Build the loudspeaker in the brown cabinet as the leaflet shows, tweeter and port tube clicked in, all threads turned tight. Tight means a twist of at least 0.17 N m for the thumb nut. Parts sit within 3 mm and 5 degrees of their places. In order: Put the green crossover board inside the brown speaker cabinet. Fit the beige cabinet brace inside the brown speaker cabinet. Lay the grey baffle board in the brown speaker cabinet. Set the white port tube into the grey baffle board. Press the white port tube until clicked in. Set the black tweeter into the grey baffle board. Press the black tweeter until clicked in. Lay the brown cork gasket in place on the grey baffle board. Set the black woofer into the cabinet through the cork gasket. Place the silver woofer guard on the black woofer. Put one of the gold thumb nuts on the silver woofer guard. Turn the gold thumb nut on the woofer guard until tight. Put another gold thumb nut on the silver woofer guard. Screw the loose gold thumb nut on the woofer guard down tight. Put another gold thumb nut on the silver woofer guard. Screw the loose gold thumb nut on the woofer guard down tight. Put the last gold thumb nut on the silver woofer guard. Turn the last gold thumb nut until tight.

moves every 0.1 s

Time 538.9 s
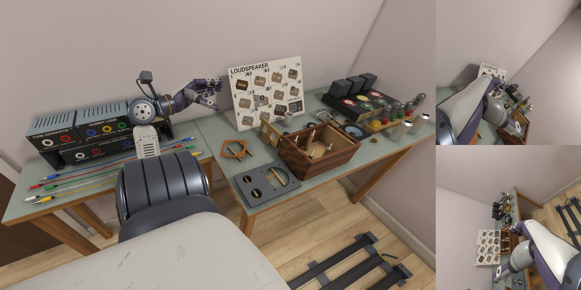C544 R612557270455501590581543540096t515488623i521606624m504606625r487607622l472604602e598594151 L500570377599511493491515402096t515512623i521394624m504394625r487393622l472396602e461634305 E567544

hold
R500497500 L500497500
R500491500e500491500 L500491500e500491500
R500482500e500482500 L500482500e500482500
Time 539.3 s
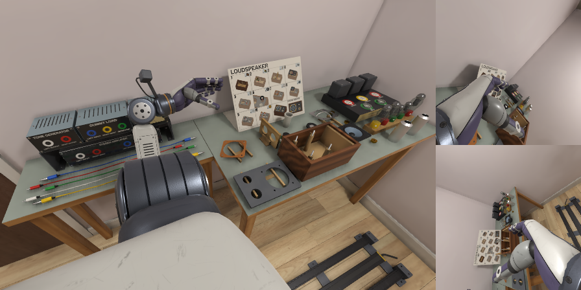C545 R612556270455501590581543540096t515488623i521606624m504606625r487607622l472604602e598594151 L500570377599511493491515402096t515512623i521394624m504394625r487393622l472396602e461634305 E567544

R500474500e501475501 L500475500e499476501
R499473500e502475501 L500473500e498476503
R500475500e501476501 L500475500e499477502
R500478500e500478500 L500477500e500477500
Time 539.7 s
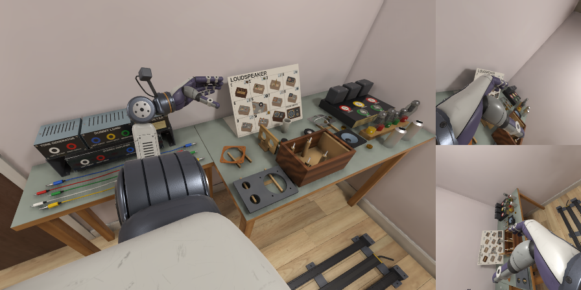C544 R612555270455501590581543540096t515488623i521606624m504606625r487607622l472604602e599594151 L500569377599511493491515402096t515512623i521394624m504394625r487393622l472396602e461634306 E567544

R500481500e499479499 L500481500e501478498
R500486500e497483498 L500486500e503481495
hold
R500499500
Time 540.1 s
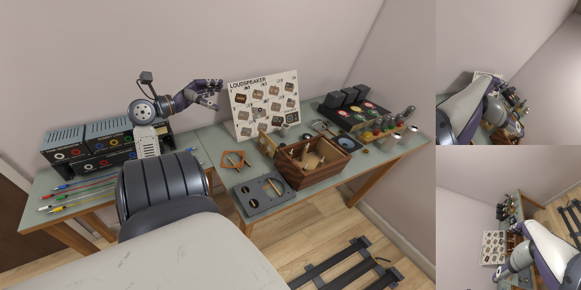C544 R612557270455501590581543540096t515488623i521606624m504606625r487607622l472604602e598594151 L500571377599511493491515402096t515512623i521394624m504394625r487393622l472396602e462634305 E567544

hold
hold
hold
hold
L501499500
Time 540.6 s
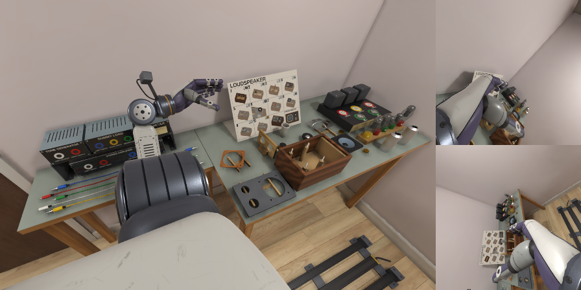C544 R612557270455501590581543540096t515488623i521606624m504606625r487607622l472604602e598594151 L500571377599511493491515402096t515512623i521394624m504394625r487393622l472396602e462634305 E567544

L504499501
L509499501500502501500
L514499502501503501500
L520499502501503502500
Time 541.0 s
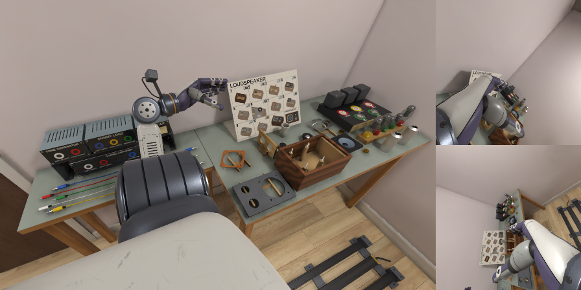C544 R612557270455501590581543540096t515488623i521606624m504606625r487607622l472604602e598594151 L505570378599512490488515402096t515512623i521394624m504394625r487393622l472396602e462633306 E567544

L525498502501504502500
L531497502501505503500
L536497501502506503500e510498515
L541497499503506504500e512497516
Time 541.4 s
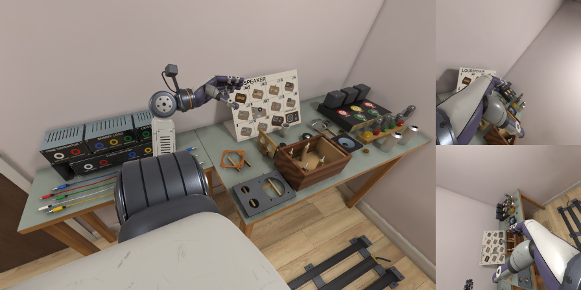C544 R612557270455501590581543540096t515488623i521606624m504606625r487607622l472604602e598594151 L518569378597517483481517403096t515512623i521394624m504394625r487393622l472396602e464632311 E567544

L545497497503507505500e512496517
L549496495504507506500e511494519
L551496492505508506500
L554496488506508506500
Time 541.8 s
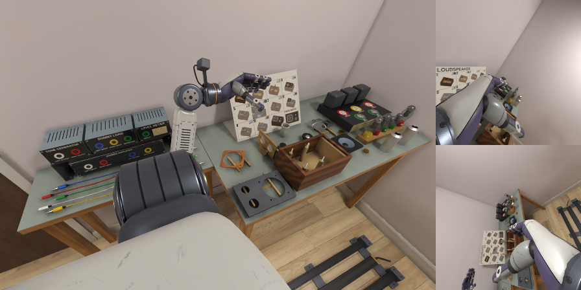C544 R612557270455501590581543540096t515488623i521606624m504606625r487607622l472604602e598594151 L537569375593526474469521407096t515512623i521394624m504394625r487393622l472396602e469630318 E567544

L556497485507508507500
L556497481508508508500
L555499477509508509500
L555501473510509509500
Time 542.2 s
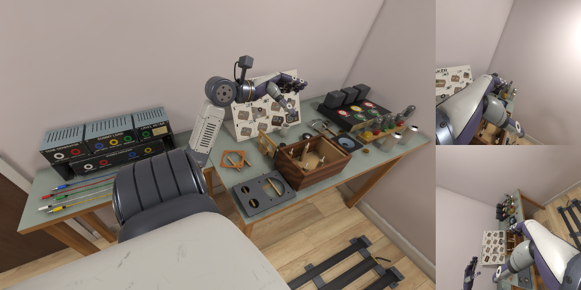C544 R612557270455501590581543540096t515488623i521606624m504606625r487607622l472604602e598594151 L559568367586539468456526414096t515512623i521394624m504394625r487393622l472396602e474626327 E567544

L554504470512508509500
L551506468513508509500e512485522
L548509466514508509500e509484523
L544512464514508510500e509482523
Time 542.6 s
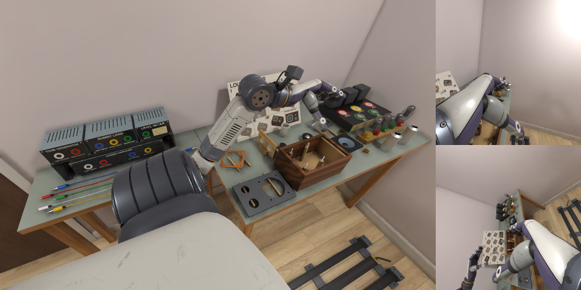C544 R612557270455501590581543540096t515488623i521606624m504606625r487607622l472604602e598594151 L579572354576556467442534426096t515512623i521394624m504394625r487393622l472396602e478620336 E567544

L540516463515507510500e510483521
L534519464516507509500e508482519
L530523465517507509500e506482519
L525525467517507508500e505482518
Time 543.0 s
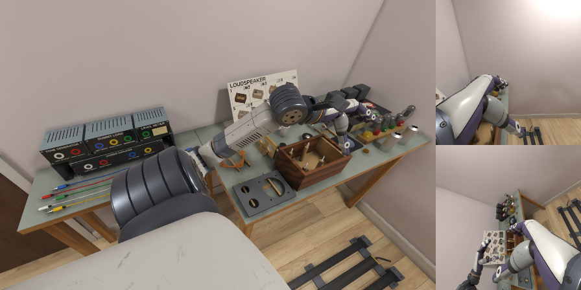C544 R612557270455501590581543540096t515488623i521606624m504606625r487607622l472604602e598594151 L592581340565572475431541440096t515512623i521394624m504394625r487393622l472396602e482613344 E567544

L521528470516507508500e505482516
L516530473516507508500e503482515
L511531475516507508500e502481515
L507532478515506507500e501482514
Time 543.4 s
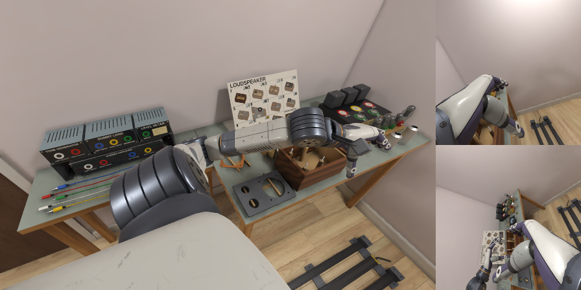C544 R612557270455501590581543540096t515488623i521606624m504606625r487607622l472604602e598594151 L598593330554583486421544457096t515512623i521394624m504394625r487393622l472396602e484606350 E567544

L503533481514506507500e500483512
L500533485514506507500e499484511
L498531488513506506500e498484510
L496530490511505505500e498485509
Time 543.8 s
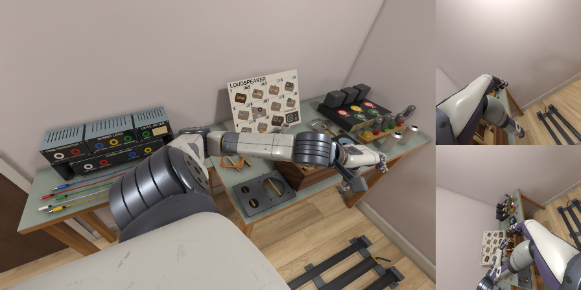C544 R612557270455501590581543540096t515488623i521606624m504606625r487607622l472604602e598594151 L598606324546589499415544472096t515512623i521394624m504394625r487393622l472396602e484600355 E567544

L494528492510505505500e498486508
L493526494510505505500e498488507
L492523496509504505500e498489506
L492520497507503504500e498490505
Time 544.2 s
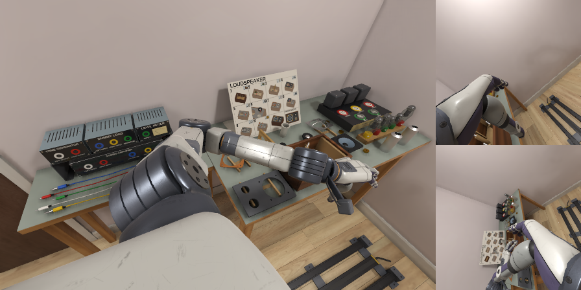C544 R612557270455501590581543540096t515488623i521606624m504606625r487607622l472604602e598594151 L595617323540591508410541482096t515512623i521394624m504394625r487393622l472396602e483595358 E567544

L492518498506503504500e498491504
L494514499505503503500e498493504
L495511499504502502500e499495503
L496508500e499496502
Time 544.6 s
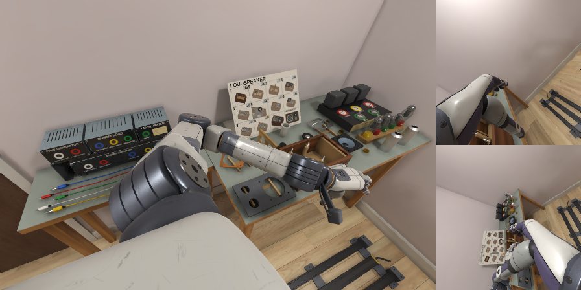C544 R612557270455501590581543540096t515488623i521606624m504606625r487607622l472604602e598594151 L592622322537592513409539488096t515512623i521394624m504394625r487393622l472396602e482592359 E567544

L498504500501501501500
hold
L500500500
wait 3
R499499500502500503500
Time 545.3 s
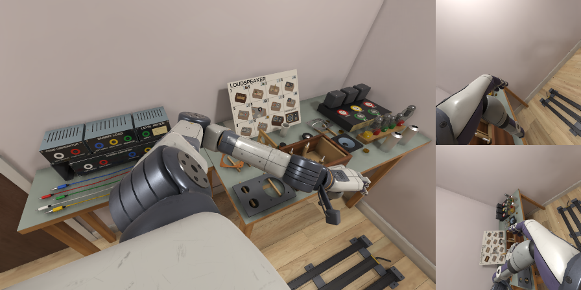C544 R612557270455501590581543540096t515488623i521606624m504606625r487607622l472604602e598594151 L592623322537592513408538489096t515512623i521394624m504394625r487393622l472396602e482591360 E567544

R497497499504499509500e498500496
R496494497508499516500
R496492495511499523500e493503490
R496490492514498530500e492504488
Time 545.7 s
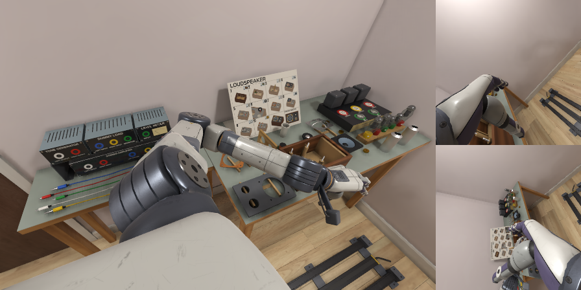C544 R610554269456483588571554545096t515488623i521606624m504606625r487607622l472604602e596595149 L592623322537592513408538489096t515512623i521394624m504394625r487393622l472396602e482591360 E567544

R499487489516498536500e490504485
R504485486518498543500e488506484
R510484482520499549500e486505482
R517487477522499556500e484507480
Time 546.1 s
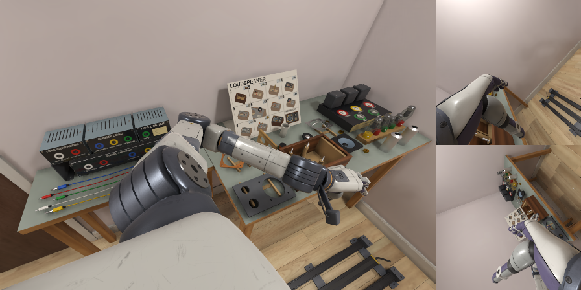C544 R612547264476443578532571562096t515488623i521606624m504606625r487607622l472604602e592597142 L592623322537592513408538489096t515512623i521394624m504394625r487393622l472396602e482591360 E567544

R526491473524499561500e483505479
R535497469526499565500e483504479
R542506465527500568500
R546518462528502569500
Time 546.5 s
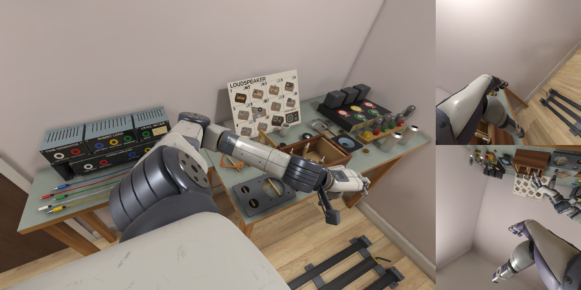C544 R628544250539425554474547584096t515488623i521606624m504606625r487607622l472604602e585598134 L592623322537592513408538489096t515512623i521394624m504394625r487393622l472396602e482591360 E567544

R548530460529503570500
R546543458530505569500
R542555457531508569500
R534562457530512566500e483494480
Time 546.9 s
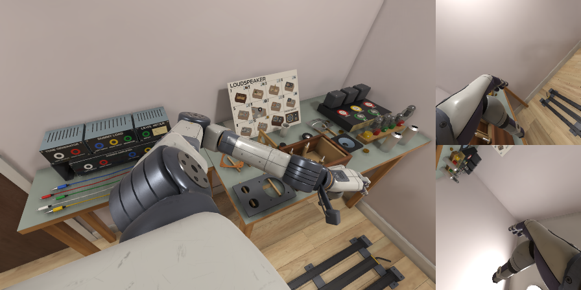C544 R648562233594477527468477592096t515488623i521606624m504606625r487607622l472604602e577598125 L592623322537592513408538489096t515512623i521394624m504394625r487393622l472396602e482591360 E567544

R525568458530515563500e486490481
R514570459528517558500e486490482
R504570461525519553500e487491484
R496565464522520547500e489491487
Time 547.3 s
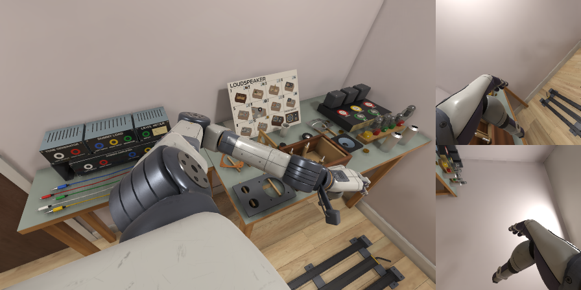C544 R655593216587549511525438575096t515488623i521606624m504606625r487607622l472604602e571594118 L592623322537592513408538489096t515512623i521394624m504394625r487393622l472396602e482591360 E567544

R490558467518521542500e491492489
R487551471515520537500e493492491
R485542476511518530500e494493492
R485534480509515523500e495494494
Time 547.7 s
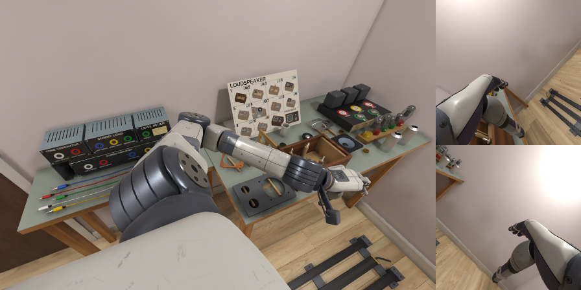C544 R649615204554584507572450548096t515488623i521606624m504606625r487607622l472604602e568591114 L592623322537592513408538489096t515512623i521394624m504394625r487393622l472396602e482591360 E567544

R487525485506512517500e496496495
R491516490503508511500
R496507495501504506500
hold
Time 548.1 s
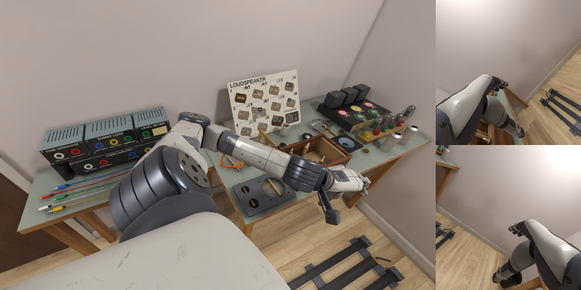C544 R645623199539592507585461536096t515488623i521606624m504606625r487607622l472604602e567590112 L592623322537592513408538489096t515512623i521394624m504394625r487393622l472396602e482591360 E567544

hold
hold
B501500502
B503500507
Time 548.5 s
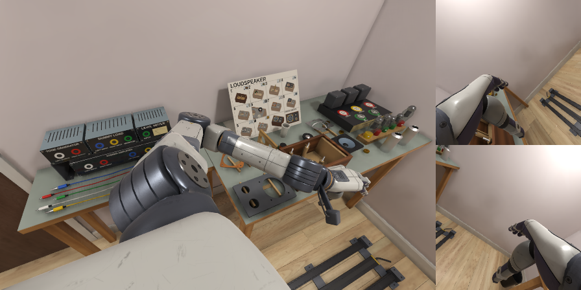C544 R645623199539592506585462536096t515488623i521606624m504606625r487607622l472604602e567590112 L592623322537592513408538489096t515512623i521394624m504394625r487393622l472396602e482591360 E567544

R500500500 B506500514
B510500521
B514500529
B518499536
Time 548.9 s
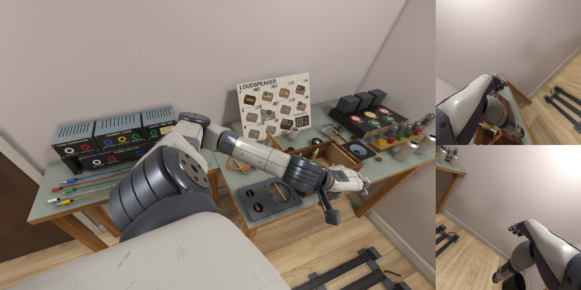C544 R645623199539592506585462536096t515488623i521606624m504606625r487607622l472604602e565590111 L592623322537592513408538489096t515512623i521394624m504394625r487393622l472396602e483591360 E567544

B522499543
B526498550
B529496556
B532495561
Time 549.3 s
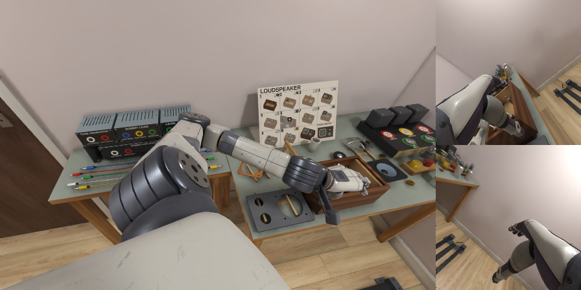C544 R644623199539592506585462536096t515488623i521606624m504606625r487607622l472604602e563590110 L592623322537592513408538489096t515512623i521394624m504394625r487393622l472396602e483591359 E567544

B535493566
B538490571
B541488574
B543485577
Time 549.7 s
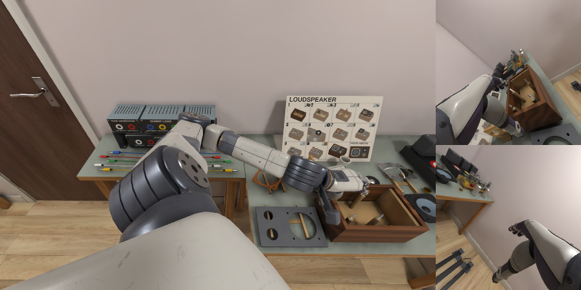C544 R645623199539592506585462536096t515488623i521606624m504606625r487607622l472604602e561590110 L592623322537592513408538489096t515512623i521394624m504394625r487393622l472396602e483591360 E567544

B544481581
B544477583
B543474583
B542472584
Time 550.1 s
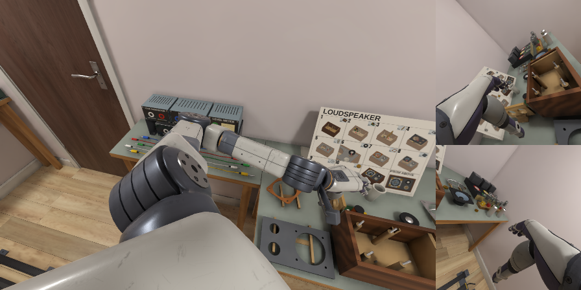C544 R645623199539592506585462536096t515488623i521606624m504606625r487607622l472604602e561590111 L592623322537592513408538489096t515512623i521394624m504394625r487393622l472396602e483591361 E567544

B540469584
B537467583
B534466582
B531465580
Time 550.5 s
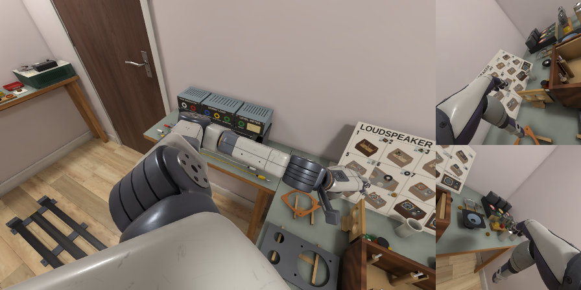C544 R644623199539592506585462536096t515488623i521606624m504606625r487607622l472604602e561590111 L592623322537592513408538489096t515512623i521394624m504394625r487393622l472396602e483591361 E567544

B527465575
B523466572
L499500500 B520467570
B517469565
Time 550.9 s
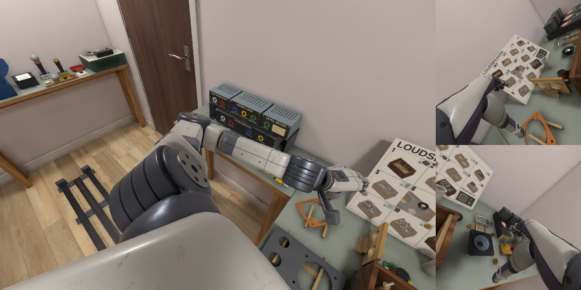C544 R644623199539592506585462536096t515488623i521606624m504606625r487607622l472604602e563590112 L591623322537592513408538489096t515512623i521394624m504394625r487393622l472396602e483591361 E567544

B513471559
B510473554
B509477548
B507481541
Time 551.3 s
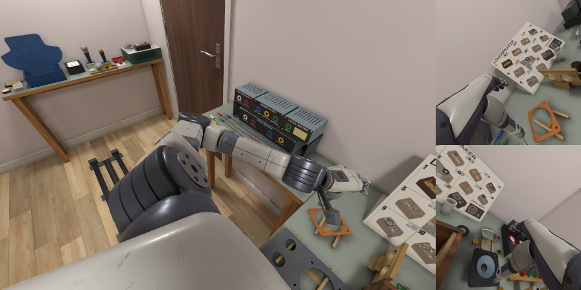C544 R644623199539592506585462536096t515488623i521606624m504606625r487607622l472604602e565590112 L592623322537592513408538489096t515512623i521394624m504394625r487393622l472396602e483591361 E567544

B504484534
B503487527
B502491519
B501495512
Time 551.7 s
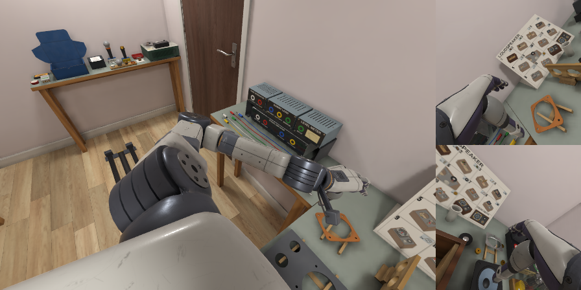C544 R644623199539592506585462536096t515488623i521606624m504606625r487607622l472604602e566590112 L592623322537592513408538489096t515512623i521394624m504394625r487393622l472396602e482591360 E567544

hold
hold
hold
hold
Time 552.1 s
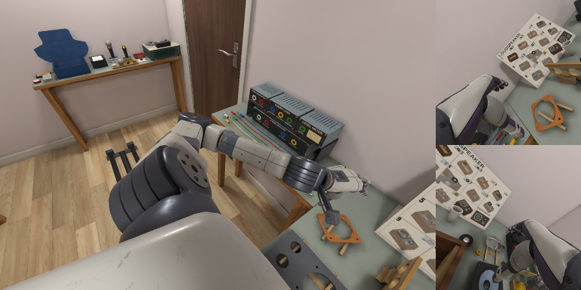C545 R645623199539592506585462536096t515488623i521606624m504606625r487607622l472604602e567590112 L592623322537592513408538489096t515512623i521394624m504394625r487393622l472396602e482591359 E567544

hold
hold
hold
E498500
E486502
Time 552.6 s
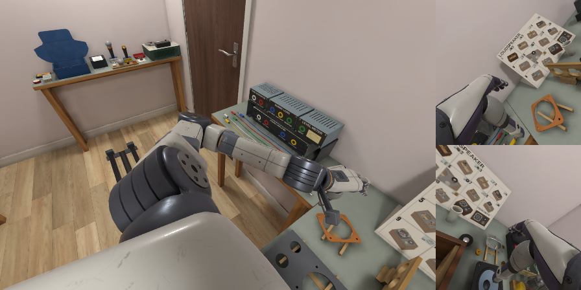C544 R645623199539592506585462536096t515488623i521606624m504606625r487607622l472604602e567590112 L591623322537592513408538489096t515512623i521394624m504394625r487393622l472396602e481591360 E567544

E462505
E431510
E400514
E373518
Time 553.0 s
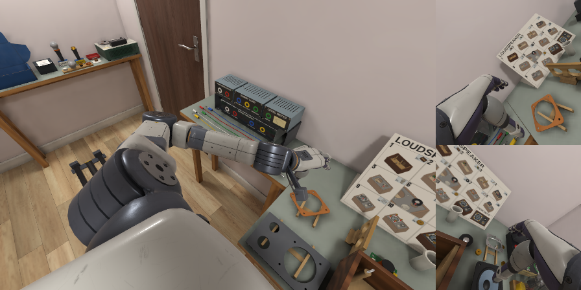C546 R648622235536592516574462555096t515488623i521606624m504606625r487607622l472604602e593589132 L566622342532592522414538467096t515512623i521394624m504394625r487393622l472396602e451590351 E553546

E354520
E344522
E342522
E349521
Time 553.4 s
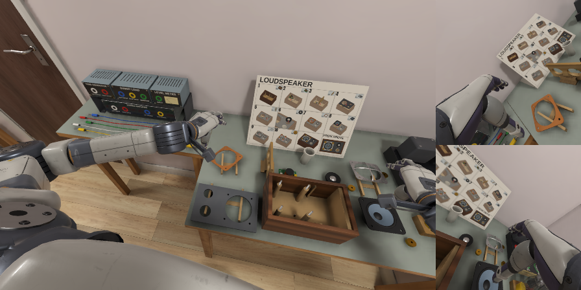C552 R615620323519592534526462589096t515488623i521606624m504606625r487607622l472604602e633587208 L486620359513592537451538422096t515512623i521394624m504394625r487393622l472396602e387588298 E516551

E366518
E392515
E424510
hold
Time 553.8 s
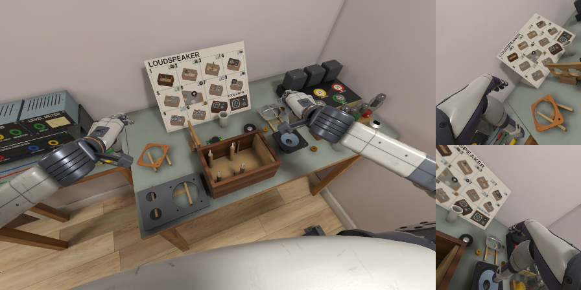C556 R555619368500592539479462590096t515488623i521606624m504606625r487607622l472604602e627586277 L425619336493592538496538408096t515512623i521394624m504394625r487393622l472396602e369587234 E487555

hold
hold
hold
hold
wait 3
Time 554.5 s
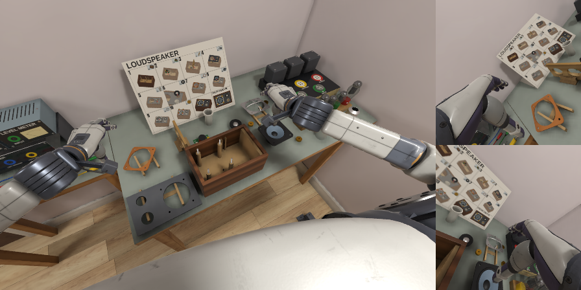C556 R546619371498592539473462588096t515488623i521606624m504606625r487607622l472604602e624586285 L418619331491592538502538408096t515512623i521394624m504394625r487393622l472396602e369587226 E483555

Rr500497501
Ri501500500m501500500r500476499l501488505
Ri502500500m502500500r501442481l505457504
Rr502440455l507437481
Ri502500500r502461450l505449456
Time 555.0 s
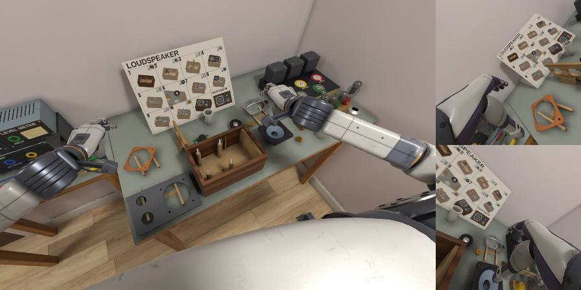C556 R546619371498592539473462588096t515488623i523605624m506606625r488551603l476561605e624586285 L418619331491592538502538408096t515512623i521394624m504394625r487393622l472396602e369587226 E483555

Rl503477458
Rr501499488
Rl500502493
R496500500t500508501i500489501m500492500r501501496l500501495
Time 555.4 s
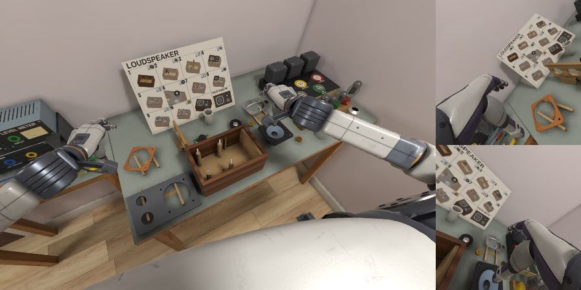C556 R546619371498592539473462588096t515488623i524605624m506606625r490540570l479539563e624586285 L418619331491592538502538408096t515512623i521394624m504394625r487393622l472396602e369587226 E483555

R483502499497499500500t500512501i500485501m500488500
R468503498496497500500t500514501i500487500m500488500
R453505498497495501500t500512500i500489500m500488500
R446506497499494503500t500513500i500488500m500488500
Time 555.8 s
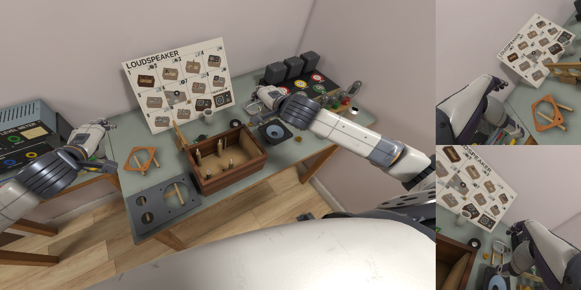C556 R535620370496593536470465589073t515502624i524589625m506593625r491541567l478539560e616594290 L418619331491592538502538407096t515512623i521394624m504394625r487393622l472396602e369587226 E483555

R444506496501494505500t500513500i500488500m501488500
R444506495502494505500t500505500i500495500m501489500
R444506496500494503500t500504500i500497500m500495500e459525516
R444506497495495501500t500503500m500496500e455518523
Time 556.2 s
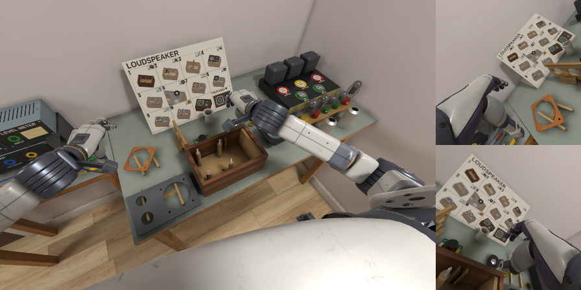C556 R512623369488593536465462586051t515513624i524579625m507579625r491541567l478539560e600607296 L418619331491592538502538408096t515512623i521394624m504394625r487393622l472396602e369587226 E483556

R448505499489496497500
R453506500485496494500t500504500i500497500m500496500r500500499
R458507500483496492500t500501500i500499500m500499500
R464513500483497492500
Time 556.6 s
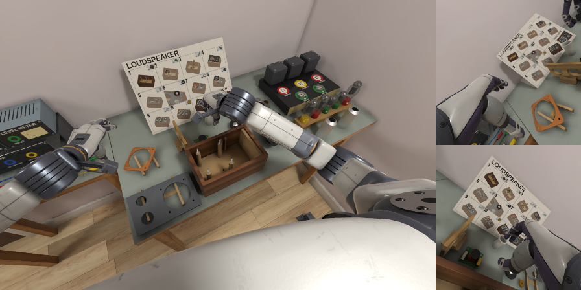C556 R493626367493598518458481589045t515517624i524576625m506576625r491541566l478539560e580610308 L418619331491592538502538407096t515512623i521394624m504394625r487393622l472396602e369587226 E483555

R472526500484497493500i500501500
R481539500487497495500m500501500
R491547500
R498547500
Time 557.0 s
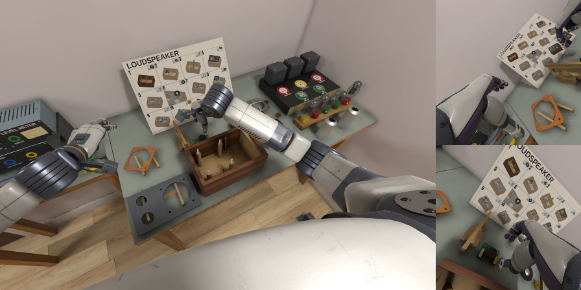C556 R485639367500600500454500589046t515516624i524577625m506577625r491541566l478539560e569611311 L418619331491592538502538407096t515512623i521394624m504394625r487393622l472396602e370587226 E483555

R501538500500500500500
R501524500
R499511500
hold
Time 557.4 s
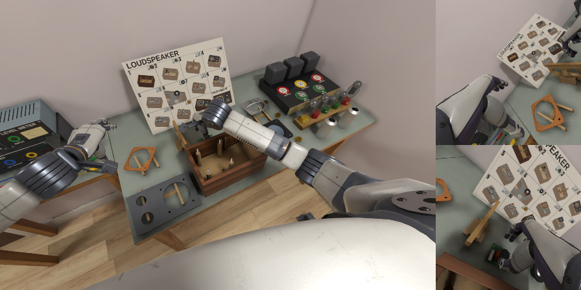C556 R485650367500600500454500589046t515516624i524577625m506577625r491541566l478539560e569614307 L418619331491592538502538408096t515512623i521394624m504394625r487393622l472396602e369587226 E483555

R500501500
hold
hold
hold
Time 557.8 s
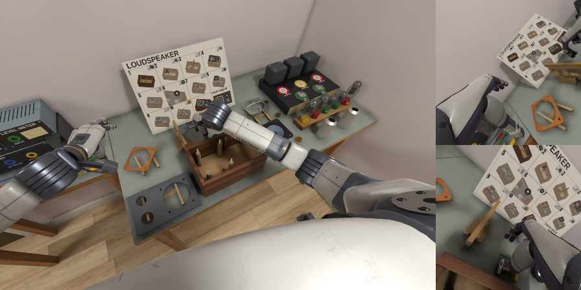C556 R485651367500600500454500589046t515516624i524577625m506577625r491541566l478539560e569614307 L418619331491592538502538408096t515512623i521394624m504394625r487393622l472396602e369587226 E483555

R506498501500512500500e498502499
R514496501500526500500
R520494501500538500500
R524493501500545500500
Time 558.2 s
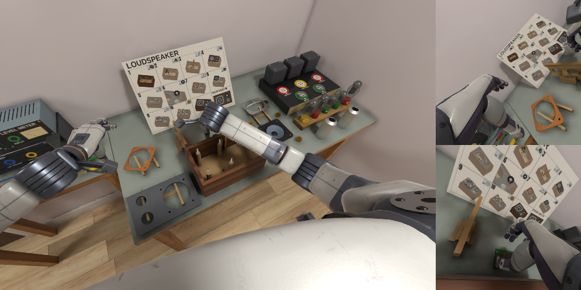C556 R490649367500600500490500599046t515516624i524577625m506577625r491541566l478539560e567616305 L418619331491592538502538408096t515512623i521394624m504394625r487393622l472396602e369587226 E483555

R525496501500547500500
R523499501500544500500e476507494
R516504501500534499500e479504497
R509506501500524499500e482502499
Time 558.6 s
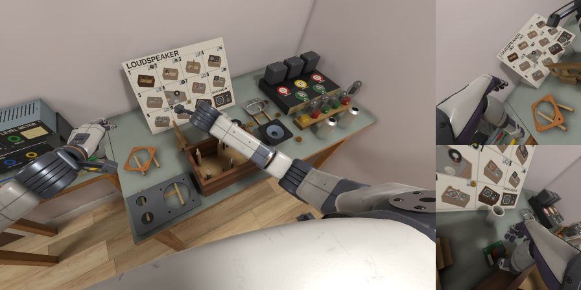C556 R498649368499600500542500591046t515516624i524577625m506577625r491541566l478539560e558620302 L418619331491592538502538408096t515512623i521394624m504394625r487393622l472396602e369587226 E483555

R503505500500513499500
R501502500
hold
hold
hold
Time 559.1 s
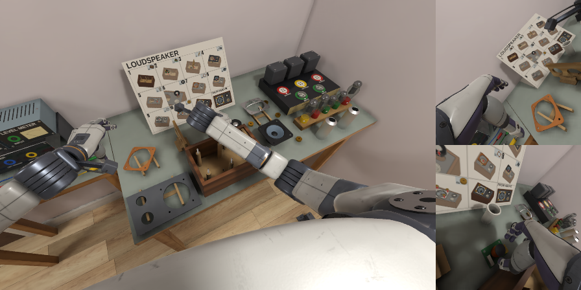C556 R499650368500600500549500587046t515516624i524577625m506577625r491541566l478539560e555620302 L418619331491592538502538408096t515512623i521394624m504394625r487393622l472396602e369587226 E483555

R500511500500501500500
R500520500
R500524500499501500500
R500519501
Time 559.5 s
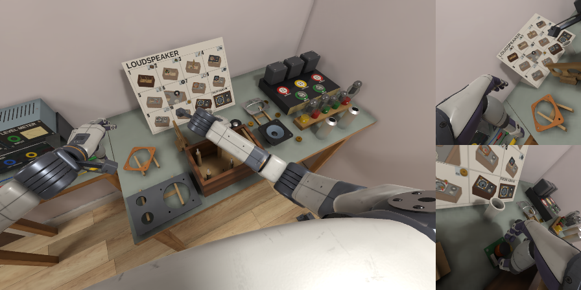C556 R499657368500600499550500586046t515516624i524577625m506577625r491541566l478539560e555621300 L418619331491592538502538408096t515512623i521394624m504394625r487393622l472396602e369587226 E483555

R500512500
R500505499
R500503499
hold
hold
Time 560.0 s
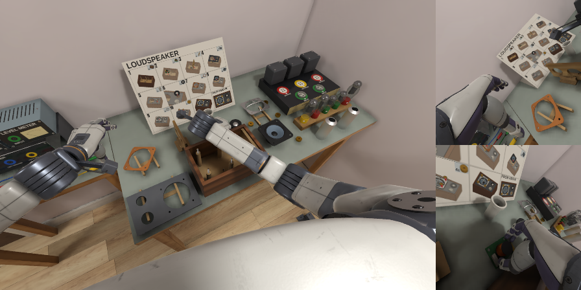C556 R499658368500600500550500586046t515516624i524577625m506577625r491541566l478539560e555622300 L418619331491592538502538408096t515512623i521394624m504394625r487393622l472396602e369587226 E483555

R499503498t500505500i500495500m500496501
R498503498499499500500
Rt500505500i500495500
R499503498t500504500i500495500m500495500
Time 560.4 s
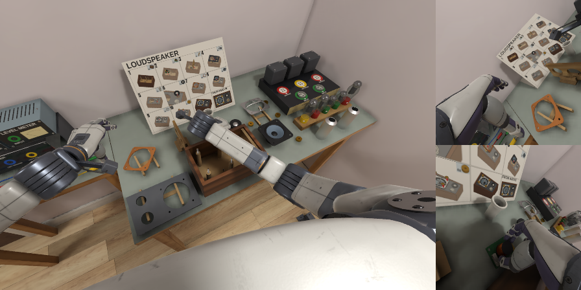C556 R498658368500600500550500587038t515521624i524572625m506575625r491541566l478539560e554622300 L418619331491592538502538408096t515512623i521394624m504394625r487393622l472396602e369587226 E483555

R499503498499500500500t500504500i500495500m500495500
Rt500504500i500495500m500495500
Rt500504500i500495500m500495500
R500503499t500504500i500494500m500496500
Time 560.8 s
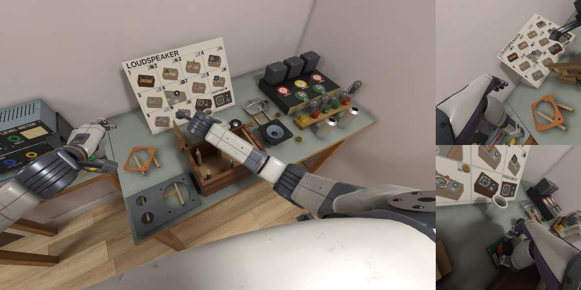C556 R498658368501600500550500587029t515525625i524567626m506569625r491541566l478539560e554622300 L418619331491592538502538408096t515512623i521394624m504394625r487393622l472396602e369587226 E483555

Rt500499500i500499500m500496501
Rm500496501
Rm500496500
Rm500498500
Rt500511498i499494499m500498499l501500499
Rt501519495i499491497m500494498r499500497l501500497
Rt502524493i498488496m500491497
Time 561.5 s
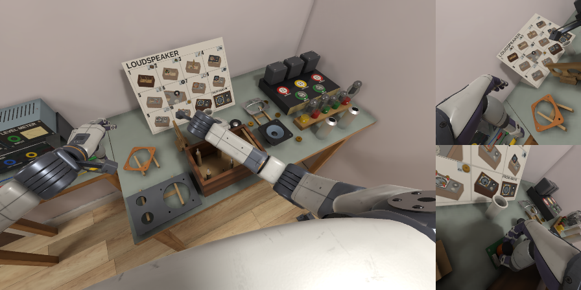C556 R498659368500600500550500587025t515525624i524565626m506565624r490540565l479539559e554622300 L418619331491592538502538408096t515512623i521394624m504394625r487393622l472396602e369587226 E483555

Rr500500497
Rr500500497l501500498
R499493502l501501498
R497478507r500500497l500500498
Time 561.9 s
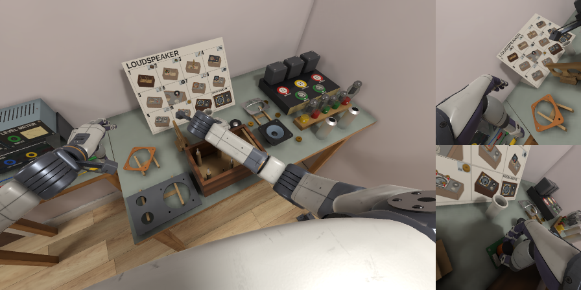C556 R498658368501600499550500587024t515526624i524565625m506565625r490540561l479539555e554622300 L418619331491592538502538408096t515512623i521394624m504394625r487393622l472396602e369587226 E483555

R494462512500496500500t502521494r500500497l500500498
R494452513500489500500e503484521
R496452508500475500500r500501497l500501498e518484520
R499455502500461500500e535485516
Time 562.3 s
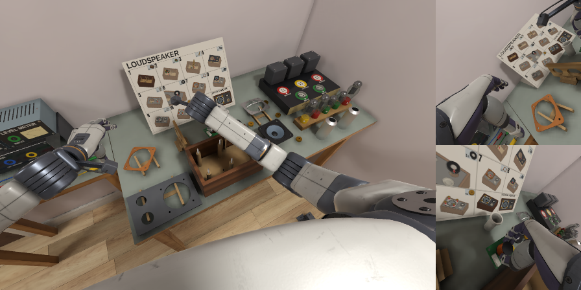C556 R496642372501600499536500593024t515526624i524564625m507565625r490540558l479540553e556616307 L418619331491592538502538408096t515512623i521394624m504394625r487393622l472396602e370587226 E483555

R501459496500451500500e544485512
R501460493500448501500r500501499l500501499e545481511
R500461488500446501500
R500464483500447501500
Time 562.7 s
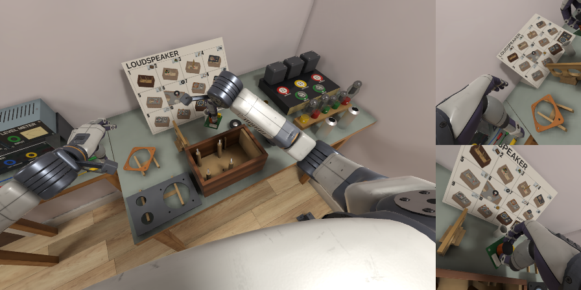C556 R496626369501600500468501595024t515526624i524564625m507565625r490542557l478541552e572610311 L418619331491592538502538408096t515512623i521394624m504394625r487393622l472396602e369587226 E483555

R501468477500447501500r499501499l500501499
R502475470499447501500
R502483465499447501500
R502491462499447501500
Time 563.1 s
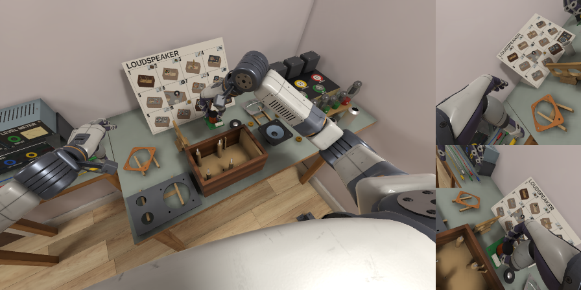C556 R497616358501600500413501550024t515526624i524565625m507565625r490542556l478542551e584602314 L418619331491592538502538408096t515512623i521394624m504394625r487393622l472396602e369587226 E483555

R502498461499447501500
R502502461499447501500
R502506462499447501500
R502511462499448500500
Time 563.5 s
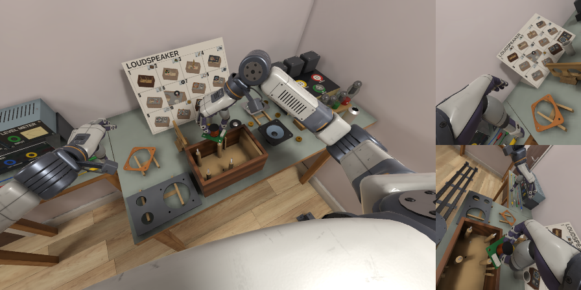C556 R498616343500600501402500479024t515526624i524565625m507565625r490542556l478542551e586599315 L418619331491592538502538407096t515512623i521394624m504394625r487393622l472396602e369587226 E483555

R501517467499448500500
R500524475499451500500
R500526485499460500500
R500522493499474500500
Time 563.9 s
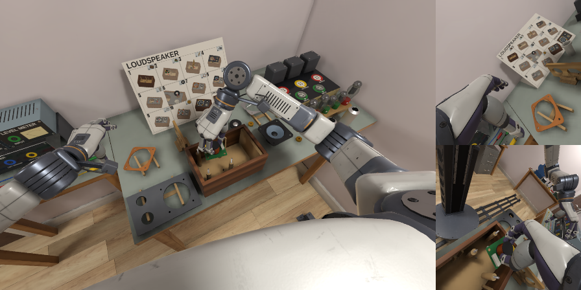C556 R498624332499600500435500424024t515526624i524565625m507565625r490542556l478542551e579600317 L418619331491592538502538407096t515512623i521394624m504394625r487393622l472396602e369587226 E483555

R500514498499486500500
R500507499
hold
R501500500500500499500
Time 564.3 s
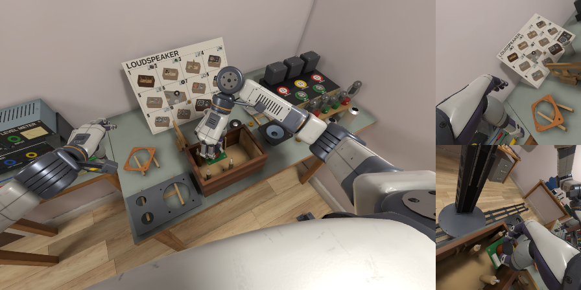C556 R498628332499600499446499416024t515526624i524565625m507565625r490542556l478542551e577600318 L418619331491592538502538408096t515512623i521394624m504394625r487393622l472396602e369587226 E483555

hold
R500500500
hold
hold
R500501500
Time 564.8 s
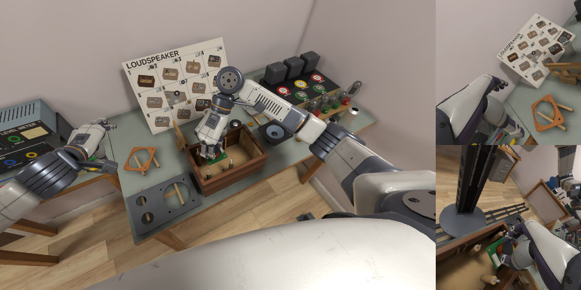C556 R498628332500600499446499416024t515526624i524565625m507565625r490542556l478542551e577600318 L418619331491592538502538408096t515512623i521394624m504394625r487393622l472396602e369587226 E483555

R499510501501499500500
R498522502502499501500
R498531501
R499535501i499489497m499490496r500501500
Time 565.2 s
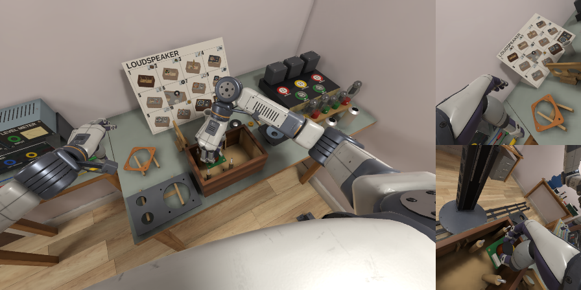C556 R498638332499600501446500416024t515526624i524564625m506565625r490542556l478542551e577603316 L418619331491592538502538407096t515512623i521394624m504394625r487393622l472396602e369587226 E483555

R500536500
R500534500
R499527500
R500518500
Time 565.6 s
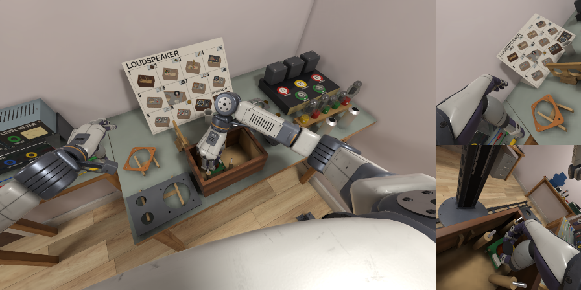C556 R497650333499600501446500416024t515526624i524564625m506565625r490543556l478542551e576606313 L418619331491592538502538407096t515512623i521394624m504394625r487393622l472396602e369587226 E483555

R500510500
hold
hold
R500500500
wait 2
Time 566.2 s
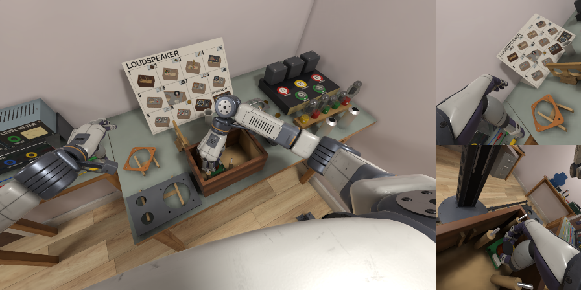C556 R497652332499600501446500416024t515526624i525564625m506565625r490543556l478542551e576607312 L418619331491592538502538408096t515512623i521394624m504394625r487393622l472396602e369587226 E483555

R499501500500500499500
R499503500
R499505500499499499500
R499506500
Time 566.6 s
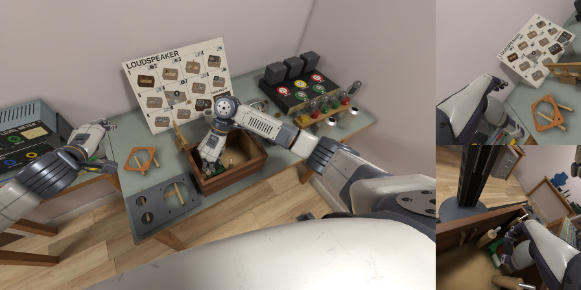C556 R497653332500600500447500415024t515526624i525564625m506565625r490543556l478542550e575607313 L418619331491592538502538408096t515512623i521394624m504394625r487393622l472396602e369587226 E483555

R499506500500500499500
R499499500
hold
hold
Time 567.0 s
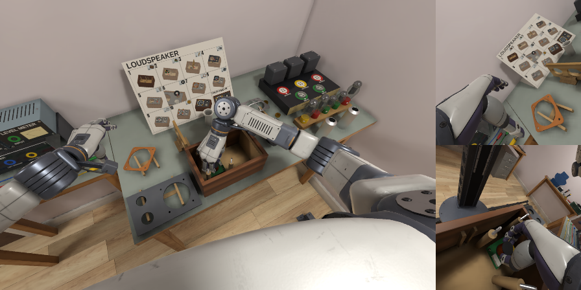C556 R498653332500600501447501415024t515526624i525564625m506565625r490543556l478542551e575607312 L418619331491592538502538407096t515512623i521394624m504394625r487393622l472396602e369587226 E483555

hold
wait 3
R499502500
R500504500
R500505500
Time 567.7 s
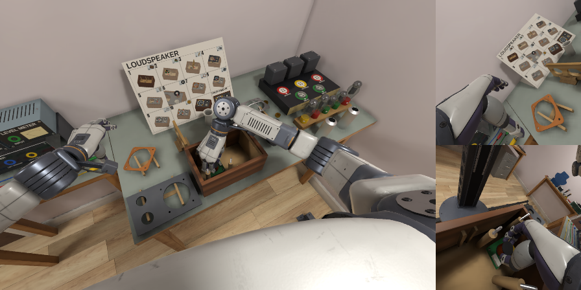C556 R497654332500600501447501415024t515526624i525564625m506565625r490543556l478542551e575608312 L418619331491592538502538408096t515512623i521394624m504394625r487393622l472396602e369587226 E483555

R500505500
R499505500499500500500
R500504500
R500503500
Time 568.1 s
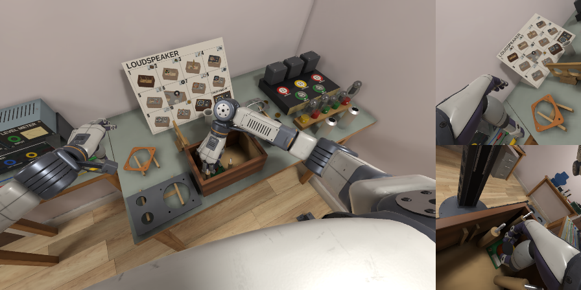C556 R497656332500600500447500415024t515526624i524564625m506565624r490543556l478542551e575608312 L418619331491592538502538408096t515512623i521394624m504394625r487393622l472396602e369587226 E483555

hold
hold
R500500500
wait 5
Rt501512497i499494498m500495498
Rt500501500i500499500m500499500
Rt500498500i500502500m500502500
Rt500496500i500504500m500504500
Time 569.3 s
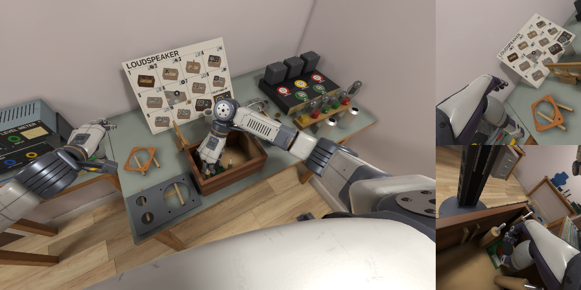C556 R497656332500600500447500415026t515524625i525565625m506565624r490543556l478542551e575608312 L418619331491592538502538408096t515512623i521394624m504394625r487393622l472396602e369587226 E483555

Rt500494500i500510500m500508501r500499502l500499502
Rt500494500m500510501r500498503l500498504
Rt500497500i499506500m501510501r500497505l501496506
Rt500500499m501508501r500499506l501499506
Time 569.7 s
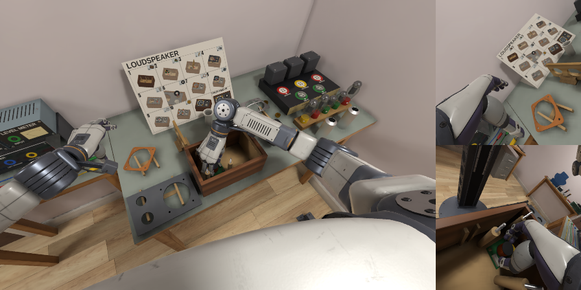C556 R497656332500600500447500415041t515518624i524574625m506573625r490541559l478540554e575608312 L418619331491592538502538408096t515512623i521394624m504394625r487393622l472396602e369587226 E483555

R499494500t500501500m501506501r500500504l501500506
R499479500m501503501r500501503l501500507
R499462500m500498500r500500502
R500449500m500496500l500500504
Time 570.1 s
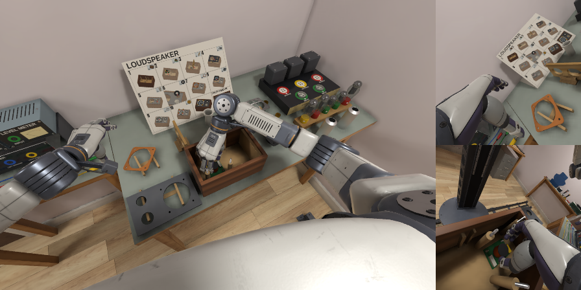C556 R497648332500600500447500415042t515519624i524574625m507578626r490541564l479539562e575606314 L418619331491592538502538407096t515512623i521394624m504394625r487393622l472396602e369587226 E483555

R500449500r500499501l501500500
R500455500r500499501l500501498
R500471500l500501497
R500485500
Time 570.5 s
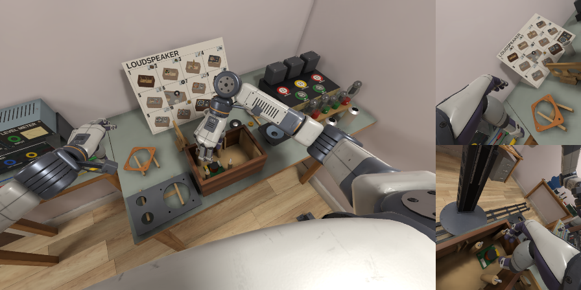C556 R497631332500600500447500415041t515519624i524574625m507575625r490540566l479540561e575601318 L418619331491592538502538408096t515512623i521394624m504394625r487393622l472396602e369587226 E483555

Rl500500498
Rl500499499
hold
R499500500t500505500i500495500m500495500
R493498506503503502500
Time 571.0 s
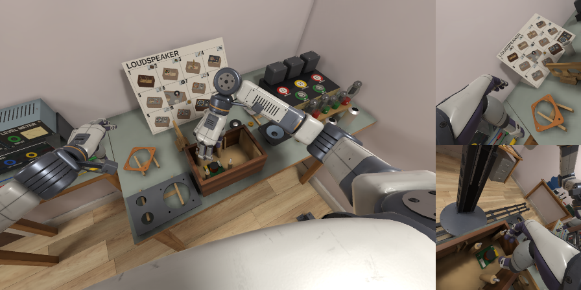C556 R497629332500600500447500415039t515520624i524574625m507574625r490540566l478539560e575601318 L418619331491592538502538408096t515512623i521394624m504394625r487393622l472396602e369587226 E483555

R486496513505506506500t500505500i500495500m500495500
R481494518509508509500t500501500i500499500m500499500
R479494520511508511500t500506499i500497500m500496499r500500499l501500499
R478493520513509512500t500502500i500498500m500498500r500501500l501500500
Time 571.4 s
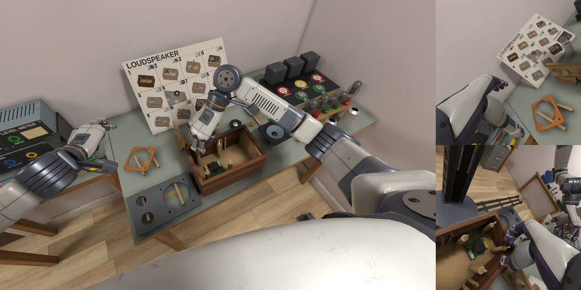C556 R490627339490599511439503421030t515524624i524569625m507569625r490540566l479539560e574601318 L418619331491592538502538408096t515512623i521394624m504394625r487393622l472396602e369587226 E483555

R476493521513509512500t501509498i500495499m500495499r500500499l500500499
R472492524511511511500t500499500i500499500m500500501r500500501l500500501
R468492529508512511500m500501500
R463496534503513508500
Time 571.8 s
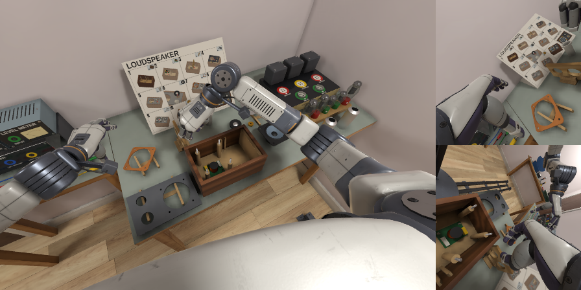C556 R478624349478594527427503431024t515528624i524566625m507567625r490540566l479539560e571603318 L418619331491592538502538408096t515512623i521394624m504394625r487393622l472396602e369587226 E483555

R461503536499513504500i500501500
R466518531499514502500
R474530522502514502500l500500499
R486532511504511502500
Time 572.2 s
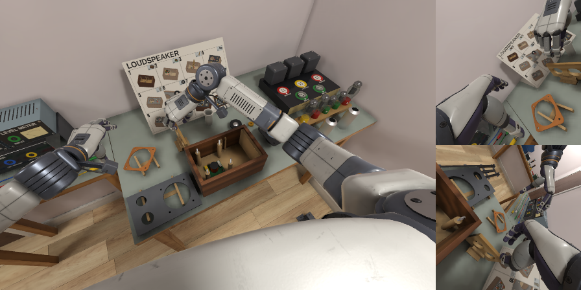C556 R465630362480593531416500446027t515526624i524567625m507568625r490540566l479539560e559604319 L418619331491592538502538407096t515512623i521394624m504394625r487393622l472396602e370587226 E483555

R495525504505507502500
R500515501504504502500
R500507500
R500503500
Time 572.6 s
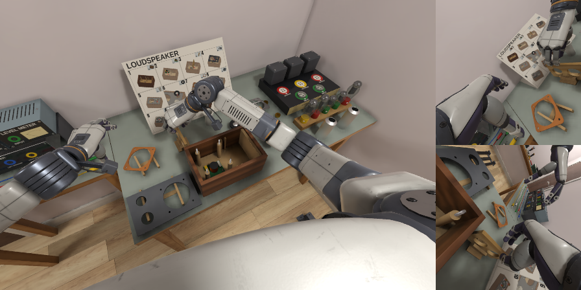C556 R463637363480591537412500452027t515526624i524567625m507568625r490540566l478539559e559607316 L418619331491592538502538408096t515512623i521394624m504394625r487393622l472396602e369587226 E483555

hold
hold
hold
R500510500
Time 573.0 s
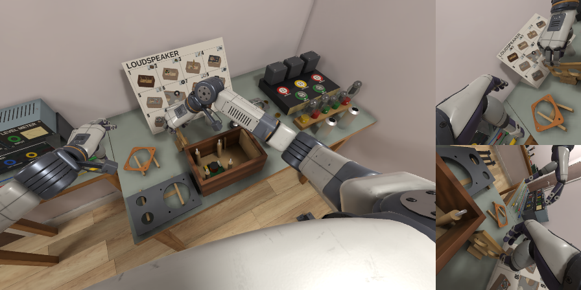C556 R463637363480591537412500452027t515526624i524567625m507568625r490540566l478539559e559607316 L418619331491592538502538408096t515512623i521394624m504394625r487393622l472396602e369587226 E483555

R500520500500500499500
R500523500
R500519500
R500512500
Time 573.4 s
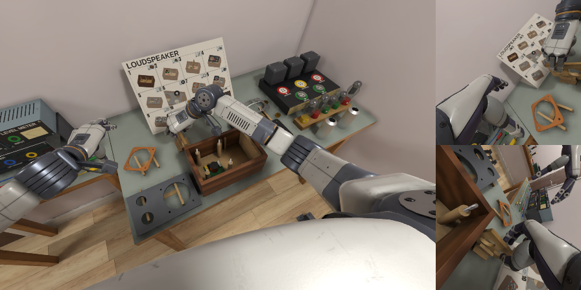C556 R464645363481591537412501452027t515526624i524567625m507568625r490540566l478539559e559609314 L418619331491592538502538407096t515512623i521394624m504394625r487393622l472396602e369587226 E483555

hold
R500501500
hold
hold
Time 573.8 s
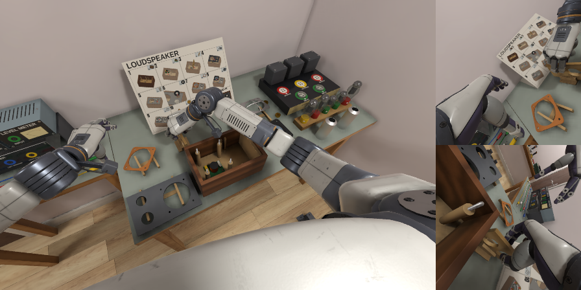C556 R464646363480591537412501452027t515526624i524567625m507568625r490540566l478539559e559610314 L418619331491592538502538408096t515512623i521394624m504394625r487393622l472396602e369587226 E483555

hold
Rt500504500i500496500m500495500
hold
Ri500495500m500495500
Rt500503500i500495500m500495500
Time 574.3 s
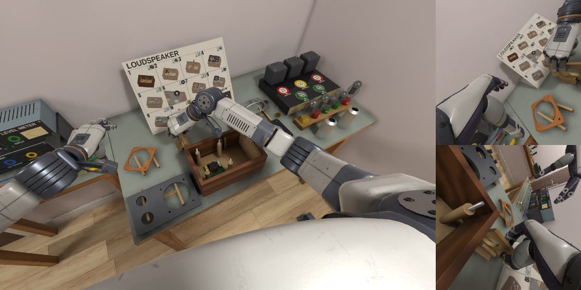C556 R464646363480591537412501452019t515529624i524563625m507563625r490540566l478539559e559610314 L418619331491592538502538408096t515512623i521394624m504394625r487393622l472396602e369587226 E483555

Rt500503500i500495500m500495500
Ri500495500m500495500
Rt500503500i500495500m500495500
Rt500503500i500495500m500495500
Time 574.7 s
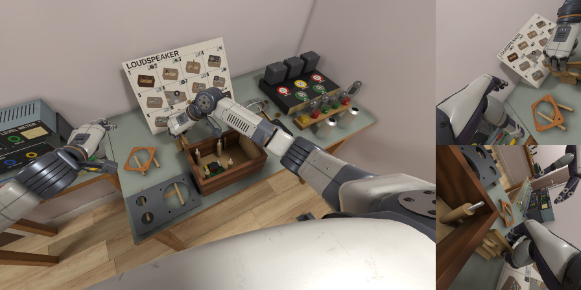C556 R464646363480591537412501452010t515532624i524557625m507557625r490540566l478539559e559610314 L418619331491592538502538408096t515512623i521394624m504394625r487393622l472396602e369587226 E483555

Rt500504500i500495500m500495500
Rt500499500i500494500m500495500
Rt500505499i499498499m499498499r500500499
Rt501512496i498496497m499496497r500500497l501501498
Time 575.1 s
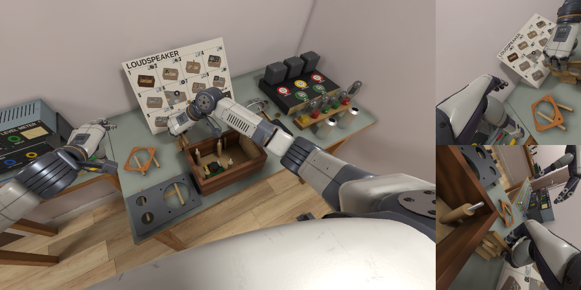C556 R464646363480591537412501452007t515532625i524553626m507553626r490540566l478539559e559610314 L418619331491592538502538408096t515512623i521394624m504394625r487393622l472396602e369587226 E483555

Rt502520493i498494496m499495496
Rt502518494r500500497l501501497
Ri498491497m500492496r500500497
Rt501515495r500500497l500500498
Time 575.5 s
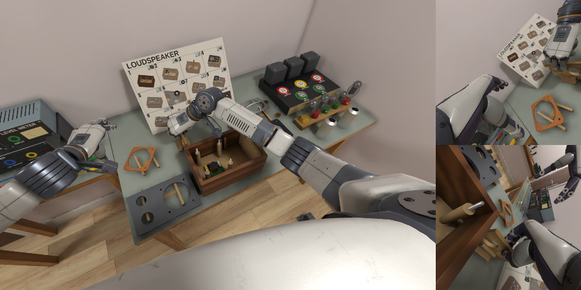C556 R464646363480591537412501452004t515535624i524555625m506554625r490540563l479540556e559610314 L418619331491592538502538408096t515512623i521394624m504394625r487393622l472396602e369587226 E483555

R500499500r500500497l500500498
R500490500
R500476500r500500497l500501498
R500460500
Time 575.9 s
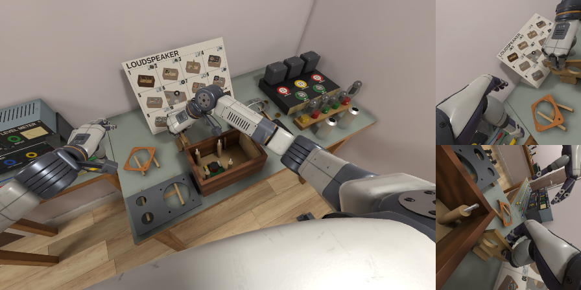C556 R464642363480591537412501452004t515535624i523554626m507554625r490540560l479540554e559609315 L418619331491592538502538407096t515512623i521394624m504394625r487393622l472396602e369587226 E483555

R501450499500500499500
R503444498r500501498l500501498
R506444497500500499500
R510445495501500499500
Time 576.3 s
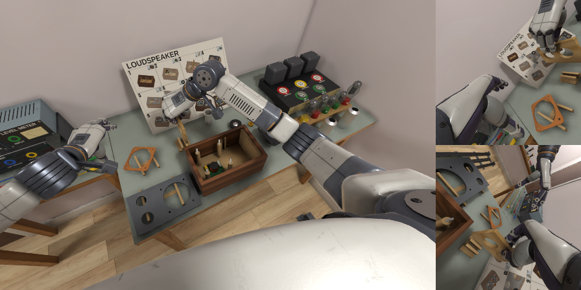C556 R465621362481591538412502452004t515535624i523554626m507554625r490541557l478542552e560602321 L418619331491592538502538408096t515512623i521394624m504394625r487393622l472396602e369587226 E483555

R515448493r499501499l500500499
R524453489
R532459485500500499500
R541475480r500502499
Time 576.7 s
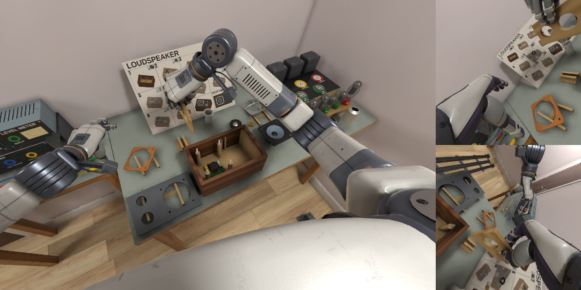C556 R474602358482590539412503452004t515535624i523554626m507554625r490541556l478542551e566596324 L418619331491592538502538408096t515512623i521394624m504394625r487393622l472396602e369587226 E483555

R546490477500500499500
R549505477
R549514477500500499500
R548519477
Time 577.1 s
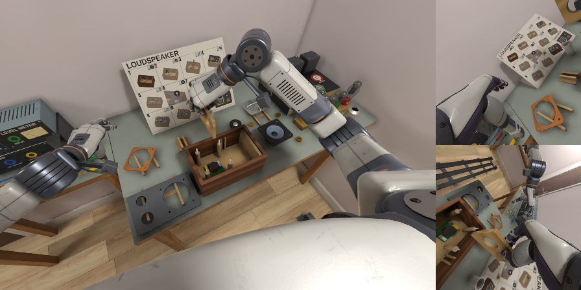C556 R492601349483590539412504453004t515535624i523554626m507554625r490543556l478542551e584597317 L418619331491592538502538408096t515512623i521394624m504394625r487393622l472396602e369587226 E483555

R548521477500500499500
R543525479
R535529483500500499500
R523529489
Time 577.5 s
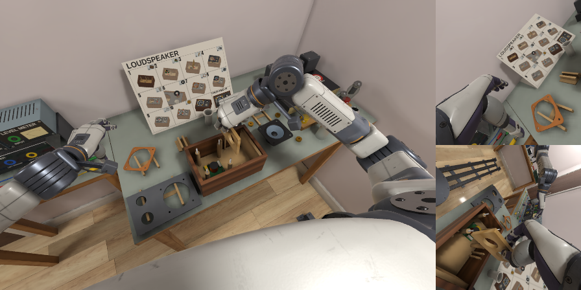C556 R510611341484590540412505453004t515535624i523554626m507554625r490543556l478542551e603597303 L418619331491592538502538408096t515512623i521394624m504394625r487393622l472396602e369587226 E483555

R511524495
R502516499
R500508500500500499500
hold
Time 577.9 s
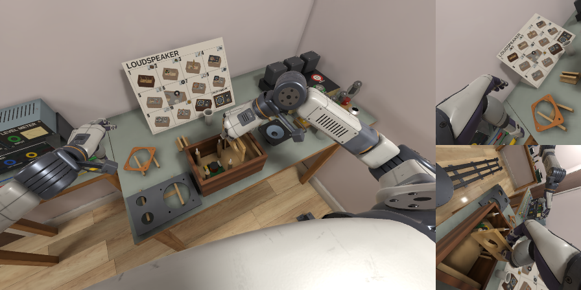C556 R513618340484590540412506453004t515535624i523554626m507554625r490543556l478542551e607598299 L418619331491592538502538407096t515512623i521394624m504394625r487393622l472396602e369587226 E483555

hold
R500500500
hold
hold
R500501500499500502500
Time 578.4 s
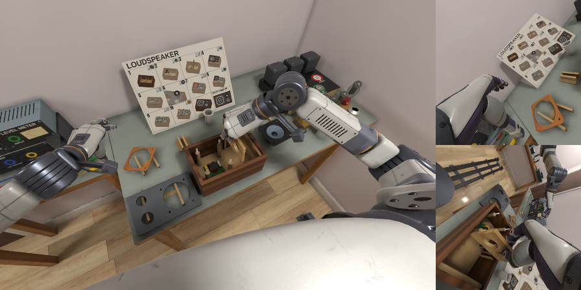C556 R513618340485590540412506453004t515535624i523554626m507554625r490543556l478542551e607598299 L418619331491592538502538408096t515512623i521394624m504394625r487393622l472396602e369587226 E483555

R500501501498501503500
R501501501498501503500
hold
R500501501499500502500
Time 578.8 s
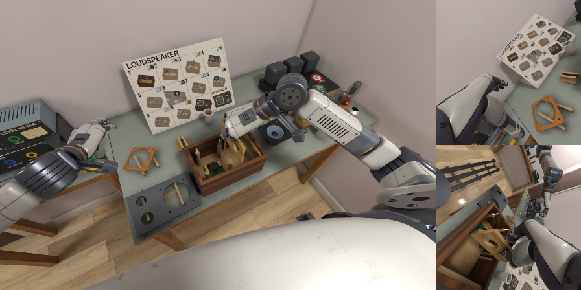C556 R513619340482591538412502453004t515535624i523554626m507554625r490543556l478542551e608598297 L418619331491592538502538408096t515512623i521394624m504394625r487393622l472396602e369587226 E483555

hold
hold
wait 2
R500501499
R499503499
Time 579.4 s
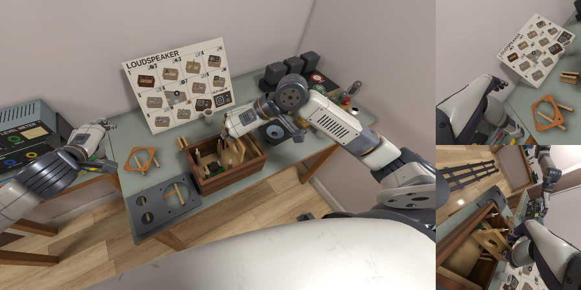C556 R513619340481591537412500453004t515535624i523554626m507554625r490543556l478542551e608599297 L418619331491592538502538408096t515512623i521394624m504394625r487393622l472396602e369587226 E483555

R499505499499501500500
R500506500
R500505500
R500505500
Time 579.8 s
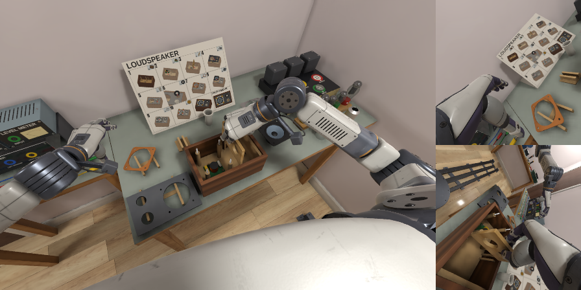C556 R512621340481591537411500454004t515535624i523554626m507554625r490543556l478542551e608599296 L418619331491592538502538408096t515512623i521394624m504394625r487393622l472396602e369587226 E483555

R500505500
R500506500
R500506500
R500506500
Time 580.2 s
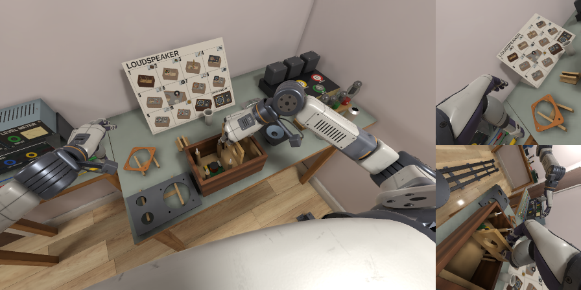C556 R512624340481591537411500454004t515535624i523554626m507554625r490543556l478542551e608600296 L418619331491592538502538408096t515512623i521394624m504394625r487393622l472396602e369587226 E483555

R500505500
R500505500
R500506500
R500506500
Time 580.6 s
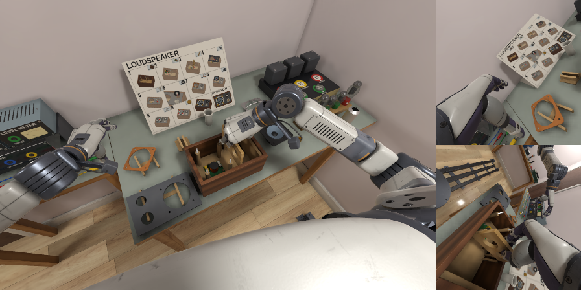C556 R512626340481591537411500454004t515535624i523554625m507554625r490543556l478542551e608600295 L418619331491592538502538408096t515512623i521394624m504394625r487393622l472396602e369587226 E483555

R500506500
R500505500
R500504500
hold
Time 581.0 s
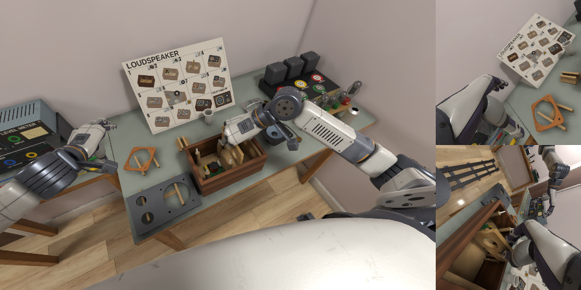C556 R512628340481591537411500454004t515535624i523554625m507554625r490543556l478542551e608601294 L418619331491592538502538408096t515512623i521394624m504394625r487393622l472396602e369587226 E483555

R500501499
hold
R500500500
R500501500
R500508500
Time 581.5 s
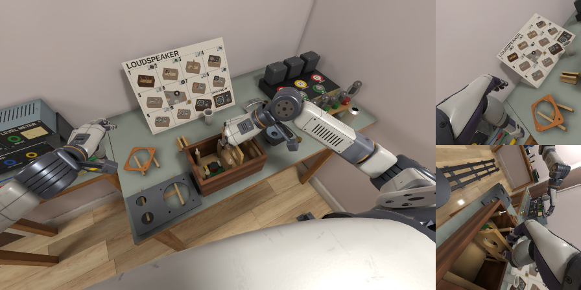C556 R512629340481591537411500454004t515535624i523554625m507554625r490543556l478542551e608601294 L418619331491592538502538408096t515512623i521394624m504394625r487393622l472396602e369587226 E483555

R500516500
R500520501t500515495i499492497m498491496
R500522501501500501500e498509491
R500522500e497509491
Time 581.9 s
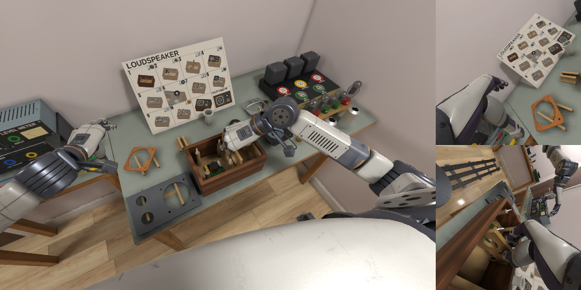C556 R512637340480591537411500454004t515535624i524554625m506554625r490543556l478542551e608603291 L418619331491592538502538407096t515512623i521394624m504394625r487393622l472396602e369587226 E483555

R500522500
R500521501m500492496
R500520501
R500512501
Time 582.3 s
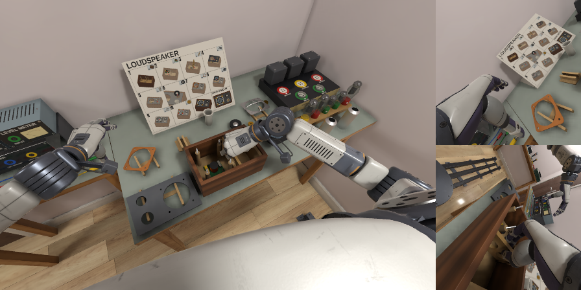C556 R512645340480591537411500454004t515535624i524554625m506554625r490543556l478542551e607606289 L418619331491592538502538408096t515512623i521394624m504394625r487393622l472396602e369587226 E483555

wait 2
R500502500t501512496i499495498m499494497
Rt500504499i500498499m500498499
Rt500499500i500501500m500501500
Rt500497500i500503500m500503500
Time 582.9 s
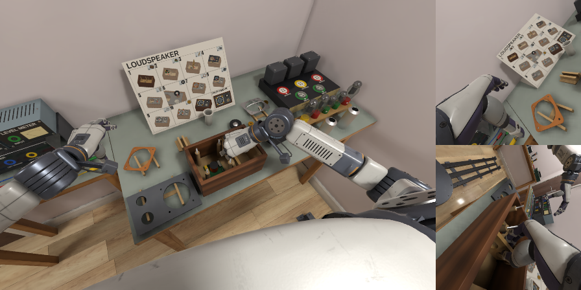C556 R512645340480591537411500454007t515533624i524555625m506555625r490543556l478542551e607606289 L418619331491592538502538408096t515512623i521394624m504394625r487393622l472396602e369587226 E483555

Rt500495500i500505500m500505500
Rt500489500i500514500m500514500r500498504l501499504
Rt500493500i500515499m500511500l500499503
Rt500497500i499513499r500498507l501498506
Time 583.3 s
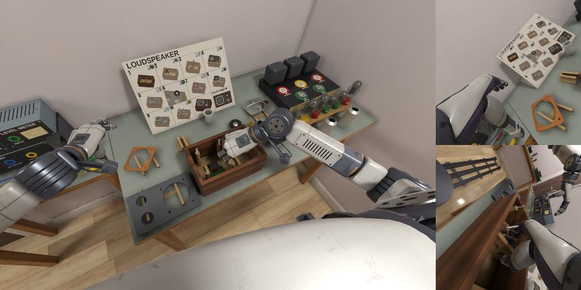C556 R512645340480591537411500454028t515525624i524569625m506567625r490541559l478541554e607607288 L418619331491592538502538408096t515512623i521394624m504394625r487393622l472396602e369587226 E483555

Ri499508499l500500503
Ri500499501r500500504l500500503
R500499500i500495501r500500502l500500502
R500494500r500500502
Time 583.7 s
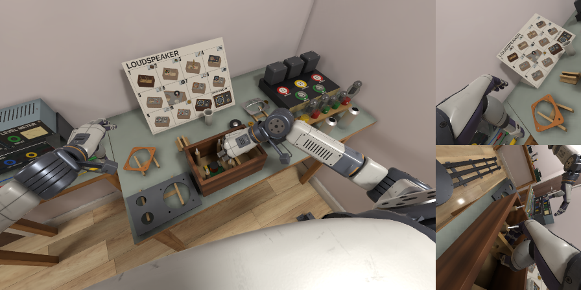C556 R512645340480591537411500454028t515526624i524569625m506568625r490541564l478540558e607606288 L418619331491592538502538408096t515512623i521394624m504394625r487393622l472396602e369587226 E483555

R500489500r500500502
R500486501l501500501
R500487500
R500492500
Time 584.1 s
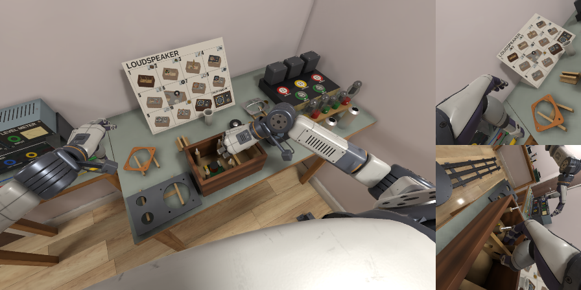C556 R512640340480591537411500454027t515526624i523568625m506568625r490541566l479540559e607605290 L418619331491592538502538408096t515512623i521394624m504394625r487393622l472396602e369587226 E483555

Rl500499501
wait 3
Li501500500r500508501l500501501
Li502500500m501500500r500538496l502520507
Lm502500500r502563471l505552498
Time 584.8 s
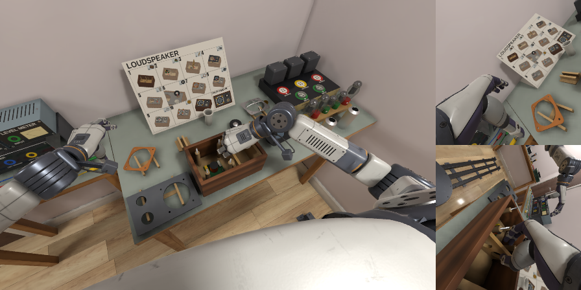C556 R512640340480591537411500454027t515526624i523568625m506568625r490541566l478539560e608605290 L418619331491592538502538408096t515512623i522395624m504394625r487406623l472400605e369587226 E483555

Li502500500r502554450l507563471
Lr502528451l505542452
Lr501505472
Ll500500482
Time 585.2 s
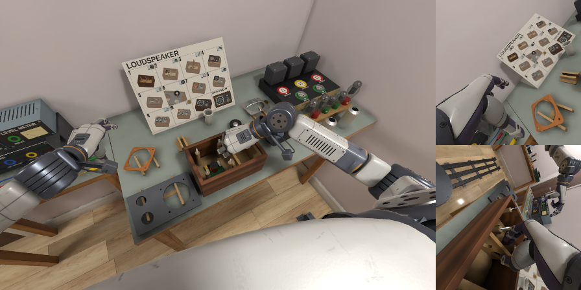C556 R512640340480591537411500454027t515526624i523568625m506568625r490541566l478539560e608605290 L418619331491592538502538408096t515512623i524395624m506394625r490460569l478462565e369587226 E483555

Lr500499497
R501495501499502500500 L502502498499507500500t500489501i500515501m500512500r500500498l501500498
R502487502498506501500 L505505493498519500500t500488501r500500499
R505481505497510502500 L507507490497528500500t500487501i500513500m500512500
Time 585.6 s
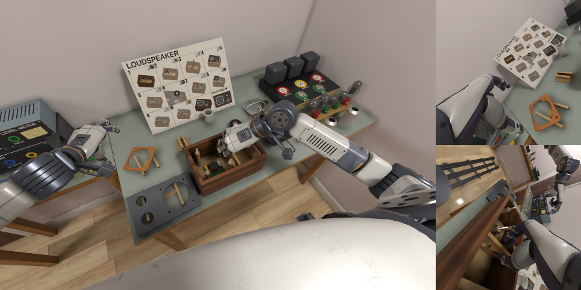C556 R513638340481591537410499457027t515526624i523568625m506568625r490541566l478539560e608604290 L419620330495593537491537407084t515504624i524407626m506403625r490460566l479461560e368584223 E483555

R508480508497513502500 L508508488497531501500t500489500i500503500m500511500
R510481510497514502500 L509508488498532501500t500494500i500504500m500505500
R511483512497514502500 L509508489498531503500t500495500m500505500e491468504
R513485513497513502500 L508507490499530505500t500495500i500504500l500500499
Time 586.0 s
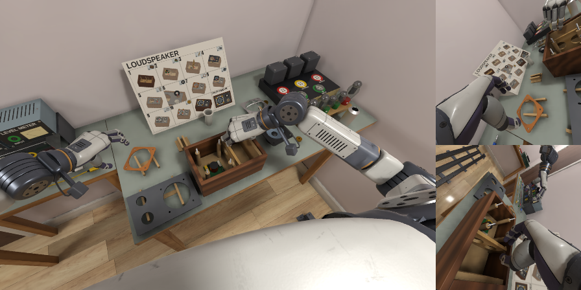C556 R517630344485592536403495474027t515526624i523568625m506568625r490541566l478539560e611602290 L423623325508594533452532418067t515494624i524413625m506412625r490460566l479461560e364572222 E483555

R514486514498513502500 L508507490499529507500t500498500i500501500
R516486515498514503500 L510508489499530509500t500490500i500505500m500505499r500500499
R520486519499517504500 L514509486500536514500t500501500i500499500m500501500r501500500
R525487523499519504500e510494490 L517511484502542519500i500499500r500500501
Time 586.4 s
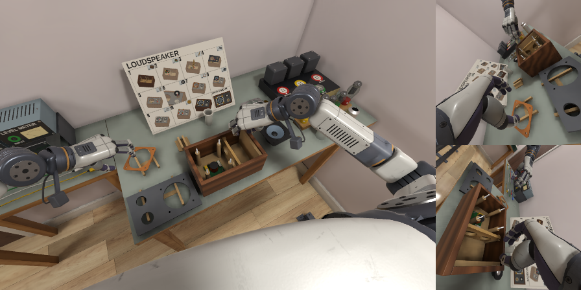C556 R523624351489593536401490494027t515526624i523568625m506568625r490541566l478539560e615598288 L427627321508596529419523446057t515488625i524416626m506416625r490460566l479461559e363567227 E483555

R528487526499521505500 L518512482504545521500r500500501
R528487527499521505500 L517512482505545522500
R528487527500522505500 L516512482505545521500
R528487526501522505500 L516512482504545520500
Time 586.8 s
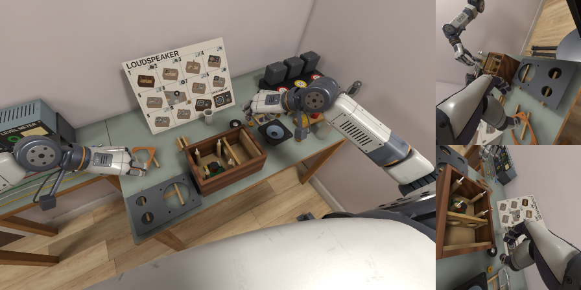C556 R534619361493593537404484523027t515526624i523568625m506568625r490541566l478539560e618597284 L434632313498594533400496505063t515492624i524414626m506414625r490460566l479461559e365570237 E483555

R528487526501522506500 L515512483500546517500e510502536
R528486526500521506500 L515512484496547515500e514501543
R527487527500521506500 L514511486491547512500
R528487527501521506500 L514511486487546511500
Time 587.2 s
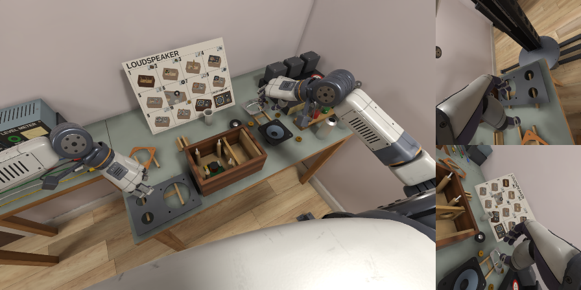C556 R546614372497592539417476550027t515526624i523568625m506568625r490541566l478539560e618597282 L440636307499595531426479564063t515492624i524414626m506414625r490460566l479461559e370571252 E483555

R528487526501521506500 L515511487485546511500
R528487526501521506500e491511502 L515512487484546511500e537502555
R528486526501521506500 L516512486484546511500e541498554
R527487526501521506500 L515513487485545510500e544501548
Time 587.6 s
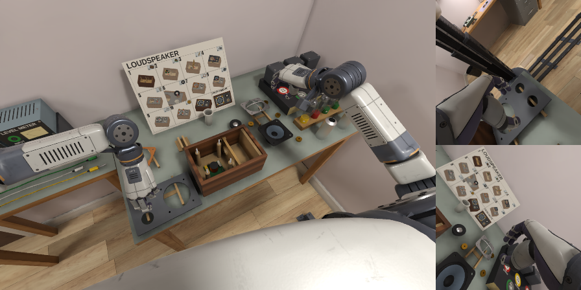C556 R557609383500592540438469572027t515526624i523568625m506568625r490541566l478539560e615600283 L445641300498599510483490598063t515492624i524414626m506414625r490460566l479461559e384572274 E483556

R528487526501521507500 L515516487487546510500e546504542
R528487527501521508500 L514518487490547509500e548495541
R529488527501520507500 L511520489494546507500e546482538
R528491526502520507500 L508520492497542504500e537487527
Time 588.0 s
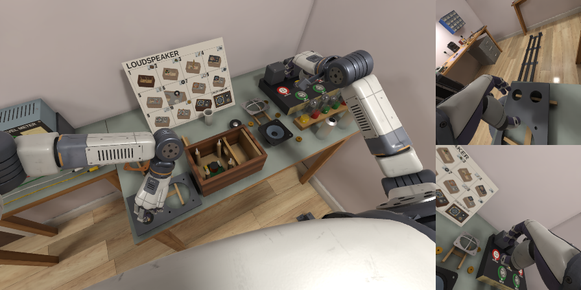C556 R568604393503591540464463586027t515526624i523568625m506568625r490541566l478539560e611603287 L450648295489599500545505589063t515492624i524414626m506414625r490460566l479461559e402570290 E483555

R525496524502520506500 L504516495499533502500e525496515
R520502520502518505500 L502511497500521500500
R514507514503515503500 L500506499501511500500
R509512508502511502500
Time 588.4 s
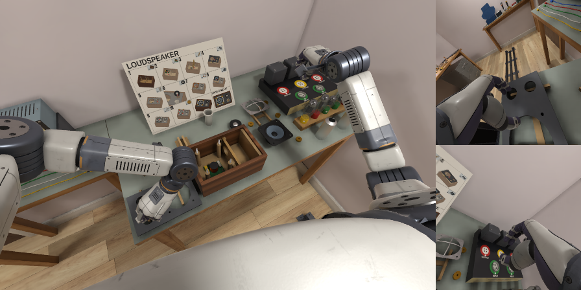C556 R577604402506591542489459591027t515526624i523568625m506568625r490541566l478539560e605607291 L452653294488599503573506568063t515492624i524414626m506414625r490460566l479461559e409570294 E483555

R505509504502506501500
L500500500500500500500
hold
hold
hold
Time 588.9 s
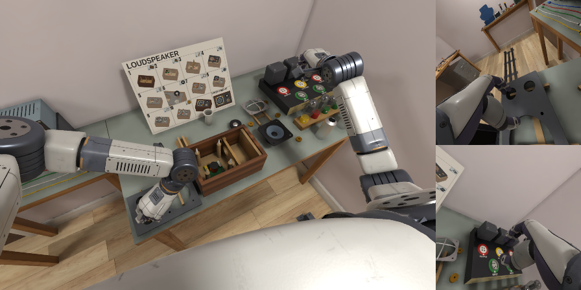C556 R579606403507590543494457590027t515526624i523568625m506568625r490541566l478539560e603609290 L452653294488599504573506568063t515492624i524414626m506414625r490460566l479461559e409570294 E483555

hold
L500506500
L500513500
L500516501
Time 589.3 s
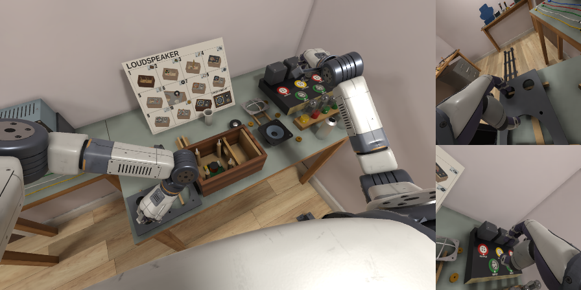C556 R579606403507590543494457590027t515526624i523568625m506568625r490541566l478539560e603609290 L451657294488599504573506568063t515492624i524414626m506414625r490460566l479461559e410571294 E483555

L500514501
L500509501
hold
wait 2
L500501500
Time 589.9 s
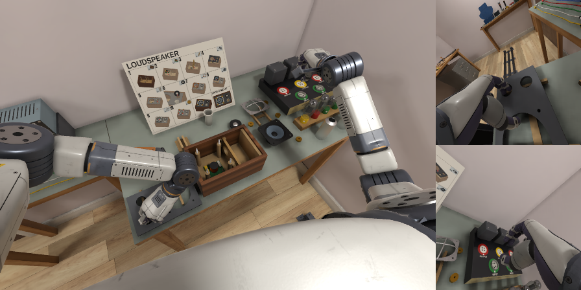C556 R579606403507590543494457590027t515526624i523568625m506568625r490541566l478539560e603609290 L451660294488599504573506568063t515492624i524414626m506414625r490460566l479461559e411573294 E483555

L501502500499499500500
L501503500
L500503500
L500503500m501499500
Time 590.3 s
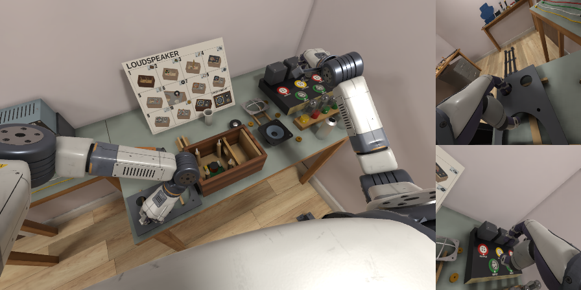C556 R579606403507590543494457590027t515526624i523568625m506568625r490541566l478539560e603609290 L452660294488599503573507568063t515492624i524414625m506415625r490460566l479461559e411574294 E483555

L500500500
hold
Lm500498500
hold
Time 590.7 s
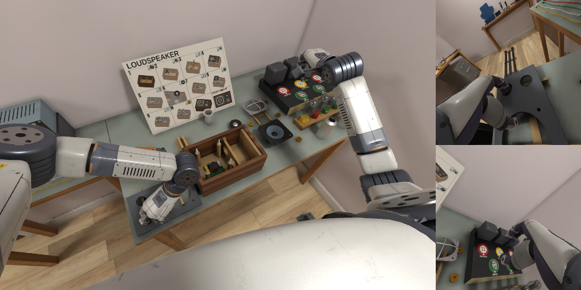C556 R579606403507590543494457590027t515526624i523568625m506568625r490541566l478539560e603609290 L452660294488599503573507568064t515492624i524414625m506414625r490460566l479461559e411574294 E483555

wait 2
L499500500t500499500i500501500m500500501
Lt500495500i500505500m500505500
L498500500501501500500
Lt500495500i500505500m500505500
Lt500496500i500505500m500505500
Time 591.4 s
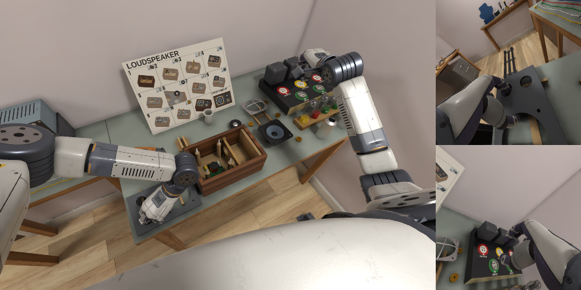C556 R579606403507590543494457590027t515526624i523568625m506568625r490541566l478539560e603609290 L451660294488599504573507568055t515488624i524418625m506419625r490460566l479461559e411574294 E483555

Lt500496500i500505500m500505500
Lt500501500i500505500m500505500
Li500505500m500501500
Lt500495500i500502500m500502500r500500499
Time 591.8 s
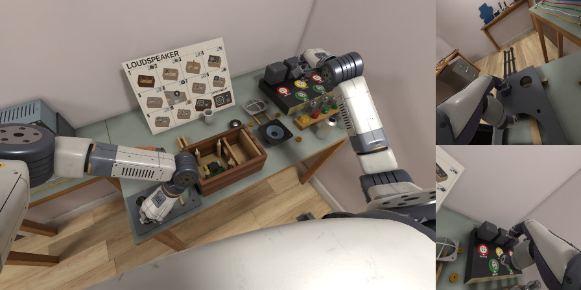C556 R579606403507590543494457590027t515526624i523568625m506568625r490541566l478539560e603609290 L451660294488599504573507568051t515488624i524421626m506423625r490460566l479461559e411574294 E483555

Lt501485498i499504499m500504498r500500497l500499498
Lt501477497i499507499m500508498l501500497
Lt501477496i499509499m499510498r500500497l501500497
L500500500t501478496i500511499m499513497r500500497l501499498
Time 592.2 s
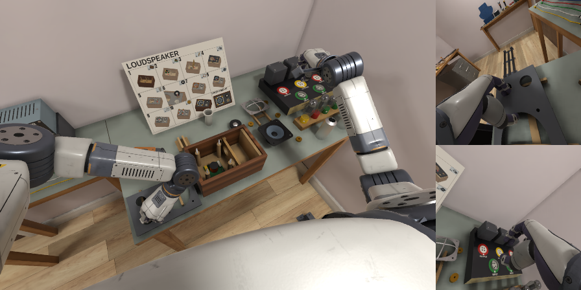C556 R579606403507590543494457590027t515526624i523568625m506568625r490541566l478539560e603609290 L451660294488599504573506568047t515484624i523422625m507423625r490460563l479461557e411574294 E483555

Lr500500497l501500498
Lr500500497l500500498
Lr500500497l500500498
hold
L499498500r500499497l500499498
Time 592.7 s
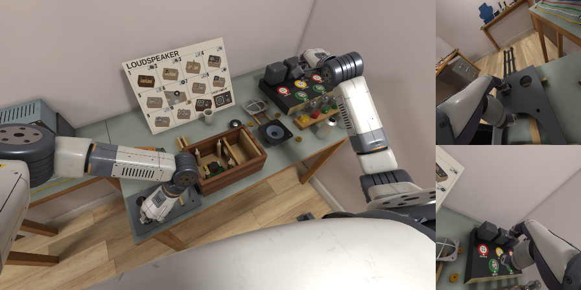C556 R579606403507590543494457590027t515526624i523568625m506568625r490541566l478539560e603609290 L451660294488599504573506568046t515484624i523423626m507423625r490460559l479460553e411574294 E483555

L495486498
L491472496500499501500
L489460494500496500500
L489454495500492500500r499499499l500499499e480464497
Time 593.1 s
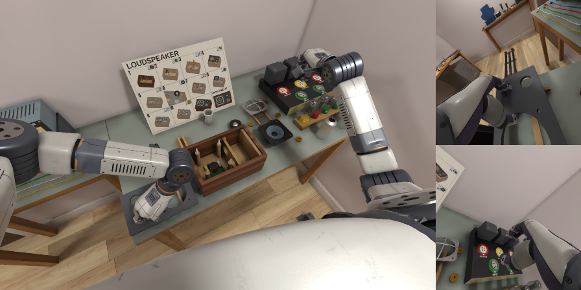C556 R579606403507590543494457590027t515526624i523568625m506568625r490541566l478539560e603609290 L448651293487599503572507569046t515484624i523423626m507423625r490459557l479460552e406568293 E483555

L494457498500484500500e484462498
L501463502499476500500e488472497
L506467506499472499500r500498499e487483494
L508469508499471499500e489488494
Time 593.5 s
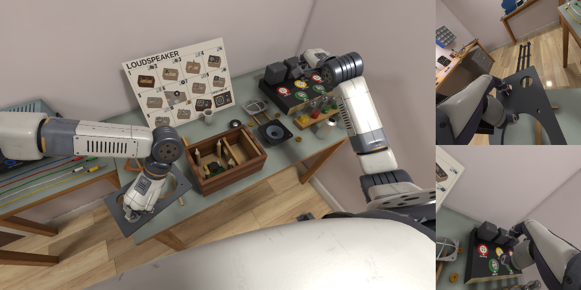C556 R578606403507590543494457590027t515526624i523568625m506568625r490541566l478539560e603609290 L448635293488599500549507587046t515484624i523423626m507423625r490458556l478459551e400557291 E483555

L512471510500471499500e491489495
L515474513500471499500e495492497
L519477516500471499500e498494499
L521481518500471499500e501496501
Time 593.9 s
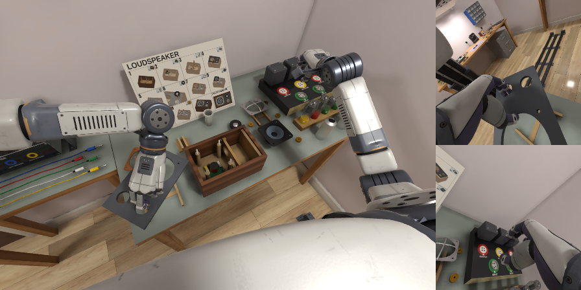C556 R579606403507590543494457590027t515526624i523568625m506568625r490541566l478539560e603609290 L454625298490599495511506599046t515484624i523423626m507423625r490457556l478459551e398554290 E483555

L522486519500471499500e501497501
L523488520501471499500e500501500
L524492520501471499500e502508501
L525495520501471499500
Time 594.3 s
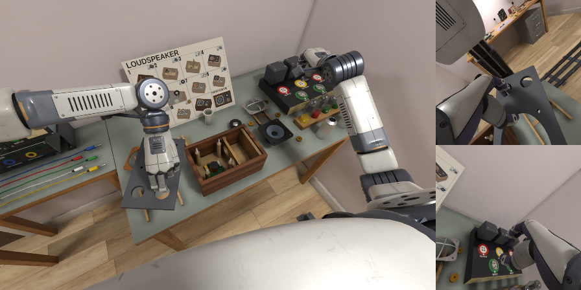C556 R579606403507590543494457590027t515526624i523568625m506568625r490541566l478539560e603609290 L463619305494599492471506596046t515484624i523423626m507423625r490457556l478459551e399553290 E483556

L526497521501471499500
L525499521501471499500
L526500521502471499500e502502501
L525501521502471499500e500499500
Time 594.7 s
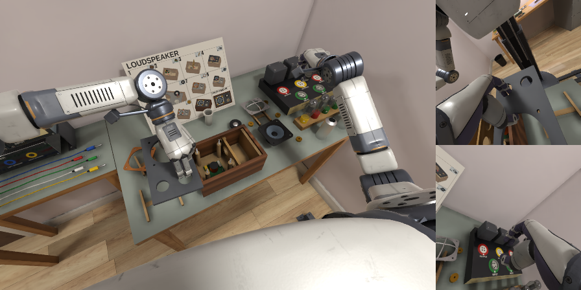C556 R578606403507590543494458590027t515526624i523568625m506568625r490541566l478539560e603609290 L473619314498600491436506577046t515484624i523423626m507423625r490457556l478459551e399556291 E483556

L526500521502471499500
L525501520501471499500
L526501521502471499500
L525501520502472499500e503497502
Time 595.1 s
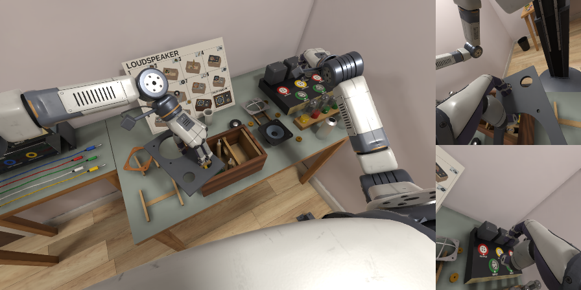C556 R579606403507590543494458590027t515526624i523568625m506568625r490541566l478539560e603609290 L484619322502600493411505545046t515484624i523423626m507423625r490457556l478459551e400557291 E483555

L526501521502471500500e504491503
L526501520502471500500e507489505
L526502520502471500500e509488506
L525500520502472500500e511481507
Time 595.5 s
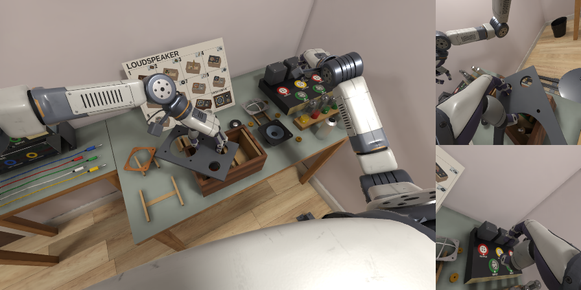C556 R579606403507590543494457590027t515526624i523568625m506568625r490541566l478539560e603609290 L494620331505600496400505506046t515484624i523423626m507423625r490457556l478459551e403553293 E483555

L525501520502471500500e519472510
L526502520502471501500
L526504519502472501500
L525506518502473501500
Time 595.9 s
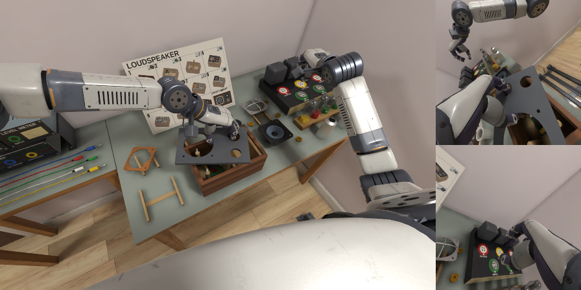C556 R579606403507590543494457590027t515526624i523568625m506568625r490541566l478539560e603609290 L505621339505600500406504467046t515484624i523423626m507423625r490457556l478459551e413540298 E483556

L518508514502477501500
L511509509501483501500e546462503
L506511505500487500500e532482502
L505511504500488500500e512506504
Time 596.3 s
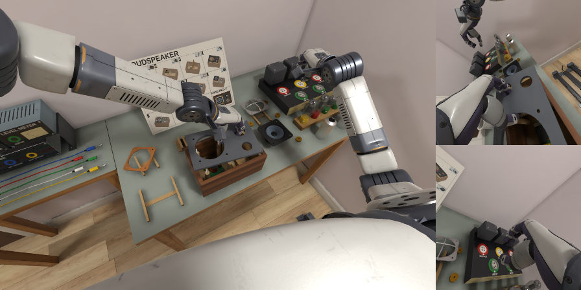C556 R578606403507590543494457590027t515526624i523568625m506568625r490541566l478539560e602609290 L510625344504600502417504444046t515484624i523423626m507423625r490457556l478459551e431526300 E483555

L504512504500489500500e496521505
L502512503501491500500e488529505
L500509502501494500500e489524503
L500505500e492515501
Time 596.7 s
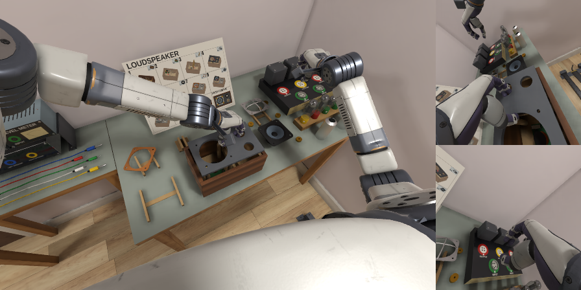C556 R579606403507590543494457590027t515526624i523568625m506568625r490541566l478539560e603609290 L511629345503600503424505435046t515484624i523423626m507423625r490457556l478459551e429535302 E483555

Le492511500
hold
Le496506500
hold
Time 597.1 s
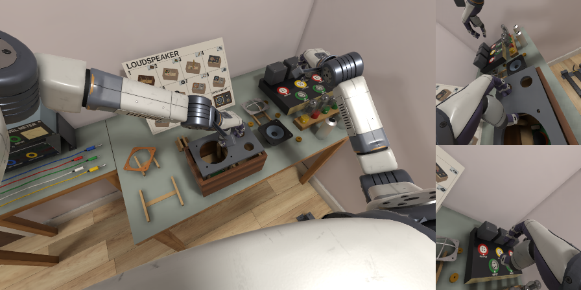C556 R579606403507590543494457590027t515526624i523568625m506568625r490541566l478539560e603609290 L511630345503600503425505434046t515484624i523423626m507423625r490457556l478459551e426538302 E483555

hold
hold
L500502501498499499500
L499505501e496508500
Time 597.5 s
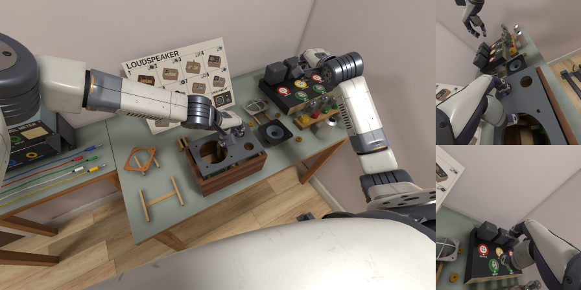C556 R579606403507590543494457590027t515526624i523568625m506568625r490541566l478539560e603609290 L511630345504600502425504434046t515484624i523423626m507423625r490457556l478459551e426539302 E483555

L498506501498499499500e494512500
L499505500e494514500
L500503500
Li501509499m498512497
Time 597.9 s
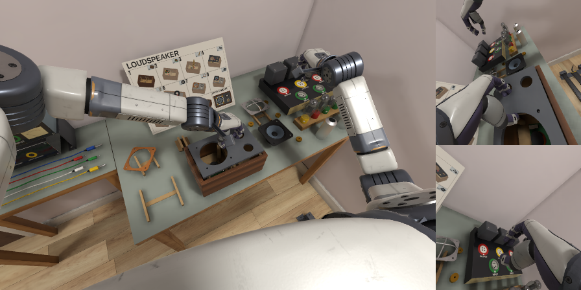C556 R579606403507590543494458590027t515526624i523568625m506568625r490541566l478539560e603609290 L511632345505600501426504433046t515484624i523423626m507423625r490457556l478459551e424544302 E483555

hold
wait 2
L499500500
L499502500e498506500
L499504500500501500500e494511499
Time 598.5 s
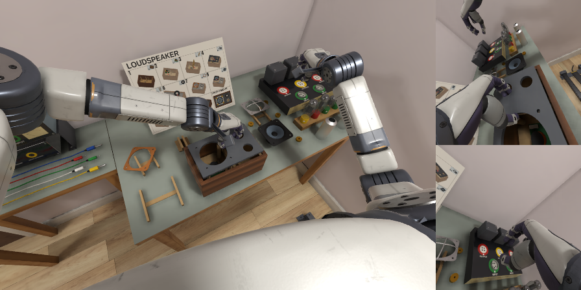C556 R579606403507590543494457590027t515526624i523568625m506568625r490541566l478539560e603609290 L511633345505600501426504433046t515484624i523423626m506423625r490457556l478459551e424544302 E483555

L500506500e494514499
L499505500e495512499
L499505500e496512500
L499505500e496511499
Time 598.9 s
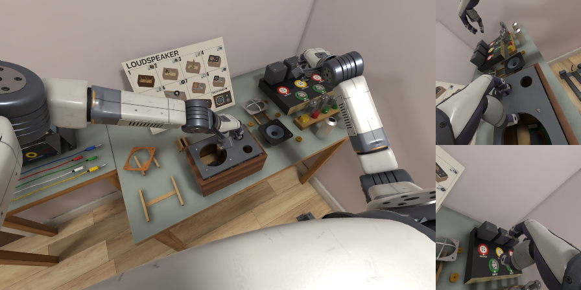C556 R578606403507590543494457590027t515526624i523568625m506568625r490541566l478539560e603609290 L511635345505600501425504434046t515484624i523423626m506423625r490457556l478459551e422550301 E483556

L500505500e497513499
L500506500e498511499
L500505500e498508499
L499505500e500505500
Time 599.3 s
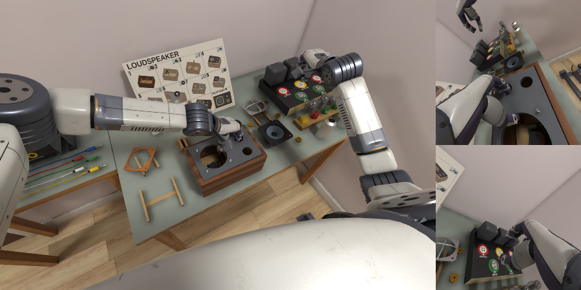C556 R579606403507590543494457590027t515526624i523568625m506568625r490541566l478539560e603609290 L511637345505600501425505434046t515484625i523423626m506424625r490457556l478459551e421554301 E483555

L499506500t500478495
L500499500
hold
hold
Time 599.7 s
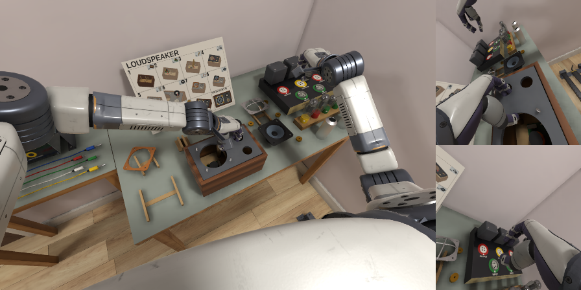C556 R579606403507590543494458590027t515526624i523568625m506568625r490541566l478539560e603609290 L511636345505600501425504434046t515484624i524423626m506423625r490457556l478459551e421553301 E483555

hold
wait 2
L499501500
L499503500
L499505500
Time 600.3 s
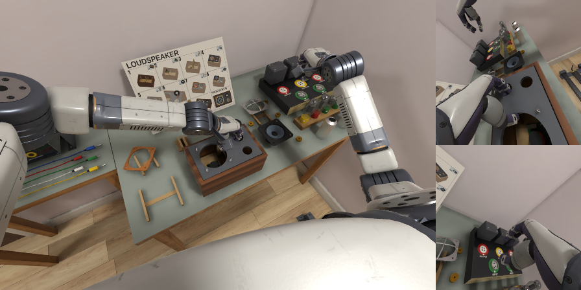C556 R579605403507590543494457590027t515526624i523568625m506568625r490541566l478539560e603609291 L511636345505600501425505434046t515484624i523423626m506423625r490457556l478459551e420554301 E483555

L499506500
L500500500
hold
hold
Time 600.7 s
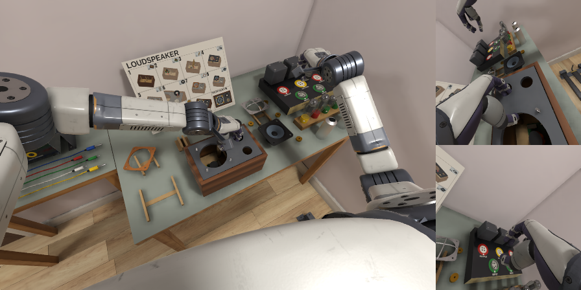C556 R579606403507590543494457590027t515526624i523568625m506568625r490541566l478539560e603609291 L511636345505600501425505434046t515484624i524423626m506423625r490457556l478459551e421554301 E483555

hold
L499500500
hold
L499499500
L499495500
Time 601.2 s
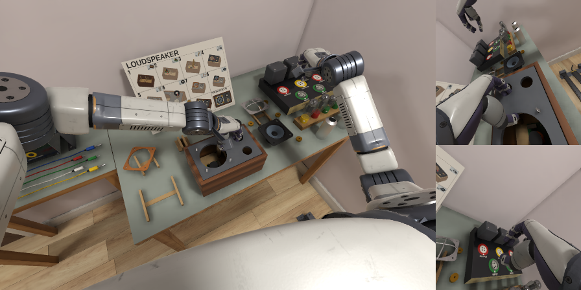C556 R578606403507590543494457590027t515526624i523568625m506568625r490541566l478539560e603609291 L511636345505600501425504434046t515484624i524423626m506423625r490457556l478459551e420554301 E483555

L500492500
L500493500
hold
hold
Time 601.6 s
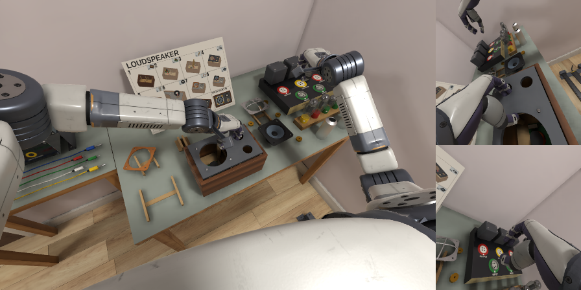C556 R579605403507590543494457590027t515526624i523568625m506568625r490541566l478539560e603609291 L511634345505600501425504434046t515484624i524423626m506423625r490457556l478459551e420552301 E483555

Lt499478496i501509498
hold
hold
L499499500499500500500
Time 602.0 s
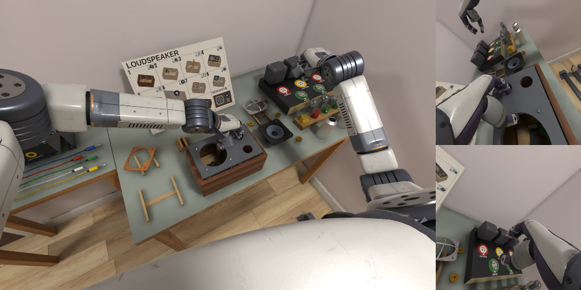C556 R579605403507590543494457590027t515526624i523568625m506568625r490541566l478539560e603609291 L511634345505600501425504434046t515484624i524423625m506423625r490457556l478459551e420552301 E483555

L499500501497500498500
L500502502496501497500e498506499
L500504501497501498500e498512499
L500505501498500499500e496513498
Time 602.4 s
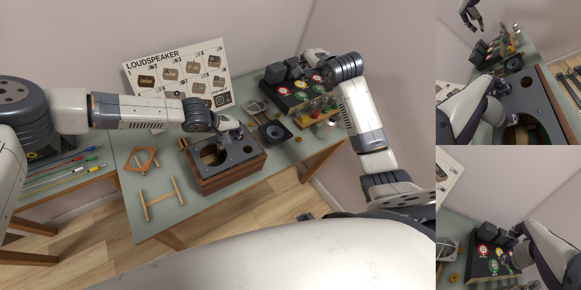C556 R579606403507590543494457590027t515526624i523568625m506568625r490541566l478539560e603609290 L511635345507600497425503434046t515484624i524423625m506423625r490457556l478459551e420555301 E483555

L500506500e499511499
L500506500e501507500
L500506500e501503500
R500500500 L500499500
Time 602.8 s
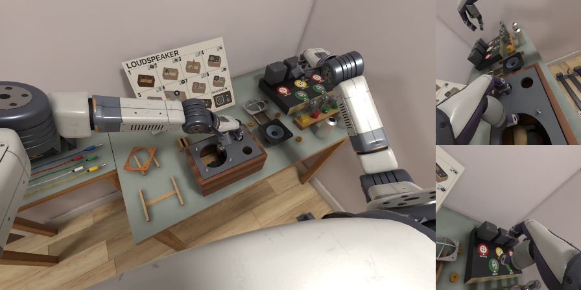C556 R579605403507590543494457590027t515526624i523568625m506568625r490541566l478539560e603609291 L511636346508600497425504433046t515485624i524423625m506424625r490457556l478459551e419557301 E483555

hold
hold
hold
hold
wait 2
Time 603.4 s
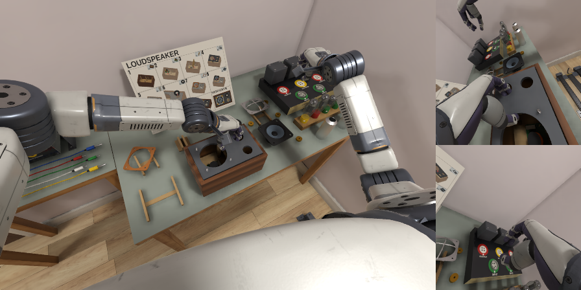C556 R579605403507590543494457590027t515526624i523568625m506568625r490541566l478539560e603609291 L511636345508600496425503433046t515485624i524423625m506424625r490457556l478459551e419557300 E483555

L499502500
L499504500
L499506500500501500500
L500506500
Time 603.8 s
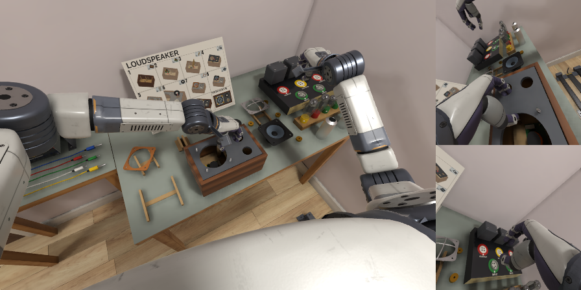C556 R579605403507590543494457590027t515526624i523568625m506568625r490541566l478539560e603609291 L511637345508600496425503434046t515485624i524423625m506424625r490457556l478459551e419557300 E483555

hold
hold
L500500500
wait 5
Lt500487498i501505499m499507498
L500500500501500500500t500499500i500501500m500501500
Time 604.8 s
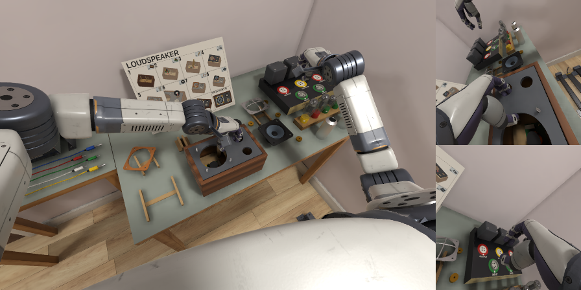C556 R579605403507590543494457590027t515526624i523568625m506568625r490541566l478539560e603609291 L511637345508600496425503434047t515485624i524423625m506424625r490457556l478459551e419558300 E483555

Lt500502500i500498500m500498500
Lt500504500i500496500m500496500
Lt500506500i500493500m500493500r500501502l500501501
Li500493500m500493500r500503503l500501503
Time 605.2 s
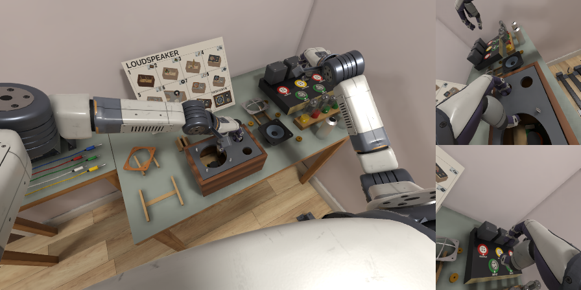C556 R579605403507590543494457590027t515526624i523568625m506568625r490541566l478539560e603609291 L511637345508600497425504434055t515489624i524419625m506419625r490457556l478459551e419558300 E483555

Lt500502500i500497500m500496500r500502506
Lr500500504l501501505
L500497500r500500503
L500491500r500500502l500500503
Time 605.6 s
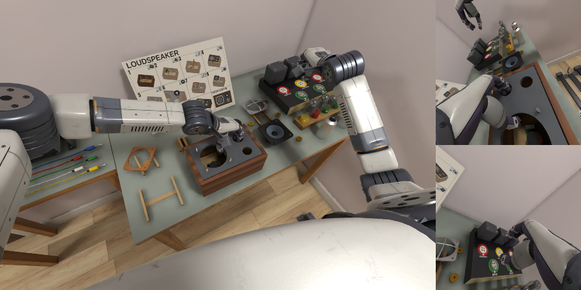C556 R579605403507590543494457590027t515526624i523568625m506568625r490541566l478539560e603609291 L511637345508600497425504434061t515491624i524416625m507415626r490459562l479460556e419558300 E483555

L500487500r500500502l500500502
L500488500r500500502l500500502
L500491500r500500502
L500495500r500500502
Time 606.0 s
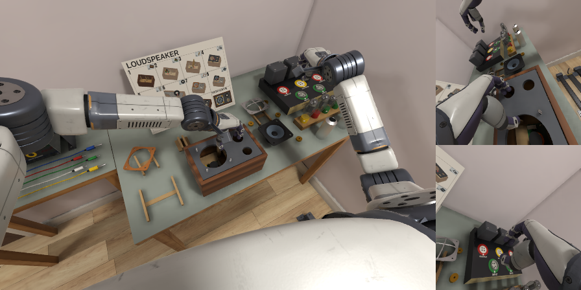C556 R579605403507590543494457590027t515526624i523568625m506568625r490541566l478539560e603609291 L511633345508600497425504434061t515491624i524416625m507415626r490459564l478460559e418555300 E483555

L500498500
Lr500501501l501501501
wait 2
R485504499498497500500t500489500i500511500m500511500 L494489499503497499500
R469509497497494500500t500486500i500514500m500514500 L488480497507494497500
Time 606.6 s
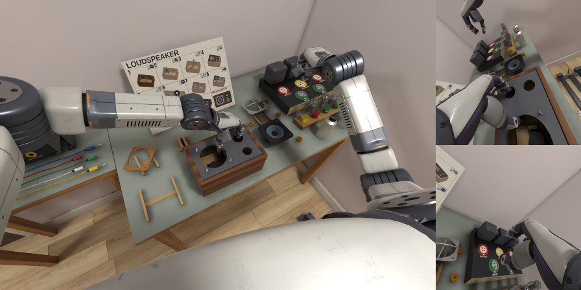C556 R577606402507590542493458591031t515524624i523570625m506570625r490541566l478539560e602609291 L510631345508600498426505433061t515491624i524416625m507415626r490460566l479461560e417554300 E483555

R454514495497492500500 L479478495511491496500
R447516494499490500500i500506500m500506500 L472484493514491495500
R443518494501489501500 L468489493516490495500
R442519494502489501500 L466492493517490495500
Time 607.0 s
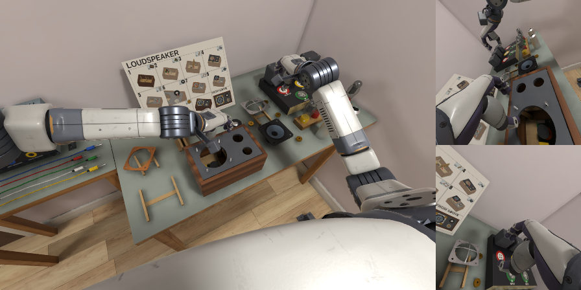C556 R557612400501591541481460590055t515512624i523582626m506582625r490541566l478539560e596613293 L501624344513598517436522427061t515491624i524416625m507415626r490460566l479461560e402561292 E483555

R443519494502489501500 L462494492516489496500e462532466
R444518494501489500500 L457495491514488498500e464525464
R444518494500490500500 L452494491509487499500e465514464
R443518494500490500500 L448493492504487499500e468504465
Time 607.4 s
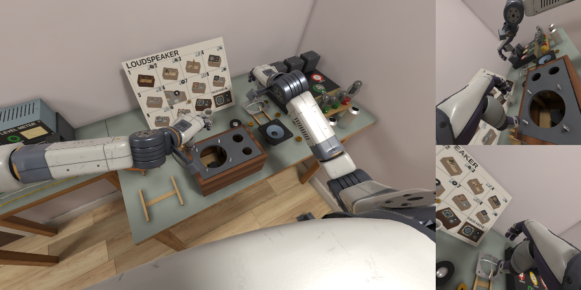C556 R534619398495590542468458585056t515512624i523582626m506582625r490541566l478539560e587618294 L484621341512592537449538423061t515491624i524416625m507415626r490460566l479461560e387571278 E483555

R443518495499489501500 L446492493500487499500e468495465
R444518495498489500500 L445492492499486500500e470493464
R447515496493490498500 L445492492499486500500e473490464
R451514497487491496500 L446492492499486500500e476490464
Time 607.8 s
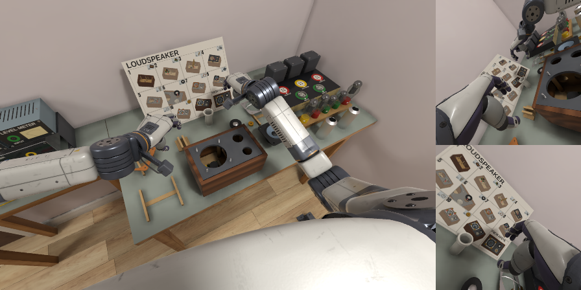C556 R511626396490592537456462581056t515512624i523582626m506582625r490541566l478539560e576619298 L462618338506592539465539415061t515491624i524416625m507415626r490460566l479461560e375569263 E483555

R457513499483492495500 L445492493499486500500e477487463
R463514499481493494500 L445492493499487500500
R469516500482494493500 L445491493498487500500
R474519500484494493500 L446492492497487500500
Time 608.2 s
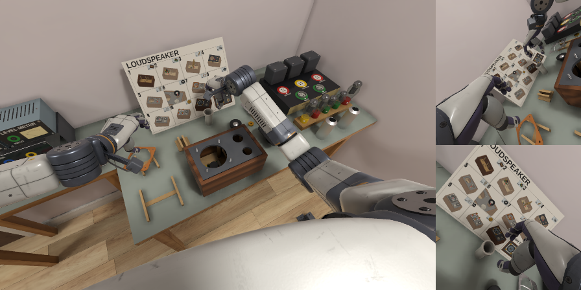C556 R496632394495599513445486583056t515512624i523582626m506582625r490541566l478539560e563614309 L439614335499592538482538409061t515491624i524416625m507415626r490460566l479461560e367564248 E483555

R482521500488495495500 L446496492498486499500
R490519500492496497500 L450502493500487499500e491493467
R496513500 L463511494502489500500
R499506500499499500500 L479517497502492501500
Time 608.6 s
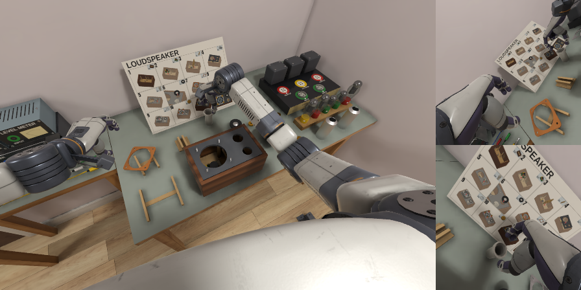C556 R491639394500600500440500580056t515512624i523582626m506582625r490541566l478539560e557610313 L420614332494593537498537407061t515491624i524416625m507415626r490460566l479461560e363561235 E483555

L492515498501495501500
hold
R500500500 L500501500
hold
hold
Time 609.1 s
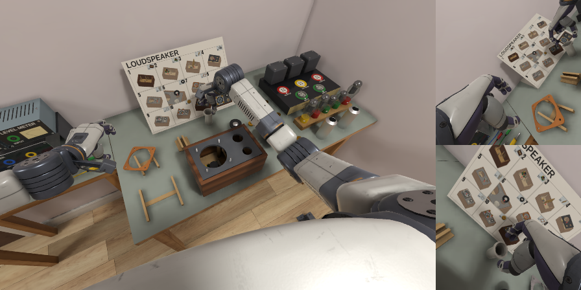C556 R491640394500600500440500580056t515512624i523582626m506582625r490541566l478539560e557611313 L417618331491592538502538408061t515491624i524416625m507415626r490460566l479461560e363563234 E483555

hold
R500508500499500499500
R499516501
R499519501
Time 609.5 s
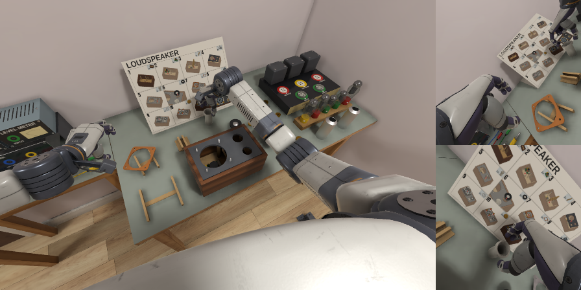C556 R490644394501600499440501580056t515512624i523582626m506582625r490541566l478539560e556611313 L417618331491592538502538408061t515491624i524416625m507415626r490460566l479461560e363563234 E483555

R499515500
R500508500
R500503500
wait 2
R500501500
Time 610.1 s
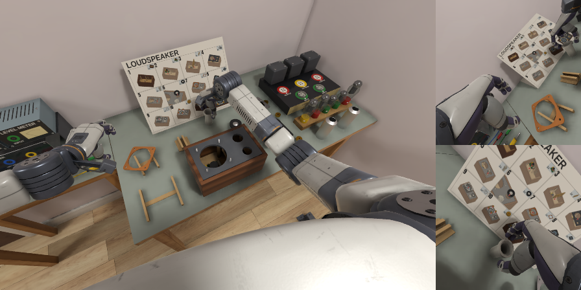C556 R490647394501600499440501580056t515512624i523582626m506582625r490541566l478539560e556612312 L417618331491592538502538408061t515491624i524416625m507415626r490460566l479461560e363563234 E483555

hold
hold
hold
R500499500499500499500t500506500i500495500m500495500
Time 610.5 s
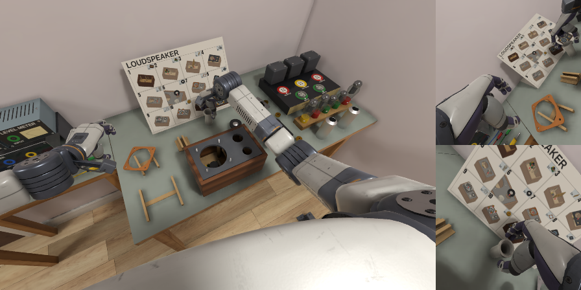C556 R490647394501600499440501580055t515512624i523582626m506582625r490541566l478539560e556612312 L417618331491592538502538408061t515491624i524416625m507415626r490460566l479461560e363563234 E483555

hold
Ri500495500m500495500
Rt500504500i500495500m500495500
Rt500504500i500495500m500495500
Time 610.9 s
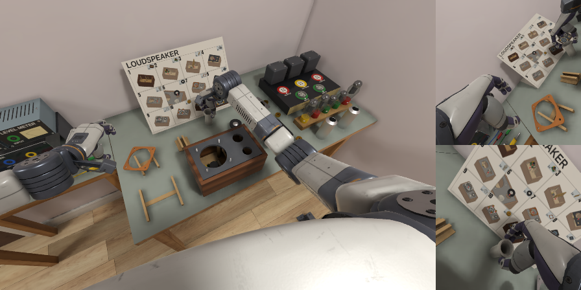C556 R490647394501600499440502580042t515518624i523575626m506575625r490541566l478539560e555611312 L417618331491592538502538408061t515491624i524416625m507415626r490460566l479461560e363563234 E483555

Ri500494500m500495500
Rt500499500i500494500m500495500
Rt500503500i500498500m500498500
Rt501511499i500497499m500497499r500500498l501501498
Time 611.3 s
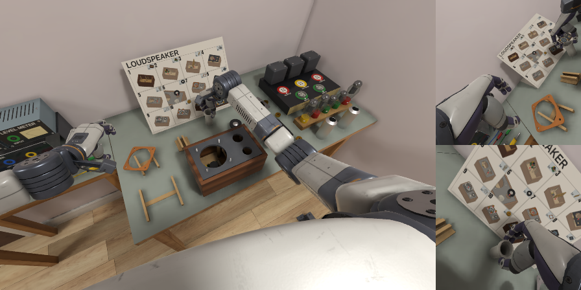C556 R490647394501600499440502580039t515517624i524572626m506572626r490541566l478539560e555611312 L417618331491592538502538408061t515491624i524416625m507415626r490460566l479461560e363563234 E483555

Rt502519497i499495499m500495498r500500497
Rt502518496i499493498m500493497l501500497
Rt501518496i499490498m500490497r500500497l501500497
Ri499489498m500489497r500500497
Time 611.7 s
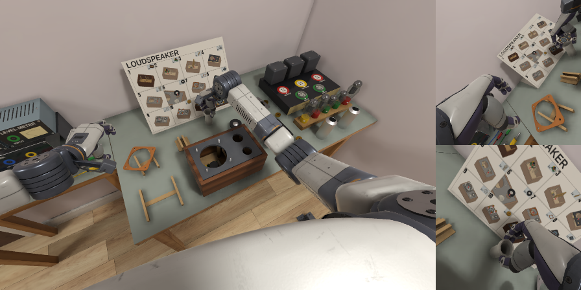C556 R490647394501600499440502580037t515521624i524572626m506573625r490541562l479539556e555611312 L417618331491592538502538408061t515491624i524416625m507415626r490460566l479461560e363563234 E483555

Rl500500498
Rr500500497l500500498
hold
R500498500500499500500r500501497l500501498
R501486499500497500500
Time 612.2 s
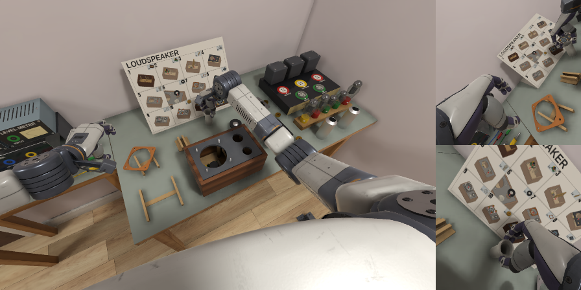C556 R490647394501600499440502580037t515520624i524571626m507572625r490541559l479540553e555611312 L417618331491592538502538408061t515491624i524416625m507415626r490460566l479461560e363563234 E483555

R502471498500495500500
R505457493500492500500r500501498l500501498
R509451487500489500500
R515451478500487501500
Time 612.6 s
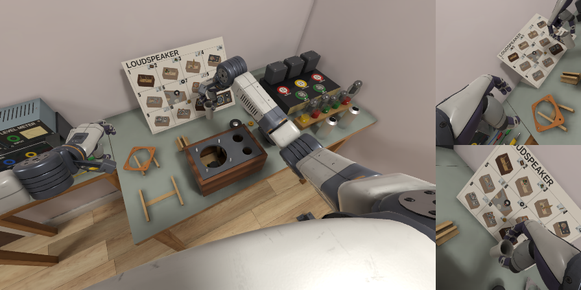C556 R492632391501600499432502573037t515520624i524571626m507572625r490542556l478541551e559608315 L417618331491592538502538408061t515491624i524416625m507415626r490460566l479461560e363563234 E483555

R520458470500487501500r499501499
R525466462500486500500
R528474457499486500500
R530481454499487500500
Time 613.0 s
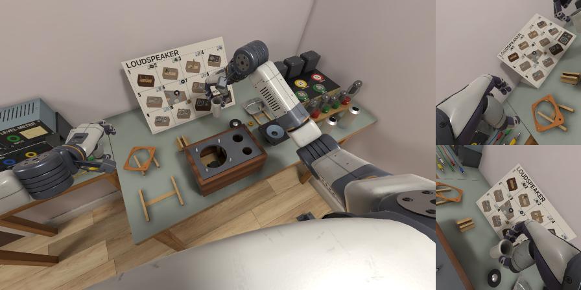C556 R501617377501600500420501559036t515520624i524571626m507572625r490543556l478541551e571608313 L417618331491592538502538408061t515491624i524416625m507415626r490460566l479461560e363563234 E483555

R531486453499487500500
R531489453499487500500
R531490452499486500500
R531491451499486500500
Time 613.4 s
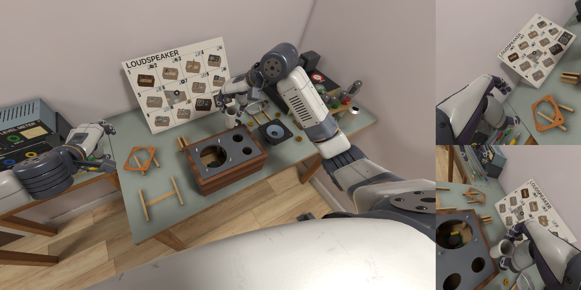C556 R514612359501600501410500544036t515520624i524571626m507572625r490543556l478541551e586609305 L417618331491592538502538408061t515491624i524416625m507415626r490460566l479461560e363563234 E483555

R531493453499487500500
R529501457499488500500e532501470
R525509462499488500500e527503467
R516516475499491500500
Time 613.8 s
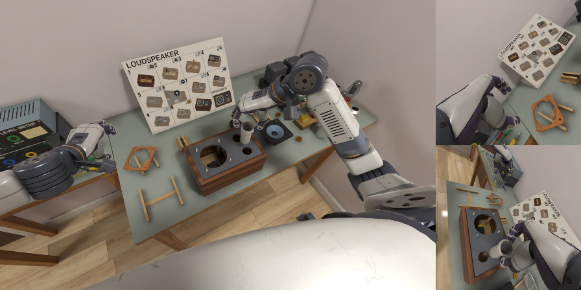C556 R525612341500600501404500528036t515520624i524571626m507572625r490543556l478541551e599609294 L417618331491592538502538408061t515491624i524416625m507415626r490460566l479461560e363563234 E483556

R507518488499495500500
R502514497499498500500
hold
hold
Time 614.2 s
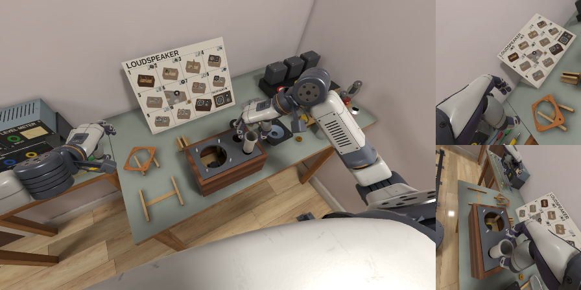C556 R527617338500600500403500523036t515520624i524571626m507572625r490543556l478541551e602611288 L417619331491592538502538408061t515491624i524416625m507415626r490460566l479461560e363563234 E483555

R500500500
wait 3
R500502500
R499504500500499499500
R499505500
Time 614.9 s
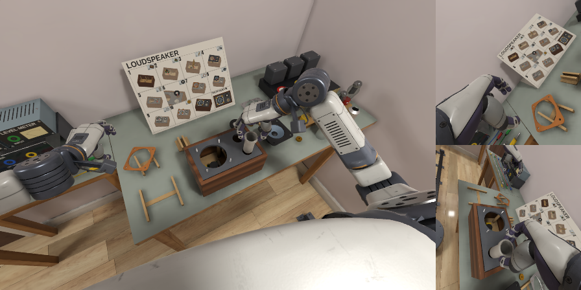C556 R527618338501600500403501523037t515520624i524571626m507572625r490543556l478541551e602611288 L417618331491592538502538408061t515491624i524416625m507415626r490460566l479461560e363563234 E483555

R500505500
R500505500
R500505500
R500505499
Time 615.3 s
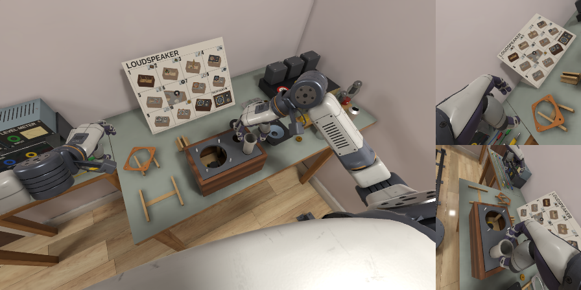C556 R527620338501600500403501522037t515520624i524571626m507572625r490543556l478541551e602611288 L417618331491592538502538408061t515491624i524416625m507415626r490460566l479461560e363563234 E483555

R500505499
R500505500
R500505500
hold
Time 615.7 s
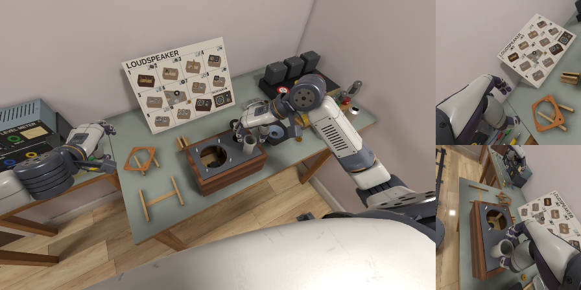C556 R527622338501600500403501522037t515520624i524571626m507572625r490543556l478541551e602612287 L417618331491592538502538408061t515491624i524416625m507415626r490460566l479461560e363563234 E483555

Rt502518496m499491497
R500500500
hold
hold
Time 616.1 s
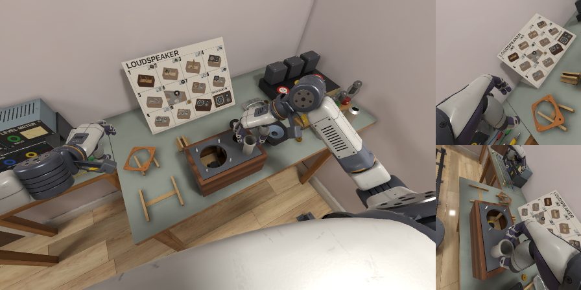C556 R527622338501600500403501522036t515520624i524571626m506572625r490543556l478541551e602612286 L417618331491592538502538408061t515491624i524416625m507415626r490460566l479461560e363563234 E483555

R500508500
R500516500
R500521500
R500521500499501499500
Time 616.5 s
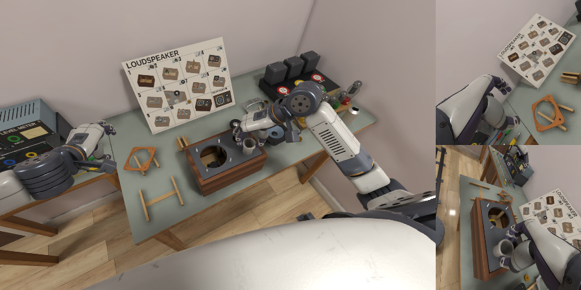C556 R527627338501600500403501522036t515520624i524571626m506572625r490543556l478541551e602613284 L417618331491592538502538408061t515491624i524416625m507415626r490460566l479461560e363563234 E483555

R500520500
R500518500
R500512500
hold
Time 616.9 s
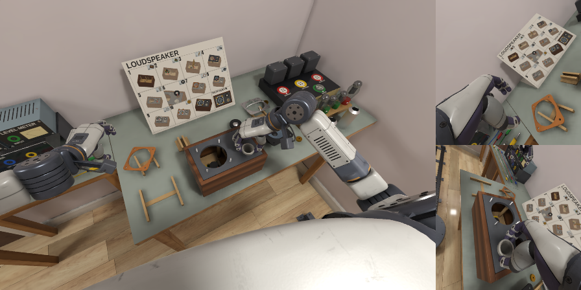C556 R527634338502600499403502523036t515520624i524571626m506572625r490543556l478541551e602614281 L417618331491592538502538408061t515491624i524416625m507415626r490460566l479461560e363563234 E483555

hold
hold
Rt500509498i499495499m500495499
Rt499500500i500499500m500499500
Rt500498500i500502500m500502500
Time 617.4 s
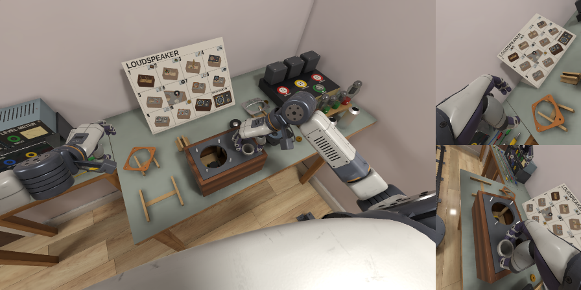C556 R527634338502600499403502523039t515519624i524572626m506572626r490543556l478541551e602614281 L417618331491592538502538408061t515491624i524416625m507415626r490460566l479461560e363563234 E483555

Rt500496500i500504500m500504500
Ri500505500m500505500
Ri500505500r500500501
Ri500503500r500497503l501498503
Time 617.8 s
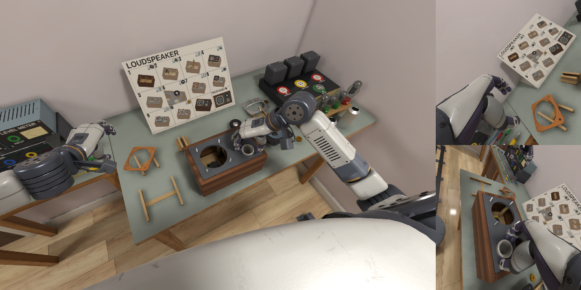C556 R527634338502600499403502523047t515516624i524577626m506577626r490542556l478541551e602614281 L417618331491592538502538408061t515491624i524416625m507415626r490460566l479461560e363563234 E483555

Rt500501500i500501500r500498506l501498505
R500498500t500501500r500499504l500499504
R501494500501500501500r500500503l500500502
R501491499501500502500r500500502l500500502
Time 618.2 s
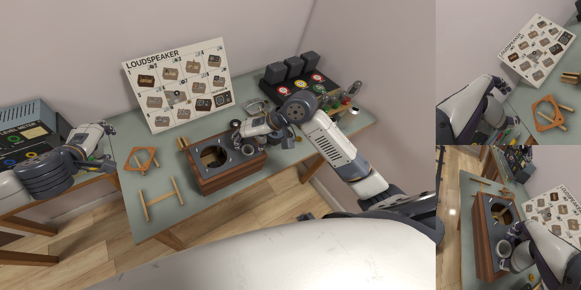C556 R527633338501600500403501523047t515516624i524578626m506578626r490540561l478540555e603614281 L417618331491592538502538408061t515491624i524416625m507415626r490460566l479461560e363563234 E483555

R501490499501500502500e500501499
R501492499r500500502
Rr500500502l501500502
R500499500r500500502
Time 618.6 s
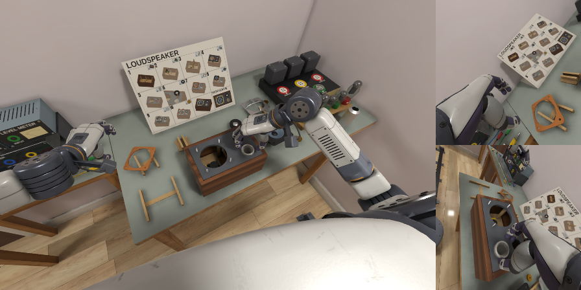C556 R527630338500600500403500523047t515516624i524578626m506578626r490540564l479539558e603614281 L417618331491592538502538408061t515491624i524416625m507415626r490460566l479461560e363563234 E483555

Rr500500502
Rr500500502l500500501
Rt500506500i500493500m500493500l500500501
Ri500496499m500497499
R499501501t502525494i499487497m500488496r500500498l500500499
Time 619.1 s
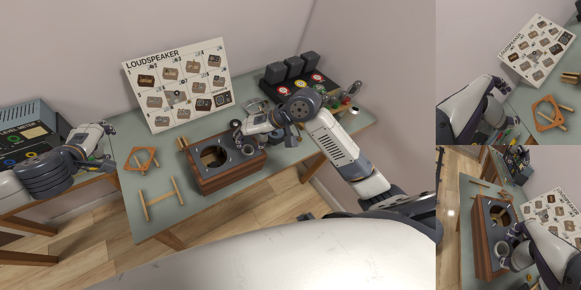C556 R527630338500600500403500523037t515521624i524573625m506573625r490540566l478539559e603614281 L417618331491592538502538408061t515491624i524416625m507415626r490460566l479461560e363563234 E483555

Rt500504500i500494500m500495500r500499500l501500500
Rt500501501i500497501r500500501
Rt499495503i501499502m500499502r500500501l500500501
Rt501510497i499494498m500494498
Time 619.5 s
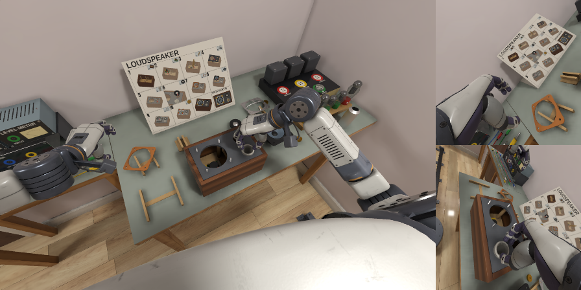C556 R527630338500600500403500523025t515527625i524567626m506568625r490540566l479539559e602614281 L417618331491592538502538408061t515491624i524416625m507415626r490460566l479461560e363563234 E483555

Rt504534486i498482494m500483493r500500497l500500498
Rt500499500i500499500m500499500r500501500l501500500
R500502500i501505502r500500501
R500504500l500500501
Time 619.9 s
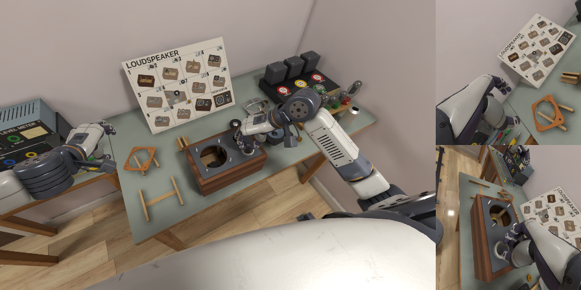C556 R527631338500600500403500523016t516533623i523564625m506564624r490540566l479539559e602614281 L417618331491592538502538408061t515491624i524416625m507415626r490460566l479461560e363563234 E483555

R500506500t499492502
R500506500
R500506500
R500506500
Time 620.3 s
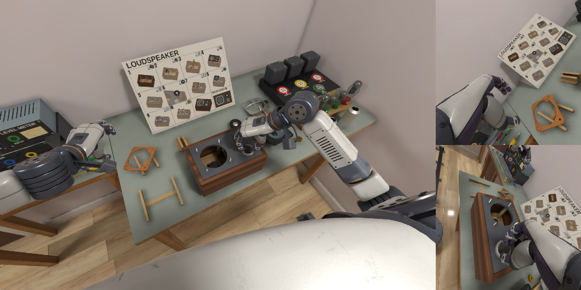C556 R527633338500600501403500523022t515528624i524565625m506565625r490540566l478539559e602615280 L417618331491592538502538408061t515491624i524416625m507415626r490460566l479461560e363563234 E483555

R501507500
R501510500
R501512500
R501514500
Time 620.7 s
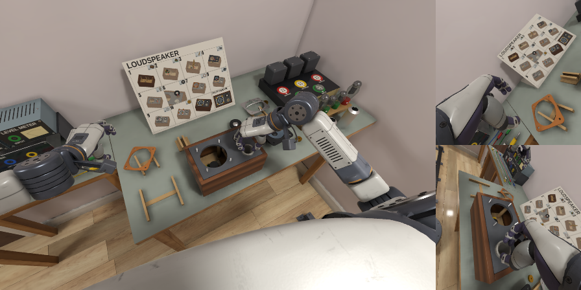C556 R527633339499600501403499523022t515528624i523564625m506565625r490540566l478539559e603615281 L417618331491592538502538408061t515491624i524416625m507415626r490460566l479461560e363563235 E483555

R501516500i500502501
R501518500
R501520500t501505500i500499500m500499500r500500499
R501501501t502512497i500496499m500495498r500500497l501500498
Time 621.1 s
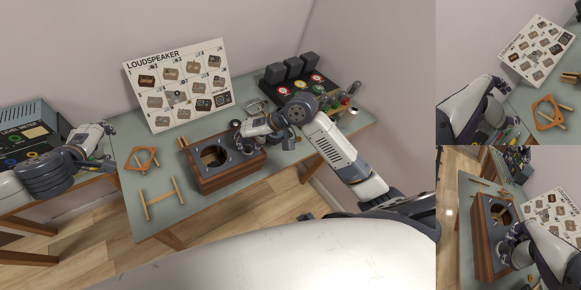C556 R527633339500600502403499524022t514528624i523564625m506565625r490540566l478539559e603615281 L417618332491592538502538408061t515491624i524416625m507415626r490460566l479461560e363563235 E483555

Rt502519495i499493498m500492497
Ri499492498r500500497l501500497
Rt501510497m500496499r500500497
Rr500500497l501500497
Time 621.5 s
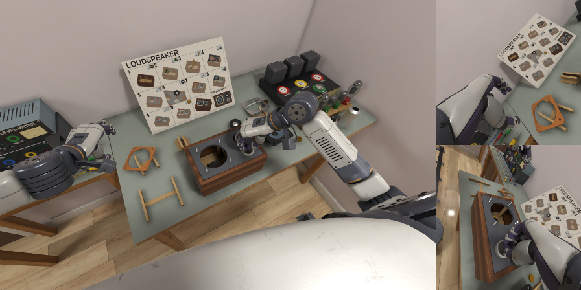C556 R527633338500600500403500523000t516546619i522557623m506557622r490540562l479539556e603614280 L417618331491592538502538408061t515491624i524416625m507415626r490460566l479461560e363563234 E483555

Rr500500497
R500496500t499482505i501508502m500508503r500500502l500500502
R501488500
R501481499i501507502r500500503
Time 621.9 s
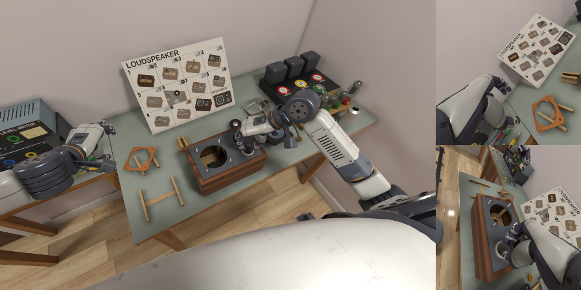C556 R527630338500600500403500523018t515531624i523564625m506564625r490540563l479539557e603614281 L417618331491592538502538408061t515491624i524416625m507415626r490460566l479461560e363563234 E483555

R500481498r500500502l500500502
R500487499r500500502l500500502
R500494500
hold
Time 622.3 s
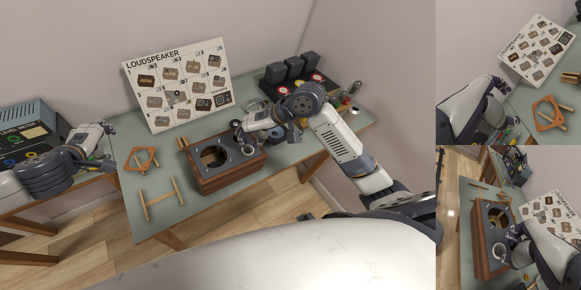C556 R527626338500600500403500523022t515528624i523565625m506565625r490540565l479539559e603612283 L417618331491592538502538408061t515491624i524416625m507415626r490460566l479461560e363563234 E483555

R500499500
hold
Rr500500501
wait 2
R498501515503508501500t500488500i500512500m500513500
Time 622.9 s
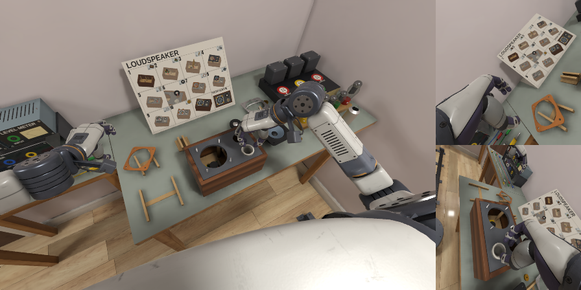C556 R527626338500600500403500523022t515528624i523565625m506565625r490540566l479539559e603612284 L417618331491592538502538408061t515491624i524416625m507415626r490460566l479461560e363563234 E483555

R497501531507517503500t500479500i500522500m500523500
R495501544514526507500e483517489
R494501551520531510500t500488500e475525480
R493501556518533511500e465527486
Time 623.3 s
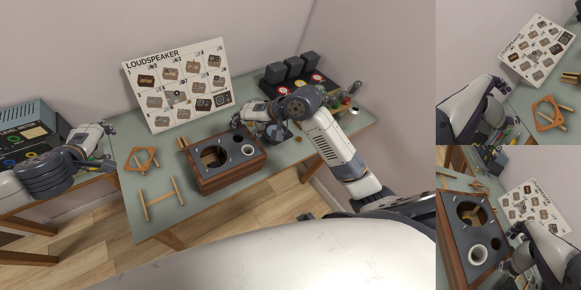C556 R525626354494598518415486551064t515508624i524586626m506587625r490540566l479539559e597618280 L417618331491592538502538408061t515491624i524416625m507415626r490460566l479461560e363563234 E483555

R493500557509533509500e455523504
R492502562493534505500e444511535
R491506563480533501500e440497557
R492518553478531499500
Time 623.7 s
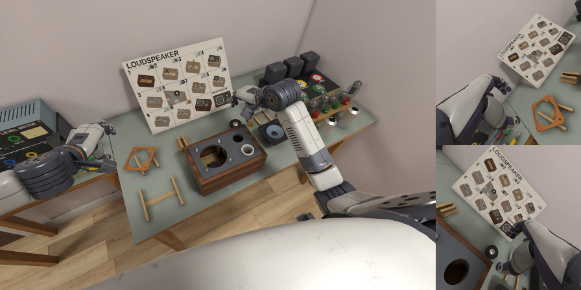C556 R522627378496599515447485583066t515506625i523587625m506588625r490540566l479539559e577623291 L417618331491592538502538408061t515491624i524416625m507415626r490460566l479461560e363563234 E483555

R494533539483528498500
R497546520491518498500
R499550507
R501542500500502499500
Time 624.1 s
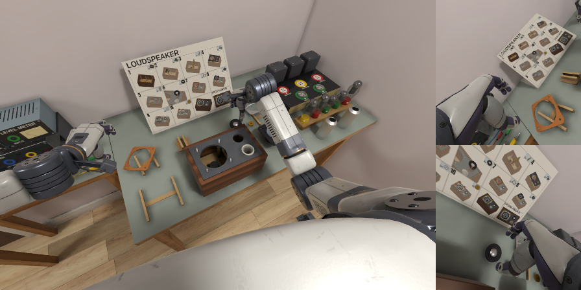C556 R521643387500600499470500595066t515506625i523587625m506588625r490540566l479539559e566622297 L417618331491592538502538408061t515491624i524416625m507415626r490460566l479461560e363563234 E483555

R500529500
R500515500
R500507500
hold
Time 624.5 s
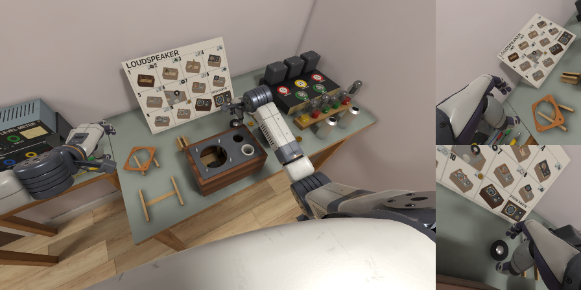C556 R521651387500600500471500596066t515506625i523587625m506588625r490540566l479539559e566624294 L417618331491592538502538408061t515491624i524416625m507415626r490460566l479461560e363563234 E483555

R500500500
hold
hold
R500508500
R500516500
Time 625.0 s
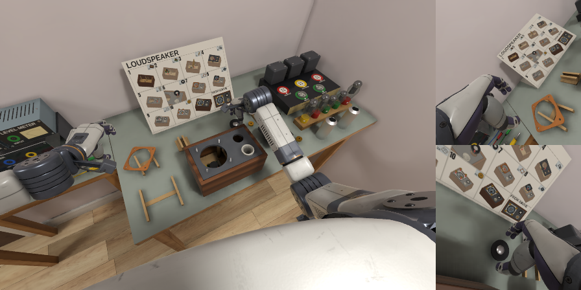C556 R521653387500600500471500596066t515506625i523587625m506588625r490540566l479539559e566624294 L417618331491592538502538408061t515491624i524416625m507415626r490460566l479461560e363563234 E483555

R500519500
R500516500
R500510500
hold
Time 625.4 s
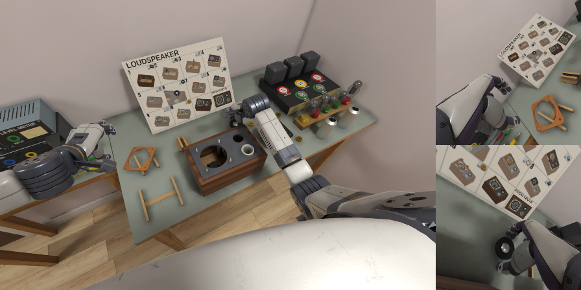C556 R521658387500600500471500596066t515506625i523587625m506588625r490540566l479539559e565625293 L417618331491592538502538408061t515491624i524416625m507415626r490460566l479461560e363563234 E483555

hold
R500500500
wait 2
Rt500505500i500495500m500495500
R499500501
Rm500495500
Rt500504500i500495500m500495500
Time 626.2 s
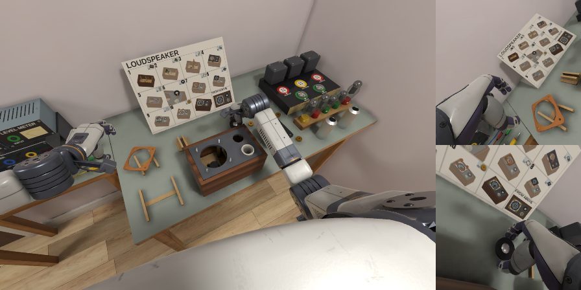C556 R520658388500600500471500596057t515510625i523583625m506583625r490540566l479539559e565625293 L417618331491592538502538408061t515491624i524416625m507415626r490460566l479461560e363563234 E483555

Rt500504500i500495500m500495500
Ri500495500m500495500
Rt500504500i500495500m500495500
Rt500499500i500499500m500495500
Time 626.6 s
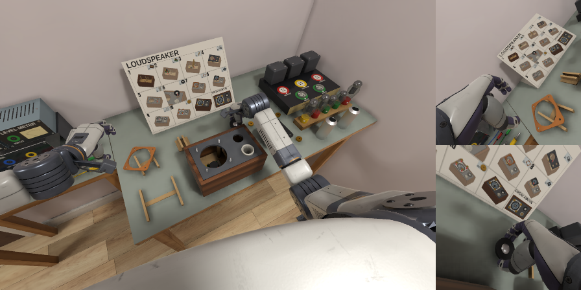C556 R520658388500600500471500596049t515513625i524578626m506578625r490540566l479539559e565625293 L417618331491592538502538408061t515491624i524416625m507415626r490460566l479461560e363563234 E483555

Rt500501500i500499500m501500500
Rt500508499i500497499m500498499r500501498l500500499
Rt501516498i499493499m500495499r500500497l500500497
Rt501519497i499492499m500493498l501500497
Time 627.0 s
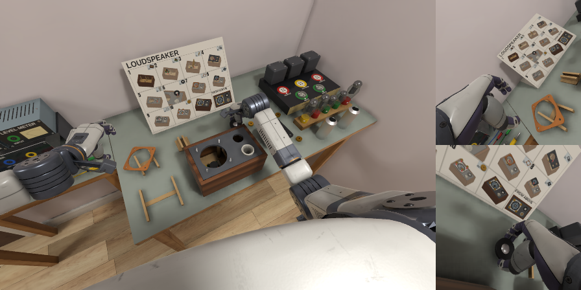C556 R520658388500600500471500596048t515514624i524577625m506577625r490540565l479539558e565625293 L417618331491592538502538408061t515491624i524416625m507415626r490460566l479461560e363563234 E483555

Rt501517497r500500497
Rt501518497i499489499m500491498r500500497l501501498
Rr500500497l501500498
Rr500500497l500500498
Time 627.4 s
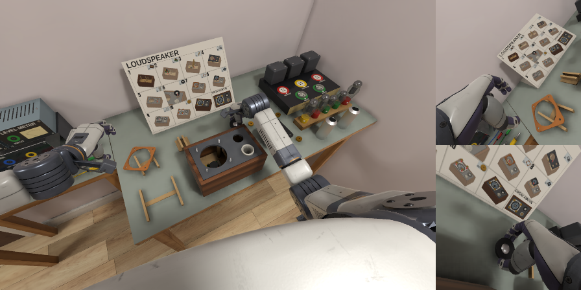C556 R520658388500600500471500596046t515515624i524576626m506576625r491540561l479540555e565625293 L417618331491592538502538408061t515491624i524416625m507415626r490460566l479461560e363563234 E483555

Ri499490498r500500497l500500498
R500491500500498500500
R500477499500495500500r500501498l500501498
R500460497501490500500
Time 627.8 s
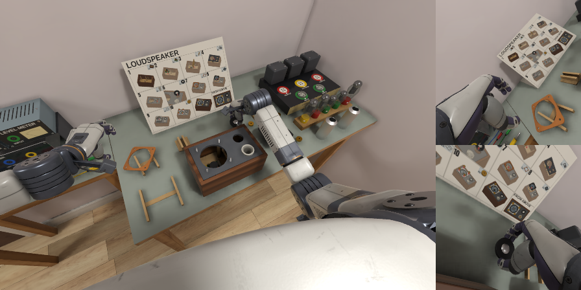C556 R520653387500600500467500594046t515515624i524576625m506576625r491540558l479540553e566624294 L417618331491592538502538408061t515491624i524416625m507415626r490460566l479461560e363563234 E483555

R500451494500485501500
R500446488500482501500r499501499l500501499
R500447481500482501500
R499454471501482500500
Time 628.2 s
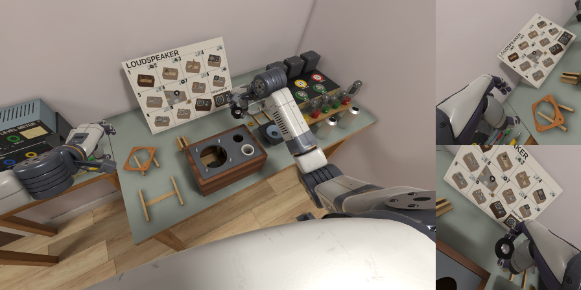C556 R520632382499600501446499584046t515515624i524576625m506576625r490541557l478541552e572620298 L417618331491592538502538408061t515491624i524416625m507415626r490460566l479461560e363563234 E483555

R498463462501482501500r500501499l500501499
R498473453500481501500
R499482448500481501500
R498495449499482500500
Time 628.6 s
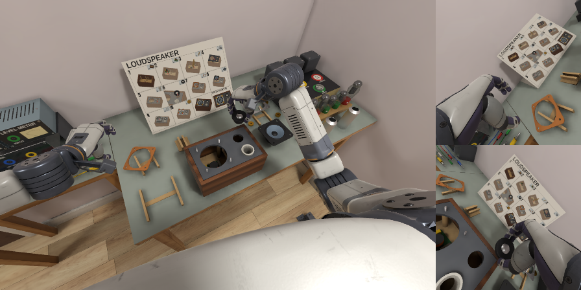C556 R520622363498600502426497567046t515515624i524576625m506576625r490542556l478542551e580619295 L417618331491592538502538408061t515491624i524416625m507415626r490460566l479461560e363563234 E483555

R498506453499484501500
R499514467499488501500e510507476
R499518483499492501500
R499515495500496500500
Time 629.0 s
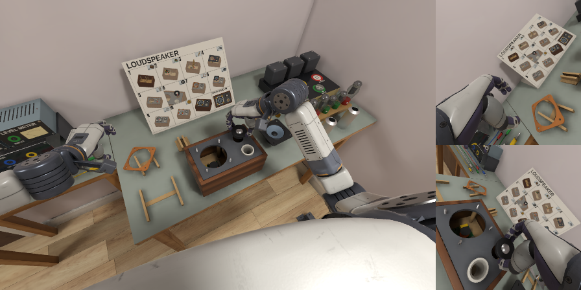C556 R519627352497600501417497555046t515515624i524576625m506576625r490542556l478542551e585622286 L417618331491592538502538408061t515491624i524416625m507415626r490460566l479461560e363563234 E483555

R499508500500498500500
R500503500
R500500500
hold
hold
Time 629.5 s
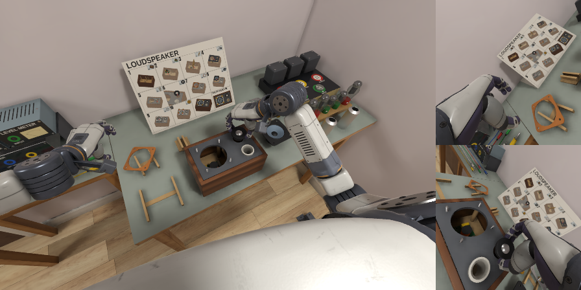C556 R519629352497600501416497555046t515515624i524576625m506576625r490542556l478542551e586622285 L417619331491592538502538408061t515491624i524416625m507415626r490460566l479461560e363563234 E483555

hold
R500501500
R500503500
R500505500
R500505500
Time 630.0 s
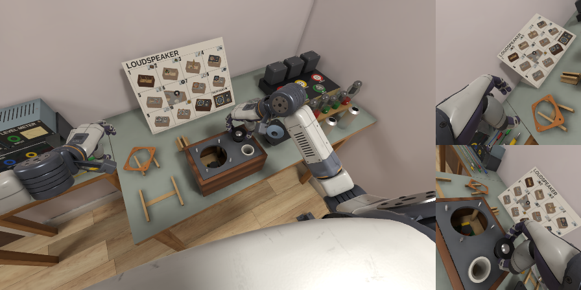C556 R519630352497600501416497555046t515515624i524576625m506576625r490542556l478542551e586623285 L417619331491592538502538408061t515491624i524416625m507415626r490460566l479461560e363563234 E483555

R500506500501500501500
R500506500
R501506500
R501505500
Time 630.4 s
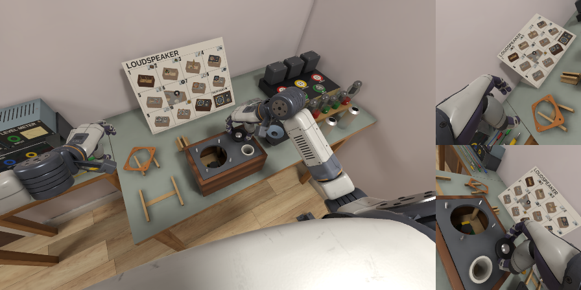C556 R519632352496600502416495555046t515515624i524576625m506576625r490542556l478542551e586623283 L417619331491592538502538408061t515491624i524416625m507415626r490460566l479461560e363563234 E483555

R500506500
R499506500
R500505500
hold
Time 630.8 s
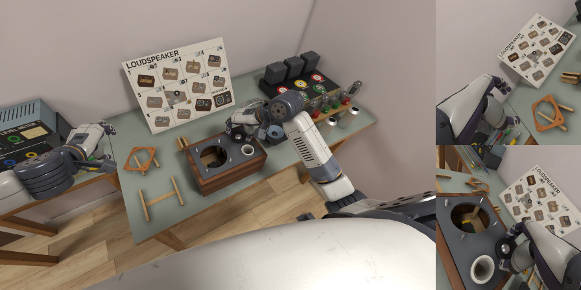C556 R519635352496600502416495555046t515515624i524576625m506576625r490542556l478542551e586624282 L417619331491592538502538408061t515491624i524416625m507415626r490460566l479461560e363563234 E483555

hold
R500500500
hold
Rt501516498i499491499r500501499
Rt501507499i500496499m500496499
Rt500499500i500501500m500501500r500499500
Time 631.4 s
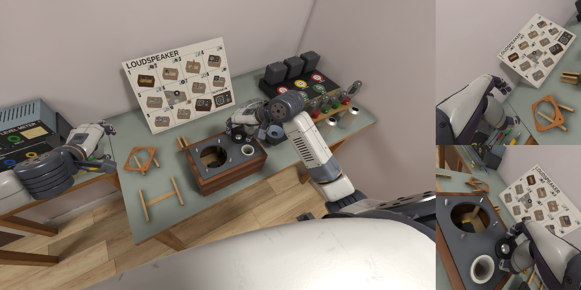C556 R519635352496600502416496555047t516514624i524576625m506576625r490543556l478542551e586624282 L417619331491592538502538408061t515491624i524416625m507415626r490460566l479461560e363563234 E483555

Rt500498500i500503500m500503500r500499501
Rt500496500i500505500m500505500
Rt500493500i500508500m500509500r500500503l500499501
Rt500495500m500507500r500499503l501497503
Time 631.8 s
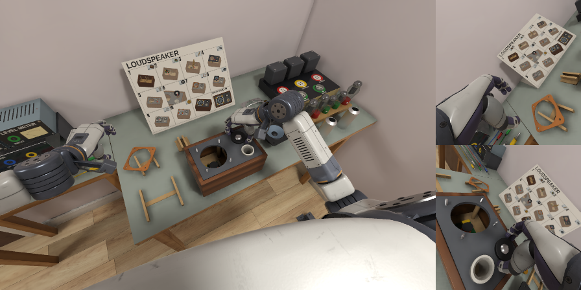C556 R519635352496600502416496555060t516509624i524583625m506583625r490541558l478542551e586624282 L417619331491592538502538408061t515491624i524416625m507415626r490460566l479461560e363563234 E483555

Ri500504500m500504500r500499507l500498504
Rl501498504
R500497500499500499500l500499505
R500494500498500498500t500501500r500500502
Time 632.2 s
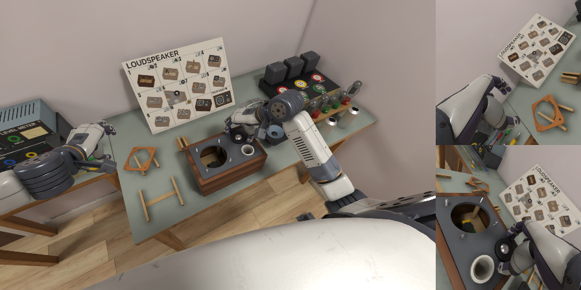C556 R519634352497600501416497555063t515507624i524586625m506586625r490541564l479539557e586623282 L417619331491592538502538408061t515491624i524416625m507415626r490460566l479461560e363563234 E483555

R500490500498500497500r500500502l500501503
R500490499499500497500l501500502
R500492499
Rl500500501
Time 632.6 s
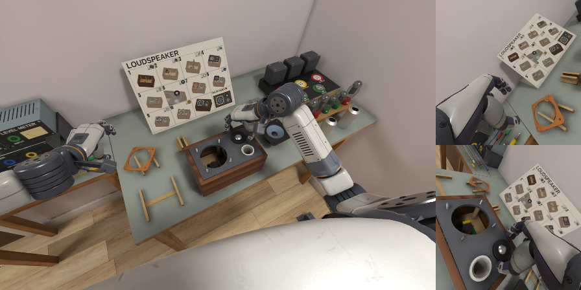C556 R519631352500600500416500555062t515508624i524586625m506586625r490540566l479539560e586622286 L417619331491592538502538408061t515491624i524416625m507415626r490460566l479461560e363563234 E483555

hold
hold
Rt500509500i500492500m500492500
R500501501499500500500t500512500i500488500m500488500
Rt499512500i500488500m500488500
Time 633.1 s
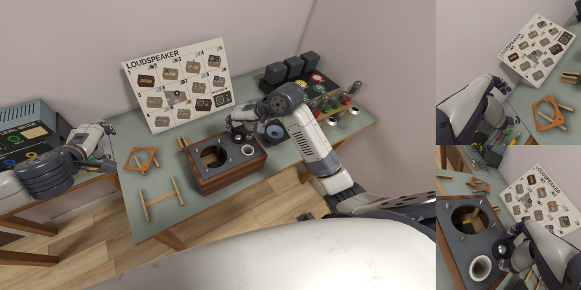C556 R520631352500600499416500555045t516517624i524577625m506577625r490540566l478539560e586622286 L417619331491592538502538408061t515491624i524416625m507415626r490460566l479461560e363563234 E483555

Rt500503500i500496500m500496500
Rt501517496i499491498m500492497r500500499l501500498
Rt500503500i500496500m500496500r500500501l501500500
Rt500502500
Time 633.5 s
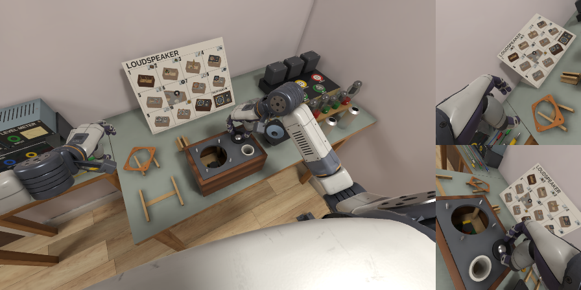C556 R519631352500600499416500555027t516527623i524569625m506569624r490540566l479539559e586622286 L417619331491592538502538408061t515491624i524416625m507415626r490460566l479461560e363563234 E483555

Rt501513497i499493499m500493499r500500499l500500499
Rt500498500i500500501m500500501r500500499l500500499
Rt499497501i500501500r499500500l499500500
R500501500t499491502m500504501r500500501l500500501
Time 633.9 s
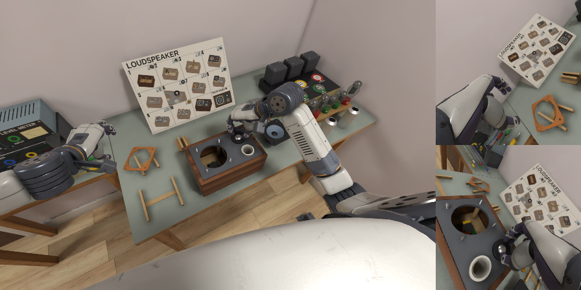C556 R519631352500600499416500555027t515526624i524568625m506569626r490540565l478539559e586622286 L417619331491592538502538408061t515491624i524416625m507415626r490460566l479461560e363563234 E483555

R500503500r500500501
R500505500
R500506500
R500506500
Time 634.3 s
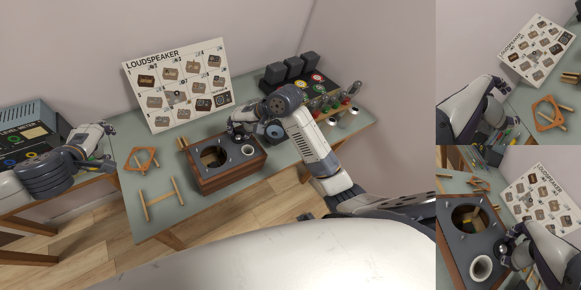C556 R519633352500600499416500555030t515524624i524569625m506570625r490540566l479539560e586622285 L417619331491592538502538408061t515491624i524416625m507415626r490460566l479461560e363563234 E483555

R500506500
R500506500
R500508500
R500510500i500501501m500500501
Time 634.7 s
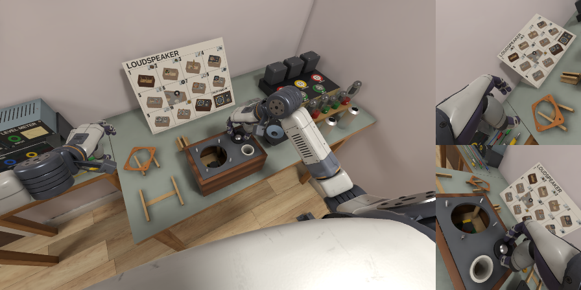C556 R519633352499600500416499555031t515523624i524568625m506569625r490540566l479539560e586623285 L417618331491592538502538408061t515491624i524416625m507415626r490460566l479461560e363563235 E483555

R501512500499500499500
R501514500i500502501
R501516500t501502500m500502501
R501518500t501503500
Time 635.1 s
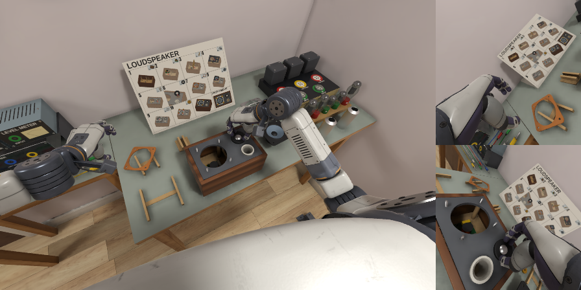C556 R519634353498600501416498555030t514522624i523567625m506568625r490540566l479539560e586623285 L417618332491592538502538408061t515491624i524416625m507415626r490460566l479461560e363563235 E483555

R502520500i501504501
R502523500t501504500
R500502503499500500500i501505502m501503502
Rt501505500m501504502
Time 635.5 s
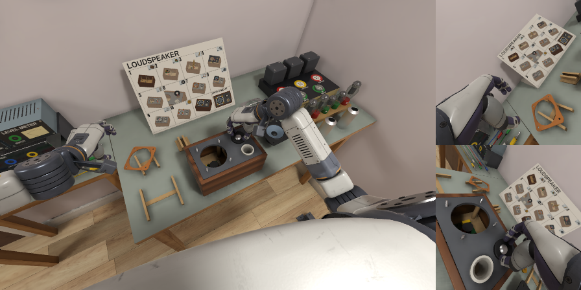C556 R519633353498600501416498555031t515523625i524570626m506569626r490540566l479539560e586623285 L417619331491592538502538408061t515491624i524416625m507415626r490460566l479461560e363563235 E483556

R499502503500500500500i501505501
Ri500503501m500503501
hold
Rt500505500i499499500
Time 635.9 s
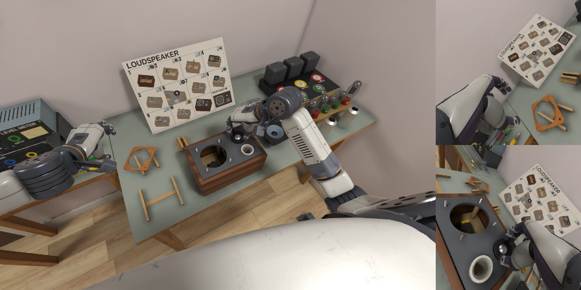C556 R519633353498600501416498555033t515523625i524573627m507570626r490540566l479539560e586623284 L417618331491592538502538408061t515491624i524416625m507415626r490460566l479461560e363563234 E483556

R499499501i499497499
R500491500499500499500t500505499
R500484499499500499500i500498499
R500482499499500498500t500501499m500499499
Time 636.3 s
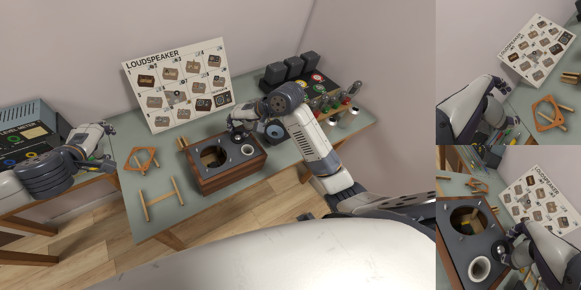C556 R519629352499600500416499555028t515528624i524570625m507572626r490540566l479539560e586622286 L417618331491592538502538408061t515491624i524416625m507415626r490460566l479461560e363563234 E483555

R501488499t500497500m500498499
R501494500
R500498500
hold
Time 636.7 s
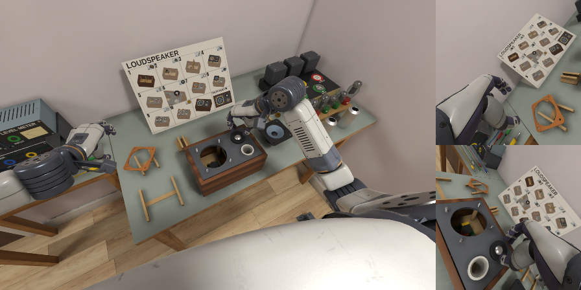C556 R519627352500600500416500555029t515525624i524569625m507570625r490540566l479539560e586621288 L417618331491592538502538408061t515491624i524416625m507415626r490460566l479461560e363563234 E483555

Rt500499500
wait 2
Li500499501m500501500
Lt500505501i498494502m499512496
Lt500512501i495486501m498533479
Lt500518499i493482498m499538461
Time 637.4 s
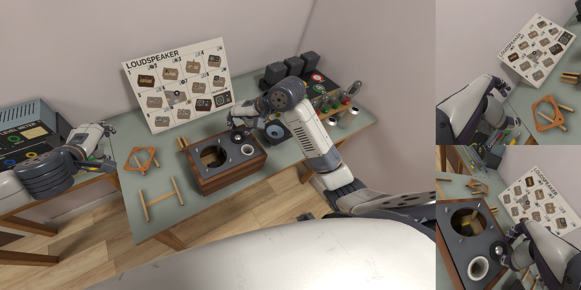C556 R519627352500600500416500555030t515524624i524569625m507570625r490540566l479539560e586621289 L417619331491592538502538408062t515496625i522408627m505430620r490460566l479461560e363563234 E483555

Lt500516498i493486497m501526456
Lm501510470
Lm501501488
Lm500501496
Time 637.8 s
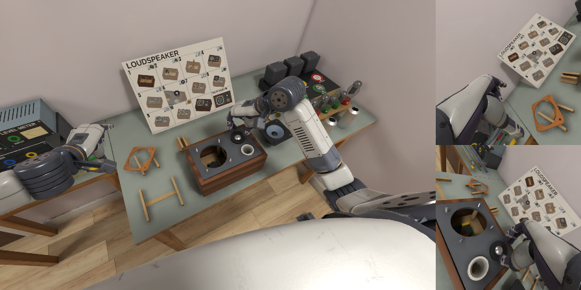C556 R519627352500600500416500555030t515524624i524569625m507570625r490540566l479539560e586621289 L417619331491592538502538408072t515512623i515394624m506456576r490460566l479461560e363563234 E483555

hold
R506498502501502501500 L501503500499499499500t500485501i500511502
R515494506504506503500 L503507500498497499500t500484501
R524490509508509504500 L506513501496494498500t500486499i500513501
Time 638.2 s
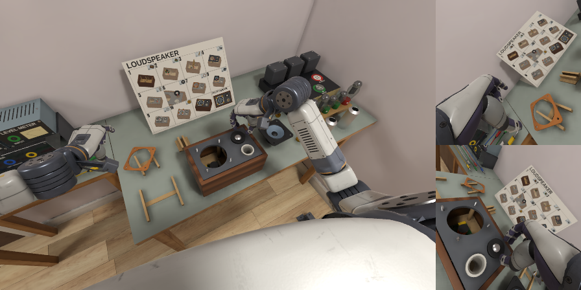C556 R523625354498600503419496559030t515524624i524569625m507570625r490540566l479539560e588621287 L418620331491593536505536407053t515498624i515405626m506457575r490460566l479461560e364564235 E483555

R528488511513512505500 L508518502495492496500t500491493i500511492
R529488511515513505500e511506470 L509523502495490495500t501489486i500511489
R529489511516513505500e507507468 L510526501497489495500t501490484i501511483
R530488512516513504500e505507470 L511527501498488494500t501490488i501510488
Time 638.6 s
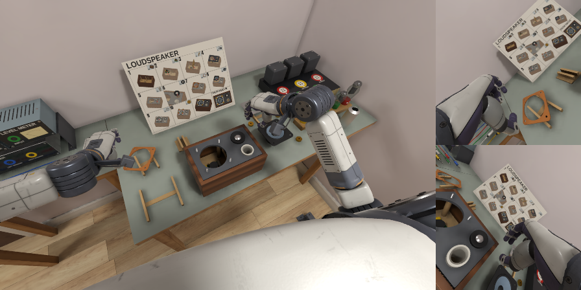C556 R534620359493597524431478569030t515524624i524569625m507570625r490540566l479539560e592622276 L422630331493595530520530407032t516485610i515421611m506457575r490460566l479461560e366569242 E483555

R533487513515515503500e503505473 L511527501497488494500t499498498i500502499
R537484516512517502500e500504482 L511527502495488493500t500493499i501505500m501500498r500499498l500499498
R542482519507519502500e499501494 L510526502493488492500t500498499i500503498m501500500r500499500l500499500
R546480522503520502500e499499505 L510527503490487491500t501492496i502510494m500500498r500500499l500500499
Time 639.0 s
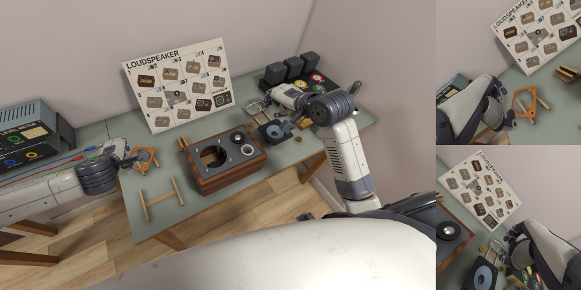C556 R550614366498592538450466580030t515524624i524569625m507570625r490540566l479539560e593624269 L426641332499598522538520410023t516479607i516427608m507457574r490459565l479460559e371577249 E483555

R548480524501521503500e499498513 L509527503488488490500t501487495i502514493m500500497r500500497l500500497
R548479524500520504500e500496518 L509526503487489490500t501501500i500499500m500500501r500501501l500500501
R549479524498520505500 L507524502487490490500t500505501r500500502
R550479524499520505500 L506521502489492490500m500500502r500500502l500500502
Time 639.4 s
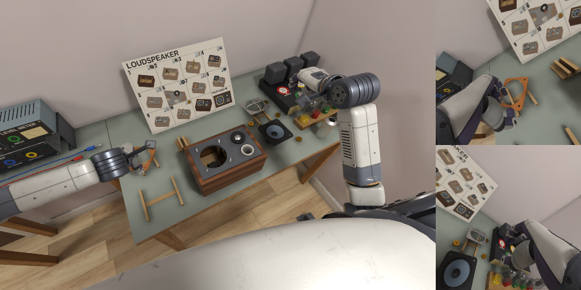C556 R569605376503593537476465590030t515524624i524569625m507570625r490540566l479539560e593622276 L430651332511599505553498415020t517478606i517428607m507457574r490460566l479461560e375581256 E483555

R550484524501520505500 L504518502492493492500r500500501
R541494519503518503500 L502513501494494494500
R527508513504514501500 L501509500496496496500
R513514506503509499500 L500505500
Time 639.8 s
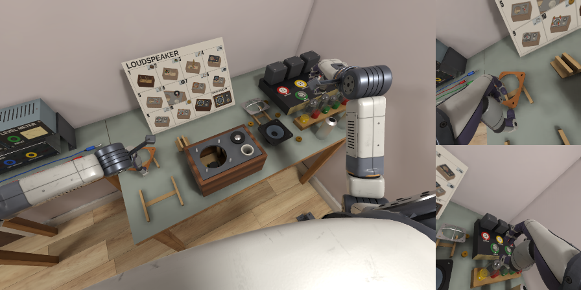C556 R584605383507592539498461592030t515524624i524569625m507570625r490540566l479539560e592621280 L431656332519598498558487420023t517479606i517427607m506457574r490460566l479461559e377584257 E483555

R504510502 L500503500499499499500
hold
hold
R500500500
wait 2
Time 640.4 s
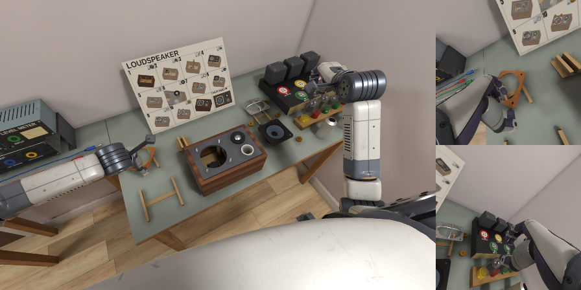C556 R585606383509591540500460592030t515524624i524569625m507570625r490540566l479539560e591622278 L431656332519598498559487420023t517479606i517427607m506457574r490460566l479461559e378584258 E483555

L500508500e501500502
L500515501
L500517501
L500514501
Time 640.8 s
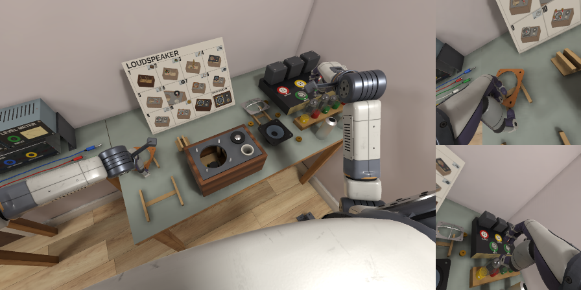C556 R585606383509591540500460592030t515524624i524569625m507570625r490540566l479539560e591622278 L431661333519598498559487420023t517479606i517427607m506457574r490460566l479461559e379585258 E483555

L500508500500500499500
hold
L500501500
hold
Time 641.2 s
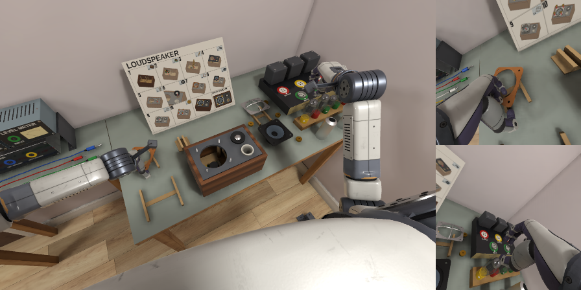C556 R585606383509591540500460592030t515524624i524569625m507570625r490540566l479539560e591622278 L431663333520598498559486420023t517479606i517427607m506457574r490460566l479461559e379586258 E483555

hold
hold
L501500500499500501500t500495500i500505500
hold
L501500500
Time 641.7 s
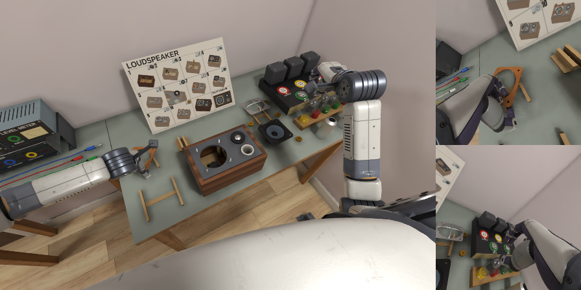C556 R585606383509591540500460592030t515524624i524569625m507570625r490540566l479539560e591622278 L432663333519598497559486420018t517476606i517430607m506457574r490460566l479461559e380586259 E483555

Lt501498500i501505500
hold
Lt500503500i500504500
Li500504500
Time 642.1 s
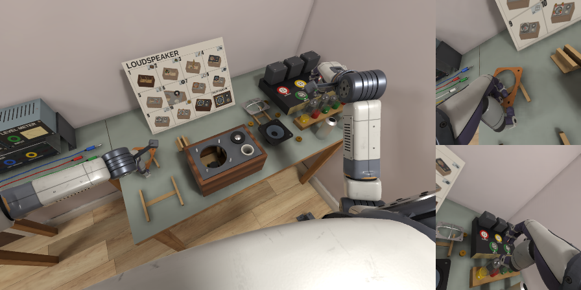C556 R585606383509591540500460592030t515524624i524569625m507570625r490540566l479539560e591622278 L432663333519598497559486420014t517475606i518435607m506457574r490460566l479461559e380586259 E483555

Li500504500
Li501505500
Li501505500
Li501505500
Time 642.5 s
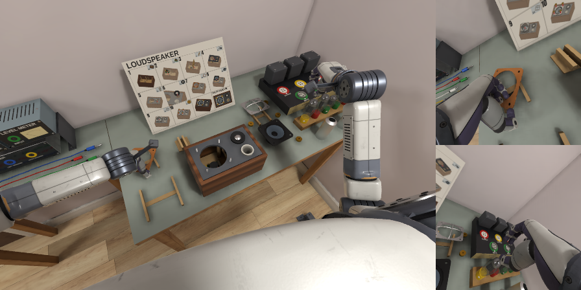C556 R585606383509591540500460592030t515524624i524569625m507570625r490540566l479539560e591622278 L432663333519598497559486420014t517478606i518440608m506457574r490460566l479461559e380586259 E483555

Lt500499500i499500500
Lt500496499i500501498m500499499r500500499l500500499
Lt500494499i500503498m500500497r500500497l501500497
Li501504498m500500497
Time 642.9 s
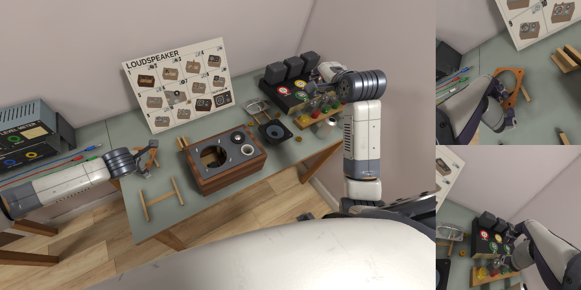C556 R585606383509591540500460592030t515524624i524569625m507570625r490540566l479539560e591622278 L432663333519598497559486420013t517476607i518439608m506456573r490460565l479461558e380586259 E483555

Li501506497m500500497r500500497
L500499500i501506497m500500497r500500497l500500498
L500490500500502500500t500497497m500500497r500500497l500500498
L501477500500504501500m500500497r500500497l500500498
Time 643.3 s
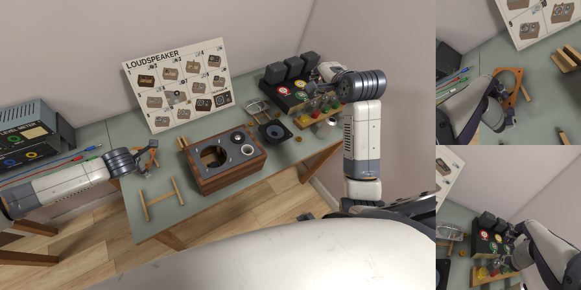C556 R585606383509591540500460592030t515524624i524569625m507570625r490540566l479539560e591622278 L432662332519598497558486420012t517475608i518439608m507457569r490460561l479461555e379586259 E483555

L506463499500509502500m500500497r500500497l500499498
L513454498500514502500e491475504
L521453496500518502500m500500497r500499498l500499498
L531456495501519503500
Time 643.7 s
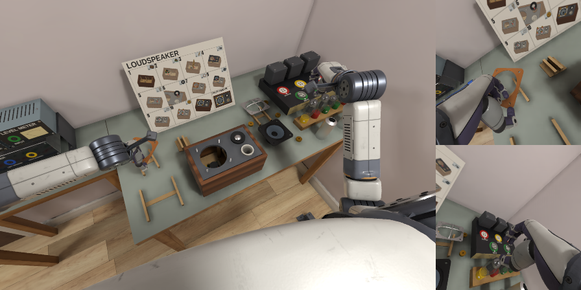C556 R585606383509591540500460592030t515524624i524569625m507570625r490540566l479539560e591622278 L436645332516599494544488411012t517475607i518438608m507457565r491460558l479460553e376578260 E483555

L539464492501519503500
L546470491501518503500m500499498r499499499l500499499
L549478490501518502500e516493526
L552483490501518502500e519495528
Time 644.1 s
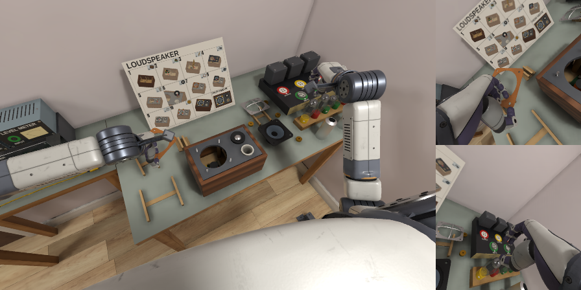C556 R585606383509591540500460592030t515524624i524569625m507570625r490540566l479539560e591622278 L453633328510599493521491403013t517475607i518438608m507456563r490459557l478459552e380574268 E483555

L553486490501519502500t499497498m500499500r500499499l500500499e523495530
L553487490502519502500
L554487489502519502500
L553488488502518502500
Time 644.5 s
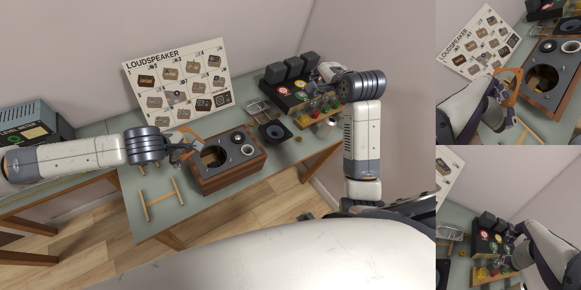C556 R585606383509591540500460592030t515524624i524569625m507570625r490540566l479539560e591622278 L474627324505600493495493400013t517475607i518438608m507455563r490458556l478459551e390573279 E483555

L550495489502517501500
L544506491502516501500e528504520
L530514494501513501500
L515516497501508500500
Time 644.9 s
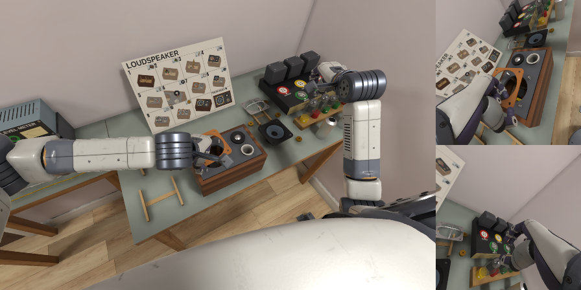C556 R585606383509591540500460592030t515524624i524569625m507570625r490540566l479539560e591622278 L491628321501600495473495404013t517475607i518438608m507455563r490458556l478459551e401574288 E483556

L504513499501503500500
L500507499
L500502500500501500500
L500501500
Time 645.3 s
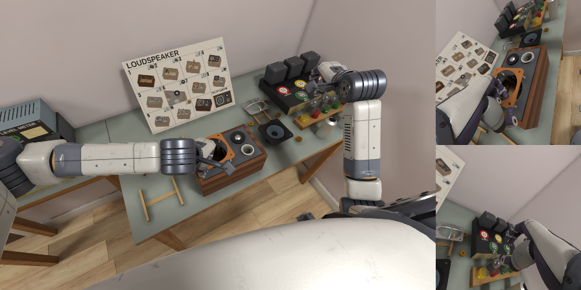C556 R585606383509591540500460592030t515524624i524569625m507570625r490540566l479539560e591622279 L493632320501600495470496405013t517475607i518438608m507455563r490458556l478459551e402576288 E483555

hold
hold
L499500499499501498500
L499500499498502497500
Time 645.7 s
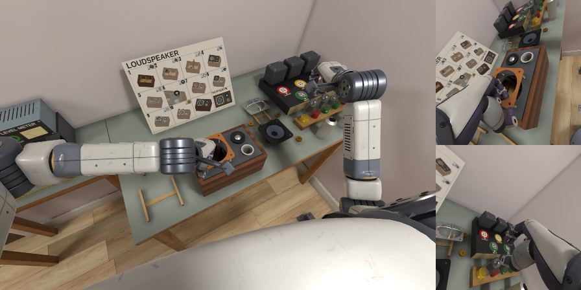C556 R585606383509591540500460592030t515524624i524569625m507570625r490540566l479539560e591622278 L492632320502600495469496405013t517475607i518438608m507455563r490458556l478459551e401576287 E483555

L499500499498502497500
L499501500499502498500
L500501500499502498500
L500500500
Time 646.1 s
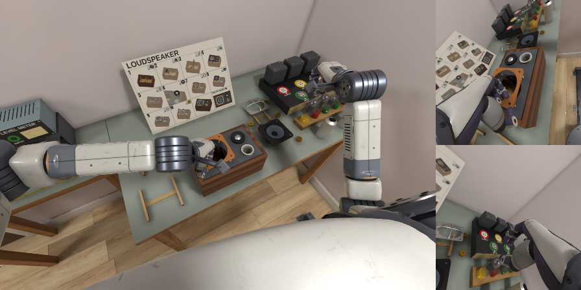C556 R585606383509591540500460592030t515524624i524569625m507570625r490540566l479539560e591622278 L492632320505600493466495406013t517475607i518438608m507455563r490458556l478459551e399576286 E483555

hold
hold
hold
L499504500
L499508500
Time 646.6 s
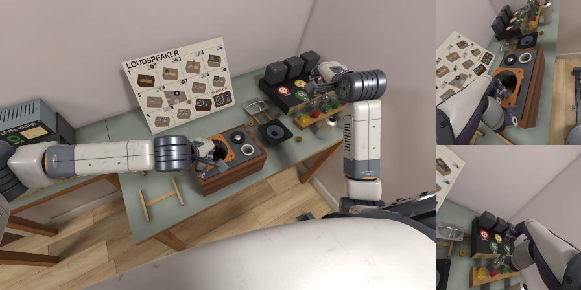C556 R585606383509591540500460592030t515524624i524569625m507570625r490540566l479539560e591622278 L492632320505600492466495406013t517475607i518438608m507455563r490458556l478459551e399576286 E483555

L499508499
L500504500
hold
L500501500
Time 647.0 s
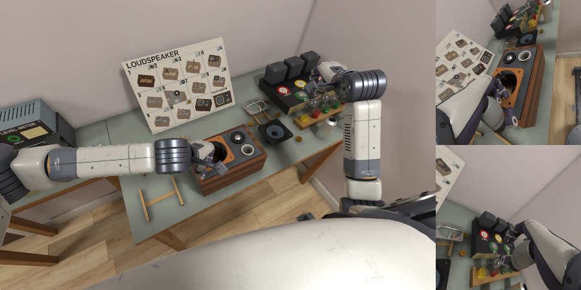C556 R585606383509591540500460592030t515524624i524569625m507570625r490540566l479539560e591622278 L492634320505600492466495406013t517475607i518438608m507455563r490458556l478459551e399578285 E483555

hold
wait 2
L500501500t498497497r500499499
L501502500499500500500
L501503500
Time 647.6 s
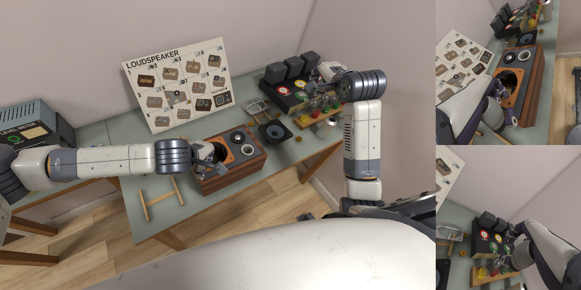C556 R585606383509591540500460592030t515524624i524569625m507570625r490540566l479539560e591622279 L492635320505600492466494406013t516475607i518438608m507455563r490457556l478459551e399578285 E483555

hold
L500502500
hold
hold
Lt500498499i501503499
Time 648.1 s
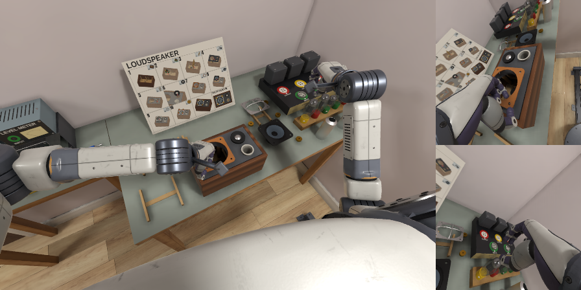C556 R585606383509591540500460592030t515524624i524569625m507570625r490540566l479539560e591622279 L492635320505600492466494406013t516475607i518438608m507455563r490457556l478459551e399578285 E483555

Lt500500501i500501500
Lt500502500i500498500
Lt499505500i499496500
Lt499510500i498485499m500501503r500501502l500501501
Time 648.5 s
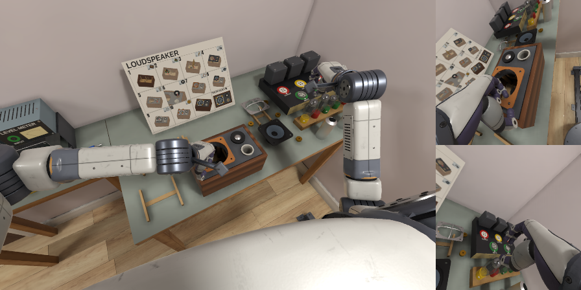C556 R585606383509591540500460592030t515524624i524569625m507570625r490540566l479539560e591622278 L492636320505599491466494406018t516478607i518436608m507455563r490457556l478459551e399578285 E483555

Lt498514509i497477510m500501506r500502506l501502505
Lt500519516i498470518r500501504l500501504
Lt500522515i499476515m500500506r500501503l500501503
Lt503516508m500500505r500501505l501501504
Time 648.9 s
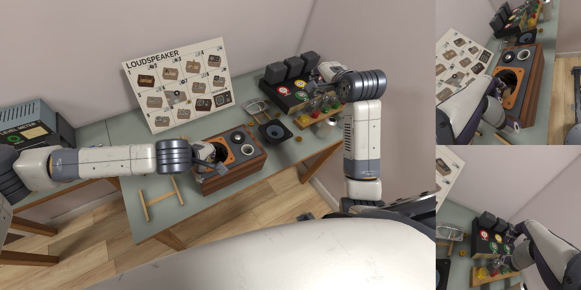C556 R585606383509591540500460592030t515524624i524569625m507570625r490540566l479539560e591622278 L492636320505600491466494406058t515502624i515402625m507456570r490459561l478460555e399578285 E483555

Lt500507502m500501505l501501504
Lt499502500r500500504l501500504
hold
Lr500500501
hold
L500498500
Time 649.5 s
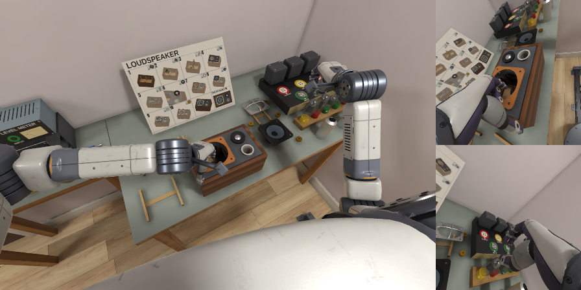C556 R585606383509591540500460592030t515524624i524569625m507570625r490540566l479539560e591622278 L492636320505600492466494406063t515506624i515401625m507457574r490460566l479461560e399578285 E483555

L500495500
L500492500
L500491500
L500490501e500491503
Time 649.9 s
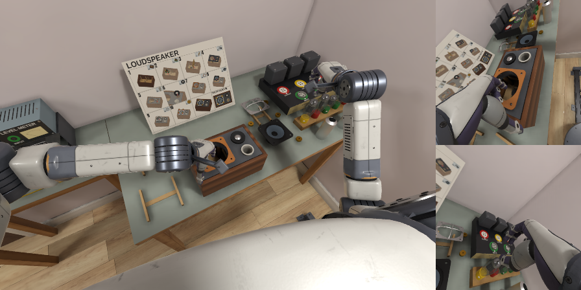C556 R585606383509591540500460592030t515524624i524569625m507570625r490540566l479539560e591622278 L492633320505599491466494406063t515506624i515401625m507457574r490460566l479461560e399577285 E483555

L500489502500501500500
L501489503501503501500
L503492506501505501500
L504495509502507501500
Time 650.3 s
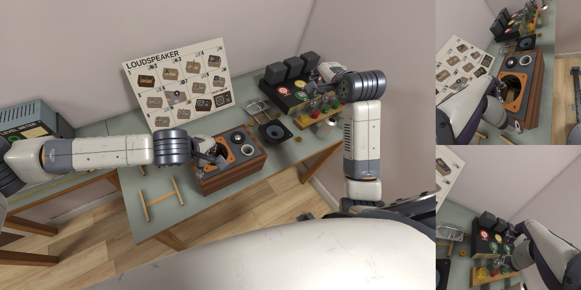C556 R585606383509591540500460592030t515524624i524569625m507570625r490540566l479539560e591622278 L493629322504600493461495408063t515506624i515401625m507457574r490460566l479461560e399574287 E483555

L504498511502509500500
L504500510502509500500
L504500511502509501500
L504500510503509501500
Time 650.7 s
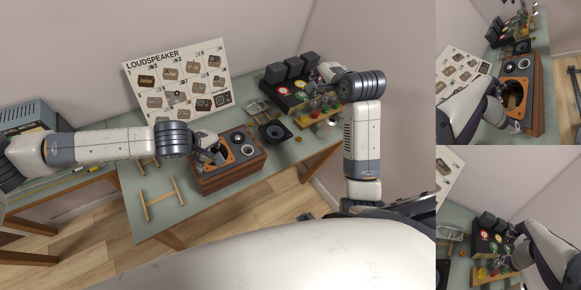C556 R585606383509591540500460592030t515524624i524569625m507570625r490540566l479539560e591622278 L494629326502600495450497413063t515506624i515401625m507457574r490460566l479461560e400572288 E483555

L504500511503509501500
L504501511502509501500
L504501511502509501500
L504501510502509500500
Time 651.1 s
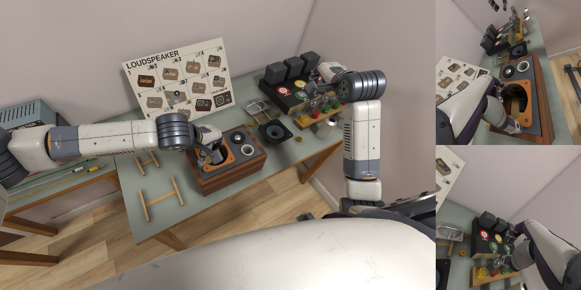C556 R585606383509591540500460592030t515524624i524569625m507570625r490540566l479539560e591622278 L496629330500600498440499420063t515506624i515401625m507457574r490460566l479461560e401570289 E483555

L503502509502508500500
L503503507502506500500
L502505504501504501500
L501504502
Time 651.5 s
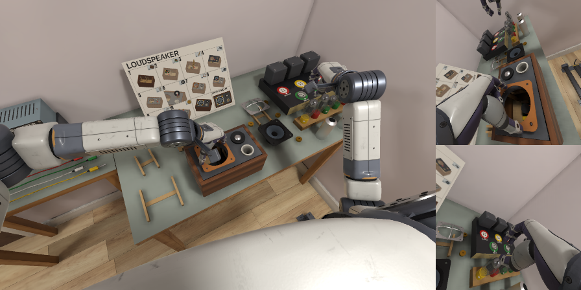C556 R585606383509591540500460592030t515524624i524569625m507570625r490540566l479539560e591622278 L497630333499600500434500425063t515506624i515401625m507457574r490460566l479461560e402570290 E483555

L500503501e501499501
Le500497501
hold
hold
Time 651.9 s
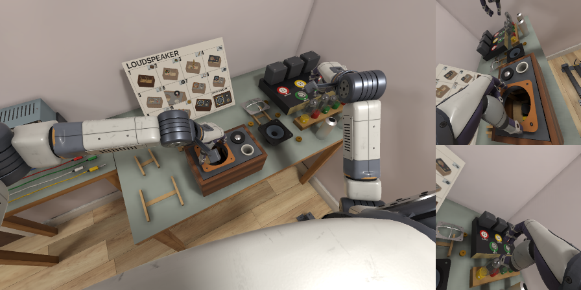C556 R585606383509591540500460592030t515524624i524569625m507570625r490540566l479539560e591622278 L497630333500600500433500425063t515506624i515401625m507457574r490460566l479461560e402569290 E483555

hold
L500503500
L500505500
L500506500
L500507500499500500500
L499508501t501499500
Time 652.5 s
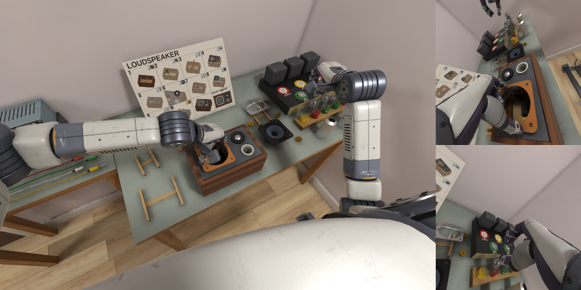C556 R585606383509591540500460592030t515524624i524569625m507570625r490540566l479539560e591622279 L497631333501600501433501425063t514507624i514401625m507457574r490460566l479461560e402569291 E483555

hold
Li501500500
R500501501 L498507499t501497501
hold
L499507499t501497501i501502501
L500508499t501497501
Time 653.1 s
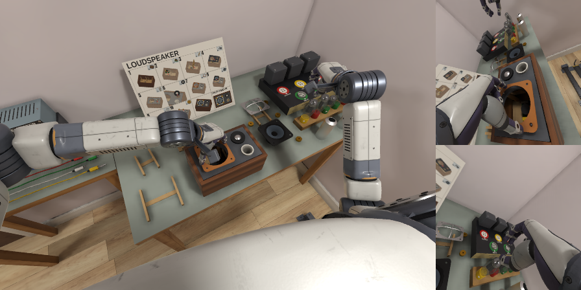C556 R585606383509591540500460592030t515524624i524569625m507570625r490540566l479539560e591623279 L497631333500600500433501426064t515507624i515399625m507457574r490460566l479461560e402569290 E483555

Li501503501
L500508500
Lt501496501
L499509501i501503501
L498509500i502503501
L498511500t502495501
L498513500
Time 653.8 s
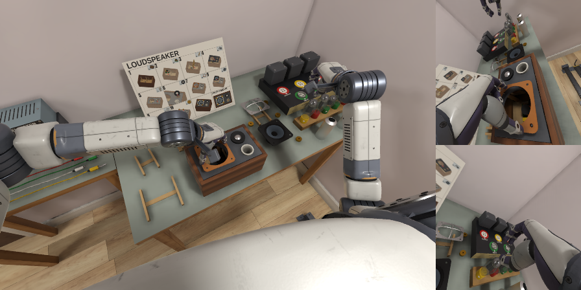C556 R585606383509591540500460592030t515524624i524569625m507570625r490540566l479539560e591623279 L497631334501600501433501426064t515508624i515400625m507457574r490460566l479461560e402569291 E483555

L498515500t501494501
L498517499i501504501
L499519499t501493501
L499501502499500500500
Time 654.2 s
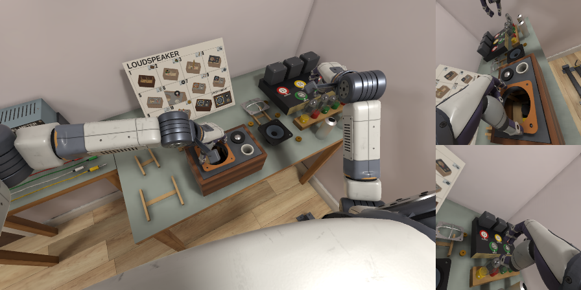C556 R585606384509591540500460592030t515524624i524569625m507570625r490540566l479539560e591623279 L498631334501600501433502426065t515508624i515400625m507457574r490460566l479461560e402570291 E483555

Lt501492502
Lt501493502
hold
hold
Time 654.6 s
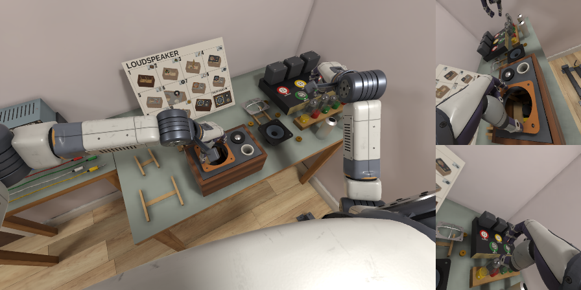C556 R585606383509591540500460592030t515524624i524569625m507570625r490540566l479539560e591622279 L497630334501600501433501426059t516504625i516403626m507457574r490460566l479461560e402569290 E483555

Lt500496501i499500500
L499500499499499501500t500497501
L499494497499499502500t500498500
L499491497499499501500i499500500
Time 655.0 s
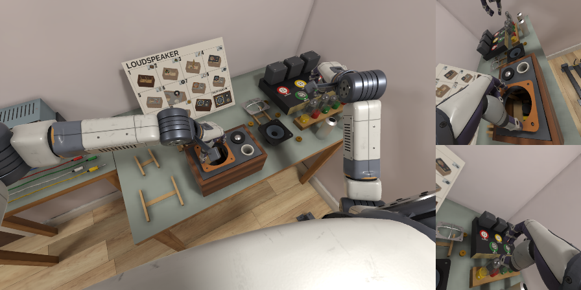C556 R585606383509591540500460592030t515524624i524569625m507570625r490540566l479539560e591622278 L497629333499600499434499425057t516501626i515403626m507457574r490460566l479461560e402569290 E483555

L500492498t500503499i500499499
Lt500504499i500498499
L500499499
Lt500502500
hold
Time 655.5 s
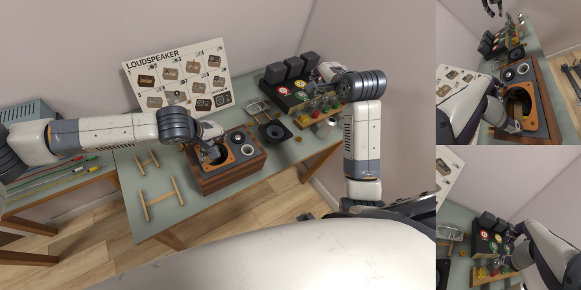C556 R585606383509591540500460592030t515524624i524569625m507570625r490540566l479539560e591622278 L497628332500600499434499425061t515505625i515401625m507457574r490460566l479461560e402568290 E483555

hold
L500500500
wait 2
L500505501
L501510502501500500500
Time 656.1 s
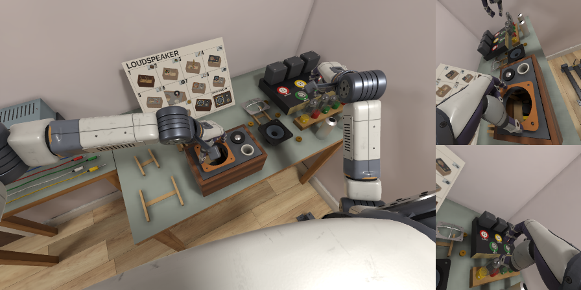C556 R585606383509591540500460592030t515524624i524569625m507570625r490540566l479539560e591622278 L497629333500600499434499425062t515505625i515401625m507457574r490460566l479461560e402568290 E483555

L501509501
L500505501
hold
hold
L500500500
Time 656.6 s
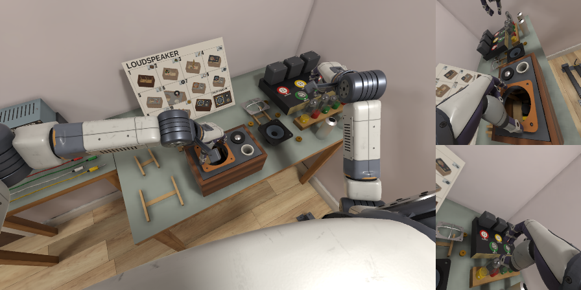C556 R585606383509591540500460592030t515524624i524569625m507570625r490540566l479539560e591622278 L497630333500600500434500425062t515505625i515401625m507457574r490460566l479461560e402569290 E483555

L500501500t499501499
L500502500
L500504500500501500500
L500505501i500500501
L500505501
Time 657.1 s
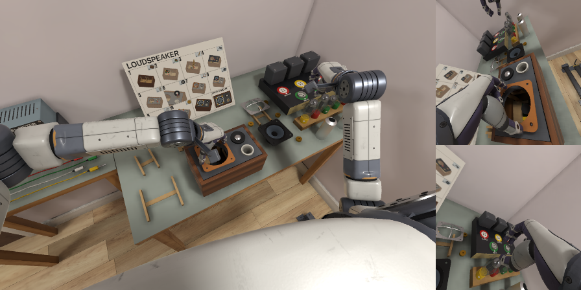C556 R585606383509591540500460592030t515524624i524569625m507570625r490540566l479539560e591622279 L497631333500600501433501425063t515507624i515400625m507457574r490460566l479461560e402570290 E483555

L500505501t500499501
hold
L499505500
L498506499t500498501
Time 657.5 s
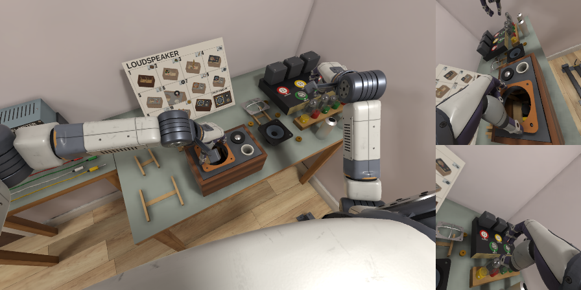C556 R585606383509591540500460592030t515524624i524569625m507570625r490540566l479539560e591622279 L497631333500600501433500425063t515506625i515400626m507457574r490460566l479461560e402570290 E483555

L499506499t500488502i500510502m500500499r500500499l500500499
Lt501477502i501522503m500500497r500500497l500500497
L500506499t501464501i502535502
L501507500t502463500i503536501m500500497r500500497
L501508502t502473499i502524499m500500497r500500497l501499498
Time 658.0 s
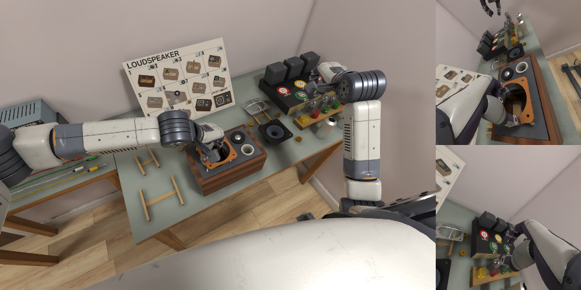C556 R585606383509591540500460592030t515524624i524569625m507570625r490540566l479539560e591623279 L497631333499600500433500425023t515482627i516430628m507457571r490460563l479461557e403570291 E483555

L501506504t501524497i499470497m500500503r500500502l500500502
L499501502r500500502l500500502
L498500499t499529498
L498502499r500500502l500500502
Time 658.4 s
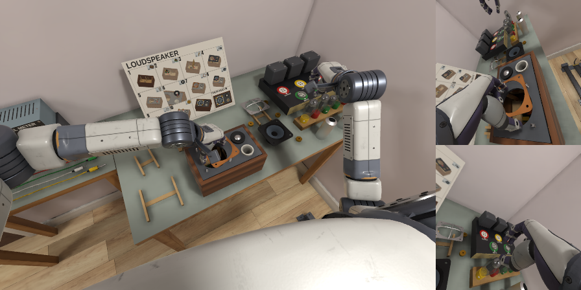C556 R585606383509591540500460592030t515524624i524569625m507570625r490540566l479539560e591622278 L497633334500600500433500425058t515502625i515402626m507457574r490460564l479461558e402571290 E483555

L500505500
L500506501
L501506500
L500505499
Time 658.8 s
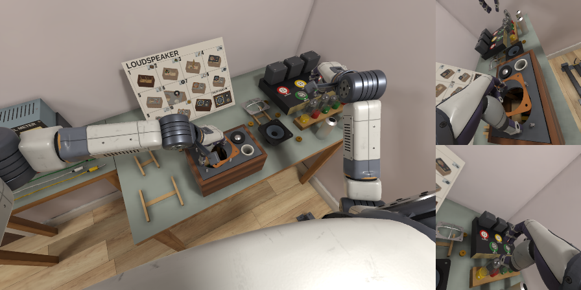C556 R585606383509591540500460592030t515524624i524569625m507570625r490540566l479539560e591622278 L497635333500600500433500425062t515506624i515400625m507457574r490460566l479461560e403572289 E483555

L500505499
L500505500
L500506500e500500500
L500507500
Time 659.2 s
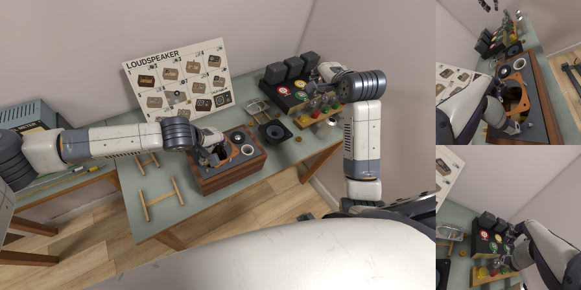C556 R585606383509591540500460592030t515524624i524569625m507570625r490540566l479539560e591622279 L497636334500600500433500425063t515506624i515400625m507457574r490460566l479461560e403573290 E483555

L500509499
L499511499t500499501
L499512499t501499501
hold
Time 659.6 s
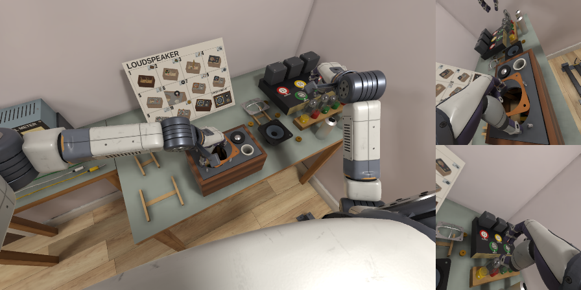C556 R585606383509591540500460592030t515524624i524569625m507570625r490540566l479539560e591623279 L497636334500600501433500425063t514507624i514401625m507457574r490460566l479461560e403573290 E483555

hold
L498505499t502498501
L498496499499500500500
L498487500i501501501
L499479500
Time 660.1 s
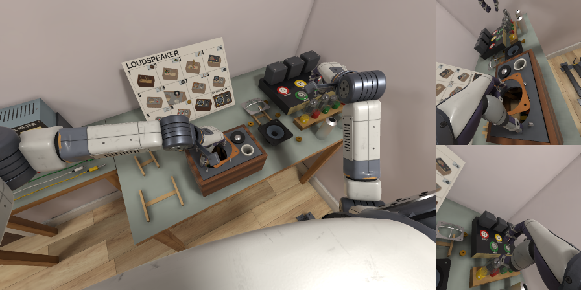C556 R585606383509591540500460592030t515524624i524569625m507570625r490540566l479539560e591622278 L497634333500600499433499425062t516505625i515400625m507457574r490460566l479461560e402571289 E483555

L499480499t500501499
L500486499
L500493500t499501499
L500497501
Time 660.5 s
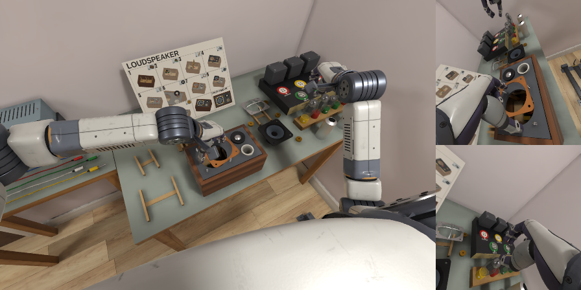C556 R585606383509591540500460592030t515524624i524569625m507570625r490540566l479539560e591622278 L497628333500600500433500425062t516505624i515401626m507457574r490460566l479461560e401568290 E483555

L500499500
hold
hold
hold
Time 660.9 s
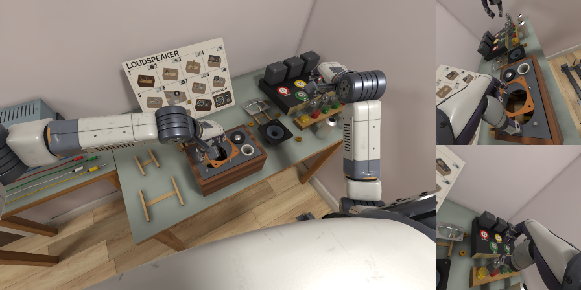C556 R585606383509591540500460592030t515524624i524569625m507570625r490540566l479539560e591622278 L497628333500600500433500425062t515506624i515401626m507457574r490460566l479461560e401568290 E483555

L501500499500498500500t500493500i500503499
L501500498500496500500t500489498i499509500
L501501497500494500500t500488493i500510497
L501501496499492500500t500488487i500511491e502502501
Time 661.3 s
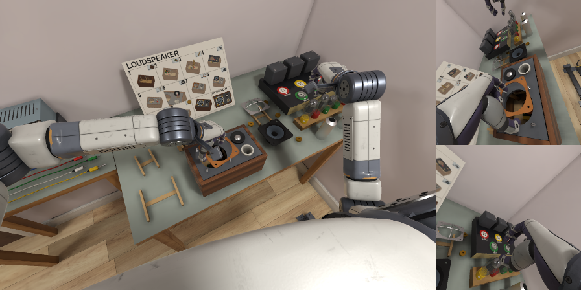C556 R585606383509591540500460592030t515524624i524569625m507570625r490540566l479539560e591622278 L497628332500600500438500422044t515493620i515411624m507457574r490460566l479461560e402569290 E483555

L501501495500491500500t501489484i501512482e503503501
L502501495500489500500t501489488i501510485e503505501
L502502494500489500500t500494494i501508491
L502502495500489500500t500497498i500503498
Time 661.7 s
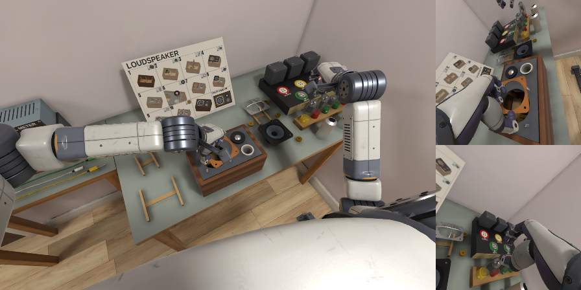C556 R585606383509591540500460592030t515524624i524569625m507570625r490540566l479539560e591622278 L497628330500600499450500413026t516482607i516425608m507457574r490460566l479461560e403571291 E483555

L502502494500489500500
L502501494500488500500t501495499i501504499m500500499r500500499l500500499
L502501494500488500500t500499500i500501500m500500501r500500501l501500500
L501501495500489500500t500494499i501507498m500500499r500500499l500500499
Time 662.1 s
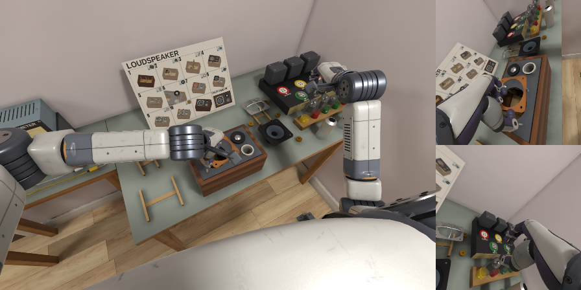C556 R585606383509591540500460592030t515524624i524569625m507570625r490540566l479539560e591622278 L498629328501600499465500406022t516479606i517427607m507457574r491460566l479461559e406574291 E483555

L502502494500490500500t500501500i500499500m500500501r500500501l500500501
L502501495500490500500
L501501496500491500500
L501501497500492501500
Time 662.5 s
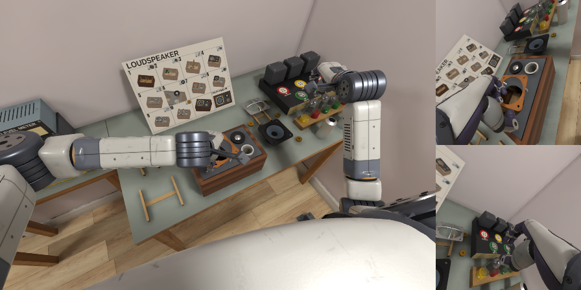C556 R585606383509591540500460592030t515524624i524569625m507570625r490540566l479539560e591622278 L499629326501600500477500403023t516479606i517427607m507457574r490460566l478461560e409577292 E483555

L501501496500494501500e506500503
L501501497500495500500l500500499
L500500499500496500500
L500501499
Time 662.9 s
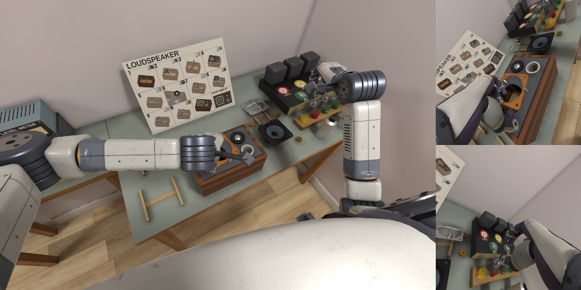C556 R585606383509591540500460592030t515524624i524569625m507570625r490540566l479539560e591623278 L499629325500600499484500401023t517479606i517426607m507457574r490460566l478461559e411578292 E483555

hold
L500500499500499500500
hold
hold
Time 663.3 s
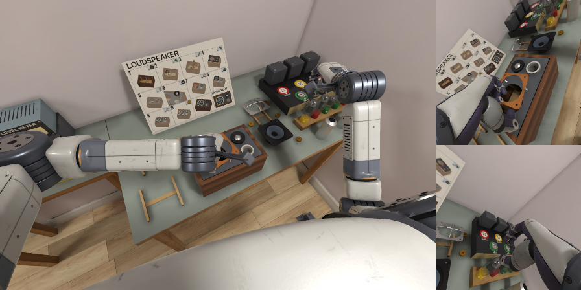C556 R585606383509591540500460592030t515524624i524569625m507570625r490540566l479539560e591623278 L499630325500600500485500401023t517479606i517426607m507457574r490460566l478461559e411578292 E483555

hold
L500508500
L500515500
L500520500
L500520501
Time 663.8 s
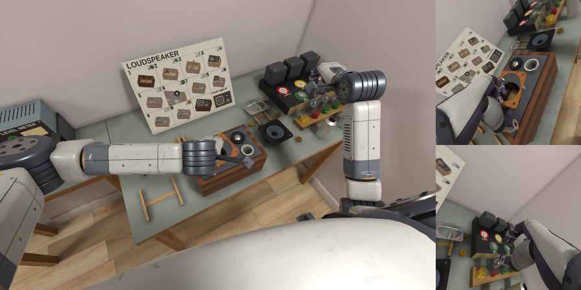C556 R585606383509591540500460592030t515524624i524569625m507570625r490540566l479539560e591623278 L499634325500600499485499401023t517479606i517426607m507457574r490460566l478461559e412581291 E483555

L500518500
L500514500
L500508500
L500504500
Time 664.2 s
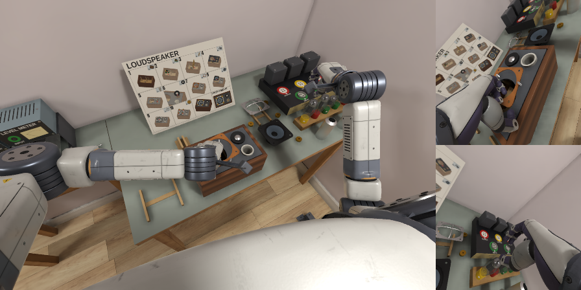C556 R585606383509591540500460592030t515524624i524569625m507570625r490540566l479539560e591623278 L499640325500600499485499401023t517479606i517426607m507457574r490460566l478461559e412584290 E483555

Le501497502
hold
hold
Lt500501501
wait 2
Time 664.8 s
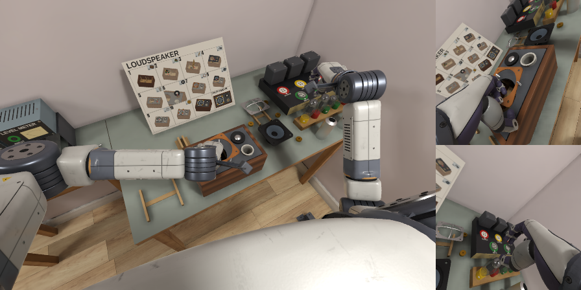C556 R585606383509591540500460592030t515524624i524569625m507570625r490540566l479539560e591622278 L499640325500600499485499401023t516479606i517426607m507457574r490460566l478461559e412583291 E483555

Lt501496500i500505500
Lt501495500
hold
Li500505500
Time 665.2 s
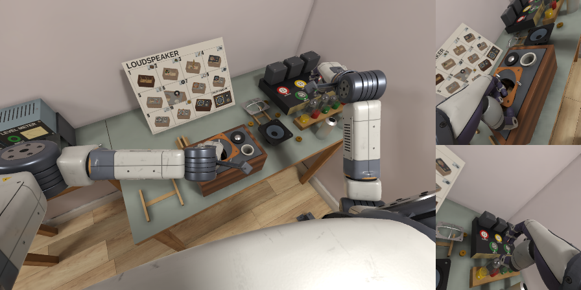C556 R585606383509591540500460592030t515524624i524569625m507570625r490540566l479539560e591622278 L499640325500600499485499401016t517475606i517431607m507457574r490460566l478461559e412583291 E483555

hold
Lt500503500i501504500
Li501505500
hold
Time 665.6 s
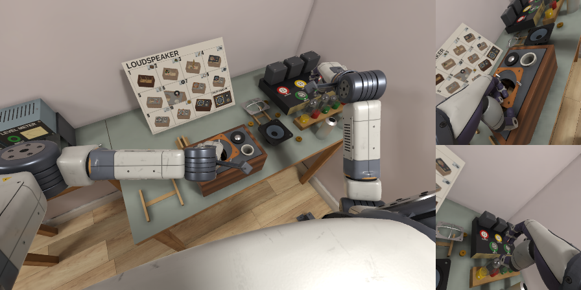C556 R585606383509591540500460592030t515524624i524569625m507570625r490540566l479539560e591622278 L499640325500600499485499401015t517477606i518437607m507457574r490460566l478461559e412583291 E483555

Li500504501
Li500505501
Li500505500
Li500501499
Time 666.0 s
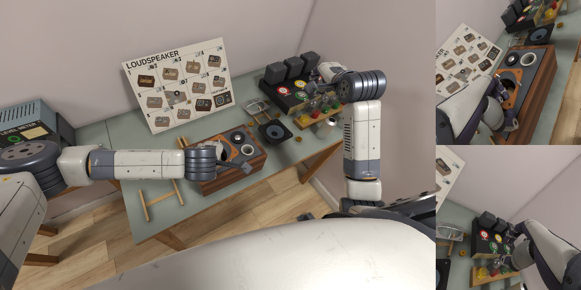C556 R585606383509591540500460592030t515524624i524569625m507570625r490540566l479539560e591622278 L499640325500600499485500401014t517478606i518441609m507457574r490460566l478461559e412583291 E483555

Lt500497500i501502498m500500499r500500499
Lt500494499i501503497m500500497r500500497l501500497
Lt500495499
Lt500496499i501506498m500500497r500500497
Lm500500497r500500497l501499498
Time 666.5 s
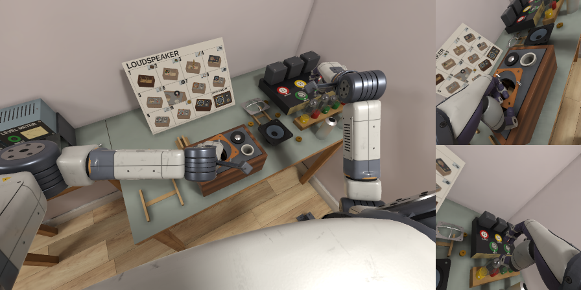C556 R585606383509591540500460592030t515524624i524569625m507570625r490540566l479539560e591622278 L499640325500600499485499401013t517475607i518439608m507457571r491460563l479461557e412583291 E483555

Lm500500497l501499498
Lm500500497r500500497l500500498
L499501501m500500497r499500497l500500498
L500496501
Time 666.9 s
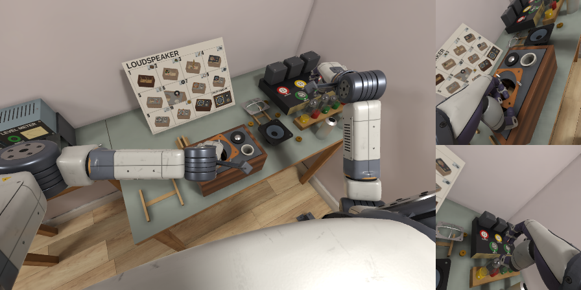C556 R585606383509591540500460592030t515524624i524569625m507570625r490540566l479539560e591622278 L499640325500600499485499401012t517475607i518439609m507457568r491460560l479460554e412583291 E483555

L500489500m500500497r500499497l500499498
L500484500
L498485499
L494490496500504501500m500499498r499499499l500499499
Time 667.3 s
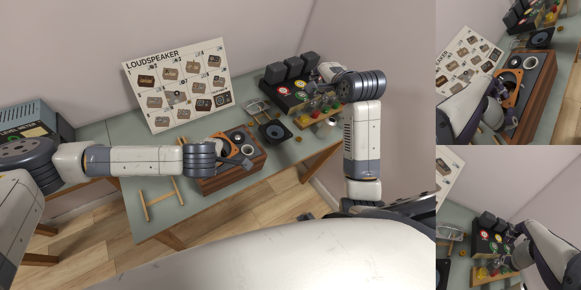C556 R585606383509591540500460592030t515524624i524569625m507570625r490540566l479539560e591622278 L499635325500600499485500401012t517475607i518439609m507457565r491459557l479459552e411581291 E483555

L490495493500509500500
L486499491500512500500
L486500490500512500500m500499499r500498499
L489501492500509500500
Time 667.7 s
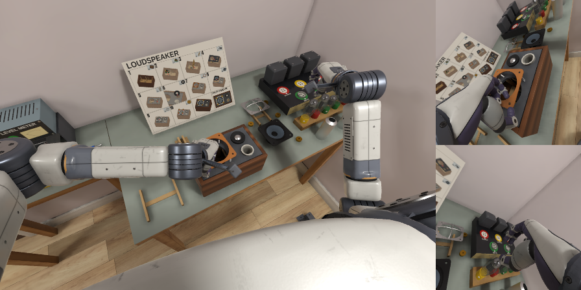C556 R585606383509591540500460592030t515524624i524569625m507570625r490540566l479539560e591622278 L494633321500600500471500404013t517475607i518439609m507456563r490458556l478458551e404578288 E483555

L494503495500506500500
L497503498
hold
L499501500500501500500
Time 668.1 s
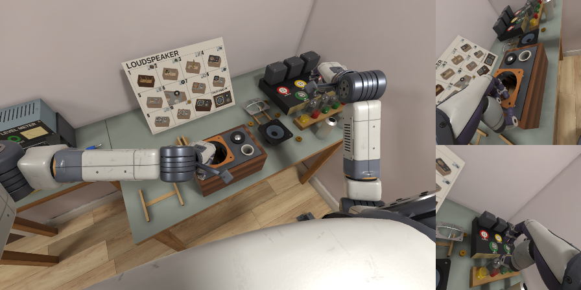C556 R585606383509591540500460592030t515524624i524569625m507570625r490540566l479539560e591622278 L492634320500600500466500406013t517475607i518439609m507455563r490457556l478458551e401578287 E483555

Le499496501
L499500500
hold
hold
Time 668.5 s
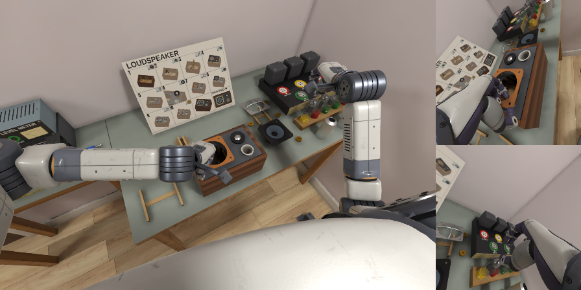C556 R585606383509591540500460592030t515524624i524569625m507570625r490540566l479539560e591622278 L492634320500600500465500406013t518475607i519439609m507455563r490457556l478458551e401576287 E483555

L499500500499500499500
L499501500498500497500
L499501500498500497500
L499501500499500497500
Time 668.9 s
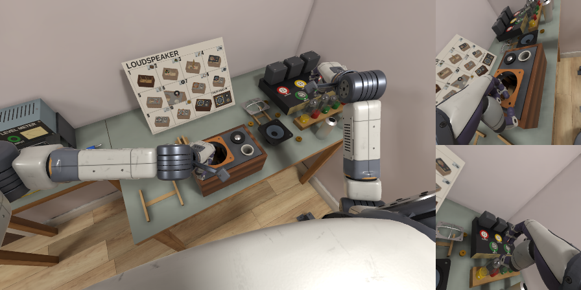C556 R585606383509591540500460592030t515524624i524569625m507570625r490540566l479539560e591622278 L492635320503600498465499406013t518475607i519439609m507455563r490457556l478458551e399577286 E483555

L500500500
hold
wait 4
L500501500
L500502500
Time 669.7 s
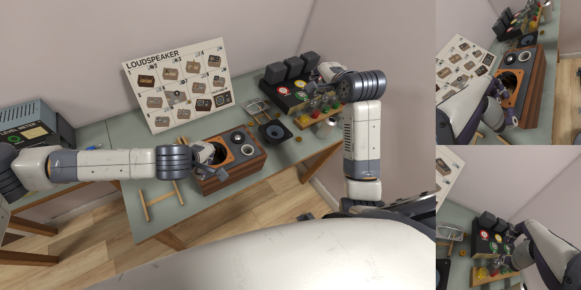C556 R585606383509591540500460592030t515524624i524569625m507570625r490540566l479539560e591622278 L492635320504600498465499406013t518475607i519439609m507455563r490457556l478458551e399577285 E483555

hold
hold
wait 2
L500501500499501499500
L500501500499501498500
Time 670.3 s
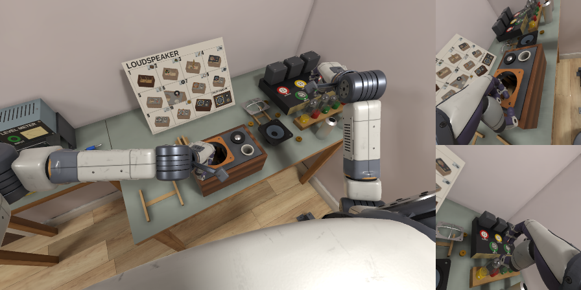C556 R585606383509591540500460592030t515524624i524569625m507570625r490540566l479539560e591622278 L492635320504600497465499406013t518475607i518439609m507455563r490457556l478458551e399577285 E483555

L499501500499500497500
L499501500499500497500t499497497i500506497
hold
L500501500
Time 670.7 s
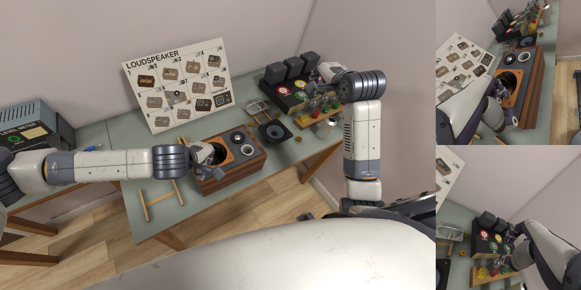C556 R585606383509591540500460592030t515524624i524569625m507570625r490540566l479539560e591622278 L492636320508600496464499407013t517475607i518439609m507455563r490457556l478458551e397578284 E483555

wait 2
Lt500498499i501503499
Lt500499500i500501500
Lt500502500i500498500
Lt499505500i499495500
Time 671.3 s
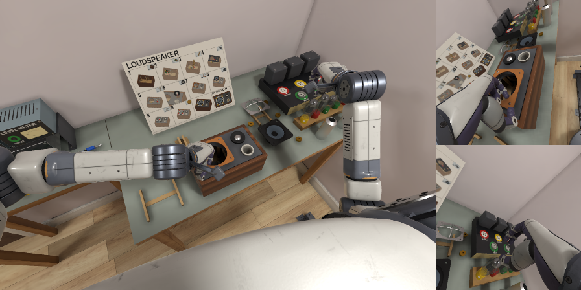C556 R585606383509591540500460592030t515524624i524569625m507570625r490540566l479539560e591622278 L492636320508600496464499407013t517475607i518438609m507455563r490457556l478458551e397578284 E483555

Lt499510500i498485499m500501503r500501502l500501501
Lt498514509i497477509m500501506r500503503l500502504
Lt499519516i498471516r500502506l500501503
Lt500522515i499478514m500500506r500501504l501502504
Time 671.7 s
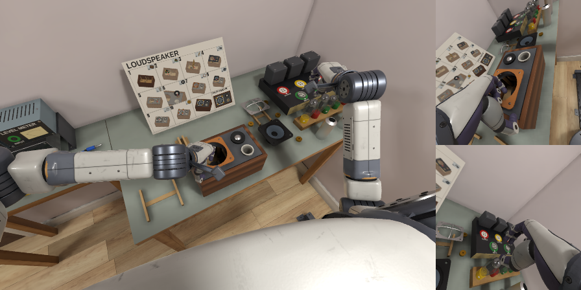C556 R585606383509591540500460592030t515524624i524569625m507570625r490540566l479539560e591622278 L492636320508600496465499407040t516490616i514414619m507456568r490460559l478460554e397578284 E483555

Lt503516508i501489507m500500506l501501504
Lt501507502i501496501r500500502l501501504
Lt498502500i500498500r500500502
Lt498501500m500500501r500500502
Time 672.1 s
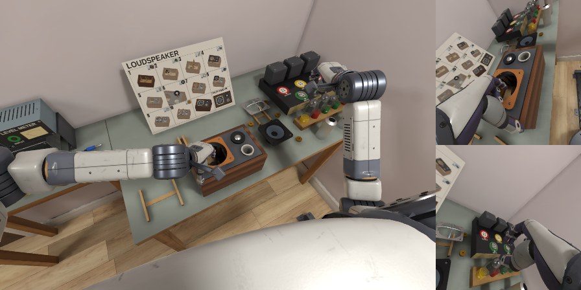C556 R585606383509591540500460592030t515524624i524569625m507570625r490540566l479539560e591622278 L492636320508600496465499407062t516505625i515401625m507456573r490460563l479461559e397578284 E483555

Lt498501500r500500502l500500501
Lt499500500r500500502
L500499500t499500500r500500502
L500496500
L500492500
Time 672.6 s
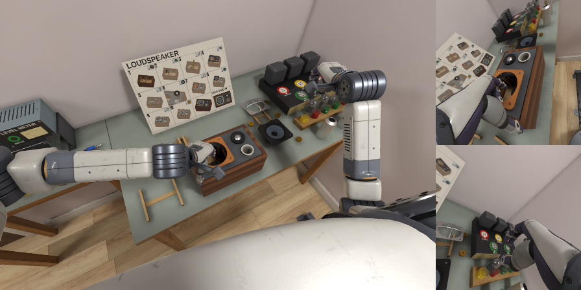C556 R585606383509591540500460592030t515524624i524569625m507570625r490540566l479539560e591622278 L492635320508600496465499407063t515506625i515400625m507456574r490460566l479461559e397578284 E483555

L500489500
L500488501
L500488502500501500500
L501490504501503501500
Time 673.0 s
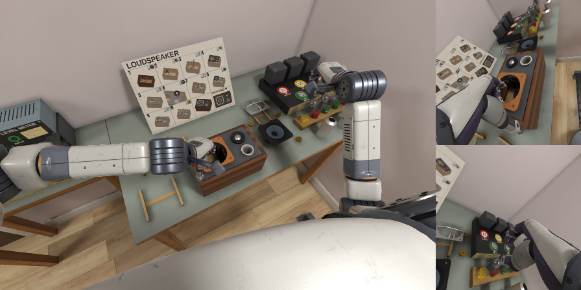C556 R585606383509591540500460592030t515524624i524569625m507570625r490540566l479539560e591622278 L492630320508600496464499407063t515506625i515400625m507456574r490460566l479461559e397576285 E483555

L503493507501506501500
L505496510501508502500
L505498511501509502500
L505500511501509502500e503489506
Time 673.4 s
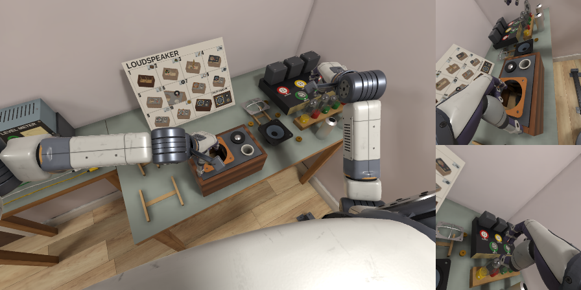C556 R585606383509591540500460592030t515524624i524569625m507570625r490540566l479539560e591622278 L494629324505600497454500411063t515506625i515400625m507456574r490460566l479461559e398572287 E483555

L504501511501509502500
L504500512501509502500
L505500511501509501500
L505500511502509501500
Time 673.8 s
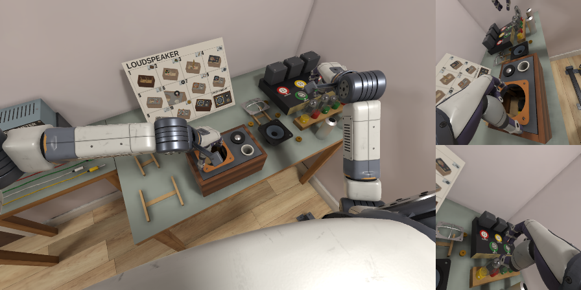C556 R585606383509591540500460592030t515524624i524569625m507570625r490540566l479539560e591623278 L496629329502600498443500418063t515506625i515400625m507456574r490460566l479461559e400569289 E483555

L504501511502509502500
L503502510501508502500
L503502508501506501500
L503502505501504500500
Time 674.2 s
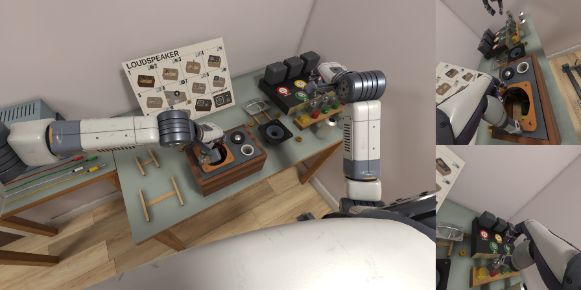C556 R585606383509591540500460592030t515524624i524569625m507570625r490540566l479539560e591623278 L497630332500600500435500424063t515506625i515400625m507456574r490460566l479461559e402567291 E483555

L501502503
L500502501500501500500
L500502500
L500502500
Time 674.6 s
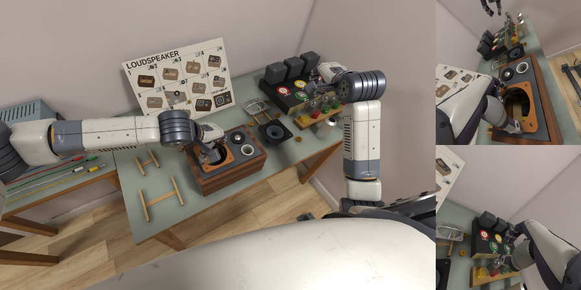C556 R585606383509591540500460592030t515524624i524569625m507570625r490540566l479539560e591623278 L497630333500600500434500425063t515506625i515400625m507456574r490460566l479461559e402567291 E483555

hold
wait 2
L500501500
L500503500
L500505500
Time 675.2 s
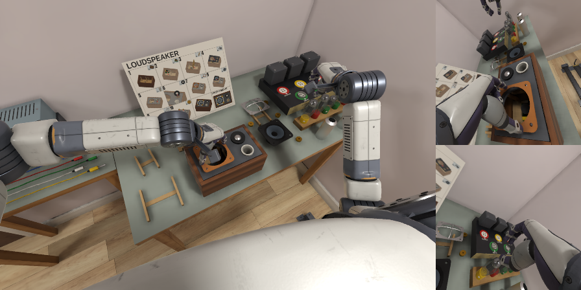C556 R585606383509591540500460592030t515524624i524569625m507570625r490540566l479539560e591623278 L497631333500600500434500425063t515506625i515400625m507456574r490460566l479461559e402568291 E483555

L500506500
L500507500
L500507500
L499509500t501499500
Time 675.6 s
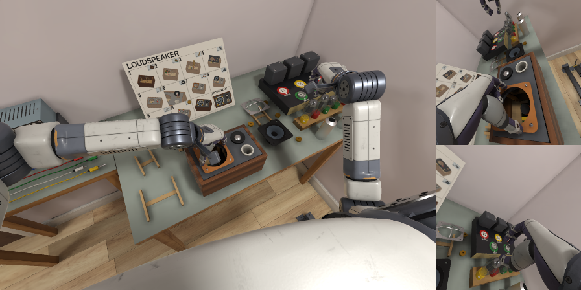C556 R585606383509591540500460592030t515524624i524569625m507570625r490540566l479539560e591623279 L497633333501600501434501425063t514506624i514400625m507456574r490460566l479461559e402569291 E483555

L499511500i501501501
L499512501
L499514501
L499515501
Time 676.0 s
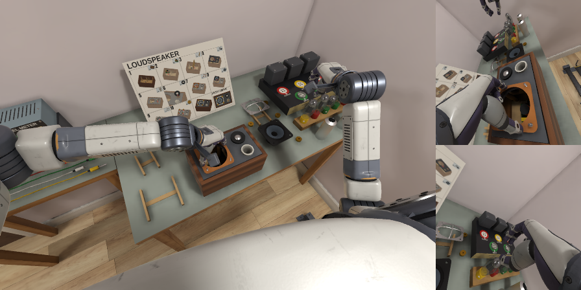C556 R585606384509591540500460592030t515524624i524569625m507570625r490540566l479539560e591623279 L498634334502600502434503425063t515506624i515400625m507456574r490460566l479461559e402571291 E483555

L499516501t501492501i501505501
L499517501t501483502i501514503m500500497r500500497l500499498
L499518500t501473502i501523503l501500497
L500500502500500500500t501477503i501520503m500500497r500500497l501499497
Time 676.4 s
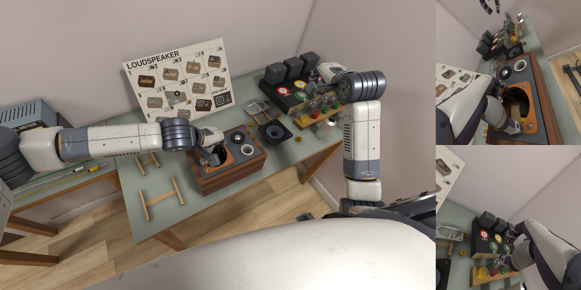C556 R585606384509591540500460592030t515524624i524569625m507570625r490540566l479539560e591623279 L498635334501600502434502425061t515505624i514403626m507456571r490460564l479461558e403571291 E483555

Lt501481502i501517502m500500497r500500497l501499497
Lt501489501m500500497r500500497
Li500502500m500500497r500500497l500500498
Lm500500497r500500497l500500498
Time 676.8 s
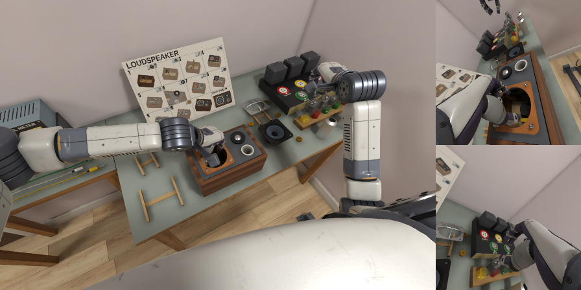C556 R585606383509591540500460592030t515524624i524569625m507570625r490540566l479539560e591622278 L497635333502600502434502425033t516486627i515420628m507456568r490460560l479460555e402571289 E483555

Lm500500497l500500498
L500499500t499520498i500480497m500500506r500500504l500501504
L500492500499500500500m500500506
L499484499499500501500m500500506
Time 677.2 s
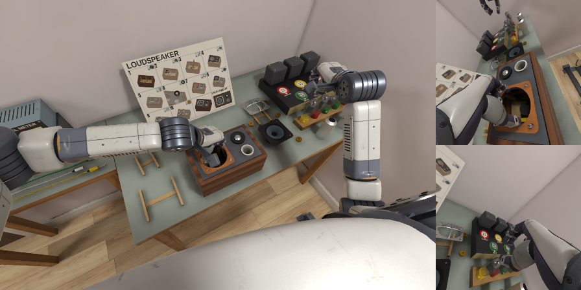C556 R585606383509591540500460592030t515524624i524569625m507570625r490540566l479539560e591622278 L497634333502600502434502425045t515495627i516413628m507456571r490460562l479461557e402571290 E483555

L499481498499500501500t500512497i500486497m499500503r500500502
L499485498499500501500t500505499i500497499r500500502l500500502
L500492499t500502499r500500502
Lm500500501
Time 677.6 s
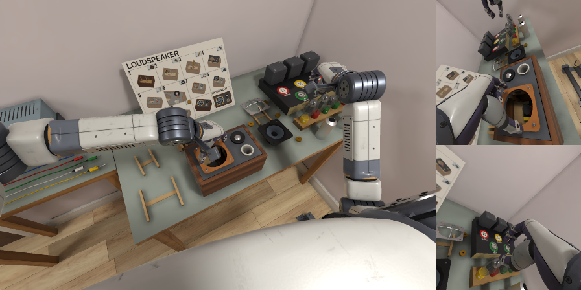C556 R585606383509591540500460592030t515524624i524569625m507570625r490540566l479539560e591623278 L497628333500600500434500425063t515507624i515400625m506456574r490460565l479461559e402567291 E483555

Lt500499500
L500499500
hold
hold
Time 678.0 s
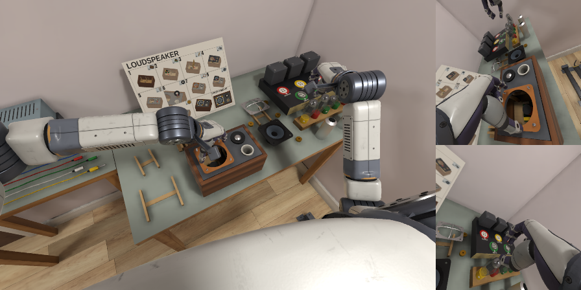C556 R585606383509591540500460592030t515524624i524569625m507570625r490540566l479539560e591623278 L497628333500600500434500425062t515506624i515400625m506456574r490460566l478461560e402567291 E483555

hold
L500501500500511501500
L500501500499522501500
L499500501499531501500e501474505
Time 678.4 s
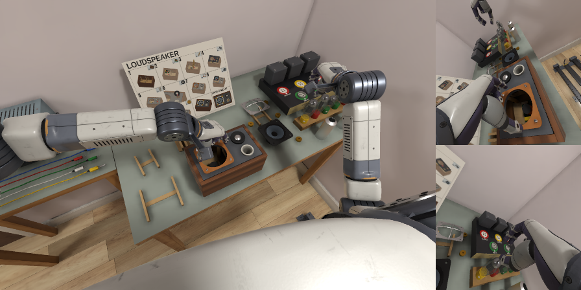C556 R585606383509591540500460592030t515524624i524569625m507570625r490540566l479539560e591623278 L497628333499600499421499439062t515506624i515400625m506456574r490460566l478461560e401564291 E483555

L500500501500534501500
L500500501501536501500
L500500500500537501500
L500500500500539501500
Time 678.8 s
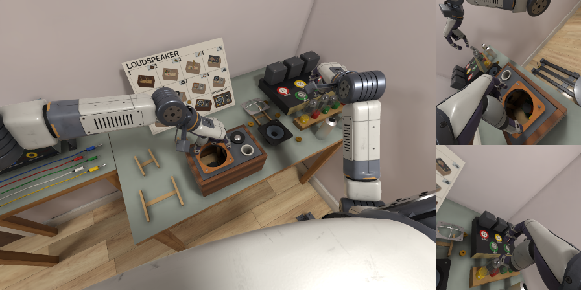C556 R585606383509591540500460592030t515524624i524569625m507570625r490540566l479539560e591623278 L497628333497600501401497484062t515506624i515400625m506456574r490460566l478461560e404560293 E483555

L501501500499542501500
L501501500499545501500
L501500499500545501500e533509514
L501501499500542501500
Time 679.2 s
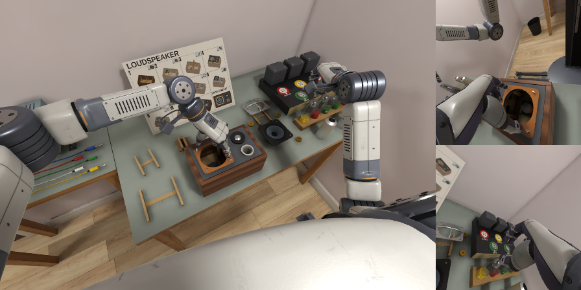C556 R585607383509591540500460592030t515524624i524569625m507570625r490540566l479539560e591623278 L497628333497600502410496542062t515506624i515400625m506456574r490460566l478461560e413567296 E483555

L500504500500533501500
L500506500500524501500
L499505500501513501500
hold
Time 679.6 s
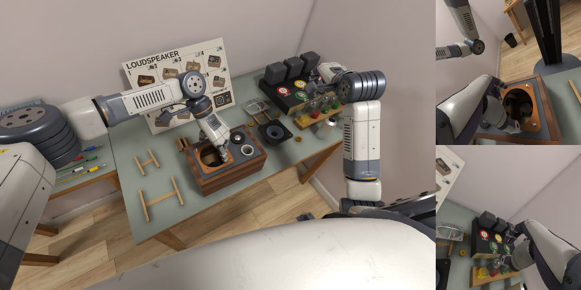C556 R585607383509591540500460592030t515524624i524569625m507570625r490540566l479539560e591623278 L497630333496600503426495567062t515506624i515400625m506456574r490460566l478461560e422568299 E483555

hold
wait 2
L500502501
L500504501
L500506500
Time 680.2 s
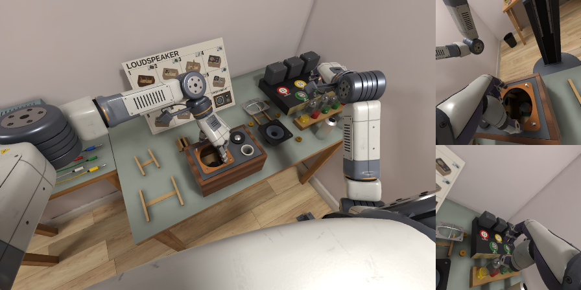C556 R585607383509591540500460592030t515524624i524569625m507570625r490540566l479539560e591623278 L497631333496600503425495566062t515506624i515400625m506456574r490460566l478461560e422568299 E483555

L500506500
L500506500
L500506500
L500506500
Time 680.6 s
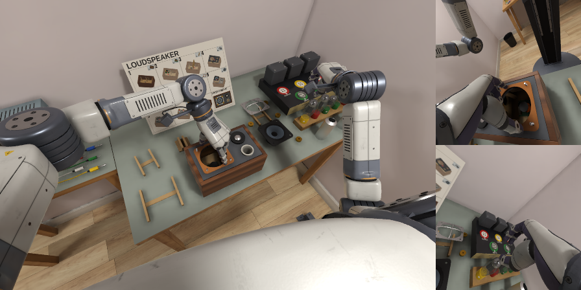C556 R585607383509591540500460592030t515524624i524569625m507570625r490540566l479539560e591623278 L497633333496600503425495566062t515506624i515400625m506456574r490460566l478461560e423570299 E483555

L500506500
L500506500
L500506500
L500506500
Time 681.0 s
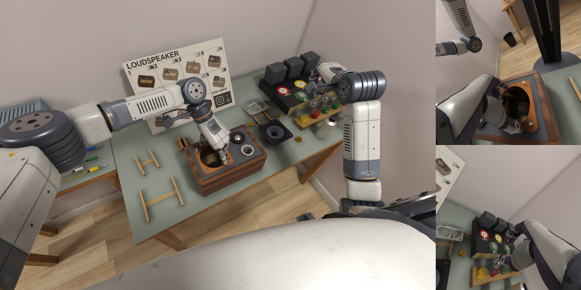C556 R585606383509591540500460592030t515524624i524569625m507570625r490540566l479539560e591623278 L497635333497600503425495566063t515506624i515400625m506456574r490460566l478461560e423571299 E483555

L501508499
L501511499i499501501
L501512500e502501500
L500513500501499502500
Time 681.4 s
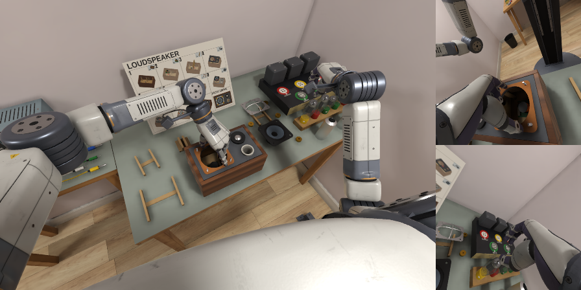C556 R585606383509591540500460592030t515524624i524569625m507570625r490540566l479539560e591623279 L497635333498600502425497567063t515506624i515400625m506456574r490460566l478461560e424572299 E483555

Li500502500
L501501502500500500500
L501501501501500502500
L501501501501500502500
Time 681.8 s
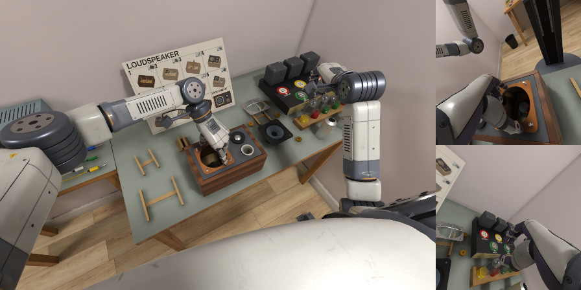C556 R585607383509591540500460592030t515524624i524569625m507570625r490540566l479539560e591623278 L497635333499600502425498566063t515506624i515401625m506456574r490460566l478461560e423571299 E483556

hold
Li500502501
hold
L500502500501500502500
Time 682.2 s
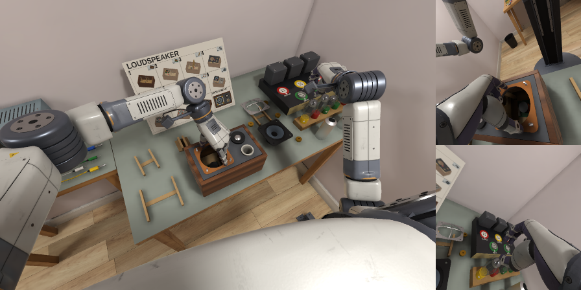C556 R585606383509591540500460592030t515524624i524569625m507570625r490540566l479539560e591623278 L497635333498600502425497566062t515506624i515401626m506456574r490460566l478461560e423571299 E483555

L500495499502500503500i500501500
L500485498
L499480499502499502500
L499482499i500499500
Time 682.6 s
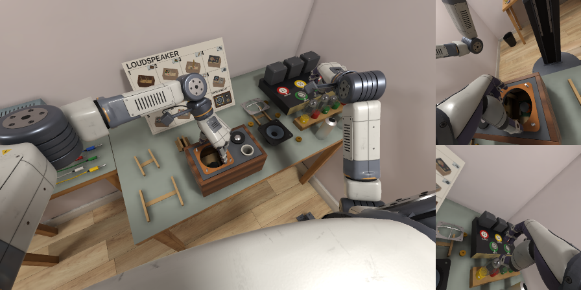C556 R585607383509591540500460592030t515524624i524569625m507570625r490540566l479539560e591623278 L497630333495600504425493566062t515506624i515402626m506456574r490460566l478461560e422568299 E483555

L500489499i500498500
L500495500
hold
L500500500
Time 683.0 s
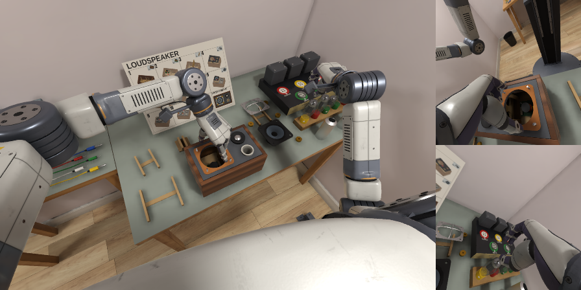C556 R585607383509591540500460592030t515524624i524569625m507570625r490540566l479539560e591623278 L497627333495600505425493566063t515506624i515400626m506456574r490460566l478461560e421566300 E483555

hold
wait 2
Rt500499500i500502500
Rt499488502i501515500m500507500r500500503
Rt499467499i500537495m499526498r499505523l501497509
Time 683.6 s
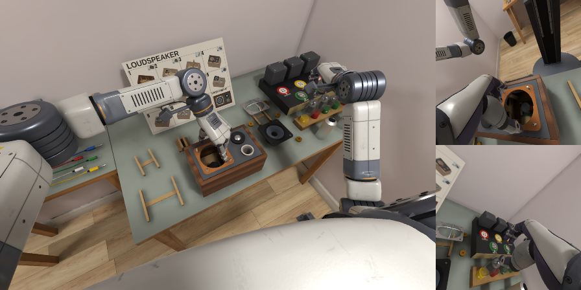C556 R585607383509591540500460592043t515518626i524578626m507574626r490540568l479539560e591623278 L497627333495600505425493566063t515506624i515400626m506456574r490460566l478461560e421566300 E483555

Rt499451490i498550487m498544492r496534546l498513536
Rt499453482i497544483m498548485r495576539l493553543
Rt499469483i497526485m498532487r495579518l490583517
Rt501486489m499519489r501558494l492573489
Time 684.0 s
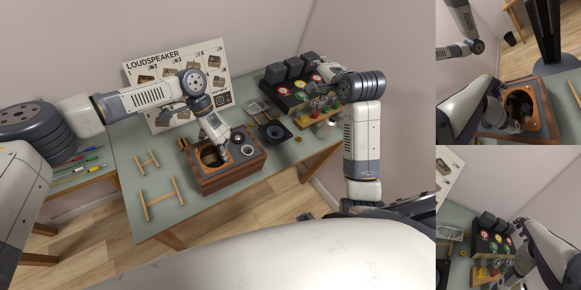C556 R585607383509591540500460592096t514468611i521628609m504624612r485615613l471603602e591623278 L497627333495600505425493566063t515506624i515400626m506456574r490460566l478461560e421566300 E483555

Rr503523491l497539478
Rt501498497r503510494l499512488
R497503499499499500500t501504504i500496505m500496504r501496504l502496504 L494499500501496499500
R491511495496495501500m500496504r500496504l502495505 L480496500502485495500e465497488
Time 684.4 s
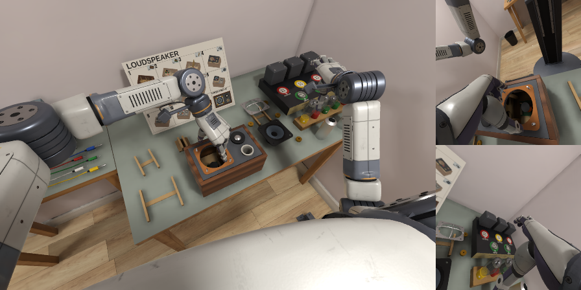C556 R584607383509592539499461592096t515466609i521628609m504628611r488627608l470621588e591623278 L495627333495600505422493563063t515506624i515400626m506456574r490460566l478461560e420566299 E483555

R483522490494491500500t500504504i500496504m500495504r500495504l502496504 L464493499506473491500
R475531485495487498500t500504503i500494504m500495504r500497503l501498502 L451491498513464486500
R470536482496485497500t500504502 L446491495519459483500
R470537481497485497500t500503502 L445490495520457484500
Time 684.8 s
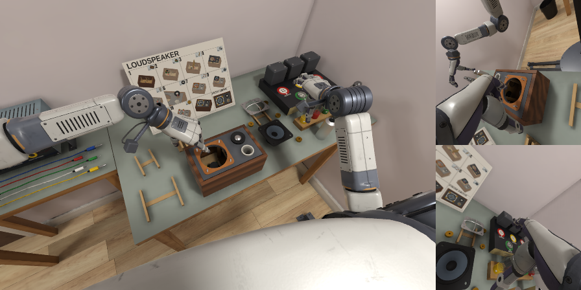C556 R574620377504594534481468593096t515471613i521622614m504622615r488623612l471618591e592624271 L477624333507597525401503517062t515506624i515400626m506456574r490460566l478461560e391566282 E483555

R472535483497486497500t500501500m500499500r500499500 L446488495516456486500
R477531487492487499500t500498498m500500501 L447487497509455487500
R481527491487489500500t500501500i500499500m500499500 L446487498502455487500
R485525493484490500500t500509506i500494503m500496502 L444488500499455486500
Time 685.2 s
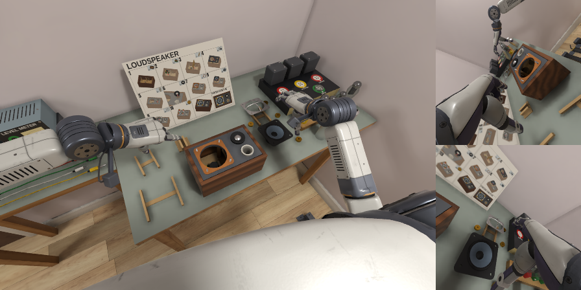C556 R565632371501597522465480591096t515471613i521620614m504621616r488622612l472618591e594624267 L455619332503592538412520458062t515506624i515400626m506456574r490460566l478461560e370566256 E483555

R487524495484491500500t500519510i500490505m500494502 L442489501498455486500
R489524496484491500500t500521509i500489505m500494502 L441488501497455485500
R492523496486492500500t500494496i500505498m500503499 L441488501496456485500
R495520498490493499500t500486493 L442492501499456486500
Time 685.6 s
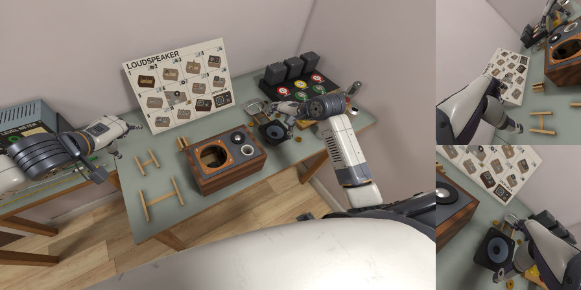C556 R561642369500600502454498589096t515483619i521615617m504618617r488622612l472618591e596622273 L431614332499594535458531415062t515506624i515400626m506456574r490460566l478461560e365571235 E483555

R498514500494495499500 L448500500502459489500
R499508500 L464511499504465494500e502514488
L479518500504474498500
L492514501503485500500
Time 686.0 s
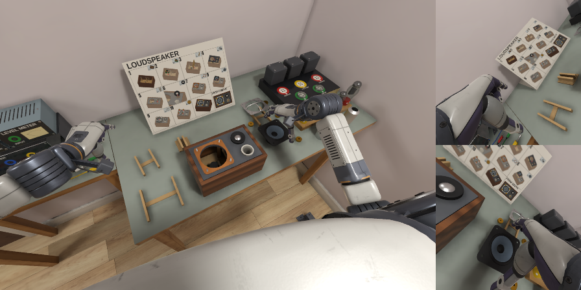C556 R560645369501600499451502587096t515473614i521621615m504621616r488622612l472618591e596621275 L418618331491592538500538407062t515506624i515400626m506456574r490460566l478461560e365576229 E483556

R500500501500500500500
hold
R500500500
L501500500
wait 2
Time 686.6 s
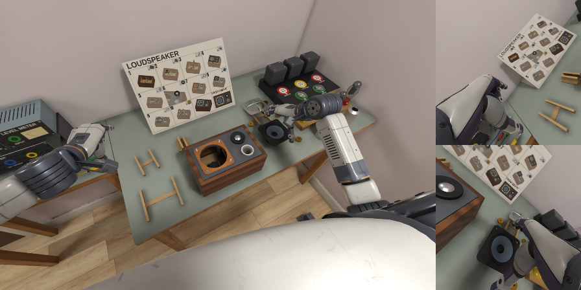C556 R560645369501600498451502587096t515473614i521621615m504621616r488622612l472618591e596621275 L418618331490592538502538408062t515506624i515400626m506456574r490460566l478461560e366578229 E483555

R500506500
R499514500
R499521500
R499523500500499500500
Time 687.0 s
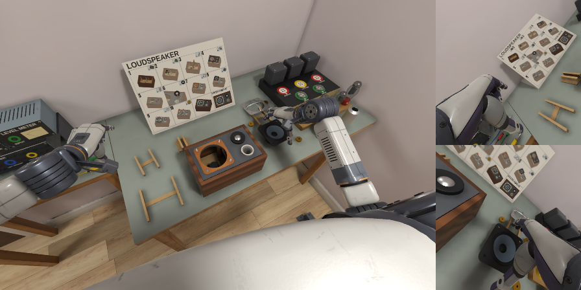C556 R560649369501600498451502587096t515473614i521621615m504621616r488622612l472618591e595622274 L418618331490592538502538408062t515506624i515400626m506456574r490460566l478461560e366578229 E483555

R500521500
R500517500
R500511500
hold
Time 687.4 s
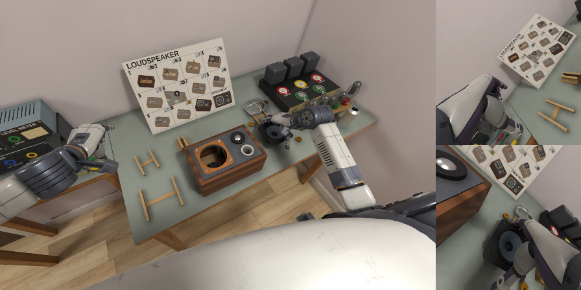C556 R560656369501600498450502587096t515473614i521621615m504621616r488622612l472618591e594623272 L418618331490592538502538408062t515506624i515400626m506456574r490460566l478461560e366578229 E483555

R500502500
hold
hold
hold
Rt502500502
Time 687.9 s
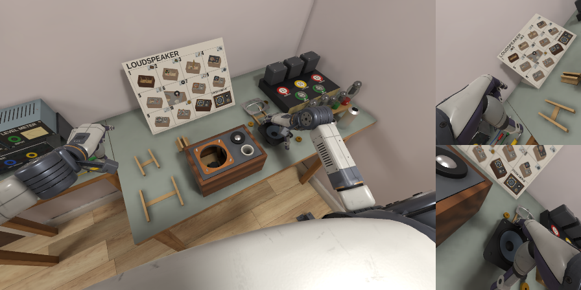C556 R560657369501600498450502587096t515473614i521621615m504621616r488622612l472618591e594623272 L418618331490592538502538408062t515506624i515400626m506456574r490460566l478461560e366578229 E483555

Rt503507505
Rt504514508
Rt500511506
Rt497518506
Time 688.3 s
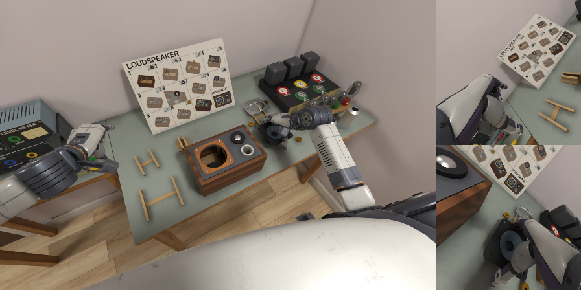C556 R560657369501600498450502587096t518483621i521621615m504621616r488622612l472618591e594623272 L418618331490592538502538408062t515506624i515400626m506456574r490460566l478461560e366578229 E483555

Rt491520505
Rt492520504
Rt493518503
Rt496518503
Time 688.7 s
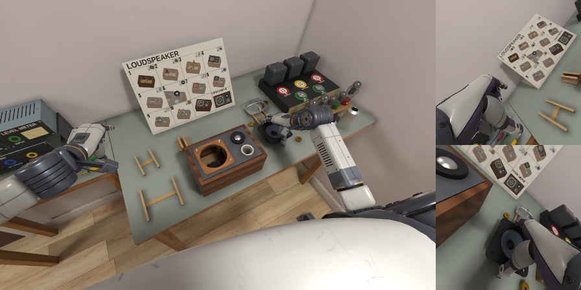C556 R560656369501600498450502587096t510497625i521623613m504621616r488623611l472618591e594623272 L418618332490592538502539408062t515506624i515400626m506456574r490460566l478461560e366578229 E483555

Rt499517502
Rt501517503
Rt503517502
Rt504517502
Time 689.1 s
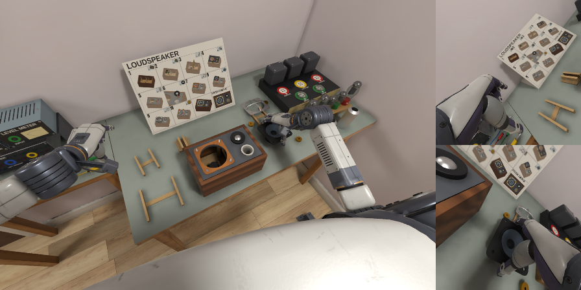C556 R560656369501600498450502587096t509499625i521625612m504623615r488624610l472618591e594623273 L418618331490592538502538408062t515506624i515400626m506456574r490460566l478461560e366578229 E483555

Rt505513502i500488506m500494502l500495505
Rt504534500i500478509m500488503r500494503
Rt504551495i499469511m500483504r500492504
Rt502551494
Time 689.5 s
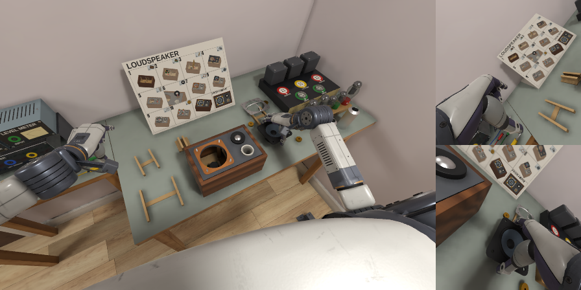C556 R560656369501600498450502587096t512504625i521623613m504621616r487624611l472613596e594623272 L418619331490592538502538408062t515506624i515400626m506456574r490460566l478461560e366578229 E483555

Rt502548495r501492504
Rr501491504
Rt504545495i500470510
hold
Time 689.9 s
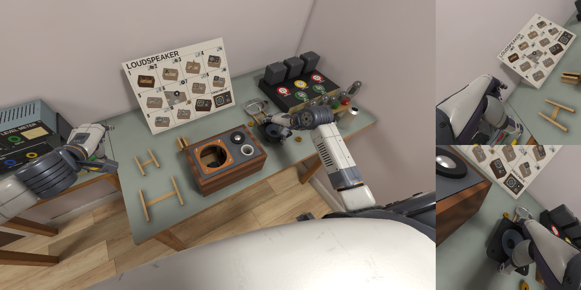C556 R560657369501600499450502587096t511506625i521623613m504621616r487623611l472613596e594623272 L418618331490592538502538408062t515506624i515400626m506456574r490460566l478461560e366578229 E483555

hold
R499498500t501545495
R499496500e497501501
R500494501
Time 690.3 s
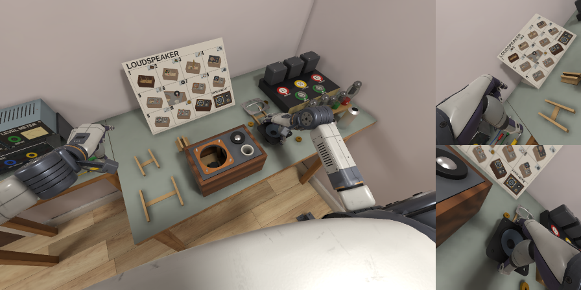C556 R560656368501600498450502587096t512506625i521623613m504620616r488623611l472613596e593623272 L418618331490592538502538408062t515506624i515400626m506456574r490460566l478461560e366578229 E483555

R500494501
R500494501
R500495500t500545495i500471510m501485504r501492503
hold
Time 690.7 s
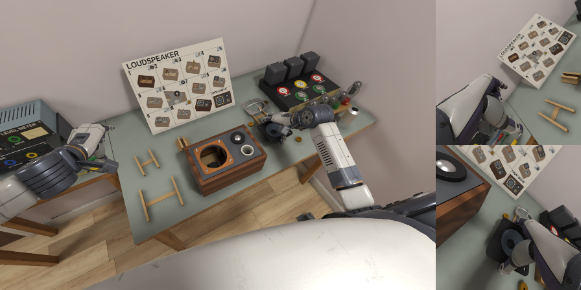C556 R560655369501600498450502587096t511506625i521623613m504620616r488623611l472613596e593623272 L418619331490592538502538408062t515506624i515400626m506456574r490460566l478461560e366578229 E483555

hold
R500496500
Rt499545495r501493503
hold
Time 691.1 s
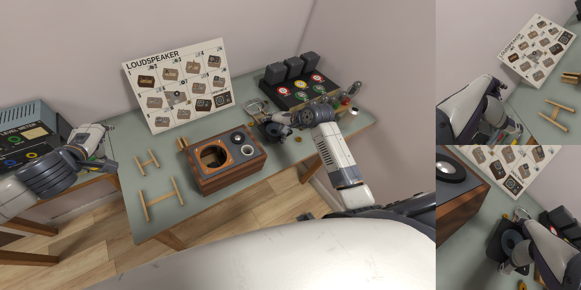C556 R560655369501600498450502587096t511506625i522623613m505620616r489623610l472613596e593623273 L418619331490592538502538408062t515506624i515400626m506456574r490460566l478461560e366578229 E483555

hold
R499484499
R498468499
R496455497501501500500
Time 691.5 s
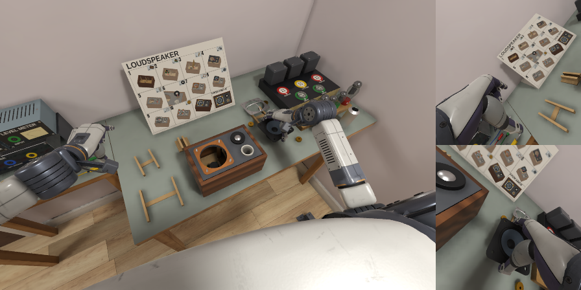C556 R559649368501600498450502587096t509506625i522623613m505621616r489624610l472613596e594622274 L418619331490592538502538408062t515506624i515400626m506456574r490460566l478461560e366578229 E483555

R492453494
R484453490500502501500t502545495i498472509m500485503r500492504
R478457486
R472464481500501501500
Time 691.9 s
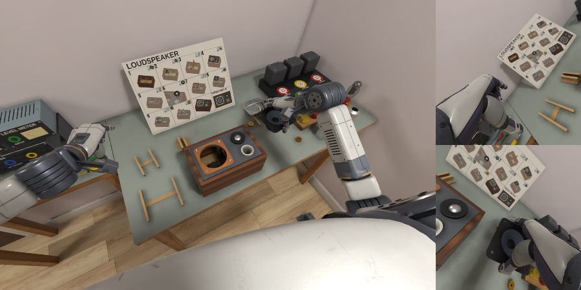C556 R554632365500600498452502588096t509506625i522623613m505621616r489624610l472613596e595620278 L418619331490592538502538408062t515506624i515400626m506456574r490460566l478461560e366578229 E483555

R468470479500501500500e488504508
R463476476500501500500
R460482475500501501500t503546495
R459488474500502501500
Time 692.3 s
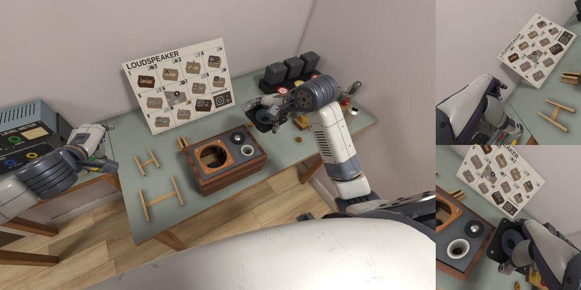C556 R540622356500600498454501589096t509506625i522623613m505621616r489624610l472613596e590622281 L418619331490592538502538408062t515506624i515400626m506456574r490460566l478461560e366578229 E483555

R458491474
R459493474
R459493474500501501500
R458494473
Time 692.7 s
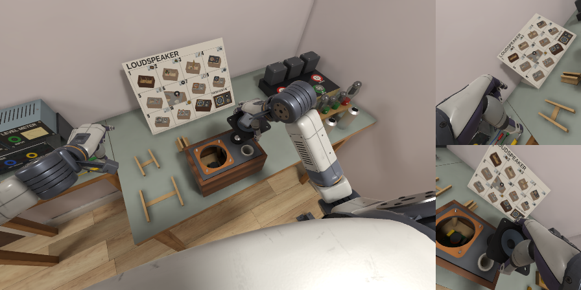C556 R524620345499600498456501590096t510506625i522623613m505621616r489624610l472613596e581625283 L418619331490592538502538408062t515506624i515400626m506456574r490460566l478461560e366578229 E483555

R459494474500501501500
R458494473500501500500
R459495474500501500500
R461502475500501501500
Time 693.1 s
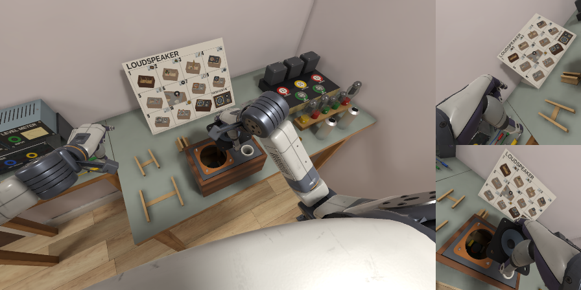C556 R507618335499600498457501590096t510506625i522623613m505621616r489624610l472613596e569628285 L418619331490592538502538408062t515506624i515400626m506456574r490460566l478461560e366578229 E483555

R465510477500501501500
R477517484t503546495i499473509m500486503r500491504
R489518493
R498512498
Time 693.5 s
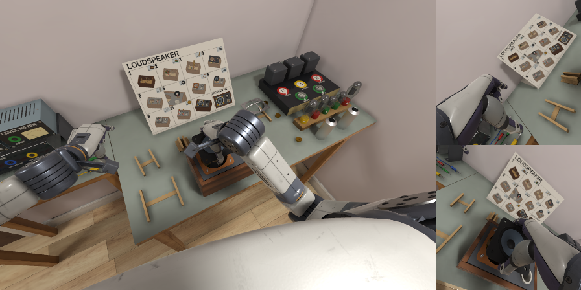C556 R497624329498600498458501591096t510506625i522623613m505621616r488624610l472613596e565630281 L418619331490592538502538408062t515506624i515400626m506456574r490460566l478461560e366578229 E483555

R500504499
R500500500
R500499500501501500500
hold
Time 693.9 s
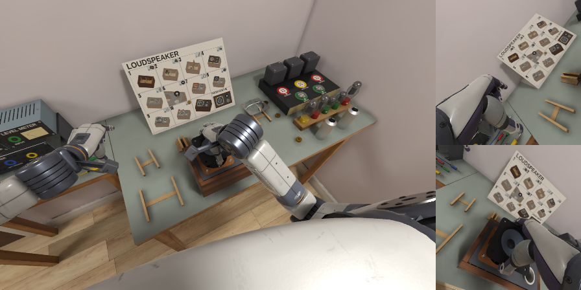C556 R497626328498600498458501591096t510506625i522623613m505621616r488624610l472613596e565630279 L418619331490592538502538408062t515506624i515400626m506456574r490460566l478461560e366578229 E483555

hold
R500501500497500499500
R500504500494500498500
R499510500494500498500
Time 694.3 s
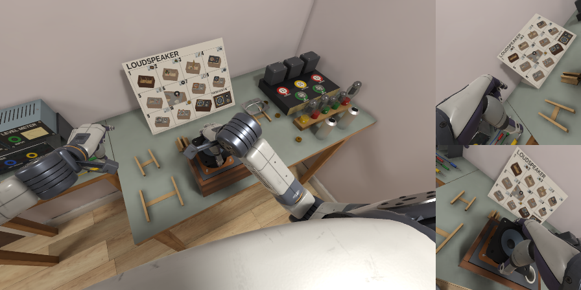C556 R497627328499600494459505591096t510506625i522623613m505621616r488624610l472613596e564630280 L418619331490592538502538408062t515506624i515400626m506456574r490460566l478461560e366578229 E483555

R499515500496500499500
R500516500498500499500
R501513500
R500508500
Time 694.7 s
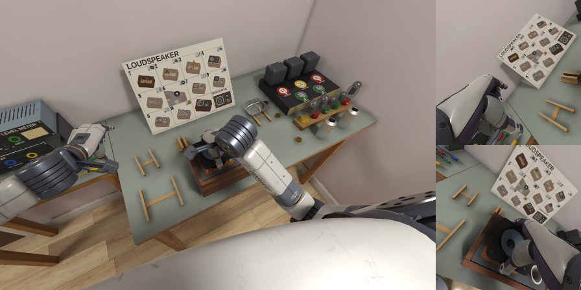C556 R497633328501600490459509591096t510506625i522623613m505621616r488624610l472613596e565631278 L418619331490592538502538408062t515506624i515400626m506456574r490460566l478461560e366578229 E483555

hold
hold
hold
hold
Rt501546494i499474509m501486503r500491505
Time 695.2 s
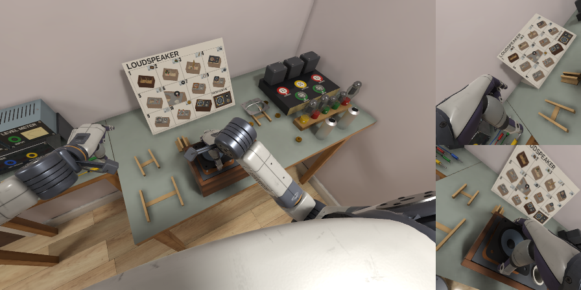C556 R497634328501600490459509591096t510506625i522623613m505621616r488624610l472613596e566631277 L418619331490592538502538408062t515506624i515400626m506456574r490460566l478461560e366578229 E483555

R500499499
R501500499
R501502499t501545495r501489505
R501502499500500501500
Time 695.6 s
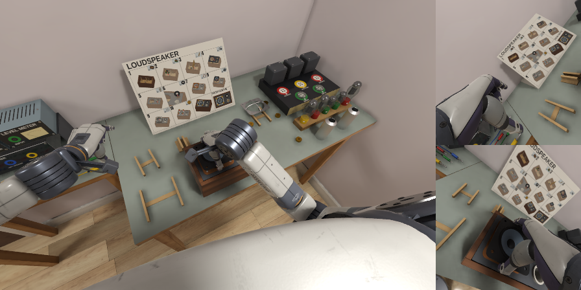C556 R497635328500600490459509591096t510507625i522623613m505621616r489624611l472613596e566631277 L418619331490592538502538408062t515506624i515400626m506456574r490460566l478461560e366578229 E483555

R500503499
R500502499
R500503500
R500503500
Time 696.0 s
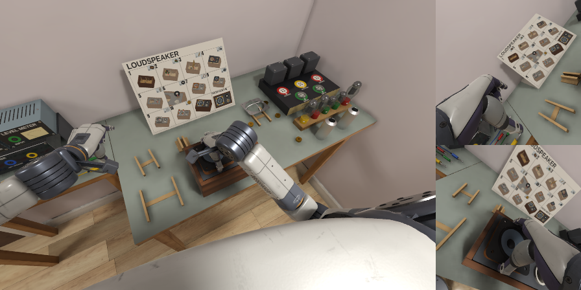C556 R497636328499600490459509591096t510506625i522623613m506621615r489624611l472613596e567631275 L418619331490592538502538408062t515506624i515400626m506456574r490460566l478461560e366578229 E483555

R500504499
R500498500
hold
hold
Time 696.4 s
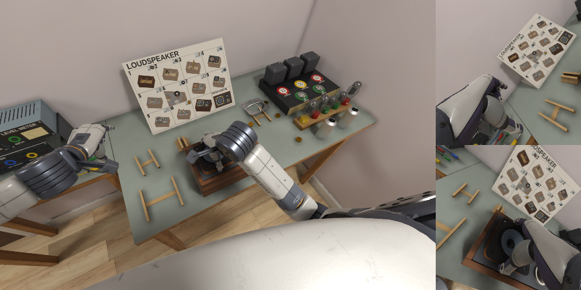C556 R497636328500600490459509591096t510506625i522623613m506621615r489624611l472613596e567631275 L418619331490592538502538408062t515506624i515400626m506456574r490460566l478461560e366578229 E483555

hold
hold
hold
R500500499t500526500i499486506m500492502r500494503
R500500499t500502501i500499501m500499501r500499500
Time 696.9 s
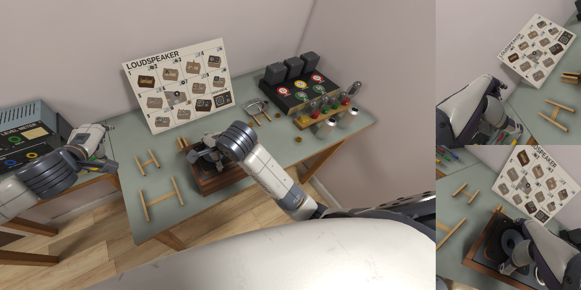C556 R497636328500600490459509591096t510506625i522623613m506621615r489624611l472613596e567631275 L418619331490592538502538408062t515506624i515400626m506456574r490460566l478461560e366578229 E483555

Rt499498500i500502499m500502499r500502498l500502498
Rt500496499i500503497m500503497r500504497l500504496
Rt503489497i500505495m500506494r500506494l498509491
Rt501473489i499504496m499506494r499504496l498508492
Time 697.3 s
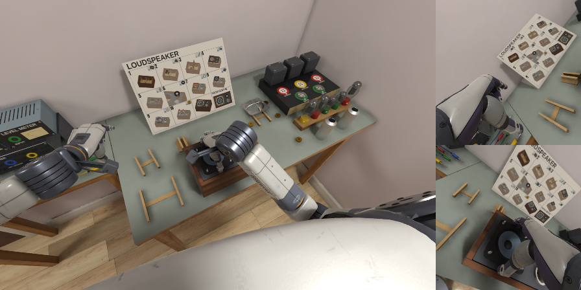C556 R497636328500600490459509591096t511501624i522627610m505625612r489628607l472615594e567631275 L418619331490592538502538408062t515506624i515400626m506456574r490460566l478461560e366578229 E483555

Rt502471488i499500500m499502499r499499500
Rt500478490l499504495
Rt503488493
Rt504493495i500499501r500499501
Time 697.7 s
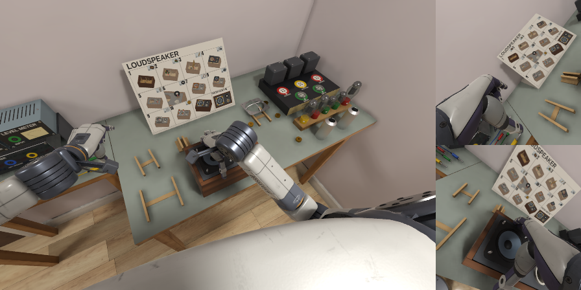C556 R497636328500600490459509591096t512471613i521627610m505627611r488628607l471619590e567631275 L418619331490592538502538408062t515506624i515400626m506456574r490460566l478461560e366578229 E483555

hold
hold
Rt501499500
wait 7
R500496500
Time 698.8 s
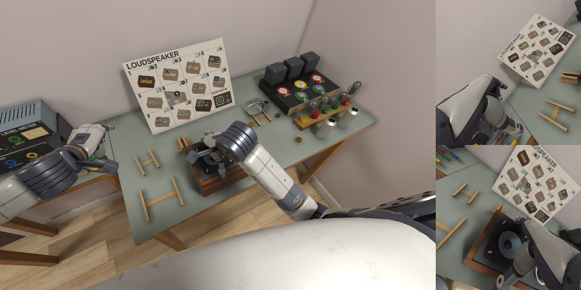C556 R497636328500600490459509591096t515467610i521627610m505627611r488627607l471620590e567631275 L418619331490592538502538408062t515506624i515400626m506456574r490460566l478461560e366578229 E483555

R500488500
R500481500
R500481500
R500486500
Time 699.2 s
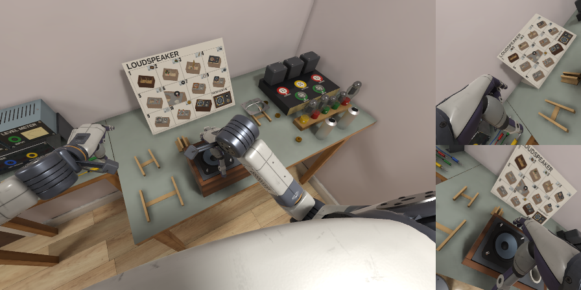C556 R497630328500600490459509591096t515467610i521627610m505627611r488627607l471620590e564631279 L418619331490592538502538408062t515506624i515400626m506456574r490460566l478461560e366578229 E483555

R500492500
hold
hold
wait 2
Ri500499501m499499501
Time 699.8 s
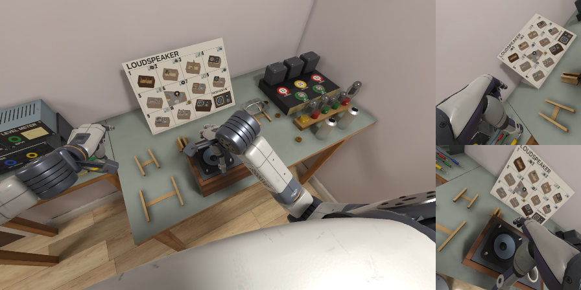C556 R497628328500600490459509591096t515467610i521626610m505627611r488627607l471620590e563631280 L418619331490592538502538408062t515506624i515400626m506456574r490460566l478461560e366578229 E483555

Rt500504504i498495505m499487504r500493504l500502498
Rt500510508i496488509m500446500r499461509l501485511
Rt501516511i495482511m501425477r501424488l505445514
Rt501517509i496484509m502436462r502425460l508422489
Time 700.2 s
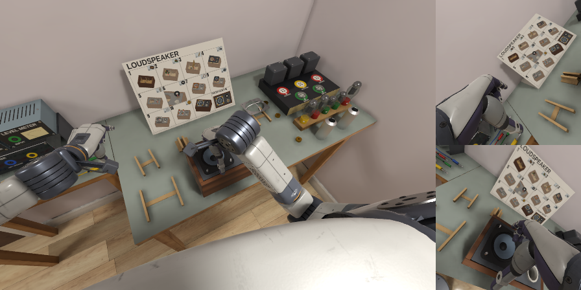C556 R497628328500600490459509591093t516479619i517612620m505562603r489567609l474584606e563631280 L418619331490592538502538408062t515506624i515400626m506456574r490460566l478461560e366578229 E483555

Rr502454455l507438460
Rt500506502l503472459
Rt499502501m501498493r501498488l500497479
Rl501500496
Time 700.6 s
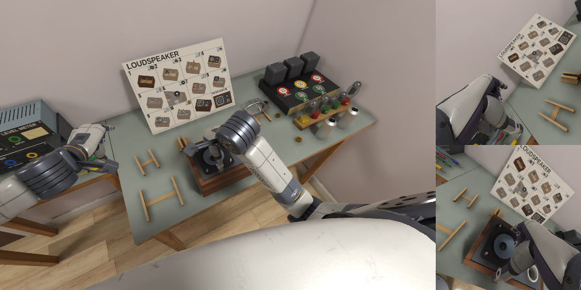C556 R497628328500600490459509591073t515487623i515606624m506544576r490540568l478539563e563631280 L418619331490592538502538408062t515506624i515400626m506456574r490460566l478461560e366578229 E483555

Rl501500496
R501494502501501500500t500515502i500490502l501500497
R504482506504504501500t500512502i500488502r500500499
R509475515511507504500t500512500i500488501
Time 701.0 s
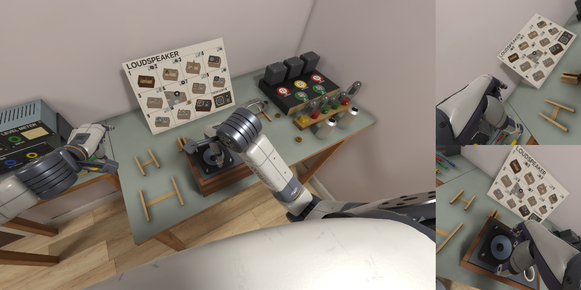C556 R498624329498600494462505592055t515499625i515595626m506544575r490540566l479539560e563630281 L418619331490592538502538408062t515506624i515400626m506456574r490460566l478461560e366578229 E483555

R518479528520509509500t500508496i500489493
R526490539526510511500t500510490i500489489
R530499544527510511500t501512483i501488483
R529504546522510508500t501509486i501489488
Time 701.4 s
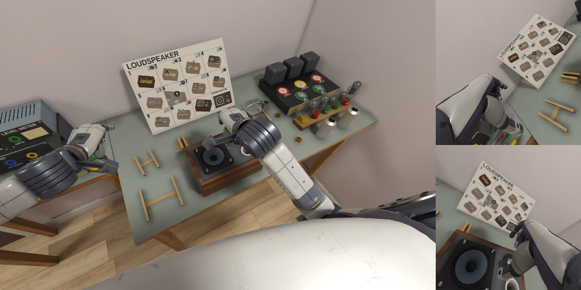C556 R507620346486595527476470592034t516513612i516579611m506544575r490540566l479539560e575630275 L418619331490592538502538408062t515506624i515400626m506456574r490460566l478461560e366578229 E483555

R528506549513510504500t501511490i501490493
R527507551506510502500t501511496i501490498
R527506552503510501500t501509499i501495500
R527506551502510500500t500502500i500496500e502494518
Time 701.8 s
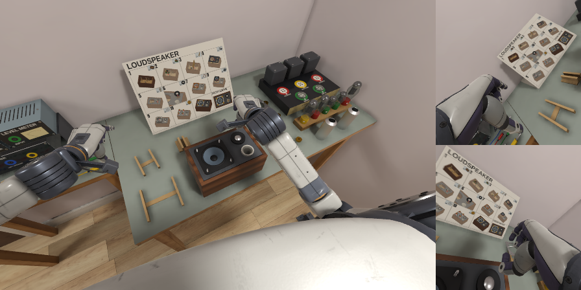C556 R518623367488592537490462592018t517524606i517569608m506544575r490540566l479539560e580628275 L418619331490592538502538408062t515506624i515400626m506456574r490460566l478461560e366578229 E483555

R527505549502510500500e500493520
R527506549502510500500t500499500i500499500
R527506550502510501500t500499500i500499500m500500499
R527506550502509501500t500504499i501494498m500500498r500500499l500500499
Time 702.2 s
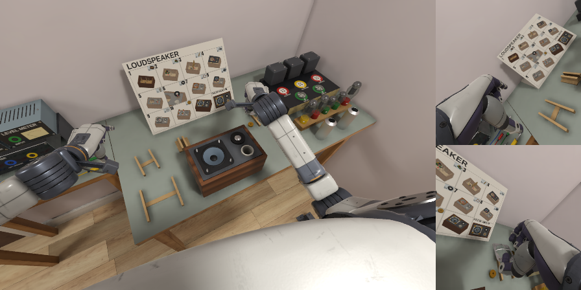C556 R529625387493591540502460592018t517523606i517568608m506544574r490540566l479539560e579626284 L418619331490592538502538408062t515506624i515400626m506456574r490460566l478461560e366578229 E483555

R527507550502509501500t500502499i501498499m500500499r500500499
R527510549500509501500t500508498i501494498m500500498r500500498l500500498
R525516548497510500500t500501500i499503501m500500501r500500501l500500501
R523522546490511498500t500499501r500500501l500500501
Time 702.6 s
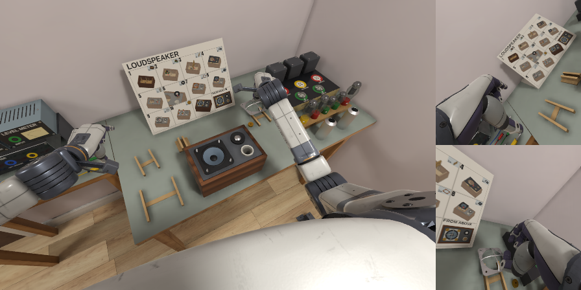C556 R540630406497592539514462591011t517528605i518565607m506544573r490540565l479539559e575622293 L418619331490592538502538408062t515506624i515400626m506456574r490460566l478461560e366578229 E483555

R518529541479511495500
R514532535471511494500
R509532525470510494500i500501500
R505531517474508494500
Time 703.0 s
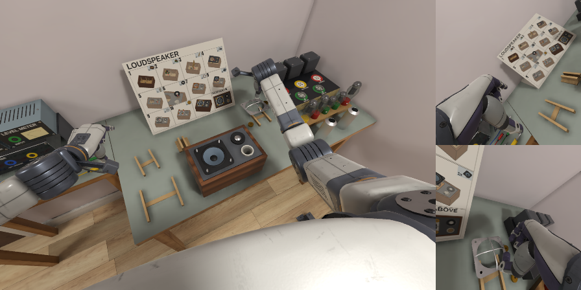C556 R545643417507600503526496596015t517526606i517568608m506544574r490540566l478539560e564610312 L418619331490592538502538408062t515506624i515400626m506456574r490460566l478461560e366578229 E483555

R503530511478507494500
R503526507484506496500
R502522503491505497500
R501515501496503498500
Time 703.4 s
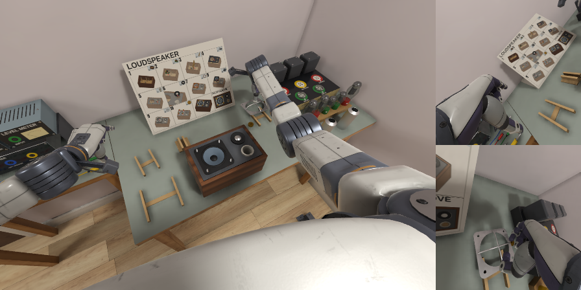C556 R546653419512598482533513593015t517526606i517568608m506544574r490540566l478539560e554598324 L418619331490592538502538408062t515506624i515400626m506456574r490460566l478461560e366578229 E483555

R500507500
hold
R500501500
hold
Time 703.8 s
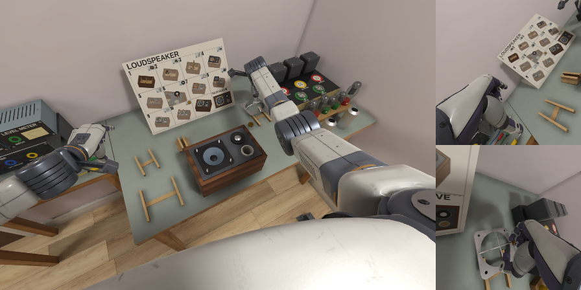C556 R546654419513598482534513593015t517526606i517568608m506544574r490540566l478539560e552596325 L418619331490592538502538408062t515506624i515400626m506456574r490460566l478461560e366578229 E483555

hold
hold
R499509500
R499517500500500501500
R499520500
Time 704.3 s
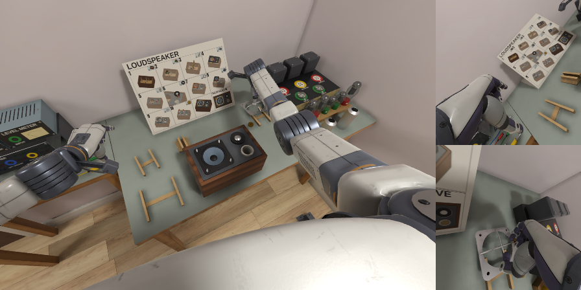C556 R546657419512598482534513593015t517526606i517568608m506544574r490540566l478539560e552596325 L418619331490592538502538408062t515506624i515400626m506456574r490460566l478461560e366578229 E483555

R499516500500500501500
R499510500
R500504500
hold
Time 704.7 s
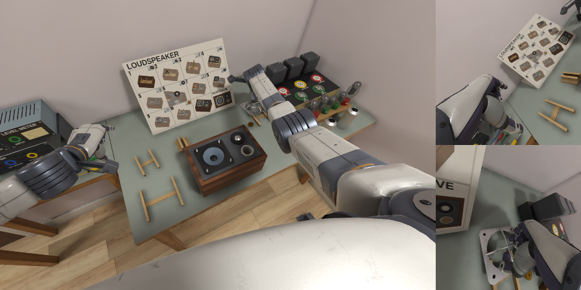C556 R546661419511598482534513593015t517526606i517568608m506544574r490540566l478539560e550595326 L418619331490592538502538408062t515506624i515400626m506456574r490460566l478461560e366578229 E483555

hold
hold
Rt500505500i500495500
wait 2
R500501501i501495500
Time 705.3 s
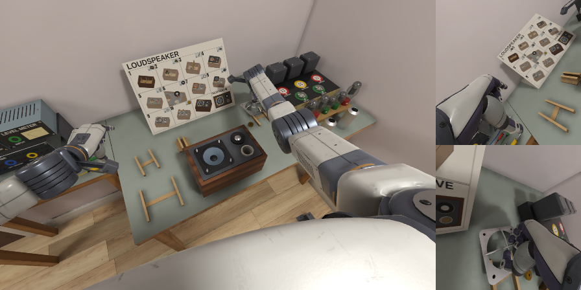C556 R546661419511598482534513593009t517530606i518564608m506544574r490540566l478539560e550595326 L418619331490592538502538408062t515506624i515400626m506456574r490460566l478461560e366578229 E483555

Ri501495500
R500500500t500497500
Ri500495500
Rt500497500i500495500
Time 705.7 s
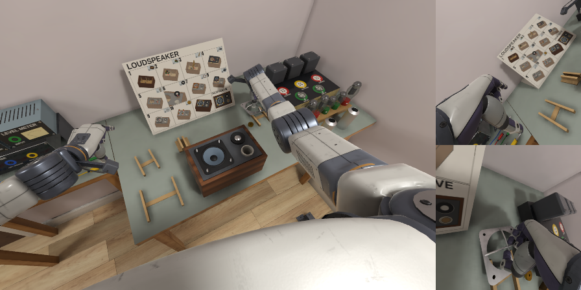C556 R546662419511598482534513593008t517529606i518559608m506544574r490540566l478539560e550595326 L418619331490592538502538408062t515506624i515400626m506456574r490460566l478461560e366578229 E483555

Ri500495500
Ri500495500
Rt500501500i500499500
Rt501504499i501498498m500500499r500500499l501500499
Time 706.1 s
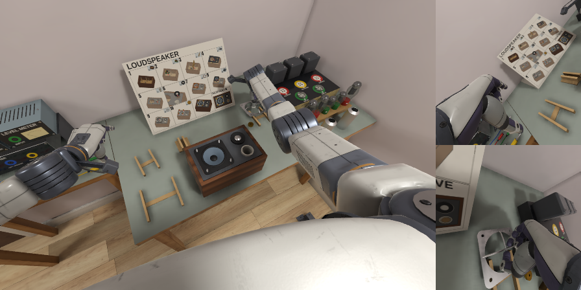C556 R546662419511598482534513593006t517528606i519553608m506544574r490540566l478539560e550595326 L418619331490592538502538408062t515506624i515400626m506456574r490460566l478461560e366578229 E483555

Rt500505500i500497500m499500500r500500501l501500500
Rt500505500r500500501
Rt500504501m500500501
Rt500505500
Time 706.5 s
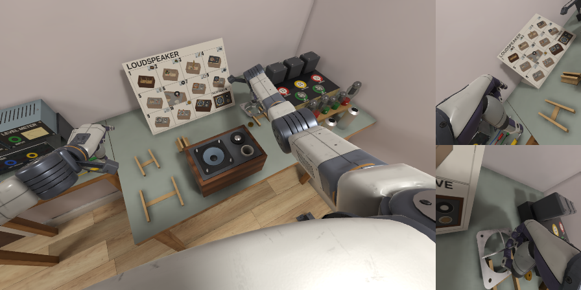C556 R546662420511598482534513593000t517534606i519552609m506544574r490540567l479539560e550595326 L418619331490592538502538408062t515506624i515400626m506456574r490460566l478461560e366578229 E483555

Rt500505500
Rt500505500
Rt500504500r500500499
Rt500504500
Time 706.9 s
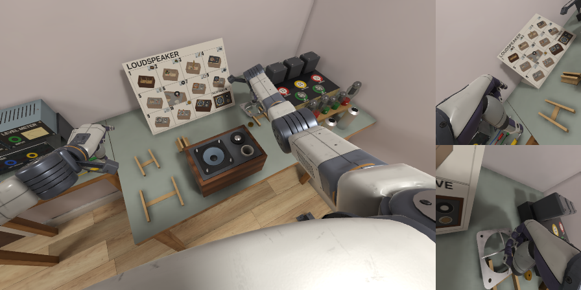C556 R546661420511598482534513593000t517540607i519552609m506544574r490540566l479539560e550595326 L418619331490592538502538408062t515506624i515400626m506456574r490460566l478461560e366578229 E483555

Rt500505500
Rt501502498i501497497m500500499l500500499
Rt501505497i501494496m500500497r500500497l500500498
Rt501507495i502491494l500500497
Rt501507496i502492495m500500497r500500497
Rt501506497i501494496m500500497r500500497l501501497
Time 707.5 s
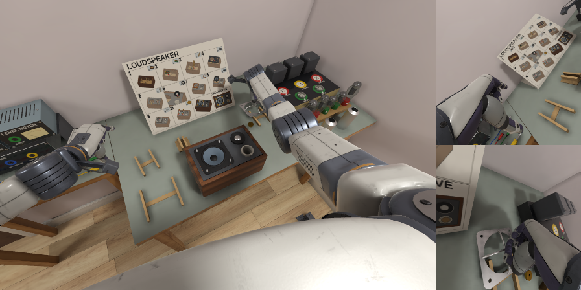C556 R546662420511598482534513593000t517540606i519551608m507544571r490540563l479539557e550595326 L418619331490592538502538408062t515506624i515400626m506456574r490460566l478461560e366578229 E483555

Rt501503498i501496497m500500497r500500497
Ri501496498m500500497r500500497l500501498
Rt501504498i501495497m500500497r500500497l500500498
Rm500500497l500500498
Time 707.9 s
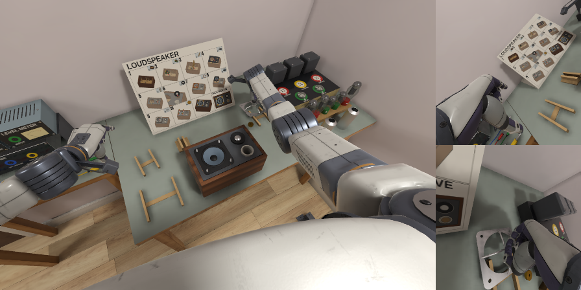C556 R546662419511598482534513593000t518540606i519551608m507544568r490540560l479540554e550595326 L418619331490592538502538408062t515506624i515400626m506456574r490460566l478461560e366578229 E483555

Rm500500497r500501498l500501498
Rt501505498i501495497m500500497l500501498
Rt501506497i501494496r500501499
Rt501507497i502493496m500501498r499501499l500501499
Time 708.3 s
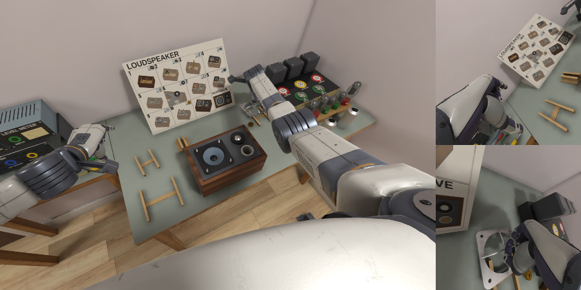C556 R546662420511598482534513593000t518540606i519551608m507544564r490541558l478541552e550595326 L418619331490592538502538408062t515506624i515400626m506456574r490460566l478461560e366578229 E483555

Rt501508496i502492495
Rt501507496r500501499
Ri498494496m500500499r500501499l500500499
Rt501502499i501498498m500500498r500501498
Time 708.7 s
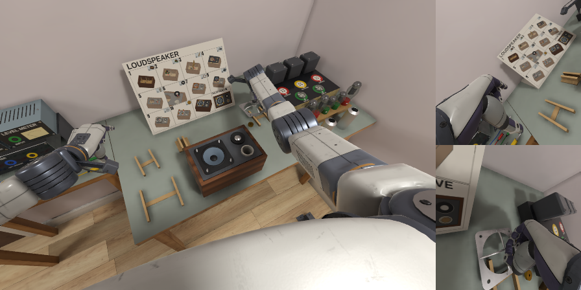C556 R546662420511598482534513593000t517541606i519550608m507545563r490542557l478542551e550595326 L418619331490592538502538408062t515506624i515400626m506456574r490460566l478461560e366578229 E483555

R500499500t501499500i500501499m500500499r500500499
R500497500t500492501i499510500m500499505r500498503l500499501
R500496500t500486502i498516500m500497509r500498507l501497506
R500496500t500486501i498516501m499499510l501497509
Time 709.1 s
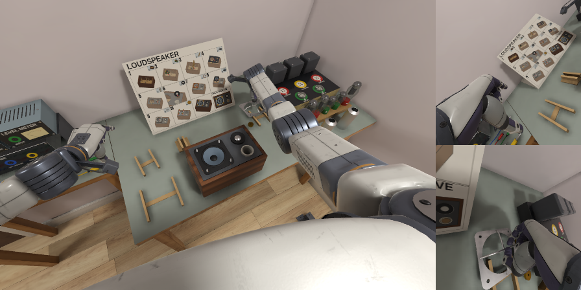C556 R546661420511598482534513593002t517534606i518559608m507543566r490540559l478540552e551595325 L418619331490592538502538408062t515506624i515400626m506456574r490460566l478461560e366578229 E483555

R500497499500501501500i499510500m499500507l501499507
R499497498501501501500t500496499m500501504r500500502
R499499497502501502500r500500502
R499500497502501502500t500501500i500499500r500500502
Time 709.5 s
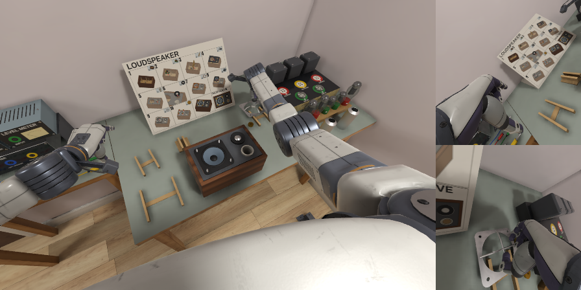C556 R546660419510598483535512593016t517525606i517569608m506543574r490540563l479539559e552597324 L418619331490592538502538408062t515506624i515400626m506456574r490460566l478461560e366578229 E483555

R499501497501501502500t500501500r500500502
R498500498501501502500r500500502
R499500498
R499500498501500501500
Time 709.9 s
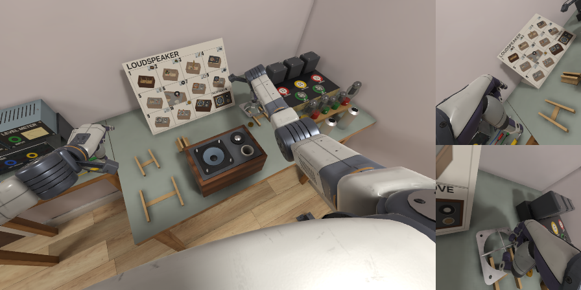C556 R545660418507599484535512593015t517526606i517568608m507543574r490540566l479539559e553600322 L418619331490592538502538408062t515506624i515400626m506456574r490460566l478461560e366578229 E483555

R499500499501500501500
hold
hold
R500503500
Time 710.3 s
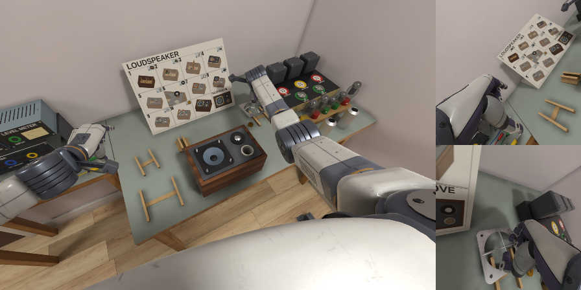C556 R545660418506599485535512593015t517526606i517568608m507543574r490540566l479539559e554601322 L418619331490592538502538408062t515506624i515400626m506456574r490460566l478461560e366578229 E483555

R499506499
R499507499499500501500
R499506499
R499504500
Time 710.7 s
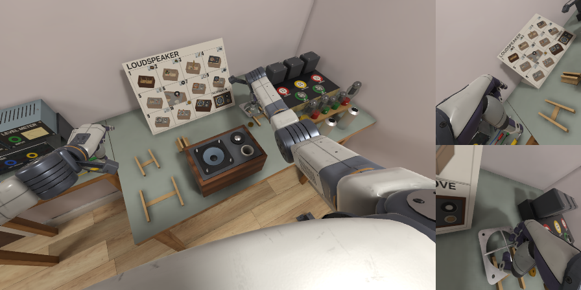C556 R545662417505599484535513593015t517526606i517568608m507543574r490540566l479539559e553601322 L418619331490592538502538408062t515506624i515400626m506456574r490460566l478461560e366578229 E483555

hold
R499501500
hold
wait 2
R501500501500499500500t500504500i500495500
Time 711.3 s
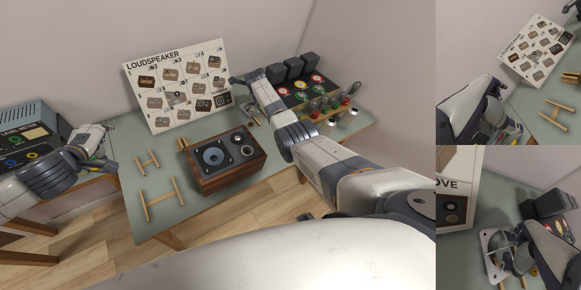C556 R544663417505599484535513593015t517526606i517568608m507543574r490540566l479539559e553601322 L418619331490592538502538408062t515506624i515400626m506456574r490460566l478461560e366578229 E483555

hold
Ri500495500
Rt500502500i500495500
Rt500502500i500495500
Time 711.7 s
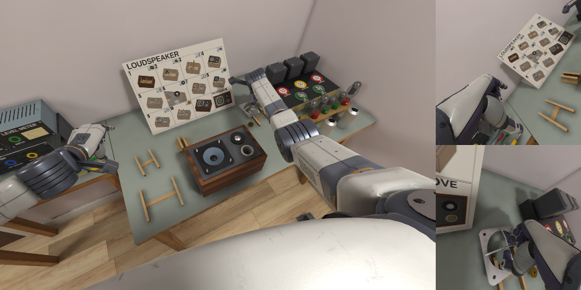C556 R544663418505599484534513593007t517530606i518561608m507543574r490540566l479539559e553600322 L418619331490592538502538408062t515506624i515400626m506456574r490460566l478461560e366578229 E483555

Rt500498500i501495500
Rt500497500i501495500
Ri501495500
Rt500498500i500495500
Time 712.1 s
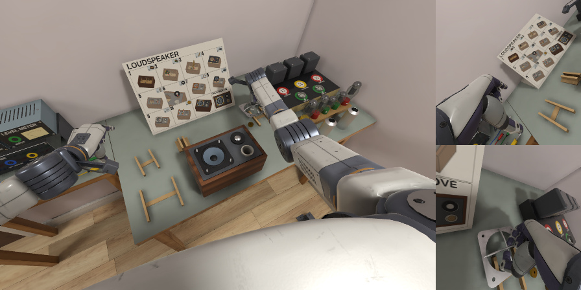C556 R544663418505599484534513593007t517528606i519555608m507543574r490540566l479539559e553600322 L418619331490592538502538408062t515506624i515400626m506456574r490460566l478461560e366578229 E483555

Ri500495499
Rt500503499i500498498
Rt500505500i500497499
Ri500498500
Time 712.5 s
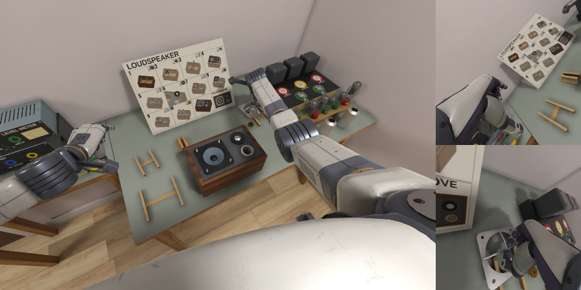C556 R544663418505599484535513593003t517531606i519553608m507543574r490540566l479539559e553600322 L418619331490592538502538408062t515506624i515400626m506456574r490460566l478461560e366578229 E483555

Rt501500500i500499500
Rt501501498i501496497m500500498r500501498l500500499
Ri501496497m500500497r500500497l500500497
Rt500504499i501495498m500500497
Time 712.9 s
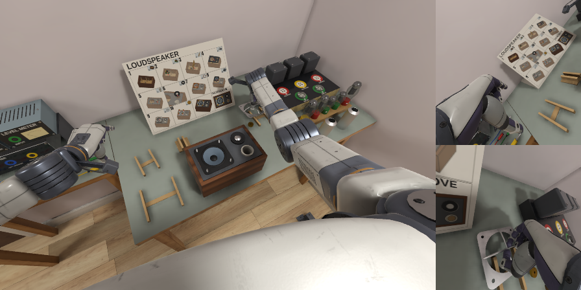C556 R544663418505599484535513593002t518531606i519552607m507544572r490540564l479539557e553600322 L418619331490592538502538408062t515506624i515400626m506456574r490460566l478461560e366578229 E483555

R499490499t500504499m500500497r500500497
R499475499l500501498
R497460495501500500500
R493451487502500501500e514512491
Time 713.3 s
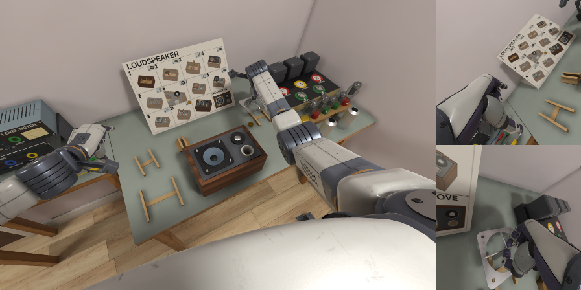C556 R544652416505599485535512593001t518532607i519553609m507544569r490540561l478540555e555602321 L418619331490592538502538408062t515506624i515400626m506456574r490460566l478461560e366578229 E483555

R487450476502500501500
R482456466502500501500
R477466457502500501500
R474476453502500501500
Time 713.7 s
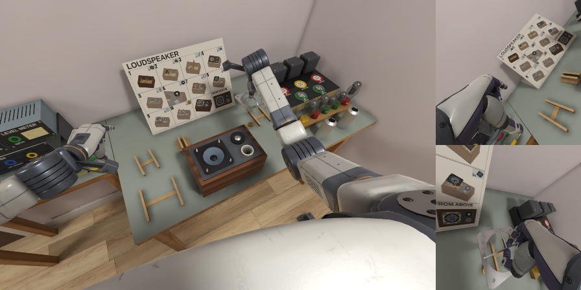C556 R536635402504599490535508593001t518532607i519553609m507544569r490540561l478540555e559610314 L418619331490592538502538408062t515506624i515400626m506456574r490460566l478461560e366578229 E483555

R472483450501500501500
R471487448501500502500
R471490448501500501500
R471491447501500501500
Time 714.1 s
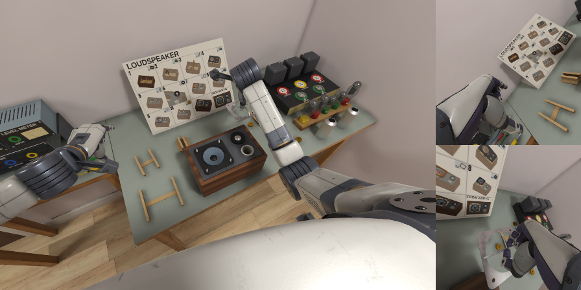C556 R525630382502600492534506594001t518532607i519553609m507543569r490540561l478540555e558619304 L418619331490592538502538408062t515506624i515400626m506456574r490460566l478461560e366578229 E483555

R470491447502500501500
R471491447e492514479
R470491448501501501500e490512481
R470490448502500502500i501494496m500500499r500501499e477514474
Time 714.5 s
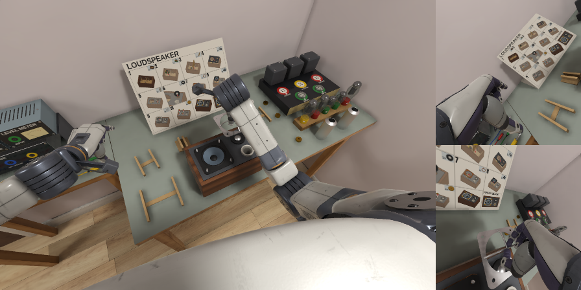C556 R514626361501600496535504594001t518532607i519553609m507544569r490540561l478540555e555624295 L418619331490592538502538408062t515506624i515400626m506456574r490460566l478461560e366578229 E483555

R470491448502500502500e454518456
R470491446502500501500e442516445
R471496448e454511447
R474504453501501500500e478508457
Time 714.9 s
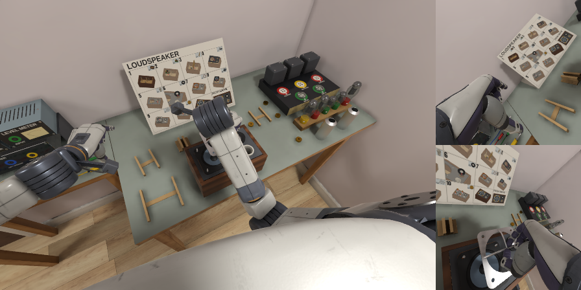C556 R502624341499600499535502594001t518532607i519553609m507544568r490541561l478540555e537631276 L418619332490592538502538408062t515506624i515400626m506456574r490460566l478461560e366578229 E483555

R482513466501500501500e500507471
R491519482501500501500e515506487
R497517494e518504499
Re514501506
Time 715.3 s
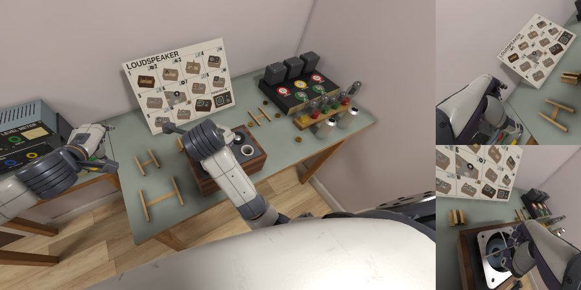C556 R498630334498600500535501594001t518532607i519553609m507544568r490541561l478540555e540633269 L418619331490592538502538408062t515506624i515400626m506456574r490460566l478461560e366578229 E483555

R499502500
Re505500506
R500501500
hold
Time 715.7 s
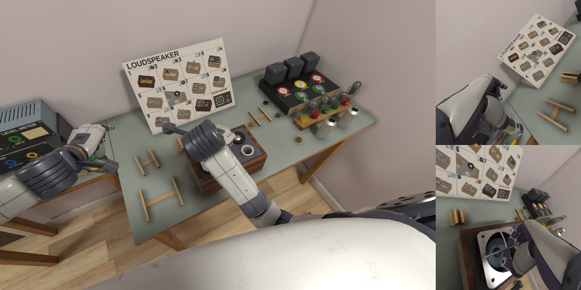C556 R498630334498600500535501594001t518532607i519553609m507544568r490541561l478540555e542633271 L418619331490592538502538408062t515506624i515400626m506456574r490460566l478461560e366578229 E483556

hold
Rt499501498
hold
R500501500
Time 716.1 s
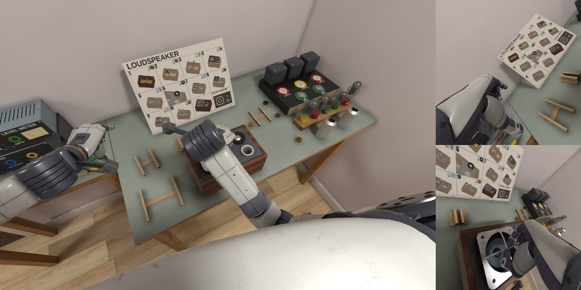C556 R498630334498600500535501594001t517532607i519552608m507544568r490541561l478540555e543633271 L418619331490592538502538408062t515506624i515400626m506456574r490460566l478461560e366578229 E483555

R500505500499499499500
R500508499499498499500
R500508499499498499500
R500506500
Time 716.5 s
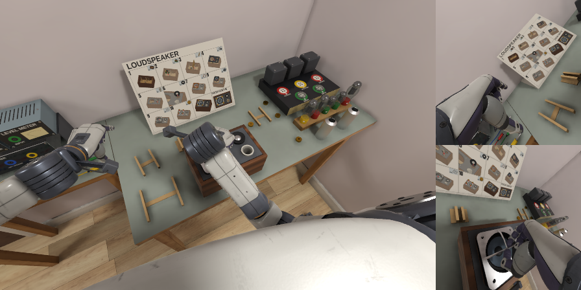C556 R498633333499600499533502594001t517532606i519552608m507543568r490541561l478540555e543633270 L418619331490592538502538408062t515506624i515400626m506456574r490460566l478461560e366578229 E483555

hold
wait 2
R500501501
R499501501500501500500
R499500501
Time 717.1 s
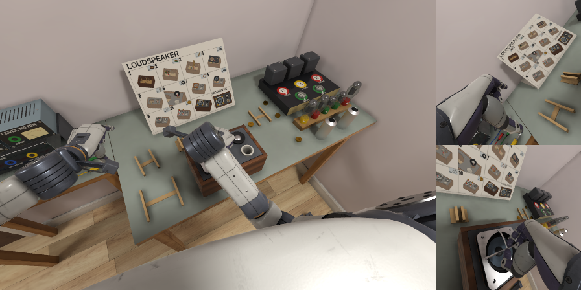C556 R498633334499600499534502594001t517532606i519552608m507543568r490541561l478540555e543633270 L418619331490592538502538408062t515506624i515400626m506456574r490460566l478461560e366578229 E483555

R499500501500501500500
R499499500m500500499r500500499l501500499
R499499499500501500500m500501498r500501498
Rl500500498
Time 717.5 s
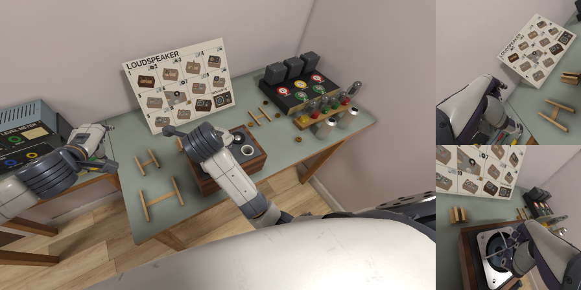C556 R498633334499600498535502594002t517532606i519552608m507544567r490542559l479540554e543633270 L418619331490592538502538408062t515506624i515400626m506456574r490460566l478461560e366578229 E483555

R500500499
R501500499500499500500m500500499
Rr499500499
R501500500
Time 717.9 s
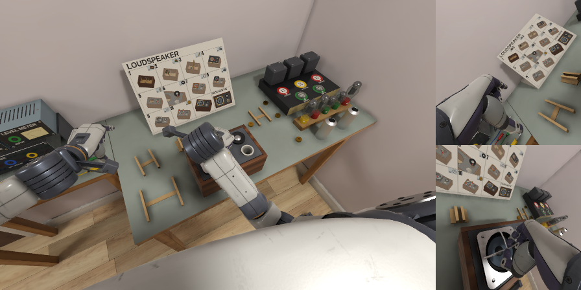C556 R498633333499600498534502594002t517532606i519552608m507544566r490542558l478540553e543633270 L418619331490592538502538408062t515506624i515400626m506456574r490460566l478461560e366578229 E483555

R501500501
hold
R500500501
R500500501
R499500501
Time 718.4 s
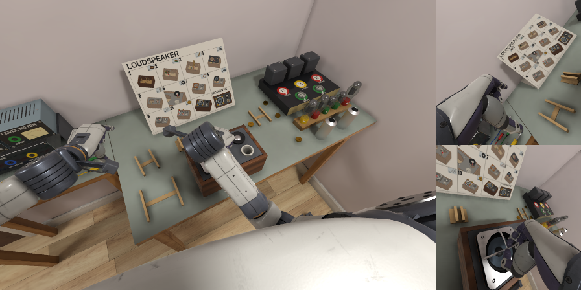C556 R498633334499600498534502594002t517532606i519552608m507544566r489542558l478540553e543633270 L418619331490592538502538408062t515506624i515400626m506456574r490460566l478461560e366578229 E483555

hold
R499500500
R499500499
hold
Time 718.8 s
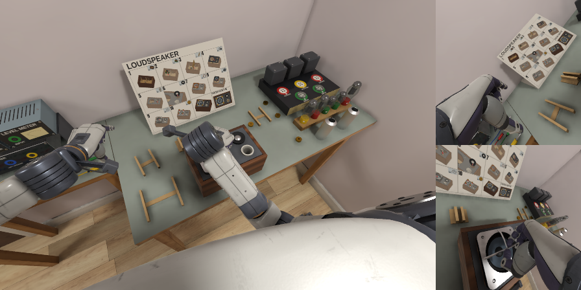C556 R498633334499600499534502594002t517532606i519552608m507544566r489542558l478540553e543633270 L418619331490592538502538408062t515506624i515400626m506456574r490460566l478461560e366578229 E483555

R500500499
R501500500
R501501500
R500502500
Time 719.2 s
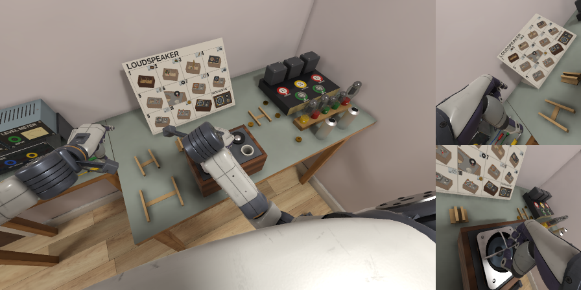C556 R498633334499600498534502594002t517532606i519552608m507544566r489542558l478540553e543633270 L418619331490592538502538408062t515506624i515400626m506456574r490460566l478461560e366578229 E483555

hold
hold
hold
R500501500
R500502500500499500500
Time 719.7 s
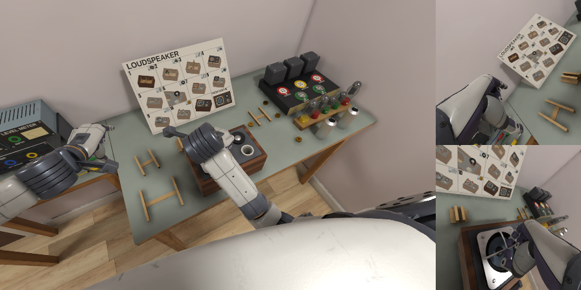C556 R498634334499600499534502594002t517532606i519552608m507544566r489542558l478540553e543633269 L418619331490592538502538408062t515506624i515400626m506456574r490460566l478461560e366578229 E483555

R500504500
R500504500500499500500
R500505500500499500500
R500505500
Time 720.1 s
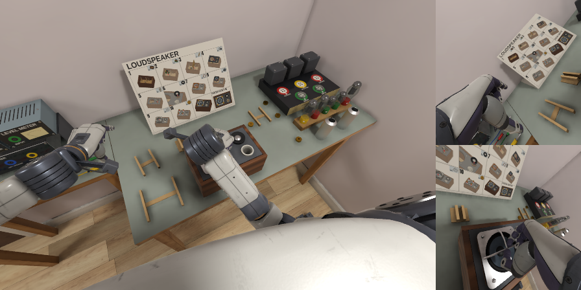C556 R498635334499600499533502594002t517532607i519552608m507544566r489542558l478540553e544634269 L418619331490592538502538408062t515506624i515400626m506456574r490460566l478461560e366578229 E483555

hold
R500500500t499502499
hold
Rr500500501
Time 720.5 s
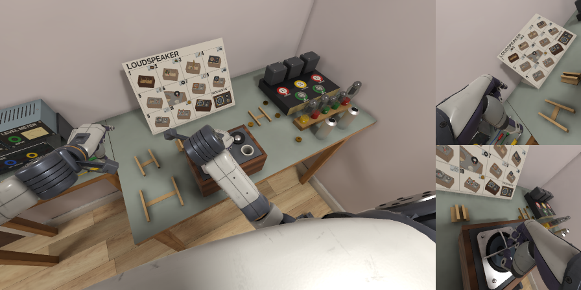C556 R498636334499600499533502594002t517532607i519552608m507544566r490542559l478540553e544634268 L418619331490592538502538408062t515506624i515400626m506456574r490460566l478461560e366578229 E483555

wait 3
Rt499501499i501495497l501500501
Rt500501500i501498499l500500501
Rt500499500i500501500l500500499
Rt500497500i500503500l500500499
Rt499495500i499505500
Rt499489501i498515500m500499503r500500502l500500502
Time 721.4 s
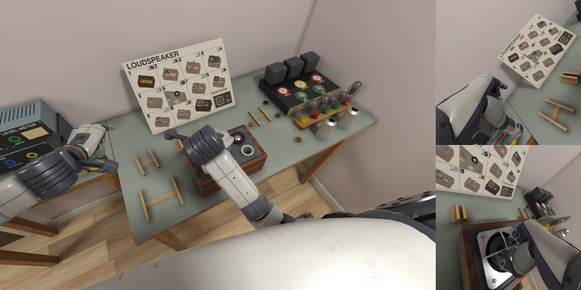C556 R498636334499600499533502594008t517528607i519556608m507544566r490542559l478540553e544634268 L418619331490592538502538408062t515506624i515400626m506456574r490460566l478461560e366578229 E483555

Rt500494500m500499505r500498503l500500503
Rt501501499i499509499m499500506r500498504l501499503
Ri500502500m499500505r500499504l501500502
Rl501500502
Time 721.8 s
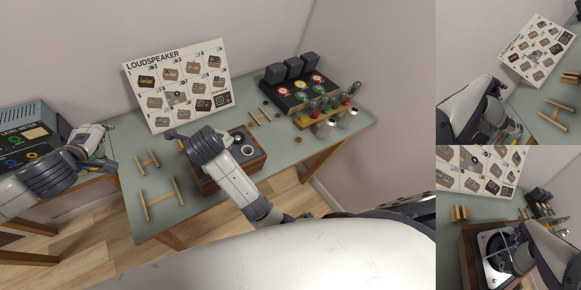C556 R498636334499600499533502594014t518526606i517568608m506543573r490540564l478540556e544634268 L418619331490592538502538408062t515506624i515400626m506456574r490460566l478461560e366578229 E483555

Rt500501500m500500502r500500502l500500502
Rr500500502
Rl500500502
hold
Rl501500501
R500494500
R500488499l501499501
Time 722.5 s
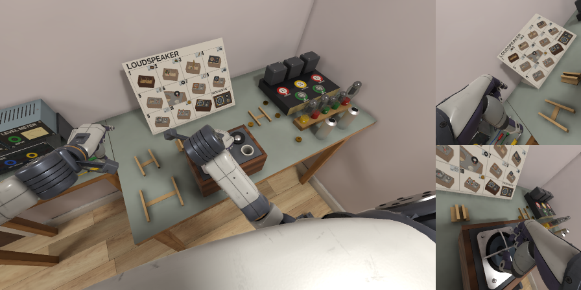C556 R498635334499600499533502594014t517527606i518567608m506544574r490540566l479540559e544634269 L418619331490592538502538408062t515506624i515400626m506456574r490460566l478461560e366578229 E483555

R500485500
R500487500
R500491500
hold
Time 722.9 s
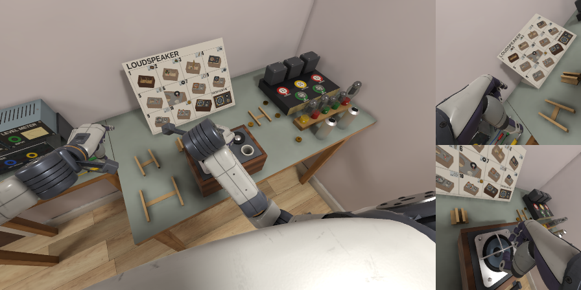C556 R498630334499600499533501594014t517527606i518567608m506544574r490540566l479539560e542633271 L418619331490592538502538408062t515506624i515400626m506456574r490460566l478461560e366578229 E483555

R500499500
hold
hold
R500500500e497500497
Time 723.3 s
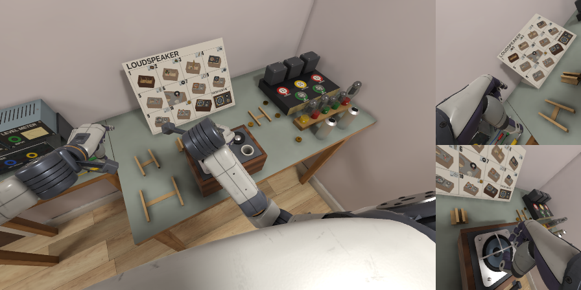C556 R498630334499600499533502594014t517527606i518567608m506544574r490540566l479539560e542633271 L418619331490592538502538408062t515506624i515400626m506456574r490460566l478461560e366578229 E483555

R500499500e493502495 L500499500
Re489505494 Le499503500
R500500500e487508495 L500500500e499506501
R500501500e488508496 Le499506501
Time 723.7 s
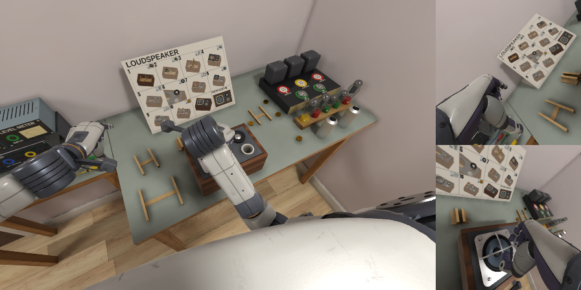C556 R498627334499600499533502594014t517527606i518567608m506544574r490540566l479539560e538632269 L418616331490592538502538408062t515506624i515400626m506456574r490460566l478461560e366577229 E483555

Re493505498
hold
hold
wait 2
Rt500500501i500500501m500500501
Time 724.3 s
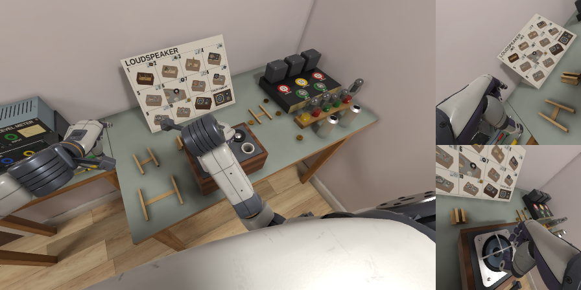C556 R498626334499600499533502594014t517527606i518567608m506544574r490540566l479539560e536632269 L418615331490592538502538408062t515506624i515400626m506456574r490460566l478461560e366576229 E483555

Rt500495508i499507509m500500510
Rt501482516i501522516m499508530
Rt499469516i502533514m499535546
Rt500468509i506527507m500555539
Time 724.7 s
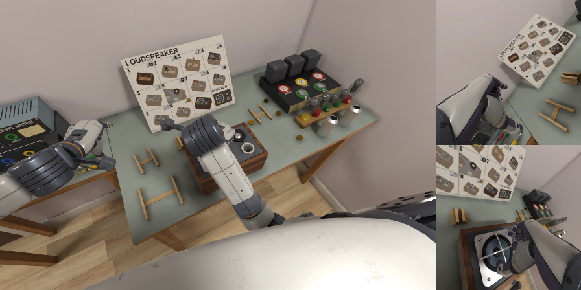C556 R498626334499600499533502594060t518504624i518596625m505561614r490540566l479539560e536632269 L418615331490592538502538408062t515506624i515400626m506456574r490460566l478461560e366577229 E483555

Rt498478501i506513501m501553521
Rt498490498i504506499m501533504
Ri502503499m501514500
hold
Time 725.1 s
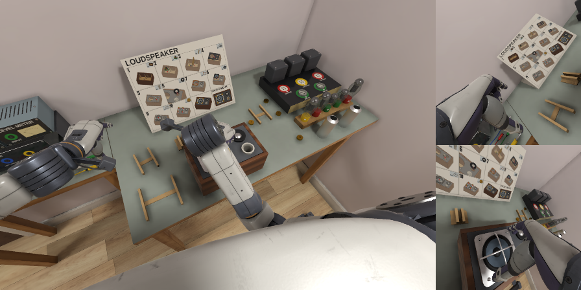C556 R498626334499600499533502594096t515488623i524606624m506606625r490540566l479539560e536632269 L418615331490592538502538408062t515506624i515400626m506456574r490460566l478461560e366577229 E483555

hold
R500498500501500500500t500501501i500498501m500499500
R504486503503497501500t500518502i500485501m500488500
R511475509508494503500
R525477521516491506500t500514501i500488500m500489500e541503512
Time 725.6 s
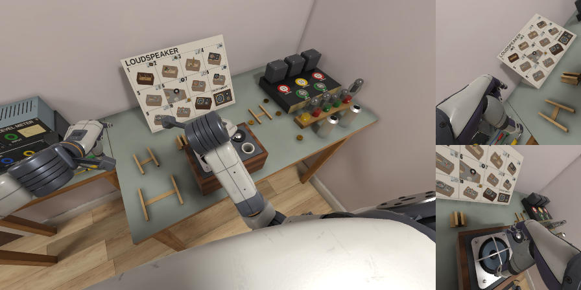C556 R500621335498600503529498596079t515501625i524593626m506597626r490540566l479539560e538632271 L418615331490592538502538408062t515506624i515400626m506456574r490460566l478461560e366577229 E483555

R537486531523490508500t500509500i500490500m500488500e571505503
R544496536524489506500t500511500i500488500m500488500e586501495
R544502538521489502500t500512500i500489500m500488500e581495490
R542505540514490497500t500510500i500489500m500488500e568488497
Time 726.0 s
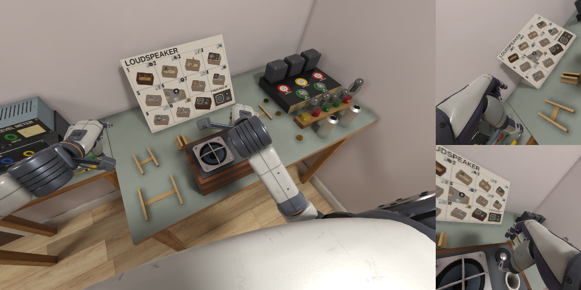C556 R515618350488594531516471594053t515514625i524580626m506583626r490540566l479539560e567633271 L418615331490592538502538408062t515506624i515400626m506456574r490460566l478461560e365576229 E483555

R542505542509490493500t500508500i500495500m500488500e557484506
R542505542505490491500t500502500i500494500m500494500e549481512
R544505543504490491500t500504500i500495500m500495500e546478513
R543505542503491492500t500503499i500496499m500498499e543475513
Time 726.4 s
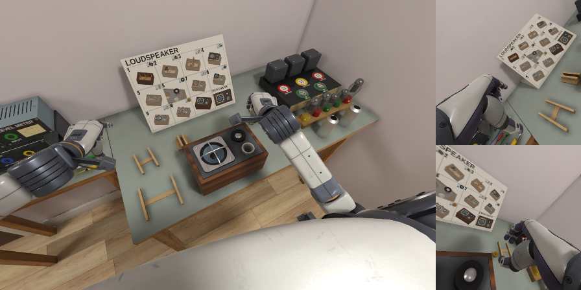C556 R532620367493592538499461592037t515520625i524572626m506573626r490540566l479539560e588625274 L418615331490592538502538408062t515506624i515400626m506456574r490460566l478461560e366576229 E483556

R543505542503491492500t501513497i499493499m500493498r500500498l500500498e540473513
R543505542502491491500t500501500i500499500m500499500r501500500l500500499
R542504542502491491500i500501500
R542505542502490491500t499495501m500502501r500500501l500500501
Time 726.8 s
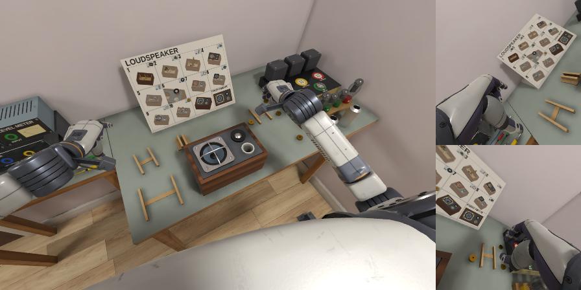C556 R549622384499591540482460590029t515525624i523569625m506570625r491540566l479539559e603614281 L418615331490592538502538408062t515506624i515400626m506456574r490460566l478461560e366576229 E483555

R543505543500490492500
R543504545492490494500
R543504545483490495500
R540506542479491498500
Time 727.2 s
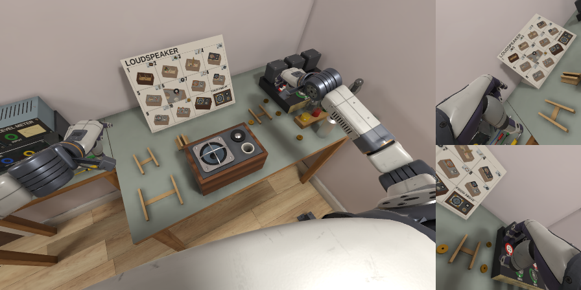C556 R566624402503595531466471590032t515523624i524570625m506570625r490540566l479539560e611598293 L418615331490592538502538408062t515506624i515400626m506456574r490460566l478461560e365577229 E483555

R537509538477491500500
R527514529480491502500
R518520520487492502500
R509520510493495501500
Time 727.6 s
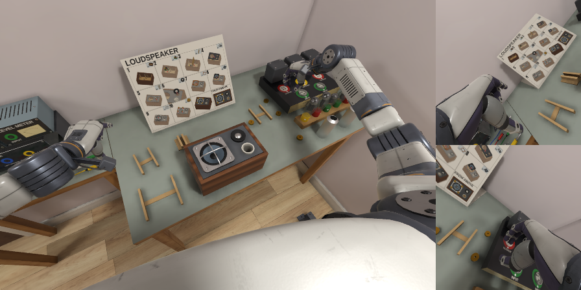C556 R578630413499600505455495589032t515523624i524570625m506570625r490540566l479539560e603590309 L418615331490592538502538408062t515506624i515400626m506456574r490460566l478461560e366577229 E483555

R505512504
R502503501500499500500
hold
hold
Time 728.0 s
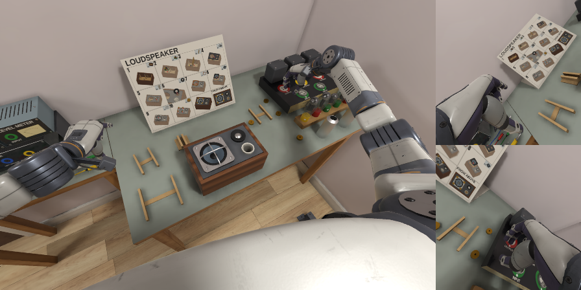C556 R579633414499600503453497588032t515523624i524570625m506570625r490540566l479539560e601590311 L418615331490592538502538408062t515506624i515400626m506456574r490460566l478461560e366577229 E483555

B500501500
R500500500 B498508500
B496520499
B494535498
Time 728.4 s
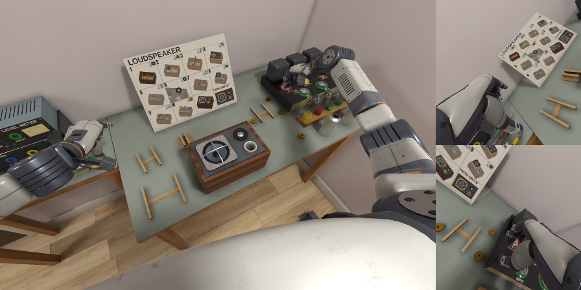C556 R578633414498600503453497588032t515523624i524570625m506570625r490540566l479539560e601590312 L417615331489592538501538408062t515506624i515400626m506456574r490460566l478461560e366577229 E483555

B492547498
B490555498
B489558497
B489558497
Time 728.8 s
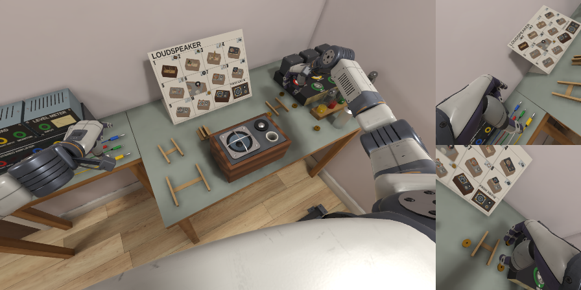C556 R579632414499600503453497588032t515523624i524570625m506570625r490540566l479539560e604590313 L418615331490592538502538408062t515506624i515400626m506456574r490460566l478461560e369577231 E483555

B490554497
B492545498
B494534498
B496520499
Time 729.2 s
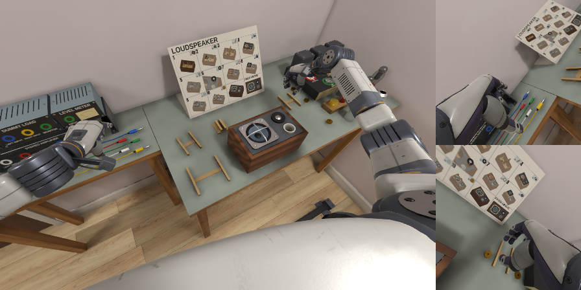C556 R580632414499600503453497588032t515523624i524570625m506570625r490540566l479539560e604590312 L418616332490592538502539408062t515506624i515400626m506456574r490460566l478461560e368577230 E483556

hold
hold
hold
hold
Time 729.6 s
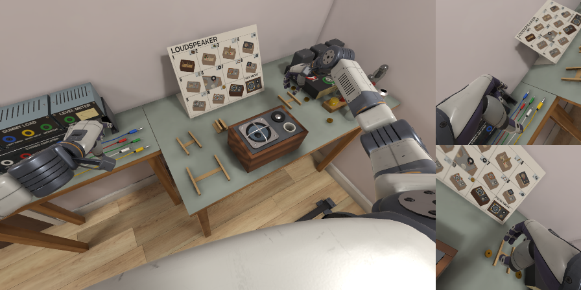C556 R579633414499600503453497588032t515523624i524570625m506570625r490540566l479539560e601590311 L418615331490592538502538408062t515506624i515400626m506456574r490460566l478461560e365576229 E483555

hold
hold
hold
hold
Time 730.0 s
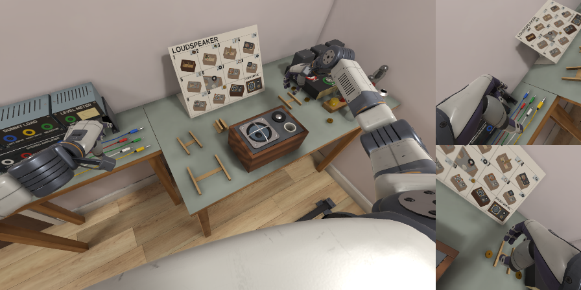C556 R579633414499600503453497588032t515523624i524570625m506570625r490540566l479539560e601590311 L418615331490592538502538408062t515506624i515400626m506456574r490460566l478461560e366577229 E483555

hold
hold
R499513500
R499527500
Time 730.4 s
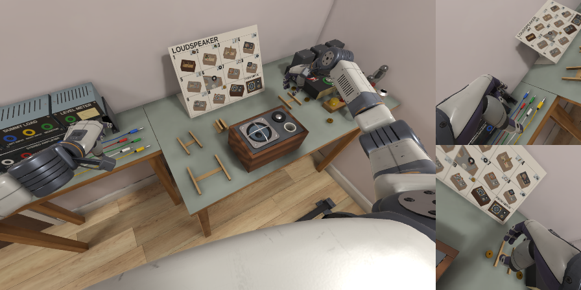C556 R579635414499600503453496588032t515523624i524570625m506570625r490540566l479539560e601590311 L418615332490592538502538408062t515506624i515400626m506456574r490460566l478461560e366577230 E483555

R499541500
R500543500
R500536500
R500524500
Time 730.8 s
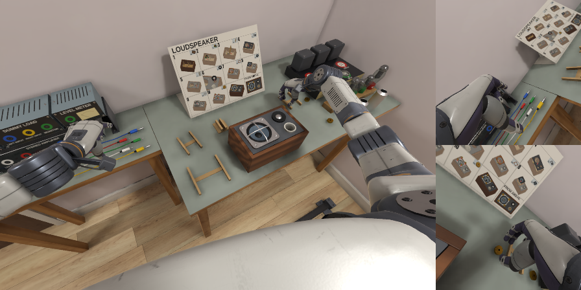C556 R579651414499600503453497588032t515523624i524570625m506570625r490540566l479539560e597595311 L418615331490592538502538408062t515506624i515400626m506456574r490460566l478461560e366577229 E483555

R499512500500500500500
hold
R500501500
hold
hold
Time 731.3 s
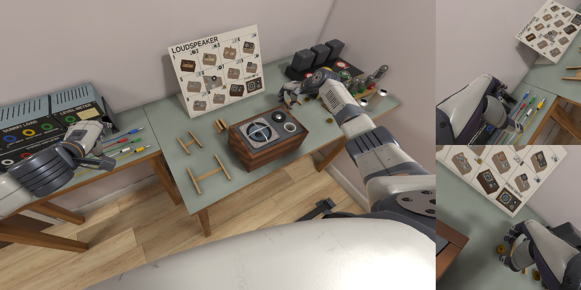C556 R579653414499600503453497588032t515523624i524570625m506570625r490540566l479539560e595596311 L418615331490592538502538408062t515506624i515400626m506456574r490460566l478461560e366577229 E483555

R500508500
R500515500
R499518500
R499514501
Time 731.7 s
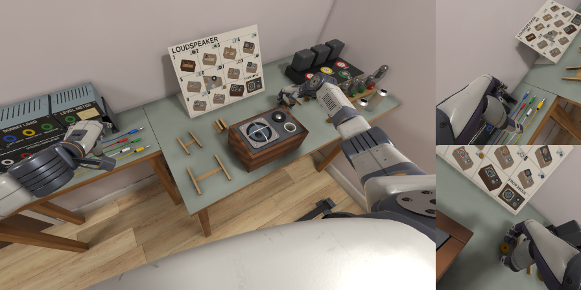C556 R578658414498600503453497588032t515523624i524570625m506570625r490540566l479539560e593597312 L418615331490592538502538408062t515506624i515400626m506456574r490460566l478461560e366577229 E483555

R500508501
R500503500
R500501500
hold
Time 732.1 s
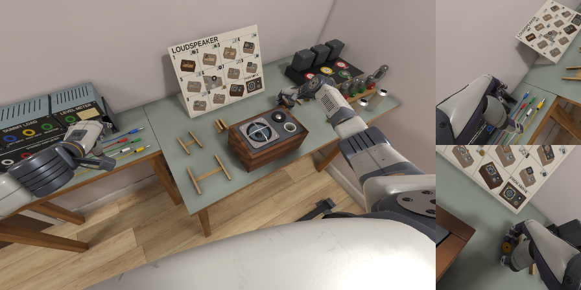C556 R578660414498600503453497588032t515523624i524570625m506570625r490540566l479539560e592598312 L418615331490592538502538408062t515506624i515400626m506456574r490460566l478461560e366577229 E483555

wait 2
Rt500506500i500497500m500495500
hold
Ri500497500m500495500
Rt500505500i500497500m500495500
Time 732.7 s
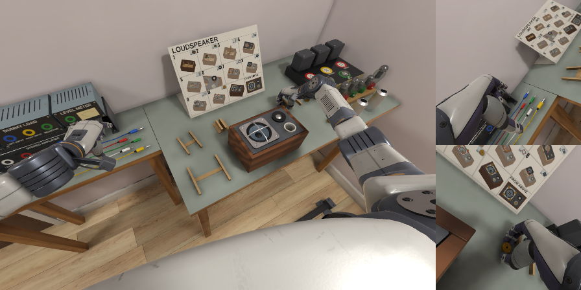C556 R578660414499600503453497588023t515529624i524567625m506566625r490540566l479539560e592598312 L418615331490592538502538408062t515506624i515400626m506456574r490460566l478461560e366577229 E483555

Rt500504500i500497500m500495500
Rt500499500i500497501m500499500
Ri500496500
Ri500495500
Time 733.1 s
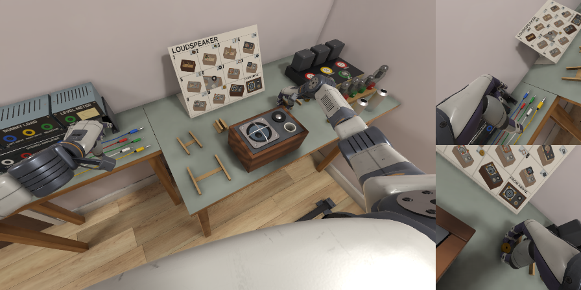C556 R578660414499600503453497588021t515528625i524564626m506564626r490540566l479539560e592598312 L418615331490592538502538408062t515506624i515400626m506456574r490460566l478461560e366577229 E483555

Ri500494500
Rt500506499i500499500m500497499
Rt501511497i499498498m500495498r500500497l500501498
Rt502514497i499497498m500495498l501500497
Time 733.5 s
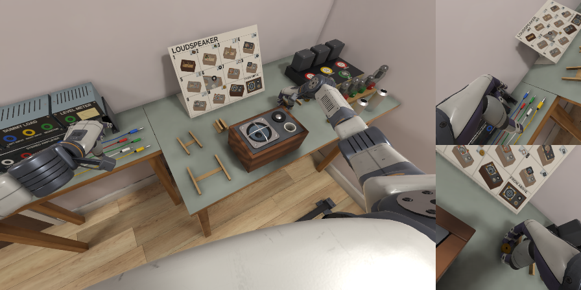C556 R578660414499600503453497588019t515529624i524562626m506563625r490540566l478539559e592598312 L418615331490592538502538408062t515506624i515400626m506456574r490460566l478461560e366577229 E483555

Rt501512497i499495498m500495498r500500497l501501497
Rt501510498r500500497l501501498
Rr500500497l501500498
Rr500500497l500500498
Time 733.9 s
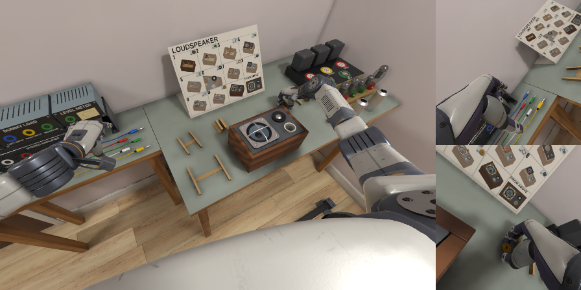C556 R578660414499600503453497588018t515530624i524563625m506563625r490540562l479540556e592598312 L418615331490592538502538408062t515506624i515400626m506456574r490460566l478461560e366577229 E483555

R500498500500499500500
R500486500500493500500t501510497r500500497l500500498
R499471499500485500500
R496456495500475500500t501511497r500501497l500501498
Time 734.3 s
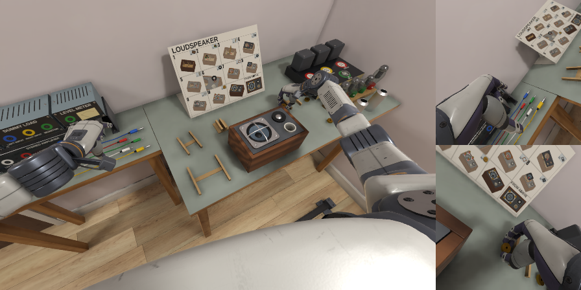C556 R578655414498600503445497584018t515530624i524563625m507563625r490540559l479540553e593596313 L418615331490592538502538408062t515506624i515400626m506456574r490460566l478461560e366577229 E483555

R493449489499467500500
R489448482499463500500t501512497i499494499m499494498l500501498
R484452475499462500500t501513496i499493498r499501499l500501499
R480458467500461500500t501514496m500493497l500501499
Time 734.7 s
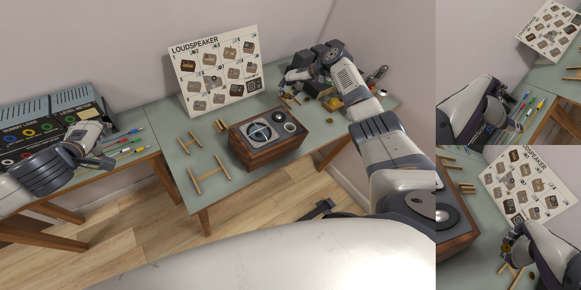C556 R574635407498600502413497549017t515530624i524563625m506563625r490541557l478541551e595588317 L418615331490592538502538408062t515506624i515400626m506456574r490460566l478461560e366577229 E483555

R476466461499461500500r500502499
R474474456499461500500i499493498
R472480454499461500500e505499497
R470486452499461500500e504502496
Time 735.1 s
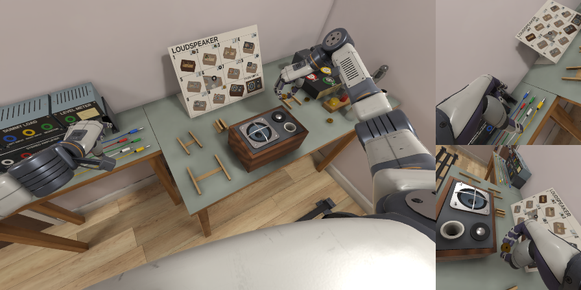C556 R564623391498600501400498498017t515530624i524562625m507562625r490543556l478542551e598587316 L418615331490592538502538408062t515506624i515400626m506456574r490460566l478461560e366577229 E483555

R470491452498461500500e500504497
R469494451498461500500e501502498
R469495450499461500500e505495499
R469495450499461501500e508487501
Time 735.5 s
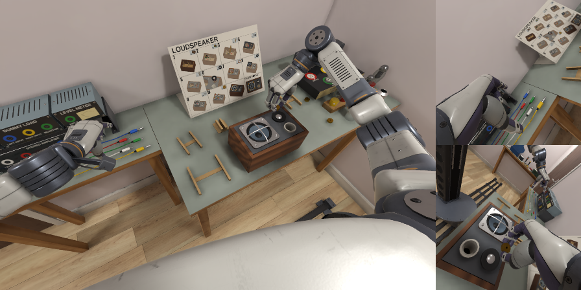C556 R552620372498600499415498448017t515530624i524562625m507562625r490543556l478542551e599587315 L418615331490592538502538408062t515506624i515400626m506456574r490460566l478461560e366576229 E483556

R469495450498461501500e506484504
R469496450498461500500e502483508
R469498451499462500500e498483510
R472506455499463500500e494485511
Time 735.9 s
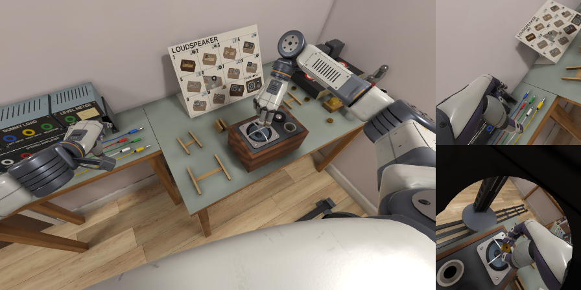C556 R540618353499600498453498412017t515530624i524562625m507562625r490543556l478542551e601580317 L418615331490592538502538408062t515506624i515400626m506456574r490460566l478461560e366576229 E483556

R476514460499466500500e491486512
R485519474499476500500e491491510
R493518489499486500500e494492507
R498513498499494500500e496494505
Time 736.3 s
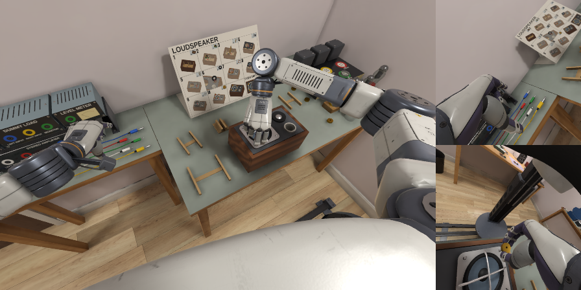C556 R534624341500600497487497401017t515530624i524562625m507562625r490543556l478542551e598576321 L418615331490592538502538408062t515506624i515400626m506456574r490460566l478461560e366577229 E483556

Rt501510497i499495498m499495498e499494503
R500501500
hold
R500500500i499495499
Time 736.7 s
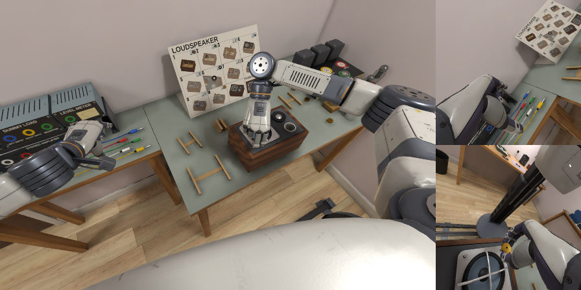C556 R534626341500600497488497401018t515530624i524562625m506562625r490543556l478542551e597574322 L418615331490592538502538408062t515506624i515400626m506456574r490460566l478461560e366576229 E483555

hold
hold
R500501500500499501500
R500504500
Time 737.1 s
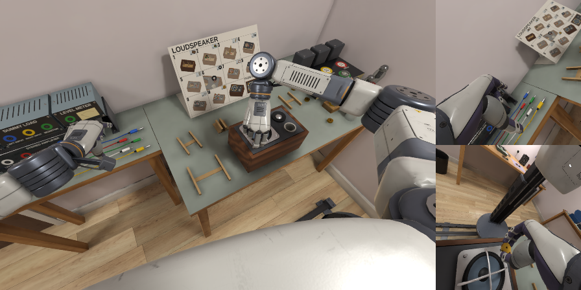C556 R534626341500600497489497401018t515530624i524563625m506562625r490543556l478542551e597574322 L418615331490592538502538408062t515506624i515400626m506456574r490460566l478461560e366576229 E483555

R500505500
R500506500
R500506500
R500506500
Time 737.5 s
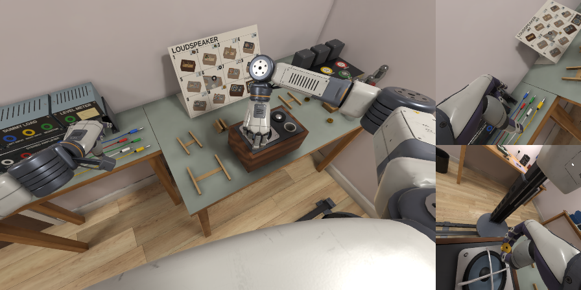C556 R534628341499600497489497401018t515530624i524563625m506562625r490543556l478542551e597575322 L418615331490592538502538408062t515506624i515400626m506456574r490460566l478461560e366576229 E483555

R500505500
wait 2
R500500500
hold
R500500500500502500500t501511497i499494498
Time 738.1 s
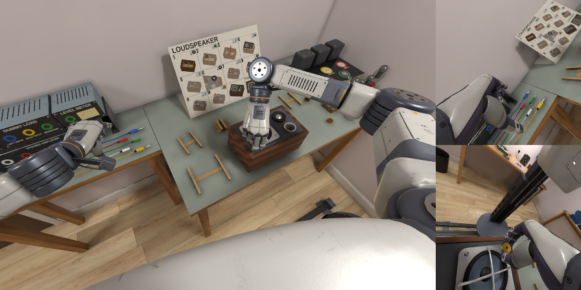C556 R534629341499600497489497401018t515530624i524563625m506562625r490543556l478542551e597576322 L418615331490592538502538408062t515506624i515400626m506456574r490460566l478461560e366577229 E483555

R500500500500513500500t501512497
R500500500500527500500
R500500500500541500500m500494498
R500500499500549500500e536491474
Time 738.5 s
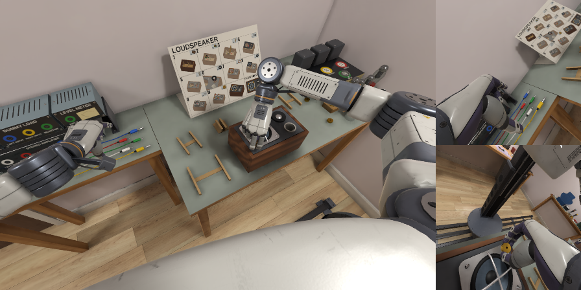C556 R534629341499600497458497409017t515530624i524562625m506562625r490543556l478542551e603576317 L418615331490592538502538408062t515506624i515400626m506456574r490460566l478461560e366576229 E483555

R500500499501552501500
R500500499501552501500t501513496i499494498
R500500499500553501500
R500499500500553501500t501512497
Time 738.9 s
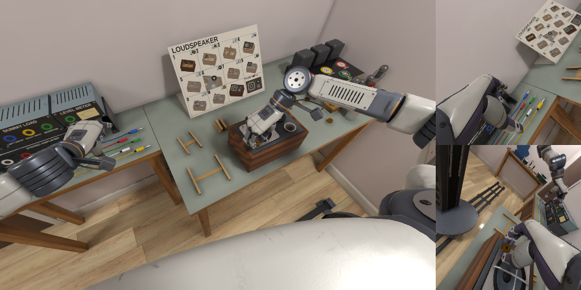C556 R534629341497600499409497459017t515530624i524562625m506562625r490543556l478542551e618570305 L418615331490592538502538408062t515506624i515400626m506456574r490460566l478461560e365576229 E483555

R499499500500549501500t502513497
R499499500500545501500t502515496i499493498m500493497
R499499500500541500500t502517495m500492497
R499499501500539500500t502512497i499495499m500494498
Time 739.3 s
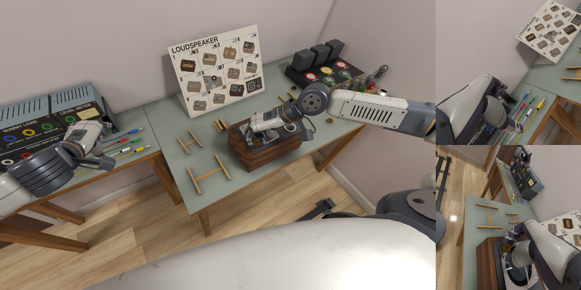C556 R534629341498600501402497522017t514530624i524562625m506563625r490543556l478542551e626564295 L418615331490592538502538408062t515506624i515400626m506456574r490460566l478461560e365576229 E483555

R499499501500537501500t502514496i499494498m500493497
R500499501500537501500t502516495i499493498
R500500500500538500500t502514496i499494498
R500500501500539500500t502516495i498493498m499492497
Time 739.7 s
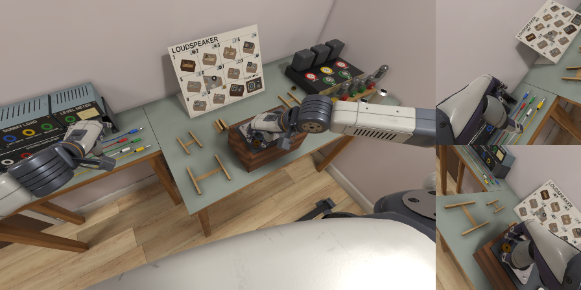C556 R534629341498600502425497566017t514530624i524561625m507563625r490543556l478542551e628564293 L418615331490592538502538408062t515506624i515400626m506456574r490460566l478461560e366576229 E483555

R500500501500543500500t503517495m499491497
R500500500500549500500
R500500500501552500500
R500500501501553500500i499491497m500491496e463544528
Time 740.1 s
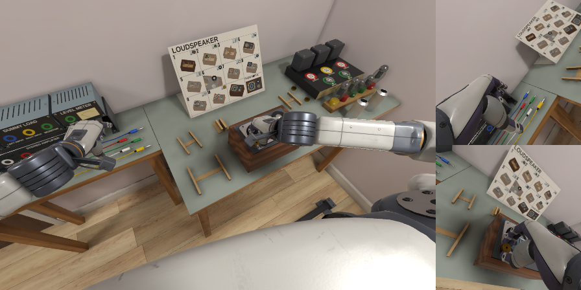C556 R533629341499600503479497598017t515531624i523562625m506563625r490543556l478542551e621575298 L418615331490592538502538408062t515506624i515400626m506456574r490460566l478461560e366576229 E483555

R500500501500554500500
R500501501500553500500
R500501500500537499500
R500500500499517499500
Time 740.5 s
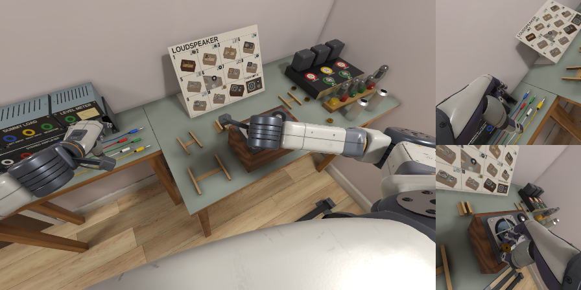C556 R533629341500600504544497590016t515531624i524561625m507563625r490543556l478542551e605591307 L418615331490592538502538408062t515506624i515400626m506456574r490460566l478461560e366576229 E483555

R500500500499504499500
hold
hold
R501501499500496499500t501510497i499496499m500495498
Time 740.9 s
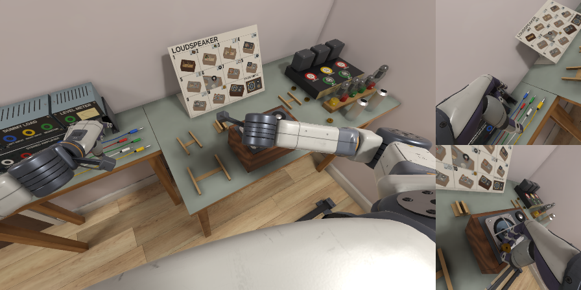C556 R533629341501600503548497588016t515531624i524561625m507563625r490543556l478542551e603592308 L418615331490592538502538408062t515506624i515400626m506456574r490460566l478461560e366577229 E483555

R501501498499490499500t500502500i500499500m500499500
R501501498499474499500t500498500i500502500m500502500
R501501499499459500500t499496500i500503500m500504500e540464482
R502501499500449500500t499496500i500504500m500504500
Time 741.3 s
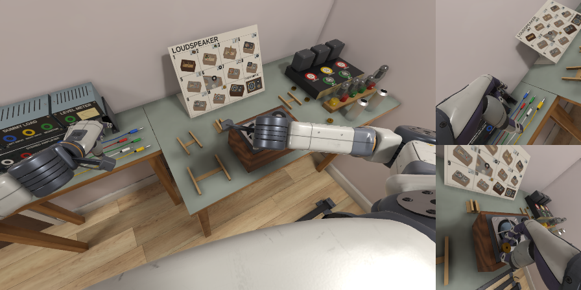C556 R534630341502600502518497598021t516528625i524564625m507565625r490543556l478542551e612585305 L418615331490592538502538408062t515506624i515400626m506456574r490460566l478461560e366576229 E483555

R501499500500445501500m500503500
R500499500499444501500
R500498501499445501500r500499502l500499501e525457479
R500498501500452501500r500499504l501498503e516464488
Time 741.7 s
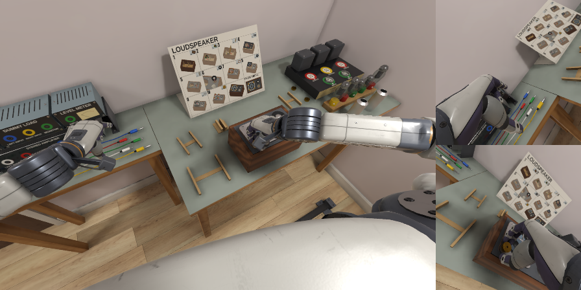C556 R534630341500600501446499584027t515526625i524567626m507568625r490542556l478542551e625568295 L418615331490592538502539408062t515506624i515400626m506456574r490460566l478461560e365576229 E483556

R500498502500459502500l501498506
R500499501500462502500i499501500r500499506l500500504
R500499501500464502500l500499503
R500500501500464501500r499500503l500500502
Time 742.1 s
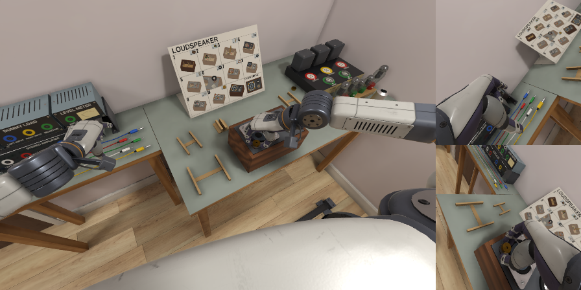C556 R534630341498600501410498544027t515525625i524567626m507568625r490541563l478540556e627561294 L418615331490592538502538408062t515506624i515400626m506456574r490460566l478461560e366577229 E483555

R499500501500464501500r500500502
R499500501500459500500r500500502l500500502
R500500501500453500500e484509523
R500500500500449501500r500500502
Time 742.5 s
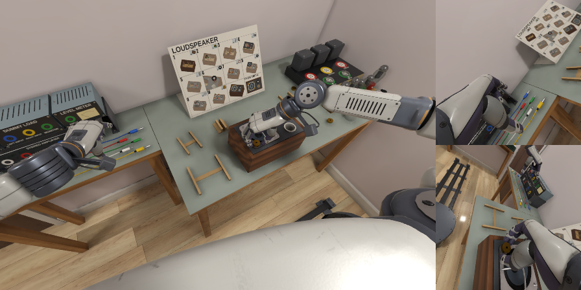C556 R534630341498600500401498490027t515525625i523568626m507568625r490541565l478540559e623565301 L418615331490592538502538408062t515506624i515400626m506456574r490460566l478461560e366577229 E483555

R500500500499446501500r500499501l501500501
R499500501499444500500
R499500501500443500500
R499500501500444500500e459509534
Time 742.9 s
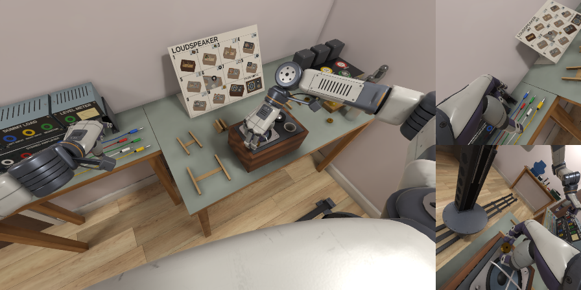C556 R534630341498600498435497424027t515525625i523568626m507568625r490540566l479540559e610571314 L418615331490592538502538408062t515506624i515400626m506456574r490460566l478461560e366577229 E483555

R500501500500444499500
R500501500500455499500
R500501500500475499500
hold
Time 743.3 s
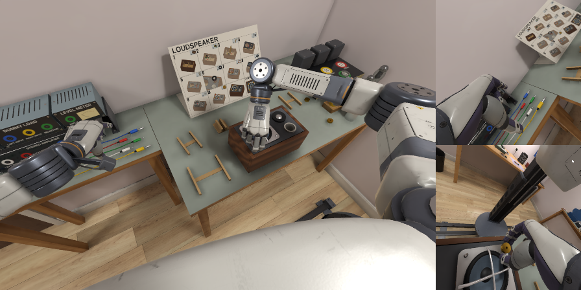C556 R534630341499600496488496401027t515525625i523568626m507568625r490540566l479540559e598573322 L418615331490592538502538408062t515506624i515400626m506456574r490460566l478461560e366577229 E483555

hold
hold
R499500500500502499500t500506500i500495500m500495500
R499500500500505499500
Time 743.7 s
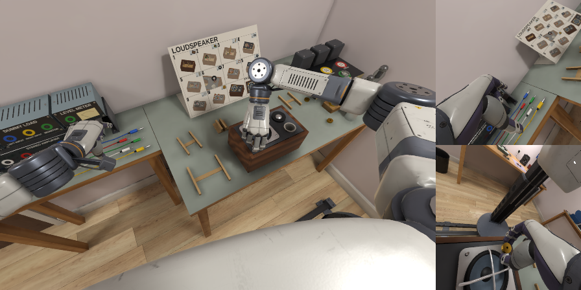C556 R534630342500600496489497401026t515526625i523567626m507567625r490540566l479540559e597573323 L418615331490592538502538408062t515506624i515400626m506456574r490460566l478461560e366577229 E483555

R499500500501513500500t500506500i500494500m500495500
R500500500501522500500t500501500i500499500m500495500
R501500500501535500500t500507498i500496499m499498499e526495483
R501500500500546501500t502514496i499494498m499495498r500500497l500500498
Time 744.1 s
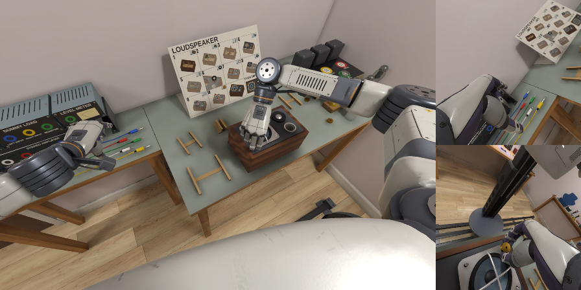C556 R533630342500600498461498408019t514529625i524564626m507563626r490540566l479540559e603572319 L418615331490592538502538408062t515506624i515400626m506456574r490460566l478461560e366576229 E483555

R502500499500553501500t503519494i499491497m499493496
R501499499500554501500r500500497l501500497
R501499498500554500500t504518494i499490497m500492497r500500497e536484465
R500499498501553500500r500500497l501500498
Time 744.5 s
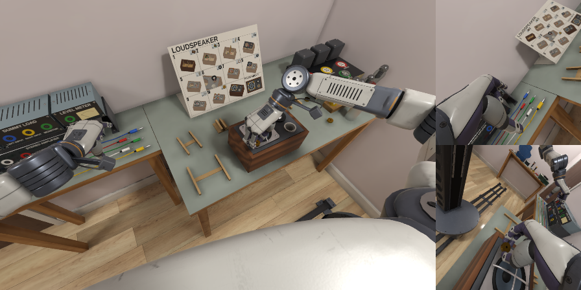C556 R533630342498600499410498457016t514531624i524563625m506562625r490540563l479540557e617568307 L418615331490592538502538408062t515506624i515400626m506456574r490460566l478461560e365576229 E483556

R500499498501550501500i498490497r500500497l500500498
R499499498501544501500
R499499498500541501500r500500497l500500498
R499499498500538501500
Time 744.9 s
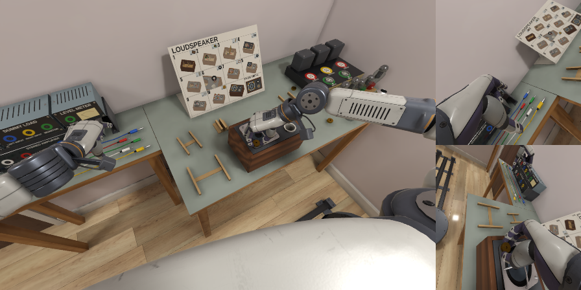C556 R534630341498600500402498519016t514531624i524563625m506562625r491540560l479540554e625562297 L418615331490592538502538408062t515506624i515400626m506456574r490460566l478461560e365576229 E483555

R499499498500537501500t505518494l500501498
R498499499501536500500r499501498l500501498
R498499499501536500500
R498499499501537500500
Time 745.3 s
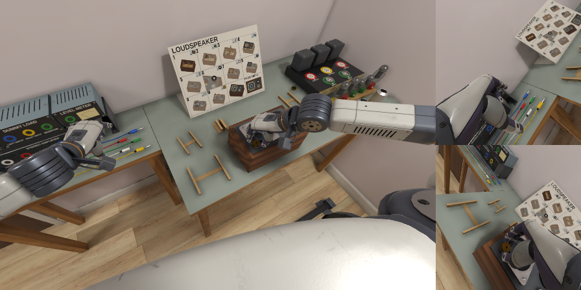C556 R534630341499600502423498564016t514531624i524563626m506562625r490540557l479541552e627562294 L418615331490592538502538408062t515506624i515400626m506456574r490460566l478461560e365577229 E483555

R498499499501541500500r500502499l500501499
R498499498501547500500
R498499499501552500500
R498499499501554500500
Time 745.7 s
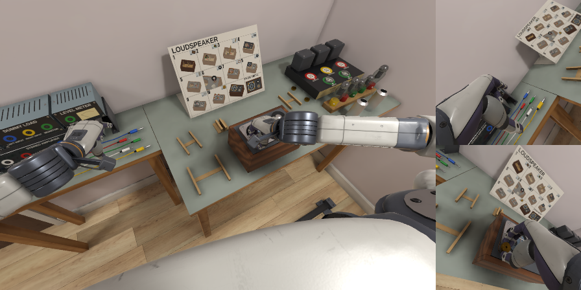C556 R534630341500600502474498597016t515531624i524563626m506562625r490542556l478542551e622571299 L418615331490592538502538408062t515506624i515400626m506456574r490460566l478461560e365577229 E483555

R497499499501554500500e456542534
R497500500501554500500
R497500500501543499500
R498500500500523499500
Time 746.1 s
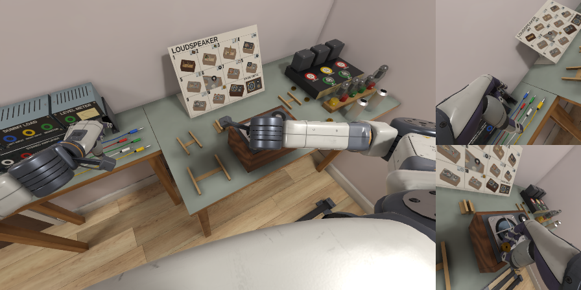C556 R533630341501600503542497591016t514531624i524563626m506562625r490542556l478542551e606586310 L418615331490592538502538408062t515506624i515400626m506456574r490460566l478461560e366577229 E483555

hold
hold
R498500500500500499500
hold
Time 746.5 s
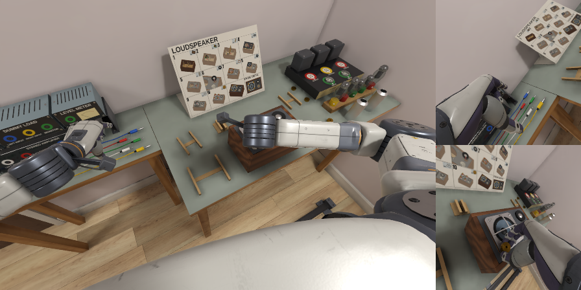C556 R533630341502600503548497588016t515532624i524563626m506562625r490542556l478542551e603588311 L418615331490592538502538408062t515506624i515400626m506456574r490460566l478461560e365577229 E483555

hold
R498499501500496500500t504513496i499492497m500494497r500501500
R498498501500489500500t501505499i499497499m500498499
R498498501500474501500t500499500i500501500m500501500r500499500
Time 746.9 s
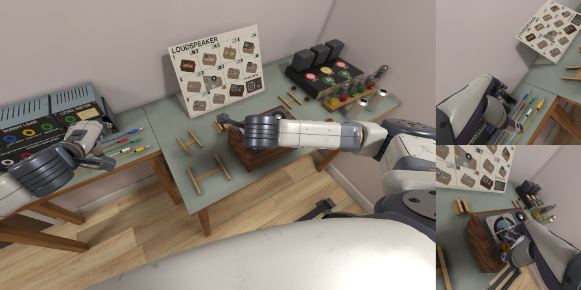C556 R533630341502600503543497590017t515531624i524563625m506562625r490543556l478542551e605587311 L418615331490592538502538408062t515506624i515400626m506456574r490460566l478461560e365577229 E483555

R498498501500459501500t500497500i500503500m500503500r500499500
R500499500500449500500t500496500i500505500m500505500e545458472
R501499500500445500500
R501499500500445500500
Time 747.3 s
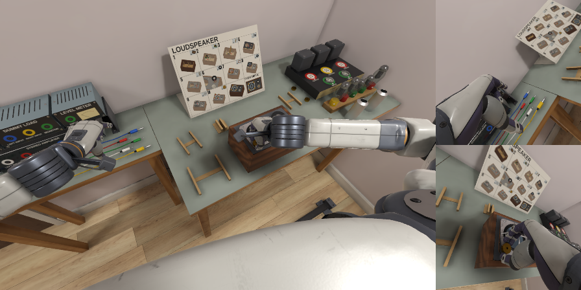C556 R533630341500600502481498598025t515527624i524568626m506567625r490542556l478542551e620573301 L418615331490592538502538408062t515506624i515400626m506456574r490460566l478461560e366577229 E483555

R501499501500446500500r500498503l500499501
R501499502500452501500r500499506l501498505
R500499502500460501500i500499500r500499505l500498504
R500500501500464501500r500500503e502487500
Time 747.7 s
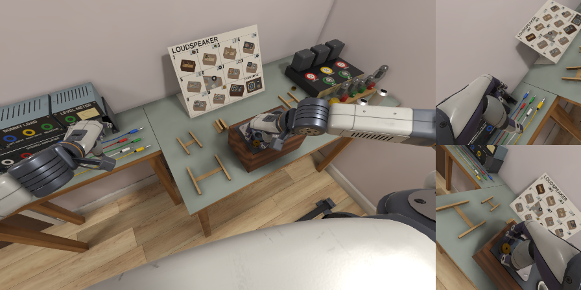C556 R533629341499600502424498565027t514526624i524568626m506567625r490540561l479540555e627563294 L418615331490592538502538408062t515506624i515400626m506456574r490460566l478461560e366577229 E483555

R500500501500465501500r500500502l501498503
R500499502500465501500r500500502l501499503
R500500500500465500500r500500502
R500501499500461500500r500500502
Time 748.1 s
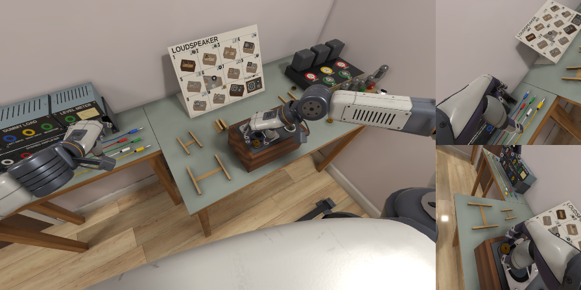C556 R533629342498600501403498524027t514526624i524568626m506568625r490540563l479538558e626561297 L418615331490592538502538408062t515506624i515400626m506456574r490460566l478461560e366576229 E483555

R500500500500456500500r500500502l500500501
R499500501500451501500
R500500501500447500500l500500501
R500501500499445500500l500501501
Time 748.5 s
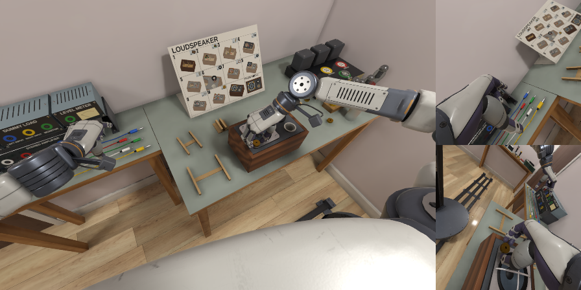C556 R533629342497600499408497460027t514526624i524568626m506568625r490540565l479538559e618566306 L418615331490592538502538408062t515506624i515400626m506456574r490460566l478461560e366576229 E483555

R499500501499443500500r500500501
R499501500500444499500e459509535
R499500500501444499500e459501533
R500501500500449499500
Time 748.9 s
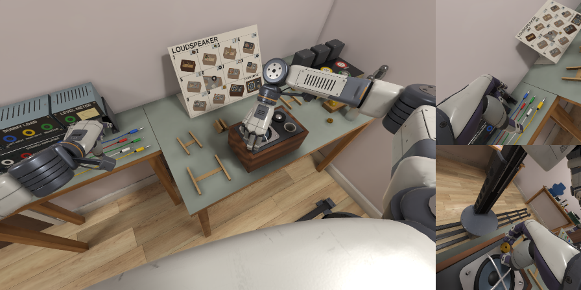C556 R533630341498600497463497407027t514526624i524568626m506568625r490540566l479539560e603570319 L418615331490592538502538408062t515506624i515400626m506456574r490460566l478461560e366577229 E483555

R500501501500469499500
hold
R501500500
hold
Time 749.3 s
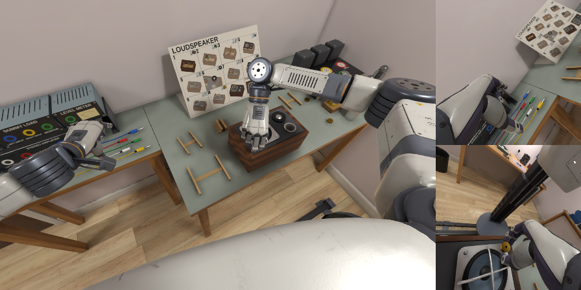C556 R533630342499600497489497401027t514526624i524568626m506568625r490540566l479539560e597571323 L418616331490592538502538408062t515506624i515400626m506456574r490460566l478461560e366577229 E483555

Rt501503500i500497500m500498500
R500500500500501499500t501506500i500494500m500495500
R501501499500503499500
R502501499500510500500t500505500i500499500m500495500
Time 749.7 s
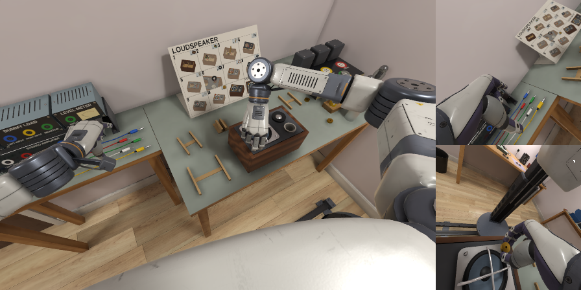C556 R533630342500600497487497401019t515530625i524565626m506564625r490540566l479539560e597571323 L418616331490592538502538408062t515506624i515400626m506456574r490460566l478461560e366577229 E483555

R502500500500519500500t500500499m500495500
R502500500500531500500t501506498i499495499m500498499r500500499e523496485
R501500500500543500500t502512496i499491497m500495497r500500497l500500498
R501500499501551500500t503519495i499489497m500493496l501500497
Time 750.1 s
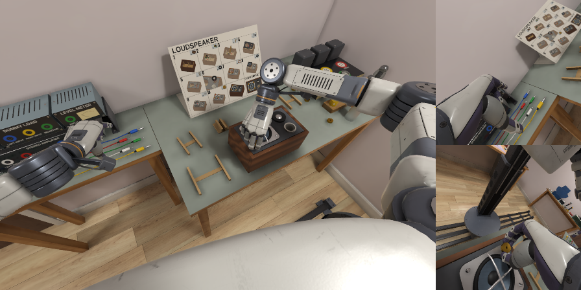C556 R534630341499600497451497413017t514531624i524563626m506563625r490540565l479539559e606569318 L418615331490592538502538408062t515506624i515400626m506456574r490460566l478461560e366577229 E483555

R501500499501554501500i499491497m500492496r500500497
R501499499501554501500t504517495r500500497l501501497e537485465
R501499499500554501500
R500499498500551501500r500500497l500500498
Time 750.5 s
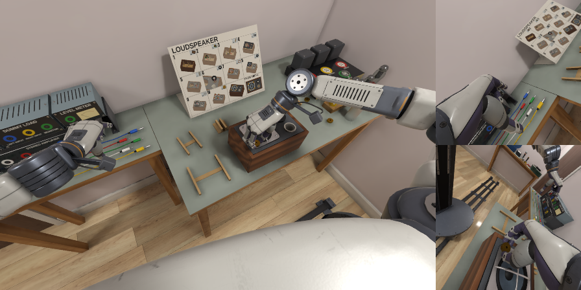C556 R534630341498600499405498469016t513532624i524563625m507562625r491540561l479540555e620565305 L418615331490592538502538408062t515506624i515400626m506456574r490460566l478461560e366576229 E483555

R499499498500547501500t505516495i498491497r500500497l500500498
R499499499501544501500
R499499499501540500500r499501497l500501498
R499499499501537500500
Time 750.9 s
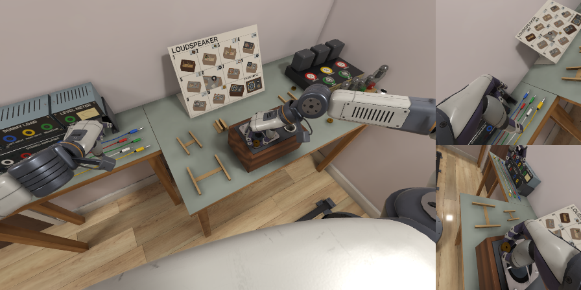C556 R534630341498600501404498529016t514532624i524563625m507562625r491540558l479540553e626561296 L418615331490592538502538408062t515506624i515400626m506456574r490460566l478461560e365576229 E483555

R499499499500536501500
R499499499500536501500r500501499l500501498
R499499499501537500500
R499499499501539500500
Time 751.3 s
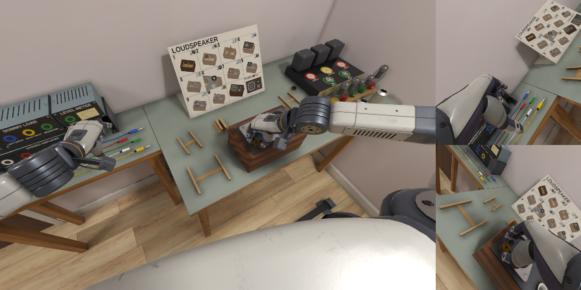C556 R534630341499600501430498571016t515532624i524563625m507562625r490541557l478542551e627561294 L418615331490592538502538408062t515506624i515400626m506456574r490460566l478461560e365576229 E483555

R499499499501545500500i498490497r500502499
R499500499501551500500
R498500499501554500500
R498500499501554500500e458540535
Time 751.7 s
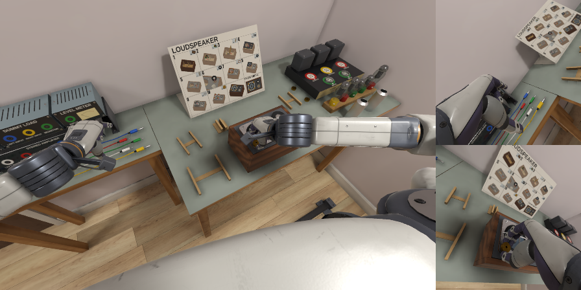C556 R534630341500600502488498599016t515532624i524563625m507562625r490543556l478542551e619572302 L418615331490592538502538408062t515506624i515400626m506456574r490460566l478461560e365577229 E483555

R498500500501554499500
R498500500501547499500
R498500500500528499500
R499500500500510499500t505517494m499493497
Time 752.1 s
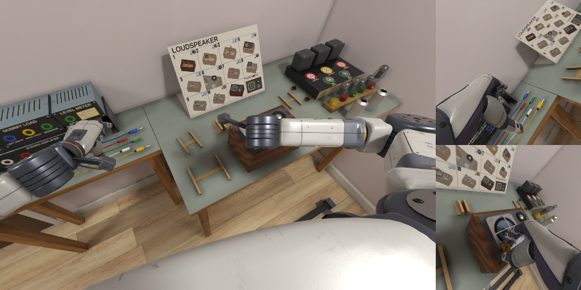C556 R534630341501600503546497589016t514532624i524563625m507562625r490543556l478542551e605584312 L418615331490592538502538408062t515506624i515400626m506456574r490460566l478461560e366576229 E483555

hold
hold
Rt504512497i499492498m500495499
Rt504511497
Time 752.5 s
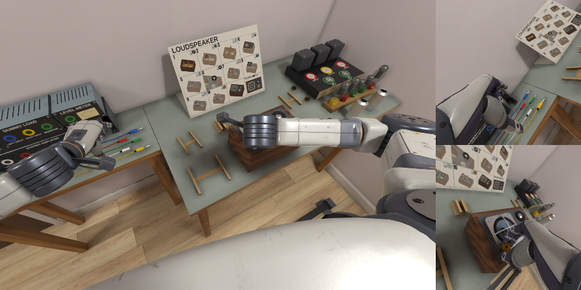C556 R533630341502600503548497588016t515532624i524564626m506562625r490543556l478542551e604585313 L418615331490592538502538408062t515506624i515400626m506456574r490460566l478461560e366576229 E483555

R499500501500498500500t502507498i499495499m500497499
R499500501500495500500t500502499i500499499m500499499
R499500501500486500500t500499500i500502500m500502500
R499500501500470500500t500497500i500504500m500504500e526476487
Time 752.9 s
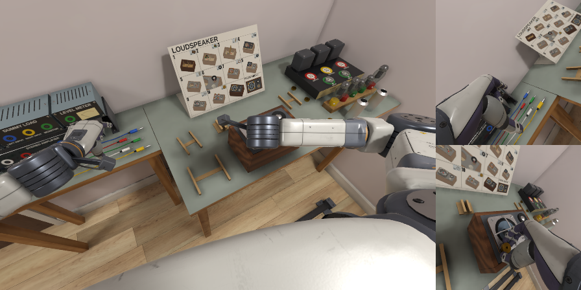C556 R533630341502600503535497593020t515530624i524565625m506564625r490543556l478542551e606584312 L418615331490592538502538408062t515506624i515400626m506456574r490460566l478461560e366576229 E483555

R500499501499456500500i500504500m500504500
R501499500499448500500
R502499500500445500500t500499500
R501499500500444501500
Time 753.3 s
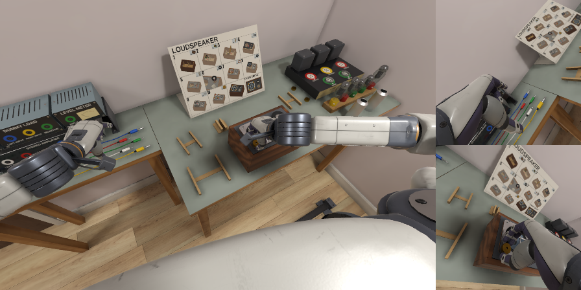C556 R533630341501600502466498594025t515527624i524568625m506567625r490543556l478542551e621570301 L418615331490592538502538408062t515506624i515400626m506456574r490460566l478461560e365577229 E483555

R501499501500447501500
R500499502500455501500t500499500r500499502l500499501
R500499502500461501500r500498506l500498505e506484495
R500499501500464501500m500501500r500499505l500498504
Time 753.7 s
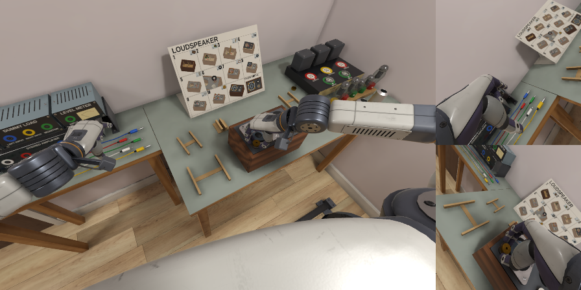C556 R533630341499600502418498557026t515526624i524568625m506567625r490541559l478540553e627561295 L418615331490592538502538408062t515506624i515400626m506456574r490460566l478461560e366576229 E483555

R501499501500465501500
R500500501499465501500r500500502l501500502
R500500501499464500500r500499503l501499502
R499500500500460500500i500499500r500498503l501499503
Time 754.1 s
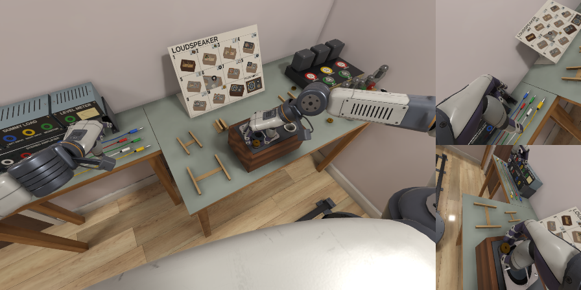C556 R534629342498600500401498513027t515526624i524568625m506568625r490541563l479539556e625560298 L418615331490592538502538408062t515506624i515400626m506456574r490460566l478461560e365576229 E483555

R500500500500455501500r500499503
R500501500500450501500l500500502
R500500500500447500500r500500502
R499500501500444500500l500500501
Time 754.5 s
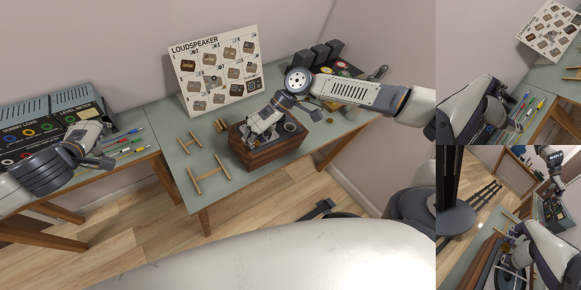C556 R533630342498600499416497447026t515526624i524567625m506568625r490540566l479539559e617565308 L418615331490592538502538408062t515506624i515400626m506456574r490460566l478461560e365576229 E483555

R499500501499444500500l500500501e460510537
R499501501499444499500
R500501500500444499500e458500533
R500501500500454499500
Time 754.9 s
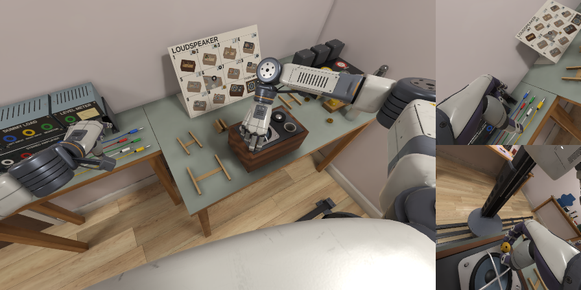C556 R533630342499600496476496403026t515526624i524567625m506568625r490540566l479539559e602569321 L418615331490592538502538408062t515506624i515400626m506456574r490460566l478461560e366576229 E483555

R500500500500475499500
hold
hold
hold
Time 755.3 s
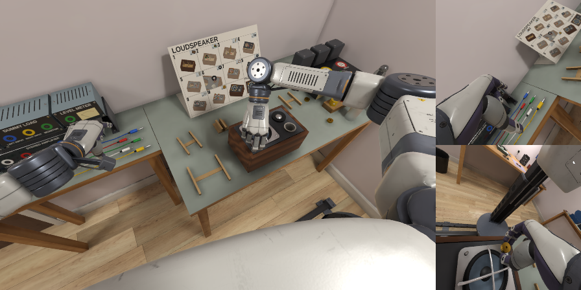C556 R533630342500600496489496401026t515526624i524567625m506568625r490540566l479539559e597568324 L418615331490592538502538408062t515506624i515400626m506456574r490460566l478461560e365576229 E483555

R500501500501502500500t500504500i500495500m500495500
R500501500501505500500
R501500500501513500500t500504500i500494500m500495500
R502500500501522500500t500504500i499500500m501500500
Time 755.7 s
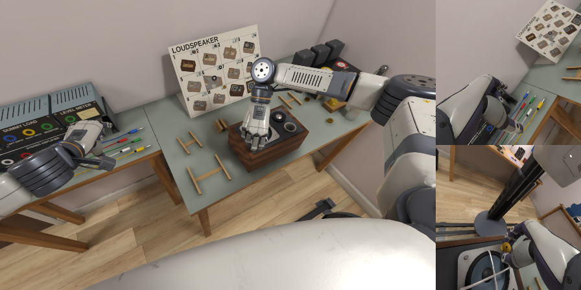C556 R534630342500600498477498403019t515530624i524564626m506564626r490540566l479539559e599568323 L418615331490592538502538408062t515506624i515400626m506456574r490460566l478461560e366576229 E483555

R502500500500535500500t500504500
R501500500500546501500t500502499i499496499m500497499e534492475
R500500500500552501500t501508498i499491498m499493498r500501498l500501498
R501499499501553501500t503514496i499488497m499490497r500500497l501500497
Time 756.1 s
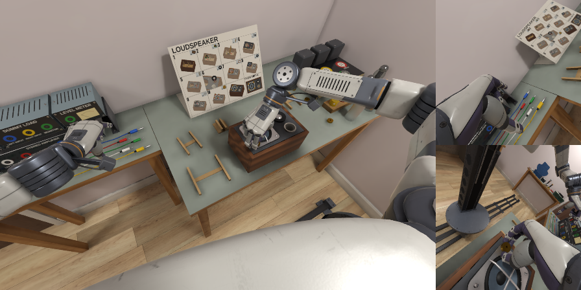C556 R534630342498600498425498434017t514531624i524563626m506563625r490540565l478539558e611566314 L418615331490592538502538408062t515506624i515400626m506456574r490460566l478461560e366576229 E483555

R501499499501553501500t503516495l501501497
R500499499500553501500t504517495i498489497m500492497r500500497l501501497
R500499499500550501500r500500497
R500499499501545501500l500500498
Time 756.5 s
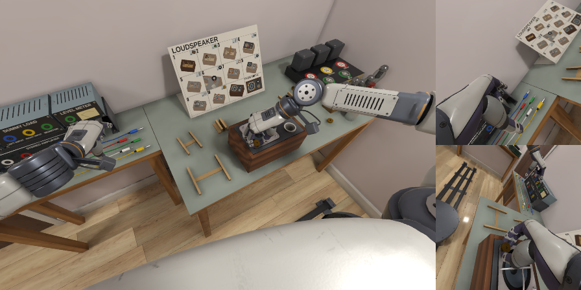C556 R534630342498600500400498498016t514531624i524563626m506562625r491540561l479540555e623562301 L418615331490592538502538408062t515506624i515400626m506456574r490460566l478461560e365576229 E483555

R499499499501541501500r500500497l500500498
R499499499500538501500
R499499500500535501500t503515495m500494497r500500497l500501498
R499499500500535500500t503517494m499493497r499501497l500501498
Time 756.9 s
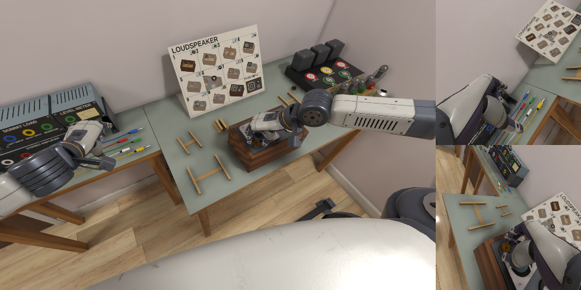C556 R534630341498600502412497548016t514531624i524562626m506561625r491540558l479540553e627560295 L418615331490592538502538408062t515506624i515400626m506456574r490460566l478461560e365576229 E483555

R499499500500536500500t503516495i498490497m499494498
R499499500501536500500t503513496i499492497m500496498l500501499
R499499500501540500500t504515496i499491497m500495498r500501499l500501499
R499500500501546500500t504517495i499490497m500494498r500502499
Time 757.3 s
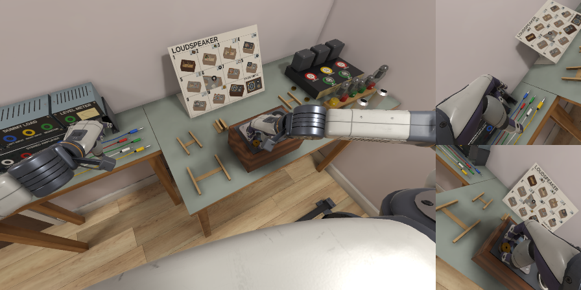C556 R534630341499600503448497585016t514531624i525562626m506561625r490541556l478542551e626563296 L418615331490592538502538408062t515506624i515400626m506456574r490460566l478461560e365577229 E483555

R499500499501551501500t504518494i498490497m500493497e478526526
R499500499501554501500
R498500500500554500500
R498500500500554499500
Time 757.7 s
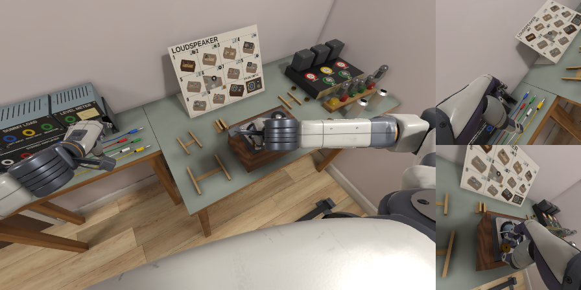C556 R533630341500600504518496598016t514531624i524562626m506561625r490543556l478542551e615574307 L418615331490592538502538408062t515506624i515400626m506456574r490460566l478461560e365577229 E483555

R498500500500545499500e457530528
R498500500500525499500
R499500501499509499500t506517495
hold
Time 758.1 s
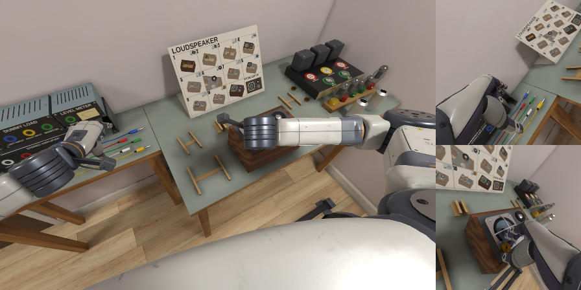C556 R533630341501600504548496588016t514531624i524562626m506561625r490543556l478542551e604582314 L418616331490592538502538408062t515506624i515400626m506456574r490460566l478461560e365577229 E483555

hold
R498500501499496499500t504514496i498492497m499495498
R498499501499489499500t501506499i499497499m500498499
R498499500499474499500t500499500i500501500m500501500
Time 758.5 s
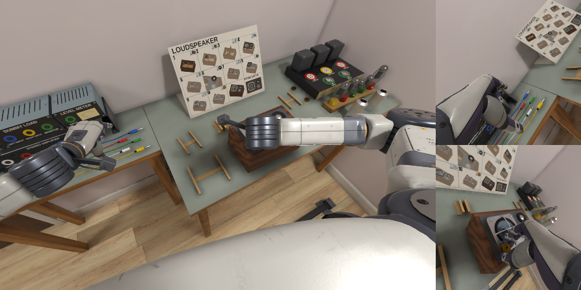C556 R533630341502600503539496592017t514530624i524563626m506561625r490543556l478542551e605582313 L418616331490592538502538408062t515506624i515400626m506456574r490460566l478461560e365577229 E483555

R499499500499459500500t500497500i501503500m501503500
R500499500499448500500t500496500i500505500m500505500
R501499500499445500500t500496500
R501500500499444500500t500498500i500504500m500503500
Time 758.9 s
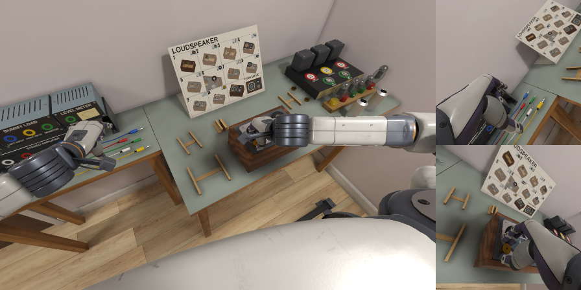C556 R533630341500600502471498596026t514526624i524567626m506567625r490543556l478542551e620570303 L418616331490592538502539408062t515506624i515400626m506456574r490460566l478461560e365577229 E483555

R501500501499446500500r500498503l500499501
R501500502500452501500i500501500r500498506l501498505e515476483
R501499502500460502500t501500500i500499500r500499505l500498504
R501499501500465501500r500500503l501498506
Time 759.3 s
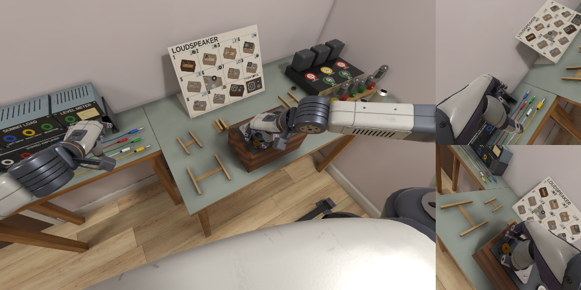C556 R533630341499600502420498560028t515525624i524568626m506568625r490541561l478540555e627560295 L418615331490592538502538408062t515506624i515400626m506456574r490460566l478461560e366577229 E483555

R500500501499465501500r500500502
R500501500499465500500r500500502l501500504
R500500501500465500500r500500502l500500502
R500500500500462500500r500500502
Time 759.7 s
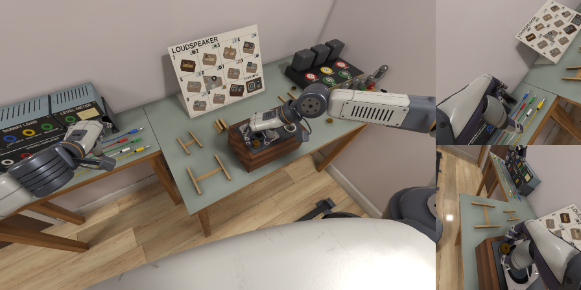C556 R533630342498600500401498517027t515525624i524568626m506568625r490541564l479539559e625560297 L418615331490592538502538408062t515506624i515400626m506456574r490460566l478461560e366576229 E483555

R500500500500457501500r500500502
R499500500499452501500e479510527
R499500500499447501500r500499501
R500500501500444500500
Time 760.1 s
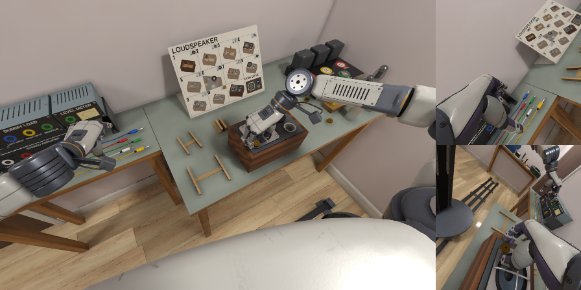C556 R533630342498600498413497452027t515525624i524568626m506568625r490540565l478539559e618564307 L418615331490592538502538408062t515506624i515400626m506456574r490460566l478461560e365577229 E483555

R500501501500443500500e462509537
R499501501500443499500
R499500500500443499500e457503534
R499500500500450499500
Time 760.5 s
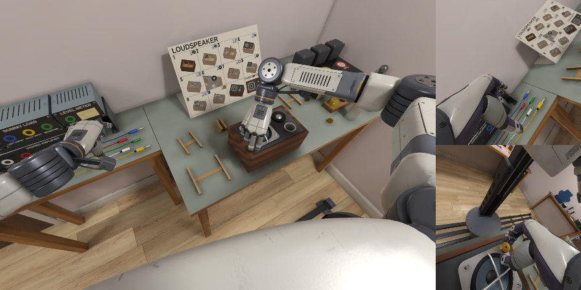C556 R533630342499600497471497404027t515525624i524568626m506568625r490540566l479539559e603567321 L418615331490592538502538408062t515506624i515400626m506456574r490460566l478461560e366577229 E483555

R500501500500469499500e477497516
R501501500
hold
hold
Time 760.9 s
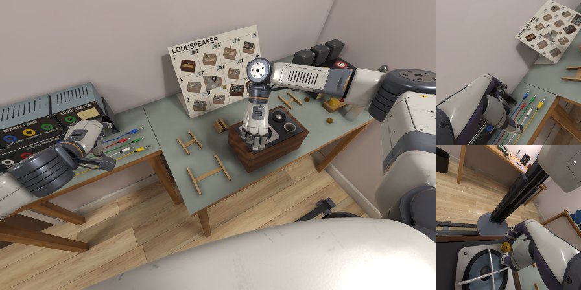C556 R533630342500600497489497401027t515525624i524568626m506568625r490540566l479539559e597566325 L418615331490592538502538408062t515506624i515400626m506456574r490460566l478461560e365577229 E483555

hold
hold
R500500500500502500500t500505500i500493500m500495500
R501501499500505500500
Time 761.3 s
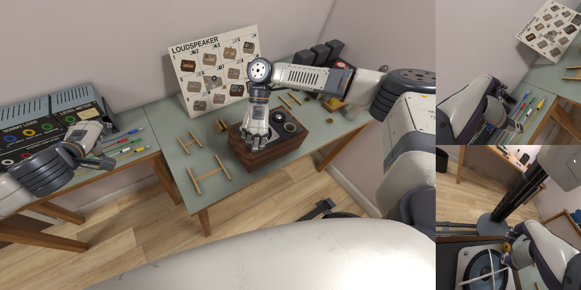C556 R533630342500600497487497401023t515527624i524565626m506565625r490540566l479539559e597566325 L418615331490592538502538408062t515506624i515400626m506456574r490460566l478461560e366577229 E483555

R501501499500513500500t500505500i499493499m500495500
R501500500500522500500t500504500i499499499m500499500
R500500501500535500500t500503499i499495499m500498499
R500500500500546501500t501509497i499492498m500495498r500501498l500501499
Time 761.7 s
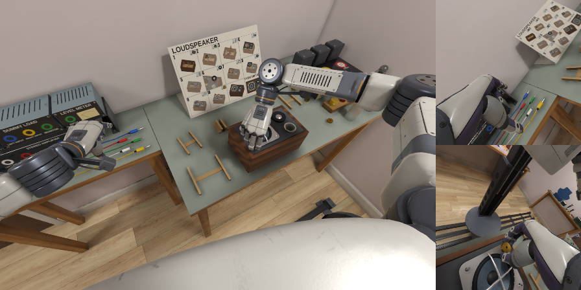C556 R533630342500600497453497412018t514530624i524563626m506563625r490540566l479539559e603566320 L418615331490592538502538408062t515506624i515400626m506456574r490460566l478461560e366577229 E483555

R501500499500552501500t502515495i498488497m499492497r500500497l501500497e538493469
R501499499500554500500t503516495l501501497
R501499499500553500500t504517495i498489496m500493497r500500497
R500499499501552500500t505517495r500500497l501500498
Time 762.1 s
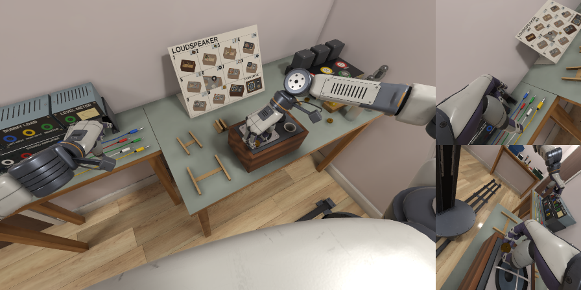C556 R534630341498600498406498466016t513531624i524562626m506561625r490540562l479540556e617564308 L418615331490592538502538408062t515506624i515400626m506456574r490460566l478461560e366577229 E483555

R500498499501549501500l500500498
R500498499501544501500i498489497r500500497l500500498
R499499499500541500500
R499499499500538500500t505517495r500501497l500501498
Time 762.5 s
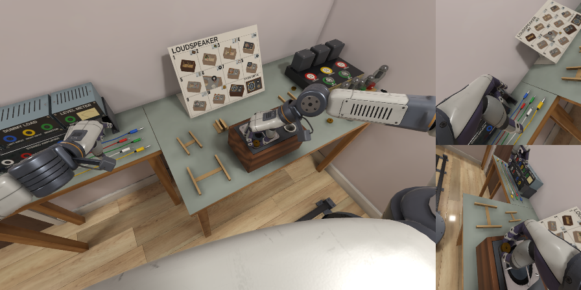C556 R533630341498600500403498525016t513531624i525561626m507561625r490540559l479540554e625560298 L418615331490592538502538408062t515506624i515400626m506456574r490460566l478461560e366577229 E483555

R499499499501536500500
R499499499501535500500
R499499499501535500500r500501499l500501498
R499499499501536500500
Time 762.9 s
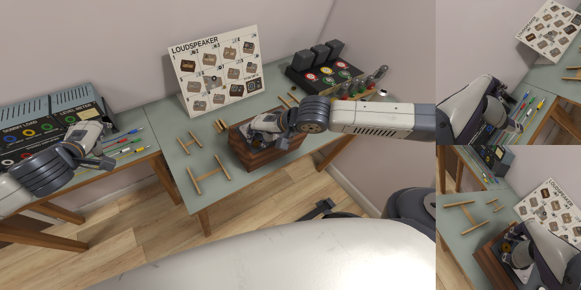C556 R534630341498600501426498567016t513531624i525561626m507561625r490541557l478541552e627560295 L418615331490592538502538408062t515506624i515400626m506456574r490460566l478461560e365577229 E483555

R499499499501538500500t506517494r499501499
R498499499501544500500
R498499498501551500500e478523528
R498499498501554500500t506517495r500501499
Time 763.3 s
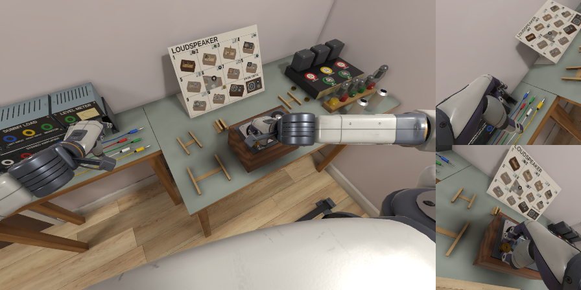C556 R534630341499600502479497598016t514531624i525562626m507561625r490542556l478542551e622566301 L418615331490592538502538408062t515506624i515400626m506456574r490460566l478461560e365576229 E483555

R497499499500554499500
R497500499500554499500
R497500500500547499500e455530531
R497500500500528499500
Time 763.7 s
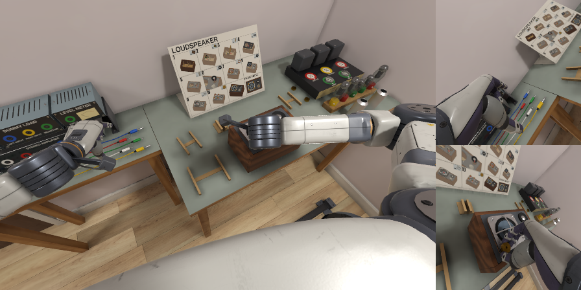C556 R533630341501600502544498590016t514531624i525562626m507561625r490543556l478542551e606578313 L418615331490592538502538408062t515506624i515400626m506456574r490460566l478461560e365576229 E483555

R498499500
R498499500500501499500
hold
Rt505514495i498490496m499495498
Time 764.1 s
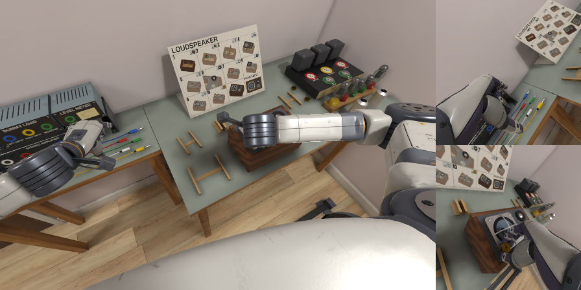C556 R533630341501600502548497588016t514531624i525562626m507561625r490543556l478542551e603579315 L418615331490592538502538408062t515506624i515400626m506456574r490460566l478461560e365576229 E483555

R497499500500497499500t502506499i499496499m500498500
R496499500501492499500t500499500i500501500m500501500
R497499500501477500500t500497500i500503500m501503500
R498499500500462500500t500495500i500504500m500504500
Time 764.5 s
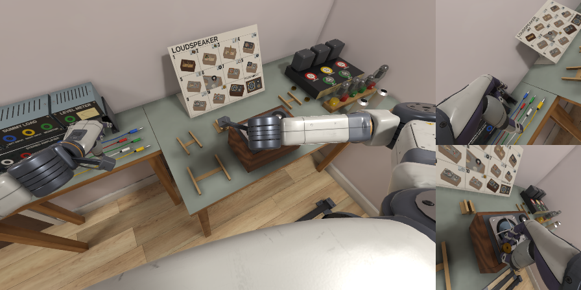C556 R533630341501600503530496595021t514528624i525564626m507565625r490543556l478542551e606578314 L418615331490592538502538408062t515506624i515400626m506456574r490460566l478461560e366576229 E483555

R500499500499450499500t501495500i499507499m500504499r500500503l500499503
R501499500500445500500t501498500i499504499m500504499r500499504
R501499501500444500500m500502500r500498507l501498506
R501499501500445500500i500499500e527467471
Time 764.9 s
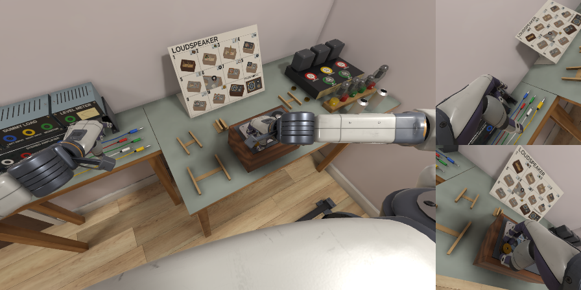C556 R533630341500600503457498590028t515526624i524569625m507569625r490541561l478540555e622566301 L418615331490592538502539408062t515506624i515400626m506456574r490460566l478461560e365576229 E483555

R500499501500451500500r500500504l500500503
R500498502500459501500r500500502l500500502
R500499501499464501500r500500502l500500502
R501500502499466501500
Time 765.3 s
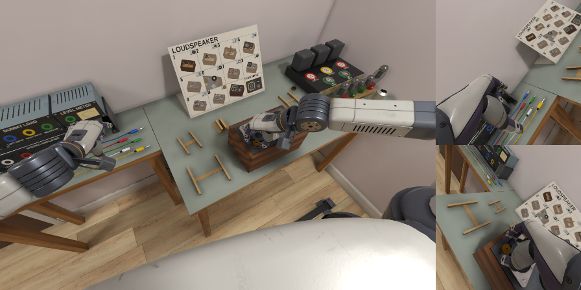C556 R533630341499600501415498553028t515526624i524568625m507568625r490541565l478539558e627559296 L418615331490592538502538408062t515506624i515400626m506456574r490460566l478461560e366577229 E483555

R500500501500466501500r500500502
R500500500500466500500l501500501
R500500500500464500500
R500500500500460500500
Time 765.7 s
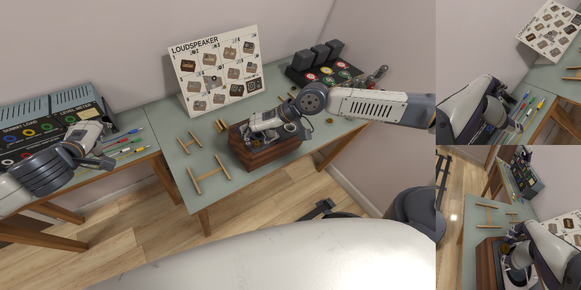C556 R533630342498600501400498509028t515526624i524568625m507568625r490541566l479539560e625559299 L418615331490592538502538408062t515506624i515400626m506456574r490460566l478461560e366577229 E483555

R499500500499455500500e483506524
R499501500499450500500
R500501501499447500500
R500501501500444500500
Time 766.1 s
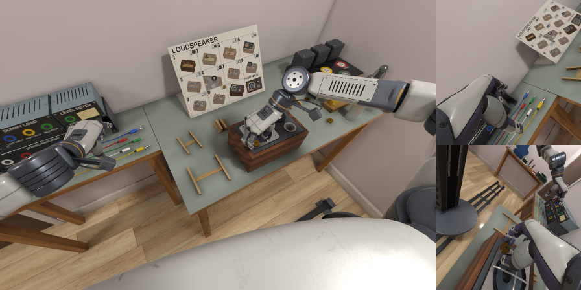C556 R533630342498600498418498443028t515526624i524568625m507568625r490541566l479539560e616562310 L418615331490592538502538408062t515506624i515400626m506456574r490460566l478461560e366577229 E483555

R499500501500443500500e461506536
R499500500500443500500
R499500500499443499500e457499532
R500501500499458498500
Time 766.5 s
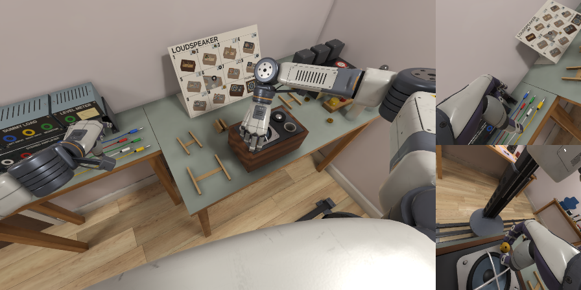C556 R533630342499600497480497402028t515526624i524568625m507568625r490541566l479539560e600565323 L418615331490592538502538408062t515506624i515400626m506456574r490460566l478461560e366577229 E483556

R500500501500480498500
hold
hold
hold
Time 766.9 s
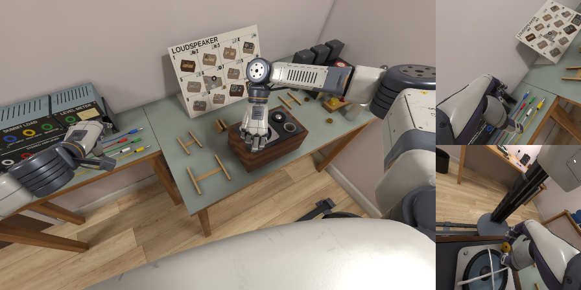C556 R533630342501600497489497401028t515526624i524568625m507568625r490541566l479539560e596564325 L418615331490592538502538408062t515506624i515400626m506456574r490460566l478461560e365577229 E483555

R501501500500502501500t500504500i500495500m500495500
R502501500500505501500
R502501499500513501500t500504500i500494500m500495500
R502500500501522500500t500503500i499500500m500495500
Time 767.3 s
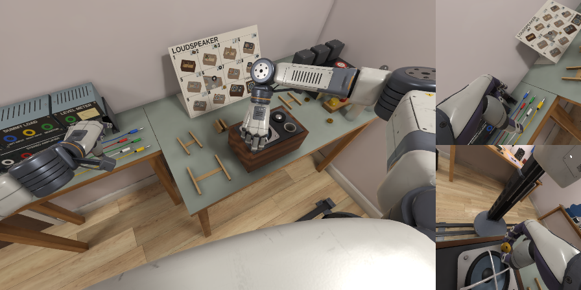C556 R533630342499600497477497403020t515529624i524564626m507564625r490541566l479539560e599565324 L418616331490592538502538408062t515506624i515400626m506456574r490460566l478461560e366577229 E483555

R501500500501535500500t500503500m500501500e525497483
R501500500500545501500i499496499m500498499
R501500500500552501500t501509497i499492498m499495497r500500497l500500498
R501500499500554501500t503515495i499489497m499491496e538490466
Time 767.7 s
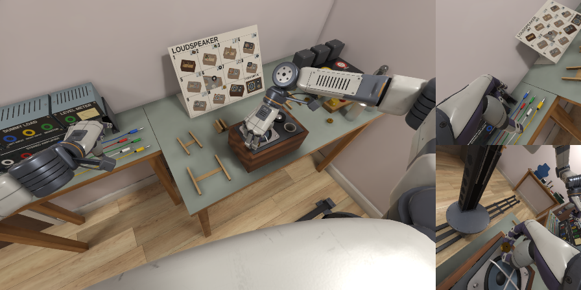C556 R534630342498600499425498434018t514531624i524563626m506563625r490541565l479539559e610563315 L418616331490592538502538408062t515506624i515400626m506456574r490460566l478461560e366577229 E483555

R501500499500554501500t503516495r500500497l500500497
R500499498500553501500i499490497r500500497
R500499498500549501500r500500497l501500498
R500499498500544501500t504515495m500493498r500500497l501501498
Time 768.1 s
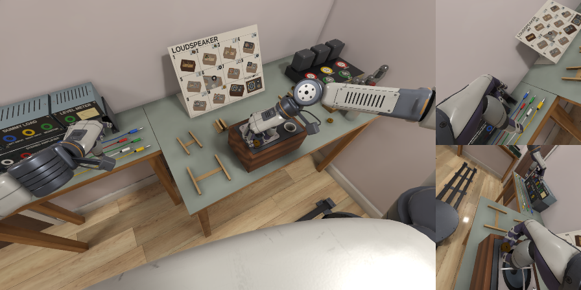C556 R534630342497600500400497498016t514531624i524563625m506562624r490541561l479539556e622559302 L418615331490592538502538408062t515506624i515400626m506456574r490460566l478461560e365576229 E483555

R499499499500539501500r500500497l501501498
R499499499500536500500
R499499499500534500500r500501497l500500498
R499499499500534500500
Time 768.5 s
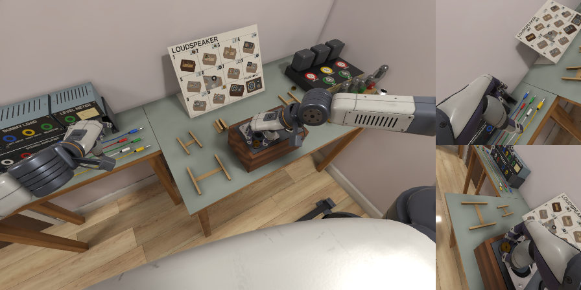C556 R534630341498600501411498545016t514531624i524563625m506561625r490541558l479540553e626557296 L418615331490592538502538408062t515506624i515400626m506456574r490460566l478461560e365576229 E483555

R499499499501535501500r500501498l500500498
R499499499501536501500
R499499499500537500500t504516495r499501498l500501499
R498499499500543500500
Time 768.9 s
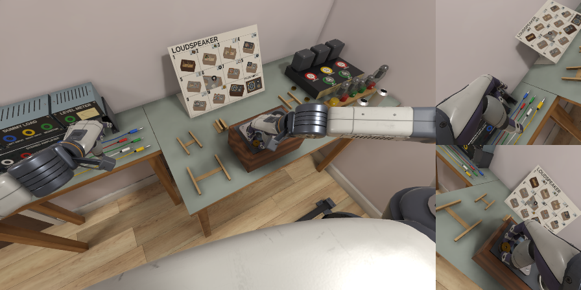C556 R534630341498600502443498582016t515531624i524563625m506561625r490542556l479541552e626559296 L418615331490592538502538408062t515506624i515400626m506456574r490460566l478461560e365576229 E483555

R498500498501550500500
R498500499501553500500e469527535
R497500499501554500500
R497500500500555500500
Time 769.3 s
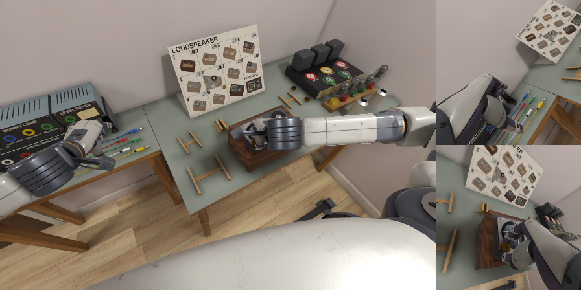C556 R534630341499600503512497599016t515531624i524562625m506561625r490542556l478541551e616569308 L418615331490592538502538408062t515506624i515400626m506456574r490460566l478461560e365576229 E483555

R497500500500550499500e454529534
R498500500500532499500
hold
hold
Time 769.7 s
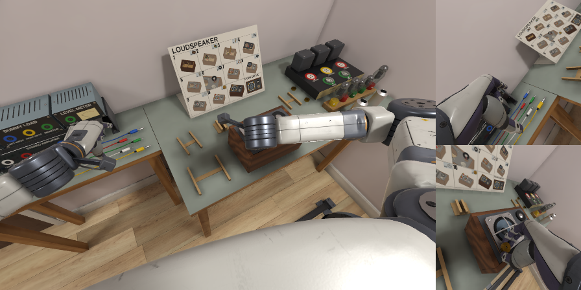C556 R534631341501600503547497588016t514531624i524563625m506561625r490542556l478541551e604577316 L418616331490592538502538408062t515506624i515400626m506456574r490460566l478461560e366577229 E483555

Rt504515495r500501500l500501499
R498499501500496499500t502507498i499495499m500497499
R497498501500490499500t499500500i500501500m500501500r500499500l500499500
R497498501500475500500t500498500i500502500m500503500r500499500l500499501
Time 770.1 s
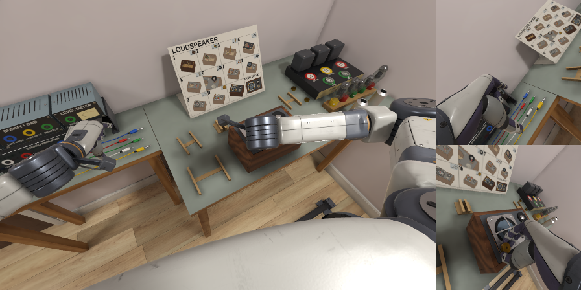C556 R533630341502600503539497592019t514529624i524564626m506563625r490542556l478541551e605576316 L418616331490592538502538408062t515506624i515400626m506456574r490460566l478461560e366577229 E483555

R498499501500459500500t500496500i500504500m500504500
R501499500500448500500t501497500
R501499500500446500500
R501499500500447500500t501500500i500502500m500502500r500499502l501499502
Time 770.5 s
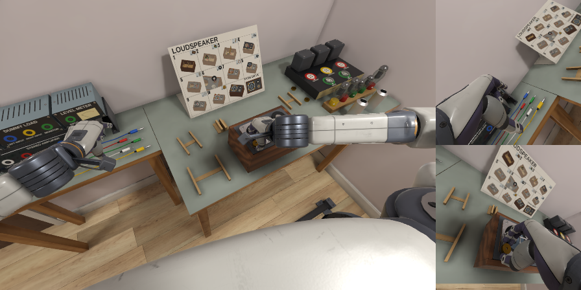C556 R533630341500600503472497596025t514526624i524567626m506566625r490542556l478541552e619567304 L418615331490592538502539408062t515506624i515400626m506456574r490460566l478461560e365577229 E483555

R501499501500449500500r500499506l501498503e523473473
R501499502500454501500r500499505l501499505
R500499502500461501500t500499500m500501500
R500500501500465501500r500500502l501499503
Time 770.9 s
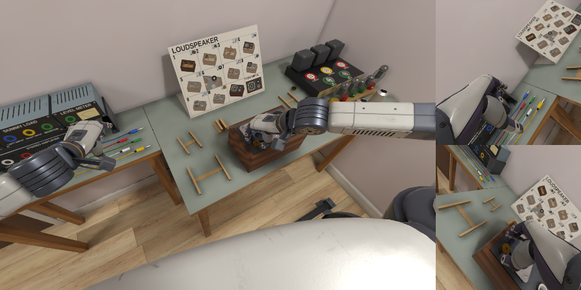C556 R533630341499600502422498563027t515526624i524568626m506568625r490541562l478540556e626558296 L418615331490592538502538408062t515506624i515400626m506456574r490460566l478461560e366577229 E483555

R500500501500467501500r500500502l501499502
R500500501500468500500r500500502l500500502
R500500500500467500500r500500502
R500500500500466500500r500500502l500500501
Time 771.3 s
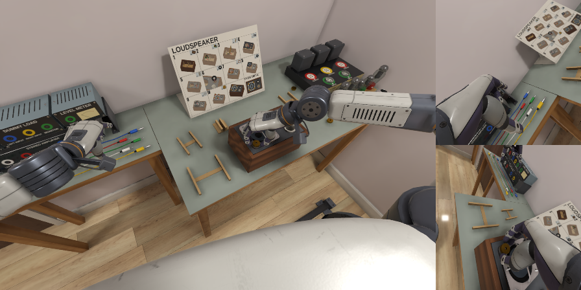C556 R533630342498600501403498523027t515526624i524568626m506568625r490540564l478539559e626557298 L418615331490592538502538408062t515506624i515400626m506456574r490460566l478461560e366577229 E483555

R500500500499462500500r500500502
R500500500499457500500e483504524
R500500500500452501500
R500500501500447501500
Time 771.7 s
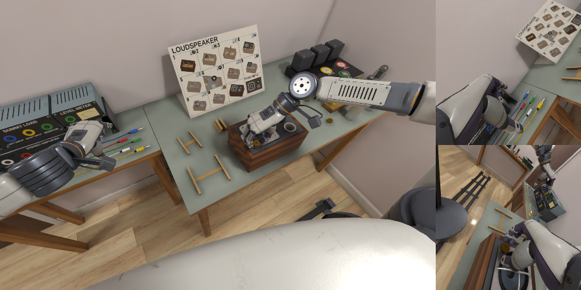C556 R533630342497600499407497464027t515526624i524568626m506568625r490540566l478539559e620559306 L418615331490592538502538408062t515506624i515400626m506456574r490460566l478461560e366577229 E483555

R499501500500444500500
R499501501500444499500e461506537
R499501501500443499500
R499500501500444499500
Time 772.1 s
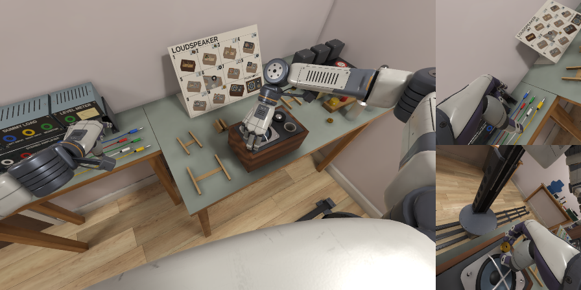C556 R533630342498600497459497409027t515526624i524568626m506568625r490540566l478539559e605562320 L418615331490592538502538408062t515506624i515400626m506456574r490460566l478461560e366576229 E483555

R499500500500455499500e466497524
R500500500500475499500
hold
hold
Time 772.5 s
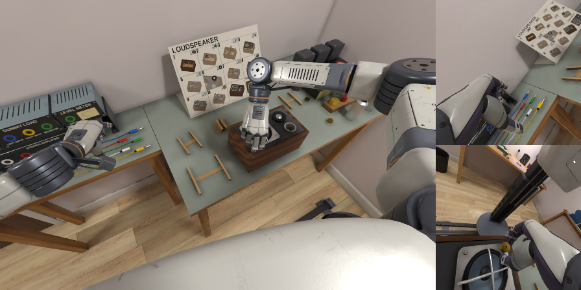C556 R533630342500600497489497401027t515526624i524568626m506568625r490540566l478539559e597561326 L418615331490592538502538408062t515506624i515400626m506456574r490460566l478461560e366576229 E483555

hold
hold
hold
R500500500500502500500t500503501i500494500m500495500
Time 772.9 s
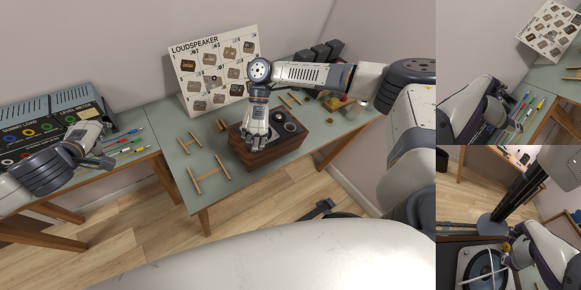C556 R533630342500600497488497401027t515526624i524568626m506568625r490540566l478539559e597561326 L418615331490592538502538408062t515506624i515400626m506456574r490460566l478461560e366576229 E483555

R501500499500505500500
R502500499500513500500t500504500i500494499m500495500
R501500500500522500500t500505500i499500499m500495500
R501500500500535500500t500505500m500499500
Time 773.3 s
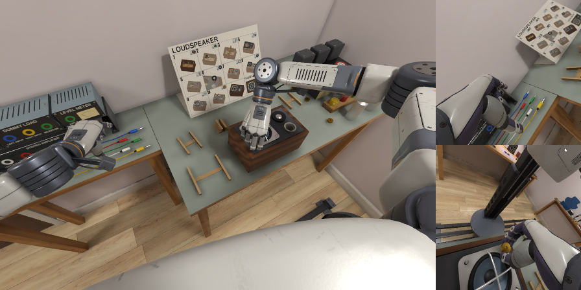C556 R533630342500600497467497406019t515529625i524565625m506563626r490540566l478539559e600562323 L418615331490592538502538408062t515506624i515400626m506456574r490460566l478461560e366576229 E483555

R501500500500545501500t500502499i499497499m500499499e534495475
R502500500500552501500t501507497i499494499m500497498r500500499l500501499
R501500499500554500500t503513496i499491499m500493497r500500497l501500497
R501500498500554500500t504516495i499491498m500491497l501501497
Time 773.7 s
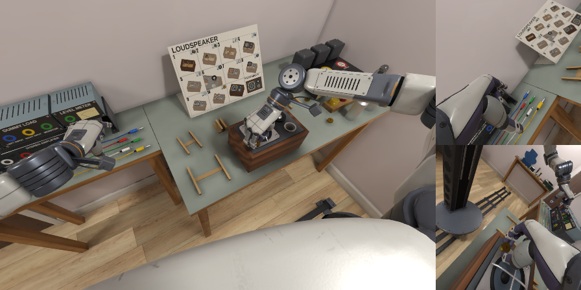C556 R533630342498600498414498449017t514531624i524563626m506562625r490540564l479539557e614560313 L418615331490592538502538408062t515506624i515400626m506456574r490460566l478461560e365576229 E483555

R500499498501553500500r500500497
R500499498501548501500t504516495i499491497r500500497l501501498e525490469
R500499498501543501500l500500498
R499499499500539501500r500500497l500500498
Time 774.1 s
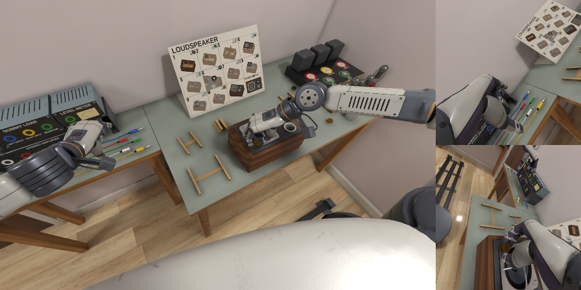C556 R534630342498600501401498511016t514531624i524562625m507561625r490540561l479540555e624557301 L418615331490592538502538408062t515506624i515400626m506456574r490460566l478461560e365576229 E483555

R499499499500537501500
R499499499500534500500t505517495r500501497l500501498
R499499498500533500500
R499499498500533500500
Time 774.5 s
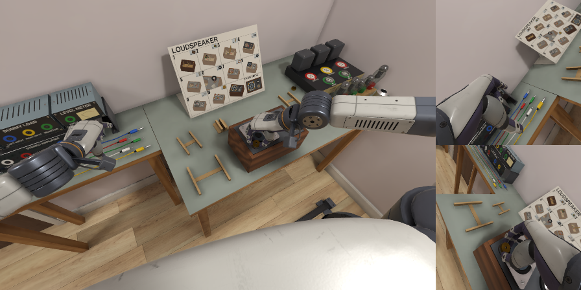C556 R534630341498600501417498555016t514531624i524562625m507561625r490541558l478541552e627556296 L418615331490592538502538408062t515506624i515400626m506456574r490460566l478461560e365577229 E483555

R499499499501535500500m499493497r500501498l500501498
R498499499501537500500
R498500498501543500500
R498500498501549500500r499501499
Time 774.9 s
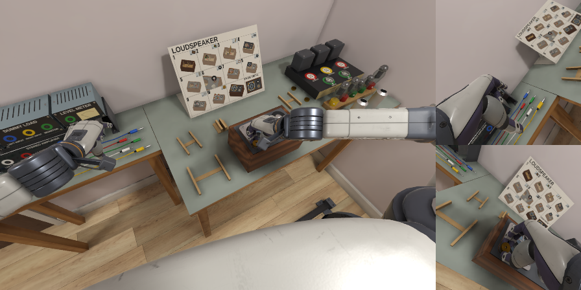C556 R534630341499600502457497590016t514531624i524563625m506561625r490542556l478542551e625560298 L418615331490592538502538408062t515506624i515400626m506456574r490460566l478461560e365577229 E483555

R498500499501553500500e470523536
R497500499501553500500
R497500500500554499500
R497500500500551499500
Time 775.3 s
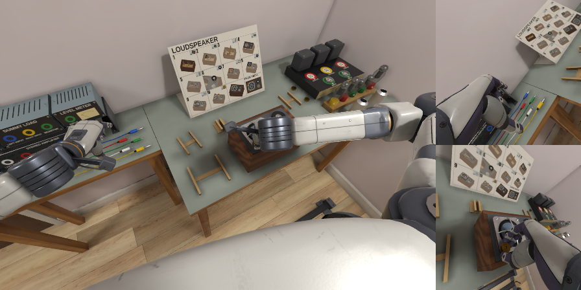C556 R534630341500600503529497596016t514531624i524562625m506561625r490543556l478542551e611570312 L418615331490592538502538408062t515506624i515400626m506456574r490460566l478461560e365577230 E483555

R497500500500533499500
hold
R498500500500503499500
Rt506516495i498490497r500501500
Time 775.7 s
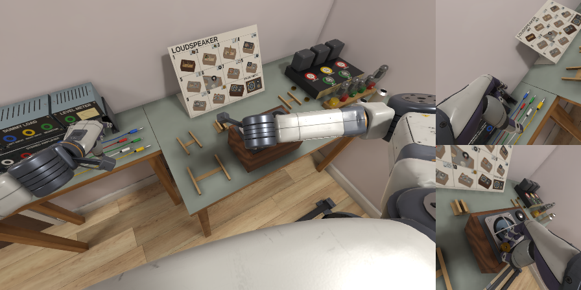C556 R533630341502600503548497588016t514531624i524563625m506561625r490543556l478542551e603575318 L418615331490592538502538408062t515506624i515400626m506456574r490460566l478461560e365576230 E483555

hold
hold
R498500501500496500500t503508498i499495499m500497499e502495500
R497500501500489500500t499500500i501500500m500499500r500499500e507493497
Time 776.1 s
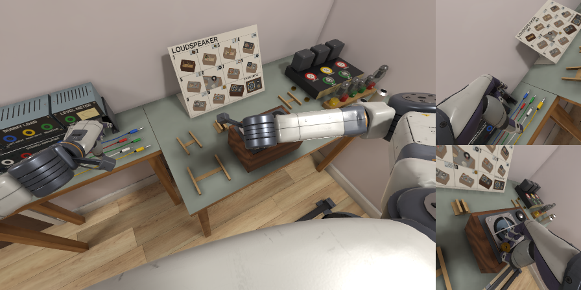C556 R533630341502600503545497589017t515531624i524563626m506561625r490543556l478542551e603575318 L418615331490592538502538408062t515506624i515400626m506456574r490460566l478461560e365577229 E483555

R497499501500474500500t499498500i500502500m500502500
R498500501500459500500t500496500i500504500m500504500
R500499500500449500500i500504500m500504500
R501499500500445500500e542469461
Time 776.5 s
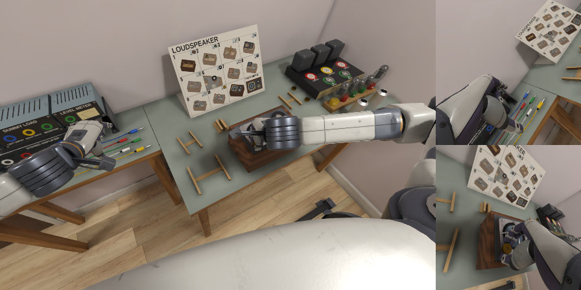C556 R533630341501600503491498600025t515527624i524567626m506566625r490542556l478542551e615568309 L418615331490592538502538408062t515506624i515400626m506456574r490460566l478461560e366576229 E483555

R501499500500446501500m500502500r500500502l500499501
R501499501500448501500r500499504l500499504
R500499501500454501500l500499503
R500499502501461501500r500499506l501499505
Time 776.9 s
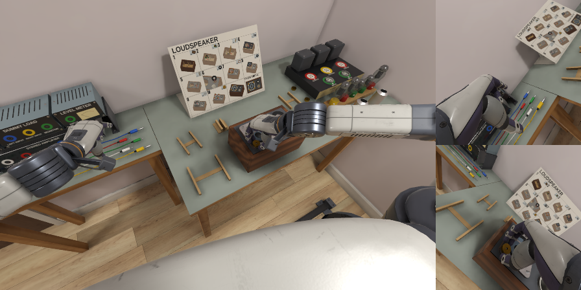C556 R533630341499600502430498572026t515526624i524568626m506567625r490541560l478540554e626558297 L418615331490592538502538408062t515506624i515400626m506456574r490460566l478461560e365576229 E483555

R500500502500466501500e503491497
R501500501500467500500m501501500r500499505l500500503
R500499501500468500500r500500502l500500502
R500500500500468500500r500500502
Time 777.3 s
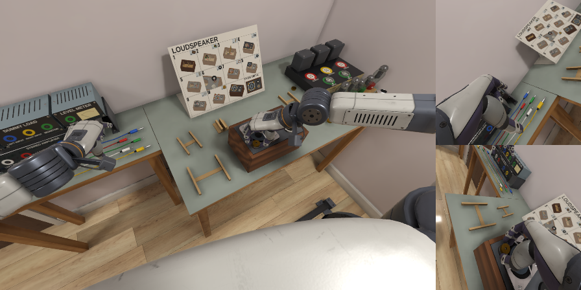C556 R533630342498600501406498535027t515526624i524568626m507568625r490540565l478540558e626556297 L418615331490592538502538408062t515506624i515400626m506456574r490460566l478461560e366577229 E483555

R500500500500467500500i499500500r500500501
R500501500500462500500l501500501
R499500500500457501500
R499501500500453501500e478506528
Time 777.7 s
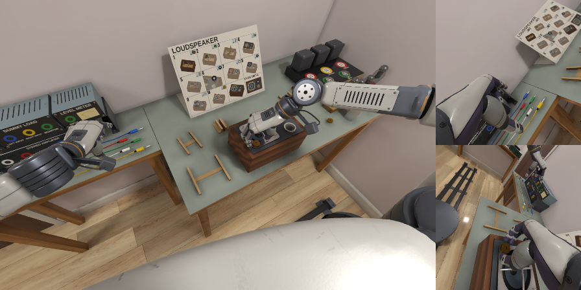C556 R533630342497600500402497482027t515526624i523568626m507568625r490540566l479540559e622557303 L418615331490592538502538408062t515506624i515400626m506456574r490460566l478461560e366577229 E483555

R500500501500448500500l500499501
R500500501500445500500
R499500500500443500500e461505537
R499501500500443499500
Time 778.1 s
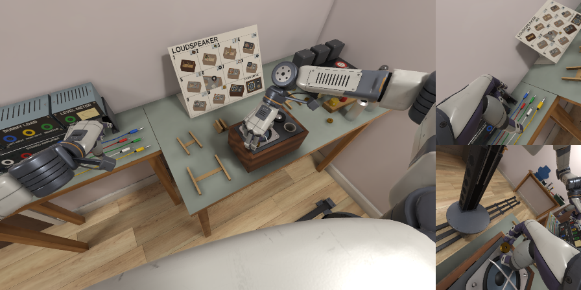C556 R533630342497600498441497420027t515526624i523568626m507568625r490540566l478539560e610560316 L418615331490592538502538408062t515506624i515400626m506456574r490460566l478461560e366577229 E483555

R499501500500443499500
R500501501500453499500e465501524
R500500501500474499500
hold
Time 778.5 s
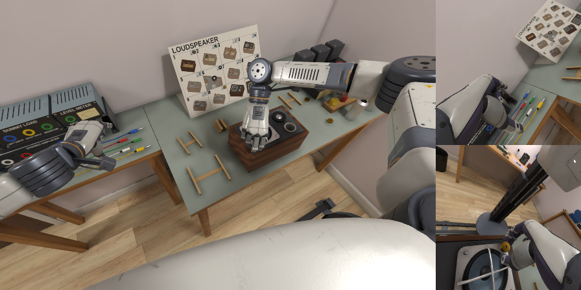C556 R533630342499600497489497401027t515526624i523568626m507568625r490540566l478539560e597560326 L418616331490592538502538408062t515506624i515400626m506456574r490460566l478461560e366577229 E483555

hold
hold
R501501500500502500500t500504500i500494500m500495500
R501501499500505500500
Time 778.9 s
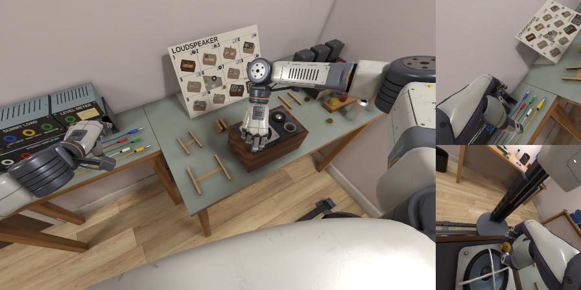C556 R533630342499600497488497401023t515528624i523566626m507566626r490540566l478539560e596560326 L418615331490592538502538408062t515506624i515400626m506456574r490460566l478461560e366577229 E483555

R502500499500513500500t500504500i500493500m500494500
R502500500500522500500t500504500i500500499m500500499
R501500500500535500500t501502500i500496499m499498499
R501501500500546500500t501508498i499493498m499494498r500500498l500501498e534495475
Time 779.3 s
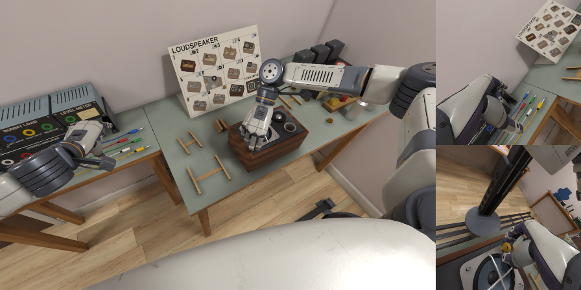C556 R534631342499600497453497412019t514530625i524564626m506564625r490540566l478539560e603561322 L418615331490592538502538408062t515506624i515400626m506456574r490460566l478461560e366577229 E483555

R501500499500552500500t502513495i499490497m499492497r500500497l501500497
R501499499501554500500t503516495i498490497m500492497l501501497
R501499499500554501500r500500497l501501497
R500499499500553501500t504516495i498490497m500492497r500500497
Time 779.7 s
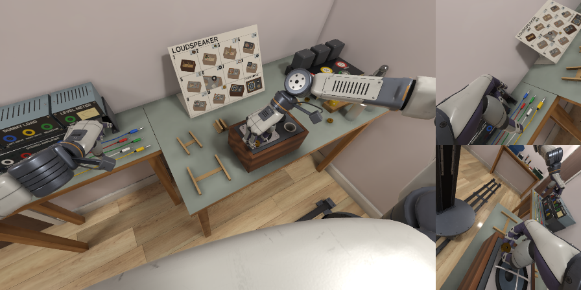C556 R534630341498600499406497466016t514531624i524563626m506562625r490540562l479540556e617559309 L418615331490592538502538408062t515506624i515400626m506456574r490460566l478461560e366576229 E483555

R500499499500548501500l500500498
R500499499501542500500r500500497l500500498
R499499499501539500500
R499499500501535501500i498489497r500501497l500501498
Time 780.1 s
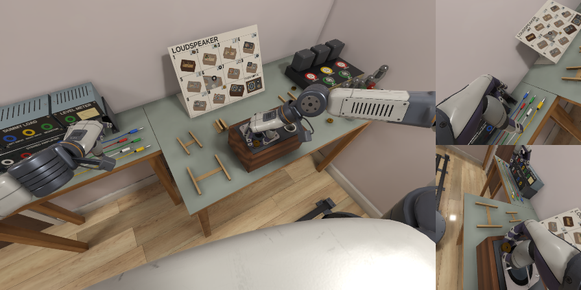C556 R534631341498600501403498523016t514531624i524562626m506562625r490540559l479540553e625556299 L418615331490592538502538408062t515506624i515400626m506456574r490460566l478461560e366576229 E483555

R500499500500533501500t504515496i498490497m500493498l500501498
R500499500500533500500t503511497i499492498m500496499r500501498
R499499499500534500500r500501498l500501498
R500499499500534500500
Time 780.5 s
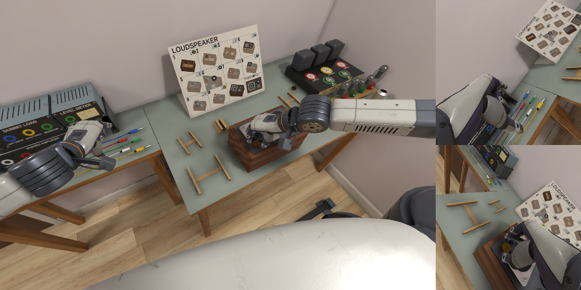C556 R534630341498600502422498563017t514530624i524562626m506562625r490542556l478542551e627557296 L418615331490592538502538408062t515506624i515400626m506456574r490460566l478461560e366576229 E483555

R500499500500535500500t503514496i498491497m499494497r499501499
R500500500500541500500t504516495i498490497m499493497r499502500
R499500499501548500500t504517495e481515526
R499500499501553500500r500501500
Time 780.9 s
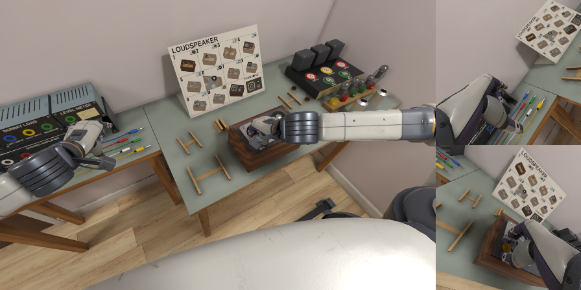C556 R534630341499600503470497596016t514531624i524562626m506562625r490543556l478542551e623561301 L418615331490592538502538408062t515506624i515400626m506456574r490460566l478461560e365576229 E483555

R499500499501555500500i498489496
R499500500500554500500e456527540
R499500500500552499500
R499500500500537499500
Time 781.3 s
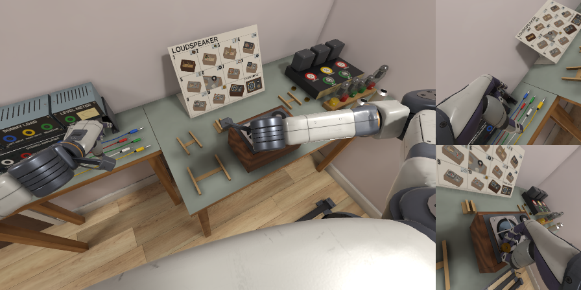C556 R533631341501600504540496591016t514531624i524562626m506562625r490543556l478542551e608571315 L418615331490592538502538408062t515506624i515400626m506456574r490460566l478461560e366576229 E483555

hold
R500500500499505499500
hold
hold
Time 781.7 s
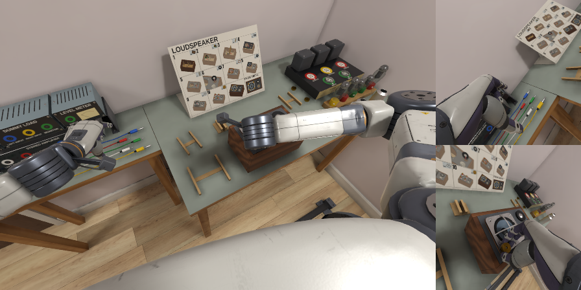C556 R533631341502600503548496588016t513531624i524562626m506562625r490543556l478542551e603574318 L418615331490592538502538408062t515506624i515400626m506456574r490460566l478461560e365577229 E483555

R499500500499496500500t504510497i498494498m500496498
R499499500499489500500t501502500i500499500m500499500e508490497
R500499500499474500500t500498500i500502500m500502500
R500499500500459500500t500496500i500503500m500504500
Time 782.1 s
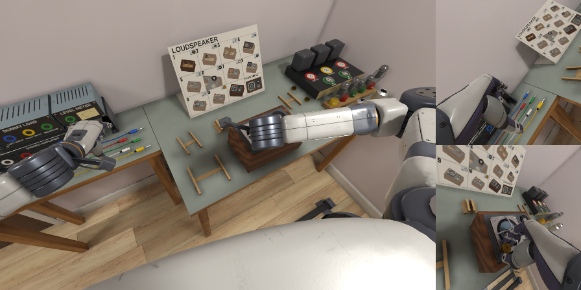C556 R533630341501600502526498597020t514529624i524563626m506563625r490543556l478542551e607570316 L418615331490592538502538408062t515506624i515400626m506456574r490460566l478461560e366576229 E483555

R501499499500448500500t500496500i500504500m500505500
R501499499500445501500m500503500
R501499500500447501500t500499500i500503500m500502500r500499502l500499501
R501500501500450501500t501500500r500498503l500499503e524476471
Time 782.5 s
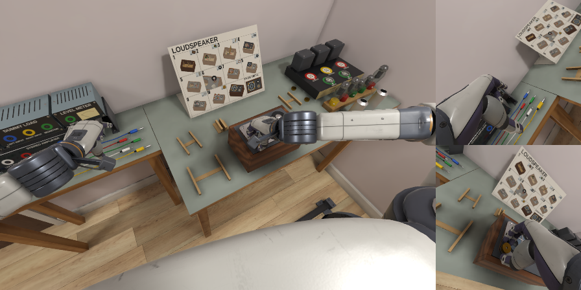C556 R533630341500600502455498589027t514526624i524567626m506567625r490542557l478541551e622561302 L418615331490592538502539408062t515506624i515400626m506456574r490460566l478461560e365576229 E483555

R501500502500455501500r500497504l501498506
R500499502500461501500r500499506l500499504
R500499501499466501500m501500500r500500504
R500500501499468501500r500500502l500500502
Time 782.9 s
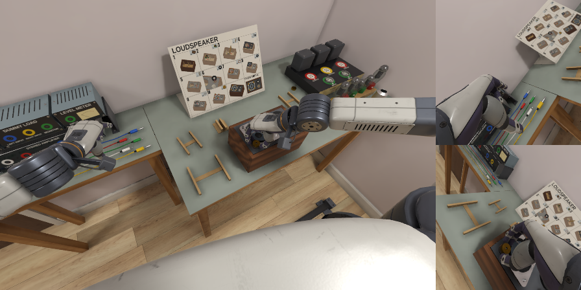C556 R533630341498600501416498554027t514526624i524568626m506567625r490541563l478540556e626556297 L418615331490592538502538408062t515506624i515400626m506456574r490460566l478461560e366576229 E483555

R501500501500468501500r500500502
R500500501501468501500r500500502
R500500500500467500500r500500502l501500502
R499500500500465500500r500500502
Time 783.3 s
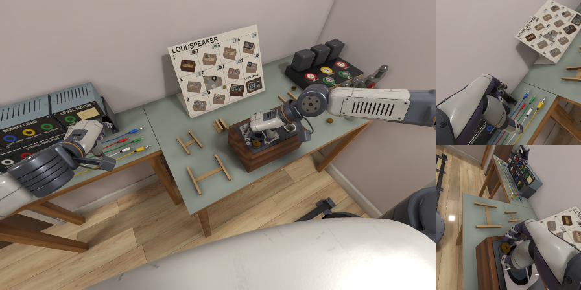C556 R534630342498600500401498513027t514526624i524568626m507567625r490541565l478540558e625555299 L418615331490592538502538408062t515506624i515400626m506456574r490460566l478461560e366577229 E483555

R499500499500457500500
R500501500500450501500l500499501
R500501500499444501500
R500500501499442500500e464507538
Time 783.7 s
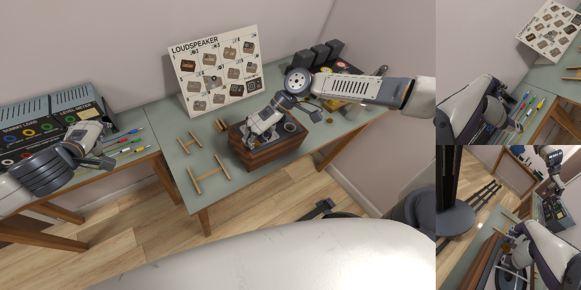C556 R534630341497600498415497447027t514526624i524568626m507567625r490541566l478539559e617559309 L418615331490592538502538408062t515506624i515400626m506456574r490460566l478461560e365576229 E483555

R499500501500440500500
R499500501500442500500
R499501500500451499500e464502527
R500501500500466499500
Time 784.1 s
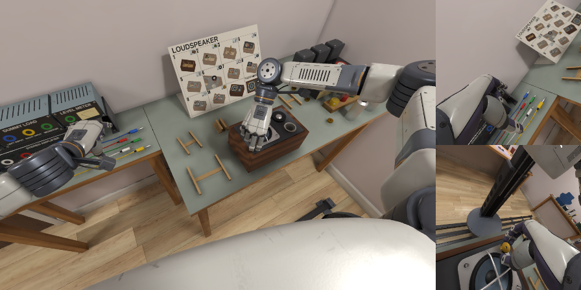C556 R533630342499600497471496404027t515526624i524568626m507567625r490541566l478539560e602561323 L418615331490592538502538408062t515506624i515400626m506456574r490460566l478461560e366577229 E483555

R501500500500478499500
R501500500500487499500
R500500500500494499500
R500501500
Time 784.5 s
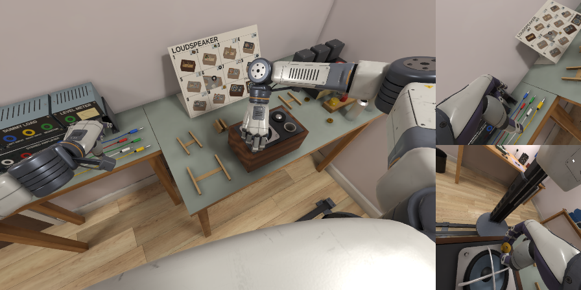C556 R533630342500600496487496401027t515526624i524568626m507567625r490541566l478539560e597561326 L418615331490592538502538408062t515506624i515400626m506456574r490460566l478461560e366577229 E483555

R500501500500500500500
hold
hold
Rt500505500i499494500m500495500
R500500500501500500500
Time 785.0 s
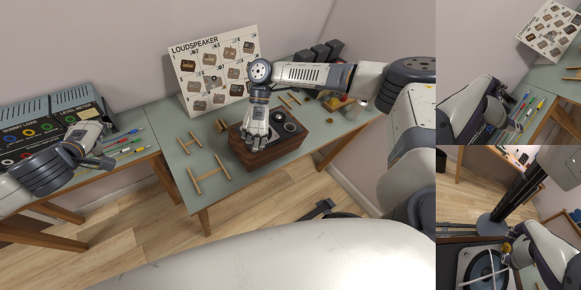C556 R533631342500600496487496401023t515528624i524565626m507565625r490541566l478539560e596561326 L418615331490592538502538408062t515506624i515400626m506456574r490460566l478461560e366577229 E483555

Ri500493500m500495500
R501500501t500504500i500498499m499500500
Rt501509498i499494498m499495498r500500499l501500499
Rt502518494i498490496m499491496r500500497l501500497
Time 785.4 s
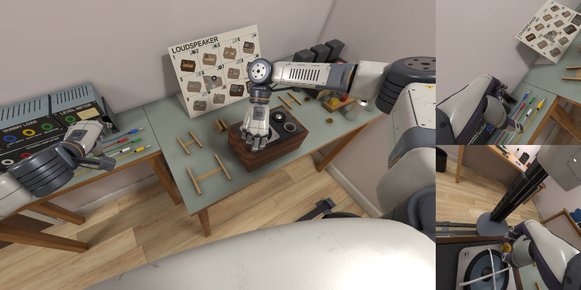C556 R534631342500600497487497401017t514531624i524563626m506564625r490541566l479539559e597561326 L418615331490592538502538408062t515506624i515400626m506456574r490460566l478461560e366576229 E483555

Rt503525490i498485495m500486494
Rr500500497
R500500500i497485495m500486494r500500497l501501497
hold
Rt503524491r500500497
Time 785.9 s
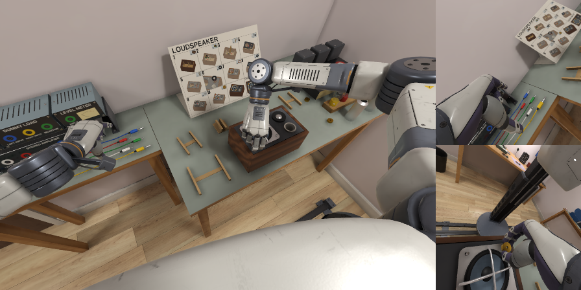C556 R534631342500600497487497401015t515532624i524562625m506563625r490540561l479540555e597561326 L418615331490592538502538408062t515506624i515400626m506456574r490460566l478461560e366576229 E483555

R500500500500507501500r500500497l500500498
R500500500500520501500
R501500500500524500500r500501497l500500498
R500500500500515500500
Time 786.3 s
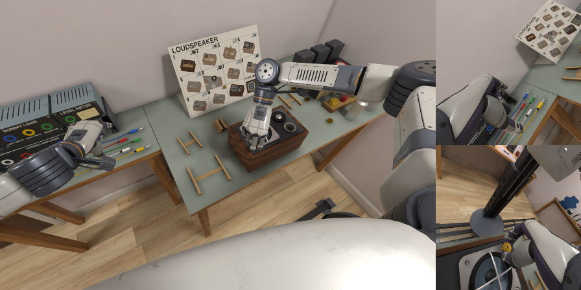C556 R534631342499600497467497406015t514532624i524562625m506563625r490540558l479540553e601561323 L418615331490592538502538408062t515506624i515400626m506456574r490460566l478461560e365576229 E483555

hold
Rr500501499l500501499
hold
R500500501500502500500e501495500
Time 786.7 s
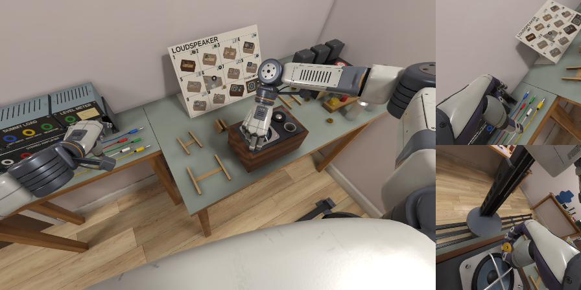C556 R534631342499600497464497407015t514532624i524562625m506563625r490542557l479541551e602561322 L418615331490592538502538408062t515506624i515400626m506456574r490460566l478461560e366576229 E483555

R500500500500514500500t504524490r499501499l500501500
R500500500500524500500
R500500500500520500500
hold
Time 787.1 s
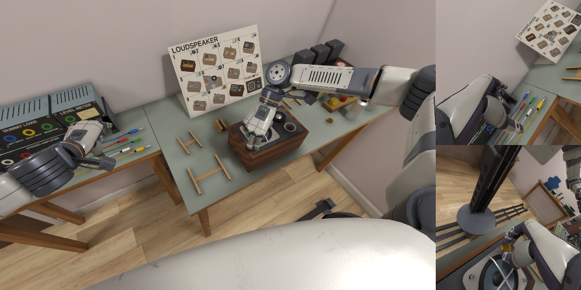C556 R534631342498600497444497417015t514532624i524562625m506563625r490543556l478542551e606560319 L418615331490592538502538408062t515506624i515400626m506456574r490460566l478461560e365576229 E483555

hold
hold
R500500500500511501500
R501500500500520501500
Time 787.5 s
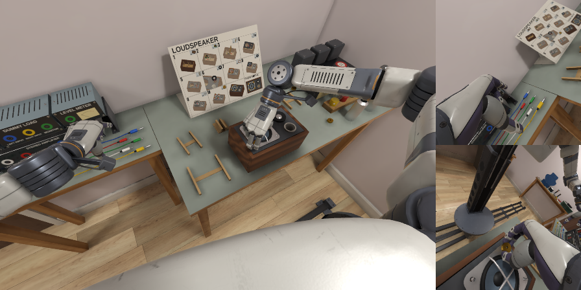C556 R534631341498600497439497421015t514532624i524562625m506562625r490543556l478542551e608560318 L418615331490592538502538408062t515506624i515400626m506456574r490460566l478461560e366576229 E483555

R501499500500517500500
hold
R500500501
hold
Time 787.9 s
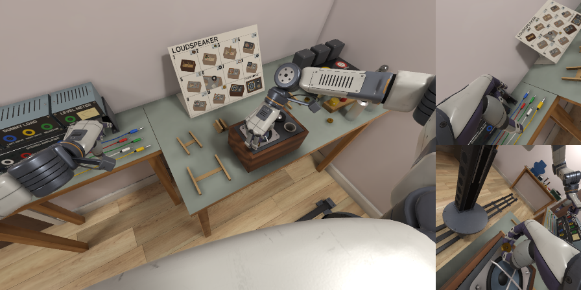C556 R534631341498600498428497431015t514532624i524562625m506563625r490543556l478542551e611560315 L418615331490592538502538408062t515506624i515400626m506456574r490460566l478461560e366576229 E483555

hold
R500500500501513500500
R500500500501523500500
R501500500500520501500
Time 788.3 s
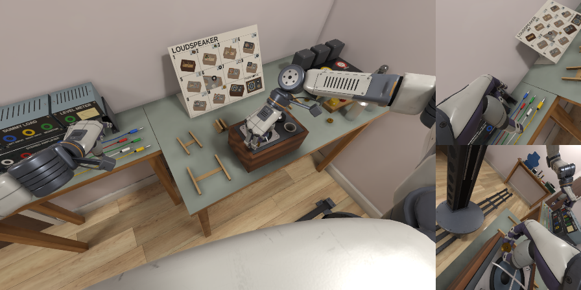C556 R534631341498600499418497443015t513532623i524562625m506563625r490543556l478542551e614560312 L418615331490592538502538408062t515506624i515400626m506456574r490460566l478461560e366576229 E483555

R500500501t507524491
hold
R500500501
hold
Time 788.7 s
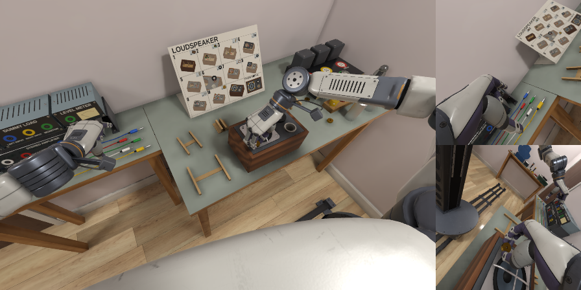C556 R534631341497600498414497449015t515532624i524562625m506562625r490543556l478542551e616560311 L418615331490592538502538408062t515506624i515400626m506456574r490460566l478461560e366576229 E483555

R500500500500505500500
R500500500500513500500e507494493
R500500500500515500500
R500500500500509500500
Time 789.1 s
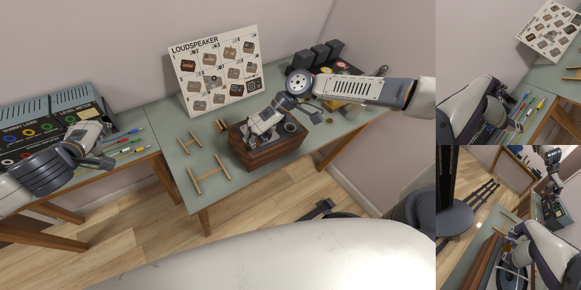C556 R534631341497600499408497460013t515533623i524561625m506562625r490543556l478542551e618558309 L418615331490592538502538408062t515506624i515400626m506456574r490460566l478461560e366576229 E483555

Rt505524491i497485495m499487495
hold
hold
R500500500500513500500
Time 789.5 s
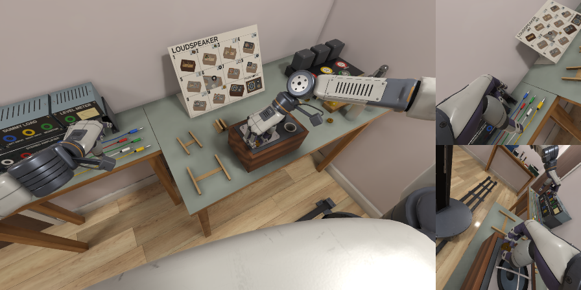C556 R534630341497600499407497463011t516534623i523560625m505559624r489543556l478542551e618558308 L418615331490592538502538408062t515506624i515400626m506456574r490460566l479461560e366576229 E483555

R500500500500524500500
R501500500500520500500t502524490m500490495
hold
hold
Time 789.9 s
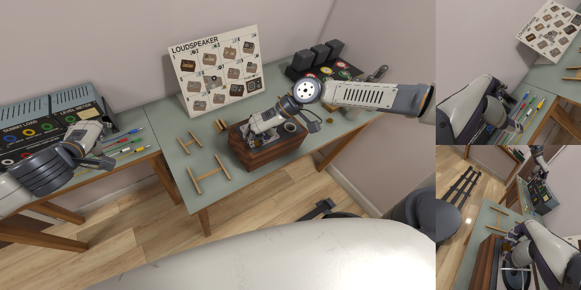C556 R534630341497600499401497485013t516533624i524561626m505561625r489543556l478542551e621557304 L418615332490592538502539408062t515506624i515400626m506456574r490460566l479461560e365576230 E483555

hold
R500501500500512500500
R500501500500522500500t502525491
R500500500501518500500
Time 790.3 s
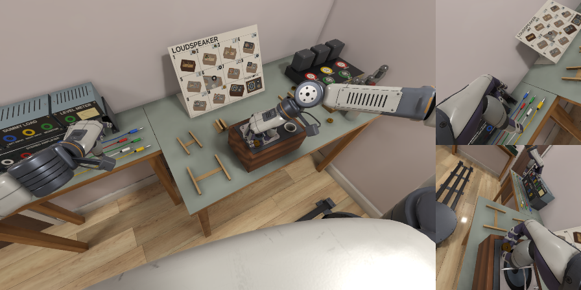C556 R534630341497600500400497499014t515533624i524562626m505561625r489543556l478542551e623556301 L418615331490592538502538408062t515506624i515400626m506456574r490460566l479461560e366576229 E483555

hold
R500501501500502500500
hold
hold
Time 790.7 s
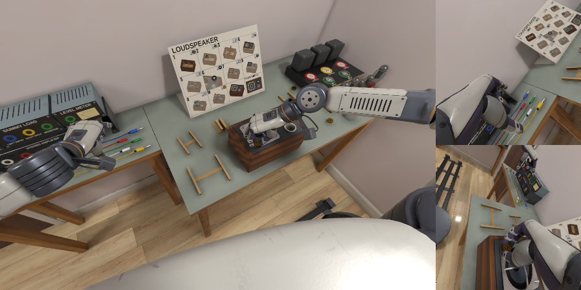C556 R534631341497600500400497506008t515536623i523559625m505558624r489543556l478542551e624556300 L418615331490592538502538408062t515506624i515400626m506456574r490460566l479461560e366576229 E483555

R500500501500512500500t503523490i498487495m500489496
R500500500500523500500
R500500500500519500500i498486495
Rm500489495
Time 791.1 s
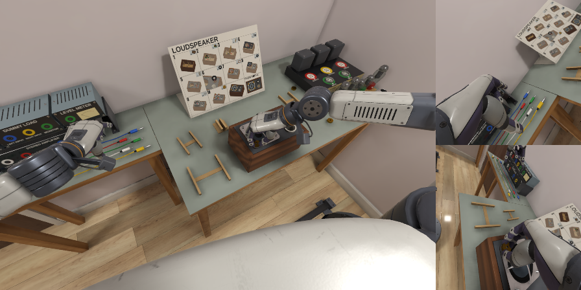C556 R534630341497600501404497526008t513536623i524559625m505559625r489543556l478542551e626556298 L418615332490592538502539408062t515506624i515400626m506456574r490460566l479461560e366576230 E483555

R500500501500502500500t505523490m500488494
Rt506524490i497487495
hold
hold
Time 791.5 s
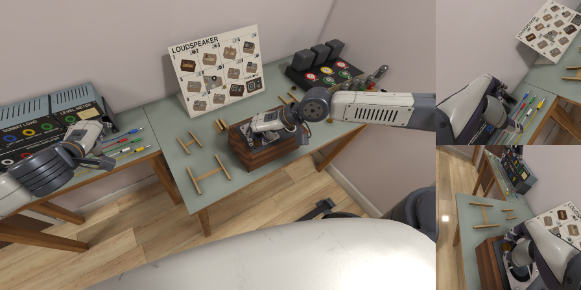C556 R534630341497600501404497528010t513535624i525559626m505559625r489543556l478542551e626556298 L418615331490592538502538408062t515506624i515400626m506456574r490460566l479461560e366576229 E483555

R500501500500511500500
R500501500500520500500
R500500500500517500500
hold
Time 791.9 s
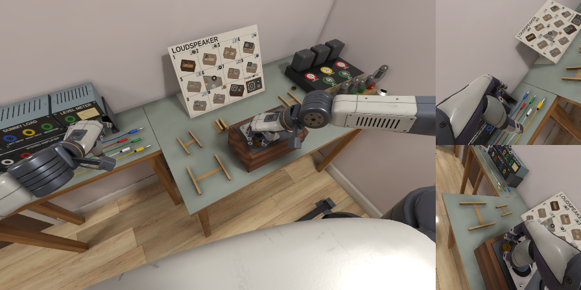C556 R534630341497600502410497544012t513534624i526560626m505561625r489543556l478542551e627556296 L418615332490592538502539408062t515506624i515400626m506456574r490460566l479461560e366576230 E483555

Rt507526490i496484494m500485493
hold
hold
R500501500500512500500t508527489
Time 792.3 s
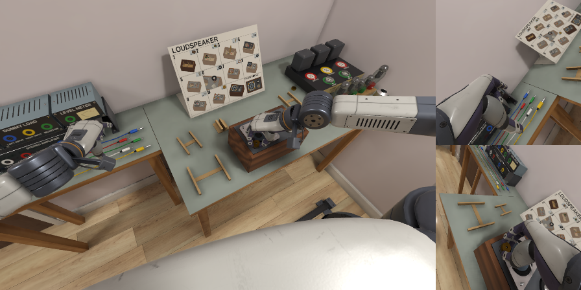C556 R534630341497600502411497546013t514533624i527560626m505561625r489543556l478542551e627556296 L418615331490592538502538408062t515506624i515400626m506456574r490460566l479461560e366576229 E483555

R500501500500523500500
R500501500500521501500
hold
Ri494483493
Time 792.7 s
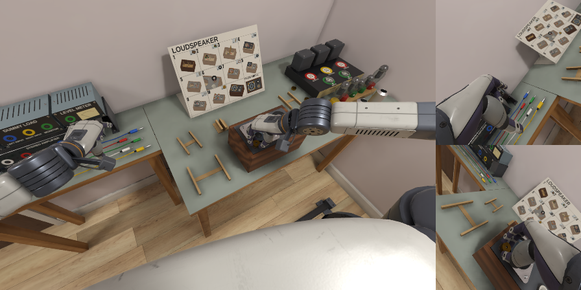C556 R534630341497600502424496564013t514533624i527560626m505561625r489543556l478542551e627557295 L418615331490592538502538408062t515506624i515400626m506456574r490460566l479461560e366576230 E483555

hold
hold
R500501500500512499500
R500501500500522499500
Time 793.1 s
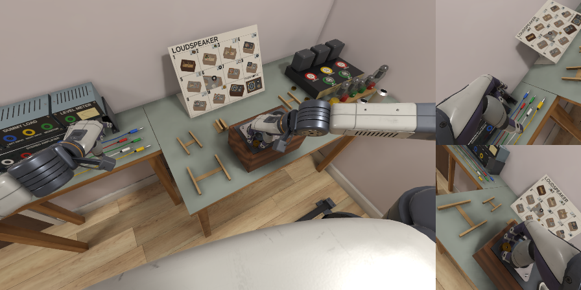C556 R534630341498600503430497571013t514533624i525561626m504561625r489543556l478542551e627557296 L418615331490592538502538408062t515506624i515400626m506456574r490460566l479461560e366576229 E483555

R500501500500518500500
hold
R500501501500502500500t509527489m501485492
hold
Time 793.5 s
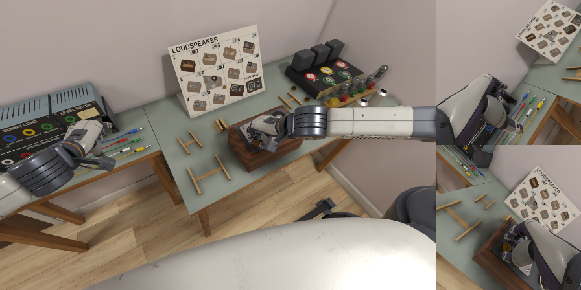C556 R534630341498600503438497579013t514532624i525561626m505560625r489543556l478542551e626558297 L418615331490592538502538408062t515506624i515400626m506456574r490460566l479461560e366576230 E483555

R500501501500501500500
hold
hold
R500501500500508500500e497499505
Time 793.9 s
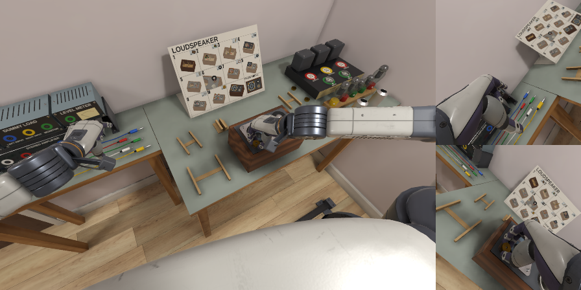C556 R534630341498600503439496579013t515532624i525561626m505560625r489543556l478542551e626558297 L418615331490592538502538408062t515506624i515400626m506456574r490460566l479461560e366576229 E483555

R500501500500515500500
R500500500500513500500
hold
hold
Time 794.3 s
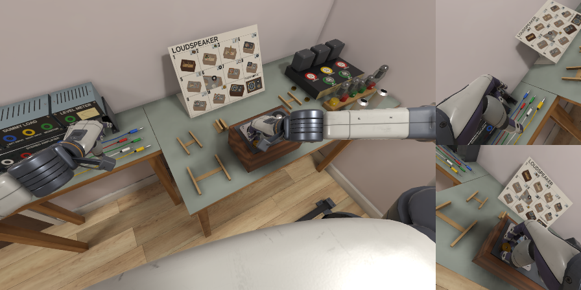C556 R534630341498600503450497587014t515532624i525561626m506560625r489543556l478542551e625558299 L418615331490592538502538408062t515506624i515400626m506456574r490460566l479461560e366576229 E483555

hold
R500501500500505500500
R500501500500510500500
hold
R500500500500504500500
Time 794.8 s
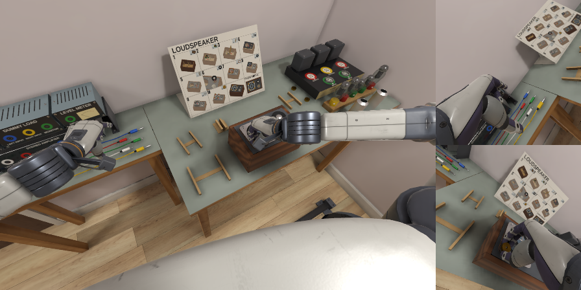C556 R534630341499600503457497590014t515532624i525561626m506560625r489543556l478542551e624559300 L418615331490592538502538408062t515506624i515400626m506456574r490460566l479461560e366576229 E483555

hold
hold
R500501500500506500500
R500501500500511500500
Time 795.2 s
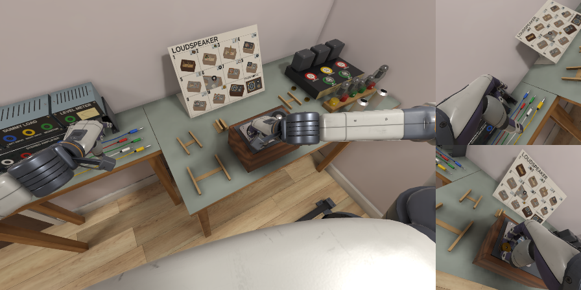C556 R534630341499600503462497592014t515532624i525561626m506560625r489543556l478542551e623560301 L418615331490592538502538408062t515506624i515400626m506456574r490460566l479461560e366576229 E483555

R500500500500510500500
hold
Rt510528489i495481493
hold
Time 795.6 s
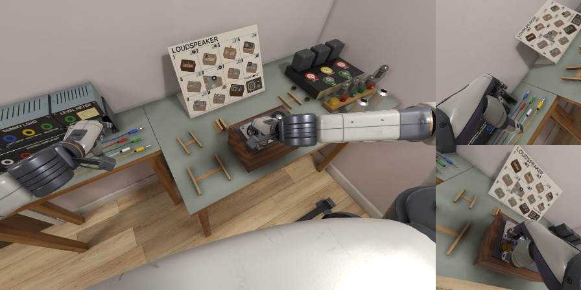C556 R534630341499600503467497595014t515532624i525561626m506560625r489543556l478542551e622561302 L418615331490592538502538408062t515506624i515400626m506456574r490460566l479461560e366576229 E483555

hold
R500501500500504500500
R500501500500508500500
hold
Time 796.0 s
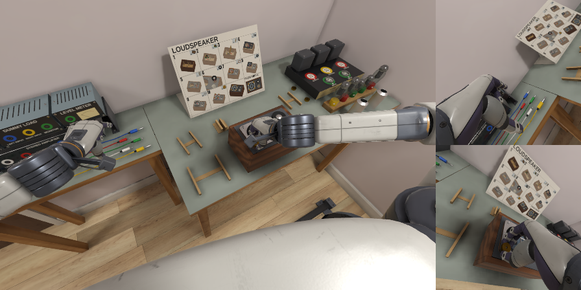C556 R534630341499600503473497596014t516532625i525561626m506560625r489543556l478542551e622561303 L418615331490592538502538408062t515506624i515400626m506456574r490460566l479461560e366576229 E483555

hold
hold
R500500500500505500500
R500500500500508500500
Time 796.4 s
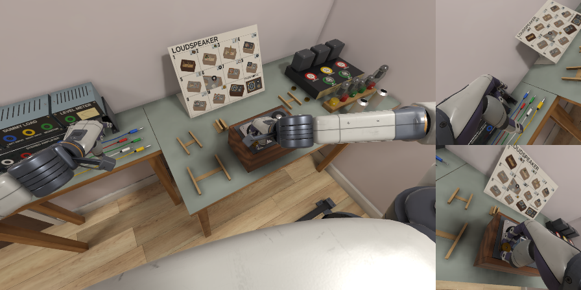C556 R534630341499600503477497597014t516532625i525561626m506560625r489543556l478542551e621562304 L418615331490592538502538408062t515506624i515400626m506456574r490460566l479461560e366576229 E483555

R500501500500507500500
hold
hold
R500500500500505499500
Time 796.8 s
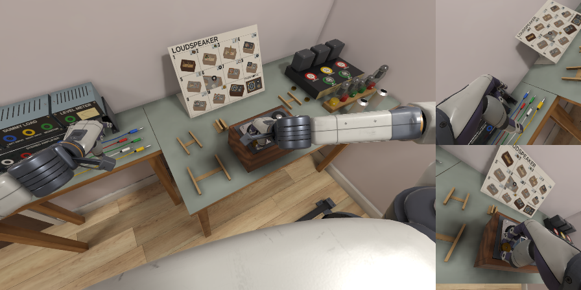C556 R534630341499600503481497598014t516532625i525561626m506560625r489543556l478542551e620562305 L418615331490592538502538408062t515506624i515400626m506456574r490460566l479461560e366576229 E483555

R500500500500508499500
R500501500500507500500
hold
hold
hold
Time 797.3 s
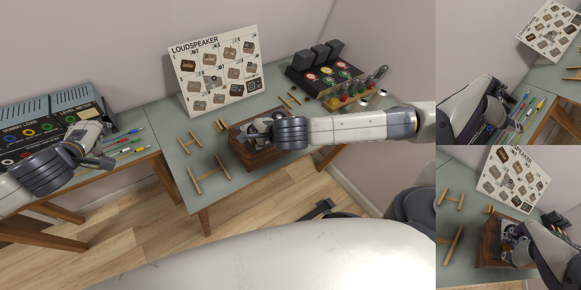C556 R534630341499600503488497599014t516532625i524561626m506560625r489543556l478542551e618564307 L418615331490592538502538408062t515506624i515400626m506456574r490460566l479461560e366576229 E483555

R500500500500505500500
R500500500500508500500
hold
hold
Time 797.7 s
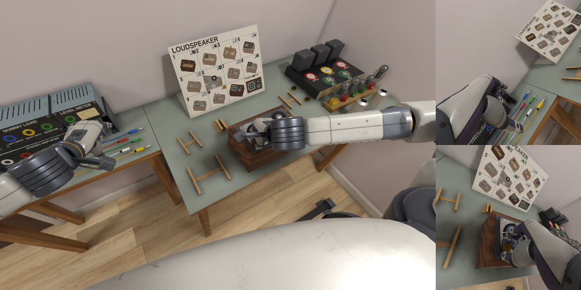C556 R534630341499600503494497600014t515532625i524561626m506560625r489543556l478542551e617564308 L418615331490592538502538408062t515506624i515400626m506456574r490460566l479461560e366576229 E483555

hold
R501501500500493499500t505515496i498490497m500492497
R501501500500486499500t500499500i500499500m500499500
R501500500500482499500t500498500i500502500m500502500
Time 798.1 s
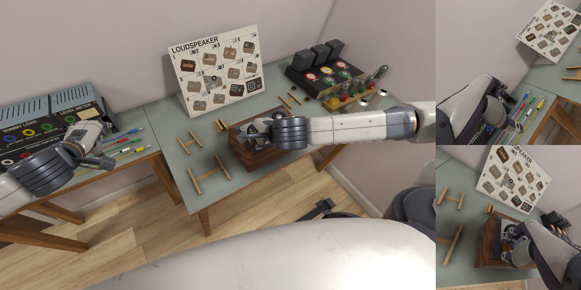C556 R534630341500600503485497599015t516531625i525561627m505560625r489543556l478542551e619563306 L418615331490592538502538408062t515506624i515400626m506456574r490460566l479461560e366576229 E483555

R500500500500483500500t499496500i499504500m500505500
R500501500500485500500t499493500i499509499m500509500r500499502l500499501
R500500500500489500500i499508499m501508500r500498506l500499504
R500500500500494500500t500497499i499507498m501503500r500498507l500499503
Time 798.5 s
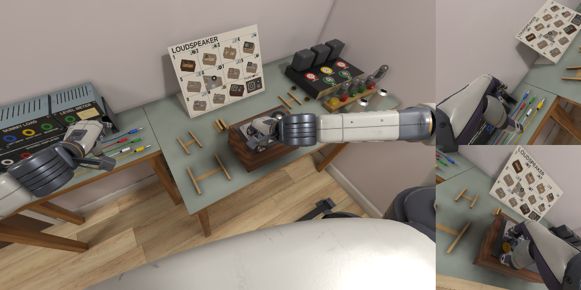C556 R534630341500600503464497593030t515524625i524569626m506569625r490542558l478541553e623561302 L418615331490592538502538408062t515506624i515400626m506456574r490460566l479461560e366576229 E483555

Rt500500499i499501499l501499505
Rt500501500i500498500r500501503
Rt500501500r500500502l500499504
Rr500500502
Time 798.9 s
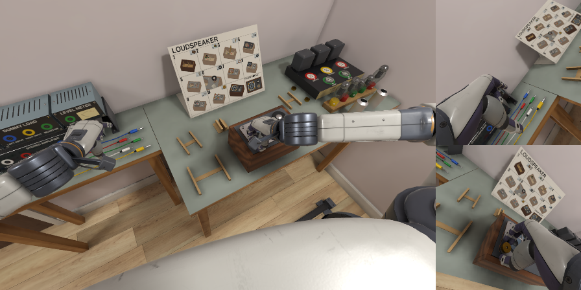C556 R534630341499600503463497593029t515525624i524569625m506568625r490541564l478539558e623561301 L418615331490592538502538408062t515506624i515400626m506456574r490460566l479461560e366576229 E483555

Ri500499500
Rr500500502l501500501
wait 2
Re501499500 L500499500e499502500
R500499500e501501499 Le499504501
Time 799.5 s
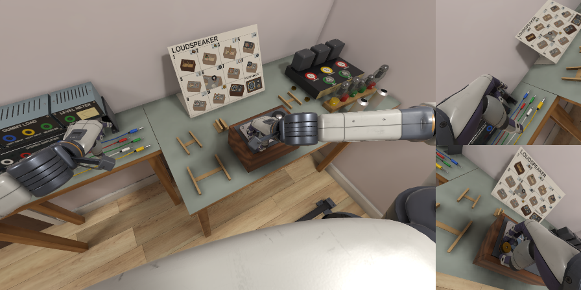C556 R534630341499600503463497593029t515525624i524569625m506568625r490541566l479539560e623560301 L418614331490592538502538408062t515506624i515400626m506456574r490460566l479461560e365576229 E483555

Re502505498 Le499506501
Re502507497 Le499506501
Re502508498 Le498508501
Re502510498 Le498509502
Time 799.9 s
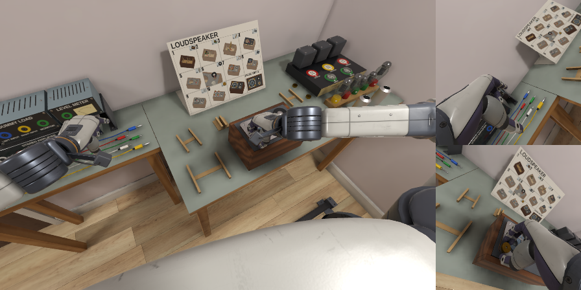C556 R534625341499600503463497593029t515525624i524569625m506568625r490541566l479539560e623558301 L418610331490592538502538408062t515506624i515400626m506456574r490460566l479461560e365574230 E483555

Re503512497 Le498511502
Re503513497 Le498511502
Re503514497 Le498512502
Re503515497 Le498513503
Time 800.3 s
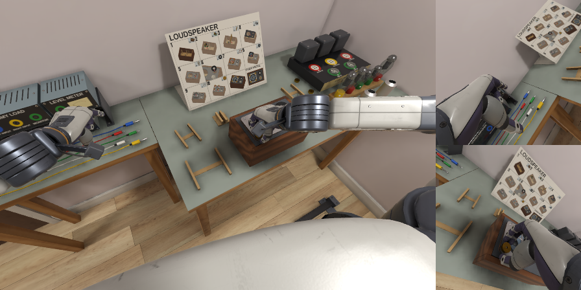C556 R534617341499600503463497593029t515525624i524569625m506568625r490541566l479539560e624555300 L418602331490592538502538408062t515506624i515400626m506456574r490460566l479461560e364571230 E483555

Re502516497 Le498514503
Re502516497 Le499515503
Re502514498 Le499513503
Re501514498 Le499512504
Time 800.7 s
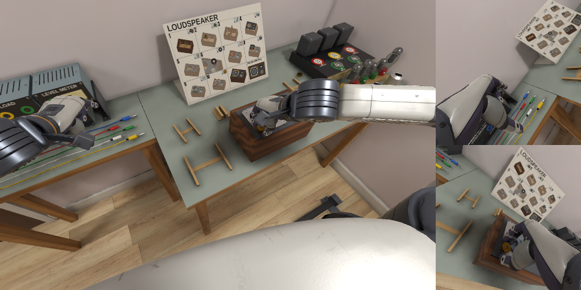C556 R534609341499600503463497593029t515525624i524569625m506568625r490541566l479539560e625553299 L418594331490592538502538408062t515506624i515400626m506456574r490460566l479461560e364568232 E483555

Re501515498 Le499513504
Re501515499 Le499513504
Re501515499 Le499513504
Re500516500 Le500514504
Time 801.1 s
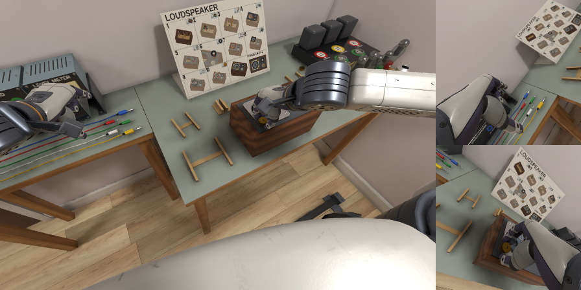C556 R534601341499600503463497593029t515525624i524569625m506568625r490541566l479539560e625551299 L418585331490592538502538408062t515506624i515400626m506456574r490460566l479461560e363565233 E483556

Re500514499 Le500512504
Re500512500 Le499510504
Re500514500 Le499512505
Re499517500 Le500515506
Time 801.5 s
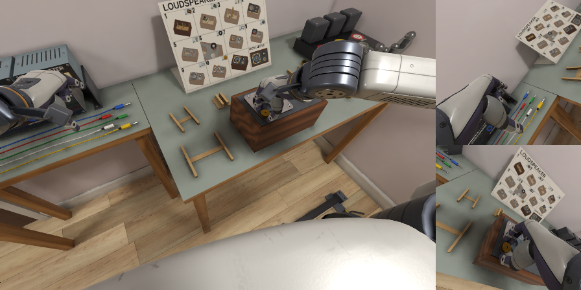C556 R534593341499600503463497593029t515525624i524569625m506568625r490541566l479539560e625548299 L418577331490592538502538408062t515506624i515400626m506456574r490460566l479461560e363562235 E483555

Re499518501 Le500516506
R500500500e499518501 Le500515506
Re499516501 Le500513505
Re499513502 Le500510505
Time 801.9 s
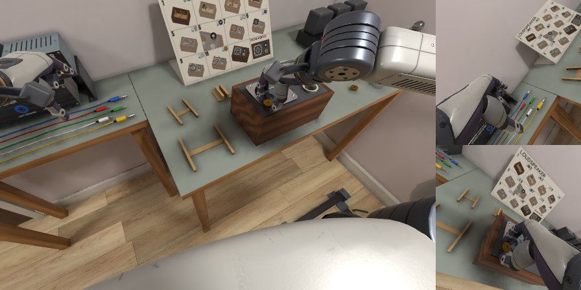C556 R534584341499600503463497593029t515525624i524569625m506568625r490541566l479539560e625547299 L418569331490592538502538408062t515506624i515400626m506456574r490460566l479461560e363559237 E483556

hold
R500501500e499509501 L500501500e501508504
Re499508501 L500501500e501508503
Re499508501 Le500507502
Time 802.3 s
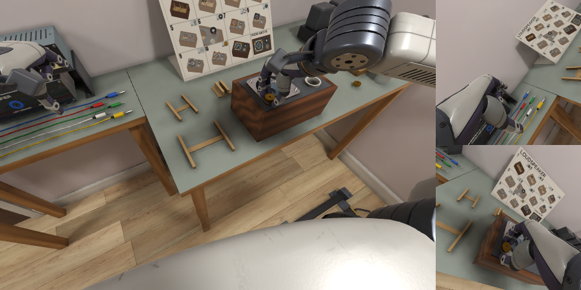C556 R534580341499600503463497593029t515525624i524569625m506568625r490541566l479539560e624546300 L418564331490592538502538408062t515506624i515400626m506456574r490460566l479461560e363558239 E483556

hold
hold
hold
hold
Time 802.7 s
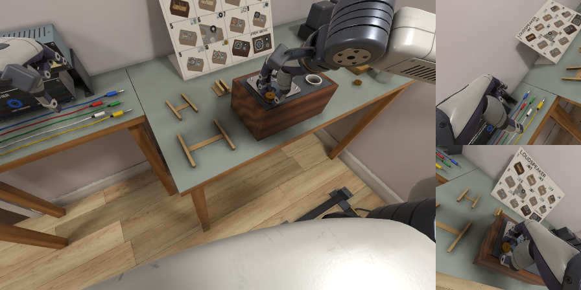C556 R534579341499600503463497593029t515525624i524569625m506568625r490541566l479539560e624546300 L418563331490592538502538408062t515506624i515400626m506456574r490460566l479461560e363557239 E483555

R502486501t500498500i500501500m500502500
R507473504
R522473513500501500500
R539485521500502500500i500501500
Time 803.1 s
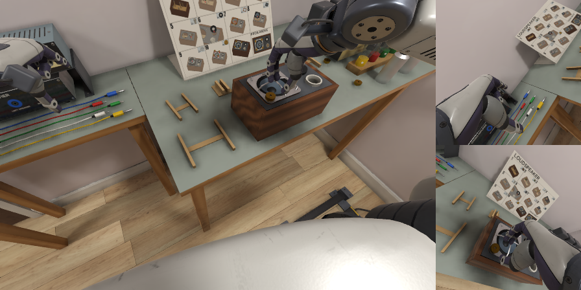C556 R540570344500600503464497593032t515523624i524570625m506570625r490541566l479539560e626545299 L418564331490592538502538408062t515506624i515400626m506456574r490460566l479461560e364557239 E483555

R550496527
R553503529500502500500
R553506529500502500500
R551506528500502500500
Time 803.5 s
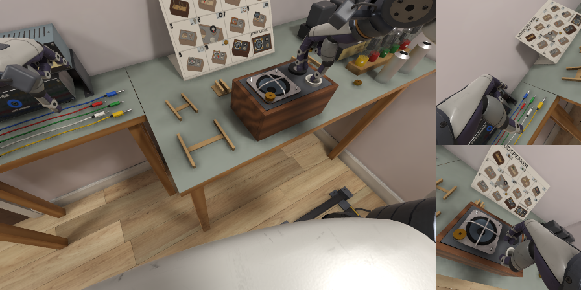C556 R560571356499600503466497594032t515523624i524570625m506570625r490541566l479539560e632548285 L418563331490592538502538408062t515506624i515400626m506456574r490460566l479461560e363557239 E483555

R551506528500502500500
R552506528501503500500
R552507528
R552506529500502500500
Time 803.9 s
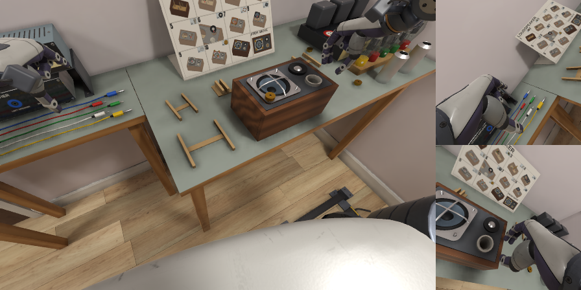C556 R581574367499600503469497595032t515523624i524570625m506570625r490541566l479539560e635549278 L418563331490592538502538408062t515506624i515400626m506456574r490460566l479461560e363557239 E483555

R552506529500502500500
R551506529500503500500
R551507529
R551507529501502499500
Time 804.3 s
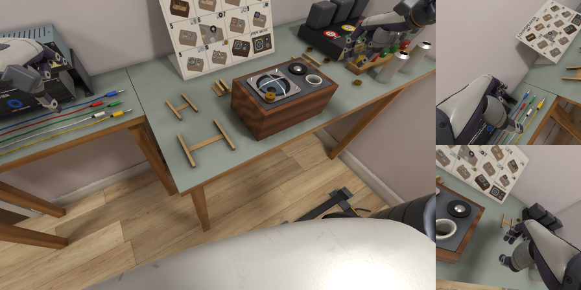C556 R601576379499600502472497596032t515523624i524570625m506570625r490541566l479539560e635549279 L418563331490592538502538408062t515506624i515400626m506456574r490460566l479461560e363557239 E483555

R550510528501502499500
R549514527500503499500
R546524525500503500500
R541533522
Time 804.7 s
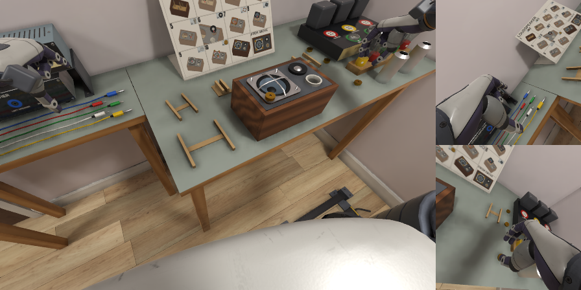C556 R621583389499600502475497597032t515523624i524570625m506570625r490541566l479539560e633549284 L418564331490592538502538408062t515506624i515400626m506456574r490460566l479461560e363557239 E483555

R531541517501502500500
R521544512501502499500
R511538506
R505527502
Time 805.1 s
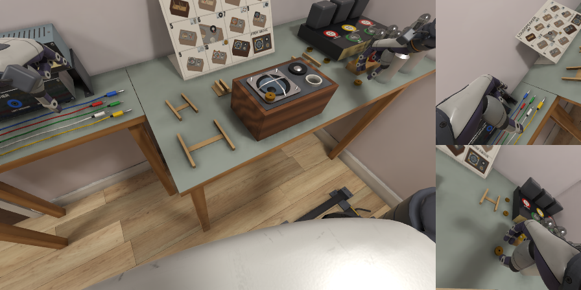C556 R628599394499600503476497597032t515523624i524570625m506570625r490541566l479539560e631551288 L418564331490592538502538408062t515506624i515400626m506456574r490460566l479461560e363557239 E483555

R501514500500501500500
R500506500
hold
hold
hold
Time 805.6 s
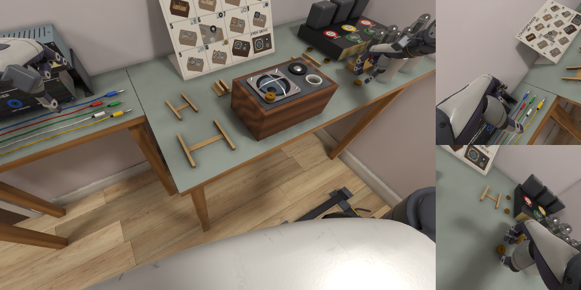C556 R628602394499600503477497597032t515523624i524570625m506570625r490541566l479539560e631551288 L418564331490592538502538408062t515506624i515400626m506456574r490460566l479461560e363557239 E483555

R500507500
R500514500
R500517500
R499513500501501500500
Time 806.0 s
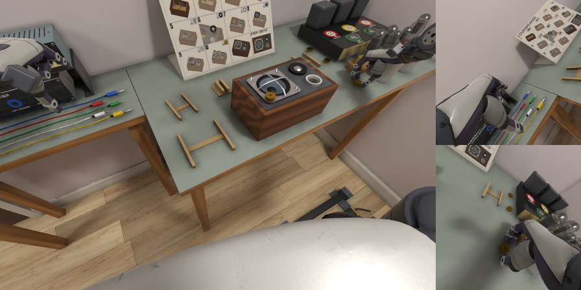C556 R628607394499600503477497597032t515523624i524570625m506570625r490541566l479539560e631552288 L418564331490592538502538408062t515506624i515400626m506456574r490460566l479461560e363557239 E483555

R499507500
R500503500
hold
hold
hold
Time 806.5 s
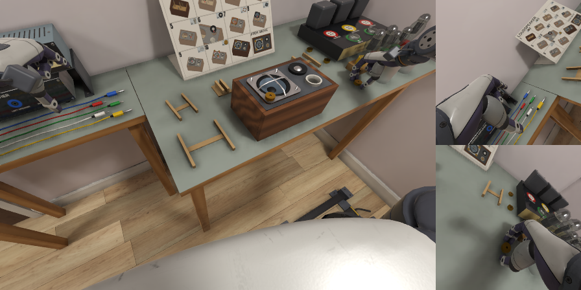C556 R628608394499600504478496598032t515523624i524570625m506570625r490541566l479539560e631552288 L418564331490592538502538408062t515506624i515400626m506456574r490460566l479461560e363557239 E483555

R500500500t500505500i500495500m500495500
R500500501499499500500
R501501501i500495500m500495500
Rt500504500i500494500m500495500
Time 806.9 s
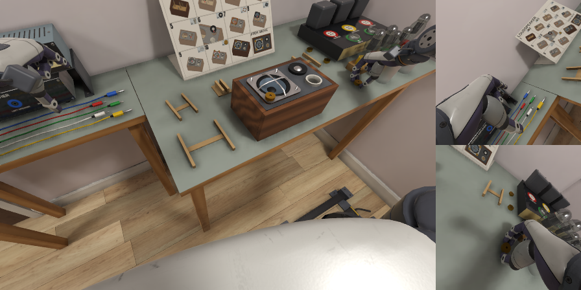C556 R629608394499600503477497597022t515528624i524565625m506565625r490541566l479539560e631552289 L418564331490592538502538408062t515506624i515400626m506456574r490460566l479461560e363557239 E483555

R500500500t500504500i500495500m500495500
Ri500494500m500495500
Rt500502499i499498499m500499499
Rt501508497i499496498m500497498r500500498l500500499
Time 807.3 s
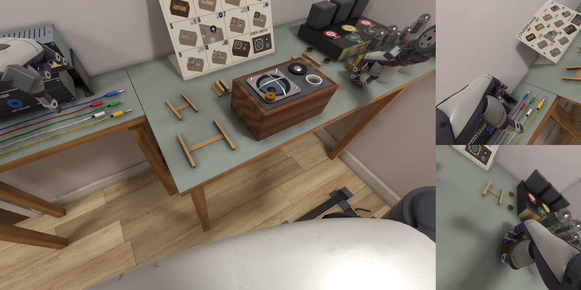C556 R628608394499600503477497597019t515528625i524562626m506562625r490541566l479539560e631552289 L418564331490592538502538408062t515506624i515400626m506456574r490460566l479461560e363557239 E483555

Rt501514496i499495498m500495497r500500497l500500497
Rt501515496i499494498
Ri499493498m499494498r500500497
Rr500500497l501501498
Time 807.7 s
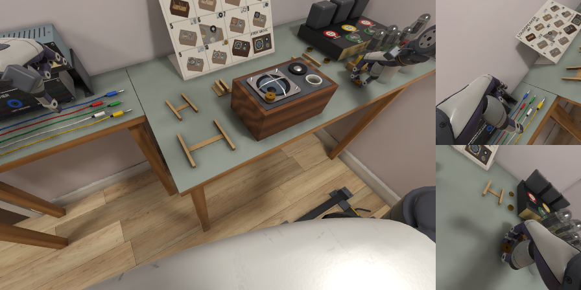C556 R628608394499600503477497597017t515530624i524562625m506563625r490541563l479539557e631552289 L418564331490592538502538408062t515506624i515400626m506456574r490460566l479461560e363557239 E483555

Rl501501498
Rt501510497i499494498m500494498r500500497l501501498
Rt501508498i499495499m500495498l500500498
Rr500501497l500500498
R500497500500499500500t501509498l500500498
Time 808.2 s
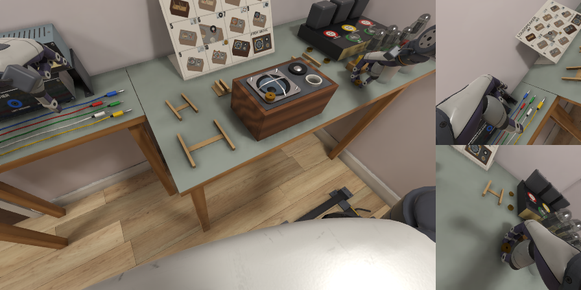C556 R628608394499600503477497597017t515530624i524562626m506562625r490541559l479540554e631552289 L418564331490592538502538408062t515506624i515400626m506456574r490460566l479461560e363557239 E483555

R496486499500493500500r500501497l500501498
R490473497500486500500
R477465493500476500500
R464464490500469500500r500501499l500501499
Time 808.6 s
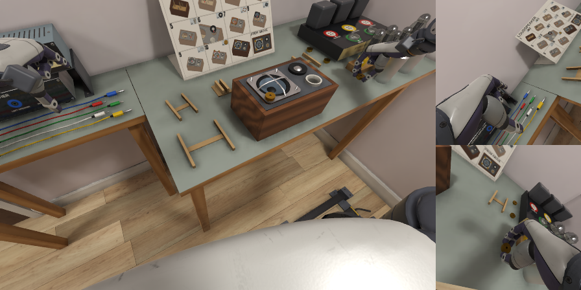C556 R624599393499600503460497592018t515530624i524562626m506562625r490542557l478541552e631552289 L418564331490592538502538408062t515506624i515400626m506456574r490460566l479461560e363557239 E483555

R455466488500465500500
R451469487500463500500t501512497i499494498m500495498r500501499
R449470487500462500500t501513497m500494498
R450472487499463500500t501514496i499493498
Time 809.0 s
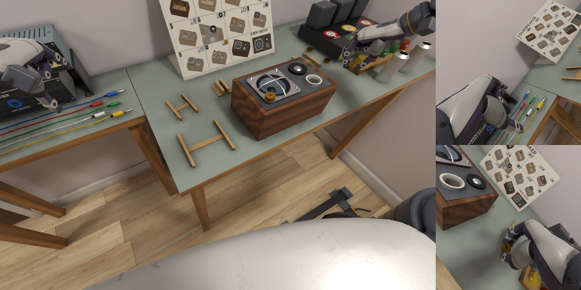C556 R606586388498600503421497561017t515530624i524561625m506562625r490543556l478542551e628551294 L418564331490592538502538408062t515506624i515400626m506456574r490460566l479461560e363557239 E483555

R450472487499464500500
R449471487499464501500e482493527 Le500499500
R449471487499464501500
R449470486500463500500
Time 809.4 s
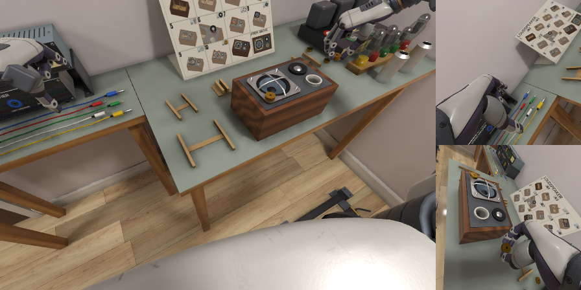C556 R586575382497600501401497517017t515530624i524561626m506563625r490543556l478542551e621549304 L418563331490592538502538408062t515506624i515400626m506456574r490460566l479461560e363557239 E483555

R449472486500463500500
R450472487499464500500
R449473487499464500500
R448476487499464500500e462486531
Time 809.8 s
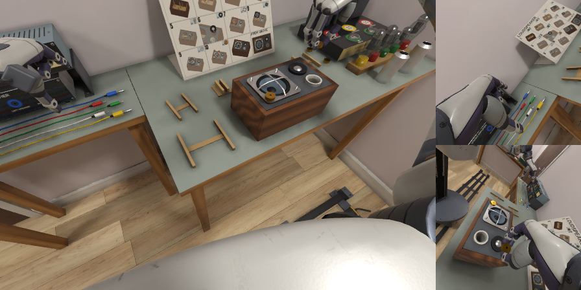C556 R566563377497600500406497466017t515530624i524561626m506563625r490543556l478542551e609545317 L418563331490592538502538408062t515506624i515400626m506456574r490460566l479461560e363557239 E483555

R447486486500464500500t501508498i499495498m500495498e463486528
R448498486500464500500e466483522
R460519489500465500500t501509497e472487517
R473535493499468500500t502511497e477492513
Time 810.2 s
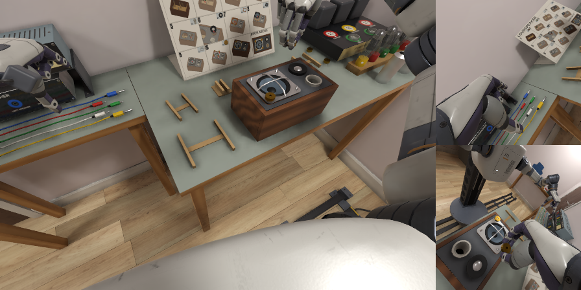C556 R546563371498600499434497425017t515530624i524561625m506562625r490543556l478542551e596540326 L418564331490592538502538408062t515506624i515400626m506456574r490460566l479461560e363557239 E483555

R487536497499478500500t502513496i499494498m500494497e487500507
R496526499500487500500t502514496e493503505
R500514500500494500500e498504501
R500506500500497500500t501511497m499495498e498501501
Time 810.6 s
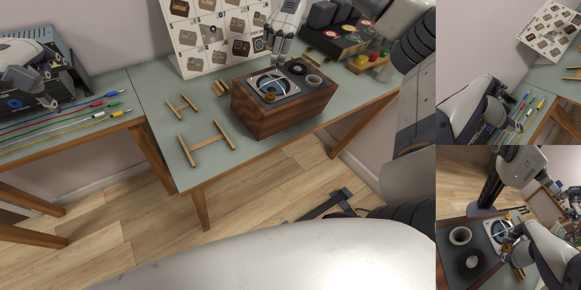C556 R543574370499600497453497412017t515530624i524561625m507562625r490543556l478542551e592540328 L418564331490592538502538408062t515506624i515400626m506456574r490460566l479461560e363557239 E483555

hold
hold
Rt501509498i499496499m500496499
R501500500
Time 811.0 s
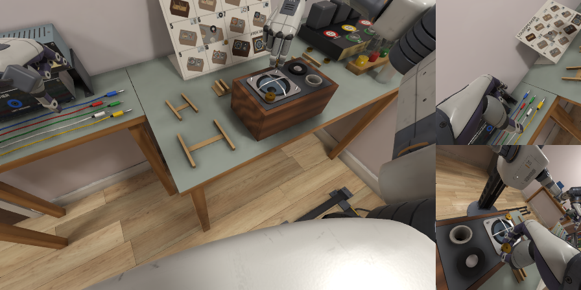C556 R543574370499600497454497411017t515530624i524561625m506562625r490543556l478542551e592540328 L418564331490592538502538408062t515506624i515400626m506456574r490460566l479461560e363557239 E483555

hold
hold
hold
R500501500
R500503499
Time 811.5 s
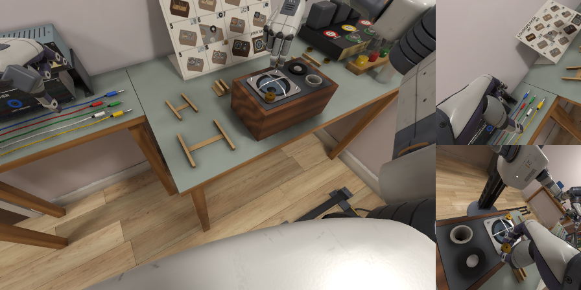C556 R543574371499600497454497411018t515530624i524562625m506563625r490543556l478542551e592540328 L418564331490592538502538408062t515506624i515400626m506456574r490460566l479461560e363557239 E483555

R501504499
R501505500
R501505500
R500505500
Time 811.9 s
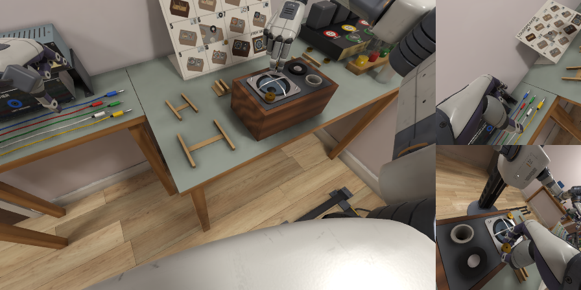C556 R543576370499600497454497412017t515530624i524562625m506562625r490543556l478542551e593541328 L418564331490592538502538408062t515506624i515400626m506456574r490460566l479461560e363557239 E483555

R500505500
R500506500t501511497i499494498m500495498
R501504500
R500502500
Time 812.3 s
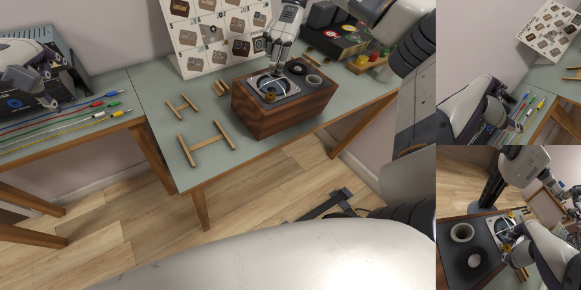C556 R543578370499600497454497412017t515530624i524561625m506563625r490543556l478542551e593542328 L418564331490592538502538408062t515506624i515400626m506456574r490460566l479461560e363557239 E483555

Rt501512497m500494498
Rt501513496i499494498m500493497
hold
R501501500500503500500t501514496i499493498
R501500500500514500500t501515495m500492497
R501500500500528500500
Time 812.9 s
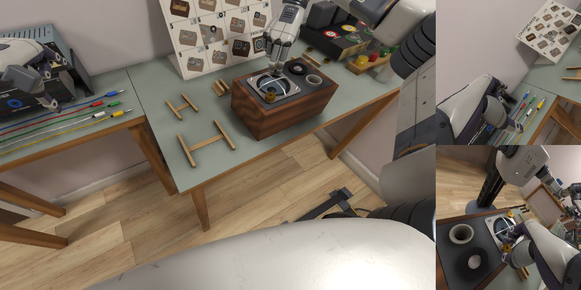C556 R543578370499600497448497415016t515531624i524561625m506563625r490543556l478542551e595542327 L418564331490592538502538408062t515506624i515400626m506456574r490460566l479461560e364557239 E483555

R501500500500542501500
R501500500500552501500e543503470
R501500500500557500500
R500500500500558500500
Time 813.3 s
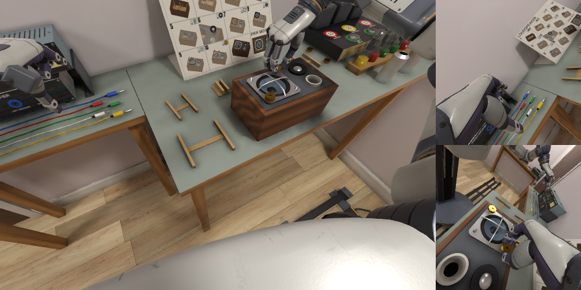C556 R543578370498600499407497464016t515531624i524561625m507563625r490543556l478542551e609544317 L418564331490592538502538408062t515506624i515400626m506456574r490460566l479461560e363557239 E483555

R500500500500558501500e538499460
R500500500501558501500
R501500500501555501500
R501500500500552501500
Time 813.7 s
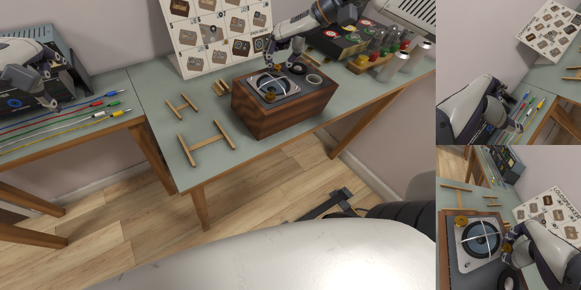C556 R543578370498600501408497540016t515531624i524561625m507563625r490543556l478542551e622543304 L418563331490592538502538408062t515506624i515400626m506456574r490460566l479461560e363557239 E483556

R501500500500551500500
R501500501500549500500
R501500500500549500500t503514496i498492498m499490496
R501500500500551499500
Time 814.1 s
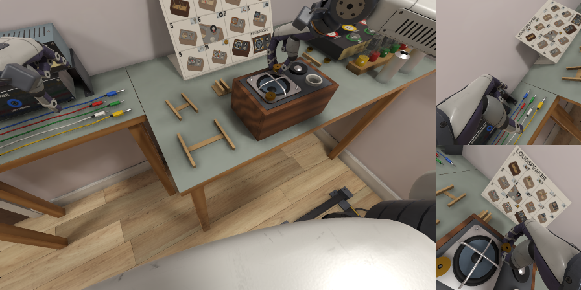C556 R543578370498600502454497589016t516531624i524561625m507563625r490543556l478542551e623543301 L418563331490592538502538408062t515506624i515400626m506456574r490460566l479461560e363557239 E483555

R500500500500555499500e479484525
R500500500500557499500
R500500500500558500500
R500501500500558500500t499514496m500492497e458484537
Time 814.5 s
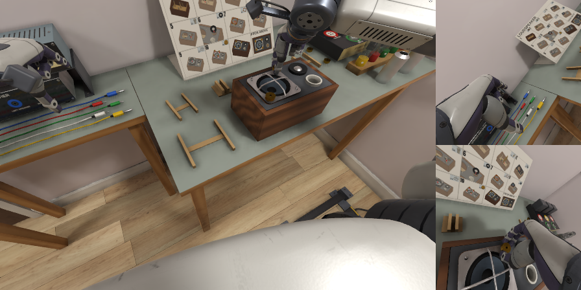C556 R543578370500600503528497596016t517531624i524561626m506562625r490543556l478542551e613537313 L418564331490592538502538408062t515506624i515400626m506456574r490460566l479461560e363557239 E483555

R500501500499558499500t498510498i499494498m500494498e453477534
R500500500499557499500t499510497e452465526
R500500500499558499500t500512497e449457519
R501500500500558499500t501514496i498494498m500493497e450454511
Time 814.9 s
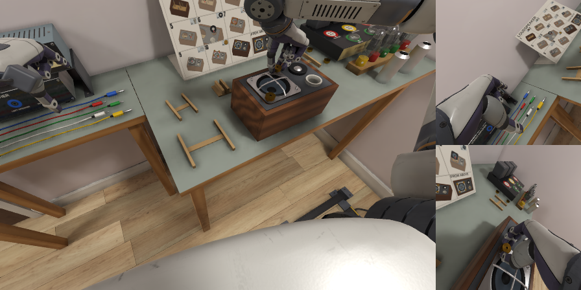C556 R543578370502600501588498547017t516530624i524561625m506562625r490543556l478542551e594525323 L418564331490592538502538408062t515506624i515400626m506456574r490460566l479461560e363557239 E483555

R501501500500558499500t501516495i498493497m499492496e451461507
R501501500500558500500e458477507
R501501500500551500500i499493498e467488506
R500501499500530500500
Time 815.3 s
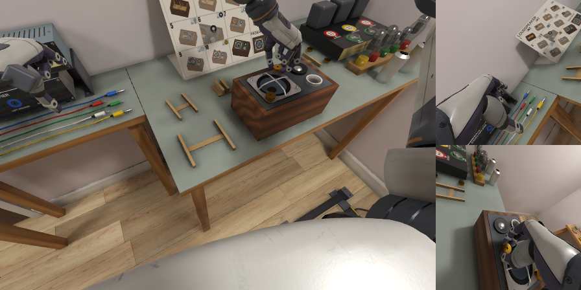C556 R543578370503600499596497473016t516530624i523560625m506562625r490543556l478542551e577514326 L418563331490592538502538408062t515506624i515400626m506456574r490460566l479461560e363557239 E483555

R500500499500512500500
hold
hold
R500501499499495501500t500511497i499496498m500495498
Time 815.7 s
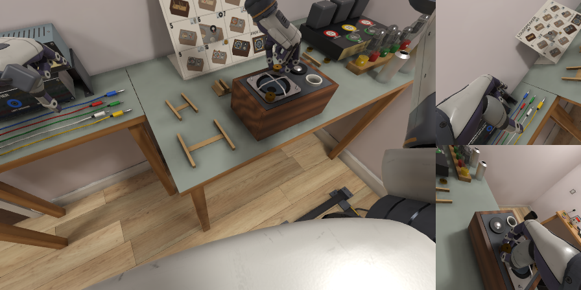C556 R543578370503600499592497462016t516530624i524560625m506562625r490543556l478542551e575513326 L418563331490592538502538408062t515506624i515400626m506456574r490460566l479461560e363557239 E483555

R499501498499489501500t500502500i500499500m500499500
R499500498499474501500t500498500i500502500m500502500e509492493
R499500498500458500500t499496500i500503500m500504500
R499500498500445500500i500503500m500504500
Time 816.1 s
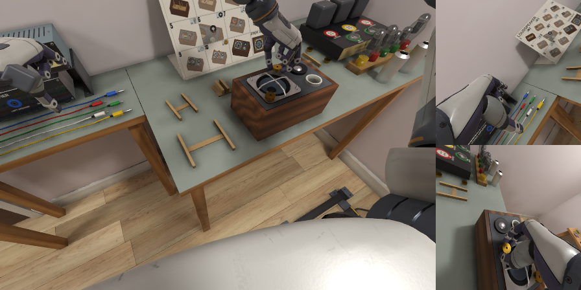C556 R543578370503600499600497493021t516527624i524563625m506564625r490543556l478542551e579511324 L418563331490592538502538408062t515506624i515400626m506456574r490460566l479461560e363557239 E483555

R500500498501440501500e539496480
R500500499500438501500
R500500499500437501500e556520477
R500500499501437501500e562539476
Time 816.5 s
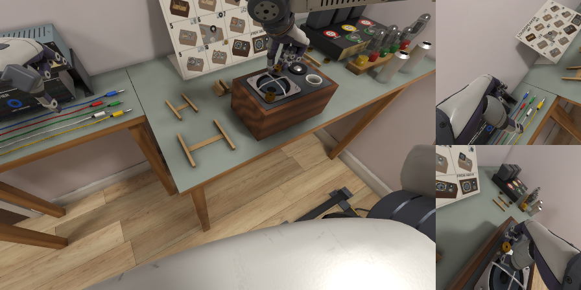C556 R542578370502600501571498570025t515526624i524566626m506566625r490543556l478542551e597513316 L418563331490592538502538408062t515506624i515400626m506456574r490460566l479461560e363557239 E483556

R501500500501439501500
R502500500501440501500
R501499500501442501500
R501499501501447501500
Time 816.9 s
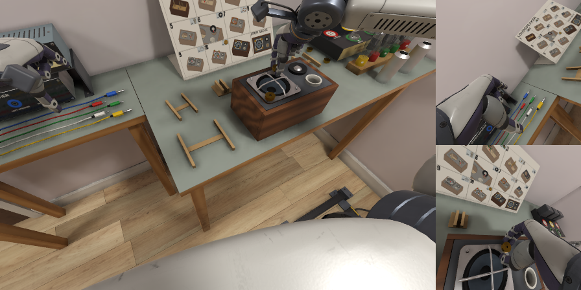C556 R542578370500600502497498600026t515526624i524566626m506567625r490543556l478542551e618528305 L418563331490592538502538408062t515506624i515400626m506456574r490460566l479461560e363557239 E483555

R501499501501449501500e521521479
R501500501500452501500
R501500501500454501500
R500500501500454501500i500502500r500500503l500498503
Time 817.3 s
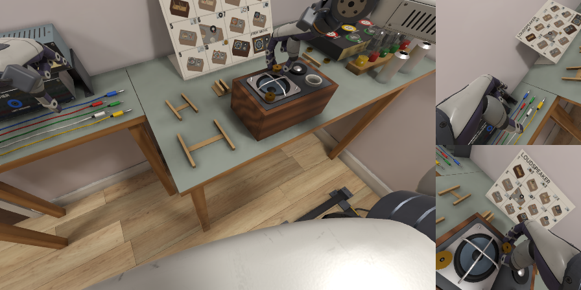C556 R543578370498600501435498576025t515526624i524565626m506567625r490543556l478542551e624535299 L418563331490592538502539408062t515506624i515400626m506456574r490460566l479461560e363557239 E483555

R500500501501453501500e495512511
R500500501501450501500m500501500r500500503l501499504
R501501501500447500500r500500503l501499504
R500500501500443500500m501501500r500498506l501499504
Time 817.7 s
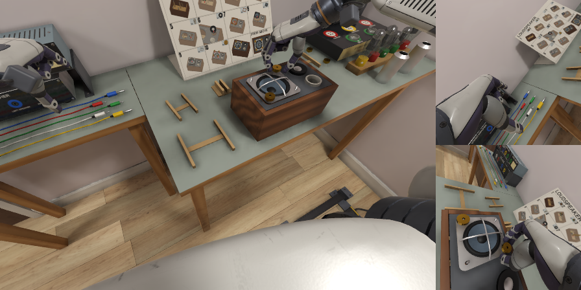C556 R543578370497600500402497519027t515526624i524567626m506567625r490542560l478540555e619538306 L418564331490592538502538408062t515506624i515400626m506456574r490460566l479461560e363557239 E483555

R499500500500440501500l500499504
R499500500500437501500l500500502
R500501501500437500500r500500502l500500502
R500500501501437500500e448494536
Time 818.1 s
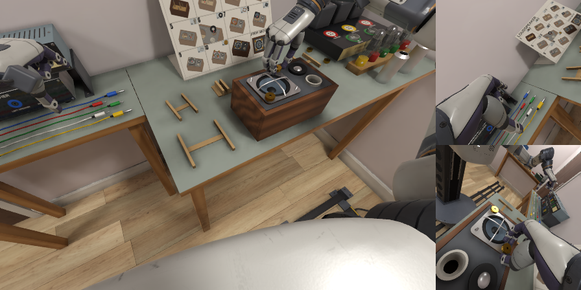C556 R543578370497600498420496440027t515526624i524567626m507568625r490541565l478539559e603538321 L418564331490592538502538408062t515506624i515400626m506456574r490460566l479461560e363557239 E483555

R500500501500439500500r500500501
R500499501500449499500e457480518
R499501500500460499500e463465509
R500499500501466499500e466456502
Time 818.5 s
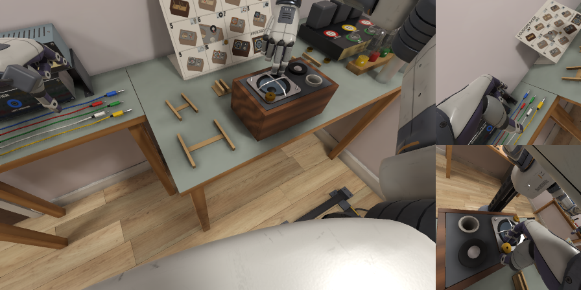C556 R543578370498600496479496402027t515526624i524567626m507568625r490541566l478539560e586531329 L418564331490592538502538408062t515506624i515400626m506456574r490460566l479461560e363557239 E483555

R501499500501472499500e472465500
R501499500500483499500
R500500500500494500500
hold
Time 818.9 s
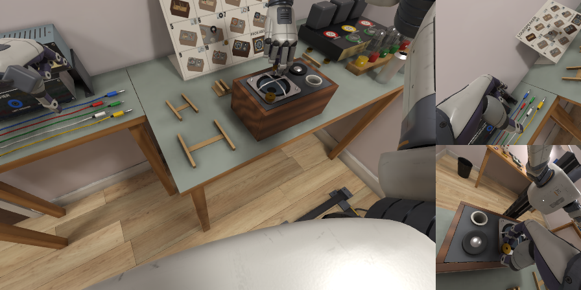C556 R543578370500600496505496400027t515526624i524567626m507568625r490541566l478539560e579522329 L418564331490592538502538408062t515506624i515400626m506456574r490460566l479461560e363557239 E483555

hold
R500500501501502499500t500503500i500496500m500497500
R499500501501505499500t500505500i500494500m500496500
R500500501501513499500m500496500e508506499
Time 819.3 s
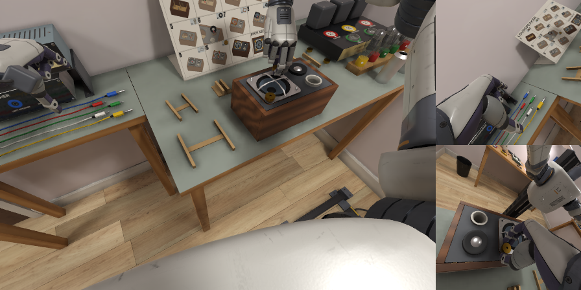C556 R543578371500600497502497400022t515528624i524564626m507565625r490541566l478539560e579522329 L418564331490592538502538408062t515506624i515400626m506456574r490460566l479461560e363557239 E483555

R500500500500522500500t500504500i499494500m500496500
R501501500500536500500t500499500i499499499m500495500e528513493
R501501500500547500500t501503499i499497499m500499500
R501500500500554501500t502510497i499494498m499497498r500500498l501500498e548514480
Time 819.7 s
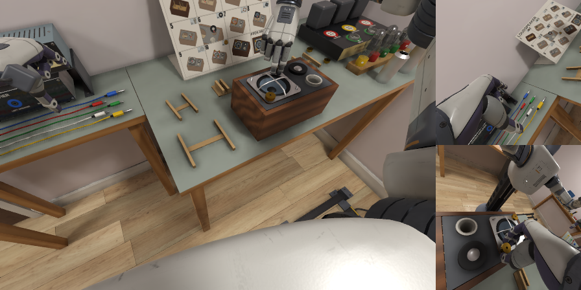C556 R543578370500600497458497409020t515528624i524562626m507563626r490541566l478539560e589526327 L418563331490592538502538408062t515506624i515400626m506456574r490460566l479461560e363557239 E483555

R501500500501555501500t502517495i499491497m499494496r500500497e551516475
R500499500501555501500t502517495m499492496l501500497
R500499500501556501500t501516495i498491497r500500497l501500497
R500499500500556501500m500492497r500500497
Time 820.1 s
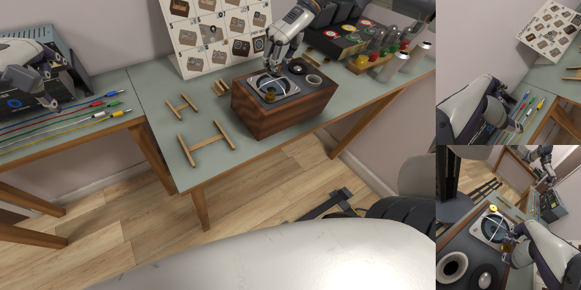C556 R543578370498600499408498462016t515531624i524561625m506563625r490540563l479539557e608531316 L418563331490592538502538408062t515506624i515400626m506456574r490460566l479461560e363557239 E483555

R500498499500556501500t501510497i498494498m500495498l500500498e537503463
R499498500500553501500t501511497i498493498m500494498r500500497l500500498
R499498500501551501500t502513496i498492497m500493497l500500498
R499498500501548501500i499492498r500501497l500501498
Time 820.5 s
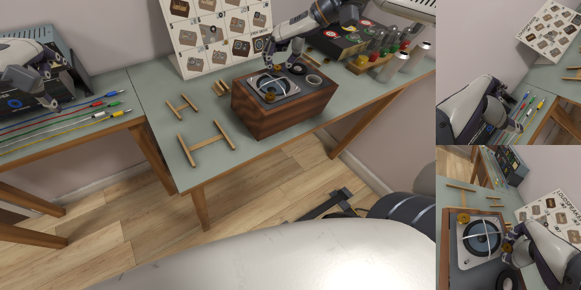C556 R543578370498600501406498534016t514531624i524561625m506563625r491540559l479539554e621533302 L418564331490592538502538408062t515506624i515400626m506456574r490460566l479461560e363557239 E483555

R500498500501545501500t502515496l500501498
R500499500500543500500t502515495i498491497m500492497
R500499500500544500500r499501498l500501499e500504501
R500499500500546500500l500501499e495507510
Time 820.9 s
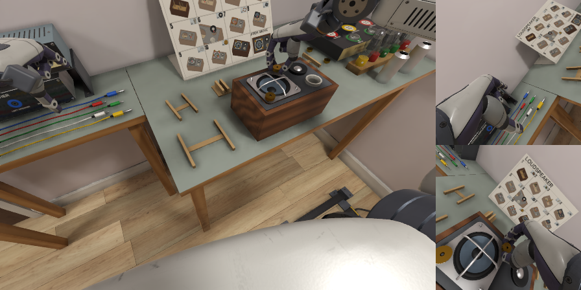C556 R543578370499600503442497581016t514531624i524561625m506563625r490541557l479540552e623533299 L418564331490592538502538408062t515506624i515400626m506456574r490460566l479461560e363557239 E483555

R500499500500550501500
R500499500500553500500
R499499500500555500500
R499500500500556500500
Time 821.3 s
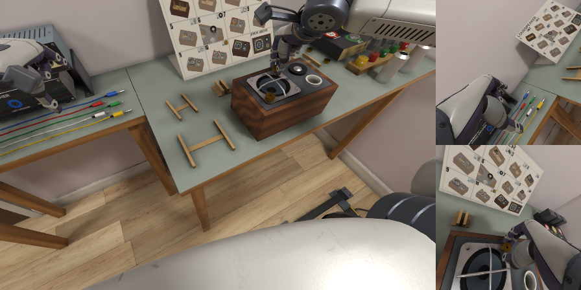C556 R542579370500600503509497600016t514532624i524561625m506563625r490542556l478541551e616530307 L418564331490592538502538408062t515506624i515400626m506456574r490460566l479461560e363557239 E483555

R499500500500556500500e456474533
R500500500500556500500e451472530
R500499500500555499500
R500499500500555499500e452483524
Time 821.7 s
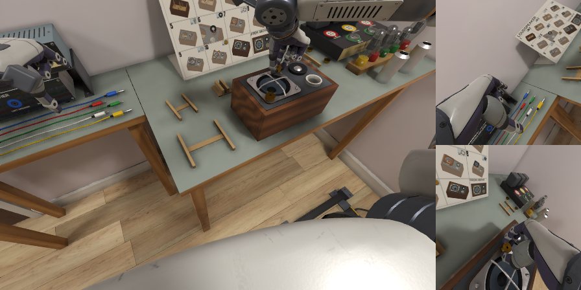C556 R542578370502600503576497565016t514531624i524561625m506563625r490542556l478541551e598521319 L418564331490592538502538408062t515506624i515400626m506456574r490460566l479461560e363557239 E483555

R500500500500555500500e454483518
R500499500500555500500e456481513
R500499500500555500500e461487510
R500500500500554500500e466491509
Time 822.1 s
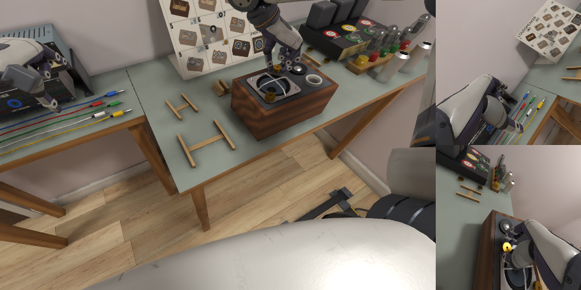C556 R542578370503600500600497495016t514531624i524561625m506563625r490542556l478541551e581514325 L418563331490592538502538408062t515506624i515400626m506456574r490460566l479461560e363557239 E483555

R500500500500537500500
R500499500500517500500
hold
hold
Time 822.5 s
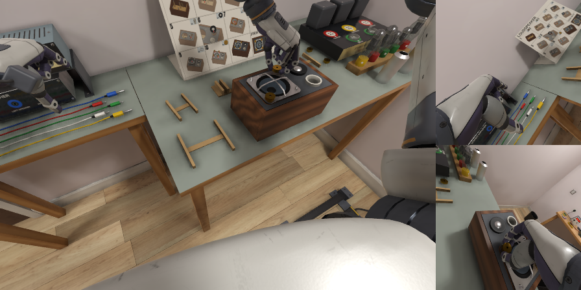C556 R542579370504600499593496463016t514531624i524561625m506563625r490542556l478541551e575514327 L418564331490592538502538408062t515506624i515400626m506456574r490460566l479461560e363557239 E483555

hold
hold
R500499499
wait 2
R500498499499496501500t502509498i499495499m500495498r500501500
R500497498499490501500t500502500i500499500m500499500r500501500
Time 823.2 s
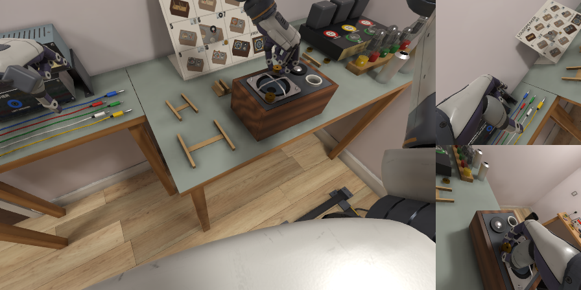C556 R542579370503600499594497466017t515531624i524562626m506563625r490542556l478541551e576514327 L418564331490592538502538408062t515506624i515400626m506456574r490460566l479461560e363557239 E483555

R500497498500475501500t500498500i500502500m500502500r500499500
R499498498500459500500t499497500i500504500m500504500r500499500e518490488
R499499498500447500500
R500500498501442500500m500502500e536495480
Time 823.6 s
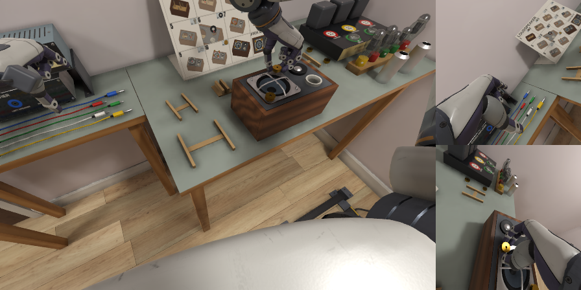C556 R542578370503600500597497524024t514528624i524566626m506567625r490541556l478541551e583511323 L418564331490592538502538408062t515506624i515400626m506456574r490460566l479461560e363557239 E483555

R501500499501439500500
R501500499500439500500i500499499e555517476
R500500499500438500500i500501500r500500501l500499501e560536476
R501500500500438500500t500499500r500499502l500498502
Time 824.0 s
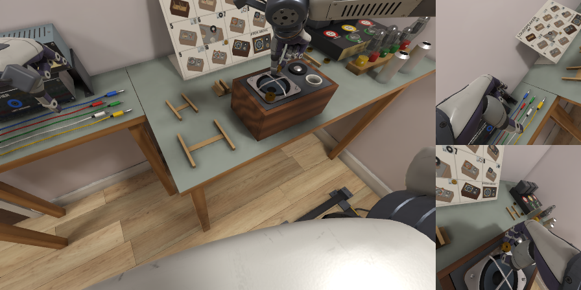C556 R542578370501600502546498589025t514527624i525567626m506567625r490541557l478541552e603517314 L418563331490592538502538408062t515506624i515400626m506456574r490460566l479461560e363557239 E483555

R502500501501441500500i499501500
R502499501501443501500r500500502l501500502
R501500500500446501500r500500503l501500503
R502500501500449501500t501500500m500501500r500500504
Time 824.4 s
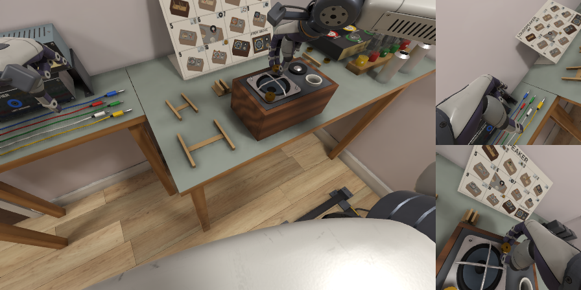C556 R542577370500600503471497596026t514527624i524567625m506567625r490541560l479540555e620531302 L418563331490592538502538408062t515506624i515400626m506456574r490460566l479461560e363557239 E483555

R501500502500452501500t501499500r500500504l500500504
R501500502500453501500e506508494
R500500501500454501500r500500502l500500502
R500500501500453500500r500500502l500500502e494511512
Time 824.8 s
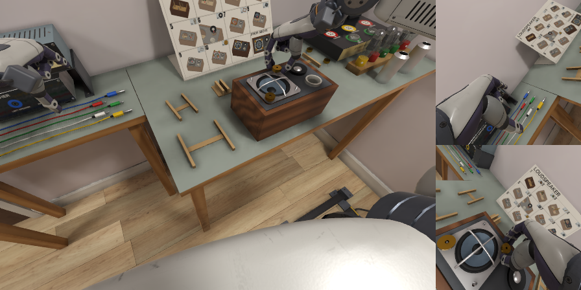C556 R543578370497600501419497559027t515526624i524568625m506568625r490541564l478539558e623536299 L418564331490592538502539408062t515506624i515400626m506456574r490460566l479461560e363557239 E483555

R500501500500450500500r500500502
R501502500500447500500r500500502l501500501
R500500501501443501500
R500500501501440501500
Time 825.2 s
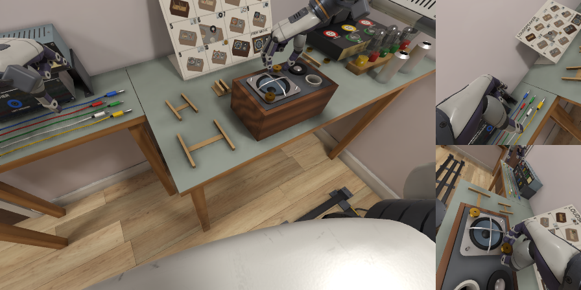C556 R543578370497600500401497489027t515526624i524568625m506568625r490541566l479539559e617539309 L418564331490592538502538408062t515506624i515400626m506456574r490460566l479461560e363557239 E483555

R499500501500438500500
R499501501500438500500e450495541
R500500501500437499500
R501499501500440499500e449492530
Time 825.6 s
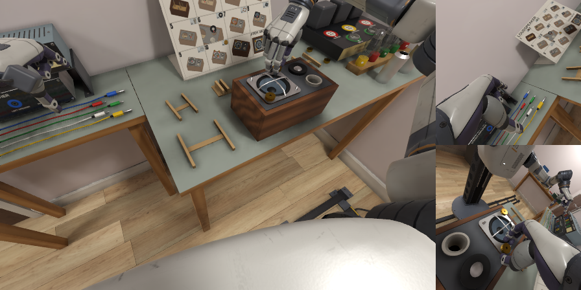C556 R543578370497600497443496418027t515526624i524568625m506568625r490541566l479539559e599538324 L418564331490592538502538408062t515506624i515400626m506456574r490460566l479461560e363557239 E483555

R500500500500449499500e457481519
R499501500500460499500e464466509
R499500500501466499500e467459503
R500499500501472499500e471463500
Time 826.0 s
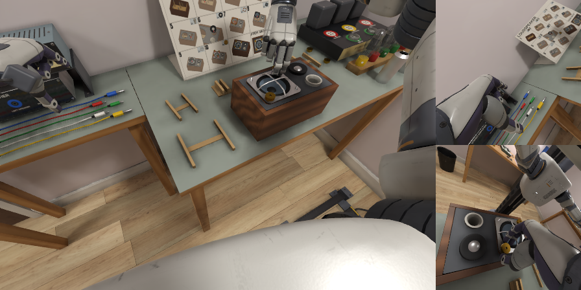C556 R542578370499600496494496400027t515526624i524568625m506568625r490541566l479539559e583527329 L418563331490592538502538408062t515506624i515400626m506456574r490460566l479461560e363557239 E483555

R501499500501484499500
R501500500500494499500
hold
hold
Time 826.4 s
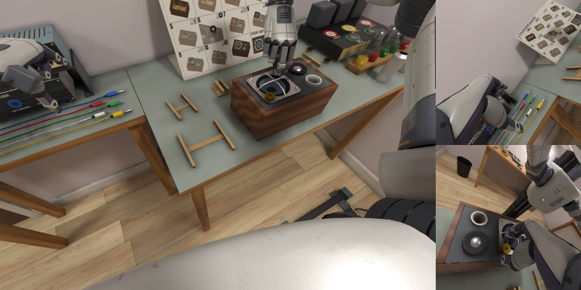C556 R543578370500600496504496400027t515526624i524568625m506568625r490541566l479539559e579522329 L418564331490592538502538408062t515506624i515400626m506456574r490460566l479461560e363557239 E483555

hold
R500500500
hold
R500501501
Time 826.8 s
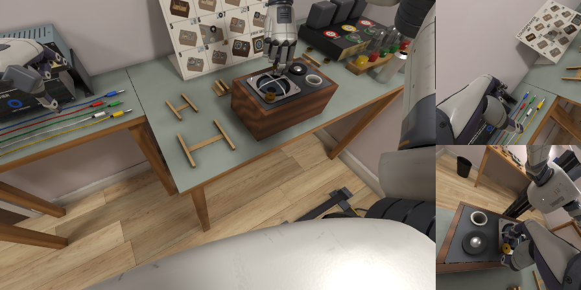C556 R543578370500600496504496400027t515526624i524568625m506568625r490541566l479539559e579522329 L418564331490592538502538408062t515506624i515400626m506456574r490460566l479461560e363557239 E483555

hold
hold
hold
R500501500500501500500t500504500i500495500m500496500
R500501500501505500500
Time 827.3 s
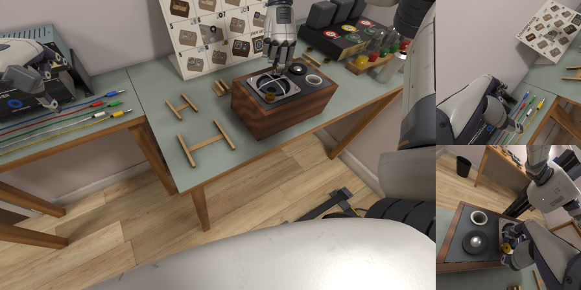C556 R543578371500600497502497400023t515527624i524565626m506566625r490541566l479539559e579522329 L418564331490592538502538408062t515506624i515400626m506456574r490460566l479461560e363557239 E483555

R501501500501513500500t500504500i500494500m500496500e511506498
R501500500500522501500t500499500i500494500m500496500
R501500499499535501500i500499499m500496500e528513493
R501500500500547500500t501502500i500498499m500499500
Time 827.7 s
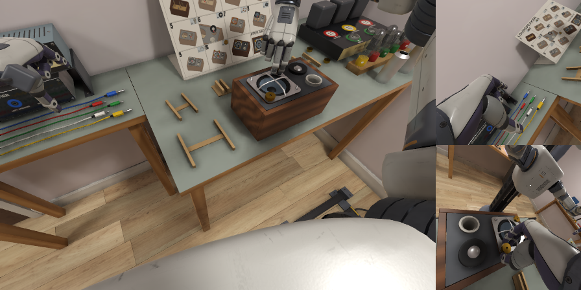C556 R543578370499600497466497406020t515527624i524562625m506563626r490541566l479539559e585525328 L418563331490592538502538408062t515506624i515400626m506456574r490460566l479461560e363557239 E483555

R501500500500553500500t501509498i499495498m500497498r500500499l500500499e546512480
R501500500500555501500t501516496i499492498m500494497r500500497l500500497e551517474
R500500500500555501500t502516495i498491497m500492496
R500499500500556501500t502516495i498491497m500492497r500500497
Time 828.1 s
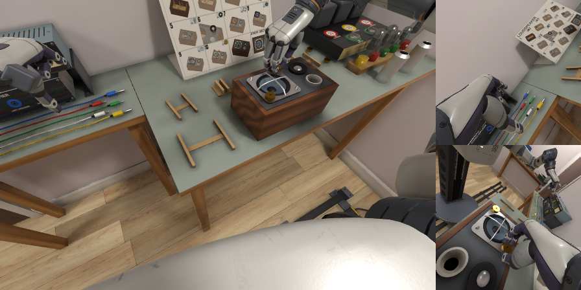C556 R543578370498600499411497455016t515531624i524561625m506563625r490540563l479539557e604531319 L418563331490592538502538408062t515506624i515400626m506456574r490460566l479461560e363557239 E483555

R500499499500555500500r500500497l501501498
R500499500500554501500l501501498e536503464
R499499500500553501500r500500497l501501498
R500498500500552501500i498490497l500500498
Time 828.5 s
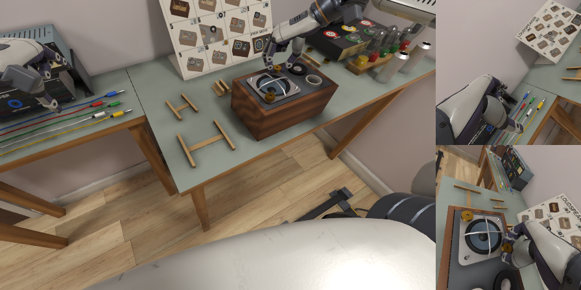C556 R543579370497600501404497526016t515531624i524561625m506563625r490541560l479541554e619533305 L418564331490592538502539408062t515506624i515400626m506456574r490460566l479461560e363557239 E483555

R500498500500548501500t501513496i498491497m500493497r500501497l500500498
R500499500500546500500t502514496i498490497m500492497l500500498
R500499500500545500500r500501498l500501498e505502493
R500499500500545500500r499501498e500504501
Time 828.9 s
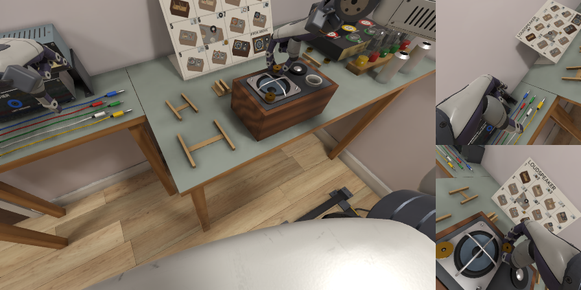C556 R543579370498600502437497578016t515531624i524561625m506563625r490541557l479541552e624534298 L418564331490592538502538408062t515506624i515400626m506456574r490460566l479461560e363557239 E483555

R500499500500546500500e495504509
R500499500500550500500
R500500500500553500500
R500500499500555500500
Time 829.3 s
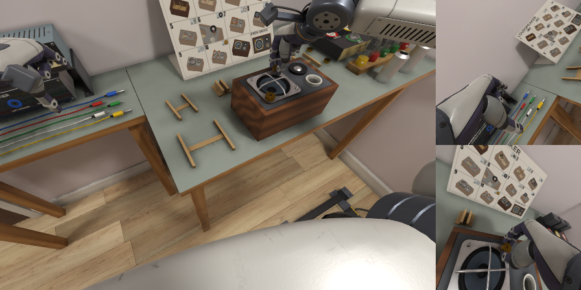C556 R543579370499600503501497600016t515531624i525561626m506563625r490542556l478541551e619532304 L418564331490592538502538408062t515506624i515400626m506456574r490460566l479461560e363557239 E483555

R500500499500556500500t501512496i498491497m500493497r500501499
R499500499499556500500t501513496i498490497e456473533
R499500499499555500500t501512497i498491497
R500500499499555499500t501510497i498492497m499494497e451480528
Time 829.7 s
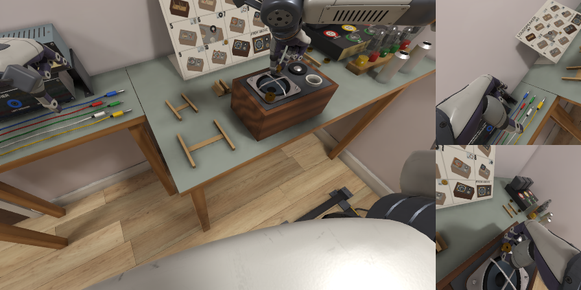C556 R542578370501600503570497572016t515531624i525561626m507563625r490543556l478541551e603523317 L418564331490592538502538408062t515506624i515400626m506456574r490460566l479461560e363557239 E483555

R500500499499555499500t501512497i497491497m499493497e452480523
R500500499499555500500t501514496i497490497e454481518
R500500499499555500500e457484514
R500500499499555500500e459485510
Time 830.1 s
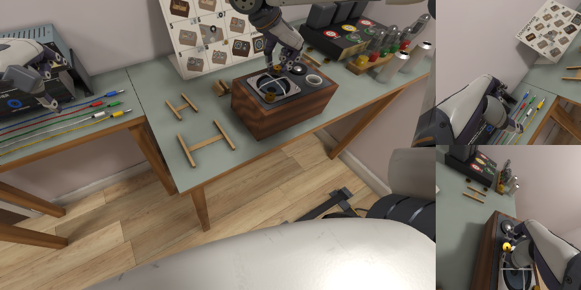C556 R542579370503600501600497505016t516531624i524561626m506562625r490543556l478541551e585516324 L418564331490592538502538408062t515506624i515400626m506456574r490460566l479461560e363557239 E483555

R500500500499553500500t501515495i498489496e467492508
R500500500499537501500
R500500499499517501500
hold
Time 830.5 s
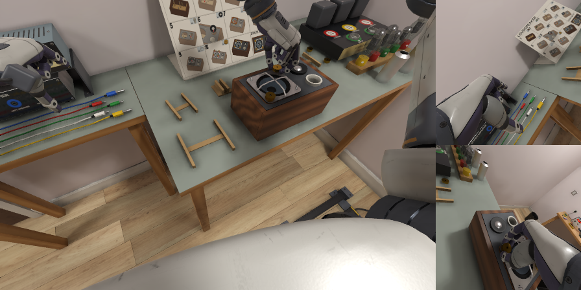C556 R542578370503600499593497463016t516531624i524561625m506562625r490543556l478541551e576514327 L418563331490592538502538408062t515506624i515400626m506456574r490460566l479461560e363557239 E483555

hold
hold
R499499499500496501500t500508498i499495499m500497499
R499499498500489501500t500501500i500499500m500499500
R499499498500474501500t500498500i500502500m500502500
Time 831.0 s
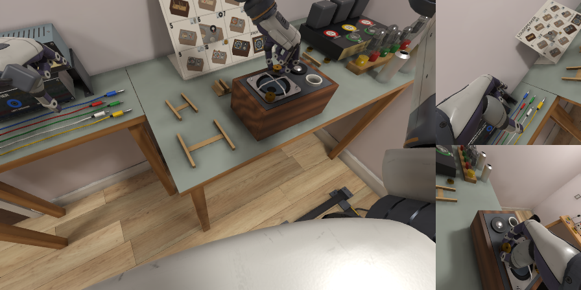C556 R542578370503600499596497472018t516530624i525562626m506563625r490543556l478541551e577514326 L418563331490592538502538408062t515506624i515400626m506456574r490460566l479461560e363557239 E483555

R499499498500459501500t499496500i500503500m500504500e519491489
R499499498500447501500t499496500i500503500
R500499499500441500500e537494480
R501500499500439500500t500499500i499500499
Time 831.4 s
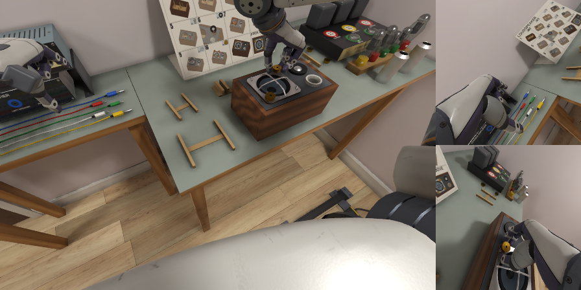C556 R542578370502600501590497543025t516526624i525566626m506566625r490543556l478541551e587512321 L418564331490592538502538408062t515506624i515400626m506456574r490460566l479461560e363557239 E483555

R500500499500438500500e554518476
R501500499501437501500t500501500
R501500500501439501500
R501499500501440501500i500499500
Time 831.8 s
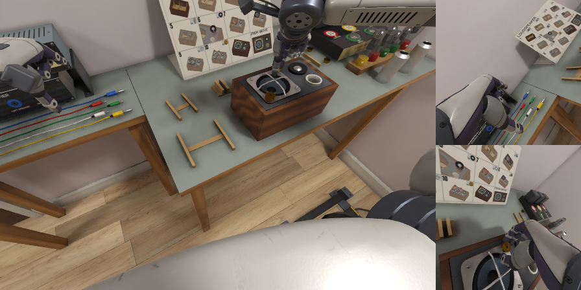C556 R542578370500600502526498596025t516527624i524566625m506567625r490543556l478541551e609521311 L418563331490592538502538408062t515506624i515400626m506456574r490460566l479461560e363557239 E483555

R501499500501442500500e541532468
R501500501501447500500
R501500501500451501500
R501500501500453501500
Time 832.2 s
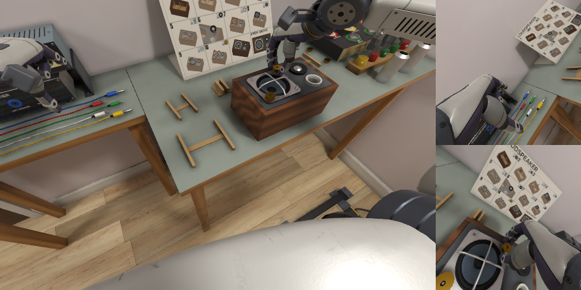C556 R542578370499600502456497590025t516527624i524566625m506567625r490543556l478541551e622532300 L418563331490592538502538408062t515506624i515400626m506456574r490460566l479461560e363557239 E483555

R501500502500455501500
R501500501500454501500
R500500501500453501500i500502500r500500503l500499502e495512511
R500500501501450500500t500499500m500501500r500499504l500498505
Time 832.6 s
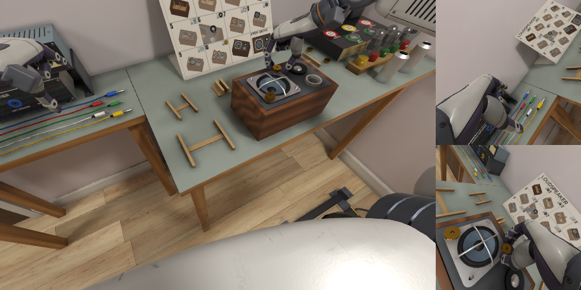C556 R542578370497600501411497546025t516527624i524566625m506567625r490542557l478541552e623537301 L418563331490592538502538408062t515506624i515400626m506456574r490460566l479461560e363557239 E483555

R500502501501448500500r500498507
R500500501501444500500t499499500m501501500
R500500500500440500500r500500504l501500502
R500500500500437500500r500500502e457494540
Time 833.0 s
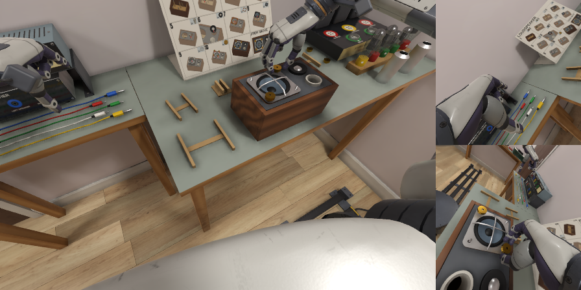C556 R543578370497600499404497471027t515526624i524567625m506568625r490541563l478539557e613538312 L418563331490592538502538408062t515506624i515400626m506456574r490460566l479461560e363557239 E483555

R500501501500437500500r500500502l501500502
R500500501500437500500r500500502l500500502
R500500501500438499500r500500502e448497532
R499500500500448499500l500500501e456485521
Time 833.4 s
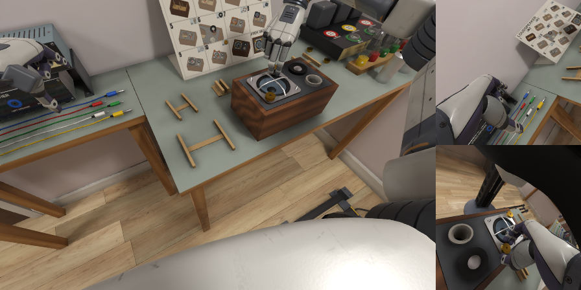C556 R543578370497600497459496409027t515526624i524567625m507568625r490541566l478539559e594537327 L418564331490592538502538408062t515506624i515400626m506456574r490460566l479461560e363557239 E483555

R499501500501458499500e463469511
R500500500501464499500e465459504
R501499500501471499500e471465501
R501499500500484499500
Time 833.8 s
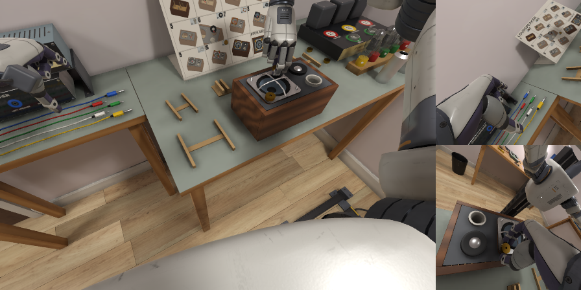C556 R543578370499600497503497400027t515526624i524567625m507568625r490541566l478539559e581524329 L418564331490592538502538408062t515506624i515400626m506456574r490460566l479461560e364557239 E483555

hold
hold
hold
R499500501500502499500t500505500i500495500m500495500
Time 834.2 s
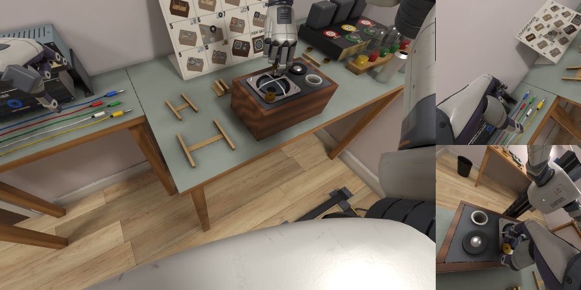C556 R543578370499600497504497400027t515526624i524567625m507568625r490541566l478539559e579522329 L418563331490592538502538408062t515506624i515400626m506456574r490460566l479461560e363557239 E483555

R499500501501505499500
R499501501501513499500i500495500m500495500e508506499
R500500500500522500500t500499500i500495500m500495500
R501501499500536501500t500504499i499498499m500498499
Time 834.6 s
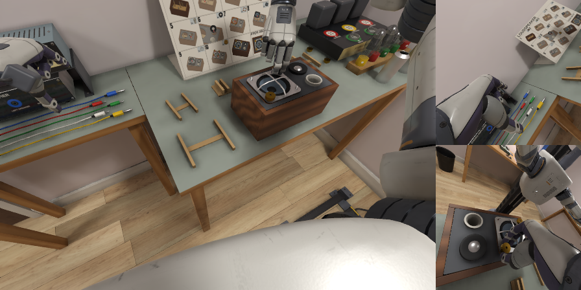C556 R542578370500600497482497402020t515528625i524562626m507563626r490541566l478539559e582524329 L418563331490592538502538408062t515506624i515400626m506456574r490460566l479461560e363557239 E483556

R501500500500547501500t501511497i499496499m499496498r500500498l501500498e539510486
R501500500500554500500t502517495i498493497m499493496r500500497e548515480
R500500500500555500500l501500497
R500499499500555501500t502516495i498491497m500492497r500500497e551515469
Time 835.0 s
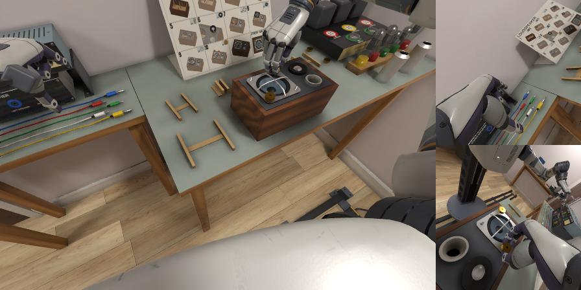C556 R542579370499600498421498438016t514531624i524562625m506562624r490541563l479539557e598529322 L418563331490592538502538408062t515506624i515400626m506456574r490460566l479461560e363557239 E483555

R500499499501555501500r500500497l501500498
R500499499500555501500l500500498
R499498499500554501500r500500497l500500498
R499498499500554501500e530505467
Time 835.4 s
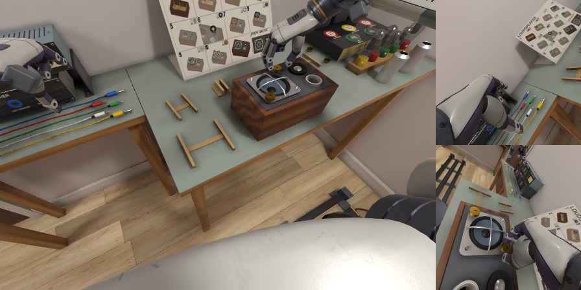C556 R543579370498600500400498508016t514531624i524561625m506562625r490540560l479539554e616533308 L418564331490592538502538408062t515506624i515400626m506456574r490460566l479461560e363557239 E483555

R499498499501552501500r500501497l500501498
R499498500501549501500
R499498500500546500500
R499499500500544500500t504516495r500501498l500501498
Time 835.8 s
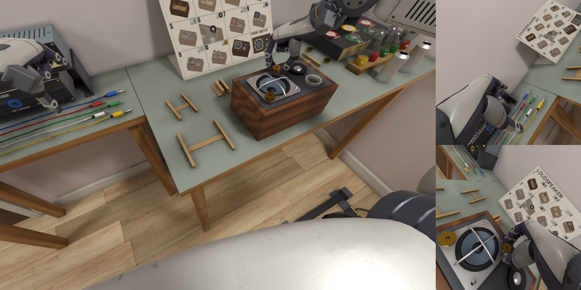C556 R542579370498600502426497568016t513531624i524561625m506562625r490541558l479540553e623534299 L418564331490592538502538408062t515506624i515400626m506456574r490460566l479461560e363557239 E483555

R499499499500545500500e499500501
R500499499500547500500e494505510
R499499499500550499500r499501499l500501500
R499499499500553499500
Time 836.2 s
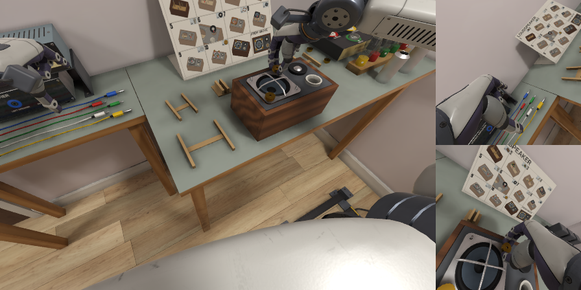C556 R542579370499600503483497598016t513531624i524562625m506563625r490542556l478542551e621535302 L418564331490592538502538408062t515506624i515400626m506456574r490460566l479461560e363557239 E483555

R499499499500555499500
R499500499500556499500
R498500500500556499500e453473535
R498499500499556499500
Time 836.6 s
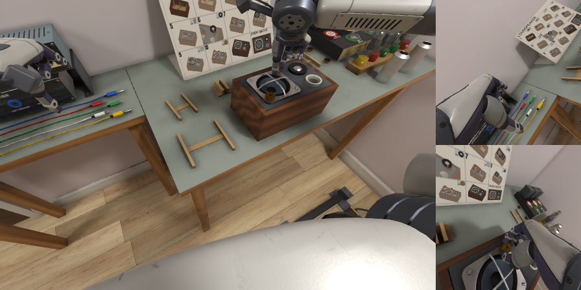C556 R542579370500600503554497584016t514532624i524562625m506563625r490543556l478542551e608526314 L418563331490592538502538408062t515506624i515400626m506456574r490460566l479461560e363557239 E483555

R499499500499556499500e449479529
R498500500499556498500e449480525
R499499500499556498500e449476518
R499499500499556499500e452477513
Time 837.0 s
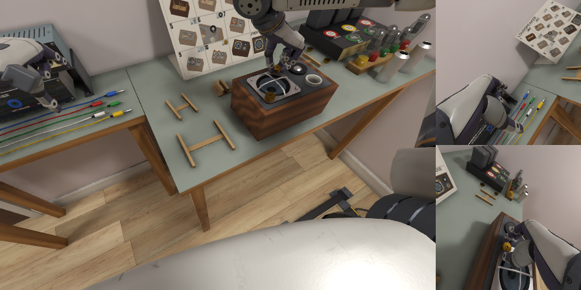C556 R542579370502600502597497523012t515534623i524561625m506561625r489543556l478542551e589518323 L418563331490592538502538408062t515506624i515400626m506456574r490460566l479461560e363557239 E483555

R500499500499556499500e458485511
R500499500499553500500e467494510
R500499500499536500500
R500499500500516500500t500514495
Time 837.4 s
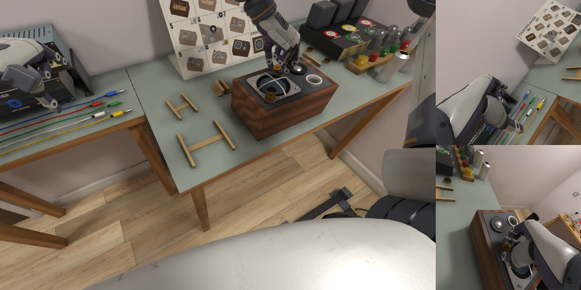C556 R542579370503600499593497464015t516532623i524562625m506562625r489543556l478542551e576514327 L418564331490592538502538408062t515506624i515400626m506456574r490460566l479461560e363557239 E483555

hold
hold
hold
R500499499499496500500t500509498i499495499m500496499
R500499499499490500500t500501500i500499500m500499500
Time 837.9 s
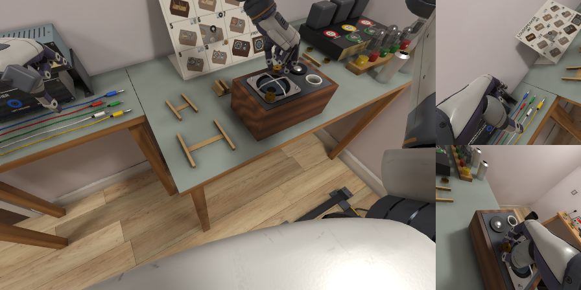C556 R542579370503600499593497464016t515532624i524563625m506562625r489543556l478542551e576514327 L418564331490592538502538408062t515506624i515400626m506456574r490460566l479461560e363557239 E483555

R500499499499475500500t500498500i500502500m500502500e508493494
R500499499500459500500t500496500i500504500m500504500
R500499498500446500500e527490484
R500500499500441500500
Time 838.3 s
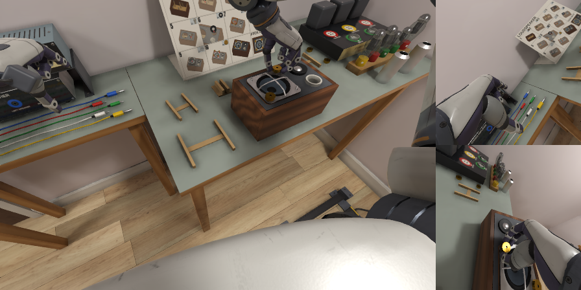C556 R542578370503600500599497514023t515528624i524566626m506566625r489543556l478542551e583512323 L418564331490592538502538408062t515506624i515400626m506456574r490460566l479461560e363557239 E483555

R501500499500439500500i500501500m500502500r500499502l500499502
R501500499500438500500t500499500r500499504
R500500499500438501500i499501500l501498505e559531474
R501500500500439501500r500499506l500499504
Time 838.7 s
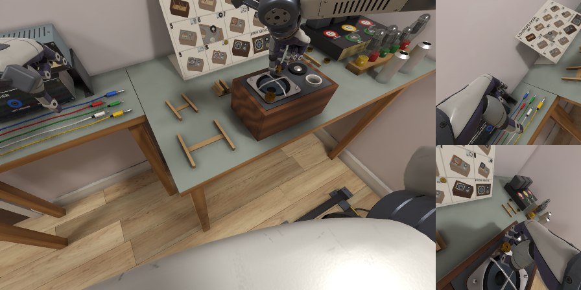C556 R542578370502600502555498584025t515527624i524567626m506567625r490542559l478541554e603517314 L418563331490592538502538408062t515506624i515400626m506456574r490460566l479461560e363557239 E483555

R502500501500441501500r500500504l500500503
R502499501501442500500l500500502
R501499501501446501500r500500502
R501500501500449501500l501500501
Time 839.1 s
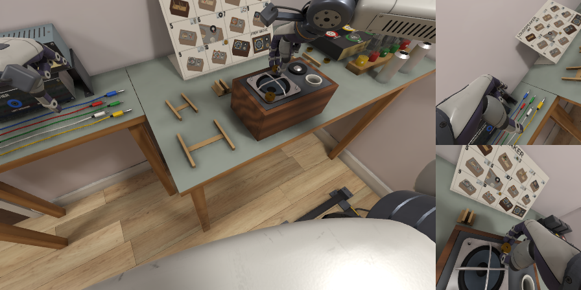C556 R542578370500600503479497598026t515527624i523568626m506567625r490542563l478540557e620531303 L418563331490592538502538408062t515506624i515400626m506456574r490460566l479461560e363557239 E483555

R501500501499452501500t500499501l501500501
R501500501500453501500r500499501
R501500501500454501500l500499501
R501500501500453501500r500499501e494509511
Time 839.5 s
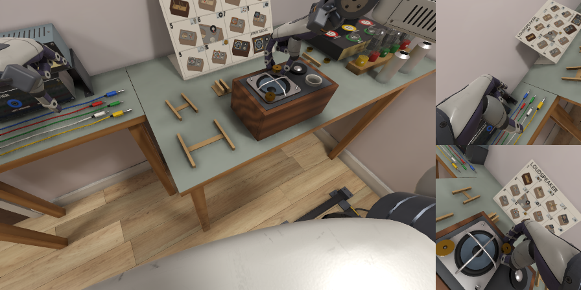C556 R543578370498600502424498565027t515526625i523568626m506567625r490541565l479540558e623537300 L418563331490592538502538408062t515506624i515400626m506456574r490460566l479461560e363557239 E483555

R500500501500450500500e487510521
R500501501500447500500r500500501l501500501
R500501501500443500500
R500501501500440500500
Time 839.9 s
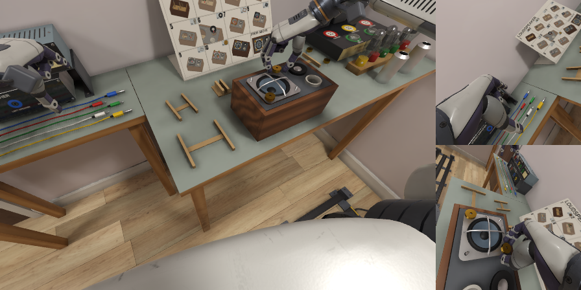C556 R543578370498600500400498499027t515526625i523568626m506567625r490540566l479539559e616540309 L418564331490592538502538408062t515506624i515400626m506456574r490460566l479461560e363557239 E483555

R499500501500438500500e456495540
R499500501499438500500
R500500501499437500500e447493536
R500500500500440499500
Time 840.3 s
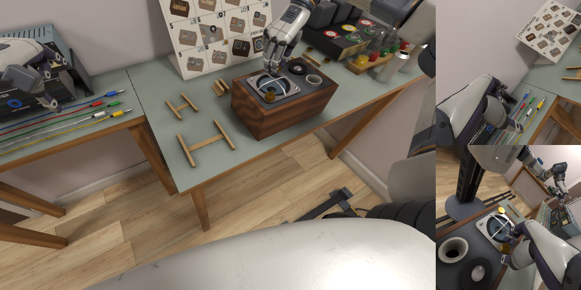C556 R543578370497600497435496424027t515526625i523568626m506567625r490540566l479539560e598538325 L418564331490592538502538408062t515506624i515400626m506456574r490460566l479461560e363557239 E483556

R500500500500450499500e458479518
R499501500500460499500e463465509
R500499500500465499500e465457503
R501499500500471499500e470465500
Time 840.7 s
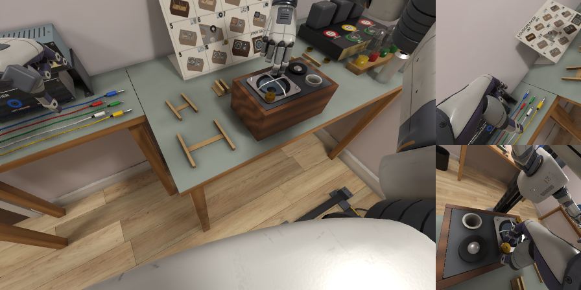C556 R542579370499600496490496401027t515526625i523568626m506567625r490540566l479539560e583527330 L418564331490592538502538408062t515506624i515400626m506456574r490460566l479461560e363557239 E483556

R501499500500484499500
hold
hold
hold
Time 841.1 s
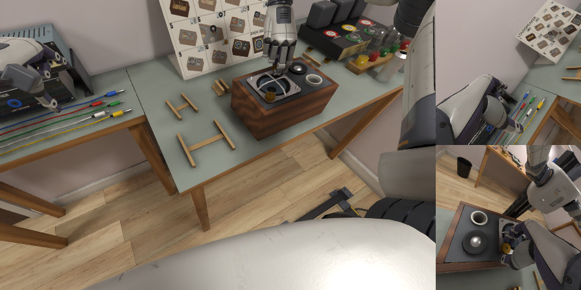C556 R543578370500600496504496400027t515526625i523568626m506567625r490540566l479539560e578522329 L418563331490592538502538408062t515506624i515400626m506456574r490460566l479461560e363557239 E483555

R499501501501502500500t500505500i500495500m500496500
R499501501501505500500t500507500i500494500m500495500
R500501500501512501500i500494500m500495500e511507500
R501500500501522501500t500501500i500496500m500495500
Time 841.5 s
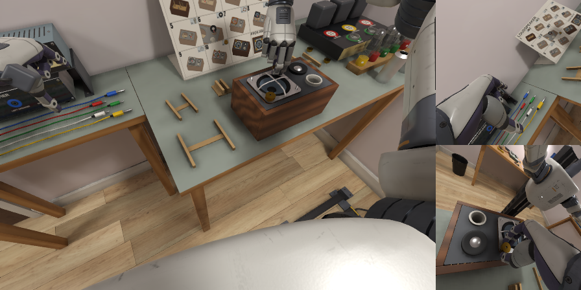C556 R542578371500600497496497400020t515529625i524564626m506564626r490540566l479539560e580523329 L418563331490592538502538408062t515506624i515400626m506456574r490460566l479461560e363557239 E483556

R501501500500536500500t500506498i500496499m500498499
R501500500500547500500t501513496i499494498m500496498r500500498l500500498e538511486
R500500500500553501500t502519494i498492497m500493496r500500497e548516480
R500500499500555501500t502519494i498491497m500492497l501500497
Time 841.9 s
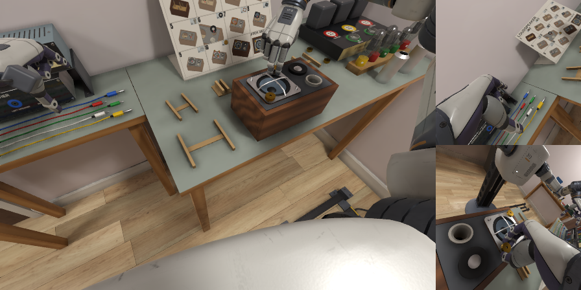C556 R543579371499600498442498419016t515531624i524562626m506562625r490540565l479539558e594528324 L418564331490592538502538408062t515506624i515400626m506456574r490460566l479461560e363557239 E483555

R500499499500555501500r500500497e550514469
R500499499500555501500t503518494m500493497r500500497l501500498
R499499499500555501500l500500498
R499499499500554501500t503513496i499494498m500495498r500500497l500500498e536505464
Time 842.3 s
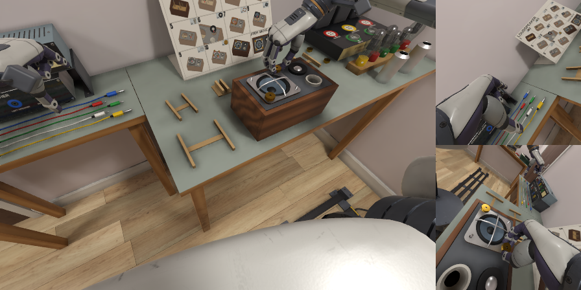C556 R543579370498600500402498481012t515533624i524561625m506560624r490540561l479539556e612533312 L418564331490592538502538408062t515506624i515400626m506456574r490460566l479461560e363557239 E483555

R498499499500552501500t503512497i499493498m500496499r500501497l500500498
R498498499500549501500t503515495i498492497m500494498l500501498
R499499500500547501500t503517494i498491497r500501497l500501498e516500478
R499499500500546500500t505516495i499494498l500501498
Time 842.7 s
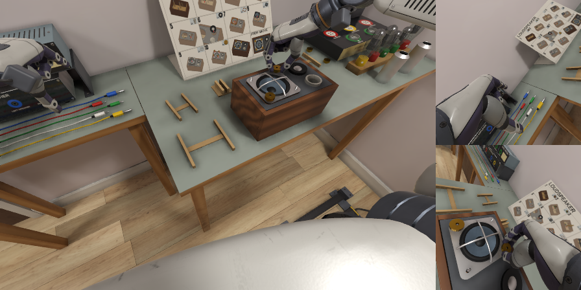C556 R543579370497600502412497548012t513533624i524560625m506560625r490541558l479540553e622534300 L418564331490592538502538408062t515506624i515400626m506456574r490460566l479461560e363557239 E483555

R499499500500544500500r500501498e505501493
R499500500500545500500i498492498m500494497l500501499e501507501
R499500500500546500500m500493497r500501499l500501499e495505509
R499500500500549499500i498492497r500501499
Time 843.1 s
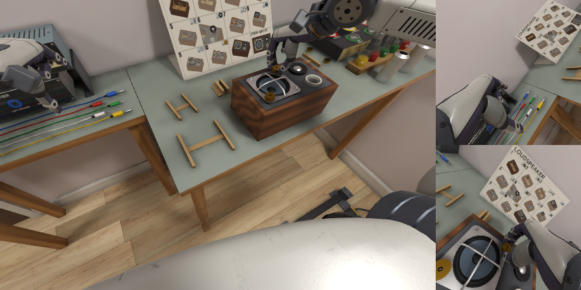C556 R542579370498600503456497590014t513533624i524561626m506562625r490542556l478541551e623535300 L418564331490592538502538408062t515506624i515400626m506456574r490460566l479461560e363557239 E483555

R499501500500552499500
R499501500500555499500
R498501500500556499500
R498501500499556499500
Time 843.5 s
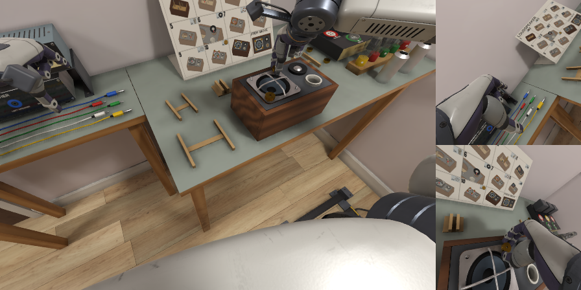C556 R542579370499600504527497596015t513533624i525562626m506563625r490543556l478542551e612528310 L418563331490592538502538408062t515506624i515400626m506456574r490460566l479461560e363557239 E483555

R499501500499556499500e450475533
R499501501499556499500
R499501500499556498500e449479525
R499501501498556499500e450480520
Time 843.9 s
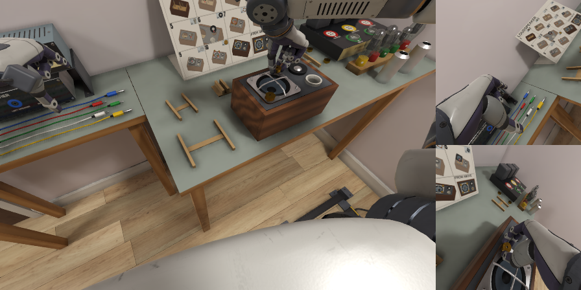C556 R542579370501600503586498551011t514535623i524561625m506561625r490543556l478542551e594520321 L418563331490592538502538408062t515506624i515400626m506456574r490460566l479461560e363557239 E483556

R500500501499556499500i498490497e453481515
R501500501499556499500t503511497e458486511
R501500501499554499500t503510498i498492498m500495498e466494510
R501500500499537500500t503510497
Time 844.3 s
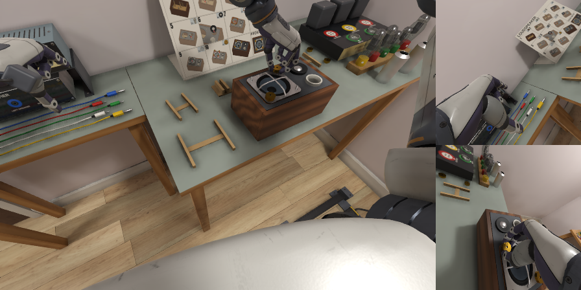C556 R542579370503600500597497478011t514534624i525560625m506561625r490543556l479542551e578514326 L418564331490592538502538408062t515506624i515400626m506456574r490460566l479461560e363557239 E483556

R500500500500517500500
Rt502512496i498494498m500495498
Rt501513496i498493498
R500500500500500500500t501514496
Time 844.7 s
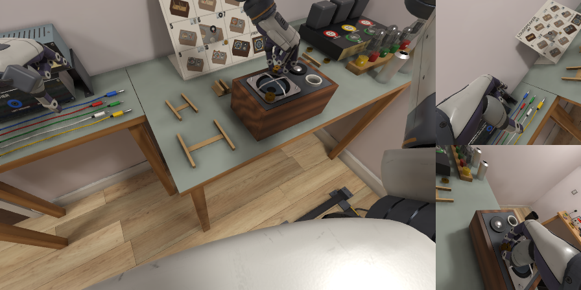C556 R542579370503600500593497463010t515535624i524560626m506560624r490543556l479542551e576515327 L418564331490592538502538408062t515506624i515400626m506456574r490460566l479461560e363557239 E483555

R500500499500499500500t501509498i499495499m500497499
R500500499499495500500t500502499i500498499m500499499
R500500499499486500500t500499500i500501500m500501500
R500500499499470500500t500497499i499503499m500503499e511492492
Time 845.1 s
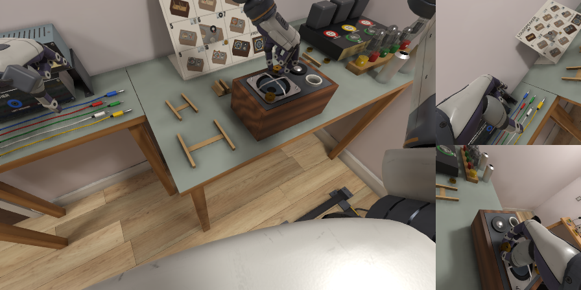C556 R542579370503600499597497476014t515533624i525562626m506561625r490543556l478542551e577515327 L418564331490592538502538408062t515506624i515400626m506456574r490460566l479461560e363557239 E483555

R500500499500456500500t500494499i499506499m500506500r500499501l500499501
R501500498500447500500t500494500r500499505l500499504
R501500499500443500500i500504500r500497506l501498505e537497481
R501500499500443500500r500498506l501498505
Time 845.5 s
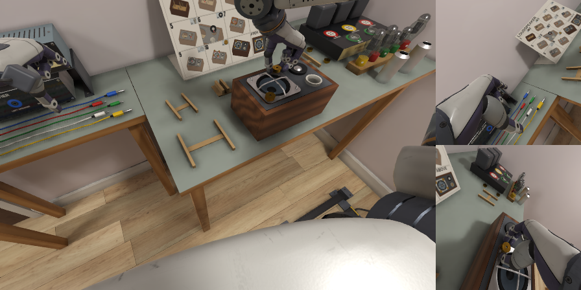C556 R542578370503600501589497546026t515526624i524567625m506567625r490540561l479540555e588512321 L418563331490592538502538408062t515506624i515400626m506456574r490460566l479461560e363557239 E483555

R500500499500443500500r500499505l500499504
R500500499500443500500r500500504l500500503e555526475
R501500500501442501500m500501501l500500502
R502500501500442501500
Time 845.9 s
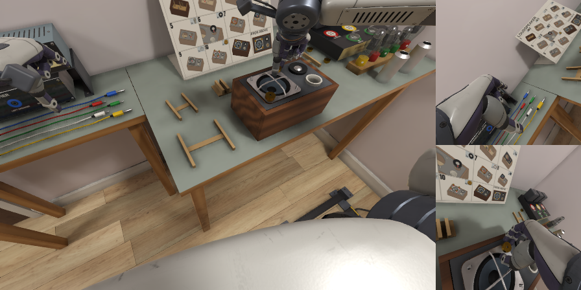C556 R542578370501600502529497596027t515526624i524568625m506568625r490540565l479539559e608520311 L418563331490592538502538408062t515506624i515400626m506456574r490460566l479461560e363557239 E483555

R502499501500444500500r500500501l500500501e543531468
R501499501501447500500
R501500501500450501500
R501500501500452501500
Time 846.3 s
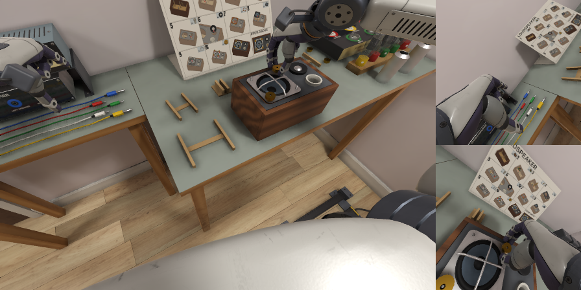C556 R542578370500600503458498591027t515526624i524568625m506568626r490540566l479539560e622532301 L418563331490592538502538408062t515506624i515400626m506456574r490460566l479461560e363557239 E483555

R501500501500454501500
R501500501500454501500
R501501501499454501500e497513509
R501501501500456501500e493514514
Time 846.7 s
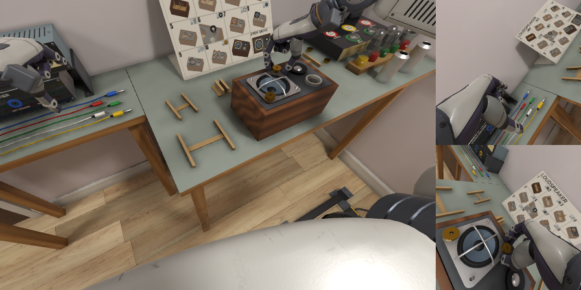C556 R543579370498600501413498549027t515526624i524568625m506568626r490540566l479539560e623537300 L418563331490592538502539408062t515506624i515400626m506456574r490460566l479461560e363557239 E483555

R501501501500471501500
hold
R500500500
hold
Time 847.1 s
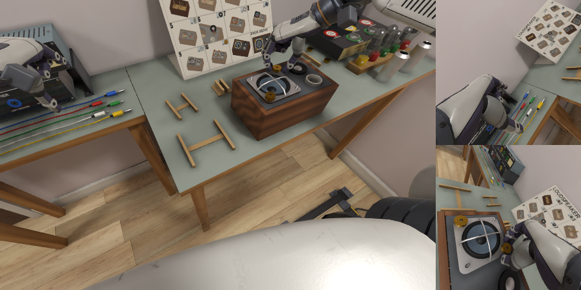C556 R543578370497600501405497532027t515526624i524568625m506568626r490540566l479539560e621539303 L418563331490592538502538408062t515506624i515400626m506456574r490460566l479461560e363557239 E483555

hold
R500501500500502499500t500505500i500496500m500494500
R501501500501505499500
R500500500501512500500t500505500i500496500m500494500
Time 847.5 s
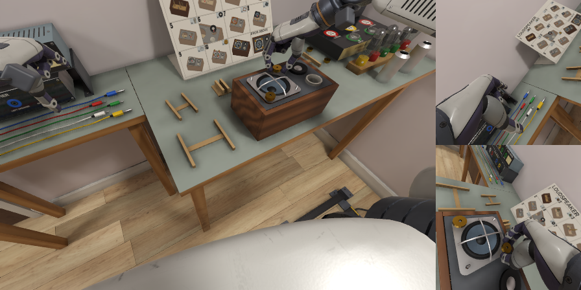C556 R543579370498600502407497537020t515529625i524565625m506563626r490540566l478539560e622539303 L418563331490592538502538408062t515506624i515400626m506456574r490460566l478461560e363557239 E483555

R500499500500521500500t500499500i500495500m500494499
R500500499500533500500m501494500
R499500499500542500500i499495500m501494500
R499500499500546500500t501503499i499499499m500499499
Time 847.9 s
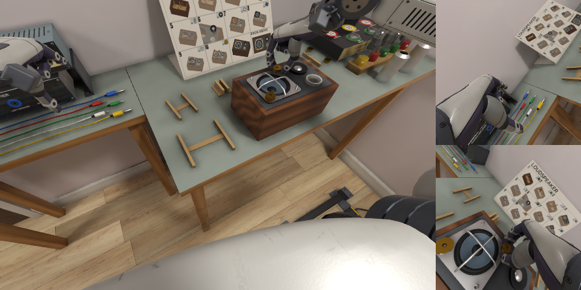C556 R543578370499600502434497575018t514528625i524560626m507560627r490540566l479539560e624539300 L418563331490592538502538408062t515506624i515400626m506456574r490460566l479461560e363557239 E483555

R500501499500547500500t501511498i499496499m499495497r500500499l500500499
R500501499500549500500t502517496i499494498m499492496r500500497l501500497
R500500499501552500500t502517495i499492498m500490496
R499500500500554500500i498491497m500490495r500500497e472478529
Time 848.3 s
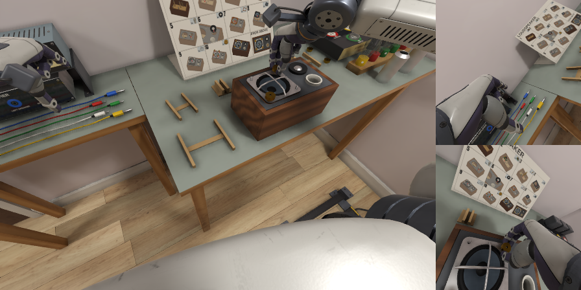C556 R543578370500600503496497600014t515532624i525561626m506561626r490540563l479539557e620536304 L418563331490592538502538408062t515506624i515400626m506456574r490460566l479461560e363557239 E483556

R499501500500555500500r500500497l501500498
R499501500500556500500r500500497l500500498
R499501500500555499500r500500497l500500498e454480534
R499501500499555499500r500500497l500500498e451476529
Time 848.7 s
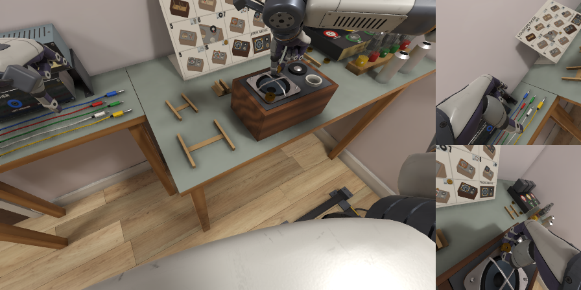C556 R542579370502600503565497576015t515531624i524561625m506561626r490540560l479539555e605528317 L418564331490592538502538408062t515506624i515400626m506456574r490460566l479461560e363557239 E483555

R499501500499555499500e451468521
R500500500500556500500t502514495m500493497r500501498l500501498e450467516
R500500501500555500500m500493498l500501498e453473512
R500500501500545500500r500501498e464484509
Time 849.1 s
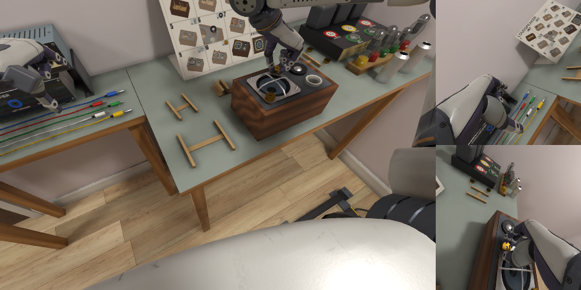C556 R542579370503600500599497511009t515535623i524559625m506557624r491541558l479540552e586516324 L418564331490592538502538408062t515506624i515400626m506456574r490460566l479461560e363557239 E483555

R500500501500526500500r499501499l500501499
Rr499501499l500501499
hold
hold
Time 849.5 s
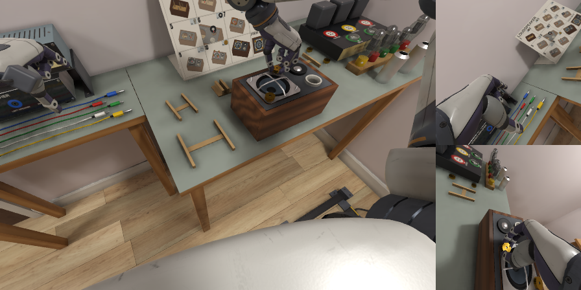C556 R542579370503600500600497496011t515533623i524560625m506558625r490542557l479541551e581515326 L418564331490592538502538408062t515506624i515400626m506456574r490460566l479461560e363557239 E483555

R499500500500496500500t502512496i499494498m499494497r500501499
R499500500500489500500t501505499i499497499m500497499r500501500
R500500500500474500500t500499500i499500500m501500500r500499500
R500500500500459500500t499498500i499501500m501502500r500499500e525496486
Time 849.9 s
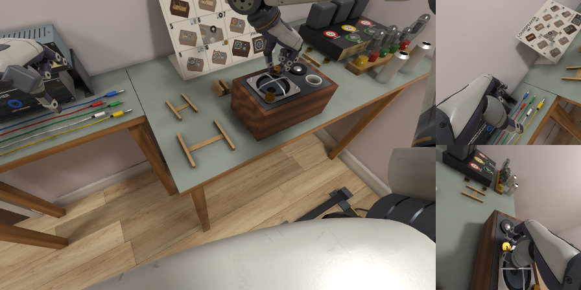C556 R542579370504600500598496520012t516533624i524561625m507559625r490542556l479541551e584515324 L418564331490592538502538408062t515506624i515400626m506456574r490460566l479461560e363557239 E483555

R500500500500448500500t499495500i500505500m500505500
R500500500500443500500t499493501i500507500m500509500r500499504l500499504e545504476
R500501500500440501500t500495500m500509499r500499505e554519474
R501500499500439501500m500505500r500499506l500498506
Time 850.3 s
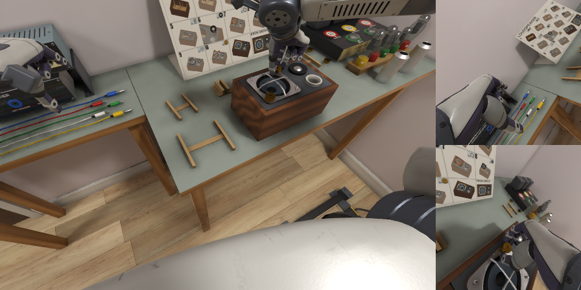C556 R542579370502600502555497584027t515526624i524567625m507569625r490540560l479540555e600517316 L418564331490592538502538408062t515506624i515400626m506456574r490460566l479461560e363557239 E483555

R502500499500440500500t501499500m500501500r500500506l500499505
R502499500501440500500r500500502l500500502
R501499501501444500500m500499500r500500502l500500502
R501500501500447501500r500500502
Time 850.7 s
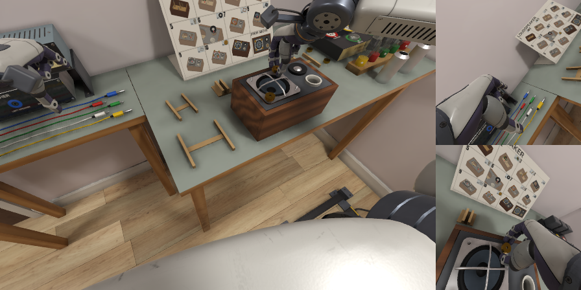C556 R542579370501600503478497598027t515526624i524568625m507568625r490540564l478539558e619530304 L418564331490592538502538408062t515506624i515400626m506456574r490460566l479461560e363557239 E483555

R501500501500451501500
R501500501500453501500
R501500501500455501500
R500500501500455500500
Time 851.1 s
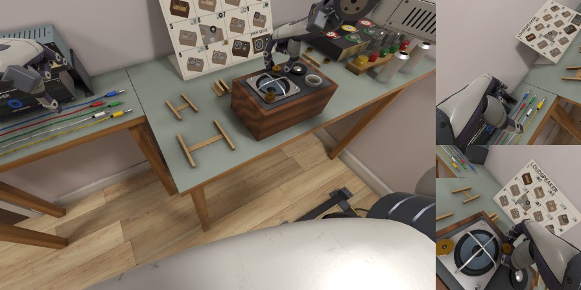C556 R543579370498600502424497565027t515526624i524568625m507568625r490540566l478539559e624537299 L418564331490592538502538408062t515506624i515400626m506456574r490460566l479461560e363557239 E483555

R500500501500453500500e491509515
R500500501500450500500
R500501501499446500500
R500500501500443500500
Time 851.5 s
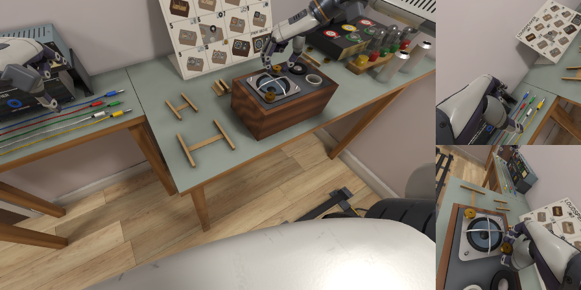C556 R543578370498600500400498500027t515526624i524568625m507568625r490540566l478539559e618538307 L418563331490592538502538408062t515506624i515400626m506456574r490460566l479461560e363557239 E483555

R500501501500441500500
R500501500500445500500
R500501500500457500500
R500500500500471500500
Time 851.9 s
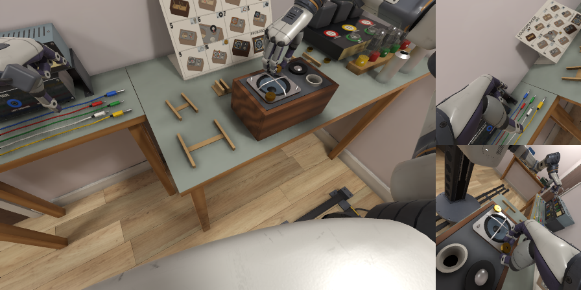C556 R543579370497600498421497438027t515526624i524568625m507568625r490540566l478539559e604539320 L418563331490592538502538408062t515506624i515400626m506456574r490460566l479461560e363557239 E483555

R500500500500482499500
R500500500500490499500
hold
hold
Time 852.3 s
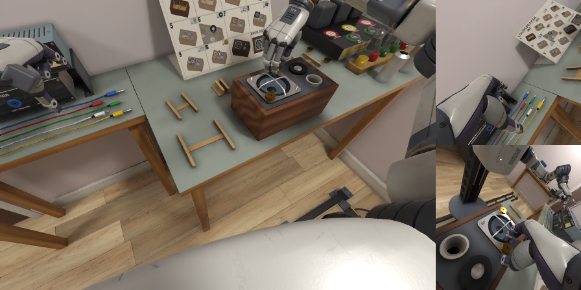C556 R543579370498600498430497429027t515526624i524568625m507568625r490540566l478539559e600539324 L418563331490592538502538408062t515506624i515400626m506456574r490460566l479461560e363557239 E483555

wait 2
Rt500504500i500495500m500495500
R501501501
Ri500495500m500495500
Rt500503500i500499500
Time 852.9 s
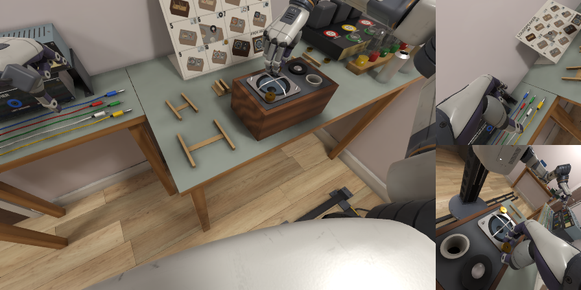C556 R543579371498600498430497429020t515529624i524564626m507564625r490540566l478539559e600539324 L418563331490592538502538408062t515506624i515400626m506456574r490460566l479461560e363557239 E483555

Rt500503500i500501500m500501500
Rt500503500i500501500m500501500
Rt500504500
hold
Rt500504500
Rt500504500
Rt500505500
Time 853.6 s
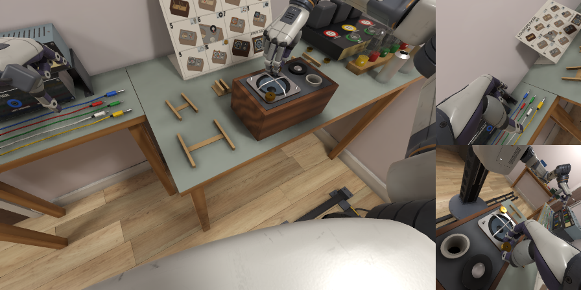C556 R543579371498600498430497429016t515533625i524565626m506564625r490540566l478539559e600539324 L418563331490592538502538408062t515506624i515400626m506456574r490460566l478461560e363557239 E483555

R500500500499503500500t500505500
R500500499499513500500t500503499i499498499m500498499
R500500499500524500500t501513495i499492498m500493497r500500498l501500499e521500485
R500501499501529500500t503522491i498488497m499489496r500500497l501500497
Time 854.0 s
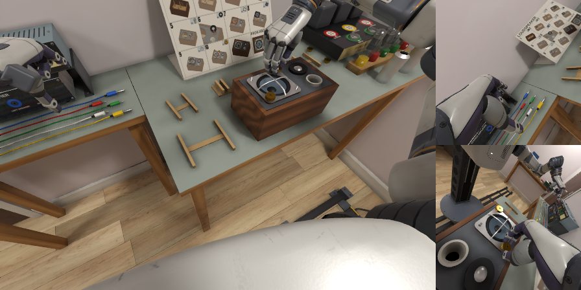C556 R543579371498600498419497441012t514535624i523563625m506562624r490540566l479539559e603539321 L418563331490592538502538408062t515506624i515400626m506456574r490460566l479461560e363557239 E483556

R500500499500530501500t504527488i498487496m499488495
R499500498500530501500r500500497e524501479
R499500497500530500500m500493497r500500497l500500498
R499500496500530500500t508521491i498487496l501501498
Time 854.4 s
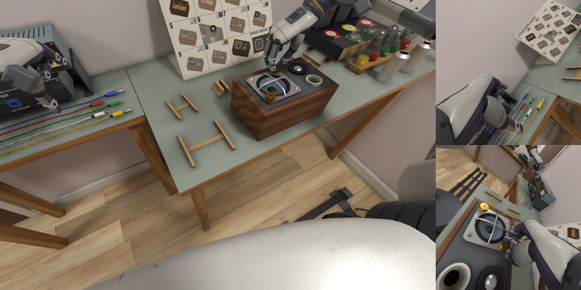C556 R543579371497600499402497479002t509542622i525563625m505555622r490540562l479539556e612539313 L418564331490592538502538408062t515506624i515400626m506456574r490460566l478461560e363557239 E483555

R499500496500531500500i497486495r500500497l501501498
R499501498501531500500l500501498
R499501499501527501500t508518493r500501497l500500498
R499501500500516501500l500500498
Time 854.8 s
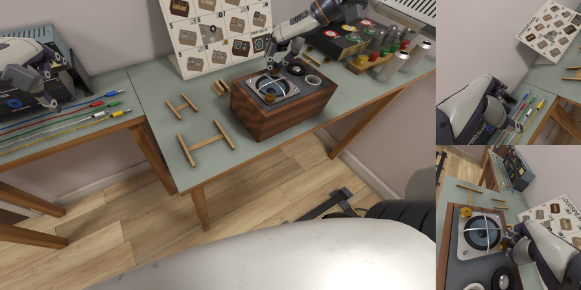C556 R543579370497600501402497519000t509545621i526564626m505551620r490540559l479540554e620541306 L418563331490592538502538408062t515506624i515400626m506456574r490460566l479461560e363557239 E483555

Rt508518492m500498500r500501498l500501498
hold
hold
R499500501t508518492i496485495r500501499
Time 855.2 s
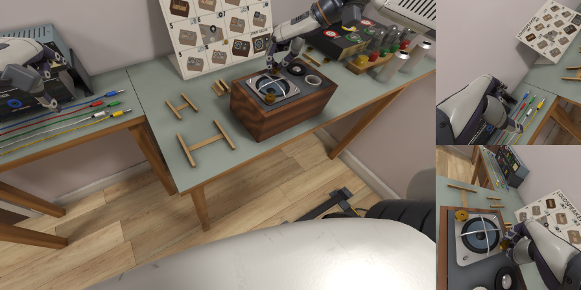C556 R543579370496600500403496525000t509544622i526565626m505551621r490541557l479541552e620541305 L418563331490592538502538408062t515506624i515400626m506456574r490460566l479461560e363557239 E483555

Rt504509497i498493498m500499499
R499499499500500499500t500499500i501500500m500500499r500500501
Rt500498500i501502500m500501499r500499501
R498499498500496499500t500497500i501504500m500503500e498496502
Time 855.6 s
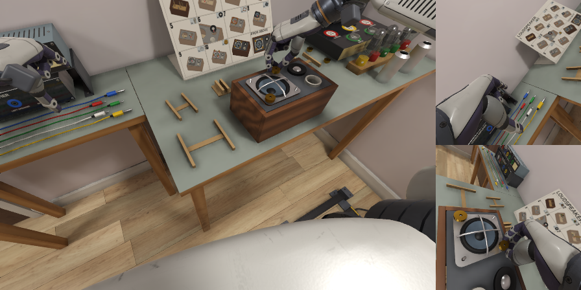C556 R543578370497600501403497525004t508541622i526568626m505553621r490541557l479541552e620541305 L418563331490592538502538408062t515506624i515400626m506456574r490460566l479461560e363557239 E483555

R498499498500492500500t503486501i499508499m500510502r500500502l500499502e497495503
R496499497501484500500t506483501i498508499m501513503r500499504l500499503
R495500497501479500500t508483501i498502499m501516504
R497501498500484499500t504493501i499495500r500501504l500499505
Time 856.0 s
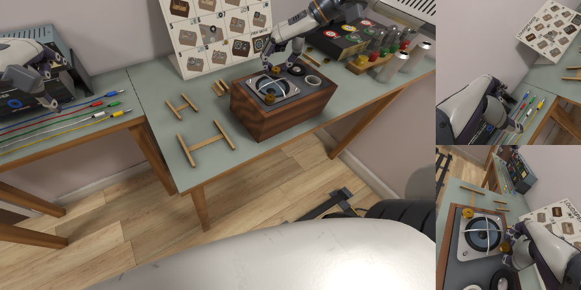C556 R542578370497600501400497507030t513525623i524575625m506566624r490540561l479540554e618540308 L418563331490592538502538408062t515506624i515400626m506456574r490460566l479461560e363557239 E483555

Rt501499501m501503501r500501504
R500501500500498500500t500502501r500500504l500499504
Rl500500502
R500500500m500499500
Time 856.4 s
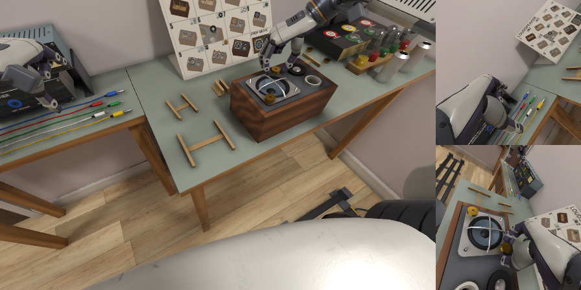C556 R542579369497600500400497500030t515524624i524569625m507569625r490540565l478539559e617540309 L418563331490592538502538408062t515506624i515400626m506456574r490460566l479461560e363557239 E483555

Rr500500501
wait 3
R501501500
hold
R501501500
hold
hold
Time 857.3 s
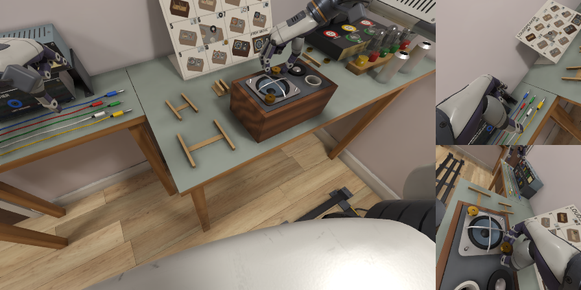C556 R542579369497600500400497500029t515525624i524569625m507569625r490540566l478539559e617540309 L418564331490592538502538408062t515506624i515400626m506456574r490460566l478461560e363557239 E483555

R501501500499501501500t500505500i500495500m500495500
hold
R501500500t500505500i500495500m500495500
Rt500505500i499494500m500495500
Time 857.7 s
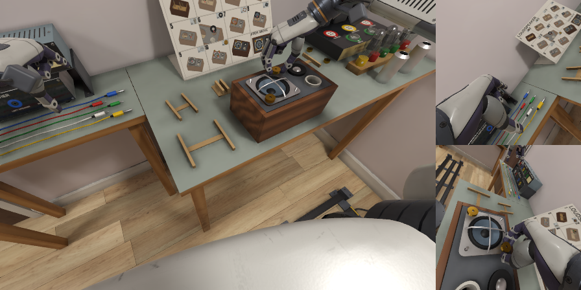C556 R542579369496600499400496501020t515529625i524565626m507564625r490540566l478539559e617540309 L418564331490592538502538408062t515506624i515400626m506456574r490460566l478461560e363557239 E483555

Ri499494500m500495500
Rt500505500i499494500m500495500
Rt500505500i500494500m500495500
Rt500505500i500499500m500495500
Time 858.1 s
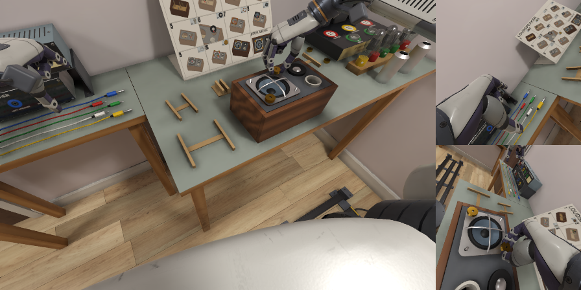C556 R542579369496600500400496501012t515533625i525561627m506559626r490540566l478539559e617540309 L418564331490592538502538408062t515506624i515400626m506456574r490460566l479461560e363557239 E483555

Rt500506500m500500499
Rt500508498i499492498m500497499
Rt501518493i498486496m500492496r500500497l501500498
Rt503527488i496482494m499486494
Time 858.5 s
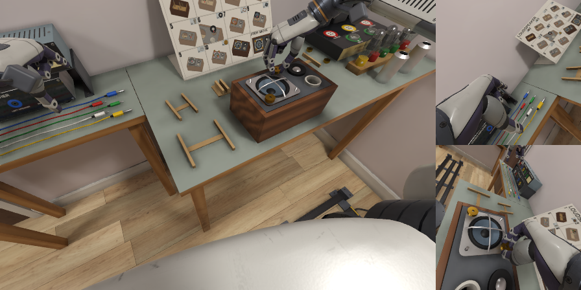C556 R542579369496600500400496501007t516536625i525559626m506557625r490540565l479539558e617540309 L418563331490592538502538408062t515506624i515400626m506456574r490460566l479461560e363557239 E483555

Rt503528487i495482493m499486493l501500497
R499503500t502527488r500500497
R499503500m501488494l500500498
Rr500500497l500500498
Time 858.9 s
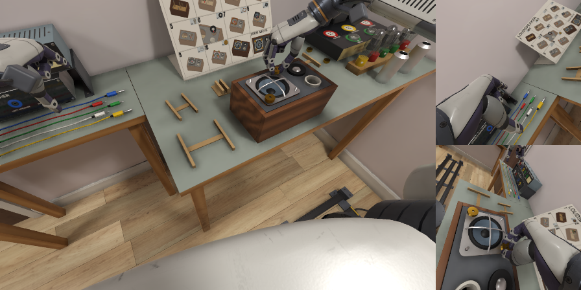C556 R542579369496600500400496501006t516536624i524559626m506556625r491540561l479539556e617540309 L418563331490592538502539408062t515506624i515400626m506456574r490460566l478461560e363557239 E483555

Rr499500497l500500498
Rt502527488m499488494l500501498
Rr500501497l500501498
Rl500501498
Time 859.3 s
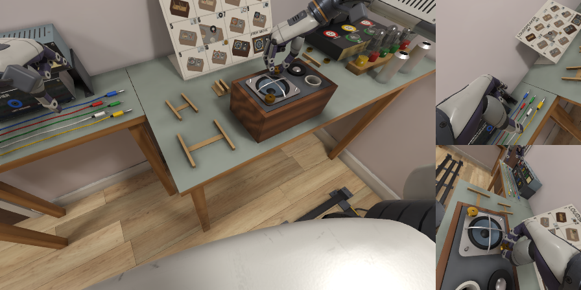C556 R542579369496600500400496501006t516536624i524559626m506556625r490541558l478540553e617540309 L418563331490592538502538408062t515506624i515400626m506456574r490460566l478461560e363557239 E483555

Rr500501498l500501498
R500500500500500500500r499501499
Rl500501499
Rr500501499
Rr500502499
hold
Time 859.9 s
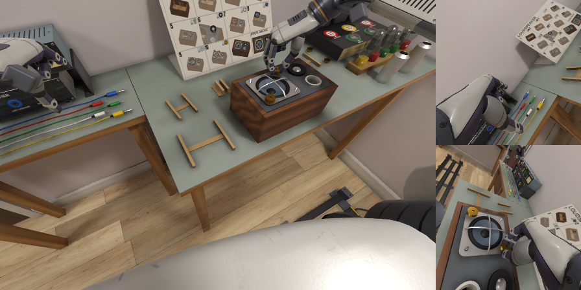C556 R542579369496600500400496501007t516536624i524559626m506556625r490543556l478542551e617540308 L418563331490592538502538408062t515506624i515400626m506456574r490460566l479461560e363557239 E483555

hold
hold
hold
R500501500500499499500t502525490i497484494m499489495
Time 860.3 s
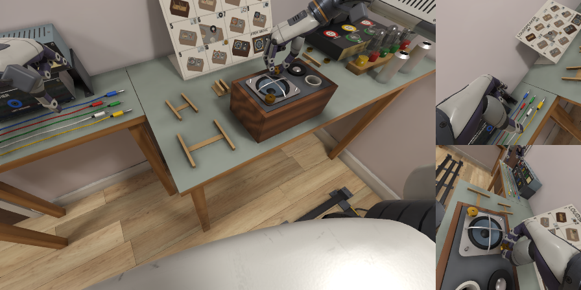C556 R542579369496600500400496501007t516536624i524559626m506556625r490544556l478542551e617540308 L418563331490592538502538408062t515506624i515400626m506456574r490460566l479461560e363557239 E483555

R500502499t501512496i499493498m500495498
Rt500499500i500501500m500501500
Rt500496500i499504500m501503500
R500503500t499489500i500511499m500510500r500498503l501499503
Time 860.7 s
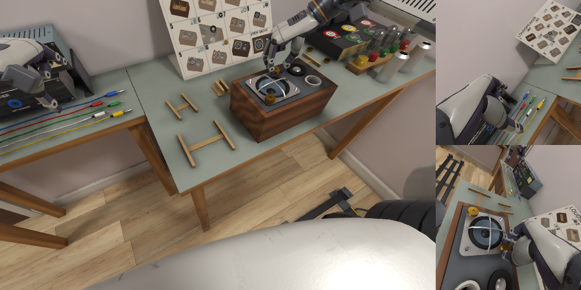C556 R542579369497600500400497500011t516534625i524561627m506559626r490544556l478542551e617540309 L418563331490592538502538408062t515506624i515400626m506456574r490460566l479461560e363557239 E483555

Ri499509499m500510500r500499505l501498505
Rt499494500i499506499m500508500r500499505l501498506
Rt500499500i499501500m500503500r500499506
Rl501499503
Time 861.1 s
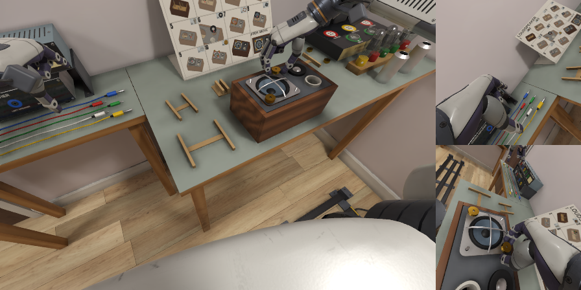C556 R542579369497600500400497500029t515525625i523569625m506569625r490542562l478539557e617540309 L418564331490592538502538408062t515506624i515400626m506456574r490460566l478461560e363557239 E483555

Ri500499500r500498504
hold
Rl500500501
Rr500500501
R500500500t500505500i500495500m500495500
R500499500501500499500
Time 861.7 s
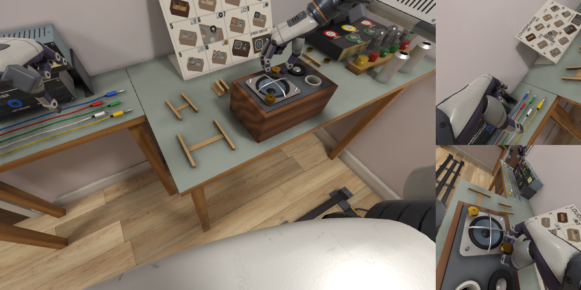C556 R542579369497600500400497500026t515527625i523568625m506568625r490540566l478539559e617540309 L418563331490592538502538408062t515506624i515400626m506456574r490460566l478461560e363557239 E483555

Rt500505500i500495500m500495500
Rt500501500i500499500m500499500
Rt500511497i499494498m500495498r500500498l501500499
Rt500501500i500499500m500499500r500501500l501500500
Rt500510497i500494499m500495498r500500499l500500499
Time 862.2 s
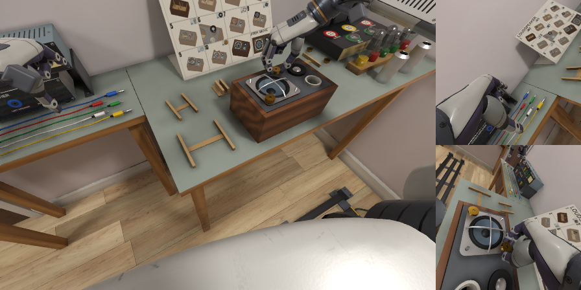C556 R542579369498600500400498500014t515533624i523562625m506562625r490540565l479539559e617540309 L418563331490592538502538408062t515506624i515400626m506456574r490460566l479461560e363557239 E483555

Rt502518493i499491497m500491496r500500497l500500498
Rt502517494m500492497r500500497
Rt501514495r500500497l501501497
Rt501514495r500500497
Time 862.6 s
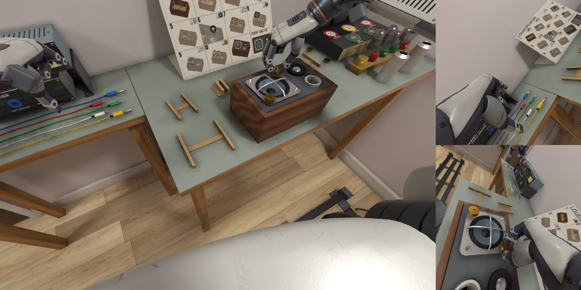C556 R542579369498600500400498500009t516536623i524561625m506559624r490540563l479539557e617540309 L418563331490592538502538408062t515506624i515400626m506456574r490460566l479461560e363557239 E483555

Rt501514495l501501498
Rt501513495i498493498m500495498r500500497l500500498
R500500500500507500500t501512496m500496498l500500498
R500500500500521500500t501512496i499493498r500501497l500500498
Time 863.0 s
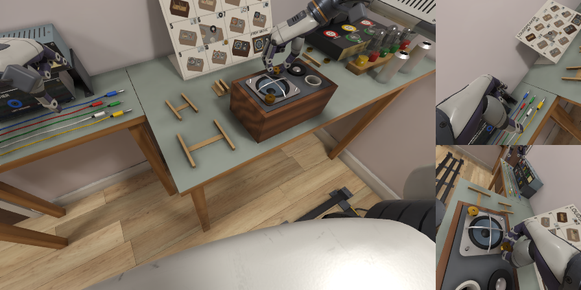C556 R542579369498600500400498503012t516534624i524562625m506560624r490540559l479540554e618540308 L418564331490592538502538408062t515506624i515400626m506456574r490460566l479461560e363557239 E483555

R500500500500525501500l500501498
R500500500500516501500r500501498
hold
R499500501m500494498r500501499l500501499
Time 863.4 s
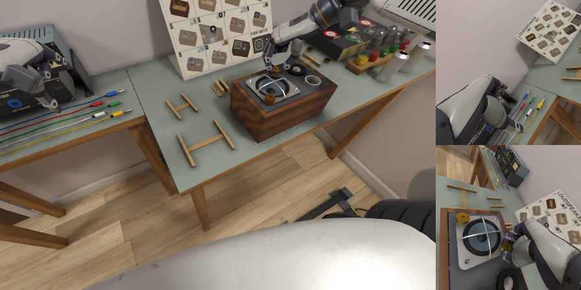C556 R542579369497600501403497526009t515536623i525560625m506559624r490541557l479541552e621541304 L418563331490592538502538408062t515506624i515400626m506456574r490460566l479461560e363557239 E483555

Rt502513496i498494498
R499500500500502500500t502516495i498493498m500494498r499501499
R500500500500515500500t503517494r499501499
R500500500500526500500t502515495
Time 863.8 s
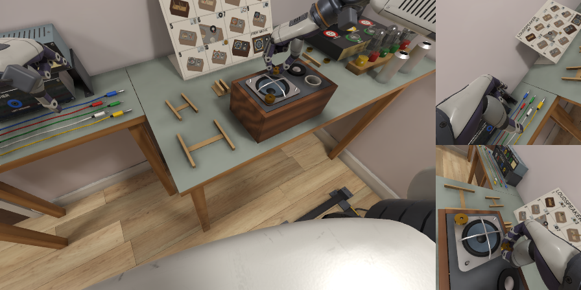C556 R542579369498600501406497533008t515536623i524560625m506558624r490543556l479541551e621541303 L418563331490592538502538408062t515506624i515400626m506456574r490460566l479461560e363557239 E483555

R499500500500521500500t502511497i498494499m500497499
R499500500500510500500t502508498i498495499m500498499
Rt502506498i499497499m500498499
R500500501t502504499i499498499m500499500r500500501
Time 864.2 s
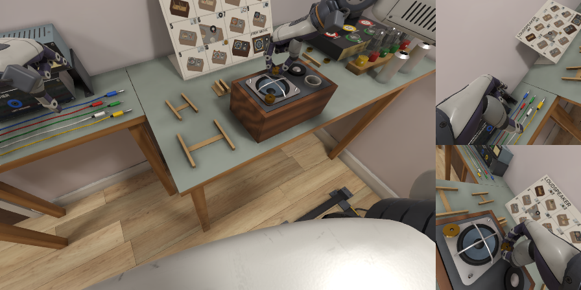C556 R542579369498600501414497550010t515535624i524560625m506558624r489543556l479541551e623541301 L418563331490592538502538408062t515506624i515400626m506456574r490460566l479461560e363557239 E483555

Rt500504499i500497499r500499502l500500501
R500500500500504500500t500503500i500498500m500500501r501499503l500499502
R500501500500517500500t499503499r501499504l500499503
R500501500500526500500l500499503e503495494
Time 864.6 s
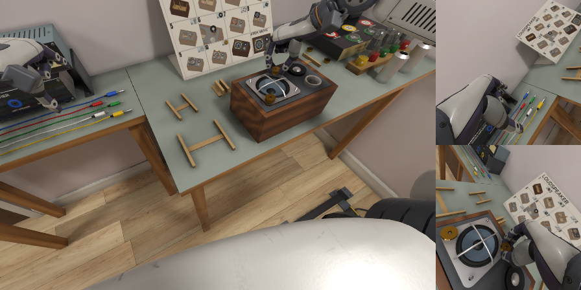C556 R542579369498600502419497558011t515534624i524561626m506559625r490542559l479541553e624541300 L418564331490592538502538408062t515506624i515400626m506456574r490460566l479461560e363557239 E483555

R500501500500519500500t500501499i499499499m500500499r500499503l500499503
Rt501502499i499497499m500499499r500499502
Rt502502500m500499500r500499502l500499502
Rt501503500i500498500r500500502
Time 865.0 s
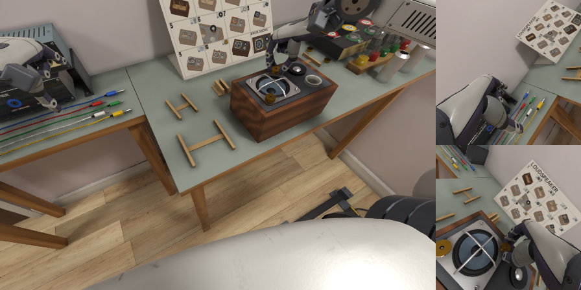C556 R542578369498600502429497571012t514533624i524561625m506559625r490541562l479540556e624540299 L418563331490592538502538408062t515506624i515400626m506456574r490460566l479461560e363557239 E483555

Rt501505499i500497499m500498499r500500501
Rm500498499r500500499l500501499
Ri499497499
R499500500500500500500t501504499m500500501
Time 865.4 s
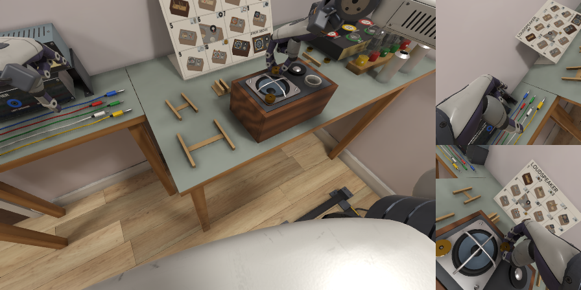C556 R542578369498600502429497571010t514534624i524560625m506558624r490541562l478540556e624540299 L418563331490592538502538408062t515506624i515400626m506456574r490460566l479461560e363557239 E483555

Rt501503500i499498500
Rr500500501
Rt501503500l501499501
hold
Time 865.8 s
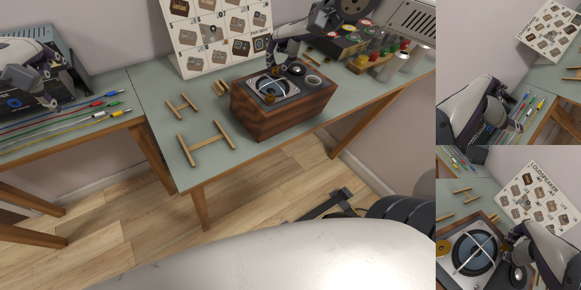C556 R542578369498600502429497571011t514534625i524560626m506558625r490541562l479540556e624539300 L418563331490592538502538408062t515506624i515400626m506456574r490460566l479461560e363557239 E483555

Ri500497499r500500501
Rl500500501
Rt502501499i500500499m500502499
Rt502503499i499498499m500499499r500500501
Rm500499500
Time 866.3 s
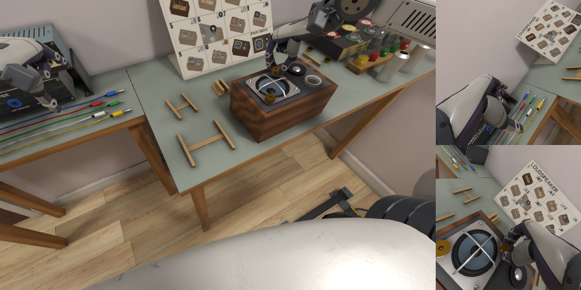C556 R542578369498600502429497571012t514533624i524560625m506559625r490540563l479539558e624539300 L418563331490592538502538408062t515506624i515400626m506456574r490460566l479461560e363557239 E483555

hold
Ri500497500
Rt501501500i500499500m500502500
Rt501504500i500497500m501500500
Rt501501500i499500500m500502500
Rt501504500i499497500m500499500
R500501499t501504499
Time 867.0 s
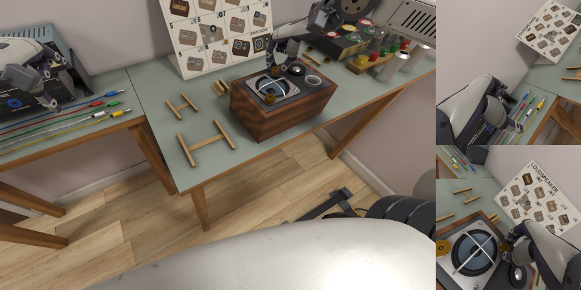C556 R542578369498600502429497571011t514533625i524560626m506559625r490540564l479539558e624539300 L418563331490592538502538408062t515506624i515400626m506456574r490460566l479461560e363557239 E483555

Ri500497499
hold
Ri500496499m500499500
hold
hold
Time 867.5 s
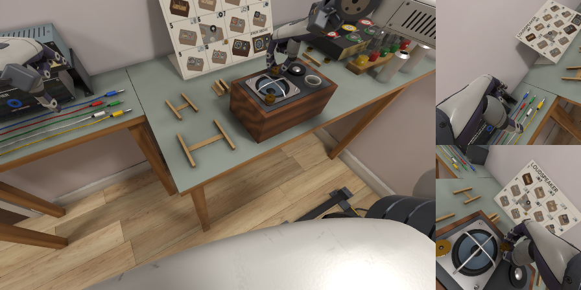C556 R542578369498600502429497571010t514534625i525560626m506557625r490540564l479539558e624540299 L418563331490592538502538408062t515506624i515400626m506456574r490460566l479461560e363557239 E483555

Ri499497499
Rt502501500i499499499m500502500
Rt502503500i499497499m501500500
Rt501503500m500499500
R499501500t500501500i500499500m500499500
Rt500498500i500502500m500502500
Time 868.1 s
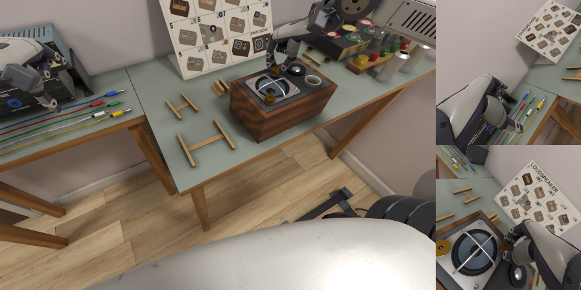C556 R542578369498600502429497571010t513534625i525561626m506557625r490540564l479539558e624539300 L418563331490592538502538408062t515506624i515400626m506456574r490460566l479461560e363557239 E483555

R499501500500498500500t500495500i500505500m500506500
R499501499500496500500t501491499i499509499m500511500r500500501l500500501
R499501500500490500500t502493499i499506499
R499500500500483500500r500500502l500500502
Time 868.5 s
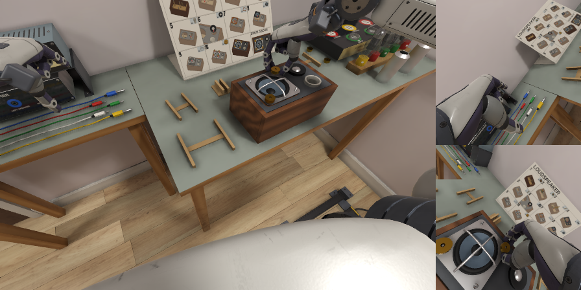C556 R542578369498600502425497566026t514527624i524568625m506567625r490540565l479539558e624540300 L418563331490592538502538408062t515506624i515400626m506456574r490460566l478461560e363557239 E483555

R500500501500475500500t501498500
R501500501500468500500
R501500501500465500500i500499500
R500499501500466500500
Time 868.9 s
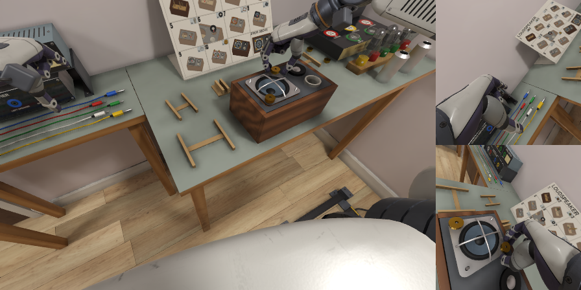C556 R542578369498600501405498532029t515525624i524569625m506568625r490540566l479539560e621540304 L418563331490592538502538408062t515506624i515400626m506456574r490460566l479461560e363557239 E483555

R500500501500472500500
R500500501500478501500
R500500500500487501500
R500500500500495500500
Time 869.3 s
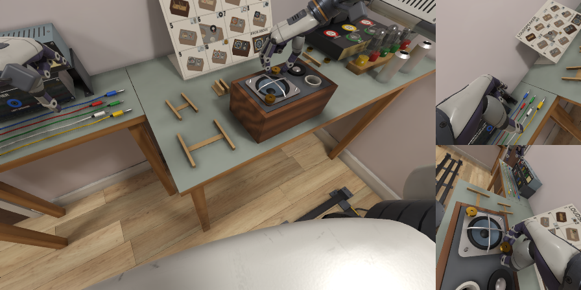C556 R542578369497600500400497501029t515525624i524568625m506568625r490540566l479539560e617540309 L418563331490592538502538408062t515506624i515400626m506456574r490460566l479461560e363557239 E483555

hold
hold
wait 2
R501499500
hold
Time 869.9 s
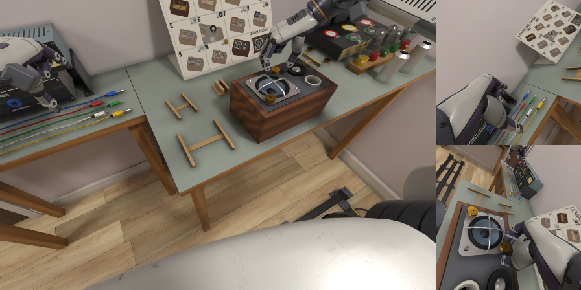C556 R542578369497600500400497500029t515525624i524568625m506568625r490540566l479539560e617540309 L418563331490592538502538408062t515506624i515400626m506456574r490460566l479461560e363557239 E483555

hold
hold
R500501500501500500500t500505500i500495500m501495500
R499501499
Rt500505500i500495500m500495500
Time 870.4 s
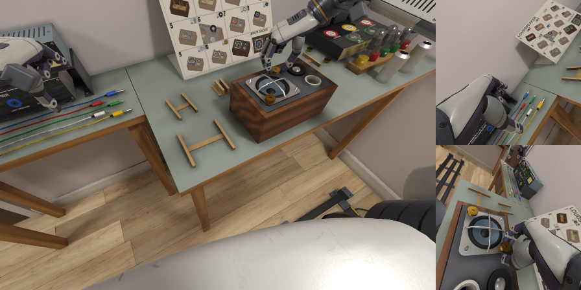C556 R542578369497600501400497500022t515528624i524565626m507565625r490540566l479539560e617540309 L418563331490592538502538408062t515506624i515400626m506456574r490460566l479461560e363557239 E483555

Rt500504500i499501500m500495500
Rt501500500i499499500m500499500
Rt501509497i499494498m500495498r500500499l500500499
Rt502517494i499490497m499492496r500500497l500500497
Rt502518494i499490497m499491496l501500497
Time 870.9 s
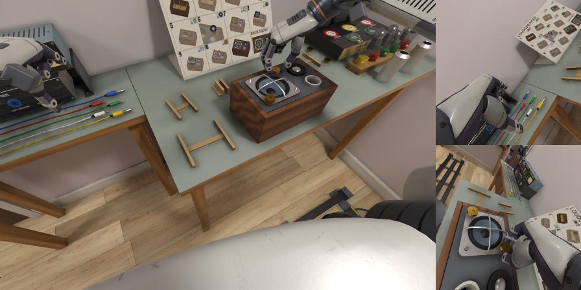C556 R542578369497600501400497500017t515531624i524564625m506563625r490540564l479539558e617540309 L418563331490592538502538408062t515506624i515400626m506456574r490460566l479461560e363557239 E483555

Rm499491496r500500497
Rr500500497l501501498
R500500500i498490497l500500498
R500500500500508500500r499500497l500500498e504497495
R500500499500522500500r499500497l500500498
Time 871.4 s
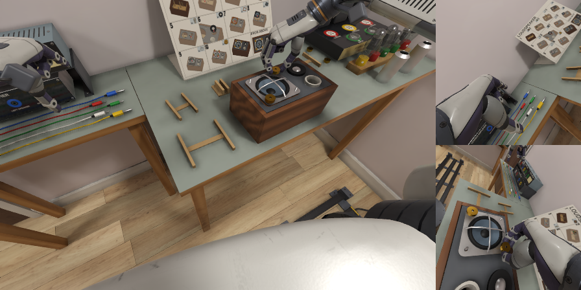C556 R542579369497600500400497503016t514532624i524563625m505561624r490540561l479540555e618540308 L418563331490592538502538408062t515506624i515400626m506456574r490460566l479461560e363557239 E483556

R500500499500525501500
R500500499500515501500t504517495m501494498r500501497l500501498
R500500500500505500500t505518494i498490497m501493497l500501498
Rt505517495
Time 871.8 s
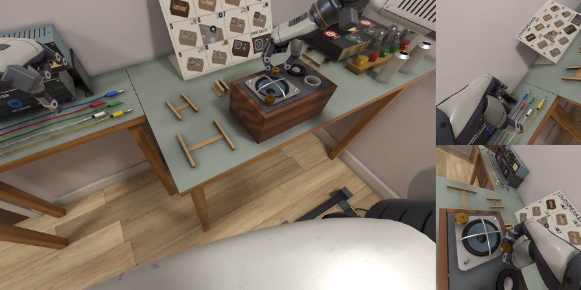C556 R542579369497600501403497526016t513531624i524563625m506561625r490541558l478541552e621540304 L418564331490592538502538408062t515506624i515400626m506456574r490460566l479461560e363557239 E483555

Rt505520494i498489497m500491497r500501499l500501498
R500500500500502500500t506523492i497487496m499490496
R500500500500514500500t506525490m499489495r500501499
R500500500500525500500r500501499
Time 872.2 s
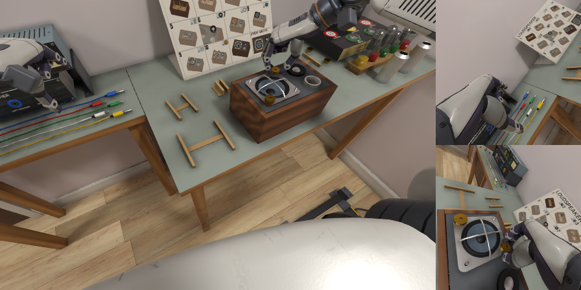C556 R542579369497600501405497532015t513532624i524563625m506561625r490542556l478542551e621540303 L418564331490592538502538408062t515506624i515400626m506456574r490460566l479461560e363557239 E483555

R500500500500521500500i497486495r500501499
hold
hold
hold
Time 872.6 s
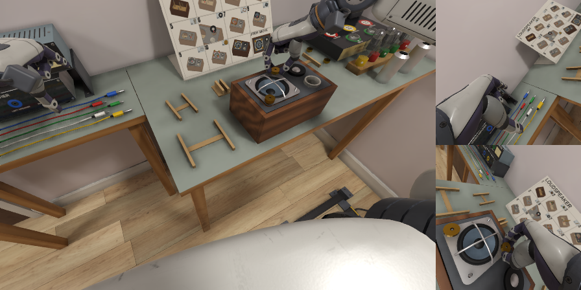C556 R542579369498600502413497549015t513532624i524563625m505561625r490543556l478542551e623541301 L418564331490592538502538408062t515506624i515400626m506456574r490460566l479461560e363557239 E483555

hold
R500500501500511500500
R500500501500520500500
R499500500501517500500
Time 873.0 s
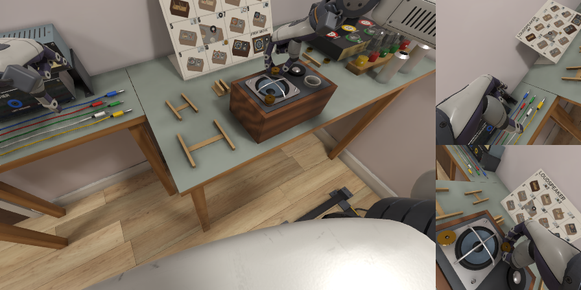C556 R542579369498600502422497562015t514532624i524563625m505561625r490543556l478542551e624541300 L418563331490592538502538408062t515506624i515400626m506456574r490460566l479461560e363557239 E483555

R499500501501508500500
R500500501
hold
hold
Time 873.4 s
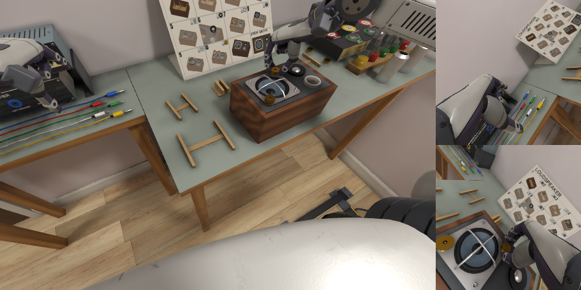C556 R542579368498600503424497565015t513532624i524562625m505561625r490543556l478542551e624541300 L418564331490592538502538408062t515506624i515400626m506456574r490460566l479461560e363557239 E483555

R500500501500513500500t507524490e500496499
R500500501500524500500
R500500501500520500500
hold
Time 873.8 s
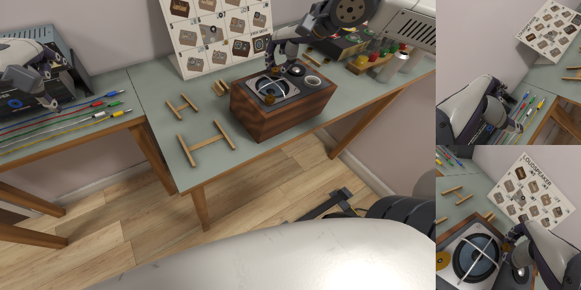C556 R542579368498600503441497581015t514532623i524562625m505561625r490543556l478542551e624540300 L418564331490592538502538408062t515506624i515400626m506456574r490460566l479461560e363557239 E483555

R500500501
hold
hold
R500500501500513500500
R500500501500524500500
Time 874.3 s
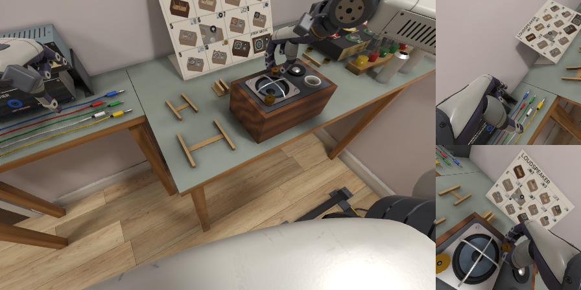C556 R542579368498600503446497584015t515532623i524562625m505561625r490543556l478542550e624540300 L418563331490592538502538408062t515506624i515400626m506456574r490460566l479461560e363557239 E483555

R500500501500520500500
R500500501500509500500
hold
hold
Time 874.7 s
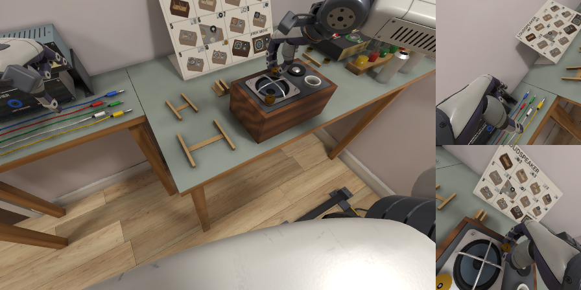C556 R542579368499600504461496592015t515532623i524562625m505561625r490543556l478542550e623539301 L418564331490592538502538408062t515506624i515400626m506456574r490460566l479461560e363557239 E483555

R500500501500509500500
R500500501500516500500
R500500501500514499500
hold
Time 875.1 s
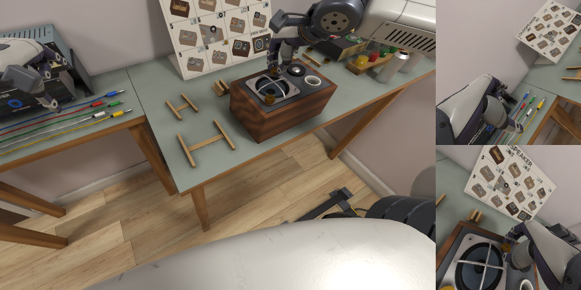C556 R541579368499600504475496597015t514532623i524561625m505561625r490543556l478542551e622538303 L418564331490592538502538408062t515506624i515400626m506456574r490460566l479461560e363557239 E483555

hold
hold
R501500501500508500500e496493503
R501500501500514500500
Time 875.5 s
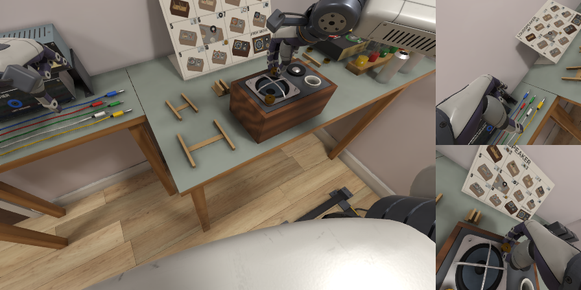C556 R541579368499600504479496598015t514532623i524562625m505561625r490543556l478542551e621537303 L418563331490592538502538408062t515506624i515400626m506456574r490460566l479461560e363557239 E483555

R500500501500512500500
hold
hold
hold
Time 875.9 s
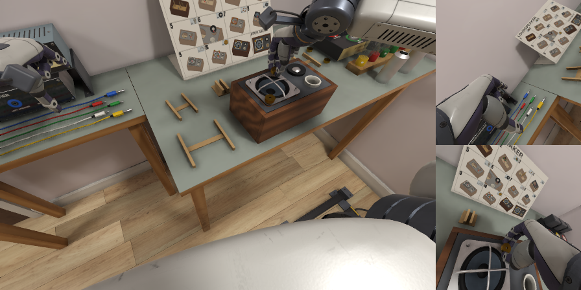C556 R541579368499600504489496599015t513531623i524561625m505561625r490543556l478542550e620535305 L418563331490592538502538408062t515506624i515400626m506456574r490460566l479461560e363557239 E483555

hold
R501500501500507500500
R501500501500512500500
R501500501499510499500
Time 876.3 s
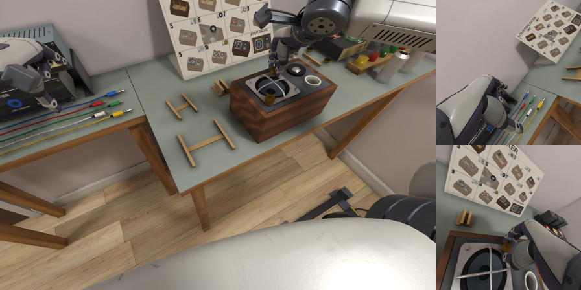C556 R541579368500600504499496600015t513532623i524561625m505561625r490543556l478542550e619535306 L418563331490592538502538408062t515506624i515400626m506456574r490460566l479461560e363557239 E483555

R501500501499505499500
hold
Rt509525491
hold
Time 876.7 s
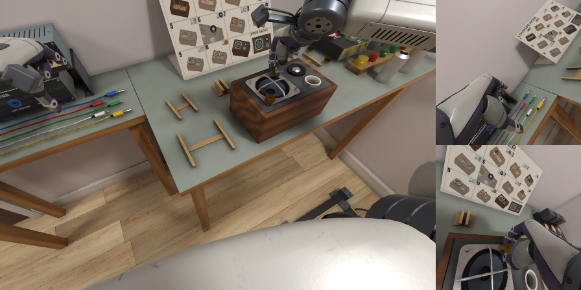C556 R541579368500600504501496600015t513531623i524561625m505561625r490543556l478542550e618534307 L418563331490592538502538408062t515506624i515400626m506456574r490460566l479461560e363557239 E483555

R501500501500503500500
R501500501500508500500
R501500501500509500500
hold
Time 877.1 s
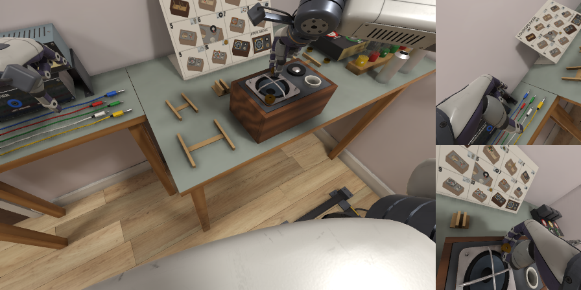C556 R541579368500600504509496600015t513531624i524561625m505561625r490543556l478542550e616533308 L418563331490592538502538408062t515506624i515400626m506456574r490460566l479461560e363557239 E483555

hold
hold
R501500501499506500500
R501500501499510500500
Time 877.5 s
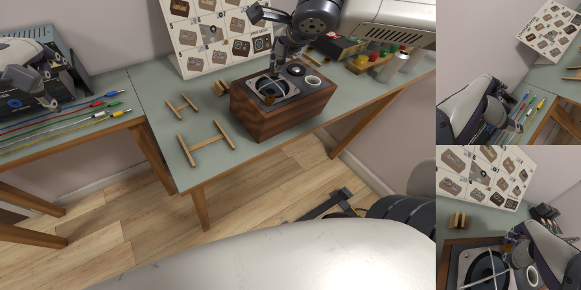C556 R541579368500600504513496599015t513531624i524561625m505561625r490543556l478542551e616533309 L418563331490592538502538408062t515506624i515400626m506456574r490460566l479461560e363557239 E483555

R501500501500508499500
hold
hold
R501500500499506500500
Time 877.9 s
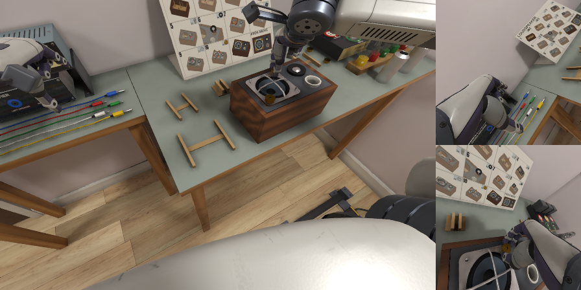C556 R541579368501600504518496598015t513531624i524561625m505561625r490543556l478542550e614532310 L418563331490592538502538408062t515506624i515400626m506456574r490460566l479461560e363557239 E483555

R501500500499510500500
hold
hold
R502500500500501500500
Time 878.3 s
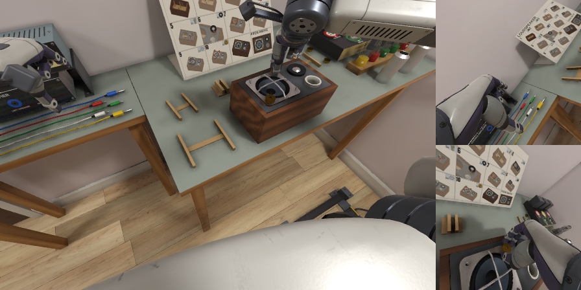C556 R541579368501600504526496596015t513531624i524561625m505562625r490543556l478542550e613531311 L418563331490592538502538408062t515506624i515400626m506456574r490460566l479461560e363557239 E483555

Rt510525490i497487495
hold
R500500500500500500500
hold
hold
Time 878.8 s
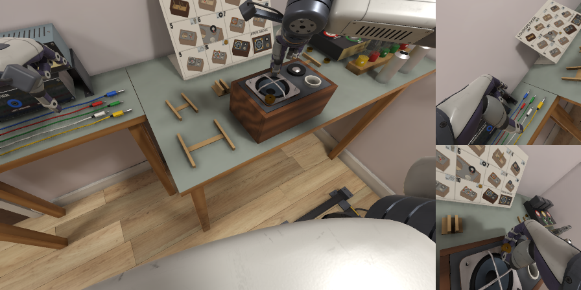C556 R541579368500600504526496597015t514531624i523561625m505562625r490543556l478542551e613531311 L418563331490592538502538408062t515506624i515400626m506456574r490460566l479461560e363557239 E483555

hold
R501500500500493499500t505516495i498492497m500493497
R502500501500484499500t501503500i500499500m500499500
R502500501500480500500t500498500i500502500m500502500
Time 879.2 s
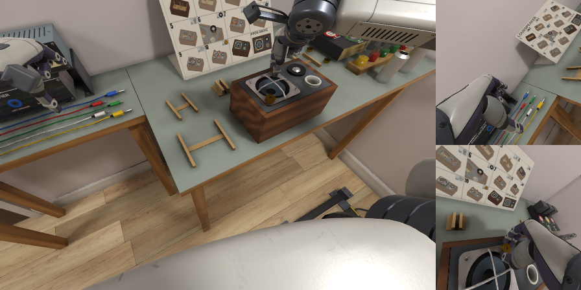C556 R541579369501600504512496599017t516530624i523562625m505562625r490543556l478542550e615533310 L418563331490592538502538408062t515506624i515400626m506456574r490460566l479461560e363557239 E483555

R502500500500482500500t499497500i500504500m500504500
R501500500500485500500t499496499i500505500m500505500
R500500500500489500500i500503500
R500500500500493500500
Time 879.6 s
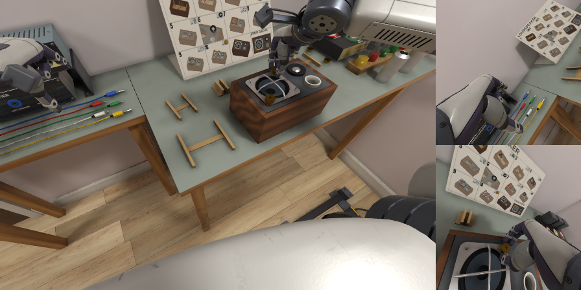C556 R541579368500600504494496600026t515526623i524566625m505567625r490543556l478542550e619536306 L418563331490592538502538408062t515506624i515400626m506456574r490460566l479461560e363557239 E483555

R500500500t500499500i500501500m500501500r500498503l500499501
Rt500500501m501501500r500498506l501498505
Ri500502500m501501500r500499505l500498504
Rr500500503l501499506
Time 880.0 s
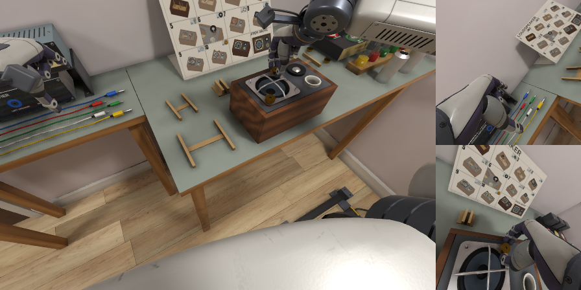C556 R542578369500600504492496600028t515525624i524568625m506568625r490541561l478540555e619536305 L418563331490592538502538408062t515506624i515400626m506456574r490460566l479461560e363557239 E483555

Rm500501500r500501504
Rl501500504
R500495500t500498500i500502500m500502500r500500502l500500502 L493499498500498500500
R500487500r500500502 L480497494500495500500
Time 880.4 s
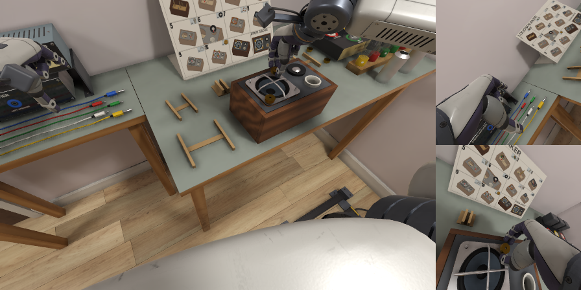C556 R541577368500600504492496600030t515525624i524569625m506569625r490541564l479539559e619536305 L416563331489592538503538408062t515506624i515400626m506456574r490460566l479461560e363557238 E483555

R500477500r500499501 L465494489500492500500
R500471499l500500501e497489500 L454492485500489500500
R500470500r500499501e497486499 L448491483500487500500
R500475500e497489500 L445490483500487500500
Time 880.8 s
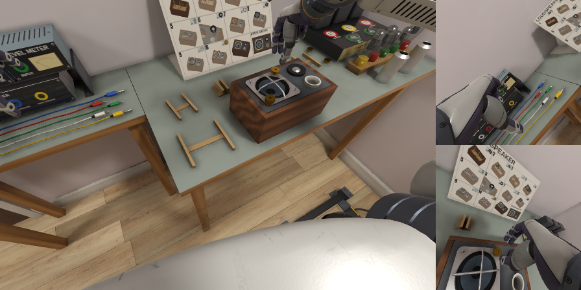C556 R542567369500600504492496600031t515524624i524570625m506570625r490540566l478539560e618532305 L397560325484592536517539409062t515506624i515400626m506456574r490460566l479461560e361554226 E483555

R500484500 L447493483500487500500
L447497483500487500500
R500498500 L456505486500489500500
L470515491500491500500
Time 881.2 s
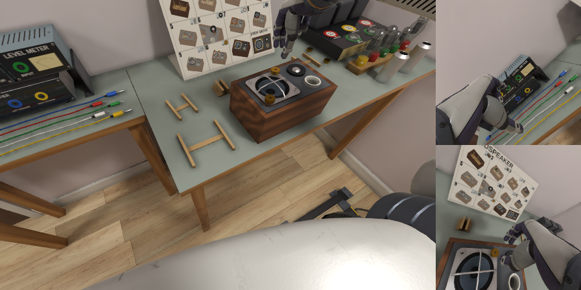C556 R542564369500600504492496600032t515524624i524570625m506570625r490540566l478539560e618531306 L378560319479592533532538413062t515506624i515400626m506456574r490460566l479461560e361552211 E483555

L485517496500494500500
L495511499
hold
hold
hold
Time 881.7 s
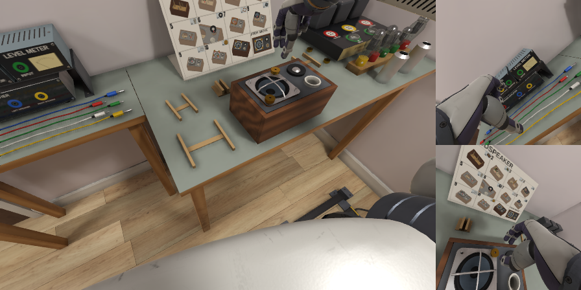C556 R541564368500600504492496600032t515524624i524570625m506570625r490540566l478539560e618531305 L376564318477592532535538415062t515506624i515400626m506456574r490460566l479461560e362552208 E483555

B500498501
B501493504
B503486509
B504478514
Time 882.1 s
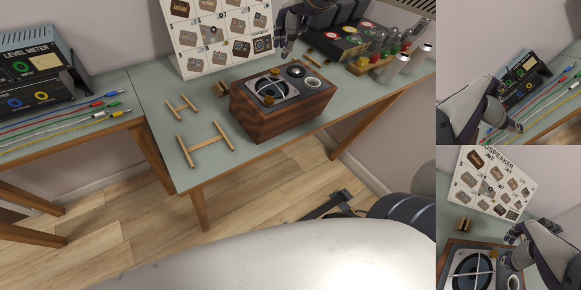C556 R542563369500600504492496600032t515524624i524570625m506570625r490540566l478539560e618531306 L376564318477592532535538415062t515506624i515400626m506456574r490460566l479461560e362552209 E483556

B505470519
B507463523
B507457527
L501500501 B506452530
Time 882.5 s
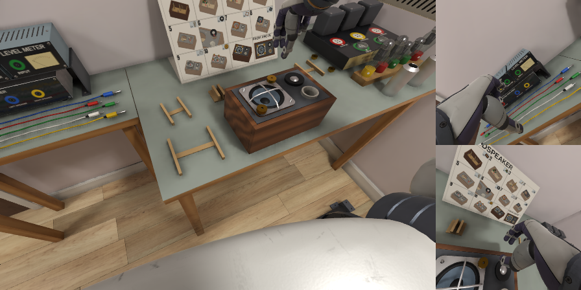C556 R542564368500600504492496600032t515524624i524570625m506570625r490540566l478539560e618531305 L376564318477592532535538415062t515506624i515400626m506456574r490460566l479461560e362552208 E483555

B506446533
B505440536
B504436538
B503432541
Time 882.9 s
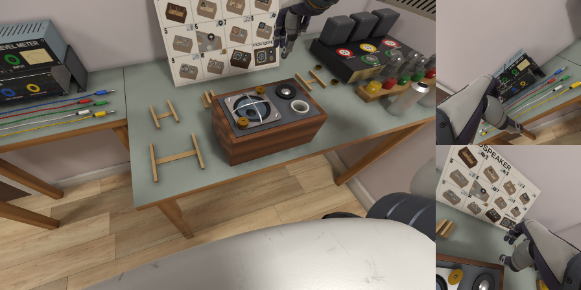C556 R542564369500600504492496600032t515524624i524570625m506570625r490540566l478539560e618531306 L376564318477592532535539415062t515506624i515400626m506456574r490460566l479461560e362552208 E483556

B500431542
B498429543
B496429543
B493430542
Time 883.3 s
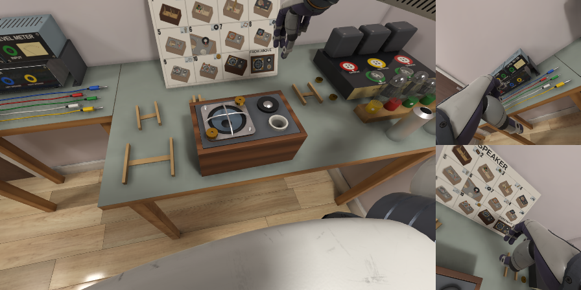C556 R541564368500600504492496600032t515524624i524570625m506570625r490540566l478539560e618531306 L376564318477592532535539415062t515506624i515400626m506456574r490460566l479461560e362552208 E483555

B492432541
B490434540
B488438538
B487443535
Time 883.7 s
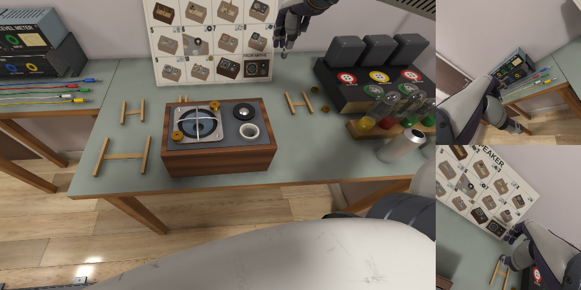C556 R541564368500600504492496600032t515524624i524570625m506570625r490540566l478539560e617531305 L376564318477592532535539415062t515506624i515400626m506456574r490460566l479461560e361552208 E483555

B487447534
B487454530
B487460526
B489466522
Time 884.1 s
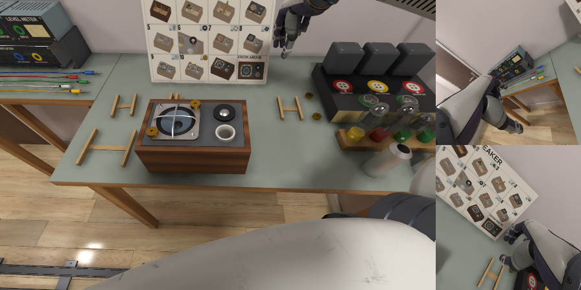C556 R541564368500600504492496600032t515524624i524570625m506570625r490540566l478539560e617531305 L376564318477592532535539415062t515506624i515400626m506456574r490460566l479461560e361552208 E483555

B491473518
B493480513
B495488508
B498495503
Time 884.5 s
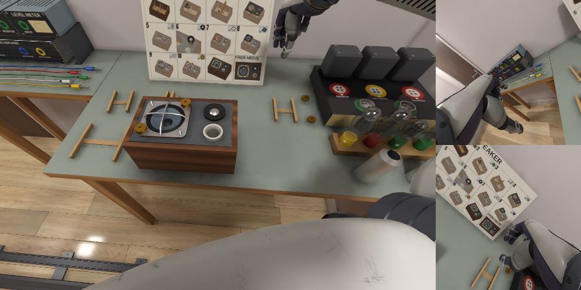C556 R541564368500600504492496600032t515524624i524570625m506570625r490540566l478539560e617531305 L376564318477592532535538415062t515506624i515400626m506456574r490460566l479461560e361552208 E483555

hold
hold
hold
hold
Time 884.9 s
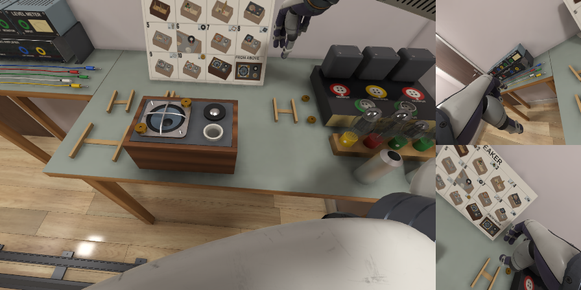C556 R542564368500600504492496600032t515524624i524570625m506570625r490540566l478539560e618531305 L376564318477592532535538415062t515506624i515400626m506456574r490460566l479461560e362552208 E483555

hold
hold
R505505497501488500500
R511510493502474500500
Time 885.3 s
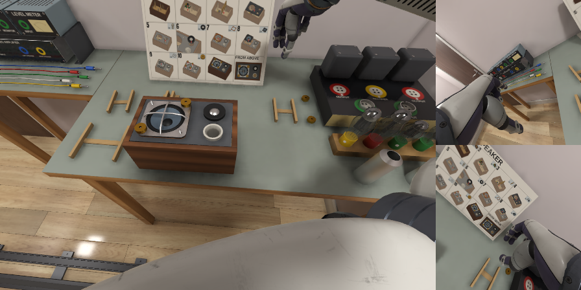C556 R542564368500600504487496599032t515524624i524570625m506570625r490540566l478539560e619532304 L376564318477592532535538415062t515506624i515400626m506456574r490460566l479461560e362552208 E483555

R518516488505462499500
R520518486508456498500
R520519485511453495500
R519518486513454493500
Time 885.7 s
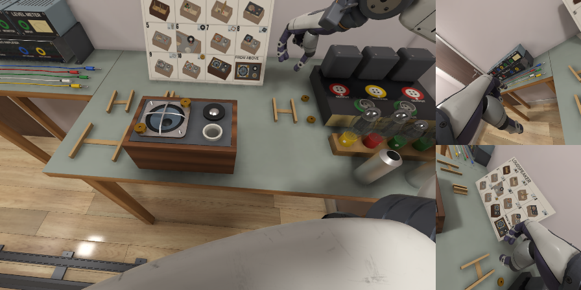C556 R549571363499599513436489576032t515524624i524570625m506570625r490540566l478539560e630544291 L376564318477592532535538415062t515506624i515400626m506456574r490460566l479461560e361552208 E483555

R519518486514454490500
R520519486513454488500
R520520486510454485500
R520520487507454483500
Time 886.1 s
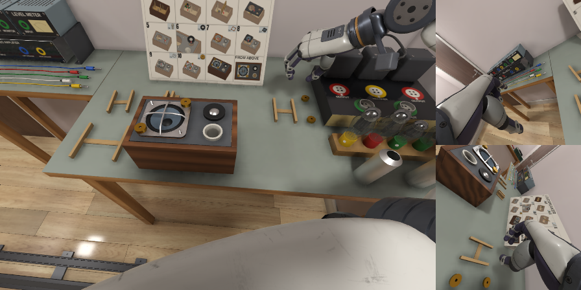C556 R557578358501595530402494521032t515524624i524570625m506570625r490540566l478539560e633550282 L376564318477592532535538415062t515506624i515400626m506456574r490460566l479461560e362552208 E483555

R519519488499453484500
R519519490491453486500
R519519491486453489500e484483534 Le499500500
R519519491484453491500
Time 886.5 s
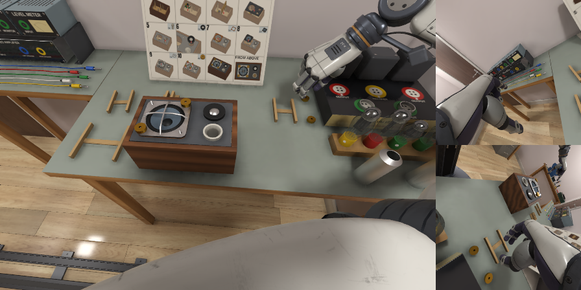C556 R565587353500597523410510458032t515524624i524570625m506570625r490540566l478539560e630547290 L376564318477592532535538415062t515506624i515400626m506456574r490460566l479461560e362552208 E483556

R519519491484452493500
R517522492485452494500
R514525494487453496500e475493535
R510525496490457498500e476495531
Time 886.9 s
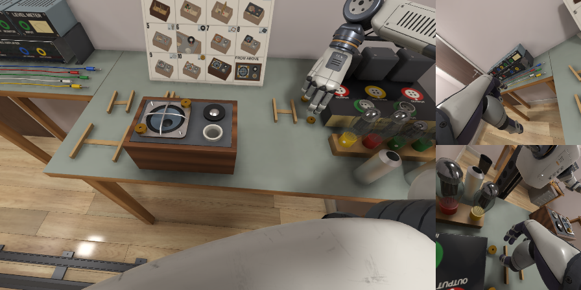C556 R571595349498600503454502411032t515524624i524570625m506570625r490540566l478539560e621543304 L376564318477592532535538415062t515506624i515400626m506456574r490460566l479461560e362552208 E483555

R506520497494465499500
R503514498497476499500
R502507499499487499500
R501503500500494499500
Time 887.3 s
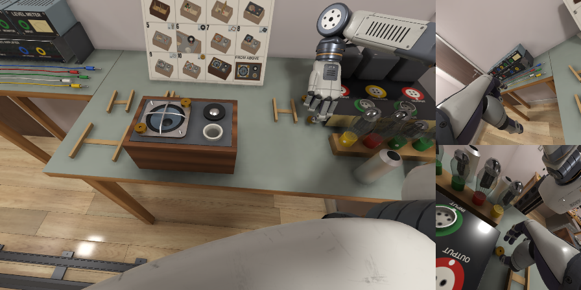C556 R573601348499600496490496401032t515524624i524570625m506570625r490540566l478539560e616542310 L376564318477592532535538415062t515506624i515400626m506456574r490460566l479461560e362552208 E483555

hold
hold
hold
R500508502
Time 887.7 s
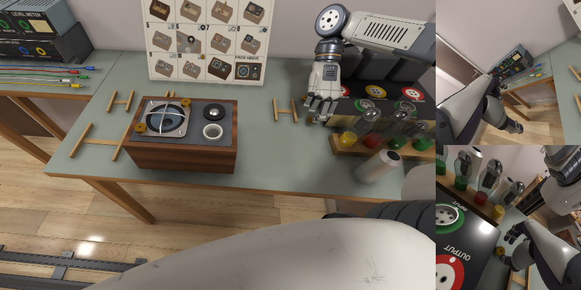C556 R573601348500600497491497400032t515524624i524570625m506570625r490540566l478539560e616542310 L376564318477592532535538415062t515506624i515400626m506456574r490460566l479461560e362552208 E483555

R500516503
R501518503
R500514501
R500508500
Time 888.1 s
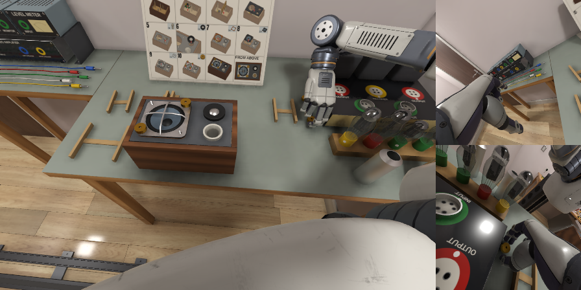C556 R573608349500600497491497400032t515524624i524570625m506570625r490540566l478539560e615544311 L376564318477592532535538415062t515506624i515400626m506456574r490460566l479461560e362552208 E483555

hold
R500501500
hold
hold
R500500500
Rt501500500
R500499499
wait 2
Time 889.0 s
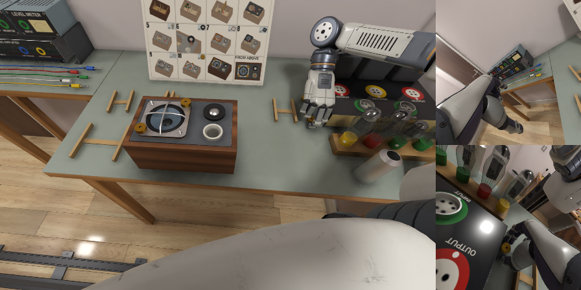C556 R573608349500600497491497400032t515524624i524570625m506570625r490540566l478539560e615544311 L376564318477592532535538415062t515506624i515400626m506456574r490460566l479461560e362552208 E483555

hold
Rt500505500i500496500m500496500
R501500501
Ri500496500m500496500
R500500500499499500500t499504500i500496500m500496500
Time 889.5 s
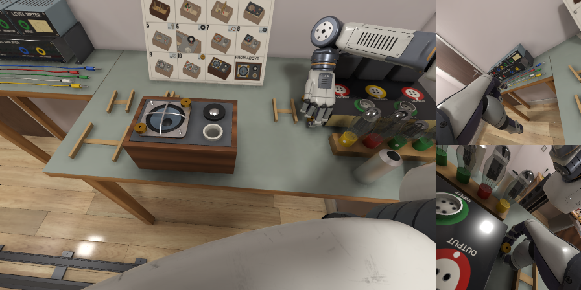C556 R574608349500600497491497400023t516528624i524566625m506566625r490540566l478539560e615544311 L376564318477592532535538415062t515506624i515400626m506456574r490460566l479461560e362552208 E483555

Rt499504500i500496500m500496500
R500500500500500500500t500504500i500496500m500496500
Rt500499500i500496500m500501500
Rt500502500i500501500m500499500
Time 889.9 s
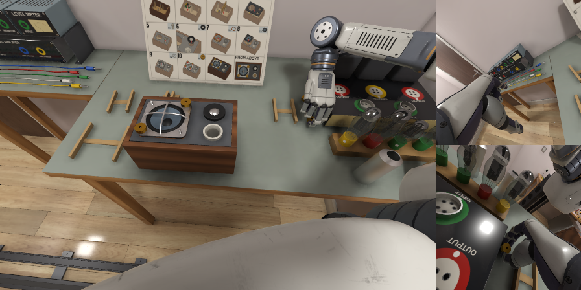C556 R574608349500600496492496400019t515529625i524563625m506564626r490540566l478539560e615544311 L376564318477592532535538415062t515506624i515400626m506456574r490460566l479461560e362552208 E483555

Rt501508498i500499499m500497499r500500499l500500499
Rt501514496i499497499m500494498r500500497l501500497
Rt501511497i499495499
Rm500494498r500500497
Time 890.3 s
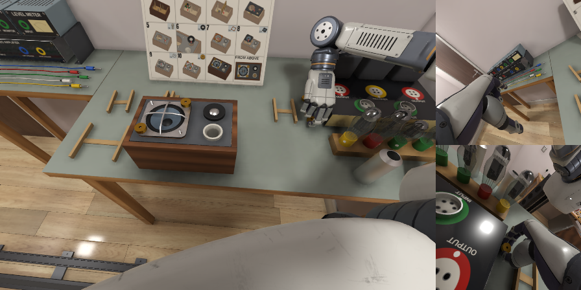C556 R574608349500600497491497400017t515532624i523563625m506564626r491540564l479539558e615544311 L376564318477592532535538415062t515506624i515400626m506456574r490460566l479461560e362552208 E483555

Rm500493497r500500497l501500498
Rt500510497l500500498
Ri499495498r500500497l500500498
Rt500511497r500500497l500500498
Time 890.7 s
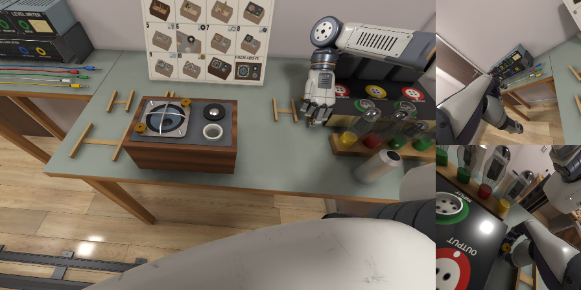C556 R574608349500600497491497400017t515531624i523562625m507564625r491540561l479539555e615544311 L376564318477592532535538415062t515506624i515400626m506456574r490460566l479461560e362552208 E483555

R500498500l500501498
R500487500t501512497r499501497l500501498
R498473500l500501498e500490499
R491461500500502500500t501513496l500501498
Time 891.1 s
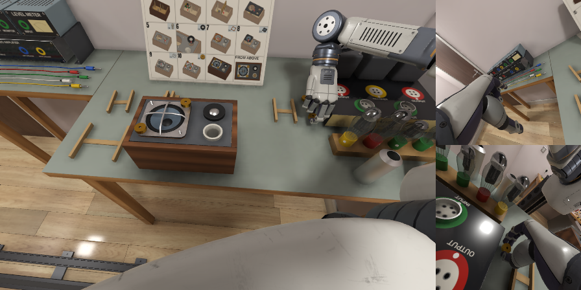C556 R573603349500600497491497400017t515531624i523562625m507564625r490541557l479541553e616543311 L376564318477592532535538415062t515506624i515400626m506456574r490460566l479461560e362552208 E483555

R482454500500504500500m499493498r500501499
R472456501500506500500
R463460501500506500500i500495499m499492497r500502499l500501499
R459464501500506500500t501513496i500494499e482482513
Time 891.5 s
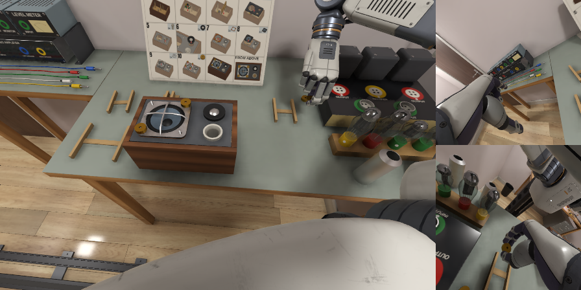C556 R563586349500600497485497401016t515532624i523562625m506564626r490542556l478541551e612538313 L376564318477592532535538415062t515506624i515400626m506456574r490460566l479461560e362552208 E483555

R457465501500506500500e479480514
R458466501500507500500i499494498e478481514
R458465501500507501500e477483514
R459466502500506501500e476483513
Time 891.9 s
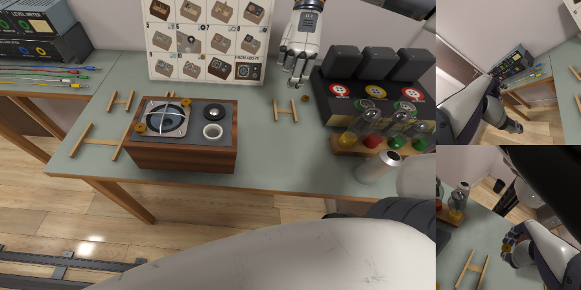C556 R546572350499600497476497403016t515532624i524562625m506564625r490543556l478542551e604530319 L376564318477592532535538415062t515506624i515400626m506456574r490460566l479461560e362552208 E483555

R458466501500506501500e473482513
R457469501500506500500e472482512
R459474501500506500500e473483510
R468490501500505500500
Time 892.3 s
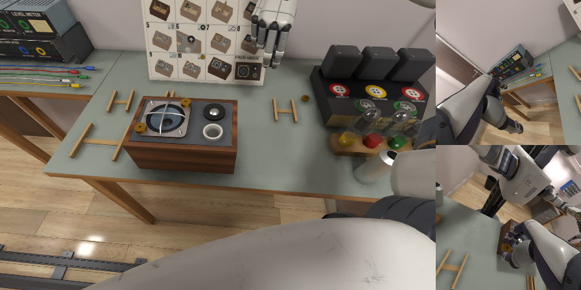C556 R530559350499600497468497405016t515532624i524562625m506564625r490543556l478542551e593523323 L376564318477592532535538415062t515506624i515400626m506456574r490460566l479461560e362552208 E483555

R479505501500504501500
R491510501
hold
hold
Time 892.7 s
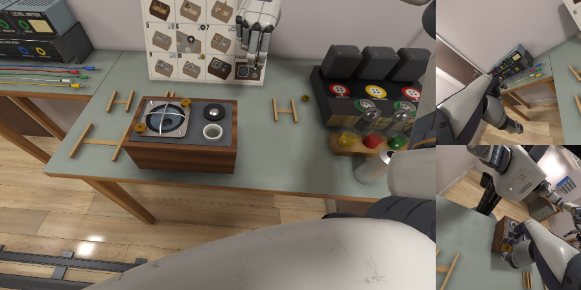C556 R524561350499600497465497406016t515532624i524562625m506564625r490543556l478542551e590523325 L376564318477592532535538414062t515506624i515400626m506456574r490460566l479461560e362552208 E483555

hold
hold
R500500500
B500500503
B499499513
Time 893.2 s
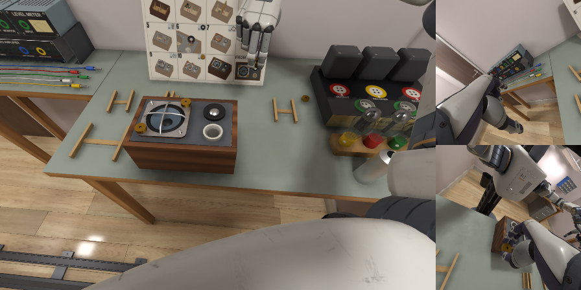C556 R524561350498600497465497406016t515532624i524562625m506564625r490543556l478542551e590523325 L376564318477592532535538415062t515506624i515400626m506456574r490460566l479461560e362552208 E483555

B498496526
B498494540
B497493551
B496492561
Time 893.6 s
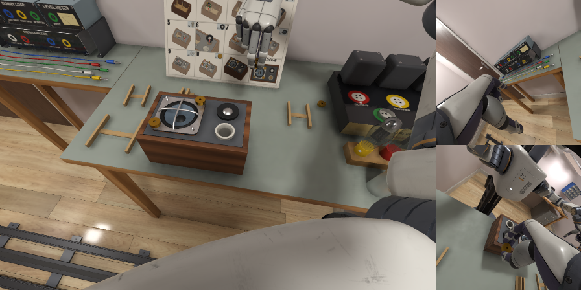C556 R524561350498600497465497406016t515532624i524562625m506564625r490543556l478542551e590523325 L376564318477592532535538415062t515506624i515400626m506456574r490460566l479461560e361552208 E483555

B495490569
B494490574
B493490576
B493491574
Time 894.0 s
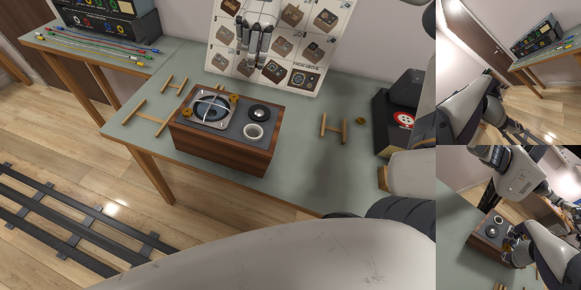C556 R524561350498600497465497406016t515532624i524562625m506564625r490543556l478542551e590523325 L376564318477592532535539415062t515506624i515400626m506456574r490460566l479461560e362552208 E483555

B493492569
B493493563
B494494554
B495496544
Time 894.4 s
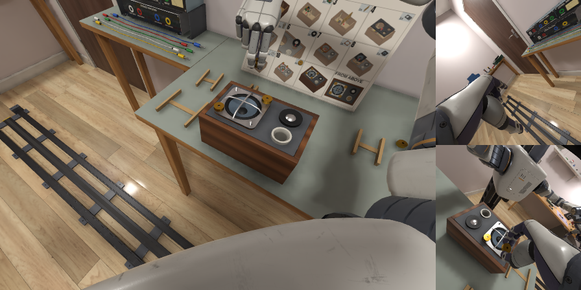C556 R524561350499600497465497406016t515532624i524562625m506564625r490543556l478542551e590523325 L376564318477592532535539415062t515506624i515400626m506456574r490460566l479461560e362552208 E483555

B496498531
B498498518
hold
hold
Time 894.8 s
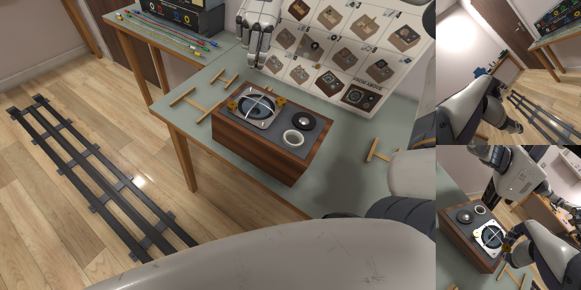C556 R524561350499600497465497406016t515532624i524562625m506564625r490543556l478542551e590523325 L376564318477592532535539415062t515506624i515400626m506456574r490460566l479461560e362552208 E483556

hold
hold
hold
hold
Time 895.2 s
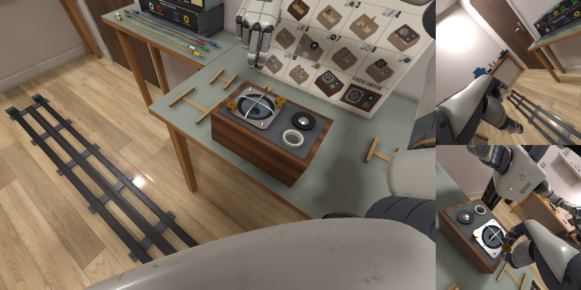C556 R524561350498600497465497406016t515532624i524562625m506564625r490543556l478542551e590523325 L376564318477592532535538415062t515506624i515400626m506456574r490460566l479461560e362552208 E483555

R499509500
R498518500
R497525500
R497526501500499500500
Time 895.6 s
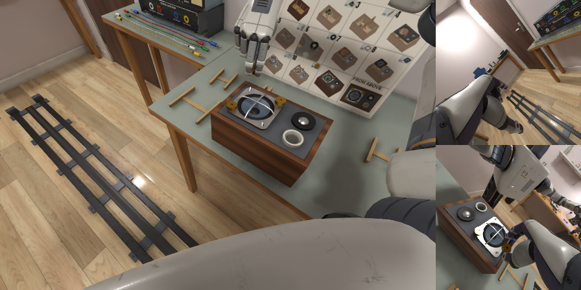C556 R523567350498600497465497406016t515532624i524562625m506564625r490543556l478542551e591526326 L376564318477592532535538415062t515506624i515400626m506456574r490460566l479461560e362552208 E483555

R498522501e499507503
R499515500e500503501
R499507500
R500503500
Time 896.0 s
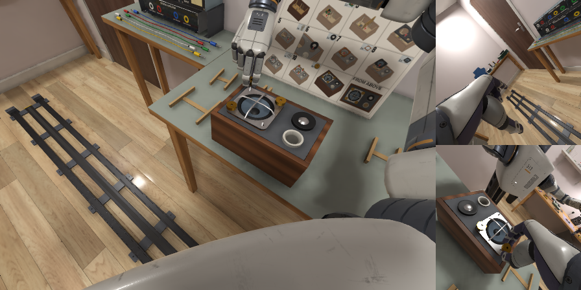C556 R522574350499600497466497406016t515532624i524562625m506564625r490543556l478542551e590528326 L376564318477592532535538415062t515506624i515400626m506456574r490460566l479461560e362552208 E483555

hold
hold
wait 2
R500502500
R501504500500500499500
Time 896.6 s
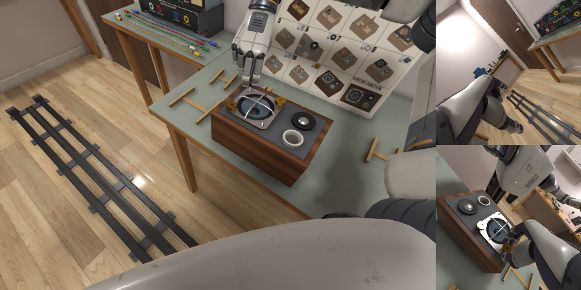C556 R523574351499600497466497406016t515532624i524562625m506564625r490543556l478542551e590528326 L376564318477592532535538415062t515506624i515400626m506456574r490460566l479461560e362552208 E483555

R501505500
R501505499
R500505499t500513496m500491496
R500505500
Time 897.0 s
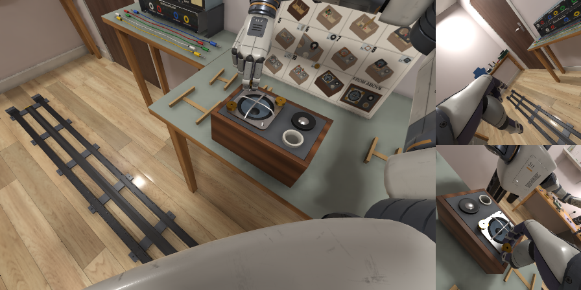C556 R523576350499600497466497406016t515532624i524562625m506563625r490543556l478542551e591529327 L376564318477592532535538415062t515506624i515400626m506456574r490460566l479461560e362552208 E483555

R500505500
R500505500
R500503500
hold
hold
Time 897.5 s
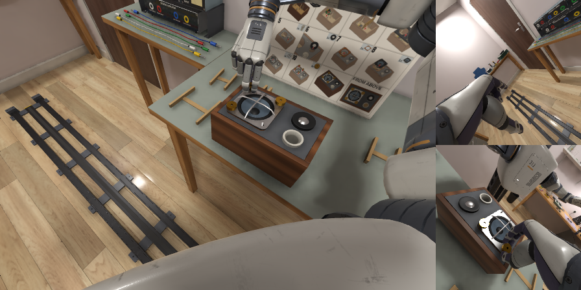C556 R523578350499600497466497406016t514531624i524561625m506564625r490543556l478542551e591530327 L376564318477592532535538415062t515506624i515400626m506456574r490460566l479461560e362552208 E483555

R500500500500513500500t501515495m500491496
R501500499500528500500t501516495i499494498e523500487
R501500499500543501500
R500500498500550501500m500490496e541500472
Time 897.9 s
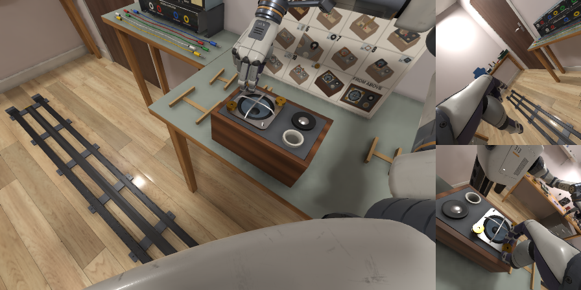C556 R523578350499600498437497422016t514532624i524561624m506564625r490543556l478542551e599530322 L376564318477592532535538415062t515506624i515400626m506456574r490460566l479461560e362552208 E483555

R500500498500554500500
R500500498500555500500
R499500499500555501500e534499466
R499500499500553501500
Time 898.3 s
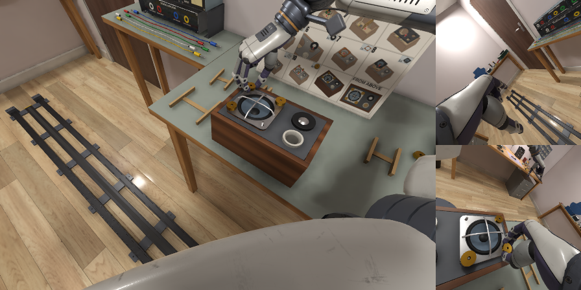C556 R523578350498600499401498486016t513532624i524561624m507564625r490543556l478542551e614530310 L376564318477592532535538415062t515506624i515400626m506456574r490460566l479461560e362552208 E483555

R499500499500549501500t504516495
R499500499500545500500
R499500499500543500500
R499500499500542500500e501493496
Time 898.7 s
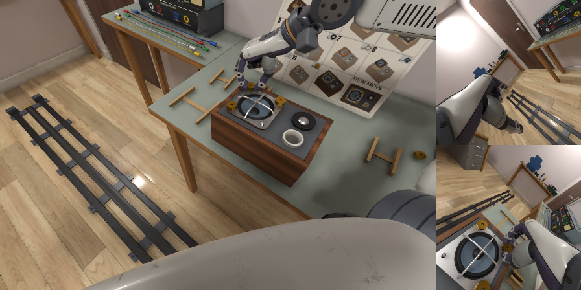C556 R522578349497600500412497548016t514532624i524561624m507564625r490543556l478542551e619528302 L376564318477592532535538415062t515506624i515400626m506456574r490460566l479461560e362552208 E483555

R499500499501543499500e496500506
R499500500501545499500e489503516
R499500500500548499500
R499500500500551499500
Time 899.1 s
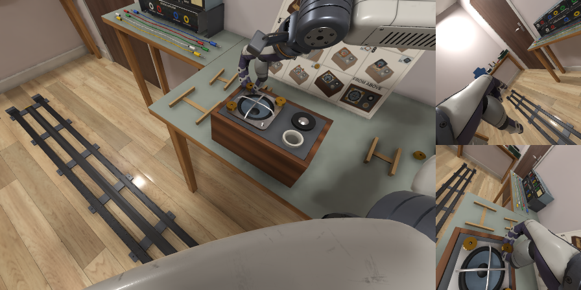C556 R522578349498600502456498590016t514532624i524561625m507564625r490543556l478542551e615527307 L376564318477592532535538415062t515506624i515400626m506456574r490460566l479461560e362552208 E483555

R499500500500553499500
R499501500500555499500
R499501500500556499500e441469527
R499500500500556498500
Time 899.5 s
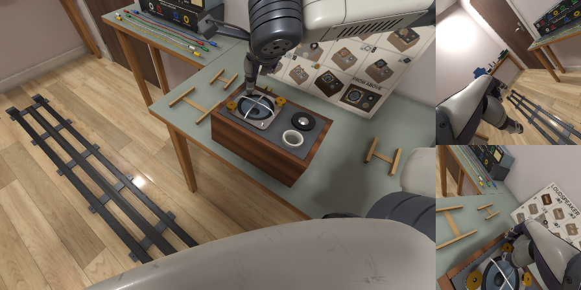C556 R521578350499600502528498596016t515532624i524561625m507564625r490543556l478542551e597516318 L376564318477592532535538415062t515506624i515400626m506456574r490460566l479461560e362552208 E483555

R499500500500556498500e443479519
R499501500499555498500e446478512
R500501500499556499500t504515495m499489495e448475505
R500500501499556499500e454480502
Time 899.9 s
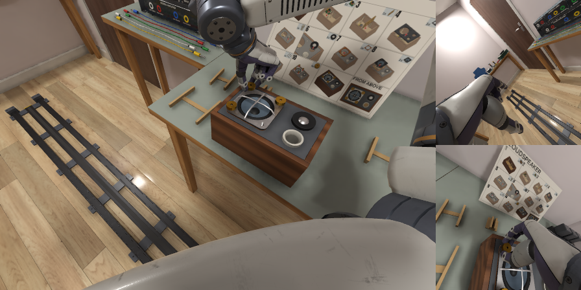C556 R521578350502600501587498550016t515532624i524561625m507564625r490543556l478542551e576507323 L376564318477592532535538415062t515506624i515400626m506456574r490460566l479461560e362552208 E483555

R500500501499556499500e460484500
R500500501499544499500
R500500501500524499500
hold
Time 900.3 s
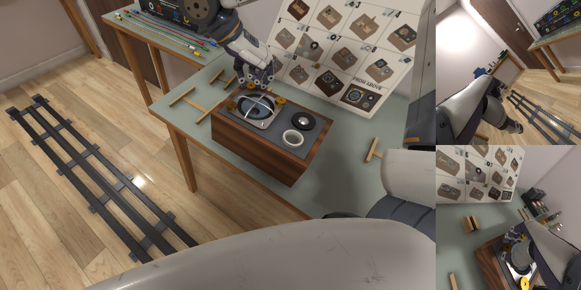C556 R522578351503600499600497493016t517532624i524562625m507564624r490543556l478542551e565503323 L376564318477592532535538415062t515506624i515400626m506456574r490460566l479461560e362552208 E483555

hold
Rt501515495m499490496
R500500500500499500500t500512497i499495499m499492498
R500501499500496500500t500504499i500498500m500497499
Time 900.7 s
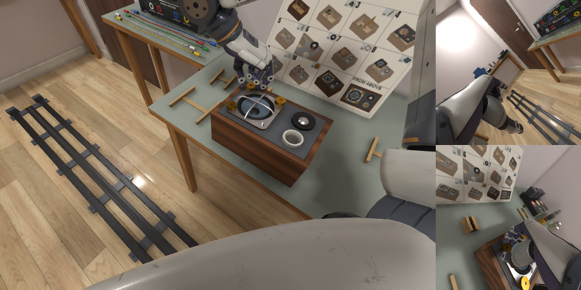C556 R522578351503600500600497493016t516532624i524562625m506564625r490543556l478542551e565503323 L376564318477592532535538415062t515506624i515400626m506456574r490460566l479461560e362552208 E483555

R500501498500490501500t500499500i500501500m500501500
R500501497500475501500t500497500i500503500m501503500e509494494
R500501498500459500500t500497500i500503500m500504500
R500500498500449500500
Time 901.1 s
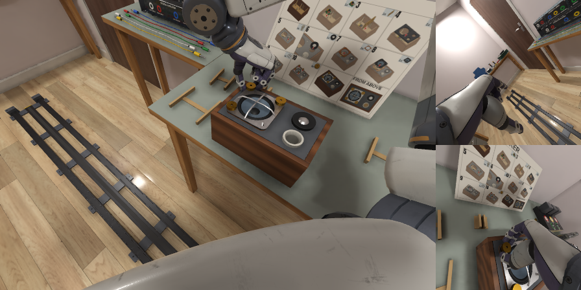C556 R522578350503600501594497533023t517528624i524566625m507567625r490543556l478542551e569502321 L376564318477592532535538415062t515506624i515400626m506456574r490460566l479461560e362552208 E483555

R500499499500444500500m500500499e538499488
R501500499501442500500m500499500
R501500499501441500500t500499500r500499502l500499501e554510483
R501500499500441501500t499498500i499501500r500497503e564529484
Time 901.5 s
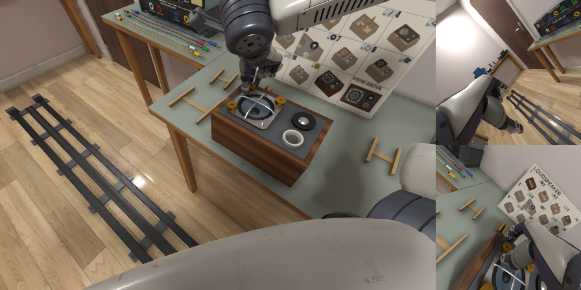C556 R522578350501600503542497591024t517528624i524566625m507567625r490542557l478542551e586503316 L376564318477592532535538415062t515506624i515400626m506456574r490460566l479461560e362552208 E483555

R501500500500442500500r500498506l501497503
R502500501500443500500
R501500501501445500500l501498502
R501499501501449501500t499500500i500501500m500501500r500500502l500500502
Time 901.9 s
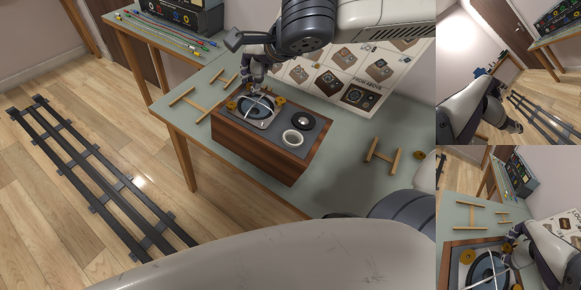C556 R522578350499600503466497594026t516526624i524567625m507567625r490540562l479539554e610519308 L376564318477592532535538415062t515506624i515400626m506456574r490460566l479461560e362552208 E483555

R501500501500453501500r500500502l500501504e529528481
R501500502500455501500r500500502
R500500501500455500500r500500502l500500503e512522495
R500499501500457500500r500500502e505524503
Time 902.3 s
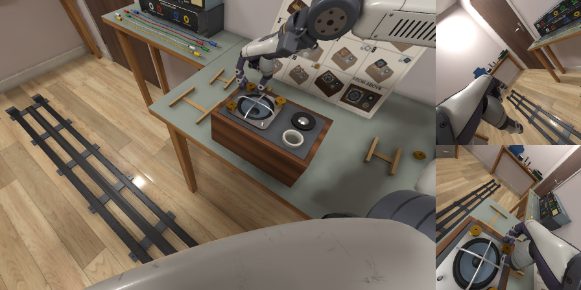C556 R522578350498600502418497557027t515526624i524568625m507568625r490540564l478539558e619529303 L376564318477592532535538415062t515506624i515400626m506456574r490460566l479461560e362552208 E483555

R500500501500456500500r500500502l500500501e499524510
R500501501500453500500l501500501e492523517
R500501501500451500500
R500501500500446500500
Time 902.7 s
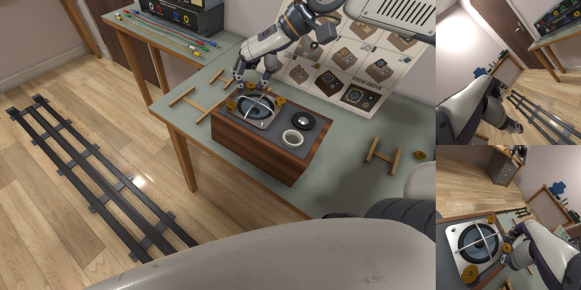C556 R522578350497600500400497496027t515526624i524568625m507568625r490540566l479539559e616537309 L376564318477592532535538415062t515506624i515400626m506456574r490460566l479461560e362552208 E483555

R500500500500443501500
R499500501500442501500
R499501501500441500500e457500534
R499501501501441500500
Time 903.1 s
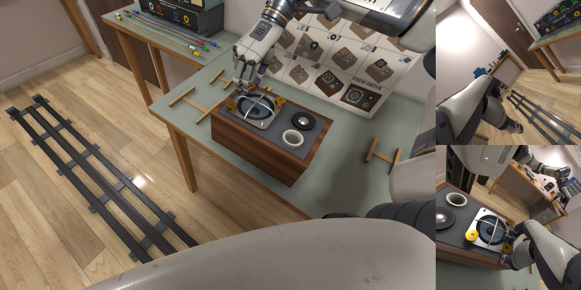C556 R522578350497600498433496426027t515526624i524568625m507568625r490540566l479539559e603539322 L376564318477592532535538415062t515506624i515400626m506456574r490460566l479461560e362552208 E483555

R500501501500447499500e455491526
R500500500500468499500
hold
R501500500501498499500
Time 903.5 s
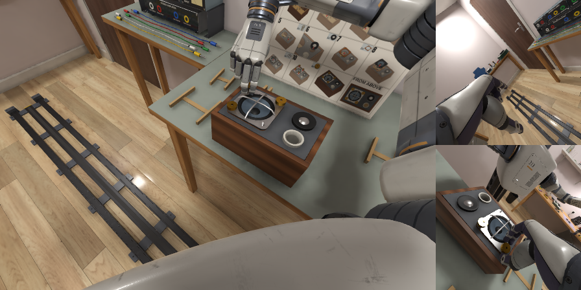C556 R522578350498600497466496406027t515526624i524568625m507568625r490540566l479539559e591537328 L376564318477592532535538415062t515506624i515400626m506456574r490460566l479461560e362552208 E483555

hold
Rt500502500i500498500m499498500
R500500500500502500500t500505500i500496500m499496500
R500500500500504500500i500496500m500496500
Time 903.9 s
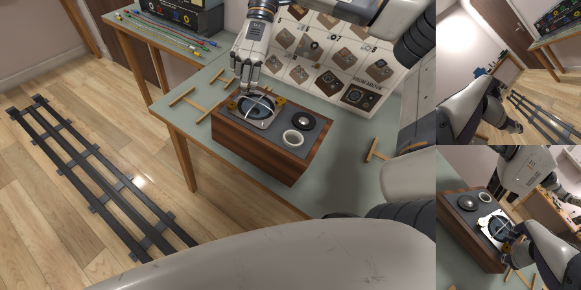C556 R522578350499600497465497406021t515529624i524565625m506565625r490540566l479539559e591536328 L376564318477592532535538415062t515506624i515400626m506456574r490460566l479461560e362552208 E483555

R501500500500510499500t500504500i500495500m500496500
R500500500500518499500t500499500i500499500m500496500
R500500500501532500500t500504499i500498500m500499500e527499484
R501500500501545501500t501511497i499496498m500497498r500500498l500500498
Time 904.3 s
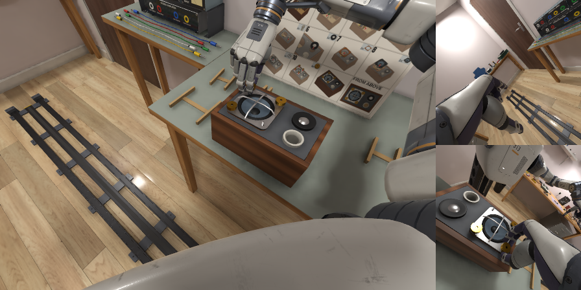C556 R522578351499600498437498422019t514530624i524564626m506563625r490540566l479539559e597537325 L376564318477592532535538415062t515506624i515400626m506456574r490460566l479461560e362552208 E483555

R502500499500553501500t502518494i499492497m500495497r500500497
R501499498500555501500t504517495m500494497l501500497e541501467
R500499498500555500500i499491497m500493497r500500497
R499499498500554501500i498491498r500500497l501500498
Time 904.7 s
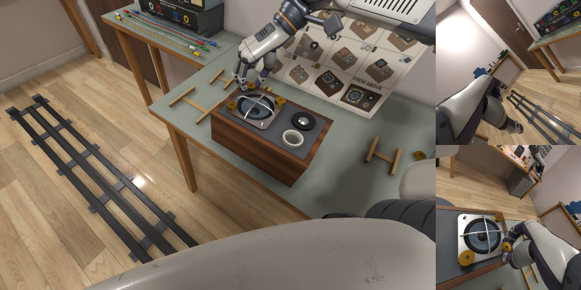C556 R522579350499600500401498487016t513532624i524563625m507563624r490540562l479539556e612537313 L376564318477592532535538414062t515506624i515400626m506456574r490460566l479461560e362552208 E483555

R499499498501551501500l500500498e524497473
R499499498501549501500t505516495i498492498m499494498r500500497l500500498
R499499498501548501500
R499499499500547501500t505516495r500501497l500501498
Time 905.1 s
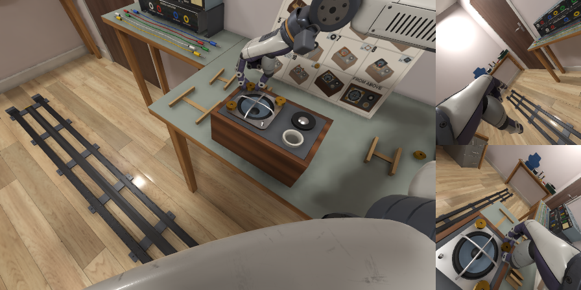C556 R522578350498600502414497551016t514532624i523563625m506562624r490540559l479539554e619536305 L376564318477592532535538415062t515506624i515400626m506456574r490460566l479461560e362552208 E483555

R499499499500547500500
R498499499500548500500e487482510
R498499499501549500500t505516495i499491497r499501498l500501498
R498499499501552500500
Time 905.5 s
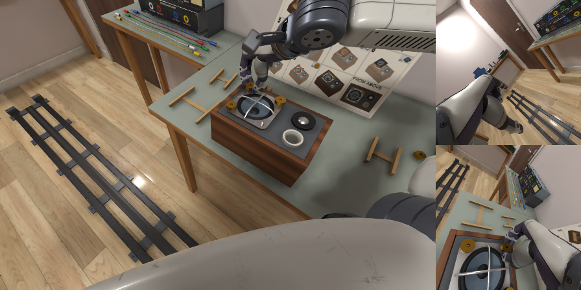C556 R522578350499600502463498593016t514532624i524563625m506562625r490541557l479541552e616530307 L376564318477592532535538415062t515506624i515400626m506456574r490460566l479461560e361552208 E483555

R498500499501555499500e456468531
R497500500501556499500r500502499
R497499500501557499500e442471531
R498500500500556499500e441475525
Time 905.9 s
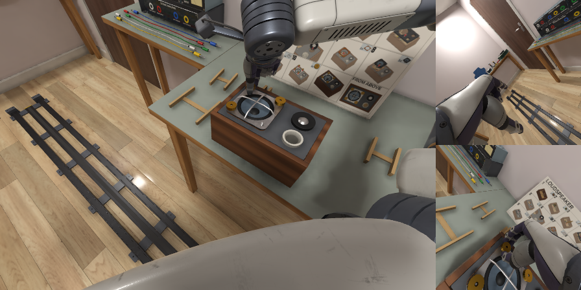C556 R522579350500600503538497593016t514532624i524563625m506562625r490543556l478541551e597519319 L376564318477592532535538415062t515506624i515400626m506456574r490460566l479461560e362552208 E483555

R498500501500556499500e441469516
R498499501500557499500e442466508
R498499502500557499500e445468502
R499499502500556499500e452475499
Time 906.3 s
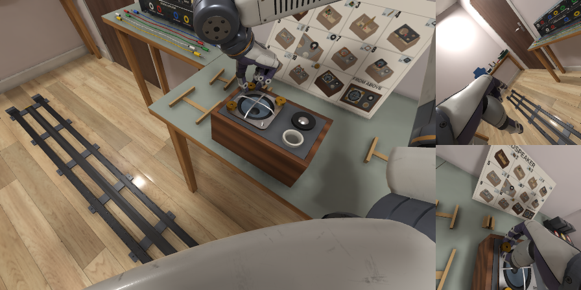C556 R522579350502600501591497541016t514532624i524563625m506562624r490543556l478541551e576507323 L376564318477592532535538415062t515506624i515400626m506456574r490460566l479461560e362552209 E483555

R499499502500556499500e459483500
R499500502500543499500
R500500502500523499500
hold
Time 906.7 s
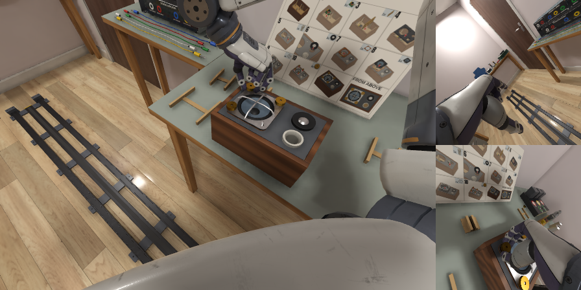C556 R522579350504600500600496494016t514532624i524563625m506562625r490543556l478541551e565504324 L376564318477592532535538415062t515506624i515400626m506456574r490460566l479461560e362552208 E483555

hold
Rt505515495m500495498l500501500
R501499502500496500500t503507498i499496499m500497499
R501499502500490501500t500499500i500501500m500501500l500499500
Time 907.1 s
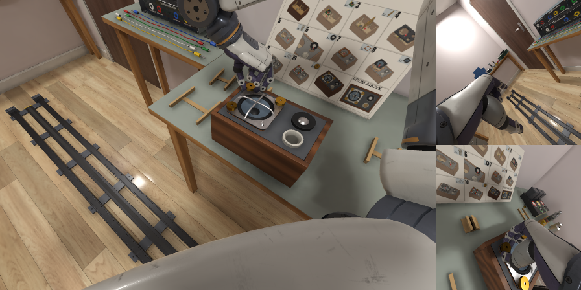C556 R522579350503600500600497497017t515531624i524564625m506562625r490543556l478542551e565504324 L376564318477592532535538415062t515506624i515400626m506456574r490460566l479461560e362552208 E483555

R501499501500475501500t500498500i500503500m500503500l500499500
R500499501500460500500t500497500i500504500m500504500e518493491
R500499500500448500500
R500499499500444499500i500501500
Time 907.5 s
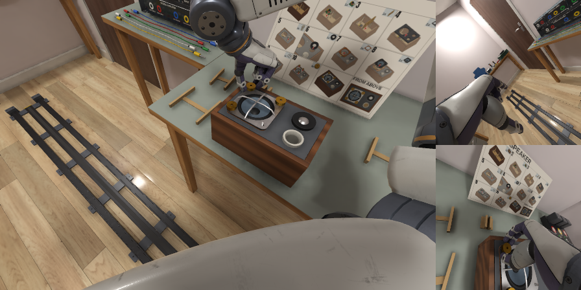C556 R522578350502600501586497551024t514528624i524568625m506566625r490543556l478541551e572502321 L376564318477592532535538415062t515506624i515400626m506456574r490460566l479461560e362552208 E483555

R501500498500442500500t500499500r500499502l501500501e546504485
R501500499500442500500t500499500m500501500r500498504
R501500499500442500500t500498500r500499504l501499505
R501500500501443500500r500497504l500499504e564538483
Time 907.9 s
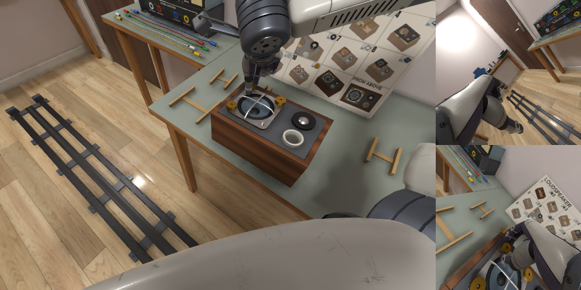C556 R522578350501600502523497597026t514527624i524567625m506567625r490541560l479540554e593506315 L376564318477592532535538415062t515506624i515400626m506456574r490460566l479461560e362552208 E483555

R502500501501444501500t501499500r500499505
R502500501500445501500r500499505l501498503
R501499501500447500500l501499503
R501499501500451500500r500500502e530527480
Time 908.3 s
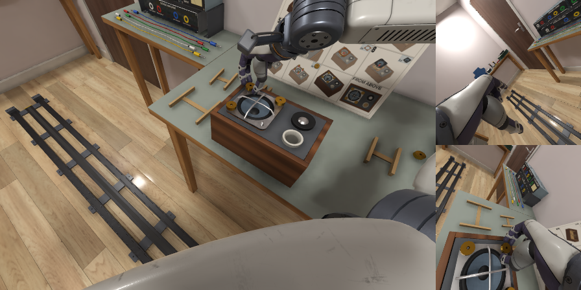C556 R522578350499600503451497587026t515526624i524567625m506567625r490540565l479539558e614523306 L376564318477592532535538415062t515506624i515400626m506456574r490460566l479461560e361552208 E483555

R500500502500454501500m501501500r500500501l500500502
R500500502500456501500
R500500501500457501500l500500501e505524503
R501500501500455500500e500530511
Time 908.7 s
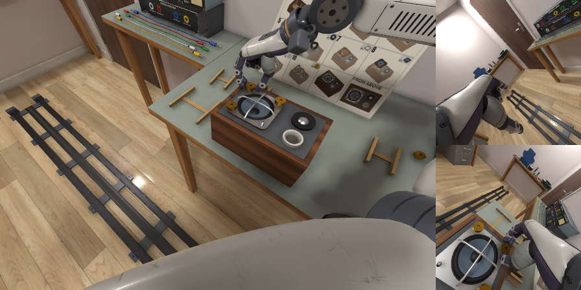C556 R522578350497600502410497543027t515526624i524567625m507568625r490540566l479539559e619531304 L376564318477592532535538415062t515506624i515400626m506456574r490460566l479461560e362552208 E483555

R501501501500453500500e492527518
R501502501500450500500
R500501500500446500500
R499500500500443500500
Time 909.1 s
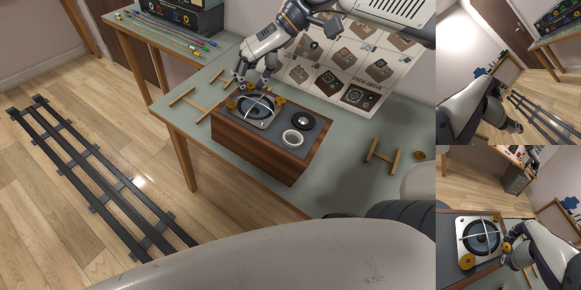C556 R522578350497600499403497475027t515526624i524567625m507568625r490540566l479539559e614538312 L376564318477592532535538415062t515506624i515400626m506456574r490460566l479461560e362552208 E483555

R499500501500442500500
R499501501500441500500e456497534
R499501501500441500500
R500500500500449499500e458491524
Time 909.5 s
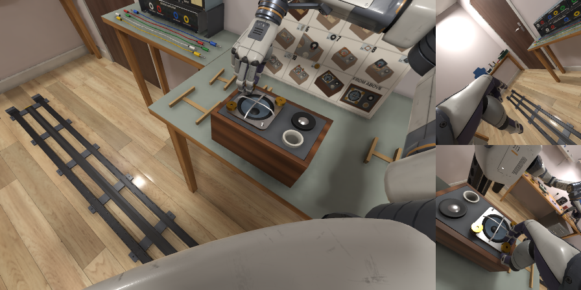C556 R522578351497600497451496413027t515526624i524567625m507568625r490540566l479539559e597538325 L376564318477592532535538415062t515506624i515400626m506456574r490460566l479461560e362552208 E483555

R500500500500471499500
hold
hold
hold
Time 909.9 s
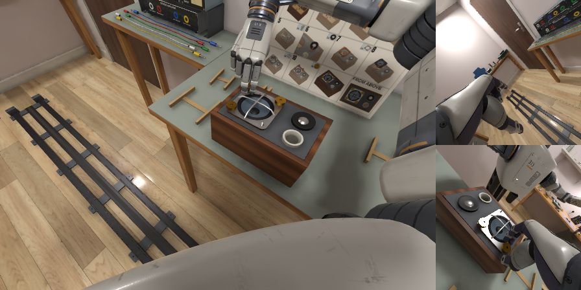C556 R522578351498600497465496406027t515526624i524567625m507568625r490540566l479539559e591537328 L376564318477592532535538415062t515506624i515400626m506456574r490460566l479461560e361552208 E483555

R499501500501501499500t500502500i500497500m500497500
R499501499501504499500t500504500i500495500m500496500
R499501499500512499500i500495500
R500500500500522500500t500503500i500495500m500496500
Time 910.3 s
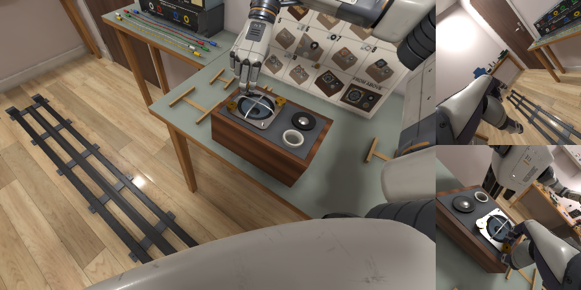C556 R522579350500600497455498411020t515529624i524563626m507565625r490540566l479539559e593537328 L376564318477592532535538415062t515506624i515400626m506456574r490460566l479461560e362552208 E483555

R501500500500536500500t500499500i500499500m500496500e530500482
R501500500501548501500i500498499m499500500
R501500499501554501500t501506499i499496499m499498499r500500499
R501500499500556501500t501513497i498492498m499495498r500500497l501501498e540499466
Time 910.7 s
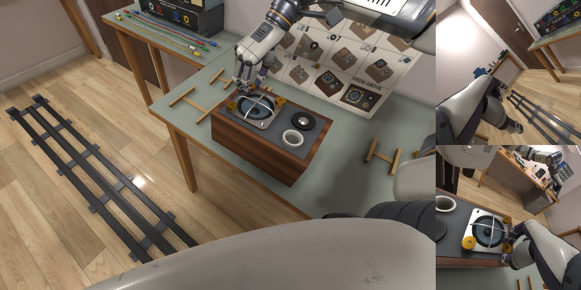C556 R522579350498600499410498456019t515529624i524562625m506563625r490540565l479539559e606538319 L376564318477592532535538415062t515506624i515400626m506456574r490460566l479461560e362552208 E483555

R500499500500555501500t502517495i498491497m500493497
R499499500501554501500t501513496r500500497l501500497
R499499500501550501500t501510497i499493498m500494498r500500497l500500498
R500499501500548501500l500500498
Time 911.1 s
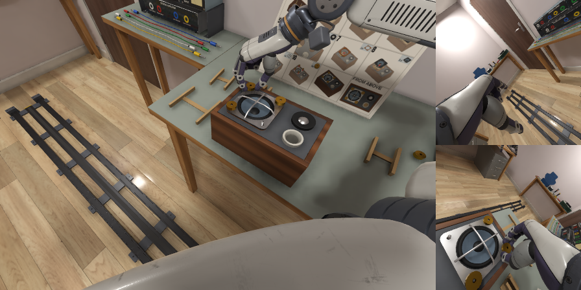C556 R522579350498600501404498526017t515530624i524561625m506563625r490540561l479539556e618537307 L376564318477592532535538415062t515506624i515400626m506456574r490460566l479461560e362552208 E483555

R500499501500547501500t501512497m500493498r500500497l500500498e507492489
R500499501500547500500t501514496i499492498l500501498
R500499500500547500500t501516495i498491497m500492496r500501497l500501498
R500500500500548500500l500501498
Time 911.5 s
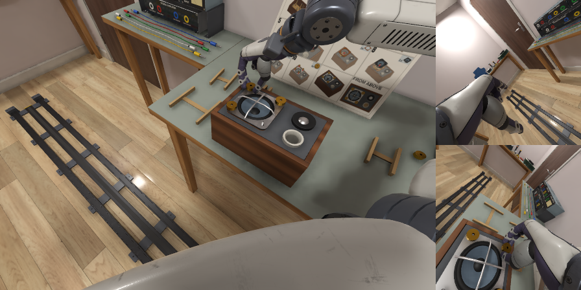C556 R522579350499600502439498579016t515531624i524561625m507563625r490540559l479540553e619533305 L376564318477592532535538415062t515506624i515400626m506456574r490460566l479461560e362552208 E483555

R500500500501550500500r500501498l500501498
R500499500501552500500m499491497l500501498e465472526
R500499500501555500500
R500500500500557500500t501512497i499493498m499493498r499501499e447470531
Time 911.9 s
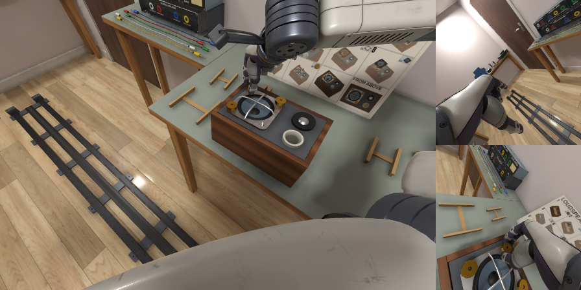C556 R522579350501600503506497600016t515531624i524561625m506563625r490541557l478541551e606524315 L376564318477592532535538415062t515506624i515400626m506456574r490460566l479461560e362552208 E483555

R500500500500556500500t501510497i499494498
R500500500500556500500m500494497r500501499e444474521
R499500499500555500500r500502499e443465511
R500499500500556499500e445463503
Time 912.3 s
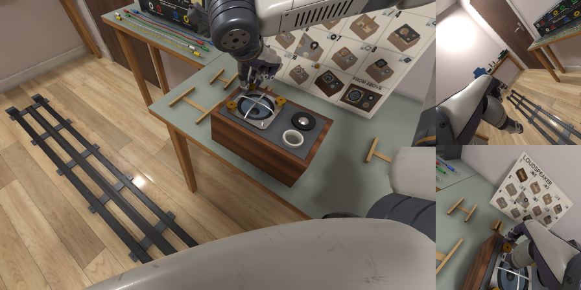C556 R522579350502600502574497568017t515531624i524561625m506564625r490543556l478541551e584513323 L376564318477592532535538415062t515506624i515400626m506456574r490460566l479461560e362552208 E483555

R500499500500556500500t501511497i499493498e450470500
R500500500500555500500t501512496m499492497e457479499
R500500500501553500500t501514496i498491497m499491497e465486499
R500500500500537500500t502515496
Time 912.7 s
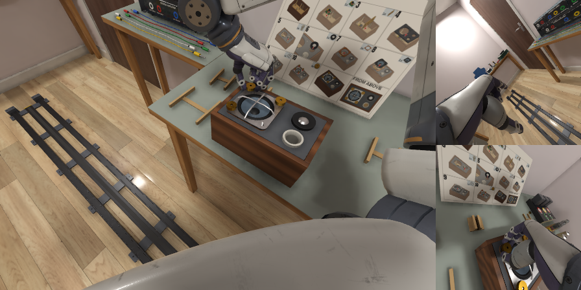C556 R522579350504600501600496500016t515531624i524561625m506563625r490543556l478542551e567503323 L376564318477592532535538415062t515506624i515400626m506456574r490460566l479461560e362552208 E483555

R500500499500517500500
R500500499
hold
hold
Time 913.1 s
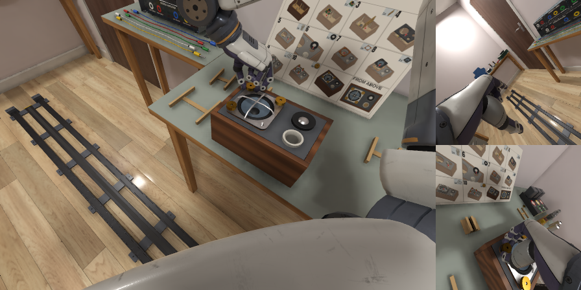C556 R522579350504600500600496492016t515531624i524561625m506563625r490543556l478542551e564503323 L376564318477592532535538415062t515506624i515400626m506456574r490460566l479461560e362552208 E483555

R499499498499495501500t501508498i499495499m500495498e502497498
R499499498499489501500t500501500i500499500m500499500
R499499497499473501500t500498500i500502500m500502500
R500499498500458501500t499496500i500503500m500504500
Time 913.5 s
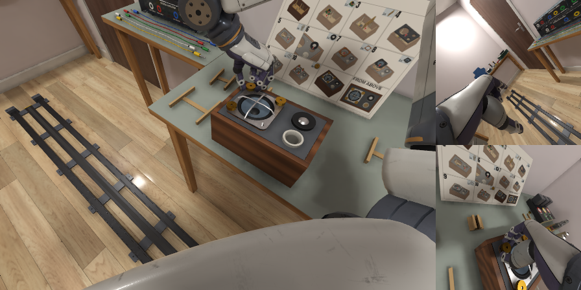C556 R522579350503600500599497516020t516529624i524564626m506564625r490543556l478542551e566502322 L376564318477592532535538415062t515506624i515400626m506456574r490460566l479461560e362552208 E483555

R500500498500447501500i500503499e530495489
R500500499500444501500
R500500499500441500500
R501499499501442500500i500501500e554511483
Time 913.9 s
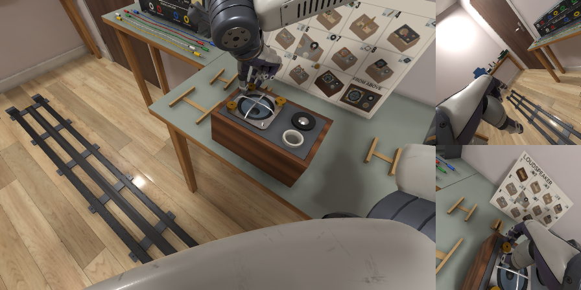C556 R522579350502600502559498581025t515527624i524566625m506567625r490543556l478542551e581502318 L376564318477592532535538415062t515506624i515400626m506456574r490460566l479461560e362552208 E483555

R501500499501442501500i499502500r500499502l500499504e563528484
R501500499500442501500r500498506l500499503
R502500501500443500500r500499504l501497504
R501500501501444500500l501498503
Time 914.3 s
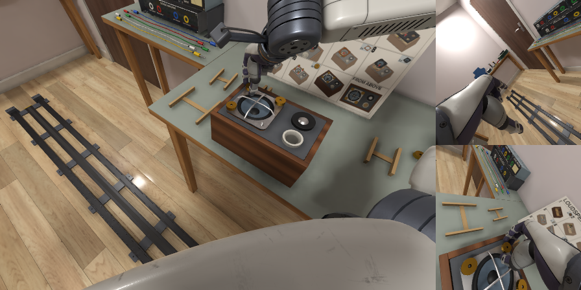C556 R522578350500600502484498599026t515527624i523568625m506567625r490542560l478539555e605515311 L376564318477592532535538415062t515506624i515400626m506456574r490460566l479461560e361552208 E483555

R501499501501448501500m501500500r500500502
R501499501500452501500t500499500e531529480
R501500501500455501500r500500502l500500502
R500500501500457501500r500500502e511522495
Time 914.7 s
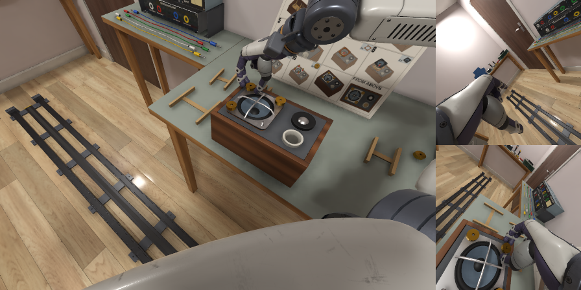C556 R522578350498600502427497568027t515526624i523568625m507567625r490542562l478539557e618527303 L376564318477592532535538415062t515506624i515400626m506456574r490460566l479461560e362552208 E483555

R500500501500456501500r500500502e505524503
R500500501500456500500r500500502l501500502e500525510
R500501501500453500500e493524517
R500501501500451500500r500499501
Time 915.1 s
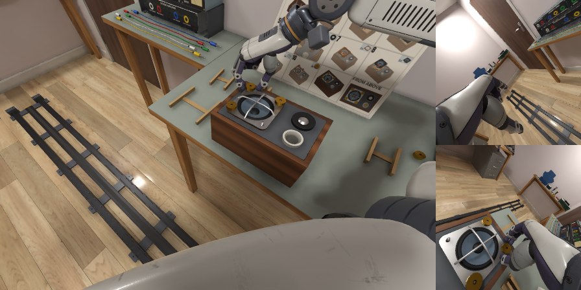C556 R522578350497600500401497513027t515526624i523568625m507567625r490542565l479538559e618536307 L376564318477592532535538415062t515506624i515400626m506456574r490460566l479461560e362552208 E483555

R500501501500446501500r500499501l500501500
R500500500501443501500
R499500500501441501500r500499501e462501534
R499500501500441500500
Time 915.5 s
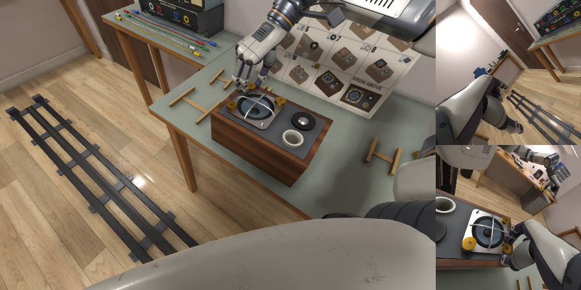C556 R522578350496600498420496440027t515526624i523568625m507567625r490540566l479539559e607539318 L376564318477592532535538415062t515506624i515400626m506456574r490460566l479461560e362552208 E483555

R499501501500441499500e451495533
R500501501500448499500e456490525
R500500500500468499500
R500500500501488499500
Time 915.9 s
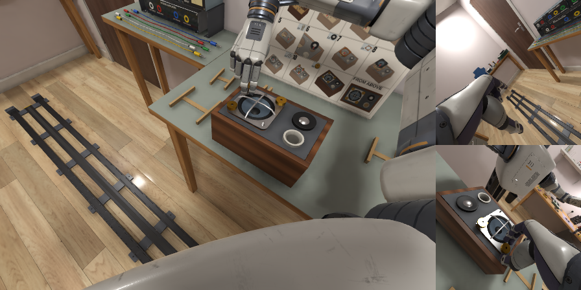C556 R522578350498600496466496406027t515526624i523568625m507567625r490540566l479539559e592536328 L376564318477592532535538415062t515506624i515400626m506456574r490460566l479461560e362552208 E483555

R501500500
hold
R500500500500500500500t500502500i500499500m500497500
R500500500500501500500t500505500i500496500m500495500
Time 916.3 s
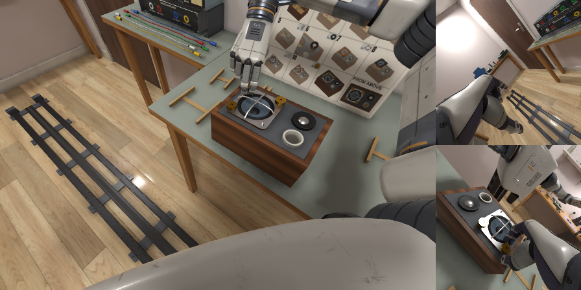C556 R522578350498600497467496406025t515526624i523567625m507566625r490540566l479539559e591536328 L376564318477592532535538415062t515506624i515400626m506456574r490460566l479461560e362552208 E483555

R501501501500503499500m500495500
R501501501500510499500t500504500i500496500m500495500
R501500501500519499500t500499500i500496500m500499500
R501500500501532500500t501503499i500499500m500497499
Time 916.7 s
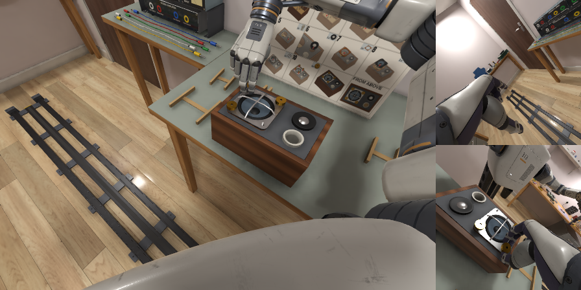C556 R522578351499600497450497413020t515529624i524564626m507564626r490540566l479539559e594536327 L376564318477592532535538415062t515506624i515400626m506456574r490460566l479461560e362552208 E483555

R501500500501545500500t501510497i499497498m499495497r500501498l500500498e538501476
R501500500500554501500t502516495i499494497m499492496r500500497
R501499499500556501500t502516495i499493497m499491496r500500497l501500497e542499466
R500499499500556501500r500500497
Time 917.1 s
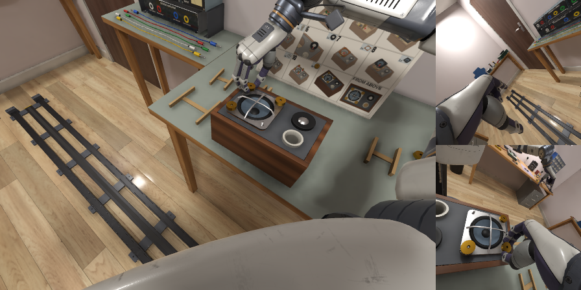C556 R522579350498600499406498467017t514532623i524564624m506563625r490540563l479539557e609537316 L376564318477592532535538414062t515506624i515400626m506456574r490460566l479461560e362552208 E483555

R500499499501557501500t502514496i499492498r500500497l501501498
R500498499501554501500r500500497l500500498e525498472
R500498499501550501500r500500497l500500498
R499499499500547501500
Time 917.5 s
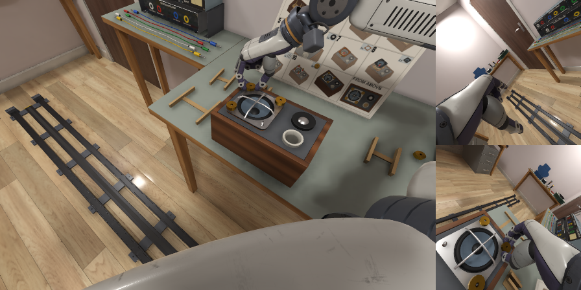C556 R523579350498600501407498538017t514531624i524563625m506562625r490540560l479540554e619536306 L376564318477592532535538415062t515506624i515400626m506456574r490460566l479461560e362552208 E483555

R499499500500546501500r500501497l500501498
R499498500500545500500e496487502
R499499500500547500500
R499499500500549500500r499501498l500501498
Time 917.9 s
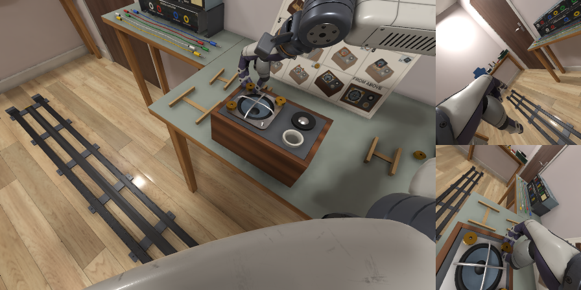C556 R522579350499600502448497585017t514531624i524563625m506562625r490541557l479541552e618532306 L376564318477592532535538415062t515506624i515400626m506456574r490460566l479461560e362552208 E483555

R499499500500552500500e469473524
R499499500500555500500
R499499500501556499500m500493497r500502499
R499500500500557499500e443471530
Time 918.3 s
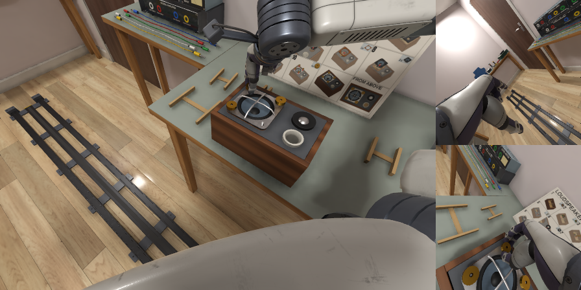C556 R522579350500600503519497598017t514531624i524563625m506562625r490542556l478541551e603522316 L376564318477592532535538415062t515506624i515400626m506456574r490460566l479461560e362552208 E483555

R499500500500557499500e441474526
R499499500500556499500e441469516
R499499501499556499500e443467508
R499499501499556499500e447468502
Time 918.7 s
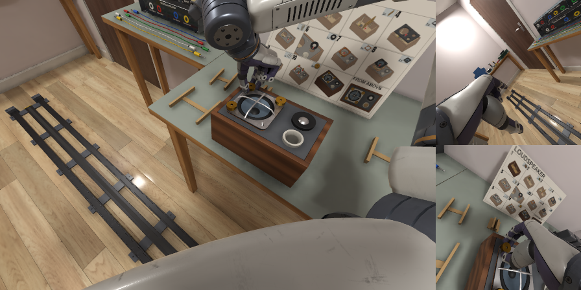C556 R522579350502600502582497558017t514531624i524563625m506562625r490543556l478541551e581510323 L376564318477592532535538415062t515506624i515400626m506456574r490460566l479461560e362552208 E483555

R499499501499557499500e452475500
R500500501500557500500e460484500
R500500501500543500500
R500499501499523500500
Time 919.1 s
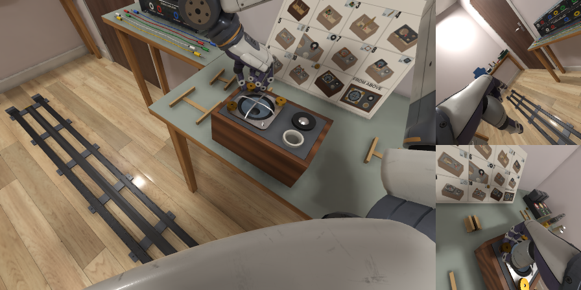C556 R522579350503600501600497496017t513531624i524563625m506562625r490543556l478541551e566503323 L376564318477592532535538415062t515506624i515400626m506456574r490460566l479461560e362552208 E483555

hold
hold
R500500500500500500500
hold
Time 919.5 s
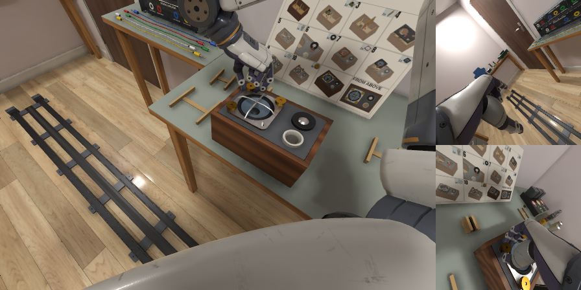C556 R522579350504600501600497494017t513531624i524562625m506562625r490543556l478541551e565504323 L376564318477592532535538415062t515506624i515400626m506456574r490460566l479461560e362552208 E483555

hold
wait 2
R500499500499497500500t502509498i499497499m500496499
R500499500498490500500t500501500i500499500m500499500
R500499500498475500500t500498500i500502500m500502500
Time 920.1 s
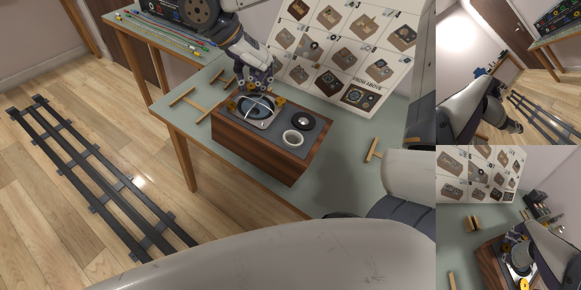C556 R522579350504600500600496503018t514530624i524563625m506562625r490543556l478541551e566504323 L376564318477592532535538415062t515506624i515400626m506456574r490460566l479461560e362552208 E483555

R500499499499460500500t500497500i500503500m500504500
R500500499500449501500e528495489
R500500499500444501500
R501500499500442500500t500499500m500502500r500499502l500499501
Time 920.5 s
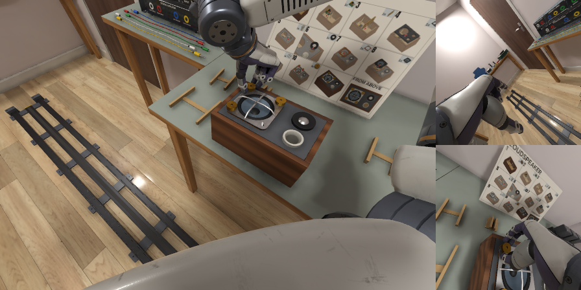C556 R522578350502600502574497567024t514527624i524566625m506566625r490543556l478541551e576502320 L376564318477592532535538415062t515506624i515400626m506456574r490460566l479461560e362552208 E483555

R501500499500442500500t501499500i500501500r500496503l501497503e553511484
R501500500500442500500r500499505l501498505
R501500500500442500500r500499504
R501500500500443500500i500501501r500500507e563546479
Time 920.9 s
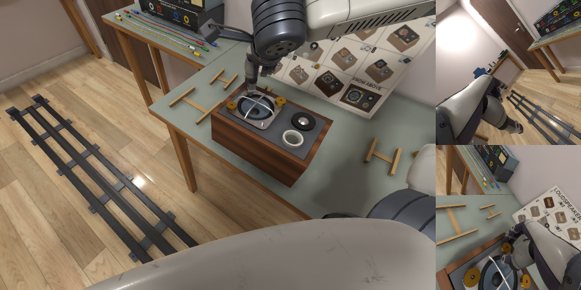C556 R522579350501600502503498600026t514527624i524567625m506568625r490541561l479539556e599510313 L376564318477592532535538415062t515506624i515400626m506456574r490460566l479461560e362552208 E483555

R501500501500445501500r500499505l500501503
R502500502500448501500r500500504l500500504
R501499502500451501500l500500502e531529480
R501500501500454501500l500500501
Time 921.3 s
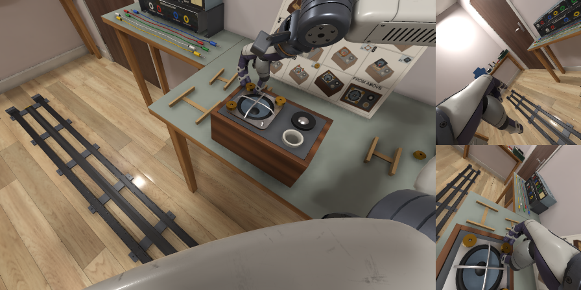C556 R522578350499600502438498578026t514527624i524568626m506568625r490540566l478539559e616525305 L376564318477592532535538415062t515506624i515400626m506456574r490460566l479461560e361552208 E483555

R500500501500455501500l500500501
R500500501500455501500e504525504
R500500501500454501500e498528512
R501501501500452500500e492526518
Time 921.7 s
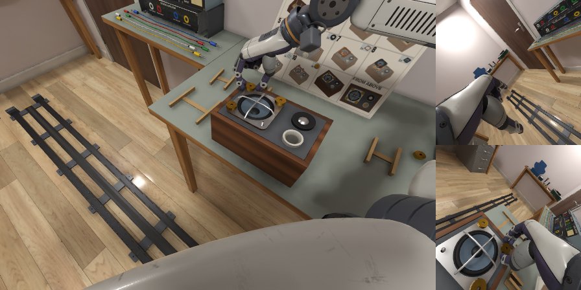C556 R522578350497600500404497527026t514526624i524568626m506568625r490541566l478539560e619535305 L376564318477592532535538415062t515506624i515400626m506456574r490460566l479461560e362552208 E483555

R501501501500449500500
R500501501500445500500
R499500501500443500500
R499500501500442500500e461500534
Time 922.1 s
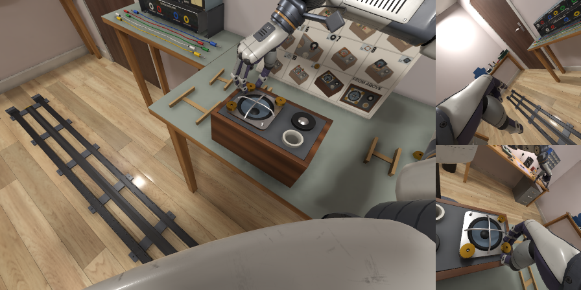C556 R522578351498600498411497455026t514526624i524568626m506568625r490541566l478539560e610539316 L376564318477592532535538415062t515506624i515400626m506456574r490460566l479461560e362552208 E483555

R499500500500441500500
R499501500500442500500e452493531
R500501500500452500500
R500500501500473499500
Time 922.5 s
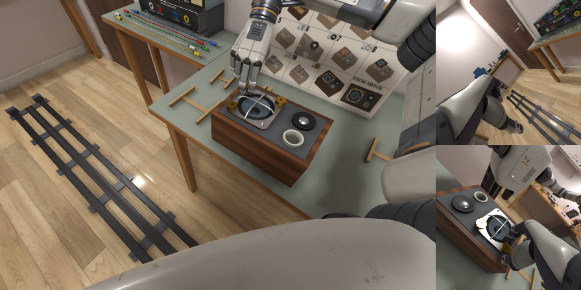C556 R522578350498600496462496407026t514526624i524568626m506568625r490541566l478539560e594538327 L376564318477592532535538414062t515506624i515400626m506456574r490460566l479461560e362552208 E483555

hold
R501500500500499499500
hold
Rt501504501i500494500m500495500
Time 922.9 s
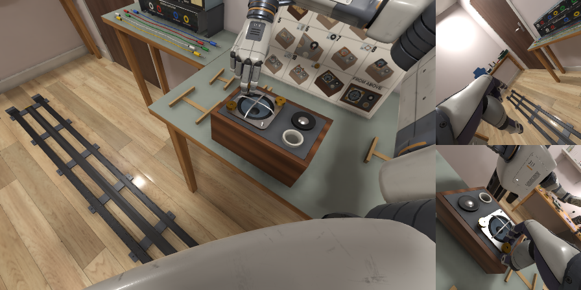C556 R522578351499600496465496406026t514527624i524568626m506567625r490541566l478539560e591538328 L376564318477592532535538415062t515506624i515400626m506456574r490460566l479461560e362552208 E483555

R500500500501502500500
R500500500501505500500t500505500i500493500m500495500
R500500500501512500500t500506500i500498500m500499500e510496494
R500500500500520500500t500505499i500496499m500497499
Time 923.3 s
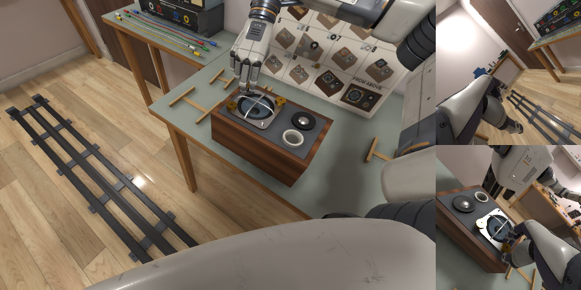C556 R522578351499600498455497411019t514530625i524563626m506564626r490541566l478539560e593537327 L376564318477592532535538415062t515506624i515400626m506456574r490460566l479461560e362552208 E483555

R501500500500535500500t501511497i499493498m500495498r500500498l501500498
R501500499500547500500t503516495i498490497m500492497r500500497
R501500499500554500500t503513496i498492498m500494498l501500497e542499469
R500500499500555501500t503514495i498492497m500493497r500500497
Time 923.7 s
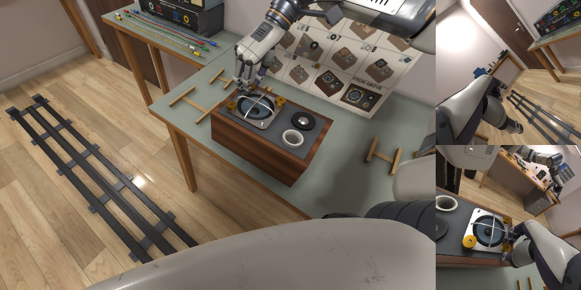C556 R522579350498600498411498454016t514532625i524562626m506563625r490540563l479539557e606538319 L376564318477592532535538415062t515506624i515400626m506456574r490460566l479461560e362552208 E483555

R500499499501555501500t503515495i498491497r500500497l501500497
R500499499501554501500t503517494i498490496m500492496
R500499499500552501500m500493497r500500497l500500498
R499499500500549501500l500500498e515494481
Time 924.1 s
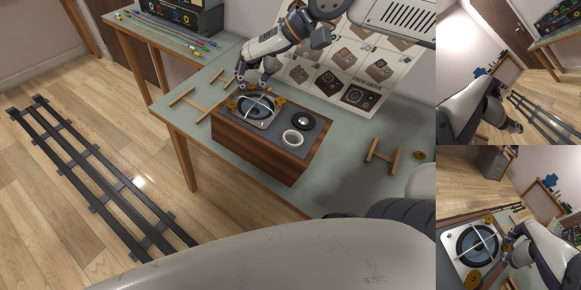C556 R522579350497600501403497525016t514532624i524562625m506562625r490540560l479539554e618538307 L376564318477592532535538415062t515506624i515400626m506456574r490460566l479461560e362552208 E483555

R499499500500547500500r500501497l500500498
R499499500500547500500
R500499500500547500500t504517495r500501498l500501498
R500499500500548500500
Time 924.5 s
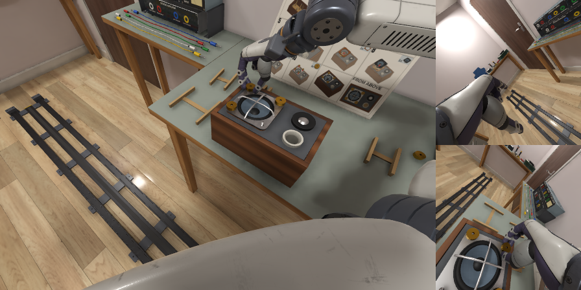C556 R522579350499600502437497578016t515532624i525562625m506562625r491541557l479540552e619535305 L376564318477592532535538415062t515506624i515400626m506456574r490460566l479461560e362552208 E483555

R499499500500550500500e477478520
R499499500500553500500r499501499l500501499
R499499500501555500500e455468530
R499499500501556500500
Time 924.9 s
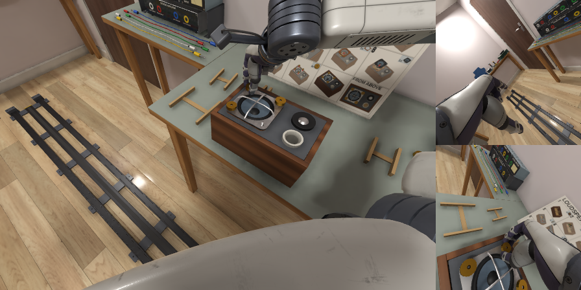C556 R522579350500600503504497600016t515532624i525562625m506562625r490542556l478541551e607525314 L376564318477592532535538415062t515506624i515400626m506456574r490460566l479461560e362552208 E483555

R499499500500557500500
R498500500499556500500e442472523
R499500500499556499500e442464513
R499499501500556499500t501516495m499493498r500501499l500501500e443460504
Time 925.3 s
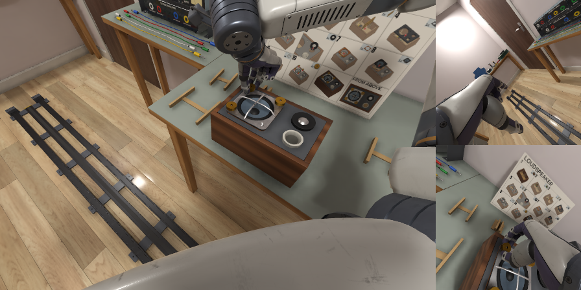C556 R522579350502600502572497569013t516533624i524561625m506561625r490542556l478541551e585514323 L376564318477592532535538415062t515506624i515400626m506456574r490460566l479461560e362552208 E483555

R500499501500557499500e448468500
R500499501500556500500i498492498e456478499
R501500501499555500500t502515495m500494497e463484498
R500500500500539500500e475488497
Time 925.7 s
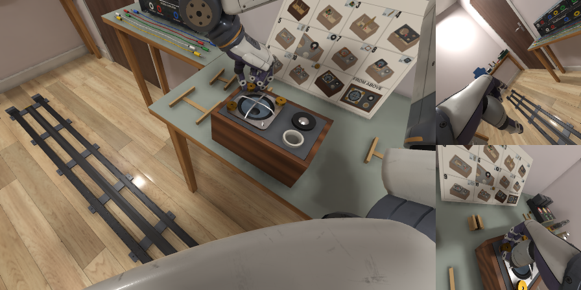C556 R522579350503600500600497501012t514533624i524560625m506561625r490543555l478542551e567503323 L376564318477592532535538415062t515506624i515400626m506456574r490460566l479461560e362552208 E483555

R500500500500518500500
hold
hold
hold
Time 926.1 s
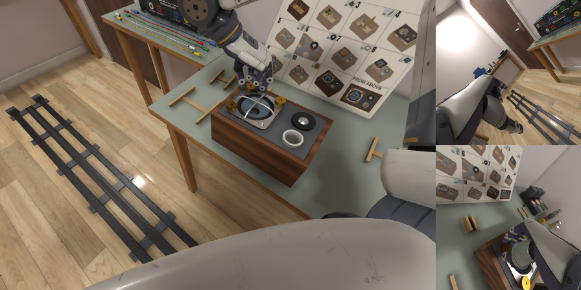C556 R522579350503600500600497492015t514532624i524561626m506562625r490543555l478542551e564502322 L376564318477592532535538415062t515506624i515400626m506456574r490460566l479461560e362552208 E483555

R500500499500495500500t502511497i499494498m500495498
R501500499499489500500t500502500i500499500m500499500
R501500499499474500500t500498500i500501500m500502500
R500500499500460501500t499497500i499504500m500504500e519494492
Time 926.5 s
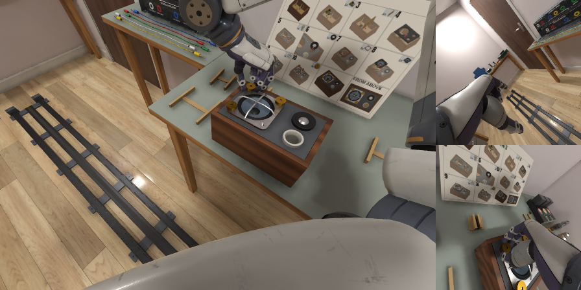C556 R522579350503600500599497516019t515530625i525563626m505563625r490543555l478542551e566502322 L376564318477592532535538415062t515506624i515400626m506456574r490460566l479461560e362552208 E483555

R500500499500449501500t499495500i499507500m500507500r500499502l500499501
R501500499500444500500t499495499i499506499m501506500l500500503
R501500499500442500500t500497499i500503499m501502500r500499505l500499504e546504486
R500500499500441500500t500499500r500499505l500499504e558519488
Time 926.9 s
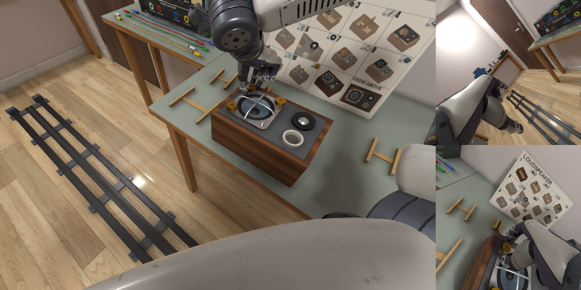C556 R522579350502600502559498580029t515525624i524569625m506569625r490542559l478541554e580501317 L376564318477592532535538415062t515506624i515400626m506456574r490460566l479461560e362552208 E483555

R501499500501442501500i500499500r500499506l500499504
R502500501501442501500r500499505l500499502
R502500501500444500500r500499503l500500502
R501500500500445500500r500500502e552537474
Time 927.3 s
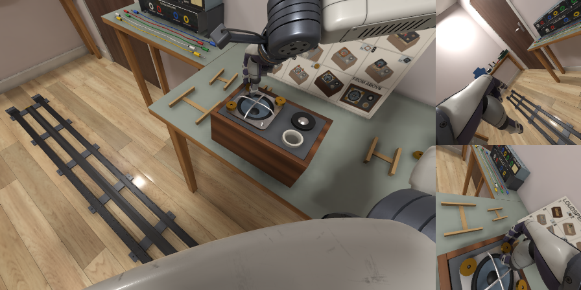C556 R522579350500600502485498599028t514525625i524568625m506568625r490540565l478540557e605515311 L376564318477592532535538415062t515506624i515400626m506456574r490460566l479461560e361552208 E483555

R500500501500448501500r500500502l501500501
R501499501500452501500
R501499502500455501500
R500500502500457501500l500499501e512524496
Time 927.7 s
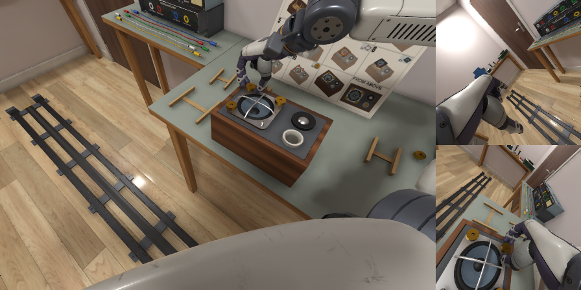C556 R522578350498600502427498568028t514525625i524568625m506568625r490540566l479540558e618526303 L376564318477592532535538415062t515506624i515400626m506456574r490460566l479461560e362552208 E483555

R500500501500457501500e506526503
R501500501500456500500e500527510
R501501501500453500500e493527517
R500501501500450500500
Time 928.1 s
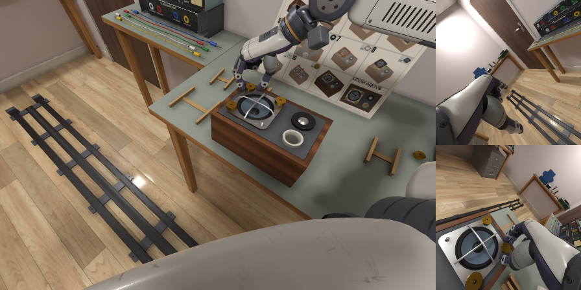C556 R522579350497600500401497514028t514525625i524568625m506568625r490540566l478539559e618537307 L376564318477592532535538415062t515506624i515400626m506456574r490460566l479461560e362552208 E483555

R500501500500446500500
R499500501500443501500
R499500501500441501500
R499501501500441500500
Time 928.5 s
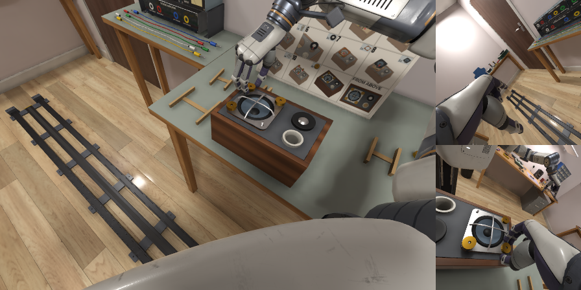C556 R522579350497600498420496440028t514525625i524568625m506568625r490540566l478539559e607540319 L376564318477592532535538415062t515506624i515400626m506456574r490460566l479461560e362552208 E483555

R500501501500441500500e454496531
R500501500500447500500e457491525
R500500500500468499500
R500500500
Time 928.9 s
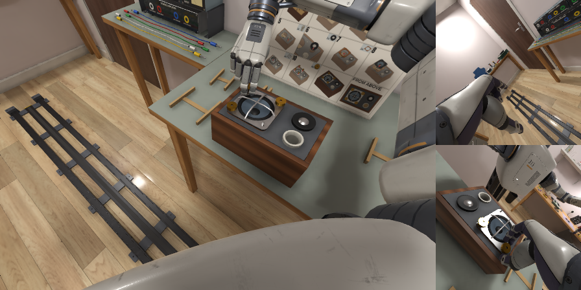C556 R522579350498600496466496406028t514525625i524568625m506568625r490540566l478539559e592538328 L376565318477592532535538415062t515506624i515400626m506456574r490460566l479461560e362552208 E483555

R501500500501498499500
hold
Rt501504500i500498500m500498500
R499500501500502500500t501506500i500496500m500495500
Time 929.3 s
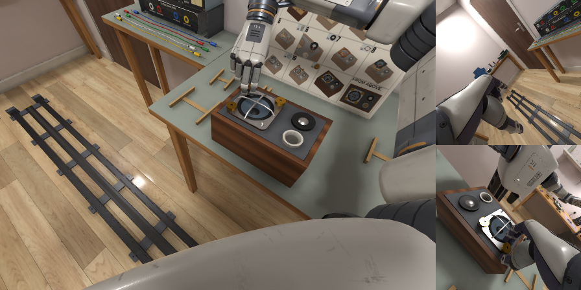C556 R522579350499600497466497406025t515527625i524567625m506567625r490540566l478539559e591538329 L376564318477592532535538415062t515506624i515400626m506456574r490460566l479461560e362552208 E483555

R500500501501504500500t500506500i500496500
R500500501501510500500t500505500i500495500m500495500
R500499500501518499500t500501499i499500500m500499500
R500499500500532500500t501508497i499497499m500497498r500500499l501500500e525498485
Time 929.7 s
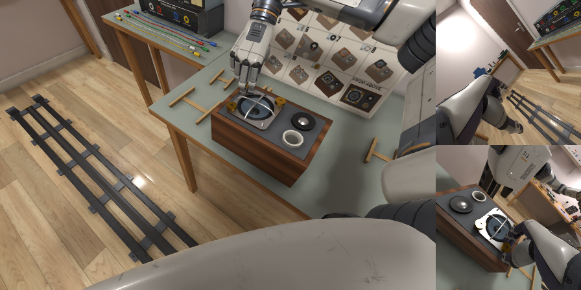C556 R522579351499600498450498413020t515530625i524564626m506564626r490540566l478539559e594538327 L376564318477592532535538415062t515506624i515400626m506456574r490460566l479461560e362552208 E483555

R501500500500545500500t502514495i499495498m500494497r500500497l501500498
R501500499500553501500t502518494i499492497m499492496
R501499498501555501500t502516495r500500497l501500497
R500499499500555501500r500500497e537498466
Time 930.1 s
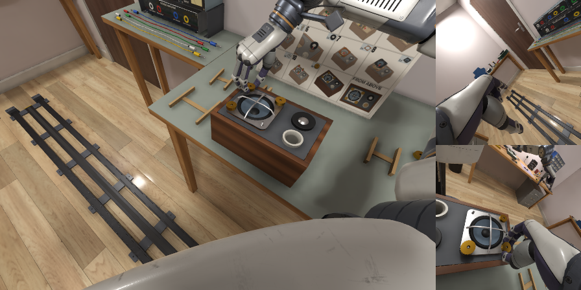C556 R522579350498600500405498468016t514532624i524564625m506563624r490540563l479540556e609539316 L376564318477592532535538415062t515506624i515400626m506456574r490460566l479461560e361552208 E483555

R499499499500556501500i499492498m500493498r500500497l501500498
R499499499500553501500r500500497l500500498
R499499499501550501500
R499499500500548501500t504516495r500500497l500500498
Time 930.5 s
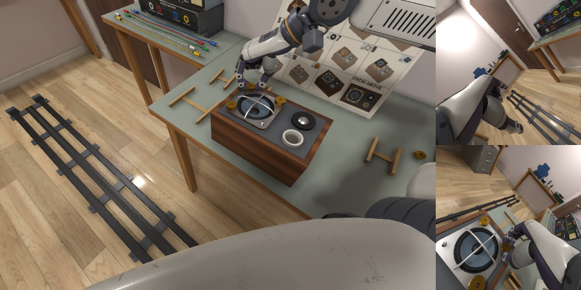C556 R522579350498600502408497538016t514532624i524563625m506562625r490540560l479540554e619537306 L376564318477592532535538415062t515506624i515400626m506456574r490460566l479461560e361552208 E483555

R499499500500547501500
R499499500500547501500i498493498r500501497l500501498e494487503
R498499500500548500500
R498499500500550500500
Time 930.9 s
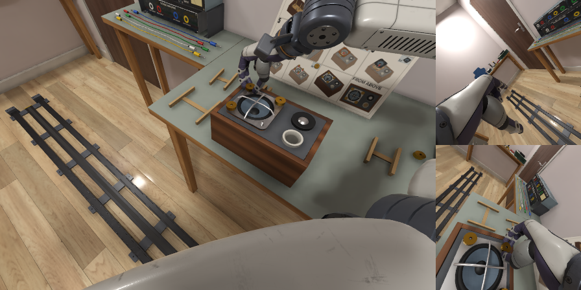C556 R522579350498600503449497586016t514532624i524563625m506562625r490541557l478541552e618534306 L376564318477592532535538415062t515506624i515400626m506456574r490460566l479461560e361552208 E483555

R498500500500553500500
R498500500500555499500r500501499l500501499e456469532
R498500501500556499500
R498499501500558499500
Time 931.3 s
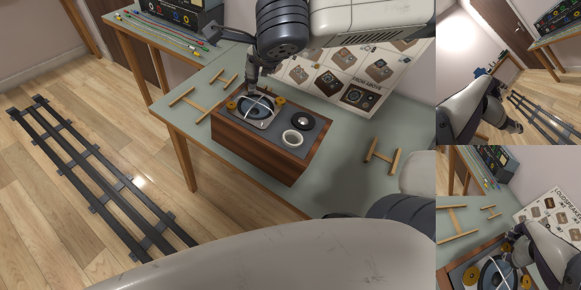C556 R522579350500600503521497598016t514532624i524563625m506562625r490542556l478541551e603524317 L376564318477592532535538415062t515506624i515400626m506456574r490460566l479461560e362552209 E483555

R498500501500557499500r499502499e440472525
R498500501500556499500e440462513
R499499501499556499500e442459504
R500498502499556499500m500495498e447466500
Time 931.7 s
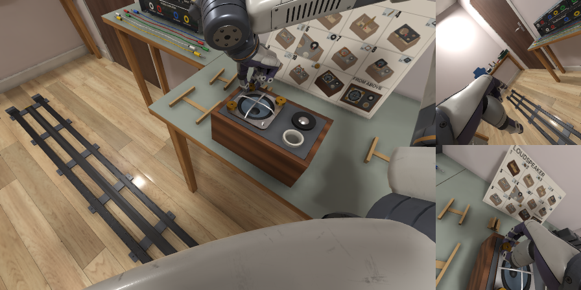C556 R522579350501600503583497556010t515535623i523561624m506560624r489543556l478542551e581511323 L376564318477592532535538415062t515506624i515400626m506456574r490460566l479461560e362552209 E483556

R501499502499557499500t503513496i499495498e452475500
R501499502499556499500e459483499
R500499501499542499500
R500499501499521499500
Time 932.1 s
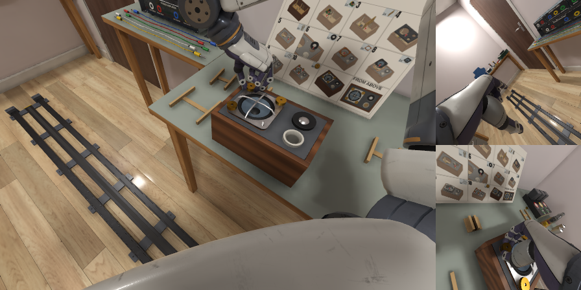C556 R522579350503600501600497495013t515534624i524562624m505561625r489543556l478542551e566503323 L376564318477592532535538415062t515506624i515400626m506456574r490460566l479461560e362552208 E483556

R501500500499506500500
hold
hold
R501500501499496499500t502511497i499495499m500496498
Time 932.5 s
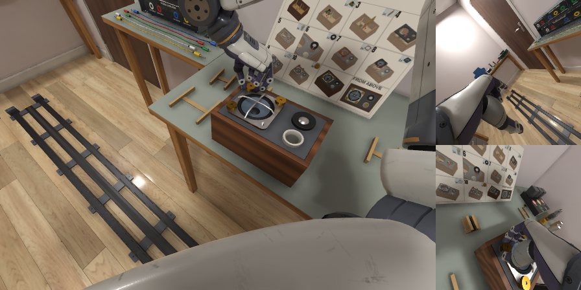C556 R522579350503600501600497494015t516532624i524562625m505562625r489543556l478542551e565503323 L376564318477592532535538415062t515506624i515400626m506456574r490460566l479461560e362552209 E483555

R501499501498490499500t500503500i500498500m500499500
R501499500498475499500t500499500i500501500m500501500
R501500500499460499500t500497500i500503500m500503500e516493492
R501500499499448500500t500497499i500504499m500504499
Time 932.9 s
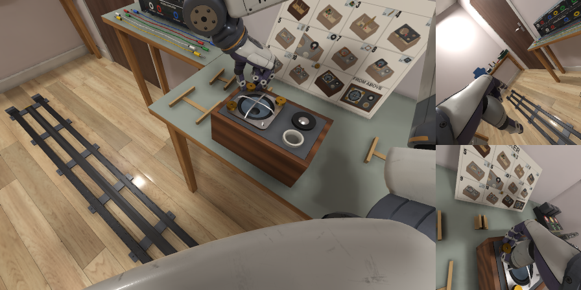C556 R522579351503600501594497533021t516529625i524564625m505564625r489543556l478542551e569502322 L376564318477592532535538415062t515506624i515400626m506456574r490460566l479461560e362552208 E483555

R500500498499444500500i500502500
R501500498500442500500e546504486
R501500500500441500500t499499500m500500501r500499501l500500501
R501500500500441500500i500501500m501501501r500498504l500499504e564528484
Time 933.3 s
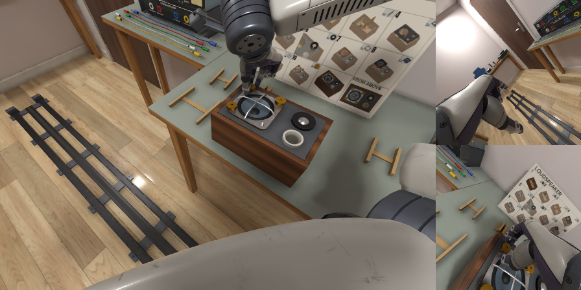C556 R522579350502600502541497591024t515527624i524566625m505567625r489543556l478542551e586504316 L376564318477592532535538415062t515506624i515400626m506456574r490460566l479461560e362552208 E483555

R501500500500442500500r500499503l500499503
R502500500500443501500t500499500r500498506l501498505
R502500500500446501500r500499504l500500503
R501500501501463501500i500501500r500500504l500500503
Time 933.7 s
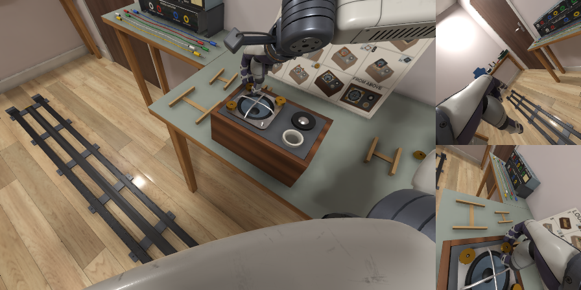C556 R522579350500600503467498595026t515526624i524567625m506567625r490541562l478540557e610519308 L376564318477592532535538415062t515506624i515400626m506456574r490460566l479461560e361552208 E483555

Rr500501503l500500502
R500500501500497500500r500500502
R500500500499500500500r500500502
Rl501500501
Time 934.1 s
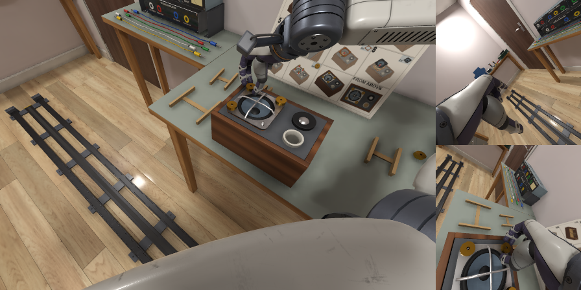C556 R522578350499600503460497592026t515526624i524568625m506567625r490541565l478540558e614522306 L376564318477592532535538415062t515506624i515400626m506456574r490460566l479461560e362552208 E483555

Rr500499501
R500501501500501500500t500504500i500497500m500495500r500499501l501499501
R500501501500503501500
R500501500500508501500
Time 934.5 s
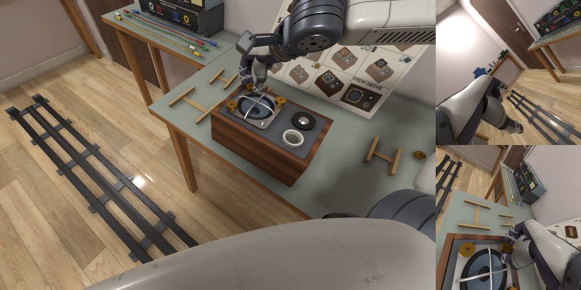C556 R522579350499600503463497593021t515528624i524565625m506563625r490540566l479539559e614522306 L376564318477592532535538415062t515506624i515400626m506456574r490460566l479461560e362552208 E483555

R500500500500516500500t500499500i500497501m500495500e488487507
R499500500500524500500m501500500
R499500500500531500500i499496500
R499501499500534500500t500502500i499498499m500498499e466476516
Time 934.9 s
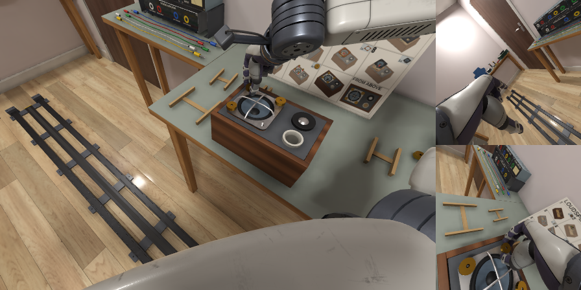C556 R522579350499600503497497600021t515527624i524563626m507564626r490540566l479539559e607517310 L376564318477592532535538415062t515506624i515400626m506456574r490460566l479461560e362552208 E483555

R499500500499535499500t501509498i499496498m499494498r500500499l500500499
R500500500499536499500t501515496i499493498m499491497r500500497l500500497
R499500500500536500500t502515496i499492498m500492497l501500497
R499500500500536500500t502516496i499492498m500492497r500500497e462485513
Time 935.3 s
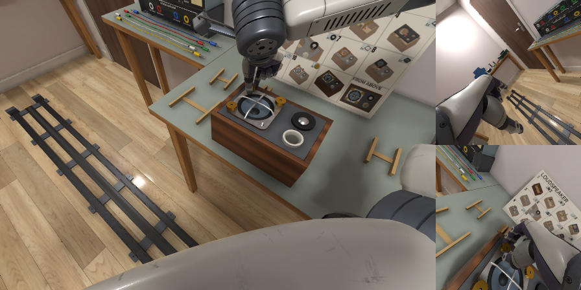C556 R522579350501600503545497589011t514533623i524560625m506559624r490540563l479539557e592509317 L376564318477592532535538415062t515506624i515400626m506456574r490460566l479461560e362552208 E483555

R499500500500536500500t502511497i499495499m500495498r500500497l501501497
R499500501500536499500t503512496i499494498m500494497
R499500501499536500500r500500497l500500498
R499500502499536500500t503513496i499493498m500493498r500501497l500500498e472497508
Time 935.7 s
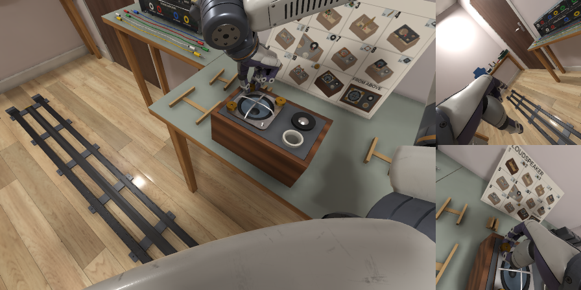C556 R522579350502600501582497557011t513533623i524560625m507558624r490540560l479539554e579506321 L376564318477592532535538415062t515506624i515400626m506456574r490460566l479461560e362552208 E483555

R499500502500536500500l500500498
R499500502500530500500r500501497
R499500502500517500500t504514496m499493497r500501498l500501499
Rl500501499
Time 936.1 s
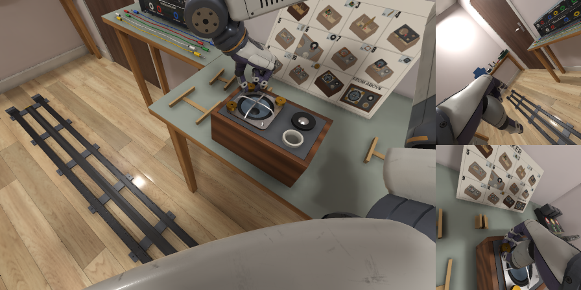C556 R522579350503600500596497527012t513533623i524560625m506558625r490541557l479540552e571506324 L376564318477592532535538415062t515506624i515400626m506456574r490460566l479461560e362552208 E483555

Rr500501499
hold
Rt504513496i499494498m500494497r500501499l500501500
R499500502500496501500t501505499i499497499m500497499
R498500503500491501500t500499500i499500500m500500499r500499500l500499500
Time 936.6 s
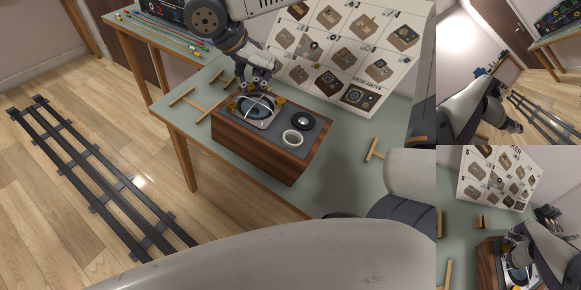C556 R522579350504600500596496528015t512531624i524561625m506560625r490543556l479541551e571506324 L376564318477592532535538415062t515506624i515400626m506456574r490460566l479461560e362552208 E483555

R498500502501476502500t500498500i500502500m500502500l500499500
R499501502501460501500t500496500i500503500m500504500e527499491
R500500501500448501500t502495500i500505500m500507500r500499502l500500502
R500500500500441500500t502497500r500499505l501499505e551508483
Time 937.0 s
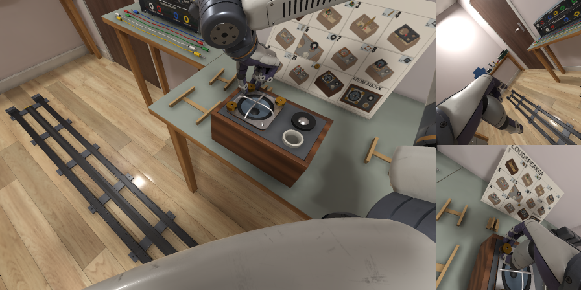C556 R522579351502600502573497569023t512527624i524565626m506565626r490541557l478540552e580506321 L376564318477592532535538415062t515506624i515400626m506456574r490460566l479461560e362552208 E483555

R501500500500438501500i500503500m500503500r500499506
R501500499501438501500t501500501r500499506l500499505e565527475
R502500500501441501500r500500505l500500504
R501499500501442500500t501500500r500500502l500500502e555535471
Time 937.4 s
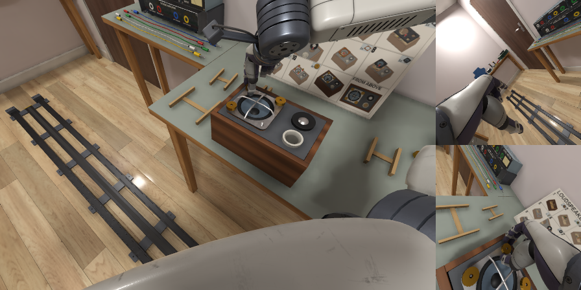C556 R522579351500600502497498600028t514525625i524568626m506568626r490540564l479539558e604515312 L376564318477592532535538415062t515506624i515400626m506456574r490460566l479461560e362552208 E483555

R501499501501447501500r500501502l500500501
R500499501501451501500l500500501
R500499502501454501500
R500500501500456501500
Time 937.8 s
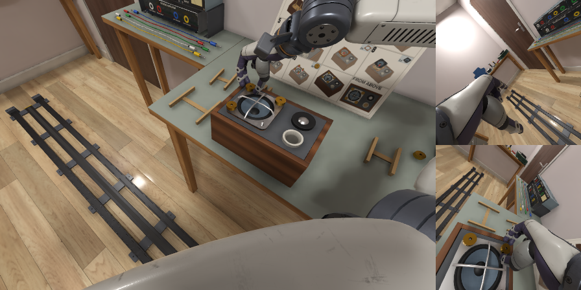C556 R522579351498600502434497575028t515526624i524568626m506568626r490540566l479539560e618527304 L376564318477592532535538415062t515506624i515400626m506456574r490460566l479461560e362552208 E483555

R500500501500456501500e507522500
R500500501500455501500e500526509
R501500501501453500500e493529517
R501501501501450500500e487525522
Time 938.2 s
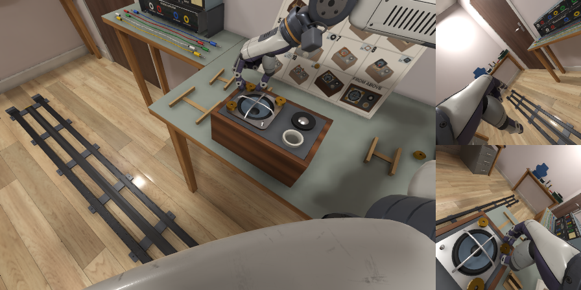C556 R522579351497600501403497524028t515525624i524568626m506568626r490541566l479539560e618537307 L376564318477592532535538415062t515506624i515400626m506456574r490460566l479461560e362552208 E483555

R500501501500445500500
R500501501500442500500
R499500501500449501500
R499500500500461501500
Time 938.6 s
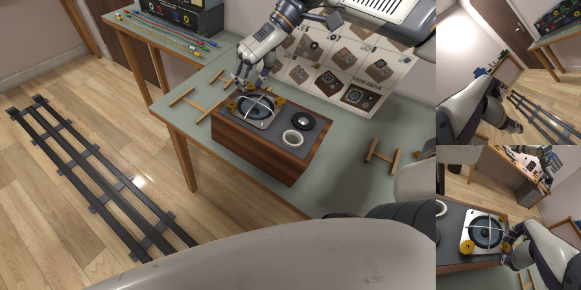C556 R522579351497600498412496452028t515525624i524568626m506568626r490541566l479539560e608541318 L376564318477592532535538415062t515506624i515400626m506456574r490460566l479461560e362552208 E483555

R500500500500475500500e481496514
R501500500501486500500
R501500500501493500500
R500500500
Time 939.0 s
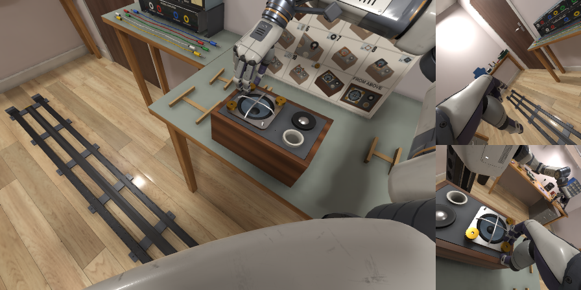C556 R522579351496600498427496432028t515525624i524568626m506568626r490541566l479539560e602540322 L376564318477592532535538415062t515506624i515400626m506456574r490460566l479461560e362552208 E483555

hold
hold
hold
R500500499500500499500t500505500i500494500m500495500
R501500498500500498500
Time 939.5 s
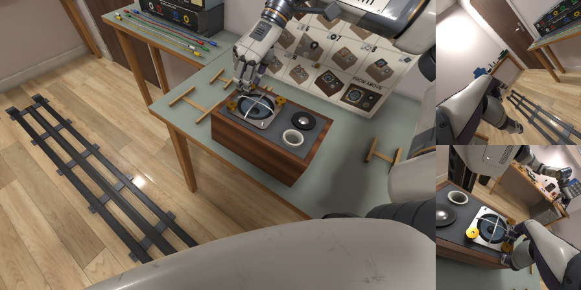C556 R522579351497600498427497432023t515527624i524566626m506566626r490541566l479539560e602540322 L376564318477592532535538415062t515506624i515400626m506456574r490460566l479461560e362552208 E483555

Ri500493500m500494500
Rt500504500i499500499m500499499
Rt500501500
Rt501509498i499493498m500495498r500500499l500500499
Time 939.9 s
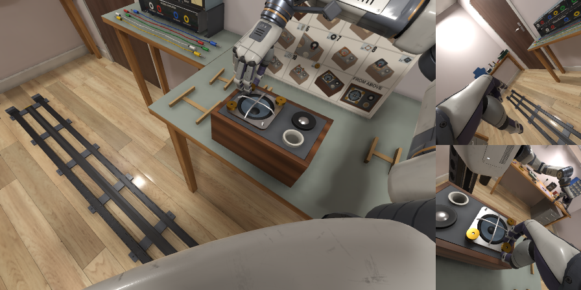C556 R522579351498600498427497432020t515530624i524565625m506564625r490541566l479539560e602540322 L376564318477592532535538415062t515506624i515400626m506456574r490460566l479461560e362552208 E483555

Rt502518494i498486497m500489496r500500497l500500497
Rt503525490i498482495m500485494l501500497
Rr500500497
Rt501517494i498489496m500491496r500500497l501501497
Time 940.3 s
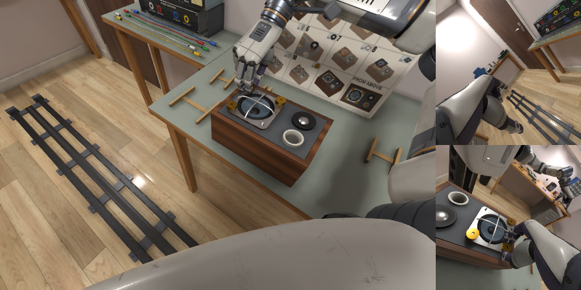C556 R522579351498600498427497432015t515532624i525562626m506562625r490540563l479539557e602540322 L376564318477592532535538415062t515506624i515400626m506456574r490460566l479461560e362552208 E483555

Rt502518494i497488496m499490496
R501500500500501500500t502521492i497487495m499488495r500500497
R501500500500504500500t503524491i497486495r500500497l500500498
R500500500500509500500t502516495i498490497m500491497l500500498
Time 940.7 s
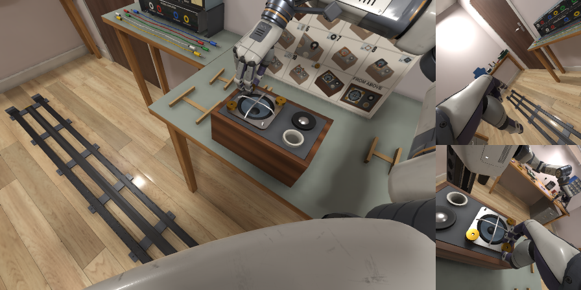C556 R522579350498600498425497434015t514532624i525561626m505562625r490540559l479540554e603540322 L376564318477592532535538415062t515506624i515400626m506456574r490460566l479461560e362552208 E483555

R500500500500514500500t502518493i497489496m500490496r500501497l500500498
R501500500500518500500t502516495i497490497m500491497l500501498
R501500500500521500500
R501500500500524500500t503517494i498489496m500491496r499501499
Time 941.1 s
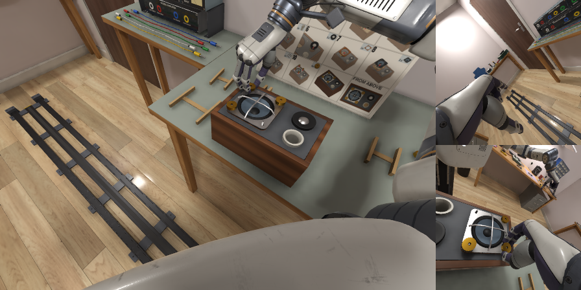C556 R523579350498600498410497455015t514532624i524562626m505562626r491541557l479541552e608541318 L376564318477592532535538415062t515506624i515400626m506456574r490460566l479461560e362552208 E483555

R500500500500524500500t503520493i498487496m500489495l500501499
R500500500500524500500t504523491i498486495m500488494r499501499e516498485
R500500500500524500500t504524491i497486495r500501499
R501500500501524500500t504521492i497488495m500489495
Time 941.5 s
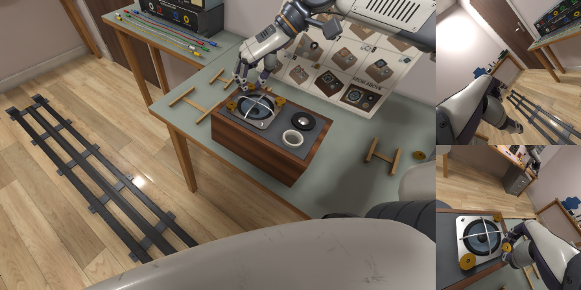C556 R522579350498600499401498487014t514533624i524561625m506561625r490542556l478542551e614540313 L376564318477592532535538415062t515506624i515400626m506456574r490460566l479461560e362552208 E483555

R500500500501524500500t503519493i497489496m500491496
R500499500500524500500t502514495i498491497m500494498
R500499500500524500500
R500500500500522500500
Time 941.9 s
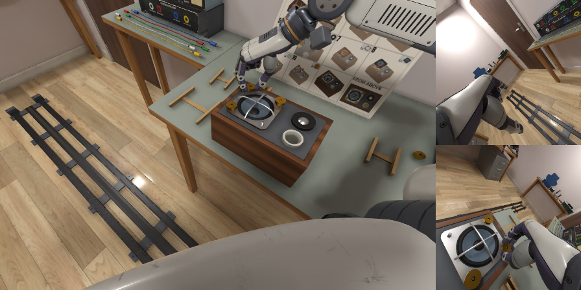C556 R522579350498600500402498520014t515532624i524561626m505561625r490543556l478542551e618541308 L376564318477592532535538415062t515506624i515400626m506456574r490460566l479461560e362552208 E483555

R500500500500514500500
hold
R500500500500501500500
hold
hold
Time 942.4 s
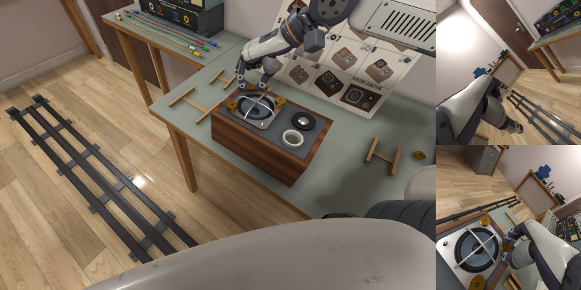C556 R522579350498600501404497529015t515532624i525561626m505561625r490543556l478542551e619540307 L376564318477592532535538415062t515506624i515400626m506456574r490460566l479461560e362552208 E483555

R500500500500509500500e501494497
R500500500500523500500
R500500500501524500500
R500500500500514500500
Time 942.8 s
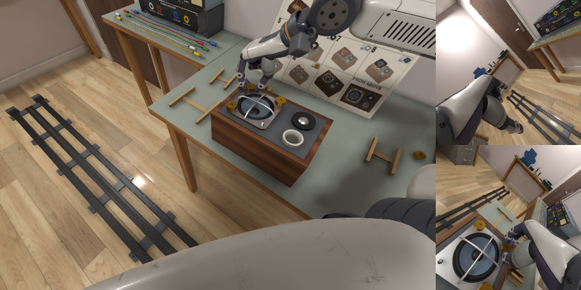C556 R522579350498600502414497551015t515532624i525561626m505561625r490543556l478542551e620539305 L376564318477592532535538415062t515506624i515400626m506456574r490460566l479461560e362552209 E483555

hold
R500500500500501500500
hold
hold
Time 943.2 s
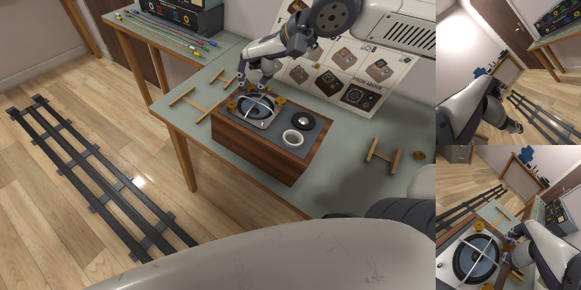C556 R522579350498600502415497553015t514532624i525561626m505561625r490543556l478542551e620539305 L376564318477592532535538415062t515506624i515400626m506456574r490460566l479461560e362552208 E483555

R500500500500514500500
R500500500500526500500
R500500500500522500500
R500500500500511500500
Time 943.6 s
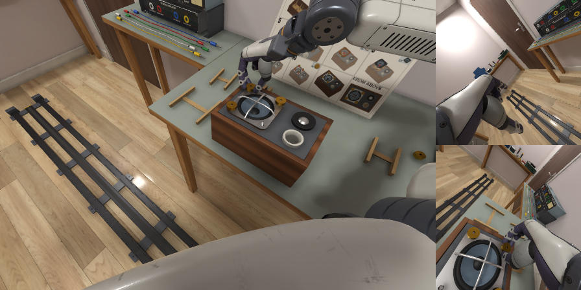C556 R522579350498600502431497572015t514532624i525561626m505562625r490543556l478542551e620538306 L376564318477592532535538415062t515506624i515400626m506456574r490460566l479461560e362552208 E483555

hold
Rt504518494i497489496m501492496
Rt504520493i497488496m500490496
R500500500500507500500t505524491i497486495m500488495
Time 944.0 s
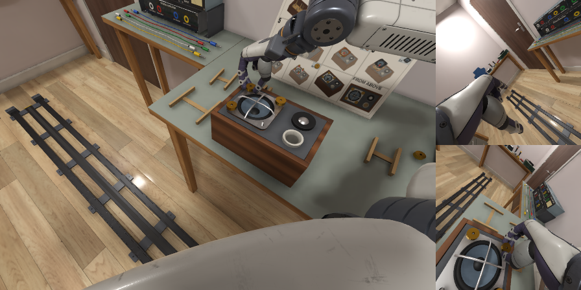C556 R522579350498600502432497573015t514532624i524561626m506562625r490543556l478542551e619537306 L376564318477592532535538415062t515506624i515400626m506456574r490460566l479461560e362552208 E483555

R500500500500521500500
R500500500500525500500t504524491m500489495
R500500500500516500500t503516494i497489496m500492496
Rt504517494
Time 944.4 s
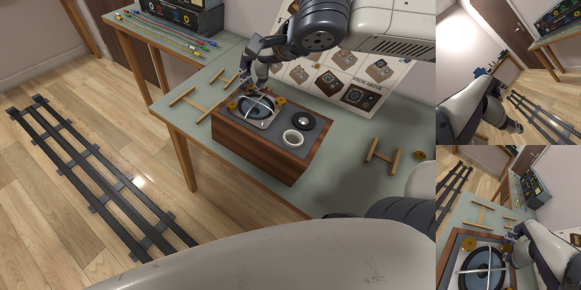C556 R522579350499600503452497588015t514532623i525561625m505562625r490543556l478542551e617536308 L376564318477592532535538415062t515506624i515400626m506456574r490460566l479461560e362552208 E483555

Rt505520493i497488496m500490496
Rt505523491i497487495m500489495
R500500500500503500500t505524491i497486495
R500500500500515500500m500488495e492491507
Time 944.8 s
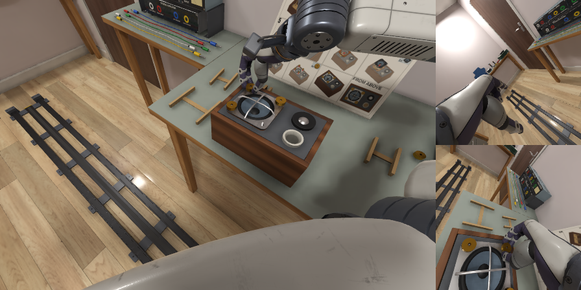C556 R522579350499600503455497589014t513532623i525561625m505562625r490543556l478542551e616535309 L376564318477592532535538415062t515506624i515400626m506456574r490460566l479461560e362552208 E483555

R500500500500526499500t506524491
R500500501500521499500
R500500501500510500500
hold
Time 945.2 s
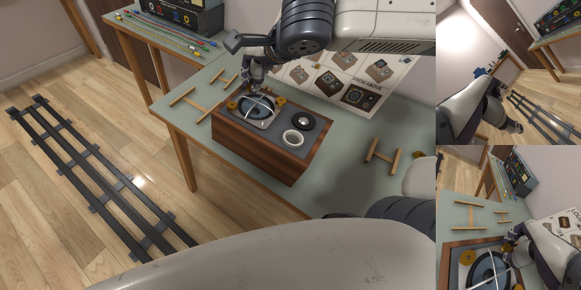C556 R522579350499600503477497597014t513532623i525560625m505562625r490543556l478542551e612532313 L376564318477592532535538415062t515506624i515400626m506456574r490460566l479461560e362552208 E483555

hold
hold
R500500500500512499500t508524491
R500500500500522500500
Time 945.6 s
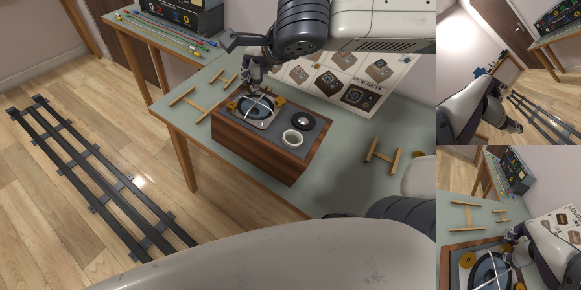C556 R522579350500600503486497599014t513532623i525560625m505562625r490543556l478542551e610531314 L376564318477592532535538415062t515506624i515400626m506456574r490460566l479461560e362552208 E483555

R500500500500518500500
R501500500500508500500
Rt510524491
hold
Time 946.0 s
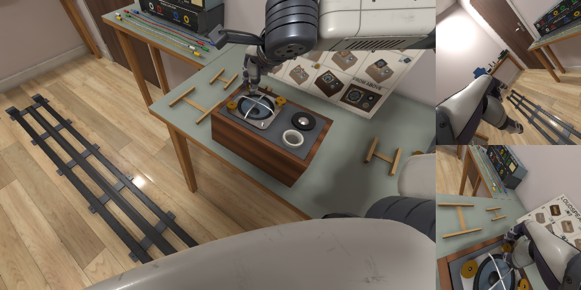C556 R522579350500600503498497600014t513532623i525560625m505562625r490543556l478542551e606530316 L376564318477592532535538415062t515506624i515400626m506456574r490460566l479461560e362552208 E483555

hold
R501500500500507500500i496486494
R500500500500512500500e487492507
R500500500500510499500
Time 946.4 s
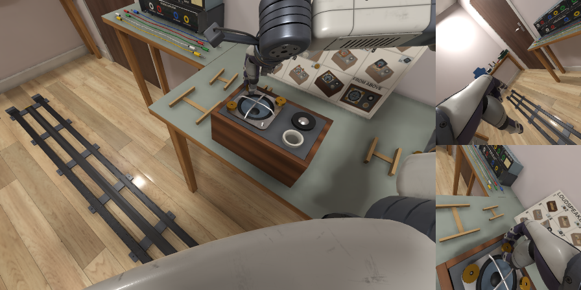C556 R522579350501600503507497600014t513532624i525560625m505562625r490543556l478542551e604528318 L376564318477592532535538415062t515506624i515400626m506456574r490460566l479461560e362552208 E483555

hold
R501500500500502500500t510525490
hold
hold
hold
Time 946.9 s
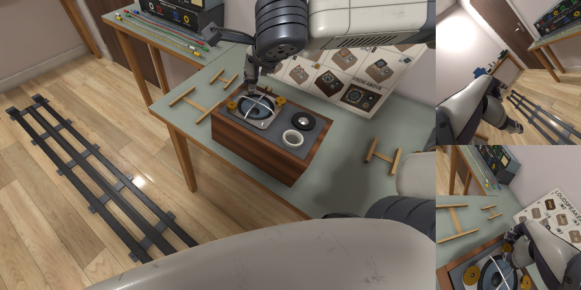C556 R522579350501600503509496600014t513532623i525560625m505562625r490543556l478542551e603527318 L376564318477592532535538415062t515506624i515400626m506456574r490460566l479461560e362552208 E483555

R501500500499505500500
R501500500500509500500t511525490
R501500500500508500500
hold
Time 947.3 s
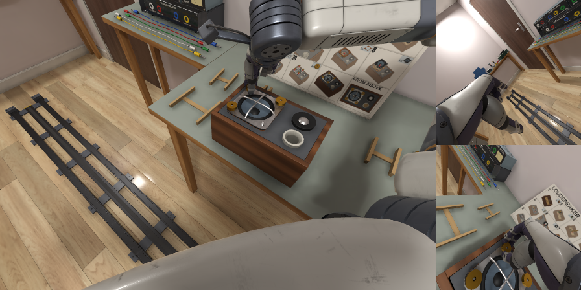C556 R522579350501600503517497598014t513532623i525560625m505562625r490543556l478542551e601527320 L376564318477592532535538415062t515506624i515400626m506456574r490460566l479461560e362552208 E483555

hold
R501500500500493500500t509519493i497489496m500491496
R502499501500485500500t503507498i499496499m500497499
R502499501500481501500t500499500i500501500m500501500
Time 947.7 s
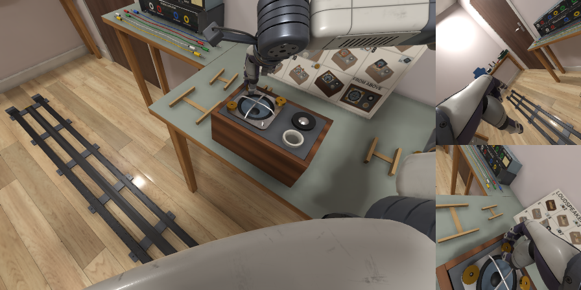C556 R522579350501600503504497600015t514531624i526561625m505562625r490543556l478542551e604528318 L376564318477592532535538415062t515506624i515400626m506456574r490460566l479461560e362552208 E483555

R502500500500482501500t499497500i500503500m500504500
R501500500500485500500t498496500i500505500m500506500
R500500500500488500500t499495500i499507500m500507500r500500503l500498504
Rt501496500i499506499m501503500r500499504l500499503
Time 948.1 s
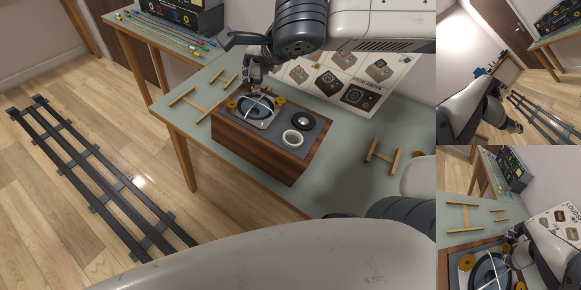C556 R522579350500600503485497599027t513526624i525567625m505569625r490543557l478541552e609531314 L376564318477592532535538415062t515506624i515400626m506456574r490460566l479461560e362552208 E483555

R500500500i498503500r500498507l500498506
Rr500499504l500499503
Rr500501504
Rt501500501i500499500r500500502l500500502
Rr500500502
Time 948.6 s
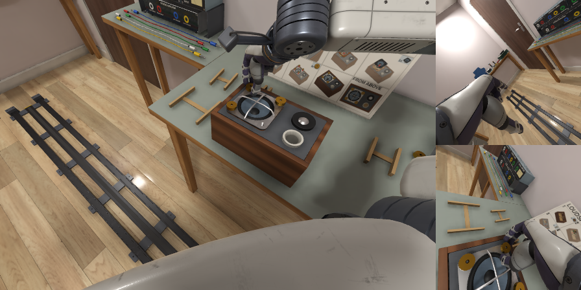C556 R522579350499600503485497599029t515525624i524569625m506568625r490542564l478539557e610532314 L376564318477592532535538415062t515506624i515400626m506456574r490460566l479461560e362552208 E483555

hold
R500493500500497500500t500499500i500502500m500502500r500499501l501500502e502494496
R502480500499492500500r500499501
R510472500501482499500
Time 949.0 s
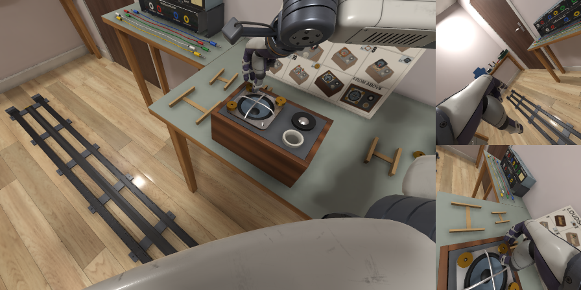C556 R523574350500600502477498597031t515524624i524570625m506570625r490540565l479539559e611530312 L376564318477592532535538415062t515506624i515400626m506456574r490460566l479461560e362552208 E483555

R525474500506469498500r500500501
R536481501511460497500r500500501
R541489500516458496500
R540495500519459494500
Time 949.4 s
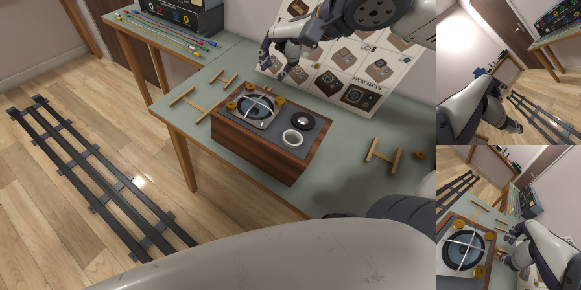C556 R536567351499598518432486572032t515524624i524571625m506570625r490540566l479539560e626540296 L376564318477592532535538415062t515506624i515400626m506456574r490460566l479461560e361552208 E483555

R539498500518460491500
R540498501516461488500
R541499501511460485500
R542498502505459482500
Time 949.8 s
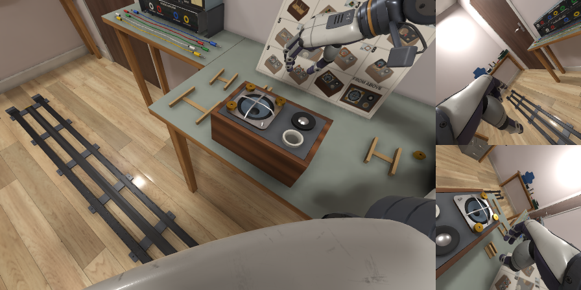C556 R553566352500593536403491523032t515524624i524571625m506570625r490540566l479539560e634550281 L376564318477592532535538415062t515506624i515400626m506456574r490460566l479461560e362552208 E483555

R542498503499459479500
R544497504495458476500
R545497504491457474500
R546497504488458474500e482476535
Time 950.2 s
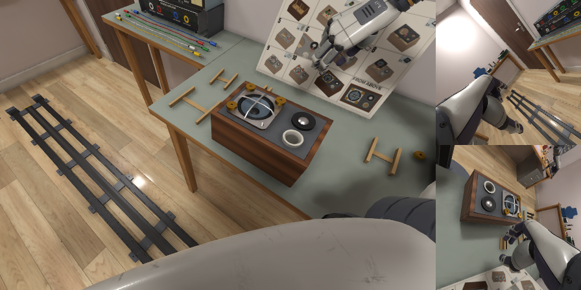C556 R571565353509594532408520466032t515524624i524571625m506570625r490540566l479539560e631546287 L376564318477592532535538415062t515506624i515400626m506456574r490460566l479461560e362552208 E483555

R546501504489458475500e484480529
R546505503494457479500e489486518
R537513501498461485500
R524518500501468491500
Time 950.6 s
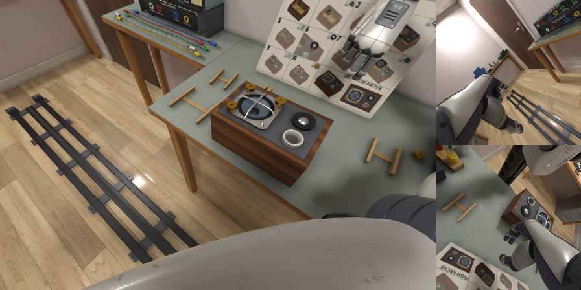C556 R587568354514593533446535424032t515524624i524571625m506570625r490540566l479539560e627541294 L376564318477592532535538415062t515506624i515400626m506456574r490460566l479461560e362552208 E483555

R512516500502480495500
R504508500501491497500
hold
hold
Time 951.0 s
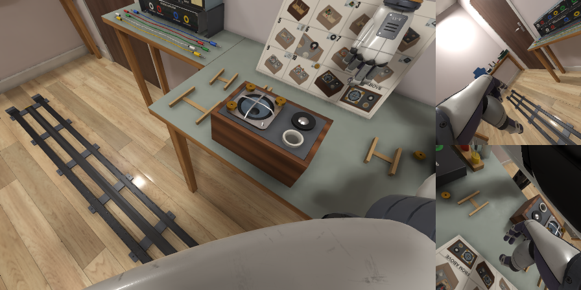C556 R589571354512593536457538418032t515524624i524571625m506570625r490540566l479539560e628542293 L376564318477592532535538415062t515506624i515400626m506456574r490460566l479461560e362552208 E483555

hold
R500500501500500500500 B498499498
B490494489
B478485475
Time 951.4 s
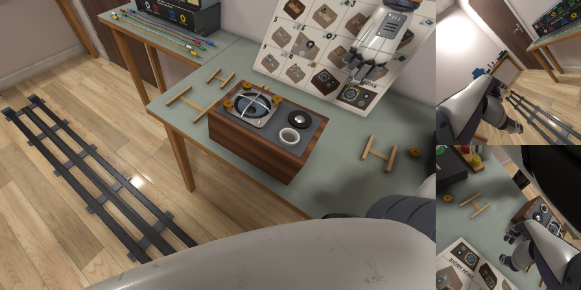C556 R589571354513593536458538418032t515524624i524571625m506570625r490540566l479539560e627542295 L376565318478592532535538414062t515506624i515400626m506456574r490460566l479461560e362552207 E483555

B466476461
B460470454
B460468452
B466471458
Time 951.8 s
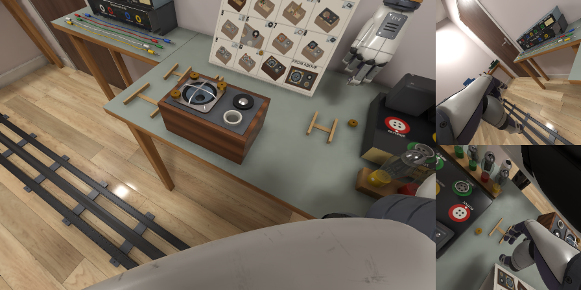C556 R589572354512593536457538418032t515524624i524571625m506570625r490540566l479539560e624542297 L376564318477592532535538415062t515506624i515400626m506456574r490460566l479461560e359552207 E483555

B475477468
B488488484
hold
hold
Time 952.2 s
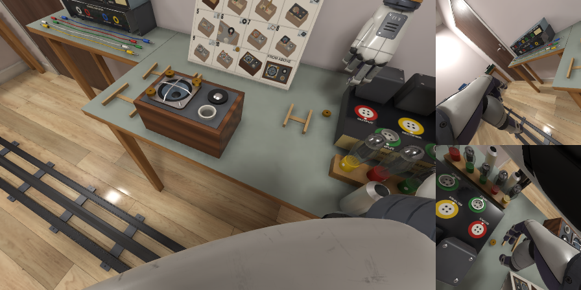C556 R589572354512593536457538418032t515524624i524571625m506570625r490540566l479539560e628542293 L376564318477592532535539415062t515506624i515400626m506456574r490460566l479461560e361552208 E483556

hold
hold
hold
hold
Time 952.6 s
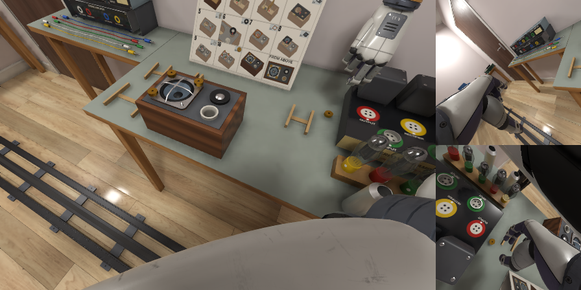C556 R589571354512593536457538418032t515524624i524571625m506570625r490540566l479539560e627542294 L376564318477592532535538415062t515506624i515400626m506456574r490460566l479461560e361552208 E483555

hold
hold
hold
R500490500498500501500
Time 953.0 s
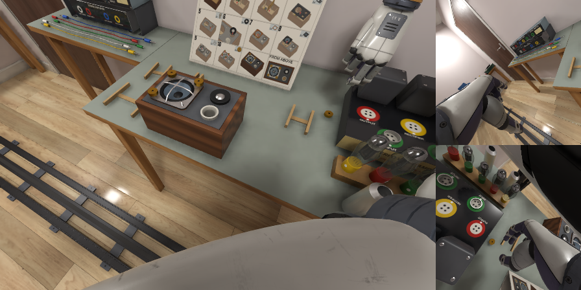C556 R589571354513593536457537418032t515524624i524571625m506570625r490540566l479539560e628542294 L376564318477592532535538415062t515506624i515400626m506456574r490460566l479461560e362552208 E483555

R500480501496500502500e495485505
R500482501495500502500e495479503
R500506500e500490497
R500532499498500501500
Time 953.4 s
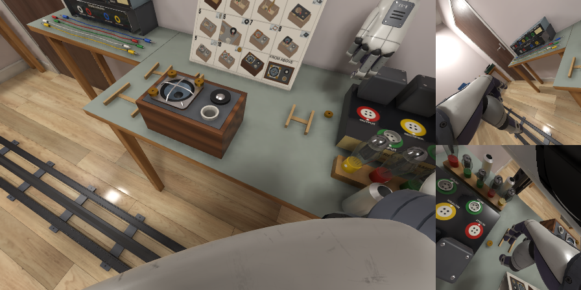C556 R589569354511595531456532416032t515524624i524571625m506570625r490540566l479539560e627537295 L376564318477592532535538415062t515506624i515400626m506456574r490460566l479461560e362552209 E483555

R501548501496500501500
R501551502492500503500
R500545502488500505500
R500539502485500506500
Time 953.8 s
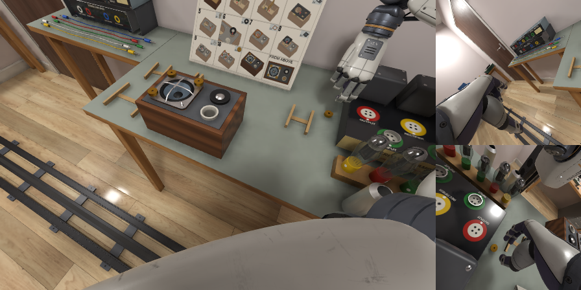C556 R589588354506598518455519413032t515524624i524571625m506570625r490540566l479539560e627541296 L376564318477592532535538415062t515506624i515400626m506456574r490460566l479461560e362552208 E483555

R501534503483500506500
R502531503484500506500e486499521
R501525502489500504500e489500516
R500518501493500503500e492501511
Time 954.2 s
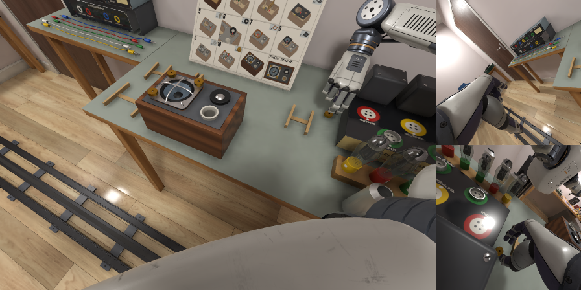C556 R589600354499600499455499411032t515524624i524571625m506570625r490540566l479539560e622541303 L376564318477592532535538415062t515506624i515400626m506456574r490460566l479461560e362552208 E483555

R500510500e496500505
R500504500
R500501500500500500500
hold
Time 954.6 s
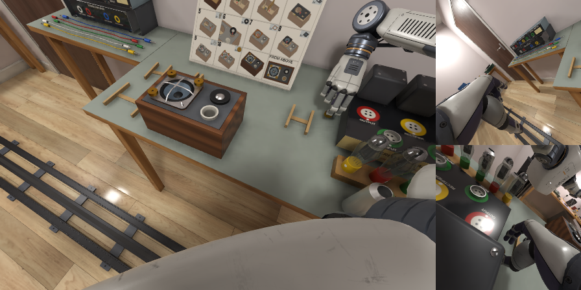C556 R589602354498600497455497411032t515524624i524571625m506570625r490540566l479539560e620541305 L376564318477592532535538415062t515506624i515400626m506456574r490460566l479461560e362552208 E483555

hold
R501508501
R501514501
R501512500
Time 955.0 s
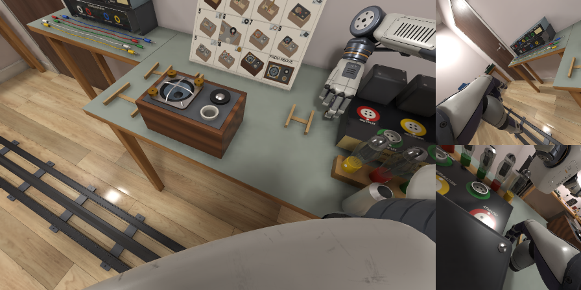C556 R589605355498600497455497411032t515524624i524571625m506570625r490540566l479539560e620541305 L376564318477592532535538415062t515506624i515400626m506456574r490460566l479461560e362552208 E483555

R500505500
hold
hold
hold
R500501500
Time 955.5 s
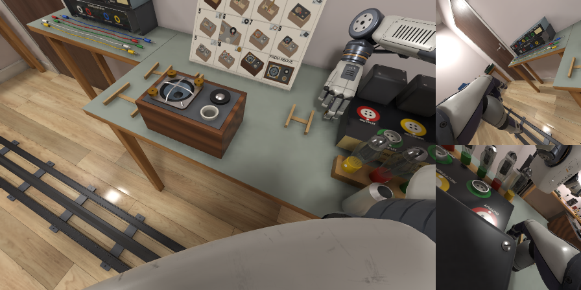C556 R589606354498600497455497411032t515524624i524571625m506570625r490540566l479539560e620542305 L376564318477592532535538415062t515506624i515400626m506456574r490460566l479461560e362552208 E483555

R500502500
R500504500500500499500
R500504500
R500504500
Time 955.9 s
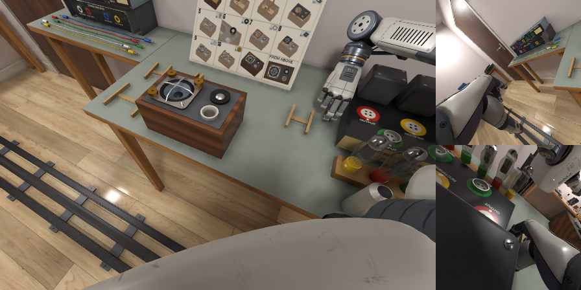C556 R589607354499600497455497411032t515524624i524571625m506570625r490540566l479539560e620542306 L376564318477592532535538415062t515506624i515400626m506456574r490460566l479461560e362552208 E483555

R500504500
R500503500
R500502500
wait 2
R500500500500501501500t500505500i500495500m500495500
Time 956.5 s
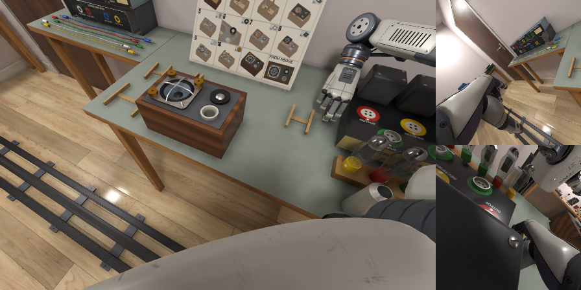C556 R589608355499600497455497411032t515524624i524571625m506570625r490540566l479539560e620542306 L376564318477592532535538415062t515506624i515400626m506456574r490460566l479461560e362552208 E483555

R500499500
Rt500505500i500495500m500495500
Rt500505500i500495500m500495500
Rt500504500i500495500m500495500
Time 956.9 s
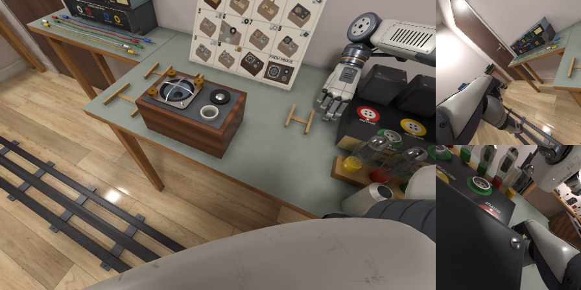C556 R589608355498600497454497411021t515529625i524565625m506565625r490540566l479539560e620542305 L376564318477592532535538415062t515506624i515400626m506456574r490460566l479461560e362552208 E483555

Rt500499500i500495500m500499500
Rt500504499i499498499m500499499
Rt501510497i499497498m500497498r500500498l500500498
Rt501515496i499496498m500495498r500500497
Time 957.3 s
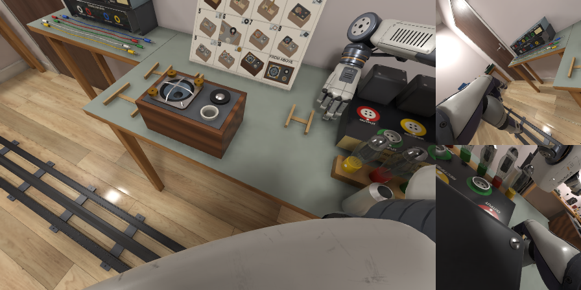C556 R589608355498600497454497411019t515529625i524563625m506563625r490540566l479539559e620542305 L376564318477592532535538415062t515506624i515400626m506456574r490460566l479461560e362552208 E483555

Rt501511497i499496499l501500497
Ri499495499r500500497
Rr500500497l501501498
Rl500500498
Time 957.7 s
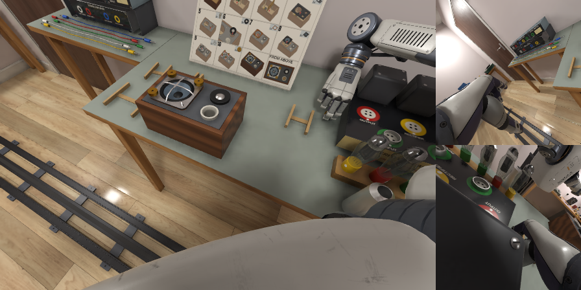C556 R589608355498600497454497411018t515531624i524563625m506563625r490540561l479540556e620542305 L376564318477592532535538415062t515506624i515400626m506456574r490460566l479461560e362552208 E483555

Rr500500497l500500498
hold
Rr500500497l500501498
R500498500
R500485500
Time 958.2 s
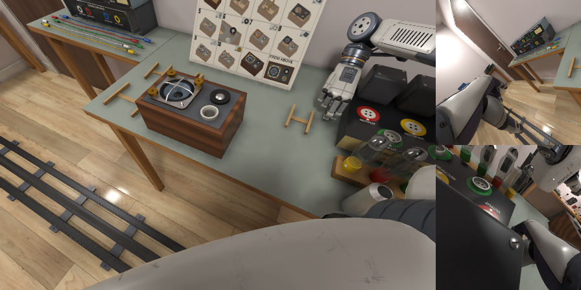C556 R589607354498600497454497411018t515531624i524563625m506563625r490540558l479541553e620542305 L376564318477592532535538415062t515506624i515400626m506456574r490460566l479461560e362552208 E483555

R498470500500499500500t500509498r500501498l500501498
R490458498500497500500
R478455496500494500500e496485502
R463461494500491500500t501510497r499501499e491484508
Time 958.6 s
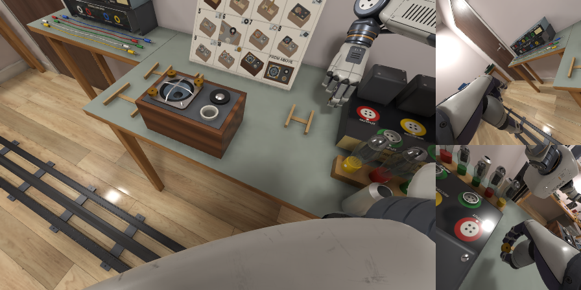C556 R583591354498600498459497409018t515530624i524563625m506563625r491541557l478541551e620539305 L376564318477592532535538415062t515506624i515400626m506456574r490460566l479461560e362552208 E483555

R453471492500490500500t501512496i499494498m499495498r499502499e486485514
R447478490499489500500t501513496m499494498e482485517
R446481490499490500500t501513496i499493498e479483518
R444481490500490500500e476483519
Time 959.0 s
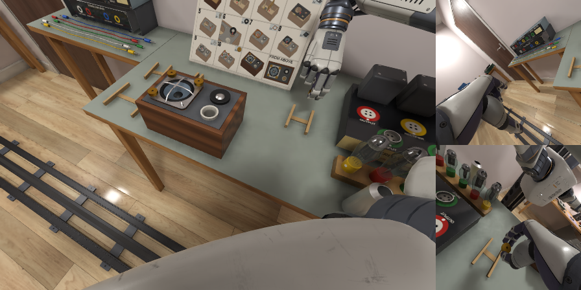C556 R562582350499600497473497404017t515531624i524563625m505563625r490543556l478542551e613532311 L376564318477592532535538415062t515506624i515400626m506456574r490460566l479461560e362552208 E483555

R444481490500490500500t501511497i499494498e473484520
R445481490500489500500t500510497m501495498e470485521
R446482490500490501500t500511497m501494498e467482520
R446481490500490501500t500508498i499496499m500495498
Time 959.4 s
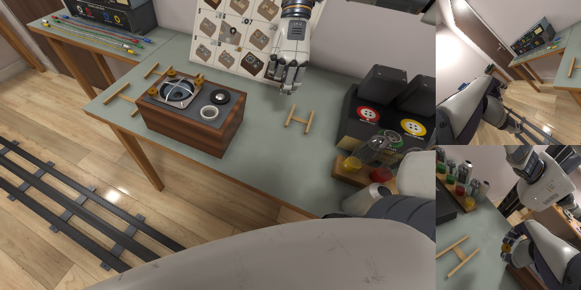C556 R540575345500600497487497401017t515531624i524562625m506563625r490543556l478542551e602526319 L376564318477592532535538415062t515506624i515400626m506456574r490460566l479461560e362552208 E483555

R445480490500490501500t500510497i499495499
R445481490500489500500t500509498i499496499e457484518
R445482490500489500500e453483516
R445485491500490500500e452486514
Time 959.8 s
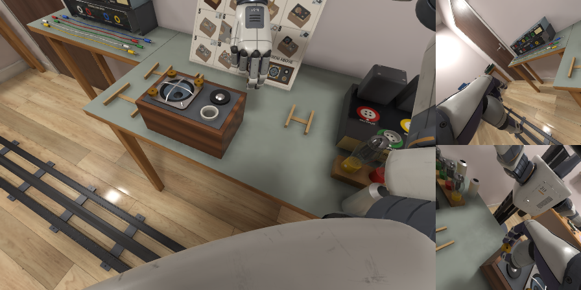C556 R518567341501600497502497400017t515531624i524562625m506563625r490543556l478542551e584519326 L376564318477592532535538415062t515506624i515400626m506456574r490460566l479461560e362552208 E483555

R449490491500491501500e454491512
R461503493500492501500e464497509
R476513496500494501500
R490513498500497500500
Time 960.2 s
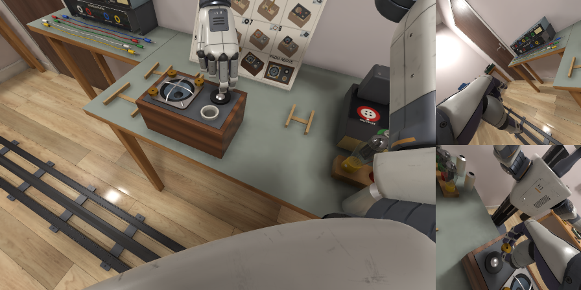C556 R504569339501600497512497401017t515531624i524562625m506563625r490543556l478542551e570517330 L376564318477592532535538415062t515506624i515400626m506456574r490460566l479461560e362552208 E483556

hold
hold
hold
hold
B500500505
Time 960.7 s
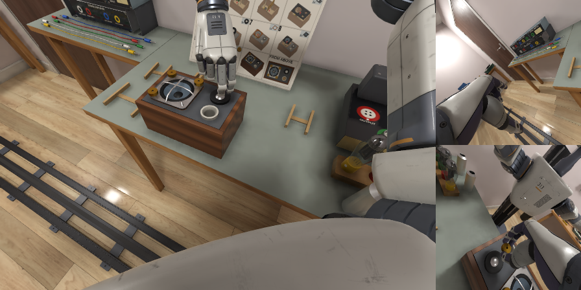C556 R504569339501600497512497401017t515531624i524562625m506563625r490543556l478542551e569518330 L376564318477592532535538415062t515506624i515400626m506456574r490460566l479461560e362552208 E483555

B500500519
B501501537
B501501550
B501500555
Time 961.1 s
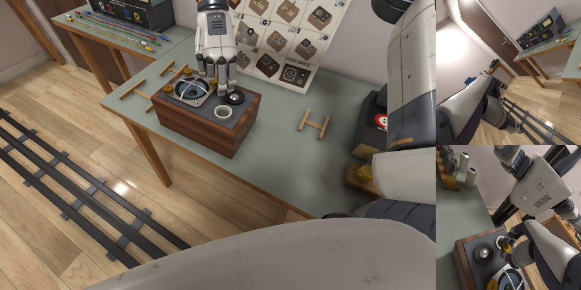C556 R504569339500600497512497401017t515531624i524562625m506563625r490543556l478542551e569518330 L376564318477592532535538415062t515506624i515400626m506456574r490460566l479461560e362552208 E483555

B500500552
B500501538
B500500520
hold
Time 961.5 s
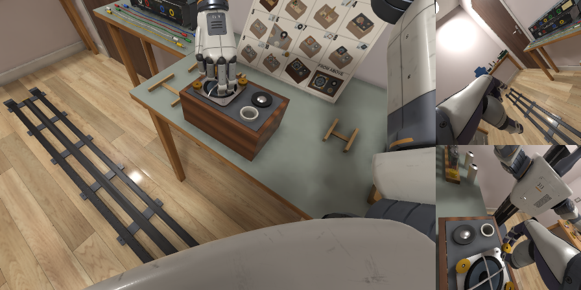C556 R504569339501600497512497401017t515531624i524562625m506563625r490543556l478542551e569518331 L376564318477592532535539415062t515506624i515400626m506456574r490460566l479461560e362552209 E483556

hold
hold
hold
hold
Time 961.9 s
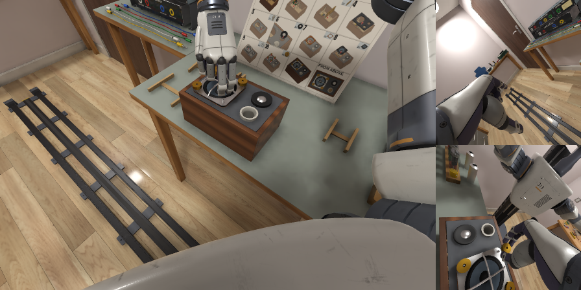C556 R504569339501600497512497401017t515531624i524562625m506563625r490543556l478542551e569518330 L376564318477592532535538415062t515506624i515400626m506456574r490460566l479461560e362552208 E483555

hold
hold
R501506500
R501512501
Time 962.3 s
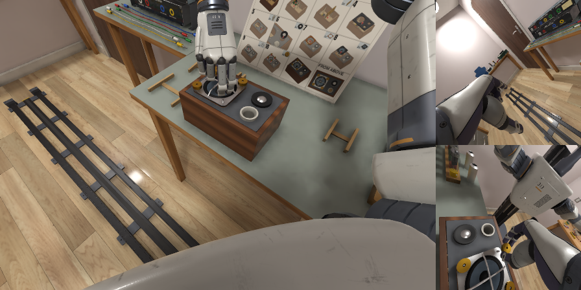C556 R504570339500600497512497401017t515531624i524562625m506563625r490543556l478542551e569518330 L376564318477592532535538415062t515506624i515400626m506456574r490460566l479461560e362552208 E483555

R501513501
R500510501
R500506500
Rt499509498m501496499
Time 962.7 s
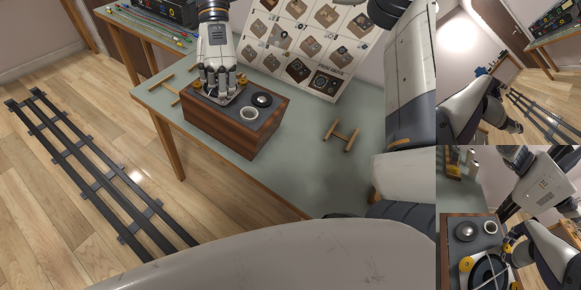C556 R504574339501600497512497401017t515531624i524562625m506563625r490543556l478542551e569520331 L376564318477592532535538415062t515506624i515400626m506456574r490460566l479461560e362552208 E483555

hold
R500500500
hold
hold
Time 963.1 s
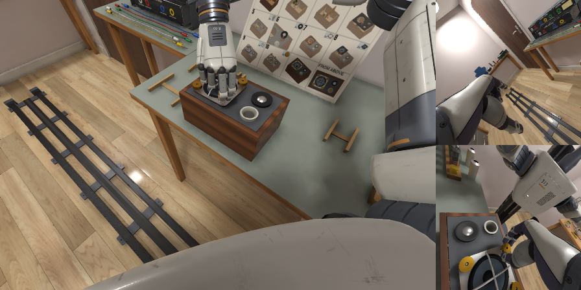C556 R504575339501600497512497401018t514531624i524562625m507564626r490543556l478542551e569520331 L376564318477592532535538415062t515506624i515400626m506456574r490460566l479461560e362552208 E483555

hold
Re503513504
Re505524507
Re503530509
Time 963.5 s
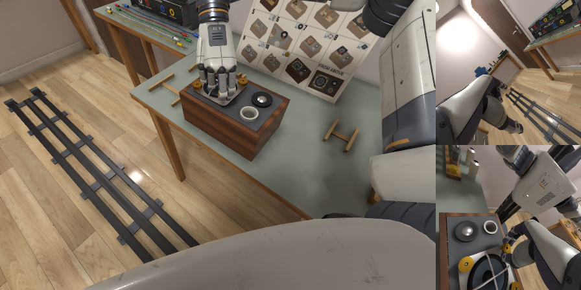C556 R504574339500600497512497401018t514531624i524562625m507564626r490543556l478542551e570525333 L376564318477592532535538415062t515506624i515400626m506456574r490460566l479461560e362552208 E483555

Rt501509497e502527507
Re502528506
Re499528506
Re499523504
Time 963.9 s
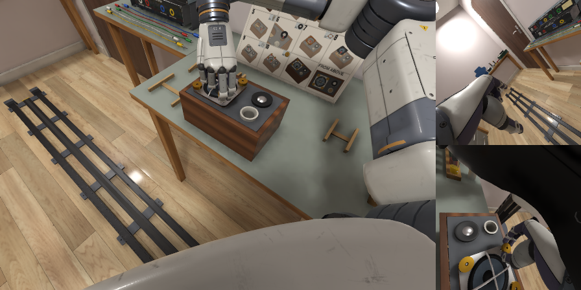C556 R504575339500600497512497401017t514531624i524562625m507564626r490543556l478542551e571536335 L376564318477592532535538415062t515506624i515400626m506456574r490460566l479461560e362552208 E483555

hold
hold
hold
Rt502509498m499495498
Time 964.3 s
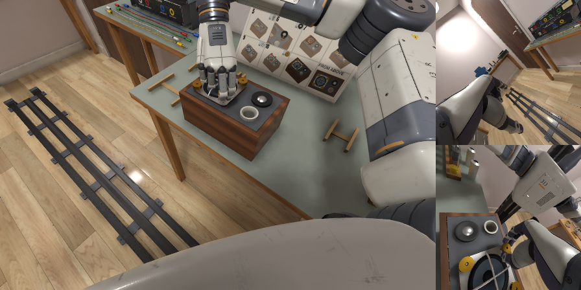C556 R504574339500600497512497401017t514531624i524562625m507564626r490543556l478542551e571539336 L376564318477592532535538415062t515506624i515400626m506456574r490460566l479461560e362552208 E483555

hold
R500501500
R500502500
R501504500
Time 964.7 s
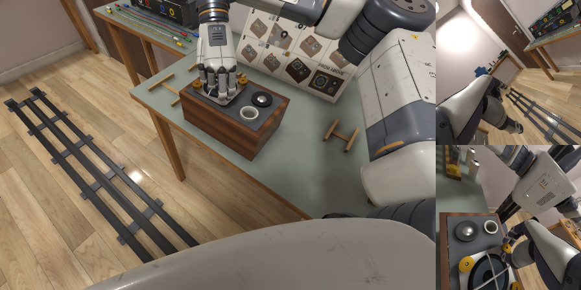C556 R504575339500600497512497401017t515531624i524563625m506563625r490543556l478542551e571539336 L376564318477592532535538415062t515506624i515400626m506456574r490460566l479461560e362552208 E483555

R501505500
R500506500
R500506500
R500505500
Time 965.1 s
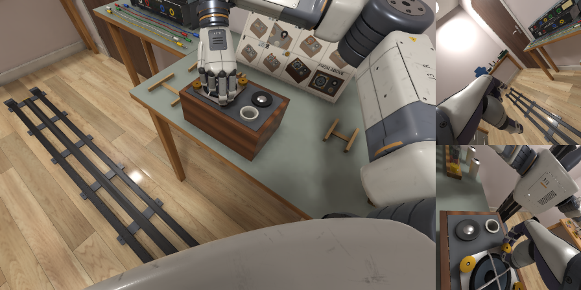C556 R504577339501600497512497401017t515531624i524563625m506563625r490543556l478542551e571540336 L376564318477592532535538415062t515506624i515400626m506456574r490460566l479461560e362552208 E483555

R500503500
hold
hold
R500500500499513500500t500511497i499495499m501495498
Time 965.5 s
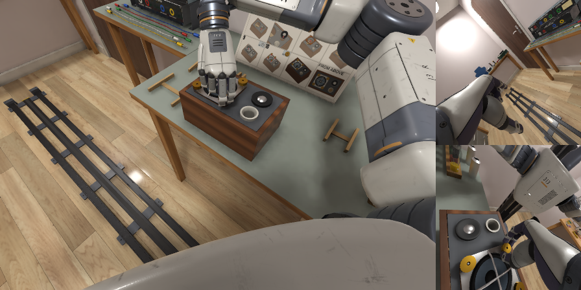C556 R504578339500600497512497401017t515531624i524562625m506563625r490543556l478542551e571540336 L376564318477592532535538415062t515506624i515400626m506456574r490460566l479461560e362552208 E483555

R501500499499528500500
R501500499500543500500t500512497m500494498e538500489
R501500499500550500500t501511497
R501500499500555501500t502513496i499494498e551497479
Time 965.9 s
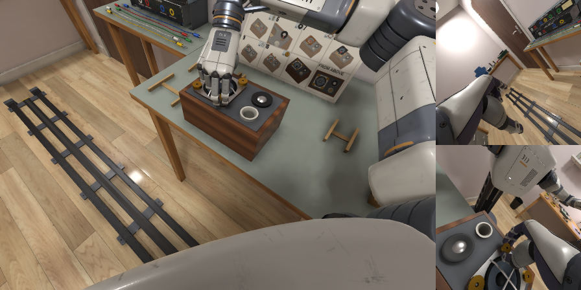C556 R505578339499600497462497408017t514531624i524562625m506563625r490543556l478542551e583541332 L376564318477592532535538415062t515506624i515400626m506456574r490460566l479461560e362552208 E483555

R500500499500555501500t502515496m500493497
R500500498500556500500t502516495i499493498m500492497
R500500498500556500500e543495472
R500500499500554501500
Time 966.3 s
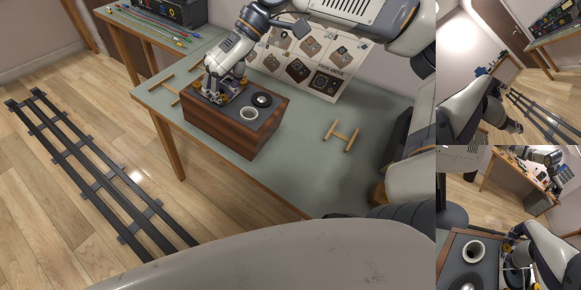C556 R504578339498600498409497459016t514531624i524562625m506563625r490543556l478542551e601540323 L376564318477592532535538415062t515506624i515400626m506456574r490460566l479461560e362552208 E483555

R499500499500553501500t503516495e526484476
R499500499500550500500
R499499499500547500500
R499500500500545500500e503482493
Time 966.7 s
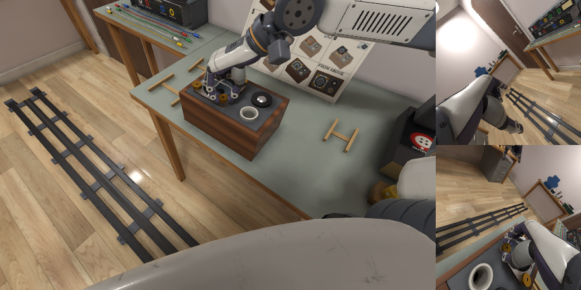C556 R504578338497600500404497527016t514531624i524562625m506563625r490543556l478542551e609534315 L376564318477592532535538415062t515506624i515400626m506456574r490460566l479461560e362552208 E483555

R499500500500544500500
R499500500500544500500e484476505
R499500500500548500500
R499500500500551499500
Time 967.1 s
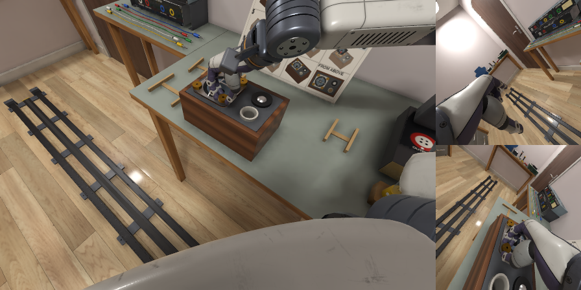C556 R504578338497600502437497578016t515531624i524562625m506563625r490543556l478542551e605525316 L376564318477592532535538415062t515506624i515400626m506456574r490460566l479461560e362552208 E483555

R499500500500554499500e450468520
R499500500500555499500
R499500500500556499500e437471517
R499500500499556499500
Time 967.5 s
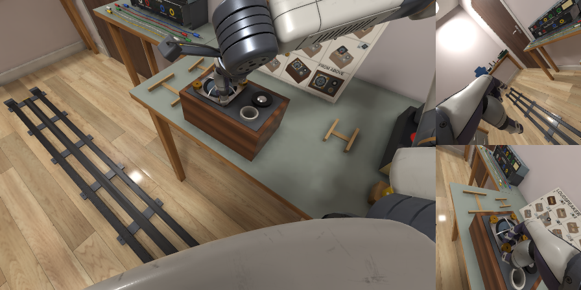C556 R504578338499600503506497600016t515531624i524562625m506563625r490543556l478542551e584514324 L376564318477592532535538415062t515506624i515400626m506456574r490460566l479461560e362552209 E483555

R499500500499556499500e438475507
R499501500499556498500e440468496
R500500500499556498500e443464487
R500500501499555499500e451473486
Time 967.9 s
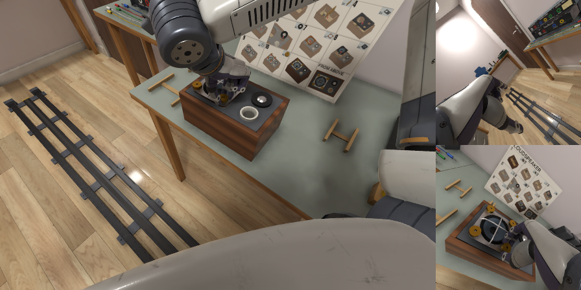C556 R504578339502600502573498568016t515532624i524562625m506563625r490543556l478542551e562502323 L376564318477592532535538415062t515506624i515400626m506456574r490460566l479461560e362552209 E483556

R500500501500539499500i498492497
R500500500500518500500e485494496
R500500500500504500500t502513496i498493498
Rt502510497i499495498m500494497
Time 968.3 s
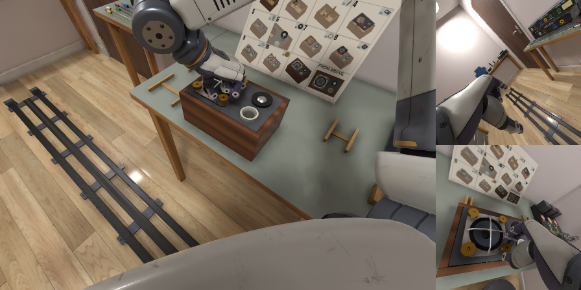C556 R504578339503600501592497539016t515531624i524562625m506563625r490543556l478542551e553498320 L376564318477592532535538415062t515506624i515400626m506456574r490460566l479461560e362552208 E483555

hold
R500501500500498500500t500506499i499497499m500497499
R500501499500495500500t500501500i500499500m500499500
R500501498500486500500t500499500i500502500m500502500
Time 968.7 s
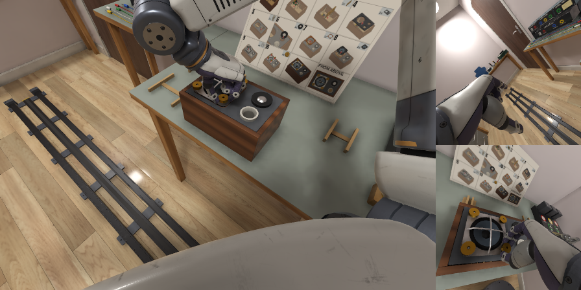C556 R504578339503600501591497542018t516530624i524563625m506563625r490543556l478542551e554498320 L376564318477592532535538415062t515506624i515400626m506456574r490460566l479461560e362552208 E483555

R501501498500470500500t500497500i500504500m500504500
R501500499500456500500t499496500m500504500
R501500500500447500500e542501495
R501500500500444500500i500501500r500498502l500499502
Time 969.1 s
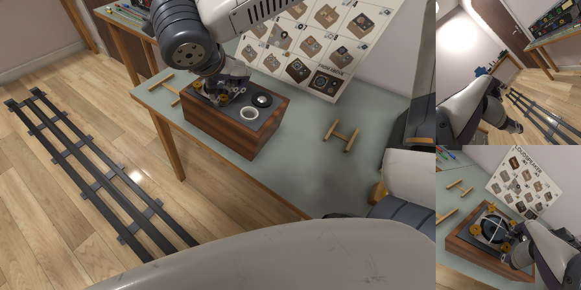C556 R504578339502600502557497582025t515527624i524567625m506567625r490543556l478542551e565498319 L376564318477592532535538415062t515506624i515400626m506456574r490460566l479461560e362552208 E483555

R501500500500443500500r500498506l500499503e560513493
R501499500500442500500r500500505l501497504
R501499500500441500500r500499503l501499505e568530489
R501499501500443501500i499501500r500500502l500500503
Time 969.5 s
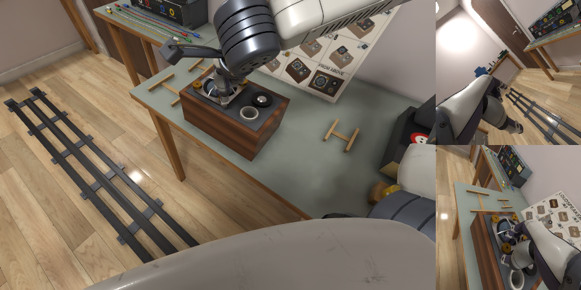C556 R504578338500600503481497598026t515526624i524567625m506568625r490541561l479539556e589506316 L376564318477592532535538415062t515506624i515400626m506456574r490460566l479461560e362552208 E483556

R501500501500448501500r500500502l500500503e553533485
R501500501500452501500r500500502
R500500501500455501500r500500502
R500500502500457501500r500500502l501500501
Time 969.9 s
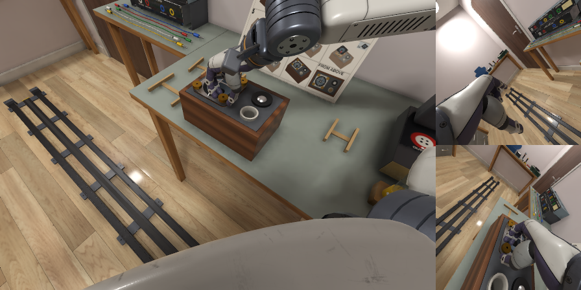C556 R504578338498600502423497564027t515526624i523568625m506568625r490541564l478539558e606518312 L376564318477592532535538415062t515506624i515400626m506456574r490460566l479461560e362552208 E483555

R500500502500458500500r500500502e511530505
R501500501500457500500
R501501500499456500500
R500501500500453500500
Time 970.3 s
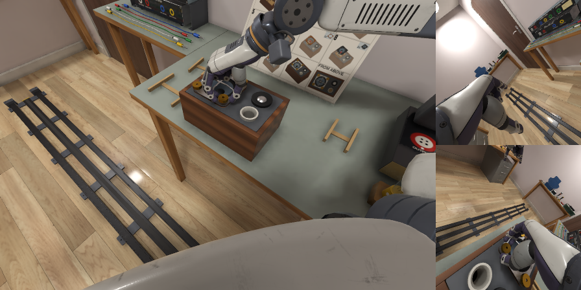C556 R504578339497600500401497511027t515526624i523568625m506568625r490541565l479539559e608529315 L376564318477592532535538415062t515506624i515400626m506456574r490460566l479461560e362552208 E483555

R500501501500449500500
R500500501500445500500
R500500501500442501500e460509529
R499501500500441500500
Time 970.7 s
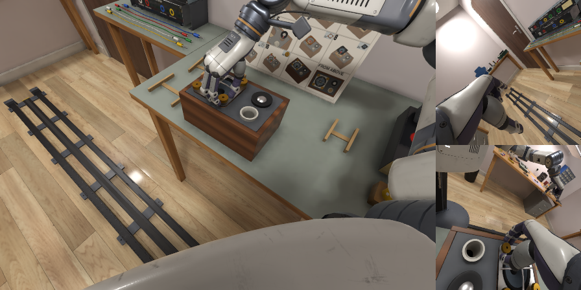C556 R504578339498600498419497441027t515526624i523568625m506568625r490541565l479539559e597535324 L376564318477592532535538415062t515506624i515400626m506456574r490460566l479461560e362552208 E483556

R499501501500442500500e449501526
R499501500500442499500
R499500501500442499500e448499518
R499500500500449499500
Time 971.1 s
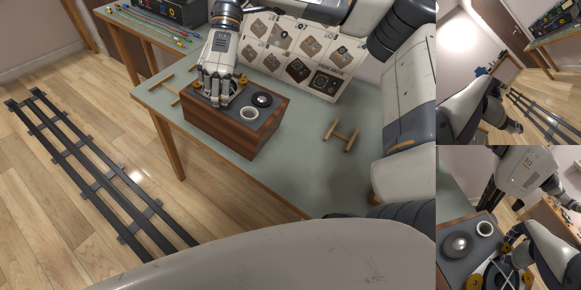C556 R504578339499600496486496401027t515526624i523568625m506568625r490541565l479539559e577535333 L376564318477592532535538415062t515506624i515400626m506456574r490460566l479461560e362552208 E483555

R499500500500470499500
hold
hold
hold
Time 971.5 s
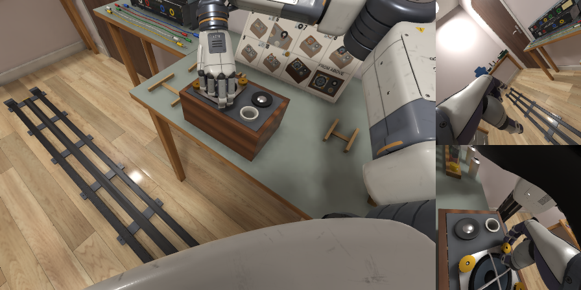C556 R504578339500600496512496401027t515526624i523568625m506568625r490541565l479539559e571536335 L376564318477592532535538415062t515506624i515400626m506456574r490460566l479461560e362552208 E483555

R500500501501502500500t500504500i500497500m500497500
R500500501502505500500t500505500i500496500m500496500
R501500501501513500500t500505500i500496500m500496500
R501500500501522500500t500505500i500496500m500496500e518497495
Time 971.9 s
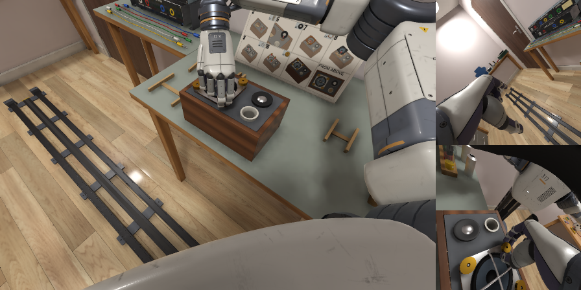C556 R504578339500600498504498400020t515530625i523565625m506565625r490541565l479539559e573535335 L376564318477592532535538415062t515506624i515400626m506456574r490460566l479461560e362552208 E483555

R501500500500536500500t500501500i501500500m501500500
R501499500500547501500t501507498i500498499m500496498e543498485
R501500500500554501500t502513496i499495498m500493497r500500497l500500498
R501500499500556501500t502517494i498492497m499491496e549496476
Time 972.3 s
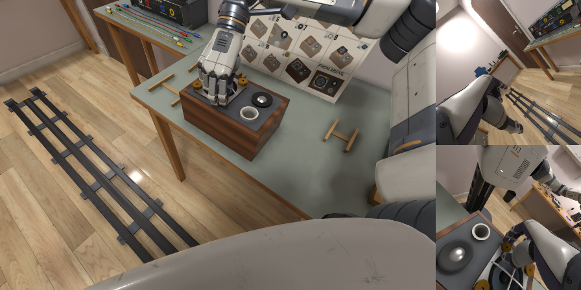C556 R504578339499600498448498415018t515532624i524565625m506564625r490541565l479539559e587535330 L376564318477592532535538415062t515506624i515400626m506456574r490460566l479461560e362552208 E483555

R500499499500556501500t502515495i498491498r500500497l501500497
R500499499500555501500t502515495r500500497
R500499499501554501500i499491498m500493498l501501498e534490473
R499499499501552501500r500500497l500500498
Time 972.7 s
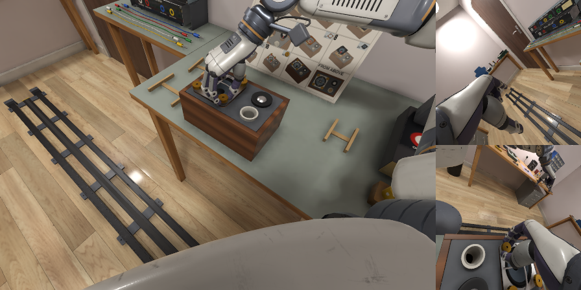C556 R504578339498600500403498474016t515532624i524564625m506563624r490541561l479539556e604532319 L376564318477592532535538415062t515506624i515400626m506456574r490460566l479461560e361552208 E483555

R499499499500548501500l500500498e518479478
R499499500500545502500r500501497l500500498
R499499500500543501500
R499499500500541501500t503516495r500501498l500501498
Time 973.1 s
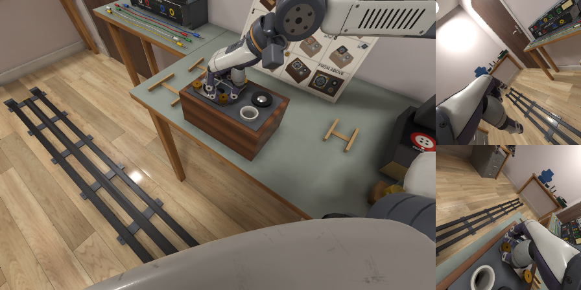C556 R504578339498600502407497536016t515532624i524563625m506563625r490541558l479540553e609525312 L376564318477592532535538415062t515506624i515400626m506456574r490460566l479461560e362552209 E483555

R499499500500542500500
R500499500500544500500e482484509
R499499500500547500500r499501499l500501499
R499500500500550501500
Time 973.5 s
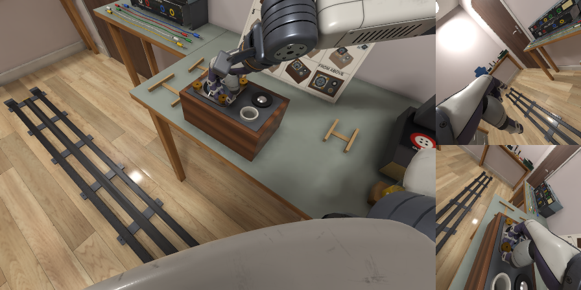C556 R504578339499600503443497582016t515532624i524563625m506563625r490542557l478541552e602518315 L376564318477592532535538415062t515506624i515400626m506456574r490460566l479461560e362552208 E483555

R499500500500553500500e447468517
R499500500500556500500
R499500500500556500500e435472512
R499500500501556500500
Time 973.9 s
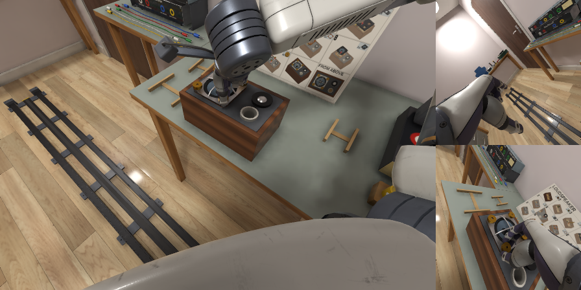C556 R504578338500600503513497599016t515532624i524563625m506562625r490542556l478541551e581507321 L376564318477592532535538415062t515506624i515400626m506456574r490460566l479461560e362552208 E483555

R499500501500557500500
R499500501500556500500e448489504
R499500501499557500500e450482494
R500500501499550500500e460484492
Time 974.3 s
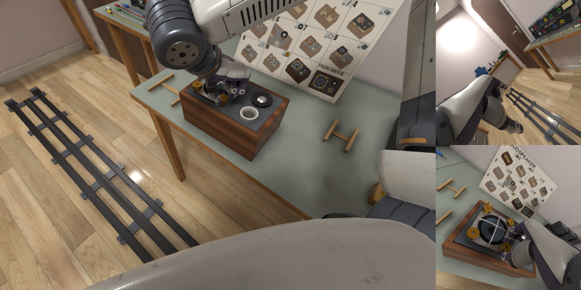C556 R504578338502600503578496562016t515532624i524563625m506562625r490542556l478541551e559501322 L376564318477592532535538415062t515506624i515400626m506456574r490460566l479461560e362552208 E483555

R500500501500531500500
hold
hold
R500500501499500500500
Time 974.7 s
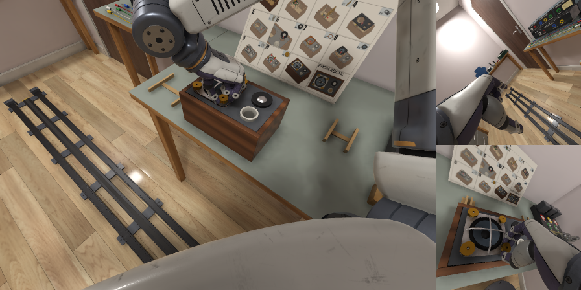C556 R504578339503600503592496539016t515532624i524563625m506562625r490542556l478541551e553499321 L376564318477592532535538415062t515506624i515400626m506456574r490460566l479461560e362552208 E483555

R500500501
Rt503515495r500501499
R501500501499497501500t501507498i499497499m500497499
R501499501499493501500t500499500i500501500m500501500r500499500
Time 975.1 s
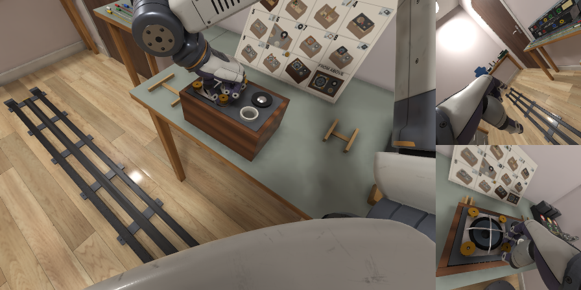C556 R504578339503600502592496540016t515531624i524563625m506562625r490543556l478541551e554499321 L376564318477592532535538415062t515506624i515400626m506456574r490460566l479461560e362552208 E483555

R501499500499480501500t500498500i500503500m500503500r500499500
R501500500499464500500t500496500i500505500m500505500
R501500499500451500500i500504500e535498495
R501500499500445500500i500502500m500502500
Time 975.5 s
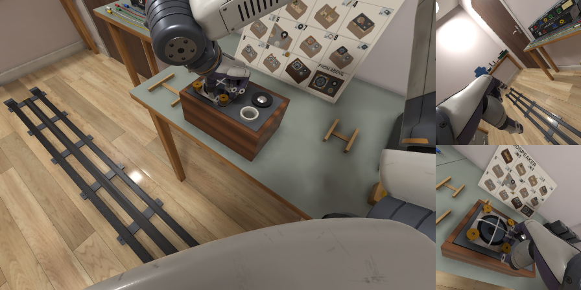C556 R504578339502600502566497575025t515527624i524568625m506567625r490542556l478541551e563499320 L376564318477592532535538415062t515506624i515400626m506456574r490460566l479461560e362552208 E483555

R501499499500443501500e555508492
R501500500500442501500r500499502l500500502
R501500500500442501500t500499500r500499506l500499503
R501500500500442501500r500499505l501498506e566533487
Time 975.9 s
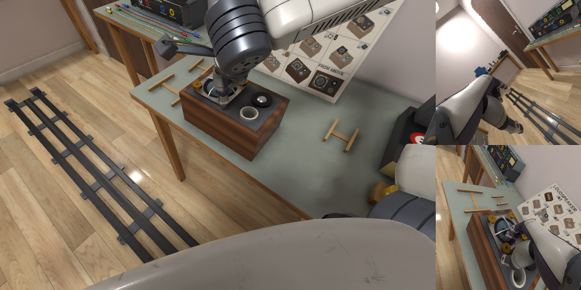C556 R504578339500600502493498600026t515527624i524568625m506567625r490541558l478541553e586505318 L376564318477592532535538415062t515506624i515400626m506456574r490460566l479461560e362552208 E483555

R501500501500445501500
R501499501501449501500r500500502l500500503
R500500501500453501500r500500502l500500502
R500500501500456501500r500500502e523523492
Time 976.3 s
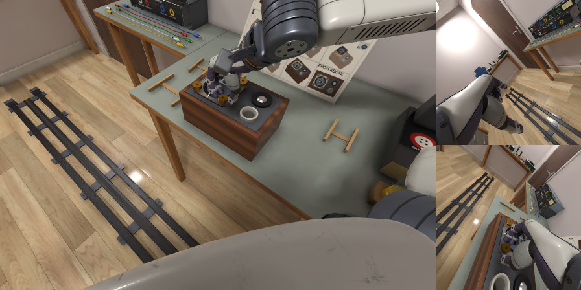C556 R504578339498600502429498570027t515526624i524568625m506567625r490541563l478540557e605518313 L376564318477592532535538415062t515506624i515400626m506456574r490460566l479461560e362552208 E483555

R500500502500458501500r500500502
R500500501500458501500r500500502l501500501e508530506
R500500501500457501500r500500502
R501501501500456500500
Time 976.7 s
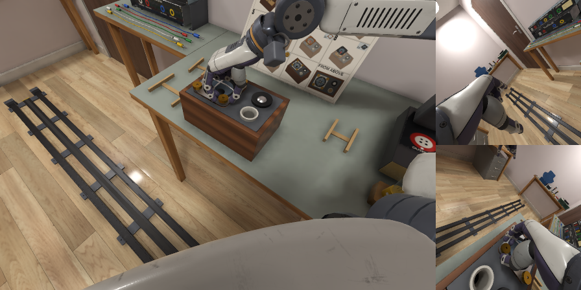C556 R504578339497600500402497520027t515526624i524568625m506567625r490540565l479539559e609528314 L376564318477592532535538415062t515506624i515400626m506456574r490460566l479461560e362552208 E483555

R500500501500452500500l500500501
R499500500500447500500
R500501501500444501500
R500501501500442501500e458507528
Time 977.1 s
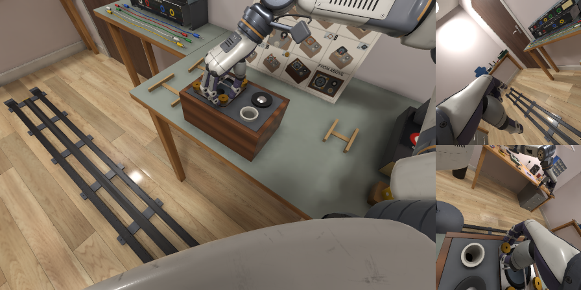C556 R505578339497600498412497452027t515526624i524568625m506567625r490541566l479539560e600535323 L376564318477592532535538415062t515506624i515400626m506456574r490460566l479461560e362552208 E483555

R499501501500441500500
R498500500500441500500e448501525
R499500500500442500500
R500500500501443500500e451498516
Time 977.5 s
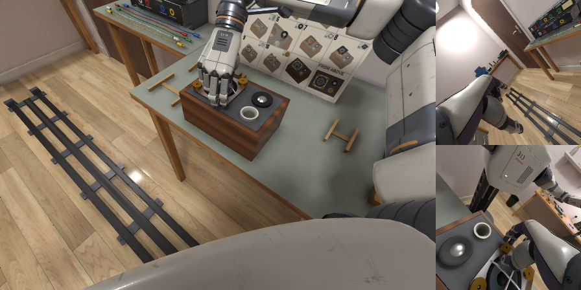C556 R504578339498600496474495404027t515526624i524568625m506567625r490541566l479539560e581536332 L376564318477592532535538415062t515506624i515400626m506456574r490460566l479461560e362552208 E483555

R500501501501457499500
R499500501501479499500
hold
R501500500
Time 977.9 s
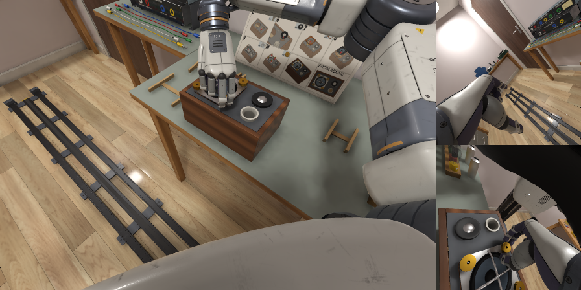C556 R504578339500600496512496401027t515526624i524568625m506567625r490541566l479539560e571536335 L376564318477592532535538415062t515506624i515400626m506456574r490460566l479461560e362552208 E483555

hold
Rt500505500i500495500m501496500
R500501500501502499500
R500501499501506499500i500495500m500495500
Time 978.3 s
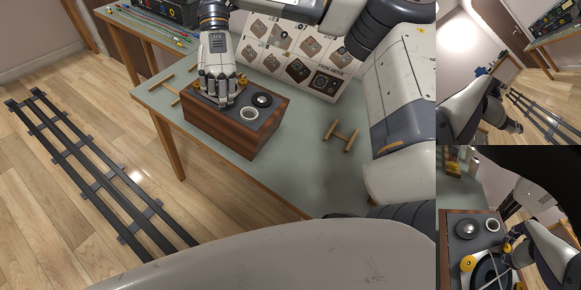C556 R504578339500600496511496401021t515529624i524564625m507565625r490541566l479539560e571536335 L376564318477592532535538415062t515506624i515400626m506456574r490460566l479461560e362552208 E483555

R500501499501514499500i500495500m499500500
R500500500501525500500i499499500m500499500e521498494
R501500500500539500500t501509498i499497499m500497499r500500499l500500499
R501500500500549501500t501513496i499496498m500494497r500500497l501500497e544498484
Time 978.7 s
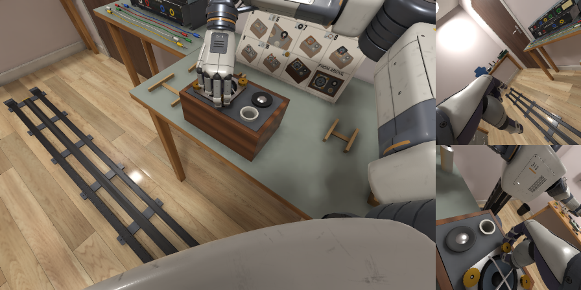C556 R504578339500600498478498402019t515530624i524563626m506565626r490541566l478539560e579535333 L376564318477592532535538415062t515506624i515400626m506456574r490460566l479461560e362552208 E483555

R501500500500554501500i499495498m500493497
R501499499500555501500i499494498r500500497e548497476
R500499499500555501500t502512496m500492497r500500497l501500498
R500499499501555501500t502514496i499493498m499491497l500500498e541492472
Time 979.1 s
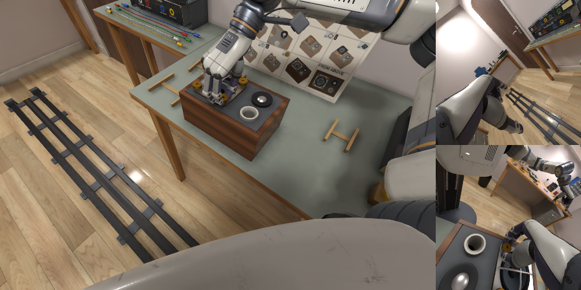C556 R504579339499600498417498444017t514531624i524562625m507564625r490540562l479539557e598534324 L376564318477592532535538415062t515506624i515400626m506456574r490460566l479461560e362552208 E483555

R500499499501553501500r500500497l500500498
R500499499500552501500l500500498e525483475
R500499500500547501500i498493498r500501497l500501498
R500498500500544501500e507476484
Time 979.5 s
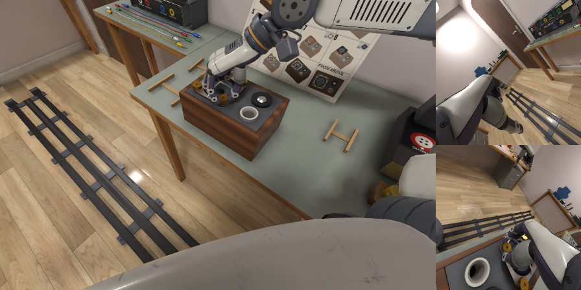C556 R505579339498600501401498511016t514532624i524562625m506563625r490540559l479540554e608529315 L376564318477592532535538415062t515506624i515400626m506456574r490460566l479461560e362552208 E483555

R500499500500542500500r500501498l500501498
R500499500500542500500
R500499500500542500500e489489505
R500499500501544500500r500501499l500501499
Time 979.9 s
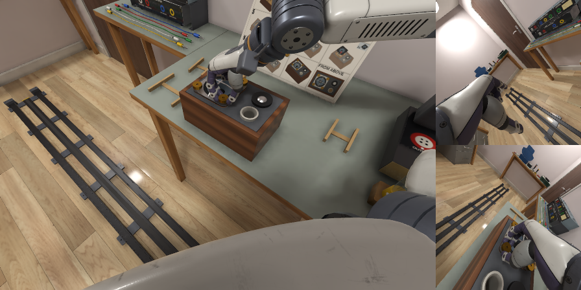C556 R505579339499600502422498563016t515532624i524563625m506563625r490541557l478541552e607521313 L376564318477592532535538415062t515506624i515400626m506456574r490460566l479461560e362552208 E483555

R500499500501547500500
R499499500501551500500
R499500500500554501500i498491497r499501499e445468517
R499500500500556501500
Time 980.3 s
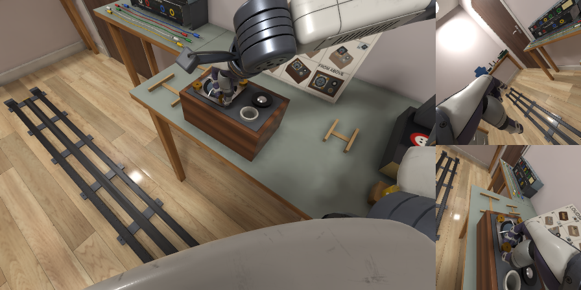C556 R504579338500600503479497598016t515532624i524562625m506563625r490542556l478542551e591512319 L376564318477592532535538415062t515506624i515400626m506456574r490460566l479461560e362552208 E483555

R500500500500556500500e436473512
R500500500500556499500
R500499500500556499500
R500500500500556500500e449486500
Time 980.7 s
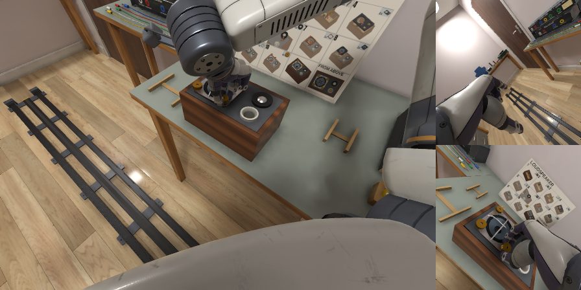C556 R504579338502600503553497585016t515532624i524562625m506563625r489543556l478542551e568505324 L376564318477592532535538415062t515506624i515400626m506456574r490460566l479461560e362552208 E483555

R500500501500556500500e452479491
R500499500501546500500e462480488
R500499500501525500500
R501500500500509500500
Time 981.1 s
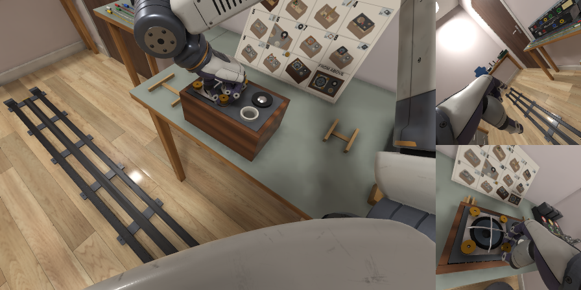C556 R504579339503600502592496540016t515532624i524562625m505563625r489543556l478542551e553498320 L376564318477592532535538415062t515506624i515400626m506456574r490460566l479461560e362552208 E483555

hold
hold
R501499499500495500500t501512496i499494498m500495497
R501498499500489500500t500504499i500498499m500498499
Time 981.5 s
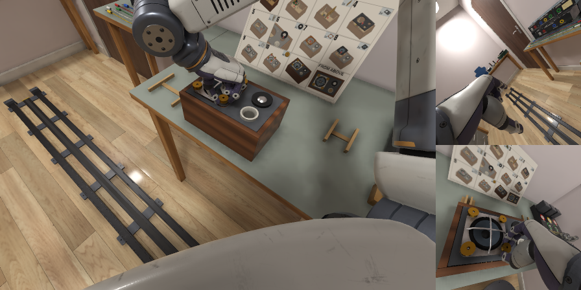C556 R504579339503600502591496540016t515531624i524562625m505562625r489543556l478542551e553498320 L376564318477592532535538415062t515506624i515400626m506456574r490460566l479461560e362552208 E483555

R501498499500474500500t500499500i500501500m500501500
R501499499500460500500t499497500i500503500m500503500e527496495
R501499499500448501500t499496500i500504500m500504500
R501499499499443500500e550503494
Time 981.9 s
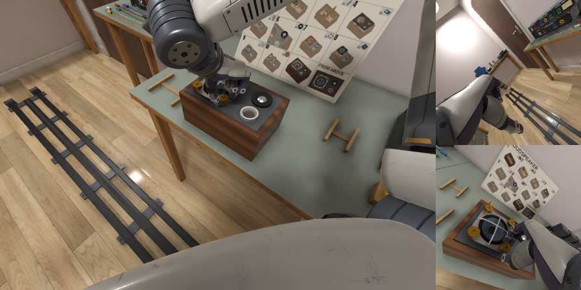C556 R504578339502600503562497579022t515528624i524565625m505565625r489543556l478542551e563497319 L376564318477592532535538415062t515506624i515400626m506456574r490460566l479461560e362552208 E483555

R501499500500442500500r500500501l500500501
R501500500500442500500r500500503l501498503e564519492
R501500500500442501500i499501500m501501500r500499503l500499503
R501500501500443500500r500498506l501498505e565534487
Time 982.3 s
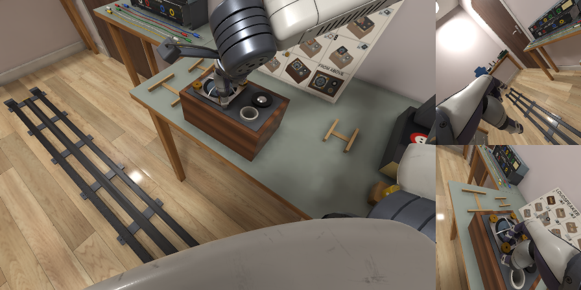C556 R504578338500600503487497599026t515526624i524567625m506567625r490542558l478540554e587505316 L376564318477592532535538415062t515506624i515400626m506456574r490460566l479461560e362552208 E483555

R501500501500446500500r500499504l500500503
R500500501500450501500r500500504l500500503e544530486
R500500501500454501500r500500502l500500502
R500500502500457501500r500500502
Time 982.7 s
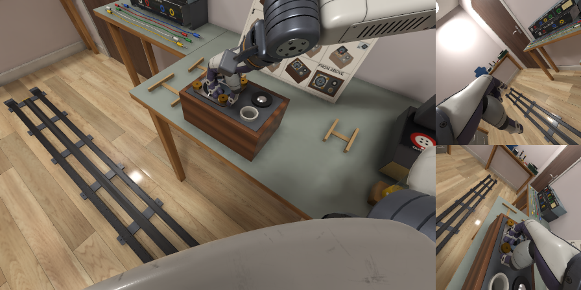C556 R504578338499600503425497567027t514526624i523568625m506568625r490541563l478540558e605516311 L376564318477592532535538415062t515506624i515400626m506456574r490460566l479461560e362552208 E483555

R500500501499458501500t501500500r500500502l501500501e514534504
R500500501499458500500r500500502l501500501
R501501501500457500500
R500500501500456500500r500499501
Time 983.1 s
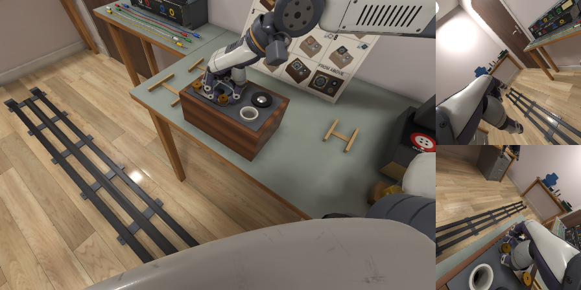C556 R504578339498600500401498515027t515526624i523568625m506568625r490541565l479540559e608528314 L376564318477592532535538415062t515506624i515400626m506456574r490460566l479461560e362552208 E483555

R500500500500452500500l500499501
R500500501500447500500
R500501501500443501500e464510528
R499501501500441500500
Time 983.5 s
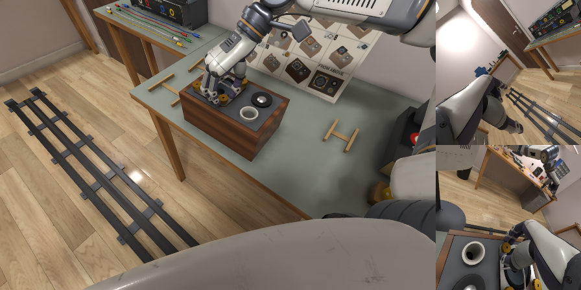C556 R505578339498600498415497448027t515526624i523568625m506568625r490540566l478539560e599534323 L376564318477592532535538415062t515506624i515400626m506456574r490460566l479461560e362552208 E483556

R499500500500441500500e451503527
R499501500500442500500
R499501501500442499500e447500520
R499501501500443499500
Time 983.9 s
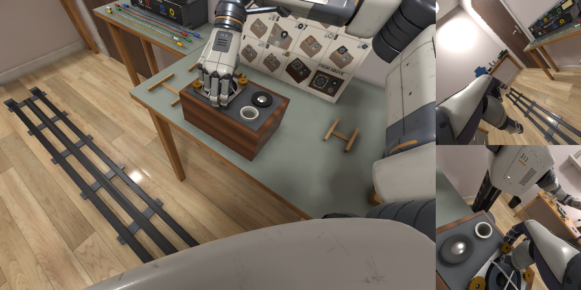C556 R504578339498600497478496402027t515526624i523568625m506568625r490540566l478539560e580535333 L376564318477592532535538415062t515506624i515400626m506456574r490460566l479461560e362552208 E483555

R499500501500461499500
R500500500501483499500
hold
R501500500
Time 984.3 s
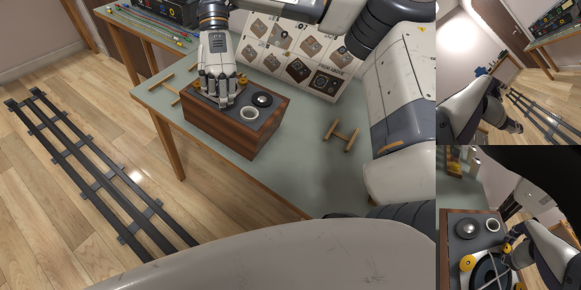C556 R504578339500600497513497401027t515526624i523568625m506568625r490540566l478539560e571535335 L376564318477592532535538415062t515506624i515400626m506456574r490460566l479461560e362552208 E483555

hold
R499500500500501500500t500505500i500496500m500496500
R499501501500503500500
R500501501500508499500m500496500e505496498
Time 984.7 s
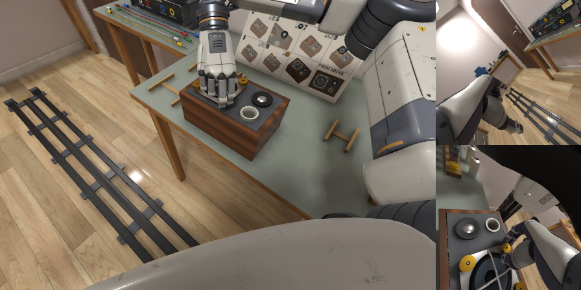C556 R504578339500600497511497401021t515529624i523565625m506565625r490540566l478539560e571535335 L376564318477592532535538415062t515506624i515400626m506456574r490460566l479461560e362552208 E483555

R500501500500516499500t500499500i500496500m500496500
R500500500501527500500t500502500i500499500m500499500
R501500500501541500500t501510497i500497499m500496498r500500498l501501498e537501489
R501500500500551501500t501516495i499494498m499494497r500500497
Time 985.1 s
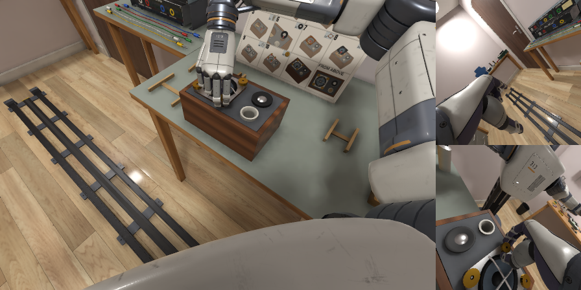C556 R504578339500600498476498403019t515530624i524564625m506564625r490540566l478539560e579535333 L376564318477592532535538415062t515506624i515400626m506456574r490460566l479461560e362552208 E483556

R501500500500555501500t501516495i499492497m499492496l501501497e551497478
R501499499500556501500i499492498m500491497r500500497l501500497
R500499499501556501500t502514496r500500497e545492472
R500499499500555501500t503514496i498492498l500500498
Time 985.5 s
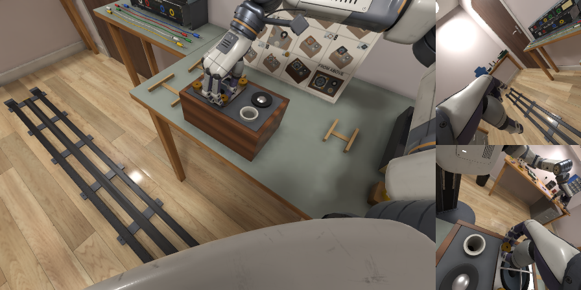C556 R504579339499600499416498446016t514532624i524563625m506563625r490540562l479540556e598533324 L376564318477592532535538415062t515506624i515400626m506456574r490460566l479461560e362552208 E483555

R500499499500554501500r500500497l500500498
R499499499500550501500e523482476
R499499499500547501500r500501497l500501498
R499499500500543501500e506475485
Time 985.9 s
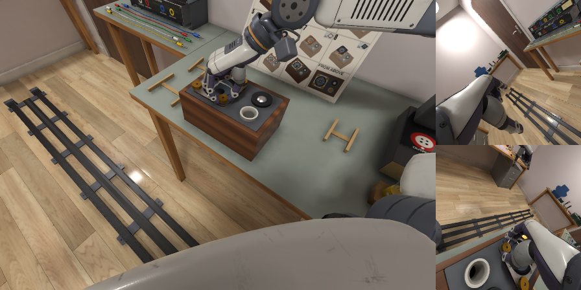C556 R504578339498600501401498513016t515531624i524563625m506563625r490540559l479540554e608527314 L376564318477592532535538415062t515506624i515400626m506456574r490460566l479461560e362552208 E483555

R499499500500542500500t503515495m499493497r500501498l500501498
R499499500500542500500
R499499500500542500500e488492506
R499499500501546500500r500501499l500501499e480501517
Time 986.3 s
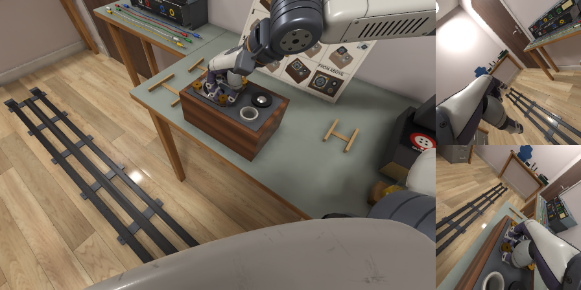C556 R504579339498600502423498564016t515532624i524563625m505562625r490541557l478541552e606520312 L376564318477592532535538415062t515506624i515400626m506456574r490460566l479461560e362552208 E483555

R499499500500550500500
R499499500500554500500
R499500500500556500500r500501499
R498500500501556499500e435469517
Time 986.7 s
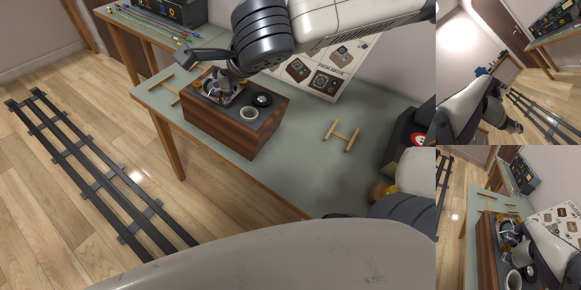C556 R504578339499600503484497599016t515532624i524563625m505562625r490542556l478542551e591514321 L376564318477592532535538415062t515506624i515400626m506456574r490460566l479461560e362552209 E483555

R498500500500557499500e433469511
R499499501500557499500
R499500501500557499500e441480502
R499500501500557499500e445480496
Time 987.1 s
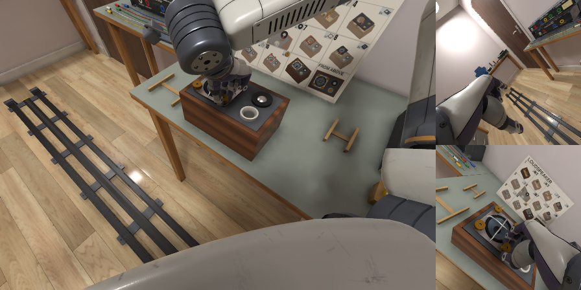C556 R504579339501600503556497583016t514531624i524562625m505562625r490542556l478542551e567505324 L376564318477592532535538415062t515506624i515400626m506456574r490460566l479461560e362552209 E483556

R499500501499557499500e449477489
R499500501499541499500e464483490
R499499500499520499500
R500499500
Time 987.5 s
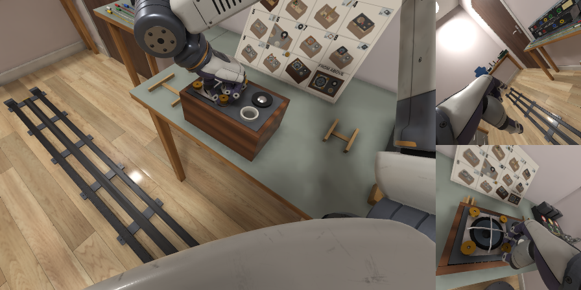C556 R504579339503600502592496540016t514531624i524562625m505562625r490542556l478542551e553498320 L376564318477592532535538415062t515506624i515400626m506456574r490460566l479461560e362552208 E483555

hold
R500500500500501500500
hold
hold
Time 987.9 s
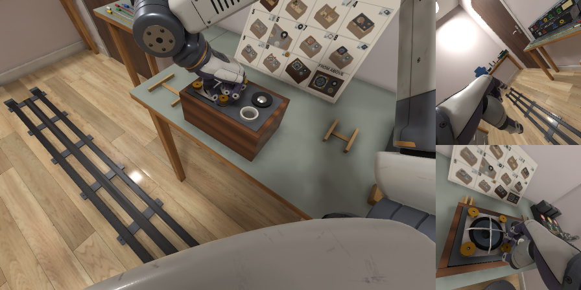C556 R504579339503600502592496539016t514531624i524562625m505562625r490542556l478542551e553498320 L376564318477592532535538415062t515506624i515400626m506456574r490460566l479461560e362552208 E483555

R500499500499496500500t502510497i499495498m500496498
R500499500498489500500t501502500i500499500m500499500
R500499500499474500500t500498500i500502500m500502500
R500499500500460500500t499497500i500503500m500504500
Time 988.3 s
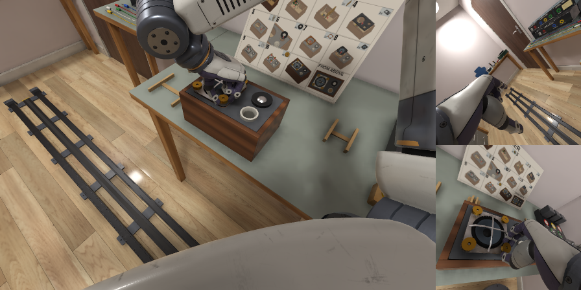C556 R504579339503600501585497553019t515530624i524563625m505563625r490542556l478542551e556498320 L376564318477592532535538415062t515506624i515400626m506456574r490460566l479461560e362552208 E483555

R501499499500449500500t500497500i500503500e539498494
R501500499499444500500
R501499499500442501500t500499500e559510493
R501500500500441501500i500501500r500500503l501498502
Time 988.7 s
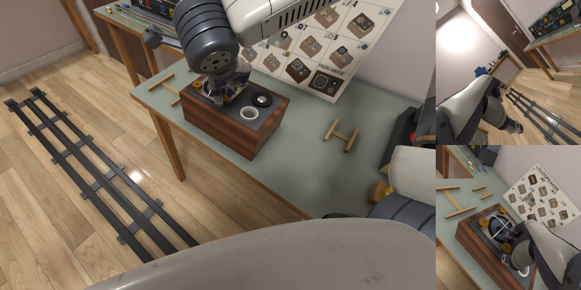C556 R504578339501600502527498596024t514527624i524566625m505566625r490542556l478542551e574499318 L376564318477592532535538415062t515506624i515400626m506456574r490460566l479461560e362552208 E483556

R502500500500442501500t500499500i500501500m501501500r500499504l500499503e568527489
R501500500500442500500i500501500r500498507l501498506
R501499501500446501500t501499500i500501500l500500504
R501500501500451501500r500500504l500500502e543532488
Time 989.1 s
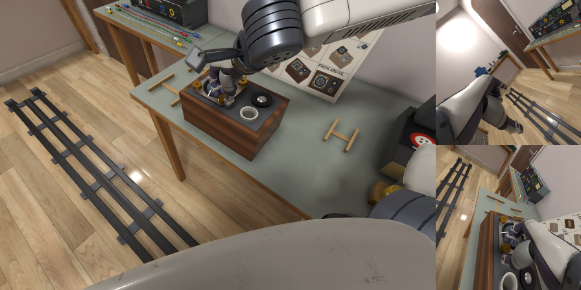C556 R504578339500600502451498587026t514526624i524567625m506567625r490540562l479540556e598511314 L376564318477592532535538415062t515506624i515400626m506456574r490460566l479461560e362552208 E483555

R500500502500455501500r500500502l500500502
R500500501500457501500r500500502
R500500501499458501500e515533503
R501500501499457501500r500500502l500500501
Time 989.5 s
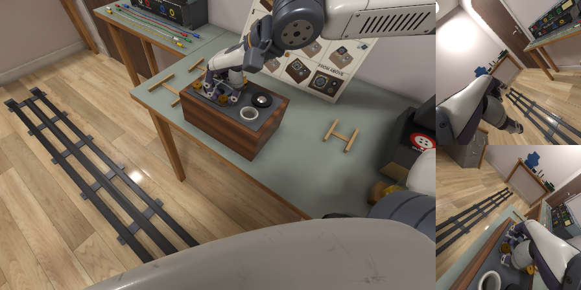C556 R504578339498600501410498544027t515526624i524568625m506567625r490541565l478540558e608522312 L376564318477592532535538415062t515506624i515400626m506456574r490460566l479461560e362552208 E483555

R501501501500456500500
R500500501501456500500
R499501500500452500500l501499501
R500501500500447500500
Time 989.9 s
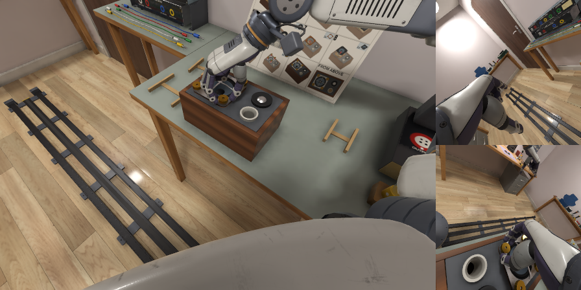C556 R504578339498600499401498484027t515526624i524568625m506567625r490541566l478540559e605531318 L376564318477592532535538415062t515506624i515400626m506456574r490460566l479461560e362552208 E483555

R500501501499444501500e463510528
R499500501500443501500
R499500501500442501500
R499500500500441500500e446501525
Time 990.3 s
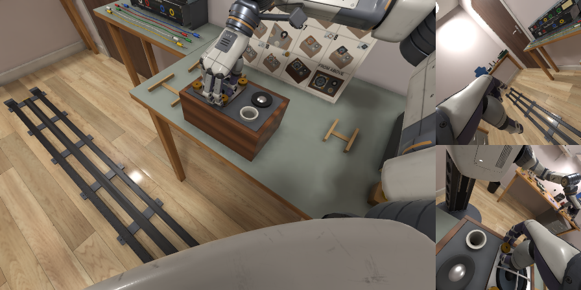C556 R504578339498600497441496419027t515526624i524568625m506567625r490541566l479539560e590535329 L376564318477592532535538415062t515506624i515400626m506456574r490460566l479461560e362552208 E483555

R499501500500441499500
R499500500501444499500
R499501500500461499500e466499509
R500500501500483499500
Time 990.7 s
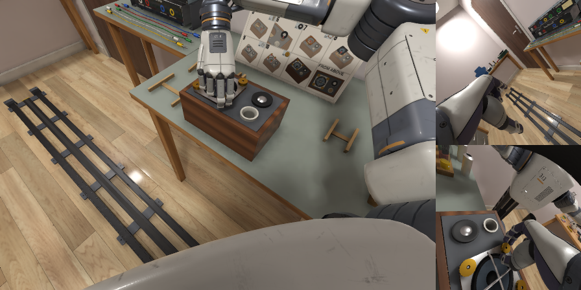C556 R504578339500600496509496400027t515526624i524568625m506567625r490541566l479539560e572536335 L376564318477592532535538415062t515506624i515400626m506456574r490460566l479461560e362552208 E483556

hold
hold
R500500500501500500500
R499500500501501500500t500504500i500495500m500496500
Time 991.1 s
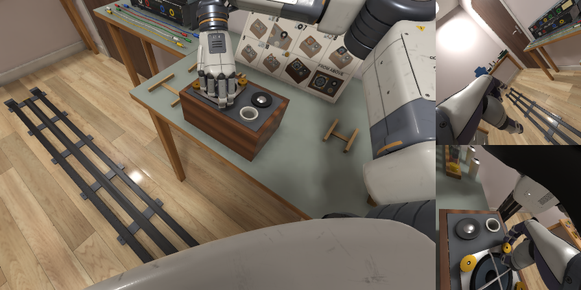C556 R504579339501600496512496401027t515526624i524568625m506567625r490541566l479539560e571535335 L376564318477592532535538415062t515506624i515400626m506456574r490460566l479461560e362552208 E483555

R500501500502503500500
R501501500502508500500t500504500i500495500m500496500
R501500500501516500500t500504500i500499500m500496500
R500500500500527501500t500502499i499498499m500499499
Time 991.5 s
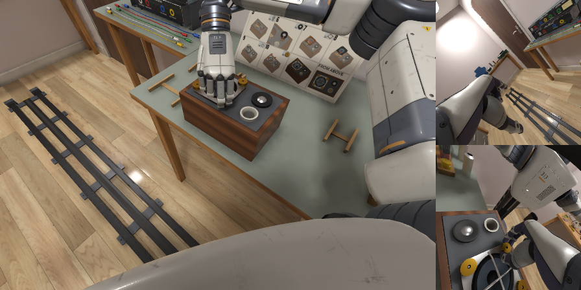C556 R504579339500600498501498400020t515529624i524564626m506564625r490541566l479539560e573535335 L376564318477592532535538415062t515506624i515400626m506456574r490460566l479461560e362552208 E483555

R501500500500541501500t501509497i499495498m500496498r500500497l500501498e535499489
R501500500500551501500t502515496i499492498m500493497l500500497
R501500500500555501500t502515496i499492498m500492497e550498478
R501500499500556501500m499491497r500500497l501500498
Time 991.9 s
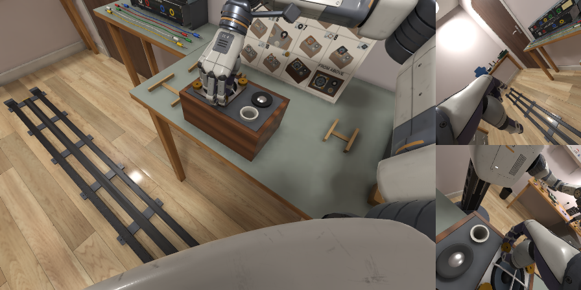C556 R504579339499600499442498419017t515531624i524562625m507564625r490540564l479539557e589535329 L376564318477592532535538415062t515506624i515400626m506456574r490460566l479461560e362552208 E483555

R500500499500556501500i498492498l501501498e545492472
R500499499500554501500r500500497l501501498
R500499499500552501500t503515495m500493497r499500497l500500498
R500499499500549501500e524485476
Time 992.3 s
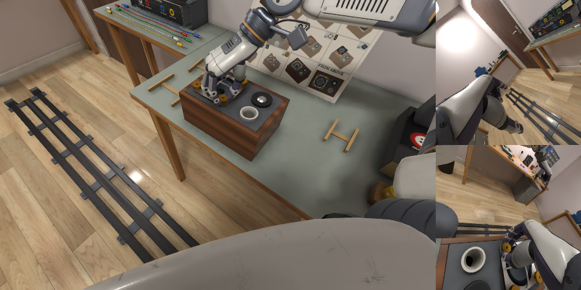C556 R504579339498600500402498480016t515531624i524562625m505562625r490540561l479540555e605532318 L376564318477592532535538415062t515506624i515400626m506456574r490460566l479461560e362552208 E483555

R500499500500546501500r500500497l500500498
R499499500500543501500e507477485
R499500500500542501500
R499500500500541501500r500501498l500501499
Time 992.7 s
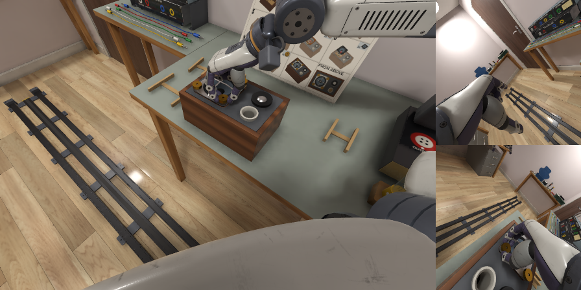C556 R504579339497600502408497539016t515531624i524562626m506563625r490540558l479540553e609523312 L376564318477592532535538415062t515506624i515400626m506456574r490460566l479461560e362552208 E483555

R500499500500542500500e488487505
R499499500500544500500
R499500500500548500500t502514496r499501499l500501499
R499500500500552500500
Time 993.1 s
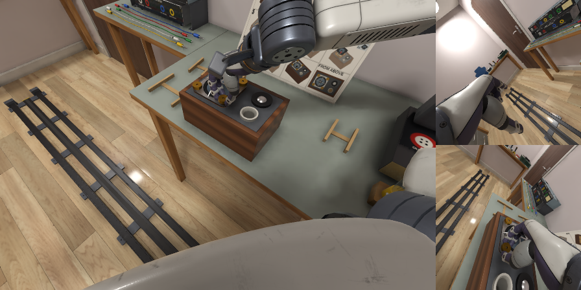C556 R504579339499600503447497584016t515532624i524563626m506563625r490541557l478541552e601517315 L376564318477592532535538415062t515506624i515400626m506456574r490460566l479461560e362552208 E483555

R499500500500554500500e444468517
R499500500500555500500
R499500500500557500500e435474512
R499500500500557500500
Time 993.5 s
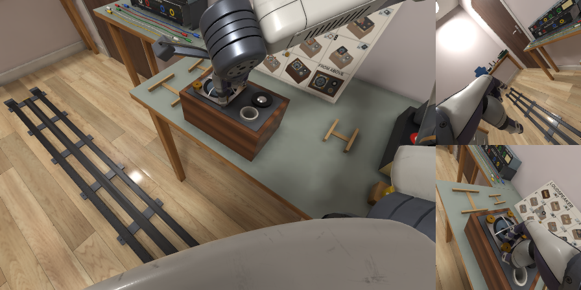C556 R504579339500600503518497598016t515531624i524562626m506563625r490542556l478542551e578506321 L376564318477592532535538415062t515506624i515400626m506456574r490460566l479461560e362552208 E483555

R499500500500557500500e443488507
R499500501500556500500e449488501
R500500501500555500500e453483493
R500500501500544500500
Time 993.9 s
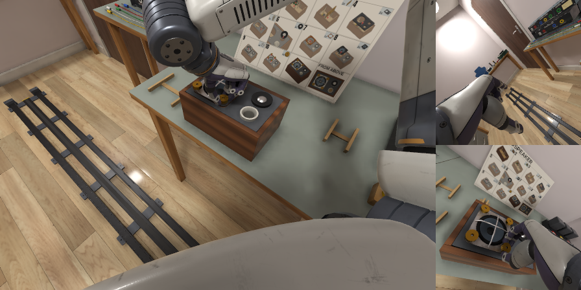C556 R504579339503600502582497557016t514531624i524562625m506562625r490542556l478542551e558500322 L376564318477592532535538415062t515506624i515400626m506456574r490460566l479461560e362552208 E483555

R500500501500523500500e483494496
R500500500500507500500
R500500500
hold
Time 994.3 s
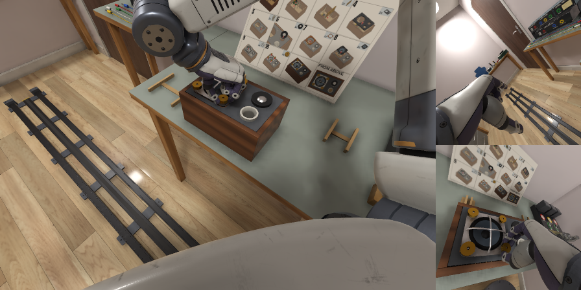C556 R504579339503600502592496539016t514531624i524562625m506563625r490542556l478542551e553499321 L376564318477592532535538415062t515506624i515400626m506456574r490460566l479461560e362552208 E483555

R500500500500499500500t502511497i499494498m500495498r500501500
R500500500500496500500t501504499i500498499m500498499
R501500500499490500500t500499500i500501500m500501500r500499500
R501500500499475500500t500497500i500503500m500503500r500499500
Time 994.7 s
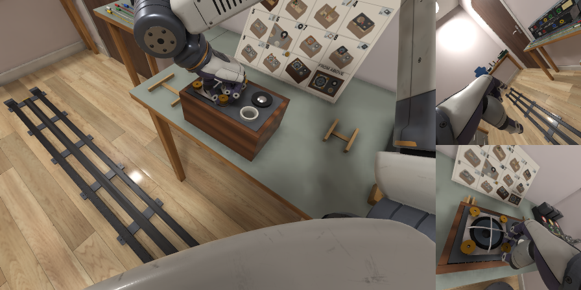C556 R504579339503600502590496544018t515530624i524563625m506563625r490542556l478542551e554498321 L376564318477592532535538415062t515506624i515400626m506456574r490460566l479461560e362552208 E483555

R501500500499460500500t500496500i500504500m500504500
R501500499500448501500i500503500
R501500499500443501500m500501500e550504494
R501500500500442500500i500502500r500499502l500499501
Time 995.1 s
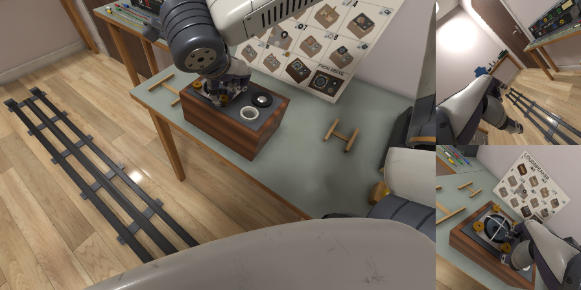C556 R504579339501600502545498589025t515527624i524567625m506567625r490541556l478542551e569499320 L376564318477592532535538415062t515506624i515400626m506456574r490460566l479461560e362552208 E483555

R501499500500442500500m501500500r500499506l501498505
R501500500500442500500r500499505l500499504e568528489
R502500501500443501500m500501500l500499503
R501500501501447501500r500500502l500500502e555532484
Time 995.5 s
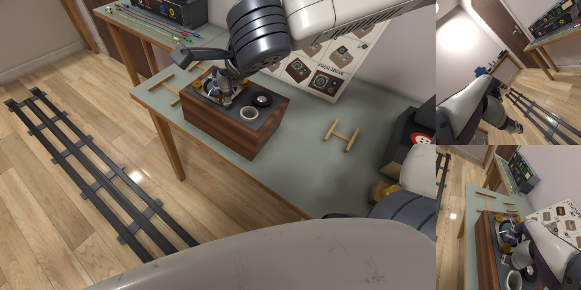C556 R504578339500600502468498595026t515527624i524568625m506567625r490540561l478540555e593509316 L376564318477592532535538415062t515506624i515400626m506456574r490460566l479461560e362552208 E483555

R501499501500450501500r500500502
R500499501500454501500r500500502
R500500502500457501500r500500502l500500502
R500500502500459501500r500500502
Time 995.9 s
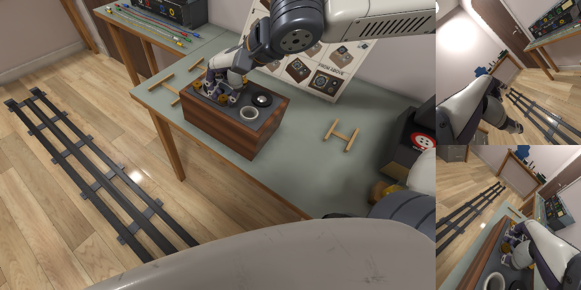C556 R504578339498600502417497555027t515526624i524568625m506568625r490540564l478540557e607520312 L376564318477592532535538415062t515506624i515400626m506456574r490460566l479461560e362552208 E483555

R500500501500459500500r500500502e506529508
R500500500500457500500r500500502l501500501
R501501500500455500500
R500501501500450500500
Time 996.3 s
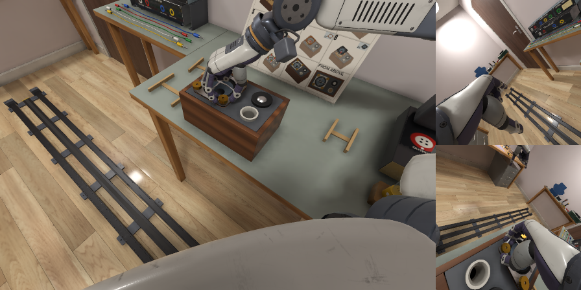C556 R504578339497600500400497501027t515526624i524568625m506568625r490540566l479540559e608530316 L376564318477592532535538415062t515506624i515400626m506456574r490460566l479461560e362552208 E483555

R500501501500446500500l500499501
R499501501500444500500e463508528
R499501501500442500500
R499500500500441500500e451503527
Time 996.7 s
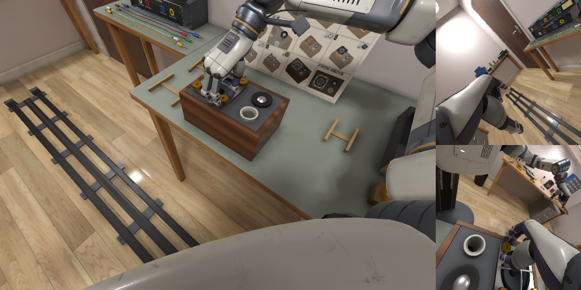C556 R504579339498600498427497432027t515526624i524568625m506568625r490540566l478539560e594535326 L376564318477592532535538415062t515506624i515400626m506456574r490460566l479461560e362552208 E483555

R499500500500442500500
R499500501500441500500e447499520
R499501501501443499500
R499501500501461499500
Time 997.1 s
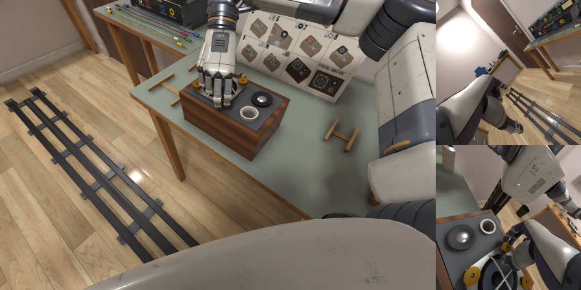C556 R504578339499600496497496400027t515526624i524568625m506568625r490540566l478539560e575535334 L376564318477592532535538415062t515506624i515400626m506456574r490460566l479461560e362552208 E483555

R500500500
hold
hold
hold
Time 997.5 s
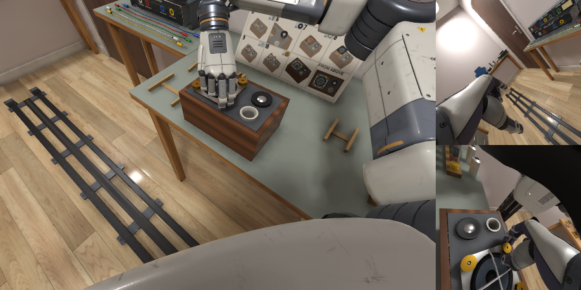C556 R504578339500600497512497401027t515526624i524568625m506568625r490540566l478539560e571535335 L376564318477592532535538415062t515506624i515400626m506456574r490460566l479461560e361552208 E483555

R499501500500502499500t500504501i500495500m500496501
R499501500500505499500
R500500500501512500500t500504500i500494500m500496500
R501500500501522500500t500506500i499499500m501494500e519497495
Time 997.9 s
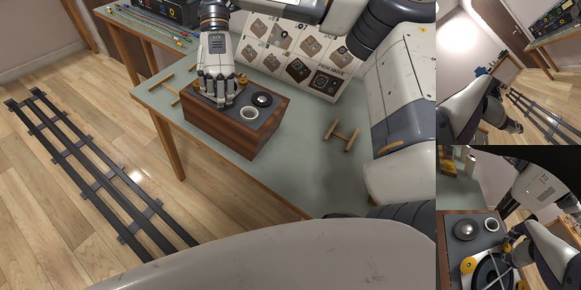C556 R504579339501600497504497400020t515530625i524564626m506564626r490540566l478539560e572536335 L376564318477592532535538415062t515506624i515400626m506456574r490460566l479461560e362552208 E483555

R501500500500536500500t500501500
R501500499500548500500t502507498i499496498m500497498r500500499l501500499e541498486
R501500500500554501500t503514496i499492498m499494497r500500497l501501498
R501500500500556501500t503520493i499490497m499492495l501500497e550497476
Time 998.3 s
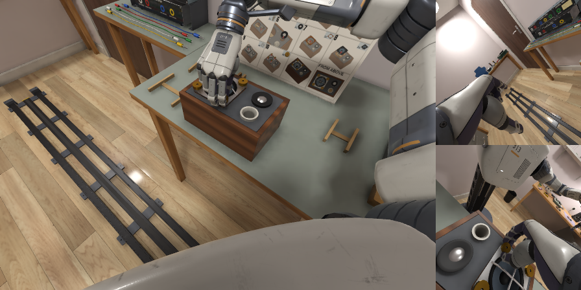C556 R504579339500600498449498414016t514531624i524563625m506563625r490540565l479539559e587535330 L376564318477592532535538414062t515506624i515400626m506456574r490460566l479461560e362552208 E483555

R501499499500557501500t503518494r500500497l501500497
R501499498501556501500i499492498m500493497r500500497l500500497e543491471
R500499498501554501500r500500497
R500499498500552501500r500500497l500500498
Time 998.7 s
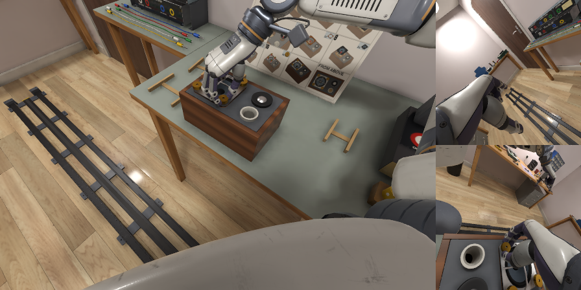C556 R504579339498600500403498474014t513533624i524562625m506562625r490540561l479539555e604532319 L376564318477592532535538415062t515506624i515400626m506456574r490460566l479461560e362552208 E483555

R500499498500548501500i498491497r500500497l500501498e519480478
R500499498500544501500
R499499498501542501500t505517495r500501497l500501498
R499500499501542500500e496477494
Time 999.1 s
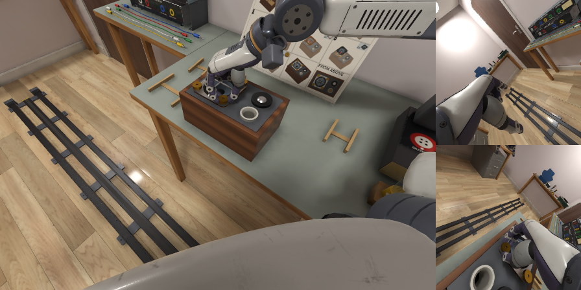C556 R505579339498600501406497535016t513532624i524562625m506562625r490540558l479540553e609525313 L376564318477592532535538415062t515506624i515400626m506456574r490460566l479461560e362552208 E483555

R499500499501542500500e489484502
R499500499500543500500t505518494r500501499l500501499
R499500499500547500500
R498500499501551500500
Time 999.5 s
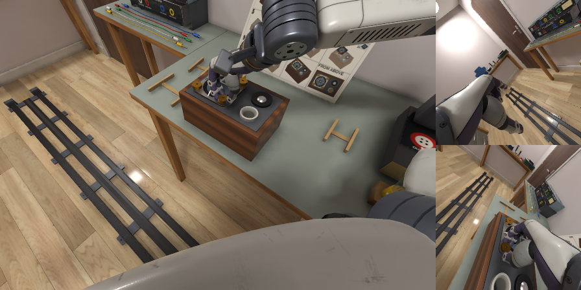C556 R504579339498600502442498582016t513532624i524563625m506562625r490541557l478541551e602518315 L376564318477592532535538415062t515506624i515400626m506456574r490460566l479461560e361552208 E483555

R498500499501554499500r499501499e445467518
R498500499501555499500
R498500500501556499500e434471514
R497500500501556499500
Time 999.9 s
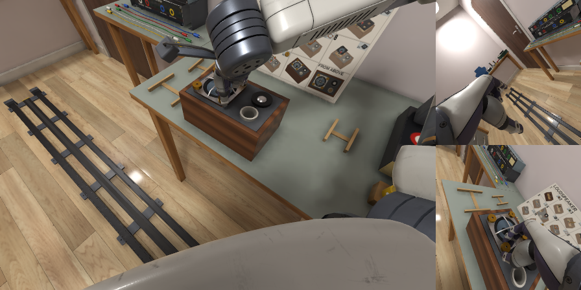C556 R504579339500600503512497599016t513532624i524563625m506562625r490542556l478541551e581507321 L376564318477592532535538415062t515506624i515400626m506456574r490460566l479461560e362552209 E483556

R498500500501557499500e439486508
R498500501500556499500e447492505
R498500501500557499500e449483495
R498500502500550499500e459484493
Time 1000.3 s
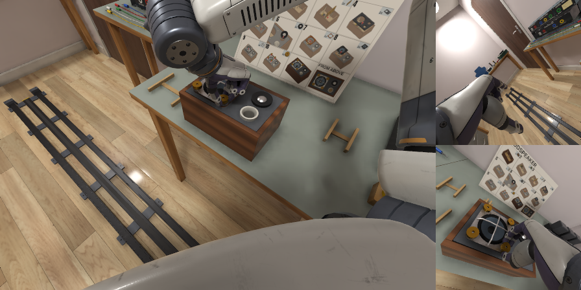C556 R504579338502600501578497562016t513532624i524563625m506562625r490542556l478541551e559501322 L376564318477592532535538415062t515506624i515400626m506456574r490460566l479461560e362552208 E483556

R499500502501531499500
Rt506518494i498489496r500501500
hold
R500500501500500500500
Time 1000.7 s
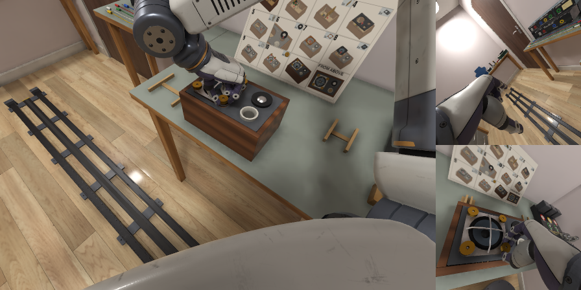C556 R504579339503600502592496539016t513531624i524562625m506562625r490542556l478541551e553499321 L376564318477592532535538415062t515506624i515400626m506456574r490460566l479461560e362552209 E483555

Rt505517495i498491497m500494498
R499500502500497500500t502508498i499496499m500498499
R499499503500493500500t499500500i500501500m500501500
R499499502500480501500t500497500i500502500m500503500
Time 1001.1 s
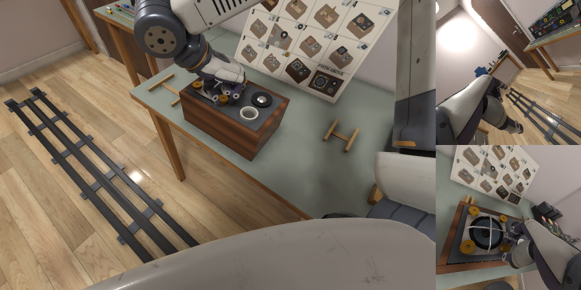C556 R504579339503600501590497543018t513530624i524563625m506563625r490543556l478541551e554499321 L376564318477592532535538415062t515506624i515400626m506456574r490460566l479461560e362552209 E483555

R500500502500463500500t500496500i500504500m500504500
R501500500500450500500t501496500i500504500m500503500e535498494
R501499499500444500500i500502500m500502500
R501499499500442500500i500501500r500499502l500499502e556508493
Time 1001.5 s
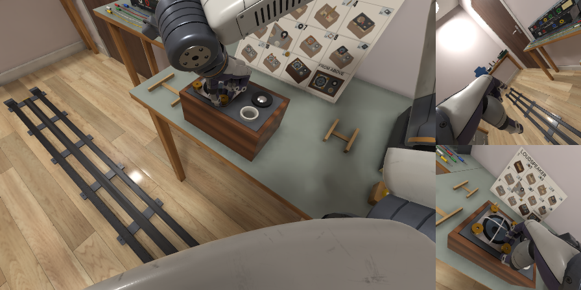C556 R504579339501600502550497586026t514526625i524567625m506567625r490543556l478541551e567499320 L376564318477592532535538415062t515506624i515400626m506456574r490460566l479461560e362552208 E483555

R501500500501441500500m500501500r500497504l501497503
R501500500500441500500t501500500r500498506l501498505e568525490
R501500500500441500500r500500504l500499503
R501500501500445500500r500500503l500500502e559533485
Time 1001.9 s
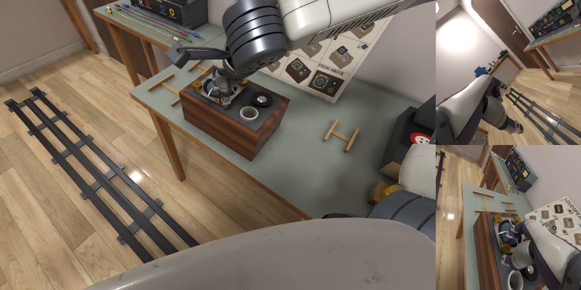C556 R504578339500600503471497596027t514526625i524568625m506568625r490540562l479539556e592508316 L376564318477592532535538415062t515506624i515400626m506456574r490460566l479461560e362552208 E483555

R502501501500450501500r500500502l500500502
R501501501500458501500r500500502
R501501501500474501500r500500502l501500502
R500500501500490501500r500500502l501500502
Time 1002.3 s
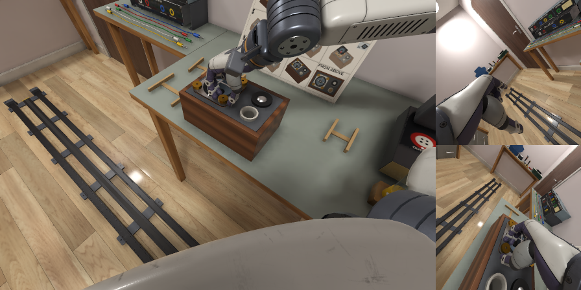C556 R504579339498600502424497565027t515526625i524568625m506568625r490541564l478539558e606518312 L376564318477592532535538415062t515506624i515400626m506456574r490460566l479461560e361552208 E483555

Rr500500502
hold
Rt500502500i500499500m500499500
R501500500500501500500t500506500i500495500m500495500
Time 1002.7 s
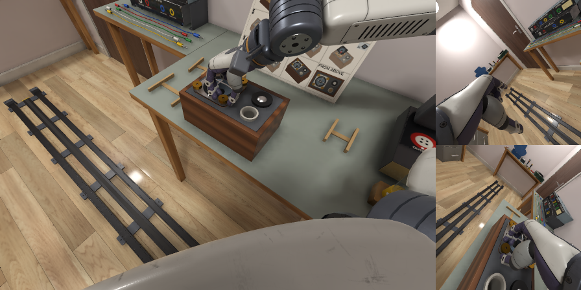C556 R504579339497600502423496564026t515527625i524567625m506567625r490541566l479539559e606519312 L376564318477592532535538415062t515506624i515400626m506456574r490460566l479461560e362552208 E483555

R501501499500503499500
R501500499500509499500t500505500i500495500m500495500e494491500
R500500499500518500500t500499500i500499500m500495500
R499500499499526500500t501505498i499496499m500498499
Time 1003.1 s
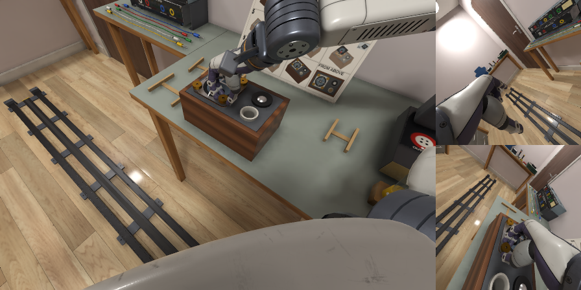C556 R505579339498600503435497576019t514529625i524564626m506563626r490541566l479539559e605516312 L376564318477592532535538415062t515506624i515400626m506456574r490460566l479461560e362552208 E483555

R499501499499531500500t502512497i498493498m500496498r500500497l500501498
R500501499500535499500t503519494i498491497m500493496l501500497e467476510
R500500499501536499500t503516495r500500497l501500497
R499500500500536500500t503516495i499491497r500500497l501500497e459475508
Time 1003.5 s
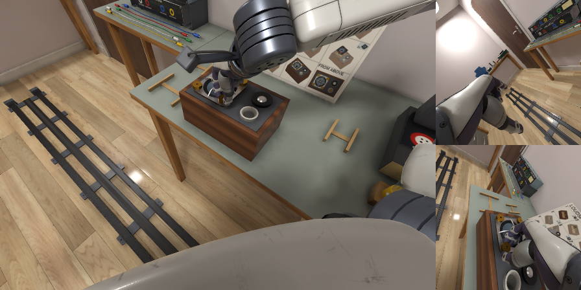C556 R505579339500600503477497597016t514532624i524564626m507562625r490540563l479539557e593508316 L376564318477592532535538415062t515506624i515400626m506456574r490460566l479461560e362552208 E483555

R499500500500536500500t502510497i499493498m499495498r500500497
R499500500500537500500t503511497i499493498l500500498
R499500500500536500500t503513496i498492498m499494498r500500497l500500498
R499500500500536500500t503511497i498493498m500496498l500500498e459488504
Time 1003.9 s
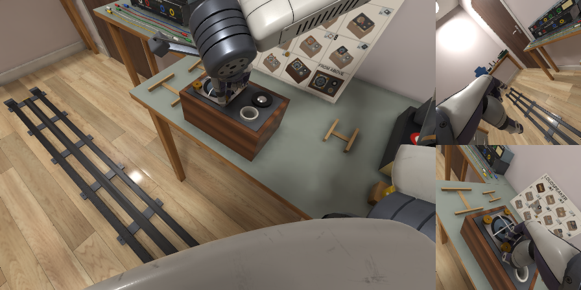C556 R504579338501600503526497597016t514532624i524563626m506562625r490540559l479539554e577501319 L376564318477592532535538415062t515506624i515400626m506456574r490460566l479461560e362552208 E483555

R499500500500536500500t503513496m500495498r500501497l500501498
R499500501500536499500t503511497m500496498l500501498
R499500501500535500500i499493498
R500500501500527500500t503512497r500501499l500501499
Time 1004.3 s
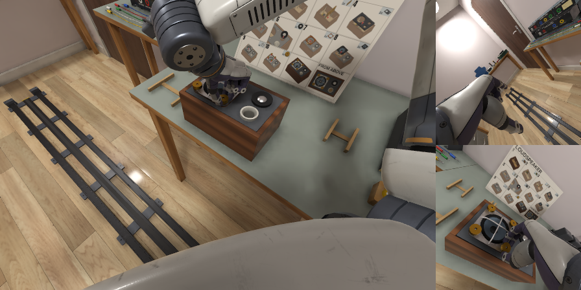C556 R504579339502600502568497573017t514531624i524563625m506562625r490541557l478540552e562498320 L376564318477592532535538415062t515506624i515400626m506456574r490460566l479461560e362552209 E483555

R500500501500514500500t503514496i499492498m500495498
Rt504516495i499491497m500494497r499501499l500501499
Rt504514496i499492498m500495498r499501499
Rt504512497i499493498
Rt503510497i499495498m500497499
R500500501500497500500t501505499i499497499m500498499
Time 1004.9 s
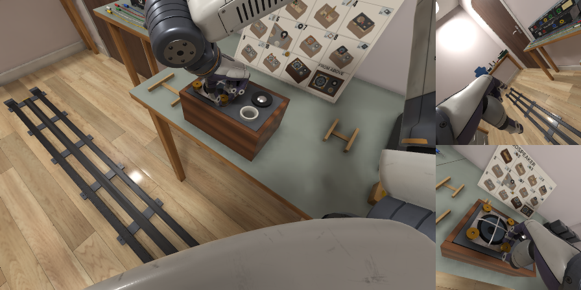C556 R504579339503600502573497568016t514531624i524563625m506562625r490542556l478542551e560499321 L376564318477592532535538415062t515506624i515400626m506456574r490460566l479461560e362552209 E483555

R500499501500493500500t500499500i500501500m500501500e505497498
R500499500500480501500t500498500i500503500m500503500
R500500500500464501500t500496500i500504500m500504500
R501500500500450500500e548507494
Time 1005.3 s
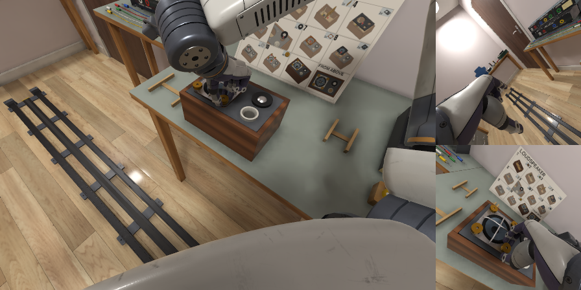C556 R504579339501600502553497585022t513528624i524566625m506565625r490543556l478542551e566499320 L376564318477592532535538415062t515506624i515400626m506456574r490460566l479461560e362552208 E483555

R502500500500443500500m500502500
R501499500500440500500t501499500i500501500r500498502l501499502e568523489
R501500500500438501500r500499504l501498503
R501500501500443501500l501498505e562534485
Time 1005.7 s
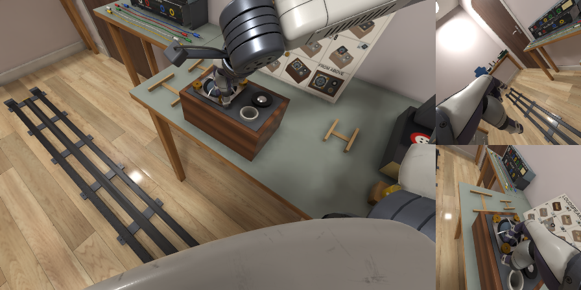C556 R504578339500600502475498597026t514526624i524568625m506567625r490541558l478540552e591507316 L376564318477592532535538415062t515506624i515400626m506456574r490460566l479461560e362552208 E483555

R501500501500449501500r500499507l500499503
R500499501500454501500m500501500
R500500500500456501500r500499505l500500502
R500499501501457501500t501500500
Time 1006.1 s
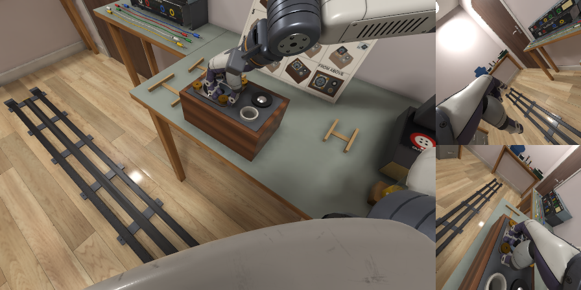C556 R504579339498600501420498560027t514526624i524568625m506568625r490540565l478539556e607519312 L376564318477592532535538415062t515506624i515400626m506456574r490460566l479461560e362552208 E483555

R500500501501459501500e508532506
R500500501500457500500l501500502e503542514
R500501501500456500500e496547519
R500501501500453500500e486539522
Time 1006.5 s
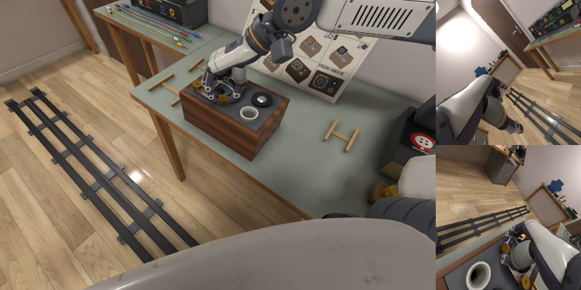C556 R504578339497600500400497506027t515526624i524568625m506568625r490540566l479539558e608534316 L376564318477592532535538415062t515506624i515400626m506456574r490460566l479461560e362552208 E483555

R501501500500448500500l500500502
R500500500500442500500
R499500501500440501500l500500501
R499501501500443500500e452503527
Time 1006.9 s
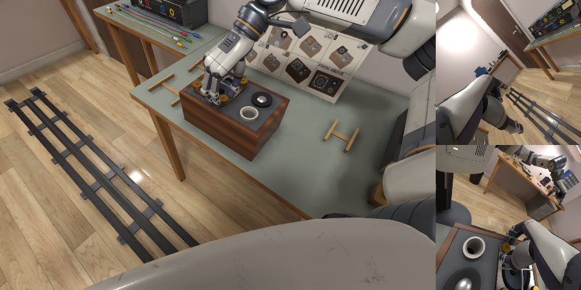C556 R505578339497600498423497436027t515526624i524568625m506568625r490540566l478539560e596542327 L376564318477592532535538415062t515506624i515400626m506456574r490460566l479461560e362552208 E483555

R499501501500454500500
R499500500501469499500
R500500500501481499500
R501500500500490499500
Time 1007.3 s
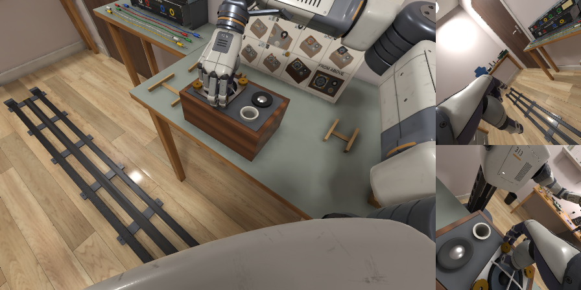C556 R504579339498600497462497408027t515526624i524568625m506568625r490540566l478539560e583543332 L376564318477592532535538415062t515506624i515400626m506456574r490460566l479461560e362552208 E483555

R500501501500496500500
hold
R500500500
hold
hold
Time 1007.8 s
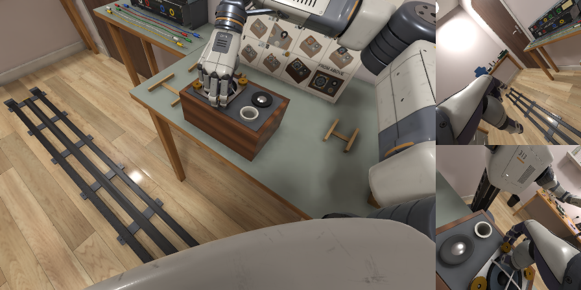C556 R504579339498600497465496406027t515526624i524568625m506568625r490540566l478539560e582543333 L376564318477592532535538415062t515506624i515400626m506456574r490460566l479461560e362552208 E483555

hold
Rt500505500i500495500m500496500
R500500500500500499500
Ri500495500m500496500
Rt500504500i500494500m500501500
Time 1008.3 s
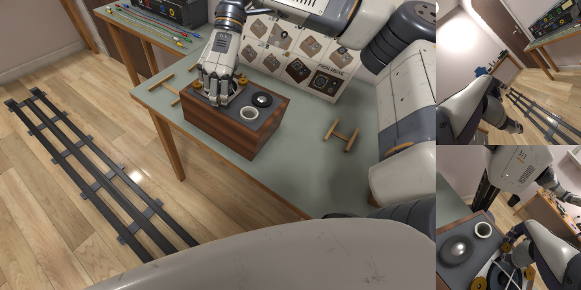C556 R504579339499600497465497406019t515530625i524564626m506565625r490540566l478539560e582543333 L376564318477592532535538415062t515506624i515400626m506456574r490460566l479461560e362552208 E483555

Rt500504499i499497499m500498499
Rt501514495i498493497m500493497r500501498l500500498
Rt502519493i498491496m500491497r500500497l501500497
Rt502517494
Ri499490497r500500497l501501497
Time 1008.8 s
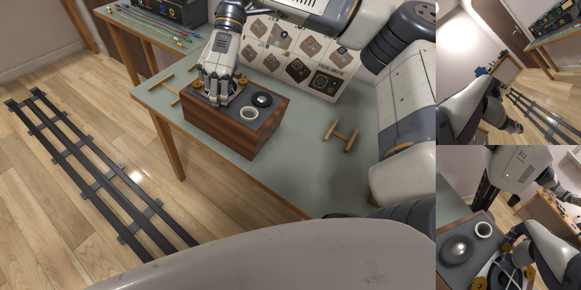C556 R504579339499600497465497406016t516533624i524563625m506564625r490540563l479539557e582543333 L376564318477592532535538415062t515506624i515400626m506456574r490460566l479461560e362552208 E483555

Rr500500497
Rl500500498
Rt501517494m499492497r500500497l500500498
hold
R500500500500503500500r500501497l500501498
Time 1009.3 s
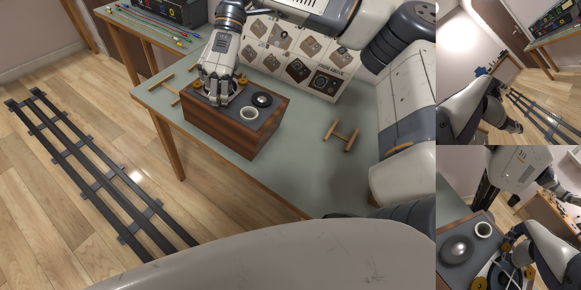C556 R504579339499600497465497406016t516533624i525562625m506564625r490540559l479540554e582543333 L376564318477592532535538415062t515506624i515400626m506456574r490460566l479461560e362552208 E483555

R500500500500506500500
R500499500500512500500
R500499500500516500500t501518494m500491497r500501498l500501498e514496494
R500500500500520500500
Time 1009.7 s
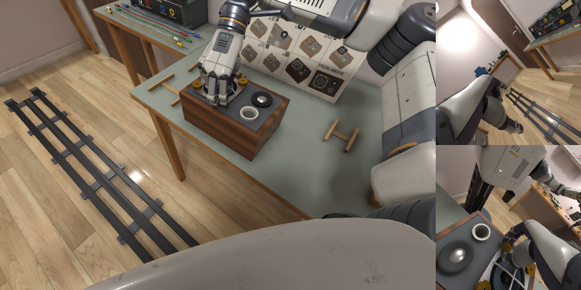C556 R504579339499600497452497412016t515533624i525562625m506564625r490541557l478541552e586542331 L376564318477592532535538415062t515506624i515400626m506456574r490460566l479461560e362552208 E483556

R500500500501523500500t502519494i497490497r500501499
R500500500501525500500t503519493m500490496r500502499
R500499500500524501500t503520493
R500500500500524501500t503521492i498488496m500489496
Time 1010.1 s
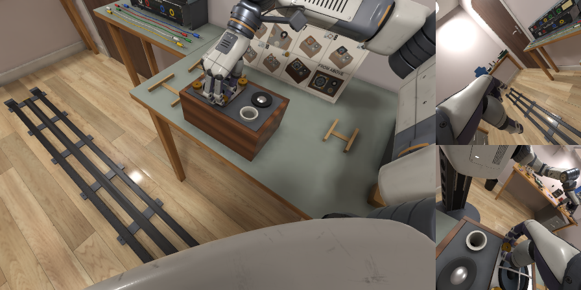C556 R505579339498600498427497432016t515533624i524562625m506564625r490543556l478542551e594542327 L376564318477592532535538415062t515506624i515400626m506456574r490460566l479461560e362552208 E483555

R500500500500524500500t503523491i498487495m500488495e519496488
R500500500500524500500t503524491
R500499500500524500500
R500499501500524500500m499488495
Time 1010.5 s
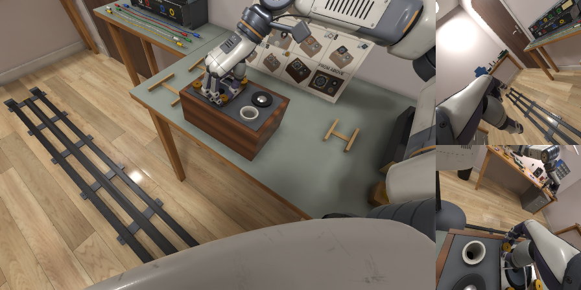C556 R505579339498600499408497460015t515533624i524562625m506564625r490543556l478542551e602541323 L376564318477592532535538415062t515506624i515400626m506456574r490460566l479461560e362552208 E483556

R500500501500524500500
R500500501500517501500e511495491
R500499501500508501500
hold
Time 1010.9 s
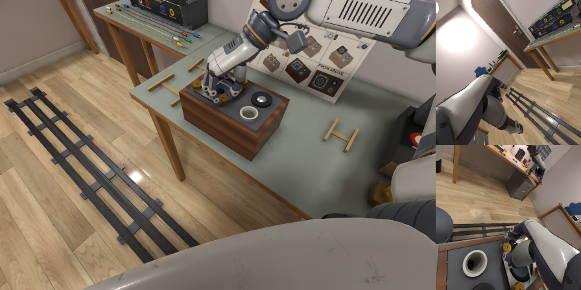C556 R505579339497600499402497482015t514533624i524562625m506564625r490543556l478542551e606539319 L376564318477592532535539415062t515506624i515400626m506456574r490460566l479461560e362552209 E483555

hold
hold
R499500501501515500500
R499500500500527500500
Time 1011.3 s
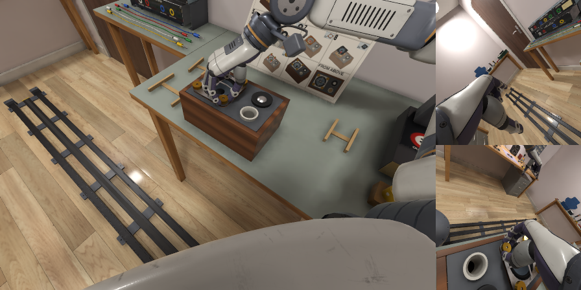C556 R505579339497600500400497495015t514533624i525561625m505563624r490543556l478542551e607539319 L376564318477592532535538415062t515506624i515400626m506456574r490460566l479461560e362552208 E483555

R500499500500522500500
R500499501500510500500
Rt507524490
hold
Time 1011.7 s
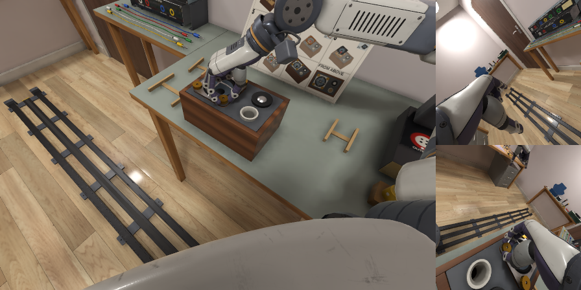C556 R505579339497600500400497509014t513533624i525561625m505564625r490543556l478542551e609538316 L376564318477592532535538415062t515506624i515400626m506456574r490460566l479461560e362552208 E483555

hold
R499500501500513500500
R499500501500524500500
R499499501500520500500
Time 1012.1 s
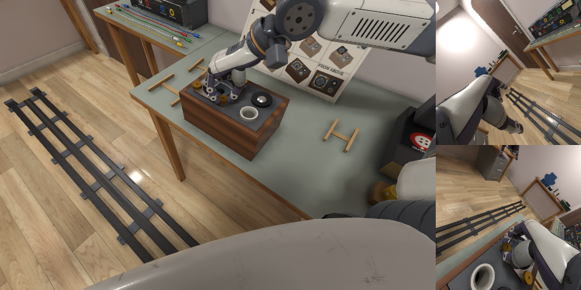C556 R504579339497600501404497528014t513533623i525561625m505563625r490543556l478542551e610537316 L376564318477592532535538415062t515506624i515400626m506456574r490460566l479461560e362552209 E483555

hold
Rt508524491i497488496
hold
hold
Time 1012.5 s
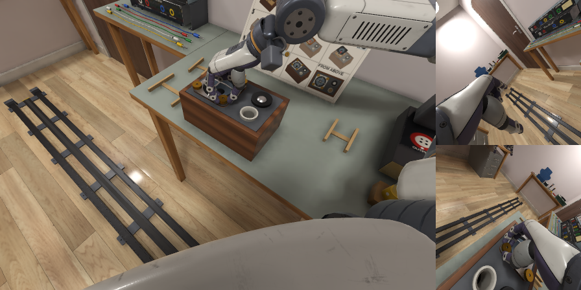C556 R504579339497600501405497531014t514533624i525561625m505563624r490543556l478542551e610536315 L376564318477592532535538415062t515506624i515400626m506456574r490460566l479461560e362552208 E483555

R500499501501510499500e500493499
R500499501500518500500
R500499501500516500500
hold
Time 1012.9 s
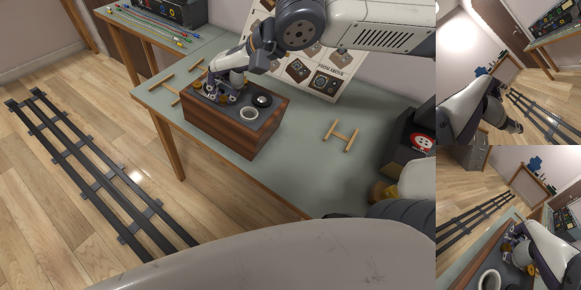C556 R505579339497600501412497547014t513533624i525561625m505563625r490543556l478542551e610535315 L376564318477592532535538415062t515506624i515400626m506456574r490460566l479461560e362552209 E483555

Rt509525490
hold
hold
R500500502501508499500
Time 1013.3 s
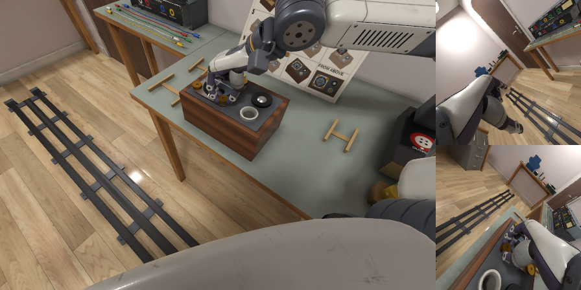C556 R504579338497600501412497548014t514533624i525561625m505563625r490543556l478542551e610535315 L376564318477592532535538415062t515506624i515400626m506456574r490460566l479461560e362552208 E483555

R500500502501514500500
R500499502500512500500
hold
R500500502500502499500
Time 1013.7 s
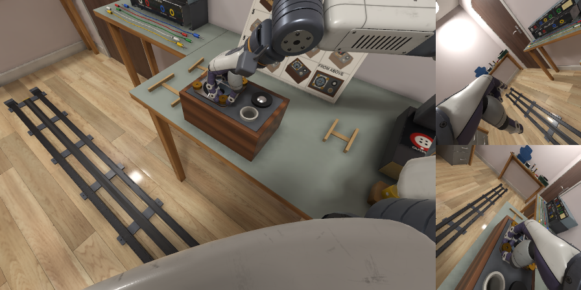C556 R504579338497600501419497558014t514533624i525561625m505563625r490543556l478542551e609534316 L376564318477592532535538415062t515506624i515400626m506456574r490460566l479461560e362552208 E483555

hold
hold
hold
R501500502500506500500
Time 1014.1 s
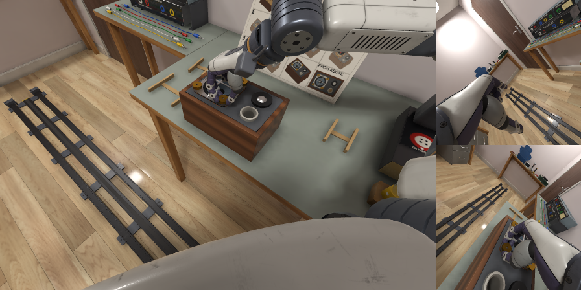C556 R504579338497600502419497559014t514533624i525561625m505563625r490543556l478542551e609533316 L376564318477592532535538415062t515506624i515400626m506456574r490460566l479461560e362552208 E483555

R501500502500511500500
R500500502500509499500t510525490i497487495
hold
hold
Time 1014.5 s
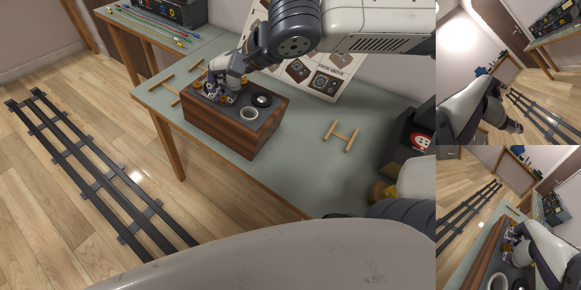C556 R504579338498600502425497566014t514533624i525560625m505563625r490543556l478542551e607533317 L376564318477592532535538415062t515506624i515400626m506456574r490460566l479461560e362552208 E483555

R501500502500506500500e498494500
R501500502500510500500
hold
R501500502500504499500
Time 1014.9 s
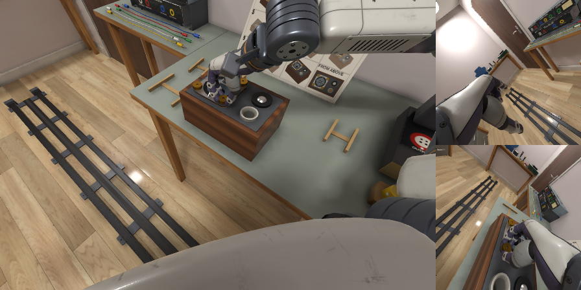C556 R504579338497600502431497572014t514533624i525560625m505564625r490543556l478542551e607531317 L376564318477592532535538415062t515506624i515400626m506456574r490460566l479461560e362552208 E483555

hold
hold
R501500502501506499500
R501500502501510500500
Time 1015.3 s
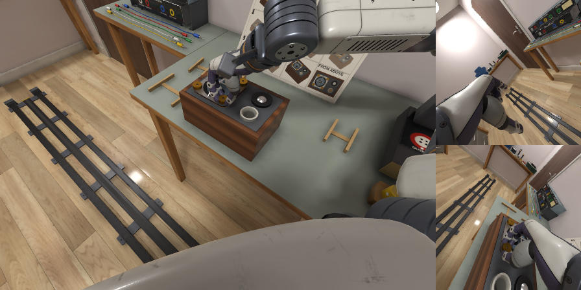C556 R504579338498600503434497575014t514533624i525560625m506564625r490543556l478542551e606530317 L376564318477592532535538415062t515506624i515400626m506456574r490460566l479461560e362552208 E483555

R501500502500509500500
hold
hold
hold
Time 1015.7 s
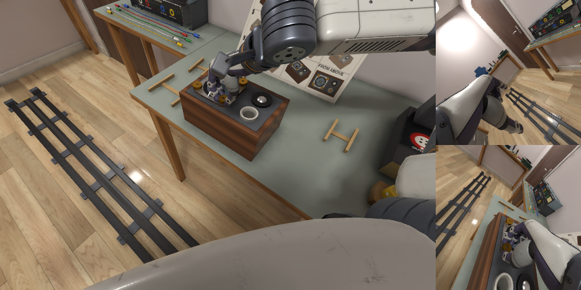C556 R504579338497600502438497578014t514533624i525560625m506564625r490543556l478542551e605530318 L376564318477592532535538415062t515506624i515400626m506456574r490460566l479461560e362552208 E483555

R501500502500506499500
R501500502500510499500t511525489
hold
R501500502500504499500
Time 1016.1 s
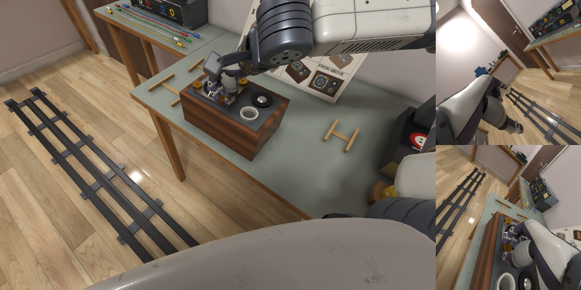C556 R504579338498600502444497583014t514533624i525560625m506564625r490543556l478542551e603529319 L376564318477592532535538415062t515506624i515400626m506456574r490460566l479461560e362552208 E483555

hold
hold
R501500502500506499500
R501500502500510500500
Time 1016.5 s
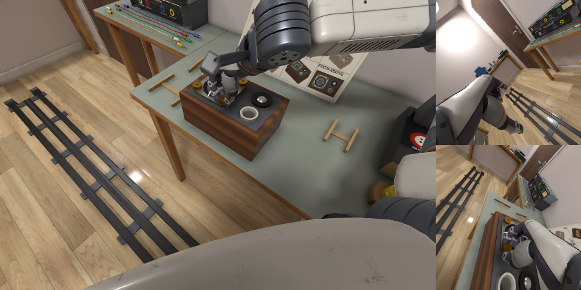C556 R504579338498600502448497585012t519534623i525559624m506564625r490543556l478542551e602529319 L376564318477592532535538415062t515506624i515400626m506456574r490460566l479461560e362552208 E483555

R501500502501509500500
Rt500520492i497488495m500485493
R504500501t492512496i498493498m500489496
hold
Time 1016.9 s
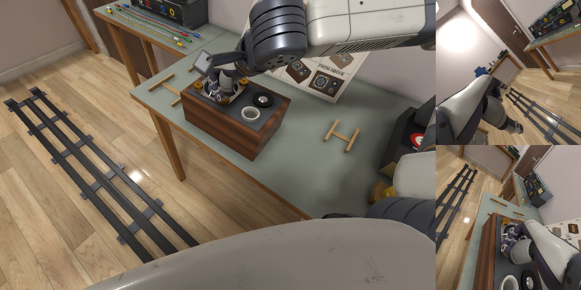C556 R504579339497600503452496588000t527549618i523557624m505561624r490543556l478542551e601528320 L376564318477592532535538415062t515506624i515400626m506456574r490460566l479461560e362552208 E483555

Rt491509497i498491497m500489496
R505501500499498498500t493505498i499492497m500491496r500500501l500500501
R507501500499495497500t491493502i500500499m501498498r499500503l500500503
R508500500499494498500t489480505i501509501m501506500r500498507l501498506
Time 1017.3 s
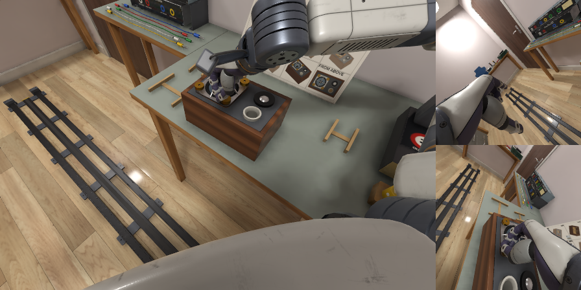C556 R505578339499600503449497586000t526547619i523558624m506561624r490543558l478542553e602528320 L376564318477592532535538415062t515506624i515400626m506456574r490460566l479461560e362552208 E483555

R506501499499496499500t488476506i501512501m501509501r500497508l501498507
Rt489474505m500509501r500498506
Rt491476504m500504501r500499503l501499503
Rt496491501r500500502
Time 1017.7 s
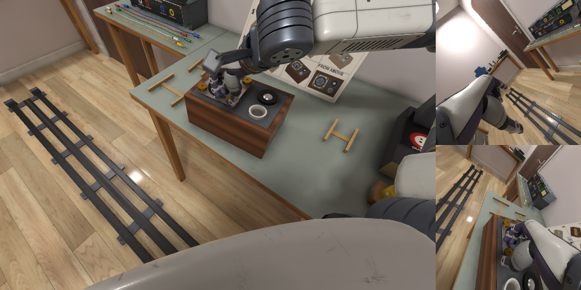C556 R505578339499600502447498585035t513520625i524569625m506570625r490540565l479539559e603529319 L376564318477592532535538415062t515506624i515400626m506456574r490460566l478461560e362552208 E483555

Rt500501500l500500501
Rt502505500
hold
Rt501502500
hold
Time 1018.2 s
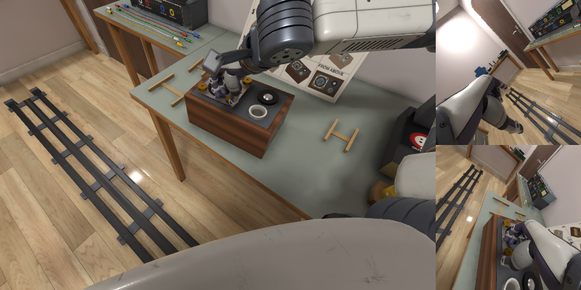C556 R505579339499600502447498585031t515523625i524569625m506569625r490540566l478539560e603529319 L376564318477592532535538415062t515506624i515400626m506456574r490460566l478461560e362552208 E483555

hold
R500488500t500489500i499512500m500512500
R501474501501501500500t500486500i499515500m500515500
R505463504507502503500e508488489
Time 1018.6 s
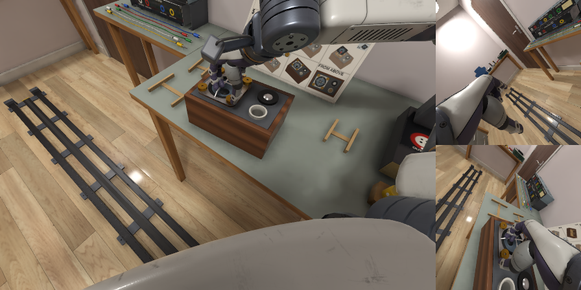C556 R506572339499600504448496585053t515514625i523581625m506581626r490540566l478539560e603527318 L376564318477592532535538415062t515506624i515400626m506456574r490460566l478461560e362552208 E483555

R511462507513503506500i500506500e516492483
R516464510516504508500
R519467514516505508500
R523467518514505506500
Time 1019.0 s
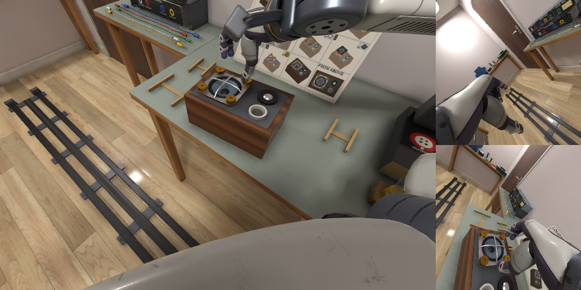C556 R512558344490596524454474585059t515510625i523584625m506584626r490540566l478539560e611526311 L376564318477592532535538415062t515506624i515400626m506456574r490460566l478461560e362552208 E483555

R525465521512505504500
R526461523506506501500
R526461524501506499500
R526463525500506499500
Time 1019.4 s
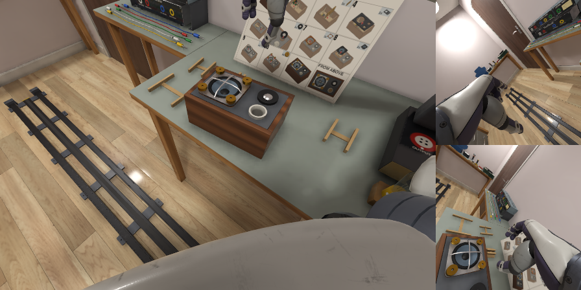C556 R522543354490594532461467586060t515510625i523584625m506584626r490540566l478539560e616527306 L376564318477592532535538415062t515506624i515400626m506456574r490460566l478461560e362552208 E483555

R526469524502506499500e505496492
R521485519503505500500
R514503512504504500500
R507509506
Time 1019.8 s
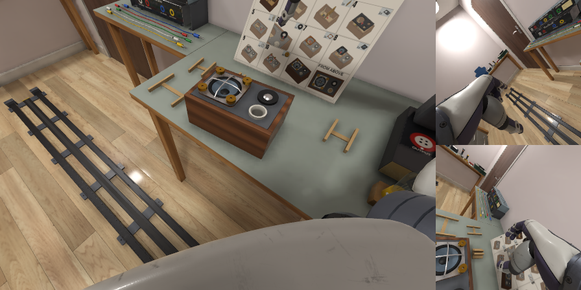C556 R530538361493593536467463587060t515510625i523584625m506584626r490540566l478539560e619528303 L376564318477592532535538415062t515506624i515400626m506456574r490460566l478461560e362552208 E483555

hold
hold
hold
hold
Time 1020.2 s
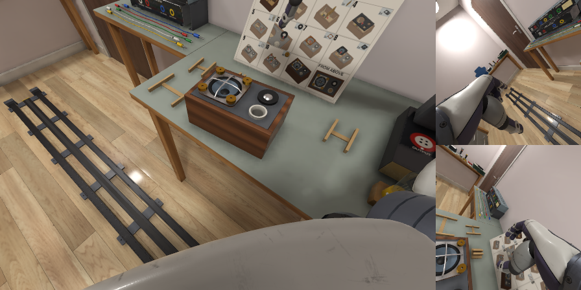C556 R530539361493593537467463587060t515510625i523584625m506584626r490540566l478539560e619529303 L376564318477592532535538415062t515506624i515400626m506456574r490460566l478461560e362552208 E483555

hold
hold
hold
hold
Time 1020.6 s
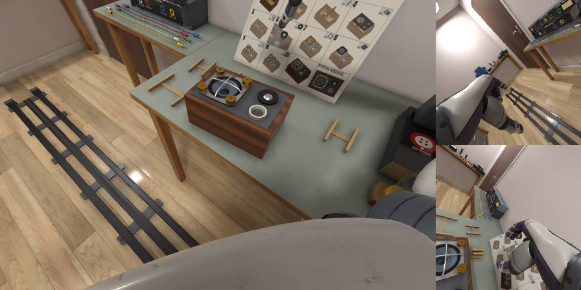C556 R530539361493593537467463587060t515510625i523584625m506584626r490540566l478539560e619529303 L376564318477592532535538415062t515506624i515400626m506456574r490460566l478461560e362552208 E483555

hold
hold
hold
hold
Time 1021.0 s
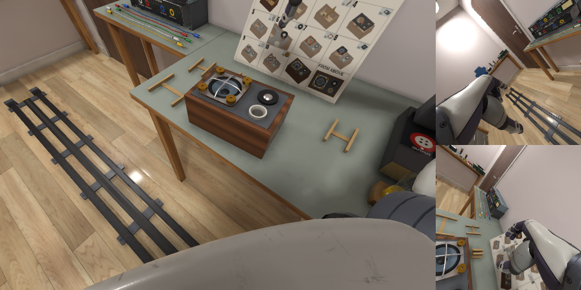C556 R530539361493593537467463587060t515510625i523584625m506584626r490540566l478539560e619529303 L376564318477592532535538415062t515506624i515400626m506456574r490460566l478461560e362552208 E483555

done
